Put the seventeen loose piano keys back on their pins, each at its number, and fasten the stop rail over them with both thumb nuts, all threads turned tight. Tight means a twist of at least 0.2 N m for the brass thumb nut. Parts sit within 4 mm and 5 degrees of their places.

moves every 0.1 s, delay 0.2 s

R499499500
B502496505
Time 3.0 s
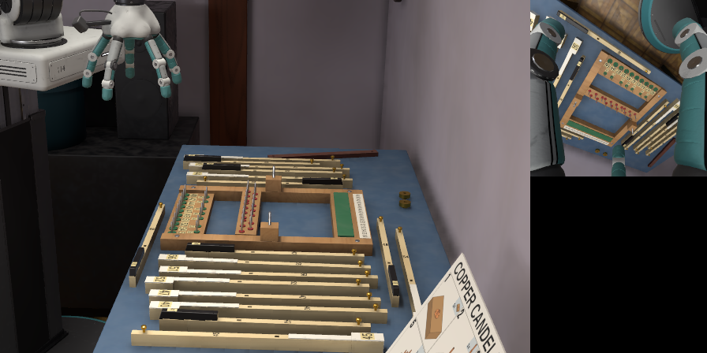C521 R440603634500600500538500592158t500410647i585472647m553573647r447573647l415472647e383487699

B506487518
B511474534
B517463549
B521455559
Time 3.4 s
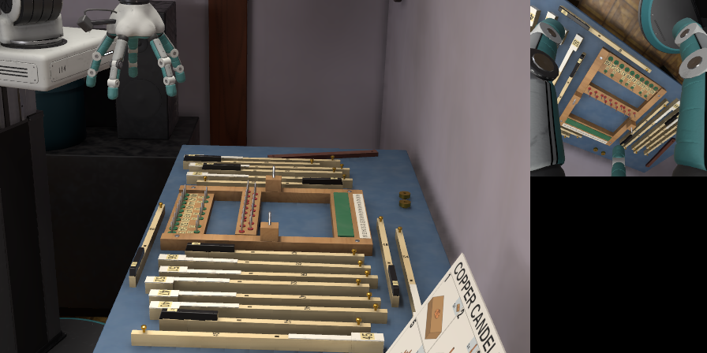C521 R445602633500600500533500594158t500410647i585472647m553573647r447573647l415472647e385487694

B523452565
B523452565
B521456560
B517464550
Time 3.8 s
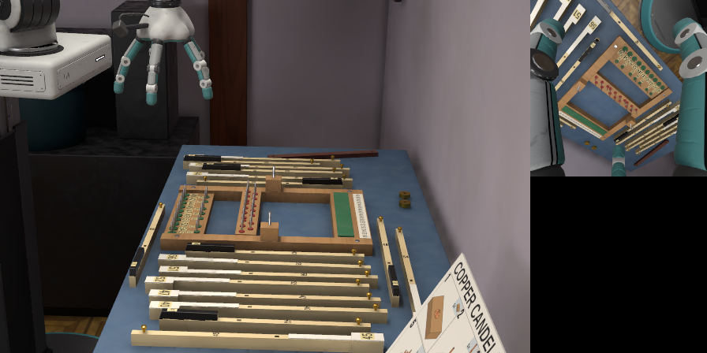C521 R459603627500600500517500599158t500410647i585472647m553573647r447573647l415472647e389487681

B512474537
B507486520
hold
hold
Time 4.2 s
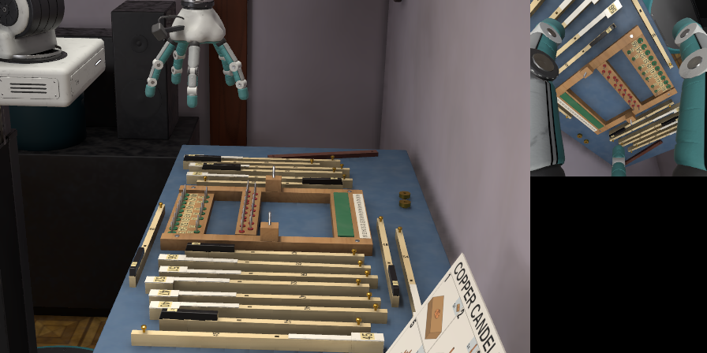C521 R473603626500600500503500600158t500410647i585472647m553573647r447573647l415472647e396487668

hold
hold
hold
hold
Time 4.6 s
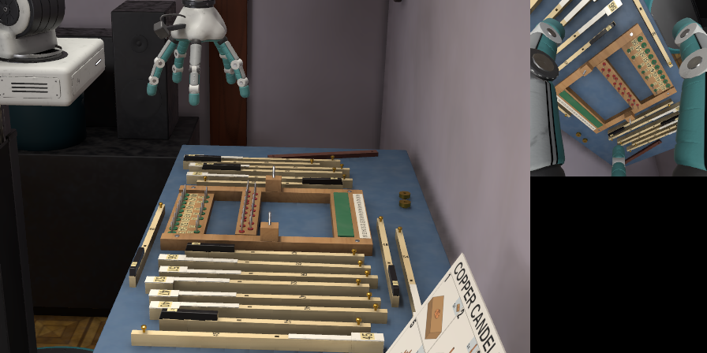C521 R472603627500600500503500600158t500410647i585472647m553573647r447573647l415472647e396487668

hold
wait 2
Ri505499498l495499498
Ri513496493l487496493
Ri519494489l481494489
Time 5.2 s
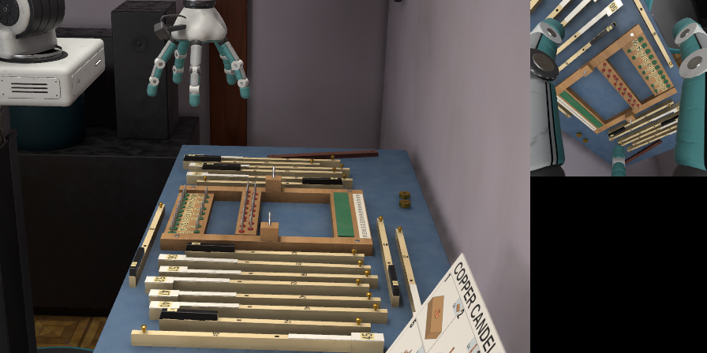C521 R472603627500600500503500600158t500410647i586472647m553573647r447573647l414472647e396487668

Ri518494488l482494488
Ri513496491l487496491
Ri509497493l491497493
Ri506498495l494498495
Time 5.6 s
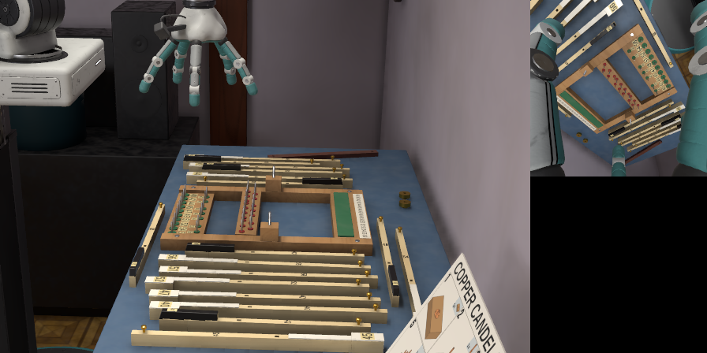C521 R472603627500600500503500600158t500410647i602467638m553573647r447573647l398467638e396487668

Ri505498496l495498496
R499499499500501500500t500502500m499499500r501499500
R501499494500504500500t500505500m497496500r503496500
R504500487500509500500t500508500m495493500r505493500
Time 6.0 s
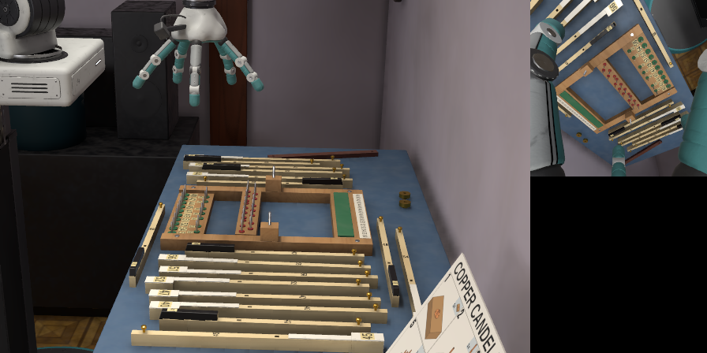C521 R472603627500600500503500600158t500410647i612464629m553573647r447573647l388464629e396487668

R508500475500517500500t500510500m494492500r506492500
R512500463500525500500t500510500m494491500r506491500
R516500451500533500500t500508500m494491500r506491500
R519500443500539500500t500506500m494491500r506491500
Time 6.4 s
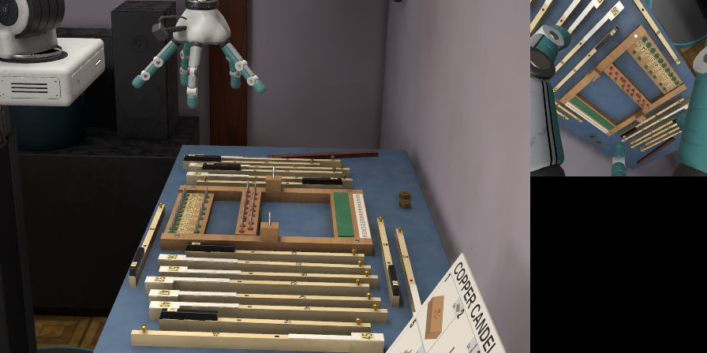C521 R475603621500600500518500598147t500418647i613463629m548566647r452566647l387463629e400488665

R520499440500541500500t500505500m494491500r506491500
R520499440499541500500t500506500m493491500r507491500
R519499441499541499500t500507500m493491500r507491500
R519500442499542499500t500508500m493491500r507491500
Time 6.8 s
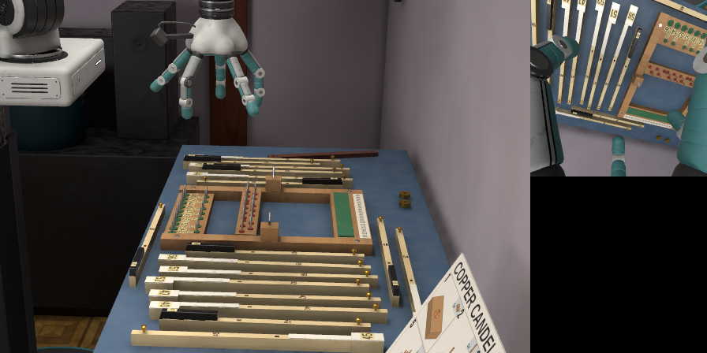C521 R484603594499600501573500568121t500429647i613463629m540554647r460554647l387463629e415497648

R517499446499542500500t500508500m493491500r507491500
R515499453499541500500t500508500m493491500r507491500
R511499466499541499500t500508500m493491500r507491500
R507500478499542499500t500508500m493490500r507490500
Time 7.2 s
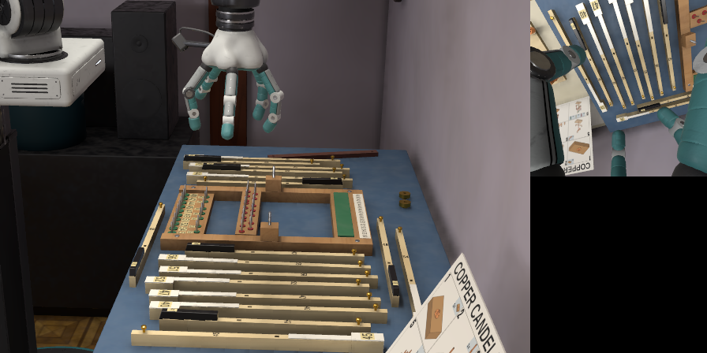C521 R493603569499600501599501510097t500438647i613463629m532544647r468544647l387463629e424509634

R503505489499542500500t500509500m493490500r507490500
R501513497499542500500t500510500m493490500r507490500
R500524501499541500500t500511500m493490500r507490500
R499535502500541500500t500511500m493490500r507490500
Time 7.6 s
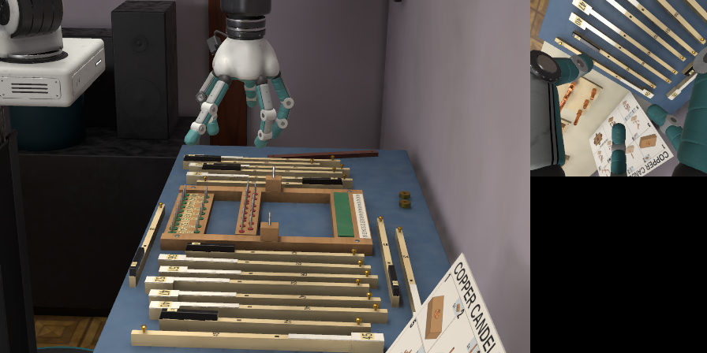C521 R496604560500600501590501455075t500447647i613463629m525534647r475534647l387463629e427514629

R499541501500542499500t500511499m493490499r507490499
R499543501499541499500t500511499m493490499r507490499
R499540501499535500500t500511500m496495500r504495500
R499536502500529500500t500512500m497496500r503496500
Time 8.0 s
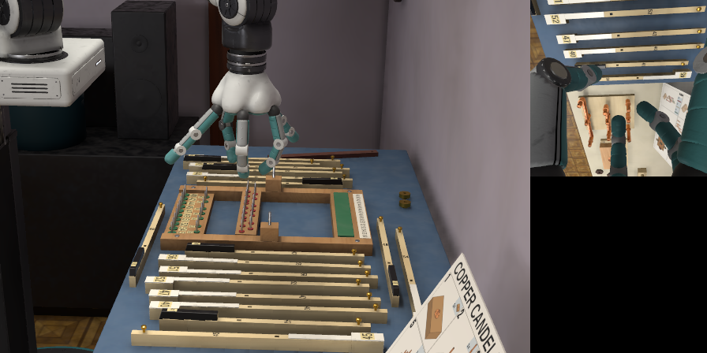C521 R496621560500600500538500407045t500462647i613463629m516521647r484521647l387463629e430520626

R499526501500520499500t500511500m498497500r502497500
R499515501500512499500t500509500m499499500r501499500
R499506501500506500500t500505497i499501501m496494497r504494497l501501501
Rt500501500i499500500m500499500r500499500l501500500
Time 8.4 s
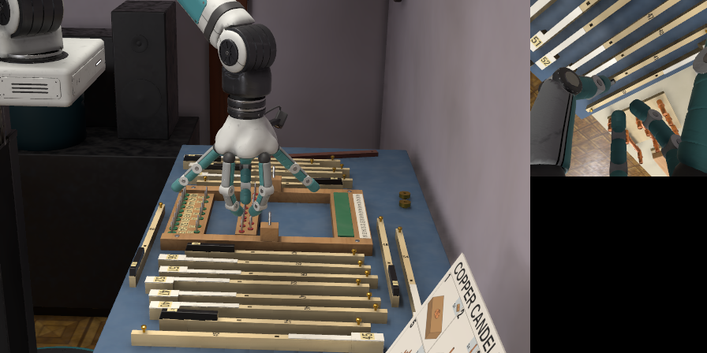C521 R496635560500600500502500400029t500474647i613463629m512517647r488517647l387463629e432524624

Rt500502500
Rt500505498i499500501m498497498r502497498l501500501
Rt500499500i501500499m501501500r500501500l499500499
Rt500501501
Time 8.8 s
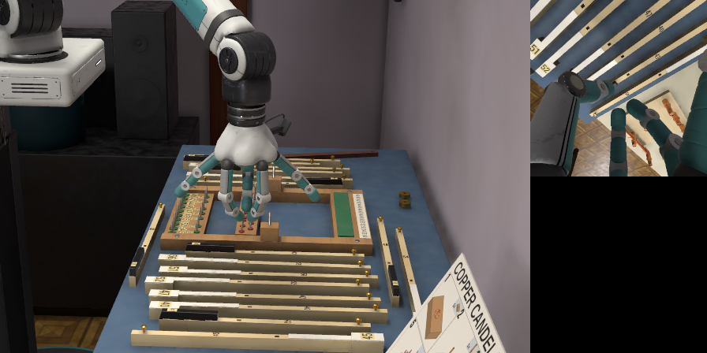C521 R496637560500600500497500400022t500479646i612463630m511514646r489514646l388463630e433525623

R498498501t500503499i499501501m498498499r502498499l501501501
R498497502t500511495i496501504m494493496r505493496l504501504
Rt500500501i501500499m501501501r499501501l499500499
hold
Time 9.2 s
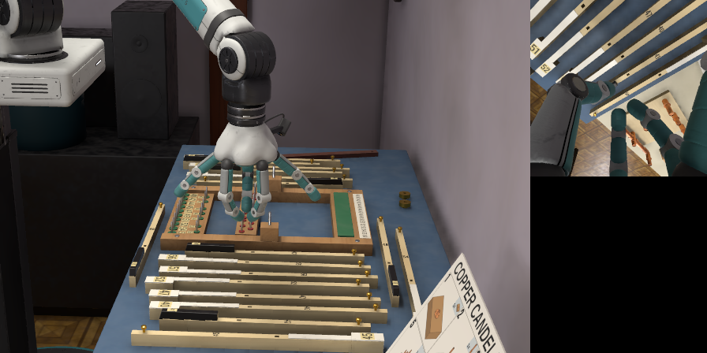C521 R496637560500600500497500400017t500483645i612464630m510513645r491513645l388464630e433525624

hold
Rr498503501
R499501501
R499507501m500501500e500508500
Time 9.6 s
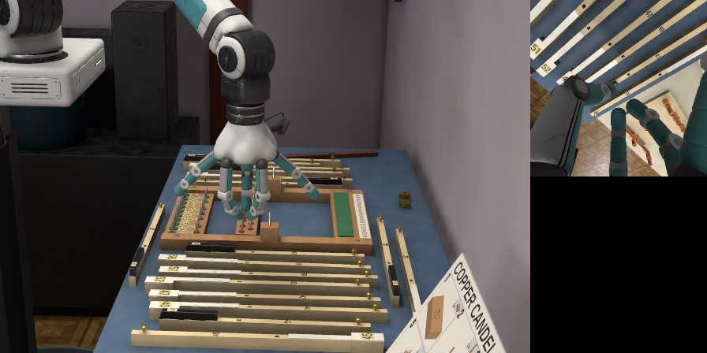C521 R496636560500600500497500400019t500482646i612464629m511514646r490514646l388464629e433525624

R499515501e500516500
R499522501e501521500
R499522501e501521499
R499519501e500519500
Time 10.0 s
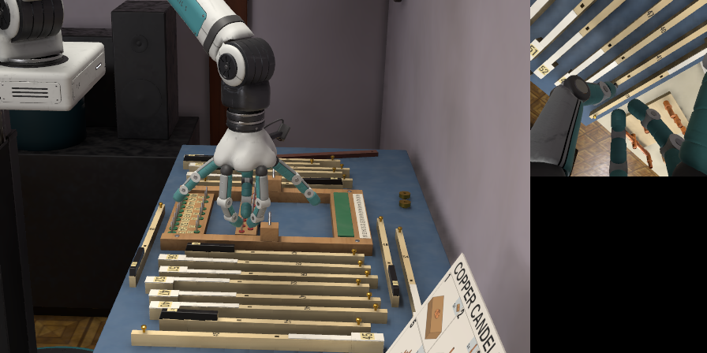C521 R496640560500600500497500400022t500481647i613464629m511515646r489515646l387464629e433529623

R499517501e500519500
R499516501e500519501
R499517501e500519501
R499514501e499517501
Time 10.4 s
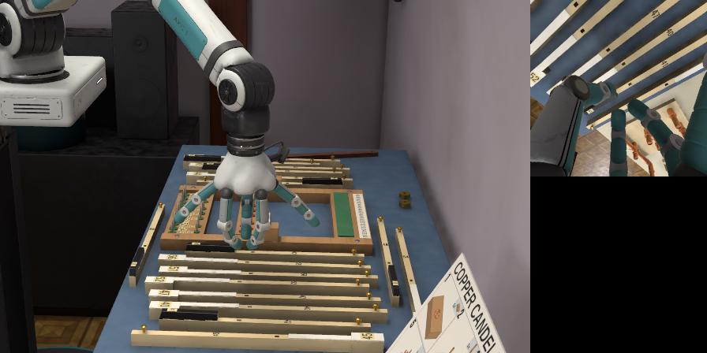C521 R496650560500600500497500400022t500481647i613464629m511515646r489515646l387464629e433537623

Re499511502
hold
hold
hold
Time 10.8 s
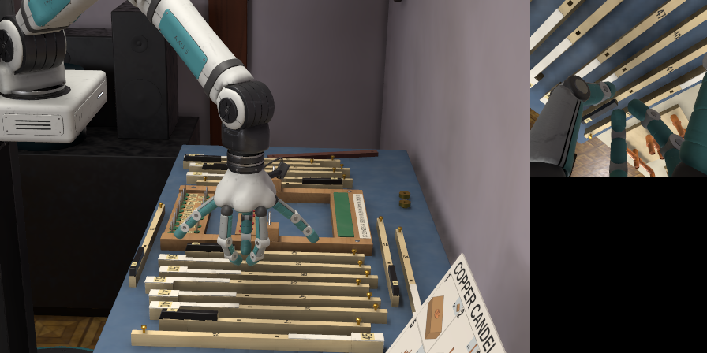C521 R496656560500600500497500400022t500481647i613464629m511515646r489515646l387464629e433544624

hold
R501504498
R503509495
R502518496
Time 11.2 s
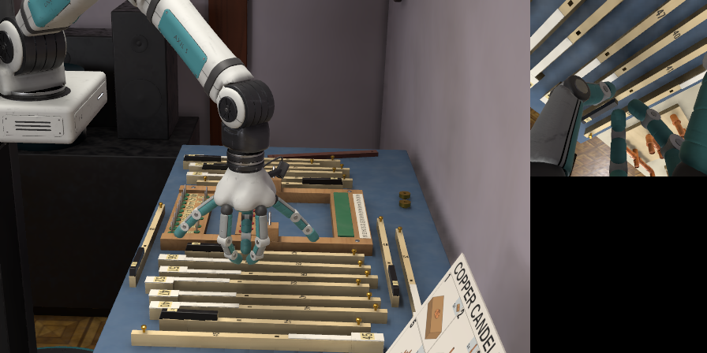C521 R496656560500600500497500400022t500481647i613464629m511515646r489515646l387464629e433545623

R501525499499500500500
R500528500
R499527501
R498520501
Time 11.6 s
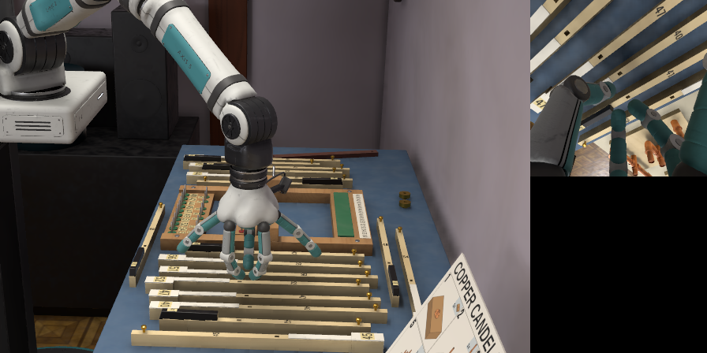C521 R497665558500600500497500400022t500481647i613464629m511515646r489515646l387464629e436552621

R499511501
R499504501
hold
hold
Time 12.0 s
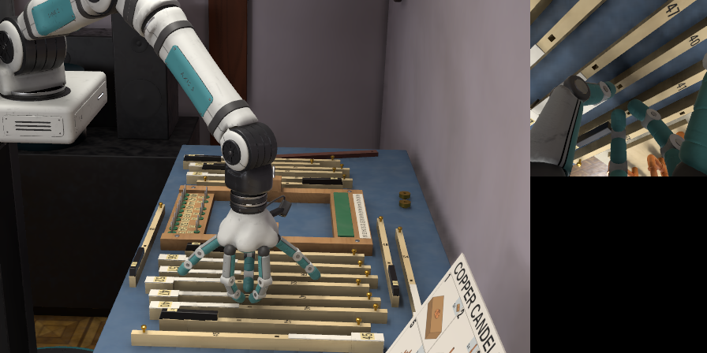C521 R497673558500600500497500400022t500481647i613464629m511515646r489515646l387464629e437555619

hold
R500505501500500499500
R500510501
R500512501
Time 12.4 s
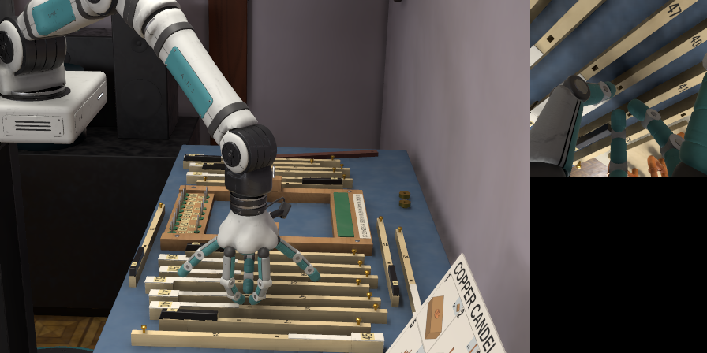C521 R497674558500600500497500400022t500481647i613464629m511515646r489515646l387464629e437555619

R500510501
R499507501
R499504501
R499502501
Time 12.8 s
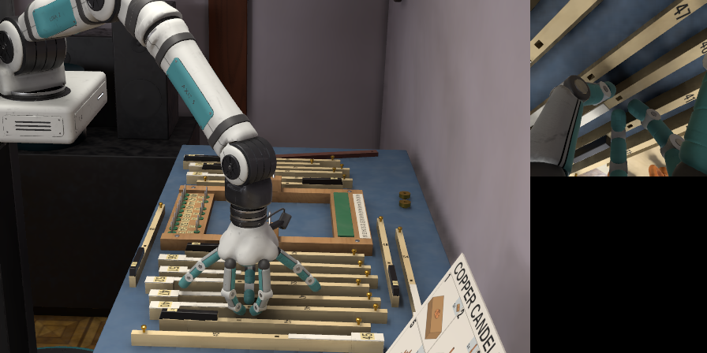C521 R497679558500600500497500400022t500481647i613464629m511515646r489515646l387464629e438558618

hold
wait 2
Rt500504500m498497500r502498500
Rt500505500m497496500r503496500
Rt500506500
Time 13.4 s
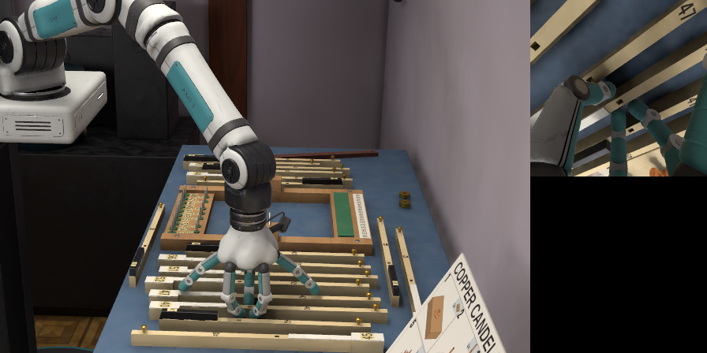C521 R497680558500600500497500400022t500481647i613464629m511515646r489515646l387464629e438559618

Rt500506500m497496500r503496500
Rt500504500m497496500r503496500
Rt500505497i500500501m498497498r502497498l500500501
Rt500513492i498500502m494490493r506491493l502500502
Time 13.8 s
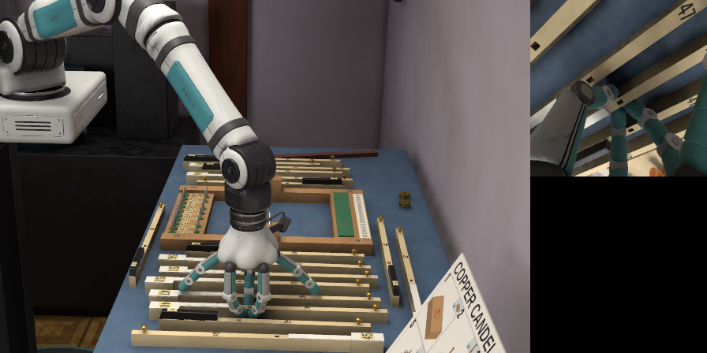C521 R497680558500600500497500400013t500486647i613464629m509512647r491512647l387464629e438559618

R499498500t500520486i495501504m490485488r510485488l505501504
R499492500t500522484i494502505m489484487r511484487l506502505
R499485502t500522485i494502505m490484488r510484489l506502505
R499474506i494502505r509484489l506502505
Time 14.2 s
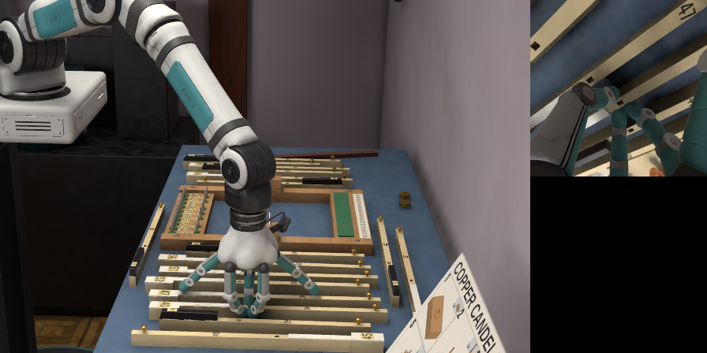C521 R497680558500600500497500400009t500488646i610464631m507511646r493511646l390464631e438558618

R499464513500500499500t500521486i494502505l506502505
R498459524i494502504m491483488l506502504
R497460535500500499500i494502504l506502504
R497469547i494502504l506502504
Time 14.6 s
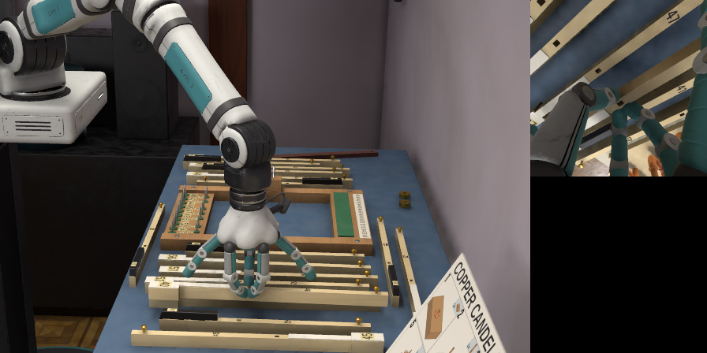C521 R497667562502600499497500400008t500489646i603466637m506511646r494511646l397466637e435546624

R497479556501500499500i493502504l507502504
R497489559i493502504r508483489l507502504
R497496560500500499500i493502504l507502504
R497499561500500499500
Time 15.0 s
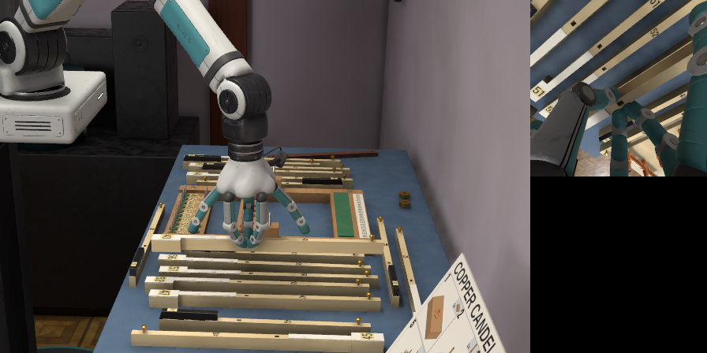C521 R496656583503600500497500400008t500489646i596469642m507511646r494511645l404469642e430531637

R497499561501500499500
R497499560501500499500
R497499560
R497499560500500499500
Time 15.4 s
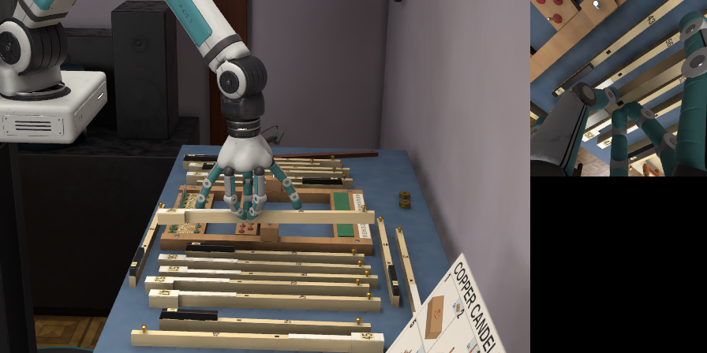C521 R495656611505600499497500400008t500489646i590470645m507511646r493511646l410470645e427523650

R497499560501500498500i499501500m492483488r507483489l501501500
R497499560
R497499560501500499500
R497500560500500499500
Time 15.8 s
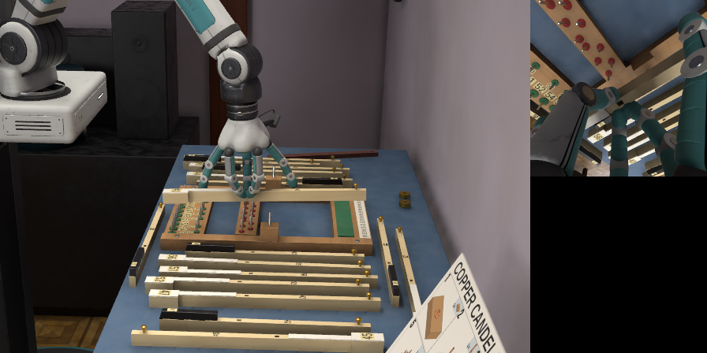C521 R494656634506600499497499400008t500489646i590471645m507511646r493511646l410471645e425519659

R497499559500500499500
R497499558501500499500
R497500557501500499500m493482488
R497506549501500499500
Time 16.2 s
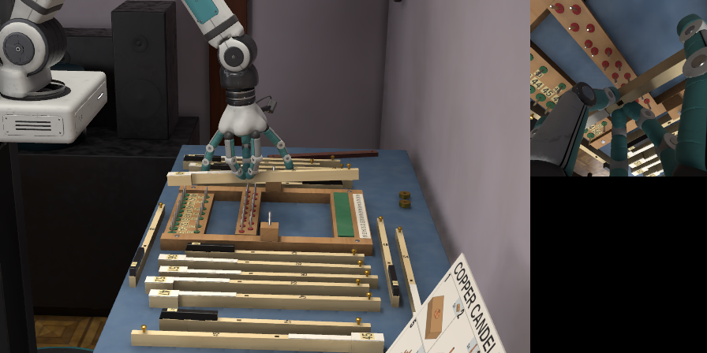C521 R493656664508600499496499400008t500488646i589471645m506511646r493511646l411471645e423515673

R498511539501500498500
R498513526
R498511515
R499508506
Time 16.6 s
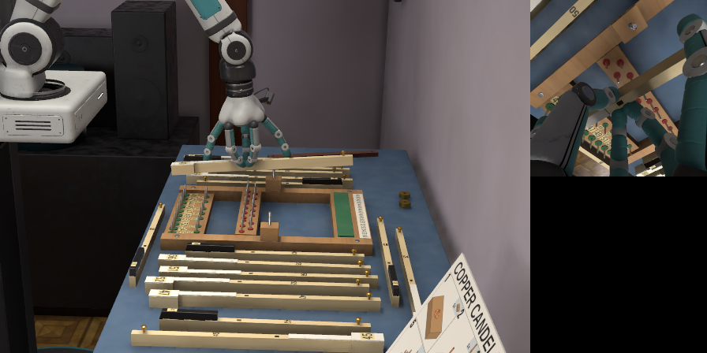C521 R492659685510600499496499400008t500488646i589471645m507510646r493511645l411471645e425516680

R499505501
R499503499
R499502499r506483489
hold
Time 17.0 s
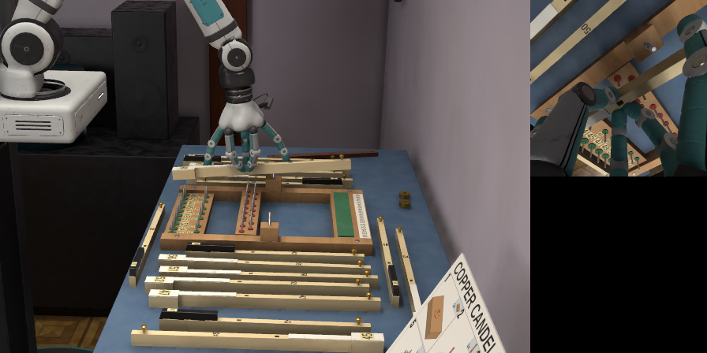C521 R492663687510600499496500400008t500488646i589471645m507510646r493511645l411471645e427518681

R500500499
hold
hold
Rt500522485m494482489
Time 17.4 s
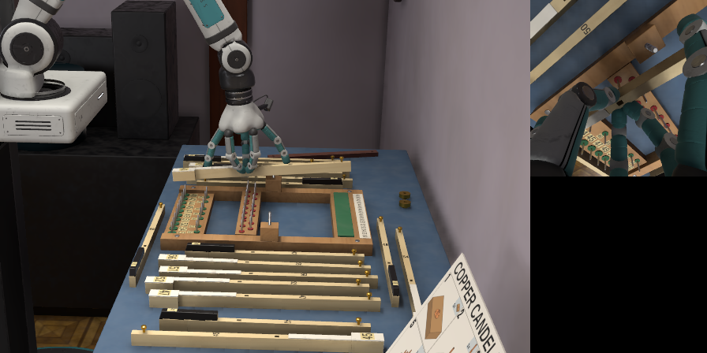C521 R492664687510600499496500400008t500488646i589471645m507510646r493510645l411471645e427518681

hold
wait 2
R499499498r505482490
hold
hold
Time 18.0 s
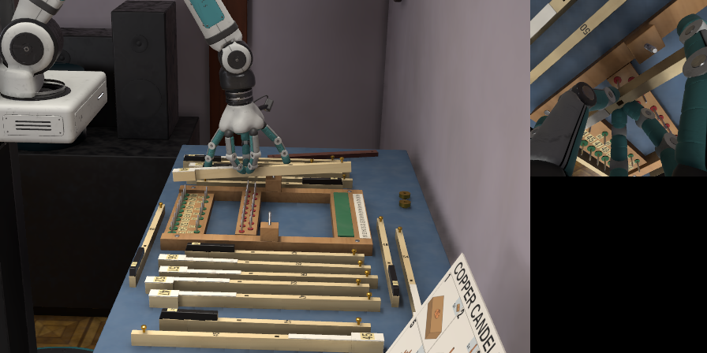C521 R493664687510600499496500400008t500488646i589471645m507510646r493510645l411471645e428518681

hold
R499501499501499500500
R498503499503499499500
R499504499
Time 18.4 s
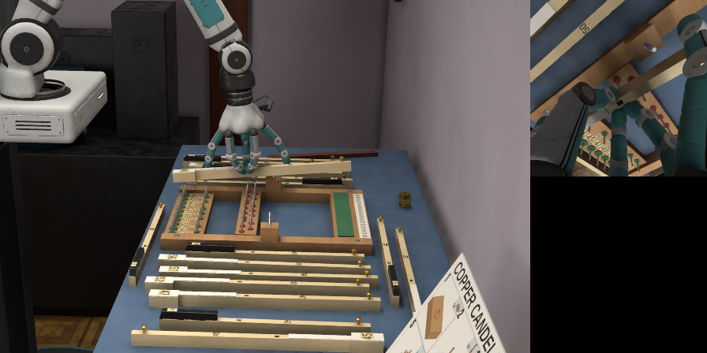C521 R492664687510600499496500400008t500488646i589471645m507510646r493510646l411471645e428518681

R499503499
R499503499
R499503499
R499504499m495481489r504482489
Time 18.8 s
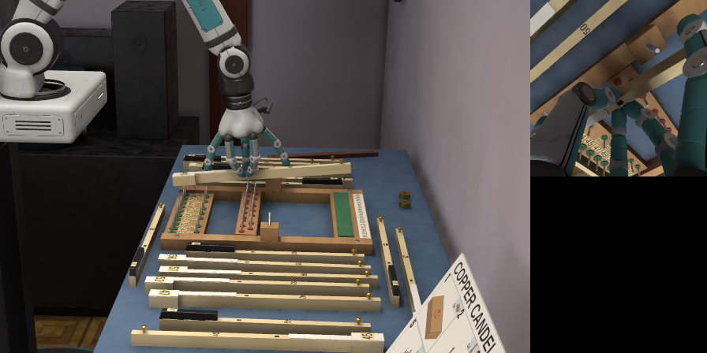C521 R492666687511599502497502400008t500488646i589471645m507510646r493510646l411471645e429519681

R499505499
R499506499500500501500
R499506499500500502500
R500506499
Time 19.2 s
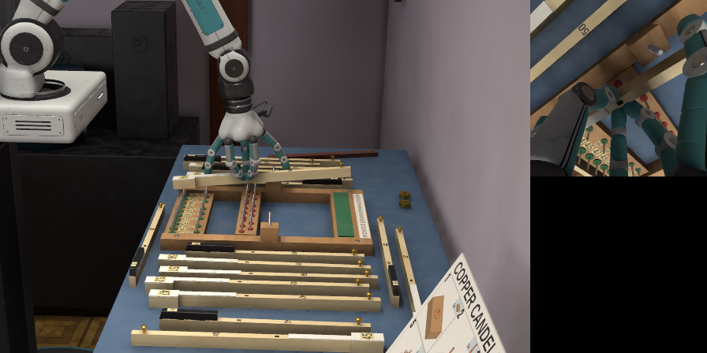C521 R492668687510599502497502400008t500488647i589471645m507510646r493510646l411471645e431521681

R500505499500500501500
R499503499500500501500
hold
hold
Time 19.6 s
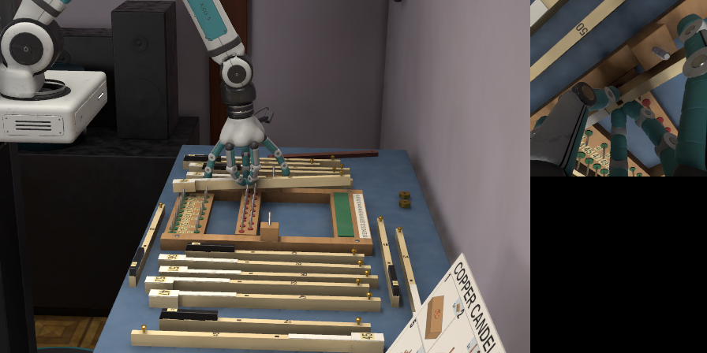C521 R492671687508600502497502400008t500488647i589471645m507510646r493510646l411471645e433522681

hold
Rt500512493m497491495r502491495
Rt500499500m499500500r500499500
Rm500501500r500501500
Rm501501500r499501500
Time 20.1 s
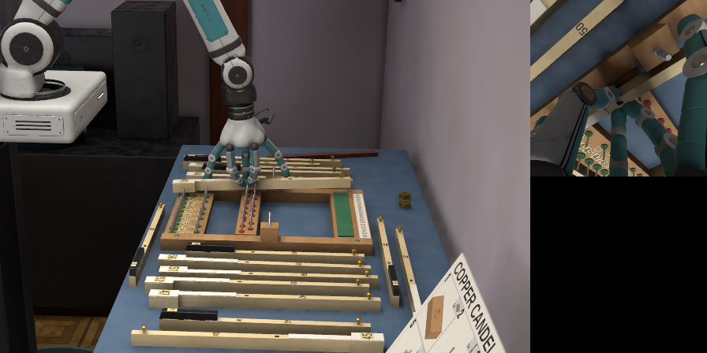C521 R492671687508600502497502400009t500487647i589471645m507510646r493510646l411471645e434522681

Rt500500499
R500498500m501501499r499501499
R500493500t500496499m503503499r497503499
R499487498r497503500
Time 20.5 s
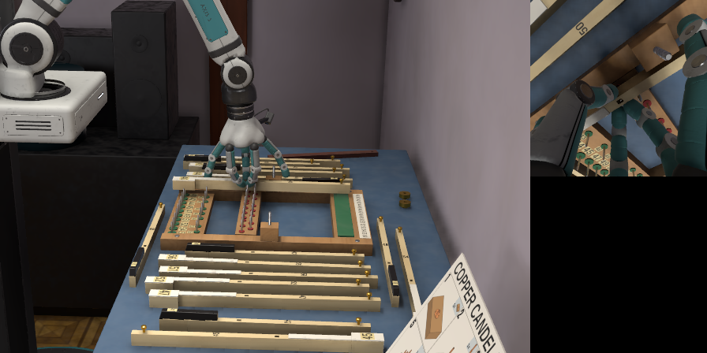C521 R492671687508600502497502400013t500485647i589471645m508512646r492512646l411471645e434522681

R499478494500497500500i510496494m502503501l490496494
R500472488500493501500i516495491l484495491
R501476477500486501500m501501501r499501501
R501486466500478501500i511496492l489496492
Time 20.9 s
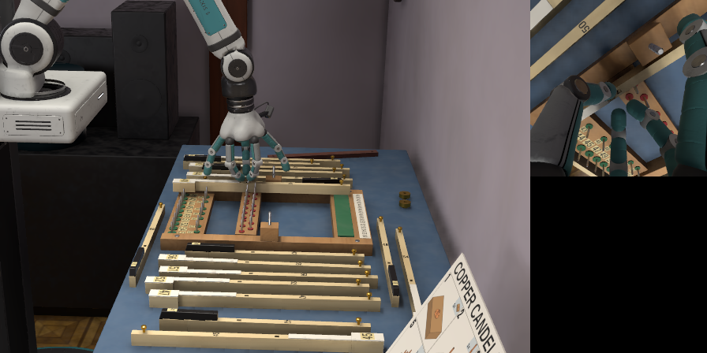C521 R492666686508600502499502400020t500482646i591471644m510514646r490514645l409471644e430519680

R502494456500472501500i509497492l491497492
R503498450499468501500i508497493l492497493
R503499447499465501500
R502499446499464500500
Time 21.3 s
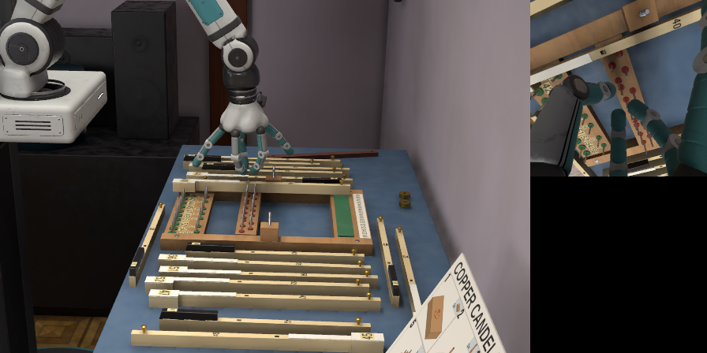C521 R494659670505600504536502407021t500481646i608465633m511515647r489515646l392465633e427518671

R502499444499463500500
R503499442499462500500
R503500441499461500500
R503500440498460500500
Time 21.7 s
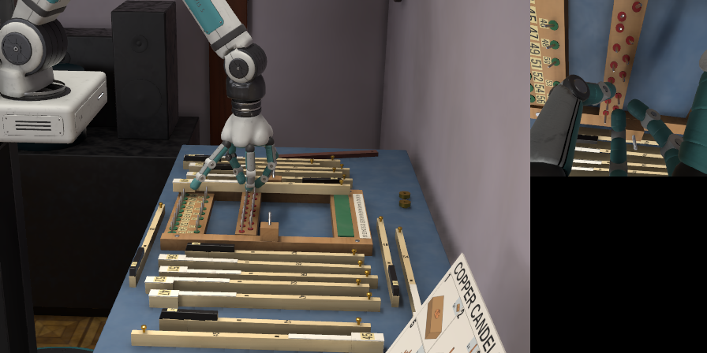C521 R495659645502600506580502439021t500481646i613463629m511515647r489515646l387463629e429521660

R503500440498460500500
R503499441498461500500
R503499441499461499500
R503499441499460499500
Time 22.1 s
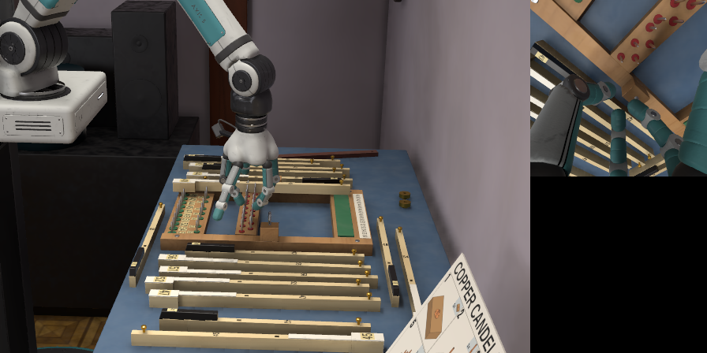C521 R497659619499600504600502495021t500481646i613463629m511515647r489515646l387463629e432527648

R503499441498460499500
R503499442498461499500
R503500442499461499500
R503501442499460499500
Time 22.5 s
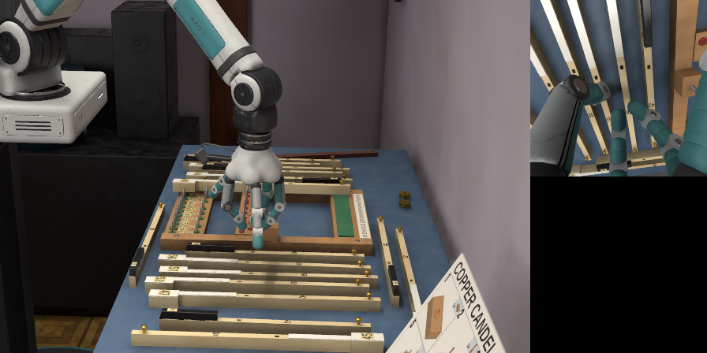C521 R498659592498600502585501553021t500481646i613463629m511515647r489515646l387463629e434535636

R503506442499461499500
R503514443499463498500
R502522449499468498500
R501528457499474499500
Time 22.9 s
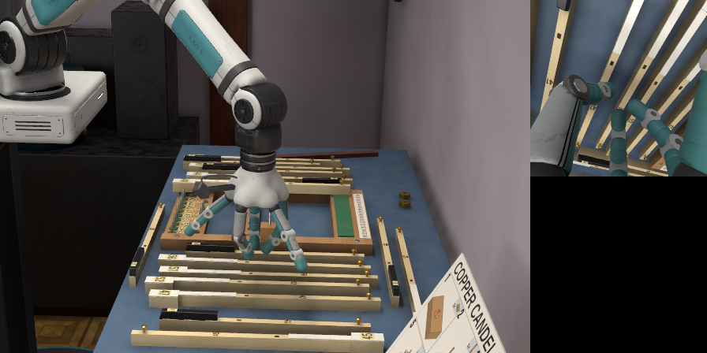C521 R500660569498600501547500588021t500481646i613463629m511515647r489515646l387463629e436545627

R501525469499482499500
R501517482499490499500
R501508492499496499500
R500503498
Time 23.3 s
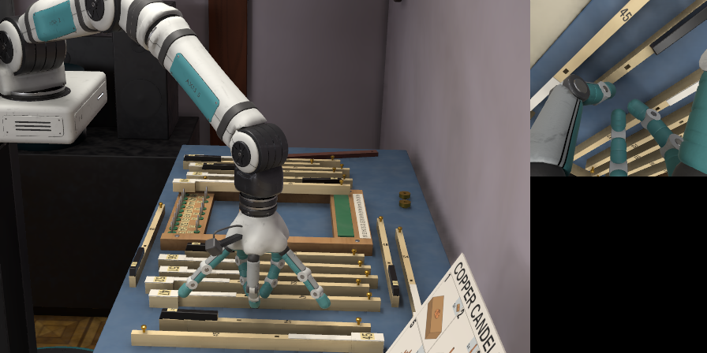C521 R501671549499600501508499600021t500481646i613463629m511515647r489515646l387463629e438564616

hold
R499498501500500500500
hold
hold
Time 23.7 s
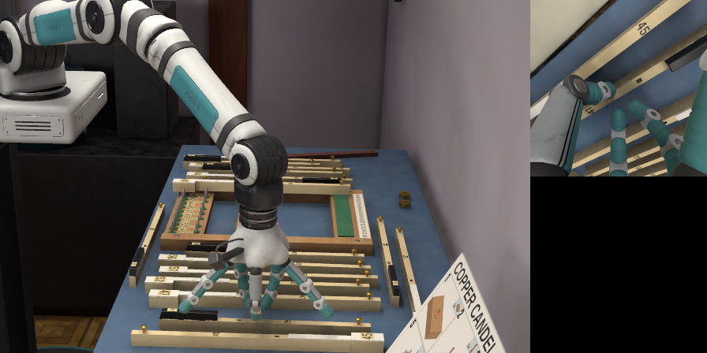C521 R501674547500600500505500600021t500481646i613463629m511515647r489515646l387463629e438567614

R500503502
R500508504
R500510504
R500510502
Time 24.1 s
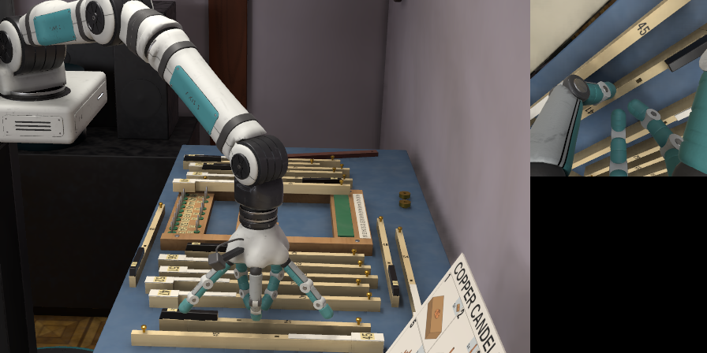C521 R501675547500600500504500600021t500481646i613463629m511515647r489515646l387463629e439568614

R499509501
R499505501
R499502501
hold
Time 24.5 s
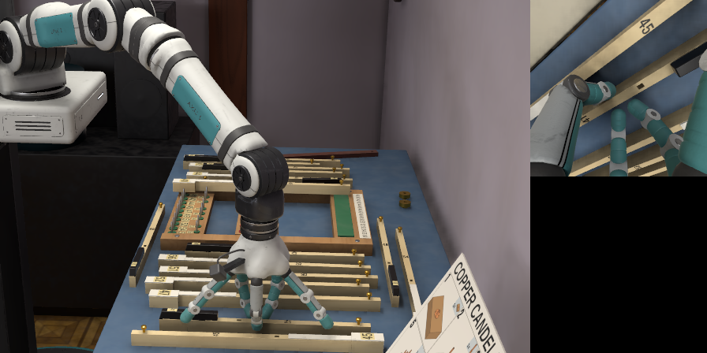C521 R501680548500600500504500600021t500481646i613463629m511515647r489515646l387463629e439571614

hold
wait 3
R499498502
hold
R500498502
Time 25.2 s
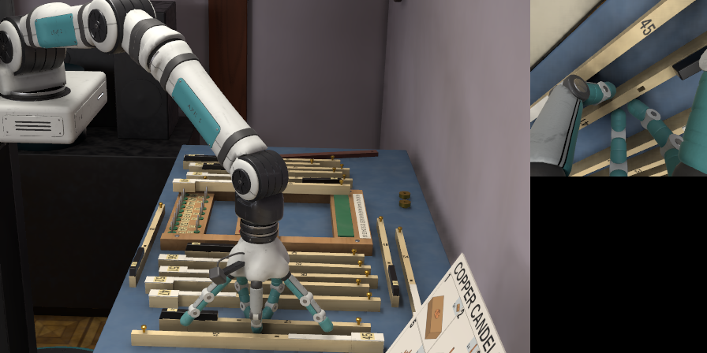C521 R501680548500600500504500600021t500481646i613463629m511515647r489515646l387463629e439571614

hold
hold
Rt500501500m499498500r501499500
Rt500504500m497496500r503496500
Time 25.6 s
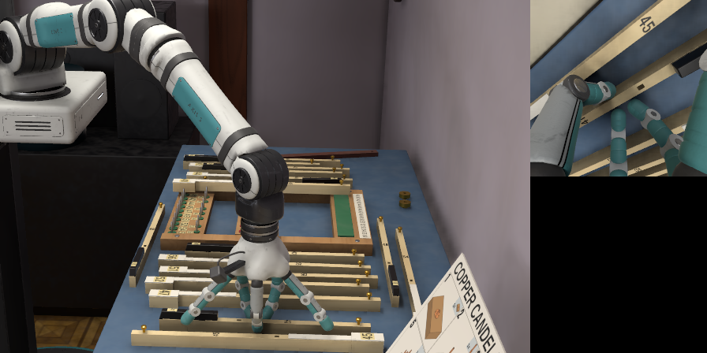C521 R501680548500600500504500600021t500481646i613463629m511515647r489515646l387463629e439570614

hold
Rt500504500m497496500r503496500
Rt500504500m497496500r503496500
Rt500499500m497496500r503496500
Rt500501499m499499499r501499499
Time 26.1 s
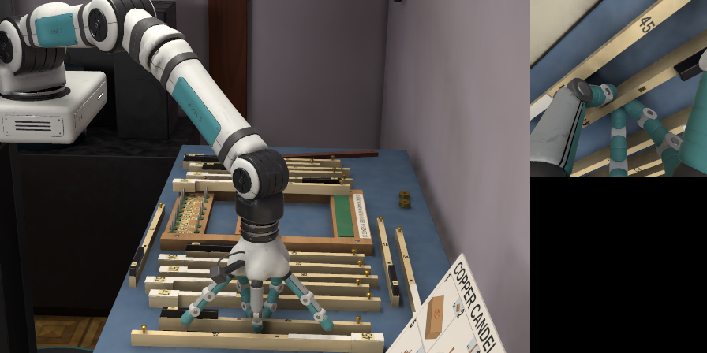C521 R501680548500600500504500600013t500485647i613463629m508512647r491512647l387463629e439570614

R499498501t500510494i498501502m495493495r504494495l502501502
R499493502500499499500t500519489i495502505m492488491r508489491l505502505
R499485505t500523485i494502505m489484487r511485487l506502505
R499473513t500521486i494502505r510485488l506502505
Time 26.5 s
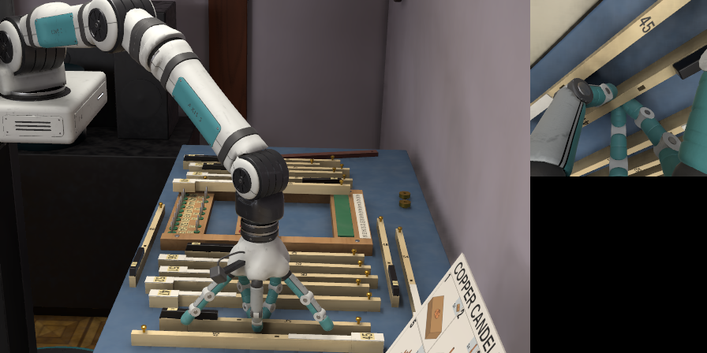C521 R501680548500600500504500600009t500486646i612464630m507510646r493510646l388464630e439569614

R500464524i494502505l506502505
R500458537499499499500i494502505r509485489l506502505
R500458548i494502504l506502504
R501466556i494502504m491484488l506502504
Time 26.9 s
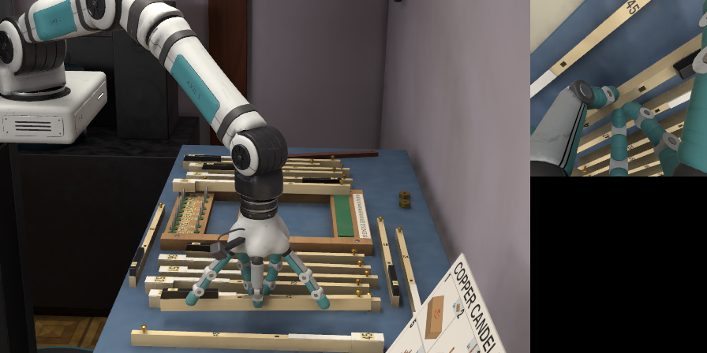C521 R502668556501600500503500600008t500487646i605466636m506509646r494509645l395466636e437553621

R501477559501500500500i494502504l506502504
R501487561501500499500i493502504l507502504
R501494561
R500498561
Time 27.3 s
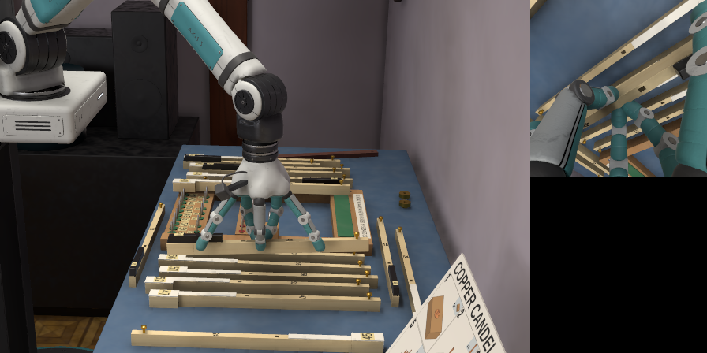C521 R502656577502600499503501600007t500487646i599468640m506509646r494509645l401468640e434538632

R501499561501500499500i496501502l504501502
R501499560
R500499560
R500499560500500499500
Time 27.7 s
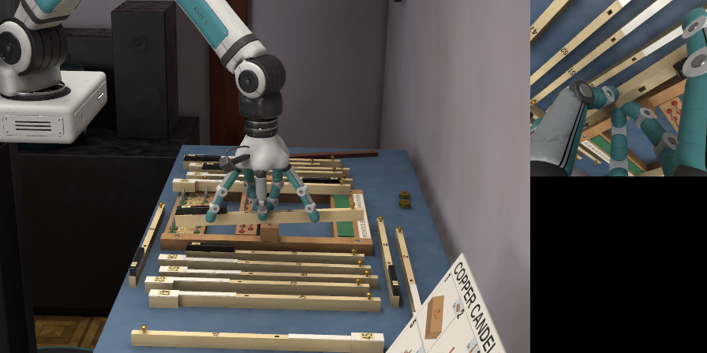C521 R503654604503600499503500600007t500487646i593470643m506509646r494509645l407470644e432528645

R501499560i498501501r508485489l502501501
R501499560501500499500
R501499560
R501499560501500499500
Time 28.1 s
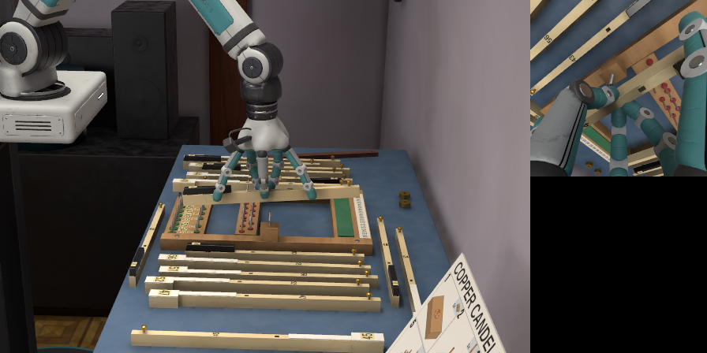C521 R503654631505600499503501600007t500487646i591471645m506509646r494509645l409471645e430522658

R500499560
R500499559
R501501557501500499500
R500506549
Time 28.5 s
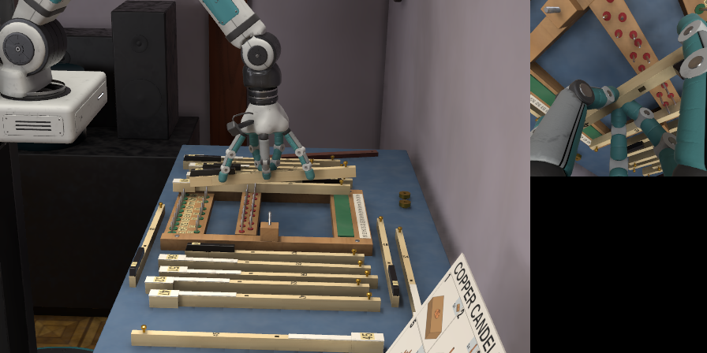C521 R504654658506600499503501600007t500487646i589471645m506509646r493509645l411471645e429519669

R500511539501500499500m492483488r508485490
R500512526
R500511515
R500508506
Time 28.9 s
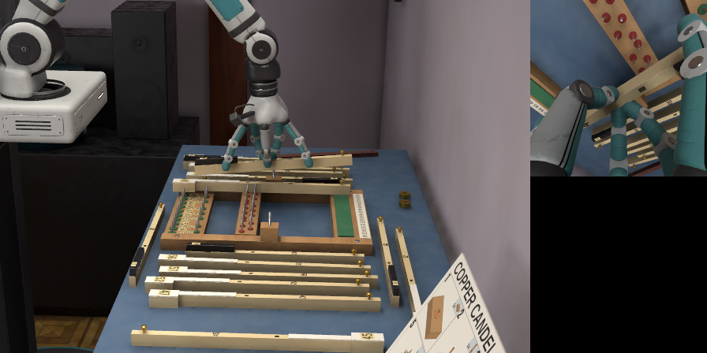C521 R505658682507600500503500600008t500487646i589471645m506509646r494509645l411471645e432521679

R499505501
R499503499
R499502499
hold
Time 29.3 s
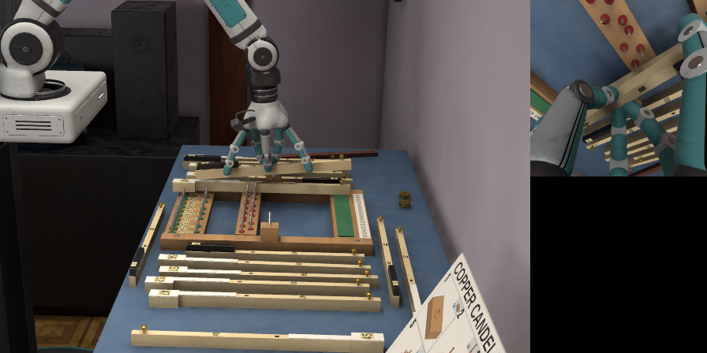C521 R505662685507600500503500600008t500487646i589471645m506509646r494509645l411471645e434522680

R499500499
Rt500521486r507484490
hold
hold
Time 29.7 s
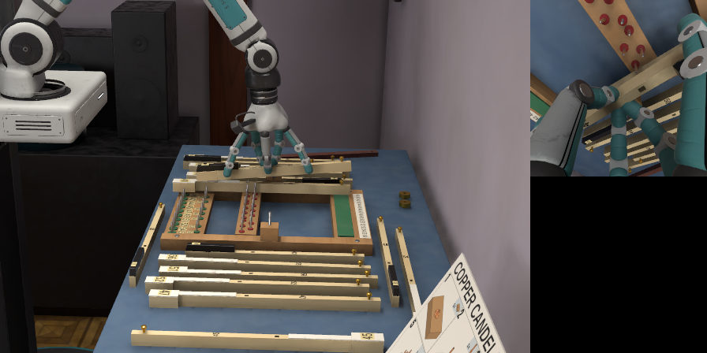C521 R505663685507600500503500600008t500487646i589471645m506509646r494509645l411471645e434523680

hold
hold
R499499498
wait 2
R499499499
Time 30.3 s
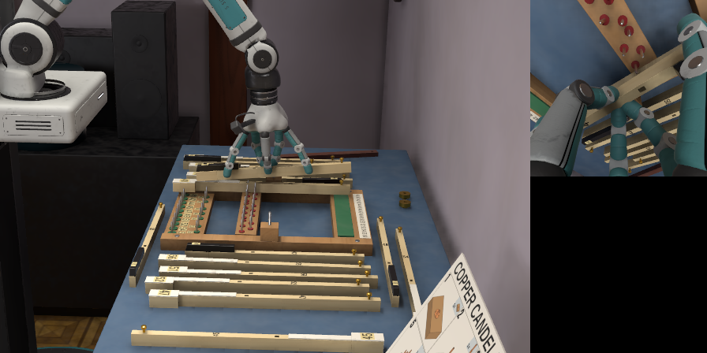C521 R505663685507600500503500600008t500487646i589471645m506509646r493509646l411471645e434523680

Rm493483489
hold
R499501498
R499503498501500499500
R500504498
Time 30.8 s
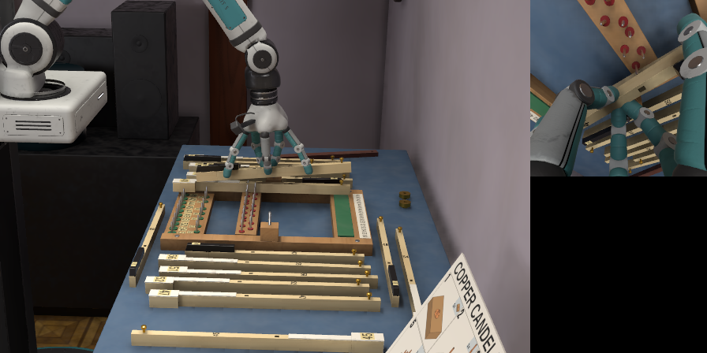C521 R505663684507600500503500600008t500487646i589471645m506509646r493509646l411471645e434523680

R499505499
R499504499
R499503499
R499504499
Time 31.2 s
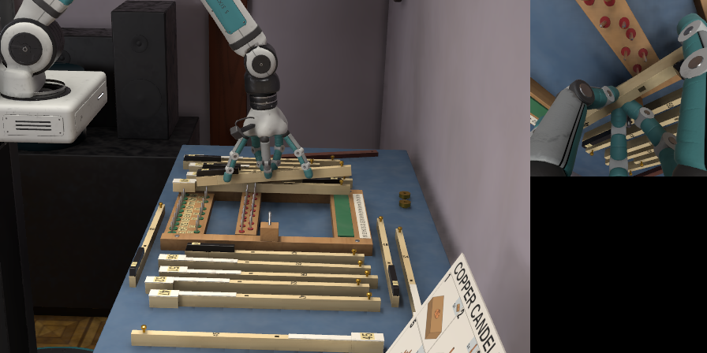C521 R505665684508600501503499600008t500487646i589471645m506509646r493509646l411471645e436524679

R499505499r506484490
R500505499500500501500
R500505499500500502500
R499505499500500502500
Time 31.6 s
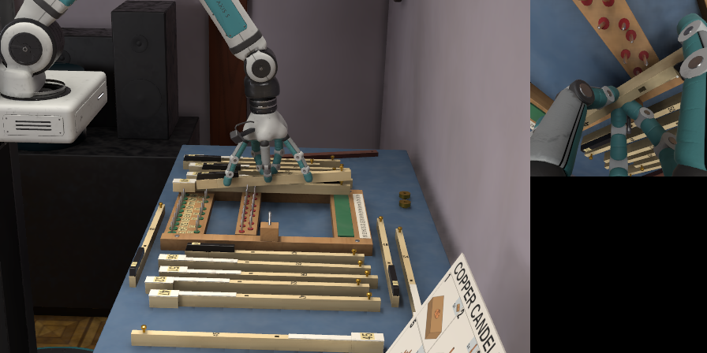C521 R505668684507600501503499600008t500487646i589471645m506509646r493509646l411471645e437525680

R500504499
R500502499500500501500m494482488
hold
hold
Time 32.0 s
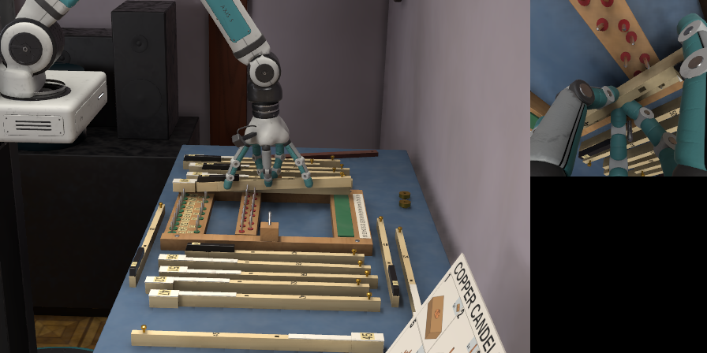C521 R505670684505600501503499600008t500487646i589471645m506509646r493509646l411471645e439527680

Rt500516490m494487492r505488493
Rt500506497m498495498r502496498
Rt500499500m501500500r500501500
Rm501501500
Rt500500499r499501499
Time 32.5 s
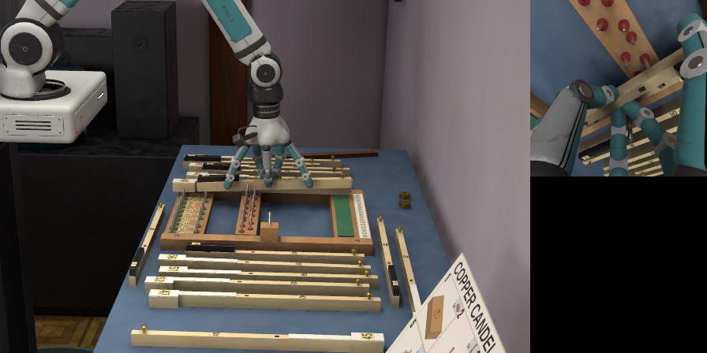C521 R505670684505600501503499600009t500486646i589471645m506510646r493510646l411471645e439527680

Rt500500499m501501500
R499494499t500499499m502502500r499501500
R499486499500502500500r499501500
R499477500500509500500i502499499r499501500l498499499
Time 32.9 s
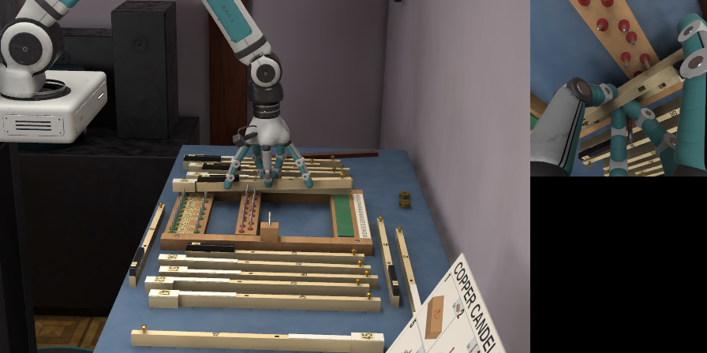C521 R505669684504600501503499600013t500484646i589471645m508511646r492511646l411471645e439527680

R499471501500516499500i512496493m502502500r498502500l488496493
R499476505500524500500t500499501i513496492r499502501l487496492
R501486510501531500500i513496492m501502501r499502501l487496492
R503494521501536500500i512496491m501501501l488496491
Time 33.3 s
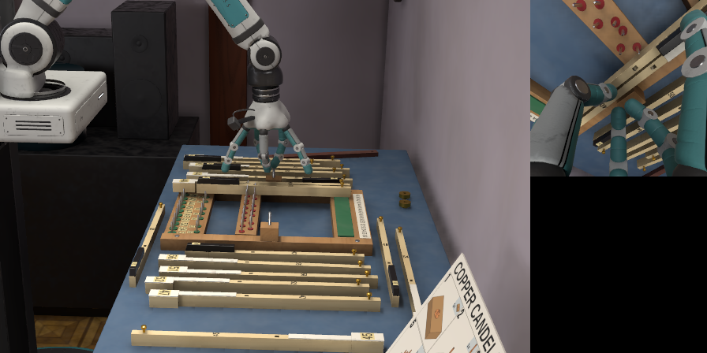C521 R505660684505600500521499598016t500483645i595469642m509513646r491512646l405469642e434522680

R504498533500538501500i511496492l489496492
R505500544500538501500i508497493l492497493
R506499550501538500500
R506499553501538500500
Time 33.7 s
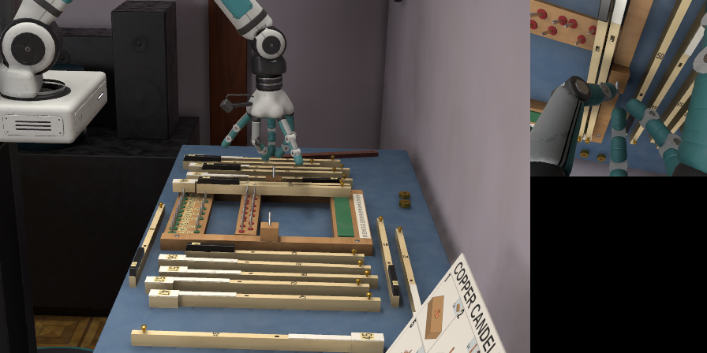C521 R507658699503600497574499567018t500482647i610464631m510514647r490514646l390464631e434523687

R506499555501538500500
R506500552501539500500
R505499545502540500500
R504499534502540499500
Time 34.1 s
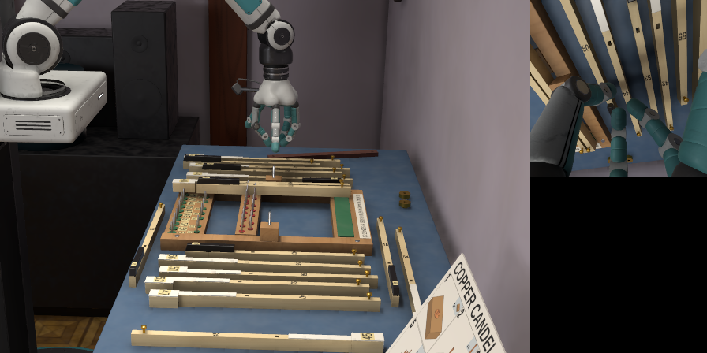C521 R510658720502600496597499522019t500482647i612463629m510514647r490514646l388463629e436527695

R502499522501540499500
R501499511501541500500
R500499503502541500500
R499499499502540499500
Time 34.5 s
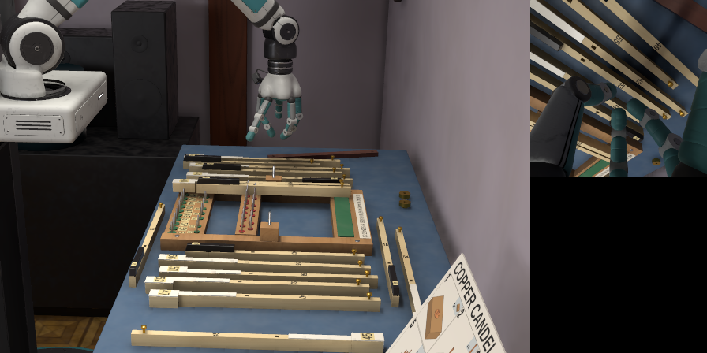C521 R512658734500600497589499454019t500482647i612463629m510514647r490514646l388463629e439532703

R499500498501540499500
R499507499500540499500
R499516499500539499500
R499524499501535499500
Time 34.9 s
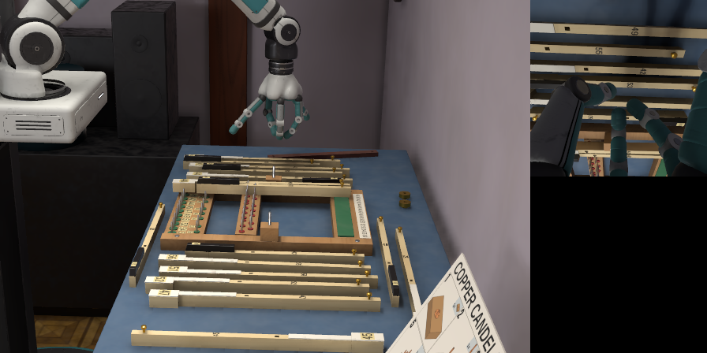C521 R512659734500600499546499411019t500482647i612463629m510514647r490514646l388463629e439532703

R499529499501529499500
R499525499501521499500
R499516499500513499500
R499508498500507500500
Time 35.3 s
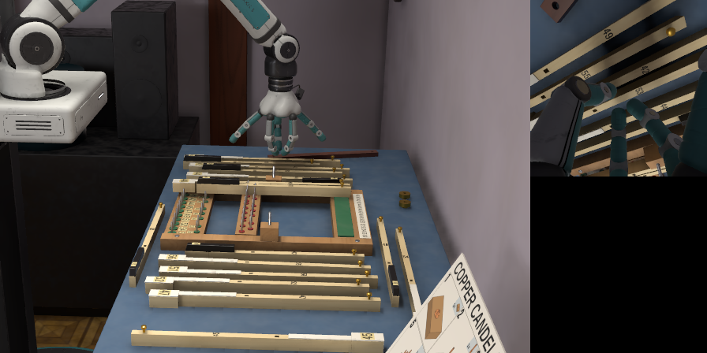C521 R512671735500600500503500400019t500482647i612463629m510514647r490514646l388463629e444538704

R499502499
hold
hold
R499505500
R499510500
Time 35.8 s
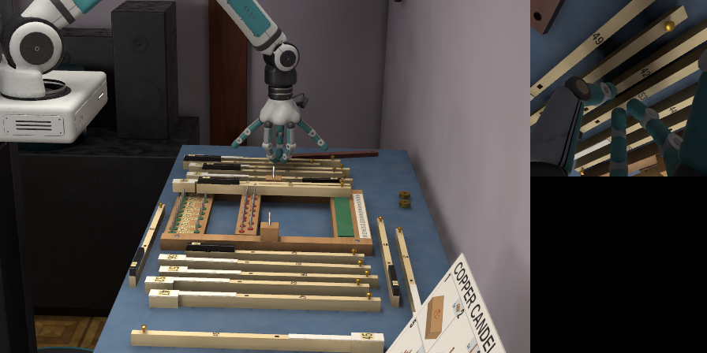C521 R512673734500600499497499400019t500482647i612463629m510514647r490514646l388463629e445539705

R499512500501500500500
R499510500
R499508499
R499504499
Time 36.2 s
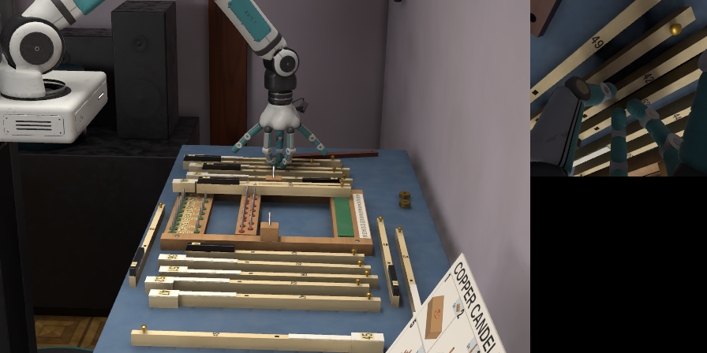C521 R512678735500600500497500400019t500482647i612463629m510514647r490514646l388463629e447542706

R499501499
Rm500501500
hold
Rr499501500
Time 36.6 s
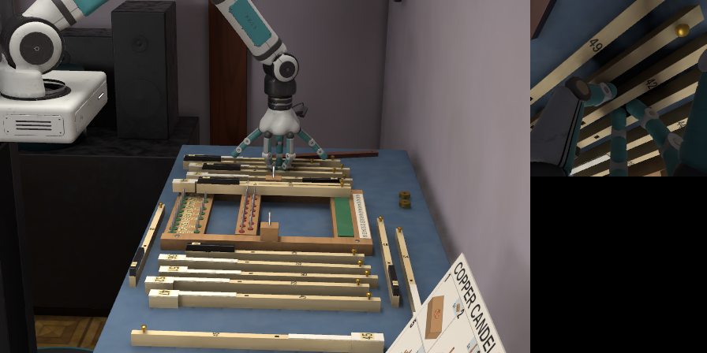C521 R512680735500600500497500400018t500483646i612463629m510514646r490514646l388463629e447543706

Rt500501500m499499500r500499500
Rt500505500m497497500r502497500
hold
Rt500505500m497496500r503496500
Rt500501500m500499500r501500500
Rt500508495i498501502m496493496r504494496l502501502
Rt500516489i494502505m492488491r508488491l506502505
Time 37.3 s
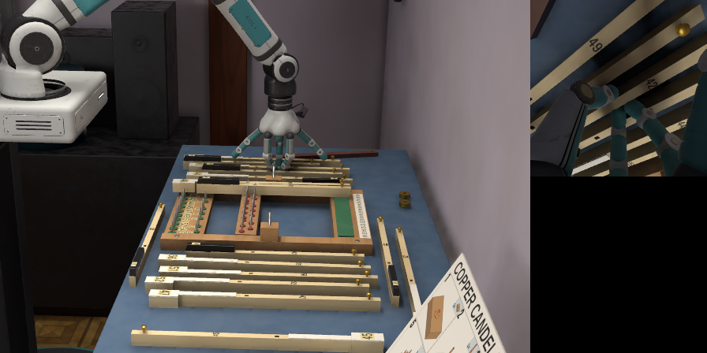C521 R512680735500600500497500400012t500486647i612463629m508512647r492512647l388463629e447543706

Rt500522485m489483487r511483487
Rt500520486i494502505r510484488l506502505
R499493499i494502505l506502505
R499485499i494502505l506502505
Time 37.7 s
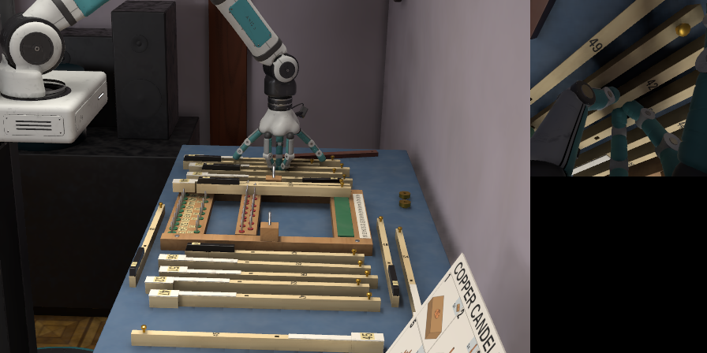C521 R512680735500600500497500400008t500488646i607465634m507511646r493511645l393465634e447543706

R499473498t500520487i494502504l506502504
R499464496i494502504r509484489l506502504
R498459487500500499500i494502504l506502504
R497461477i493502504l507502504
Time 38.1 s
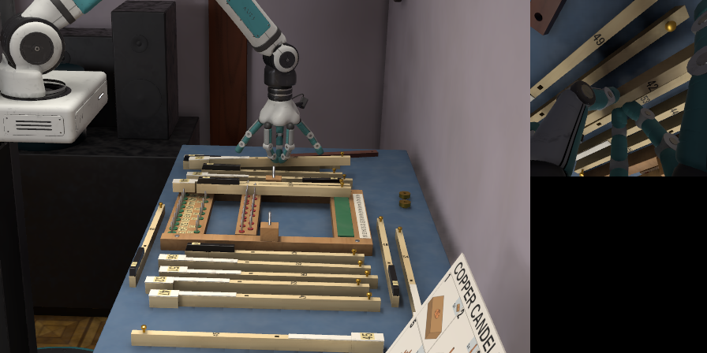C521 R511672734500600500497500400008t500488646i600467639m506511646r493511646l400467639e445539705

R496470464
R496481452500500500500
R494491444500500499500i496501502m491484489r508484489l504501502
R494497441
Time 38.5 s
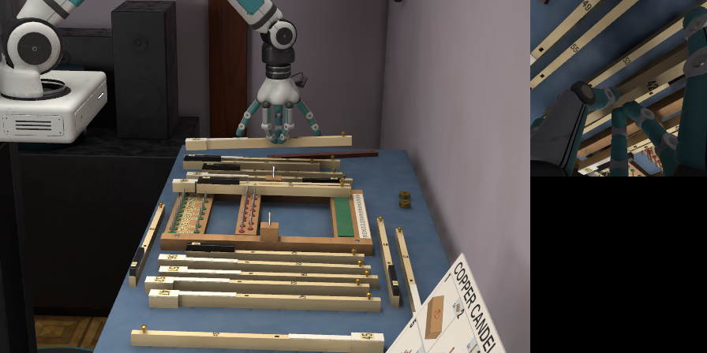C521 R511657722501600500497501400008t500488646i594469643m506510646r493510646l406469643e437528697

R494499440i496501502l504501502
R494499441499500499500
R494500449
R495502459
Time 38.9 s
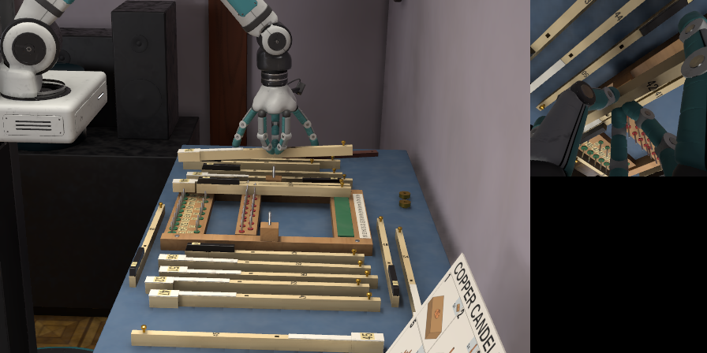C521 R508656693503600501497501400008t500488646i590470645m506510646r493510646l410470645e433522683

R497505472
R498508483m492483488
R498507492
R499505497
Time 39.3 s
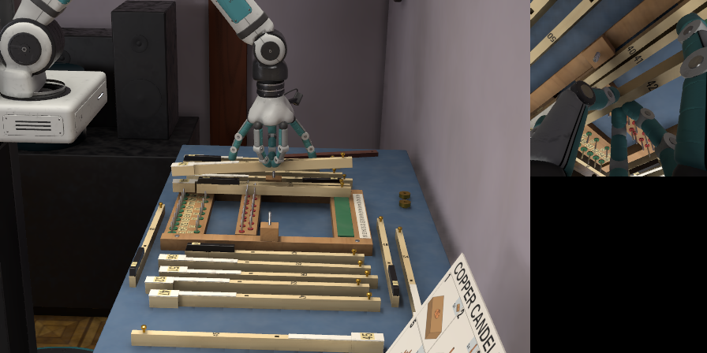C521 R507658680503600500497500400008t500488646i589471645m506510646r493510646l411471645e433522678

R499503499
R499502500
R499501500
Rt500520486m493483489r507483489
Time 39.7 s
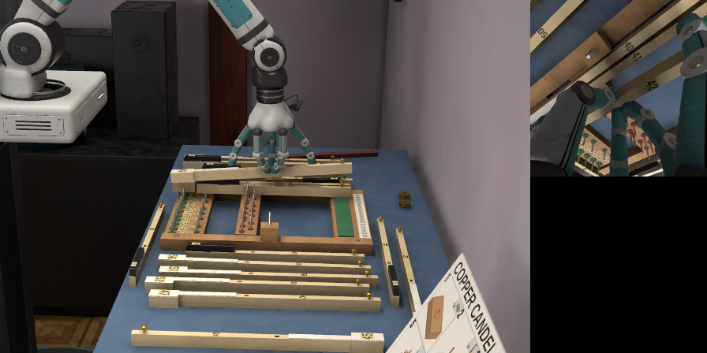C521 R507660679503600500497500400008t500488646i589471645m506510646r493510646l411471645e435523677

hold
R499499499
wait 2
Ri508498495l492498495
Ri510497494l490497494
Ri510497494l490497494
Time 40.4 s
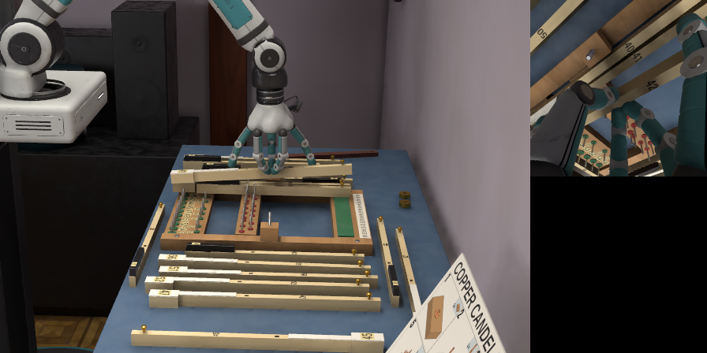C521 R507661679503600500497500400008t500488646i589471645m507510646r493510645l411471645e435523678

Ri510497493l490497493
Ri509497493l491497493
Ri509497493l491497493
Ri509497492l491497492
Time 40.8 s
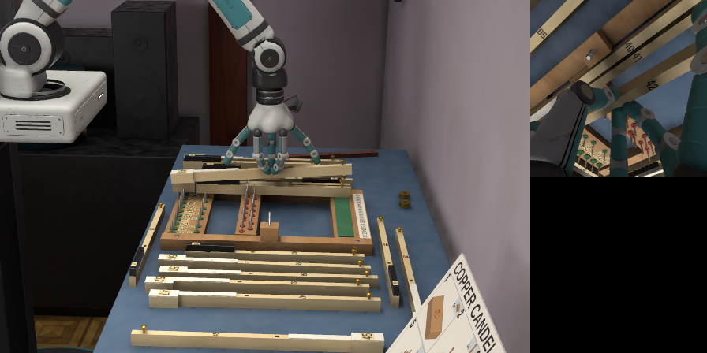C521 R507661679503600500497500400008t500488646i601467638m507510646r493510645l399467638e435523678

hold
hold
R499501500500500499500
R499503501
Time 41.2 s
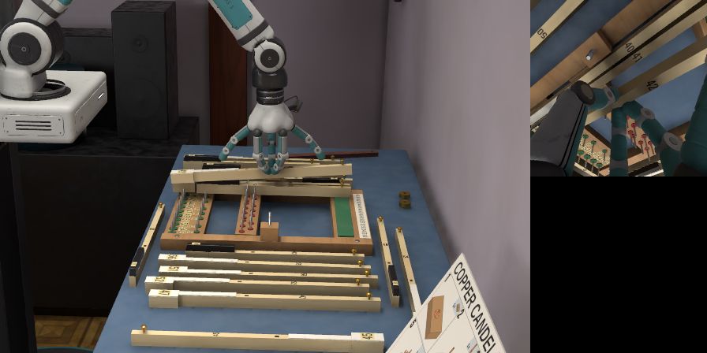C521 R507661679503600500497500400008t500488646i609464631m507510646r493510645l391464631e435523678

R499506501
R499507500
R500506499
R500504499
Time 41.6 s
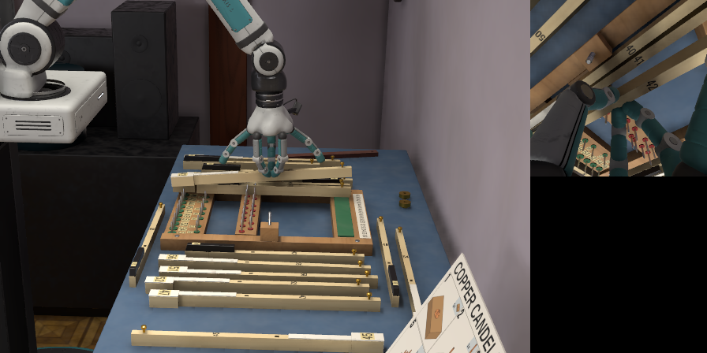C521 R507664680504600500497500400008t500488646i609464631m507510646r493510645l391464631e437524678

R499504499
R499505499
R499506499
R500507499500500501500
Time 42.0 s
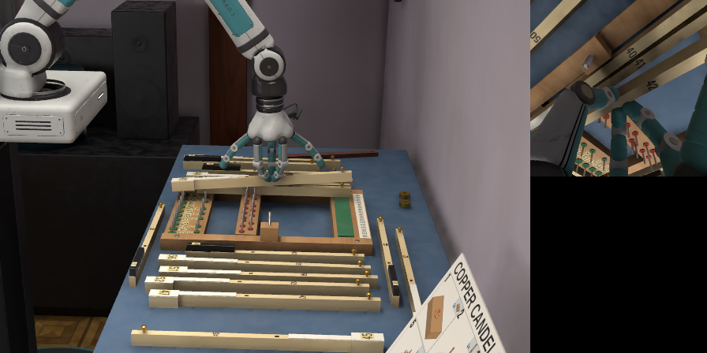C521 R507666680504600500497500400008t500488646i609464631m507510646r493510645l391464631e438526678

R500507500500500502500
R499507500500500502500
R499504499
hold
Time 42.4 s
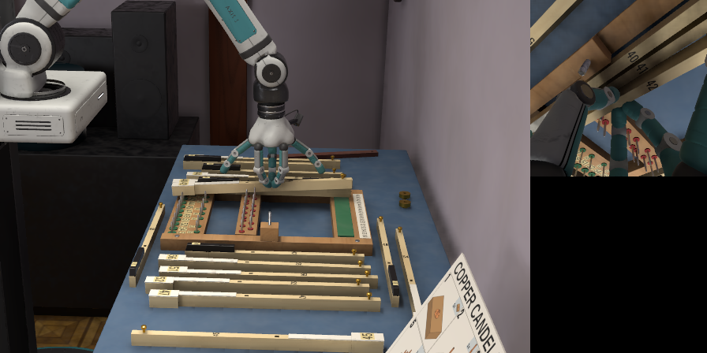C521 R507670680502600500497500400008t500488646i609464631m507510646r493510645l391464631e441528678

hold
Rt500515490i502499499m494487492r506487492l498500499
Rt500505497i501500500m498495498r502495498l499500500
Rt500499500i499500500m500501500r500501500l501500500
Rl502500501
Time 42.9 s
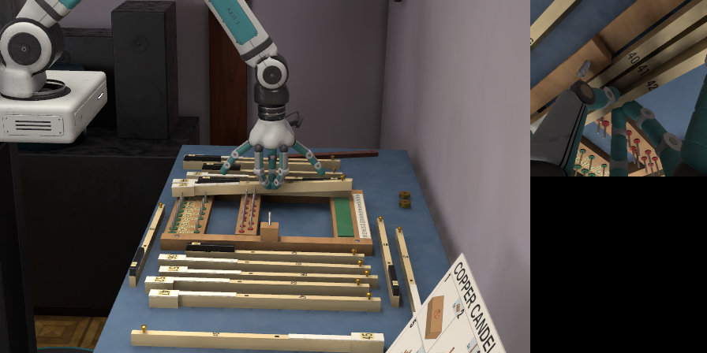C521 R507670680502600500497500400008t500488646i611464630m507510646r493510646l390464630e441528678

Rt500499500m501500499r499500499
R499499499t500499500m501500499r499500499
R499495499t500496500m502501499r498501499
R500488496t500496500m502502499r498502499
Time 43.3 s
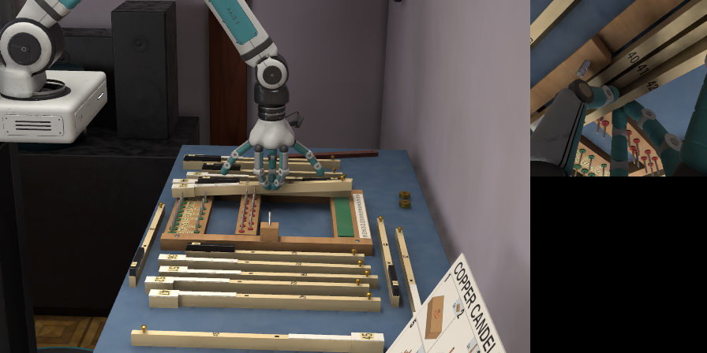C521 R507670680502600500497500400012t500487645i607465632m507512646r492512646l392464631e441528678

R501477488i503499498m502502500r498502500l499500499
R501469479t500498501i504499498m502502501r498502501l498500500
R503470467i502500500l499500501
R505477458i503499499r499501501l500500501
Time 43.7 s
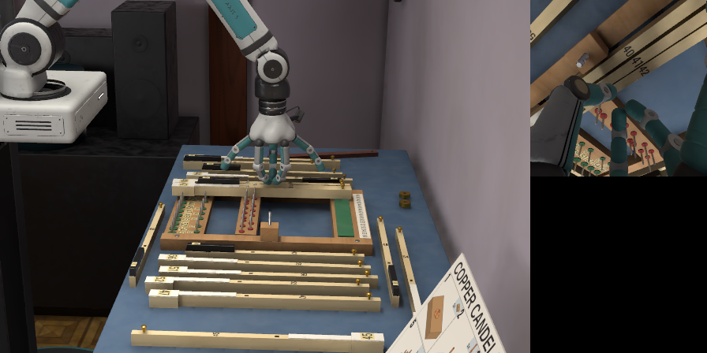C521 R507665677502600500497500400017t500483646i607465632m509514645r491514645l392464631e438526677

R506487450500500501500i501500500m501501501l498499499
R506495445i502499499
R506498442
R506500442500500500500t500499500
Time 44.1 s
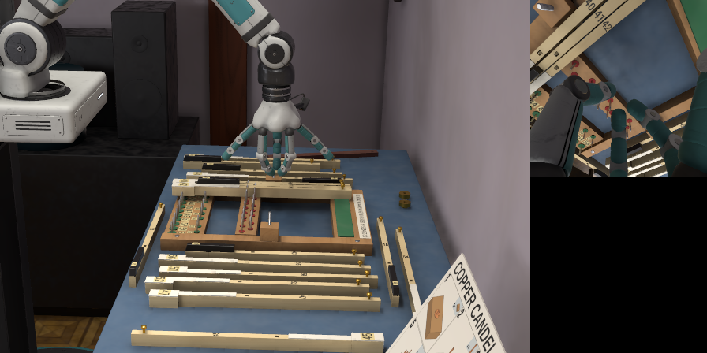C521 R510655660501600500497500400020t500482646i612463630m510515646r489515646l390464631e434523669

R506504443
R507509444i502500498
R506519448
R505528455
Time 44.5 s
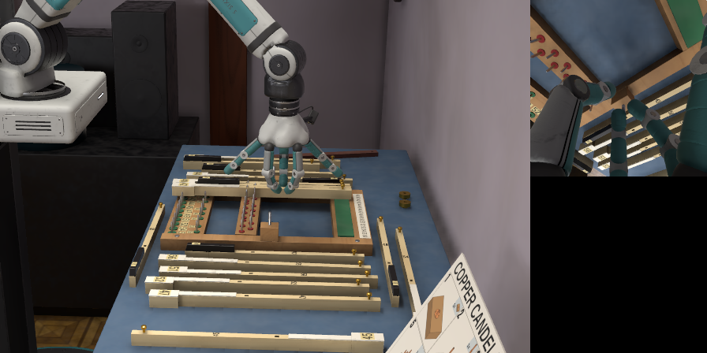C521 R513656631501600501497501400021t500481646i611464631m511515647r489515646l387463629e439530655

R503531465
R502529476
R501521487i503499497
R500513495
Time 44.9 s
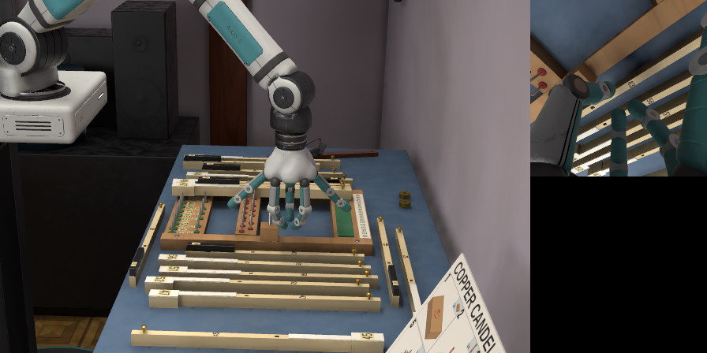C521 R516668613500600501497501400021t500481647i611464631m511515647r489515646l387463629e445541645

R499505499
Ri502499498
R499499501
hold
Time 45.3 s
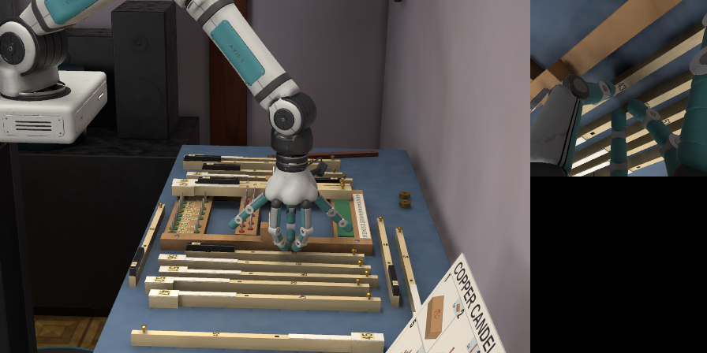C521 R516674611501600500497500400021t500481647i612464630m511515647r489515646l387463629e446543644

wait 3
R499499501
hold
R500499501
hold
hold
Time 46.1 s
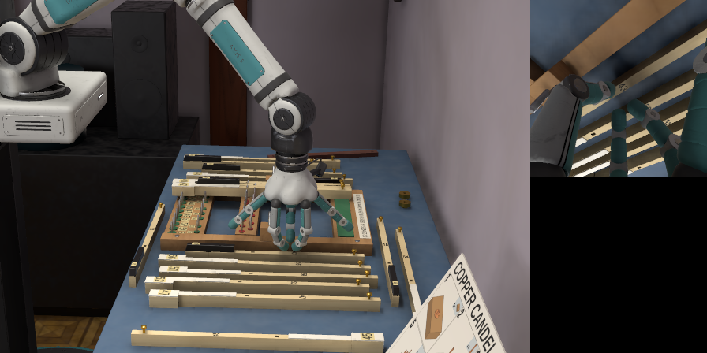C521 R516674611501600500497500400021t500481647i613463629m511515647r489515646l387463629e447543644

R499505500500500501500
R499511500
R499512501
R499510501
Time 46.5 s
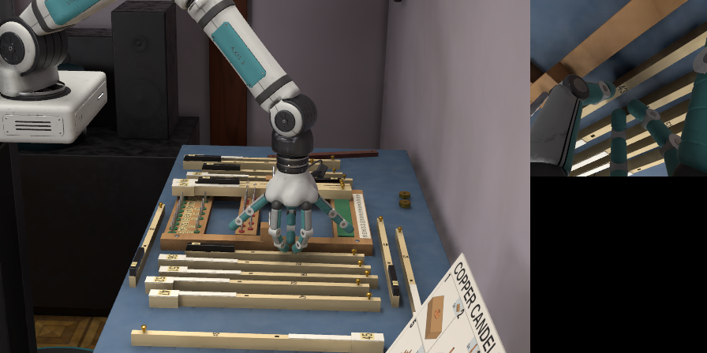C521 R516676611500600500497500400021t500481646i613463629m511515647r489515646l387463629e448545644

R499508500
R499505500
hold
hold
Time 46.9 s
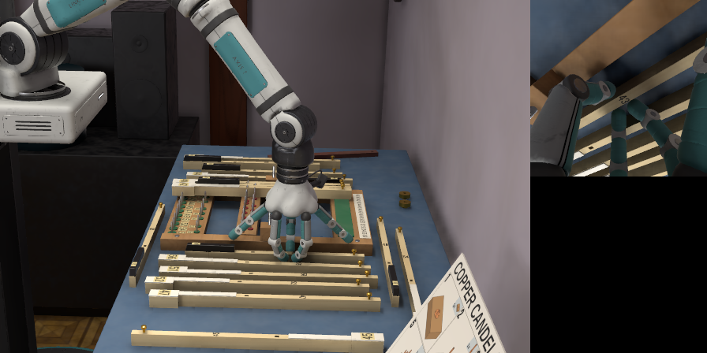C521 R516680611500600500497500400021t500481646i613463629m511515647r489515646l387463629e449548643

hold
Rt500503500m498497500r501498500
Rt500505500m497496500r502497500
Rm497495500
Rt500505500m497495500r503496500
Rt500505500m497495499r503496500
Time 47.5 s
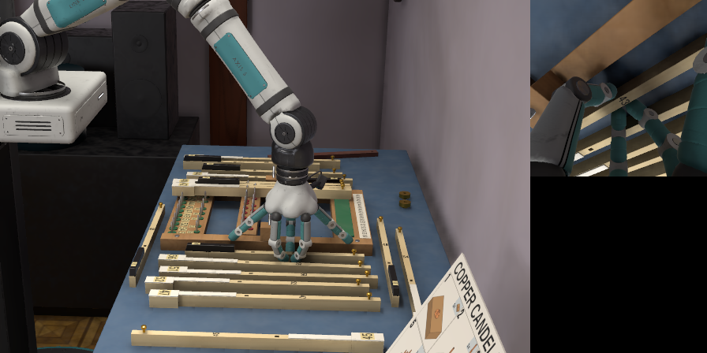C521 R516680611500600500497500400016t500484647i613463629m509513647r490513646l387463629e449548643

Rt500500499m500499499
Rt500505497i499500501m497495497r502497498
R500499500t500513492i497501503m493489493r506491494l503501503
R500494500t500521487i494502505m489484489r509486489l506502505
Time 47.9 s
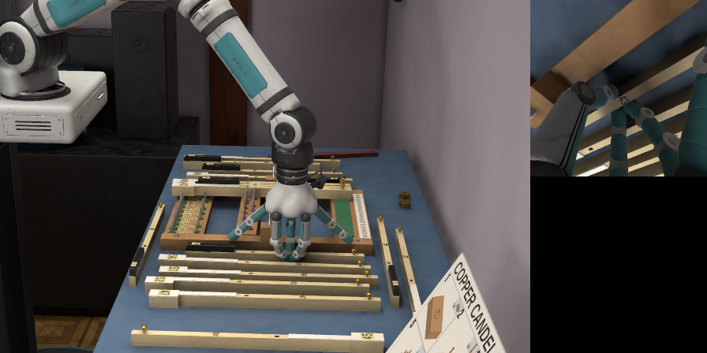C521 R516680611500600500497500400011t500485647i613463629m508511647r493511647l387463629e449548643

R499487500t500523485i492503507m488483487r510485488l506502505
R499475501r510485488l506502505
R499465503t500521486i494502505l506502505
R499460511i494502505l506502505
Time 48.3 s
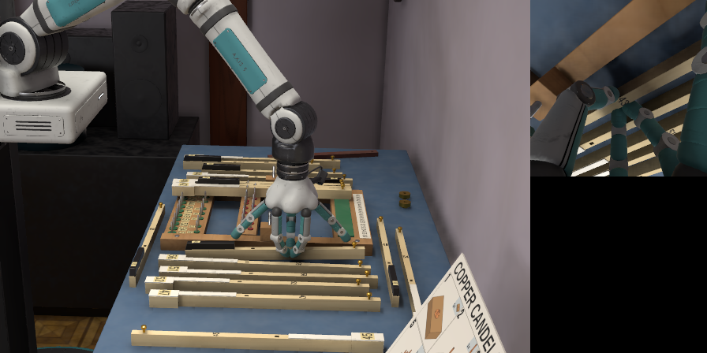C521 R516675611500600500497500400008t500488646i606466635m506510646r493510646l393465634e447544644

R499458519i494502504m490483488l506502504
R499459532500500500500l505502504
R499462542500500499500
R498470551i496501502l504502503
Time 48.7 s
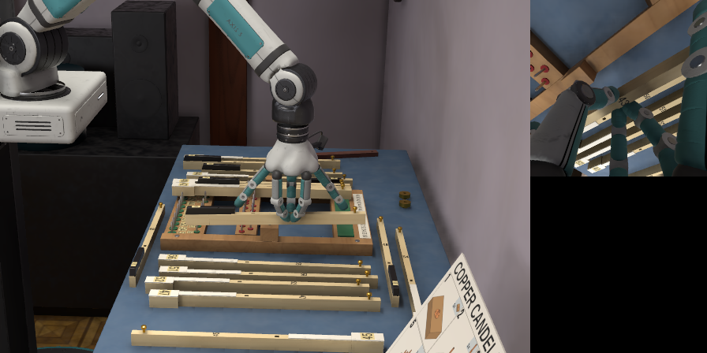C521 R516657620500600500497500400008t500488646i599468640m506510646r493510646l400467640e440533651

R498480556i495501503l501500500
R499490558
R499497558i495501502l499500499
R498505557501500499500i497501501m491482488l503501502
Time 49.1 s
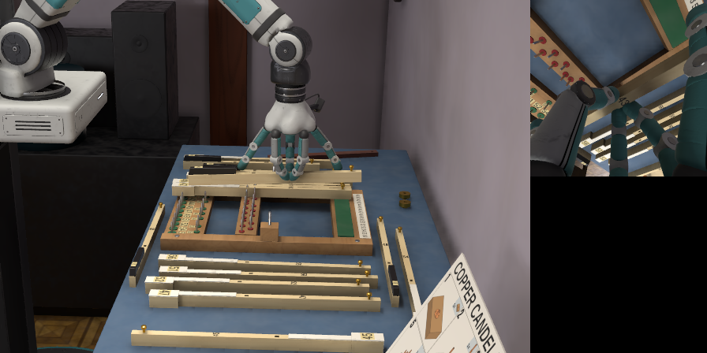C521 R516648641501600500497500400008t500488646i595469642m506510646r493510646l403469642e436526660

R498511554
R498519547500500499500i497501501r509485489l504501502
R498525537
R498521525
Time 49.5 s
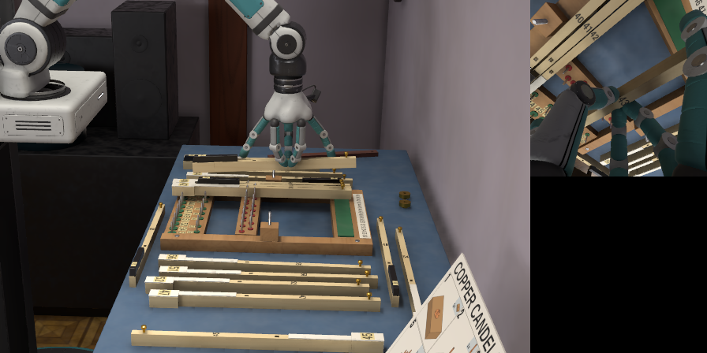C521 R515653668503600499497499400008t500487646i591470644m506510646r494510646l405469643e436524673

R499513514l502501501
R499506505
R499504501
R499503499501500500500
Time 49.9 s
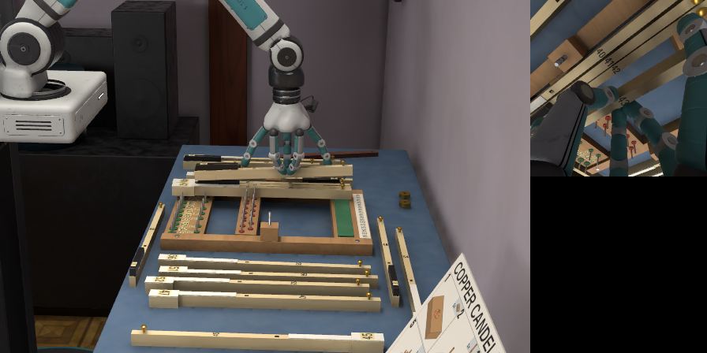C521 R515660676503600499497499400008t500487646i589471645m506510646r494510646l408470644e439527676

R499502499r508484489l502501501
R499501499
hold
hold
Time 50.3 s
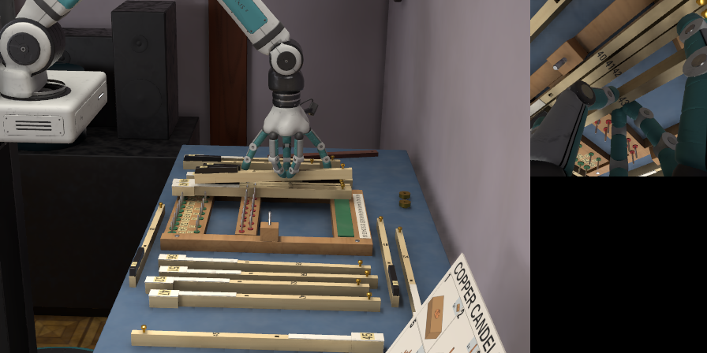C521 R515662676503600500497500400008t500487646i589471645m506510646r493510646l409471645e440528676

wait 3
R499499498
hold
hold
Rm492482488l501500500
hold
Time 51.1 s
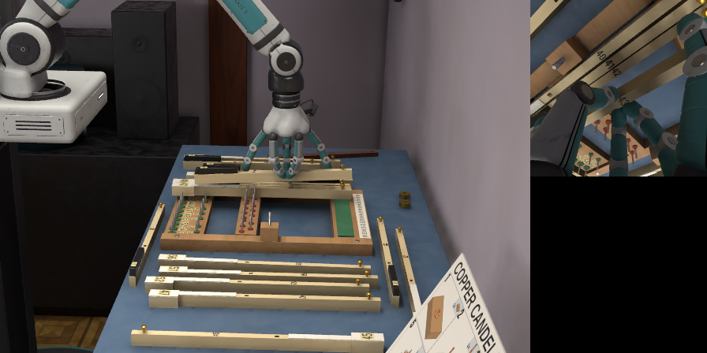C521 R515662675503600500497500400008t500487646i589471645m506509646r493510646l410471645e440528676

Ri507498496l494498496
Ri512497493l491497494
Ri512496493l489496493
Ri512496492l489496493
Ri510497492l489496492
Ri509497493l490497493
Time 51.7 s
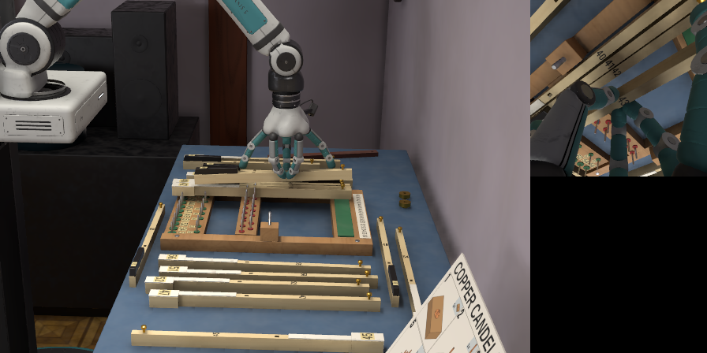C521 R515662675503600500497500400008t500487646i600467639m506509646r493510646l402468639e440528676

Ri507498494l492498493
hold
hold
hold
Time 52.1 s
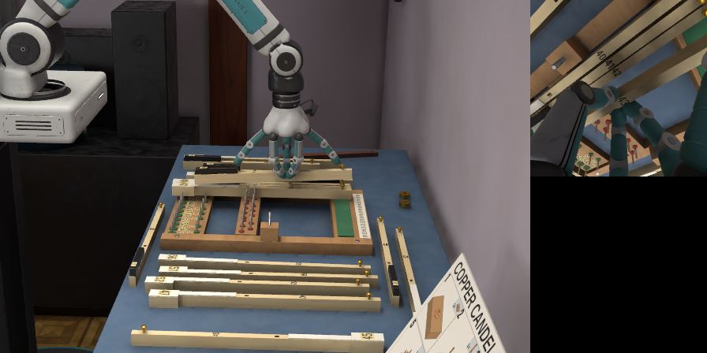C521 R515662675503600500497500400008t500487646i610464630m506509646r493510646l390465631e440528676

R499501500500500498500
R499503501499500496500
R499503501
R499504500
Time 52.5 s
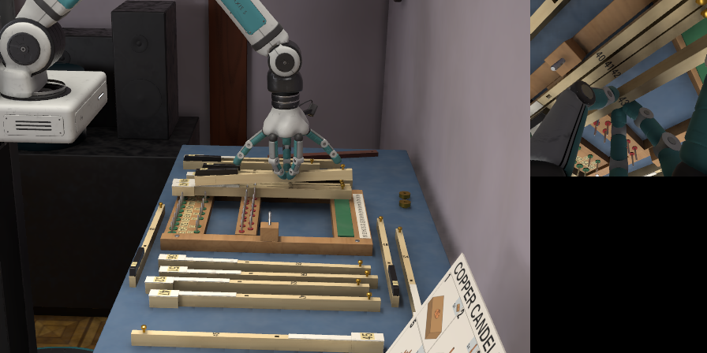C521 R515663676506600499497500400008t500487646i611464630m506509646r493510646l389464630e440527676

R499504499
R499503499
R499504499
R499505499
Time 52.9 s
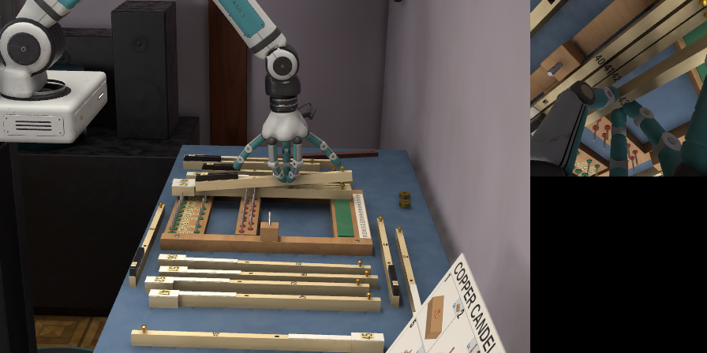C521 R515665676506600499497499400008t500487646i611464630m506509646r493510646l389464630e441528676

R499506499500500501500
R500507499500500502500
R500507499
R499506499501500501500
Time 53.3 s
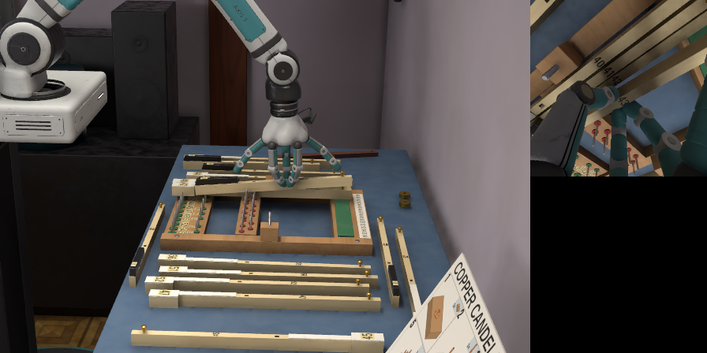C521 R515668676505600499497499400008t500487646i611464630m506509646r493510646l389464630e443530676

R499503499501500501500
hold
hold
Rt500516490m494486491r506488492
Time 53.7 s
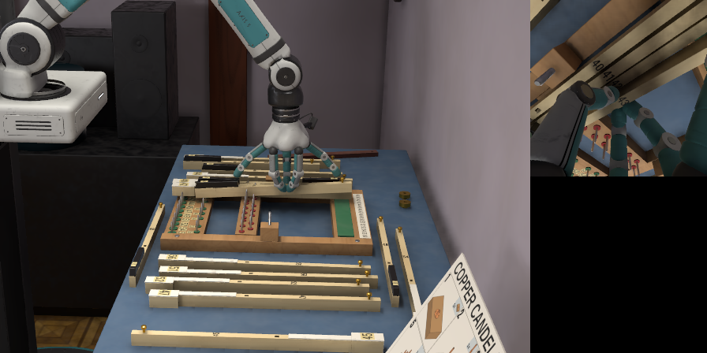C521 R515670676503600500497500400008t500487646i611464630m506509646r493510646l389464630e444532676

Rt500506497m498495498r502496498
Rt500499500m500501500r500501500
R499500500
Rm501500499r500500499
R499499500t500499500m501500499r499500499
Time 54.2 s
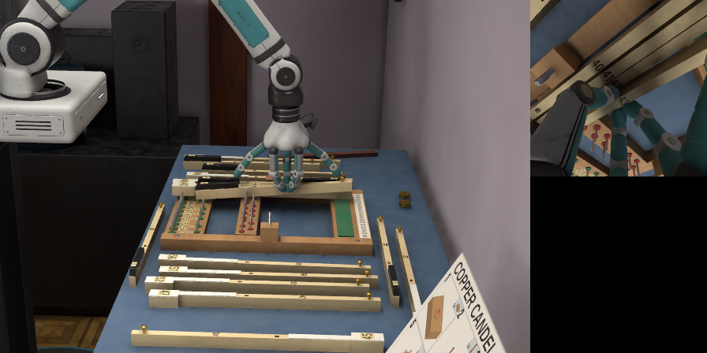C521 R515670676503600500497500400010t500486647i611464630m507510647r493511646l389464630e444532676

R499493501t500496500m502501499r498501499
R500485504500501500500t500495500m503503500r497503500
R500475514500501501500r498503500
R500471526t500498500i501500500m503503500
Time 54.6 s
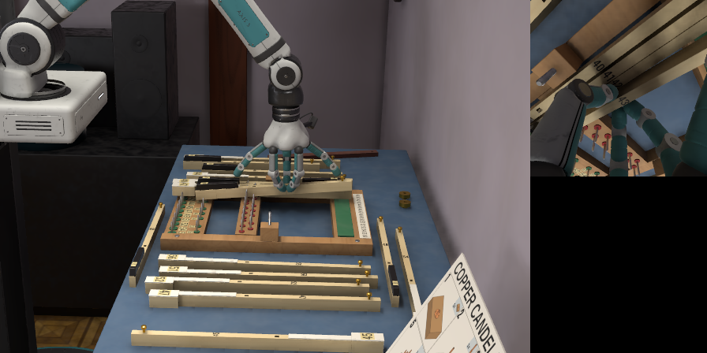C521 R515668676503600500496500400014t500484646i611464630m508512646r491512646l389464630e443530677

R501478540l499500500
R502490551500500501500m501501500r499501501l500500501
R503504556
R502515554500500501500l499499500
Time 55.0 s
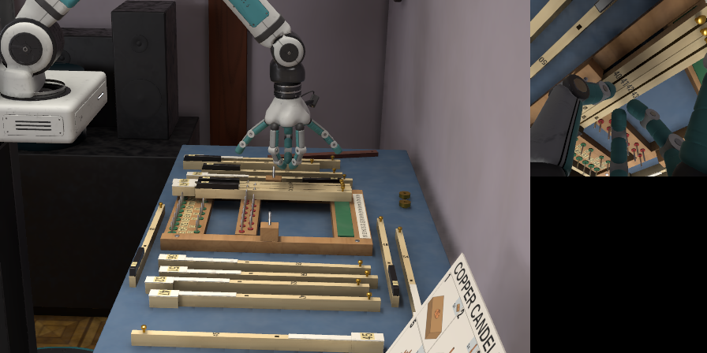C521 R516658691502600499496500400021t500481646i612464629m511515646r490515646l388464630e440527684

R501525543501500501500i501500500
R501531531
R500526517501500500500
R499515507
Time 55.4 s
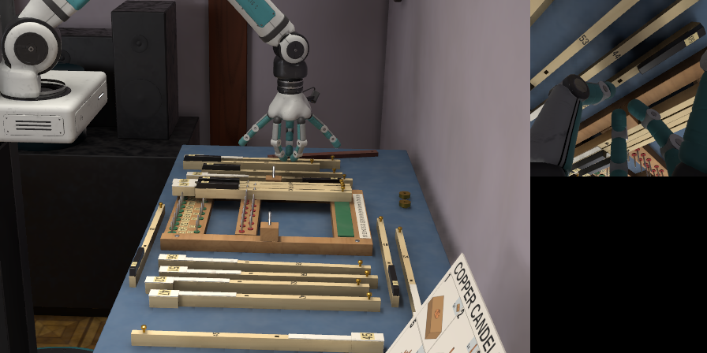C521 R517667712500600499496499400022t500481646i613464629m511515647r489516647l387463629e446536694

R499506501
hold
hold
hold
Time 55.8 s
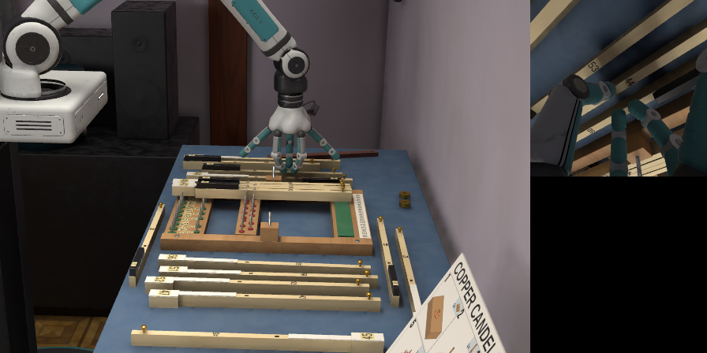C521 R517673716500600500496500400022t500481646i613464629m511515647r489516647l387463629e447538696

R499505498
R498511496
R498513497
R499511498
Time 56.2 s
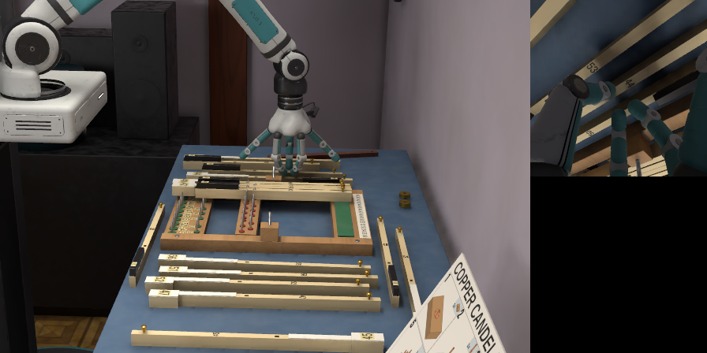C521 R517676715500600500496500400022t500481646i613464629m511515647r489516647l387463629e449540696

R499508499
R499505499
hold
hold
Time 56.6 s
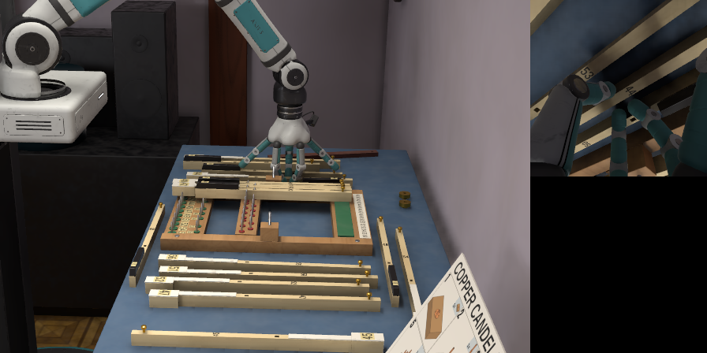C521 R517680715500600500496500400022t500481646i613464629m511515646r489515647l387463629e450542696

hold
Rt500503500m498497500r502497500
Rt500504500m497496500r503496500
Rt500505500r503496500
Rt500505500m497496500r503495500
Rt500505500m497496500r503495500
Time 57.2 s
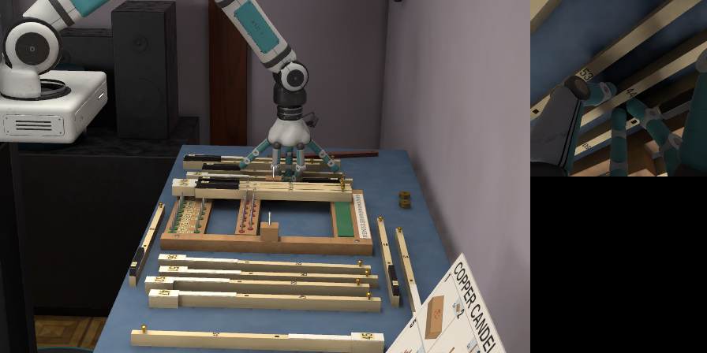C521 R517680715500600500496500400018t500483646i613464629m510514647r490514647l387463629e450542696

Rt500499500m500499500r502497500
Rt500508495i498500502m496494495r505493495l502501501
R499499499t500516489i495501504m492488490r509488490l504502504
R499493500t500523484i494501505m489484487r511484486l506502505
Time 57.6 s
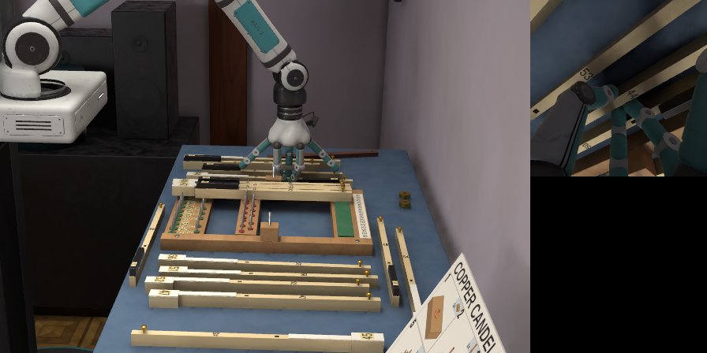C521 R517680715500600500496500400012t500485647i613464629m508511647r493511648l387463629e450542696

R499485499t500522485i494502505m490486489
R499473498500499500500t500521486i494502505r510485488l506502505
R499463495i494502505m491486490l506502505
R498459486i494502505l506502505
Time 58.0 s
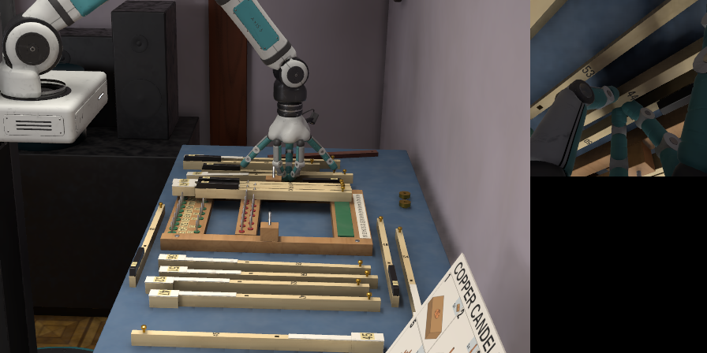C521 R517676715500600500496500400008t500487646i607465634m506510645r494509646l393465634e448538695

R496461475i494502504r509484488l506502504
R495470462l506502504
R493480452500500500500
R493490444i496501502m492485490l505502503
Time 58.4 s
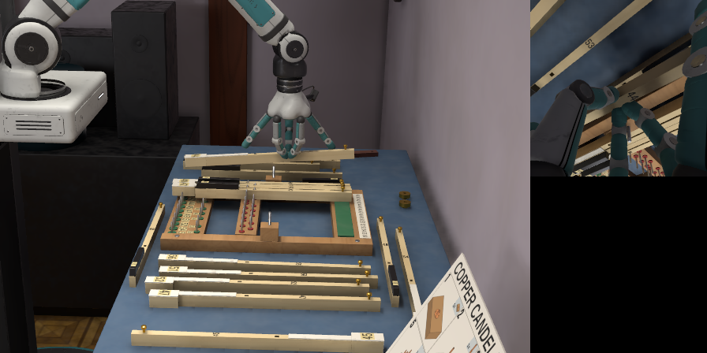C521 R516659707501600500497500400008t500487646i600468640m506510645r494509646l400468639e440528688

R493497442i495502503
R493501448500500499500
R494502458i496501502l503501502
R495505471
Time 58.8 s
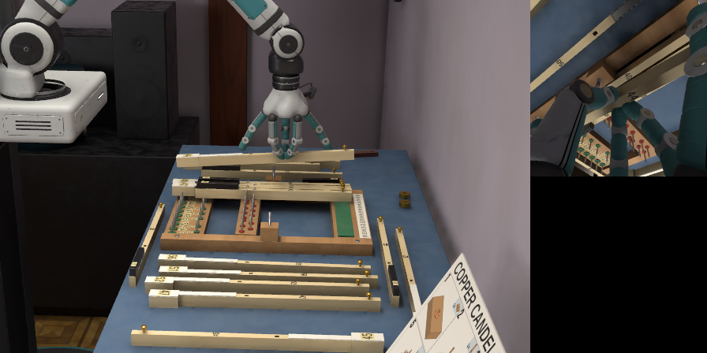C521 R513656683501600501497501400008t500487646i595469642m506510645r494509646l405469643e437525678

R497508483
R499508492i498501501m493485490l501500500
R499505497
R499502499
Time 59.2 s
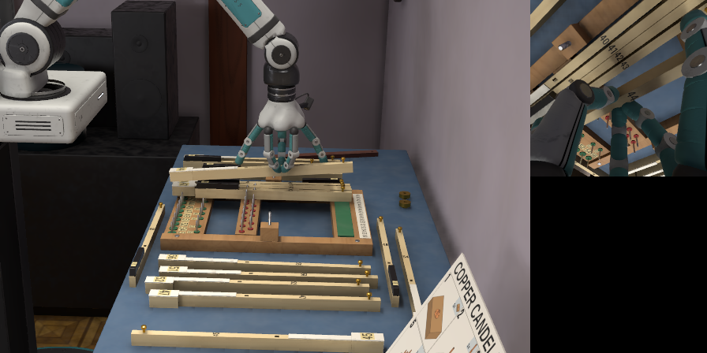C521 R512659672502600501497501400008t500487646i592470644m506510645r494509646l407470644e438525674

R499501500i498501501r508483488l502500501
R499501500
hold
hold
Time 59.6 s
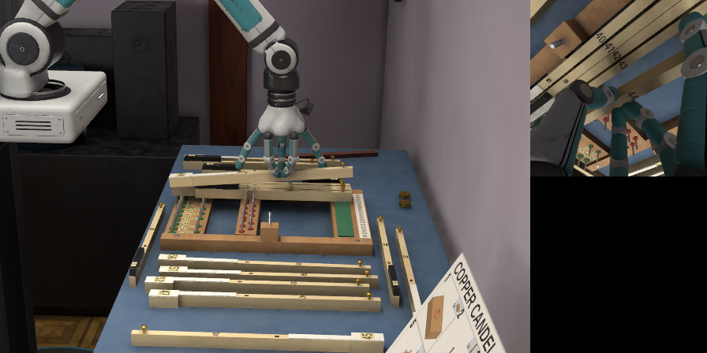C521 R512660672502600500497500400008t500487646i591471645m506509645r494509646l408470644e438526674

hold
Ri508497495l494498496
Ri510497494l492498495
Ri510497494l492498495
Ri510497494l491497494
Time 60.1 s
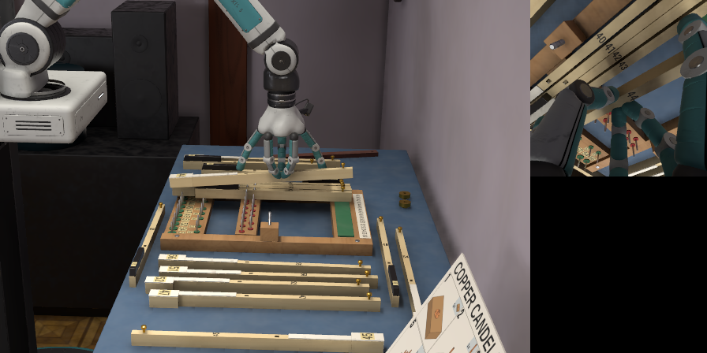C521 R512660672502600500497500400008t500487646i593470643m506509645r494509646l407470644e438526674

Ri509497494l491497494
Ri507497494l492497494
Ri505498496l493498494
Ri505498495l494498495
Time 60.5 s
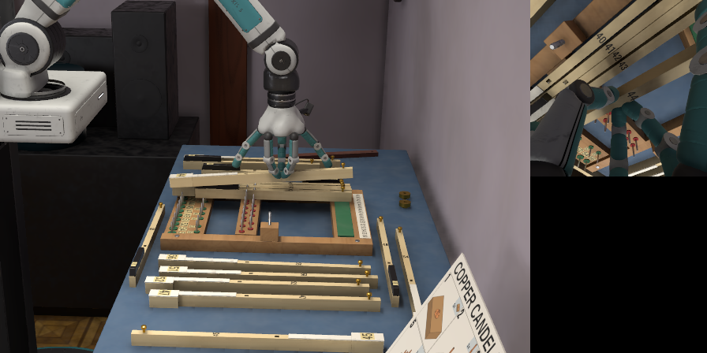C521 R512660672502600500497500400008t500487646i603467637m506509645r494509646l398467638e438526674

hold
hold
R499502500
R499504501500499501500
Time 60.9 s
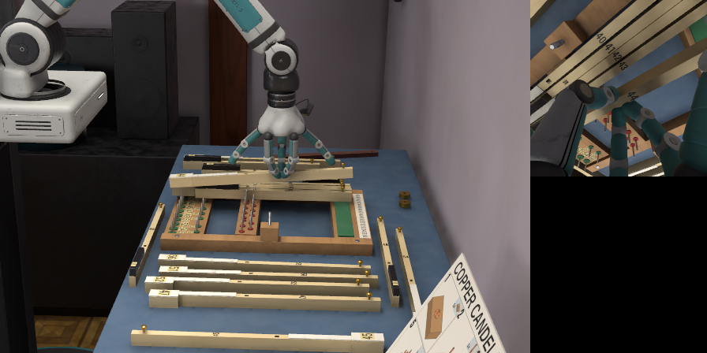C521 R512660672502600500497500400008t500487646i609464631m506509645r494509646l390464631e438526674

R500506501
R499508500
R499507500
R499504500
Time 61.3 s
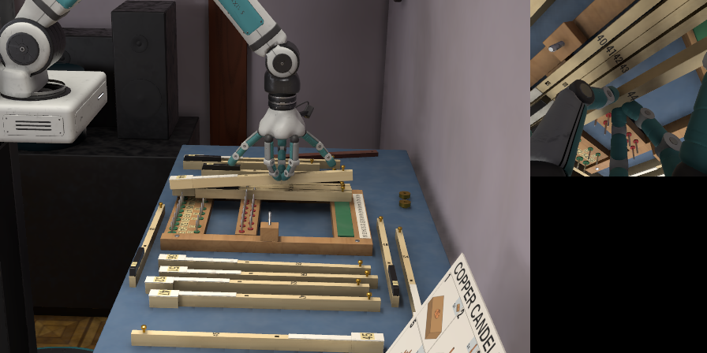C521 R512662672501600500498500400008t500487646i610464631m506509645r494509646l390464631e440527674

R499503499
R498505499
R499507499
R500507499500500501500
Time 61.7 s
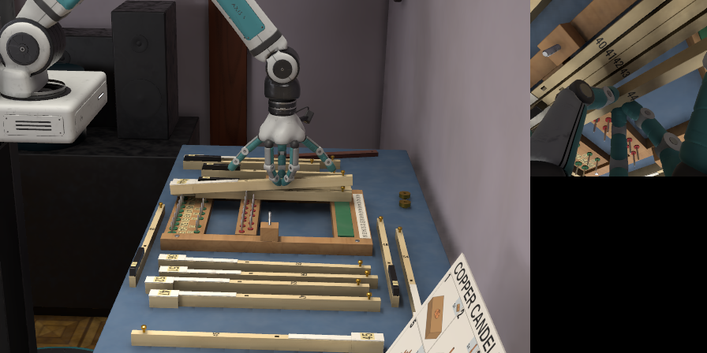C521 R512665672501600500498500400008t500487646i610464631m506509645r494509646l390464631e441529674

R500507499500500502500
R500507500500500502500
R499504500
hold
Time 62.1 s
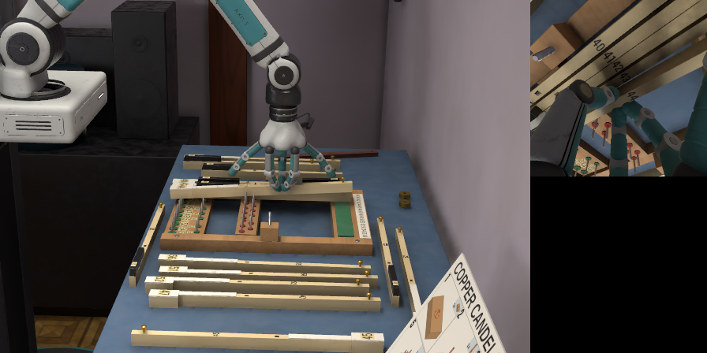C521 R512669672499600500498500400008t500487646i610464631m506509645r494509646l390464631e444531674

R499500499i502500499l498500498
hold
Rt500516490i501500499m495489493r506487491l499500499
Rt500506497i499500501m498496498r502495497l501500501
Rt500499500i498500501m500501500r500501500
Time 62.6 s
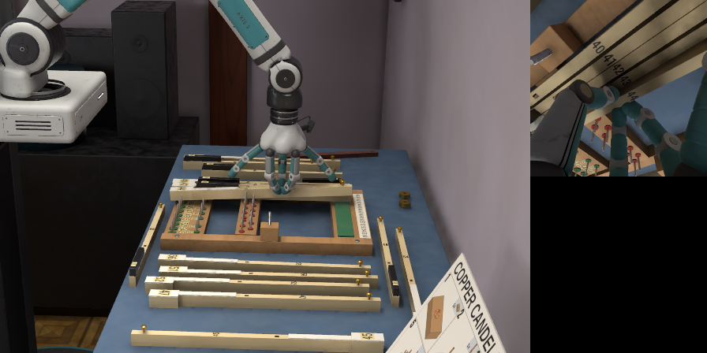C521 R512670672498600500498500400008t500487646i612464629m506509645r494509646l389464630e445532674

hold
Rt500499500m501500500r500500499
Rt500499500m501500499r499500499
R499499499t500496500m502501499r498501499
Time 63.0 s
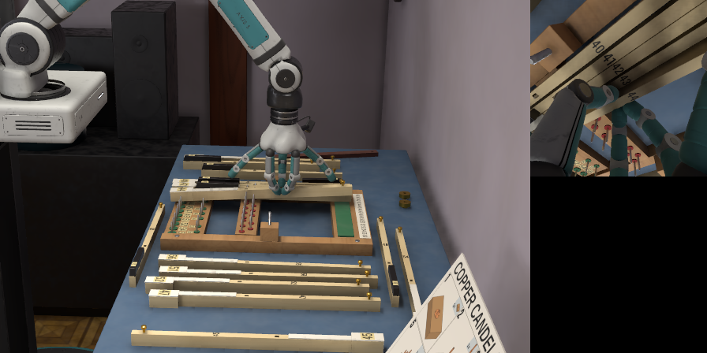C521 R512670672498600500498500400011t500486646i610464631m507512646r493512647l390464631e445532674

R499494498t500495500r498501499
R499487496500501500500m502501499
R498477487t500499501i501500499m502502501r498503501l499500499
R497471476t500500501i501500500l498499499
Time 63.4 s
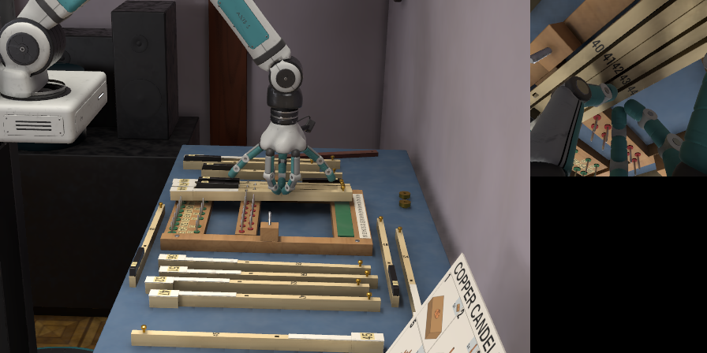C521 R512668672498600500497500400016t500482645i610464631m509513645r491512646l390464631e443531674

R495476462t500500501i502499499m501502502r498502501
R494486451i502499499m501501501l499499499
R494494444
R494497440
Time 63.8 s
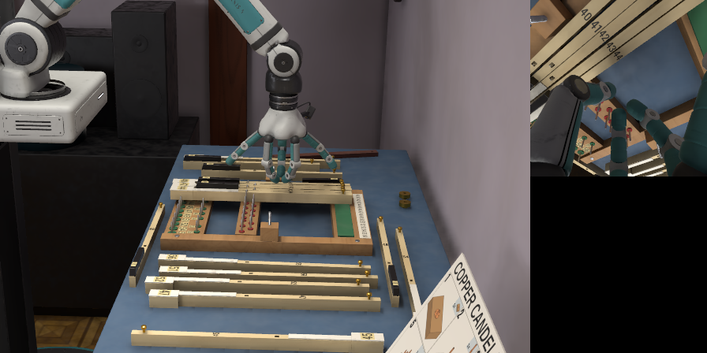C521 R511659662498600500497500400020t500482646i612464630m510514646r490515646l388463629e438526670

R493499439l499500499
R493500439
R494500439
R494499439
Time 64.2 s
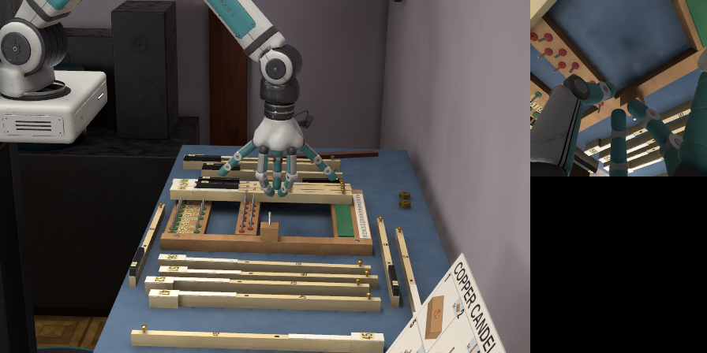C521 R508658633498600501497501400021t500481647i613463629m511515646r489515647l388463629e437528656

R493499440499500499500m500501500
R493499440
R493499440
R493499440
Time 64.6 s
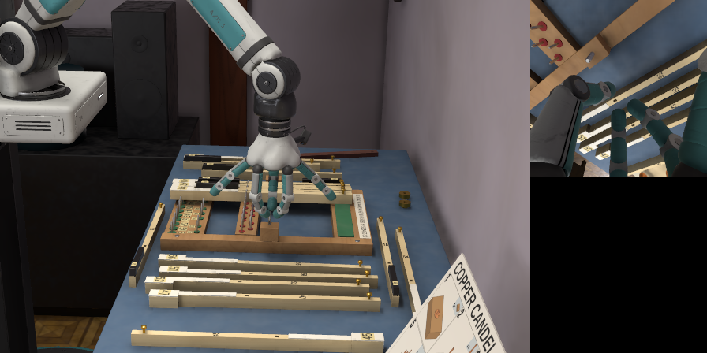C521 R506658609499600501497500400021t500481647i613463629m511515646r489515647l388463629e437531646

R493499440
R494500440
R494501440
R493503440
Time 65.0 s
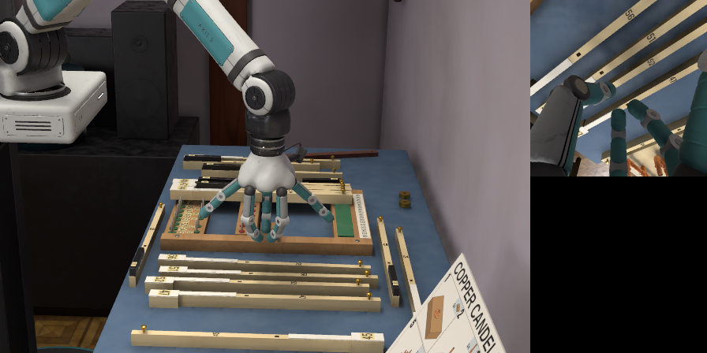C521 R504658582499600500497500400021t500481647i613463629m511516646r489515647l387463629e436539634

R493510441
R493519443
R494527451
R496529460499500499500
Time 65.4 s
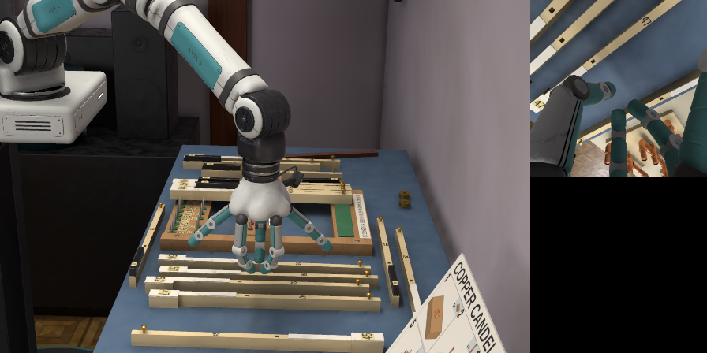C521 R501661552499600501497501400021t500481647i613463629m511516646r489515647l387463629e437560617

R497523473
R498514485
R499505494
hold
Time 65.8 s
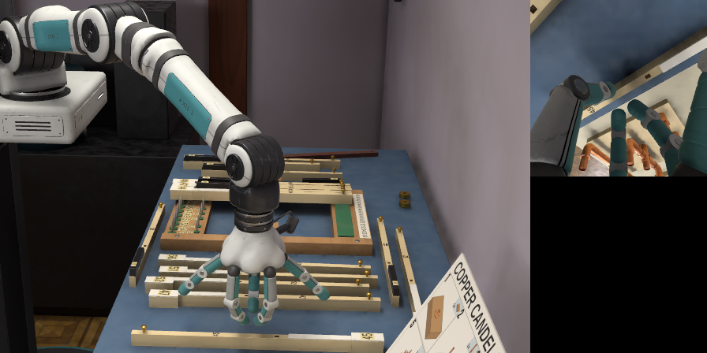C521 R499673536499600501497501400021t500481647i613463629m511516646r489515647l387463629e437579609

hold
hold
hold
hold
R500498502
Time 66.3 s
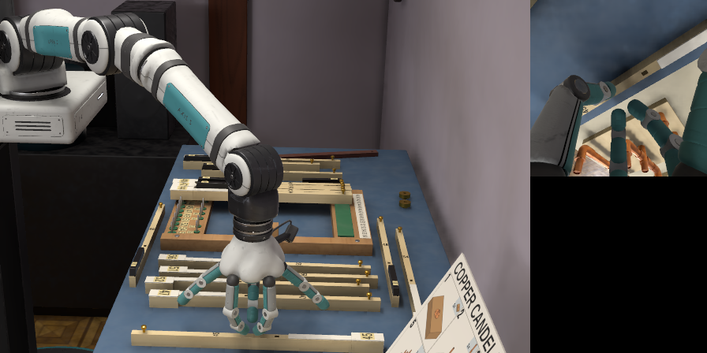C521 R499674535500600500497500400021t500481647i613463629m511516646r489515647l387463629e437579609

hold
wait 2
R498505501
R498511501500500499500
R499513501
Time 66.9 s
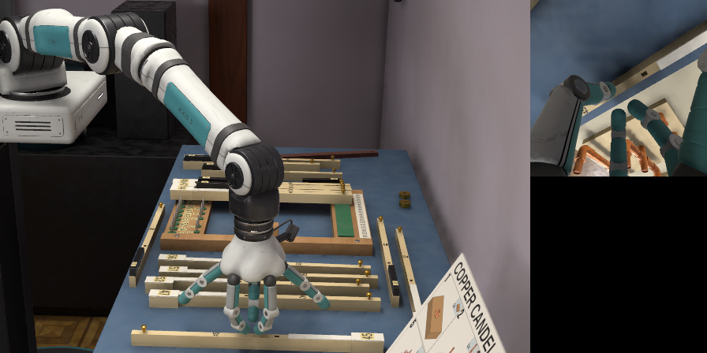C521 R499674535500600500497500400021t500481647i613463629m511516646r489515647l387463629e437579609

R500510501
R500507501
R499505502
hold
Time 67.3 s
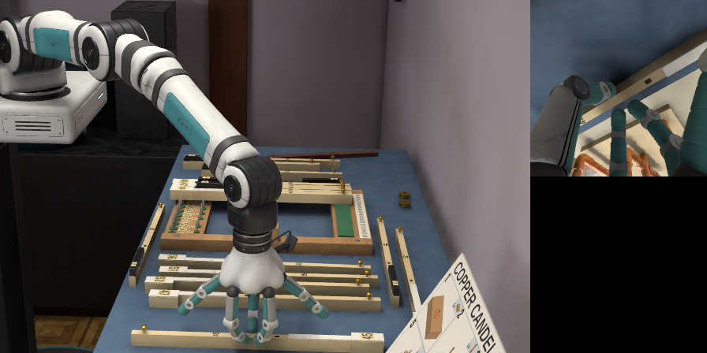C521 R499679535500600500497500400021t500481647i613463629m511516646r489515647l387463629e437583609

hold
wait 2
Rt500504500m498497500r502497500
Rt500505500m498496500r503496500
Rt500505500m498496500r503496500
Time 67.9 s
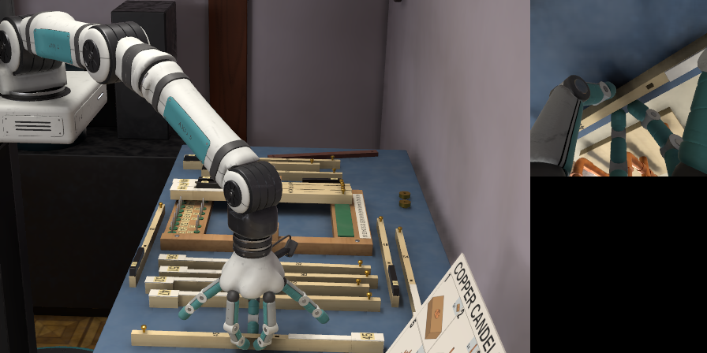C521 R499681535500600500497500400021t500481647i613463629m511516646r489515647l387463629e437583609

Rt500505500m497496500r503496500
Rt500502500m497496500r503495500
Rm499499499r501498499
Rt500509494i498501502m496493495r505493494l502501502
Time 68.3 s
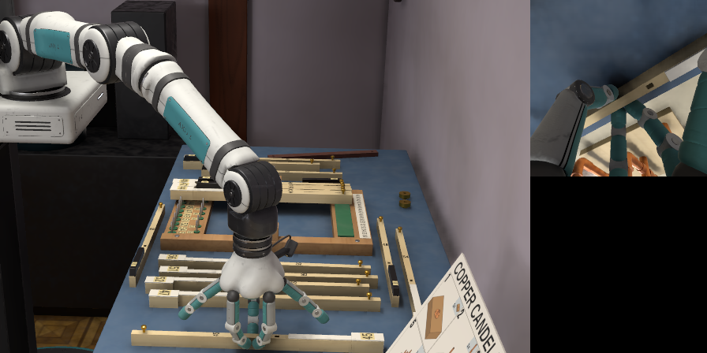C521 R499681535500600500497500400013t500486647i613463629m508512647r492512647l387463629e437583609

R499498501t500518488i494502505m492488490r509487489l505502504
R499492500t500523484m489484488r511483487l506502505
R499484501i494502505m490485489r510484488l506502505
R499472507500496500500t500521486i494502505m491485489l506502505
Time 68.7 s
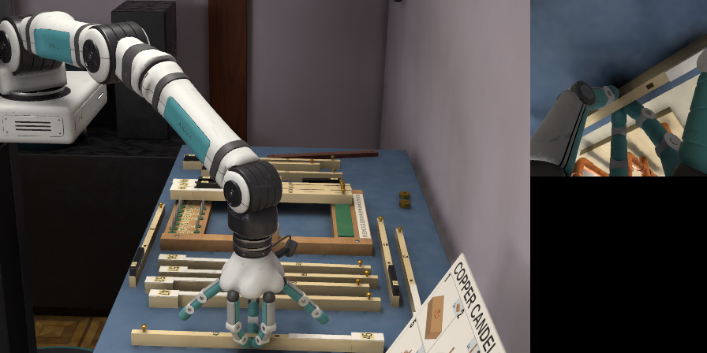C521 R499680535500600500497500400009t500488646i610464632m507510646r493510646l390464632e437582609

R499461515500491500500i494502505l506502505
R500456527500483501500i494502504l506502504
R500458538500476501500i494502504r509484489l506502504
R501465550500468501500i494502504l507502504
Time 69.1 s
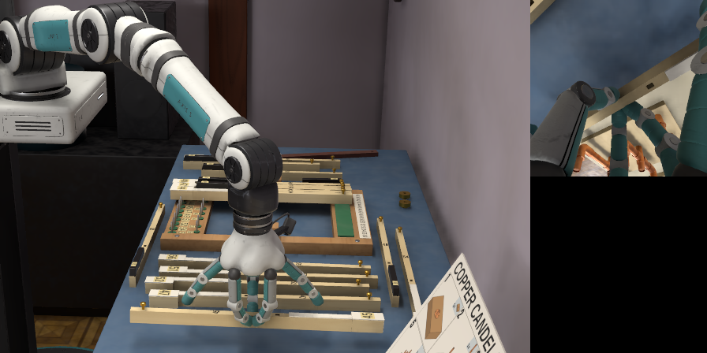C521 R499667540500600500507500400008t500488646i603466637m506510645r494510646l397467637e436565613

R500475559500462501500i493502504m492484489l507502504
R501487563500459501500i493502504l507502504
R501495564500459500500i495502503l506502503
R501498564500459500500i495502502l505502503
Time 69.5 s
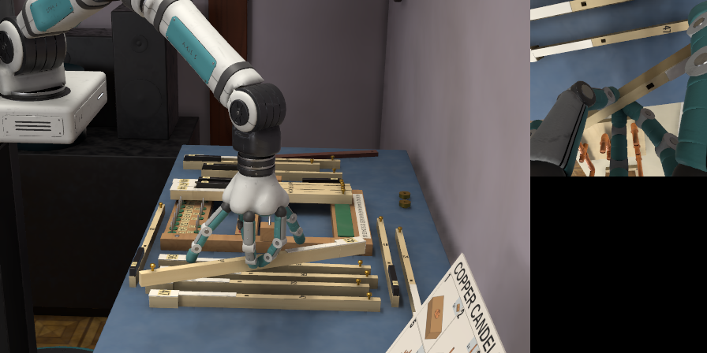C521 R500655559499600499549500413008t500488646i597468641m506510645r493510646l404469641e435547624

R500498564500458501500
R500499564500458501500
R501499564500459500500
R501499563500459500500r508483489
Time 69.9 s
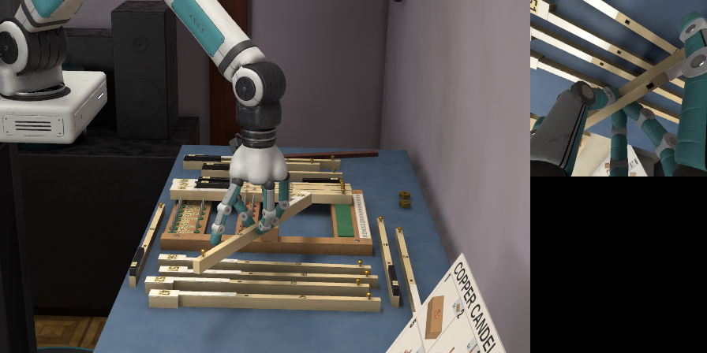C521 R500654587500600497591499459008t500488646i590471645m507510645r494510646l410471645e433533638

R501499563500459500500
R501499563500458500500
R500498563500458500500
R500498563500459500500
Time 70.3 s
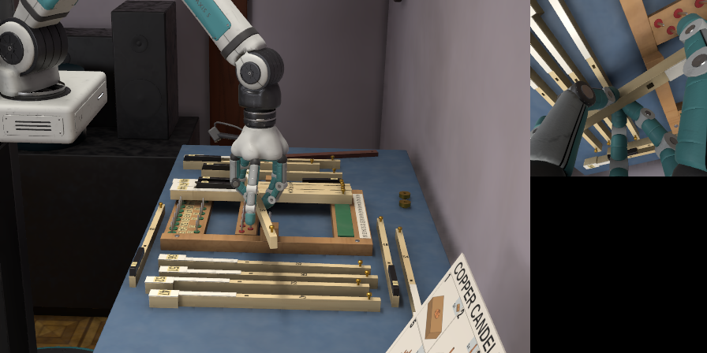C521 R501654619501600497596500530008t500488646i589471645m507510645r493510646l411471645e430523655

R501499563500459499500m493484490r507483489
R501499562500459499500
R500499559500460500500
R500504550501464500500
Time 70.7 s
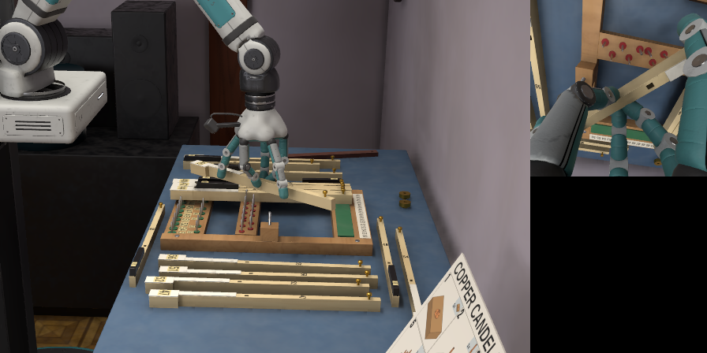C521 R502654647504600497559500581008t500488646i589471645m507510645r493510646l411471645e428519667

R500510539501470499500
R500513525501479499500
R500512513500487500500
R499509505500494500500
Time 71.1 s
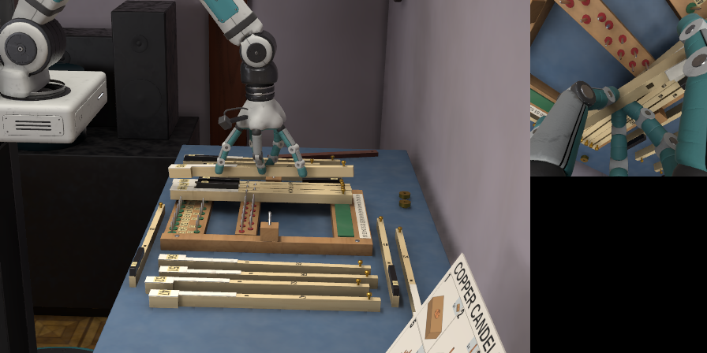C521 R502656666505600499515500599008t500488646i589471645m507510646r493510646l411471645e429519672

R499506501
R499503499t500521485m494483489
R499502498
hold
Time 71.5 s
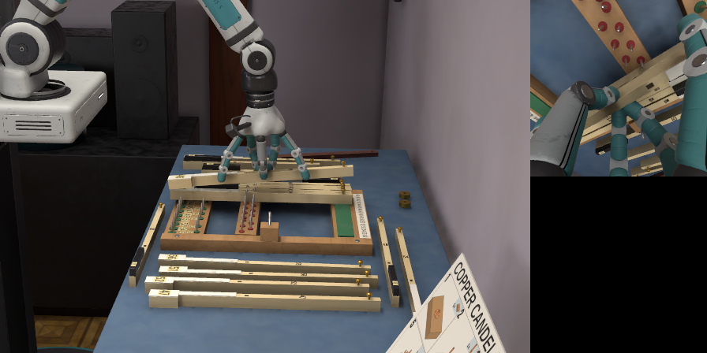C521 R502661670506600499503500600008t500488646i589471645m507510646r493510646l411471645e432521674

R499500499
hold
Rt500521486r506482489
hold
hold
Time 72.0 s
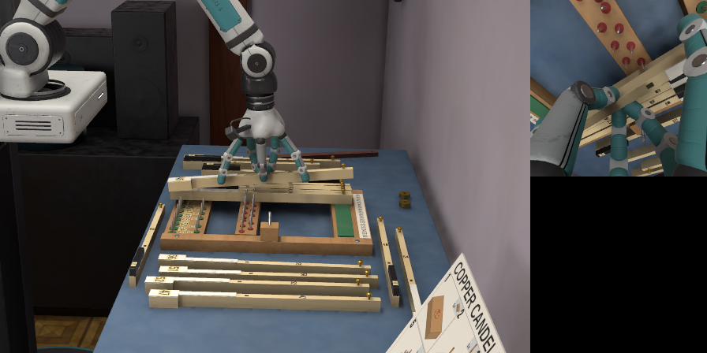C521 R502662670506600500503500600008t500488646i589471645m507510646r493510646l411471645e433521674

hold
hold
R499500498
hold
hold
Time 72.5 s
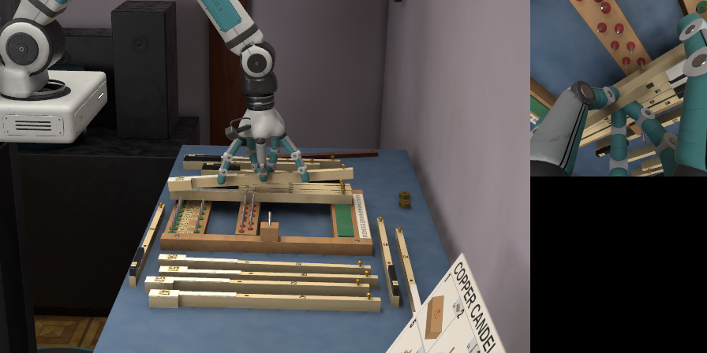C521 R502662670506600500503500600008t500488646i589471645m507510646r493510646l411471645e433522674

hold
R499501500498500501500m495483489r505482489
R499503500497499501500
R500506500
R499508500499500500500
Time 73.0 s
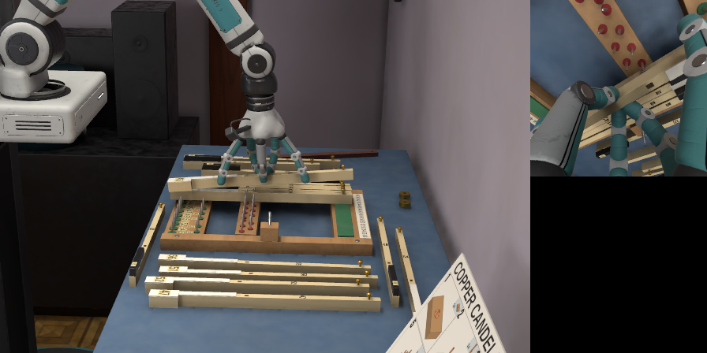C521 R502663670505600498503502600008t500488646i589471645m507510645r493510646l411471645e434522674

R499507500
R499504500
R499503499
R499504499
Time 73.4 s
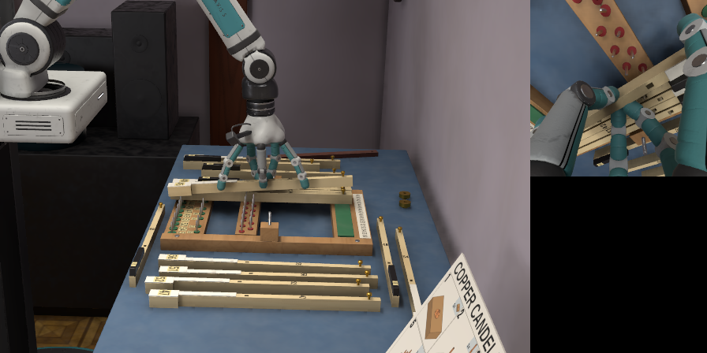C521 R502666670505600496503504600008t500488646i589471645m507510645r493509646l411471645e436524674

R499505499500500501500
R500504500500500502500
R500504500t500522485m496483490
R499504499500500502500
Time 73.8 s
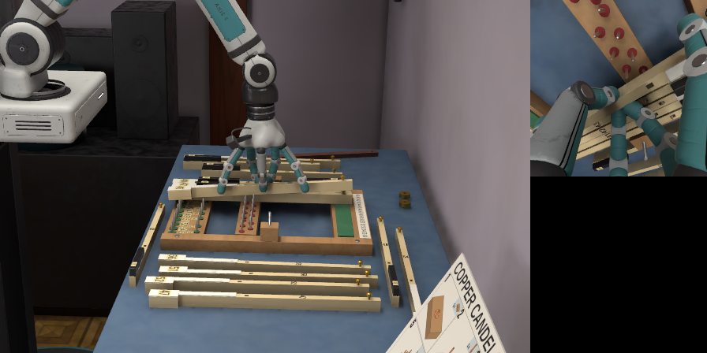C521 R502668670504600496503504600008t500488646i589471645m507510645r493510646l411471645e438525674

hold
hold
hold
Rt500512493m498491495r503491495
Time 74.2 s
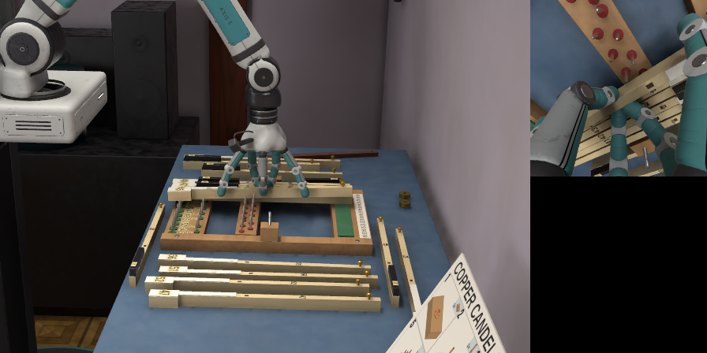C521 R503670670501600496503504600008t500488646i589471645m507510645r493510646l411471645e439527674

Rt500499500m500499500r500499500
Rm500501500r500501500
Rm501501500r499501500
Rt500500499
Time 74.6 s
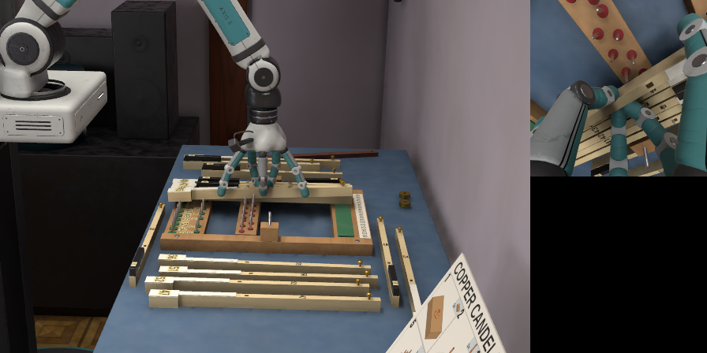C521 R502670670501600496503504600009t500486647i589471645m507510646r493510646l411471645e439526674

R500498500i502499499m501501499r499501499l498499499
R500493500500504500500t500497499m503503499r497503499
R499487499500509500500
R497484498500517500500t500497500i510497495m502503501r497503501l490497494
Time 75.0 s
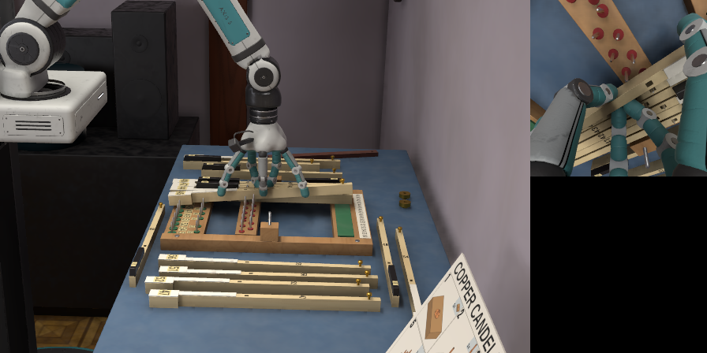C521 R503669670501600496503504600013t500484647i589471645m508512646r492511646l410471645e439526674

R496485496501525500500i513496492l487496492
R489491490501533500500i513496492m501501501l487496492
R480497483500538500500i512496491l488496491
R469500474500541500500i509497493l490497492
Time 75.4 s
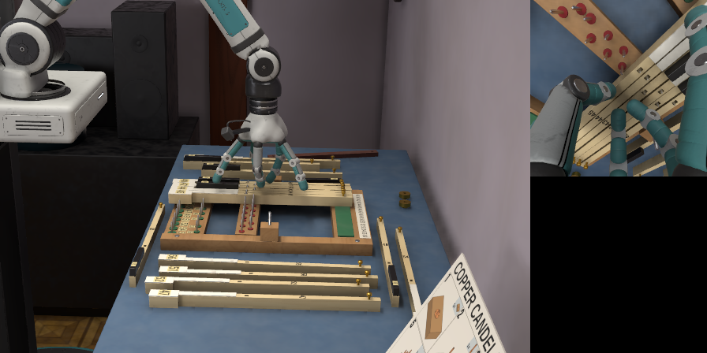C521 R502664670500600496528503596020t500482646i598468641m510515646r489514646l403469641e435524674

R461499466500542500500i507498494r500501500l492497494
R454499461500541500500i505498496
R452499460500541500500l498499498
R451500459500541500500
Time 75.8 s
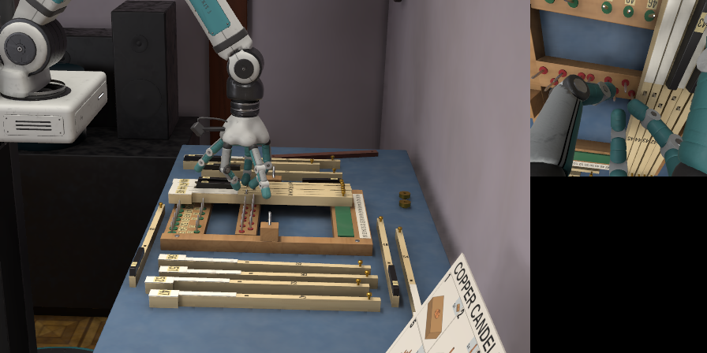C521 R489663659498600497578503562021t500481646i609464632m511515646r489515646l389464631e429519669

R451500459500541500500
R452499459500541500500l497499497
R452499460500541500500
R456499463500541501500
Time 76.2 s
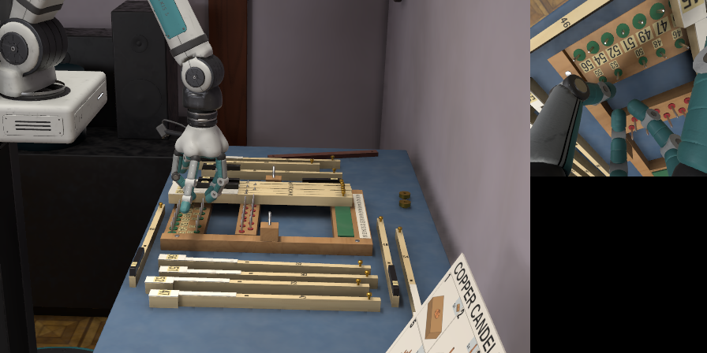C521 R465663639498600499600502496021t500481646i613463629m511515646r489515646l390464632e416514659

R463499468499541501500
R473500477499541501500
R482500485499541500500
R491499492499541500500
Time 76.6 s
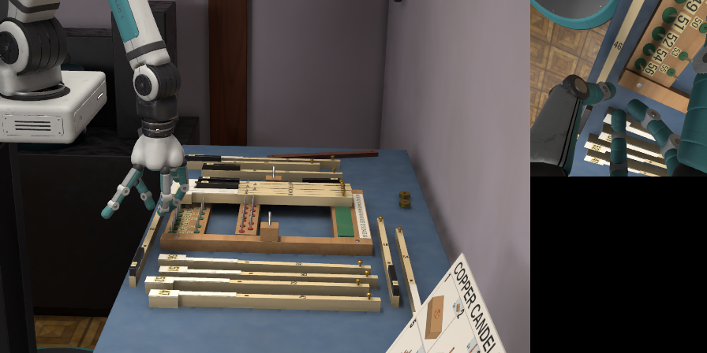C521 R448663624498600501577502437021t500481646i613463629m511515646r489515646l388464630e409512654

R497499498499541500500
R500500500500542500500
R500500500500542500500
R499499500499541500500
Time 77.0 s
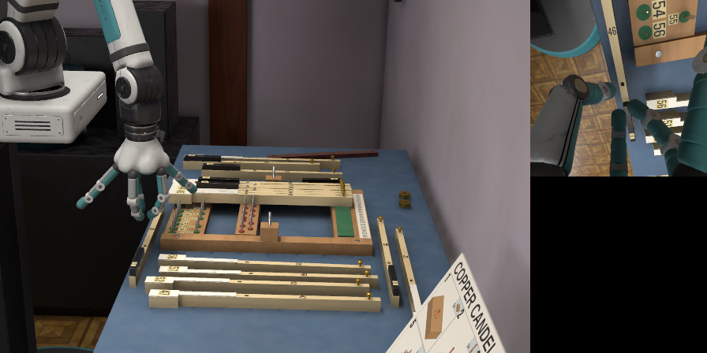C521 R444663621499600501525502403021t500481646i613463629m511515646r489515646l388464630e407512653

R499499501499541500500
R500500501500541500500
R500500500500542500500
R499499500500542500500
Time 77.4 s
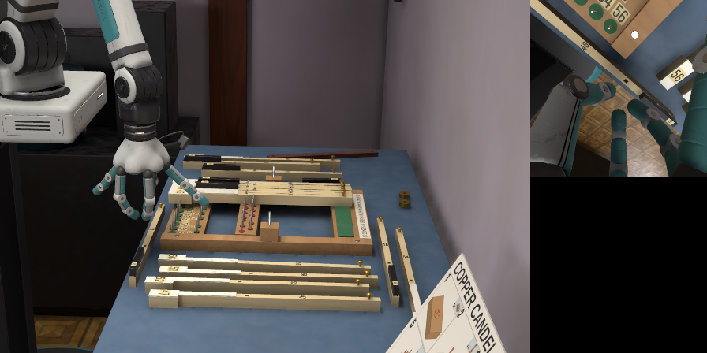C521 R444663621500600501462501407021t500481646i613463629m511515646r489515646l388464630e407512653

R499500500499541500500
R499502500499541501500
R500506500500540501500
R500514500500535500500
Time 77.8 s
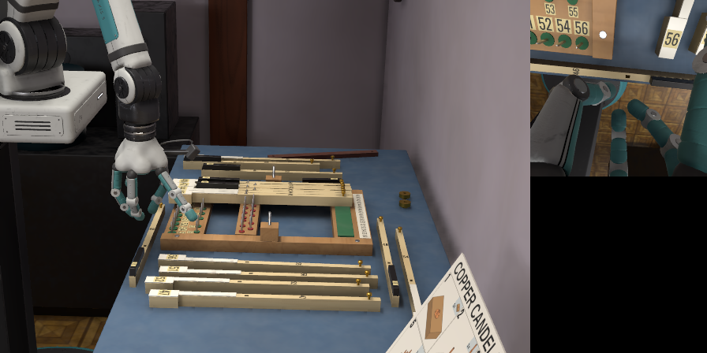C521 R444663621500600501419501442021t500481646i613463629m511515646r489515646l388464630e407512653

R499521500499529500500
R499520500499520500500
R500514500500512500500
R499507500500506500500
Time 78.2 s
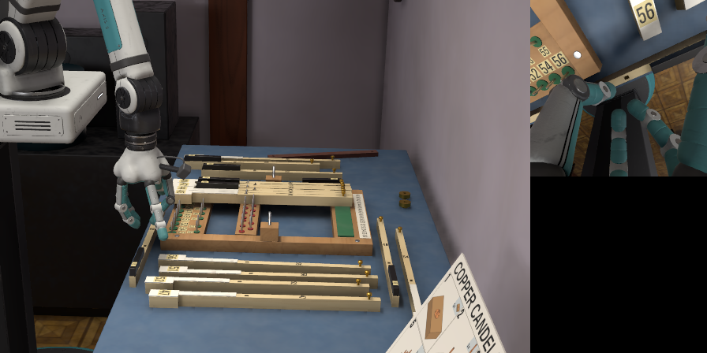C521 R444670621499600500400499495021t500481646i613463629m511515646r489515646l388464630e413516648

hold
hold
hold
hold
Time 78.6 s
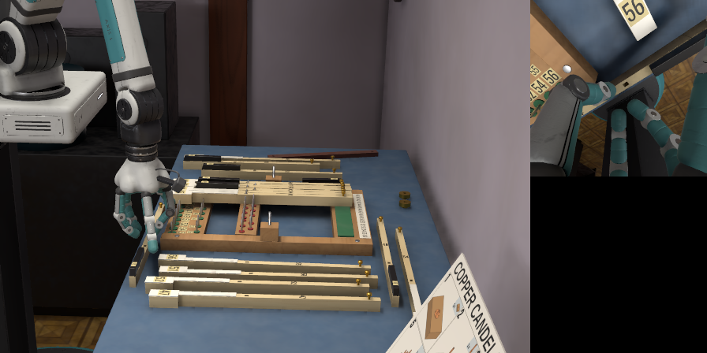C521 R444673621499600500400499503021t500481646i613463629m511515646r489515646l388464630e415517647

hold
R500500501
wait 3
R499505500500500499500
R498511500
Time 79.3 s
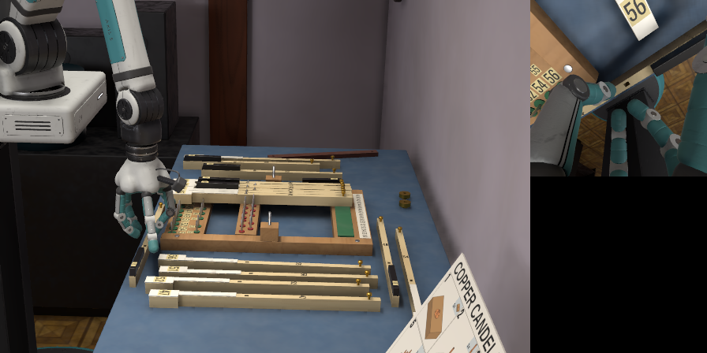C521 R445673621499600500400499503021t500481646i613463629m511515646r489515646l388464630e415517647

R498514500
R499513500
R500509500
R500505500
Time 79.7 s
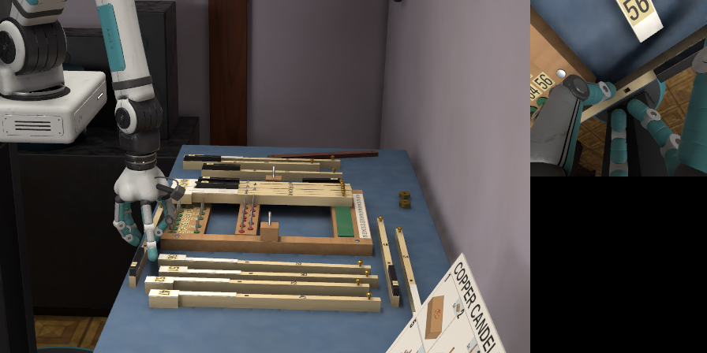C521 R444679621500600500400500503021t500481646i613463629m511515646r489515646l388464630e419520643

hold
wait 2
Rt500502500m499498500r502498500l499500499
Rt500504500m498497500r502496500
Rr502496500
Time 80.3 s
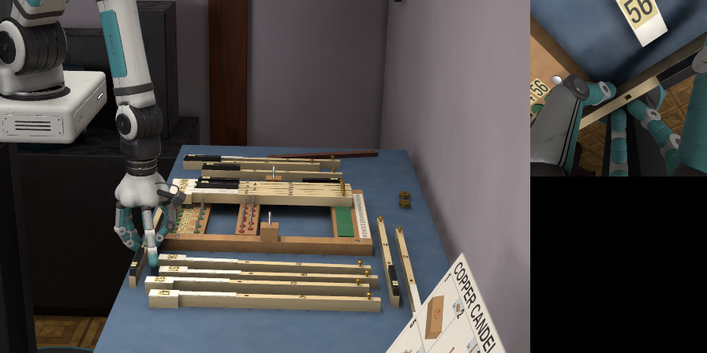C521 R444680621500600500400500503021t500482646i613463629m511515646r489515646l388464630e420521642

Rt500504500m497497500r503496500
Rt500504500m497497500r503496500
Rt500499500m497497500r503496500
Rt500501500m500499500r501499500
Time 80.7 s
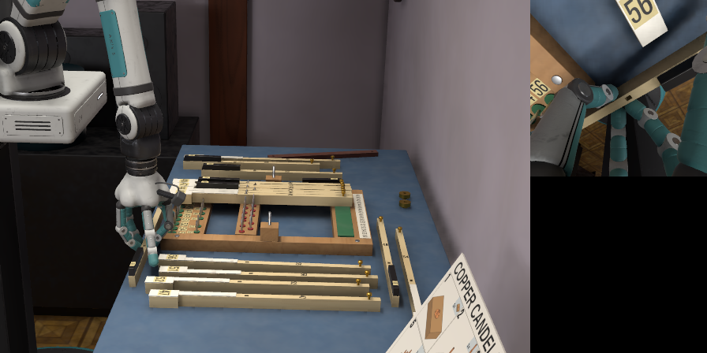C521 R444680621500600500400500503013t500486647i613463629m508512647r492512647l389464631e420521642

R499499500t500509495i499501501m497494496r504494495l500500499
R499493500500499500500t500518489i496502504m493489492r508489491l502501502
R499486500500497500500t500523485i493503506m489485488r511484487l505501504
R499474501500492500500t500521486i494502505l506502505
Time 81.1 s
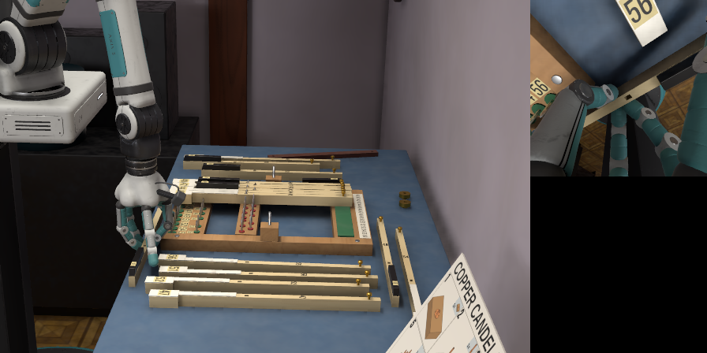C521 R444680621500600500400500503010t500486647i612463630m507510646r493510646l390465632e420521642

R500464501500485500500i494502505m491485489l506502505
R503459503500476500500i494502505l506502505
R508460507501468500500i494502505r509484488
R517468514501463500500
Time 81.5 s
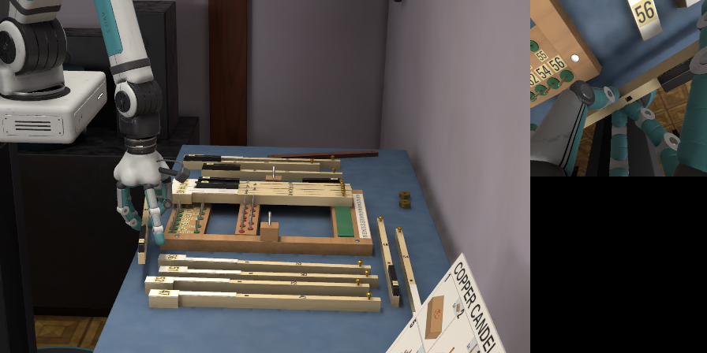C521 R445665622500600500402500479008t500488646i604466637m507510645r494510646l397467638e409513652

R527478522501461500500
R536489529501460501500
R543496534501460501500
R546500538501460500500
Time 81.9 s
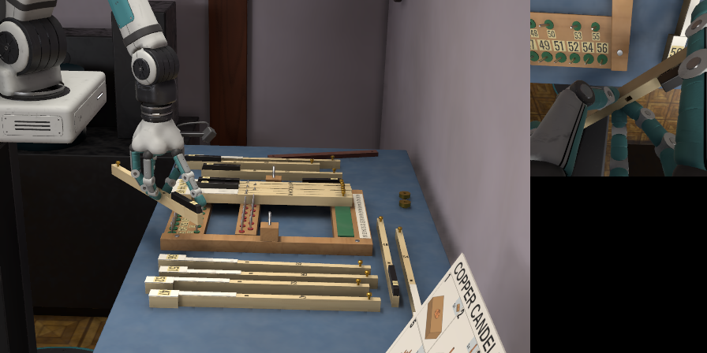C521 R454655629500600501425500434008t500488646i600468640m507510645r494510646l400468640e404509660

R547500539501460500500
R547500539501460500500
R548500538501460500500
R546500537500460500500
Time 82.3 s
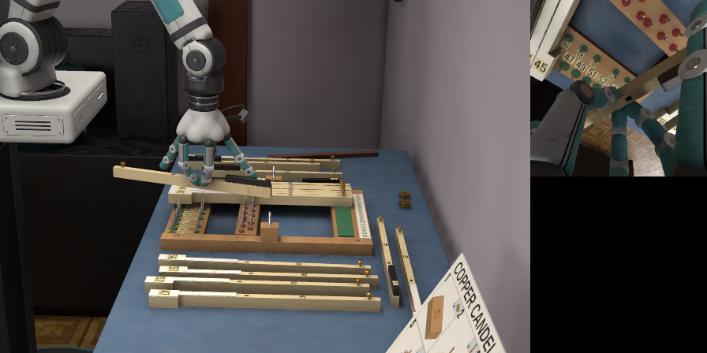C521 R477655648497600500485500401008t500488646i600468640m507510645r494510646l400468640e417513666

R542499534500460500500
R534499528501460500500m492485489r508484489
R526499521501461500500
R516499512500460500500
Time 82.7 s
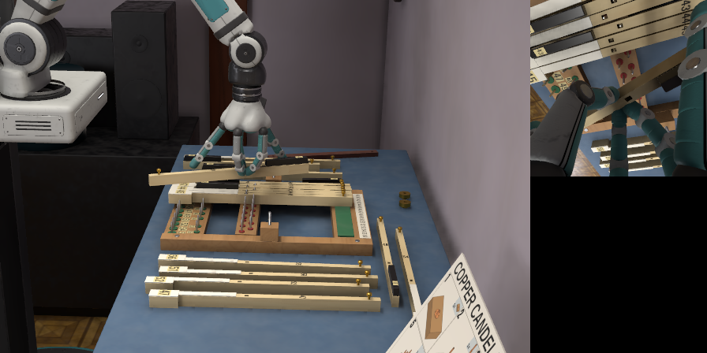C521 R496655663497600498546500411008t500488646i600468640m507510645r494510646l400468640e428518671

R507499506499460500500
R501500502499460500500
R500500500500460500500
R499499499500460500500
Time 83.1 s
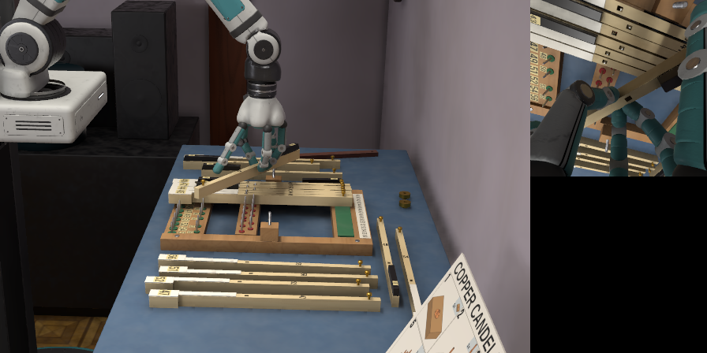C521 R500655667498600496585500447008t500488646i600468640m506510645r494510646l400468640e430520673

R498499499499460500500
R498499499499460500500
R499499499499460499500m493485490r507483489
R499499499499460499500
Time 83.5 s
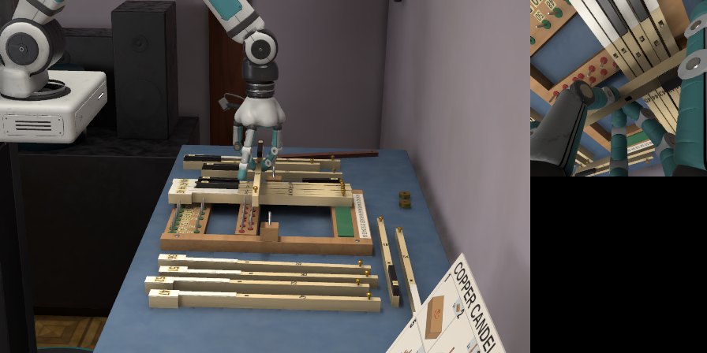C521 R500655667501600494599500514008t500488646i600468640m506510645r494510646l400468640e429519674

R499499499499460500500
R499499499499459500500
R499499499499459499500
R499499499500460499500
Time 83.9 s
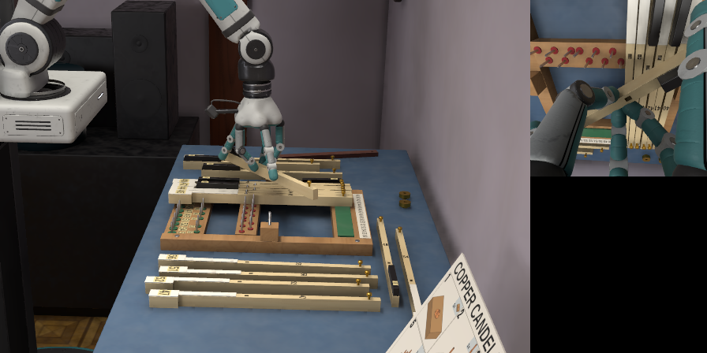C521 R500655667505600495573500569008t500487646i600468640m506510645r493510646l400468640e427518674

R499500499500462499500
R499505499499466499500
R499510499499472499500
R499512500500481499500
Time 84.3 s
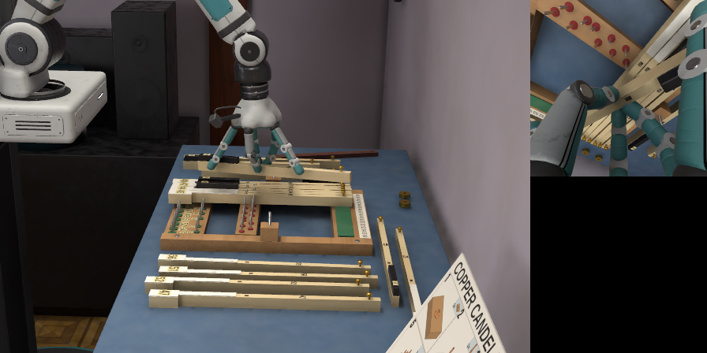C521 R500656667509600498529500596008t500487646i600468640m506510645r493510646l400468640e427518673

R499512499500489500500
R499508499500495500500
R499505499
R498503500
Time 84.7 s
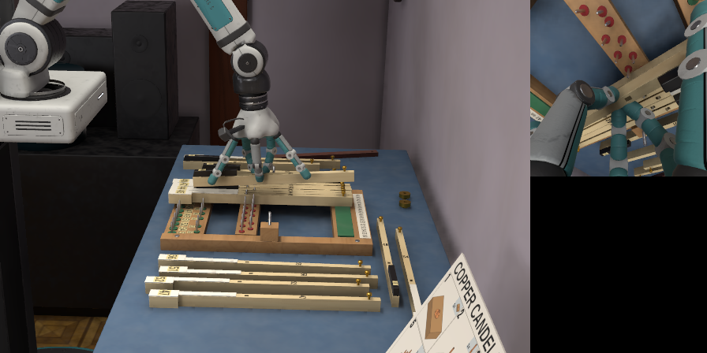C521 R501661667509600500503500600008t500487646i600468640m506510645r493510646l400468640e430520672

R499502500
R500501499
hold
R499499499
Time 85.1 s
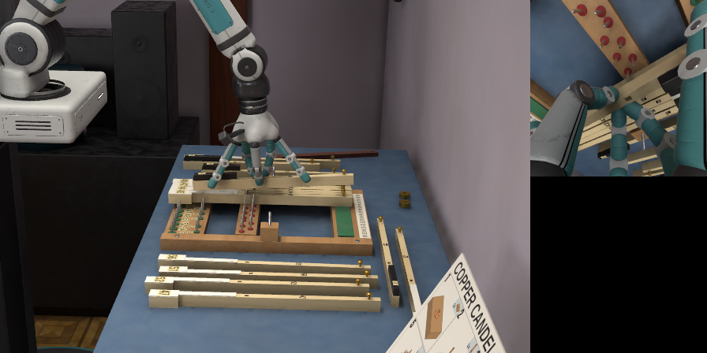C521 R500663667509600500504500600008t500487646i600468640m506510645r493510646l400468640e431521672

hold
R499499500t500521486m494484490r506483489
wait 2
R499501500499499499500
R498503500498499498500
R498505500499499498500
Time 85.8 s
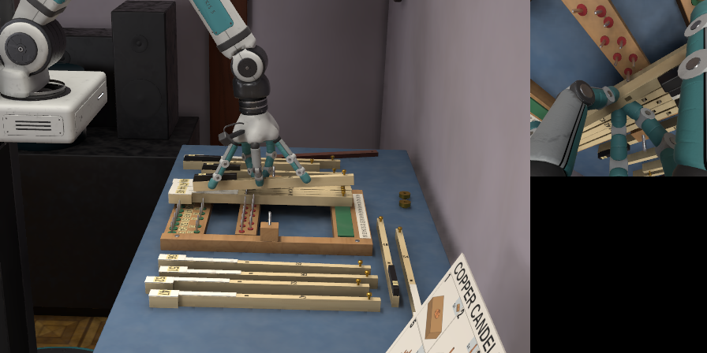C521 R500663667509600500504500600008t500487646i600468640m507510645r493510646l400468640e431521672

R498506500
R498506499
R499504499
R500504499
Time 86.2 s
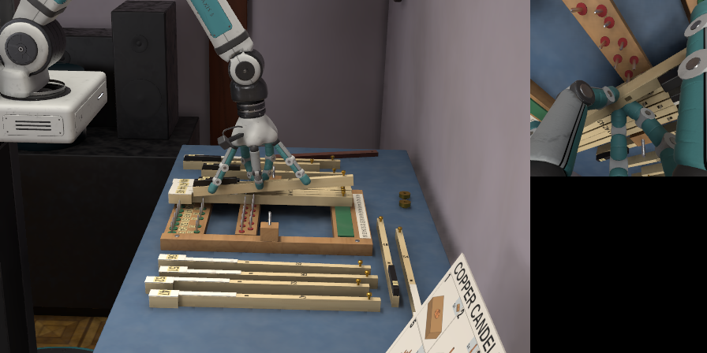C521 R500666667512599498502502600008t500487646i600468640m507510645r493510646l400468640e433522672

R499505499
R499504500500500501500
R499503500
R500503499500500502500
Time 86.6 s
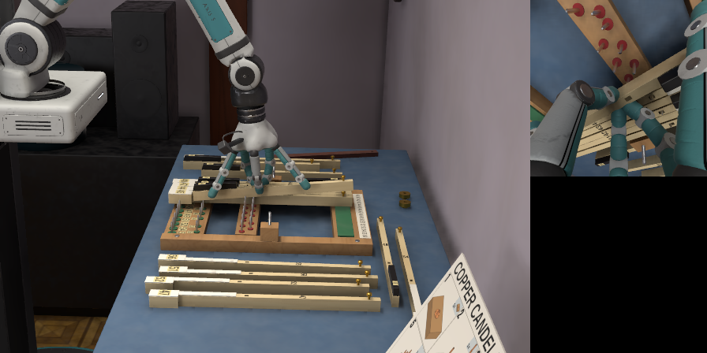C521 R500668667511599498502502600008t500487646i600468640m507510645r493510646l400468640e434523672

R500502499
hold
R499499500
hold
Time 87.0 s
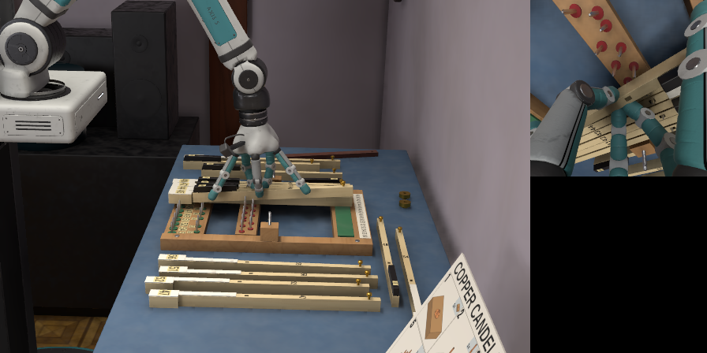C521 R500670667509600498502502600008t500487646i600468640m507510645r493510646l400468640e436524672

hold
Rt500516490m495488493r505487492
Rt500506497m499496498r501495498
Rt500499500m500501500r499500500
Rr500501500
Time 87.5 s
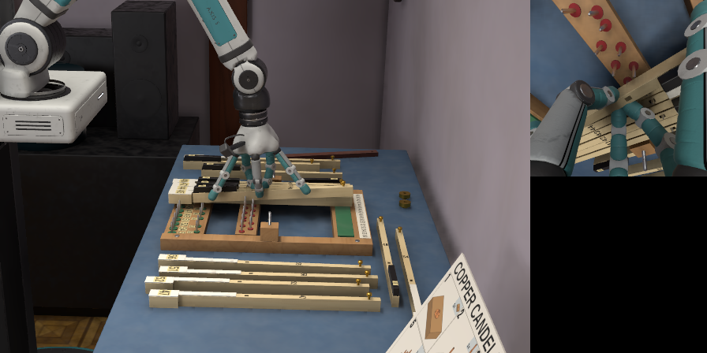C521 R500670667509600498502502600008t500487646i600468640m507510645r493510646l400468640e436524672

Rt500500499m501501499r499501499
R499498499t500500499
R499493498500500501500t500498499m502502499r498502499
R499486495t500497499m502502500r498502500
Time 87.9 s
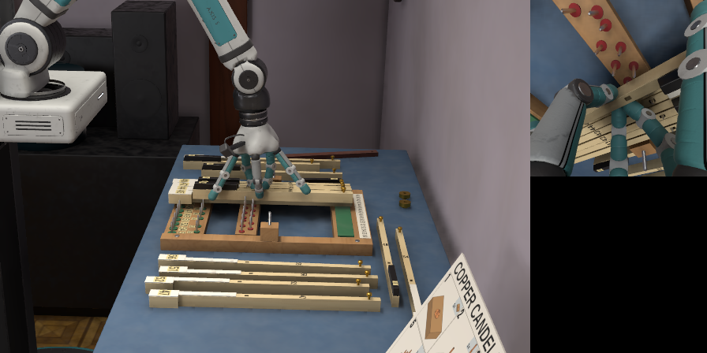C521 R500670667509600498502502600012t500485646i600468640m507511646r492511646l400468640e436524672

R500477486500501501500t500498500i503499498r498503501l497499498
R500472475t500498501i506498495m502502501r498502501l493498495
R502477462501500501500i508497493m502502501l491497492
R502487451r499501501l492497493
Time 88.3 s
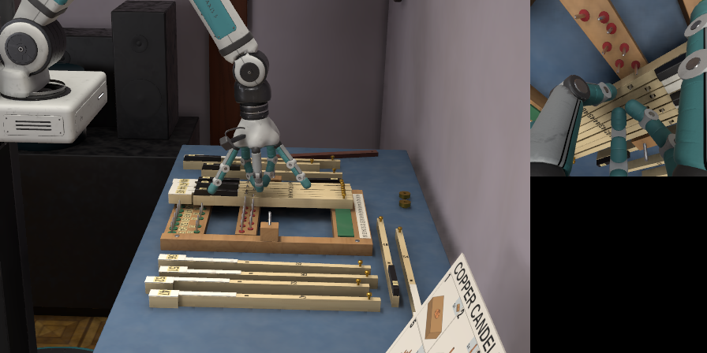C521 R500664664508600498503502600017t500483645i600468640m509513645r491513646l400467640e432521671

R503495443500500502500i507498495m501501501l493498494
R503498439i505498496
R503499438500500501500l494498494
R502499438500500501500i505498495l497499497
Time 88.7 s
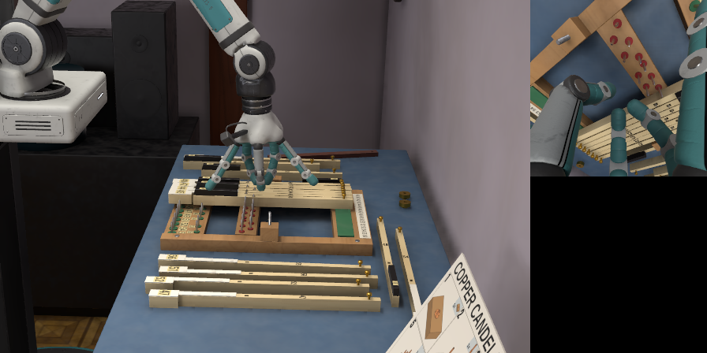C521 R502657641505600499503501600021t500481646i606466636m511515646r489515647l392465634e431522660

R503499438500500501500l497499497
R503500439500500501500l498499497
R503501439499500502500i504499496l496499496
R503503439i504499496
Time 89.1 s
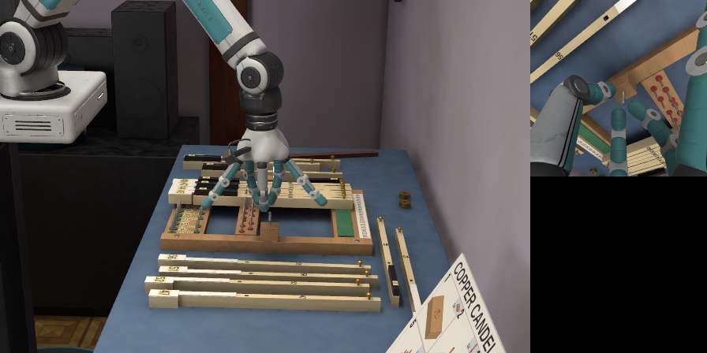C521 R503657616504600500502500600021t500481646i608465633m511515646r489515647l390464632e433526650

R503511440500500501500i506498494l498499498
R503519442500500501500l498499498
R502527449
R502531459499500501500i504499496l496499497
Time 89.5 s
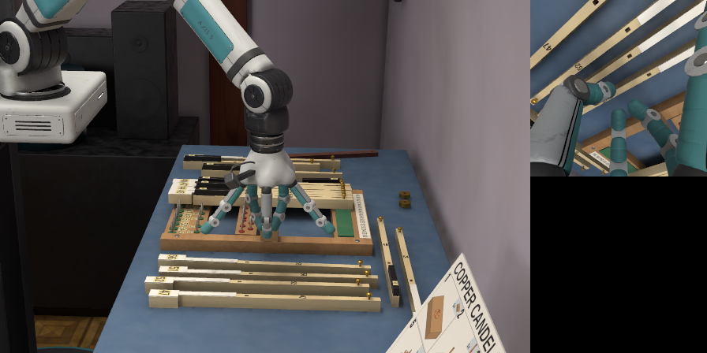C521 R505661586501600501502499600021t500481646i609465633m511515646r489515647l390464632e438542633

R501524473
R500514484i504499496l498499498
R500505494
R499501499
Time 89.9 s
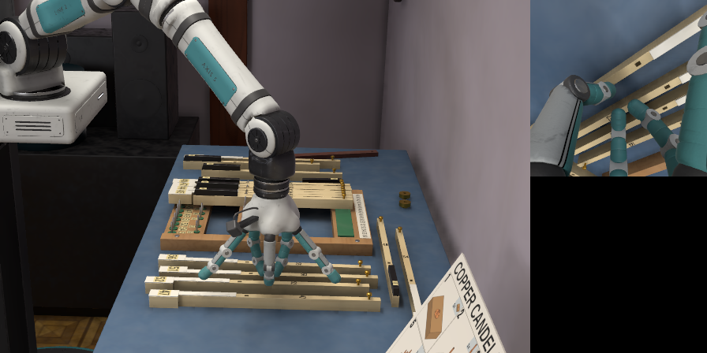C521 R506672570499600501502499600021t500481646i610464632m511515646r489515647l388464630e441553625

hold
hold
hold
hold
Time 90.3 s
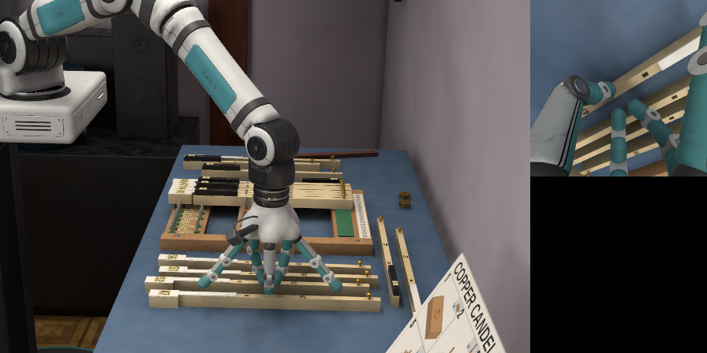C521 R506674568500600500502500600021t500481646i611464631m511515646r489515647l387463629e441555624

R500498502
hold
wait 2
R498505501
R498511502
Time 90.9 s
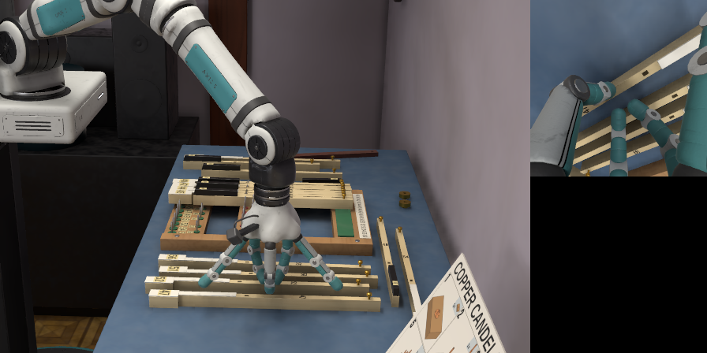C521 R506673569500600500502500600021t500481646i611464631m511515646r489515647l387463629e441555624

R498513501
R499511501500500499500
R499507501
R499504501
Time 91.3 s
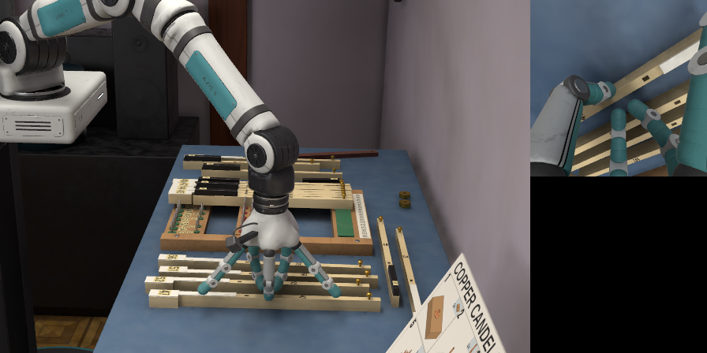C521 R506678569500600500502500600021t500481646i611464631m511515646r489515647l387463629e442558623

hold
hold
R499499500
hold
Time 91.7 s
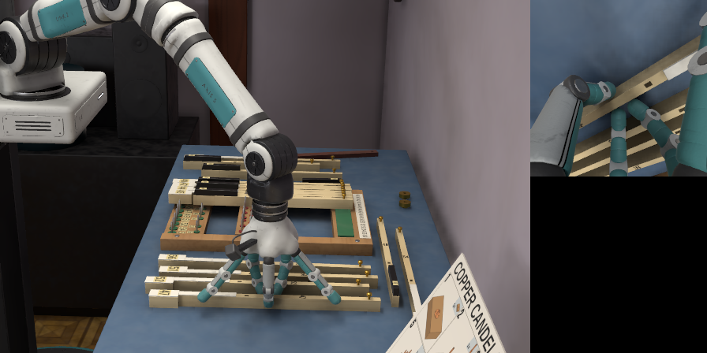C521 R506680569500600500502500600021t500481646i611464631m511515646r489515647l387463629e442558623

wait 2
Rt500503500i502499498m498498500r503497500
Rt500505500m497496500r503495500
Rr504495499
Rt500505500m497496500r504495499
Rt500500499m497496500r501499499
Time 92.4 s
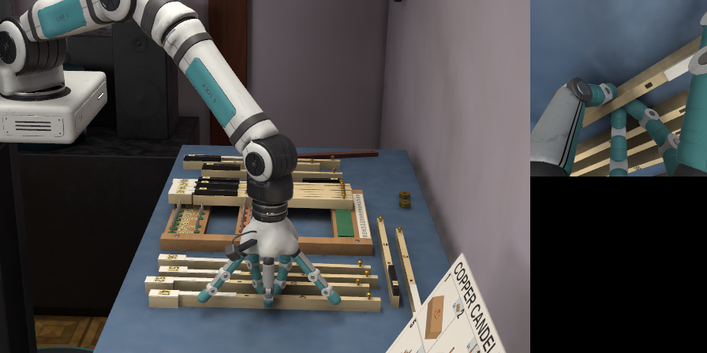C521 R506680569500600500502500600014t500485647i611464631m509513647r491512647l387463629e442559623

Rm497496500
Rt500506497m498496497r503495497
R500498501t500516492i499501501m494491493r508489493l503501503
R500492501t500523486i496502504m491486488r511484488l506502505
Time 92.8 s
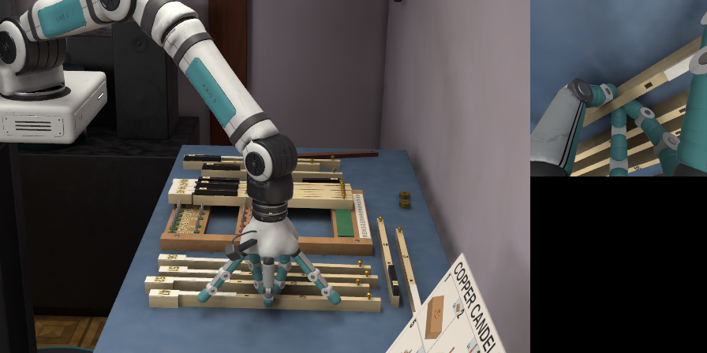C521 R506680569500600500502500600012t500484647i611464631m507510647r492511647l387463629e442559623

R499484502t500522485i493502506m489485487r511483487l507503506
R498472507500501500500t500521486i493502505l506502505
R498462514i494502504m490485488r510483488l506502505
R498458526500500499500i496501503l506502505
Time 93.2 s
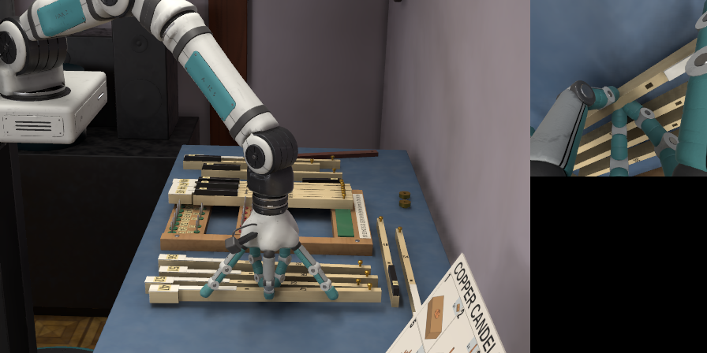C521 R506674570500600500503500600008t500488646i605466636m506510646r494510646l394466635e441554625

R498461539500500499500i494502504l506502504
R498472552
R497484560500500500500i497501502m491485489
R497492563500500499500i497501501l505501503
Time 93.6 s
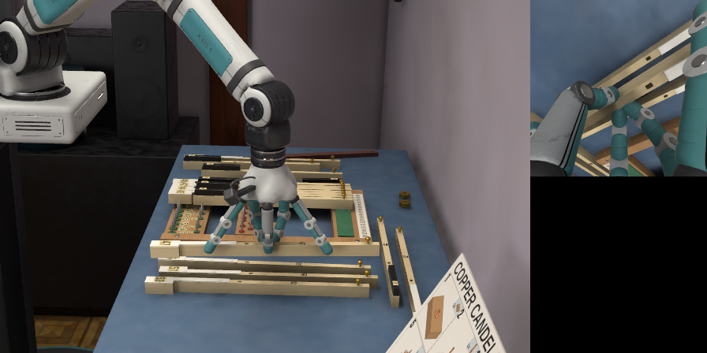C521 R505659583502600500503500600008t500488646i599468640m506510646r494510646l400468640e437541632

R497496563i497501501r510482488l506502504
R497499563
R497499563501500499500i495502502
R496499562i495502503r509482487l501500500
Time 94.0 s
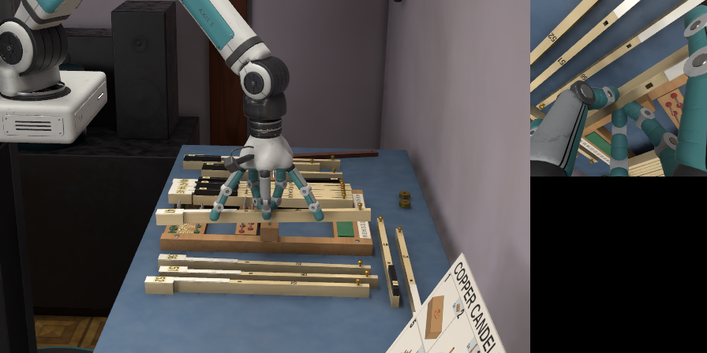C521 R504657611503600499503501600008t500488646i595469642m506510646r494510646l405469643e434529646

R496499562
R497499562
R497499561501500499500l502501501
R497500553
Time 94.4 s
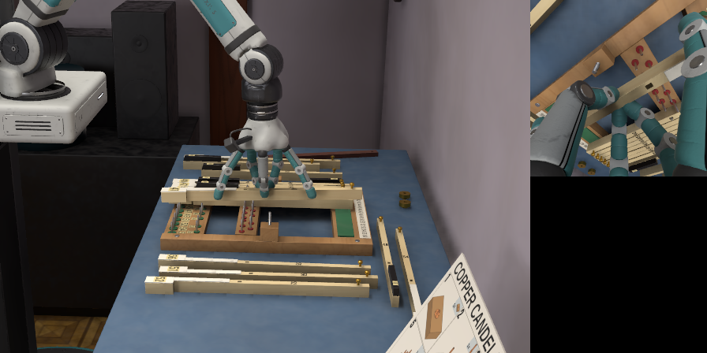C521 R503657642504600499503500600008t500488646i590471645m506510646r494510646l407470644e431522662

R497502543501500499500
R498505529
R499508517
R499507507
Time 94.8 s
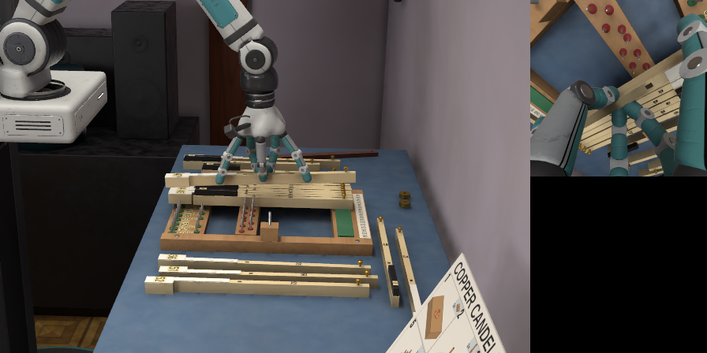C521 R502658662505600500504500600008t500488646i589471646m506510646r494510646l409470645e431520670

R499505501
R499503499m492484489r508481487l501500500
R499502499
R499501499
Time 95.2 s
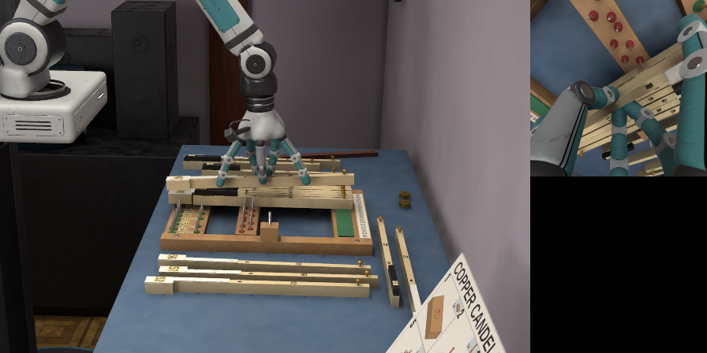C521 R502661664505600500504500600008t500487646i589471646m507510646r494510646l409470645e432521671

Rl501500500
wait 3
R499499499
R499500498
hold
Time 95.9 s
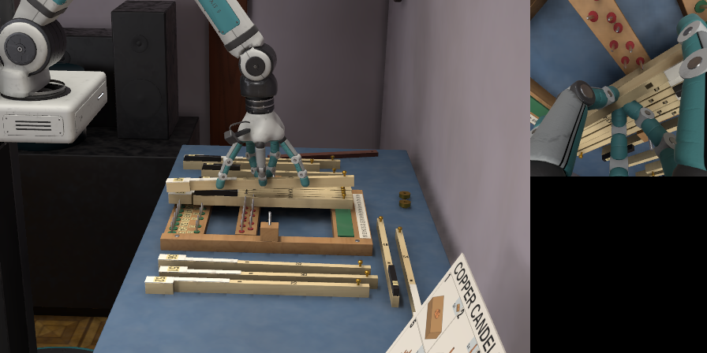C521 R502662664505600500503499600008t500487646i589471646m507510646r494509646l411471645e433522671

hold
hold
R499501499497500498500t500520487r508480486
R499503500496500497500
R499506501498500498500
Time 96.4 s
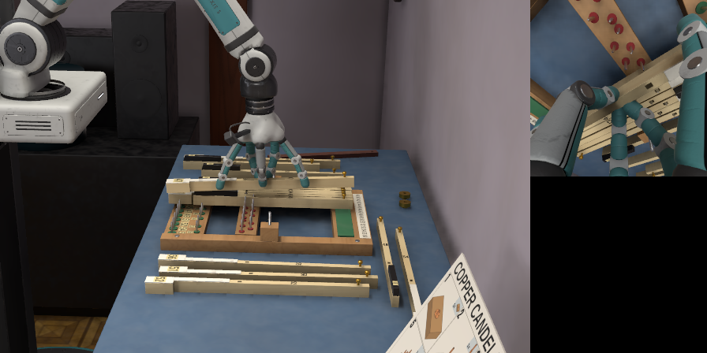C521 R502662663505600500503499600008t500487646i589471646m507510646r494509646l411471645e433522670

R498508500499500499500
R499506499
R499504499
R499504499
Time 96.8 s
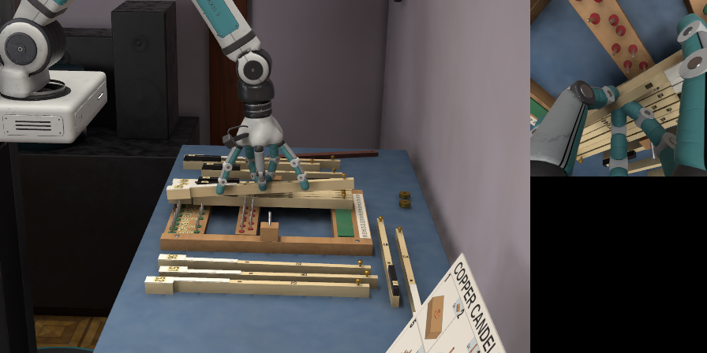C521 R502665663508600496503504600007t500487646i589471646m507509646r494509646l411471645e434523671

R499505500
R500504500500500501500
R500504499m493485489r507480486
R500504499500500502500
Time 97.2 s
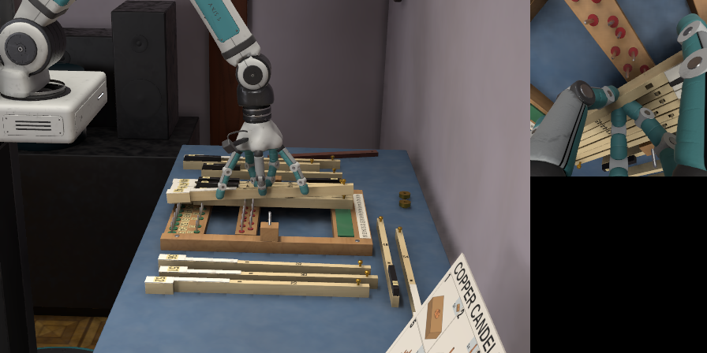C521 R502667663508600496504504600007t500487646i589471646m506509646r494509646l411471645e435524671

R499504499
R499502499501500501500
hold
Rt500521486m494485490
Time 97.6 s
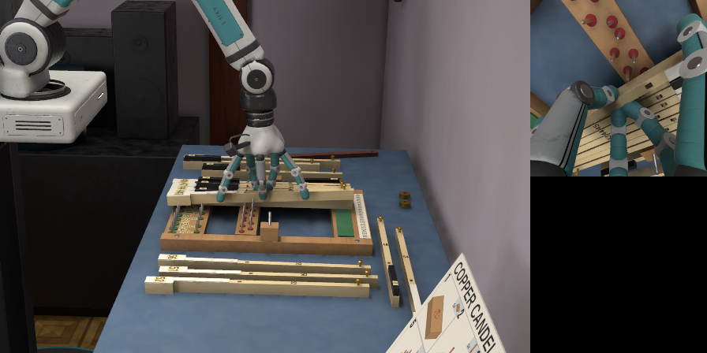C521 R502670663506600496503504600007t500487646i589471646m506509645r494509646l411471645e438526671

hold
Rt500516490m495489493r507486490
Rt500506497m498496498r502495497
Rt500499500m500501500r499500500
Rr499500500
Rt500499499m501500499r499500499
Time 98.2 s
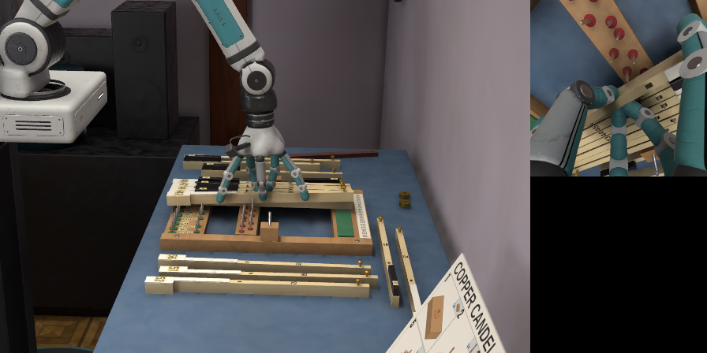C521 R502670663505600497503503600008t500486647i589471646m507509646r494509646l411471645e438526671

Rt500500499m501500499r499500499
Rt500498499m502502499r498502499
R499493500t500496500m503503500r497503500
R499485500
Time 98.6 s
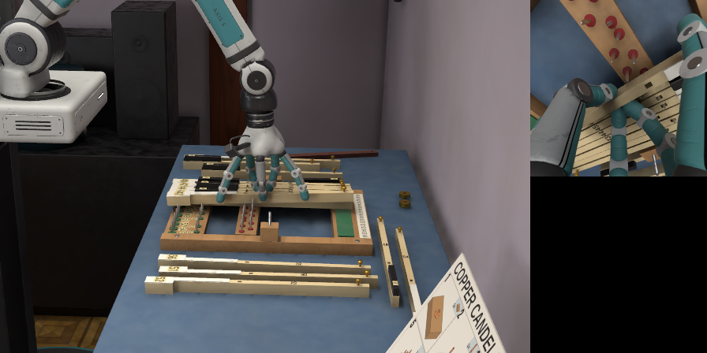C521 R502669663505600497503503600012t500484647i589471646m508511646r492511646l411471645e438526671

R499478500t500499501i506498497m501502501r498502501l494498497
R499474499i513496492m501501501r499502501l487496493
R499475499i516495489m501501501l487496492
R499480499i516495489l487496492
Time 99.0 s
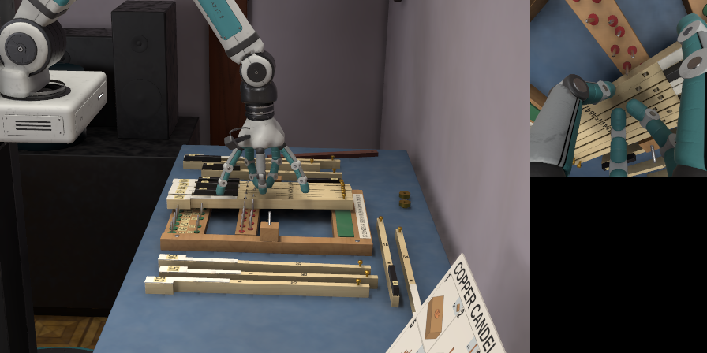C521 R502662663506600497503503600020t500481647i592470644m510514646r490514646l409470644e432521671

R499489500i511496492l489496492
R499496500i508497494m500501500l491497493
Rl494498495
Ri502499498l496499496
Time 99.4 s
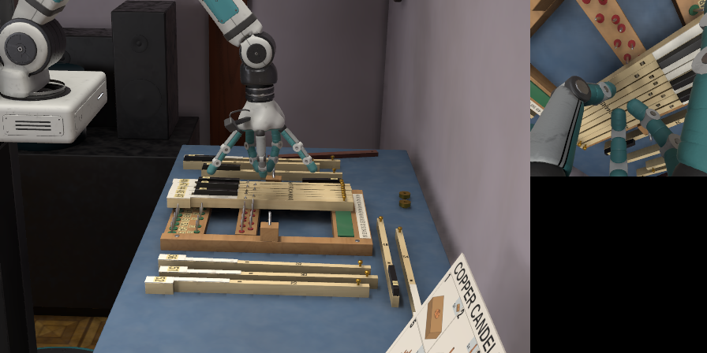C521 R502656663505600497503503600020t500482647i609465633m511514646r489515646l394465635e429519672

Ri502499498
B506500500
B517499500
B529498500
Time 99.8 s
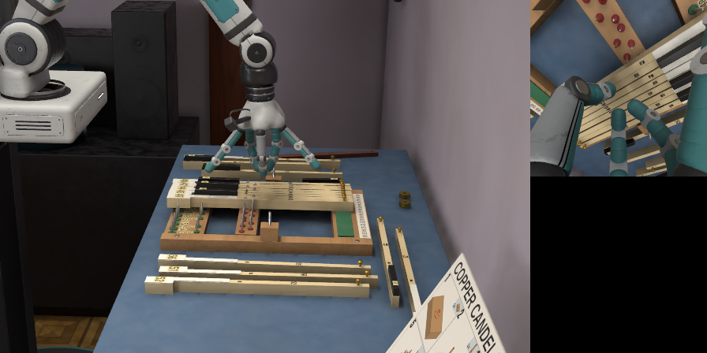C521 R502655663505600497503503600021t500482647i612463630m511515646r489515646l388464630e430519672

B538497500
B542497500
B542497500
B538497500
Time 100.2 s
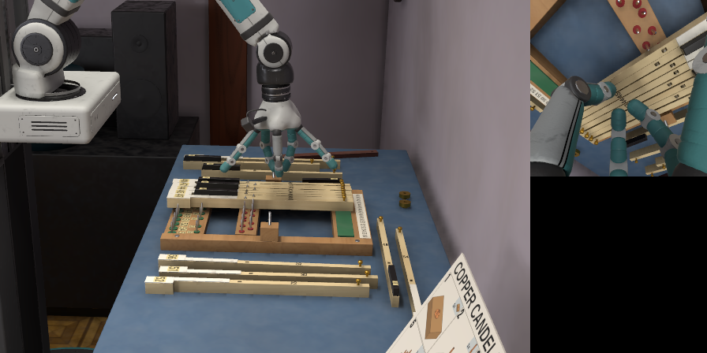C521 R516655662506600497503503600021t500482647i613463629m511515646r489515646l388463629e445519670

B531498501
B520499501
B509499500
hold
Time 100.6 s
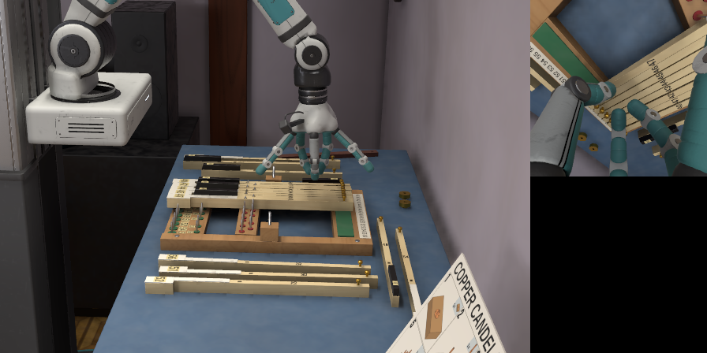C521 R532656661505600497503503600021t500482647i613463629m511515646r489515646l388463629e459519669

hold
hold
hold
hold
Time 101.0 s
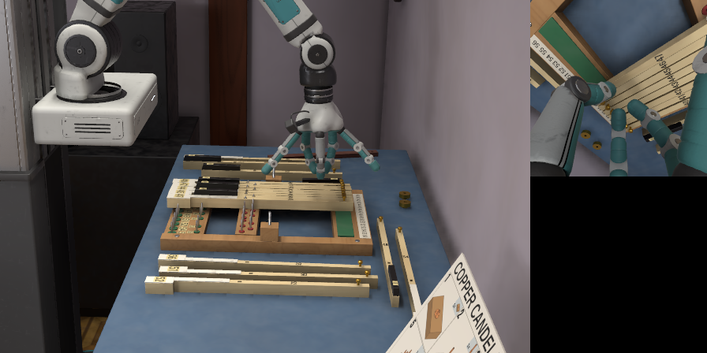C521 R532655660506600497503503600021t500482647i613463629m511515646r489515646l388463629e459519669

hold
hold
R501499495500503500500t500501499m500499500r500499500
R505499490501507501500
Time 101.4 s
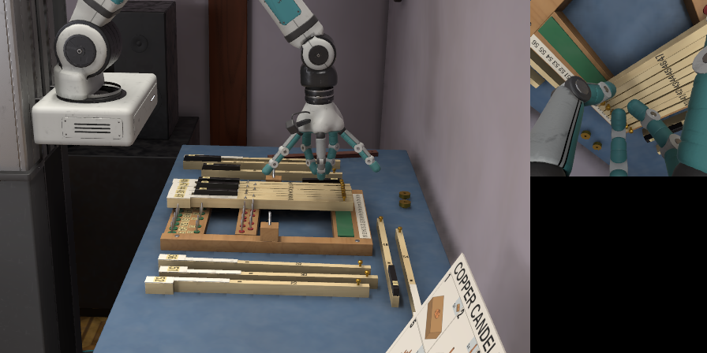C521 R533656660505600497503503600021t500482647i613463629m511515646r489515646l388463629e459519669

R510499481501514501500
R515500472501521501500
R521500462501528501500
R524499455501533501500
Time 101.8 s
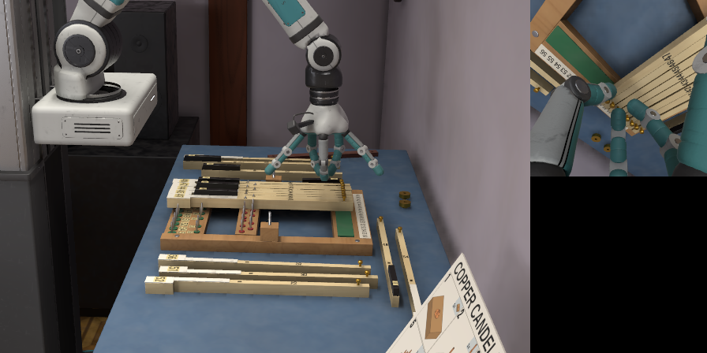C521 R535655656504600497515502599019t500483646i613463629m511514646r489514646l388463629e461521667

R526499452501536500500
R527500451501537500500
R528503451501537500500
R527508452500537500500
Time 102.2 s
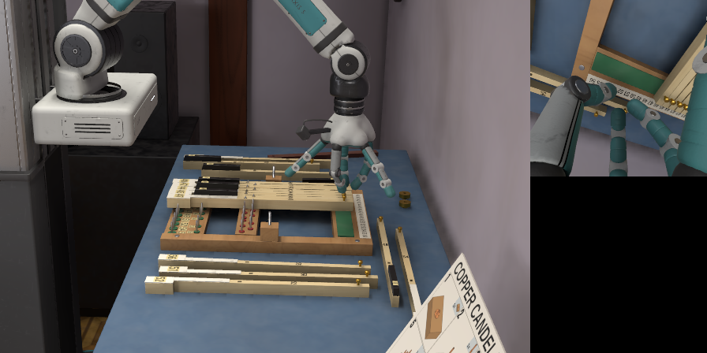C521 R546656638501600498559501580019t500483646i613463629m511514646r489514646l388463629e469528658

R523518457500536500500
R520526463501534499500
R515529473501530499500
R510528482500524499500
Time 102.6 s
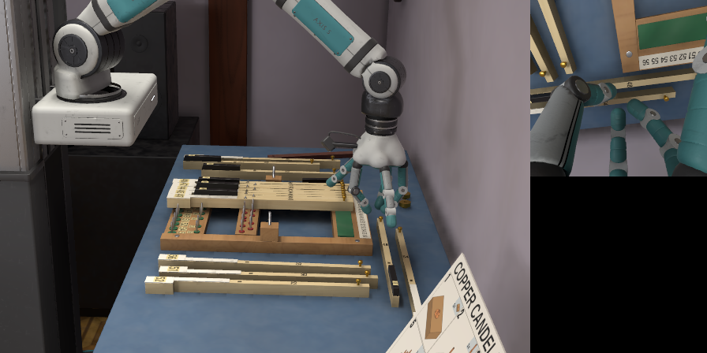C521 R558660617499600499593501536019t500483646i613463629m511514646r489514646l388463629e478542648

R504521491500516499500
R501512498500509499500
R500505501499504499500
R499501501
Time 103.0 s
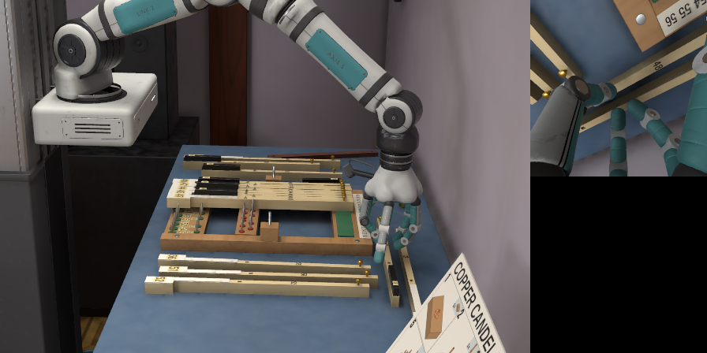C521 R563673608500600501600500498019t500483646i613463629m511514646r489514646l388463629e484555641

R499499500500500500500
hold
hold
hold
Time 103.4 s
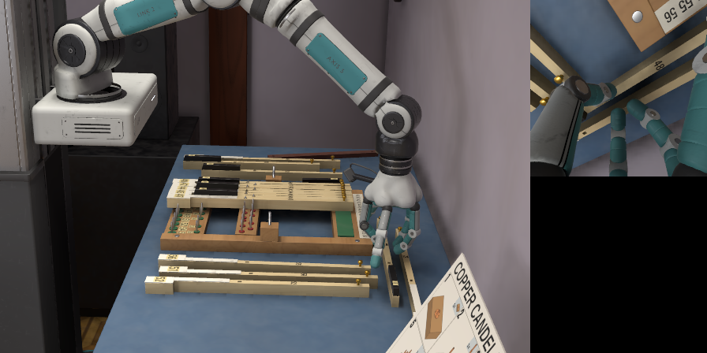C521 R563674608500600500600500495019t500483646i613463629m511514646r489514646l388463629e484555641

hold
R499499501
R499499502
hold
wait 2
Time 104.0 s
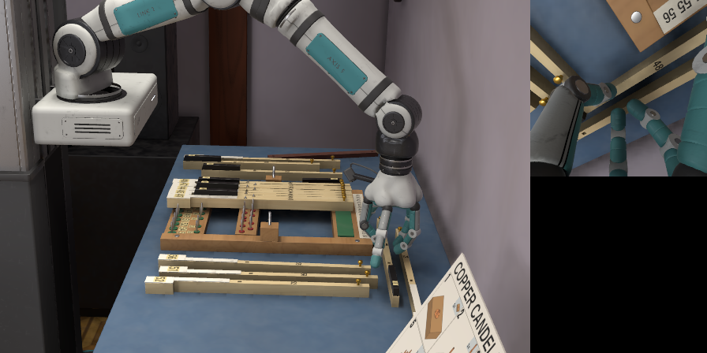C521 R563674608500600500600500495019t500483646i613463629m511514646r489514646l388463629e484555642

R498505499
R497510499
R498512500
R499511500
R499508500
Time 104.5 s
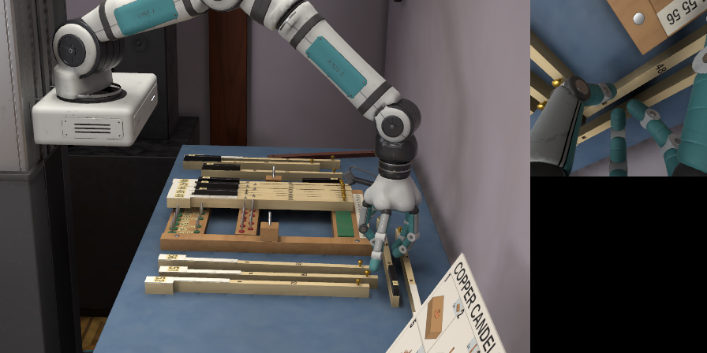C521 R563677608500600500600500495019t500483646i613463629m511514646r489514646l388463629e485557641

R499504500
R499501500
hold
hold
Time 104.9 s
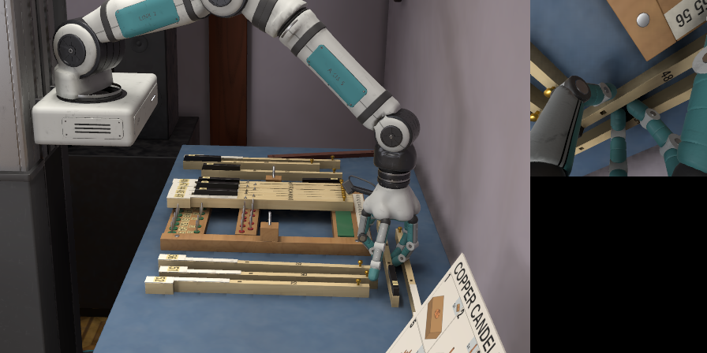C521 R563680608500600500600500495019t500483646i613463629m511514646r489514646l388463629e486559641

hold
Rt500501500m499499500r501499500
Rt500504500m497497500r503497500
Rr503496500
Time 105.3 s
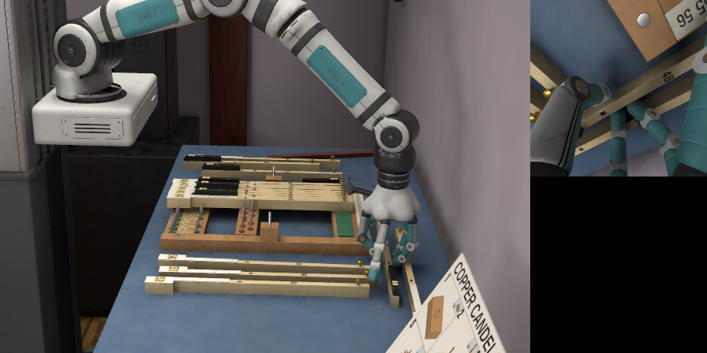C521 R563680608500600500600500495019t500483646i613463629m511514646r489514646l388463629e486559641

Rt500504500m497496500r503496500
Rt500501500m497496500r501499500
Rm500499500r501499499
Rt500508495i499501501m496494496r505493495l502501502
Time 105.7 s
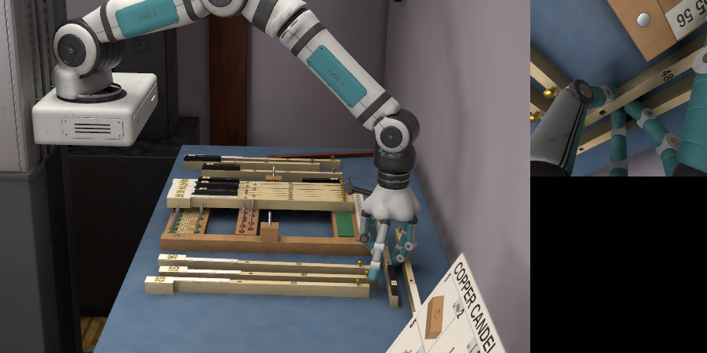C521 R563680608500600500600500495012t500486647i613463629m508512647r492512647l388463629e486559641

R499498500t500517490i496502504m492489491r509487491l504501504
R499494500t500522485i493502506m489484487r511483487l506502505
R499486500t500521486m490485488r510484488l506502505
R498475501i494502505l506502505
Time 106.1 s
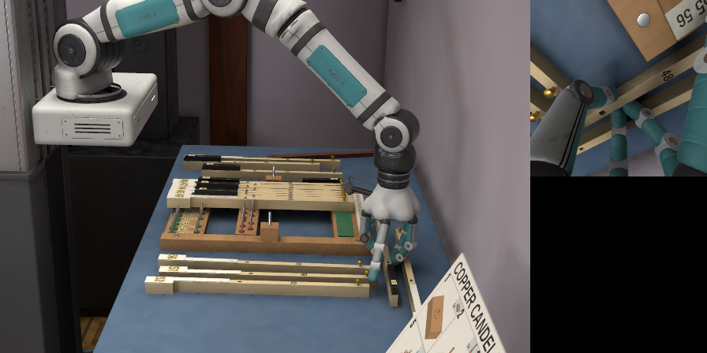C521 R563679608500600500600500495008t500487646i610465632m506510646r493510646l391464632e486558641

R496465503500502500500i494502505m491485489l506502505
R491459508501507500500i494502505l506502504
R483459513502513500500i494502504l506502504
R473467521502521500500i497501502r509484489l506502504
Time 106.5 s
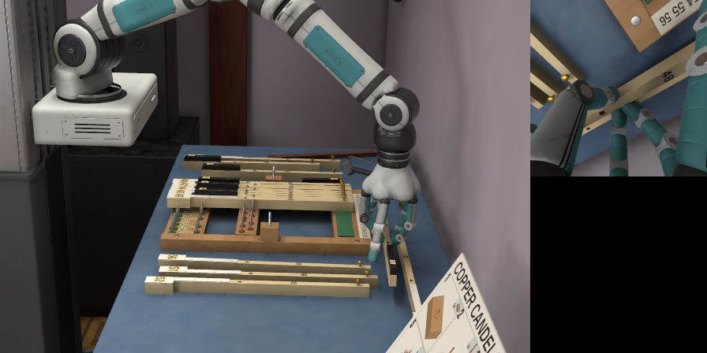C521 R562668609500600500600500493008t500488646i604466637m506510645r493510646l397466637e483552642

R465476528501529500500l507502504
R459487534501535499500i497501502l507502504
R455495537502538499500
R454499538502538500500m492485489l505502503
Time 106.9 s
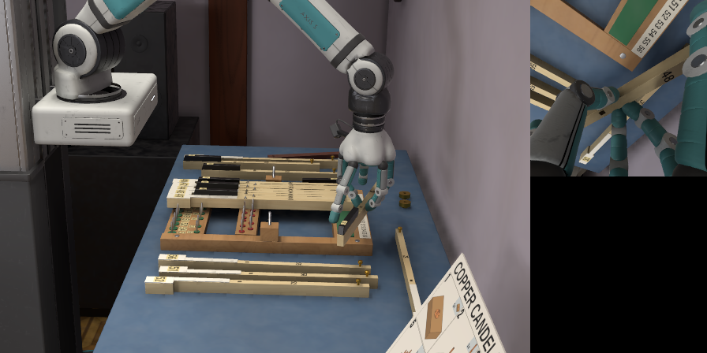C521 R547655621503600502587499451008t500488646i599468640m506510645r493510646l405469642e469531650

R454499537502539500500
R453499537502539499500
R453499538501538499500
R454500538501534499500
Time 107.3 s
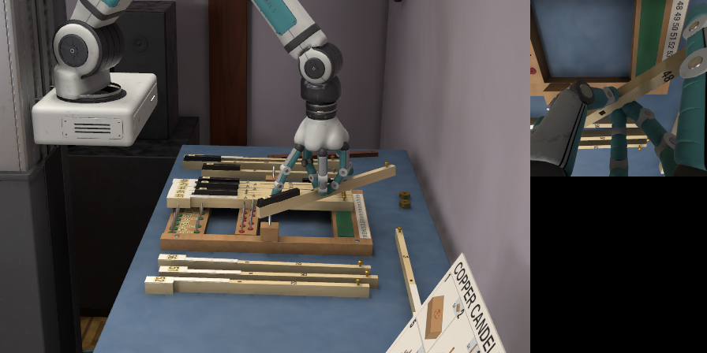C521 R527655638506600502544499410008t500488646i596469642m506510645r493510646l410471645e456518658

R456501536501528499500
R461506530501520499500
R469512524501513499500
R479513516501507500500
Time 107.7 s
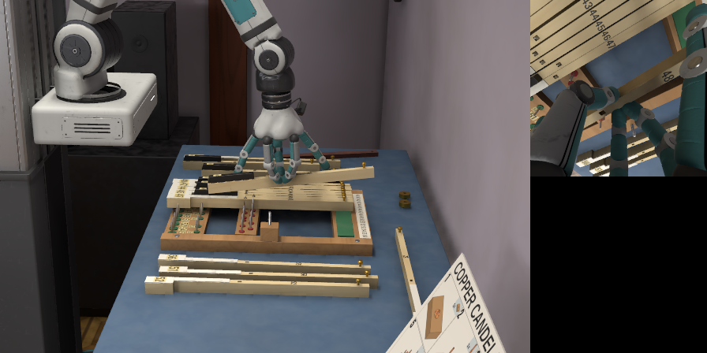C521 R508656654508600500503499400008t500488646i596469642m506510645r493510646l410471645e444511666

R488511510m492484489r508484489
R494508504500500500500
R498505500
R499503499
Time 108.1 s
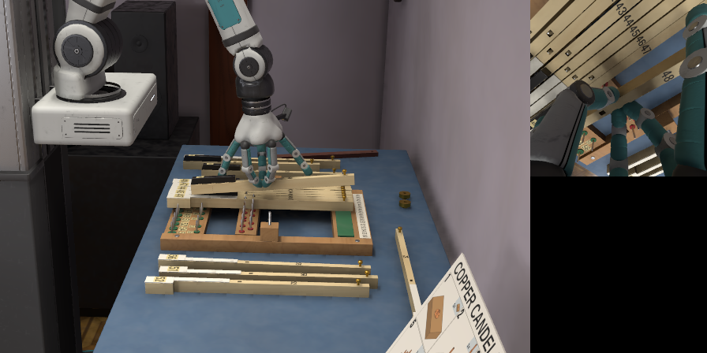C521 R502662659509600499497500400008t500488646i596469642m506510645r493510646l410471645e445511668

R499502500
R499502500
hold
Rm493484489r507483489
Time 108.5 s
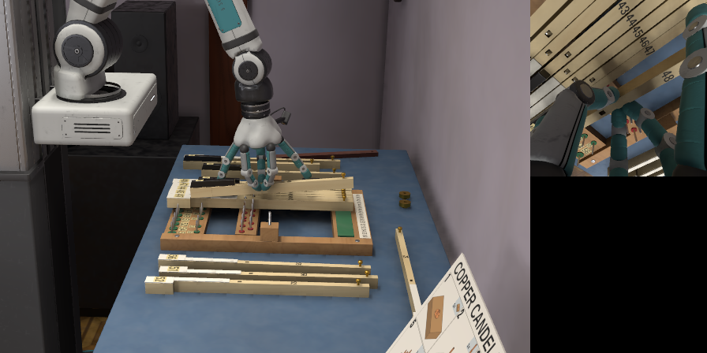C521 R501663659509600499497500400008t500488646i596469642m506510645r493510646l410471645e446512667

hold
hold
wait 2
R499499498
hold
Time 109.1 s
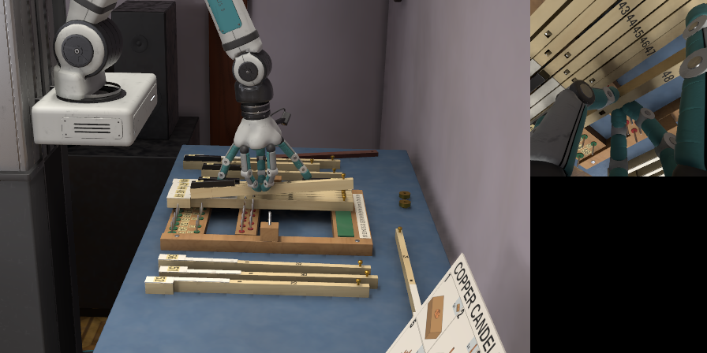C521 R501663659509600499497500400008t500488646i596469642m506510645r493510646l410471645e446512667

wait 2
Ri504499497r506483490l493498496
Rl492497495
Ri504499497l491497495
Ri504499496l492497494
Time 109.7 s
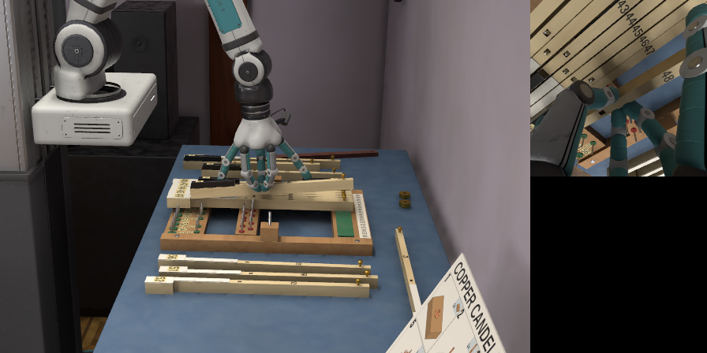C521 R501663659509600500497500400008t500488646i597469642m506510645r493510646l410471645e446512667

Ri505498496r507483489l492498494
Ri506498495l494498495
Ri508497494l492497493
Ri507498494l492497493
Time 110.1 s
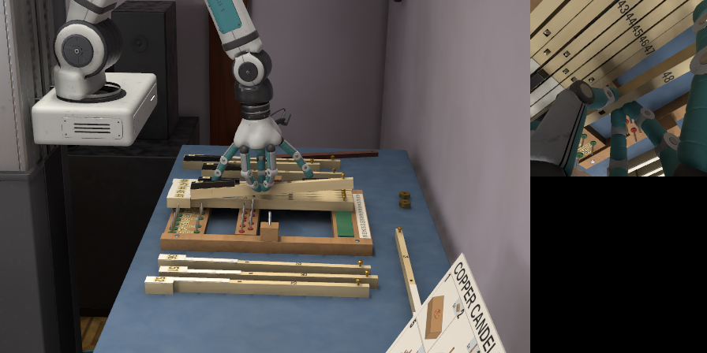C521 R501663659509600499497500400008t500487646i603467637m506510645r493510646l398467637e446512667

hold
hold
R500501500502500500500
R501503501503500500500
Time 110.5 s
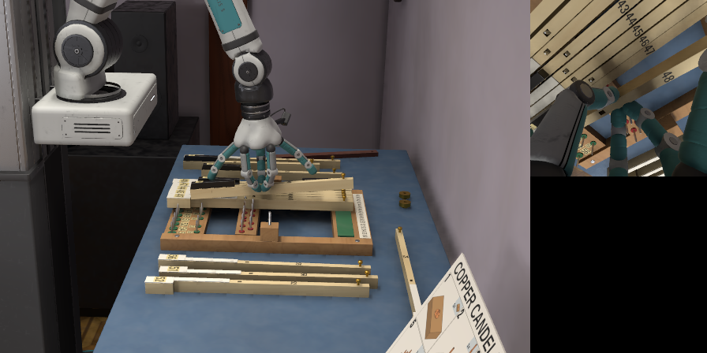C521 R501663659509600499497500400008t500487646i610465631m506510645r493510646l390464631e446512667

R501504500
R500504500
R499504500
R499504500
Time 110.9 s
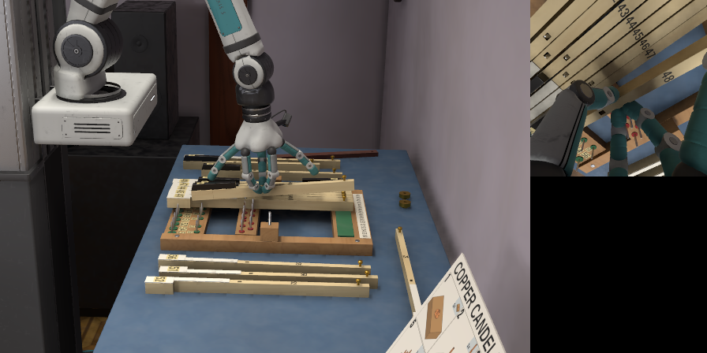C521 R502665659508600502497502400008t500487646i610464631m506510645r493510646l390464630e449513666

R499504499
R499505499
R499505499
R499505500500499501500
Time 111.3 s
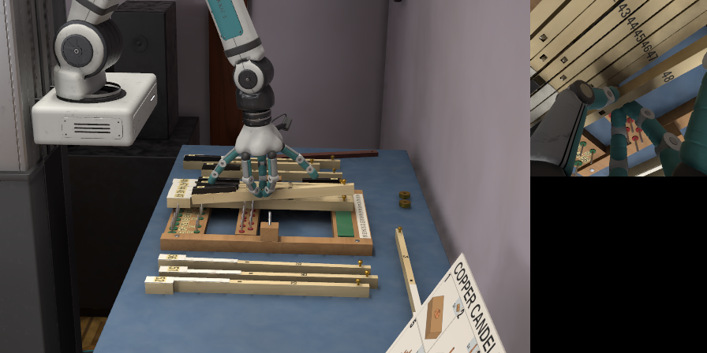C521 R502667659509600502497502400008t500487646i610464631m506510645r493510646l390464630e450514666

R500505500500499502500
R500504500500500502500
R499502499
hold
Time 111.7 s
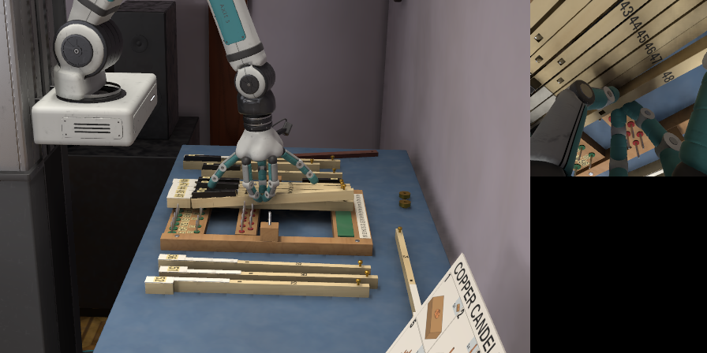C521 R502670659506600502498502400008t500487646i610464631m506510645r493510646l390464630e454516666

hold
Rt500516490i501500499m495488492r506487492
Rt500505497m498496498r502495498
Rt500499500i500500501m500501500r499500500
Ri499500501r499500500
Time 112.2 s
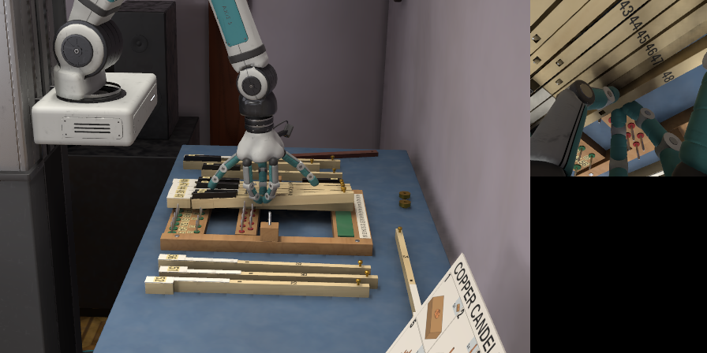C521 R502670659506600502498502400008t500487646i611464630m507510645r493510646l390464630e454516666

Rt500499500i499500501m501500499r499500499
R499499500t500499500m501500499r499500499
R499494501500499500500t500498500m501500499r499501499
R500487504500497500500t500498500m501501500
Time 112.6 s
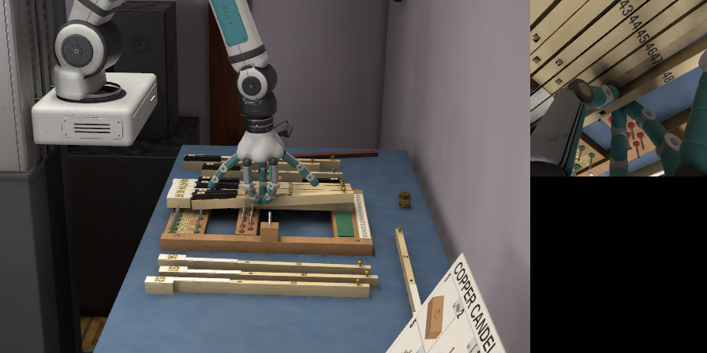C521 R502670659506600502497502400012t500486646i610464631m507512646r492512647l390464630e454516666

R501477512500492500500m501501500r499502500
R502472523500485501500i501499499m502501501l499500500
R503477536500476501500t500499501i502499499m502501501r499501501l498500499
R505486546500469500500r499501501
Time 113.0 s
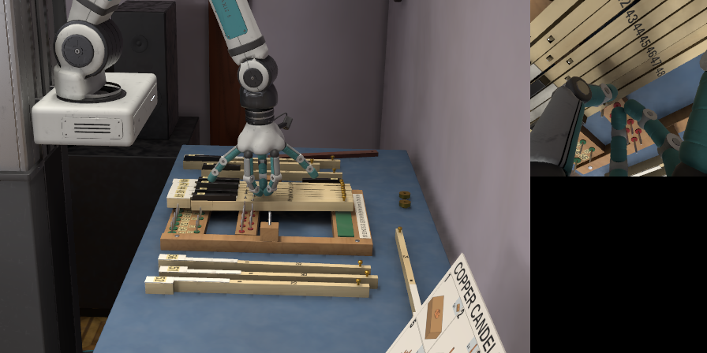C521 R503663663505600502507502400015t500484646i610464631m508513645r491513646l389464630e446512669

R506494554500464500500i501500499m501501501l499500500
R507498558500461501500
R507499560500460501500
R507500560500460500500
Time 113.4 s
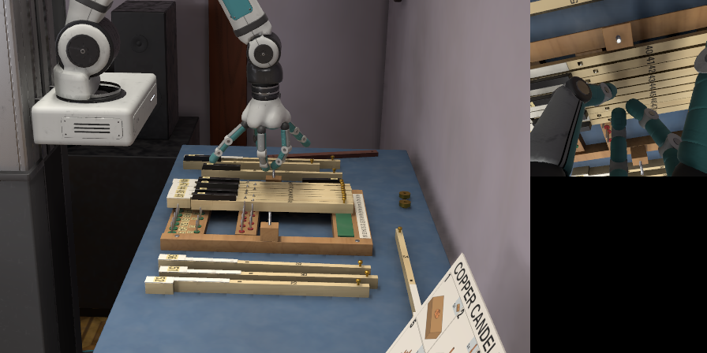C521 R505658685503600503553501415018t500483647i612464630m510514646r490514647l387463629e446512678

R506500560501460500500
R506500560501460501500
R507499560500460500500
R507499560500460500500
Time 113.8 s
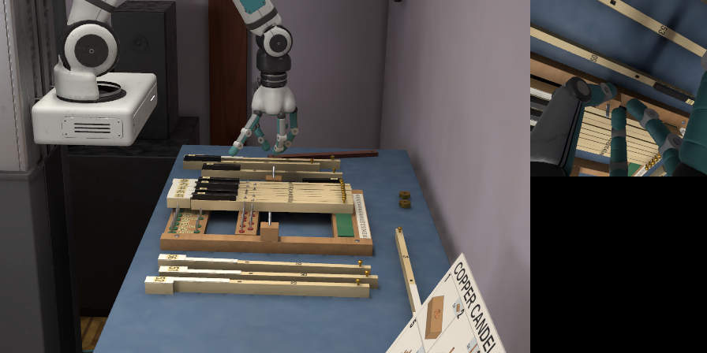C521 R508658712500600503592501462018t500483647i612464629m510514647r490514647l387464629e450515689

R506499557501460500500
R505500553501460499500
R504499543500460499500
R503499532500460499500
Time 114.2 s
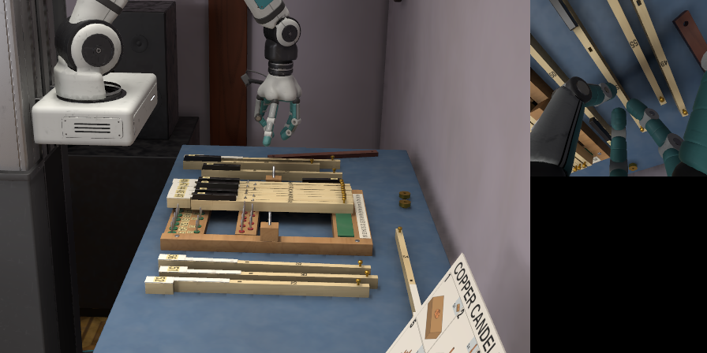C521 R511658738498600502597501523018t500483647i612464629m510514647r490514647l387464629e454521701

R502500519501461500500
R501502509501461500500
R499509503500460499500
R499517500500461498500
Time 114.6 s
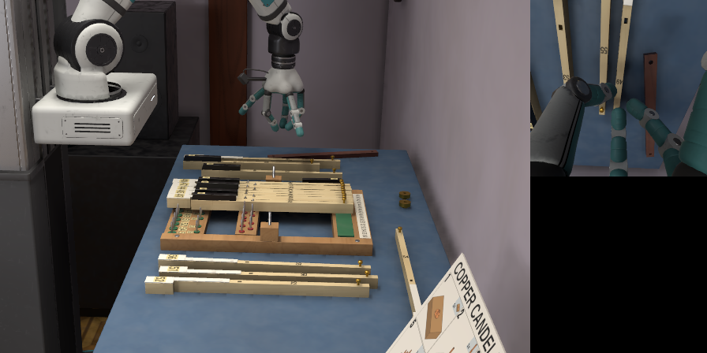C521 R513658750498600500567501574018t500483647i612464629m510514647r490514647l387464629e456524707

R499526499501467499500
R499529499501473500500
R499523499500481499500
R499514499500489499500
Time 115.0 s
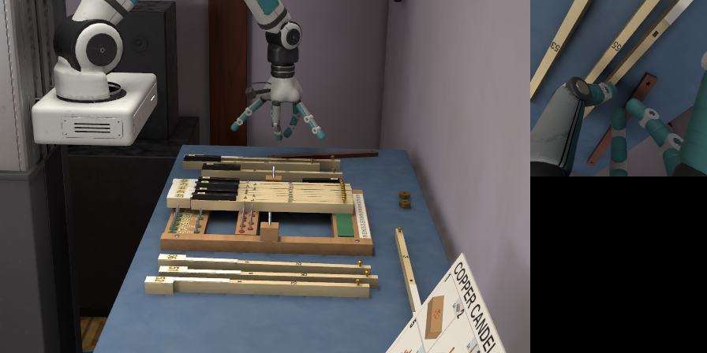C521 R513665751499600500523500597018t500483647i612464629m510514647r490514647l387464629e458527709

hold
R499501499500499500500
R499499499
hold
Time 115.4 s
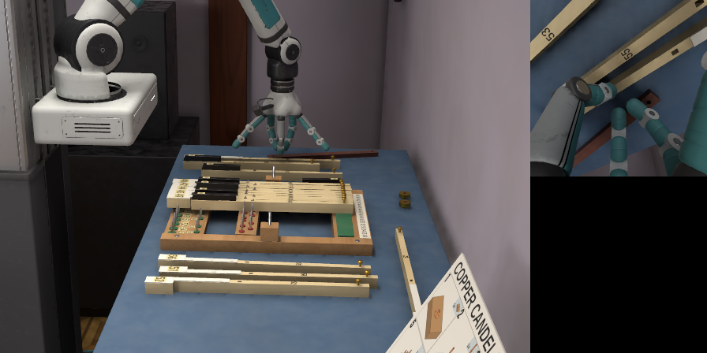C521 R513673751500600500504500600018t500483647i612464629m510514647r490514647l387464629e461531712

hold
hold
R498505499
R498511499501500500500
R499513499
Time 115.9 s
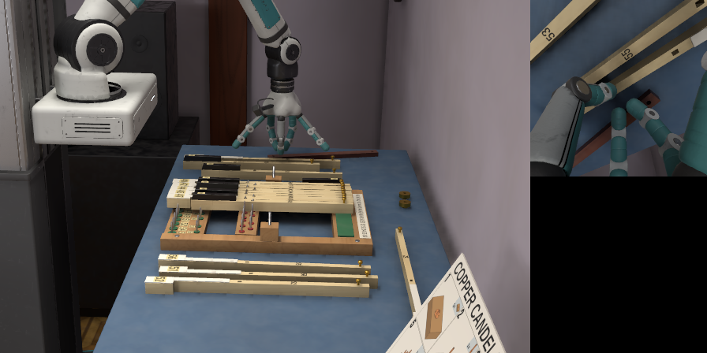C521 R513673751500600500503500600018t500483647i612464629m510514647r490514647l387464629e462532712

R499511499
R499508499
R499504500
R499501499
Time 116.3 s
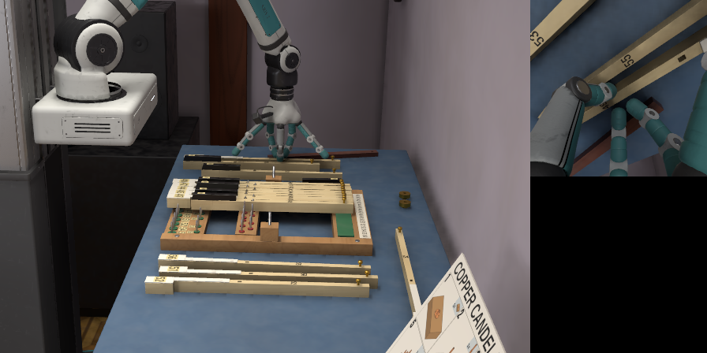C521 R513678751500600500503500600018t500483647i612464629m510514647r490514647l387464629e464534713

R499500499
hold
Rt500499500
Rt500502500m499498500r501498500
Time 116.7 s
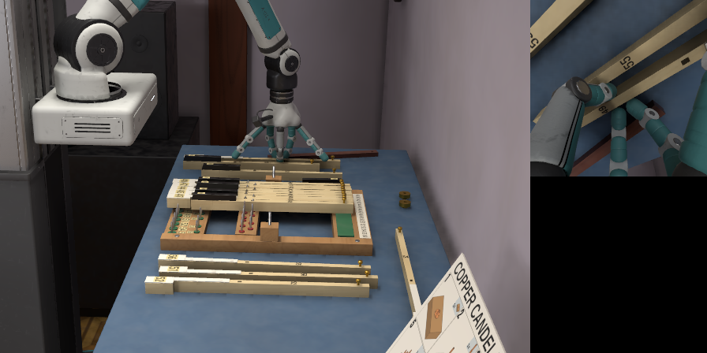C521 R513680751500600501503499600018t500483647i612464629m510514647r490514647l387464629e464535714

Rt500505500m497496500r503496500
Rm497496500r503495500
Rt500505500m496495500r503495500
Rt500504498m497496498r502496498
Rt500513492i498501502m494490493r507490493l503501502
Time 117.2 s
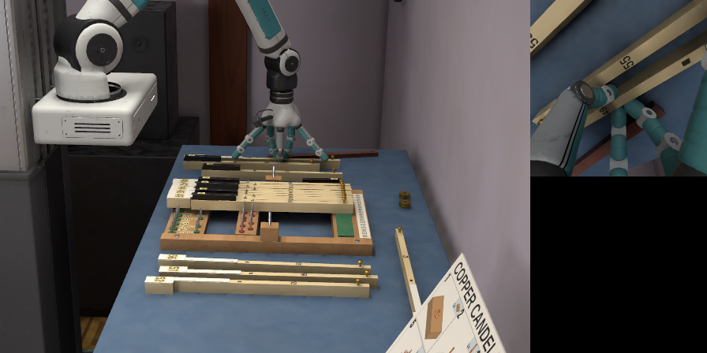C521 R513680751500600501503499600012t500486648i612464629m508511648r492511648l387464629e464535714

Rt500520485i495501504m490485487r511485487l506502505
Rt500522484i494502505m489484486r511484486l506502505
R499497499t500522485i494502505m489483487r510483487l506502505
R499492499i494502505m490484488r510484488l506502505
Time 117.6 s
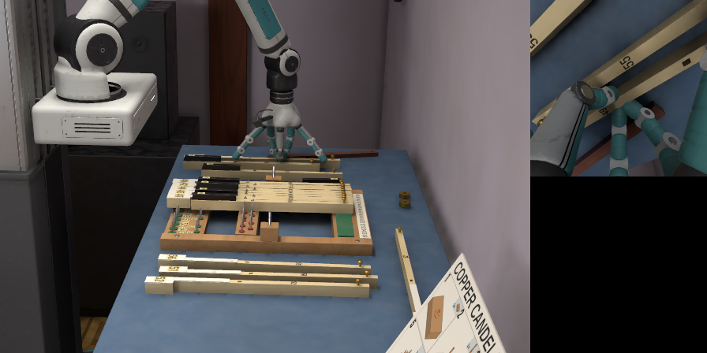C521 R513680751500600501503500600008t500488646i610464631m507510646r494510646l391465633e464535714

R499486499t500521486i494502505l506502505
R499475498i494502504l506502504
R499464496i494502504r509483489l506502504
R499459487i494502504l505501503
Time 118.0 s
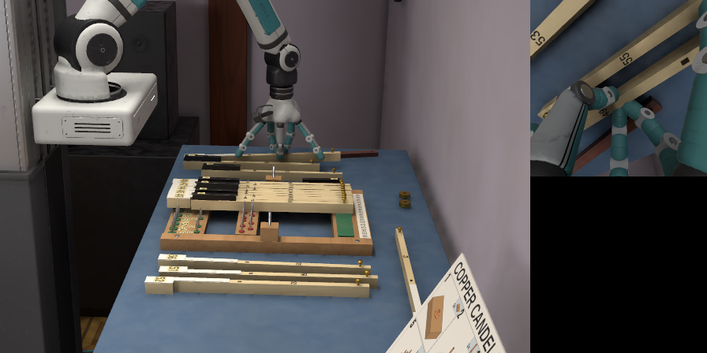C521 R512674751500600501503499600008t500488646i602467638m506510646r494510646l399467639e462531712

R499461477i493502504l506502503
R499469464500500500500i493502504m491483488
R499479453i493502504r509483488l505501502
R499490445i495502503l505501502
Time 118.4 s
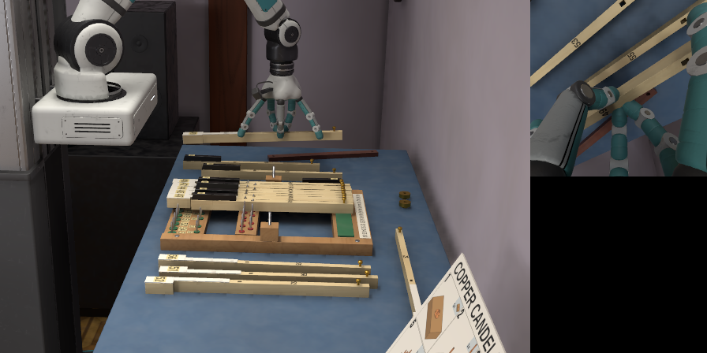C521 R512659744500600501503499600008t500488646i595469642m506510646r494510646l405469642e456523705

R499497441
R498499440499500499500
R498499439
R498499439
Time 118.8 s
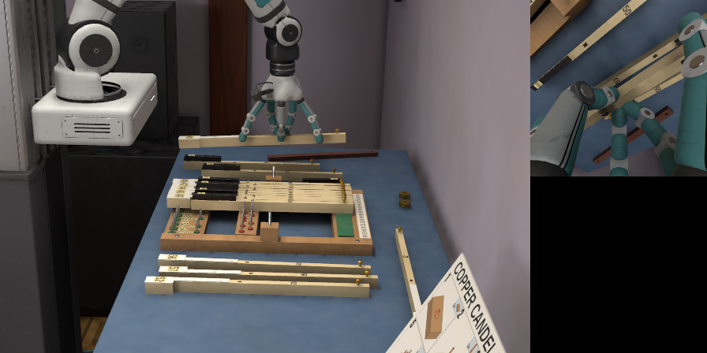C521 R512656719500600501503499600008t500488646i590471645m507510646r494510646l410470644e451517692

R499500439
R499500439m492483488r508483488
R499499439
R498499440
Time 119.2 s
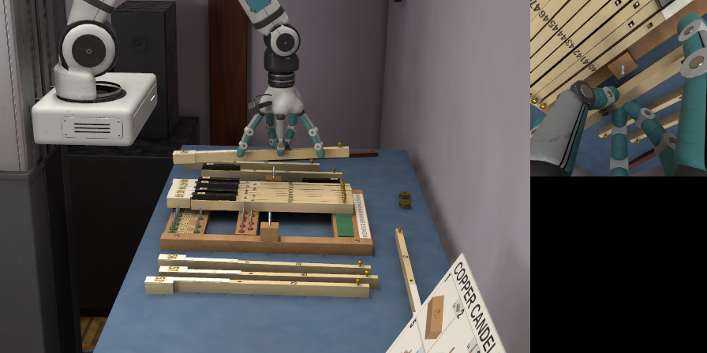C521 R512656689501600501503499600008t500488646i590471645m507510646r494510646l410471645e449513679

R498500441
R499501449
R500503459r507482489
R500506472
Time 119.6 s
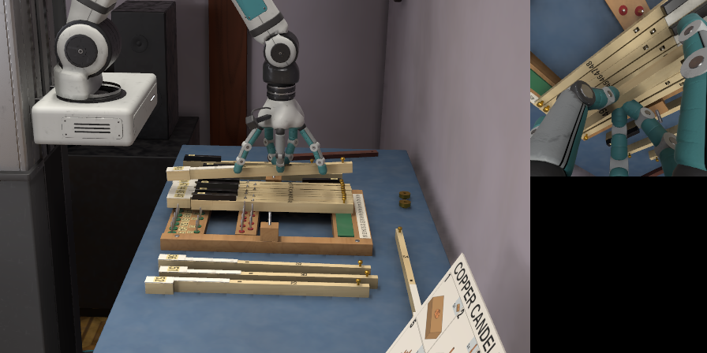C521 R511656667501600501503499600008t500488646i590471645m507510646r494510646l410471645e448513672

R499508483
R499507492
R499505497t500522486m493482489r507482488
R499503500
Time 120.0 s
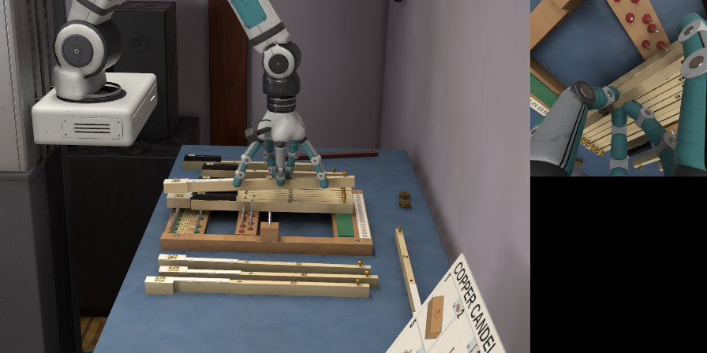C521 R512659656501600501503499600008t500488646i590471645m507510646r494510646l410471645e451515666

R499502500
hold
R499500499
R499500500
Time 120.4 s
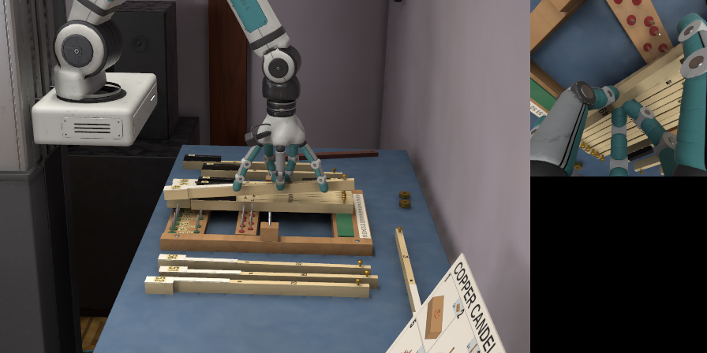C521 R511661656501600500503500600008t500487646i590471645m507509646r494509646l410471645e452515666

hold
hold
Rr506482488
hold
R500501501498501500500
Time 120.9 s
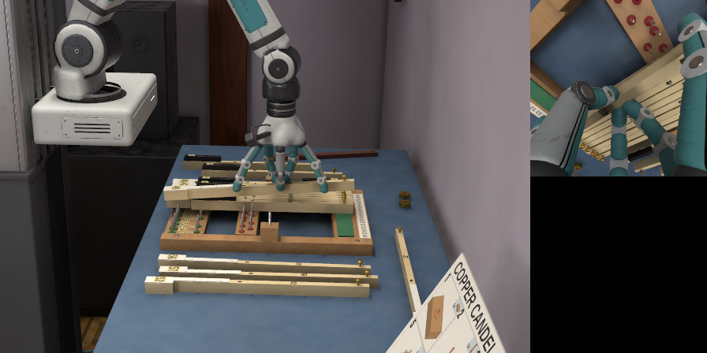C521 R511661656501600500503500600008t500487646i590471645m507509646r494509646l410471645e453515666

R500503502496502499500
R500505502
R499506501
R499505499t500523484m494482488r505482489
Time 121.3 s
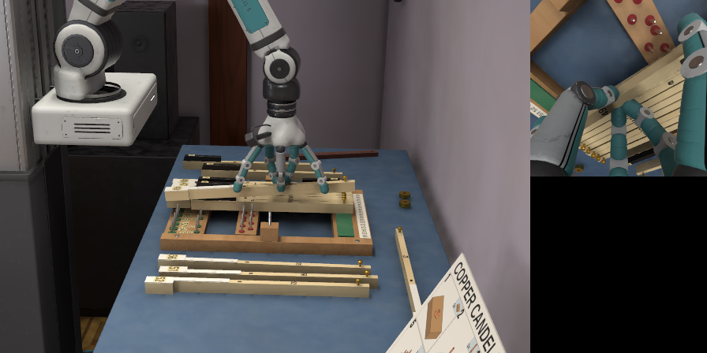C521 R512662656502600497505503600008t500487647i590471645m507509646r494509646l410471645e454516667

R499504499
R499504499
R499505500
R499506500500500501500
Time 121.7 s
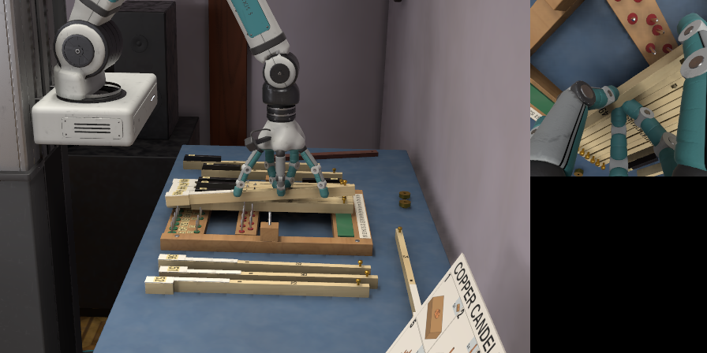C521 R512665656502600497505503600008t500487647i590471645m507509646r494509646l410471645e455517667

R500507500500500502500
R500508499
R500507499500500501500
R499504499500500501500
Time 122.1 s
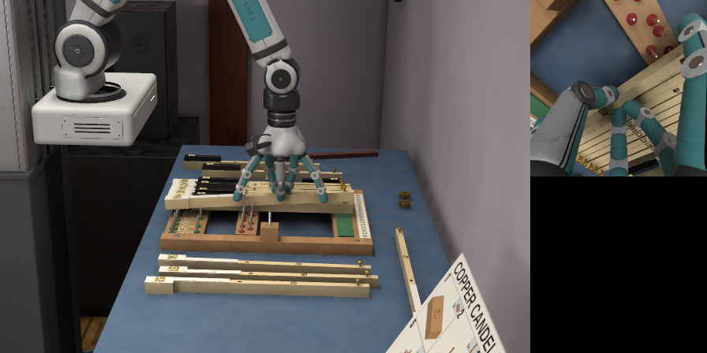C521 R512668657500600497505503600008t500487646i590471645m507509646r494509646l410471645e459519666

hold
Rm495482489r504482489
hold
Rt500518488m495488492r503486492
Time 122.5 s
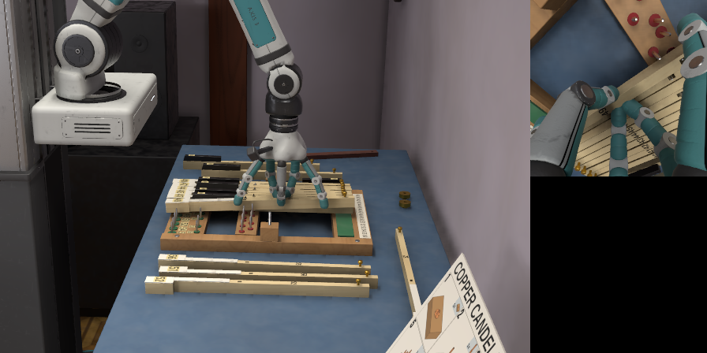C521 R512670656499600497505503600007t500487647i590471645m507509646r494509646l410471645e460520666

Rt500506497m499495498r501495498
Rt500499500m501500500r500501500
Rm501501500
Rt500500499r499501500
Rt500500499m501501500r499501500
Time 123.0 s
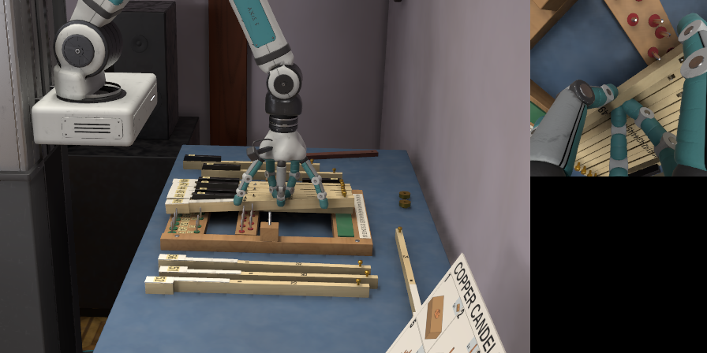C521 R512670656499600497505503600010t500484647i590471645m507510646r493510646l410471645e460520666

R499499500t500498499m502503500r498503500
R499493501500499500500t500496499i508497496m504506500r496506500l492498496
R498485504500498500500i513496492r496506500l487496493
R496474513501498500500t500498500i513496492m502503501r497503501l487496492
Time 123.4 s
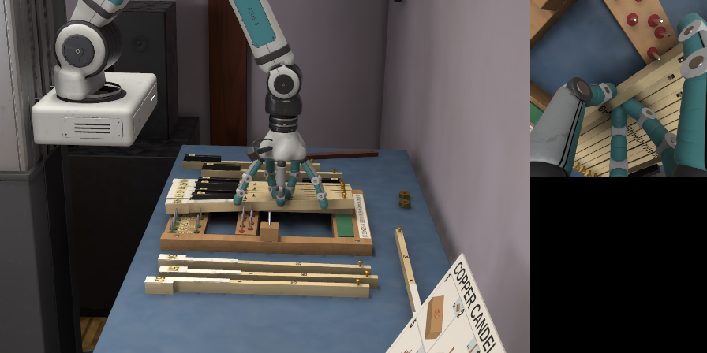C521 R512669657499600497505503600014t500483647i590471645m508511646r492511646l410471645e460520666

R493467524i513496491l487496491
R489471538501499499500i511496491l489497492
R486480549t500501500i509497492
R484492556501500500500l494498495
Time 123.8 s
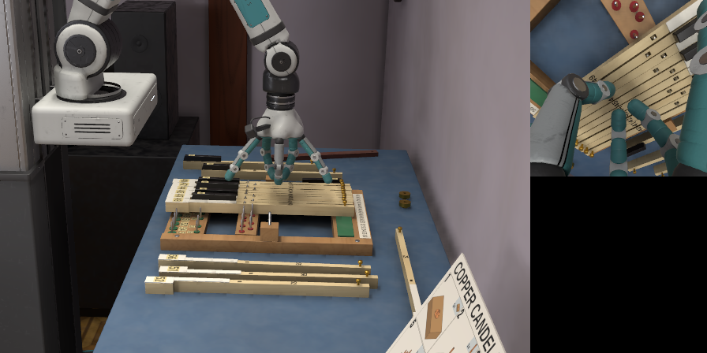C521 R509657667500600497502503600022t500480646i607466635m511515647r489515647l393465634e448513672

R483503559
R484515557502500500500i502499499
R486526552
R488533541502500500500
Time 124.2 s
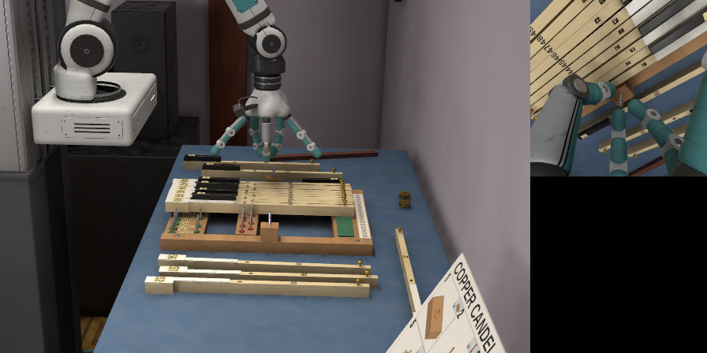C521 R503656690500600498502502600022t500481646i612464630m511515647r489515647l388464630e444511678

R491535530
R494527517
R497517507
R499507501
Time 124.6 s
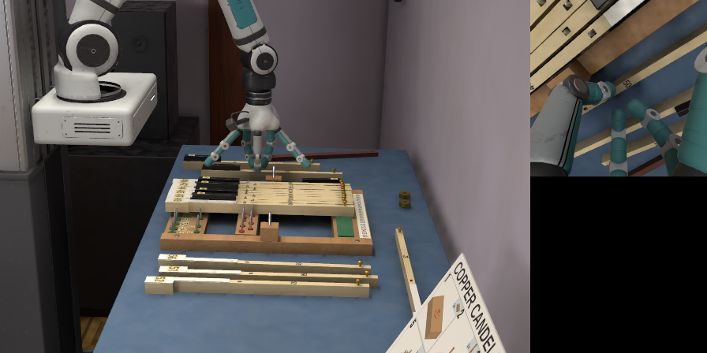C521 R498671707500600499502501600022t500481646i613463629m511515647r489515647l387463629e455518690

R499501499501500500500
R499499499
hold
R500500499
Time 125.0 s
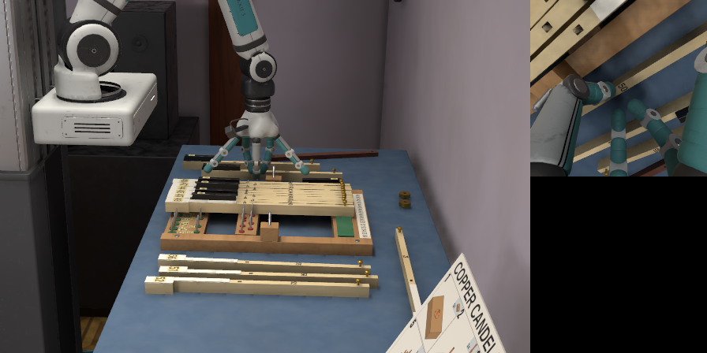C521 R498673707500600500502500600022t500481646i613463629m511515647r489515647l387463629e456519691

R500505500501501500500
R500511500
R499514499500501500500
R499512499
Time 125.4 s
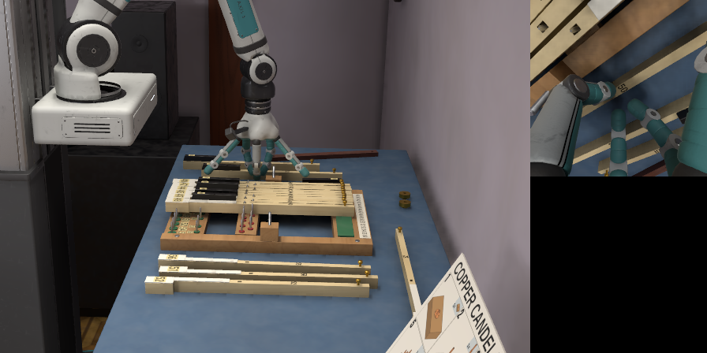C521 R499676708500600501503499600022t500481646i613463629m511515647r489515647l387463629e459521692

R499508499
R499505499
hold
hold
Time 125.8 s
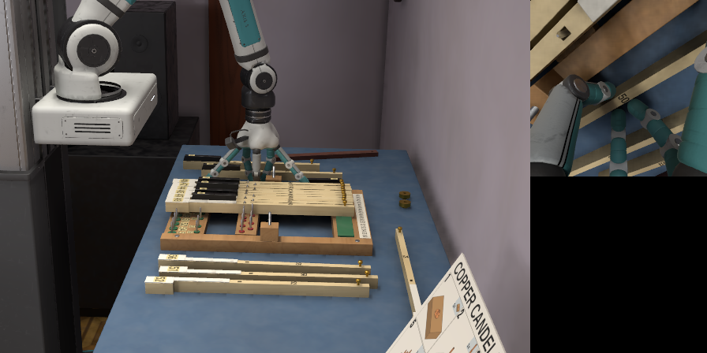C521 R498680707500600500504500600022t500481646i613463629m511515647r489515647l387463629e462524693

hold
Rt500503500m498497500r502497500
Rt500504500m497496500r503496500
Rt500504500m497496500r503496500
Rt500504501m497495500r504495500
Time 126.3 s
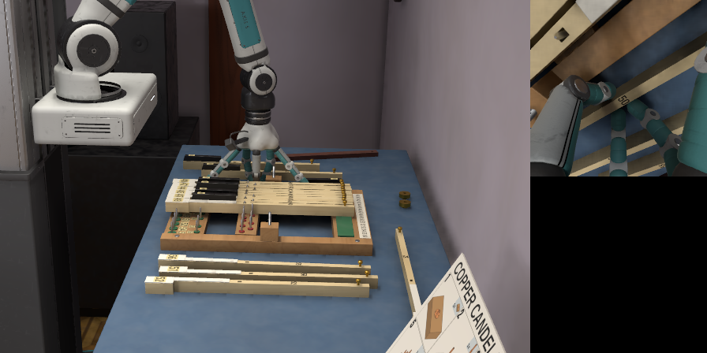C521 R499681707500600500504500600017t500483646i613463629m510513647r490514647l387463629e462524693

Rt500504501m497495500r504495500
Rt500499500m499499500r502497500
Rt500509494i499501501m495493495r504494495l501500501
R499499499t500517488i496501504m491488490r508488490l504501503
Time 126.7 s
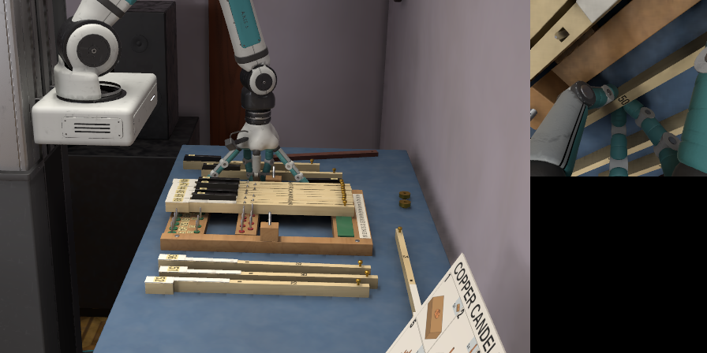C521 R499680707500600500504500600011t500485648i613463629m508511648r493511648l387463629e462524693

R499493499t500523484i494502505m488484486r511484486l507502506
R499484499i494502505m490485488r510485488
R499472499500504499500t500521486i494502505r510485488l506502505
R499462499500509500500i494502505m491485489l506502505
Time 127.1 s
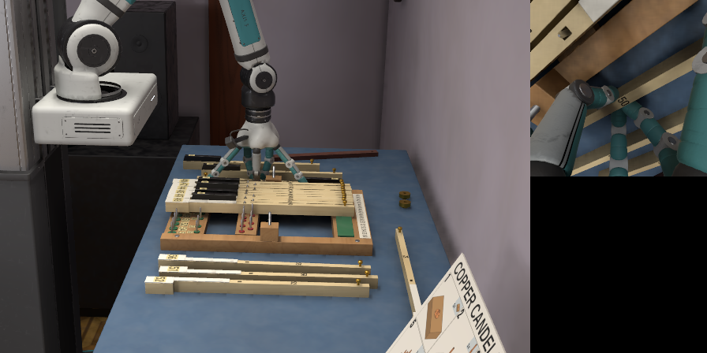C521 R499677707500600500504500600007t500487646i607465634m506509646r494509646l393465634e460522692

R499457498500517500500i494502505l506502505
R501456494501526500500i494502504l506502504
R503461485501533501500m491484489l503501502
R506470474500538501500
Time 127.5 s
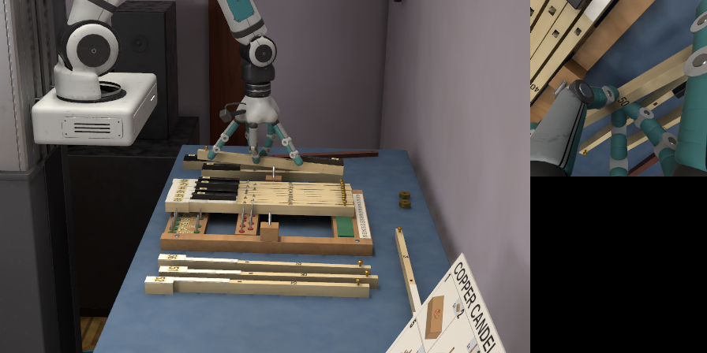C521 R499662707501600500523499597007t500487646i602467638m506509646r494509646l398467639e449514688

R510483461500541501500i496501502r509484489l503501502
R513493450500542501500i495502503
R516498442500542501500
R517500439500541500500i495502502r509484488
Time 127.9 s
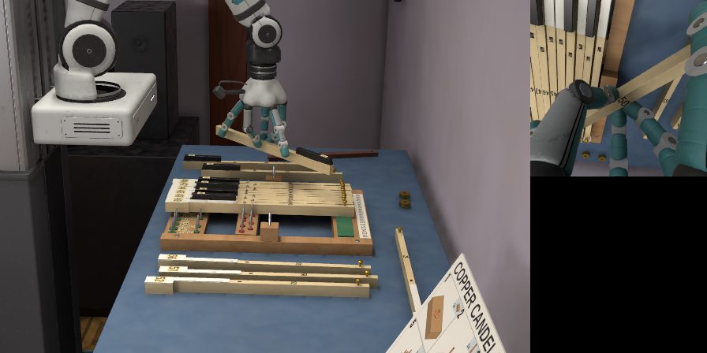C521 R503651690500600502579499561007t500487646i596469642m506509646r494509646l403468642e440509678

R516500439500541500500
R515500442500541500500
R513500450500542500500i497501501
R510500460500542500500
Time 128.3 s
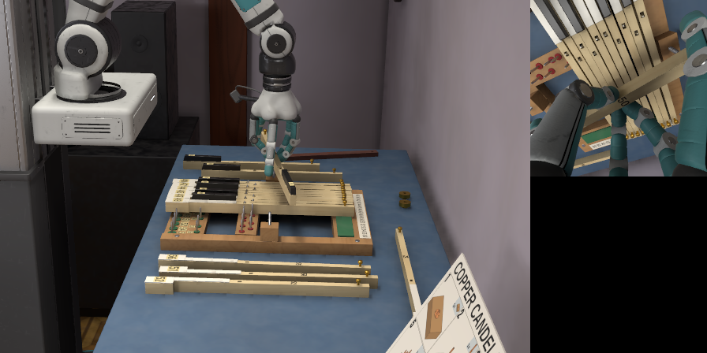C521 R510651664500600503600500502007t500487646i591471644m506509646r494509646l404469642e444511670

R506500474499541500500
R503499486499541500500
R501499494500541500500m492484488r508484488
R500499498500542500500
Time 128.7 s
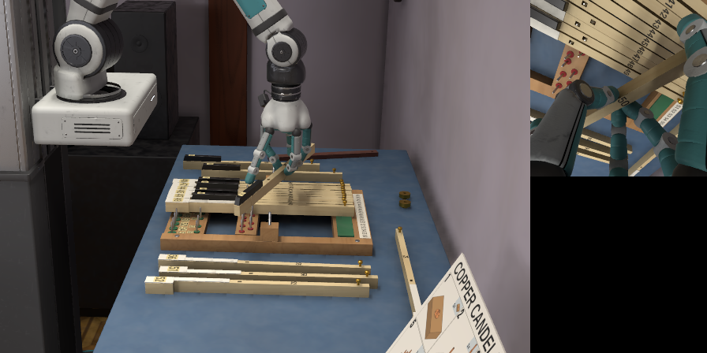C521 R514651652501600503585501448007t500487646i589471645m506509646r494509646l404469642e447512665

R499501500500542500500
R499503500500540499500
R499511500500535499500
R499519500500529500500m493484489r508484489
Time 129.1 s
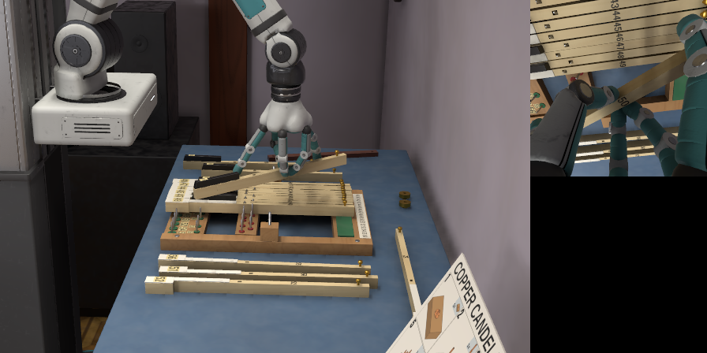C521 R514652651503600502538501407007t500487646i589471645m506509646r493509646l404469642e447513665

R499519500500520500500
R499514500500512500500
R498508500500506500500
R499505499
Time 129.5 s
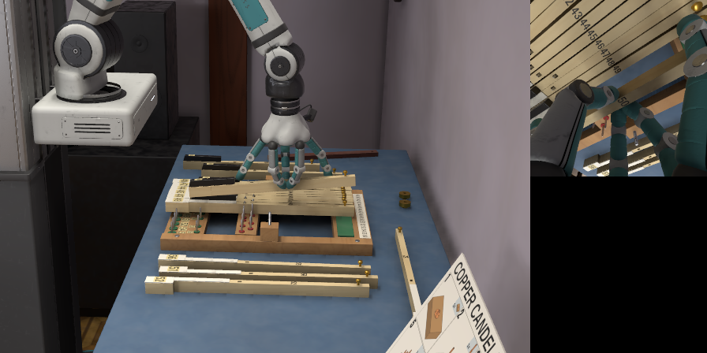C521 R514659652503600501500501400007t500487646i589471645m506509646r494509646l404469642e452515664

R499503499
R499502500
R499501500
hold
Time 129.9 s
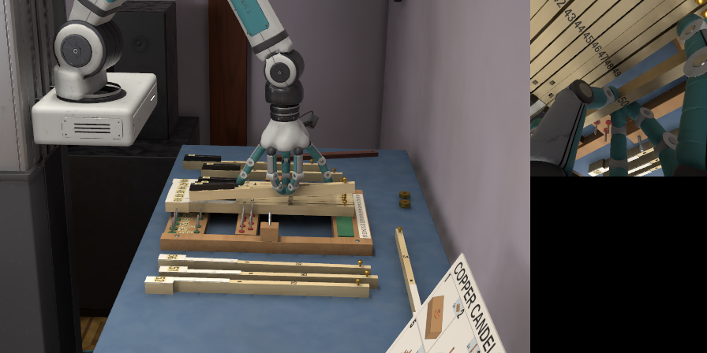C521 R514662651503600500497500400007t500487646i589471645m506509646r494509646l404469642e454516664

hold
Ri508497496m494483490r507483489l496499497
Ri512496493
Ri512496493l496499497
Ri511496493m493483489l496499496
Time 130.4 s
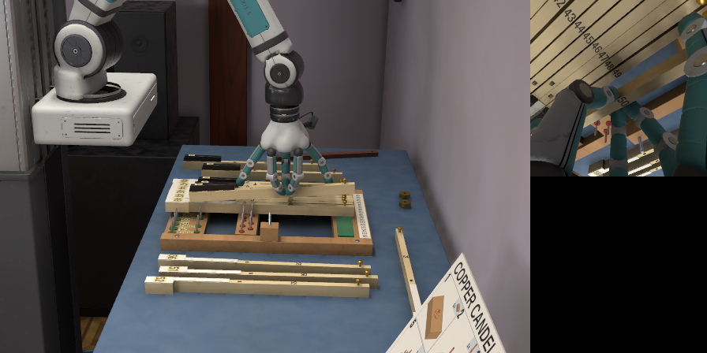C521 R514662652503600500497500400007t500487646i594469642m506509646r493509646l402468641e454516664

Ri510497493l495498496
Ri509497493l494498495
Ri507498494l492497493
Ri505498495l493498494
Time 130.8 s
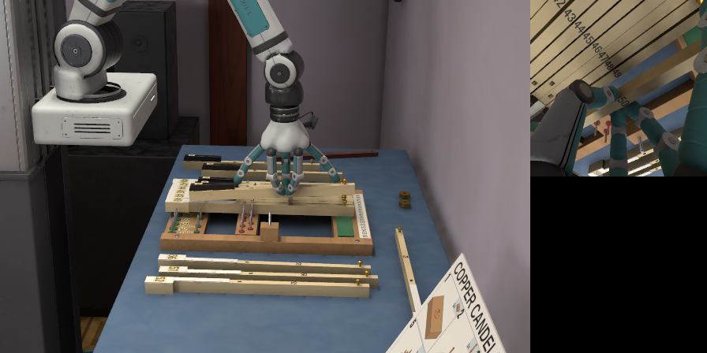C521 R514662652503600500497500400007t500487646i606466635m506509646r493509646l398467637e454516664

hold
hold
R499502500500500499500
R499504501
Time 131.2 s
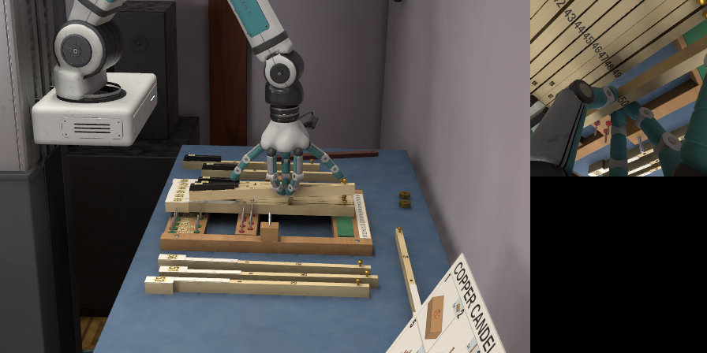C521 R514662652503600500497500400007t500487646i611464629m506509646r493509646l391465631e454516664

R499504501
R499504500
R500504499
R500504499
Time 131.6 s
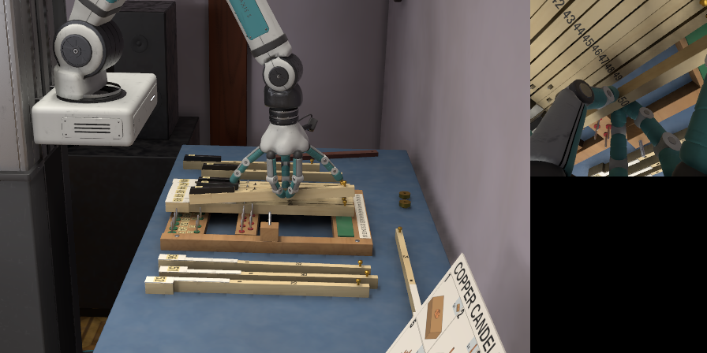C521 R514664652504600500497500400007t500487646i611464629m506509646r493509646l390464631e455517664

R499504499
R499505500
R499506500
R499506500500500501500
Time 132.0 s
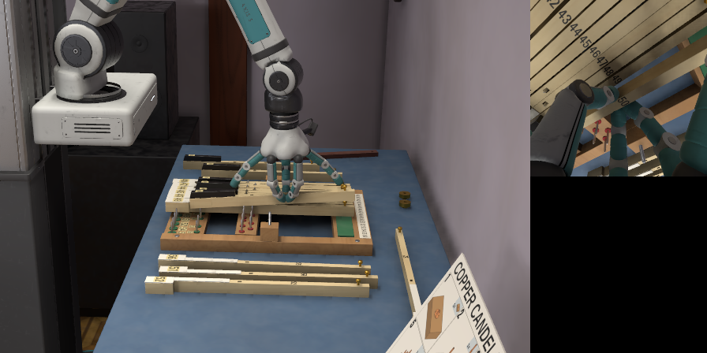C521 R514667652504600500497500400007t500487646i611464629m506509646r493509646l390464631e458518663

R500506499500500502500
R500505499500500502500
R499503500
R499500500
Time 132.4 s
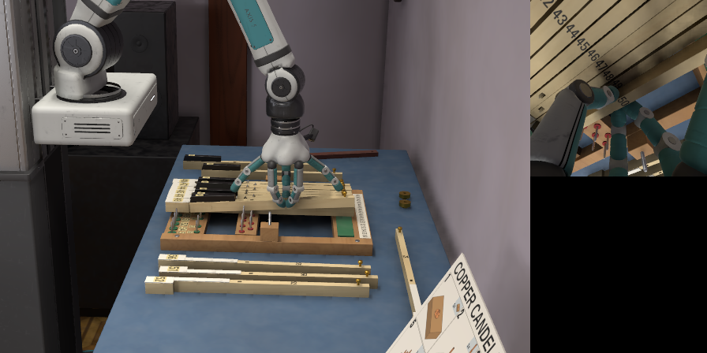C521 R514670652502600500497500400007t500487646i611464629m506509646r493509646l390464631e460520663

hold
hold
Rt500511494m496491495r504491495l499500499
Rt500499500m500499500r500499500l499500500
Rm501500500r500501500l501500500
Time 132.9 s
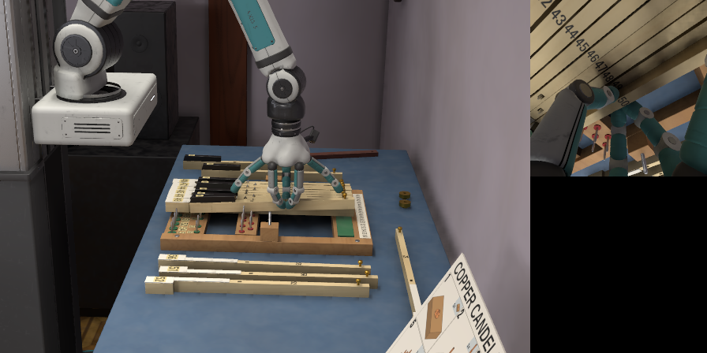C521 R514670652502600500497500400007t500487646i611464629m506509646r493509646l390464631e461521663

Rt500499500m501500500l501500501
Rt500499500m501500499r499500499
R499499500t500498500m501500499r499500499
R499494500500496500500t500497500m501501499r498501499
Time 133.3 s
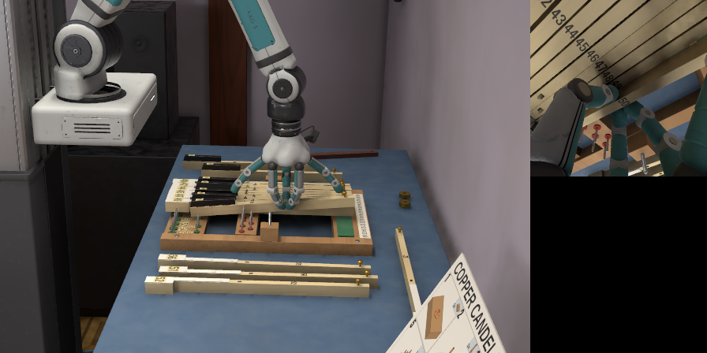C521 R514670652502600500497500400012t500486646i611464629m508511647r493512647l390464631e461521663

R499486499500491500500t500497500m501501499
R499476497500483500500t500499500
R498471494500475500500i501500500m502502500r499502500l498499499
R497477485500467500500t500501501m502502501r499502501l498499498
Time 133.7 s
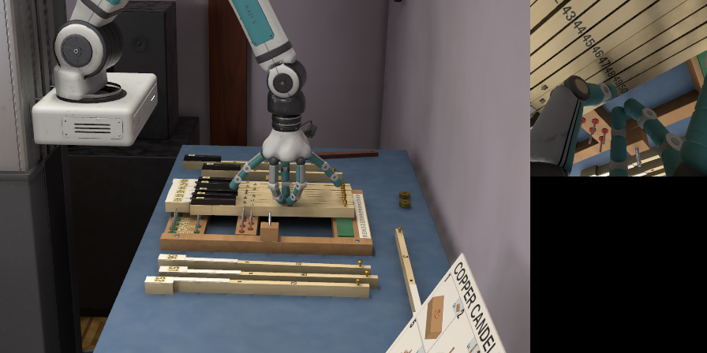C521 R514664652502600500511500401015t500482646i611464629m508512646r491512646l390464631e456518663

R497487474500461500500t500500501i500500501l498499498
R496495462500460500500i500500501
R494499453500462500500
R493500448499463500500
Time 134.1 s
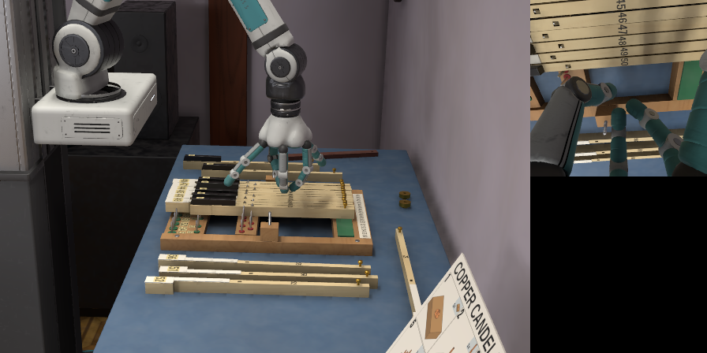C521 R513657641501600501562500422018t500483647i613463629m510514646r490514647l388463629e452516660

R493499445499463500500l499500500
R492499445499463500500i501500498
R492500444499462500500
R492500445499461500500
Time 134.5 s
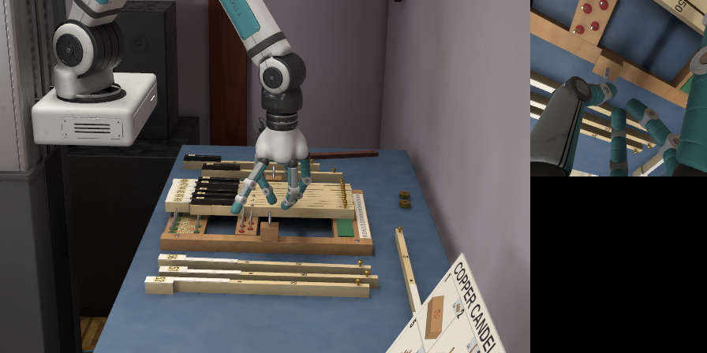C521 R510658617501600502594500467018t500483647i611464631m510514646r490514647l386463628e452518649

R493499448499460500500i504499496
R494499457499458500500i504499496
R496499470499458500500
R497499482499458499500
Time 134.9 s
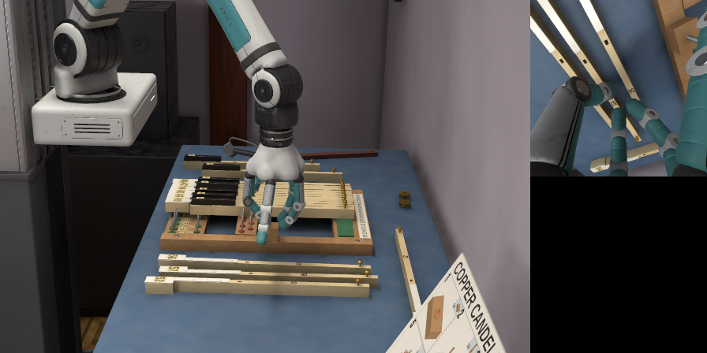C521 R508658594500600502596500528018t500483647i610465632m510514646r490514647l387463629e452523639

R498500492499458499500
R499503499499458500500
R500510501499458500500
R500519501499461499500
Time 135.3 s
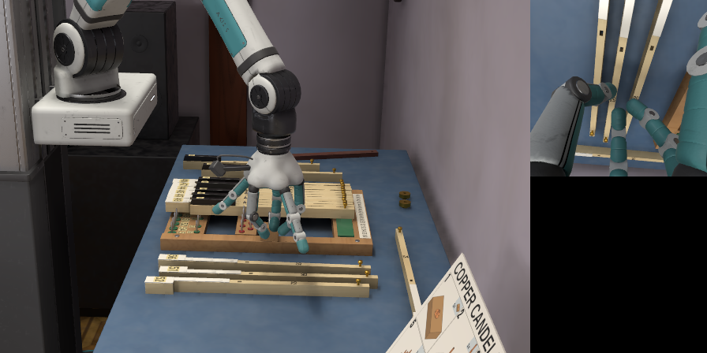C521 R507658589500600501566499575018t500483647i610465632m510514646r490514647l387463629e452524637

R499528500499466499500
R499530500500473499500
R499522501500482500500
R499512501499490500500
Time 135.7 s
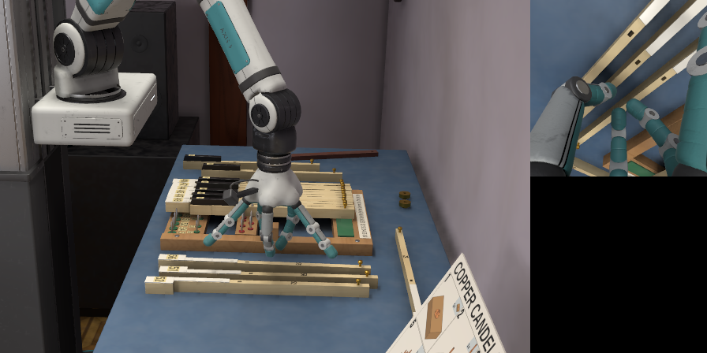C521 R507668589500600500516500599018t500483647i610465632m510514646r490514647l387463629e456528634

R499504501
hold
hold
hold
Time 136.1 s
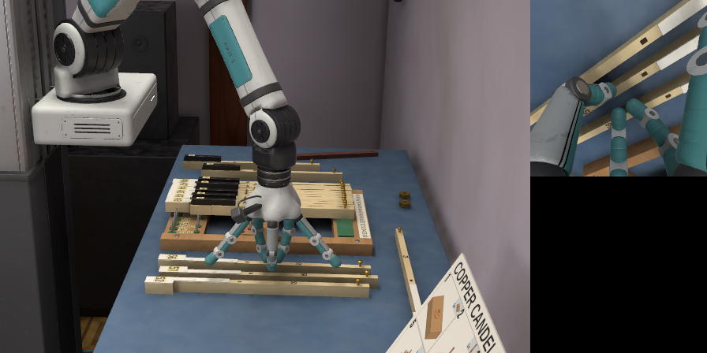C521 R507673590500600500503500600018t500483647i610465632m510514646r490514647l387463629e459531632

hold
hold
R499499501
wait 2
R500505501
R500511501501499500500
R500513501
R499511500
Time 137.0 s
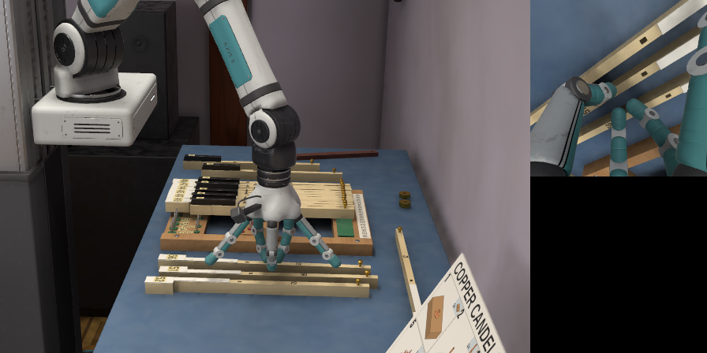C521 R507675590500600500503500600018t500483647i610465632m510514646r490514647l387463629e460533631

R498507500
R498505501
R499502501
hold
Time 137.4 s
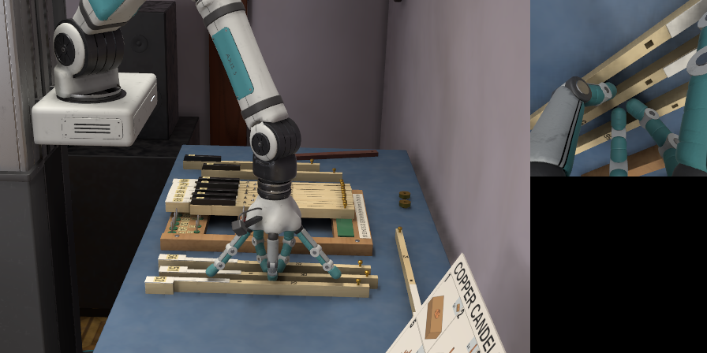C521 R507679590500600501502499600018t500483647i610465632m510514646r490514647l387463629e461535629

hold
hold
Rt500504500i503499497m498498500r502497500
Rt500505500m497496500r503496500
Rt500505500r503496500
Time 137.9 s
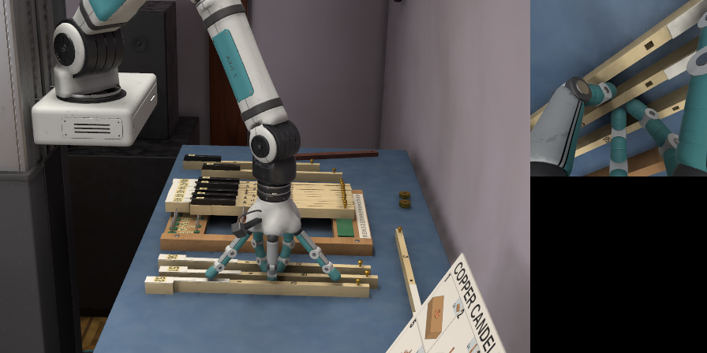C521 R507680590500600501502499600018t500483647i610465632m510514647r490514647l387463629e462535629

Rt500504500m497496500r503495500
Rt500505497m498497497r502496497
Rt500513492i500499500m494490493r507490493l503501503
Rt500521485i497501502m490485488r510485487l506502505
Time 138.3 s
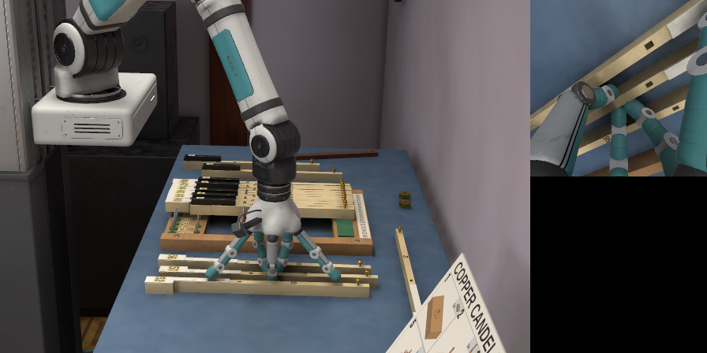C521 R507680590500600501502499600011t500486648i610465632m508511647r492511648l387463629e462535629

R499498500t500522484i495502504m489484488r511484487l507502506
R499493500i494502505r510484488l506502505
R499486501t500521486i494502505l506502505
R499475506500500499500i494502504l506502505
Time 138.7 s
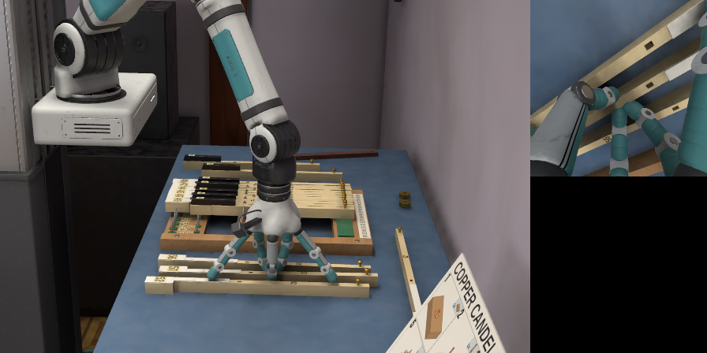C521 R507679590500600501502499600008t500488646i605466636m507511646r494510646l393465635e461535630

R498465512i496501503r509483488l506502504
R497461522500501499500
R496462533500501499500i496501502m491484488
R495470545500500499500i499500501l505501503
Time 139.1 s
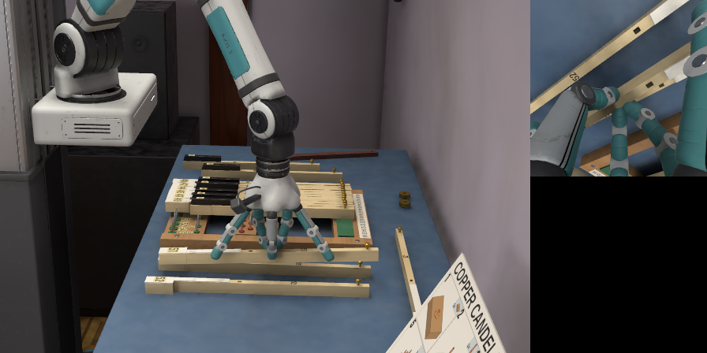C521 R507666595501600500503499600008t500488646i601467639m506510646r494510646l401468640e455525637

R494480553m491484489l506502503
R494490558500500499500i498501501l506502503
R494496559i499501501
R494499558501500499500l504502502
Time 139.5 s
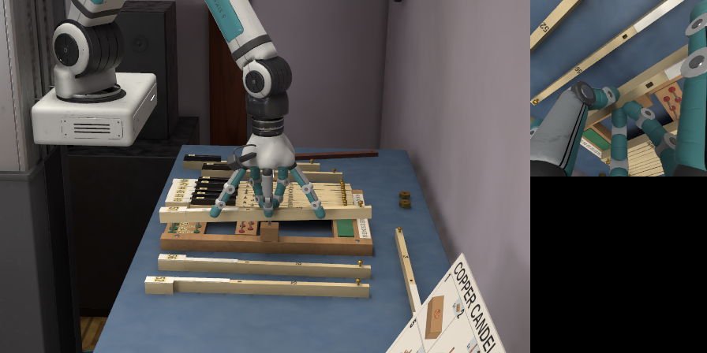C521 R505656617503600500503500600008t500488646i599468641m507510646r494510646l406469643e447515651

R494500556501500498500i499500501
R494501549i501499499m492483489
R495502539
R497505526
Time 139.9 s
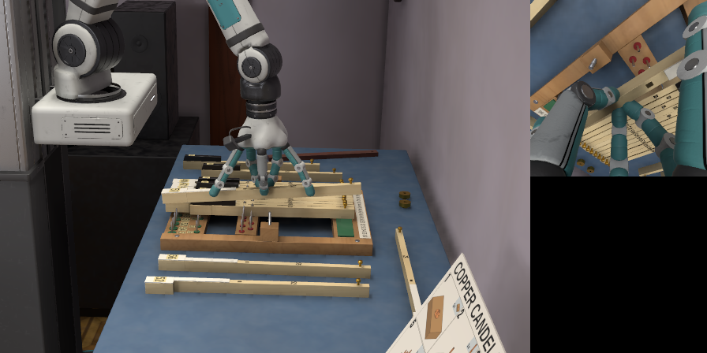C521 R502656642505600499503500600008t500488646i598468642m507510646r494510646l410471645e443511662

R498508515
R499508506
R499505501r508483489l501500500
R499503500
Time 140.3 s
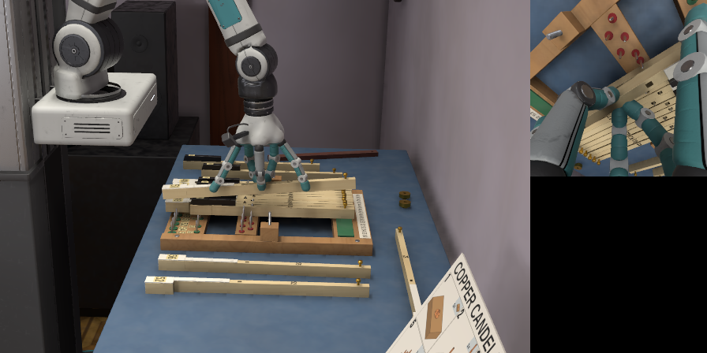C521 R502660650505600500503500600008t500488646i596469642m507510646r494510646l410471645e445512664

R499502500
R500501499
R499501499
hold
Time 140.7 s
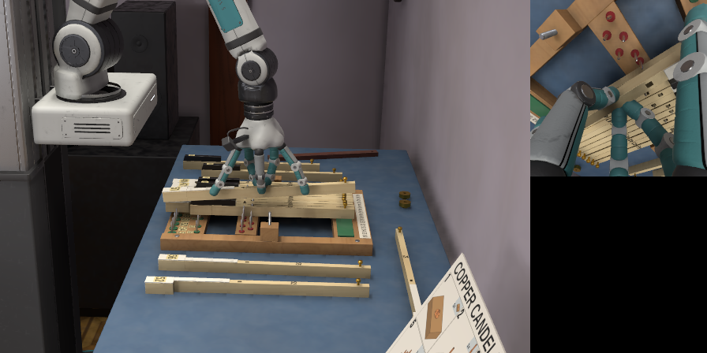C521 R502661650505600500503500600008t500488646i596469642m507510646r494510646l411471645e446512664

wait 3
Rm493483488r507482488
R499499499
hold
hold
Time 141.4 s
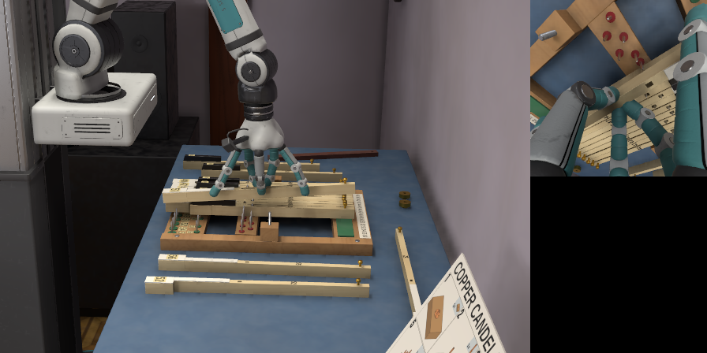C521 R502661650505600500503500600008t500488646i596469642m507510646r493510646l411471645e446512664

hold
R500501500499499499500
R500504500497499498500
R499507500
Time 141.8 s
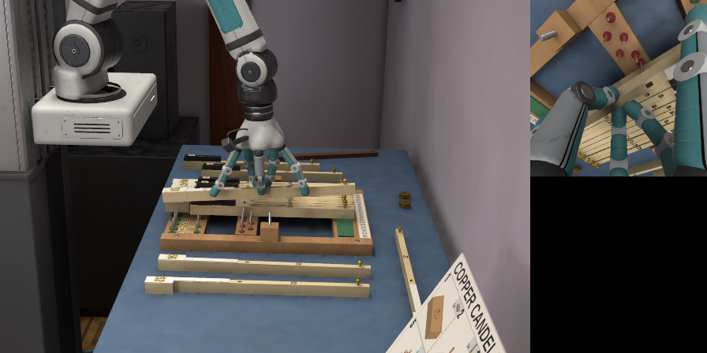C521 R502661650505600500503500600008t500488646i596469642m507510645r493510646l411471645e446512664

R499508500
R499506500
R500504500
R500504499
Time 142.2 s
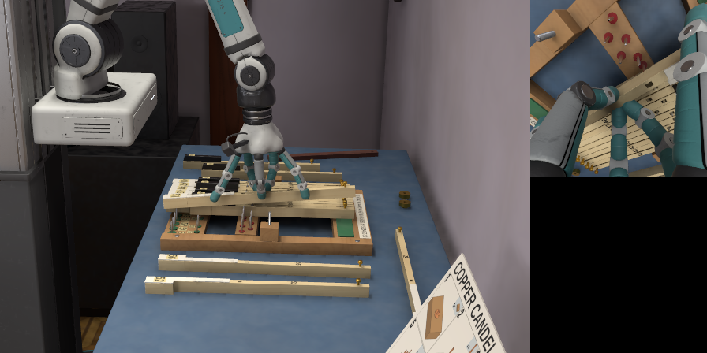C521 R502665650507600498503502600008t500488646i596469642m507510645r493510646l411471645e449514664

R499505499
R499506499500500501500m494483489r506482488
R499506500500500502500
R500506500
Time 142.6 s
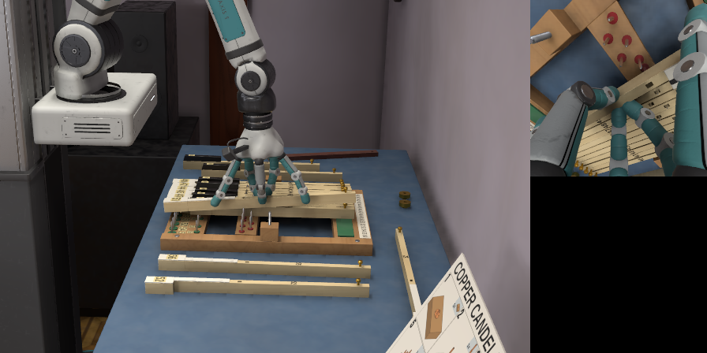C521 R502667650507600498503502600008t500488646i596469642m507510645r493510646l411471645e451515663

R500505500500500501500
R499503499500500501500
R499500499
hold
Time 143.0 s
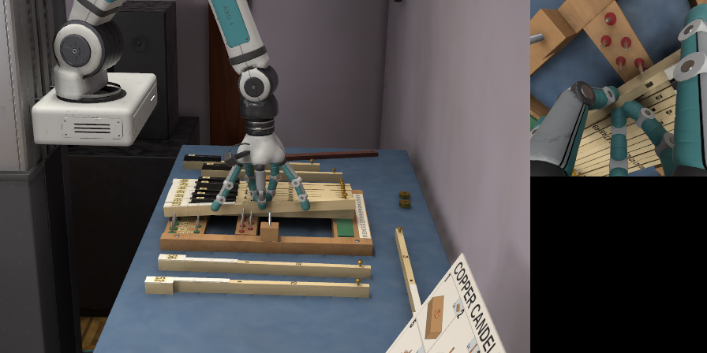C521 R502670650504600497502502600008t500488646i596468642m507510645r493510646l411471645e454517662

hold
Rt500512493i502500499m497491495r503491495
Rt500500499i501500500m500499500r500499500
Rt500499500m500501500r500501500
Rm501501500r499501500
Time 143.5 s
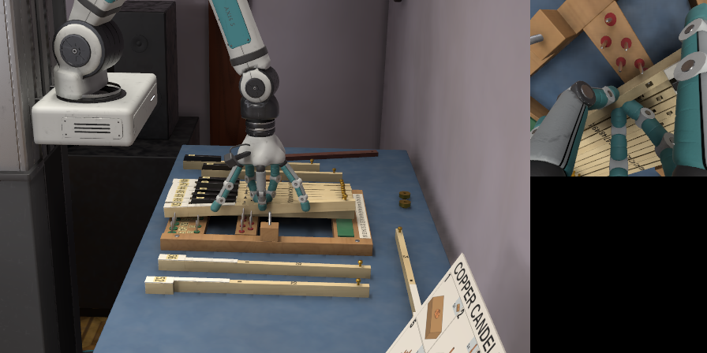C521 R502670650504600498502502600009t500486647i597469642m507510646r493510646l411471645e454517662

Rt500500499
R499499499m501501500r499501500l498499499
R499494499t500496499i501499499m503503500r497503500l497499499
R499487496m503504500r497504500
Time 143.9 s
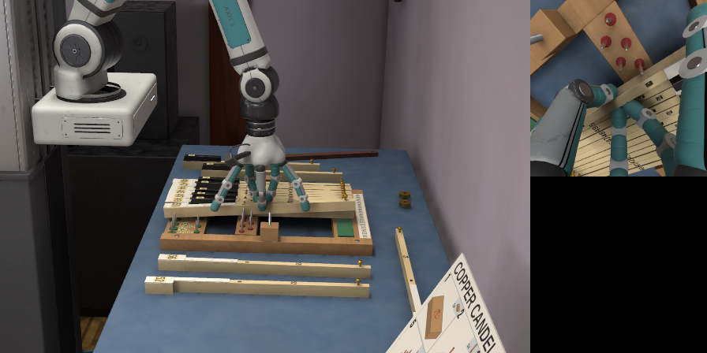C521 R502670650504600498502502600013t500485646i597469642m508512646r492512646l411471645e454517662

R499477487501501501500t500497500i504499497m503503500l494498497
R499472477i509497493l488496493
R500477464i511497491l487496492
R500486453i511497491m500500501l487496491
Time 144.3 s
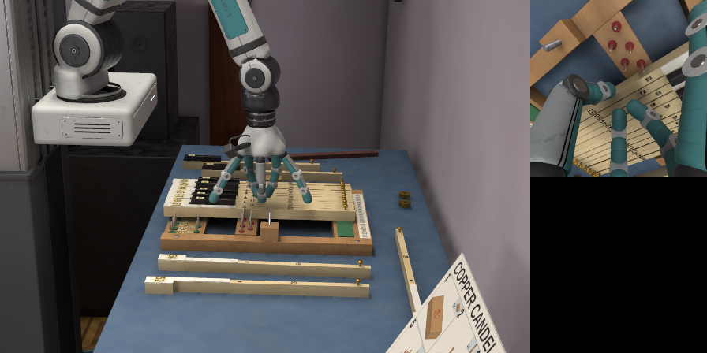C521 R502661644503600498503502600021t500481646i600467639m511515646r489515646l404469642e447513662

R500493445500500501500i508498494l489496491
R500498441
R500501439500500501500i502499498l495498495
R500504440
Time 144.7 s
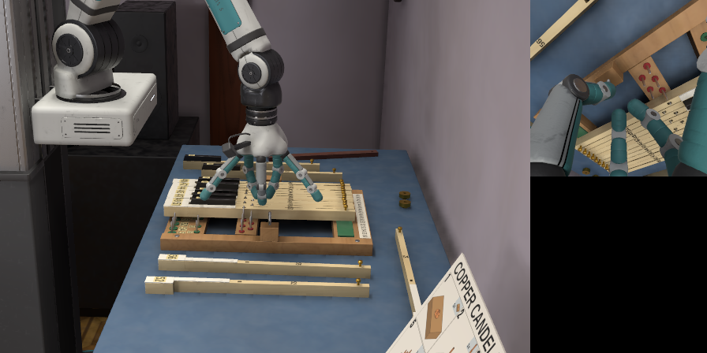C521 R502657625502600499503501600021t500481646i611464631m511515647r489515646l391465633e446513656

R500512441i501499499
R500520443500500501500l499500499
R499527450
R500530460
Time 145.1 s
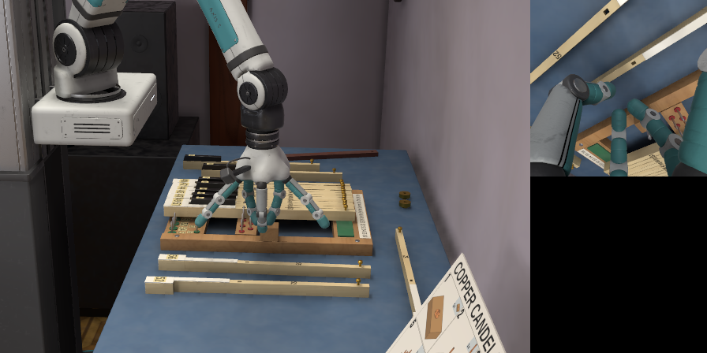C521 R503661598501600500503500600021t500481646i613463629m511515647r489515646l388463629e450520642

R500524473
R500514485
R499506494
hold
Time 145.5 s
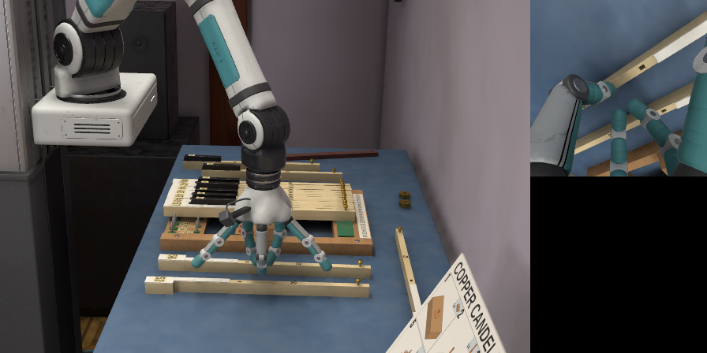C521 R503673582500600501503499600021t500481646i613463629m511515647r489515646l388464629e456532628

hold
hold
hold
hold
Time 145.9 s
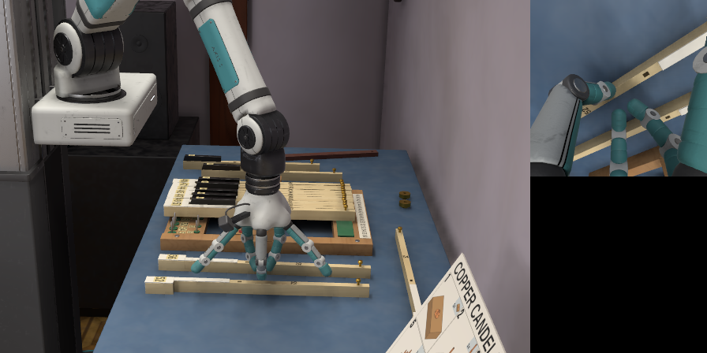C521 R503673581501600500503500600021t500481646i613463629m511515647r489515646l388464629e456532627

R499499502
hold
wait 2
R499505501
R498511501
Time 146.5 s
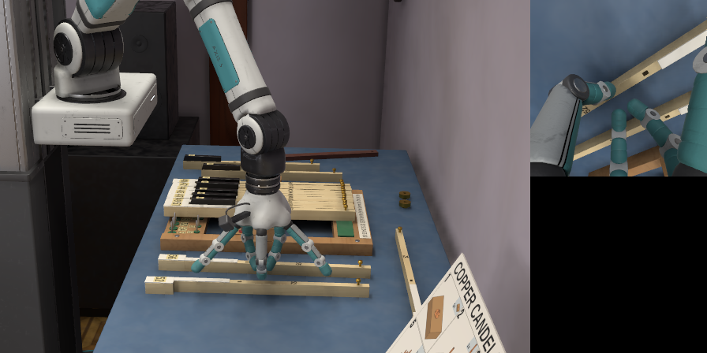C521 R503673582501600500503500600021t500481646i613463629m511515647r489515646l388464629e456532628

R499513500
R499511500500500500500
R499508501
R499504501
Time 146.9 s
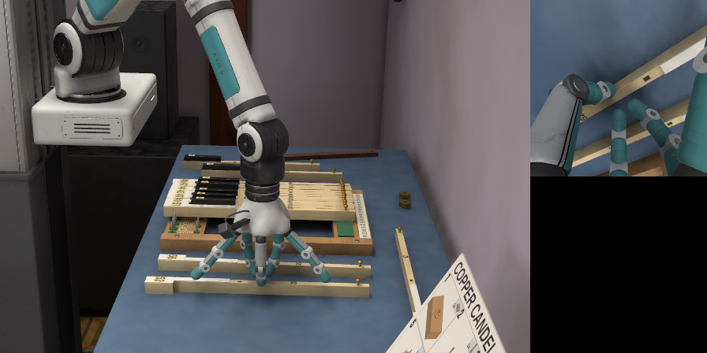C521 R503678582500600500503500600021t500481646i613463629m511515647r489515646l388464629e458535626

hold
hold
hold
Rt500503501m498497500r501498501
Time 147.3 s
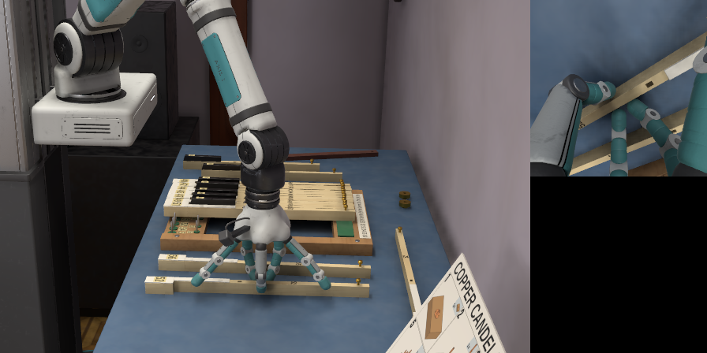C521 R503680582500600500503500600021t500481646i613463629m511515647r489515646l388464629e459536625

Rt500504501m497496500r502496501
Rt500504500m497496500
Rt500506500m497495500r504495500
Rt500506499m497495499r504495499
Rt500500499m499499499r504495499
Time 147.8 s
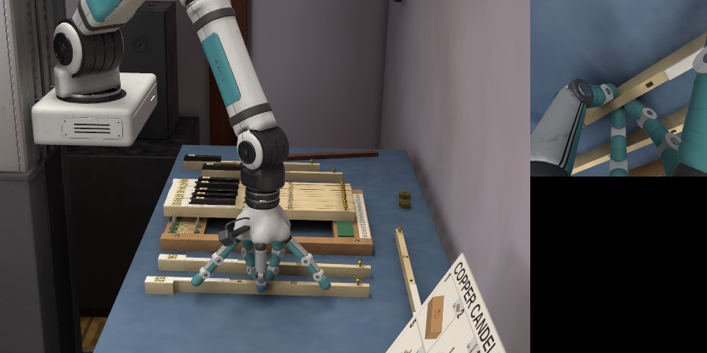C521 R503680582500600500503500600014t500485647i613463629m508512647r491512647l388464629e459536625

Rt500506496m496495496r503495496
Rt500514491i497501503m492489492r507489492l502500502
R499493500t500523486i494502506m489484488r510485488l504501504
R499485501t500523485i493503506m489483488r511484488l506502505
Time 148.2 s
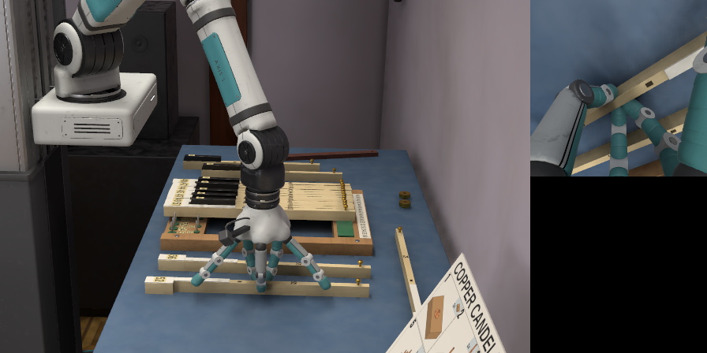C521 R503680582500600500503500600009t500486647i613463629m507510646r493510647l388464629e459536625

R499473506i493503506l506502505
R499463514i494502505r510484488l506502505
R499459525500500499500i494502505l506502505
R499461537i494502504l506502504
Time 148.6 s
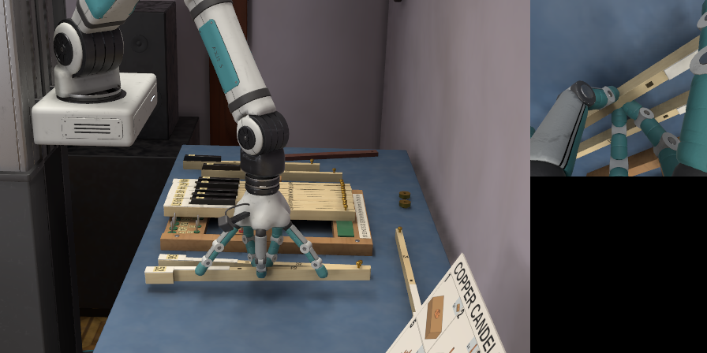C521 R503670584501600500503500600008t500487646i605466636m506510646r494510646l394465635e455529631

R499471549500500499500i497501502l506502504
R498483558i499500501l506502504
R498492561501500499500i497501502m490483488r510483488l507502504
R498497562l507502504
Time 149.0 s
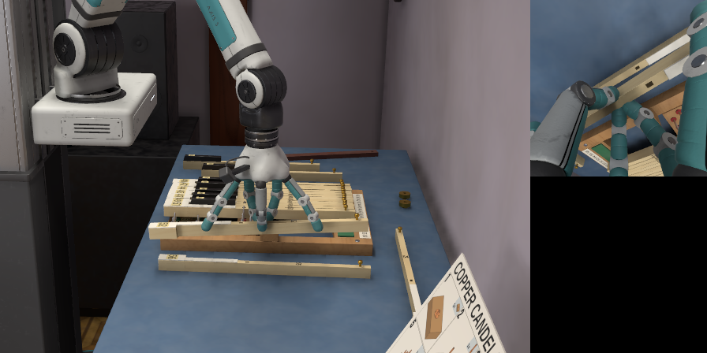C521 R502657605502600499503501600008t500487646i600468640m506510646r494510646l401468640e448517646

R498499561501500499500i498501501l507502504
R498500559501500498500i499500501m491483488l506502503
R499501552
R499502543i498500501r509483488
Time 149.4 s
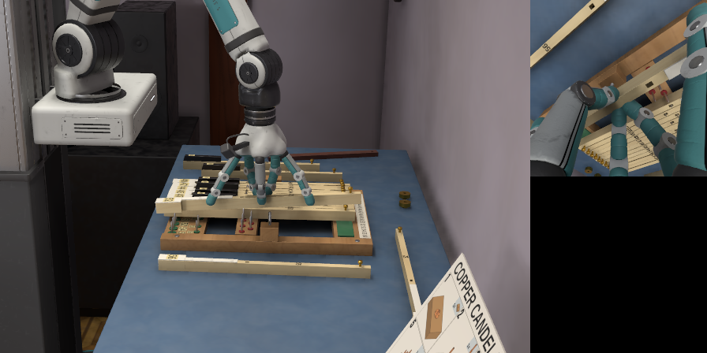C521 R502657632504600500503500600008t500487646i597469642m506510646r494510646l409470644e444512658

R499506529i501500499
R499508517
R499507507i500500499m491482488
R500505501500500499500i497501501
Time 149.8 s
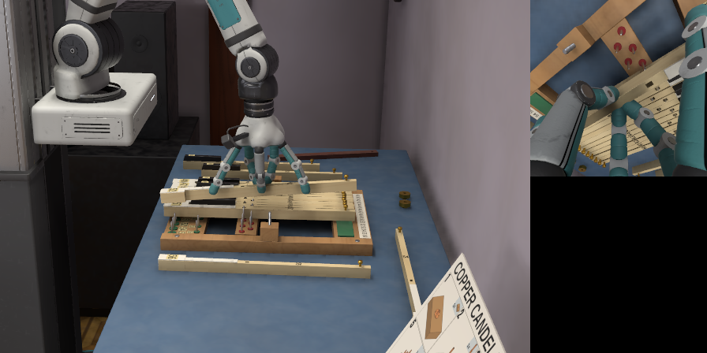C521 R502659645504600500503500600008t500487646i596469642m506510646r494510646l411471645e444512662

R499504499
R499503499i494502503
hold
R499500500
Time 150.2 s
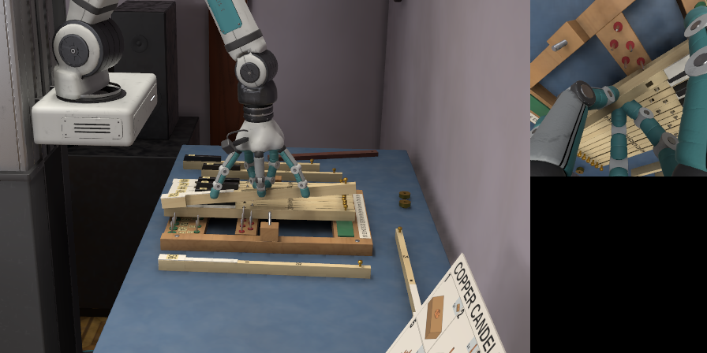C521 R502661646505600500503500600008t500487646i594470643m506509646r494509646l411471645e446513662

hold
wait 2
Ri499500501m492482487r508483488
R499499499
R499499498
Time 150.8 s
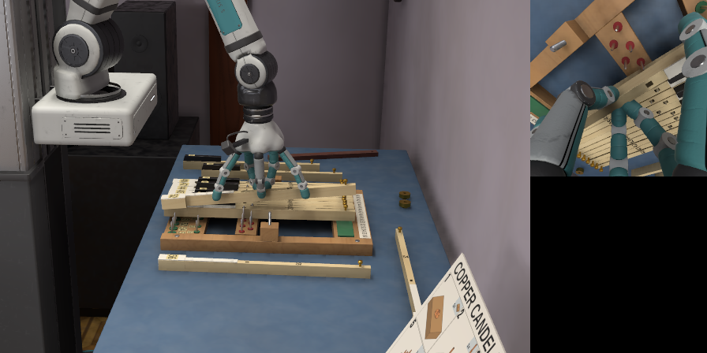C521 R502662647505600500503500600008t500487646i590471645m506509646r494509646l411471645e446513662

hold
hold
hold
R499501501499499501500
R500504501i501500499m493482488
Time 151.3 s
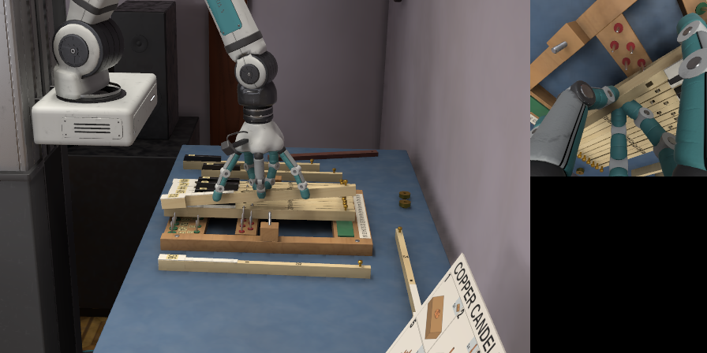C521 R502662646505600500503500600007t500487646i589471646m506509646r493509646l411471645e446513662

R500507501499500501500
R499508500
R499506500i499500500
R499504500
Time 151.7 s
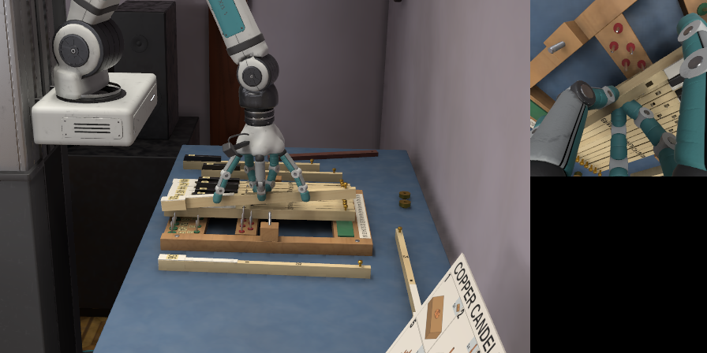C521 R502664647504600499503501600007t500487646i590471645m506509646r493509646l411471645e449514662

R499504500
R499505499
R499505499
R500505500500500501500
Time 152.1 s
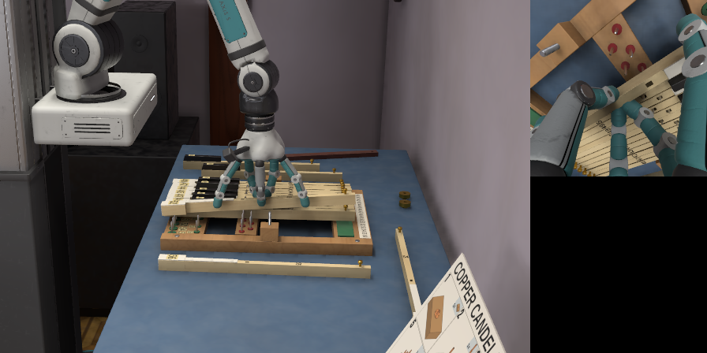C521 R502666647504600498503502600007t500487646i589471645m506509646r493509646l411471645e451515662

R500506500500500502500
R499505500500500502500m494481488r507483488
R499503500
hold
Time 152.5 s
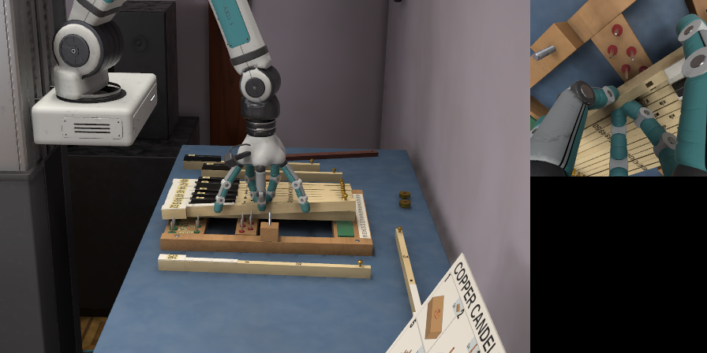C521 R502670647502600498503502600007t500487646i589471645m506509646r493509646l411471645e455517661

hold
Rt500512493m497490495r503491495
Rt500501500m499500500r501500500
Rt500499500m500501500r500501500
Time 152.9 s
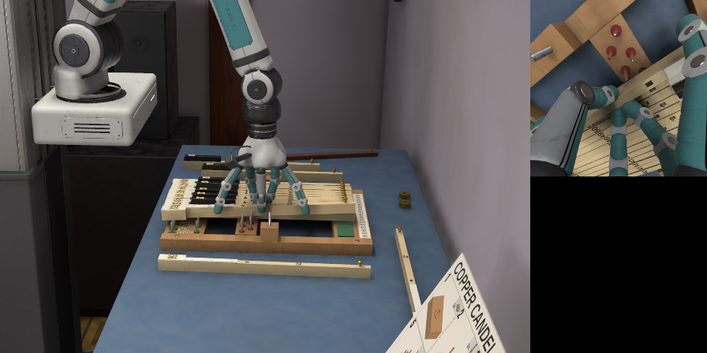C521 R502670647501600498503502600007t500487646i589471645m506509646r493509646l411471645e455517661

Rm501501500r499501500
Rt500501499m501501500r499501500
R499499499t500500499m501502500r499502500
R499494500500501500500t500497498i502499499m504505500r496505500l498500499
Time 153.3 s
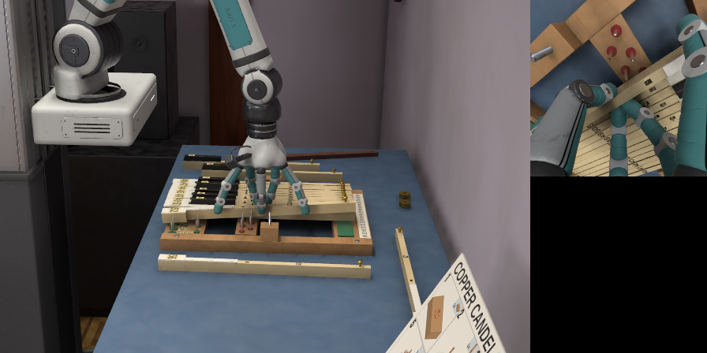C521 R502670647501600498503502600010t500484648i589471645m507509646r493509646l411471645e455517661

R499488504t500496498i512496494m505506500r496505500l488496494
R499478512t500497500i516495491m504505501l487496492
R499471522t500499501i517495489m502503501l485495490
R499476535501500500500i512496491m500501501l488496491
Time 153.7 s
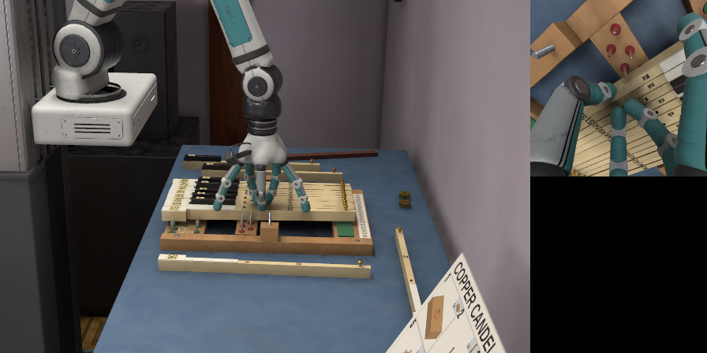C521 R502666648501600498503502600020t500481646i595469642m510514646r490514646l405469642e450514663

R499486546t500501500i509497492l489496492
R500494553501500501500i506498495r500500501
R500498557l496499496
R499499559
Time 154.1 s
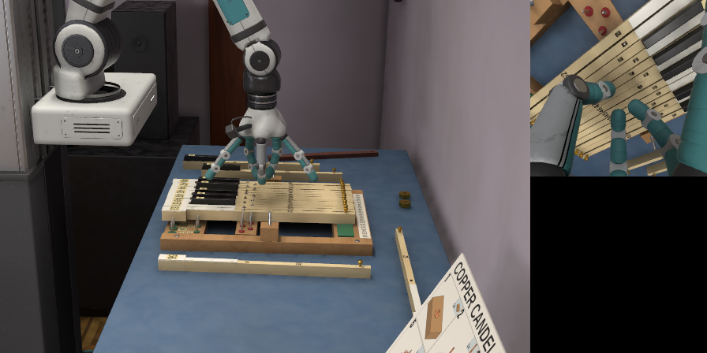C521 R502658662501600499504501600022t500481647i609465633m511516647r489515646l392465633e444511669

R498500560
R499501560
R500504559
R500512558502500500500i500500499
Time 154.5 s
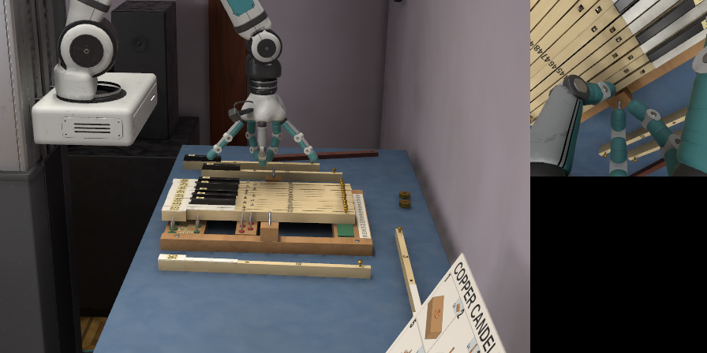C521 R502658692500600498504502600022t500481647i612463630m511516647r489515647l388464629e445512682

R500520557
R499527549i501500499
R499530539i504499496
R500524526i504499496
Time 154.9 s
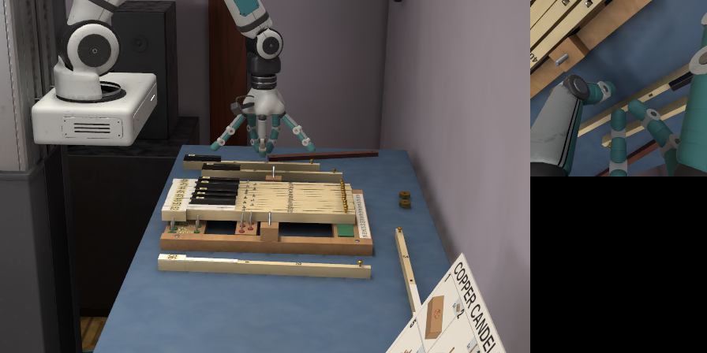C521 R502662714500600499504501600022t500481647i611464631m511516647r489515647l388464629e450515691

R499515515
R499506506
R499501501501500500500
hold
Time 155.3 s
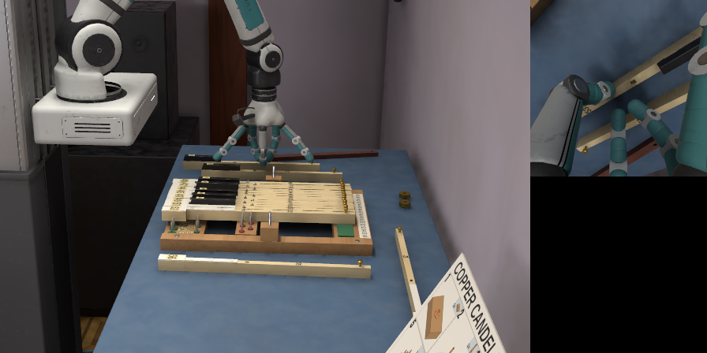C521 R502673728500600499504501600022t500481647i610464631m511516647r489515647l388464629e457523701

hold
R500505499501501500500
R501511499
R501513499
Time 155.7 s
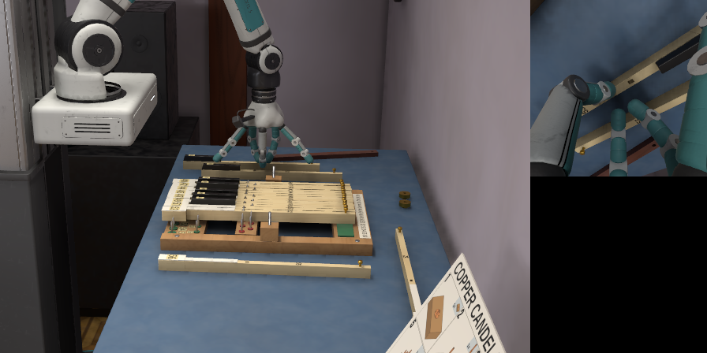C521 R502674728500600500504500600022t500481647i610464632m511516647r489515647l388464629e458523701

R500512499500500500500
R499509499
R499504499
R499501499
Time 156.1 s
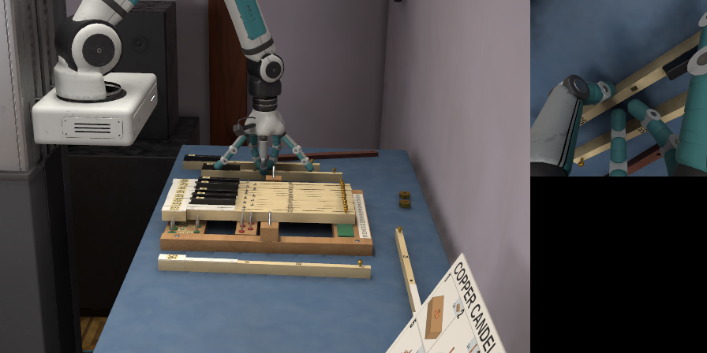C521 R502680728500600500505500600022t500481647i610464632m511516647r489515647l388464629e462527703

hold
hold
Rt500502500i503499497m499498500r502498500
Rt500505500m497495500r504495500
hold
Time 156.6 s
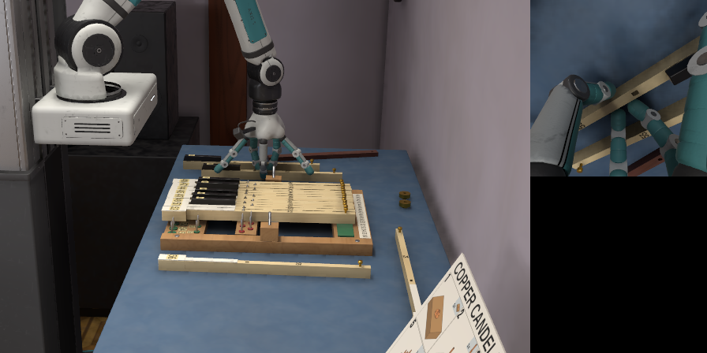C521 R502680728500600501505499600022t500481647i610464632m511516647r489515647l388464629e462527703

Rt500505500m497495499r504495499
Rm496495499r504495499
Rt500500499r501499499
Rt500508495i501500499m496494496r504493495l500500501
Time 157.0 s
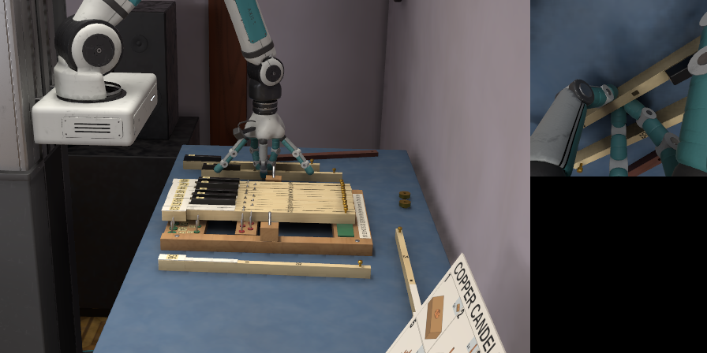C521 R502680728500600501505499600012t500485647i611464631m508511647r492511647l388464629e462527703

R499499499t500517489i498500501m492489491r508487490l502501503
R499493498t500524485i495501504m489485487r512483487l506502505
R499485495500499499500t500522485i494502505m490485488r511484488
R499474485t500521486i496502503l508503507
R499463475500500499500i497501502l506502504
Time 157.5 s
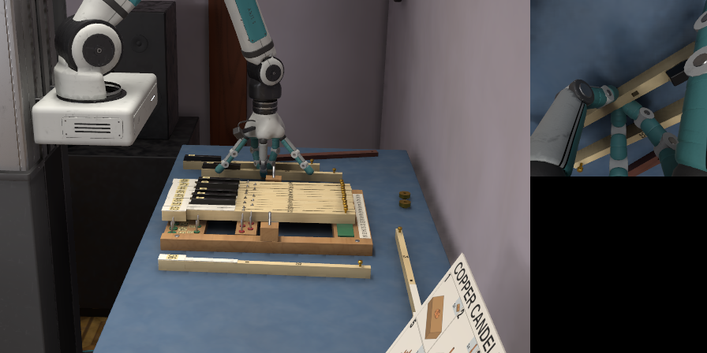C521 R502679727500600500504500600008t500487646i605466636m506510646r494509646l391465633e460525702

R498458461500500499500l504501503
R498460450500500499500
R499469442500500499500i502499499r510484488l504501503
R499479439499500498500l501500501
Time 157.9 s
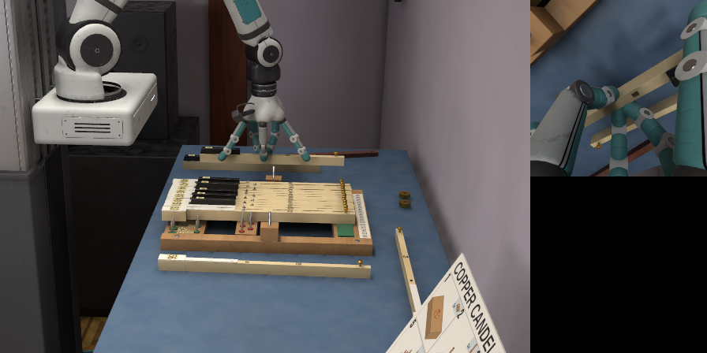C521 R502663714502600501504499600007t500487646i597468642m506509646r494509646l399467639e448514688

R499489438
R498496437499500499500
R499500436499500499500
R499501437499500498500
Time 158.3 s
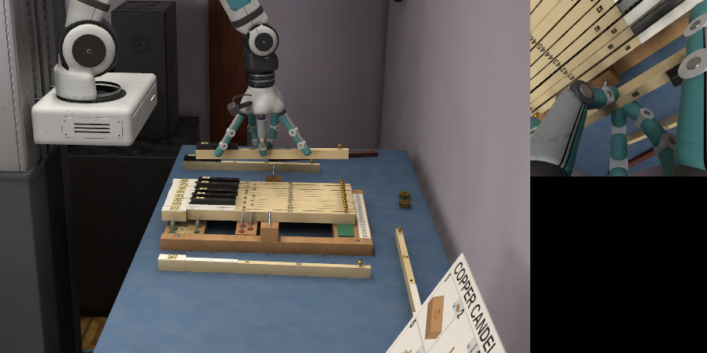C521 R502655691504600501504499600007t500487646i599468641m506509646r494509646l401468641e441510679

R498501437
R498501439499500499500m492484488
R499506446499500498500
R499512456
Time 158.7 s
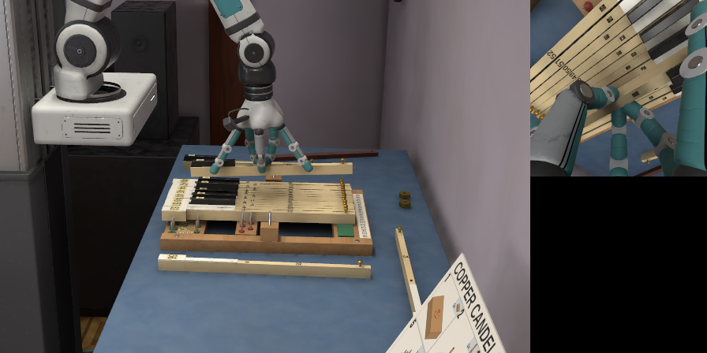C521 R501655660506600501503499600007t500487646i600467640m506509646r494509646l401468641e440510668

R499514470
R500513482r509483489
R500509492
R499505497
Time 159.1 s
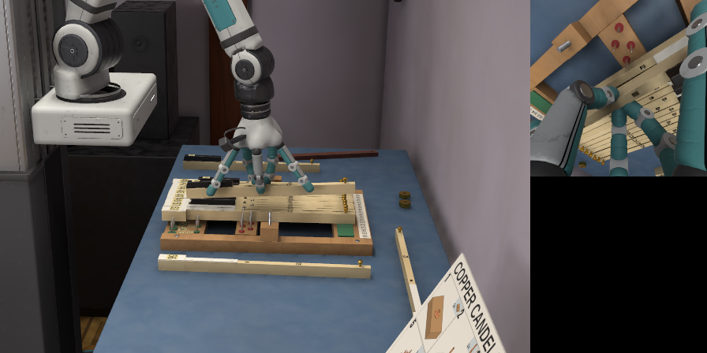C521 R501660644508600501503499600007t500487646i600467640m506509646r494509646l401468641e445512661

R499503499
R499503500
hold
R499500500
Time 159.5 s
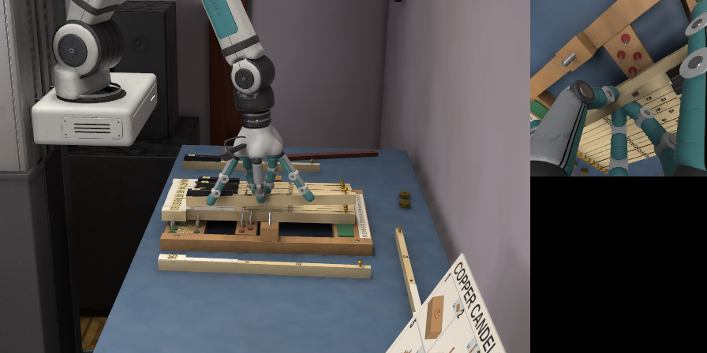C521 R501663642507600500503499600007t500487646i600467640m506509646r494509646l401468641e447513660

hold
hold
R499502501500500497500
R499503502499500495500
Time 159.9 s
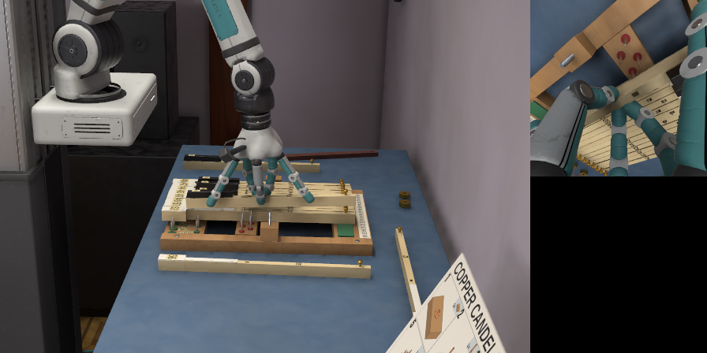C521 R501664642507600500503500600007t500487646i600467640m506509646r494509646l401468641e448514660

R499503502499500496500
R500503501t500521486m492484489r508483488
R499504500
R499504499
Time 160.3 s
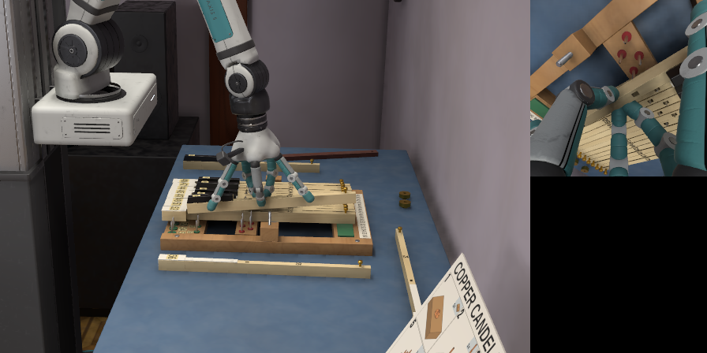C521 R502665643513599499503500600007t500487646i600467640m506509646r494509646l401468641e448514660

R499504499
R499504500
R500504500
R500504500500500501500
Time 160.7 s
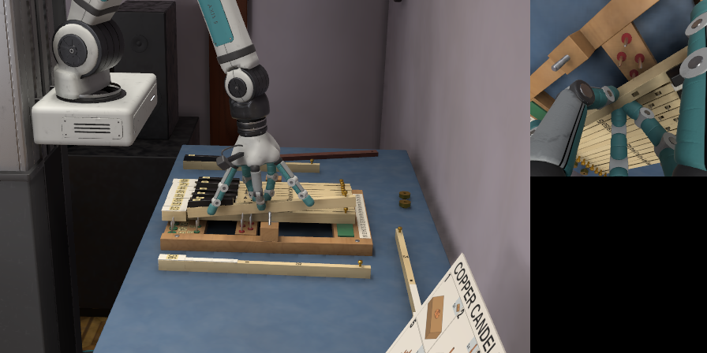C521 R502667643512599499503500600007t500487646i600467640m506509646r494509646l401468641e449514659

R500504499500500502500
R500503499500500502500
R499501500
R499500500
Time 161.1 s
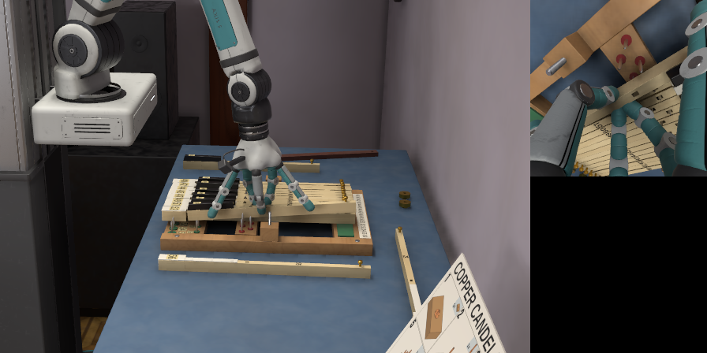C521 R502670643510599499503500600007t500487646i600467640m507509646r494509646l401468641e452516659

hold
Rm493484489r507482488
Rt500516490m495487492r506487492
Rt500506497m498496498r502495498l499500500
Rt500499500m500501500r500501500
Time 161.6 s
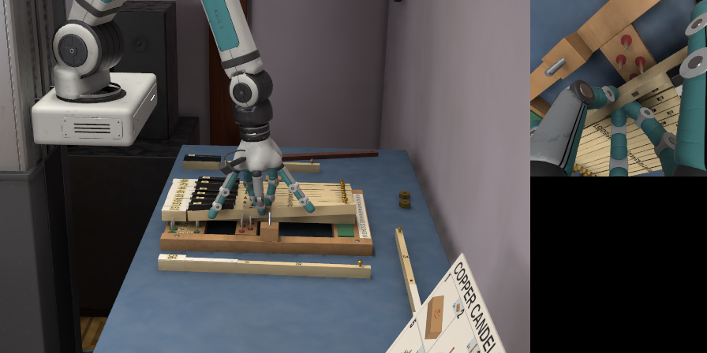C521 R502670643510600499503500600007t500487646i600467640m507509646r494509646l401468641e453516659

hold
Rt500500499m501501500r500501499
Rt500500499m501501500r500501499l501500501
R499499500t500498499m502503500r498502500l500500501
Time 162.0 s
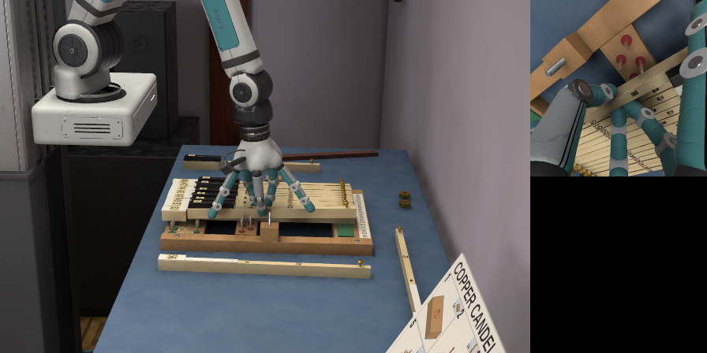C521 R502670643510600499503500600011t500484647i600467640m507510646r493510647l401468641e453516659

R500493499500501501500t500497499m503504500r498503500l501500501
R502487497500503501500i501500499m503504500l499500500
R510485492500509501500t500499500i507498495r498503500l494498495
R519486486501516501500t500500501i508498494m502502501r498502500l495498496
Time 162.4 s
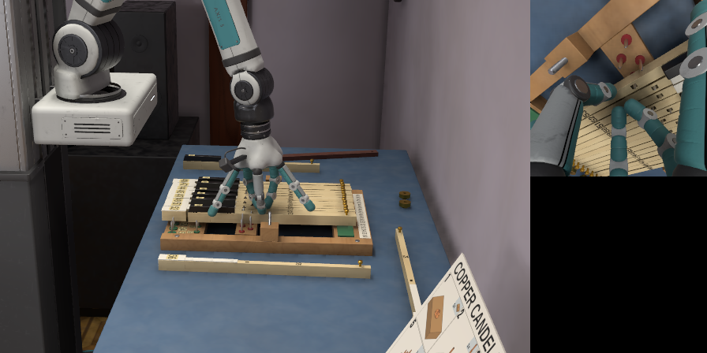C521 R502668643509600499505500600016t500482646i600467640m509513646r491512646l401468641e452516659

R530491478501524501500t500500501i509497493m501501501l490497492
R539497472501532502500i506498494
R546499468501537502500i505498495
R549499465501539501500i504499496
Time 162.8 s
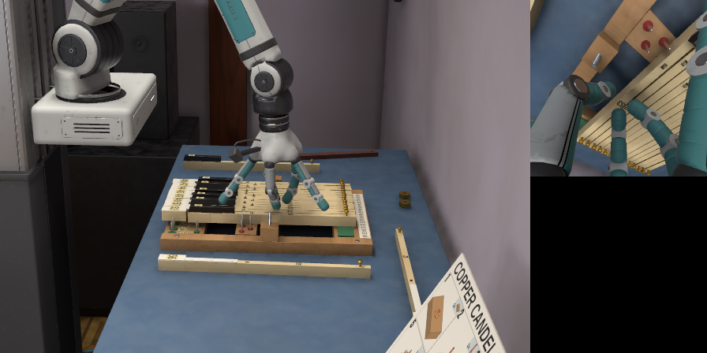C521 R513663635507600498534500594021t500481646i608465634m511515646r489515646l398467638e452516658

R550499464501540501500i502499498
R549499464501541501500l496499497
R549499464501540500500
R549499465501538500500l496499497
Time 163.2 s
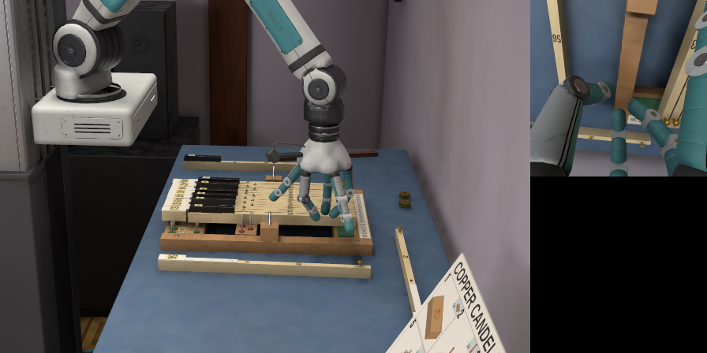C521 R537663618501600497586500552021t500481647i608465634m511515647r489515646l394466635e468530649

R548501467501532499500i504499496l496498496
R545504468501525499500l496498496
R540512470501517499500i503499498
R535520475501510499500
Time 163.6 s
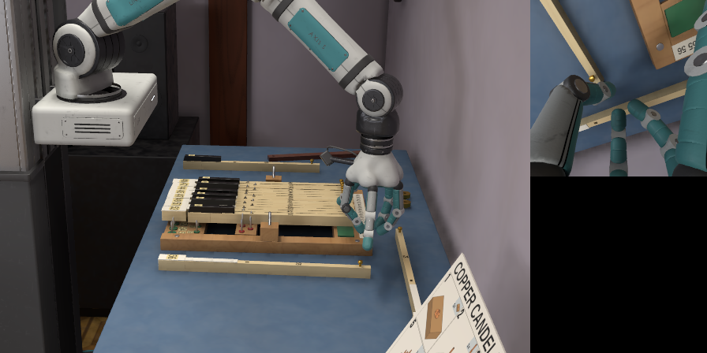C521 R559664603499600499600501505021t500481647i608465634m511515646r489515646l390464632e480548641

R526520482i504499496
R516514489i504499496
R507506495i503499497l499500499
R501501499499500499500
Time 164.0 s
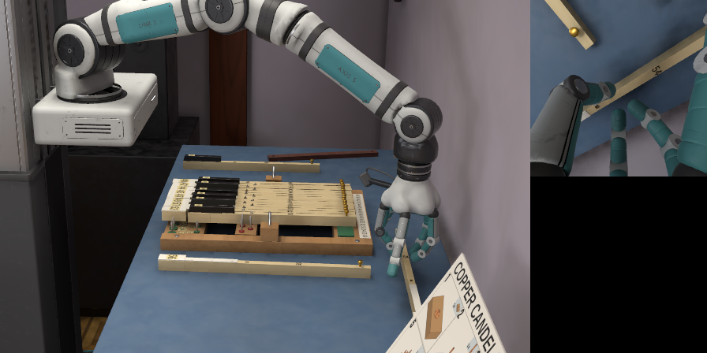C521 R570672595499600501600501495021t500481647i610464631m511515646r489515646l388463630e486565636

hold
hold
hold
hold
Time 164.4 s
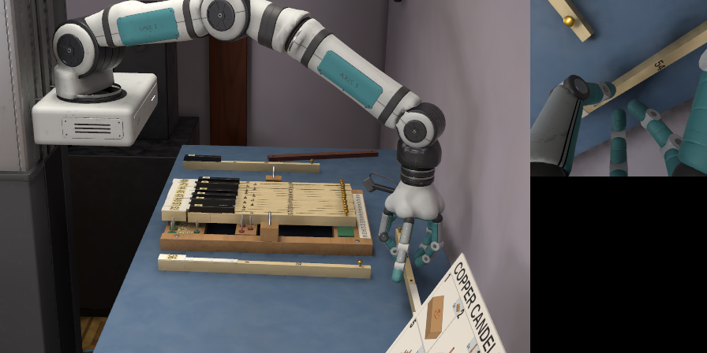C521 R571673594500600500600500495021t500481647i612463629m511515646r489515646l389464631e487569636

hold
R500498501
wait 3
R499505500
R499512500
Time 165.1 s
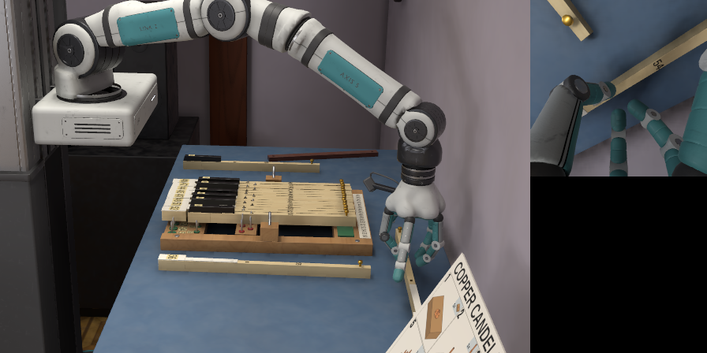C521 R571673595500600500600500496021t500481647i612463629m511515646r489515646l389464631e487569636

R499514500
R499511500
R499508501
R499505501
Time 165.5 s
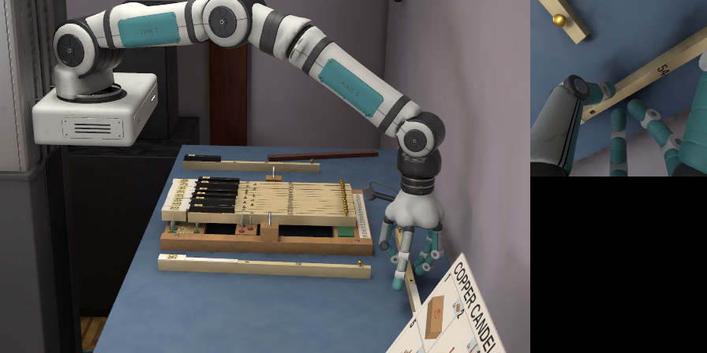C521 R571679594500600500600500496021t500481647i612463629m511515646r489515646l389464631e488572635

hold
hold
hold
Rt500503500m498497500r502498500
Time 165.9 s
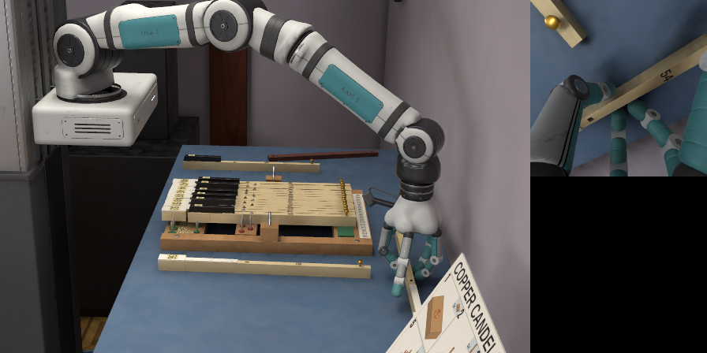C521 R571681595500600500600500496021t500481647i612463629m511515646r489515646l389464631e488573635

Rt500505500m497496500r502497500
Rt500505500m497496500r503497500
Rt500505500m497496500r503496500
Rt500505500m497496500r503496500
Rt500500499m500499500r501498500
Rt500509495i498501502m496493495r504494496l500500499
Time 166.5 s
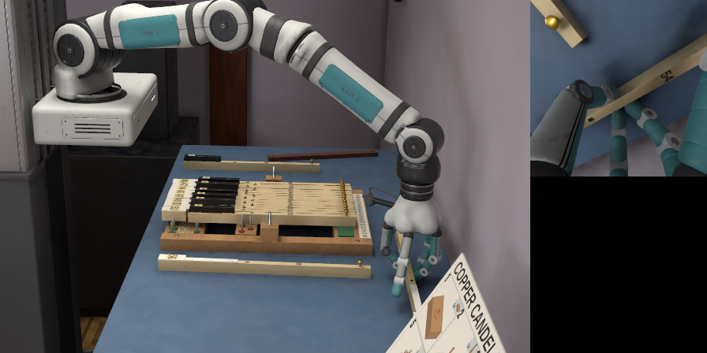C521 R571681595500600500600500496012t500486647i612463629m508512647r492512647l389464631e488573635

R499499500t500517489i495502505m491487490r508488491l502501502
R499492500t500523485i494502505m488483487r511484487l505502504
R498484501501501500500i494502505m489484488r510485488l506502505
R493471504501505499500i494502505l506502505
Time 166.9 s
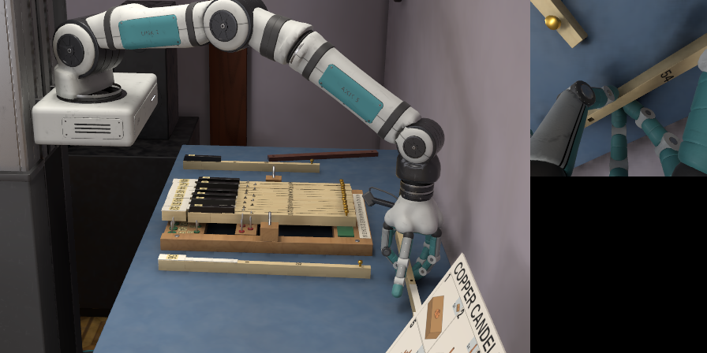C521 R571680595500600500600500496009t500487646i610464632m507510646r493510646l391465633e488573635

R487461507501509500500i494502505m490484488l506502505
R477456514501517500500i494502504
R467458520501525500500i494502504
R458466526501531500500i494502504
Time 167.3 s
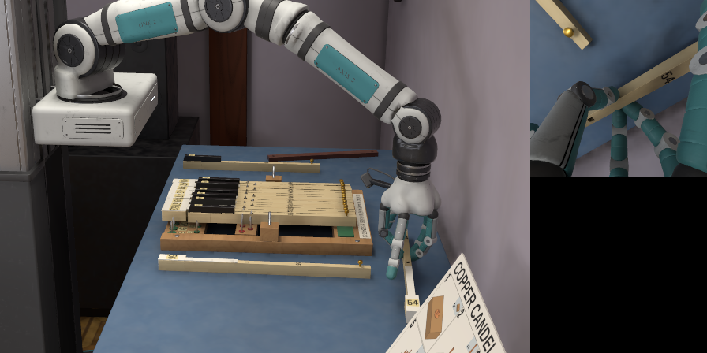C521 R567667597501600501599500485008t500488646i603467638m506510646r494510646l398467639e483556637

R453477530501536500500i493502504
R449488532501539500500
R446495534501541500500
R445499535502542500500i497501502m491483489r509484489
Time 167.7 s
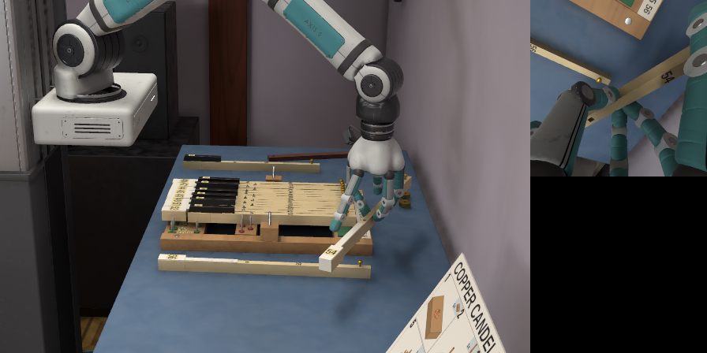C521 R549654609503600502579499439008t500488646i595469642m506510646r494510646l400468640e469532645

R445499534502541500500i497501502
R445500534501537500500
R445500534501532500500i499500500
R450504530501524500500
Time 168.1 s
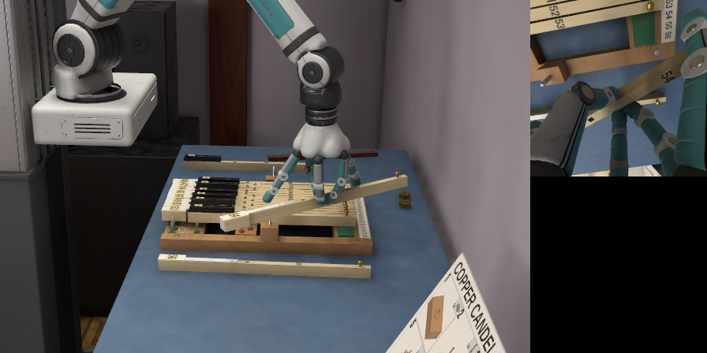C521 R525654624505600501528500404008t500488646i592470645m506510646r494510646l400468640e454518654

R458509526501515500500
R470513519500507500500t500522485i499501500m491483488r508484488
R481513511
R490510505
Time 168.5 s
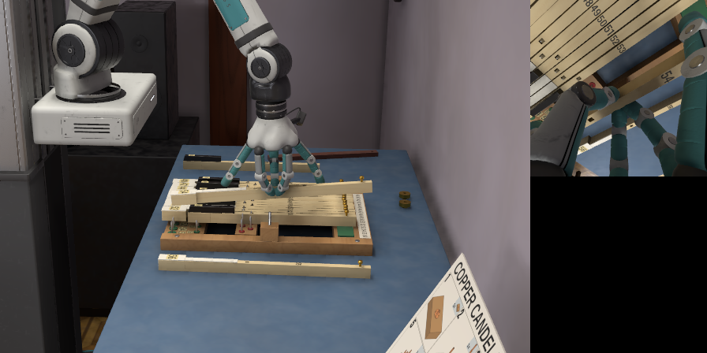C521 R505657636506600500497500400008t500488646i591470644m506510646r494510646l400468640e445512659

R496506502
R498504500501500501500
R499503500
hold
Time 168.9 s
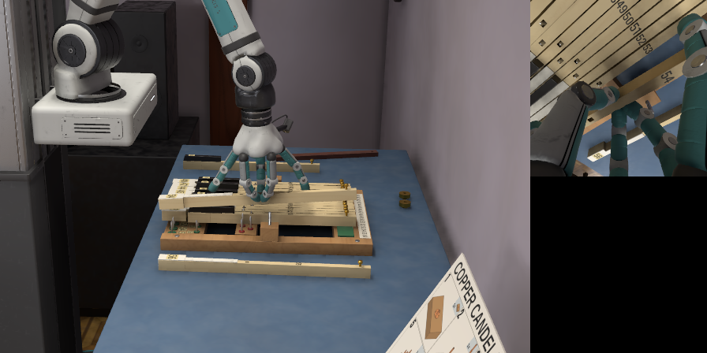C521 R501661639506600500496500400008t500488646i589471645m506510646r494510646l400468640e446513659

R500500499
hold
R499500500
Rm492483488r508484489
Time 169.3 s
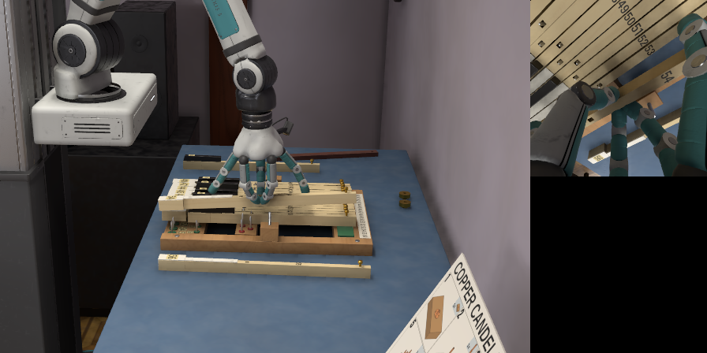C521 R501662639505600500496501400008t500488646i589471645m506510646r494510646l400468640e447514659

R499499500
Ri503498498r507484489l496498497
Ri510496494
Ri512496493m493483488l496498497
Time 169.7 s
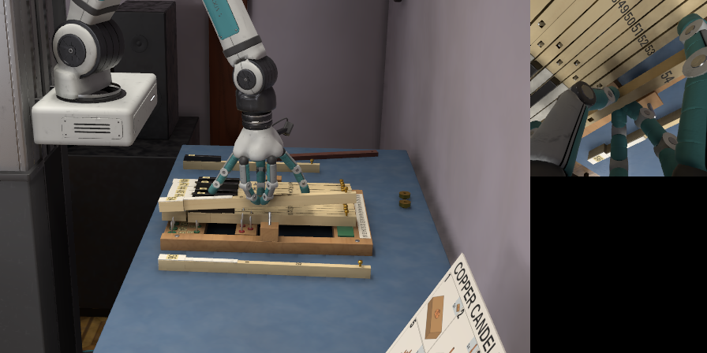C521 R501662639505600500496501400008t500488646i590471645m506510646r493510646l399467640e447514659

Ri512496493l496499496
Ri510497493l496499496
Ri508498494l496499496
Ri506498495r508484489
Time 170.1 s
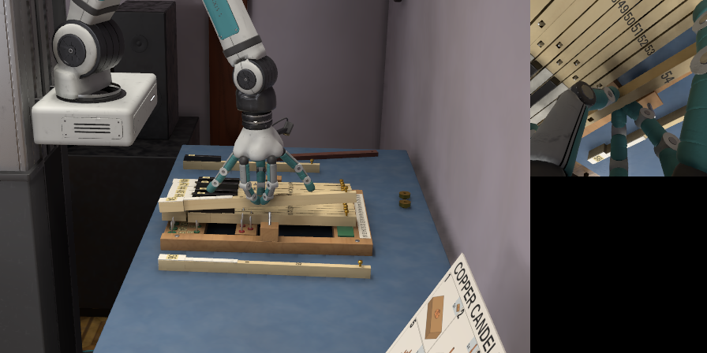C521 R501662639505600500496501400008t500488646i602467638m506510646r493510646l396466637e447514659

Ri506498494l495499496
hold
hold
hold
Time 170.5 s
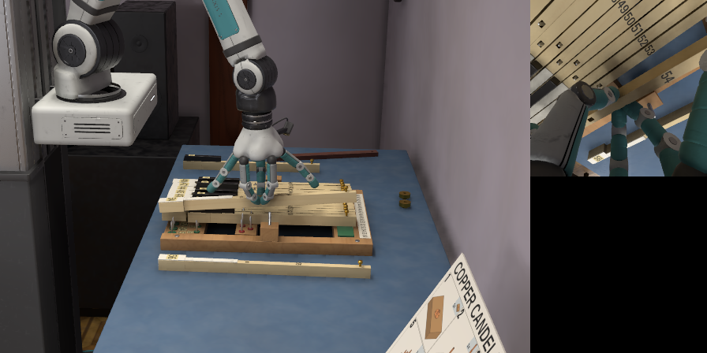C521 R501662639505600500496501400008t500488646i610464631m506510646r493510646l395466636e447514659

hold
R499499499
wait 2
R499502500500499499500
R499504500500499498500
R499505500
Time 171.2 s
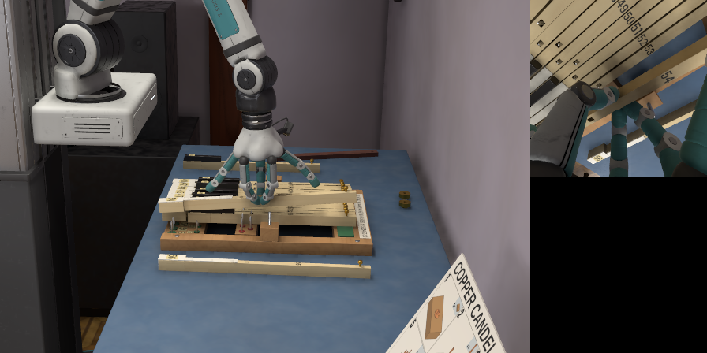C521 R501662638506600500497501400008t500488646i610464630m506510646r493510646l394466636e447514658

R499506500501500499500
R500506500
R499504499
R499504499
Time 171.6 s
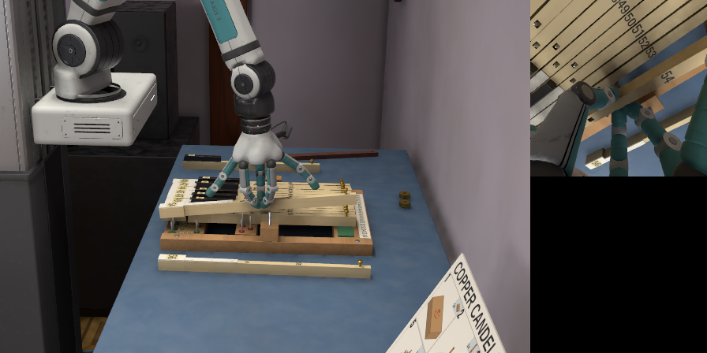C521 R501665639507600501497501400008t500488646i610464630m506510646r494510646l394466636e449515657

R499505500
R499505500500500501500
R500505500500500502500
R500504500500500502500
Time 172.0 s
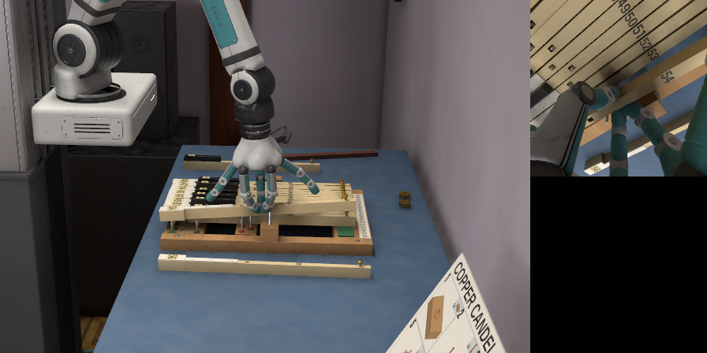C521 R501668639507600501497501400008t500488646i610464630m506510646r493510646l394466635e452516656

R500504499
R499502499500500501500
R499500500
hold
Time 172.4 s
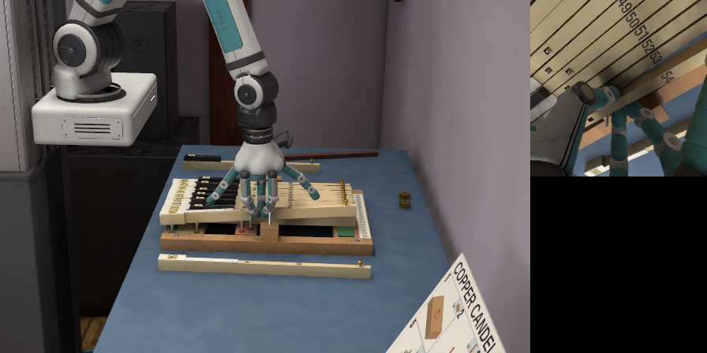C521 R502670638505600501497501400008t500488646i610464630m506510646r493510646l394466635e454517656

hold
Rt500517489i501500499m494487491r506488492l497499497
Rt500506497m498495498r502496498l499500499
Rt500499500i501500500m501500500r499500500l499500500
Ri501500500
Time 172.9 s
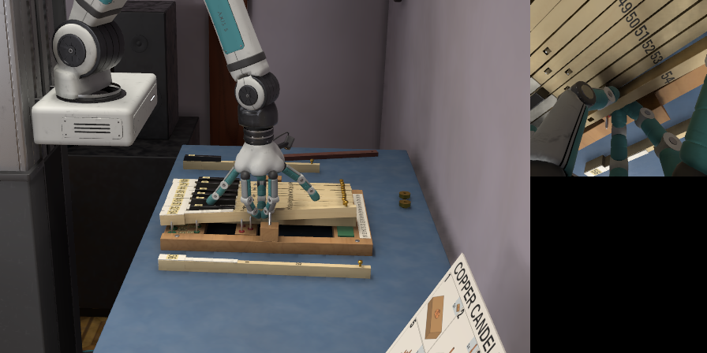C521 R502670639504600501497501400008t500488646i610464630m507510646r494510646l394466635e454518656

Rm501500499r500500499l499499499
R499499500500499500500t500499499i499500500m501500499r500500499
R499494500500496500500t500497499i499500500m502502499r498502499
R499487500500491500500t500495500m503503500r497503500
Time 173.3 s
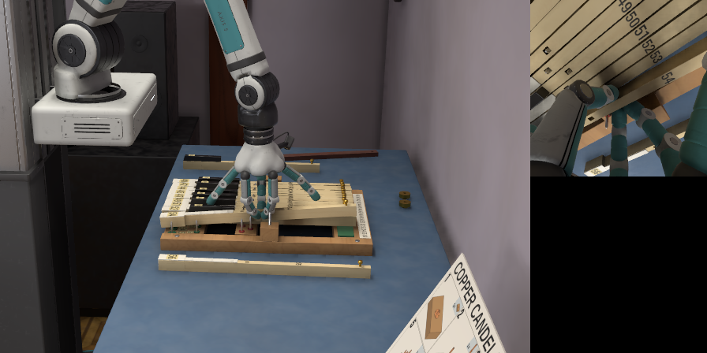C521 R502670638504600501497501400012t500486647i611464630m507512646r493512646l394466635e454518656

R499479501500483500500t500496500l499500500
R498477504499475500500i502499499l496499497
R498484514499467500500l495499496
R497493526500462500500i502499499l495498496
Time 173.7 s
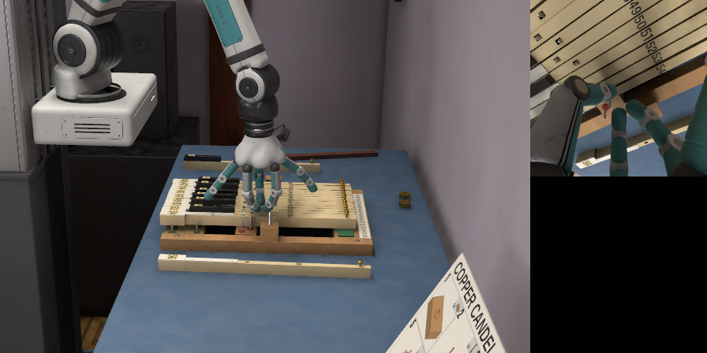C521 R501663639504600502517501402020t500481646i610464631m510514646r490514646l393465635e448514659

R495498539500459501500l496499496
R493500550500458501500
R492499558500459500500l498499498
R492499562500459500500r499500501
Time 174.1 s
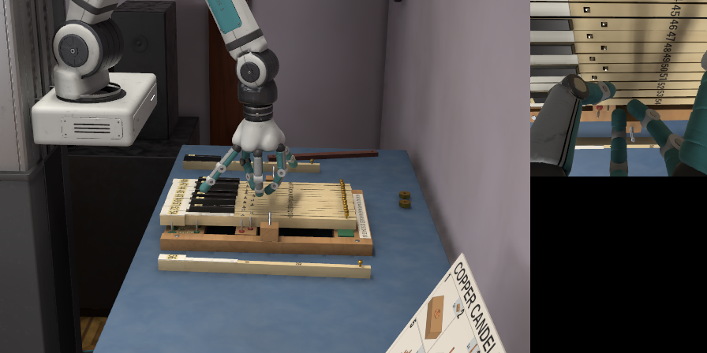C521 R500660653502600502570501428021t500481646i613463629m511515646r490515646l389464631e445512666

R492500563500459500500
R492500562500459500500
R492500562500458500500
R491500562500458500500
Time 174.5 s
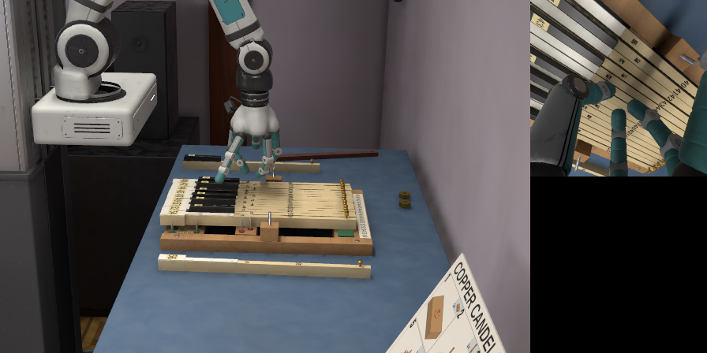C521 R497661680500600501599500484021t500481646i612463629m511515646r489515647l387463629e444511677

R492499563501459500500
R492499563501459500500
R492500562501459500500
R492501561501459500500
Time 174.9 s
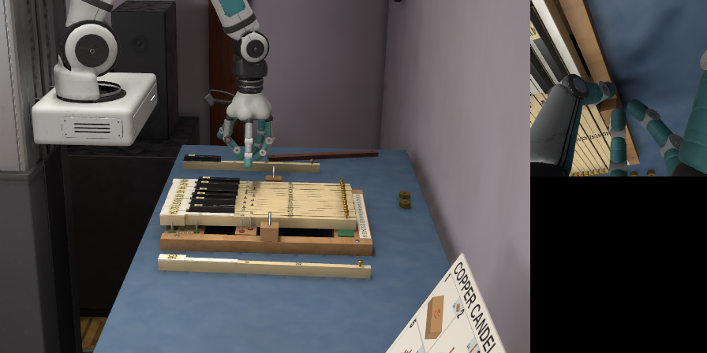C521 R493660708500600500589500546021t500481646i612463629m511515646r489515647l387463629e443512688

R493505557501459500500
R494511551501460500500
R495520538501465500500
R497527525501471499500
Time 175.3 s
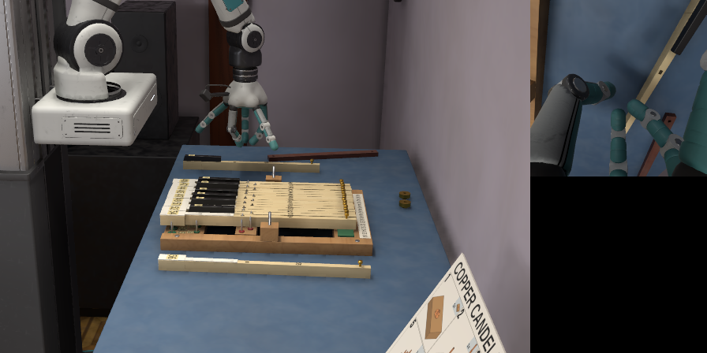C521 R490662734500600499544501590021t500481646i612463629m511515646r489515647l387463629e445516701

R499523512501480499500
R499515504501488500500
R499506500501495500500
R499501499
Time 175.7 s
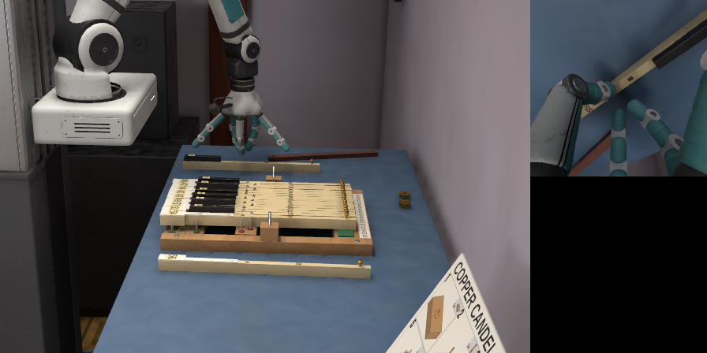C521 R489672744501600499506501600021t500481646i612463629m511515646r489515647l387463629e450522709

R499499499500500500500
hold
hold
R501505499
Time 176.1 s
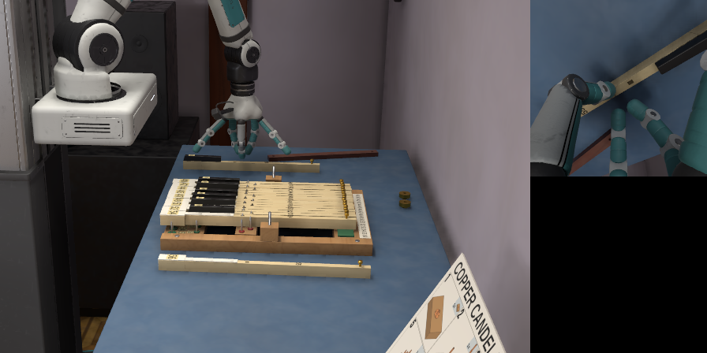C521 R489674744500600500503500600021t500481646i612463629m511515646r489515647l387463629e451523710

R502511498501501500500
R501513498
R500511499
R499508500
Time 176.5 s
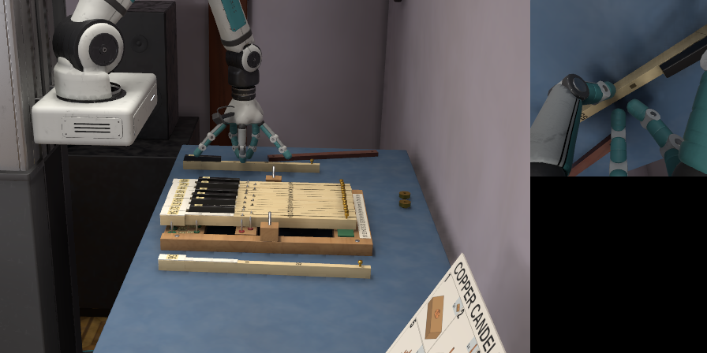C521 R489677744500600500504500600021t500481646i612463629m511515646r489515647l387463629e452524711

R499504500
R499501499
hold
hold
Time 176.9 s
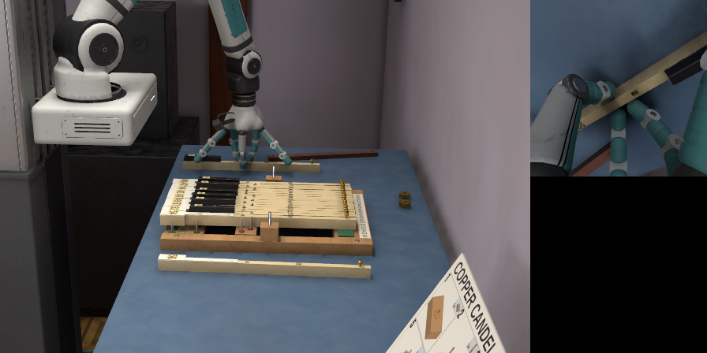C521 R489680744500600500504500600021t500481646i612463629m511515646r489515647l387463629e455527712

hold
Rt500501501m500499501r502498500
Rt500504501m498497501r504495500
Rm497496500
Rt500506500m496495500r504495500
Rt500506499m496495499r504495499
Rt500501500m497495500r501499499
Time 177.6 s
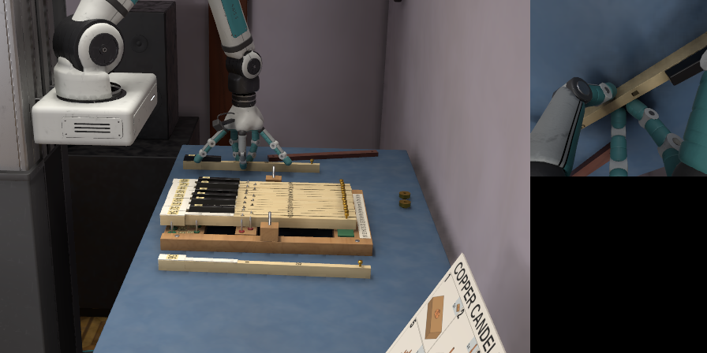C521 R489680744500600500504500600015t500484647i612463629m509513647r491512647l387463629e455527712

Rt500505497m497496497r503495496
R499499499t500514492i497501503m493490493r508489492l504501504
R499494498500499500500t500522486i495502505m490485488r512483488l506502505
R500486495t500523484i494502505m489484487r512483487l506502505
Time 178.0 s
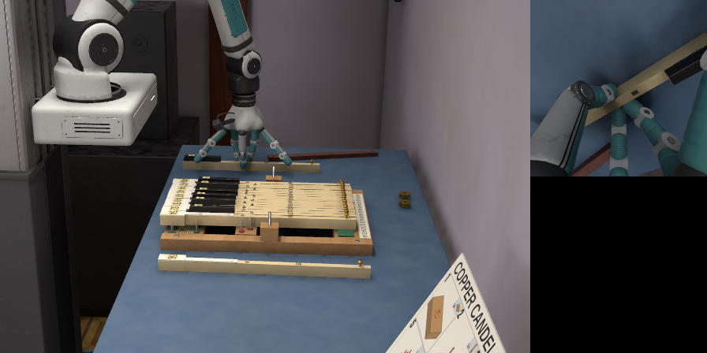C521 R489680744500600500504500600010t500485647i612463629m507510647r493510647l387463629e455527712

R501474487500500499500i494502505r511483487l506502505
R502464477i494502505l506502505
R503459463500500499500i494502505l506502505
R504460452i494502504m489484487l506502504
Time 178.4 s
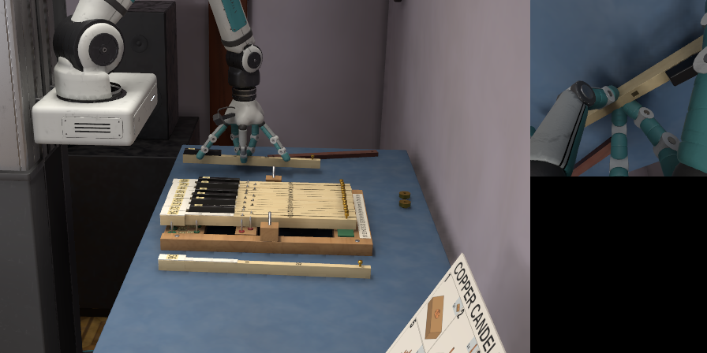C521 R490672740501600500504500600007t500487646i606465635m506509646r494509646l394465635e449520705

R505468445500500499500i494502504l506502504
R506477441499500498500i494502504
R506488440i493502504l505502503
R506496439499500499500
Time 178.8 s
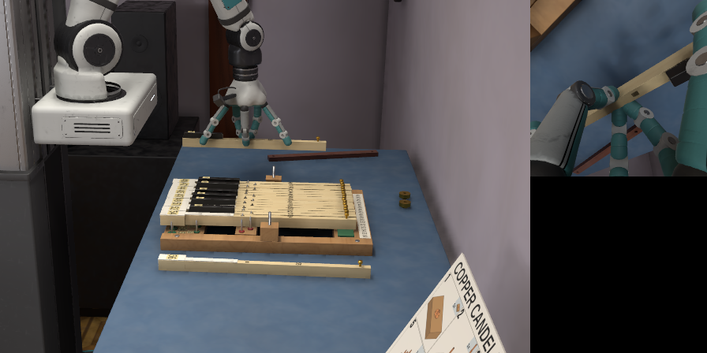C521 R492657718502600501504499600007t500487646i599468640m506509646r494509646l401468640e438510687

R506499439
R506500439499500499500i497501502r510482487l503501502
R506500439499500498500
R506500438
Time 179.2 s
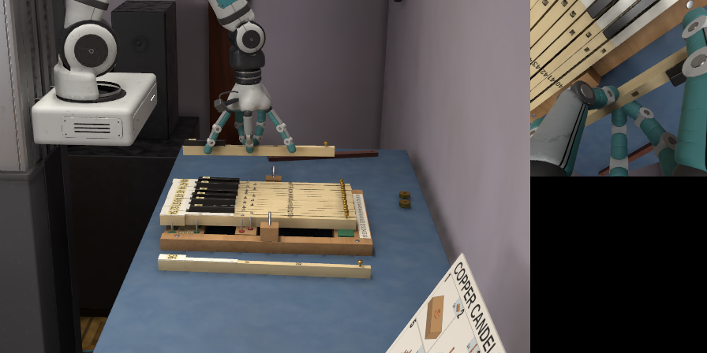C521 R495655692504600501503499600007t500487646i593470643m506509646r494509646l405469643e436508678

R506500438499500499500
R506500438499500499500i500500499r510482488l500500499
R506500439499500498500
R507502441
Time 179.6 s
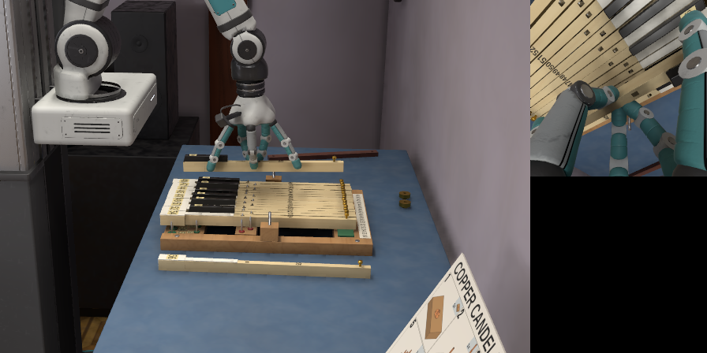C521 R498655669506600501503499600007t500487646i591470645m506509646r494509646l407470644e437508672

R506507449499500499500i498501501m490483487l503501501
R505512458
R503514471499500499500
R501512483
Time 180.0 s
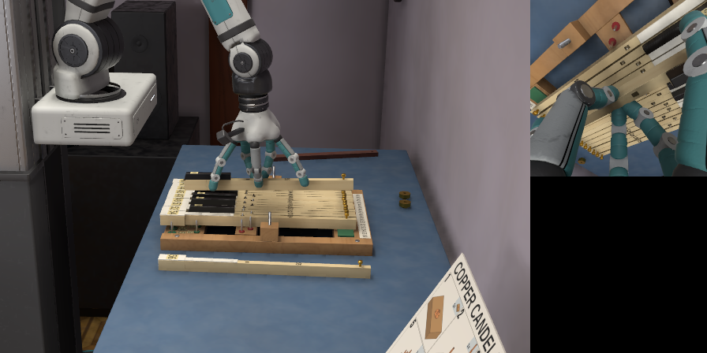C521 R501657642508600501503499600007t500487646i590470644m506509646r494509647l409470644e443511661

R500508492
R499506498
R499504500499500500500
R499502500
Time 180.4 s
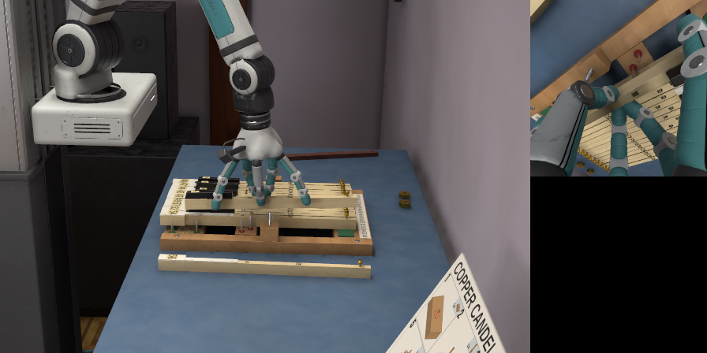C521 R501662635508600501503499600007t500487646i589471645m506509646r494509647l410471645e446513657

R499501500
hold
hold
hold
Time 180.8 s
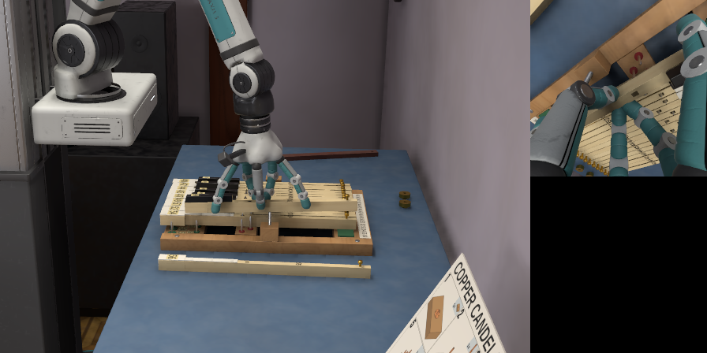C521 R501663635508600500503500600007t500487646i589471645m506509646r494509647l410471645e447514657

R499502502500500497500
R499504503499501494500r509482487
R498504502
R499503500500500498500
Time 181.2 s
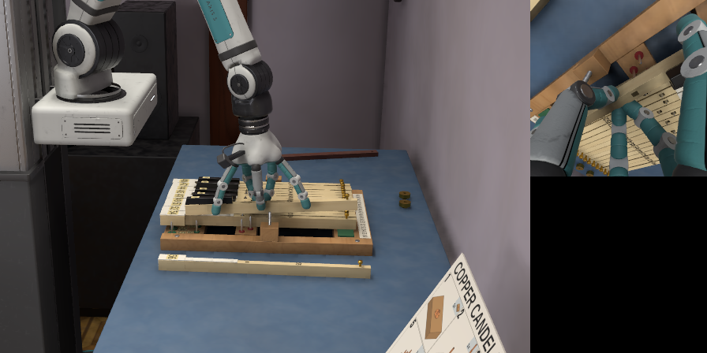C521 R501664636511599500503500600007t500487646i589471645m506509646r494509647l411471645e447514657

R499503500
R499503500
R499504500
R499505499
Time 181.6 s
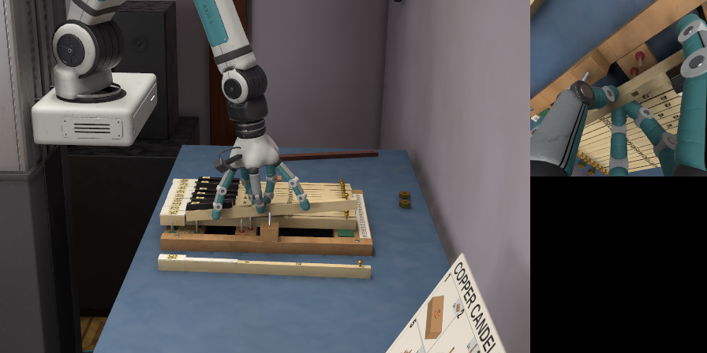C521 R501666636514599499504500600007t500487646i589471645m506509646r494509647l411471645e448515657

R500505499500500501500
R500504500500500502500
R500504500500500502500
R500504500500500502500
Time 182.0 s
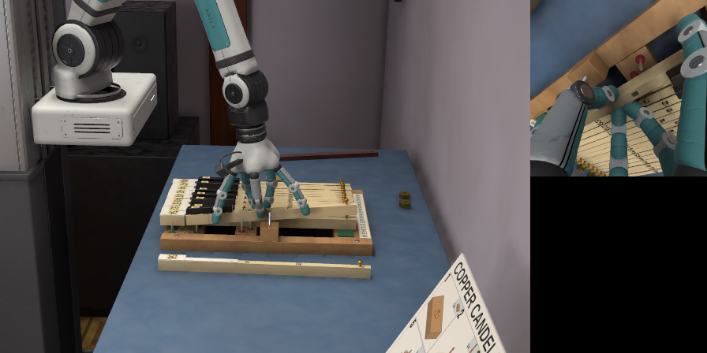C521 R502669636512599499504500600007t500487646i589471645m506509646r494509647l411471645e451516656

Rt500522485m491483487r508482487
hold
hold
Rt500512494m495491495r504491495
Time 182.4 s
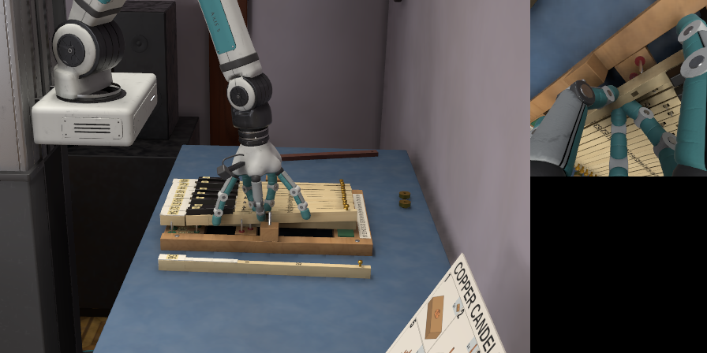C521 R502670636510599499504500600007t500487646i589471645m506509646r494509646l411471645e452517655

Rt500501500m500500501r500500501
Rt500499500m500501500r500501500
Rm501501500r500501500
Rt500500498r500501499
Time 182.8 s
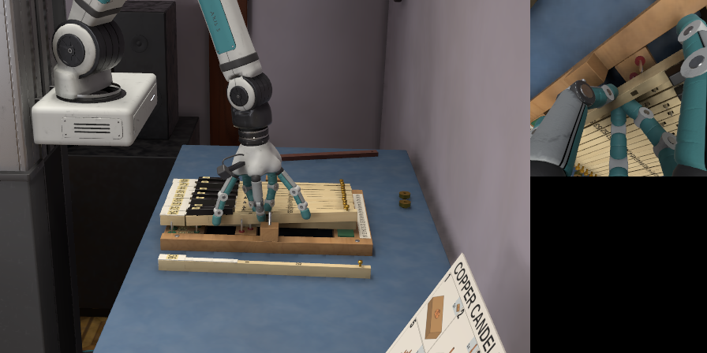C521 R502670636510599499504500600010t500484648i589471645m506509646r493510647l411471645e452517655

R499499500t500500499m501501500r500501499
R499494498500501500500t500496499i502499499m504505500r497504500l498500499
R499487495500502501500t500496499i512496493m505507500r497505500l489496494
R499476487500501502500t500497500i513496492m504505500r497504500l484495491
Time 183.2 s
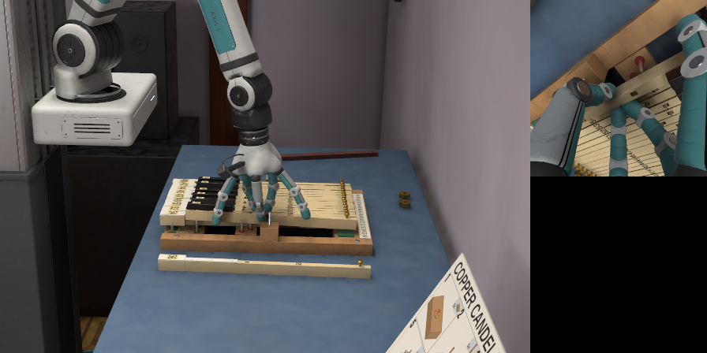C521 R502669636510599499504500600012t500483647i589471645m507510646r492511647l410471645e452517655

R499468477500500503500t500500501i513496492m502503501
R498474464501501503500t500501501i512496492l488496491
R498487454501501503500t500501500i509497493l491497493
R499507450500500503500i508497493
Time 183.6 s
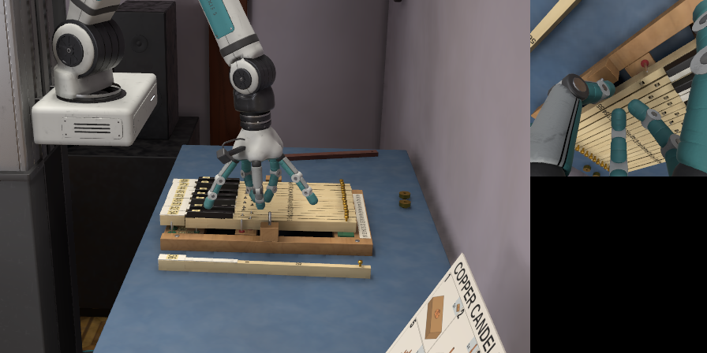C521 R501658626506600500506500600022t500480647i604466636m512516647r489515646l395466636e444513655

R499523451500500503500l496498496
R499532460500500503500i502499498l498499498
R499533472499500503500i505499496
R499525485
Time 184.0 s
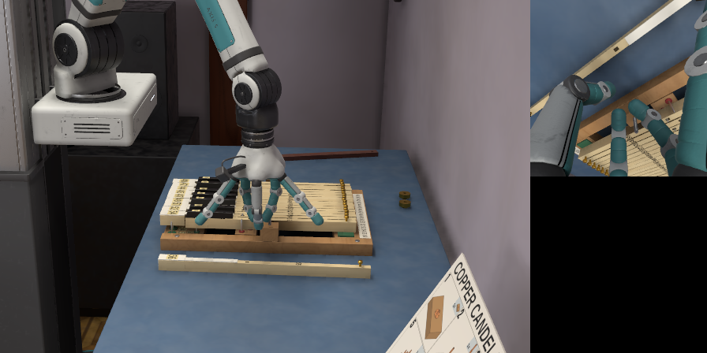C521 R501664607502600501506499600022t500481647i608465634m511516647r489515647l388464630e449518645

R499514495i504499496
R498506499i503499497
R499501500i503499497
hold
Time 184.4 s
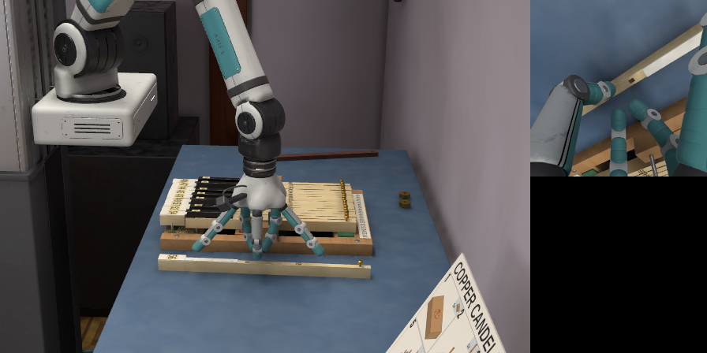C521 R501673601500600500506500600022t500481647i610464632m511516647r489515647l387463629e456526637

hold
hold
R499505501
R499511501501499500500
R499513501
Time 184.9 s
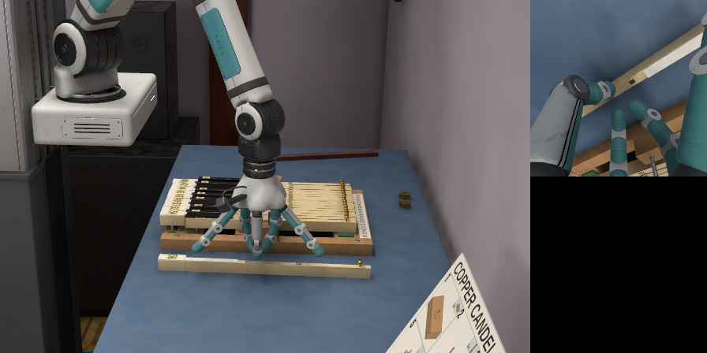C521 R501674601500600500506500600022t500481647i611464631m511516647r489515647l387463629e456526637

R499511500
R499508500
R499504500
R499502500
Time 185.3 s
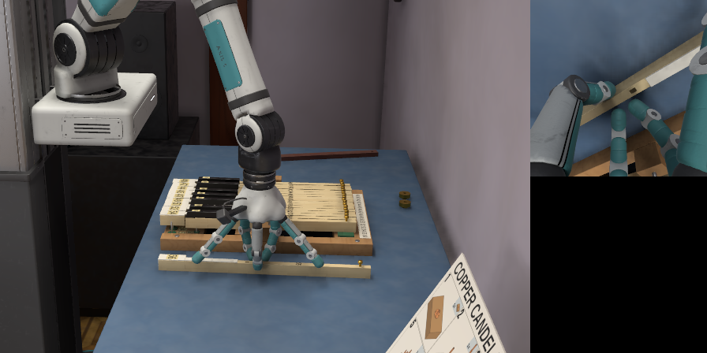C521 R501680602500600501505499600022t500481647i611464631m511516647r489515647l387463629e459530634

hold
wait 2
Rt500504500i501499498m498497500r502497500
Rt500505500m497496500r503496500
Rt500505500m497496500
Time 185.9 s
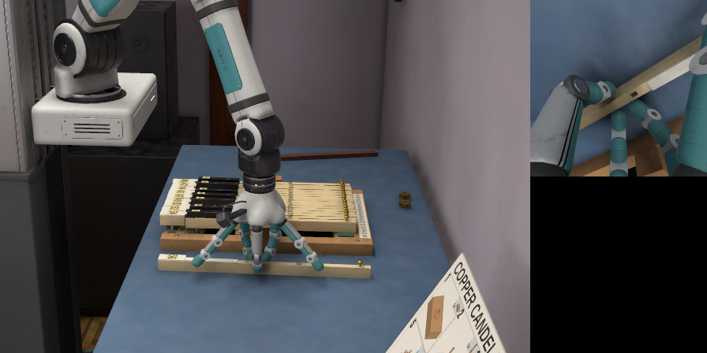C521 R501680601500600501505499600022t500481647i611464631m511516647r489515647l387463629e460530634

Rt500505500m497495500r503496500
Rt500505500m497495500r503496500
Rt500501499m499498499r501499499
Rt500509494i503499497m495493495r504493495l502501502
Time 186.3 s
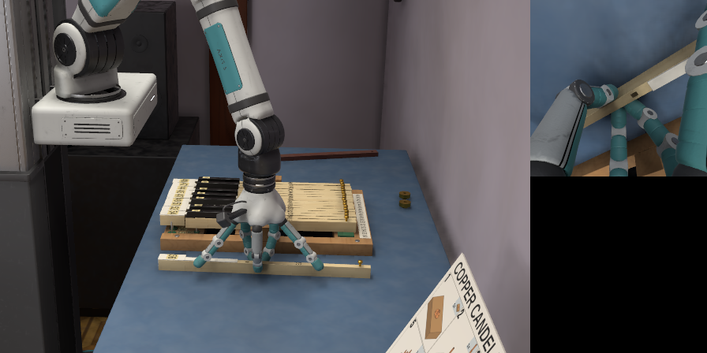C521 R501680601500600501505499600012t500486647i609464633m509512647r492512647l387463629e460530634

R499499500t500517488i500501500m491487490r508487490l506502505
R499494500t500523484i497501503m488484487r511483487
R499486501t500521486i495502504m489484488l506502505
R498476505500499499500i496501503m490484488l506502505
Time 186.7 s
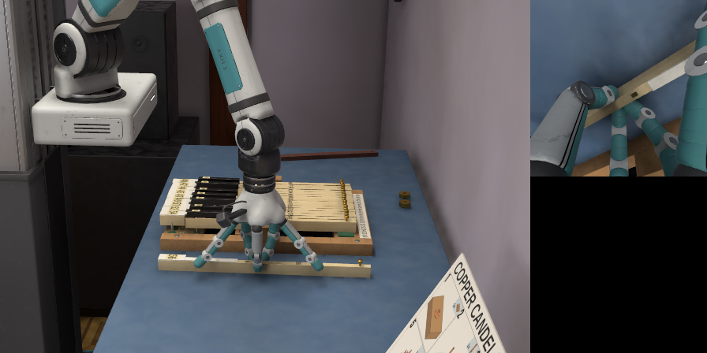C521 R501680601500600501505499600009t500488646i607465634m507510646r493510646l391464632e459530634

R498467510500498498500i496501503l506502505
R497461519499498498500i495502503l506502504
R496459530500499498500m491484488r509484488l506502504
R494465541500500498500l506502504
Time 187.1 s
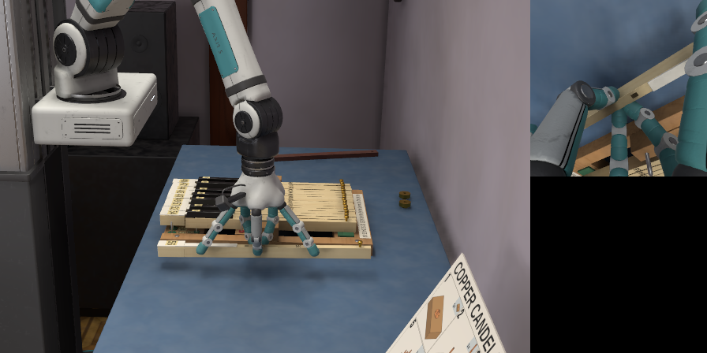C521 R500669604502600500503500600008t500488646i602467638m506510646r494510646l397466638e452521642

R493474546500500498500i495501503l507502504
R493491544501500498500i494502503r509484489l506502504
R494505536501500498500
R496511524l504501502
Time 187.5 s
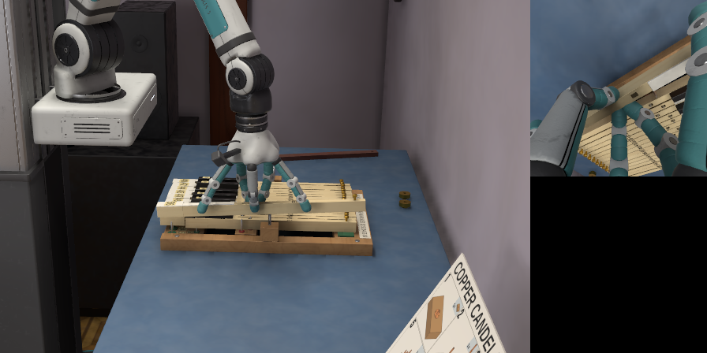C521 R498655623505600500503500600008t500488646i596469642m506510646r494510646l405469642e441512655

R498510514i496501502l501500500
R499508507
R499506502m492484489l501501500
R499503500
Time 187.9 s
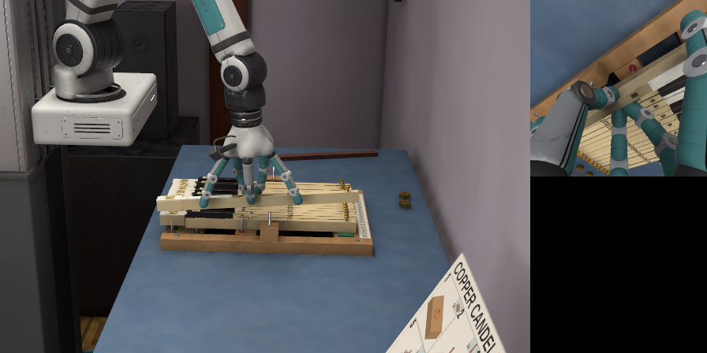C521 R497660632507600500503500600008t500488646i591471644m506510646r494510646l409470644e443512657

R499502499r508484489l503501501
hold
R499500500
R499500500
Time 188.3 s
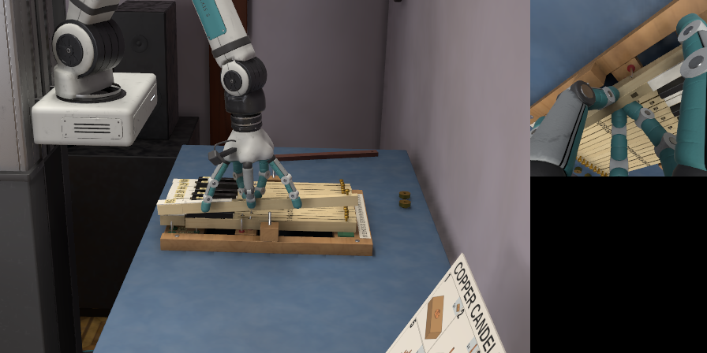C521 R497662632507600500503500600008t500488646i589471645m507510646r494510646l410471645e444513656

hold
hold
hold
R500501500499500499500
R500503501498500499500
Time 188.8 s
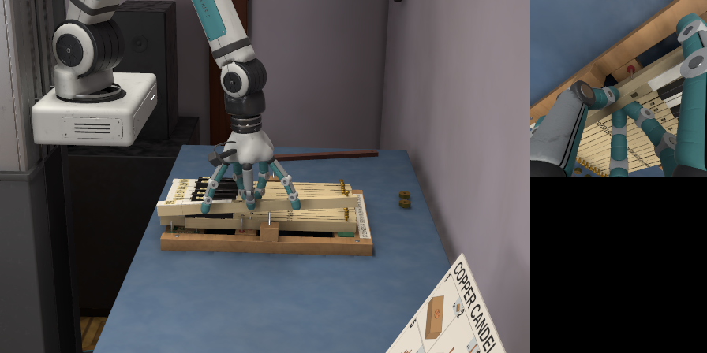C521 R497662632507600500503499600008t500488646i589471645m506510646r494510646l411471645e445513656

R499507501
R499509500t500521486m493483489r507483489
R499507499
R499504499
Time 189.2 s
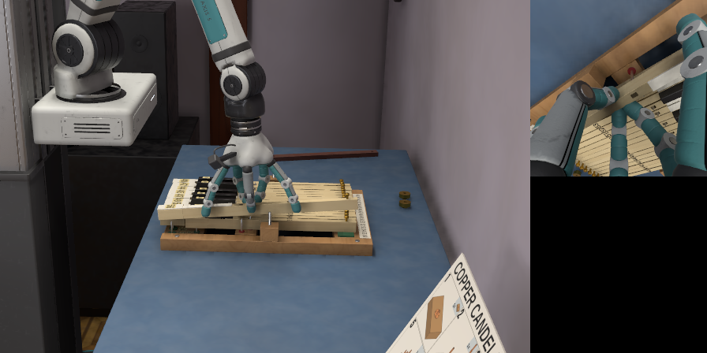C521 R497665633507600499503501600008t500488646i589471645m507510646r493510646l411471645e447514656

R499504500
R499505500
R500504500499500500500
R500503500499500501500
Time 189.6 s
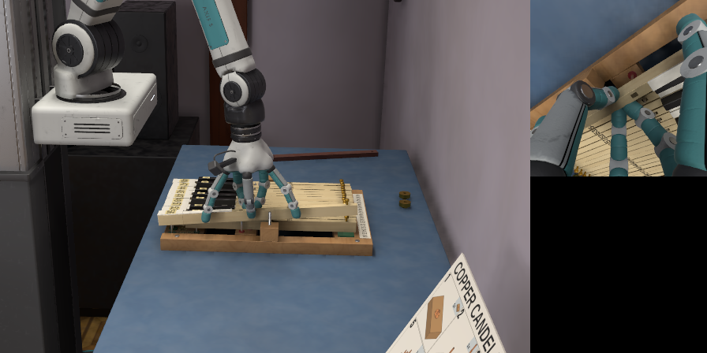C521 R497668633507600499503501600008t500488646i589471645m507510646r493510646l411471645e449515654

R500503500500500502500
R500503500
R499502500500500501500
R499501500
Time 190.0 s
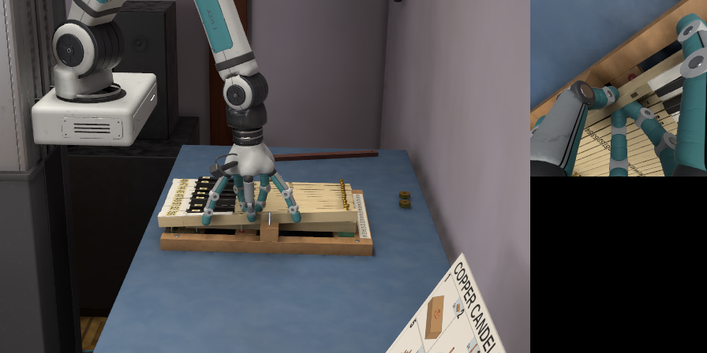C521 R497669633505600498503502600008t500487646i589471645m506509645r493510646l411471645e451516654

hold
hold
Rt500511494m497491495r503491495
Rt500501500m500499500r500499500
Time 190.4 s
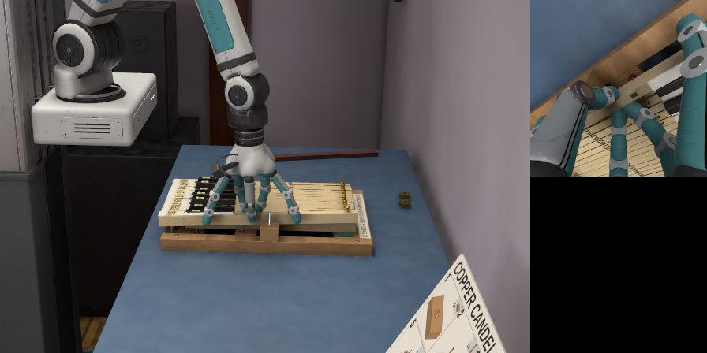C521 R497669632505600498503502600008t500487646i589471645m506509645r493509646l411471645e451516654

Rt500499500m500501500r500501500
Rm501501500r500501500
Rt500501498m501502500r499501499
Rt500501499r499501500
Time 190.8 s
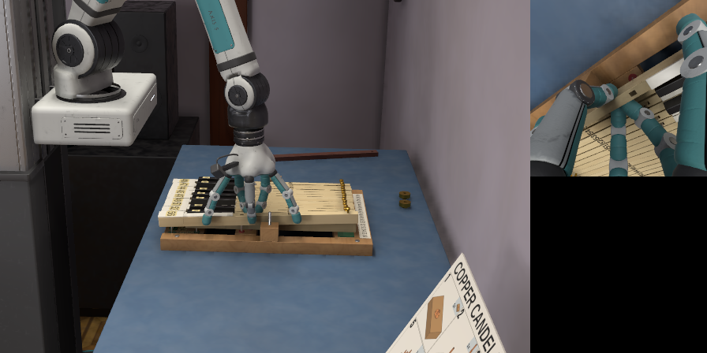C521 R497669632505600498503502600011t500484647i589471645m506509645r492510646l411471645e451517654

R499494502500501500500t500497499i502500499m504506501r497504500l498499499
R500486505500503500500t500492499i512496493m508511502r495507501l488496494
R503476513500509500500t500490499i516495490m508510501r495508500l484495491
R507471524501517501500t500494500i516495490m505506501r496506501
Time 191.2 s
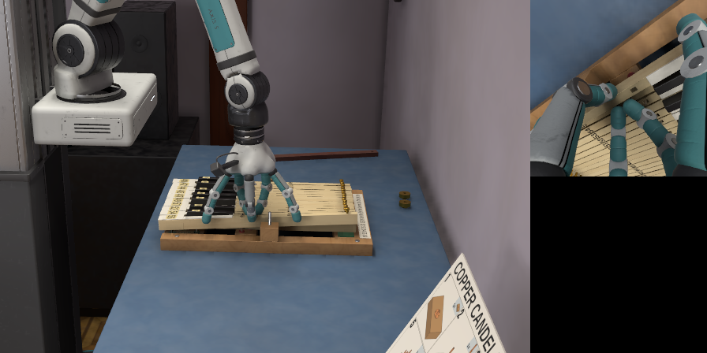C521 R497668633505600498504502600016t500483646i590471645m508513645r491512646l410471645e451516655

R511478535501524501500i512496491l488496491
R514488542500529500500i509497493l490497492
R515495546500532500500i506498495
R515498547501533500500l496499496
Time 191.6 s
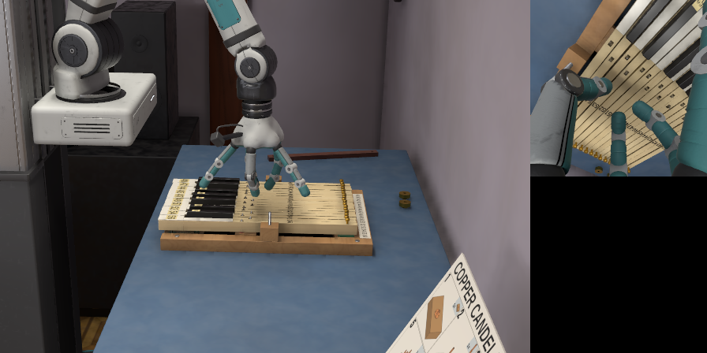C521 R502657648503600497538502592033t500475646i609465633m514520646r486519647l392465633e444511665

R515499547502534500500
R515499548502534500500i501500499l499500499
R516500549501535500500l496499496
R516500551501536500500l496499496
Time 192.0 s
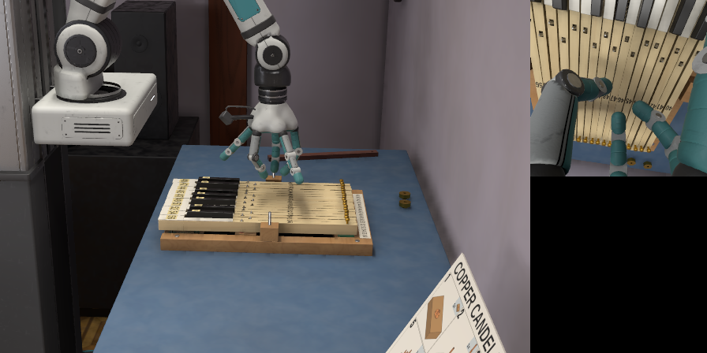C521 R508657666501600496575502567033t500475646i612464630m514520646r486519647l390464632e446512671

R517500553502537499500
R517500554502538499500i502499498l498499498
R517500555502540499500
R518499557502541499500
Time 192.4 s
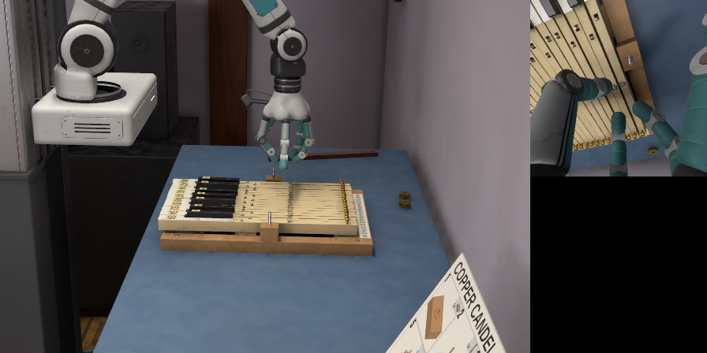C521 R517657693499600497599501510033t500475646i612464631m514520646r486519647l390465632e453516682

R519499558502541500500i500500499l497499497
R520499559501542500500
R520500559501542499500
R519501558501541498500
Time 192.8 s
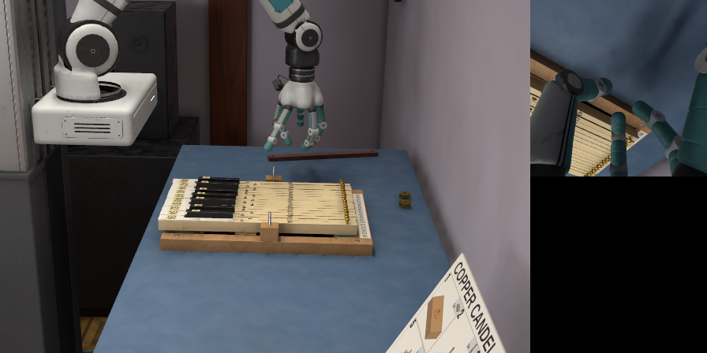C521 R525657719498600498586500449033t500475646i612464630m514520646r486519647l389464631e460522693

R518502558501541499500i500500501
R518509558502538499500
R519520558501531499500i500500501
R518529554501522499500
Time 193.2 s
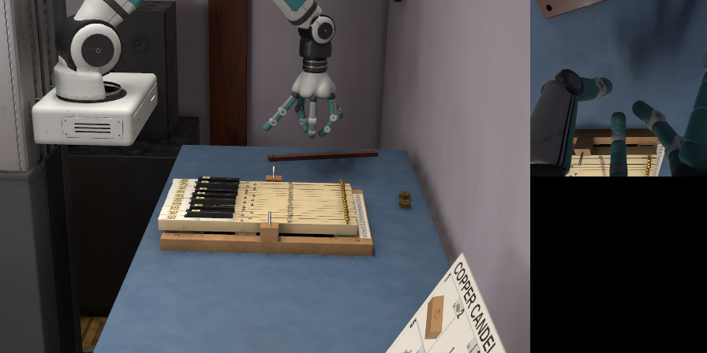C521 R534659746499600499542500409033t500475646i613463629m514520646r486519647l389464631e466532706

R515534546501514498500
R510530533501507499500i501500499
R506521520
R504511510501501499500
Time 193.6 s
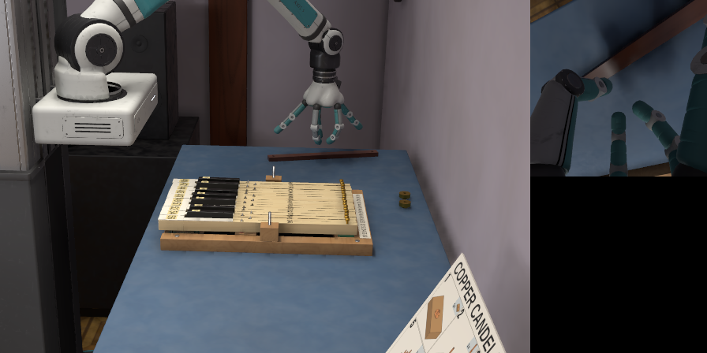C521 R540673767499600499519499402033t500475646i612464630m514520646r486519647l389464631e474550718

Ri502499498
R499500500
hold
Ri500500499
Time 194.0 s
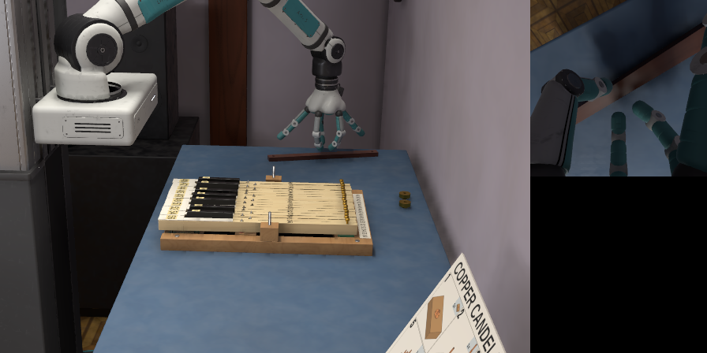C521 R542676770500600500518500402033t500475646i612464630m514520646r486519647l389464631e475553720

R499502498
R499508497501499500500
R499512497
R499512498i500500501
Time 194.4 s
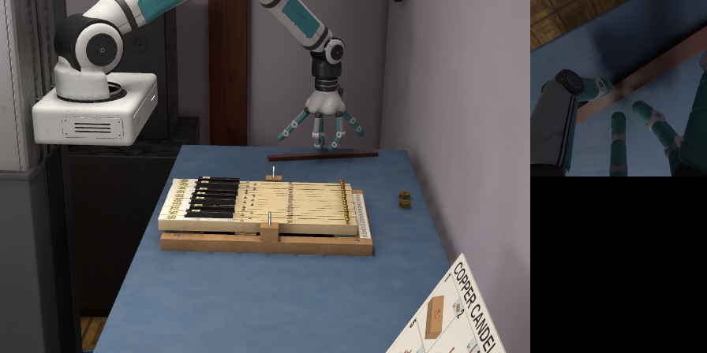C521 R542677769500600500518500402033t500475646i612464630m514520646r486519647l389464631e475554720

R499509499
R499506499i500500501
R500502500
R499500500
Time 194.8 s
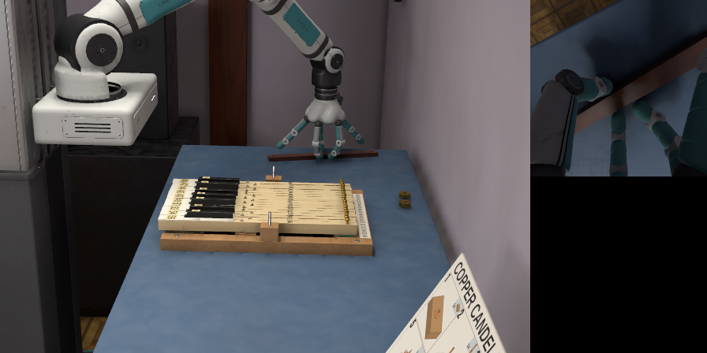C521 R542683769500600500519500402033t500475646i613463629m514520646r486519647l389464631e476557721

R499500499i501500499r500501500
R499500499
hold
Rt500503500m498498500r502498500
Rt500504500m498496500r503497500
Rt500504500
Rt500504500m498496500r503496500
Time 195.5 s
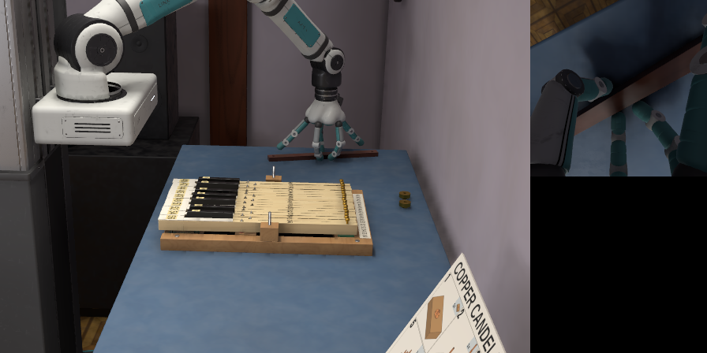C521 R542683769500600500519500402032t500476646i611464631m514520646r486519646l389464631e476557721

Rt500504500m497496500r502496500
Rt500504500r502496500
Rt500503499i501499499m498498499r502497499
Rt500512493i499500501m494492494r506491494l501500500
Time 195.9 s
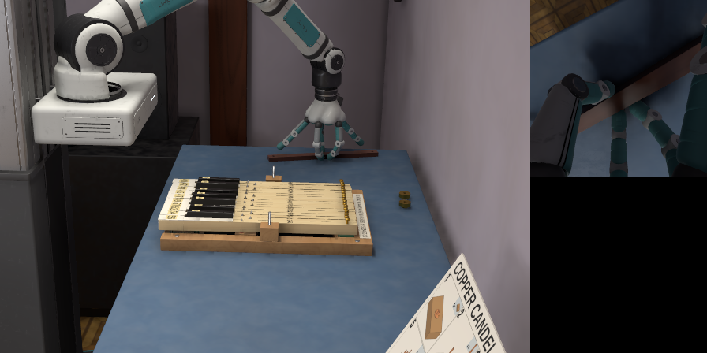C521 R542683769500600500519500402023t500480647i611464631m511516647r489516647l389464631e476557721

R499497498t500519488i496501503m490486490r510486490l504501503
R498491497500499500500t500521486i493502506m490485489r511484488l506502505
R496478491500494499500t500521487m492484490r509484489l505502504
R493466481500487499500i494502505m494484491l503501503
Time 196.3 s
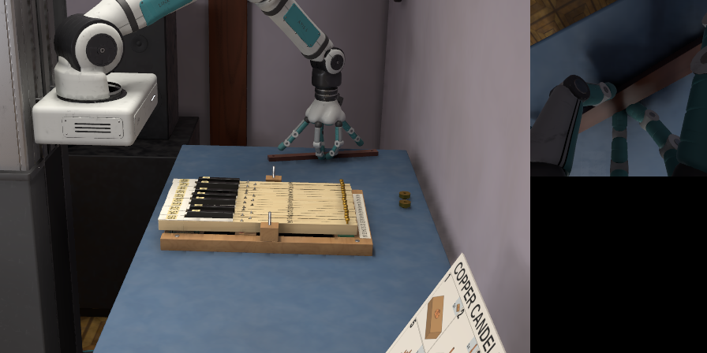C521 R542681769500600500520500402018t500482646i608465634m508515645r492515645l395466636e476556721

R490458468500479500500i494502505r506483490l502501501
R486457455500471501500m495484491l501500500
R483464447500464500500l502501501
R482475442499460500500l505502503
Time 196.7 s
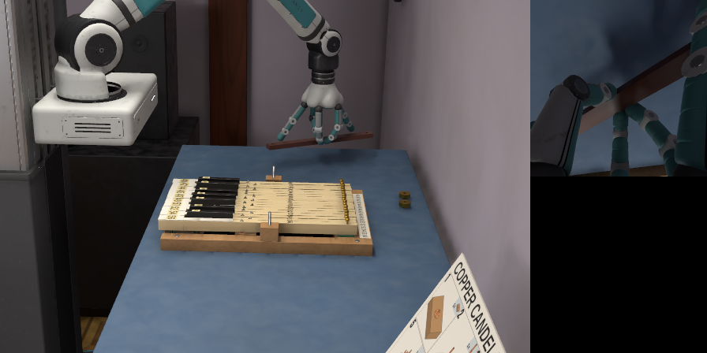C521 R537665755500600501549500413017t500482646i601467639m508514645r492514645l400468640e470539711

R481485439499459500500r505483490l506502504
R481494439499459500500
R481499439499462500500m496483491l504501502
R481500439499468501500
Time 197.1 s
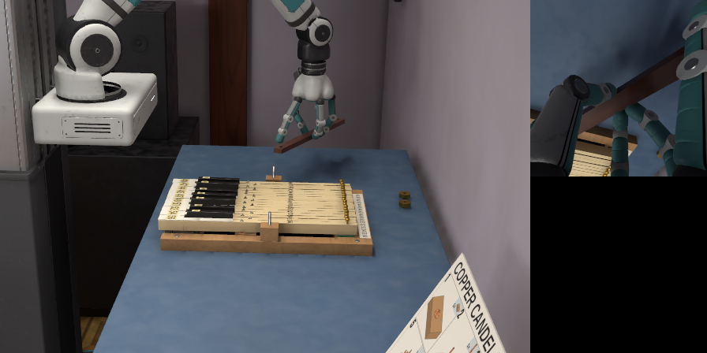C521 R531658733501600501587500450017t500482646i599468641m508514645r492514645l405469642e463527700

R481499439499476501500m497483491r504482490l501500500
R481499439499484500500l502500500
R481499439499491500500
R481499439r503482491l503501501
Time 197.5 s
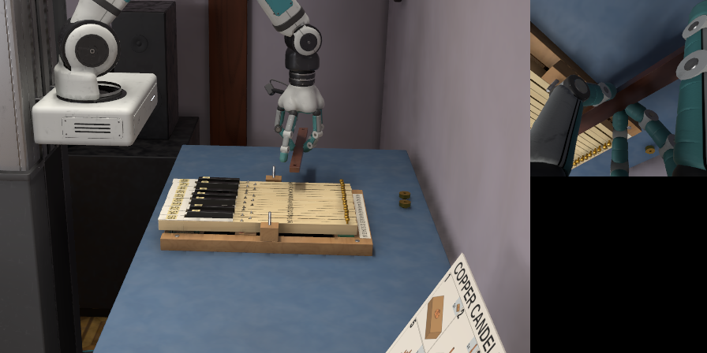C521 R521658703500600501600500494017t500482646i599468641m508514645r492514645l408470644e457518685

R481499439
R481499440
R483500445m498483492
R486500452
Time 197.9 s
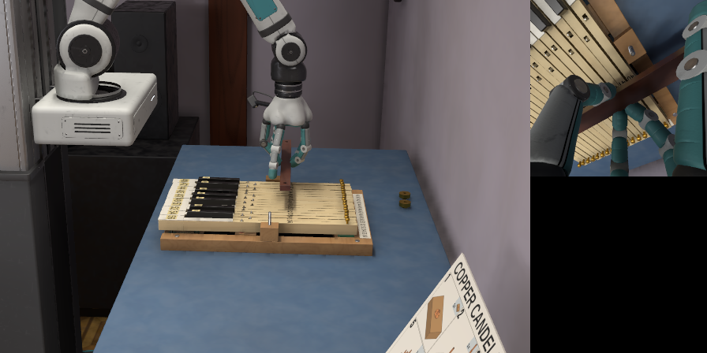C521 R513658676500600501600500497017t500482646i599468641m508514645r492514645l411471645e451514674

R489499464
R493499477
R496501487t500522486m499483492r502482491
R498503495500500500500
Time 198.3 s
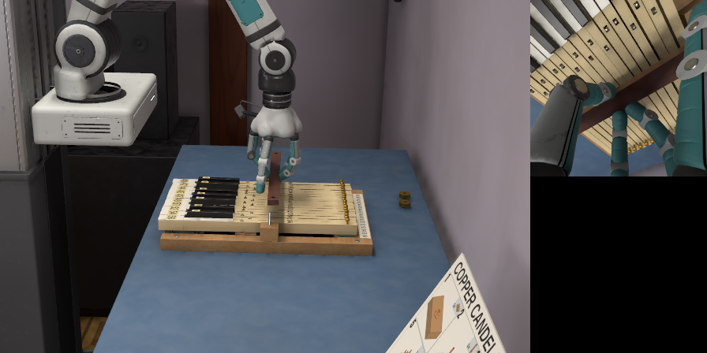C521 R508658660500600500600500497017t500482646i599468641m508514645r492514645l411471645e449513668

R499503499
R499502499
R499501499
R500501500m500483492r501482491
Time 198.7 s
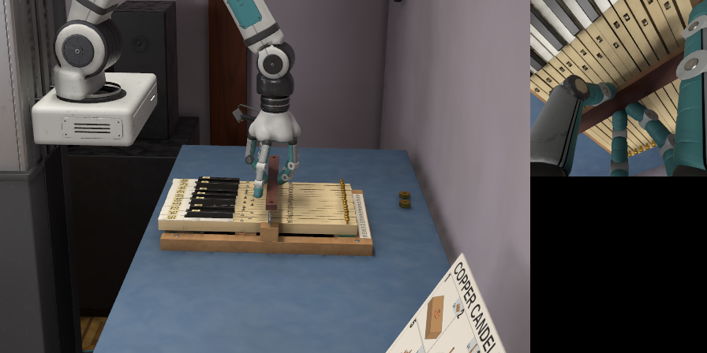C521 R508660659500600501600500497017t500482646i599468641m509514645r492514645l411471645e450514667

hold
hold
hold
R498502500500500501500m501483492r500482491
R497504501499501503500
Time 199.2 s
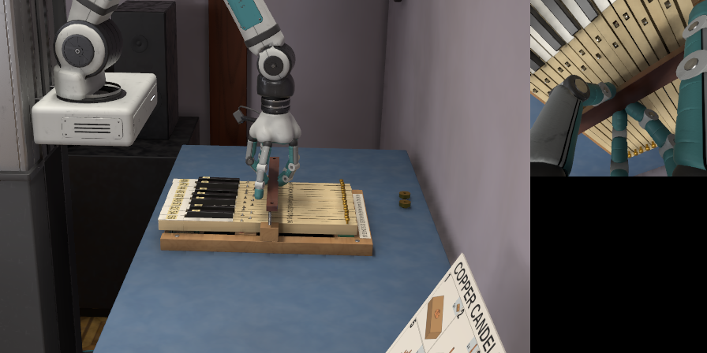C521 R508660659500600500600500497017t500482646i599468641m509513645r492514645l411471645e450514667

R498504501
R499502500
R499501499r499482492
R499501499
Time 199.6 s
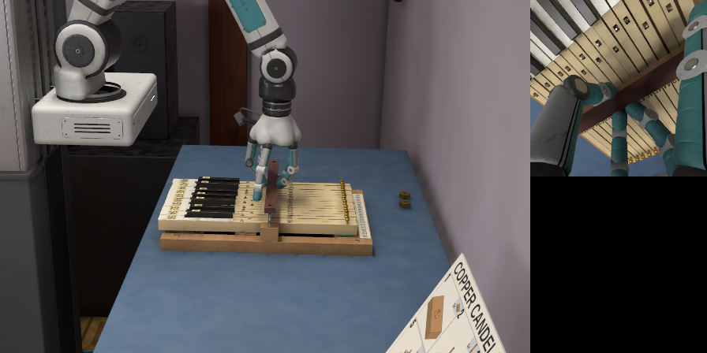C521 R508662659497600499600503496017t500482646i599468641m509513645r492513645l411471645e453515667

R499501499
R499500499500501500500m502483493
R500500500
R500500500501499500500
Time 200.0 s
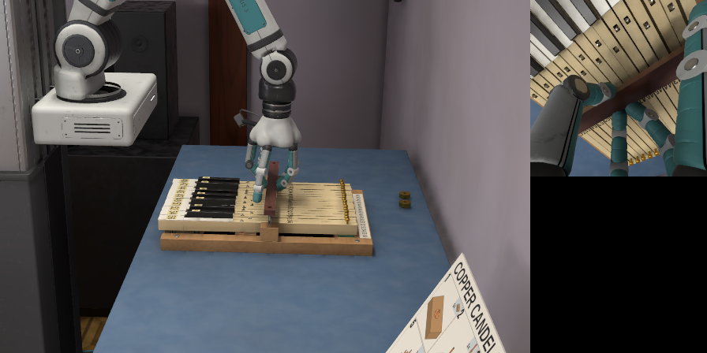C521 R508663659497600499600503496017t500482646i599468641m509513645r491513645l411471645e453515667

Rm502483493r498481492
R498499499500499500500
R497499499
hold
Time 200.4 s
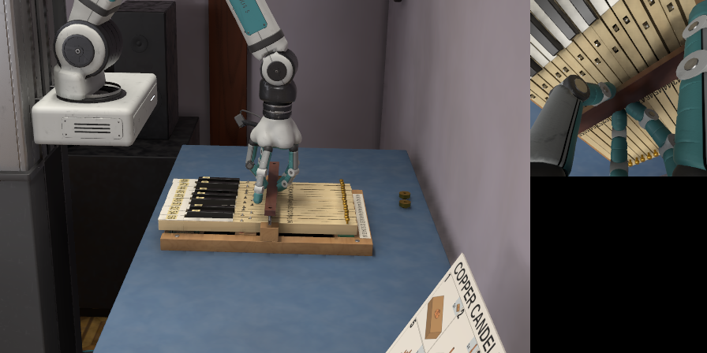C521 R508663659497600500600503497018t500481646i599468641m509513645r491513646l411471645e453516667

R499500500
R499500500500501500500t500523485m503483493r498482491
R500500499
R500501499
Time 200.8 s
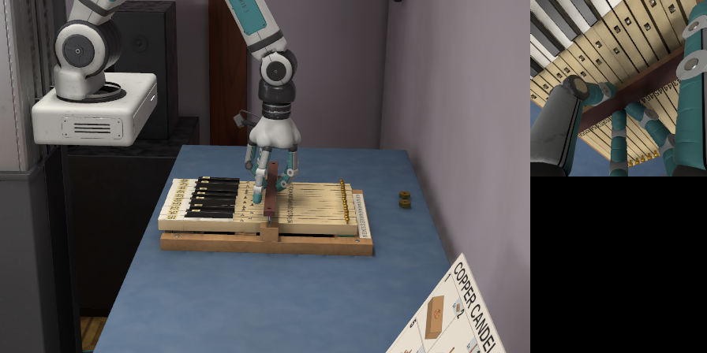C521 R508663659497600500600503496018t500481646i599468641m509513645r491513646l411471645e453516667

hold
Rm504483493r497482492
hold
hold
R499503499
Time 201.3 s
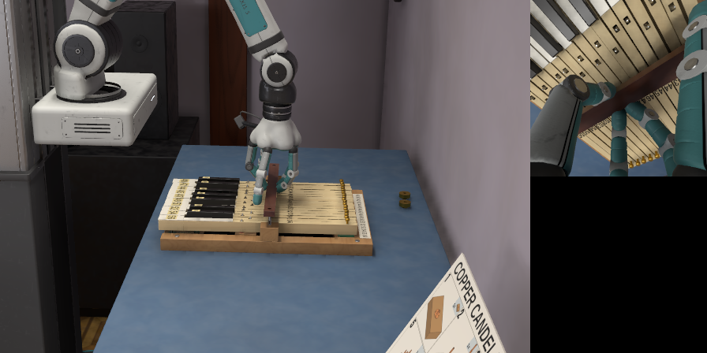C521 R508664659497600500600503496018t500481646i599468641m509513645r491513645l411471645e454516667

R499507499
R499509499m505484493r496482492
R498510500
R499508500
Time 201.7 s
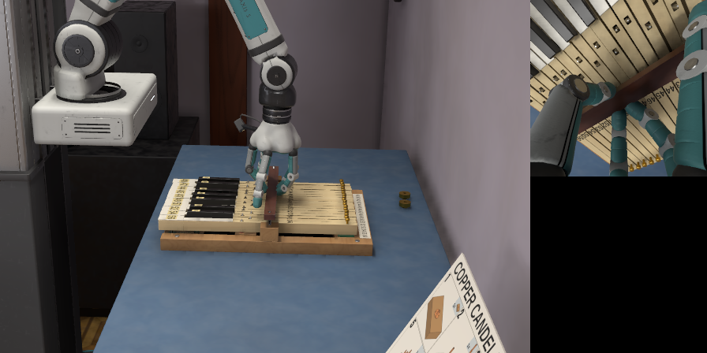C521 R508667659497600500600503496018t500481646i599468641m509513645r491513645l411471645e456517667

R499504499
R499501499
hold
R499501500
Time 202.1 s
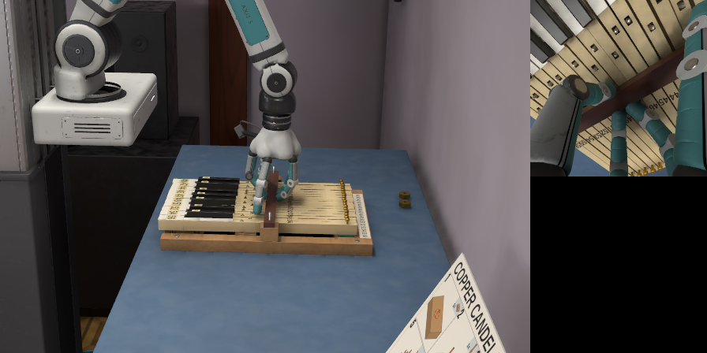C521 R508669659497600500600503496018t500481646i599468641m510513645r491513645l411471645e458518667

Rm505484494r495482492
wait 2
Rt500513493i501500500m500493498r500492497
Rt500499500m499500500r501500500
Rm501500500r499500500
Rm501500500r499500500
Rt500500499i499500501m502500500r498500500
R498499499t500499500m502501500r498501500
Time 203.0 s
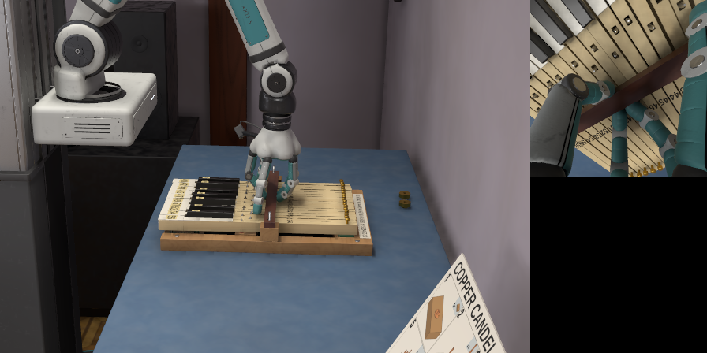C521 R508669659497600500600503496020t500479647i599468641m509514645r491514645l411471645e458519667

R498493499t500496499i499500501m503503499r497503499
R500488500500499499500m503503499r497503499
R503485502500497499500t500498500i501500499r497503500l498500499
R509485505500493500500i507498495m502502501l489496494
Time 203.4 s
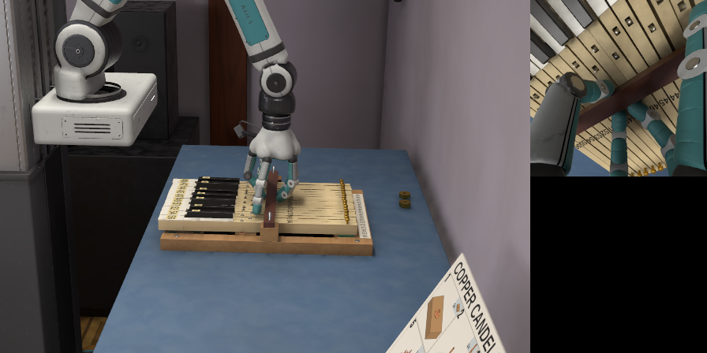C521 R508668659497600500600503496024t500478646i599468641m511516645r489516645l411471645e458518667

R519490510500486500500i506498496m501502502r498502502l484495491
R529496515500480500500i511496491
R539500520500480500500i507498495m501501501l488496491
R547500524500483499500i506498495m501501500l491497492
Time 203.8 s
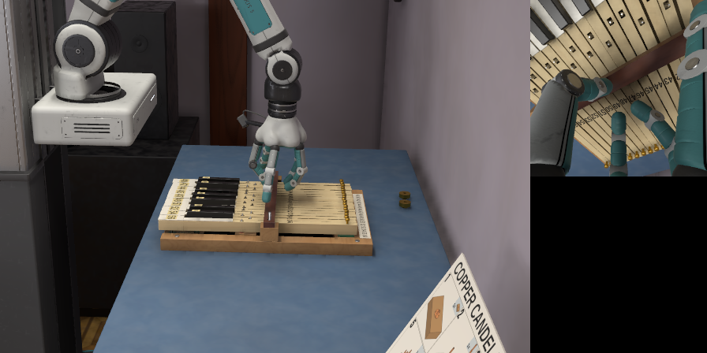C521 R514663663498600499599502512031t500476646i603467638m514519646r486519646l399467639e457518669

R551500526500489499500t500499500i506498495r500501500
R551499526501495499500
R551499526l498499498
R552500526500500499500i503499497
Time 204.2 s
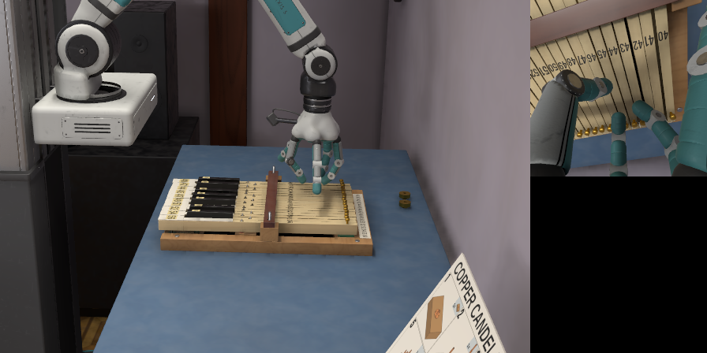C521 R535663674498600498594502534033t500475646i610464632m515520646r486520647l389464630e469526674

R552500527
R551501526
R551507526l499500500
R549514525501500498500
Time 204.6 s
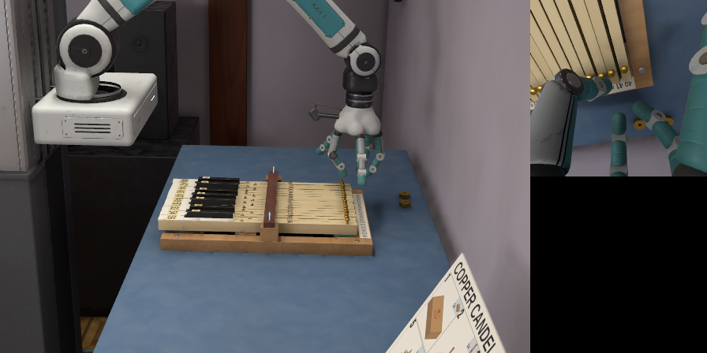C521 R556663684498600498594502534034t500475646i611464631m515520646r486520647l388463629e478536679

R543522521
R534526516
R523522511
R514513506
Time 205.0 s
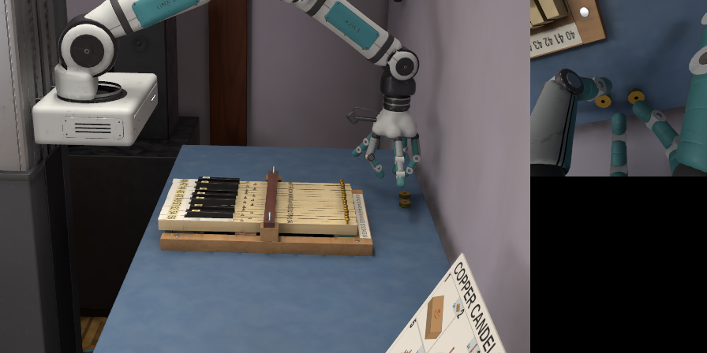C521 R577670695499600499594502534034t500475646i611464631m515520646r486520647l387463629e490555684

R506505502
hold
hold
hold
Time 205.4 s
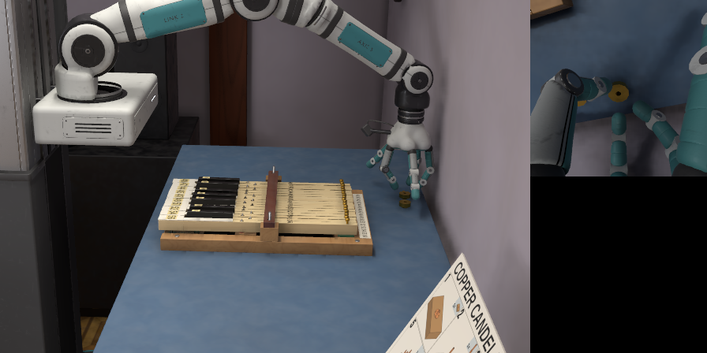C521 R585677699499600499594501534034t500475646i611464631m515520646r486520647l387463629e495568686

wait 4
R499498498
hold
R499499499
hold
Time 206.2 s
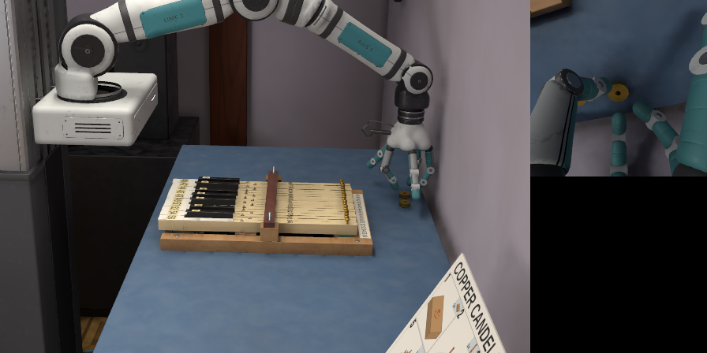C521 R585677699500600499594500534034t500475646i611464631m515520646r486520647l387463629e495567686

R499502500
R499507499
R499510499
R499511499
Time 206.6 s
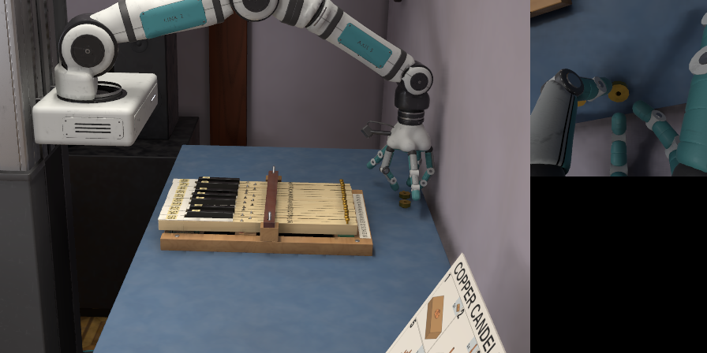C521 R585678699500600499594501534034t500475646i611464631m515520646r486520647l387463629e495569686

R499509499
R499505499
R498502499
hold
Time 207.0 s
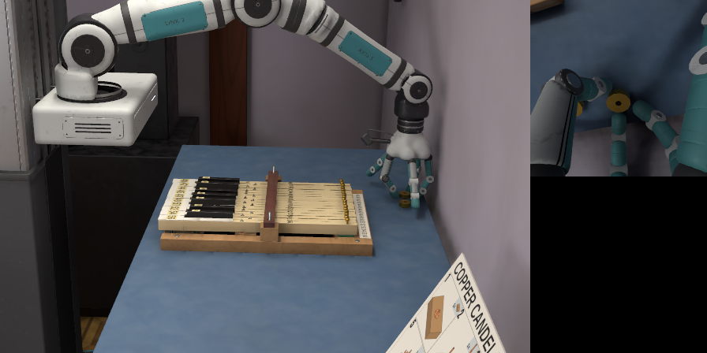C521 R585682699500600499594501534034t500475646i611464631m515520646r486520647l387463629e496571686

hold
R499500499501500500500
Rr499499500
hold
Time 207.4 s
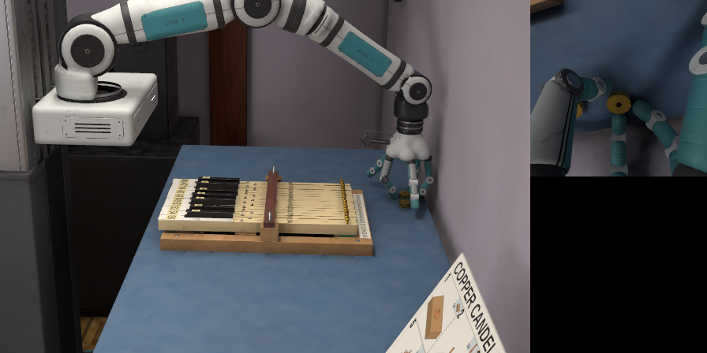C521 R585683699500600500594500534034t500475646i611464631m515520646r486520646l387463629e496571686

Rt500503500m498498500r501497500
Rt500504500m497497500r502496500
Rt500504500
Rt500504500m497496500r503496500
Rt500504500m498496500r503496500
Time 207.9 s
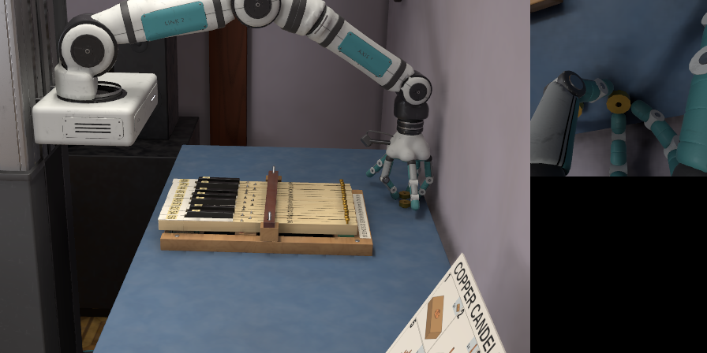C521 R585683699500600500594500534029t500478646i611464631m513518646r487518646l387463629e496571686

Rt500504500m498496500
Rt500499500m501500500r503496500
Rt500504498i501500499m498497498r502497498l501500501
R499498499500498500500t500509495i498501502m495493496r505494496l504501503
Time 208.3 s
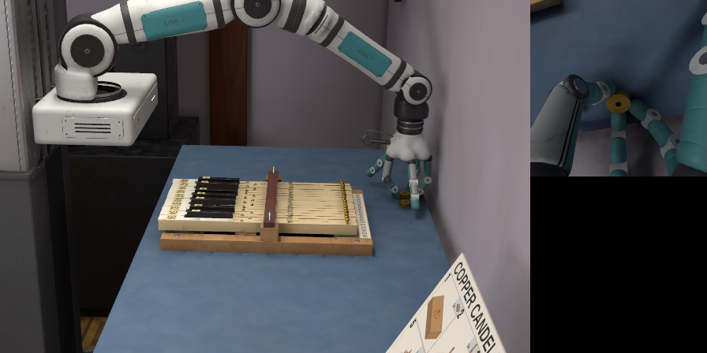C521 R585683699500600500594500534023t500480647i611464631m512516647r489515647l387463629e496571686

R498491500500494500500t500514493i495502504m492490494r506492494l506502505
R498479500500487500500i493502506l506502505
R497466499500479500500i493502505r506492494l506502505
R491458498500471500500i494502505l506502505
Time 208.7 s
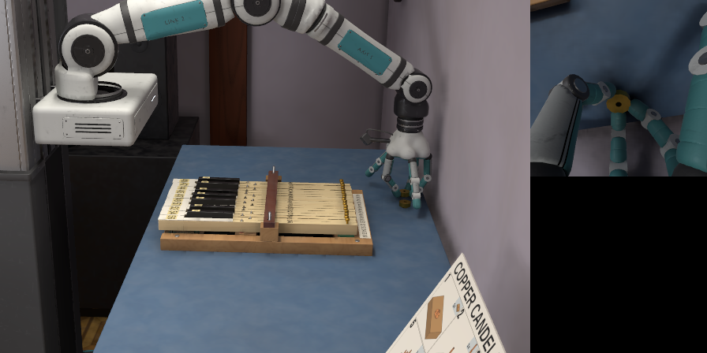C521 R585679699500600500590500544020t500481646i607465635m511515646r490514646l392465633e495568686

R481457498500465500500i494502504l506502505
R467464497500461500500i494502504l506502504
R454474495500459500500i497501502l506502504
R445485495500459501500i496501502
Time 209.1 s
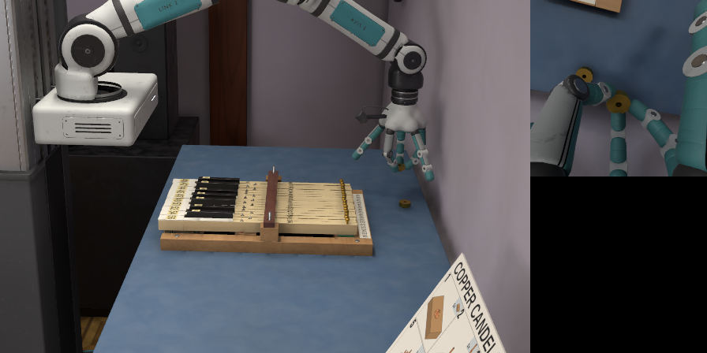C521 R576662698501600500557500582020t500482646i599468640m511515646r489514646l399467639e487550685

R440494495500459501500r507492495l505502503
R437499494500458501500
R436499493499458501500i496501502l504501502
R437499494499459501500
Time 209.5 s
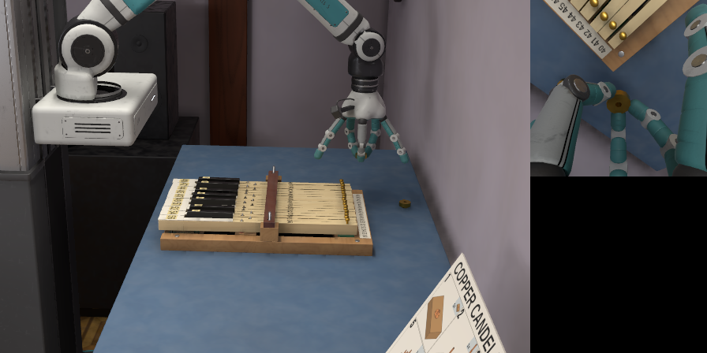C521 R551658696501600500497500600020t500482646i595469642m511515646r489514646l405469642e473530683

R437500494500459501500i496502502l503501501
R440500494500459501500
R445499494500459501500i497501501l503501501
R456499495500459501500
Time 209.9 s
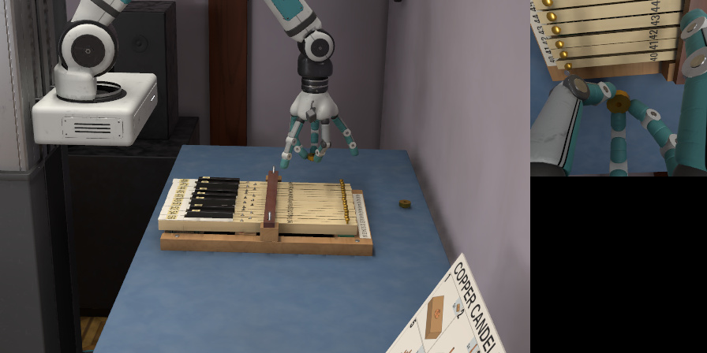C521 R524658694501600500438501578020t500482646i591470644m511515646r489514646l408470644e458518682

R469499497500459501500
R481500498500462501500
R492499498500468500500
R497499498500476500500
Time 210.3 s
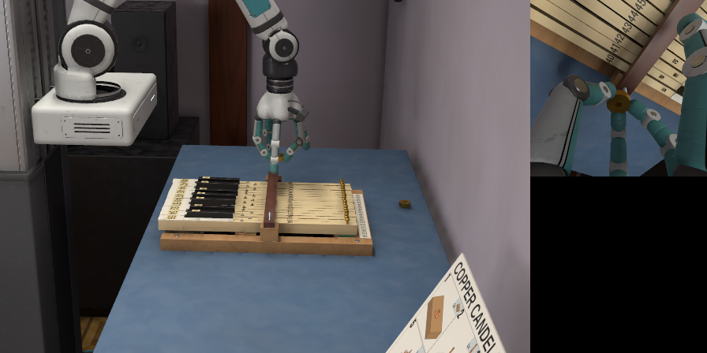C521 R509658693500600500404500528020t500482646i589471645m511515646r489514646l410471644e450514681

R499499499500484500500
R499500499500492500500
R499502499
R499503499
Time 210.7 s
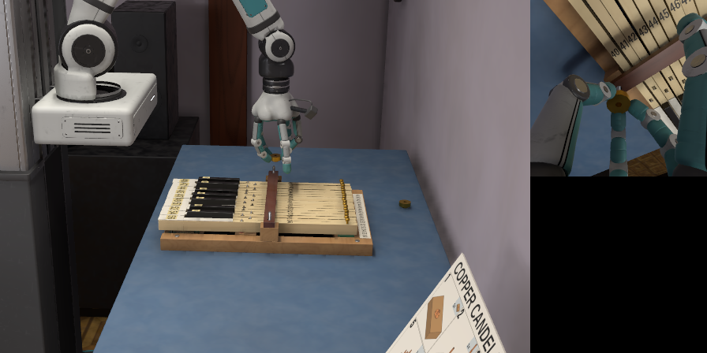C521 R509659693500600499400500502020t500482646i589471645m511515646r489514646l410471644e449514681

R500503499500500500500
R499502499
R499501499
hold
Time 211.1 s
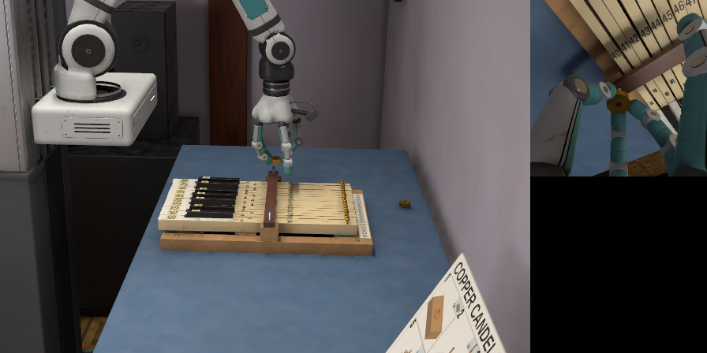C521 R509660693500600499400500502020t500482646i589471645m511515646r489514646l410471644e451514681

hold
hold
R498500500501500500500
R497502500
R497503500
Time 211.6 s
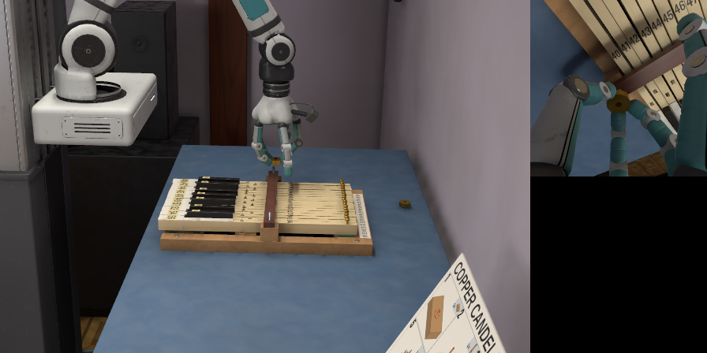C521 R509661693500600500400500502020t500482646i589471645m511515646r489514646l410471644e451515681

R498503500
R497501500
R497500500
R499500500
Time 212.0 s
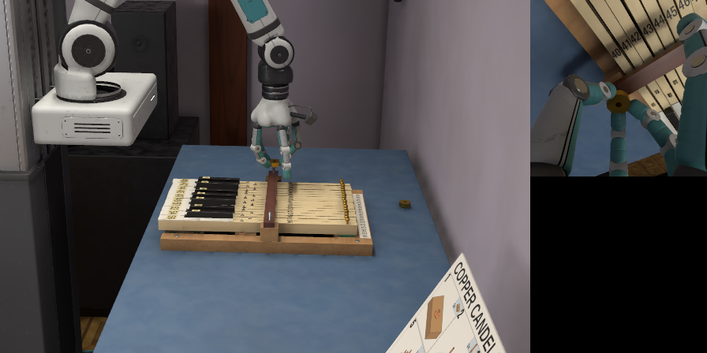C521 R508662693500600500400500502020t500482646i589471645m511515646r489514646l410471644e452515682

hold
R500499499m494490494r507493496l501501501
R500499499
R500499498
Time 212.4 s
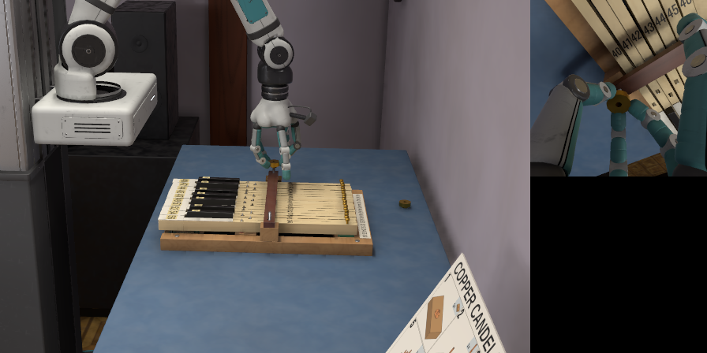C521 R508662693500600500400500502020t500482646i589471645m511515646r490514646l410471645e452515682

hold
R499499498
R498499498
hold
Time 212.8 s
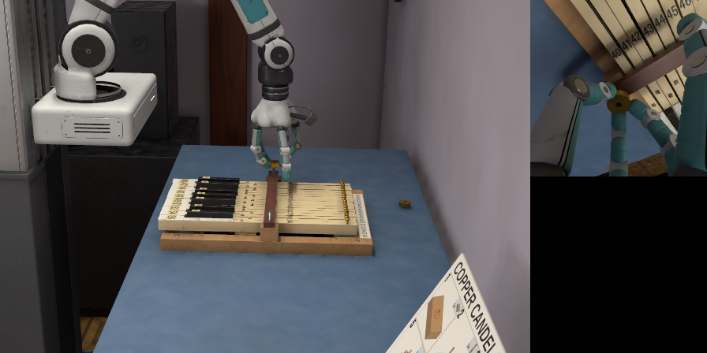C521 R508662693500600500400500502020t500482646i589471645m511515646r490515647l411471645e452515682

R498500499
hold
R499500500
R499501500
hold
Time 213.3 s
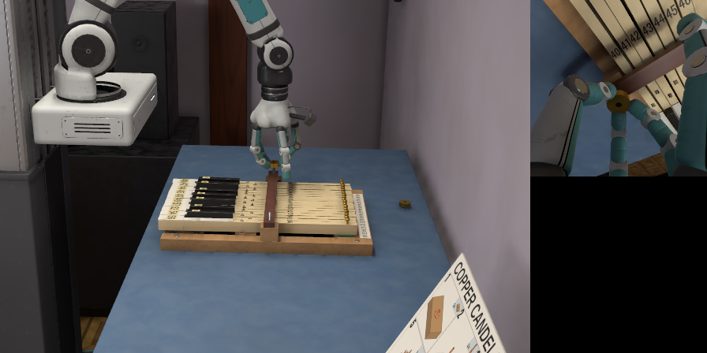C521 R508663693500600500400500502020t500482646i589471645m511515646r490514646l411471645e452515682

R500500499
hold
hold
hold
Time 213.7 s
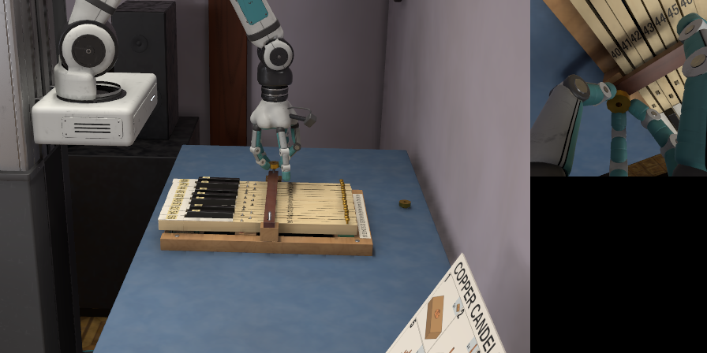C521 R508663693500600500400500502020t500482646i589471645m511515646r490514646l411471645e453515682

R499501499
R499503499
R499503499m492490494r507492494
R499501499
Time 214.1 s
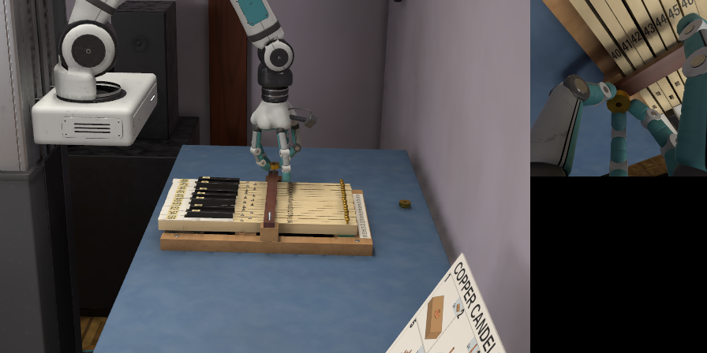C521 R508664693500600500400500502020t500482646i589471645m511515646r490514646l411471645e454516682

R499500499
R499499499500503500500
R499499499500521500500
R500500499500541500500
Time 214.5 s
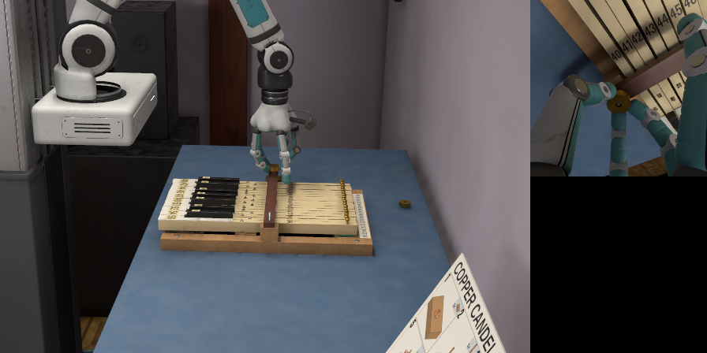C521 R508665693500600500400500504020t500482646i589471645m511515646r490514646l411471645e454516682

R500499499500550500500
R499499499500551500500
R499500499500551500500
R499499499500551500500
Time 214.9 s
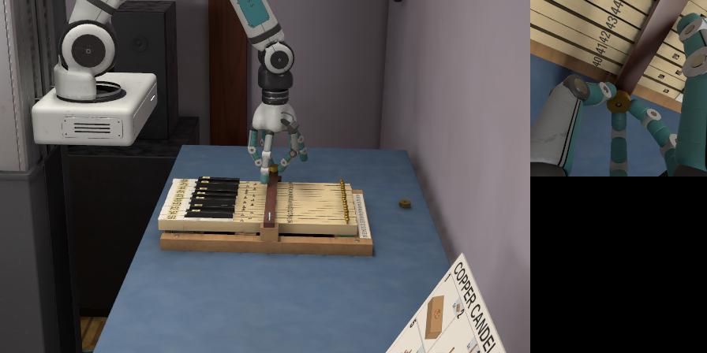C521 R508665693500600500419500559020t500482646i589471645m511515646r490515646l411471645e454516682

R499499499500551500500
R499500499500551500500
R499500498500551500500
R499499498500551500500
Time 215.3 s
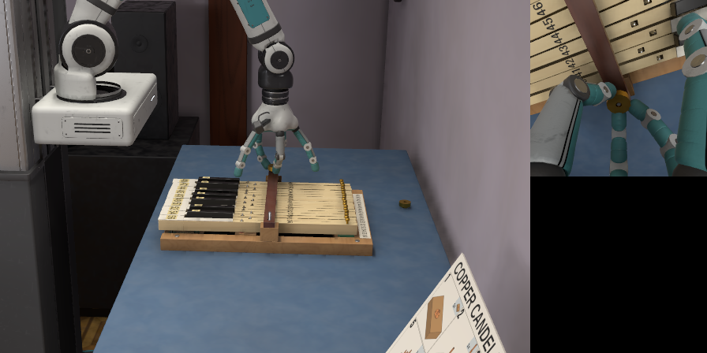C521 R508665693500600500494500600020t500482646i589471645m511515646r490515646l411471645e454516682

R499499499500552500500
R499500499500552500500
R499500499500551500500
R499499499500551500500
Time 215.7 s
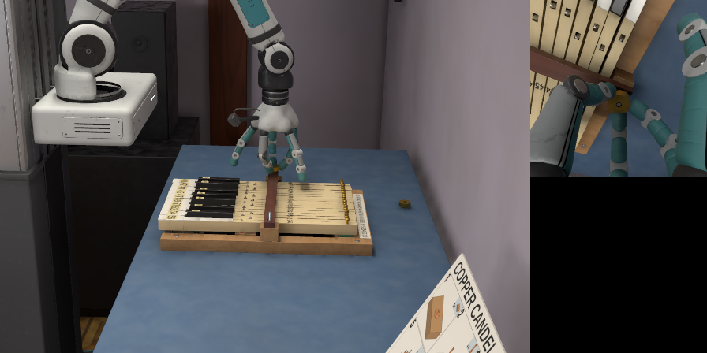C521 R508665693500600500567500574020t500482646i589471645m511515646r490515646l411471645e454516682

R499499499500551500500
R499500499500551500500
R499500499500551500500m492490493r506491495
R499499499500551500500
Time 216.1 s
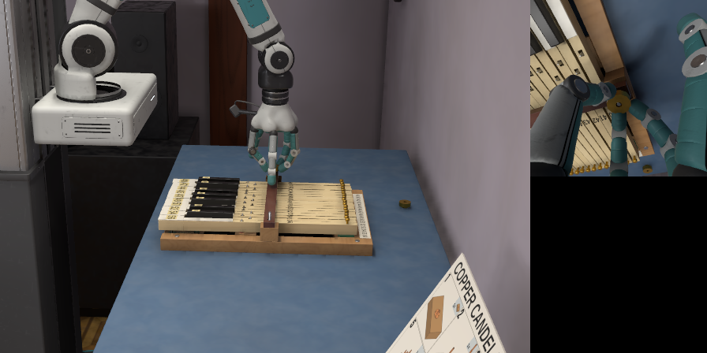C521 R508665693500600500600500506020t500482646i589471645m511515646r490515646l411471645e454516682

R499500499500551500500
R499500499501551500500
R498499499501551500500
R498499499500551500500
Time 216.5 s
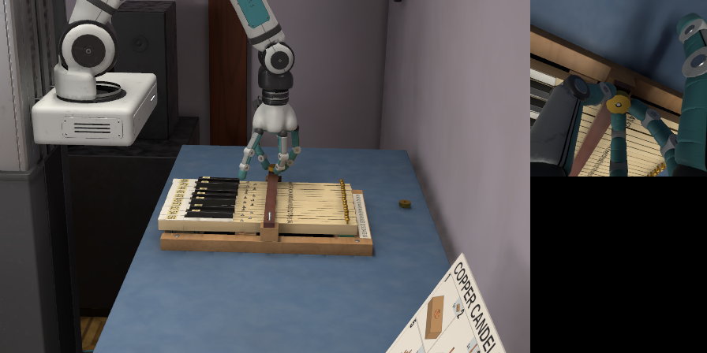C521 R508665693500600500575501434020t500482646i589471645m511515646r490514646l411471645e454516682

R499500499500551500500
R499500499500551500500
R499499499500551500500
R499500499500551500500
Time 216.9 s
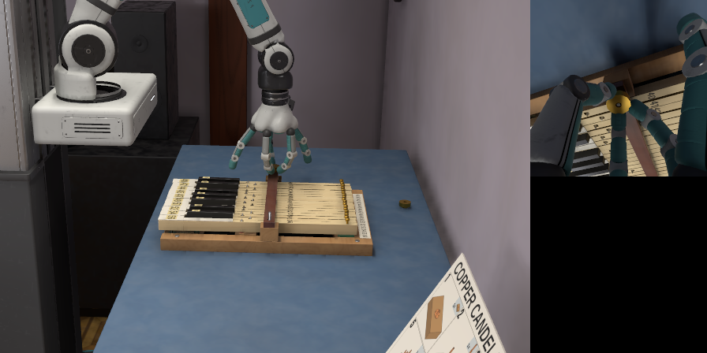C521 R508665693500600501516501401020t500482646i589471645m511515646r490514646l411471645e454516682

R499500500500552500500
R499499500500552500500
R499500499500551500500
R499500499500547500500
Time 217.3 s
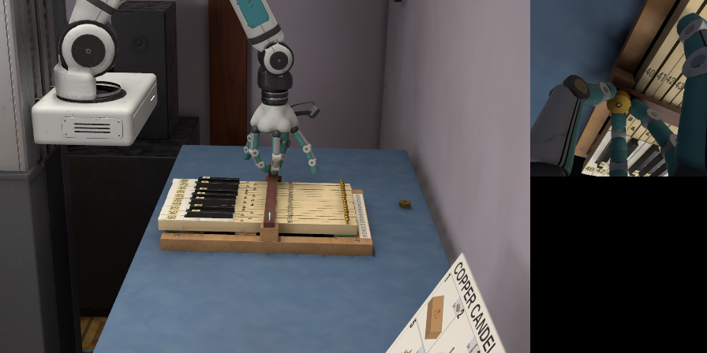C521 R508665693500600500441500419020t500482646i589471645m511515646r490514646l411471645e454516682

R499499499500529500500
R499499499500510500500
hold
hold
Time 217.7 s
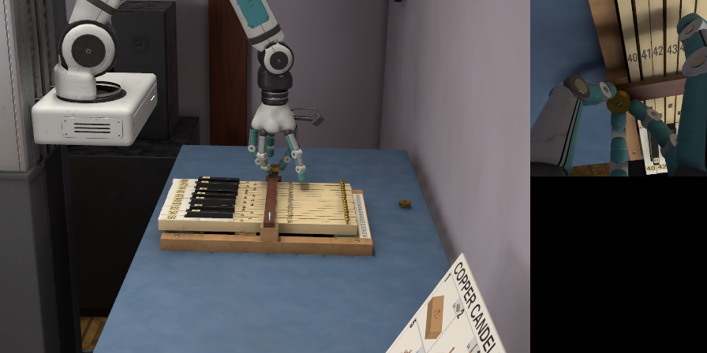C521 R508665693500600500407500462020t500482646i589471645m511515646r490514646l411471645e454516682

R499500499t501509495m494493495r505494496
Rt500503499m498497499r502498499
Rt500499500m501500500r500501500
hold
Rt500499500m500501500r499501500
Rm500501500
R499497499t500497500m501503500r498502500
R499494499t500494500i508498496m504505500r496505500l492497496
R499490499i515495491m503504500l487495492
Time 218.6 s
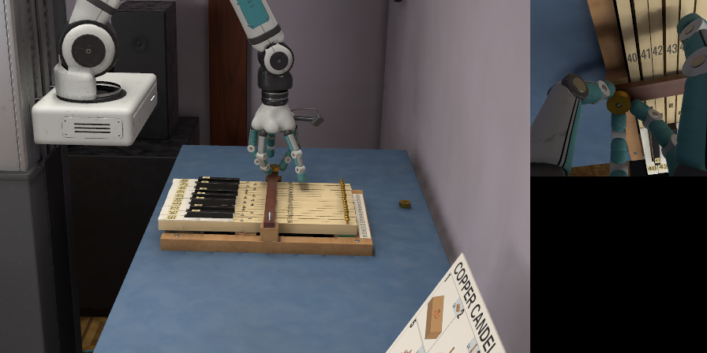C521 R508665693500600500408500462025t500479647i589471645m512517647r488516647l411471645e454516682

R499488499i516495490l487495492
R499492499i515495490l487496491
Rl488496491
Ri507498494l490497492
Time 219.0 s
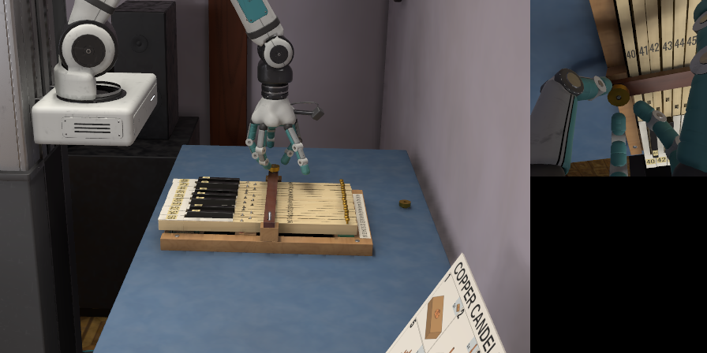C521 R508661693500600500408500462035t500474646i603466637m515521646r485521646l399467639e452515681

hold
hold
Rt500491503i498501502m505507503r495508503l503501502
Rt500473506i489504509m518524506r482524506l511504509
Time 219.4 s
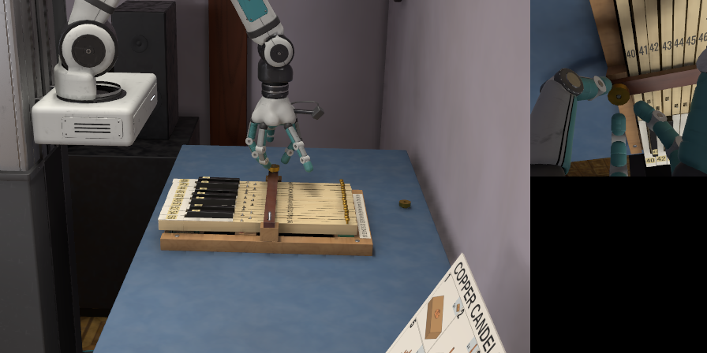C521 R508661693500600500408500462036t500474647i612464630m515521647r485521647l388464630e451515681

Rt500451504i479507514m530541503r470541503l520507514
Rt500449498i477507514m530542498r468544497l522507513
Rt500462494i483505509m523532494r477532494l517505509
hold
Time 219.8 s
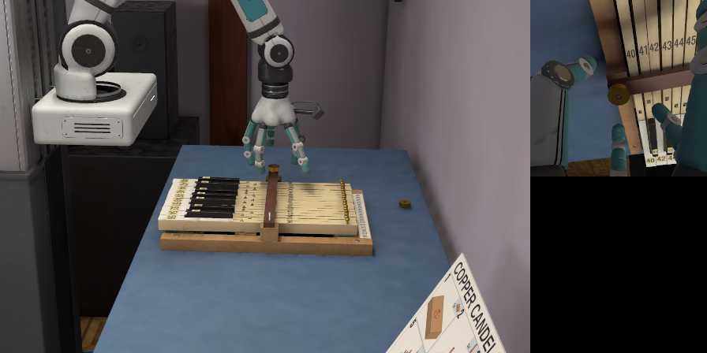C521 R508661693500600500408500462106t500438653i598468640m536549653r464549653l401468640e451515681

Rt500492497l504501502
Rt500497499
hold
R499499499500497500500t500506500i498501500m499499500r501499500l502501500
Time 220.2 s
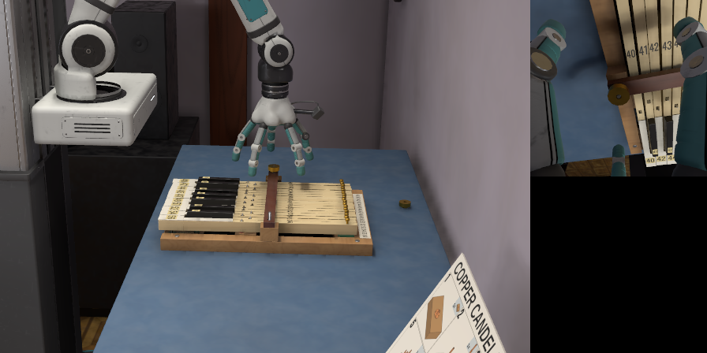C521 R508661693500600500408500462158t500410647i586472646m553573647r447572647l414472646e451515681

R499499499500479500500t500511500i494502500m497496500r503496500l505502500
R499499499500459500500t500512500i492503500m495493500r505493500l508503500
R499500499500450500500t500510500i490503500m494492500r506492500l509503500
R500500499501449499500t500507500i490503500m494491500r506492500l510503500
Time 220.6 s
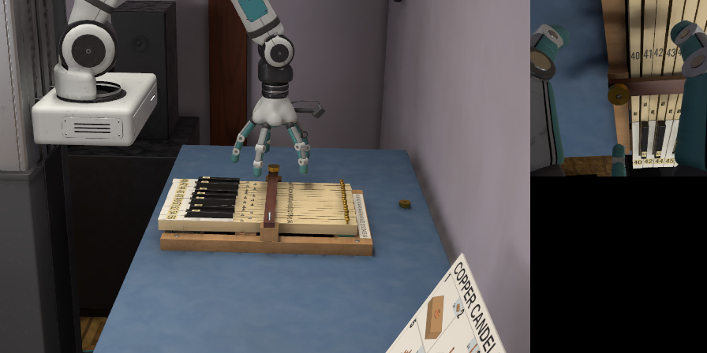C521 R508661693500600500418500442154t500418647i582473647m551570647r449570647l418473647e451515681

R500500499501449499500t500505500i490503500m494491500r506491500l510503500
R499500498500449500500t500504500i490503500m494491500r506491500l510503500
R498501499500449500500t500504500i489504500m494491500r506491500l510503500
R499501499500449500500t500505500i489504500m494491500r506492500l511503500
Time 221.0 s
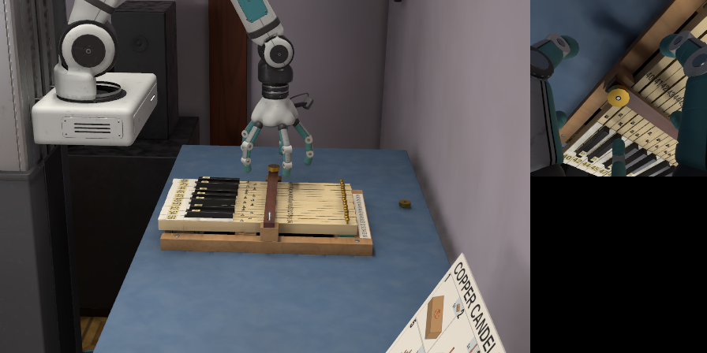C521 R508662693500600500493500400128t500428647i568478647m542558647r458558647l431478647e452515681

R499500499500449500500t500506500i489504500m494491500r507491500l510503500
R499500499500449500500t500507500i489504500m493491500r507491500l511504500
R499500499500449500500t500508500i488504500m493491500r507491500l511504500
R499500499500449500500t500509500i489504500m493491500r507491500l511504500
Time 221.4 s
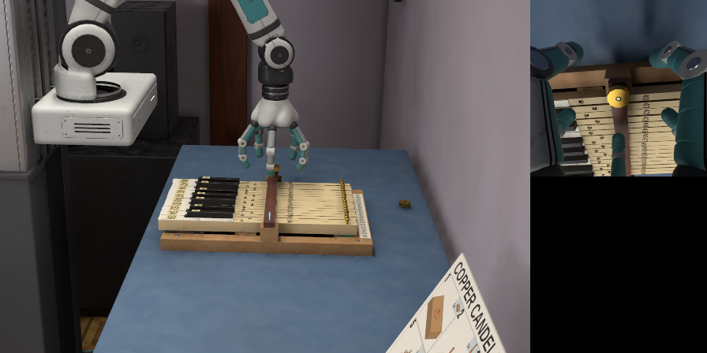C521 R508662693500600500558500418110t500433647i557482647m536549647r464549647l442481647e452515682

R499500499501449500500t500509500i489503500m493491500r507491500l511504500
R499501499501449500500t500508500i489503500m493491500r507491500l511504500
R499501499500449499500t500509500i488503500m493490500r507490500l511504500
R499500499500448499500t500510500i488504500m493490500r507490500l512504500
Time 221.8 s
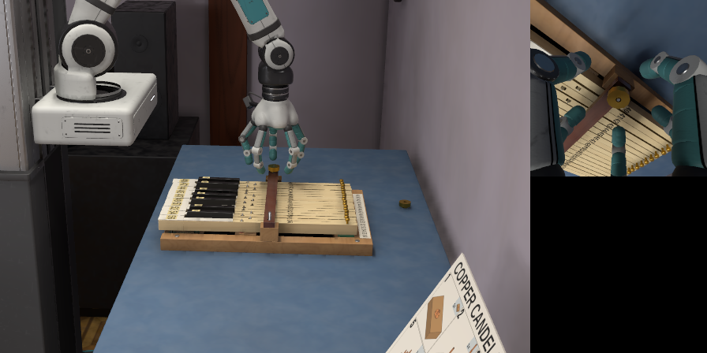C521 R508663693500600501600500493082t500445647i543486647m527537647r473538647l456486647e453515682

R499500499500448500500t500511500i489504500m493490500r507490500l512503500
R499500499500449500500t500511500i489504500m493490500r507490500l512503500
R499501499500449500500t500511500i495502500m496495500r504495500l506502500
R499501499500449500500t500511499i495502499m496495499r504495499l506502499
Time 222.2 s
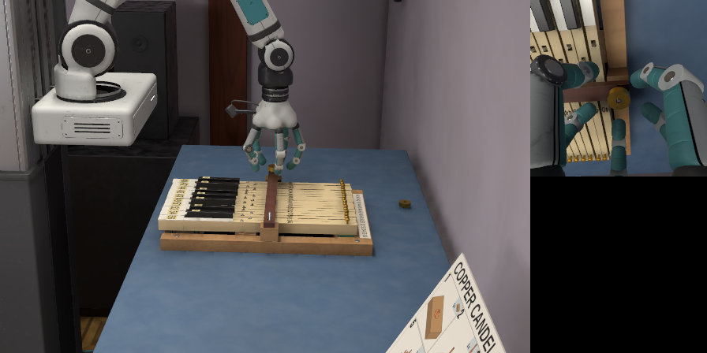C521 R508663693500600500575500566055t500457647i530490647m519526647r481526647l469490647e453516682

R499500499500449499500t500512499i496501499m497496499r503496499l504502499
R499500499500449499500t500507500i498500500m498498499r501498499l502501499
R499500499500449500500t500503499i493502498m495494497r504494497l507502497
R499500499500449500500t500500501i500500501m499499500r501499500l501500500
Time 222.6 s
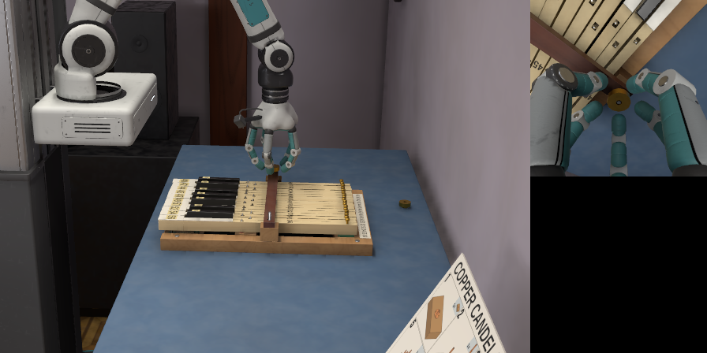C521 R508664693500600500507500600038t500471646i525492646m515521647r485521647l475492646e453516682

R499500499500449500500t500503501i500500501
R499500499500449500500t500502500i498501500m500499500r500499500l501500500
R499500499501448499500t500508497i490504495m494492496r506492496l510503496
R499500499501448499500t500501499i500500499m501500500r499500500l499500500
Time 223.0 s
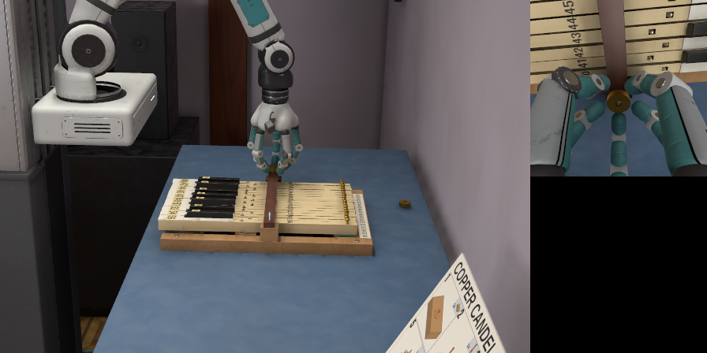C521 R508664693500600500442500582035t500472647i524492647m514519646r486520646l477492646e454516682

R499500499500449500500t500501500i503499501m502503501
R499501499500453500500i506498503r497505503l494499503
R499500499500471500500t500500501r499503501
R499499499500490500500m501501501r500501501l499500501
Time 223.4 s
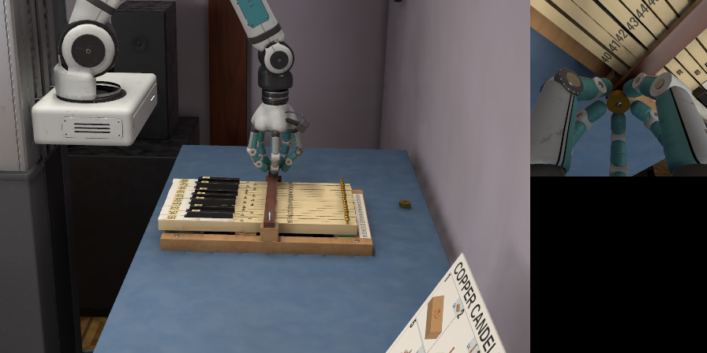C521 R508665693500600500400500509033t500475646i523493646m514519646r486519646l477493646e454516682

Rl501500500
Ri500500499
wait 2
R499499499500500499500t500503500i496501500m498497500r502496500l504501500
R499499499500501499500t500505500m497496500r503495500l505502500
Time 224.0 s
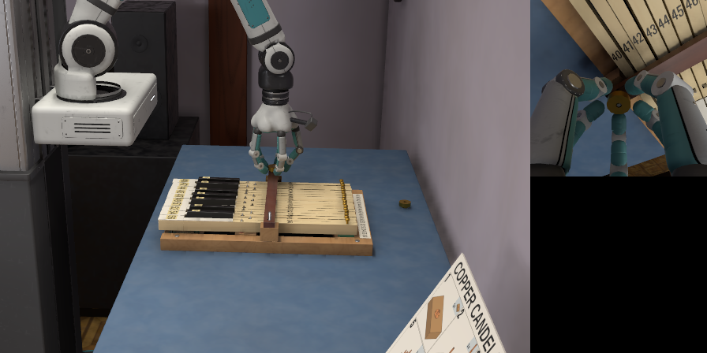C521 R508665693499600500400499501034t500475647i524493646m515521647r486520647l476492647e455516682

R499499499500502499500t500505500m497495499l505502499
R499499499500505500500t500505500i495501500m497495499r504495499l506502499
R499499499500523500500t500505500i495501500m497496500r501499499l505502500
R499499499500542500500t500501500i495502500m499498500l501500500
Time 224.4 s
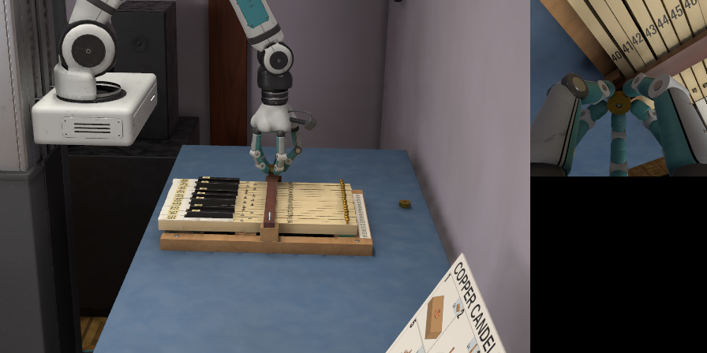C521 R508665693501600500400501503025t500480647i520493646m512517647r488517647l481494647e454516682

R499499499501549500500t500503498i496502497m497497497r504494497l505500497
R499500499501551500500t500508495i489505493m492491493r508488493l512502493
R499500499500551500500t500513493i483507489m488486490r512484490l518504489
R499499499500551500500t500512493m488486490r511484489l518504489
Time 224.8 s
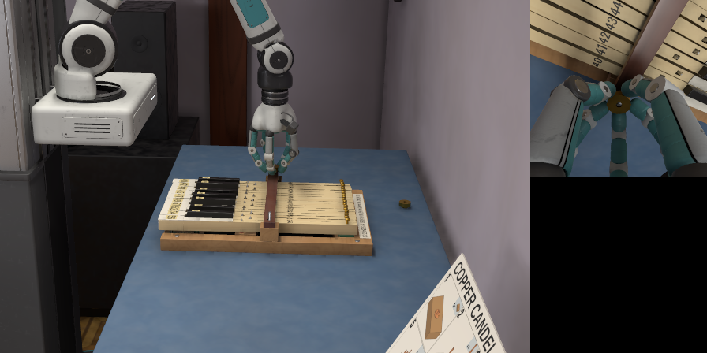C521 R508665693500600500420500560022t500481647i518493647m512515646r489516647l482495647e454516682

R499499499500551500500r511485490
R499499499500551500500m489487490l517503490
R499499499501551500500
R499499499501552500500
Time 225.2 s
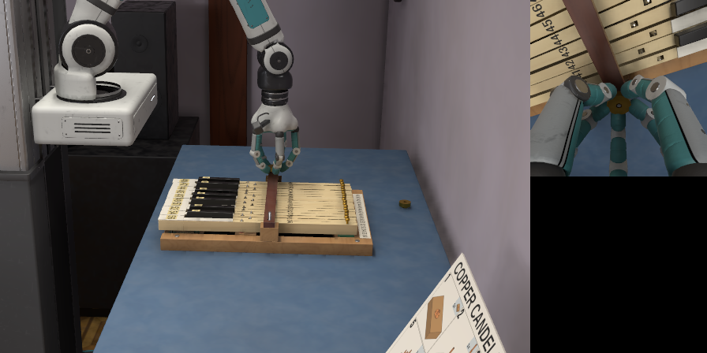C521 R508665693500600500495500600020t500483646i518494646m511514646r489514646l483495646e454516682

R499499500500552500500
R499499500500551500500
R499499499500551500500
R499499499501551500500
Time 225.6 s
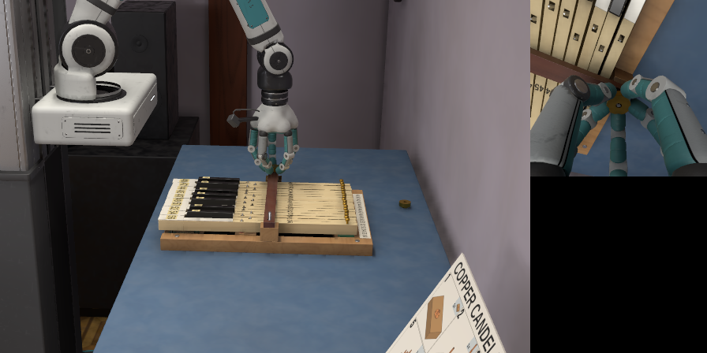C521 R508665693500600500560500580020t500482646i518493646m511514646r489514646l483495646e454516682

R499499499501551500500
R499499499500551500500i484508490m488488491r512487491
R499499499500551500500
R499499499501552500500l518502491
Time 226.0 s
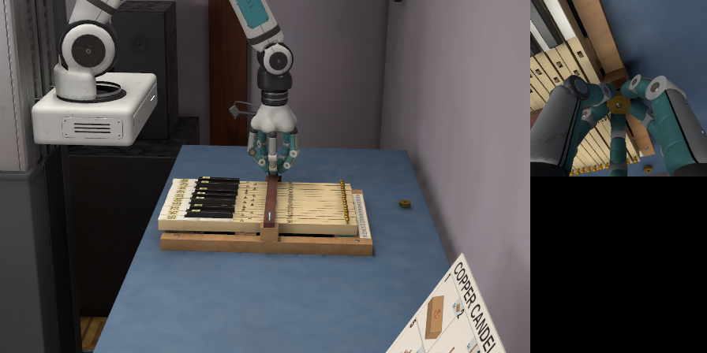C521 R508665693500600500600500505020t500482646i518493646m511514646r489514646l483495646e454516682

R499499499501552500500
R500499499500551500500
R500499499500551500500
R499499499501551500500
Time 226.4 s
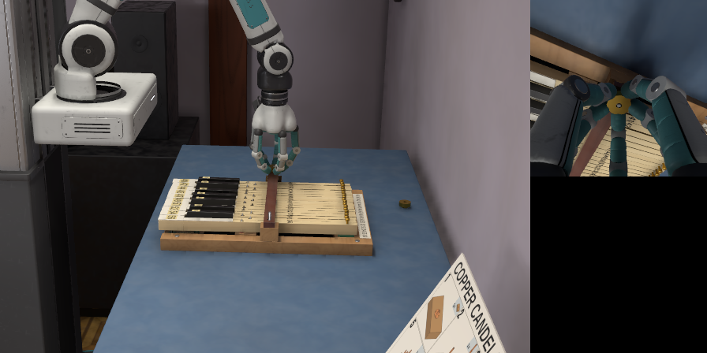C521 R508665693500600500574500433020t500482646i518494646m511514646r489514646l483495646e455516682

R499499499501551500500
R499499499500551500500
R499499499500551500500
R499499499500551499500
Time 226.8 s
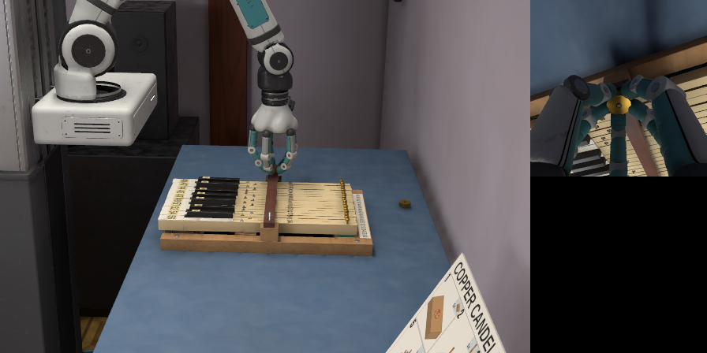C521 R508665693500600500505500400020t500482646i518494646m511514646r489514646l483495646e455517682

R499499499500551499500
R499499499501551500500
R499499499501552500500
R499499499500548500500
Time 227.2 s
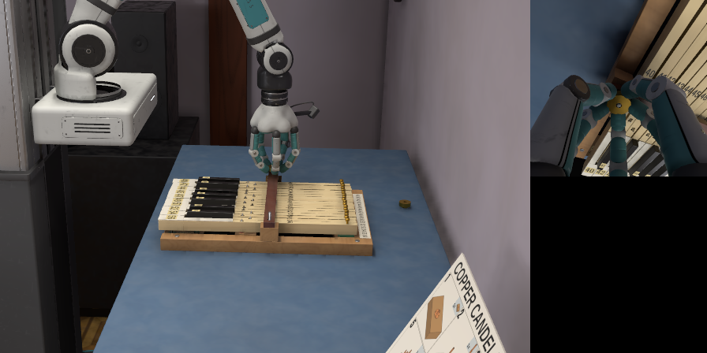C521 R508665693501600500441500419020t500482646i518494646m511514646r489514646l483495646e454516682

R499499499500529500500
R499499499500510500500
hold
Rt500511494r513487490l518502489
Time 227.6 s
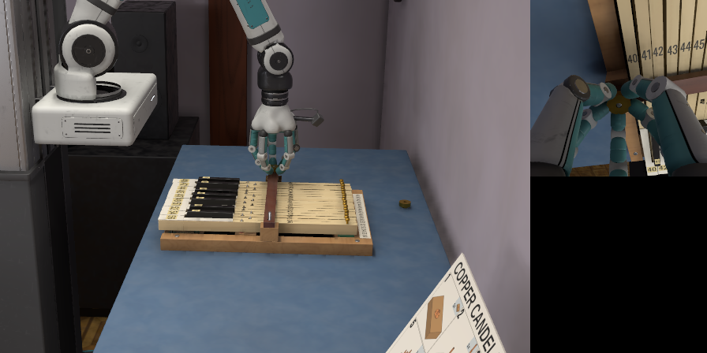C521 R508665693500600500407500463020t500482646i518494646m511514646r489514646l483495646e455516682

Rt500508495i487506492m491490493r510490493l514502492
Rt500503499i496502498m497497498r503497498l505501498
R499499499500499500500t500499500i501500500m500501500r499500500l500500501
R499499499500498500500m500501500r500501500l499500500
R499499499500498499500m500501500r500501500
Rt500499499i501500499m500501499l499500499
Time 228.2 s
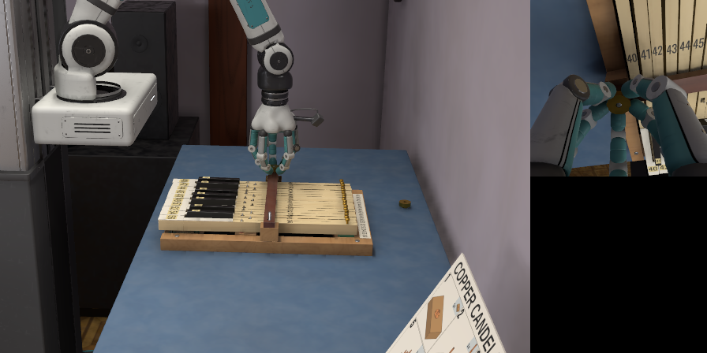C521 R508665693500600500408500462023t500481646i519493647m512516646r488515647l482494647e455516682

R499499499500495500500t500497499i503499499m502502499r499502499l498499499
R499499499500477500500t500496500i504499500m503503500r498504500l496498500
R499499499500459500500m502502500r498504499l497499500
R499499499500451500500i501500500r498503500l497499500
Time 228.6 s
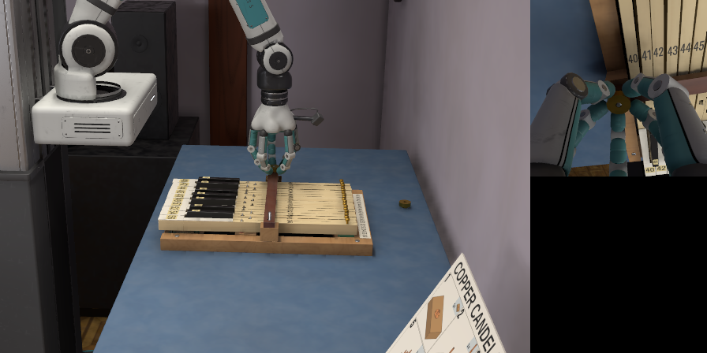C521 R508665693501600500409501458025t500479646i520493646m512517646r487516647l480494646e454516682

R500499499500449500500i501500500m500501500
R499499499500449500500t500499500
R499499499500449500500m501502501
R499499499500449499500
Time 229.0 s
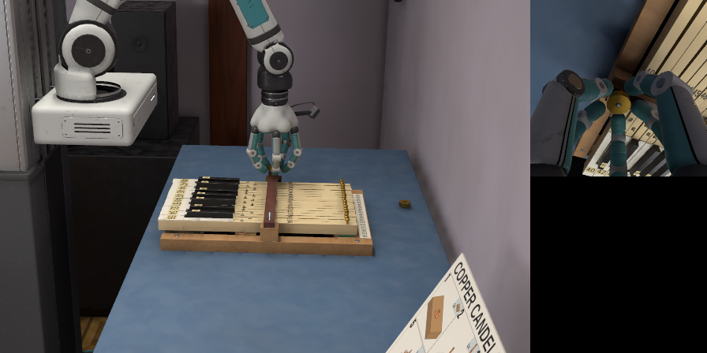C521 R508665693500600500466500406032t500476646i523492646m514519646r485520646l477493646e454516682

R499499499500449499500t500499501
R499499499500449500500
R499499499500449500500
R499500499500449500500
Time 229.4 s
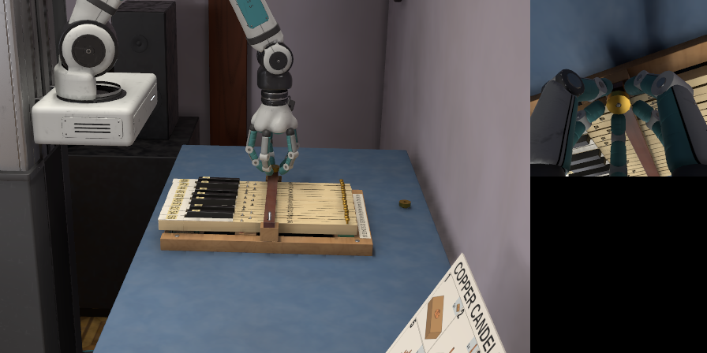C521 R508665693501600500543500410034t500475646i524492646m515520646r485520646l477493646e454516682

R499499499500449500500
R499499499500449500500
R499499499500449499500
R499499499500449499500
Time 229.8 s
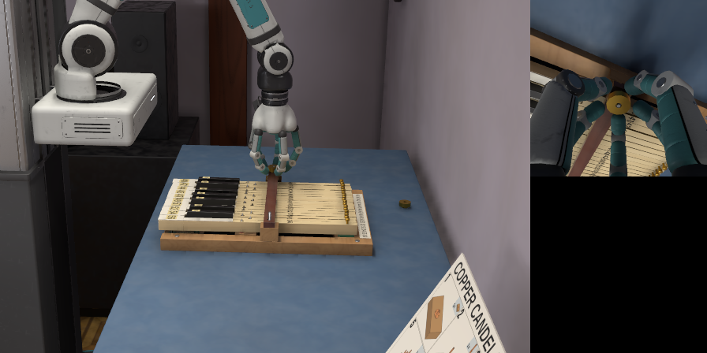C521 R508665693500600500594500466034t500475647i524492646m515520646r485520646l477493646e454516682

R499499499499449500500
R499499499499449500500
R499499499500449500500
R499499499500449500500
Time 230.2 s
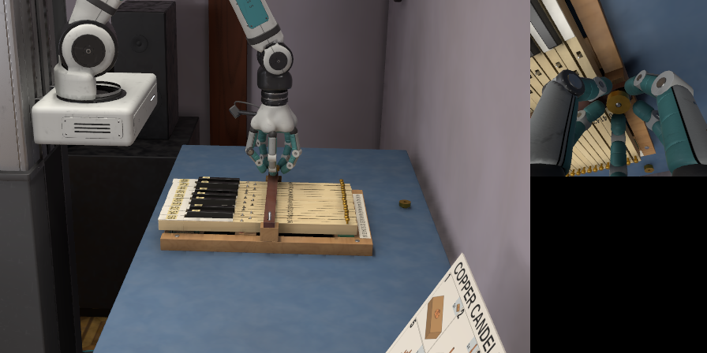C521 R508665693501600500594499533034t500475647i524492646m515520646r485520646l477493646e454516682

R499499499500449500500
R499499499500449500500
R499499499500449499500
R499499499500449499500
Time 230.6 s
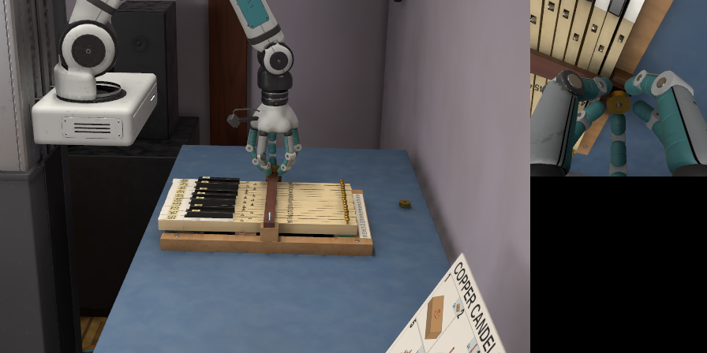C521 R508665693500600500535500594034t500475647i524492646m515520646r485520646l477493646e455516682

R499499499499449500500
R499499499499449500500
R499499499500449500500
R499499499500449500500
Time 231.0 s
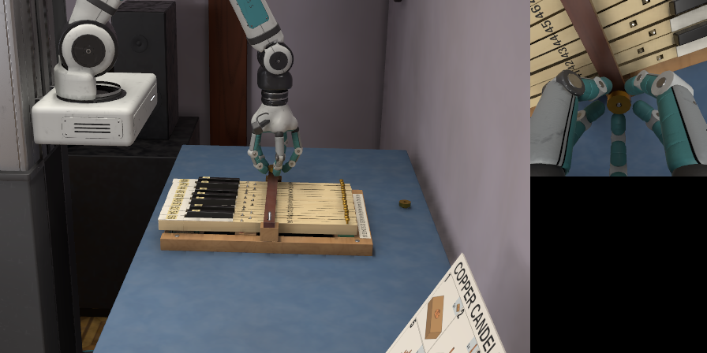C521 R508665693500600500468500595034t500475647i524492646m515520646r485520646l477493646e454516682

R499499499500449500500
R499499500500449500500
R499499499500452499500
R499499499500470499500
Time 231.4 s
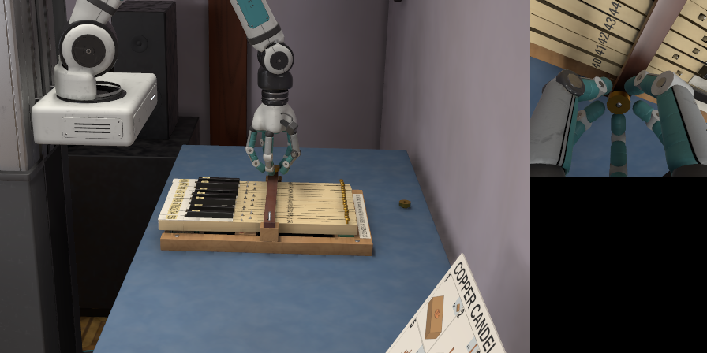C521 R508665693500600500406500535034t500475647i524492646m515520646r485520646l477493646e454516682

hold
hold
hold
R499500499501501501500t500504499i498501500m498498500r502498500l502501500
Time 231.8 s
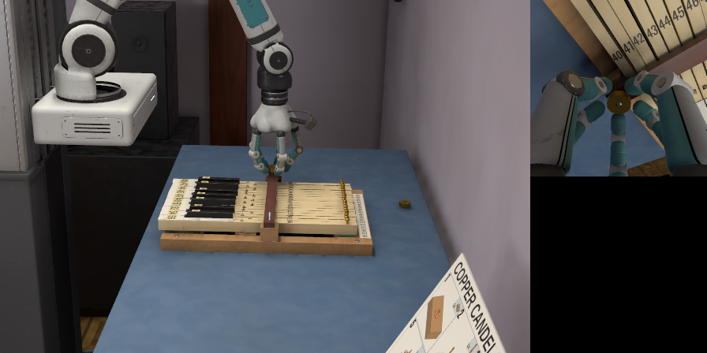C521 R508665693501600500400501500034t500475647i524492646m515520646r485520646l477493646e454516682

Rt500506499i496501500m497496500r503497500l504501500
R499499499500501501500t500505500r503497500
R499499499500505500500t500504500i496501500m497496500r503496500l504501500
R499499499500523500500t500504500i496501500m497496500r503496500l504501500
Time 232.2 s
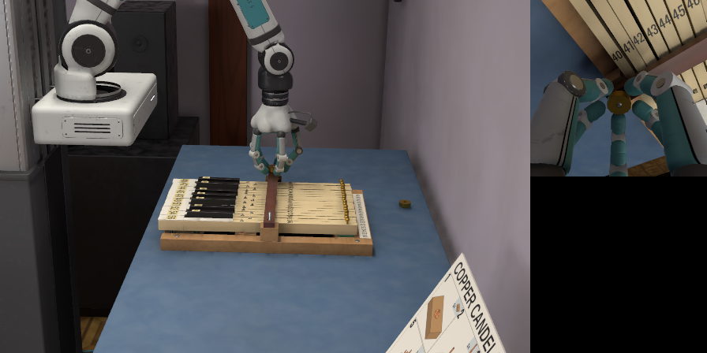C521 R508665693500600501400500501028t500479646i521493646m513518647r487518646l479493646e455517682

R499499499500542500500t500499500i496501500m500500499r503496500l504501500
R499499499500549500500i498501500m500500499r500500499l504501500
R499499499500551500500t500504498i497502498m497496497r502495497l503501498
R499500499500551500500t500510496i490504495m492490495r506490494l510503495
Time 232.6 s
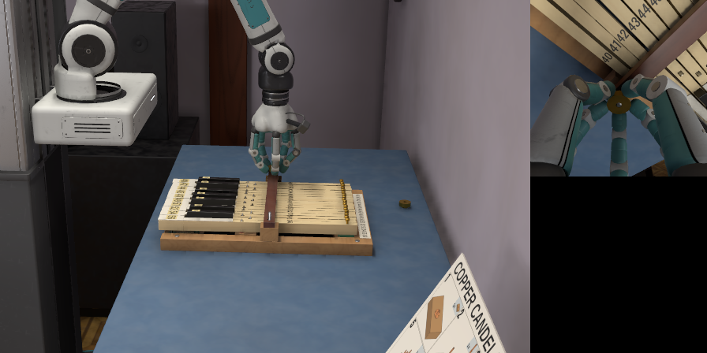C521 R508665693500600500406499534024t500480647i519493647m512516647r489517647l482494647e455517682

R499500499500551500500t500514493i484506490m489485491r510484490l516505490
R499499499500551500500t500514493i483507489m488484490r511483489l517505489
R499499499500551500500t500513493l517504490
R499499499500551501500i484508490r510484490
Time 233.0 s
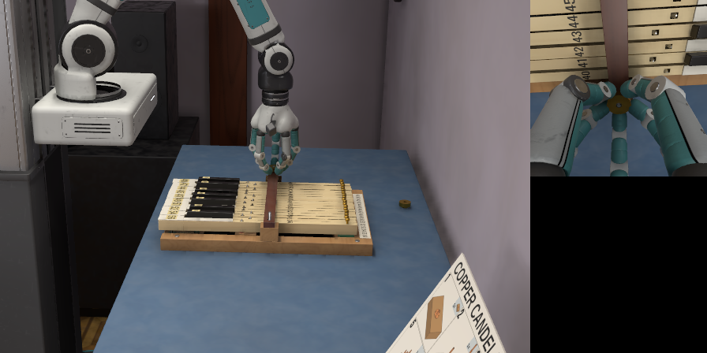C521 R508665693500600501457500590021t500482646i517493646m511515646r490516646l483495646e455517682

R499499499500551501500
R499499499500551500500i485508491
R499499499500551500500
R499499499500551500500
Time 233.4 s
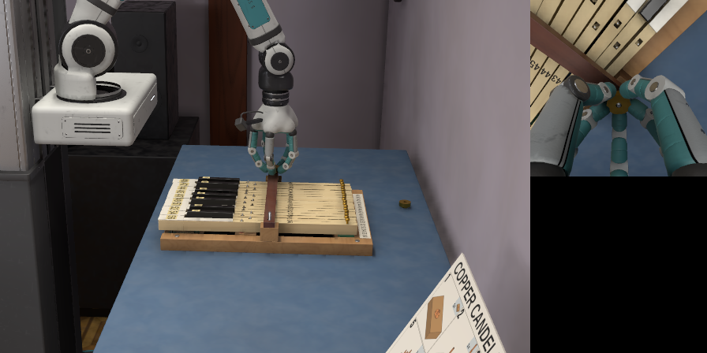C521 R508666693499600500542500591020t500482646i517493646m511514646r490515646l483495646e455517682

R499499499500552500500
R499499499500552500500
R499499499500551500500
R499499500500551500500
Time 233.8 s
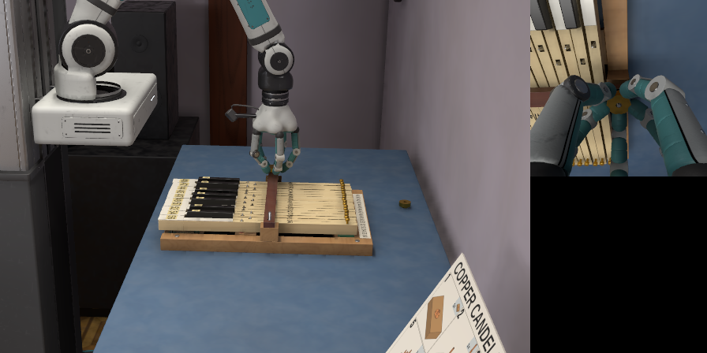C521 R508666693500600500594500534020t500482646i517493646m511514646r490515646l483495646e455517682

R499499500500551500500
R499499499500551500500
R499499499500551500500i485509491l516503491
R499499499500551500500
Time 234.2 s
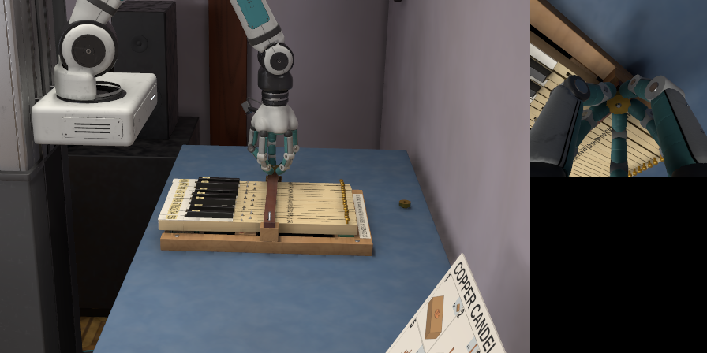C521 R508666693500600500591500458020t500482646i517493646m510514646r490515646l483495646e455517682

R499499499501551500500
R499499499501551500500
R499499499500551500500
R499499499500551500500
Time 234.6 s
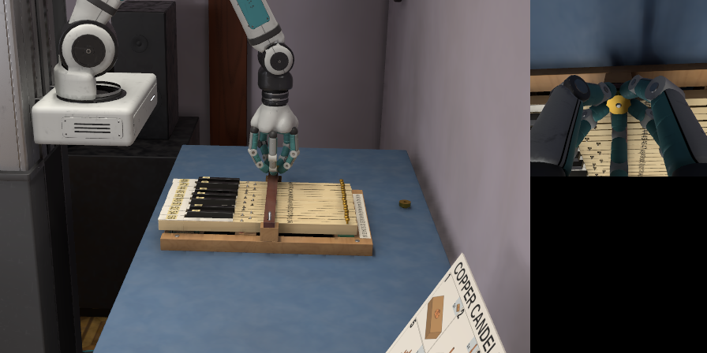C521 R508666693500600501535501406020t500482646i517493646m510514646r490515646l483495646e455517682

R499499499500551500500
R499499499500551500500
R499499499500551500500
R499499499500552500500
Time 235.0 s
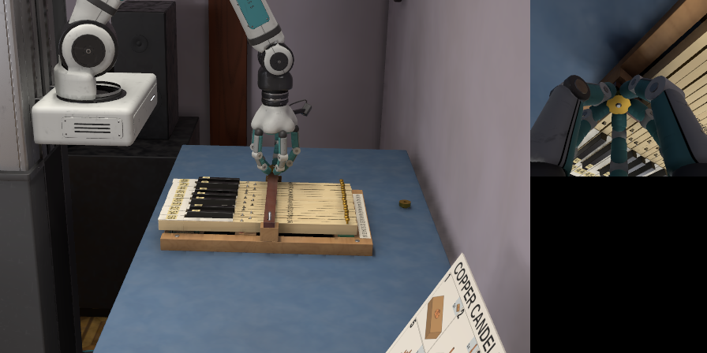C521 R508666693500600500468500405020t500482646i517493646m510514646r490515646l483495646e455517682

R499499499500548500500
R499499499500529500500
R499499499500510500500
hold
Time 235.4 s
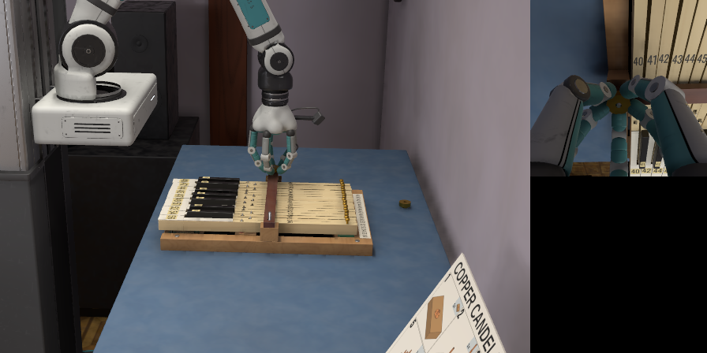C521 R508666693500600500409500458020t500482646i517493646m510514646r490515646l483495646e455517682

hold
R499499499500499500500t500510495i489507494m491488492r508488492l512502494
Rt500503499i496502498m497496498r503496498l504501498
R499499499500498500500t500499500i501500500m501500500r500501500l499500500
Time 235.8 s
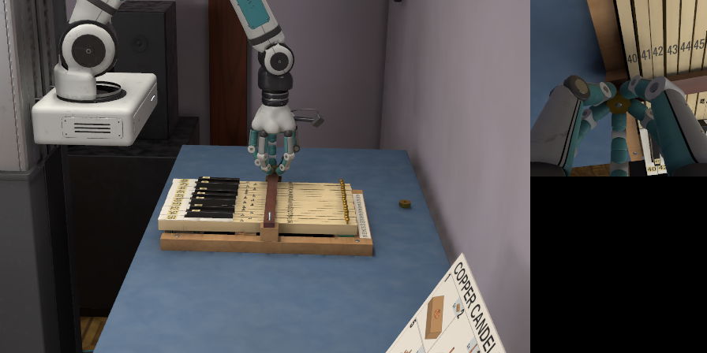C521 R508666693500600500408500461020t500482646i517493646m510514646r490515646l483495646e455517682

Rm501500500
R499500499501498500500m501501500r500501500
R499500499501495500500t500499499i501500499r500501499l500500499
R499499499500478500500t500497499i503499499m502502499r498502499l497499499
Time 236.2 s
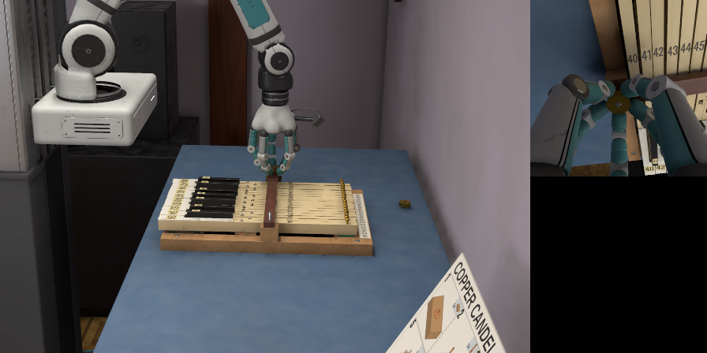C521 R508666693500600500409500459024t500480647i519492646m511516647r489517647l481494646e455517682

R499499500500459499500t500495499i505498499m503503499r497503499l496499499
R499499500500450499500t500496500i503499500m502503500r498503500l496499500
R499499499500449500500t500498500l498499500
R500499499500449500500t500500501i501500501r499501501l499499501
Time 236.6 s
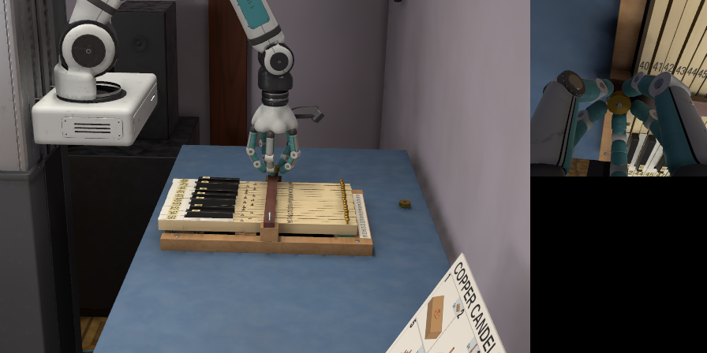C521 R508666693500600500434500425030t500476646i521492645m513518646r487519646l479493645e455517682

R500499499501449500500i501501501
R499499499501449500500m501501501l499500501
R499499499500449500500m501501500
R499499499500449499500
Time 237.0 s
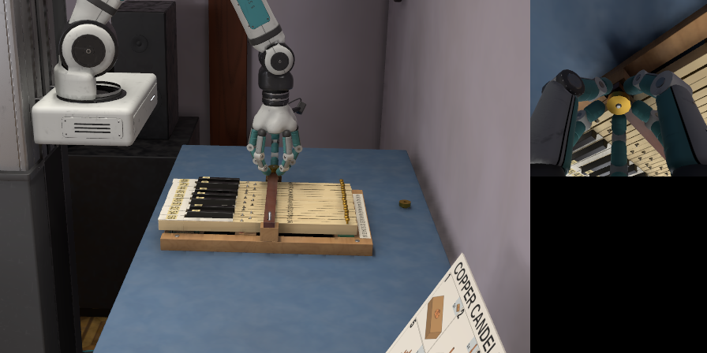C521 R508666693499600501516501401033t500475647i523492646m514519646r486521647l477492646e455517682

R499499499500449499500
R499499499500449500500
R499499499500449500500
R499500499501450500500
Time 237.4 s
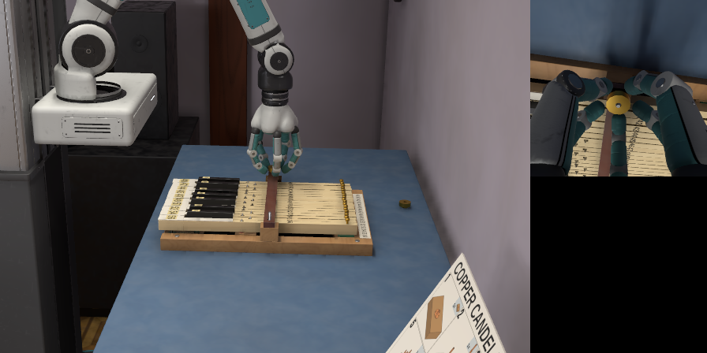C521 R508665693500600500581500441034t500475647i523492647m514520646r486521647l476493647e455517682

R499499499501450500500
R499499499500449500500
R499499499500449500500
R499499499500449500500
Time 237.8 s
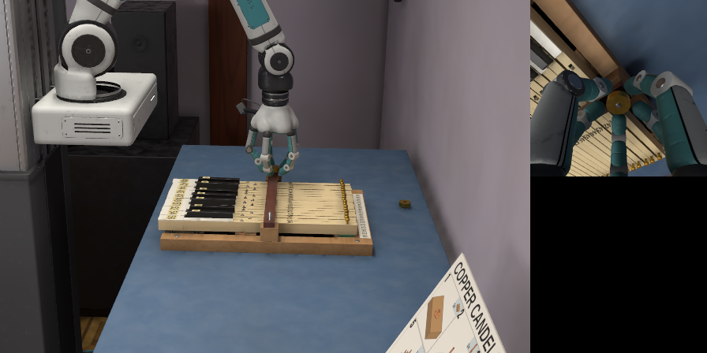C521 R508666693500600501599500515034t500475647i523492647m515520646r486521647l476493647e455517682

R499499499500449499500
R499499499500449499500
R499499499500449500500
R499499499500449500500
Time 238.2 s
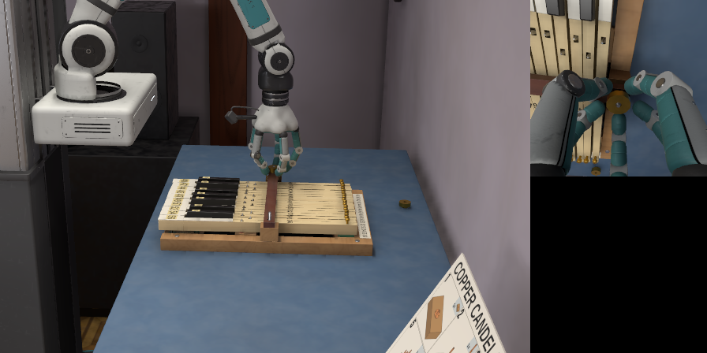C521 R508666693500600500567500574034t500475647i523492647m515520646r486521647l476493647e455517682

R499500499501449500500
R499499499501449500500
R499499499500449499500t500499500
R499500499500449499500
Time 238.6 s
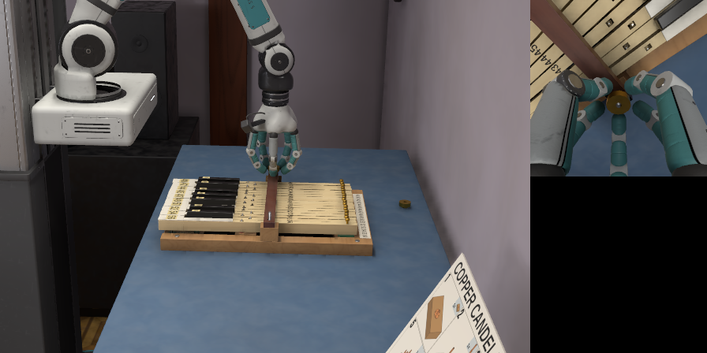C521 R508666693499600501496499600033t500476647i523492647m515520646r486521647l476493647e455517682

R499499499500449500500
R499499499500449500500
R499499499500449500500
R499499499501449500500
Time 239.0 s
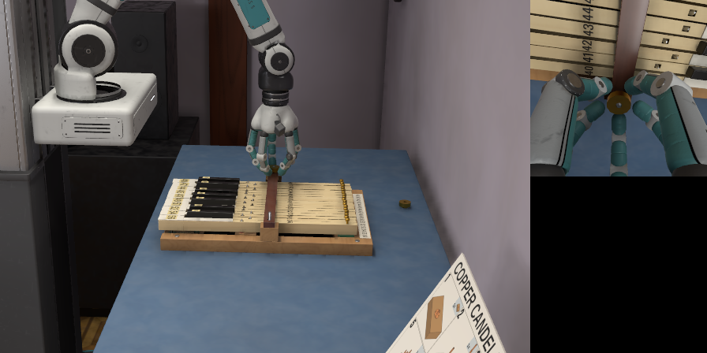C521 R508666693499600500420499560034t500475647i523492647m515520646r486521647l476493647e455517682

R499499499501453499500
R499499499500471499500
R499499499500490500500
hold
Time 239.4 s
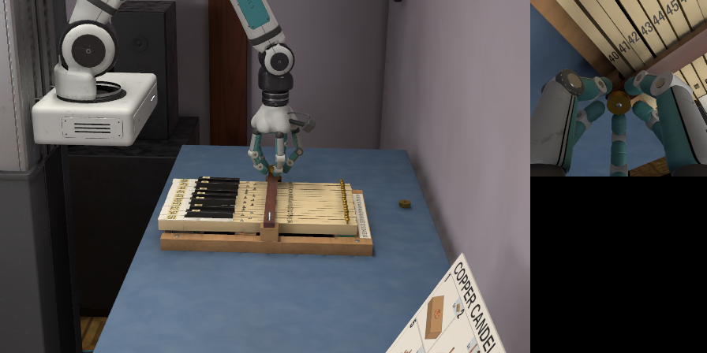C521 R508666693500600500400500503034t500475647i523492647m515520646r486521647l476493647e455517682

hold
R499499499500501499500t500502500i499501500m499499500r501498500l502500500
Rt500505500i496502500m497496500r503496500l505501500
R499498500500502500500t500505500i495502500r503496500
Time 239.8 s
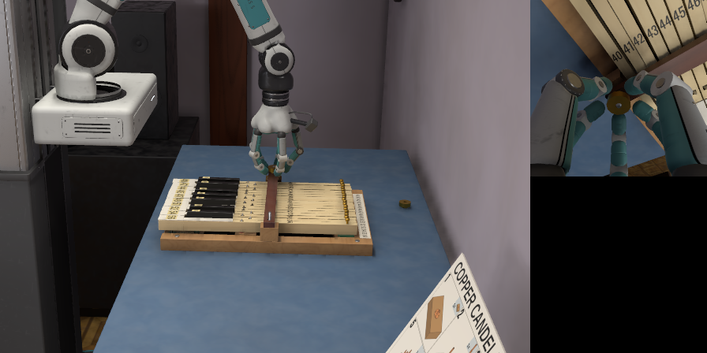C521 R508666693500600500400500500034t500475647i523492647m515520646r486521647l476493647e455517682

R499499500500506500500t500505500i495501500m497496500r503495500l505502500
R499499499500523500500t500505500i495501500m497496500r503495500l505502500
R499499499500541500500t500505500i499500500m500500499r503495500l505502500
R499499499500549500500t500501499i498501499m499498499r501498499l502500499
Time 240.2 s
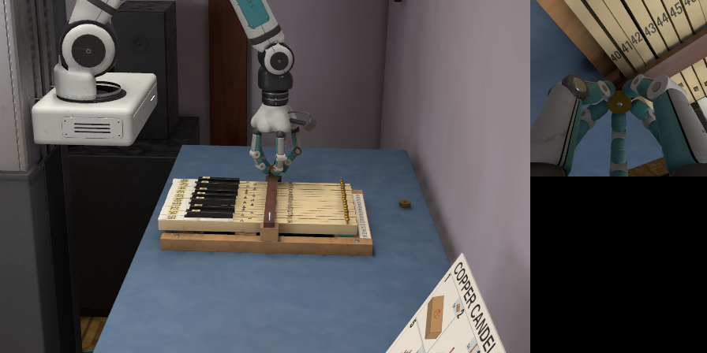C521 R508665693500600500401500517024t500480647i519493647m512517647r489516647l482494647e455517682

R498500499500551500500t500506496i491503495m494492495r505492495l508502495
R498500499500552500500t500511493i484506491m490486492r508487490l514504491
R498499499500552500500t500514492i481507488m488484489r511484488l518506489
R499499499500551500500m490485491l517506490
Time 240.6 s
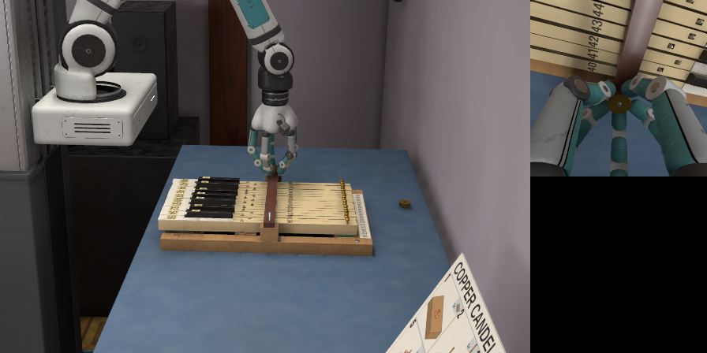C521 R508666693500600500441500580021t500481647i518493647m511516646r490515647l483494646e455517682

R499499499500551500500i483507490r510485490
R498498499500551500500
R498499499500551500500
R498499499500552500500
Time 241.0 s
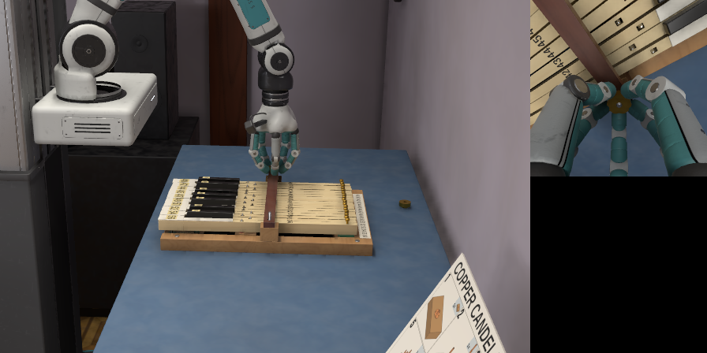C521 R508666693500600500505500600020t500482646i517494646m510515646r490514646l484494646e455517682

R498499499501552500500
R499499500501551500500
R499499500500551500500i483506490m492484490l516507490
R499499500500551500500
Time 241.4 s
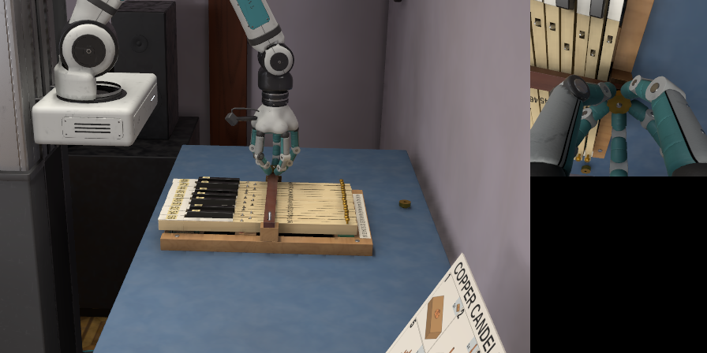C521 R508666693500600500574500567020t500482646i517494646m510516646r490514646l484494646e455517682

R499499500500551500500
R499499500500552500500
R499499500500552500500
R499499500500551500500
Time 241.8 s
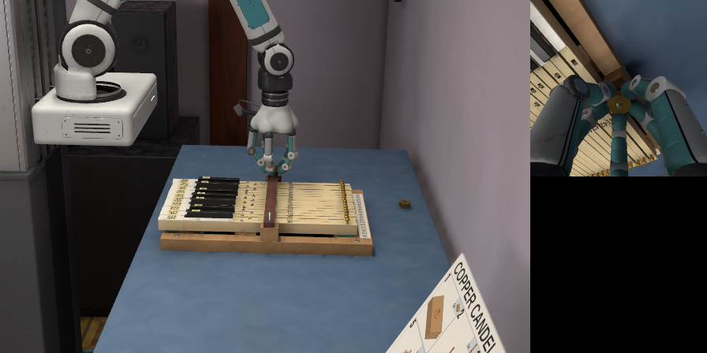C521 R508666693500600500599500485020t500482646i517494646m511515646r491515646l484495646e455517682

R499499500500551499500
R499499500500551499500m492484490r508484490l516506490
R500499500501551500500
R500499500501552500500
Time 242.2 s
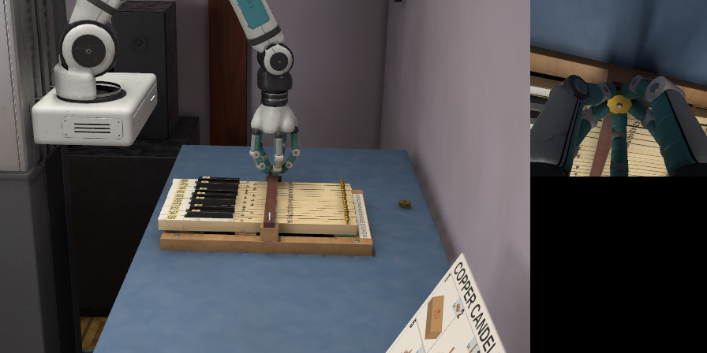C521 R508666693500600499567499426020t500482646i517493646m511515646r491515646l484495646e455517682

R500499500500552500500
R500499500500551500500
R500499499500551499500
R500499499500552499500
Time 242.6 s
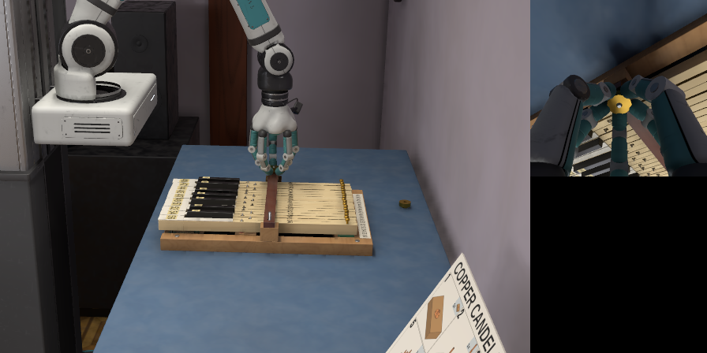C521 R508666693500600500486500401020t500482646i517493646m511515646r491515646l484495646e455517682

R500499499501552500500
R500499499501551500500
R500499499500547500500
R500499499500530499500
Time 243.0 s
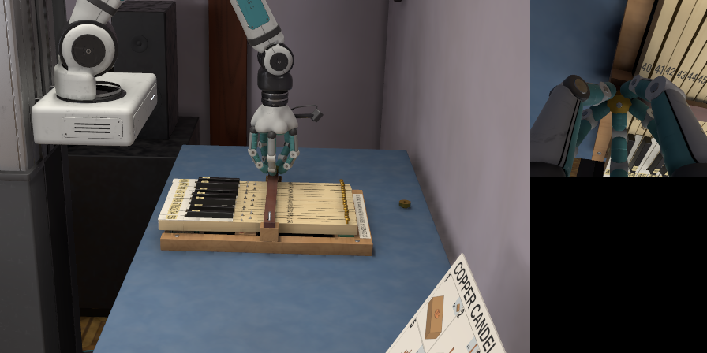C521 R508666693500600500426500433020t500482646i517493646m511515646r490515646l484495646e455517682

Ri483509490r507483490l516504491
hold
R499499499500500500500i484511490r506482490l517502491
hold
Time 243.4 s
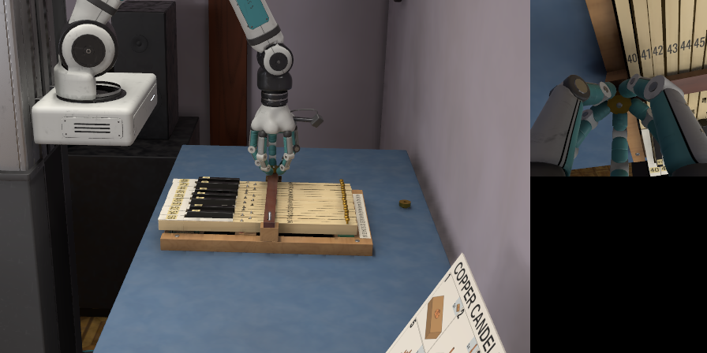C521 R508666693501600500407500464021t500482646i517491646m512514646r491515646l483496646e455517682

Ri484512489m491486491r506482490
Rt500510495i487508493m493489494r506487493l513502493
Rt500503499i496503498m498496498r502495498l504501498
R499499499500499500500t500499500i501500500m501500500r500501500l499500500
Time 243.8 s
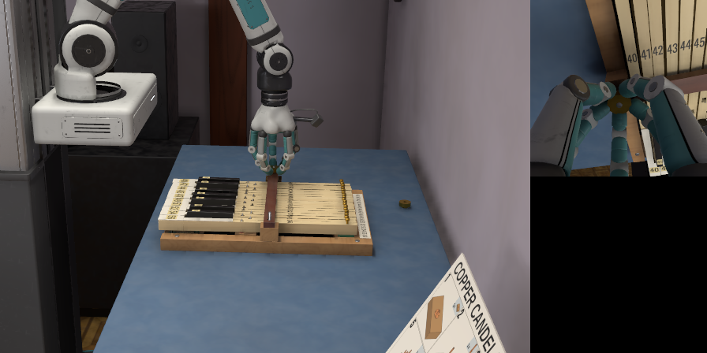C521 R508666693501600500407500463021t500481646i517491646m512515646r490515646l484495646e455517682

R500499499500498500500m501500500
Rm501500500r499501500
R499499499500499500500t500499499i500499499m501500499l500500499
R499499499500495500500t500497499i503498499m502502499r498502499l498499499
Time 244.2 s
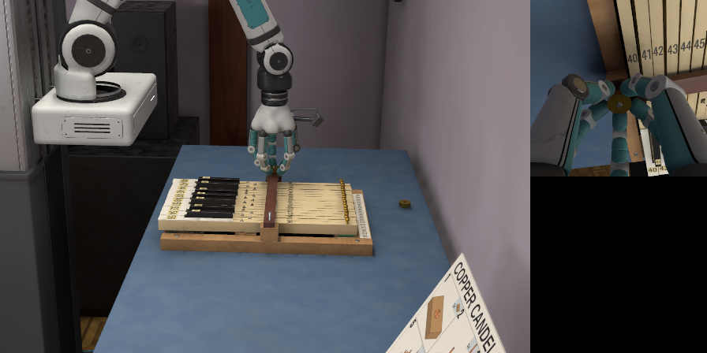C521 R508666693500600500408500462024t500480647i518492647m512516647r490517647l482495647e455517682

R499499499500477500500t500495499i505498499m503503499r498503499l496498499
R499499499500458500500t500497500i504498500m503503500l496499500
R499499499500450500500i502500500m501502500r498503500
R499499499500449500500i501501501m500501501l498499501
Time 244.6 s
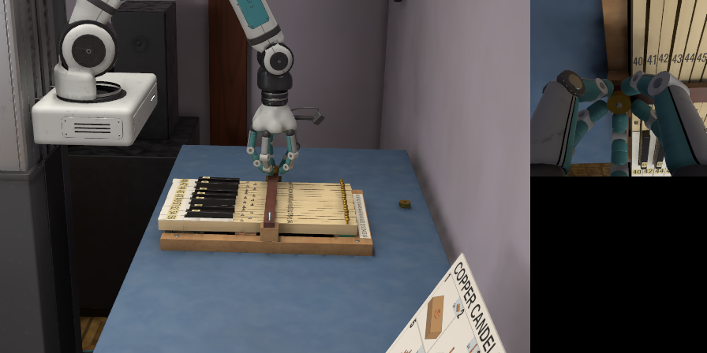C521 R508666693500600500426500433031t500475646i522490646m515519646r488519646l479493646e455517682

R499499499500449500500i501502501r498501501
R499500499500449500500i501502501
R499500499500449500500
R499499499500449500500l499500500
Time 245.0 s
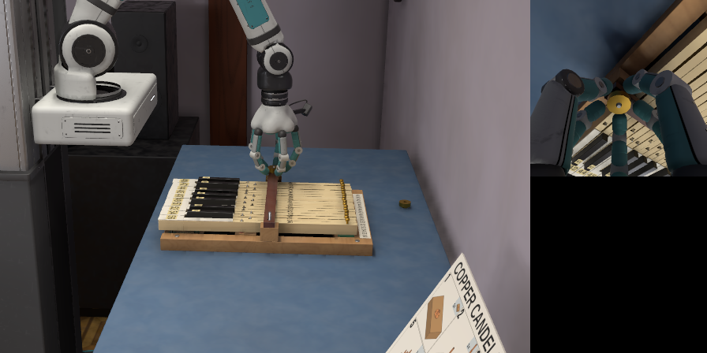C521 R508666693501600500495500400033t500475646i523491647m515520647r486520647l477493646e455517682

R499499499500449500500
R499499499500449500500
R499500499500449500500
R500500499500449500500
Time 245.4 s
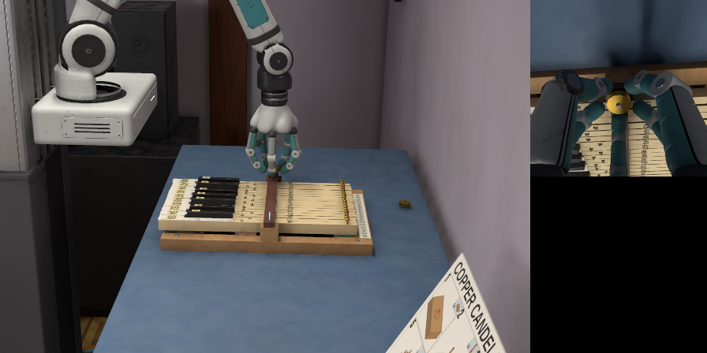C521 R508666693501600500559499419033t500475646i524492647m515520647r485520647l476492646e455517682

R500499499500449500500
R499499499500449500500r500501500
R499499499500449500500
R499499499500449500500
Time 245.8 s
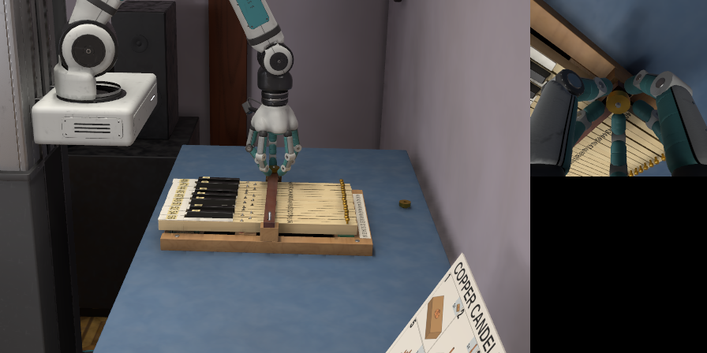C521 R508666693500600500600500494033t500475646i524492647m515520647r485520647l476492646e455517682

R499499499500449500500
R499499499500449500500
R499499499500449500500
R499499499500449500500
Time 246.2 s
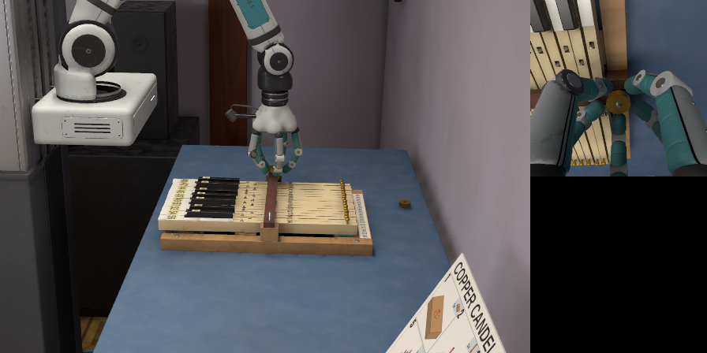C521 R508666693500600500575500566034t500475646i524492647m515520647r485521647l476493646e455517682

R499499499500449500500
R499499499500449500500
R499499499500449499500
R499499499500449499500
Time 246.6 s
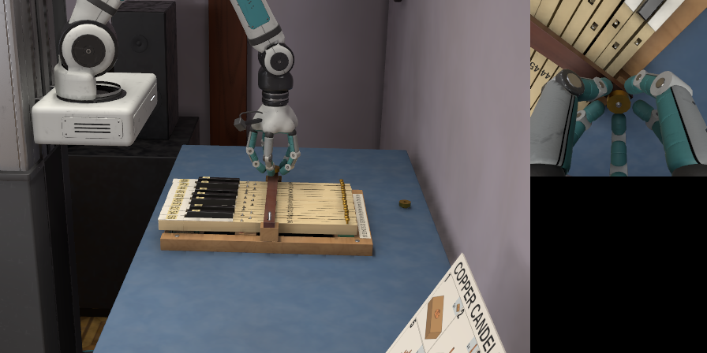C521 R508666693500600500516500599034t500475646i524492647m515520647r485521647l476493646e455517682

R498499499500449500500
R499500499500449500500
R499500499500449500500
R500499499500453499500
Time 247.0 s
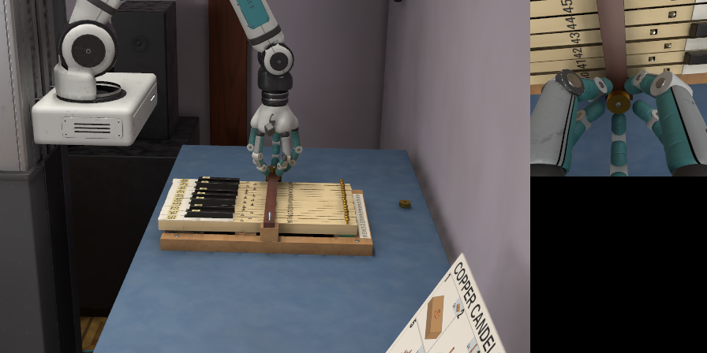C521 R508666693500600500442500581034t500475646i524492647m515520647r485521647l476493646e455517682

R501499499500471499500i498496499
R502499499500490499500i497492500
Ri497489500
R502498499i496488500
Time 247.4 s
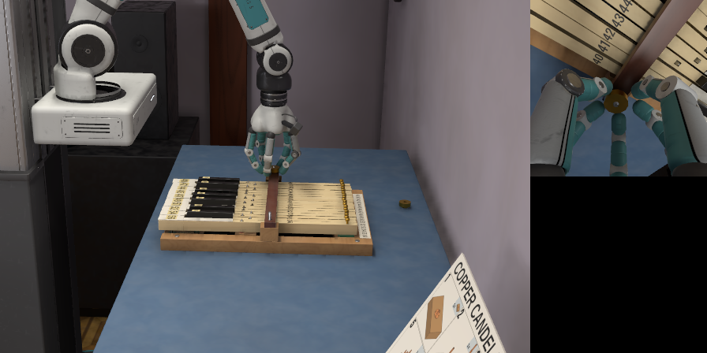C521 R507666693500600500408500539034t500475646i526501646m515520647r485521647l476493646e455517682

Ri495490500m499499500r501498500l501500500
R504497499t500504500i493493500m497496500r503496500l504501500
R506497499500501499500r503496500
R506497499500502499500t500504500i492493500m497496500r503496500l505501500
R504498500500505499500t500499500i490492500m496496500r503495500l505501500
R504498500500522498500m497496500r503496500l505502500
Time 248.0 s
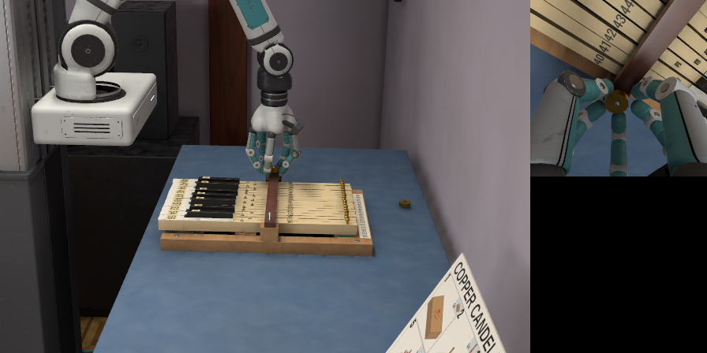C521 R508666693499600500408499540028t500478646i526502647m513517647r487518647l479493647e455517682

R503498500500541498500i488493499m499500500r500499500l500500499
R503499499500549499500i488495498r499499499l500500499
R503499499501551499500i488498498m499500499
R502499499501551499500i493498497m497497498r502496498l501500500
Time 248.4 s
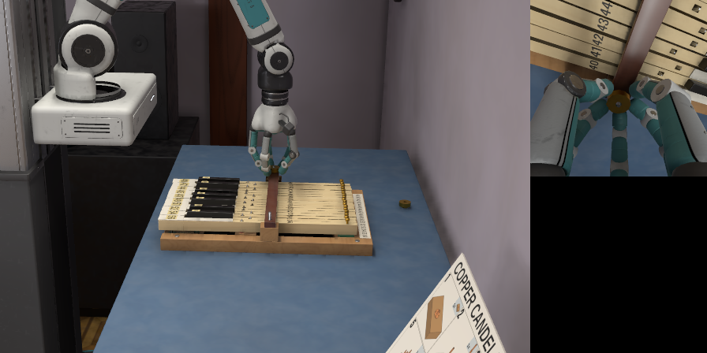C521 R508665693500600500433500574026t500477646i522498649m512515648r489517648l481494647e455517682

R501499500500552499500t500508496i483503491m489487492r509488493l512504494
R501499500500552500500t500517491i473508481m482478483r515479484l523507486
R502498499501551499500t500521488i466511475m478474477r519474478l529509480
R502498499501552499500t500517490l528510480
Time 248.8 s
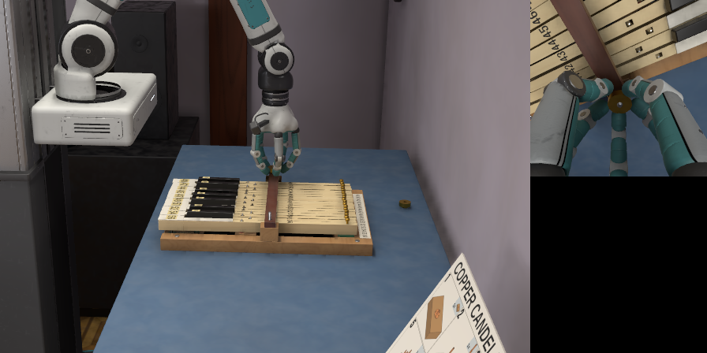C521 R508666693500600499503501600022t500480645i518494648m513514647r490514646l483494646e455517682

R502498499500552499500l527511480
R502497499500552500500
R502497499501552499500i468511476
R502497499501551499500i467512475m478478478l526512480
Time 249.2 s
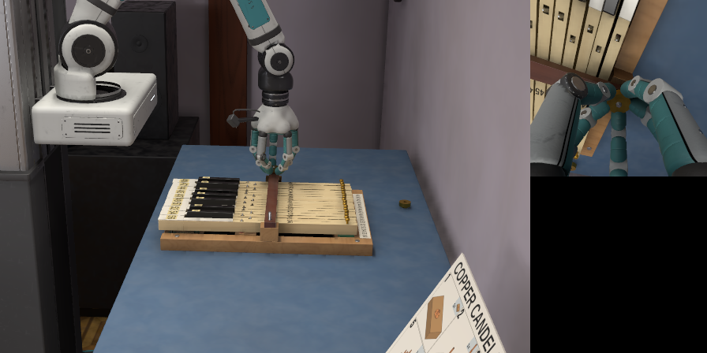C521 R508666693500600500564500577019t500481644i517494648m513512647r490513646l484493645e455517682

R502497500500548499500
R502497500500531499500i469517475m476479478r516475479l527509480
R502497500500512499500i471521476m473482479r513473480l528505481
Rt500517490i474524477m472484480r511471479l530500480
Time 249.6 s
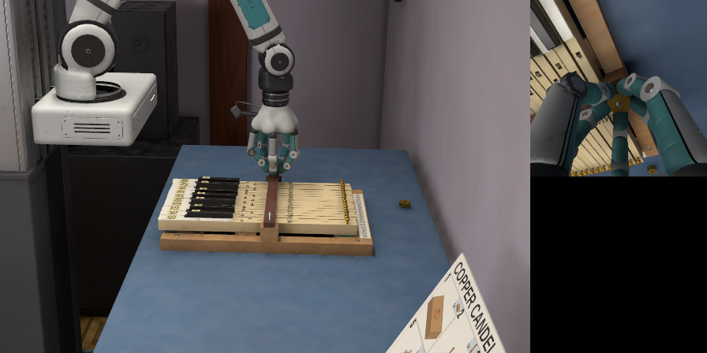C521 R508666693500600500600500508020t500481644i514487647m516508646r494516646l483498645e455517682

Ri475525477m471485480r510470479l530499480
R502497499500503499500i475526477l531498480
R502497499500512499500i476527477m470486480r509469479l531498480
R502497499500521499500i476529476m469486479l531497480
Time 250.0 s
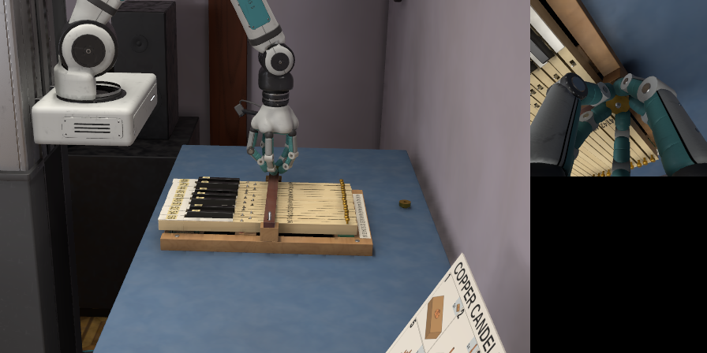C521 R508666693500600500600500504019t500482644i513486647m516508646r494516646l483498645e455517682

R502497499500517499500t500516490i477530477m468487479r508469479l531496480
Ri479533477m468489480r507468478l532495479
Rr506466478l531496480
hold
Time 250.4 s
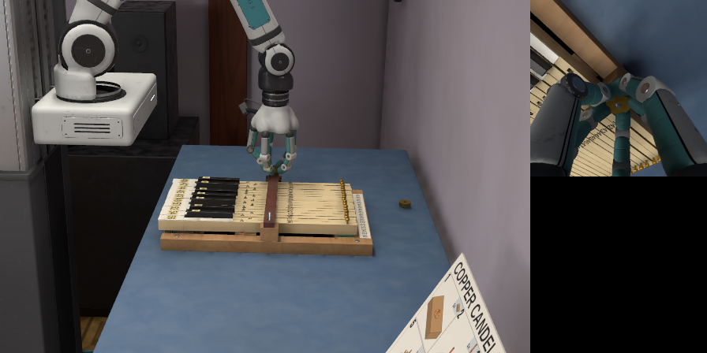C521 R508666693499600500599501485019t500482644i511485646m516507645r495517646l483496645e455517682

Rt501515491m468487479r505465477l530502479
Rt500511494i484524485m479486485r508474484l522504487
Rt500503499i495506497m494496497r502492497l507502497
Rt500500499i501500500m501499500r501500500l499502500
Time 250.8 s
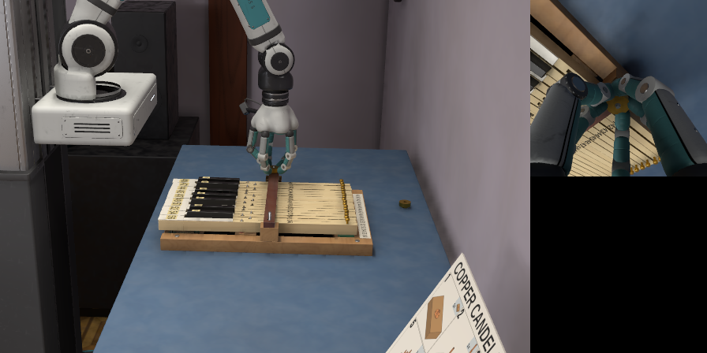C521 R508666693500600499599500485019t500482644i511485646m513510646r494517646l485489646e455517682

Rt500500499i501500500m501500500r500501500
Rt500500499i500500499l499501499
Ri500501499m500501499r500501499
Rt500499499i502500499m501503499r498503499l497500499
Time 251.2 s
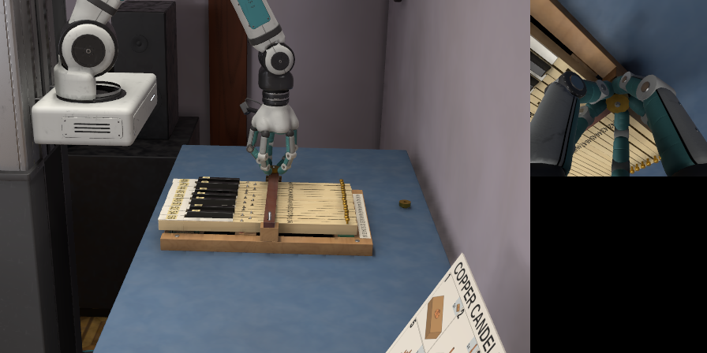C521 R508666693500600500599500484023t500479645i513483647m516509646r493517647l483489646e455517682

Rt500499499
Rl497500500
Ri501501500l499500500
Rt500501499
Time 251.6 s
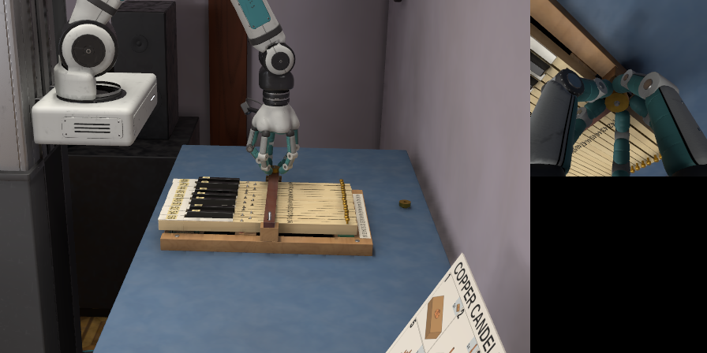C521 R509665693500600500599500483028t500476645i515483646m517512645r492519646l480489645e455517682

hold
R499498500
R499492500t500502499
R500486499500499500500
R505480498500496499500t500501500i501501500m500501500
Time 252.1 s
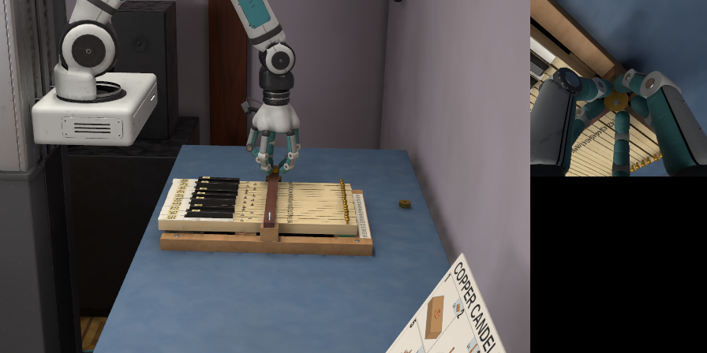C521 R509665693500600500598500482029t500476644i516484646m517512645r491520646l479489646e455517682

R511478498500492500500t500498502i505504501m500505501r496501501l498502501
R523484497500485500500i507506500m499506501r495501501
R535493495500477500500t500498502i506506500m498506501r495500501l497502501
R546497494500469500500i504504500
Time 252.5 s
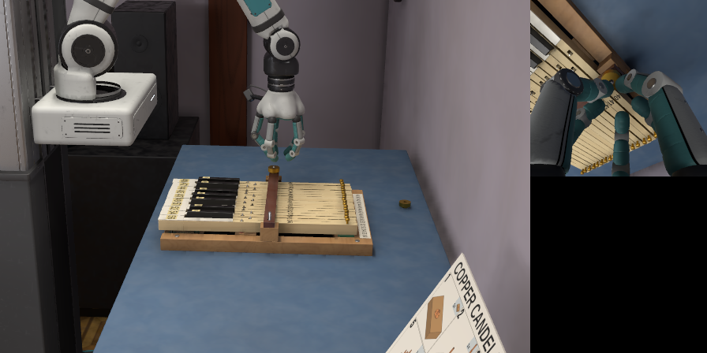C521 R515656693501600500600499496031t500476645i520487647m517516646r489520646l478491646e451515681

R554498493500464500500t500500501l499501500
R558499493500464500500i501501500m499501500
R558500493500468500500i501501500
R558503493500475499500
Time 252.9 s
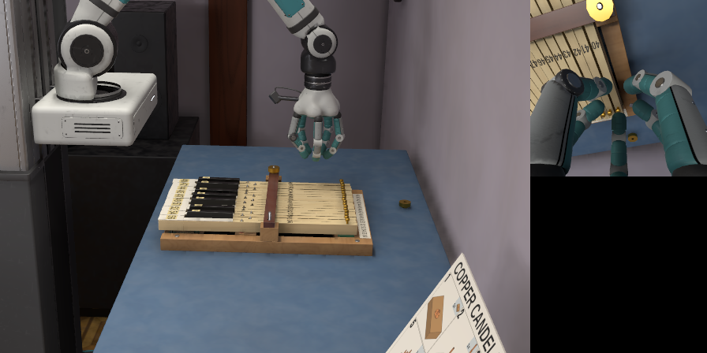C521 R535656691500600500592500539033t500475646i523491647m515519647r486520647l477492646e461520680

R558509493500482499500
R558519493500489499500
R556528493
R549532494
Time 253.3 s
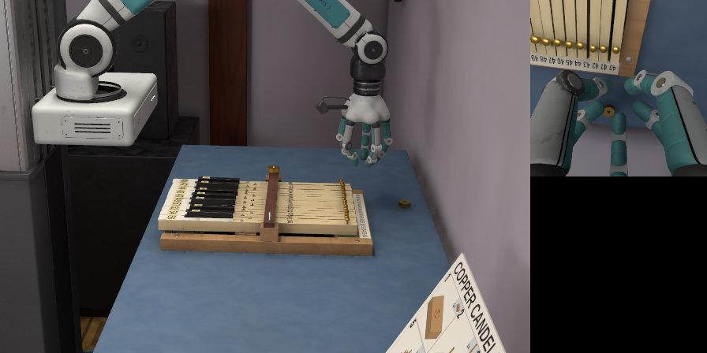C521 R564660687499600500572500569033t500475647i524492647m515520647r486520647l477492646e481539680

R538531495
R525523497
R514513498
R506505498
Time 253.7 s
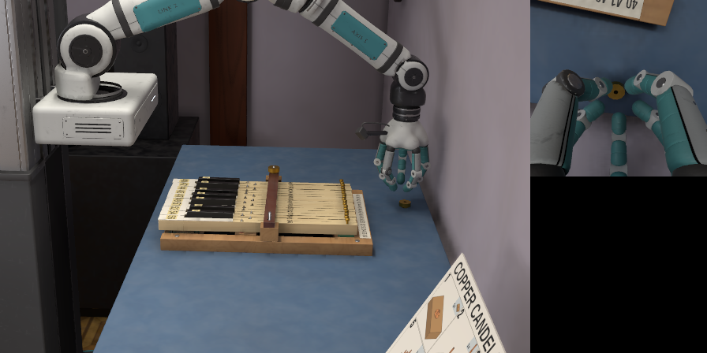C521 R581673686499600500572500570033t500475647i524492647m514520647r486520647l477492646e492557679

R501501499500500499500
hold
hold
R497505499
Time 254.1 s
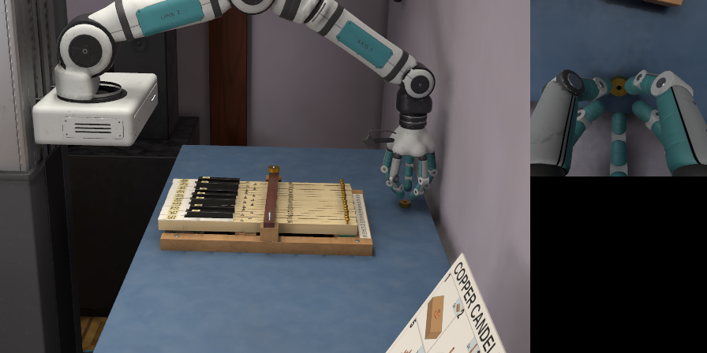C521 R584675685500600500572500570033t500475647i524492647m515520647r486520647l477492646e494563679

R496512499
R497515499
R498513500
R499508500
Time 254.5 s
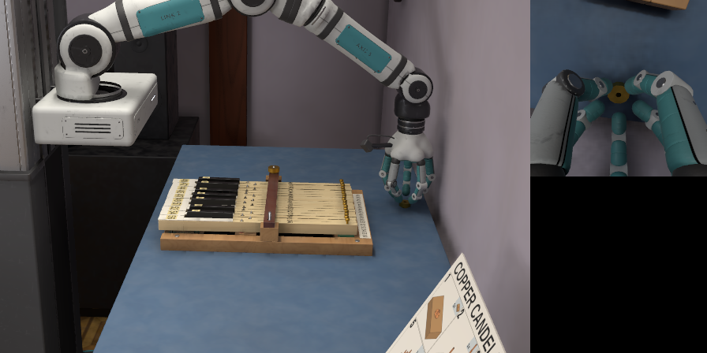C521 R583680685500600500572500570033t500475647i524492647m515520647r486520647l477492646e495565679

R499505499
hold
hold
Rt500501500i499500500m499499500r501498500l501501500
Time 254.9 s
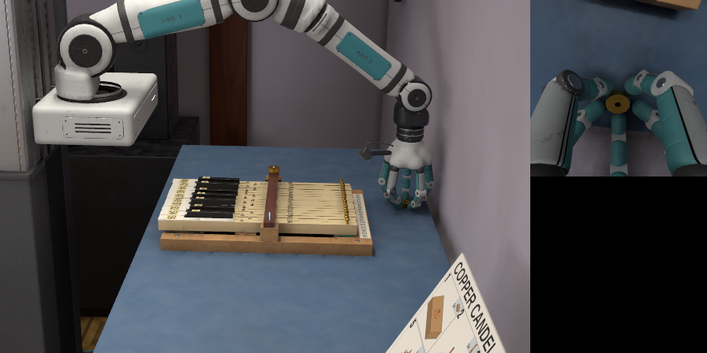C521 R583683685500600500572500570033t500476647i524492646m514520647r486520647l477492646e495567679

Rt500505500i495501500m497496500r503496500l504502500
hold
Rt500505500i495502500m497496500r503495500l504502500
Rt500505500i495502500m497496500r503495500l505501500
Rt500503500i495502500m497496500r501497500l505501500
Rt500502499i497501498m498497498r502496498l503501498
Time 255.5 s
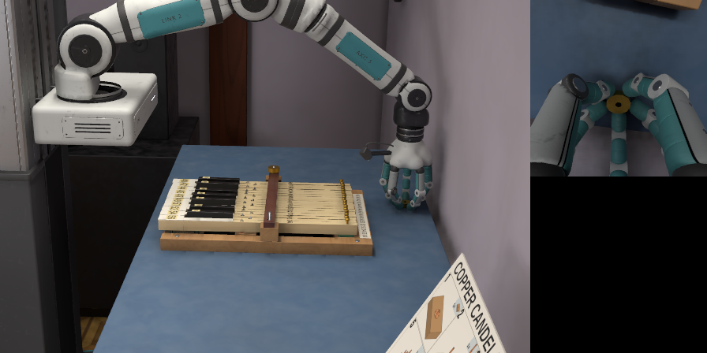C521 R583683685501600500572500570024t500480647i520493647m512516647r489516647l480494647e495567679

R498500499t500507496i490503494m494492494r506491494l509503494
R498495499500499500500t500512493i484505490m490486490r511486490l516505490
R496486497500497500500t500513492i482506489m489485489r512484488l518506489
R489473491500491500500i483506490r511485489l517505490
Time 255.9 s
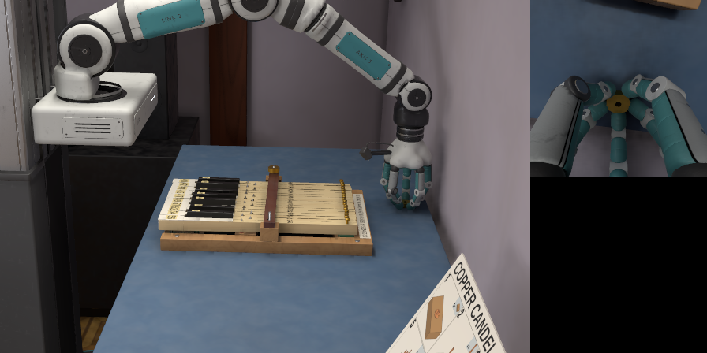C521 R583683685501600500572500570021t500481647i518494647m511515647r489515647l481494647e495567679

R480463484500484500500t500512493
R470458476500476500500l516504491
R461459469500469501500r511486490
R455468464500463501500
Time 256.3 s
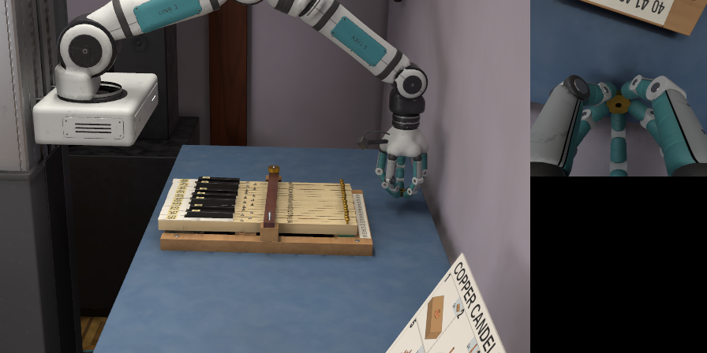C521 R578672682501600500561500579020t500482646i518494646m511514646r489514646l482495646e491555677

R452479462500460500500
R451490461499460500500
R451497461499460501500
R451500461500459501500
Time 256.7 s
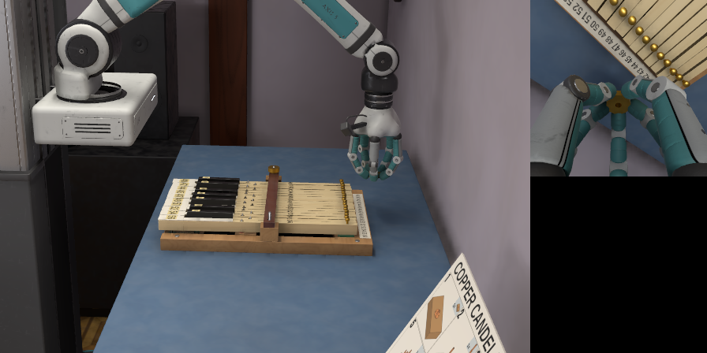C521 R557658665501600500505500600019t500482646i518494646m511514646r489514646l482495646e474531668

R452499461500460501500
R451499462499463500500
R451499462499468500500
R452499462499476501500
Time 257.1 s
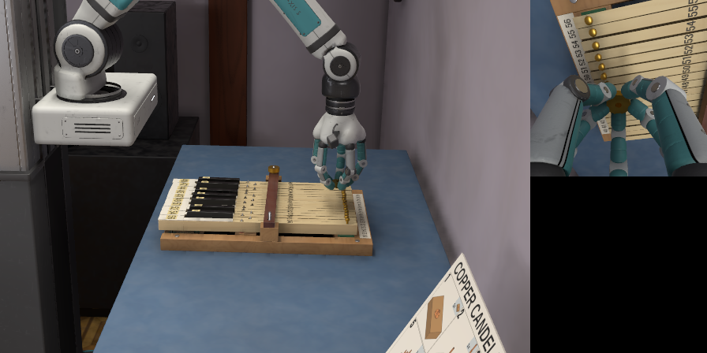C521 R538658650500600501453500588019t500482646i518494646m511514646r489514646l482495646e466524663

R454499463500484501500
R459500468500492500500i483505490m489487490r512486490l517503491
R467500474
R477499483
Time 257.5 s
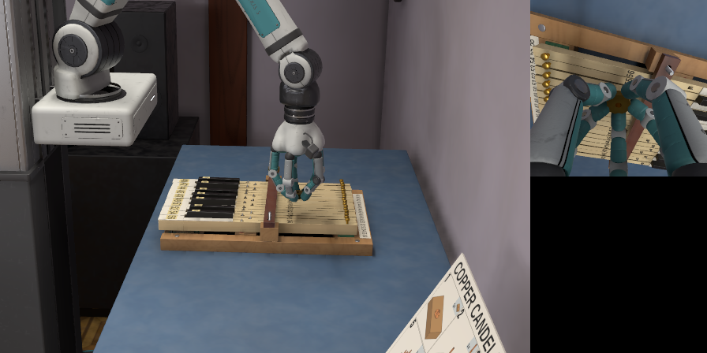C521 R517658633500600500424500565019t500482646i518494646m511514646r489514646l482495646e455518656

R486499490
R494501495
R498503498
R499503500
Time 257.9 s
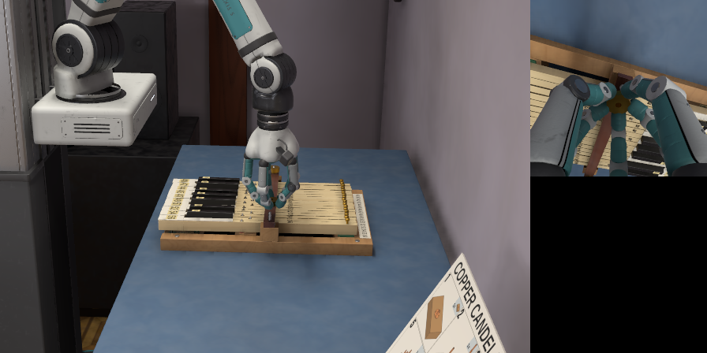C521 R506658625501600500422501563019t500482646i518494646m511514646r489514646l482495646e450516653

R499502500
R499502500
hold
hold
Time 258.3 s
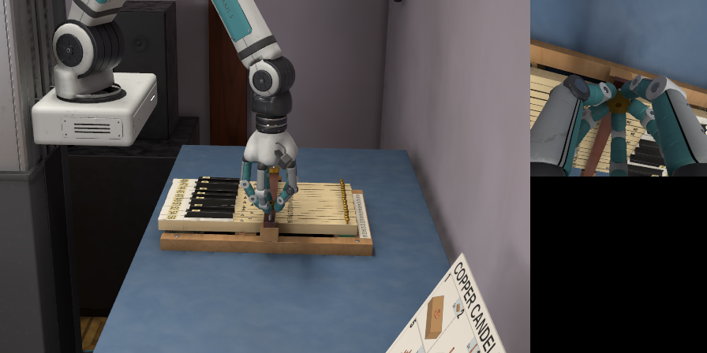C521 R506660624501600500422500563019t500482646i518494646m511514646r489514646l482495646e451517653

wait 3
R499500501
hold
Ri483504490m489487491r513487490l517503491
hold
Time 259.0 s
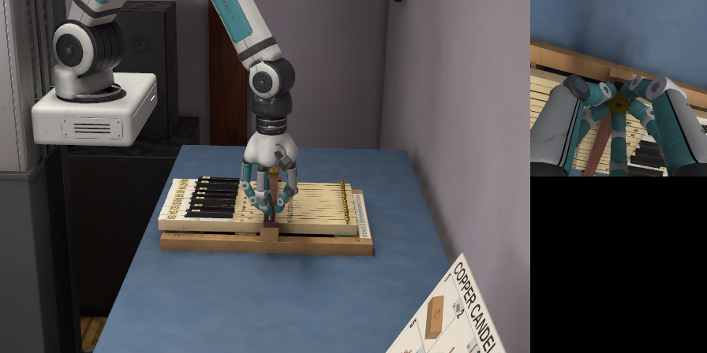C521 R506661625501600500422500563019t500482646i518494646m511514646r489514646l482495646e451517653

hold
R499500501
R498501502500500501500
R498502502
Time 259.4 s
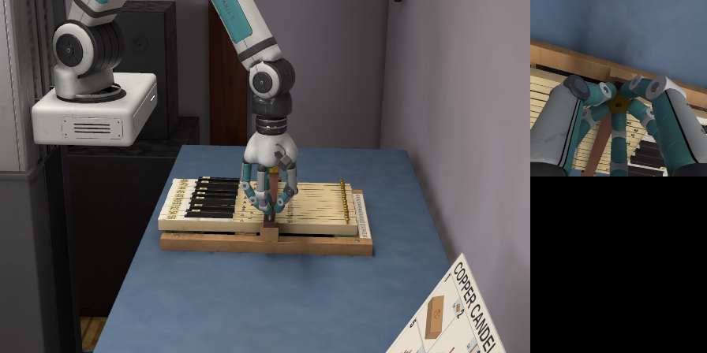C521 R506661625501600500422500563020t500482646i518493646m511514646r490515646l483495646e451517653

R498502502
R498502502
hold
hold
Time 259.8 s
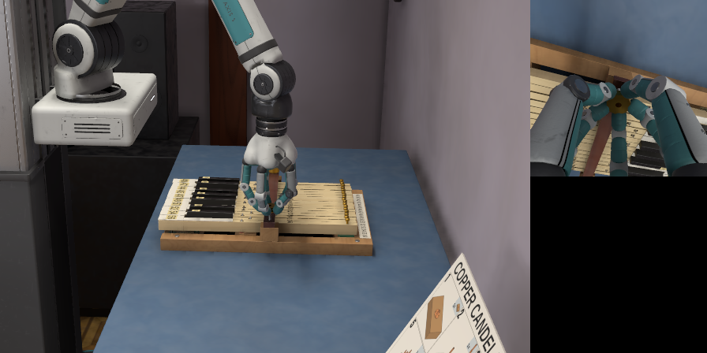C521 R506662626499600500422500563020t500482646i518493646m511514646r490515646l483495646e452517653

R500499500
hold
R500499499
R500499498
R499499498t500512494i483506490m488487490r512486490l517502491
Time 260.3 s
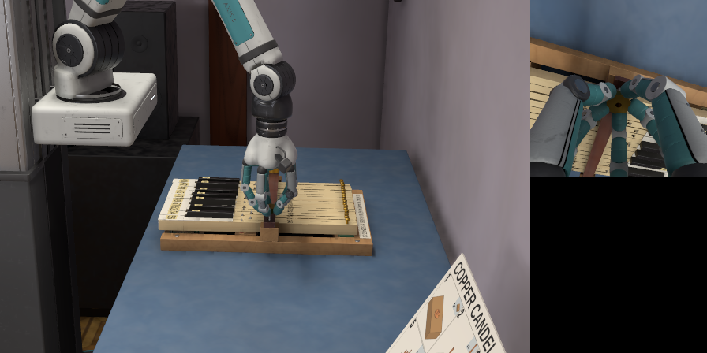C521 R506662626499600500422500563020t500482646i518493646m511514646r490515646l483495646e452517653

R498499499
hold
R498500500
hold
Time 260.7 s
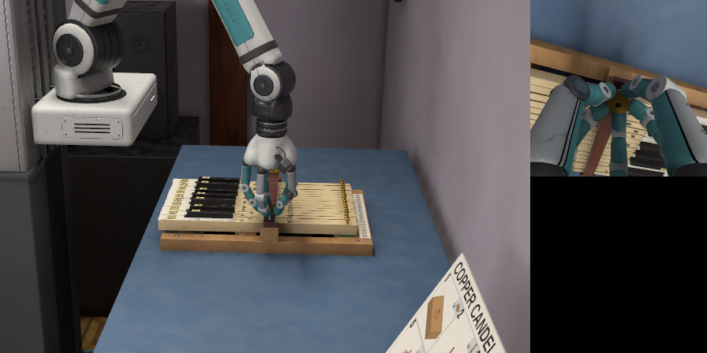C521 R506662626499600500422500563020t500482646i518494646m510514646r490515646l483494646e452517653

hold
R499500500
R500501500
R500501500
R499500500
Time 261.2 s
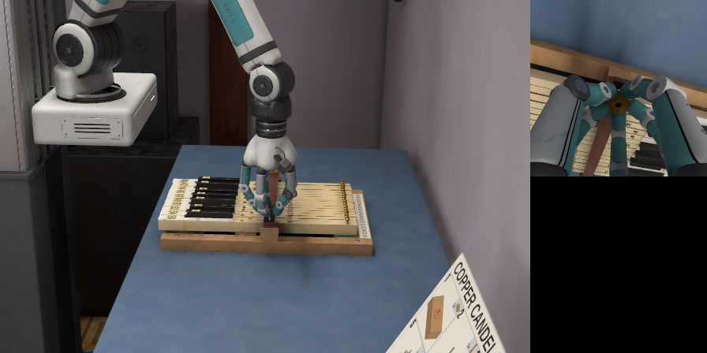C521 R506662626500600500422500563020t500482646i518494646m510514646r489514646l483494646e452517652

hold
hold
R499501500
R499504500
R499504500
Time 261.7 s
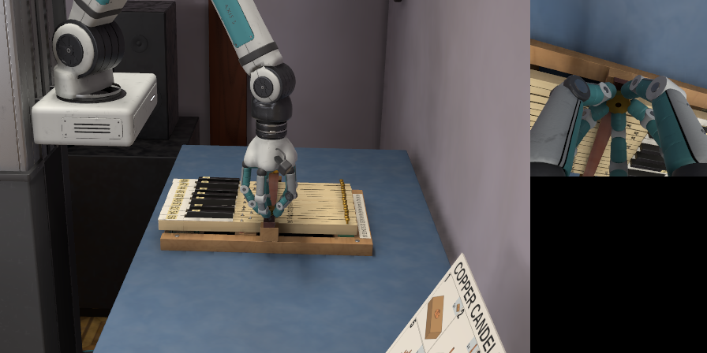C521 R506663626500600500422500563020t500482646i518494646m510514646r489514646l483494646e453518652

R499502500
Ri483504490m490487491r513487490l516503491
R499499500500503499500
R499500500500521499500
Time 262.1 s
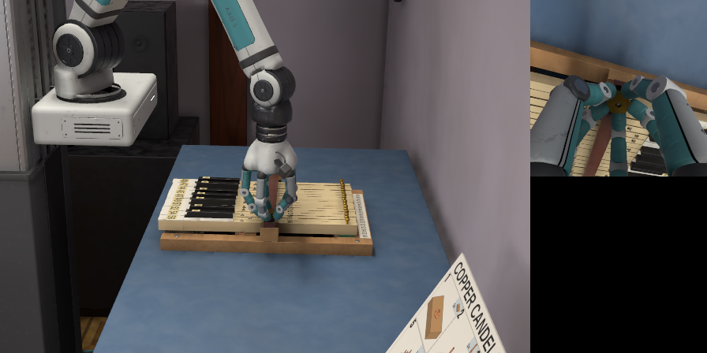C521 R506665626499600500422499563020t500482646i518494646m510514646r489515646l483494646e454519652

R499499500500541500500
R499499500500550500500
R499500500500551500500
R499499500500551500500
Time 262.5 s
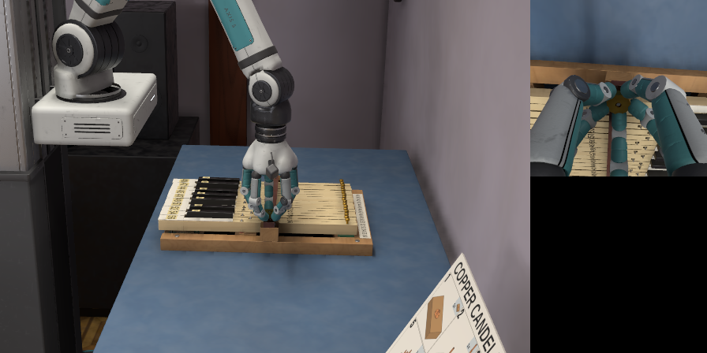C521 R506665626500600500446500584020t500482646i518493646m511514646r490515646l482495646e454519652

R499499500500551500500
R498500500500551500500
R498500500500551500500
R498499500500551500500
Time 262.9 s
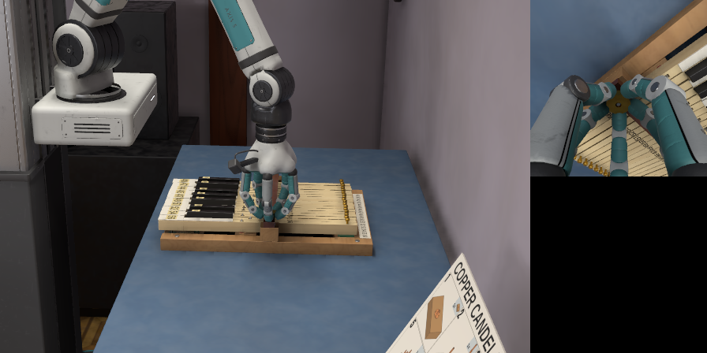C521 R506665626500600500521500598020t500482646i518493646m511514646r490515646l482495646e454519652

R498500500500551500500i483506490m488488491r512486490l517501491
R498500500500551500500
R498499500501551500500
R498500500501552500500
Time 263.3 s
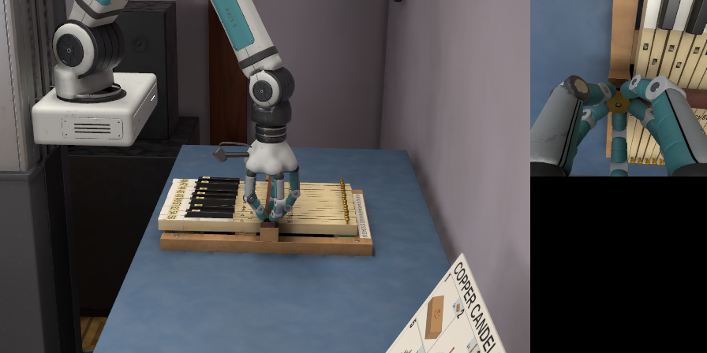C521 R506665626500600499584500555020t500482646i518493646m511514646r490515646l482495646e454519652

R499500501500552500500
R499500501500551500500
R499500501500551500500
R499500501500551500500
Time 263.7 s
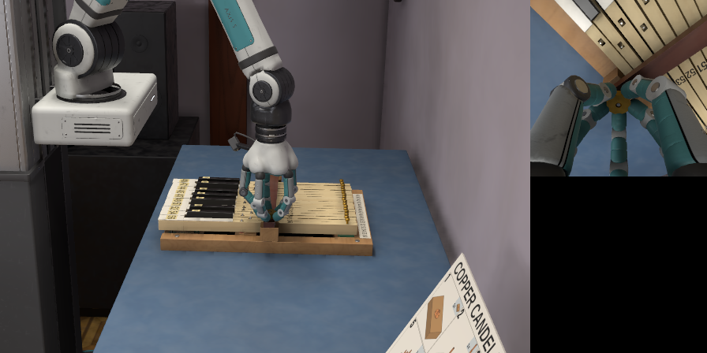C521 R506665626500600500595500470020t500482646i518494646m511514646r490515646l482495646e454519652

R499500500500551500500
R499500500500551500500
R499500501500551500500
R499500501500551500500
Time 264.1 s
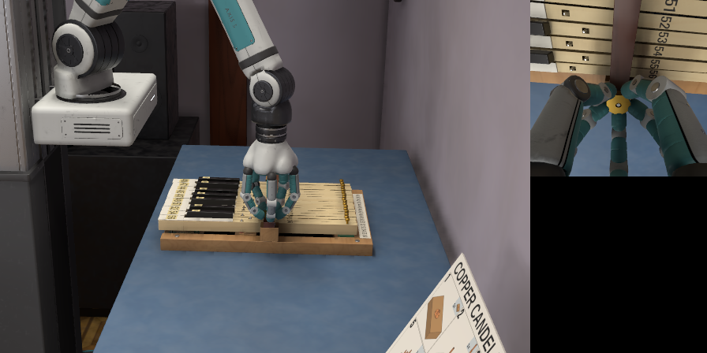C521 R506665626500600500555500416020t500482646i518494646m511514646r490515646l482495646e454519652

R499500500500551499500
R499500500500551499500
R499500501500552500500
R499500500500552500500
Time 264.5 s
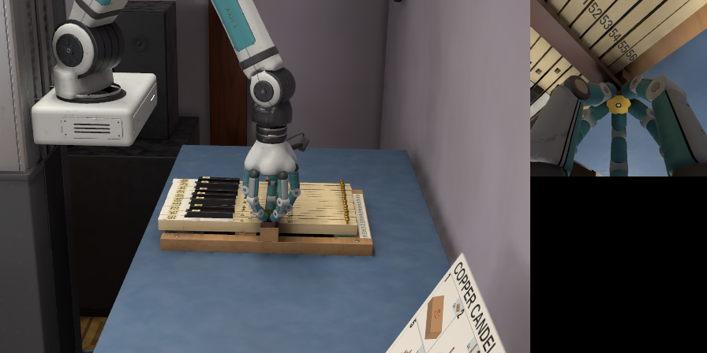C521 R506665626500600500480500402020t500482646i518494646m511514646r490515646l482494646e454519652

R499500500500551500500
R499500500500551499500
R499500500500551499500
R499500500500551500500
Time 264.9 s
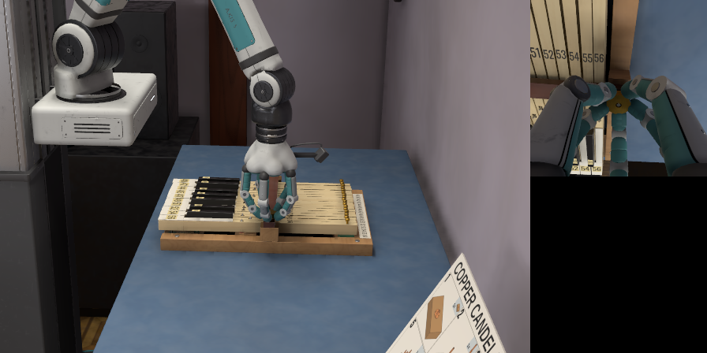C521 R506665626500600500412500453020t500482646i518494646m511514646r490515646l483494646e454519652

R499500500500548500500
R499500500500530500500
hold
hold
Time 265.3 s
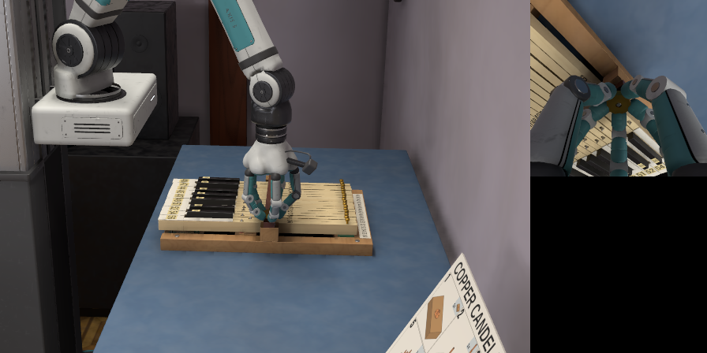C521 R506665626500600500402500518020t500482646i518494646m511514646r490515646l483494646e454519652

hold
R499499500t500507497i491503496m494493496r506493495l509501496
R499499500500499500500t500499500i499500500m500499500r500499500l501500500
R499499500500498500500i501500500m500501500r500501500l499500500
R499499500500498500500m500501500r500501500
R499499500500498500500t500500499i500500499m500501499l499500499
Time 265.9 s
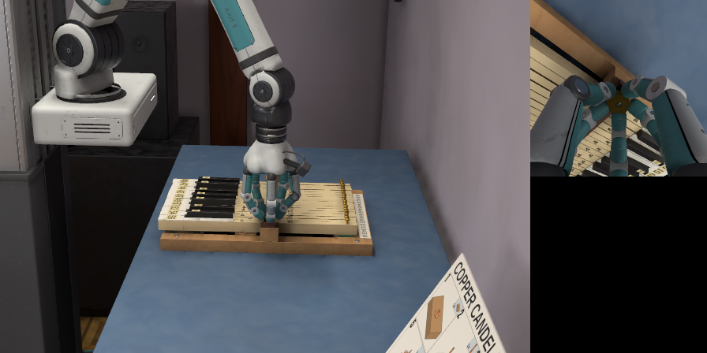C521 R506665626500600500403500526022t500481647i519493647m511515647r489515647l482494646e454519652

R499499500500495500500t500499499i501500499r500501499
R499499500500477499500t500496499i504499499m503504499r498504499l496498499
R499499500500458499500t500495500i504498500l496499500
R499499500500451500500t500497500i503499500m502503500r498503500l498499500
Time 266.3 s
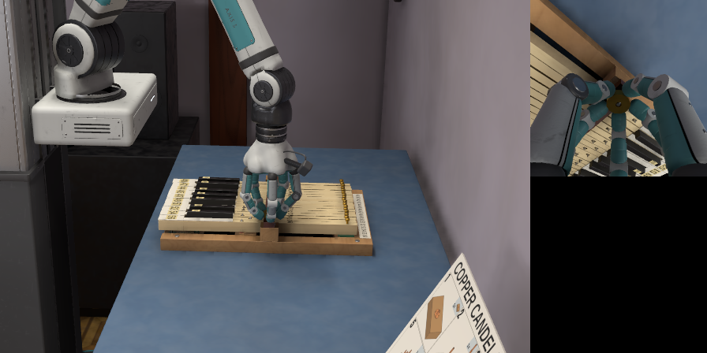C521 R506665626500600500401500517025t500479646i520493646m512516646r488517647l480494646e454519652

R499500500500450500500i501500501m501502501l499500501
R499500500500449500500r499501501
R499499500500449500500t500500501l499499501
R499499500500449500500
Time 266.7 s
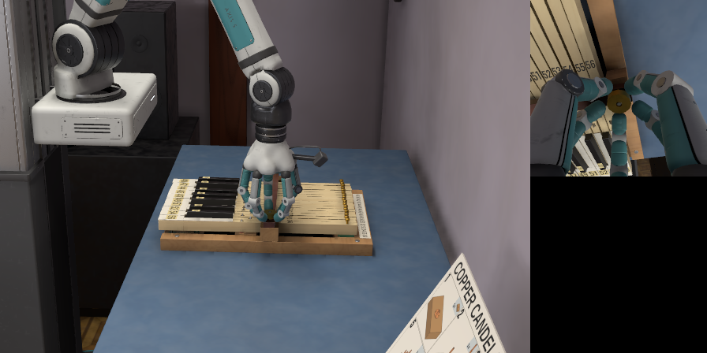C521 R506665626500600500416500445032t500476646i524492646m514520646r486520646l477493646e454519652

R499499500500449500500
R499499500500449500500
R499499500500449500500
R499499500500449500500
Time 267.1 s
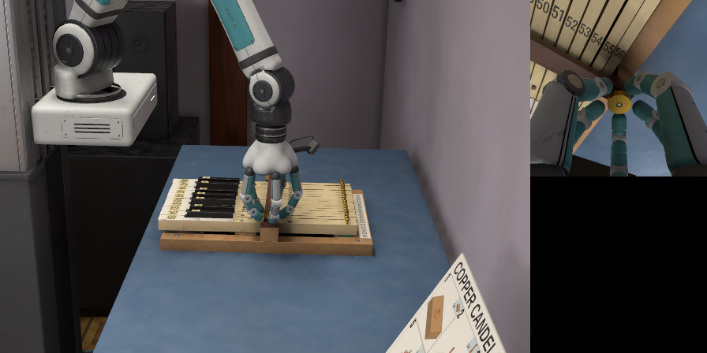C521 R506665626500600500479500402033t500475647i523492647m515520647r486521647l477492647e454519652

R499500500500449500500
R499500499500449500500
R499499499500449500500
R499499500500449500500
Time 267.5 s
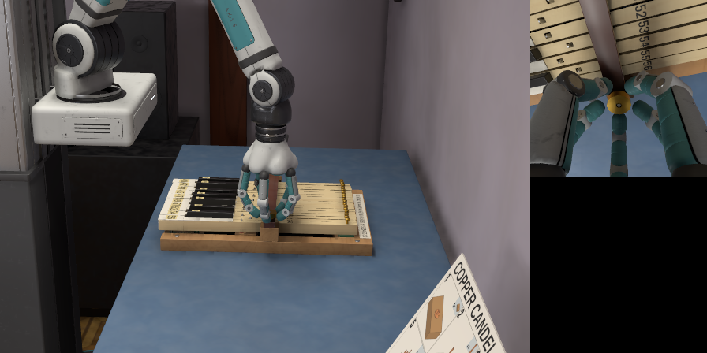C521 R506665626500600500554500416033t500475647i523492647m515520647r486521647l477492647e454519652

R499499500500449500500
R499499500500449500500
R499499500500449500500
R499499500500449500500
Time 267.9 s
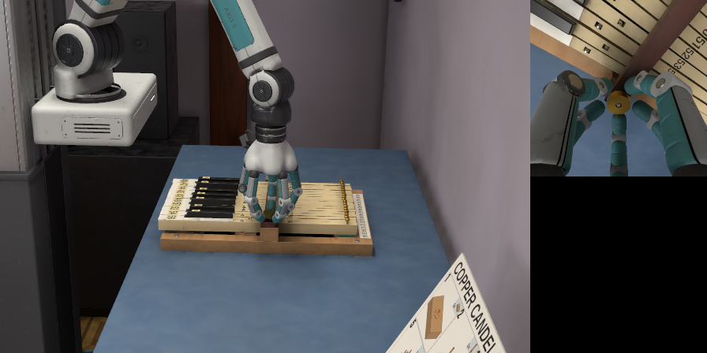C521 R506665626500600500598500479033t500475647i523492647m515520647r486521647l477492647e454519652

R499499500500449500500
R499499500500449500500
R499500500500449500500
R499500500500449500500
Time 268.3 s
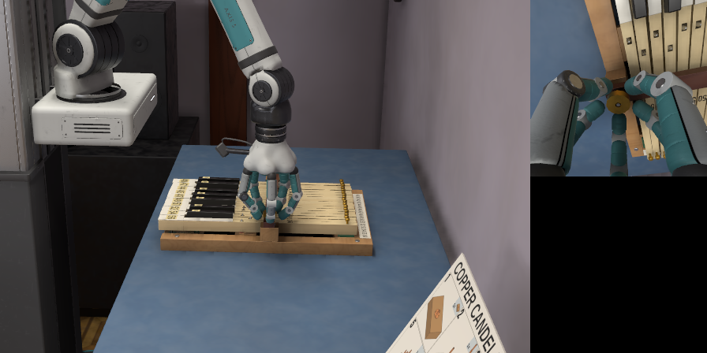C521 R506665626500600500589500545033t500475647i523492647m515520647r486521647l477492647e454519652

R499499500500450500500
R499499500500450500500
R499499500500449500500
R499499500500449500500
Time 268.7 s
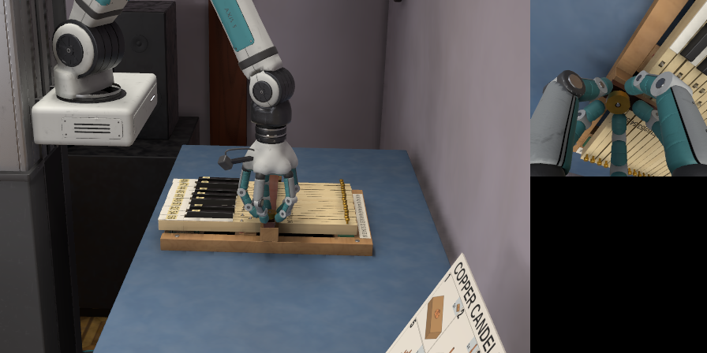C521 R506665626500600500523500597033t500475647i523492647m515520647r486521647l477492647e454519652

R499499500500449500500
R499499500500449499500
R499499500500452499500
R499499500500471500500
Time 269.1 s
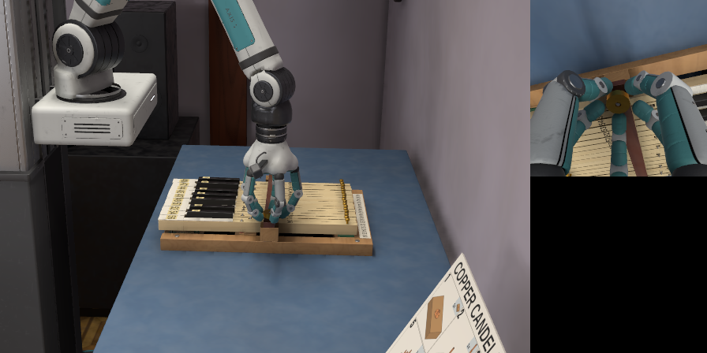C521 R506665626499600500456500590033t500475647i523492647m515520647r486521647l477492647e454519652

R499499500500490500500
hold
hold
R499500499500501500500t500502500i498501500m499499500r501498500l502501500
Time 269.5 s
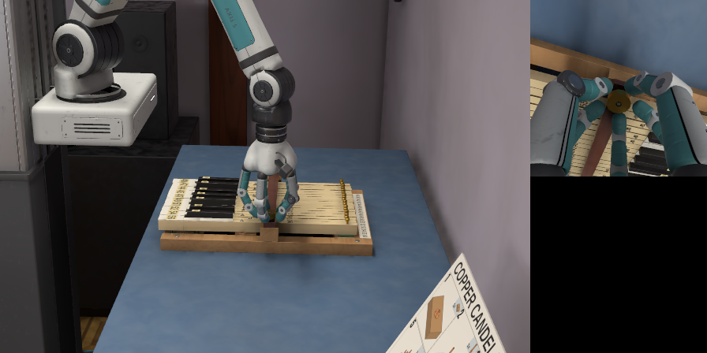C521 R506665626500600500421500561033t500475647i523492647m515520647r486521647l477492647e454519652

R499500499500502500500t500506500i495502500m497496500r503495500l505502500
hold
R499499500500505500500t500506500i495501500m497496500r503495500l505502500
R499499500500523500500t500501500i495501500m497496500r503495500l505502500
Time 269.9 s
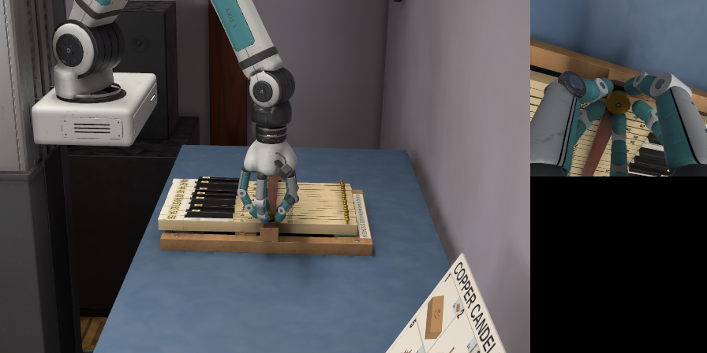C521 R506665626500600500421500562030t500478647i522493647m514519647r487519647l478493647e454519652

R499499500500542499500t500500499i495501500m497496500r501499499l505502500
R499500500500550499500t500505498i496502498m498497498r503495497l504501498
R499500500500551500500t500511495i490504493m494492494r506489493l510503493
R499500500500551500500t500515493i484507489m490487490r510483490l517504489
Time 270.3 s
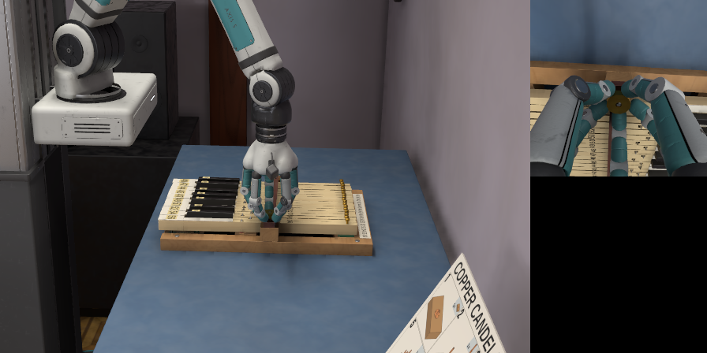C521 R506665626500600500447500585024t500480648i518494648m512516648r489516648l482494648e454519652

R499500500500551500500t500515492i482507488m489485489r511482488l519504488
R500499500500551500500i483507490m489486490r510482489l518504490
R500499500500551500500i484507490
R500499500500551500500r509482489
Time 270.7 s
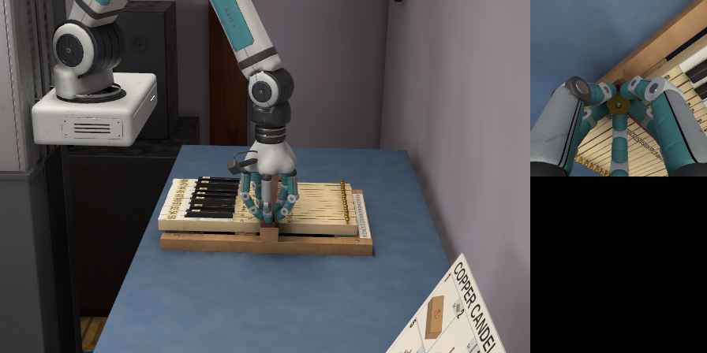C521 R506665626500600500522500598020t500482647i516494646m511515646r490516647l483495646e454519652

R500499500500551500500
R499499500500552499500
R499499499500552499500
R499499499501551500500
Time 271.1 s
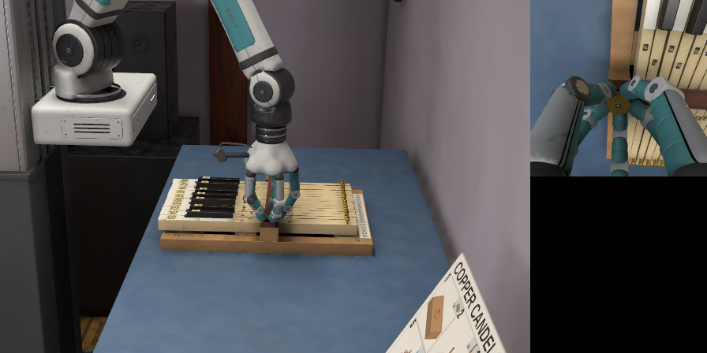C521 R506665626500600499584501554020t500482647i516494646m511514646r491516647l483495646e454519652

R500499499501551500500i484508490r508481489l518503490
R499499499500551500500
R499499500500551499500
R499499499500551499500
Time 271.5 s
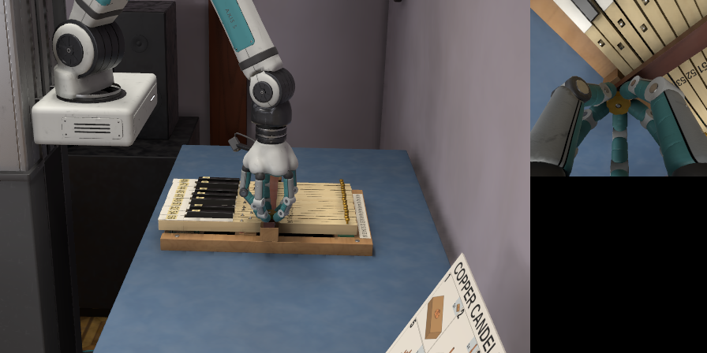C521 R506665626500600500598500479020t500482647i516494646m511515646r490516647l483495646e454519652

R499499499500552500500
R499499499500552500500
R499499499500551500500
R499499499500551499500i485509491r508481489
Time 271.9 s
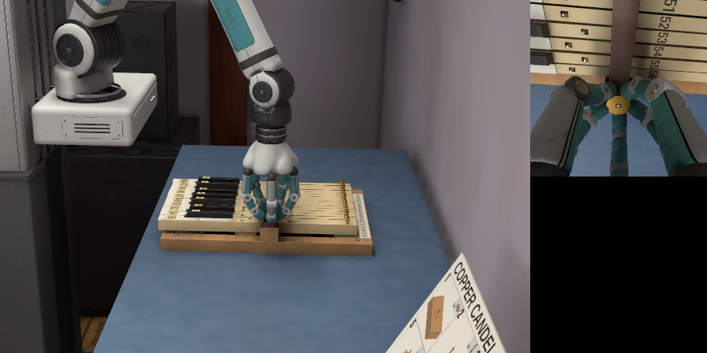C521 R506665626500600500554500416020t500482647i516494646m510515646r490516647l483495646e454519652

R499499500500551499500
R499499500500551500500
R499499500500551500500
R498499500500551500500
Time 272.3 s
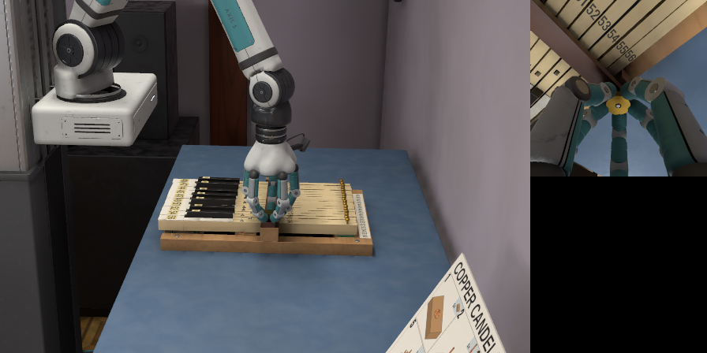C521 R506665626500600500469500405020t500482647i516495646m510515646r490516647l483495646e454519652

R498499500500551500500
R498499500500552500500
R499499500500552500500
R499499500500551500500
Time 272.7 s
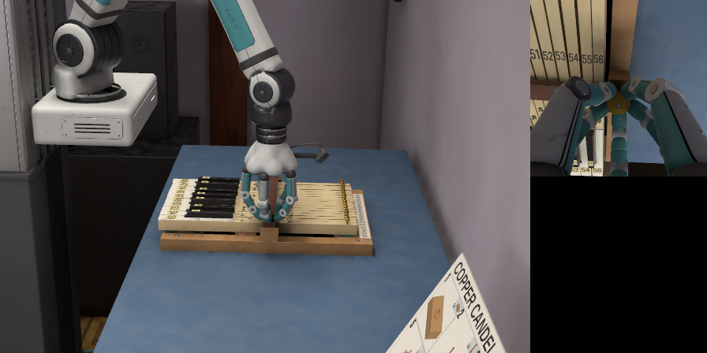C521 R506665626500600500416500445020t500482647i516495646m510515646r490516647l483495646e454519652

R499499500500547500500
R499499500500529500500
R499499500499510500500i485508490m491486491r508480488l519504489
R499499501499502500500
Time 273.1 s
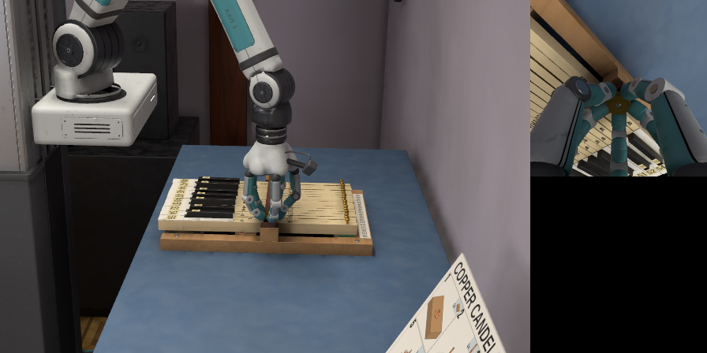C521 R506665626500600500402500519020t500482647i516495646m510515646r489516647l483495646e454519651

hold
hold
R499499500500499500500t500510495i488506493m493489493r507486492l514504492
R499499500500498500500t500504499i496502498m498496498r502495498l505501498
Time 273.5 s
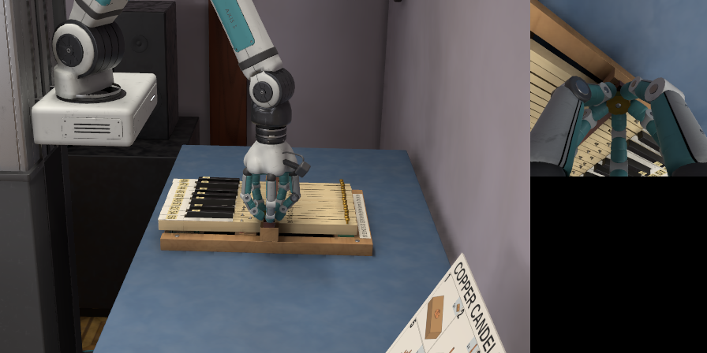C521 R506665626500600499404500528020t500482647i516495646m510515646r489515647l483494646e454519652

Rt500499500i501500500m501500500r500501500l499500500
R499499500500498500500
Ri501500500m500501500r499500500
R499500500500495500500t500499499m500500499r499500499l500500499
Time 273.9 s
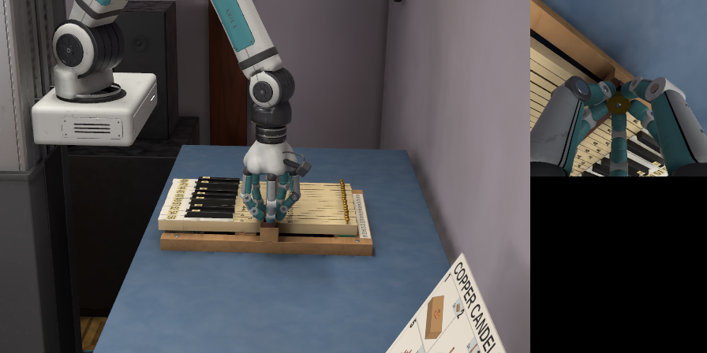C521 R506665626500600499403500525024t500480647i518494647m511516647r489517647l481494647e454519652

R499499500500477500500t500497499i502499499m502502499r498502499l497499499
R499499500500459500500t500494499i506498499m504504499r497504499l494498499
R499499500500451500500i505498500m505505500l494498500
R499499500500449500500t500497501m503503501l497499501
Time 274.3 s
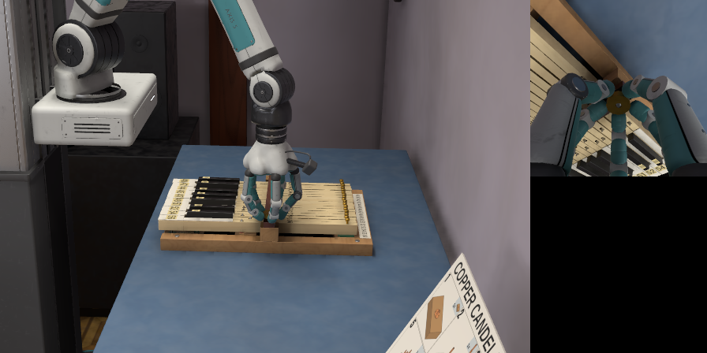C521 R506665626500600499400500492029t500477646i520494646m512518646r487518646l479493646e454519652

R499499500500448500500t500500501m501500501r499501501
R499499500500449500500t500501500
R499500500500449500500
R499500500500449500500r500499500
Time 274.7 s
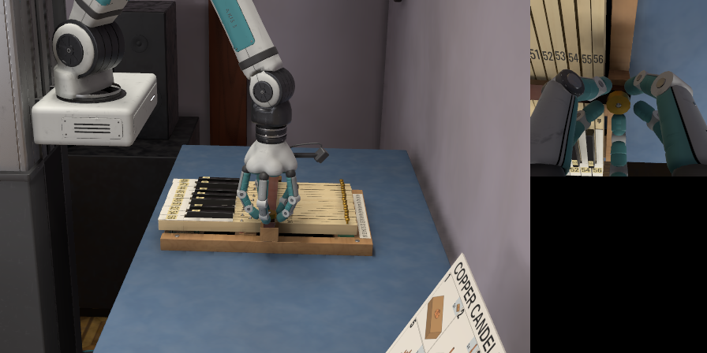C521 R506665626500600499428500430035t500474647i523492646m515521647r485521647l475492647e454519652

R499499500500449500500
R499499500500449500500
R499499500500449500500
R498499500500449500500
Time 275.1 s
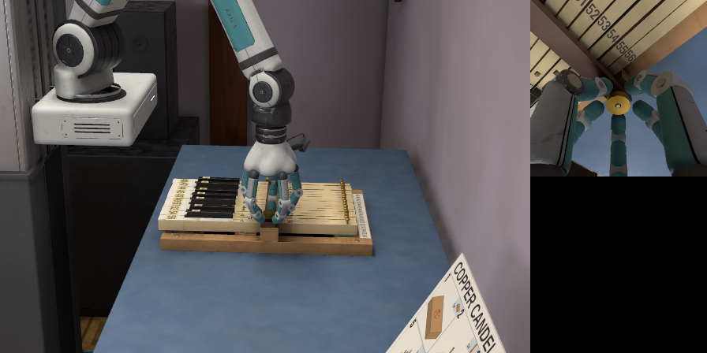C521 R506665626500600499498499400034t500475646i524492646m515520647r485520647l476492647e454519652

R499499500500449500500
R499499500500448501500
R499499500500448501500
R499499500500449500500
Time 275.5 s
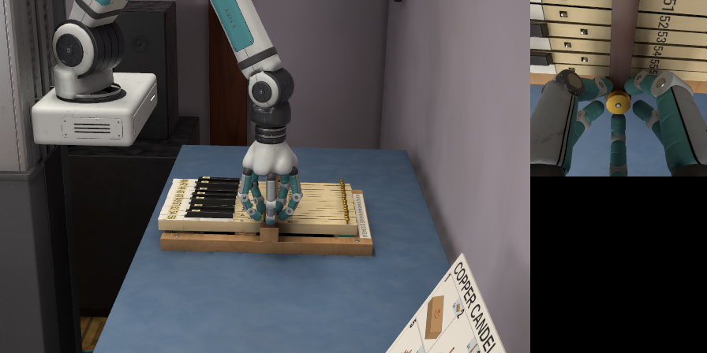C521 R506665626500600500576500435034t500475646i524492646m515520647r485520647l476492647e454519652

R499500499500449500500
R499500499500449500500
R499499500500449500500
R499499500500449500500
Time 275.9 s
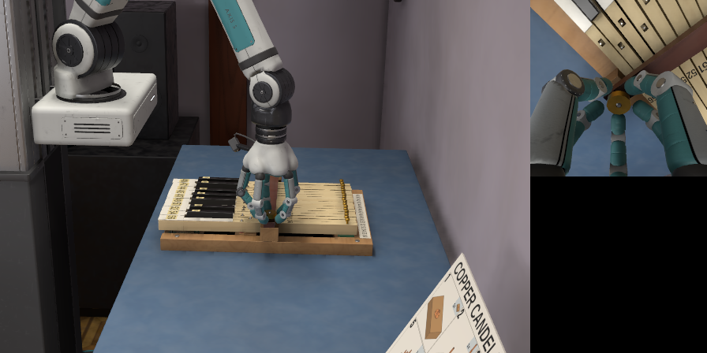C521 R506666626500600500600500508034t500475646i524492646m515520647r485520647l476492647e454519651

R499499500500449500500
R499499500500449500500
R499499500500449500500
R499499500500449500500
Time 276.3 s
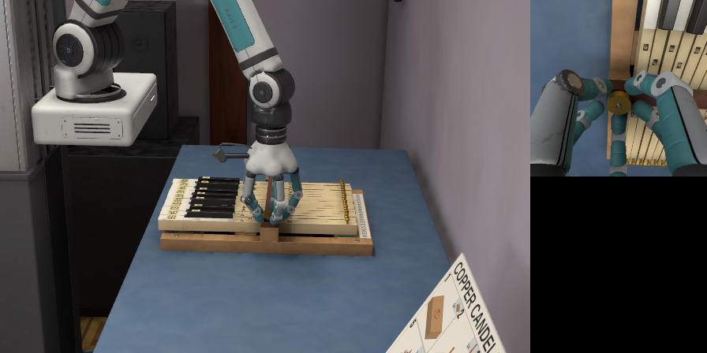C521 R506665626500600500572500569034t500475646i524492646m515520647r485520647l476492647e454519652

R499499500500449500500
R499499500500449500500
R499499500500448499500
R499499500500448499500
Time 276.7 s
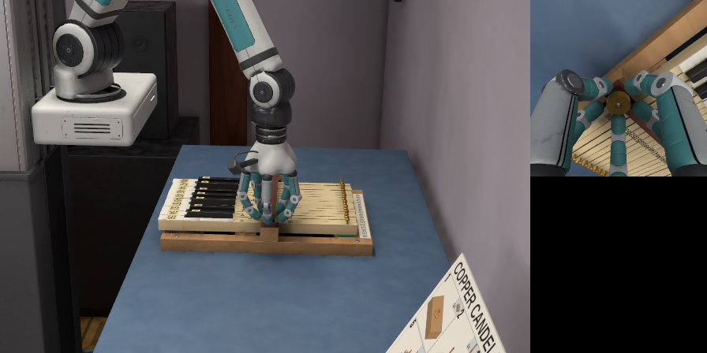C521 R506665626500600500493500600034t500475646i524492646m515520647r485520647l476492647e454519652

R499499500500449500500
R499499500500453500500
R499500500500471500500
R499500500500490500500
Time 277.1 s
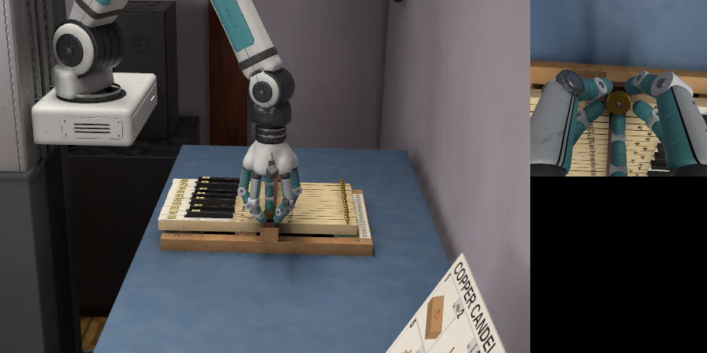C521 R506665626500600500426500567034t500475646i524492646m515520647r485520647l476492647e454519652

R499499500
hold
Rt500501500i499500500m499499500r502498500l502501500
Rt500505500i496501500m497496500r504495500l505502500
R499498500499501499500
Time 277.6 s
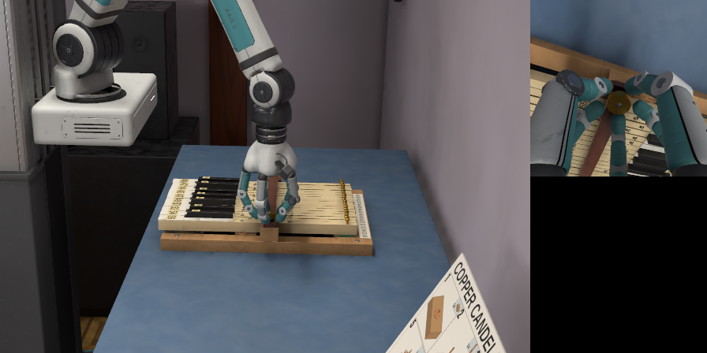C521 R506665626500600500420500560034t500475646i524492646m515520647r485520647l476492647e454519652

R499498500499502499500t500505500i495502500m497496500r504495499l505502500
R499499500500505500500t500505500i495502500m497496500r504495499l506502500
R499500500501523500500t500505500i495502500m497496500r501499499l506502500
R499500500501542500500t500502499i497501498m497497498r503496498l504501498
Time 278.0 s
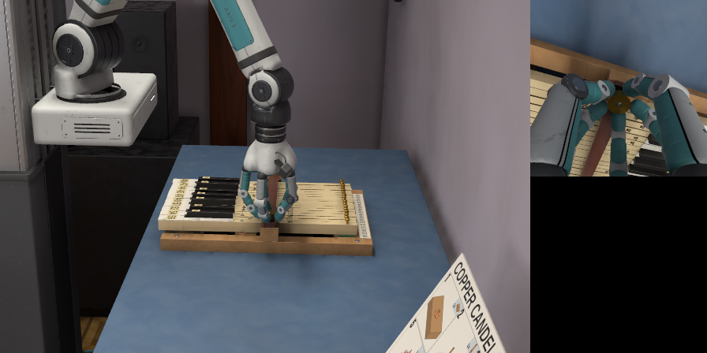C521 R506665626501600499421501562024t500480647i520493647m512516647r488516647l480494647e454519652

R499500500500550500500t500506496i490503494m492491494r506490494l511503494
R499500500500551500500t500511493i484505490m488486489r510484490l517504489
R499500500500551500500t500512492i483506489m487485488r511483488l519505488
R499499500500552500500t500512493i483506490r511485489l518505489
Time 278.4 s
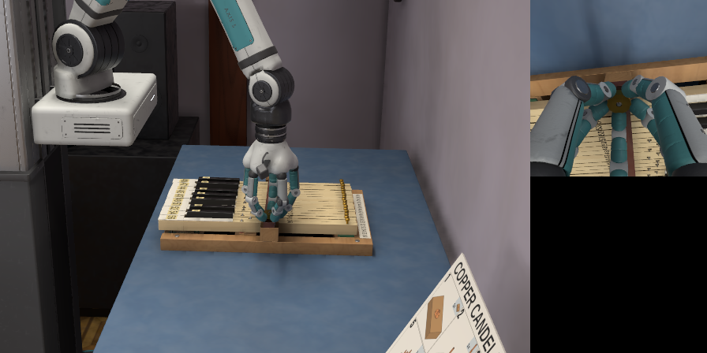C521 R506665626500600499472501596021t500482646i518494646m512515647r490515647l482495647e454519652

R499499500500552500500m488486490
R499499500500551499500m488487490
R499499500500551499500
R499499500501552500500
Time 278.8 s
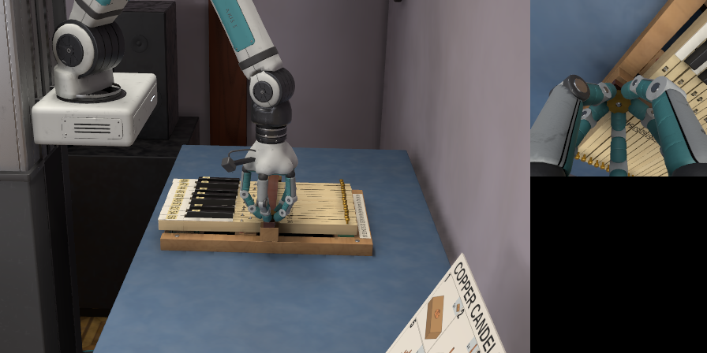C521 R506665626500600499548501588020t500482646i518494646m512514646r490514646l483494647e454519652

R499499500501552500500
R499499500500551500500
R499499500500551500500
R499499500500551499500
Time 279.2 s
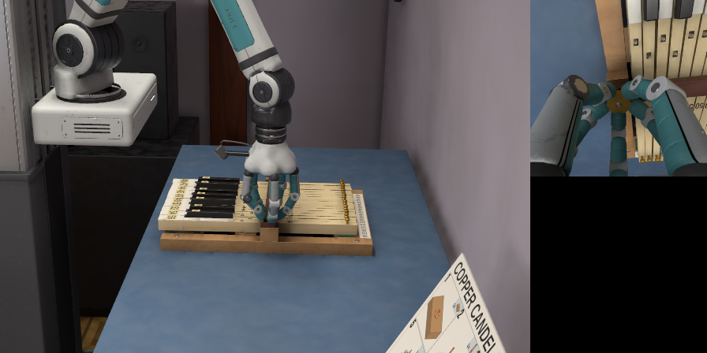C521 R506665626500600500596500528020t500482646i518494646m512514646r490514646l483494647e454519652

R499499500500551499500
R499499500501552500500
R499499500501552500500
R499499500500551500500t500511494i483505491m487488490r510485490l517506489
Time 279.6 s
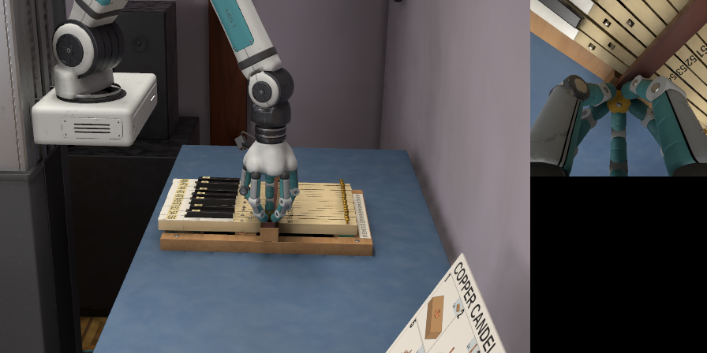C521 R506665626500600499588499452020t500482646i518494646m512514646r490514646l483494647e454519652

R500499500500551499500
R500499500500552499500
R499499500500552500500
R499499500500551500500
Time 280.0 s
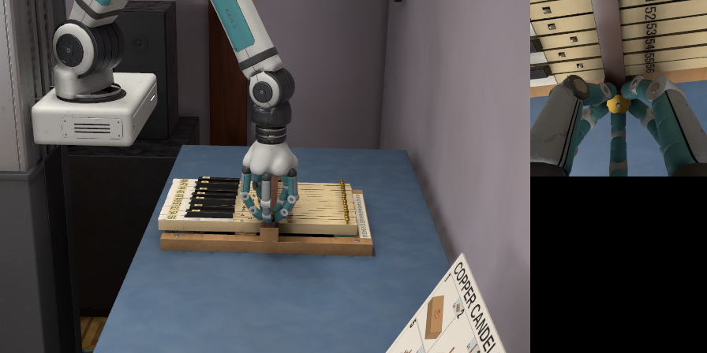C521 R506665626500600500528500404020t500482646i517494646m511514646r489514646l482494646e454519652

R499499500500551499500
R499499500500551499500
R499499500500551500500
R499499500500552500500
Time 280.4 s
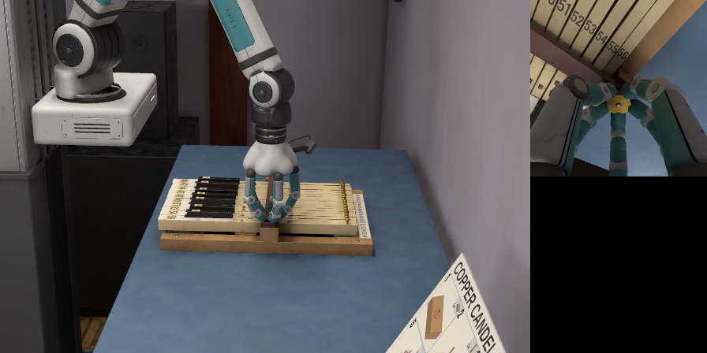C521 R506665626500600500452500412020t500482646i517494646m511514646r489514646l482494646e454519652

R499499500500552499500
R499499500500551499500
R499499500501551500500i483504490m487487490r511486490l517507490
R499499500501548500500
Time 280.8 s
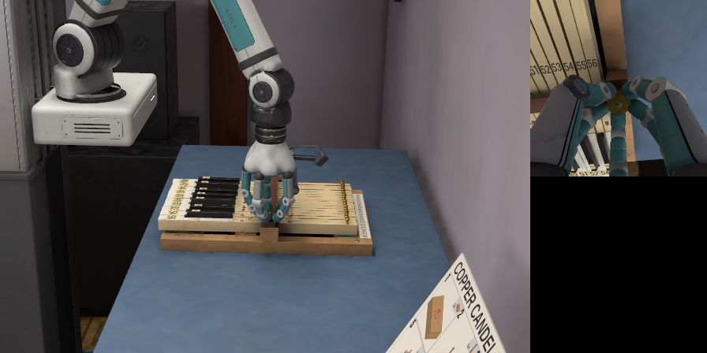C521 R506665626501600499404500473020t500482646i517494646m511514646r489514646l482494646e454519652

R499499500500530500500
hold
hold
hold
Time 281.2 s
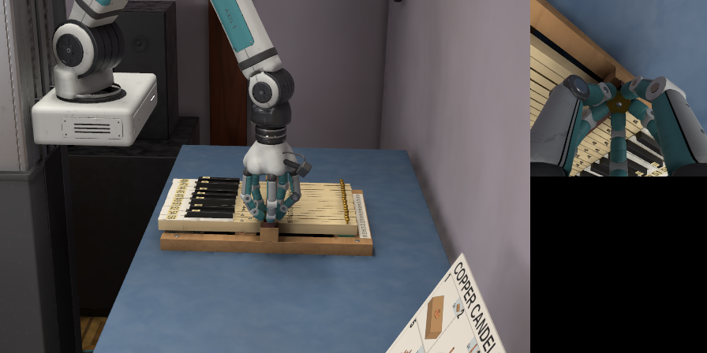C521 R506665626500600500404500527020t500482646i517494646m511514646r489514646l482495646e454519652

Rt500506497i491502495m493494495r506493495l509503495
R499499500500499500500t500501500i499500500m500499500r500499500l501500500
R499499500500498500500t500499500i501500500m500501500r500501500l499500500
hold
R499499500500499500500t500499499i500500499m500501499r500500499l499500499
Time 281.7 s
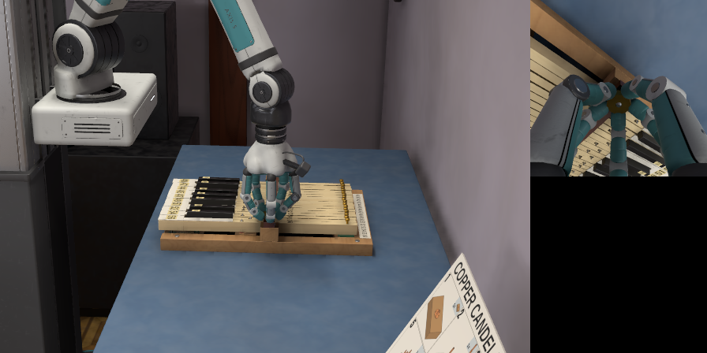C521 R506665626500600500404500526022t500481646i518494646m512515647r489515647l481494647e454519652

R499499500500495500500t500499499i501499499r500501499
R499499500500477500500t500496500i504498500m502503500r498503500l496499500
R499499499500459500500i504498500m502503500r497504500
R499499499500451500500t500498500m502502500r498502500l497499500
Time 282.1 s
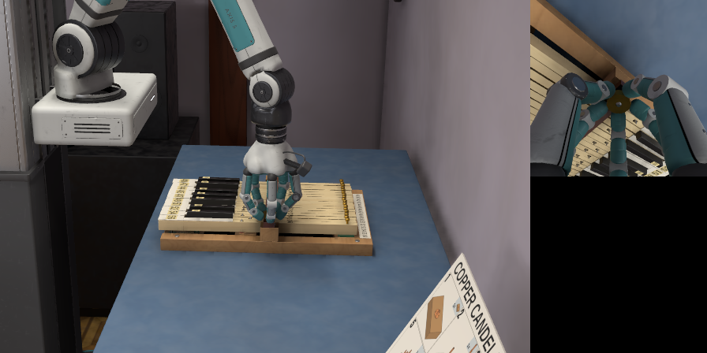C521 R506665626500600500402500518025t500480646i520494646m512516646r488516646l480494646e454519652

R499500500500449500500t500499500i501500500m501502500r498502500
R499500500500448500500
R499499500500449500500t500499500
R499499500500449500500t500499500r500501500
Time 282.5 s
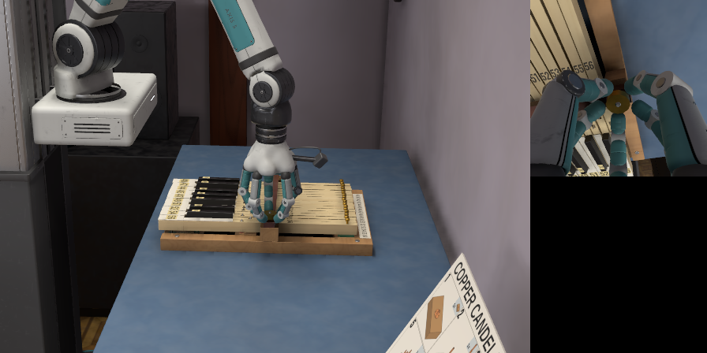C521 R506665626500600500411500455031t500477646i523492646m514519646r486519646l477493646e454519652

R499499500500449500500
R499499500500449500500i501500500
R499499500500449500500
R499499500500449500500
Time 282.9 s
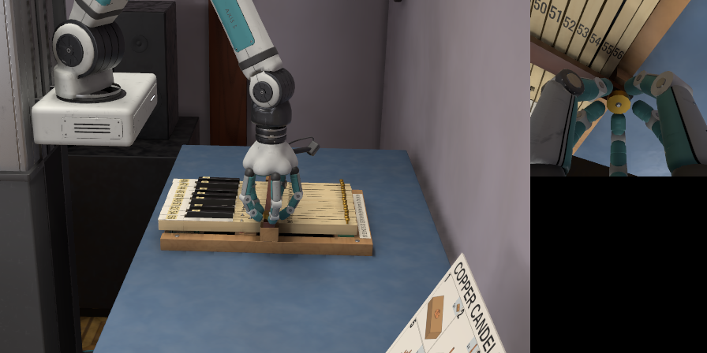C521 R506665626500600500478500402033t500476646i523492646m514520646r485520646l477493646e454519652

R499499500500449500500
R499499500500449500500
R499500500500449500500
R499500500500449500500
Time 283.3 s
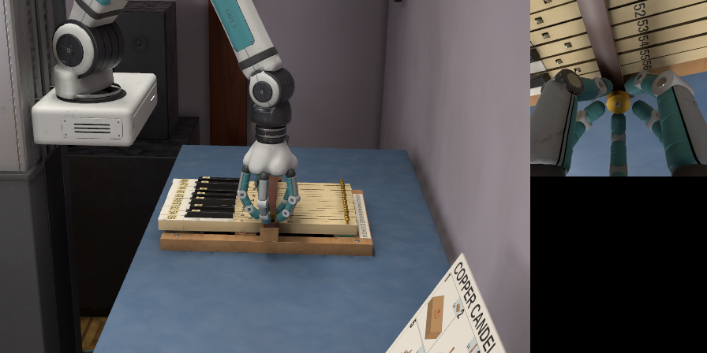C521 R506665626500600500553499415033t500476646i524492646m514520646r485520646l477493646e454519652

R499499500500449500500
R499499499500449500500
R499499499500449500500
R499499500499449500500
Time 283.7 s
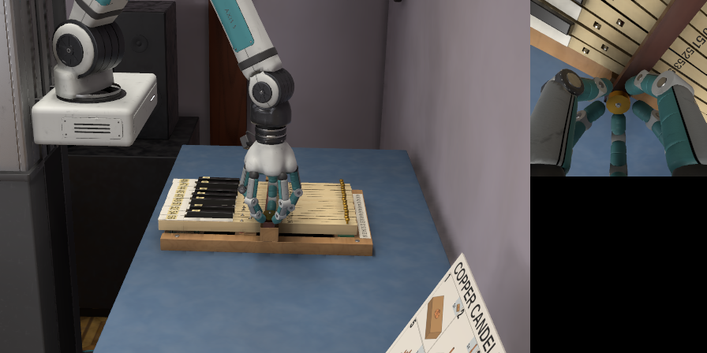C521 R506665626500600500595500468033t500476646i524492646m514520646r485520646l477493646e454519652

R499499500499449500500
R499499501500449500500
R499499500500449500500
R499499500500449500500
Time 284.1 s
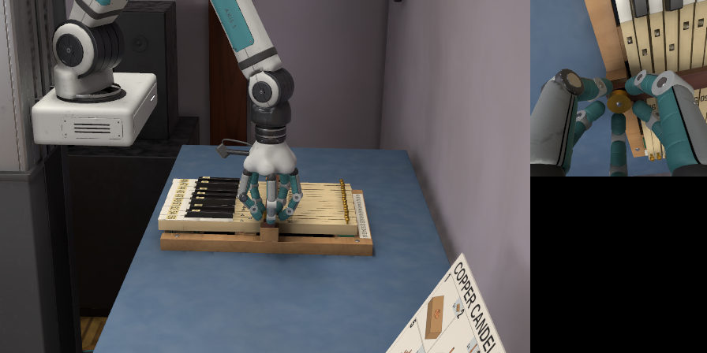C521 R506665626501600500585500553033t500476646i524492646m514520646r485520646l477493646e454519652

R499499500499449500500
R499500500499449500500
R499499500500448500500
R499499500500448500500
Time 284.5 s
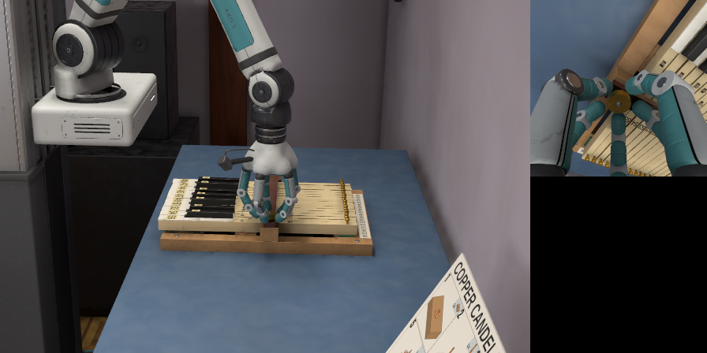C521 R506665626501600499523500597033t500476646i524492646m514520646r485520646l477493646e454519652

R499499500500449500500
R499499500500449500500
R499499500499453500500
R499499500499471500500
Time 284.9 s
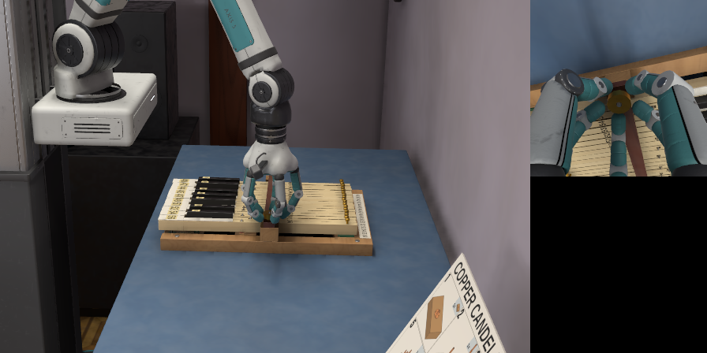C521 R506665626500600500447500585033t500476646i524492646m514520646r485520646l477493646e454519652

R499499500500490500500
hold
hold
R498500500i499500500m499499500r501499500l501500500
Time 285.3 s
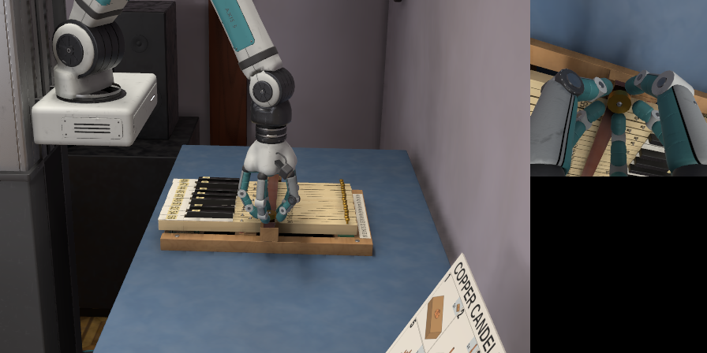C521 R506665626500600500420501561033t500476646i524492646m514520646r485520646l477493646e454519652

R498500500501502500500t500503500i496501500m497497500r503496500l504501500
Rt500503500
R499499499500505500500t500503501i496501500m497496500r503496500l504501500
R499499500500523500500t500503501i496501500m498496500r503496500l504501500
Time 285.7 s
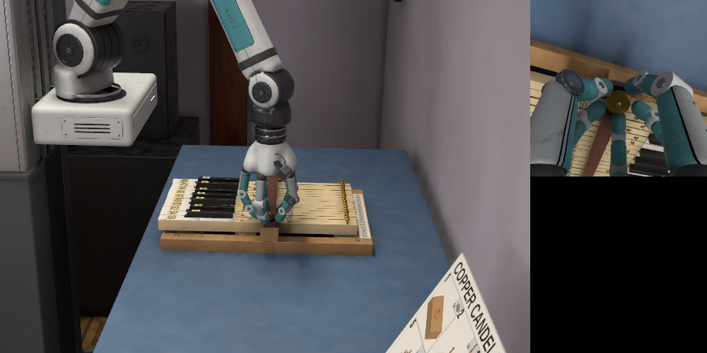C521 R506665626500600500422500562030t500477646i522493646m513518646r487518647l478493646e454519652

R500500500500541500500t500504500i496501500m498496500r501500500l504501500
R500500500500549500500t500505500i496502500m497496500r500500499l500499500
R499499500500551500500t500501499i499501499m499499499r501498499l502500499
R499500500500551500500t500505497i492503496m494493495r505492496l509502496
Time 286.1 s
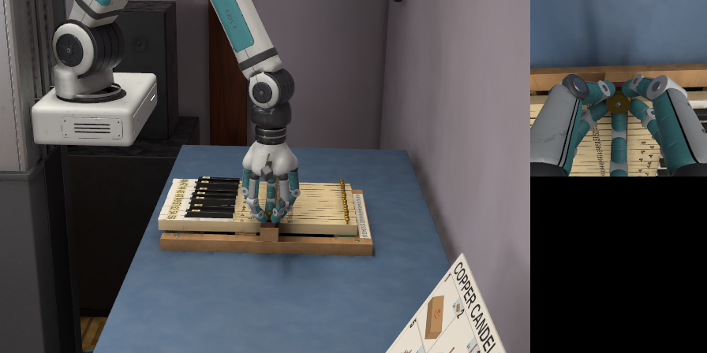C521 R506666626500600500463500593023t500481647i519493647m512515647r489517647l481495647e454519651

R499500500500551500500t500510494i486505492m490488491r509486492l517504491
R499499500500552500500t500513493i483506490m487485489r511484490l520505489
R499499499500552500500
R499499499500551500500i484505490
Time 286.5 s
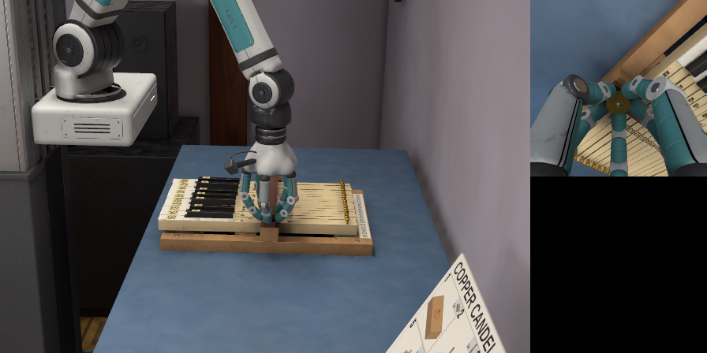C521 R506666626500600500540500592020t500482646i518494646m511514646r490514646l482495646e454519651

R499499499500551500500
R499499500500551500500i483504490r511486490
R499499500500551500500
R499499499501551500500
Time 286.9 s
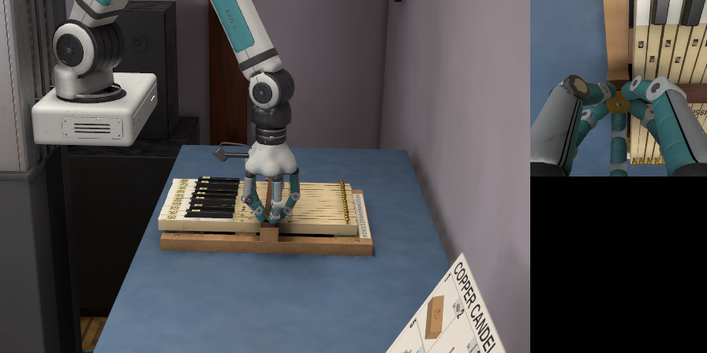C521 R506666626500600500589500546019t500482646i517495646m511514646r490514646l482495646e454519651

R499499500501551500500
R499499500500551500500
R498499500500551500500m486487490l519502490
R498499500500552500500l520498490
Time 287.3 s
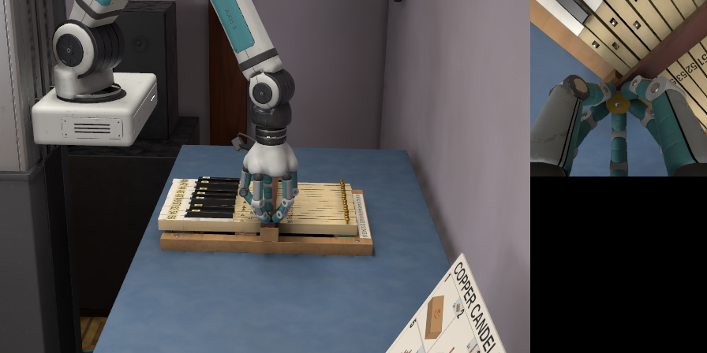C521 R506666626500600500592500461019t500482646i517494646m512513646r490514646l482498646e454519651

R499499500500552500500
R499499500501551500500
R498499500501551500500
R499499500500551500500
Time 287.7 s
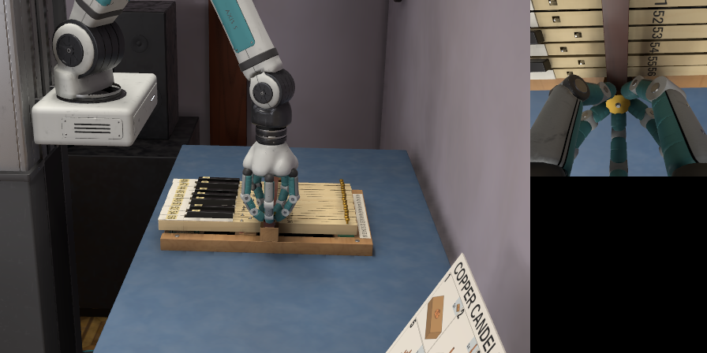C521 R506666626500600500546500411019t500482646i517494646m511513646r490514646l482497646e454519651

R499499501500551500500t500512494m486488489l519498490
R499499501500552500500
R499499500500552500500
R499499501500551500500i483503491r512487491l520497490
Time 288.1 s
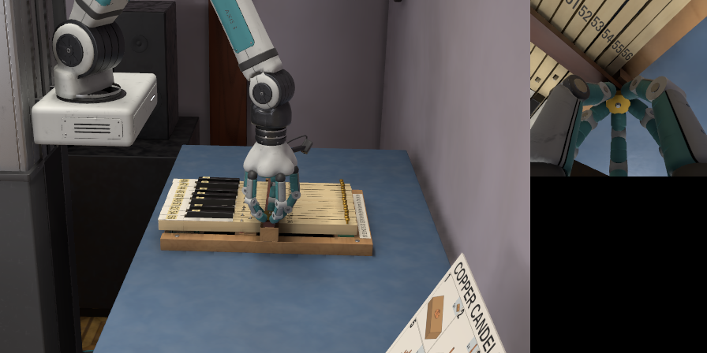C521 R506666625500600500461500408019t500481646i518494646m511513646r490514646l482496646e454519651

R499500501500551500500
R500500500500551500500
R500500500499551500500
R500500500499551500500
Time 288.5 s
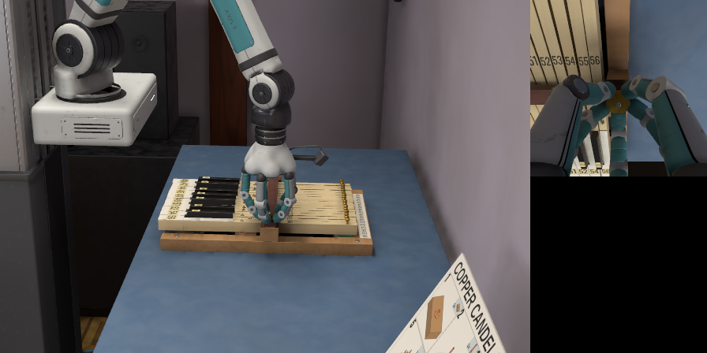C521 R506666626500600501407500462019t500481646i517494646m511513646r490514646l482496646e454519651

R500500500500548500500
R500500500500530500500i483504490r512488490l520496490
hold
hold
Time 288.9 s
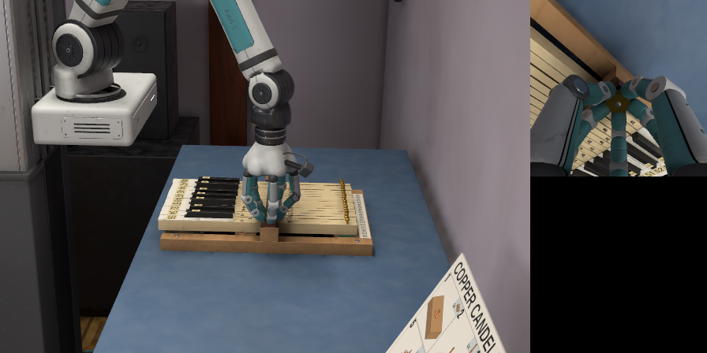C521 R506666626500600501403500523019t500481647i518494646m511513646r490514646l482496646e454519651

R500500499499500500500l520495490
hold
hold
R500499499500499500500t500510495i487503493m490491493r509491493l514500493
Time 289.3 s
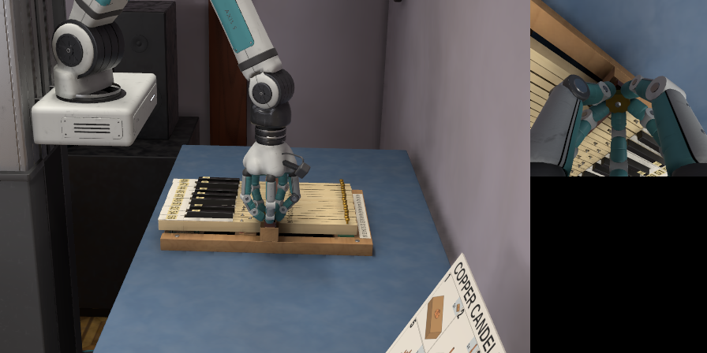C521 R506666626500600500404500527019t500481647i518494646m511513646r490514646l483495646e454519651

Rt500503499i495501498m496497498r503497498l505499498
R500499499500498500500t500499500i501500500m500501500r500501500l499500500
hold
R500500500500498500500t500499500i501499500m500500499r500500499l500499500
R500500500500495500500t500499500m500500499r500500499l500499500
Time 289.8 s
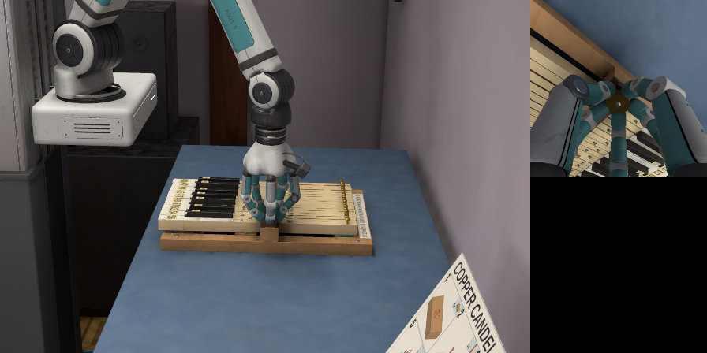C521 R506666626500600500403500525021t500480647i519494647m511514647r489514647l481496647e454519651

R500500500500477499500t500497500i502498500m502502500r499502500l497498500
R499500499500458499500t500496500i504498500m503505500r497505500l495497500
R499499499499450500500i504499500m503505500r497506500l494496500
R499499500499448500500l494497501
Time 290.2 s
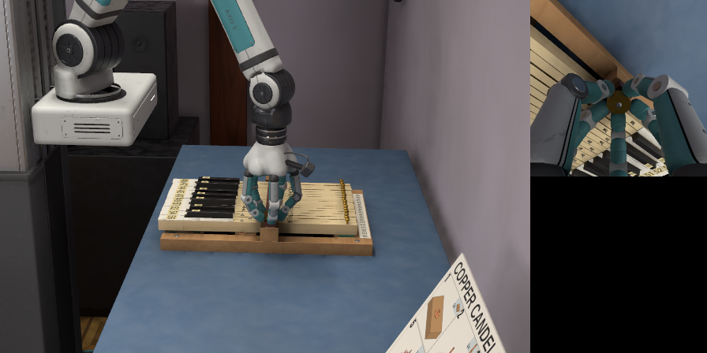C521 R506666626500600501400500509025t500478647i520493647m512516646r488515646l481495646e454519651

R499499501500448500500i501500500m501501500r499502500l497498501
R498500500500448500500l499500500
R498500500500448500500m499500500r500499500
R498500500500448500500l500501500
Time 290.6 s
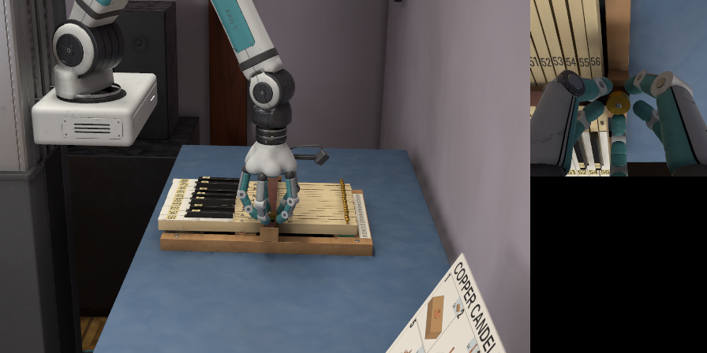C521 R506666626500600500423500436035t500475647i524492647m515520646r485521646l475492646e454519652

R497500501501448501500t500501499
R492500502501448502500l502501500
R487501503500446502500l505505499
R483501502500445503500t500503498l511508497
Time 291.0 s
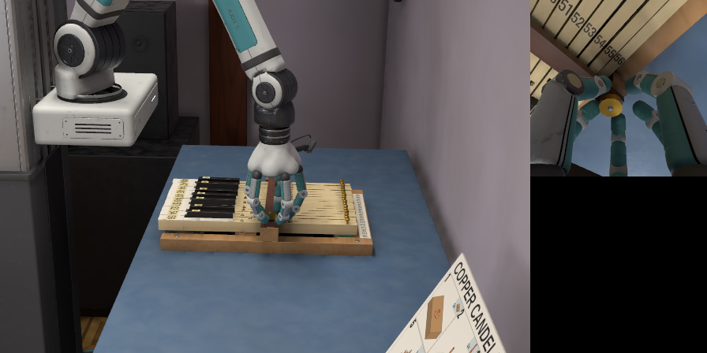C521 R510665625502600499499499400035t500473648i524492647m514520646r485520646l469487648e455519652

R492499498500446501500l507505498
R501501500500446501500t500499500l502501499
R502501501500447501500t500499501
R500500500500448500500l499499500
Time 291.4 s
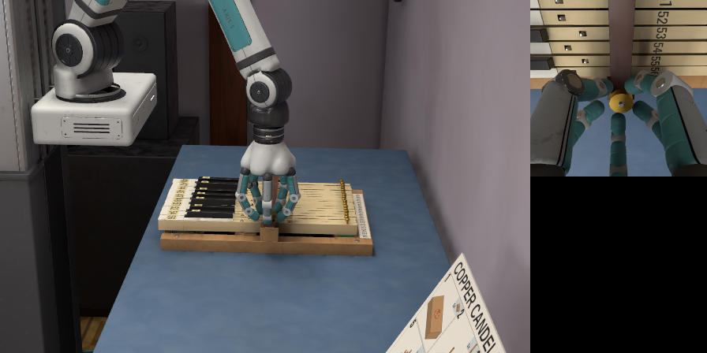C521 R505666625501600500572500430033t500476646i524492647m514520646r485520646l477493646e454519651

R499499500500448500500
R498499500500448500500
R499500500500448500500
R499500500500448500500
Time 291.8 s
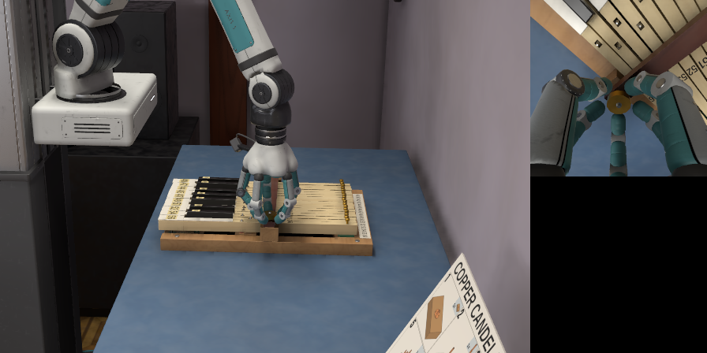C521 R506666626500600500600500493034t500475647i523493646m514520646r485520646l477492646e454519651

R499500500500448500500
R499499500500448500500m501500500
R499499500500448500500
R499499500500451499500m501500501
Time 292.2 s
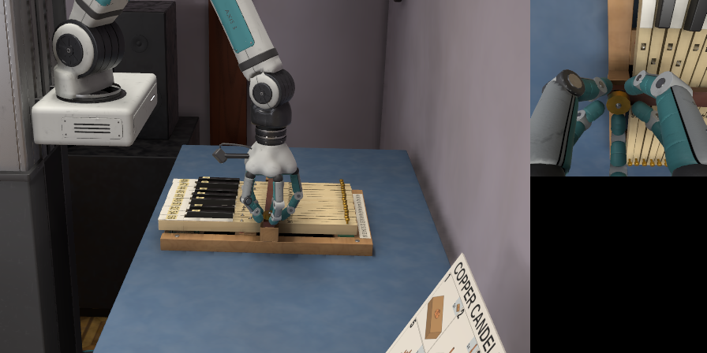C521 R506666626500600501568500573033t500475647i523492647m514520646r485520646l476492646e454519651

R499499499500470499500
R499499499499490500500
hold
hold
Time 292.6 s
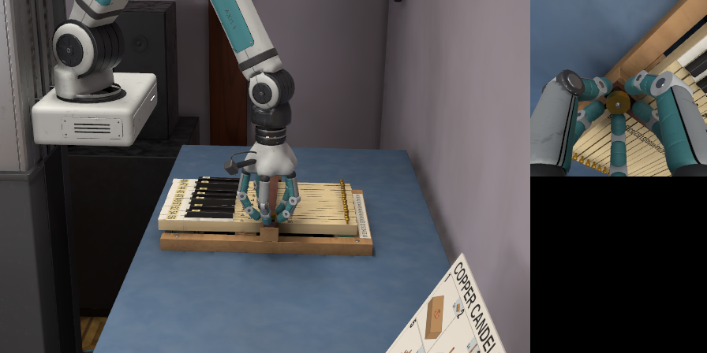C521 R506666626500600501519499598034t500475647i523492647m514520647r485520646l476492646e454519651

R500500500500501499500t500502500i499501500m499498500r501500500l501500500
R500500501t500505500i495502500m497496500r503497500l504501500
R499500500500502500500t500505500m497496500
R499500500500506500500t500505500i495501500m497496500r502497500l504502500
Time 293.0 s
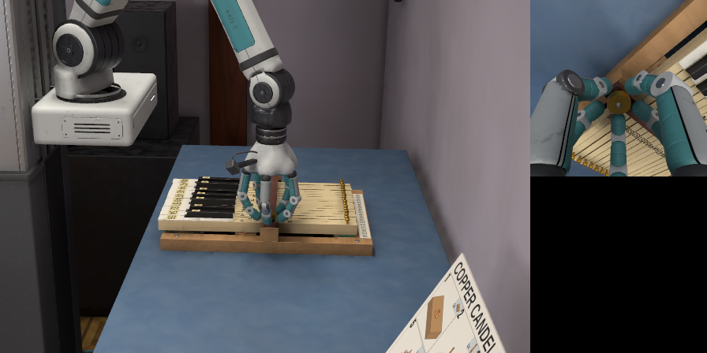C521 R506666626500600500518500598033t500475647i523492647m515520647r485520646l476492646e454519651

R499500500500522500500t500505500i495502500m497496500r503496500l504502500
R499500500500540500500t500501500i499500500m497496500l504502500
R500500500500549499500t500500499m499501500r503496500l500499500
R500500500500551499500t500503498i497501498m497499499r501499499l502500499
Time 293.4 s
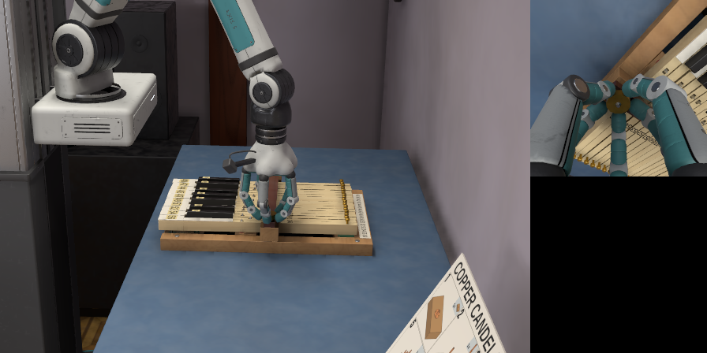C521 R506666626500600500541500591023t500481648i519494647m512514647r488516647l480494647e454519652

R499501500501551500500t500512494i485505492m490490493r507490494l513503493
R499500500501550500500t500520489i475509484m483481485r513482486l524508485
R499500500500550500500t500525485i469512478m480476478r517476479l531509478
R500500500500551500500t500523486i471515478m480476478l530508479
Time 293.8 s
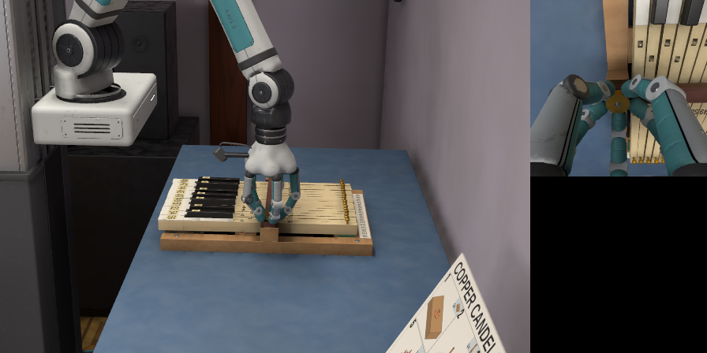C521 R506666626501600501593499537020t500481647i517492647m512513647r489515646l481494646e454519651

R500499500500551500500i473516480l529508480
R500499500500550500500m480477479r516475479
R500499500500550500500t500521487i474517480
R500499499500550500500
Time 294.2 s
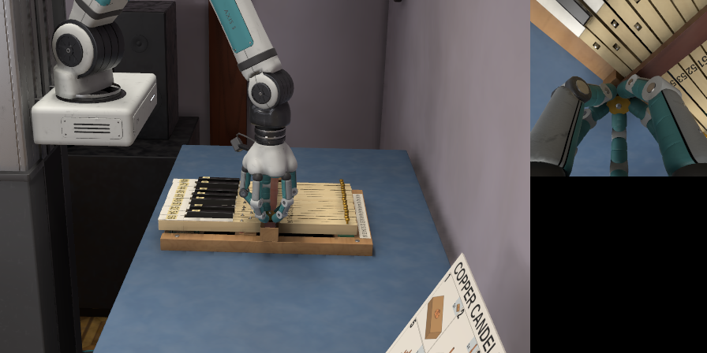C521 R506666626500600500592500462019t500483646i515491646m512513646r490515646l483494646e454519651

R500499499500550500500m480476478l527510480
R500499499500547500500
R500499499500529500500i474518479l527511480
R499499499500510499500
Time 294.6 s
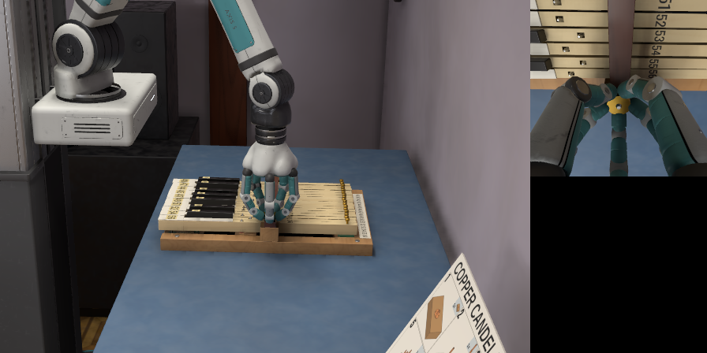C521 R506666626500600500549500413019t500483646i515492646m512513646r490515646l483494646e454519652

R499499499500502499500
Ri473512480r515474479
R500499499500503500500
R500499499500520500500i473510480m478478478
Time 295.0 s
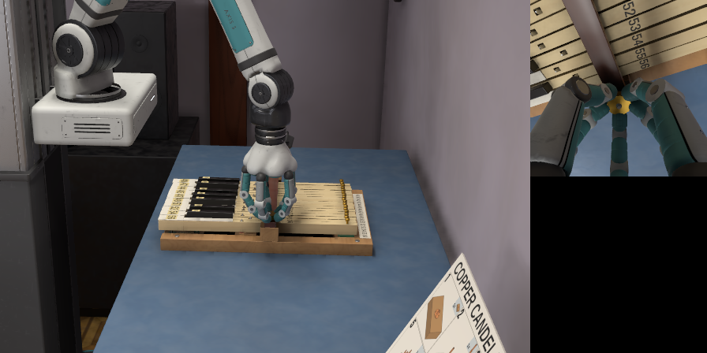C521 R506666626501600500525500403019t500483646i517497646m513512646r490515646l483494646e454519651

R499499499500535500500
R499499499500526500500m475479478l527511480
hold
R499499499500502500500
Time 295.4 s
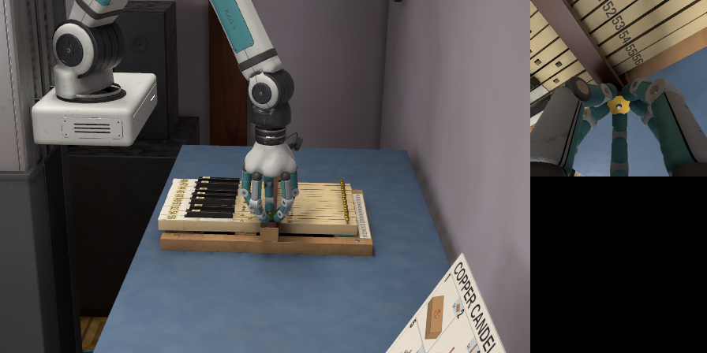C521 R506666626501600500493500400019t500483646i516496646m514511646r491516646l483495646e454519651

Rm474481479r514473479
R499499499500504500500
R499499499500520500500
R499499499500534500500i473510481m473482479l527509481
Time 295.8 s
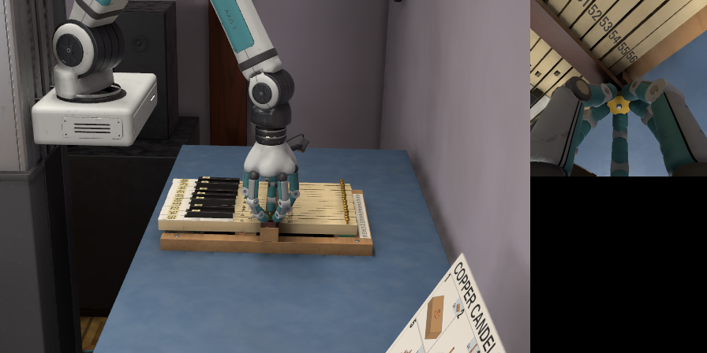C521 R506666626500600500489500401019t500483646i516496646m514511646r491516646l483495646e454519651

R499499499500526500500
hold
Rt501520488m471483478r513471478l528507480
R499499499500501500500
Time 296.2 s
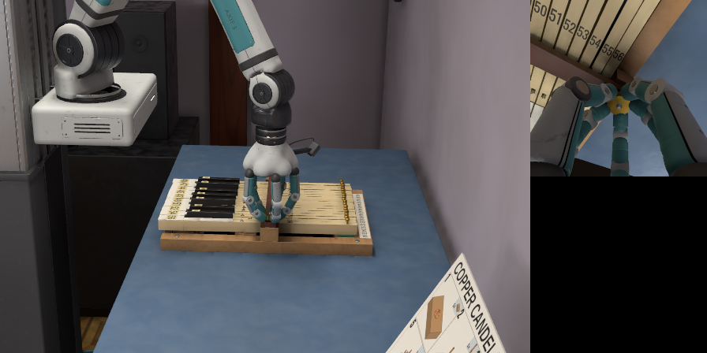C521 R506666626500600500457500410019t500483646i516495646m514510646r492516646l483496646e454519651

R499499499500503500500
R499499499500515500500
R499499499500525500500t501520488i474512481m470484478r512470478l529505480
R498499500500519500500t501520488i476513482m470485478l529503480
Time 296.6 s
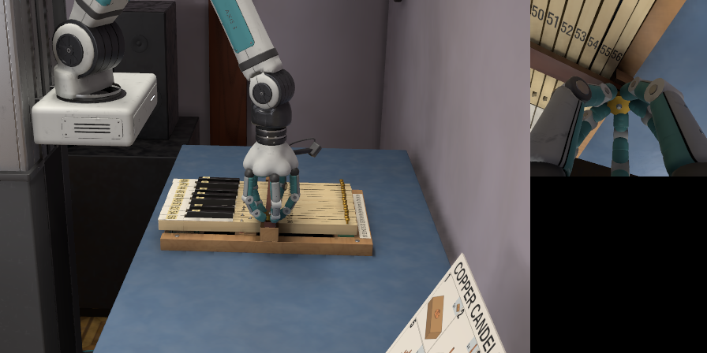C521 R506666626500600500455501411019t500483646i516495646m514510646r492517646l483497646e454519651

Rt501519488i478515483m469487479r510468477l531500480
Rt501519488i479516483m469489479l532498480
Rt501519488i480517483m468489479r509467477
R497499501500504500500t501519488l532497479
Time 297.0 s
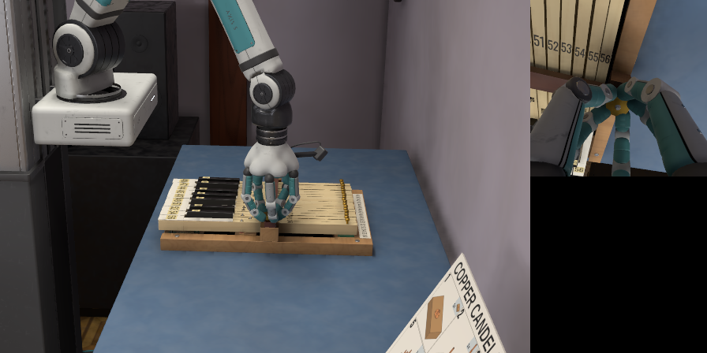C521 R507666626501600500435501424018t500484646i513492645m514508645r493518646l481499646e454519651

R497499501500521500500t501519488m467490479r508466476l533496479
R497499501500535500500t502519488i481518484l533495479
R497499501500527500500t502519488i481519484r507466476l533495479
Rt502519488r506465476l533495479
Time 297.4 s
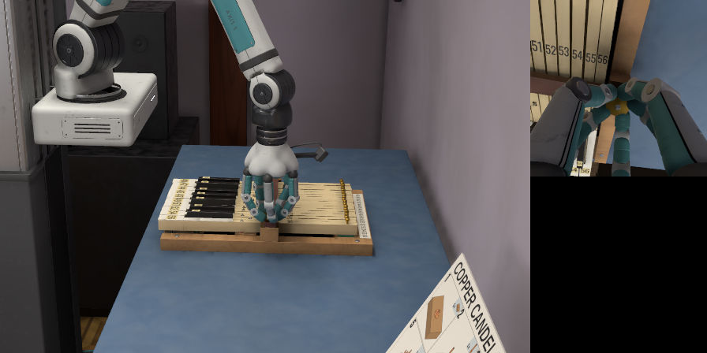C521 R506666625501600500421501439018t500484646i513493645m514508645r493518646l481499646e454519651

Rt502519489i482520484l533495479
Rt502519489m467491480r506464476l533494479
R497499502500503500500t502519489i482521484
R497499502500513500500t502519488r505464475
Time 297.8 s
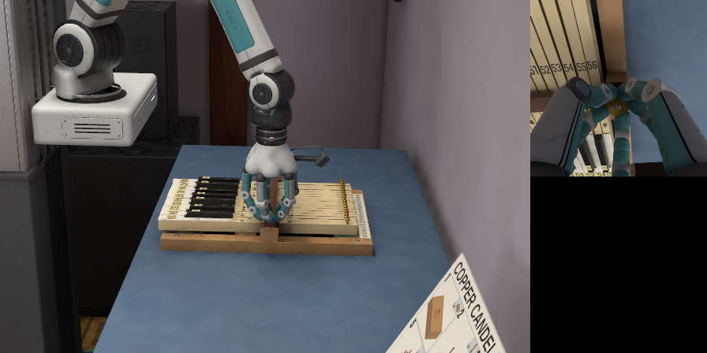C521 R506666625501600500413501452018t500484646i513493645m514508645r493518646l481497646e454519651

R497499502500521501500t502519488l533499478
R497499502500516501500t502519488i482520484
Rt502519488i482520484
Rt502519488
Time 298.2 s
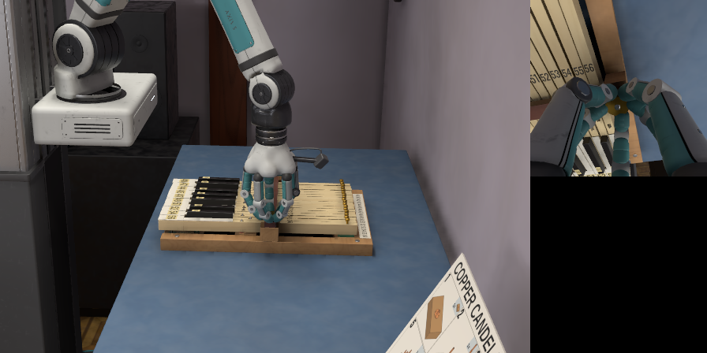C521 R506666625501600500406501465018t500484646i514494645m514508645r492518646l481494646e454519651

Rt502519488
R498499502500504500500t502519488l533500478
R498499502500513500500t502519488i482521484
R497499502500521500500t502519488
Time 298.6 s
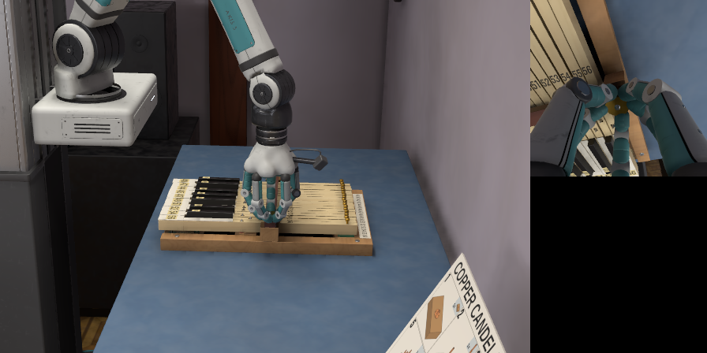C521 R506666625501600500405501470018t500484646i514494645m514508645r492518646l481494646e454519651

R498499503500517500500t502519488i483521484
R498499503t502519489
Rt502519488
Rt502519488l534498477
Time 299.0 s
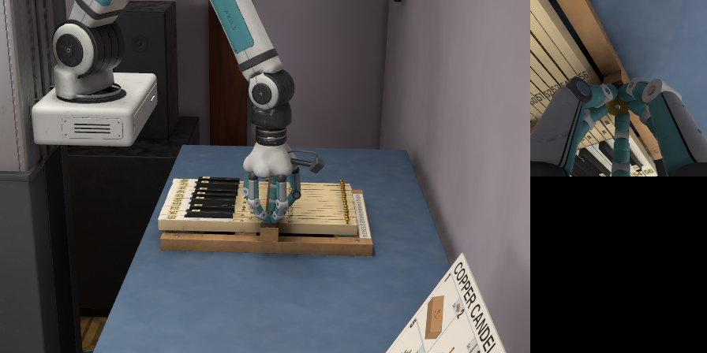C521 R506666625501600500401501488018t500484646i514494646m514508645r493518646l481495646e454519651

Rt501514492i484515488m474492486r506470482l527503484
Rt500505498i495505497m493496497r503490496l510500496
Rt500499500i501500500m500501500r499500500l500500501
Rl499499500
Rm498502500r498500500
Rt500499499i500501499m498502499r498499499l499498499
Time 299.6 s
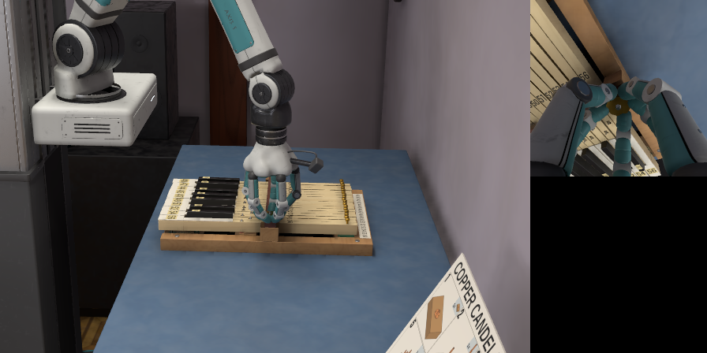C521 R506666625501600500401501490022t500483647i515492646m517507646r494520646l480496647e454519651

Rt500497499i502501499m499503499r497501499l497498499
Rt500492500i508500500m501509500r493503500l494497500
R498499501t500489500i513499499m504514500r489507500l491496500
R498496501t500488501i518497500m506518501r489508501l489495501
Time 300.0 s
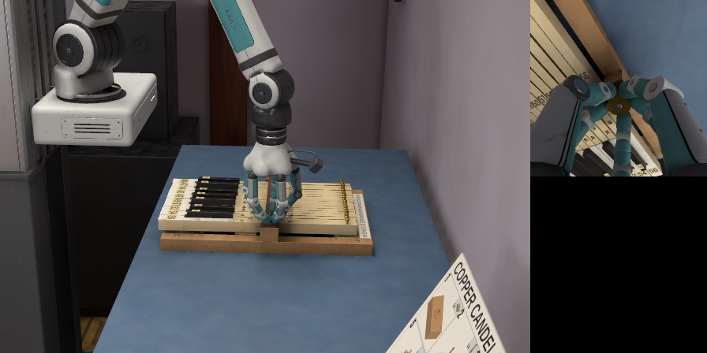C521 R506666626501600500400501491026t500481646i517492646m518509645r492521646l478494646e454519651

R499491500t500488501i514496501m504516501r490508501l489495501
R499483500t500489500i511496501m503512501r492508500l488496500
R498476500t500489500i509497501m504509501r493508500l488496500
R497469500t500489500i510497500m505508500r493509500l488496500
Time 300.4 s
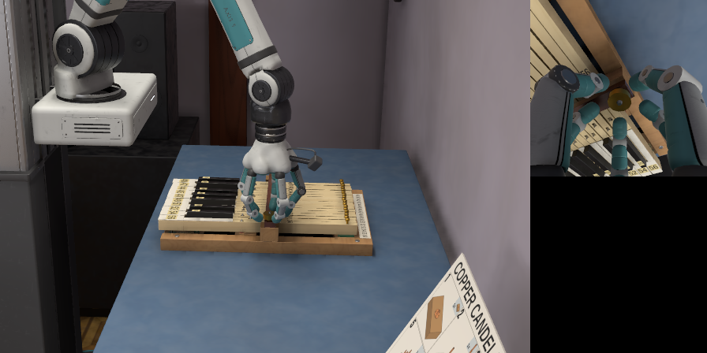C521 R506663626501600500400501491054t500466647i534489646m522528646r480529647l467489647e451517653

R495463500t500491500i509497500m505507500r494507500l491497500
R492460500t500494500r497504500l495498500
R489461500m502503500l499500500
R487467500
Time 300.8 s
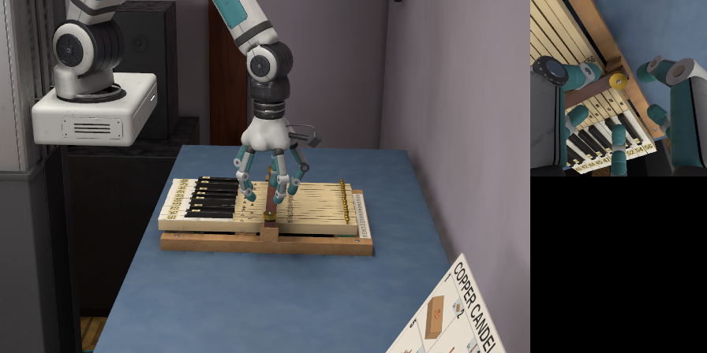C521 R504649626501600500400501491077t500454647i544486646m527537646r472538647l454485647e440511658

R487474500l501500500
R490482500
R493488500
hold
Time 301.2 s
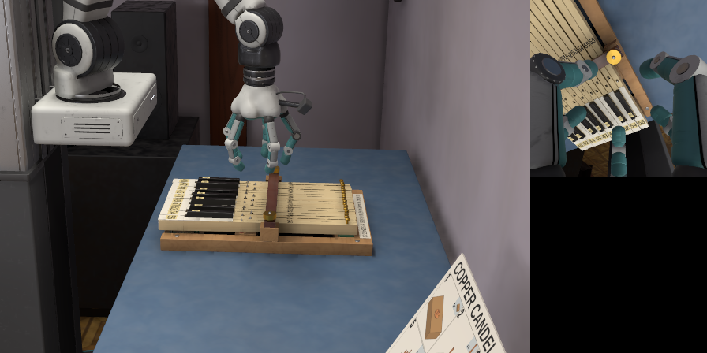C521 R499635626501600500400501491080t500452647i546485646m528539646r472539647l454485647e429507663

R499498499
hold
hold
R499500500
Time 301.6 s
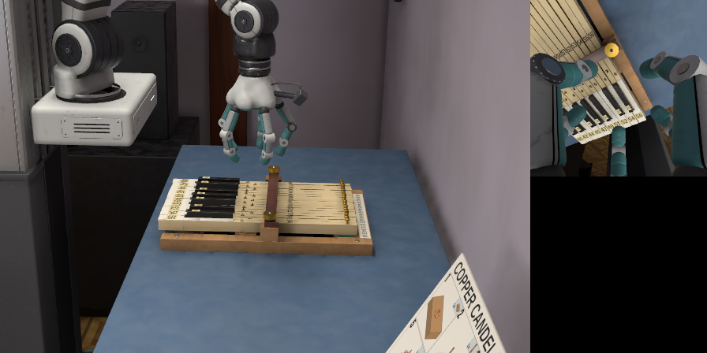C521 R498633626501600500400501491080t500452647i546485646m528539646r472539647l454485647e428507664

hold
hold
hold
hold
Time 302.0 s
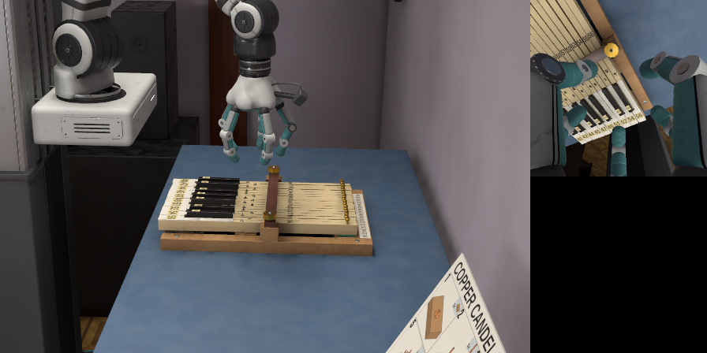C521 R498633626501600500400501491080t500452647i546485646m528539646r472539647l454485647e428507664

hold
hold
hold
hold
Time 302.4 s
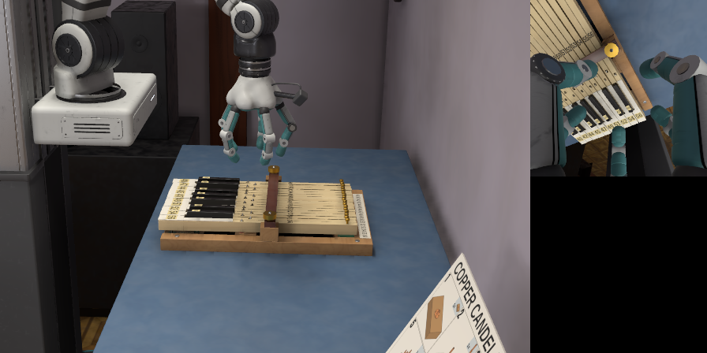C521 R498633626501600500400501491080t500452647i546485646m528539646r472539647l454485647e428507664

done
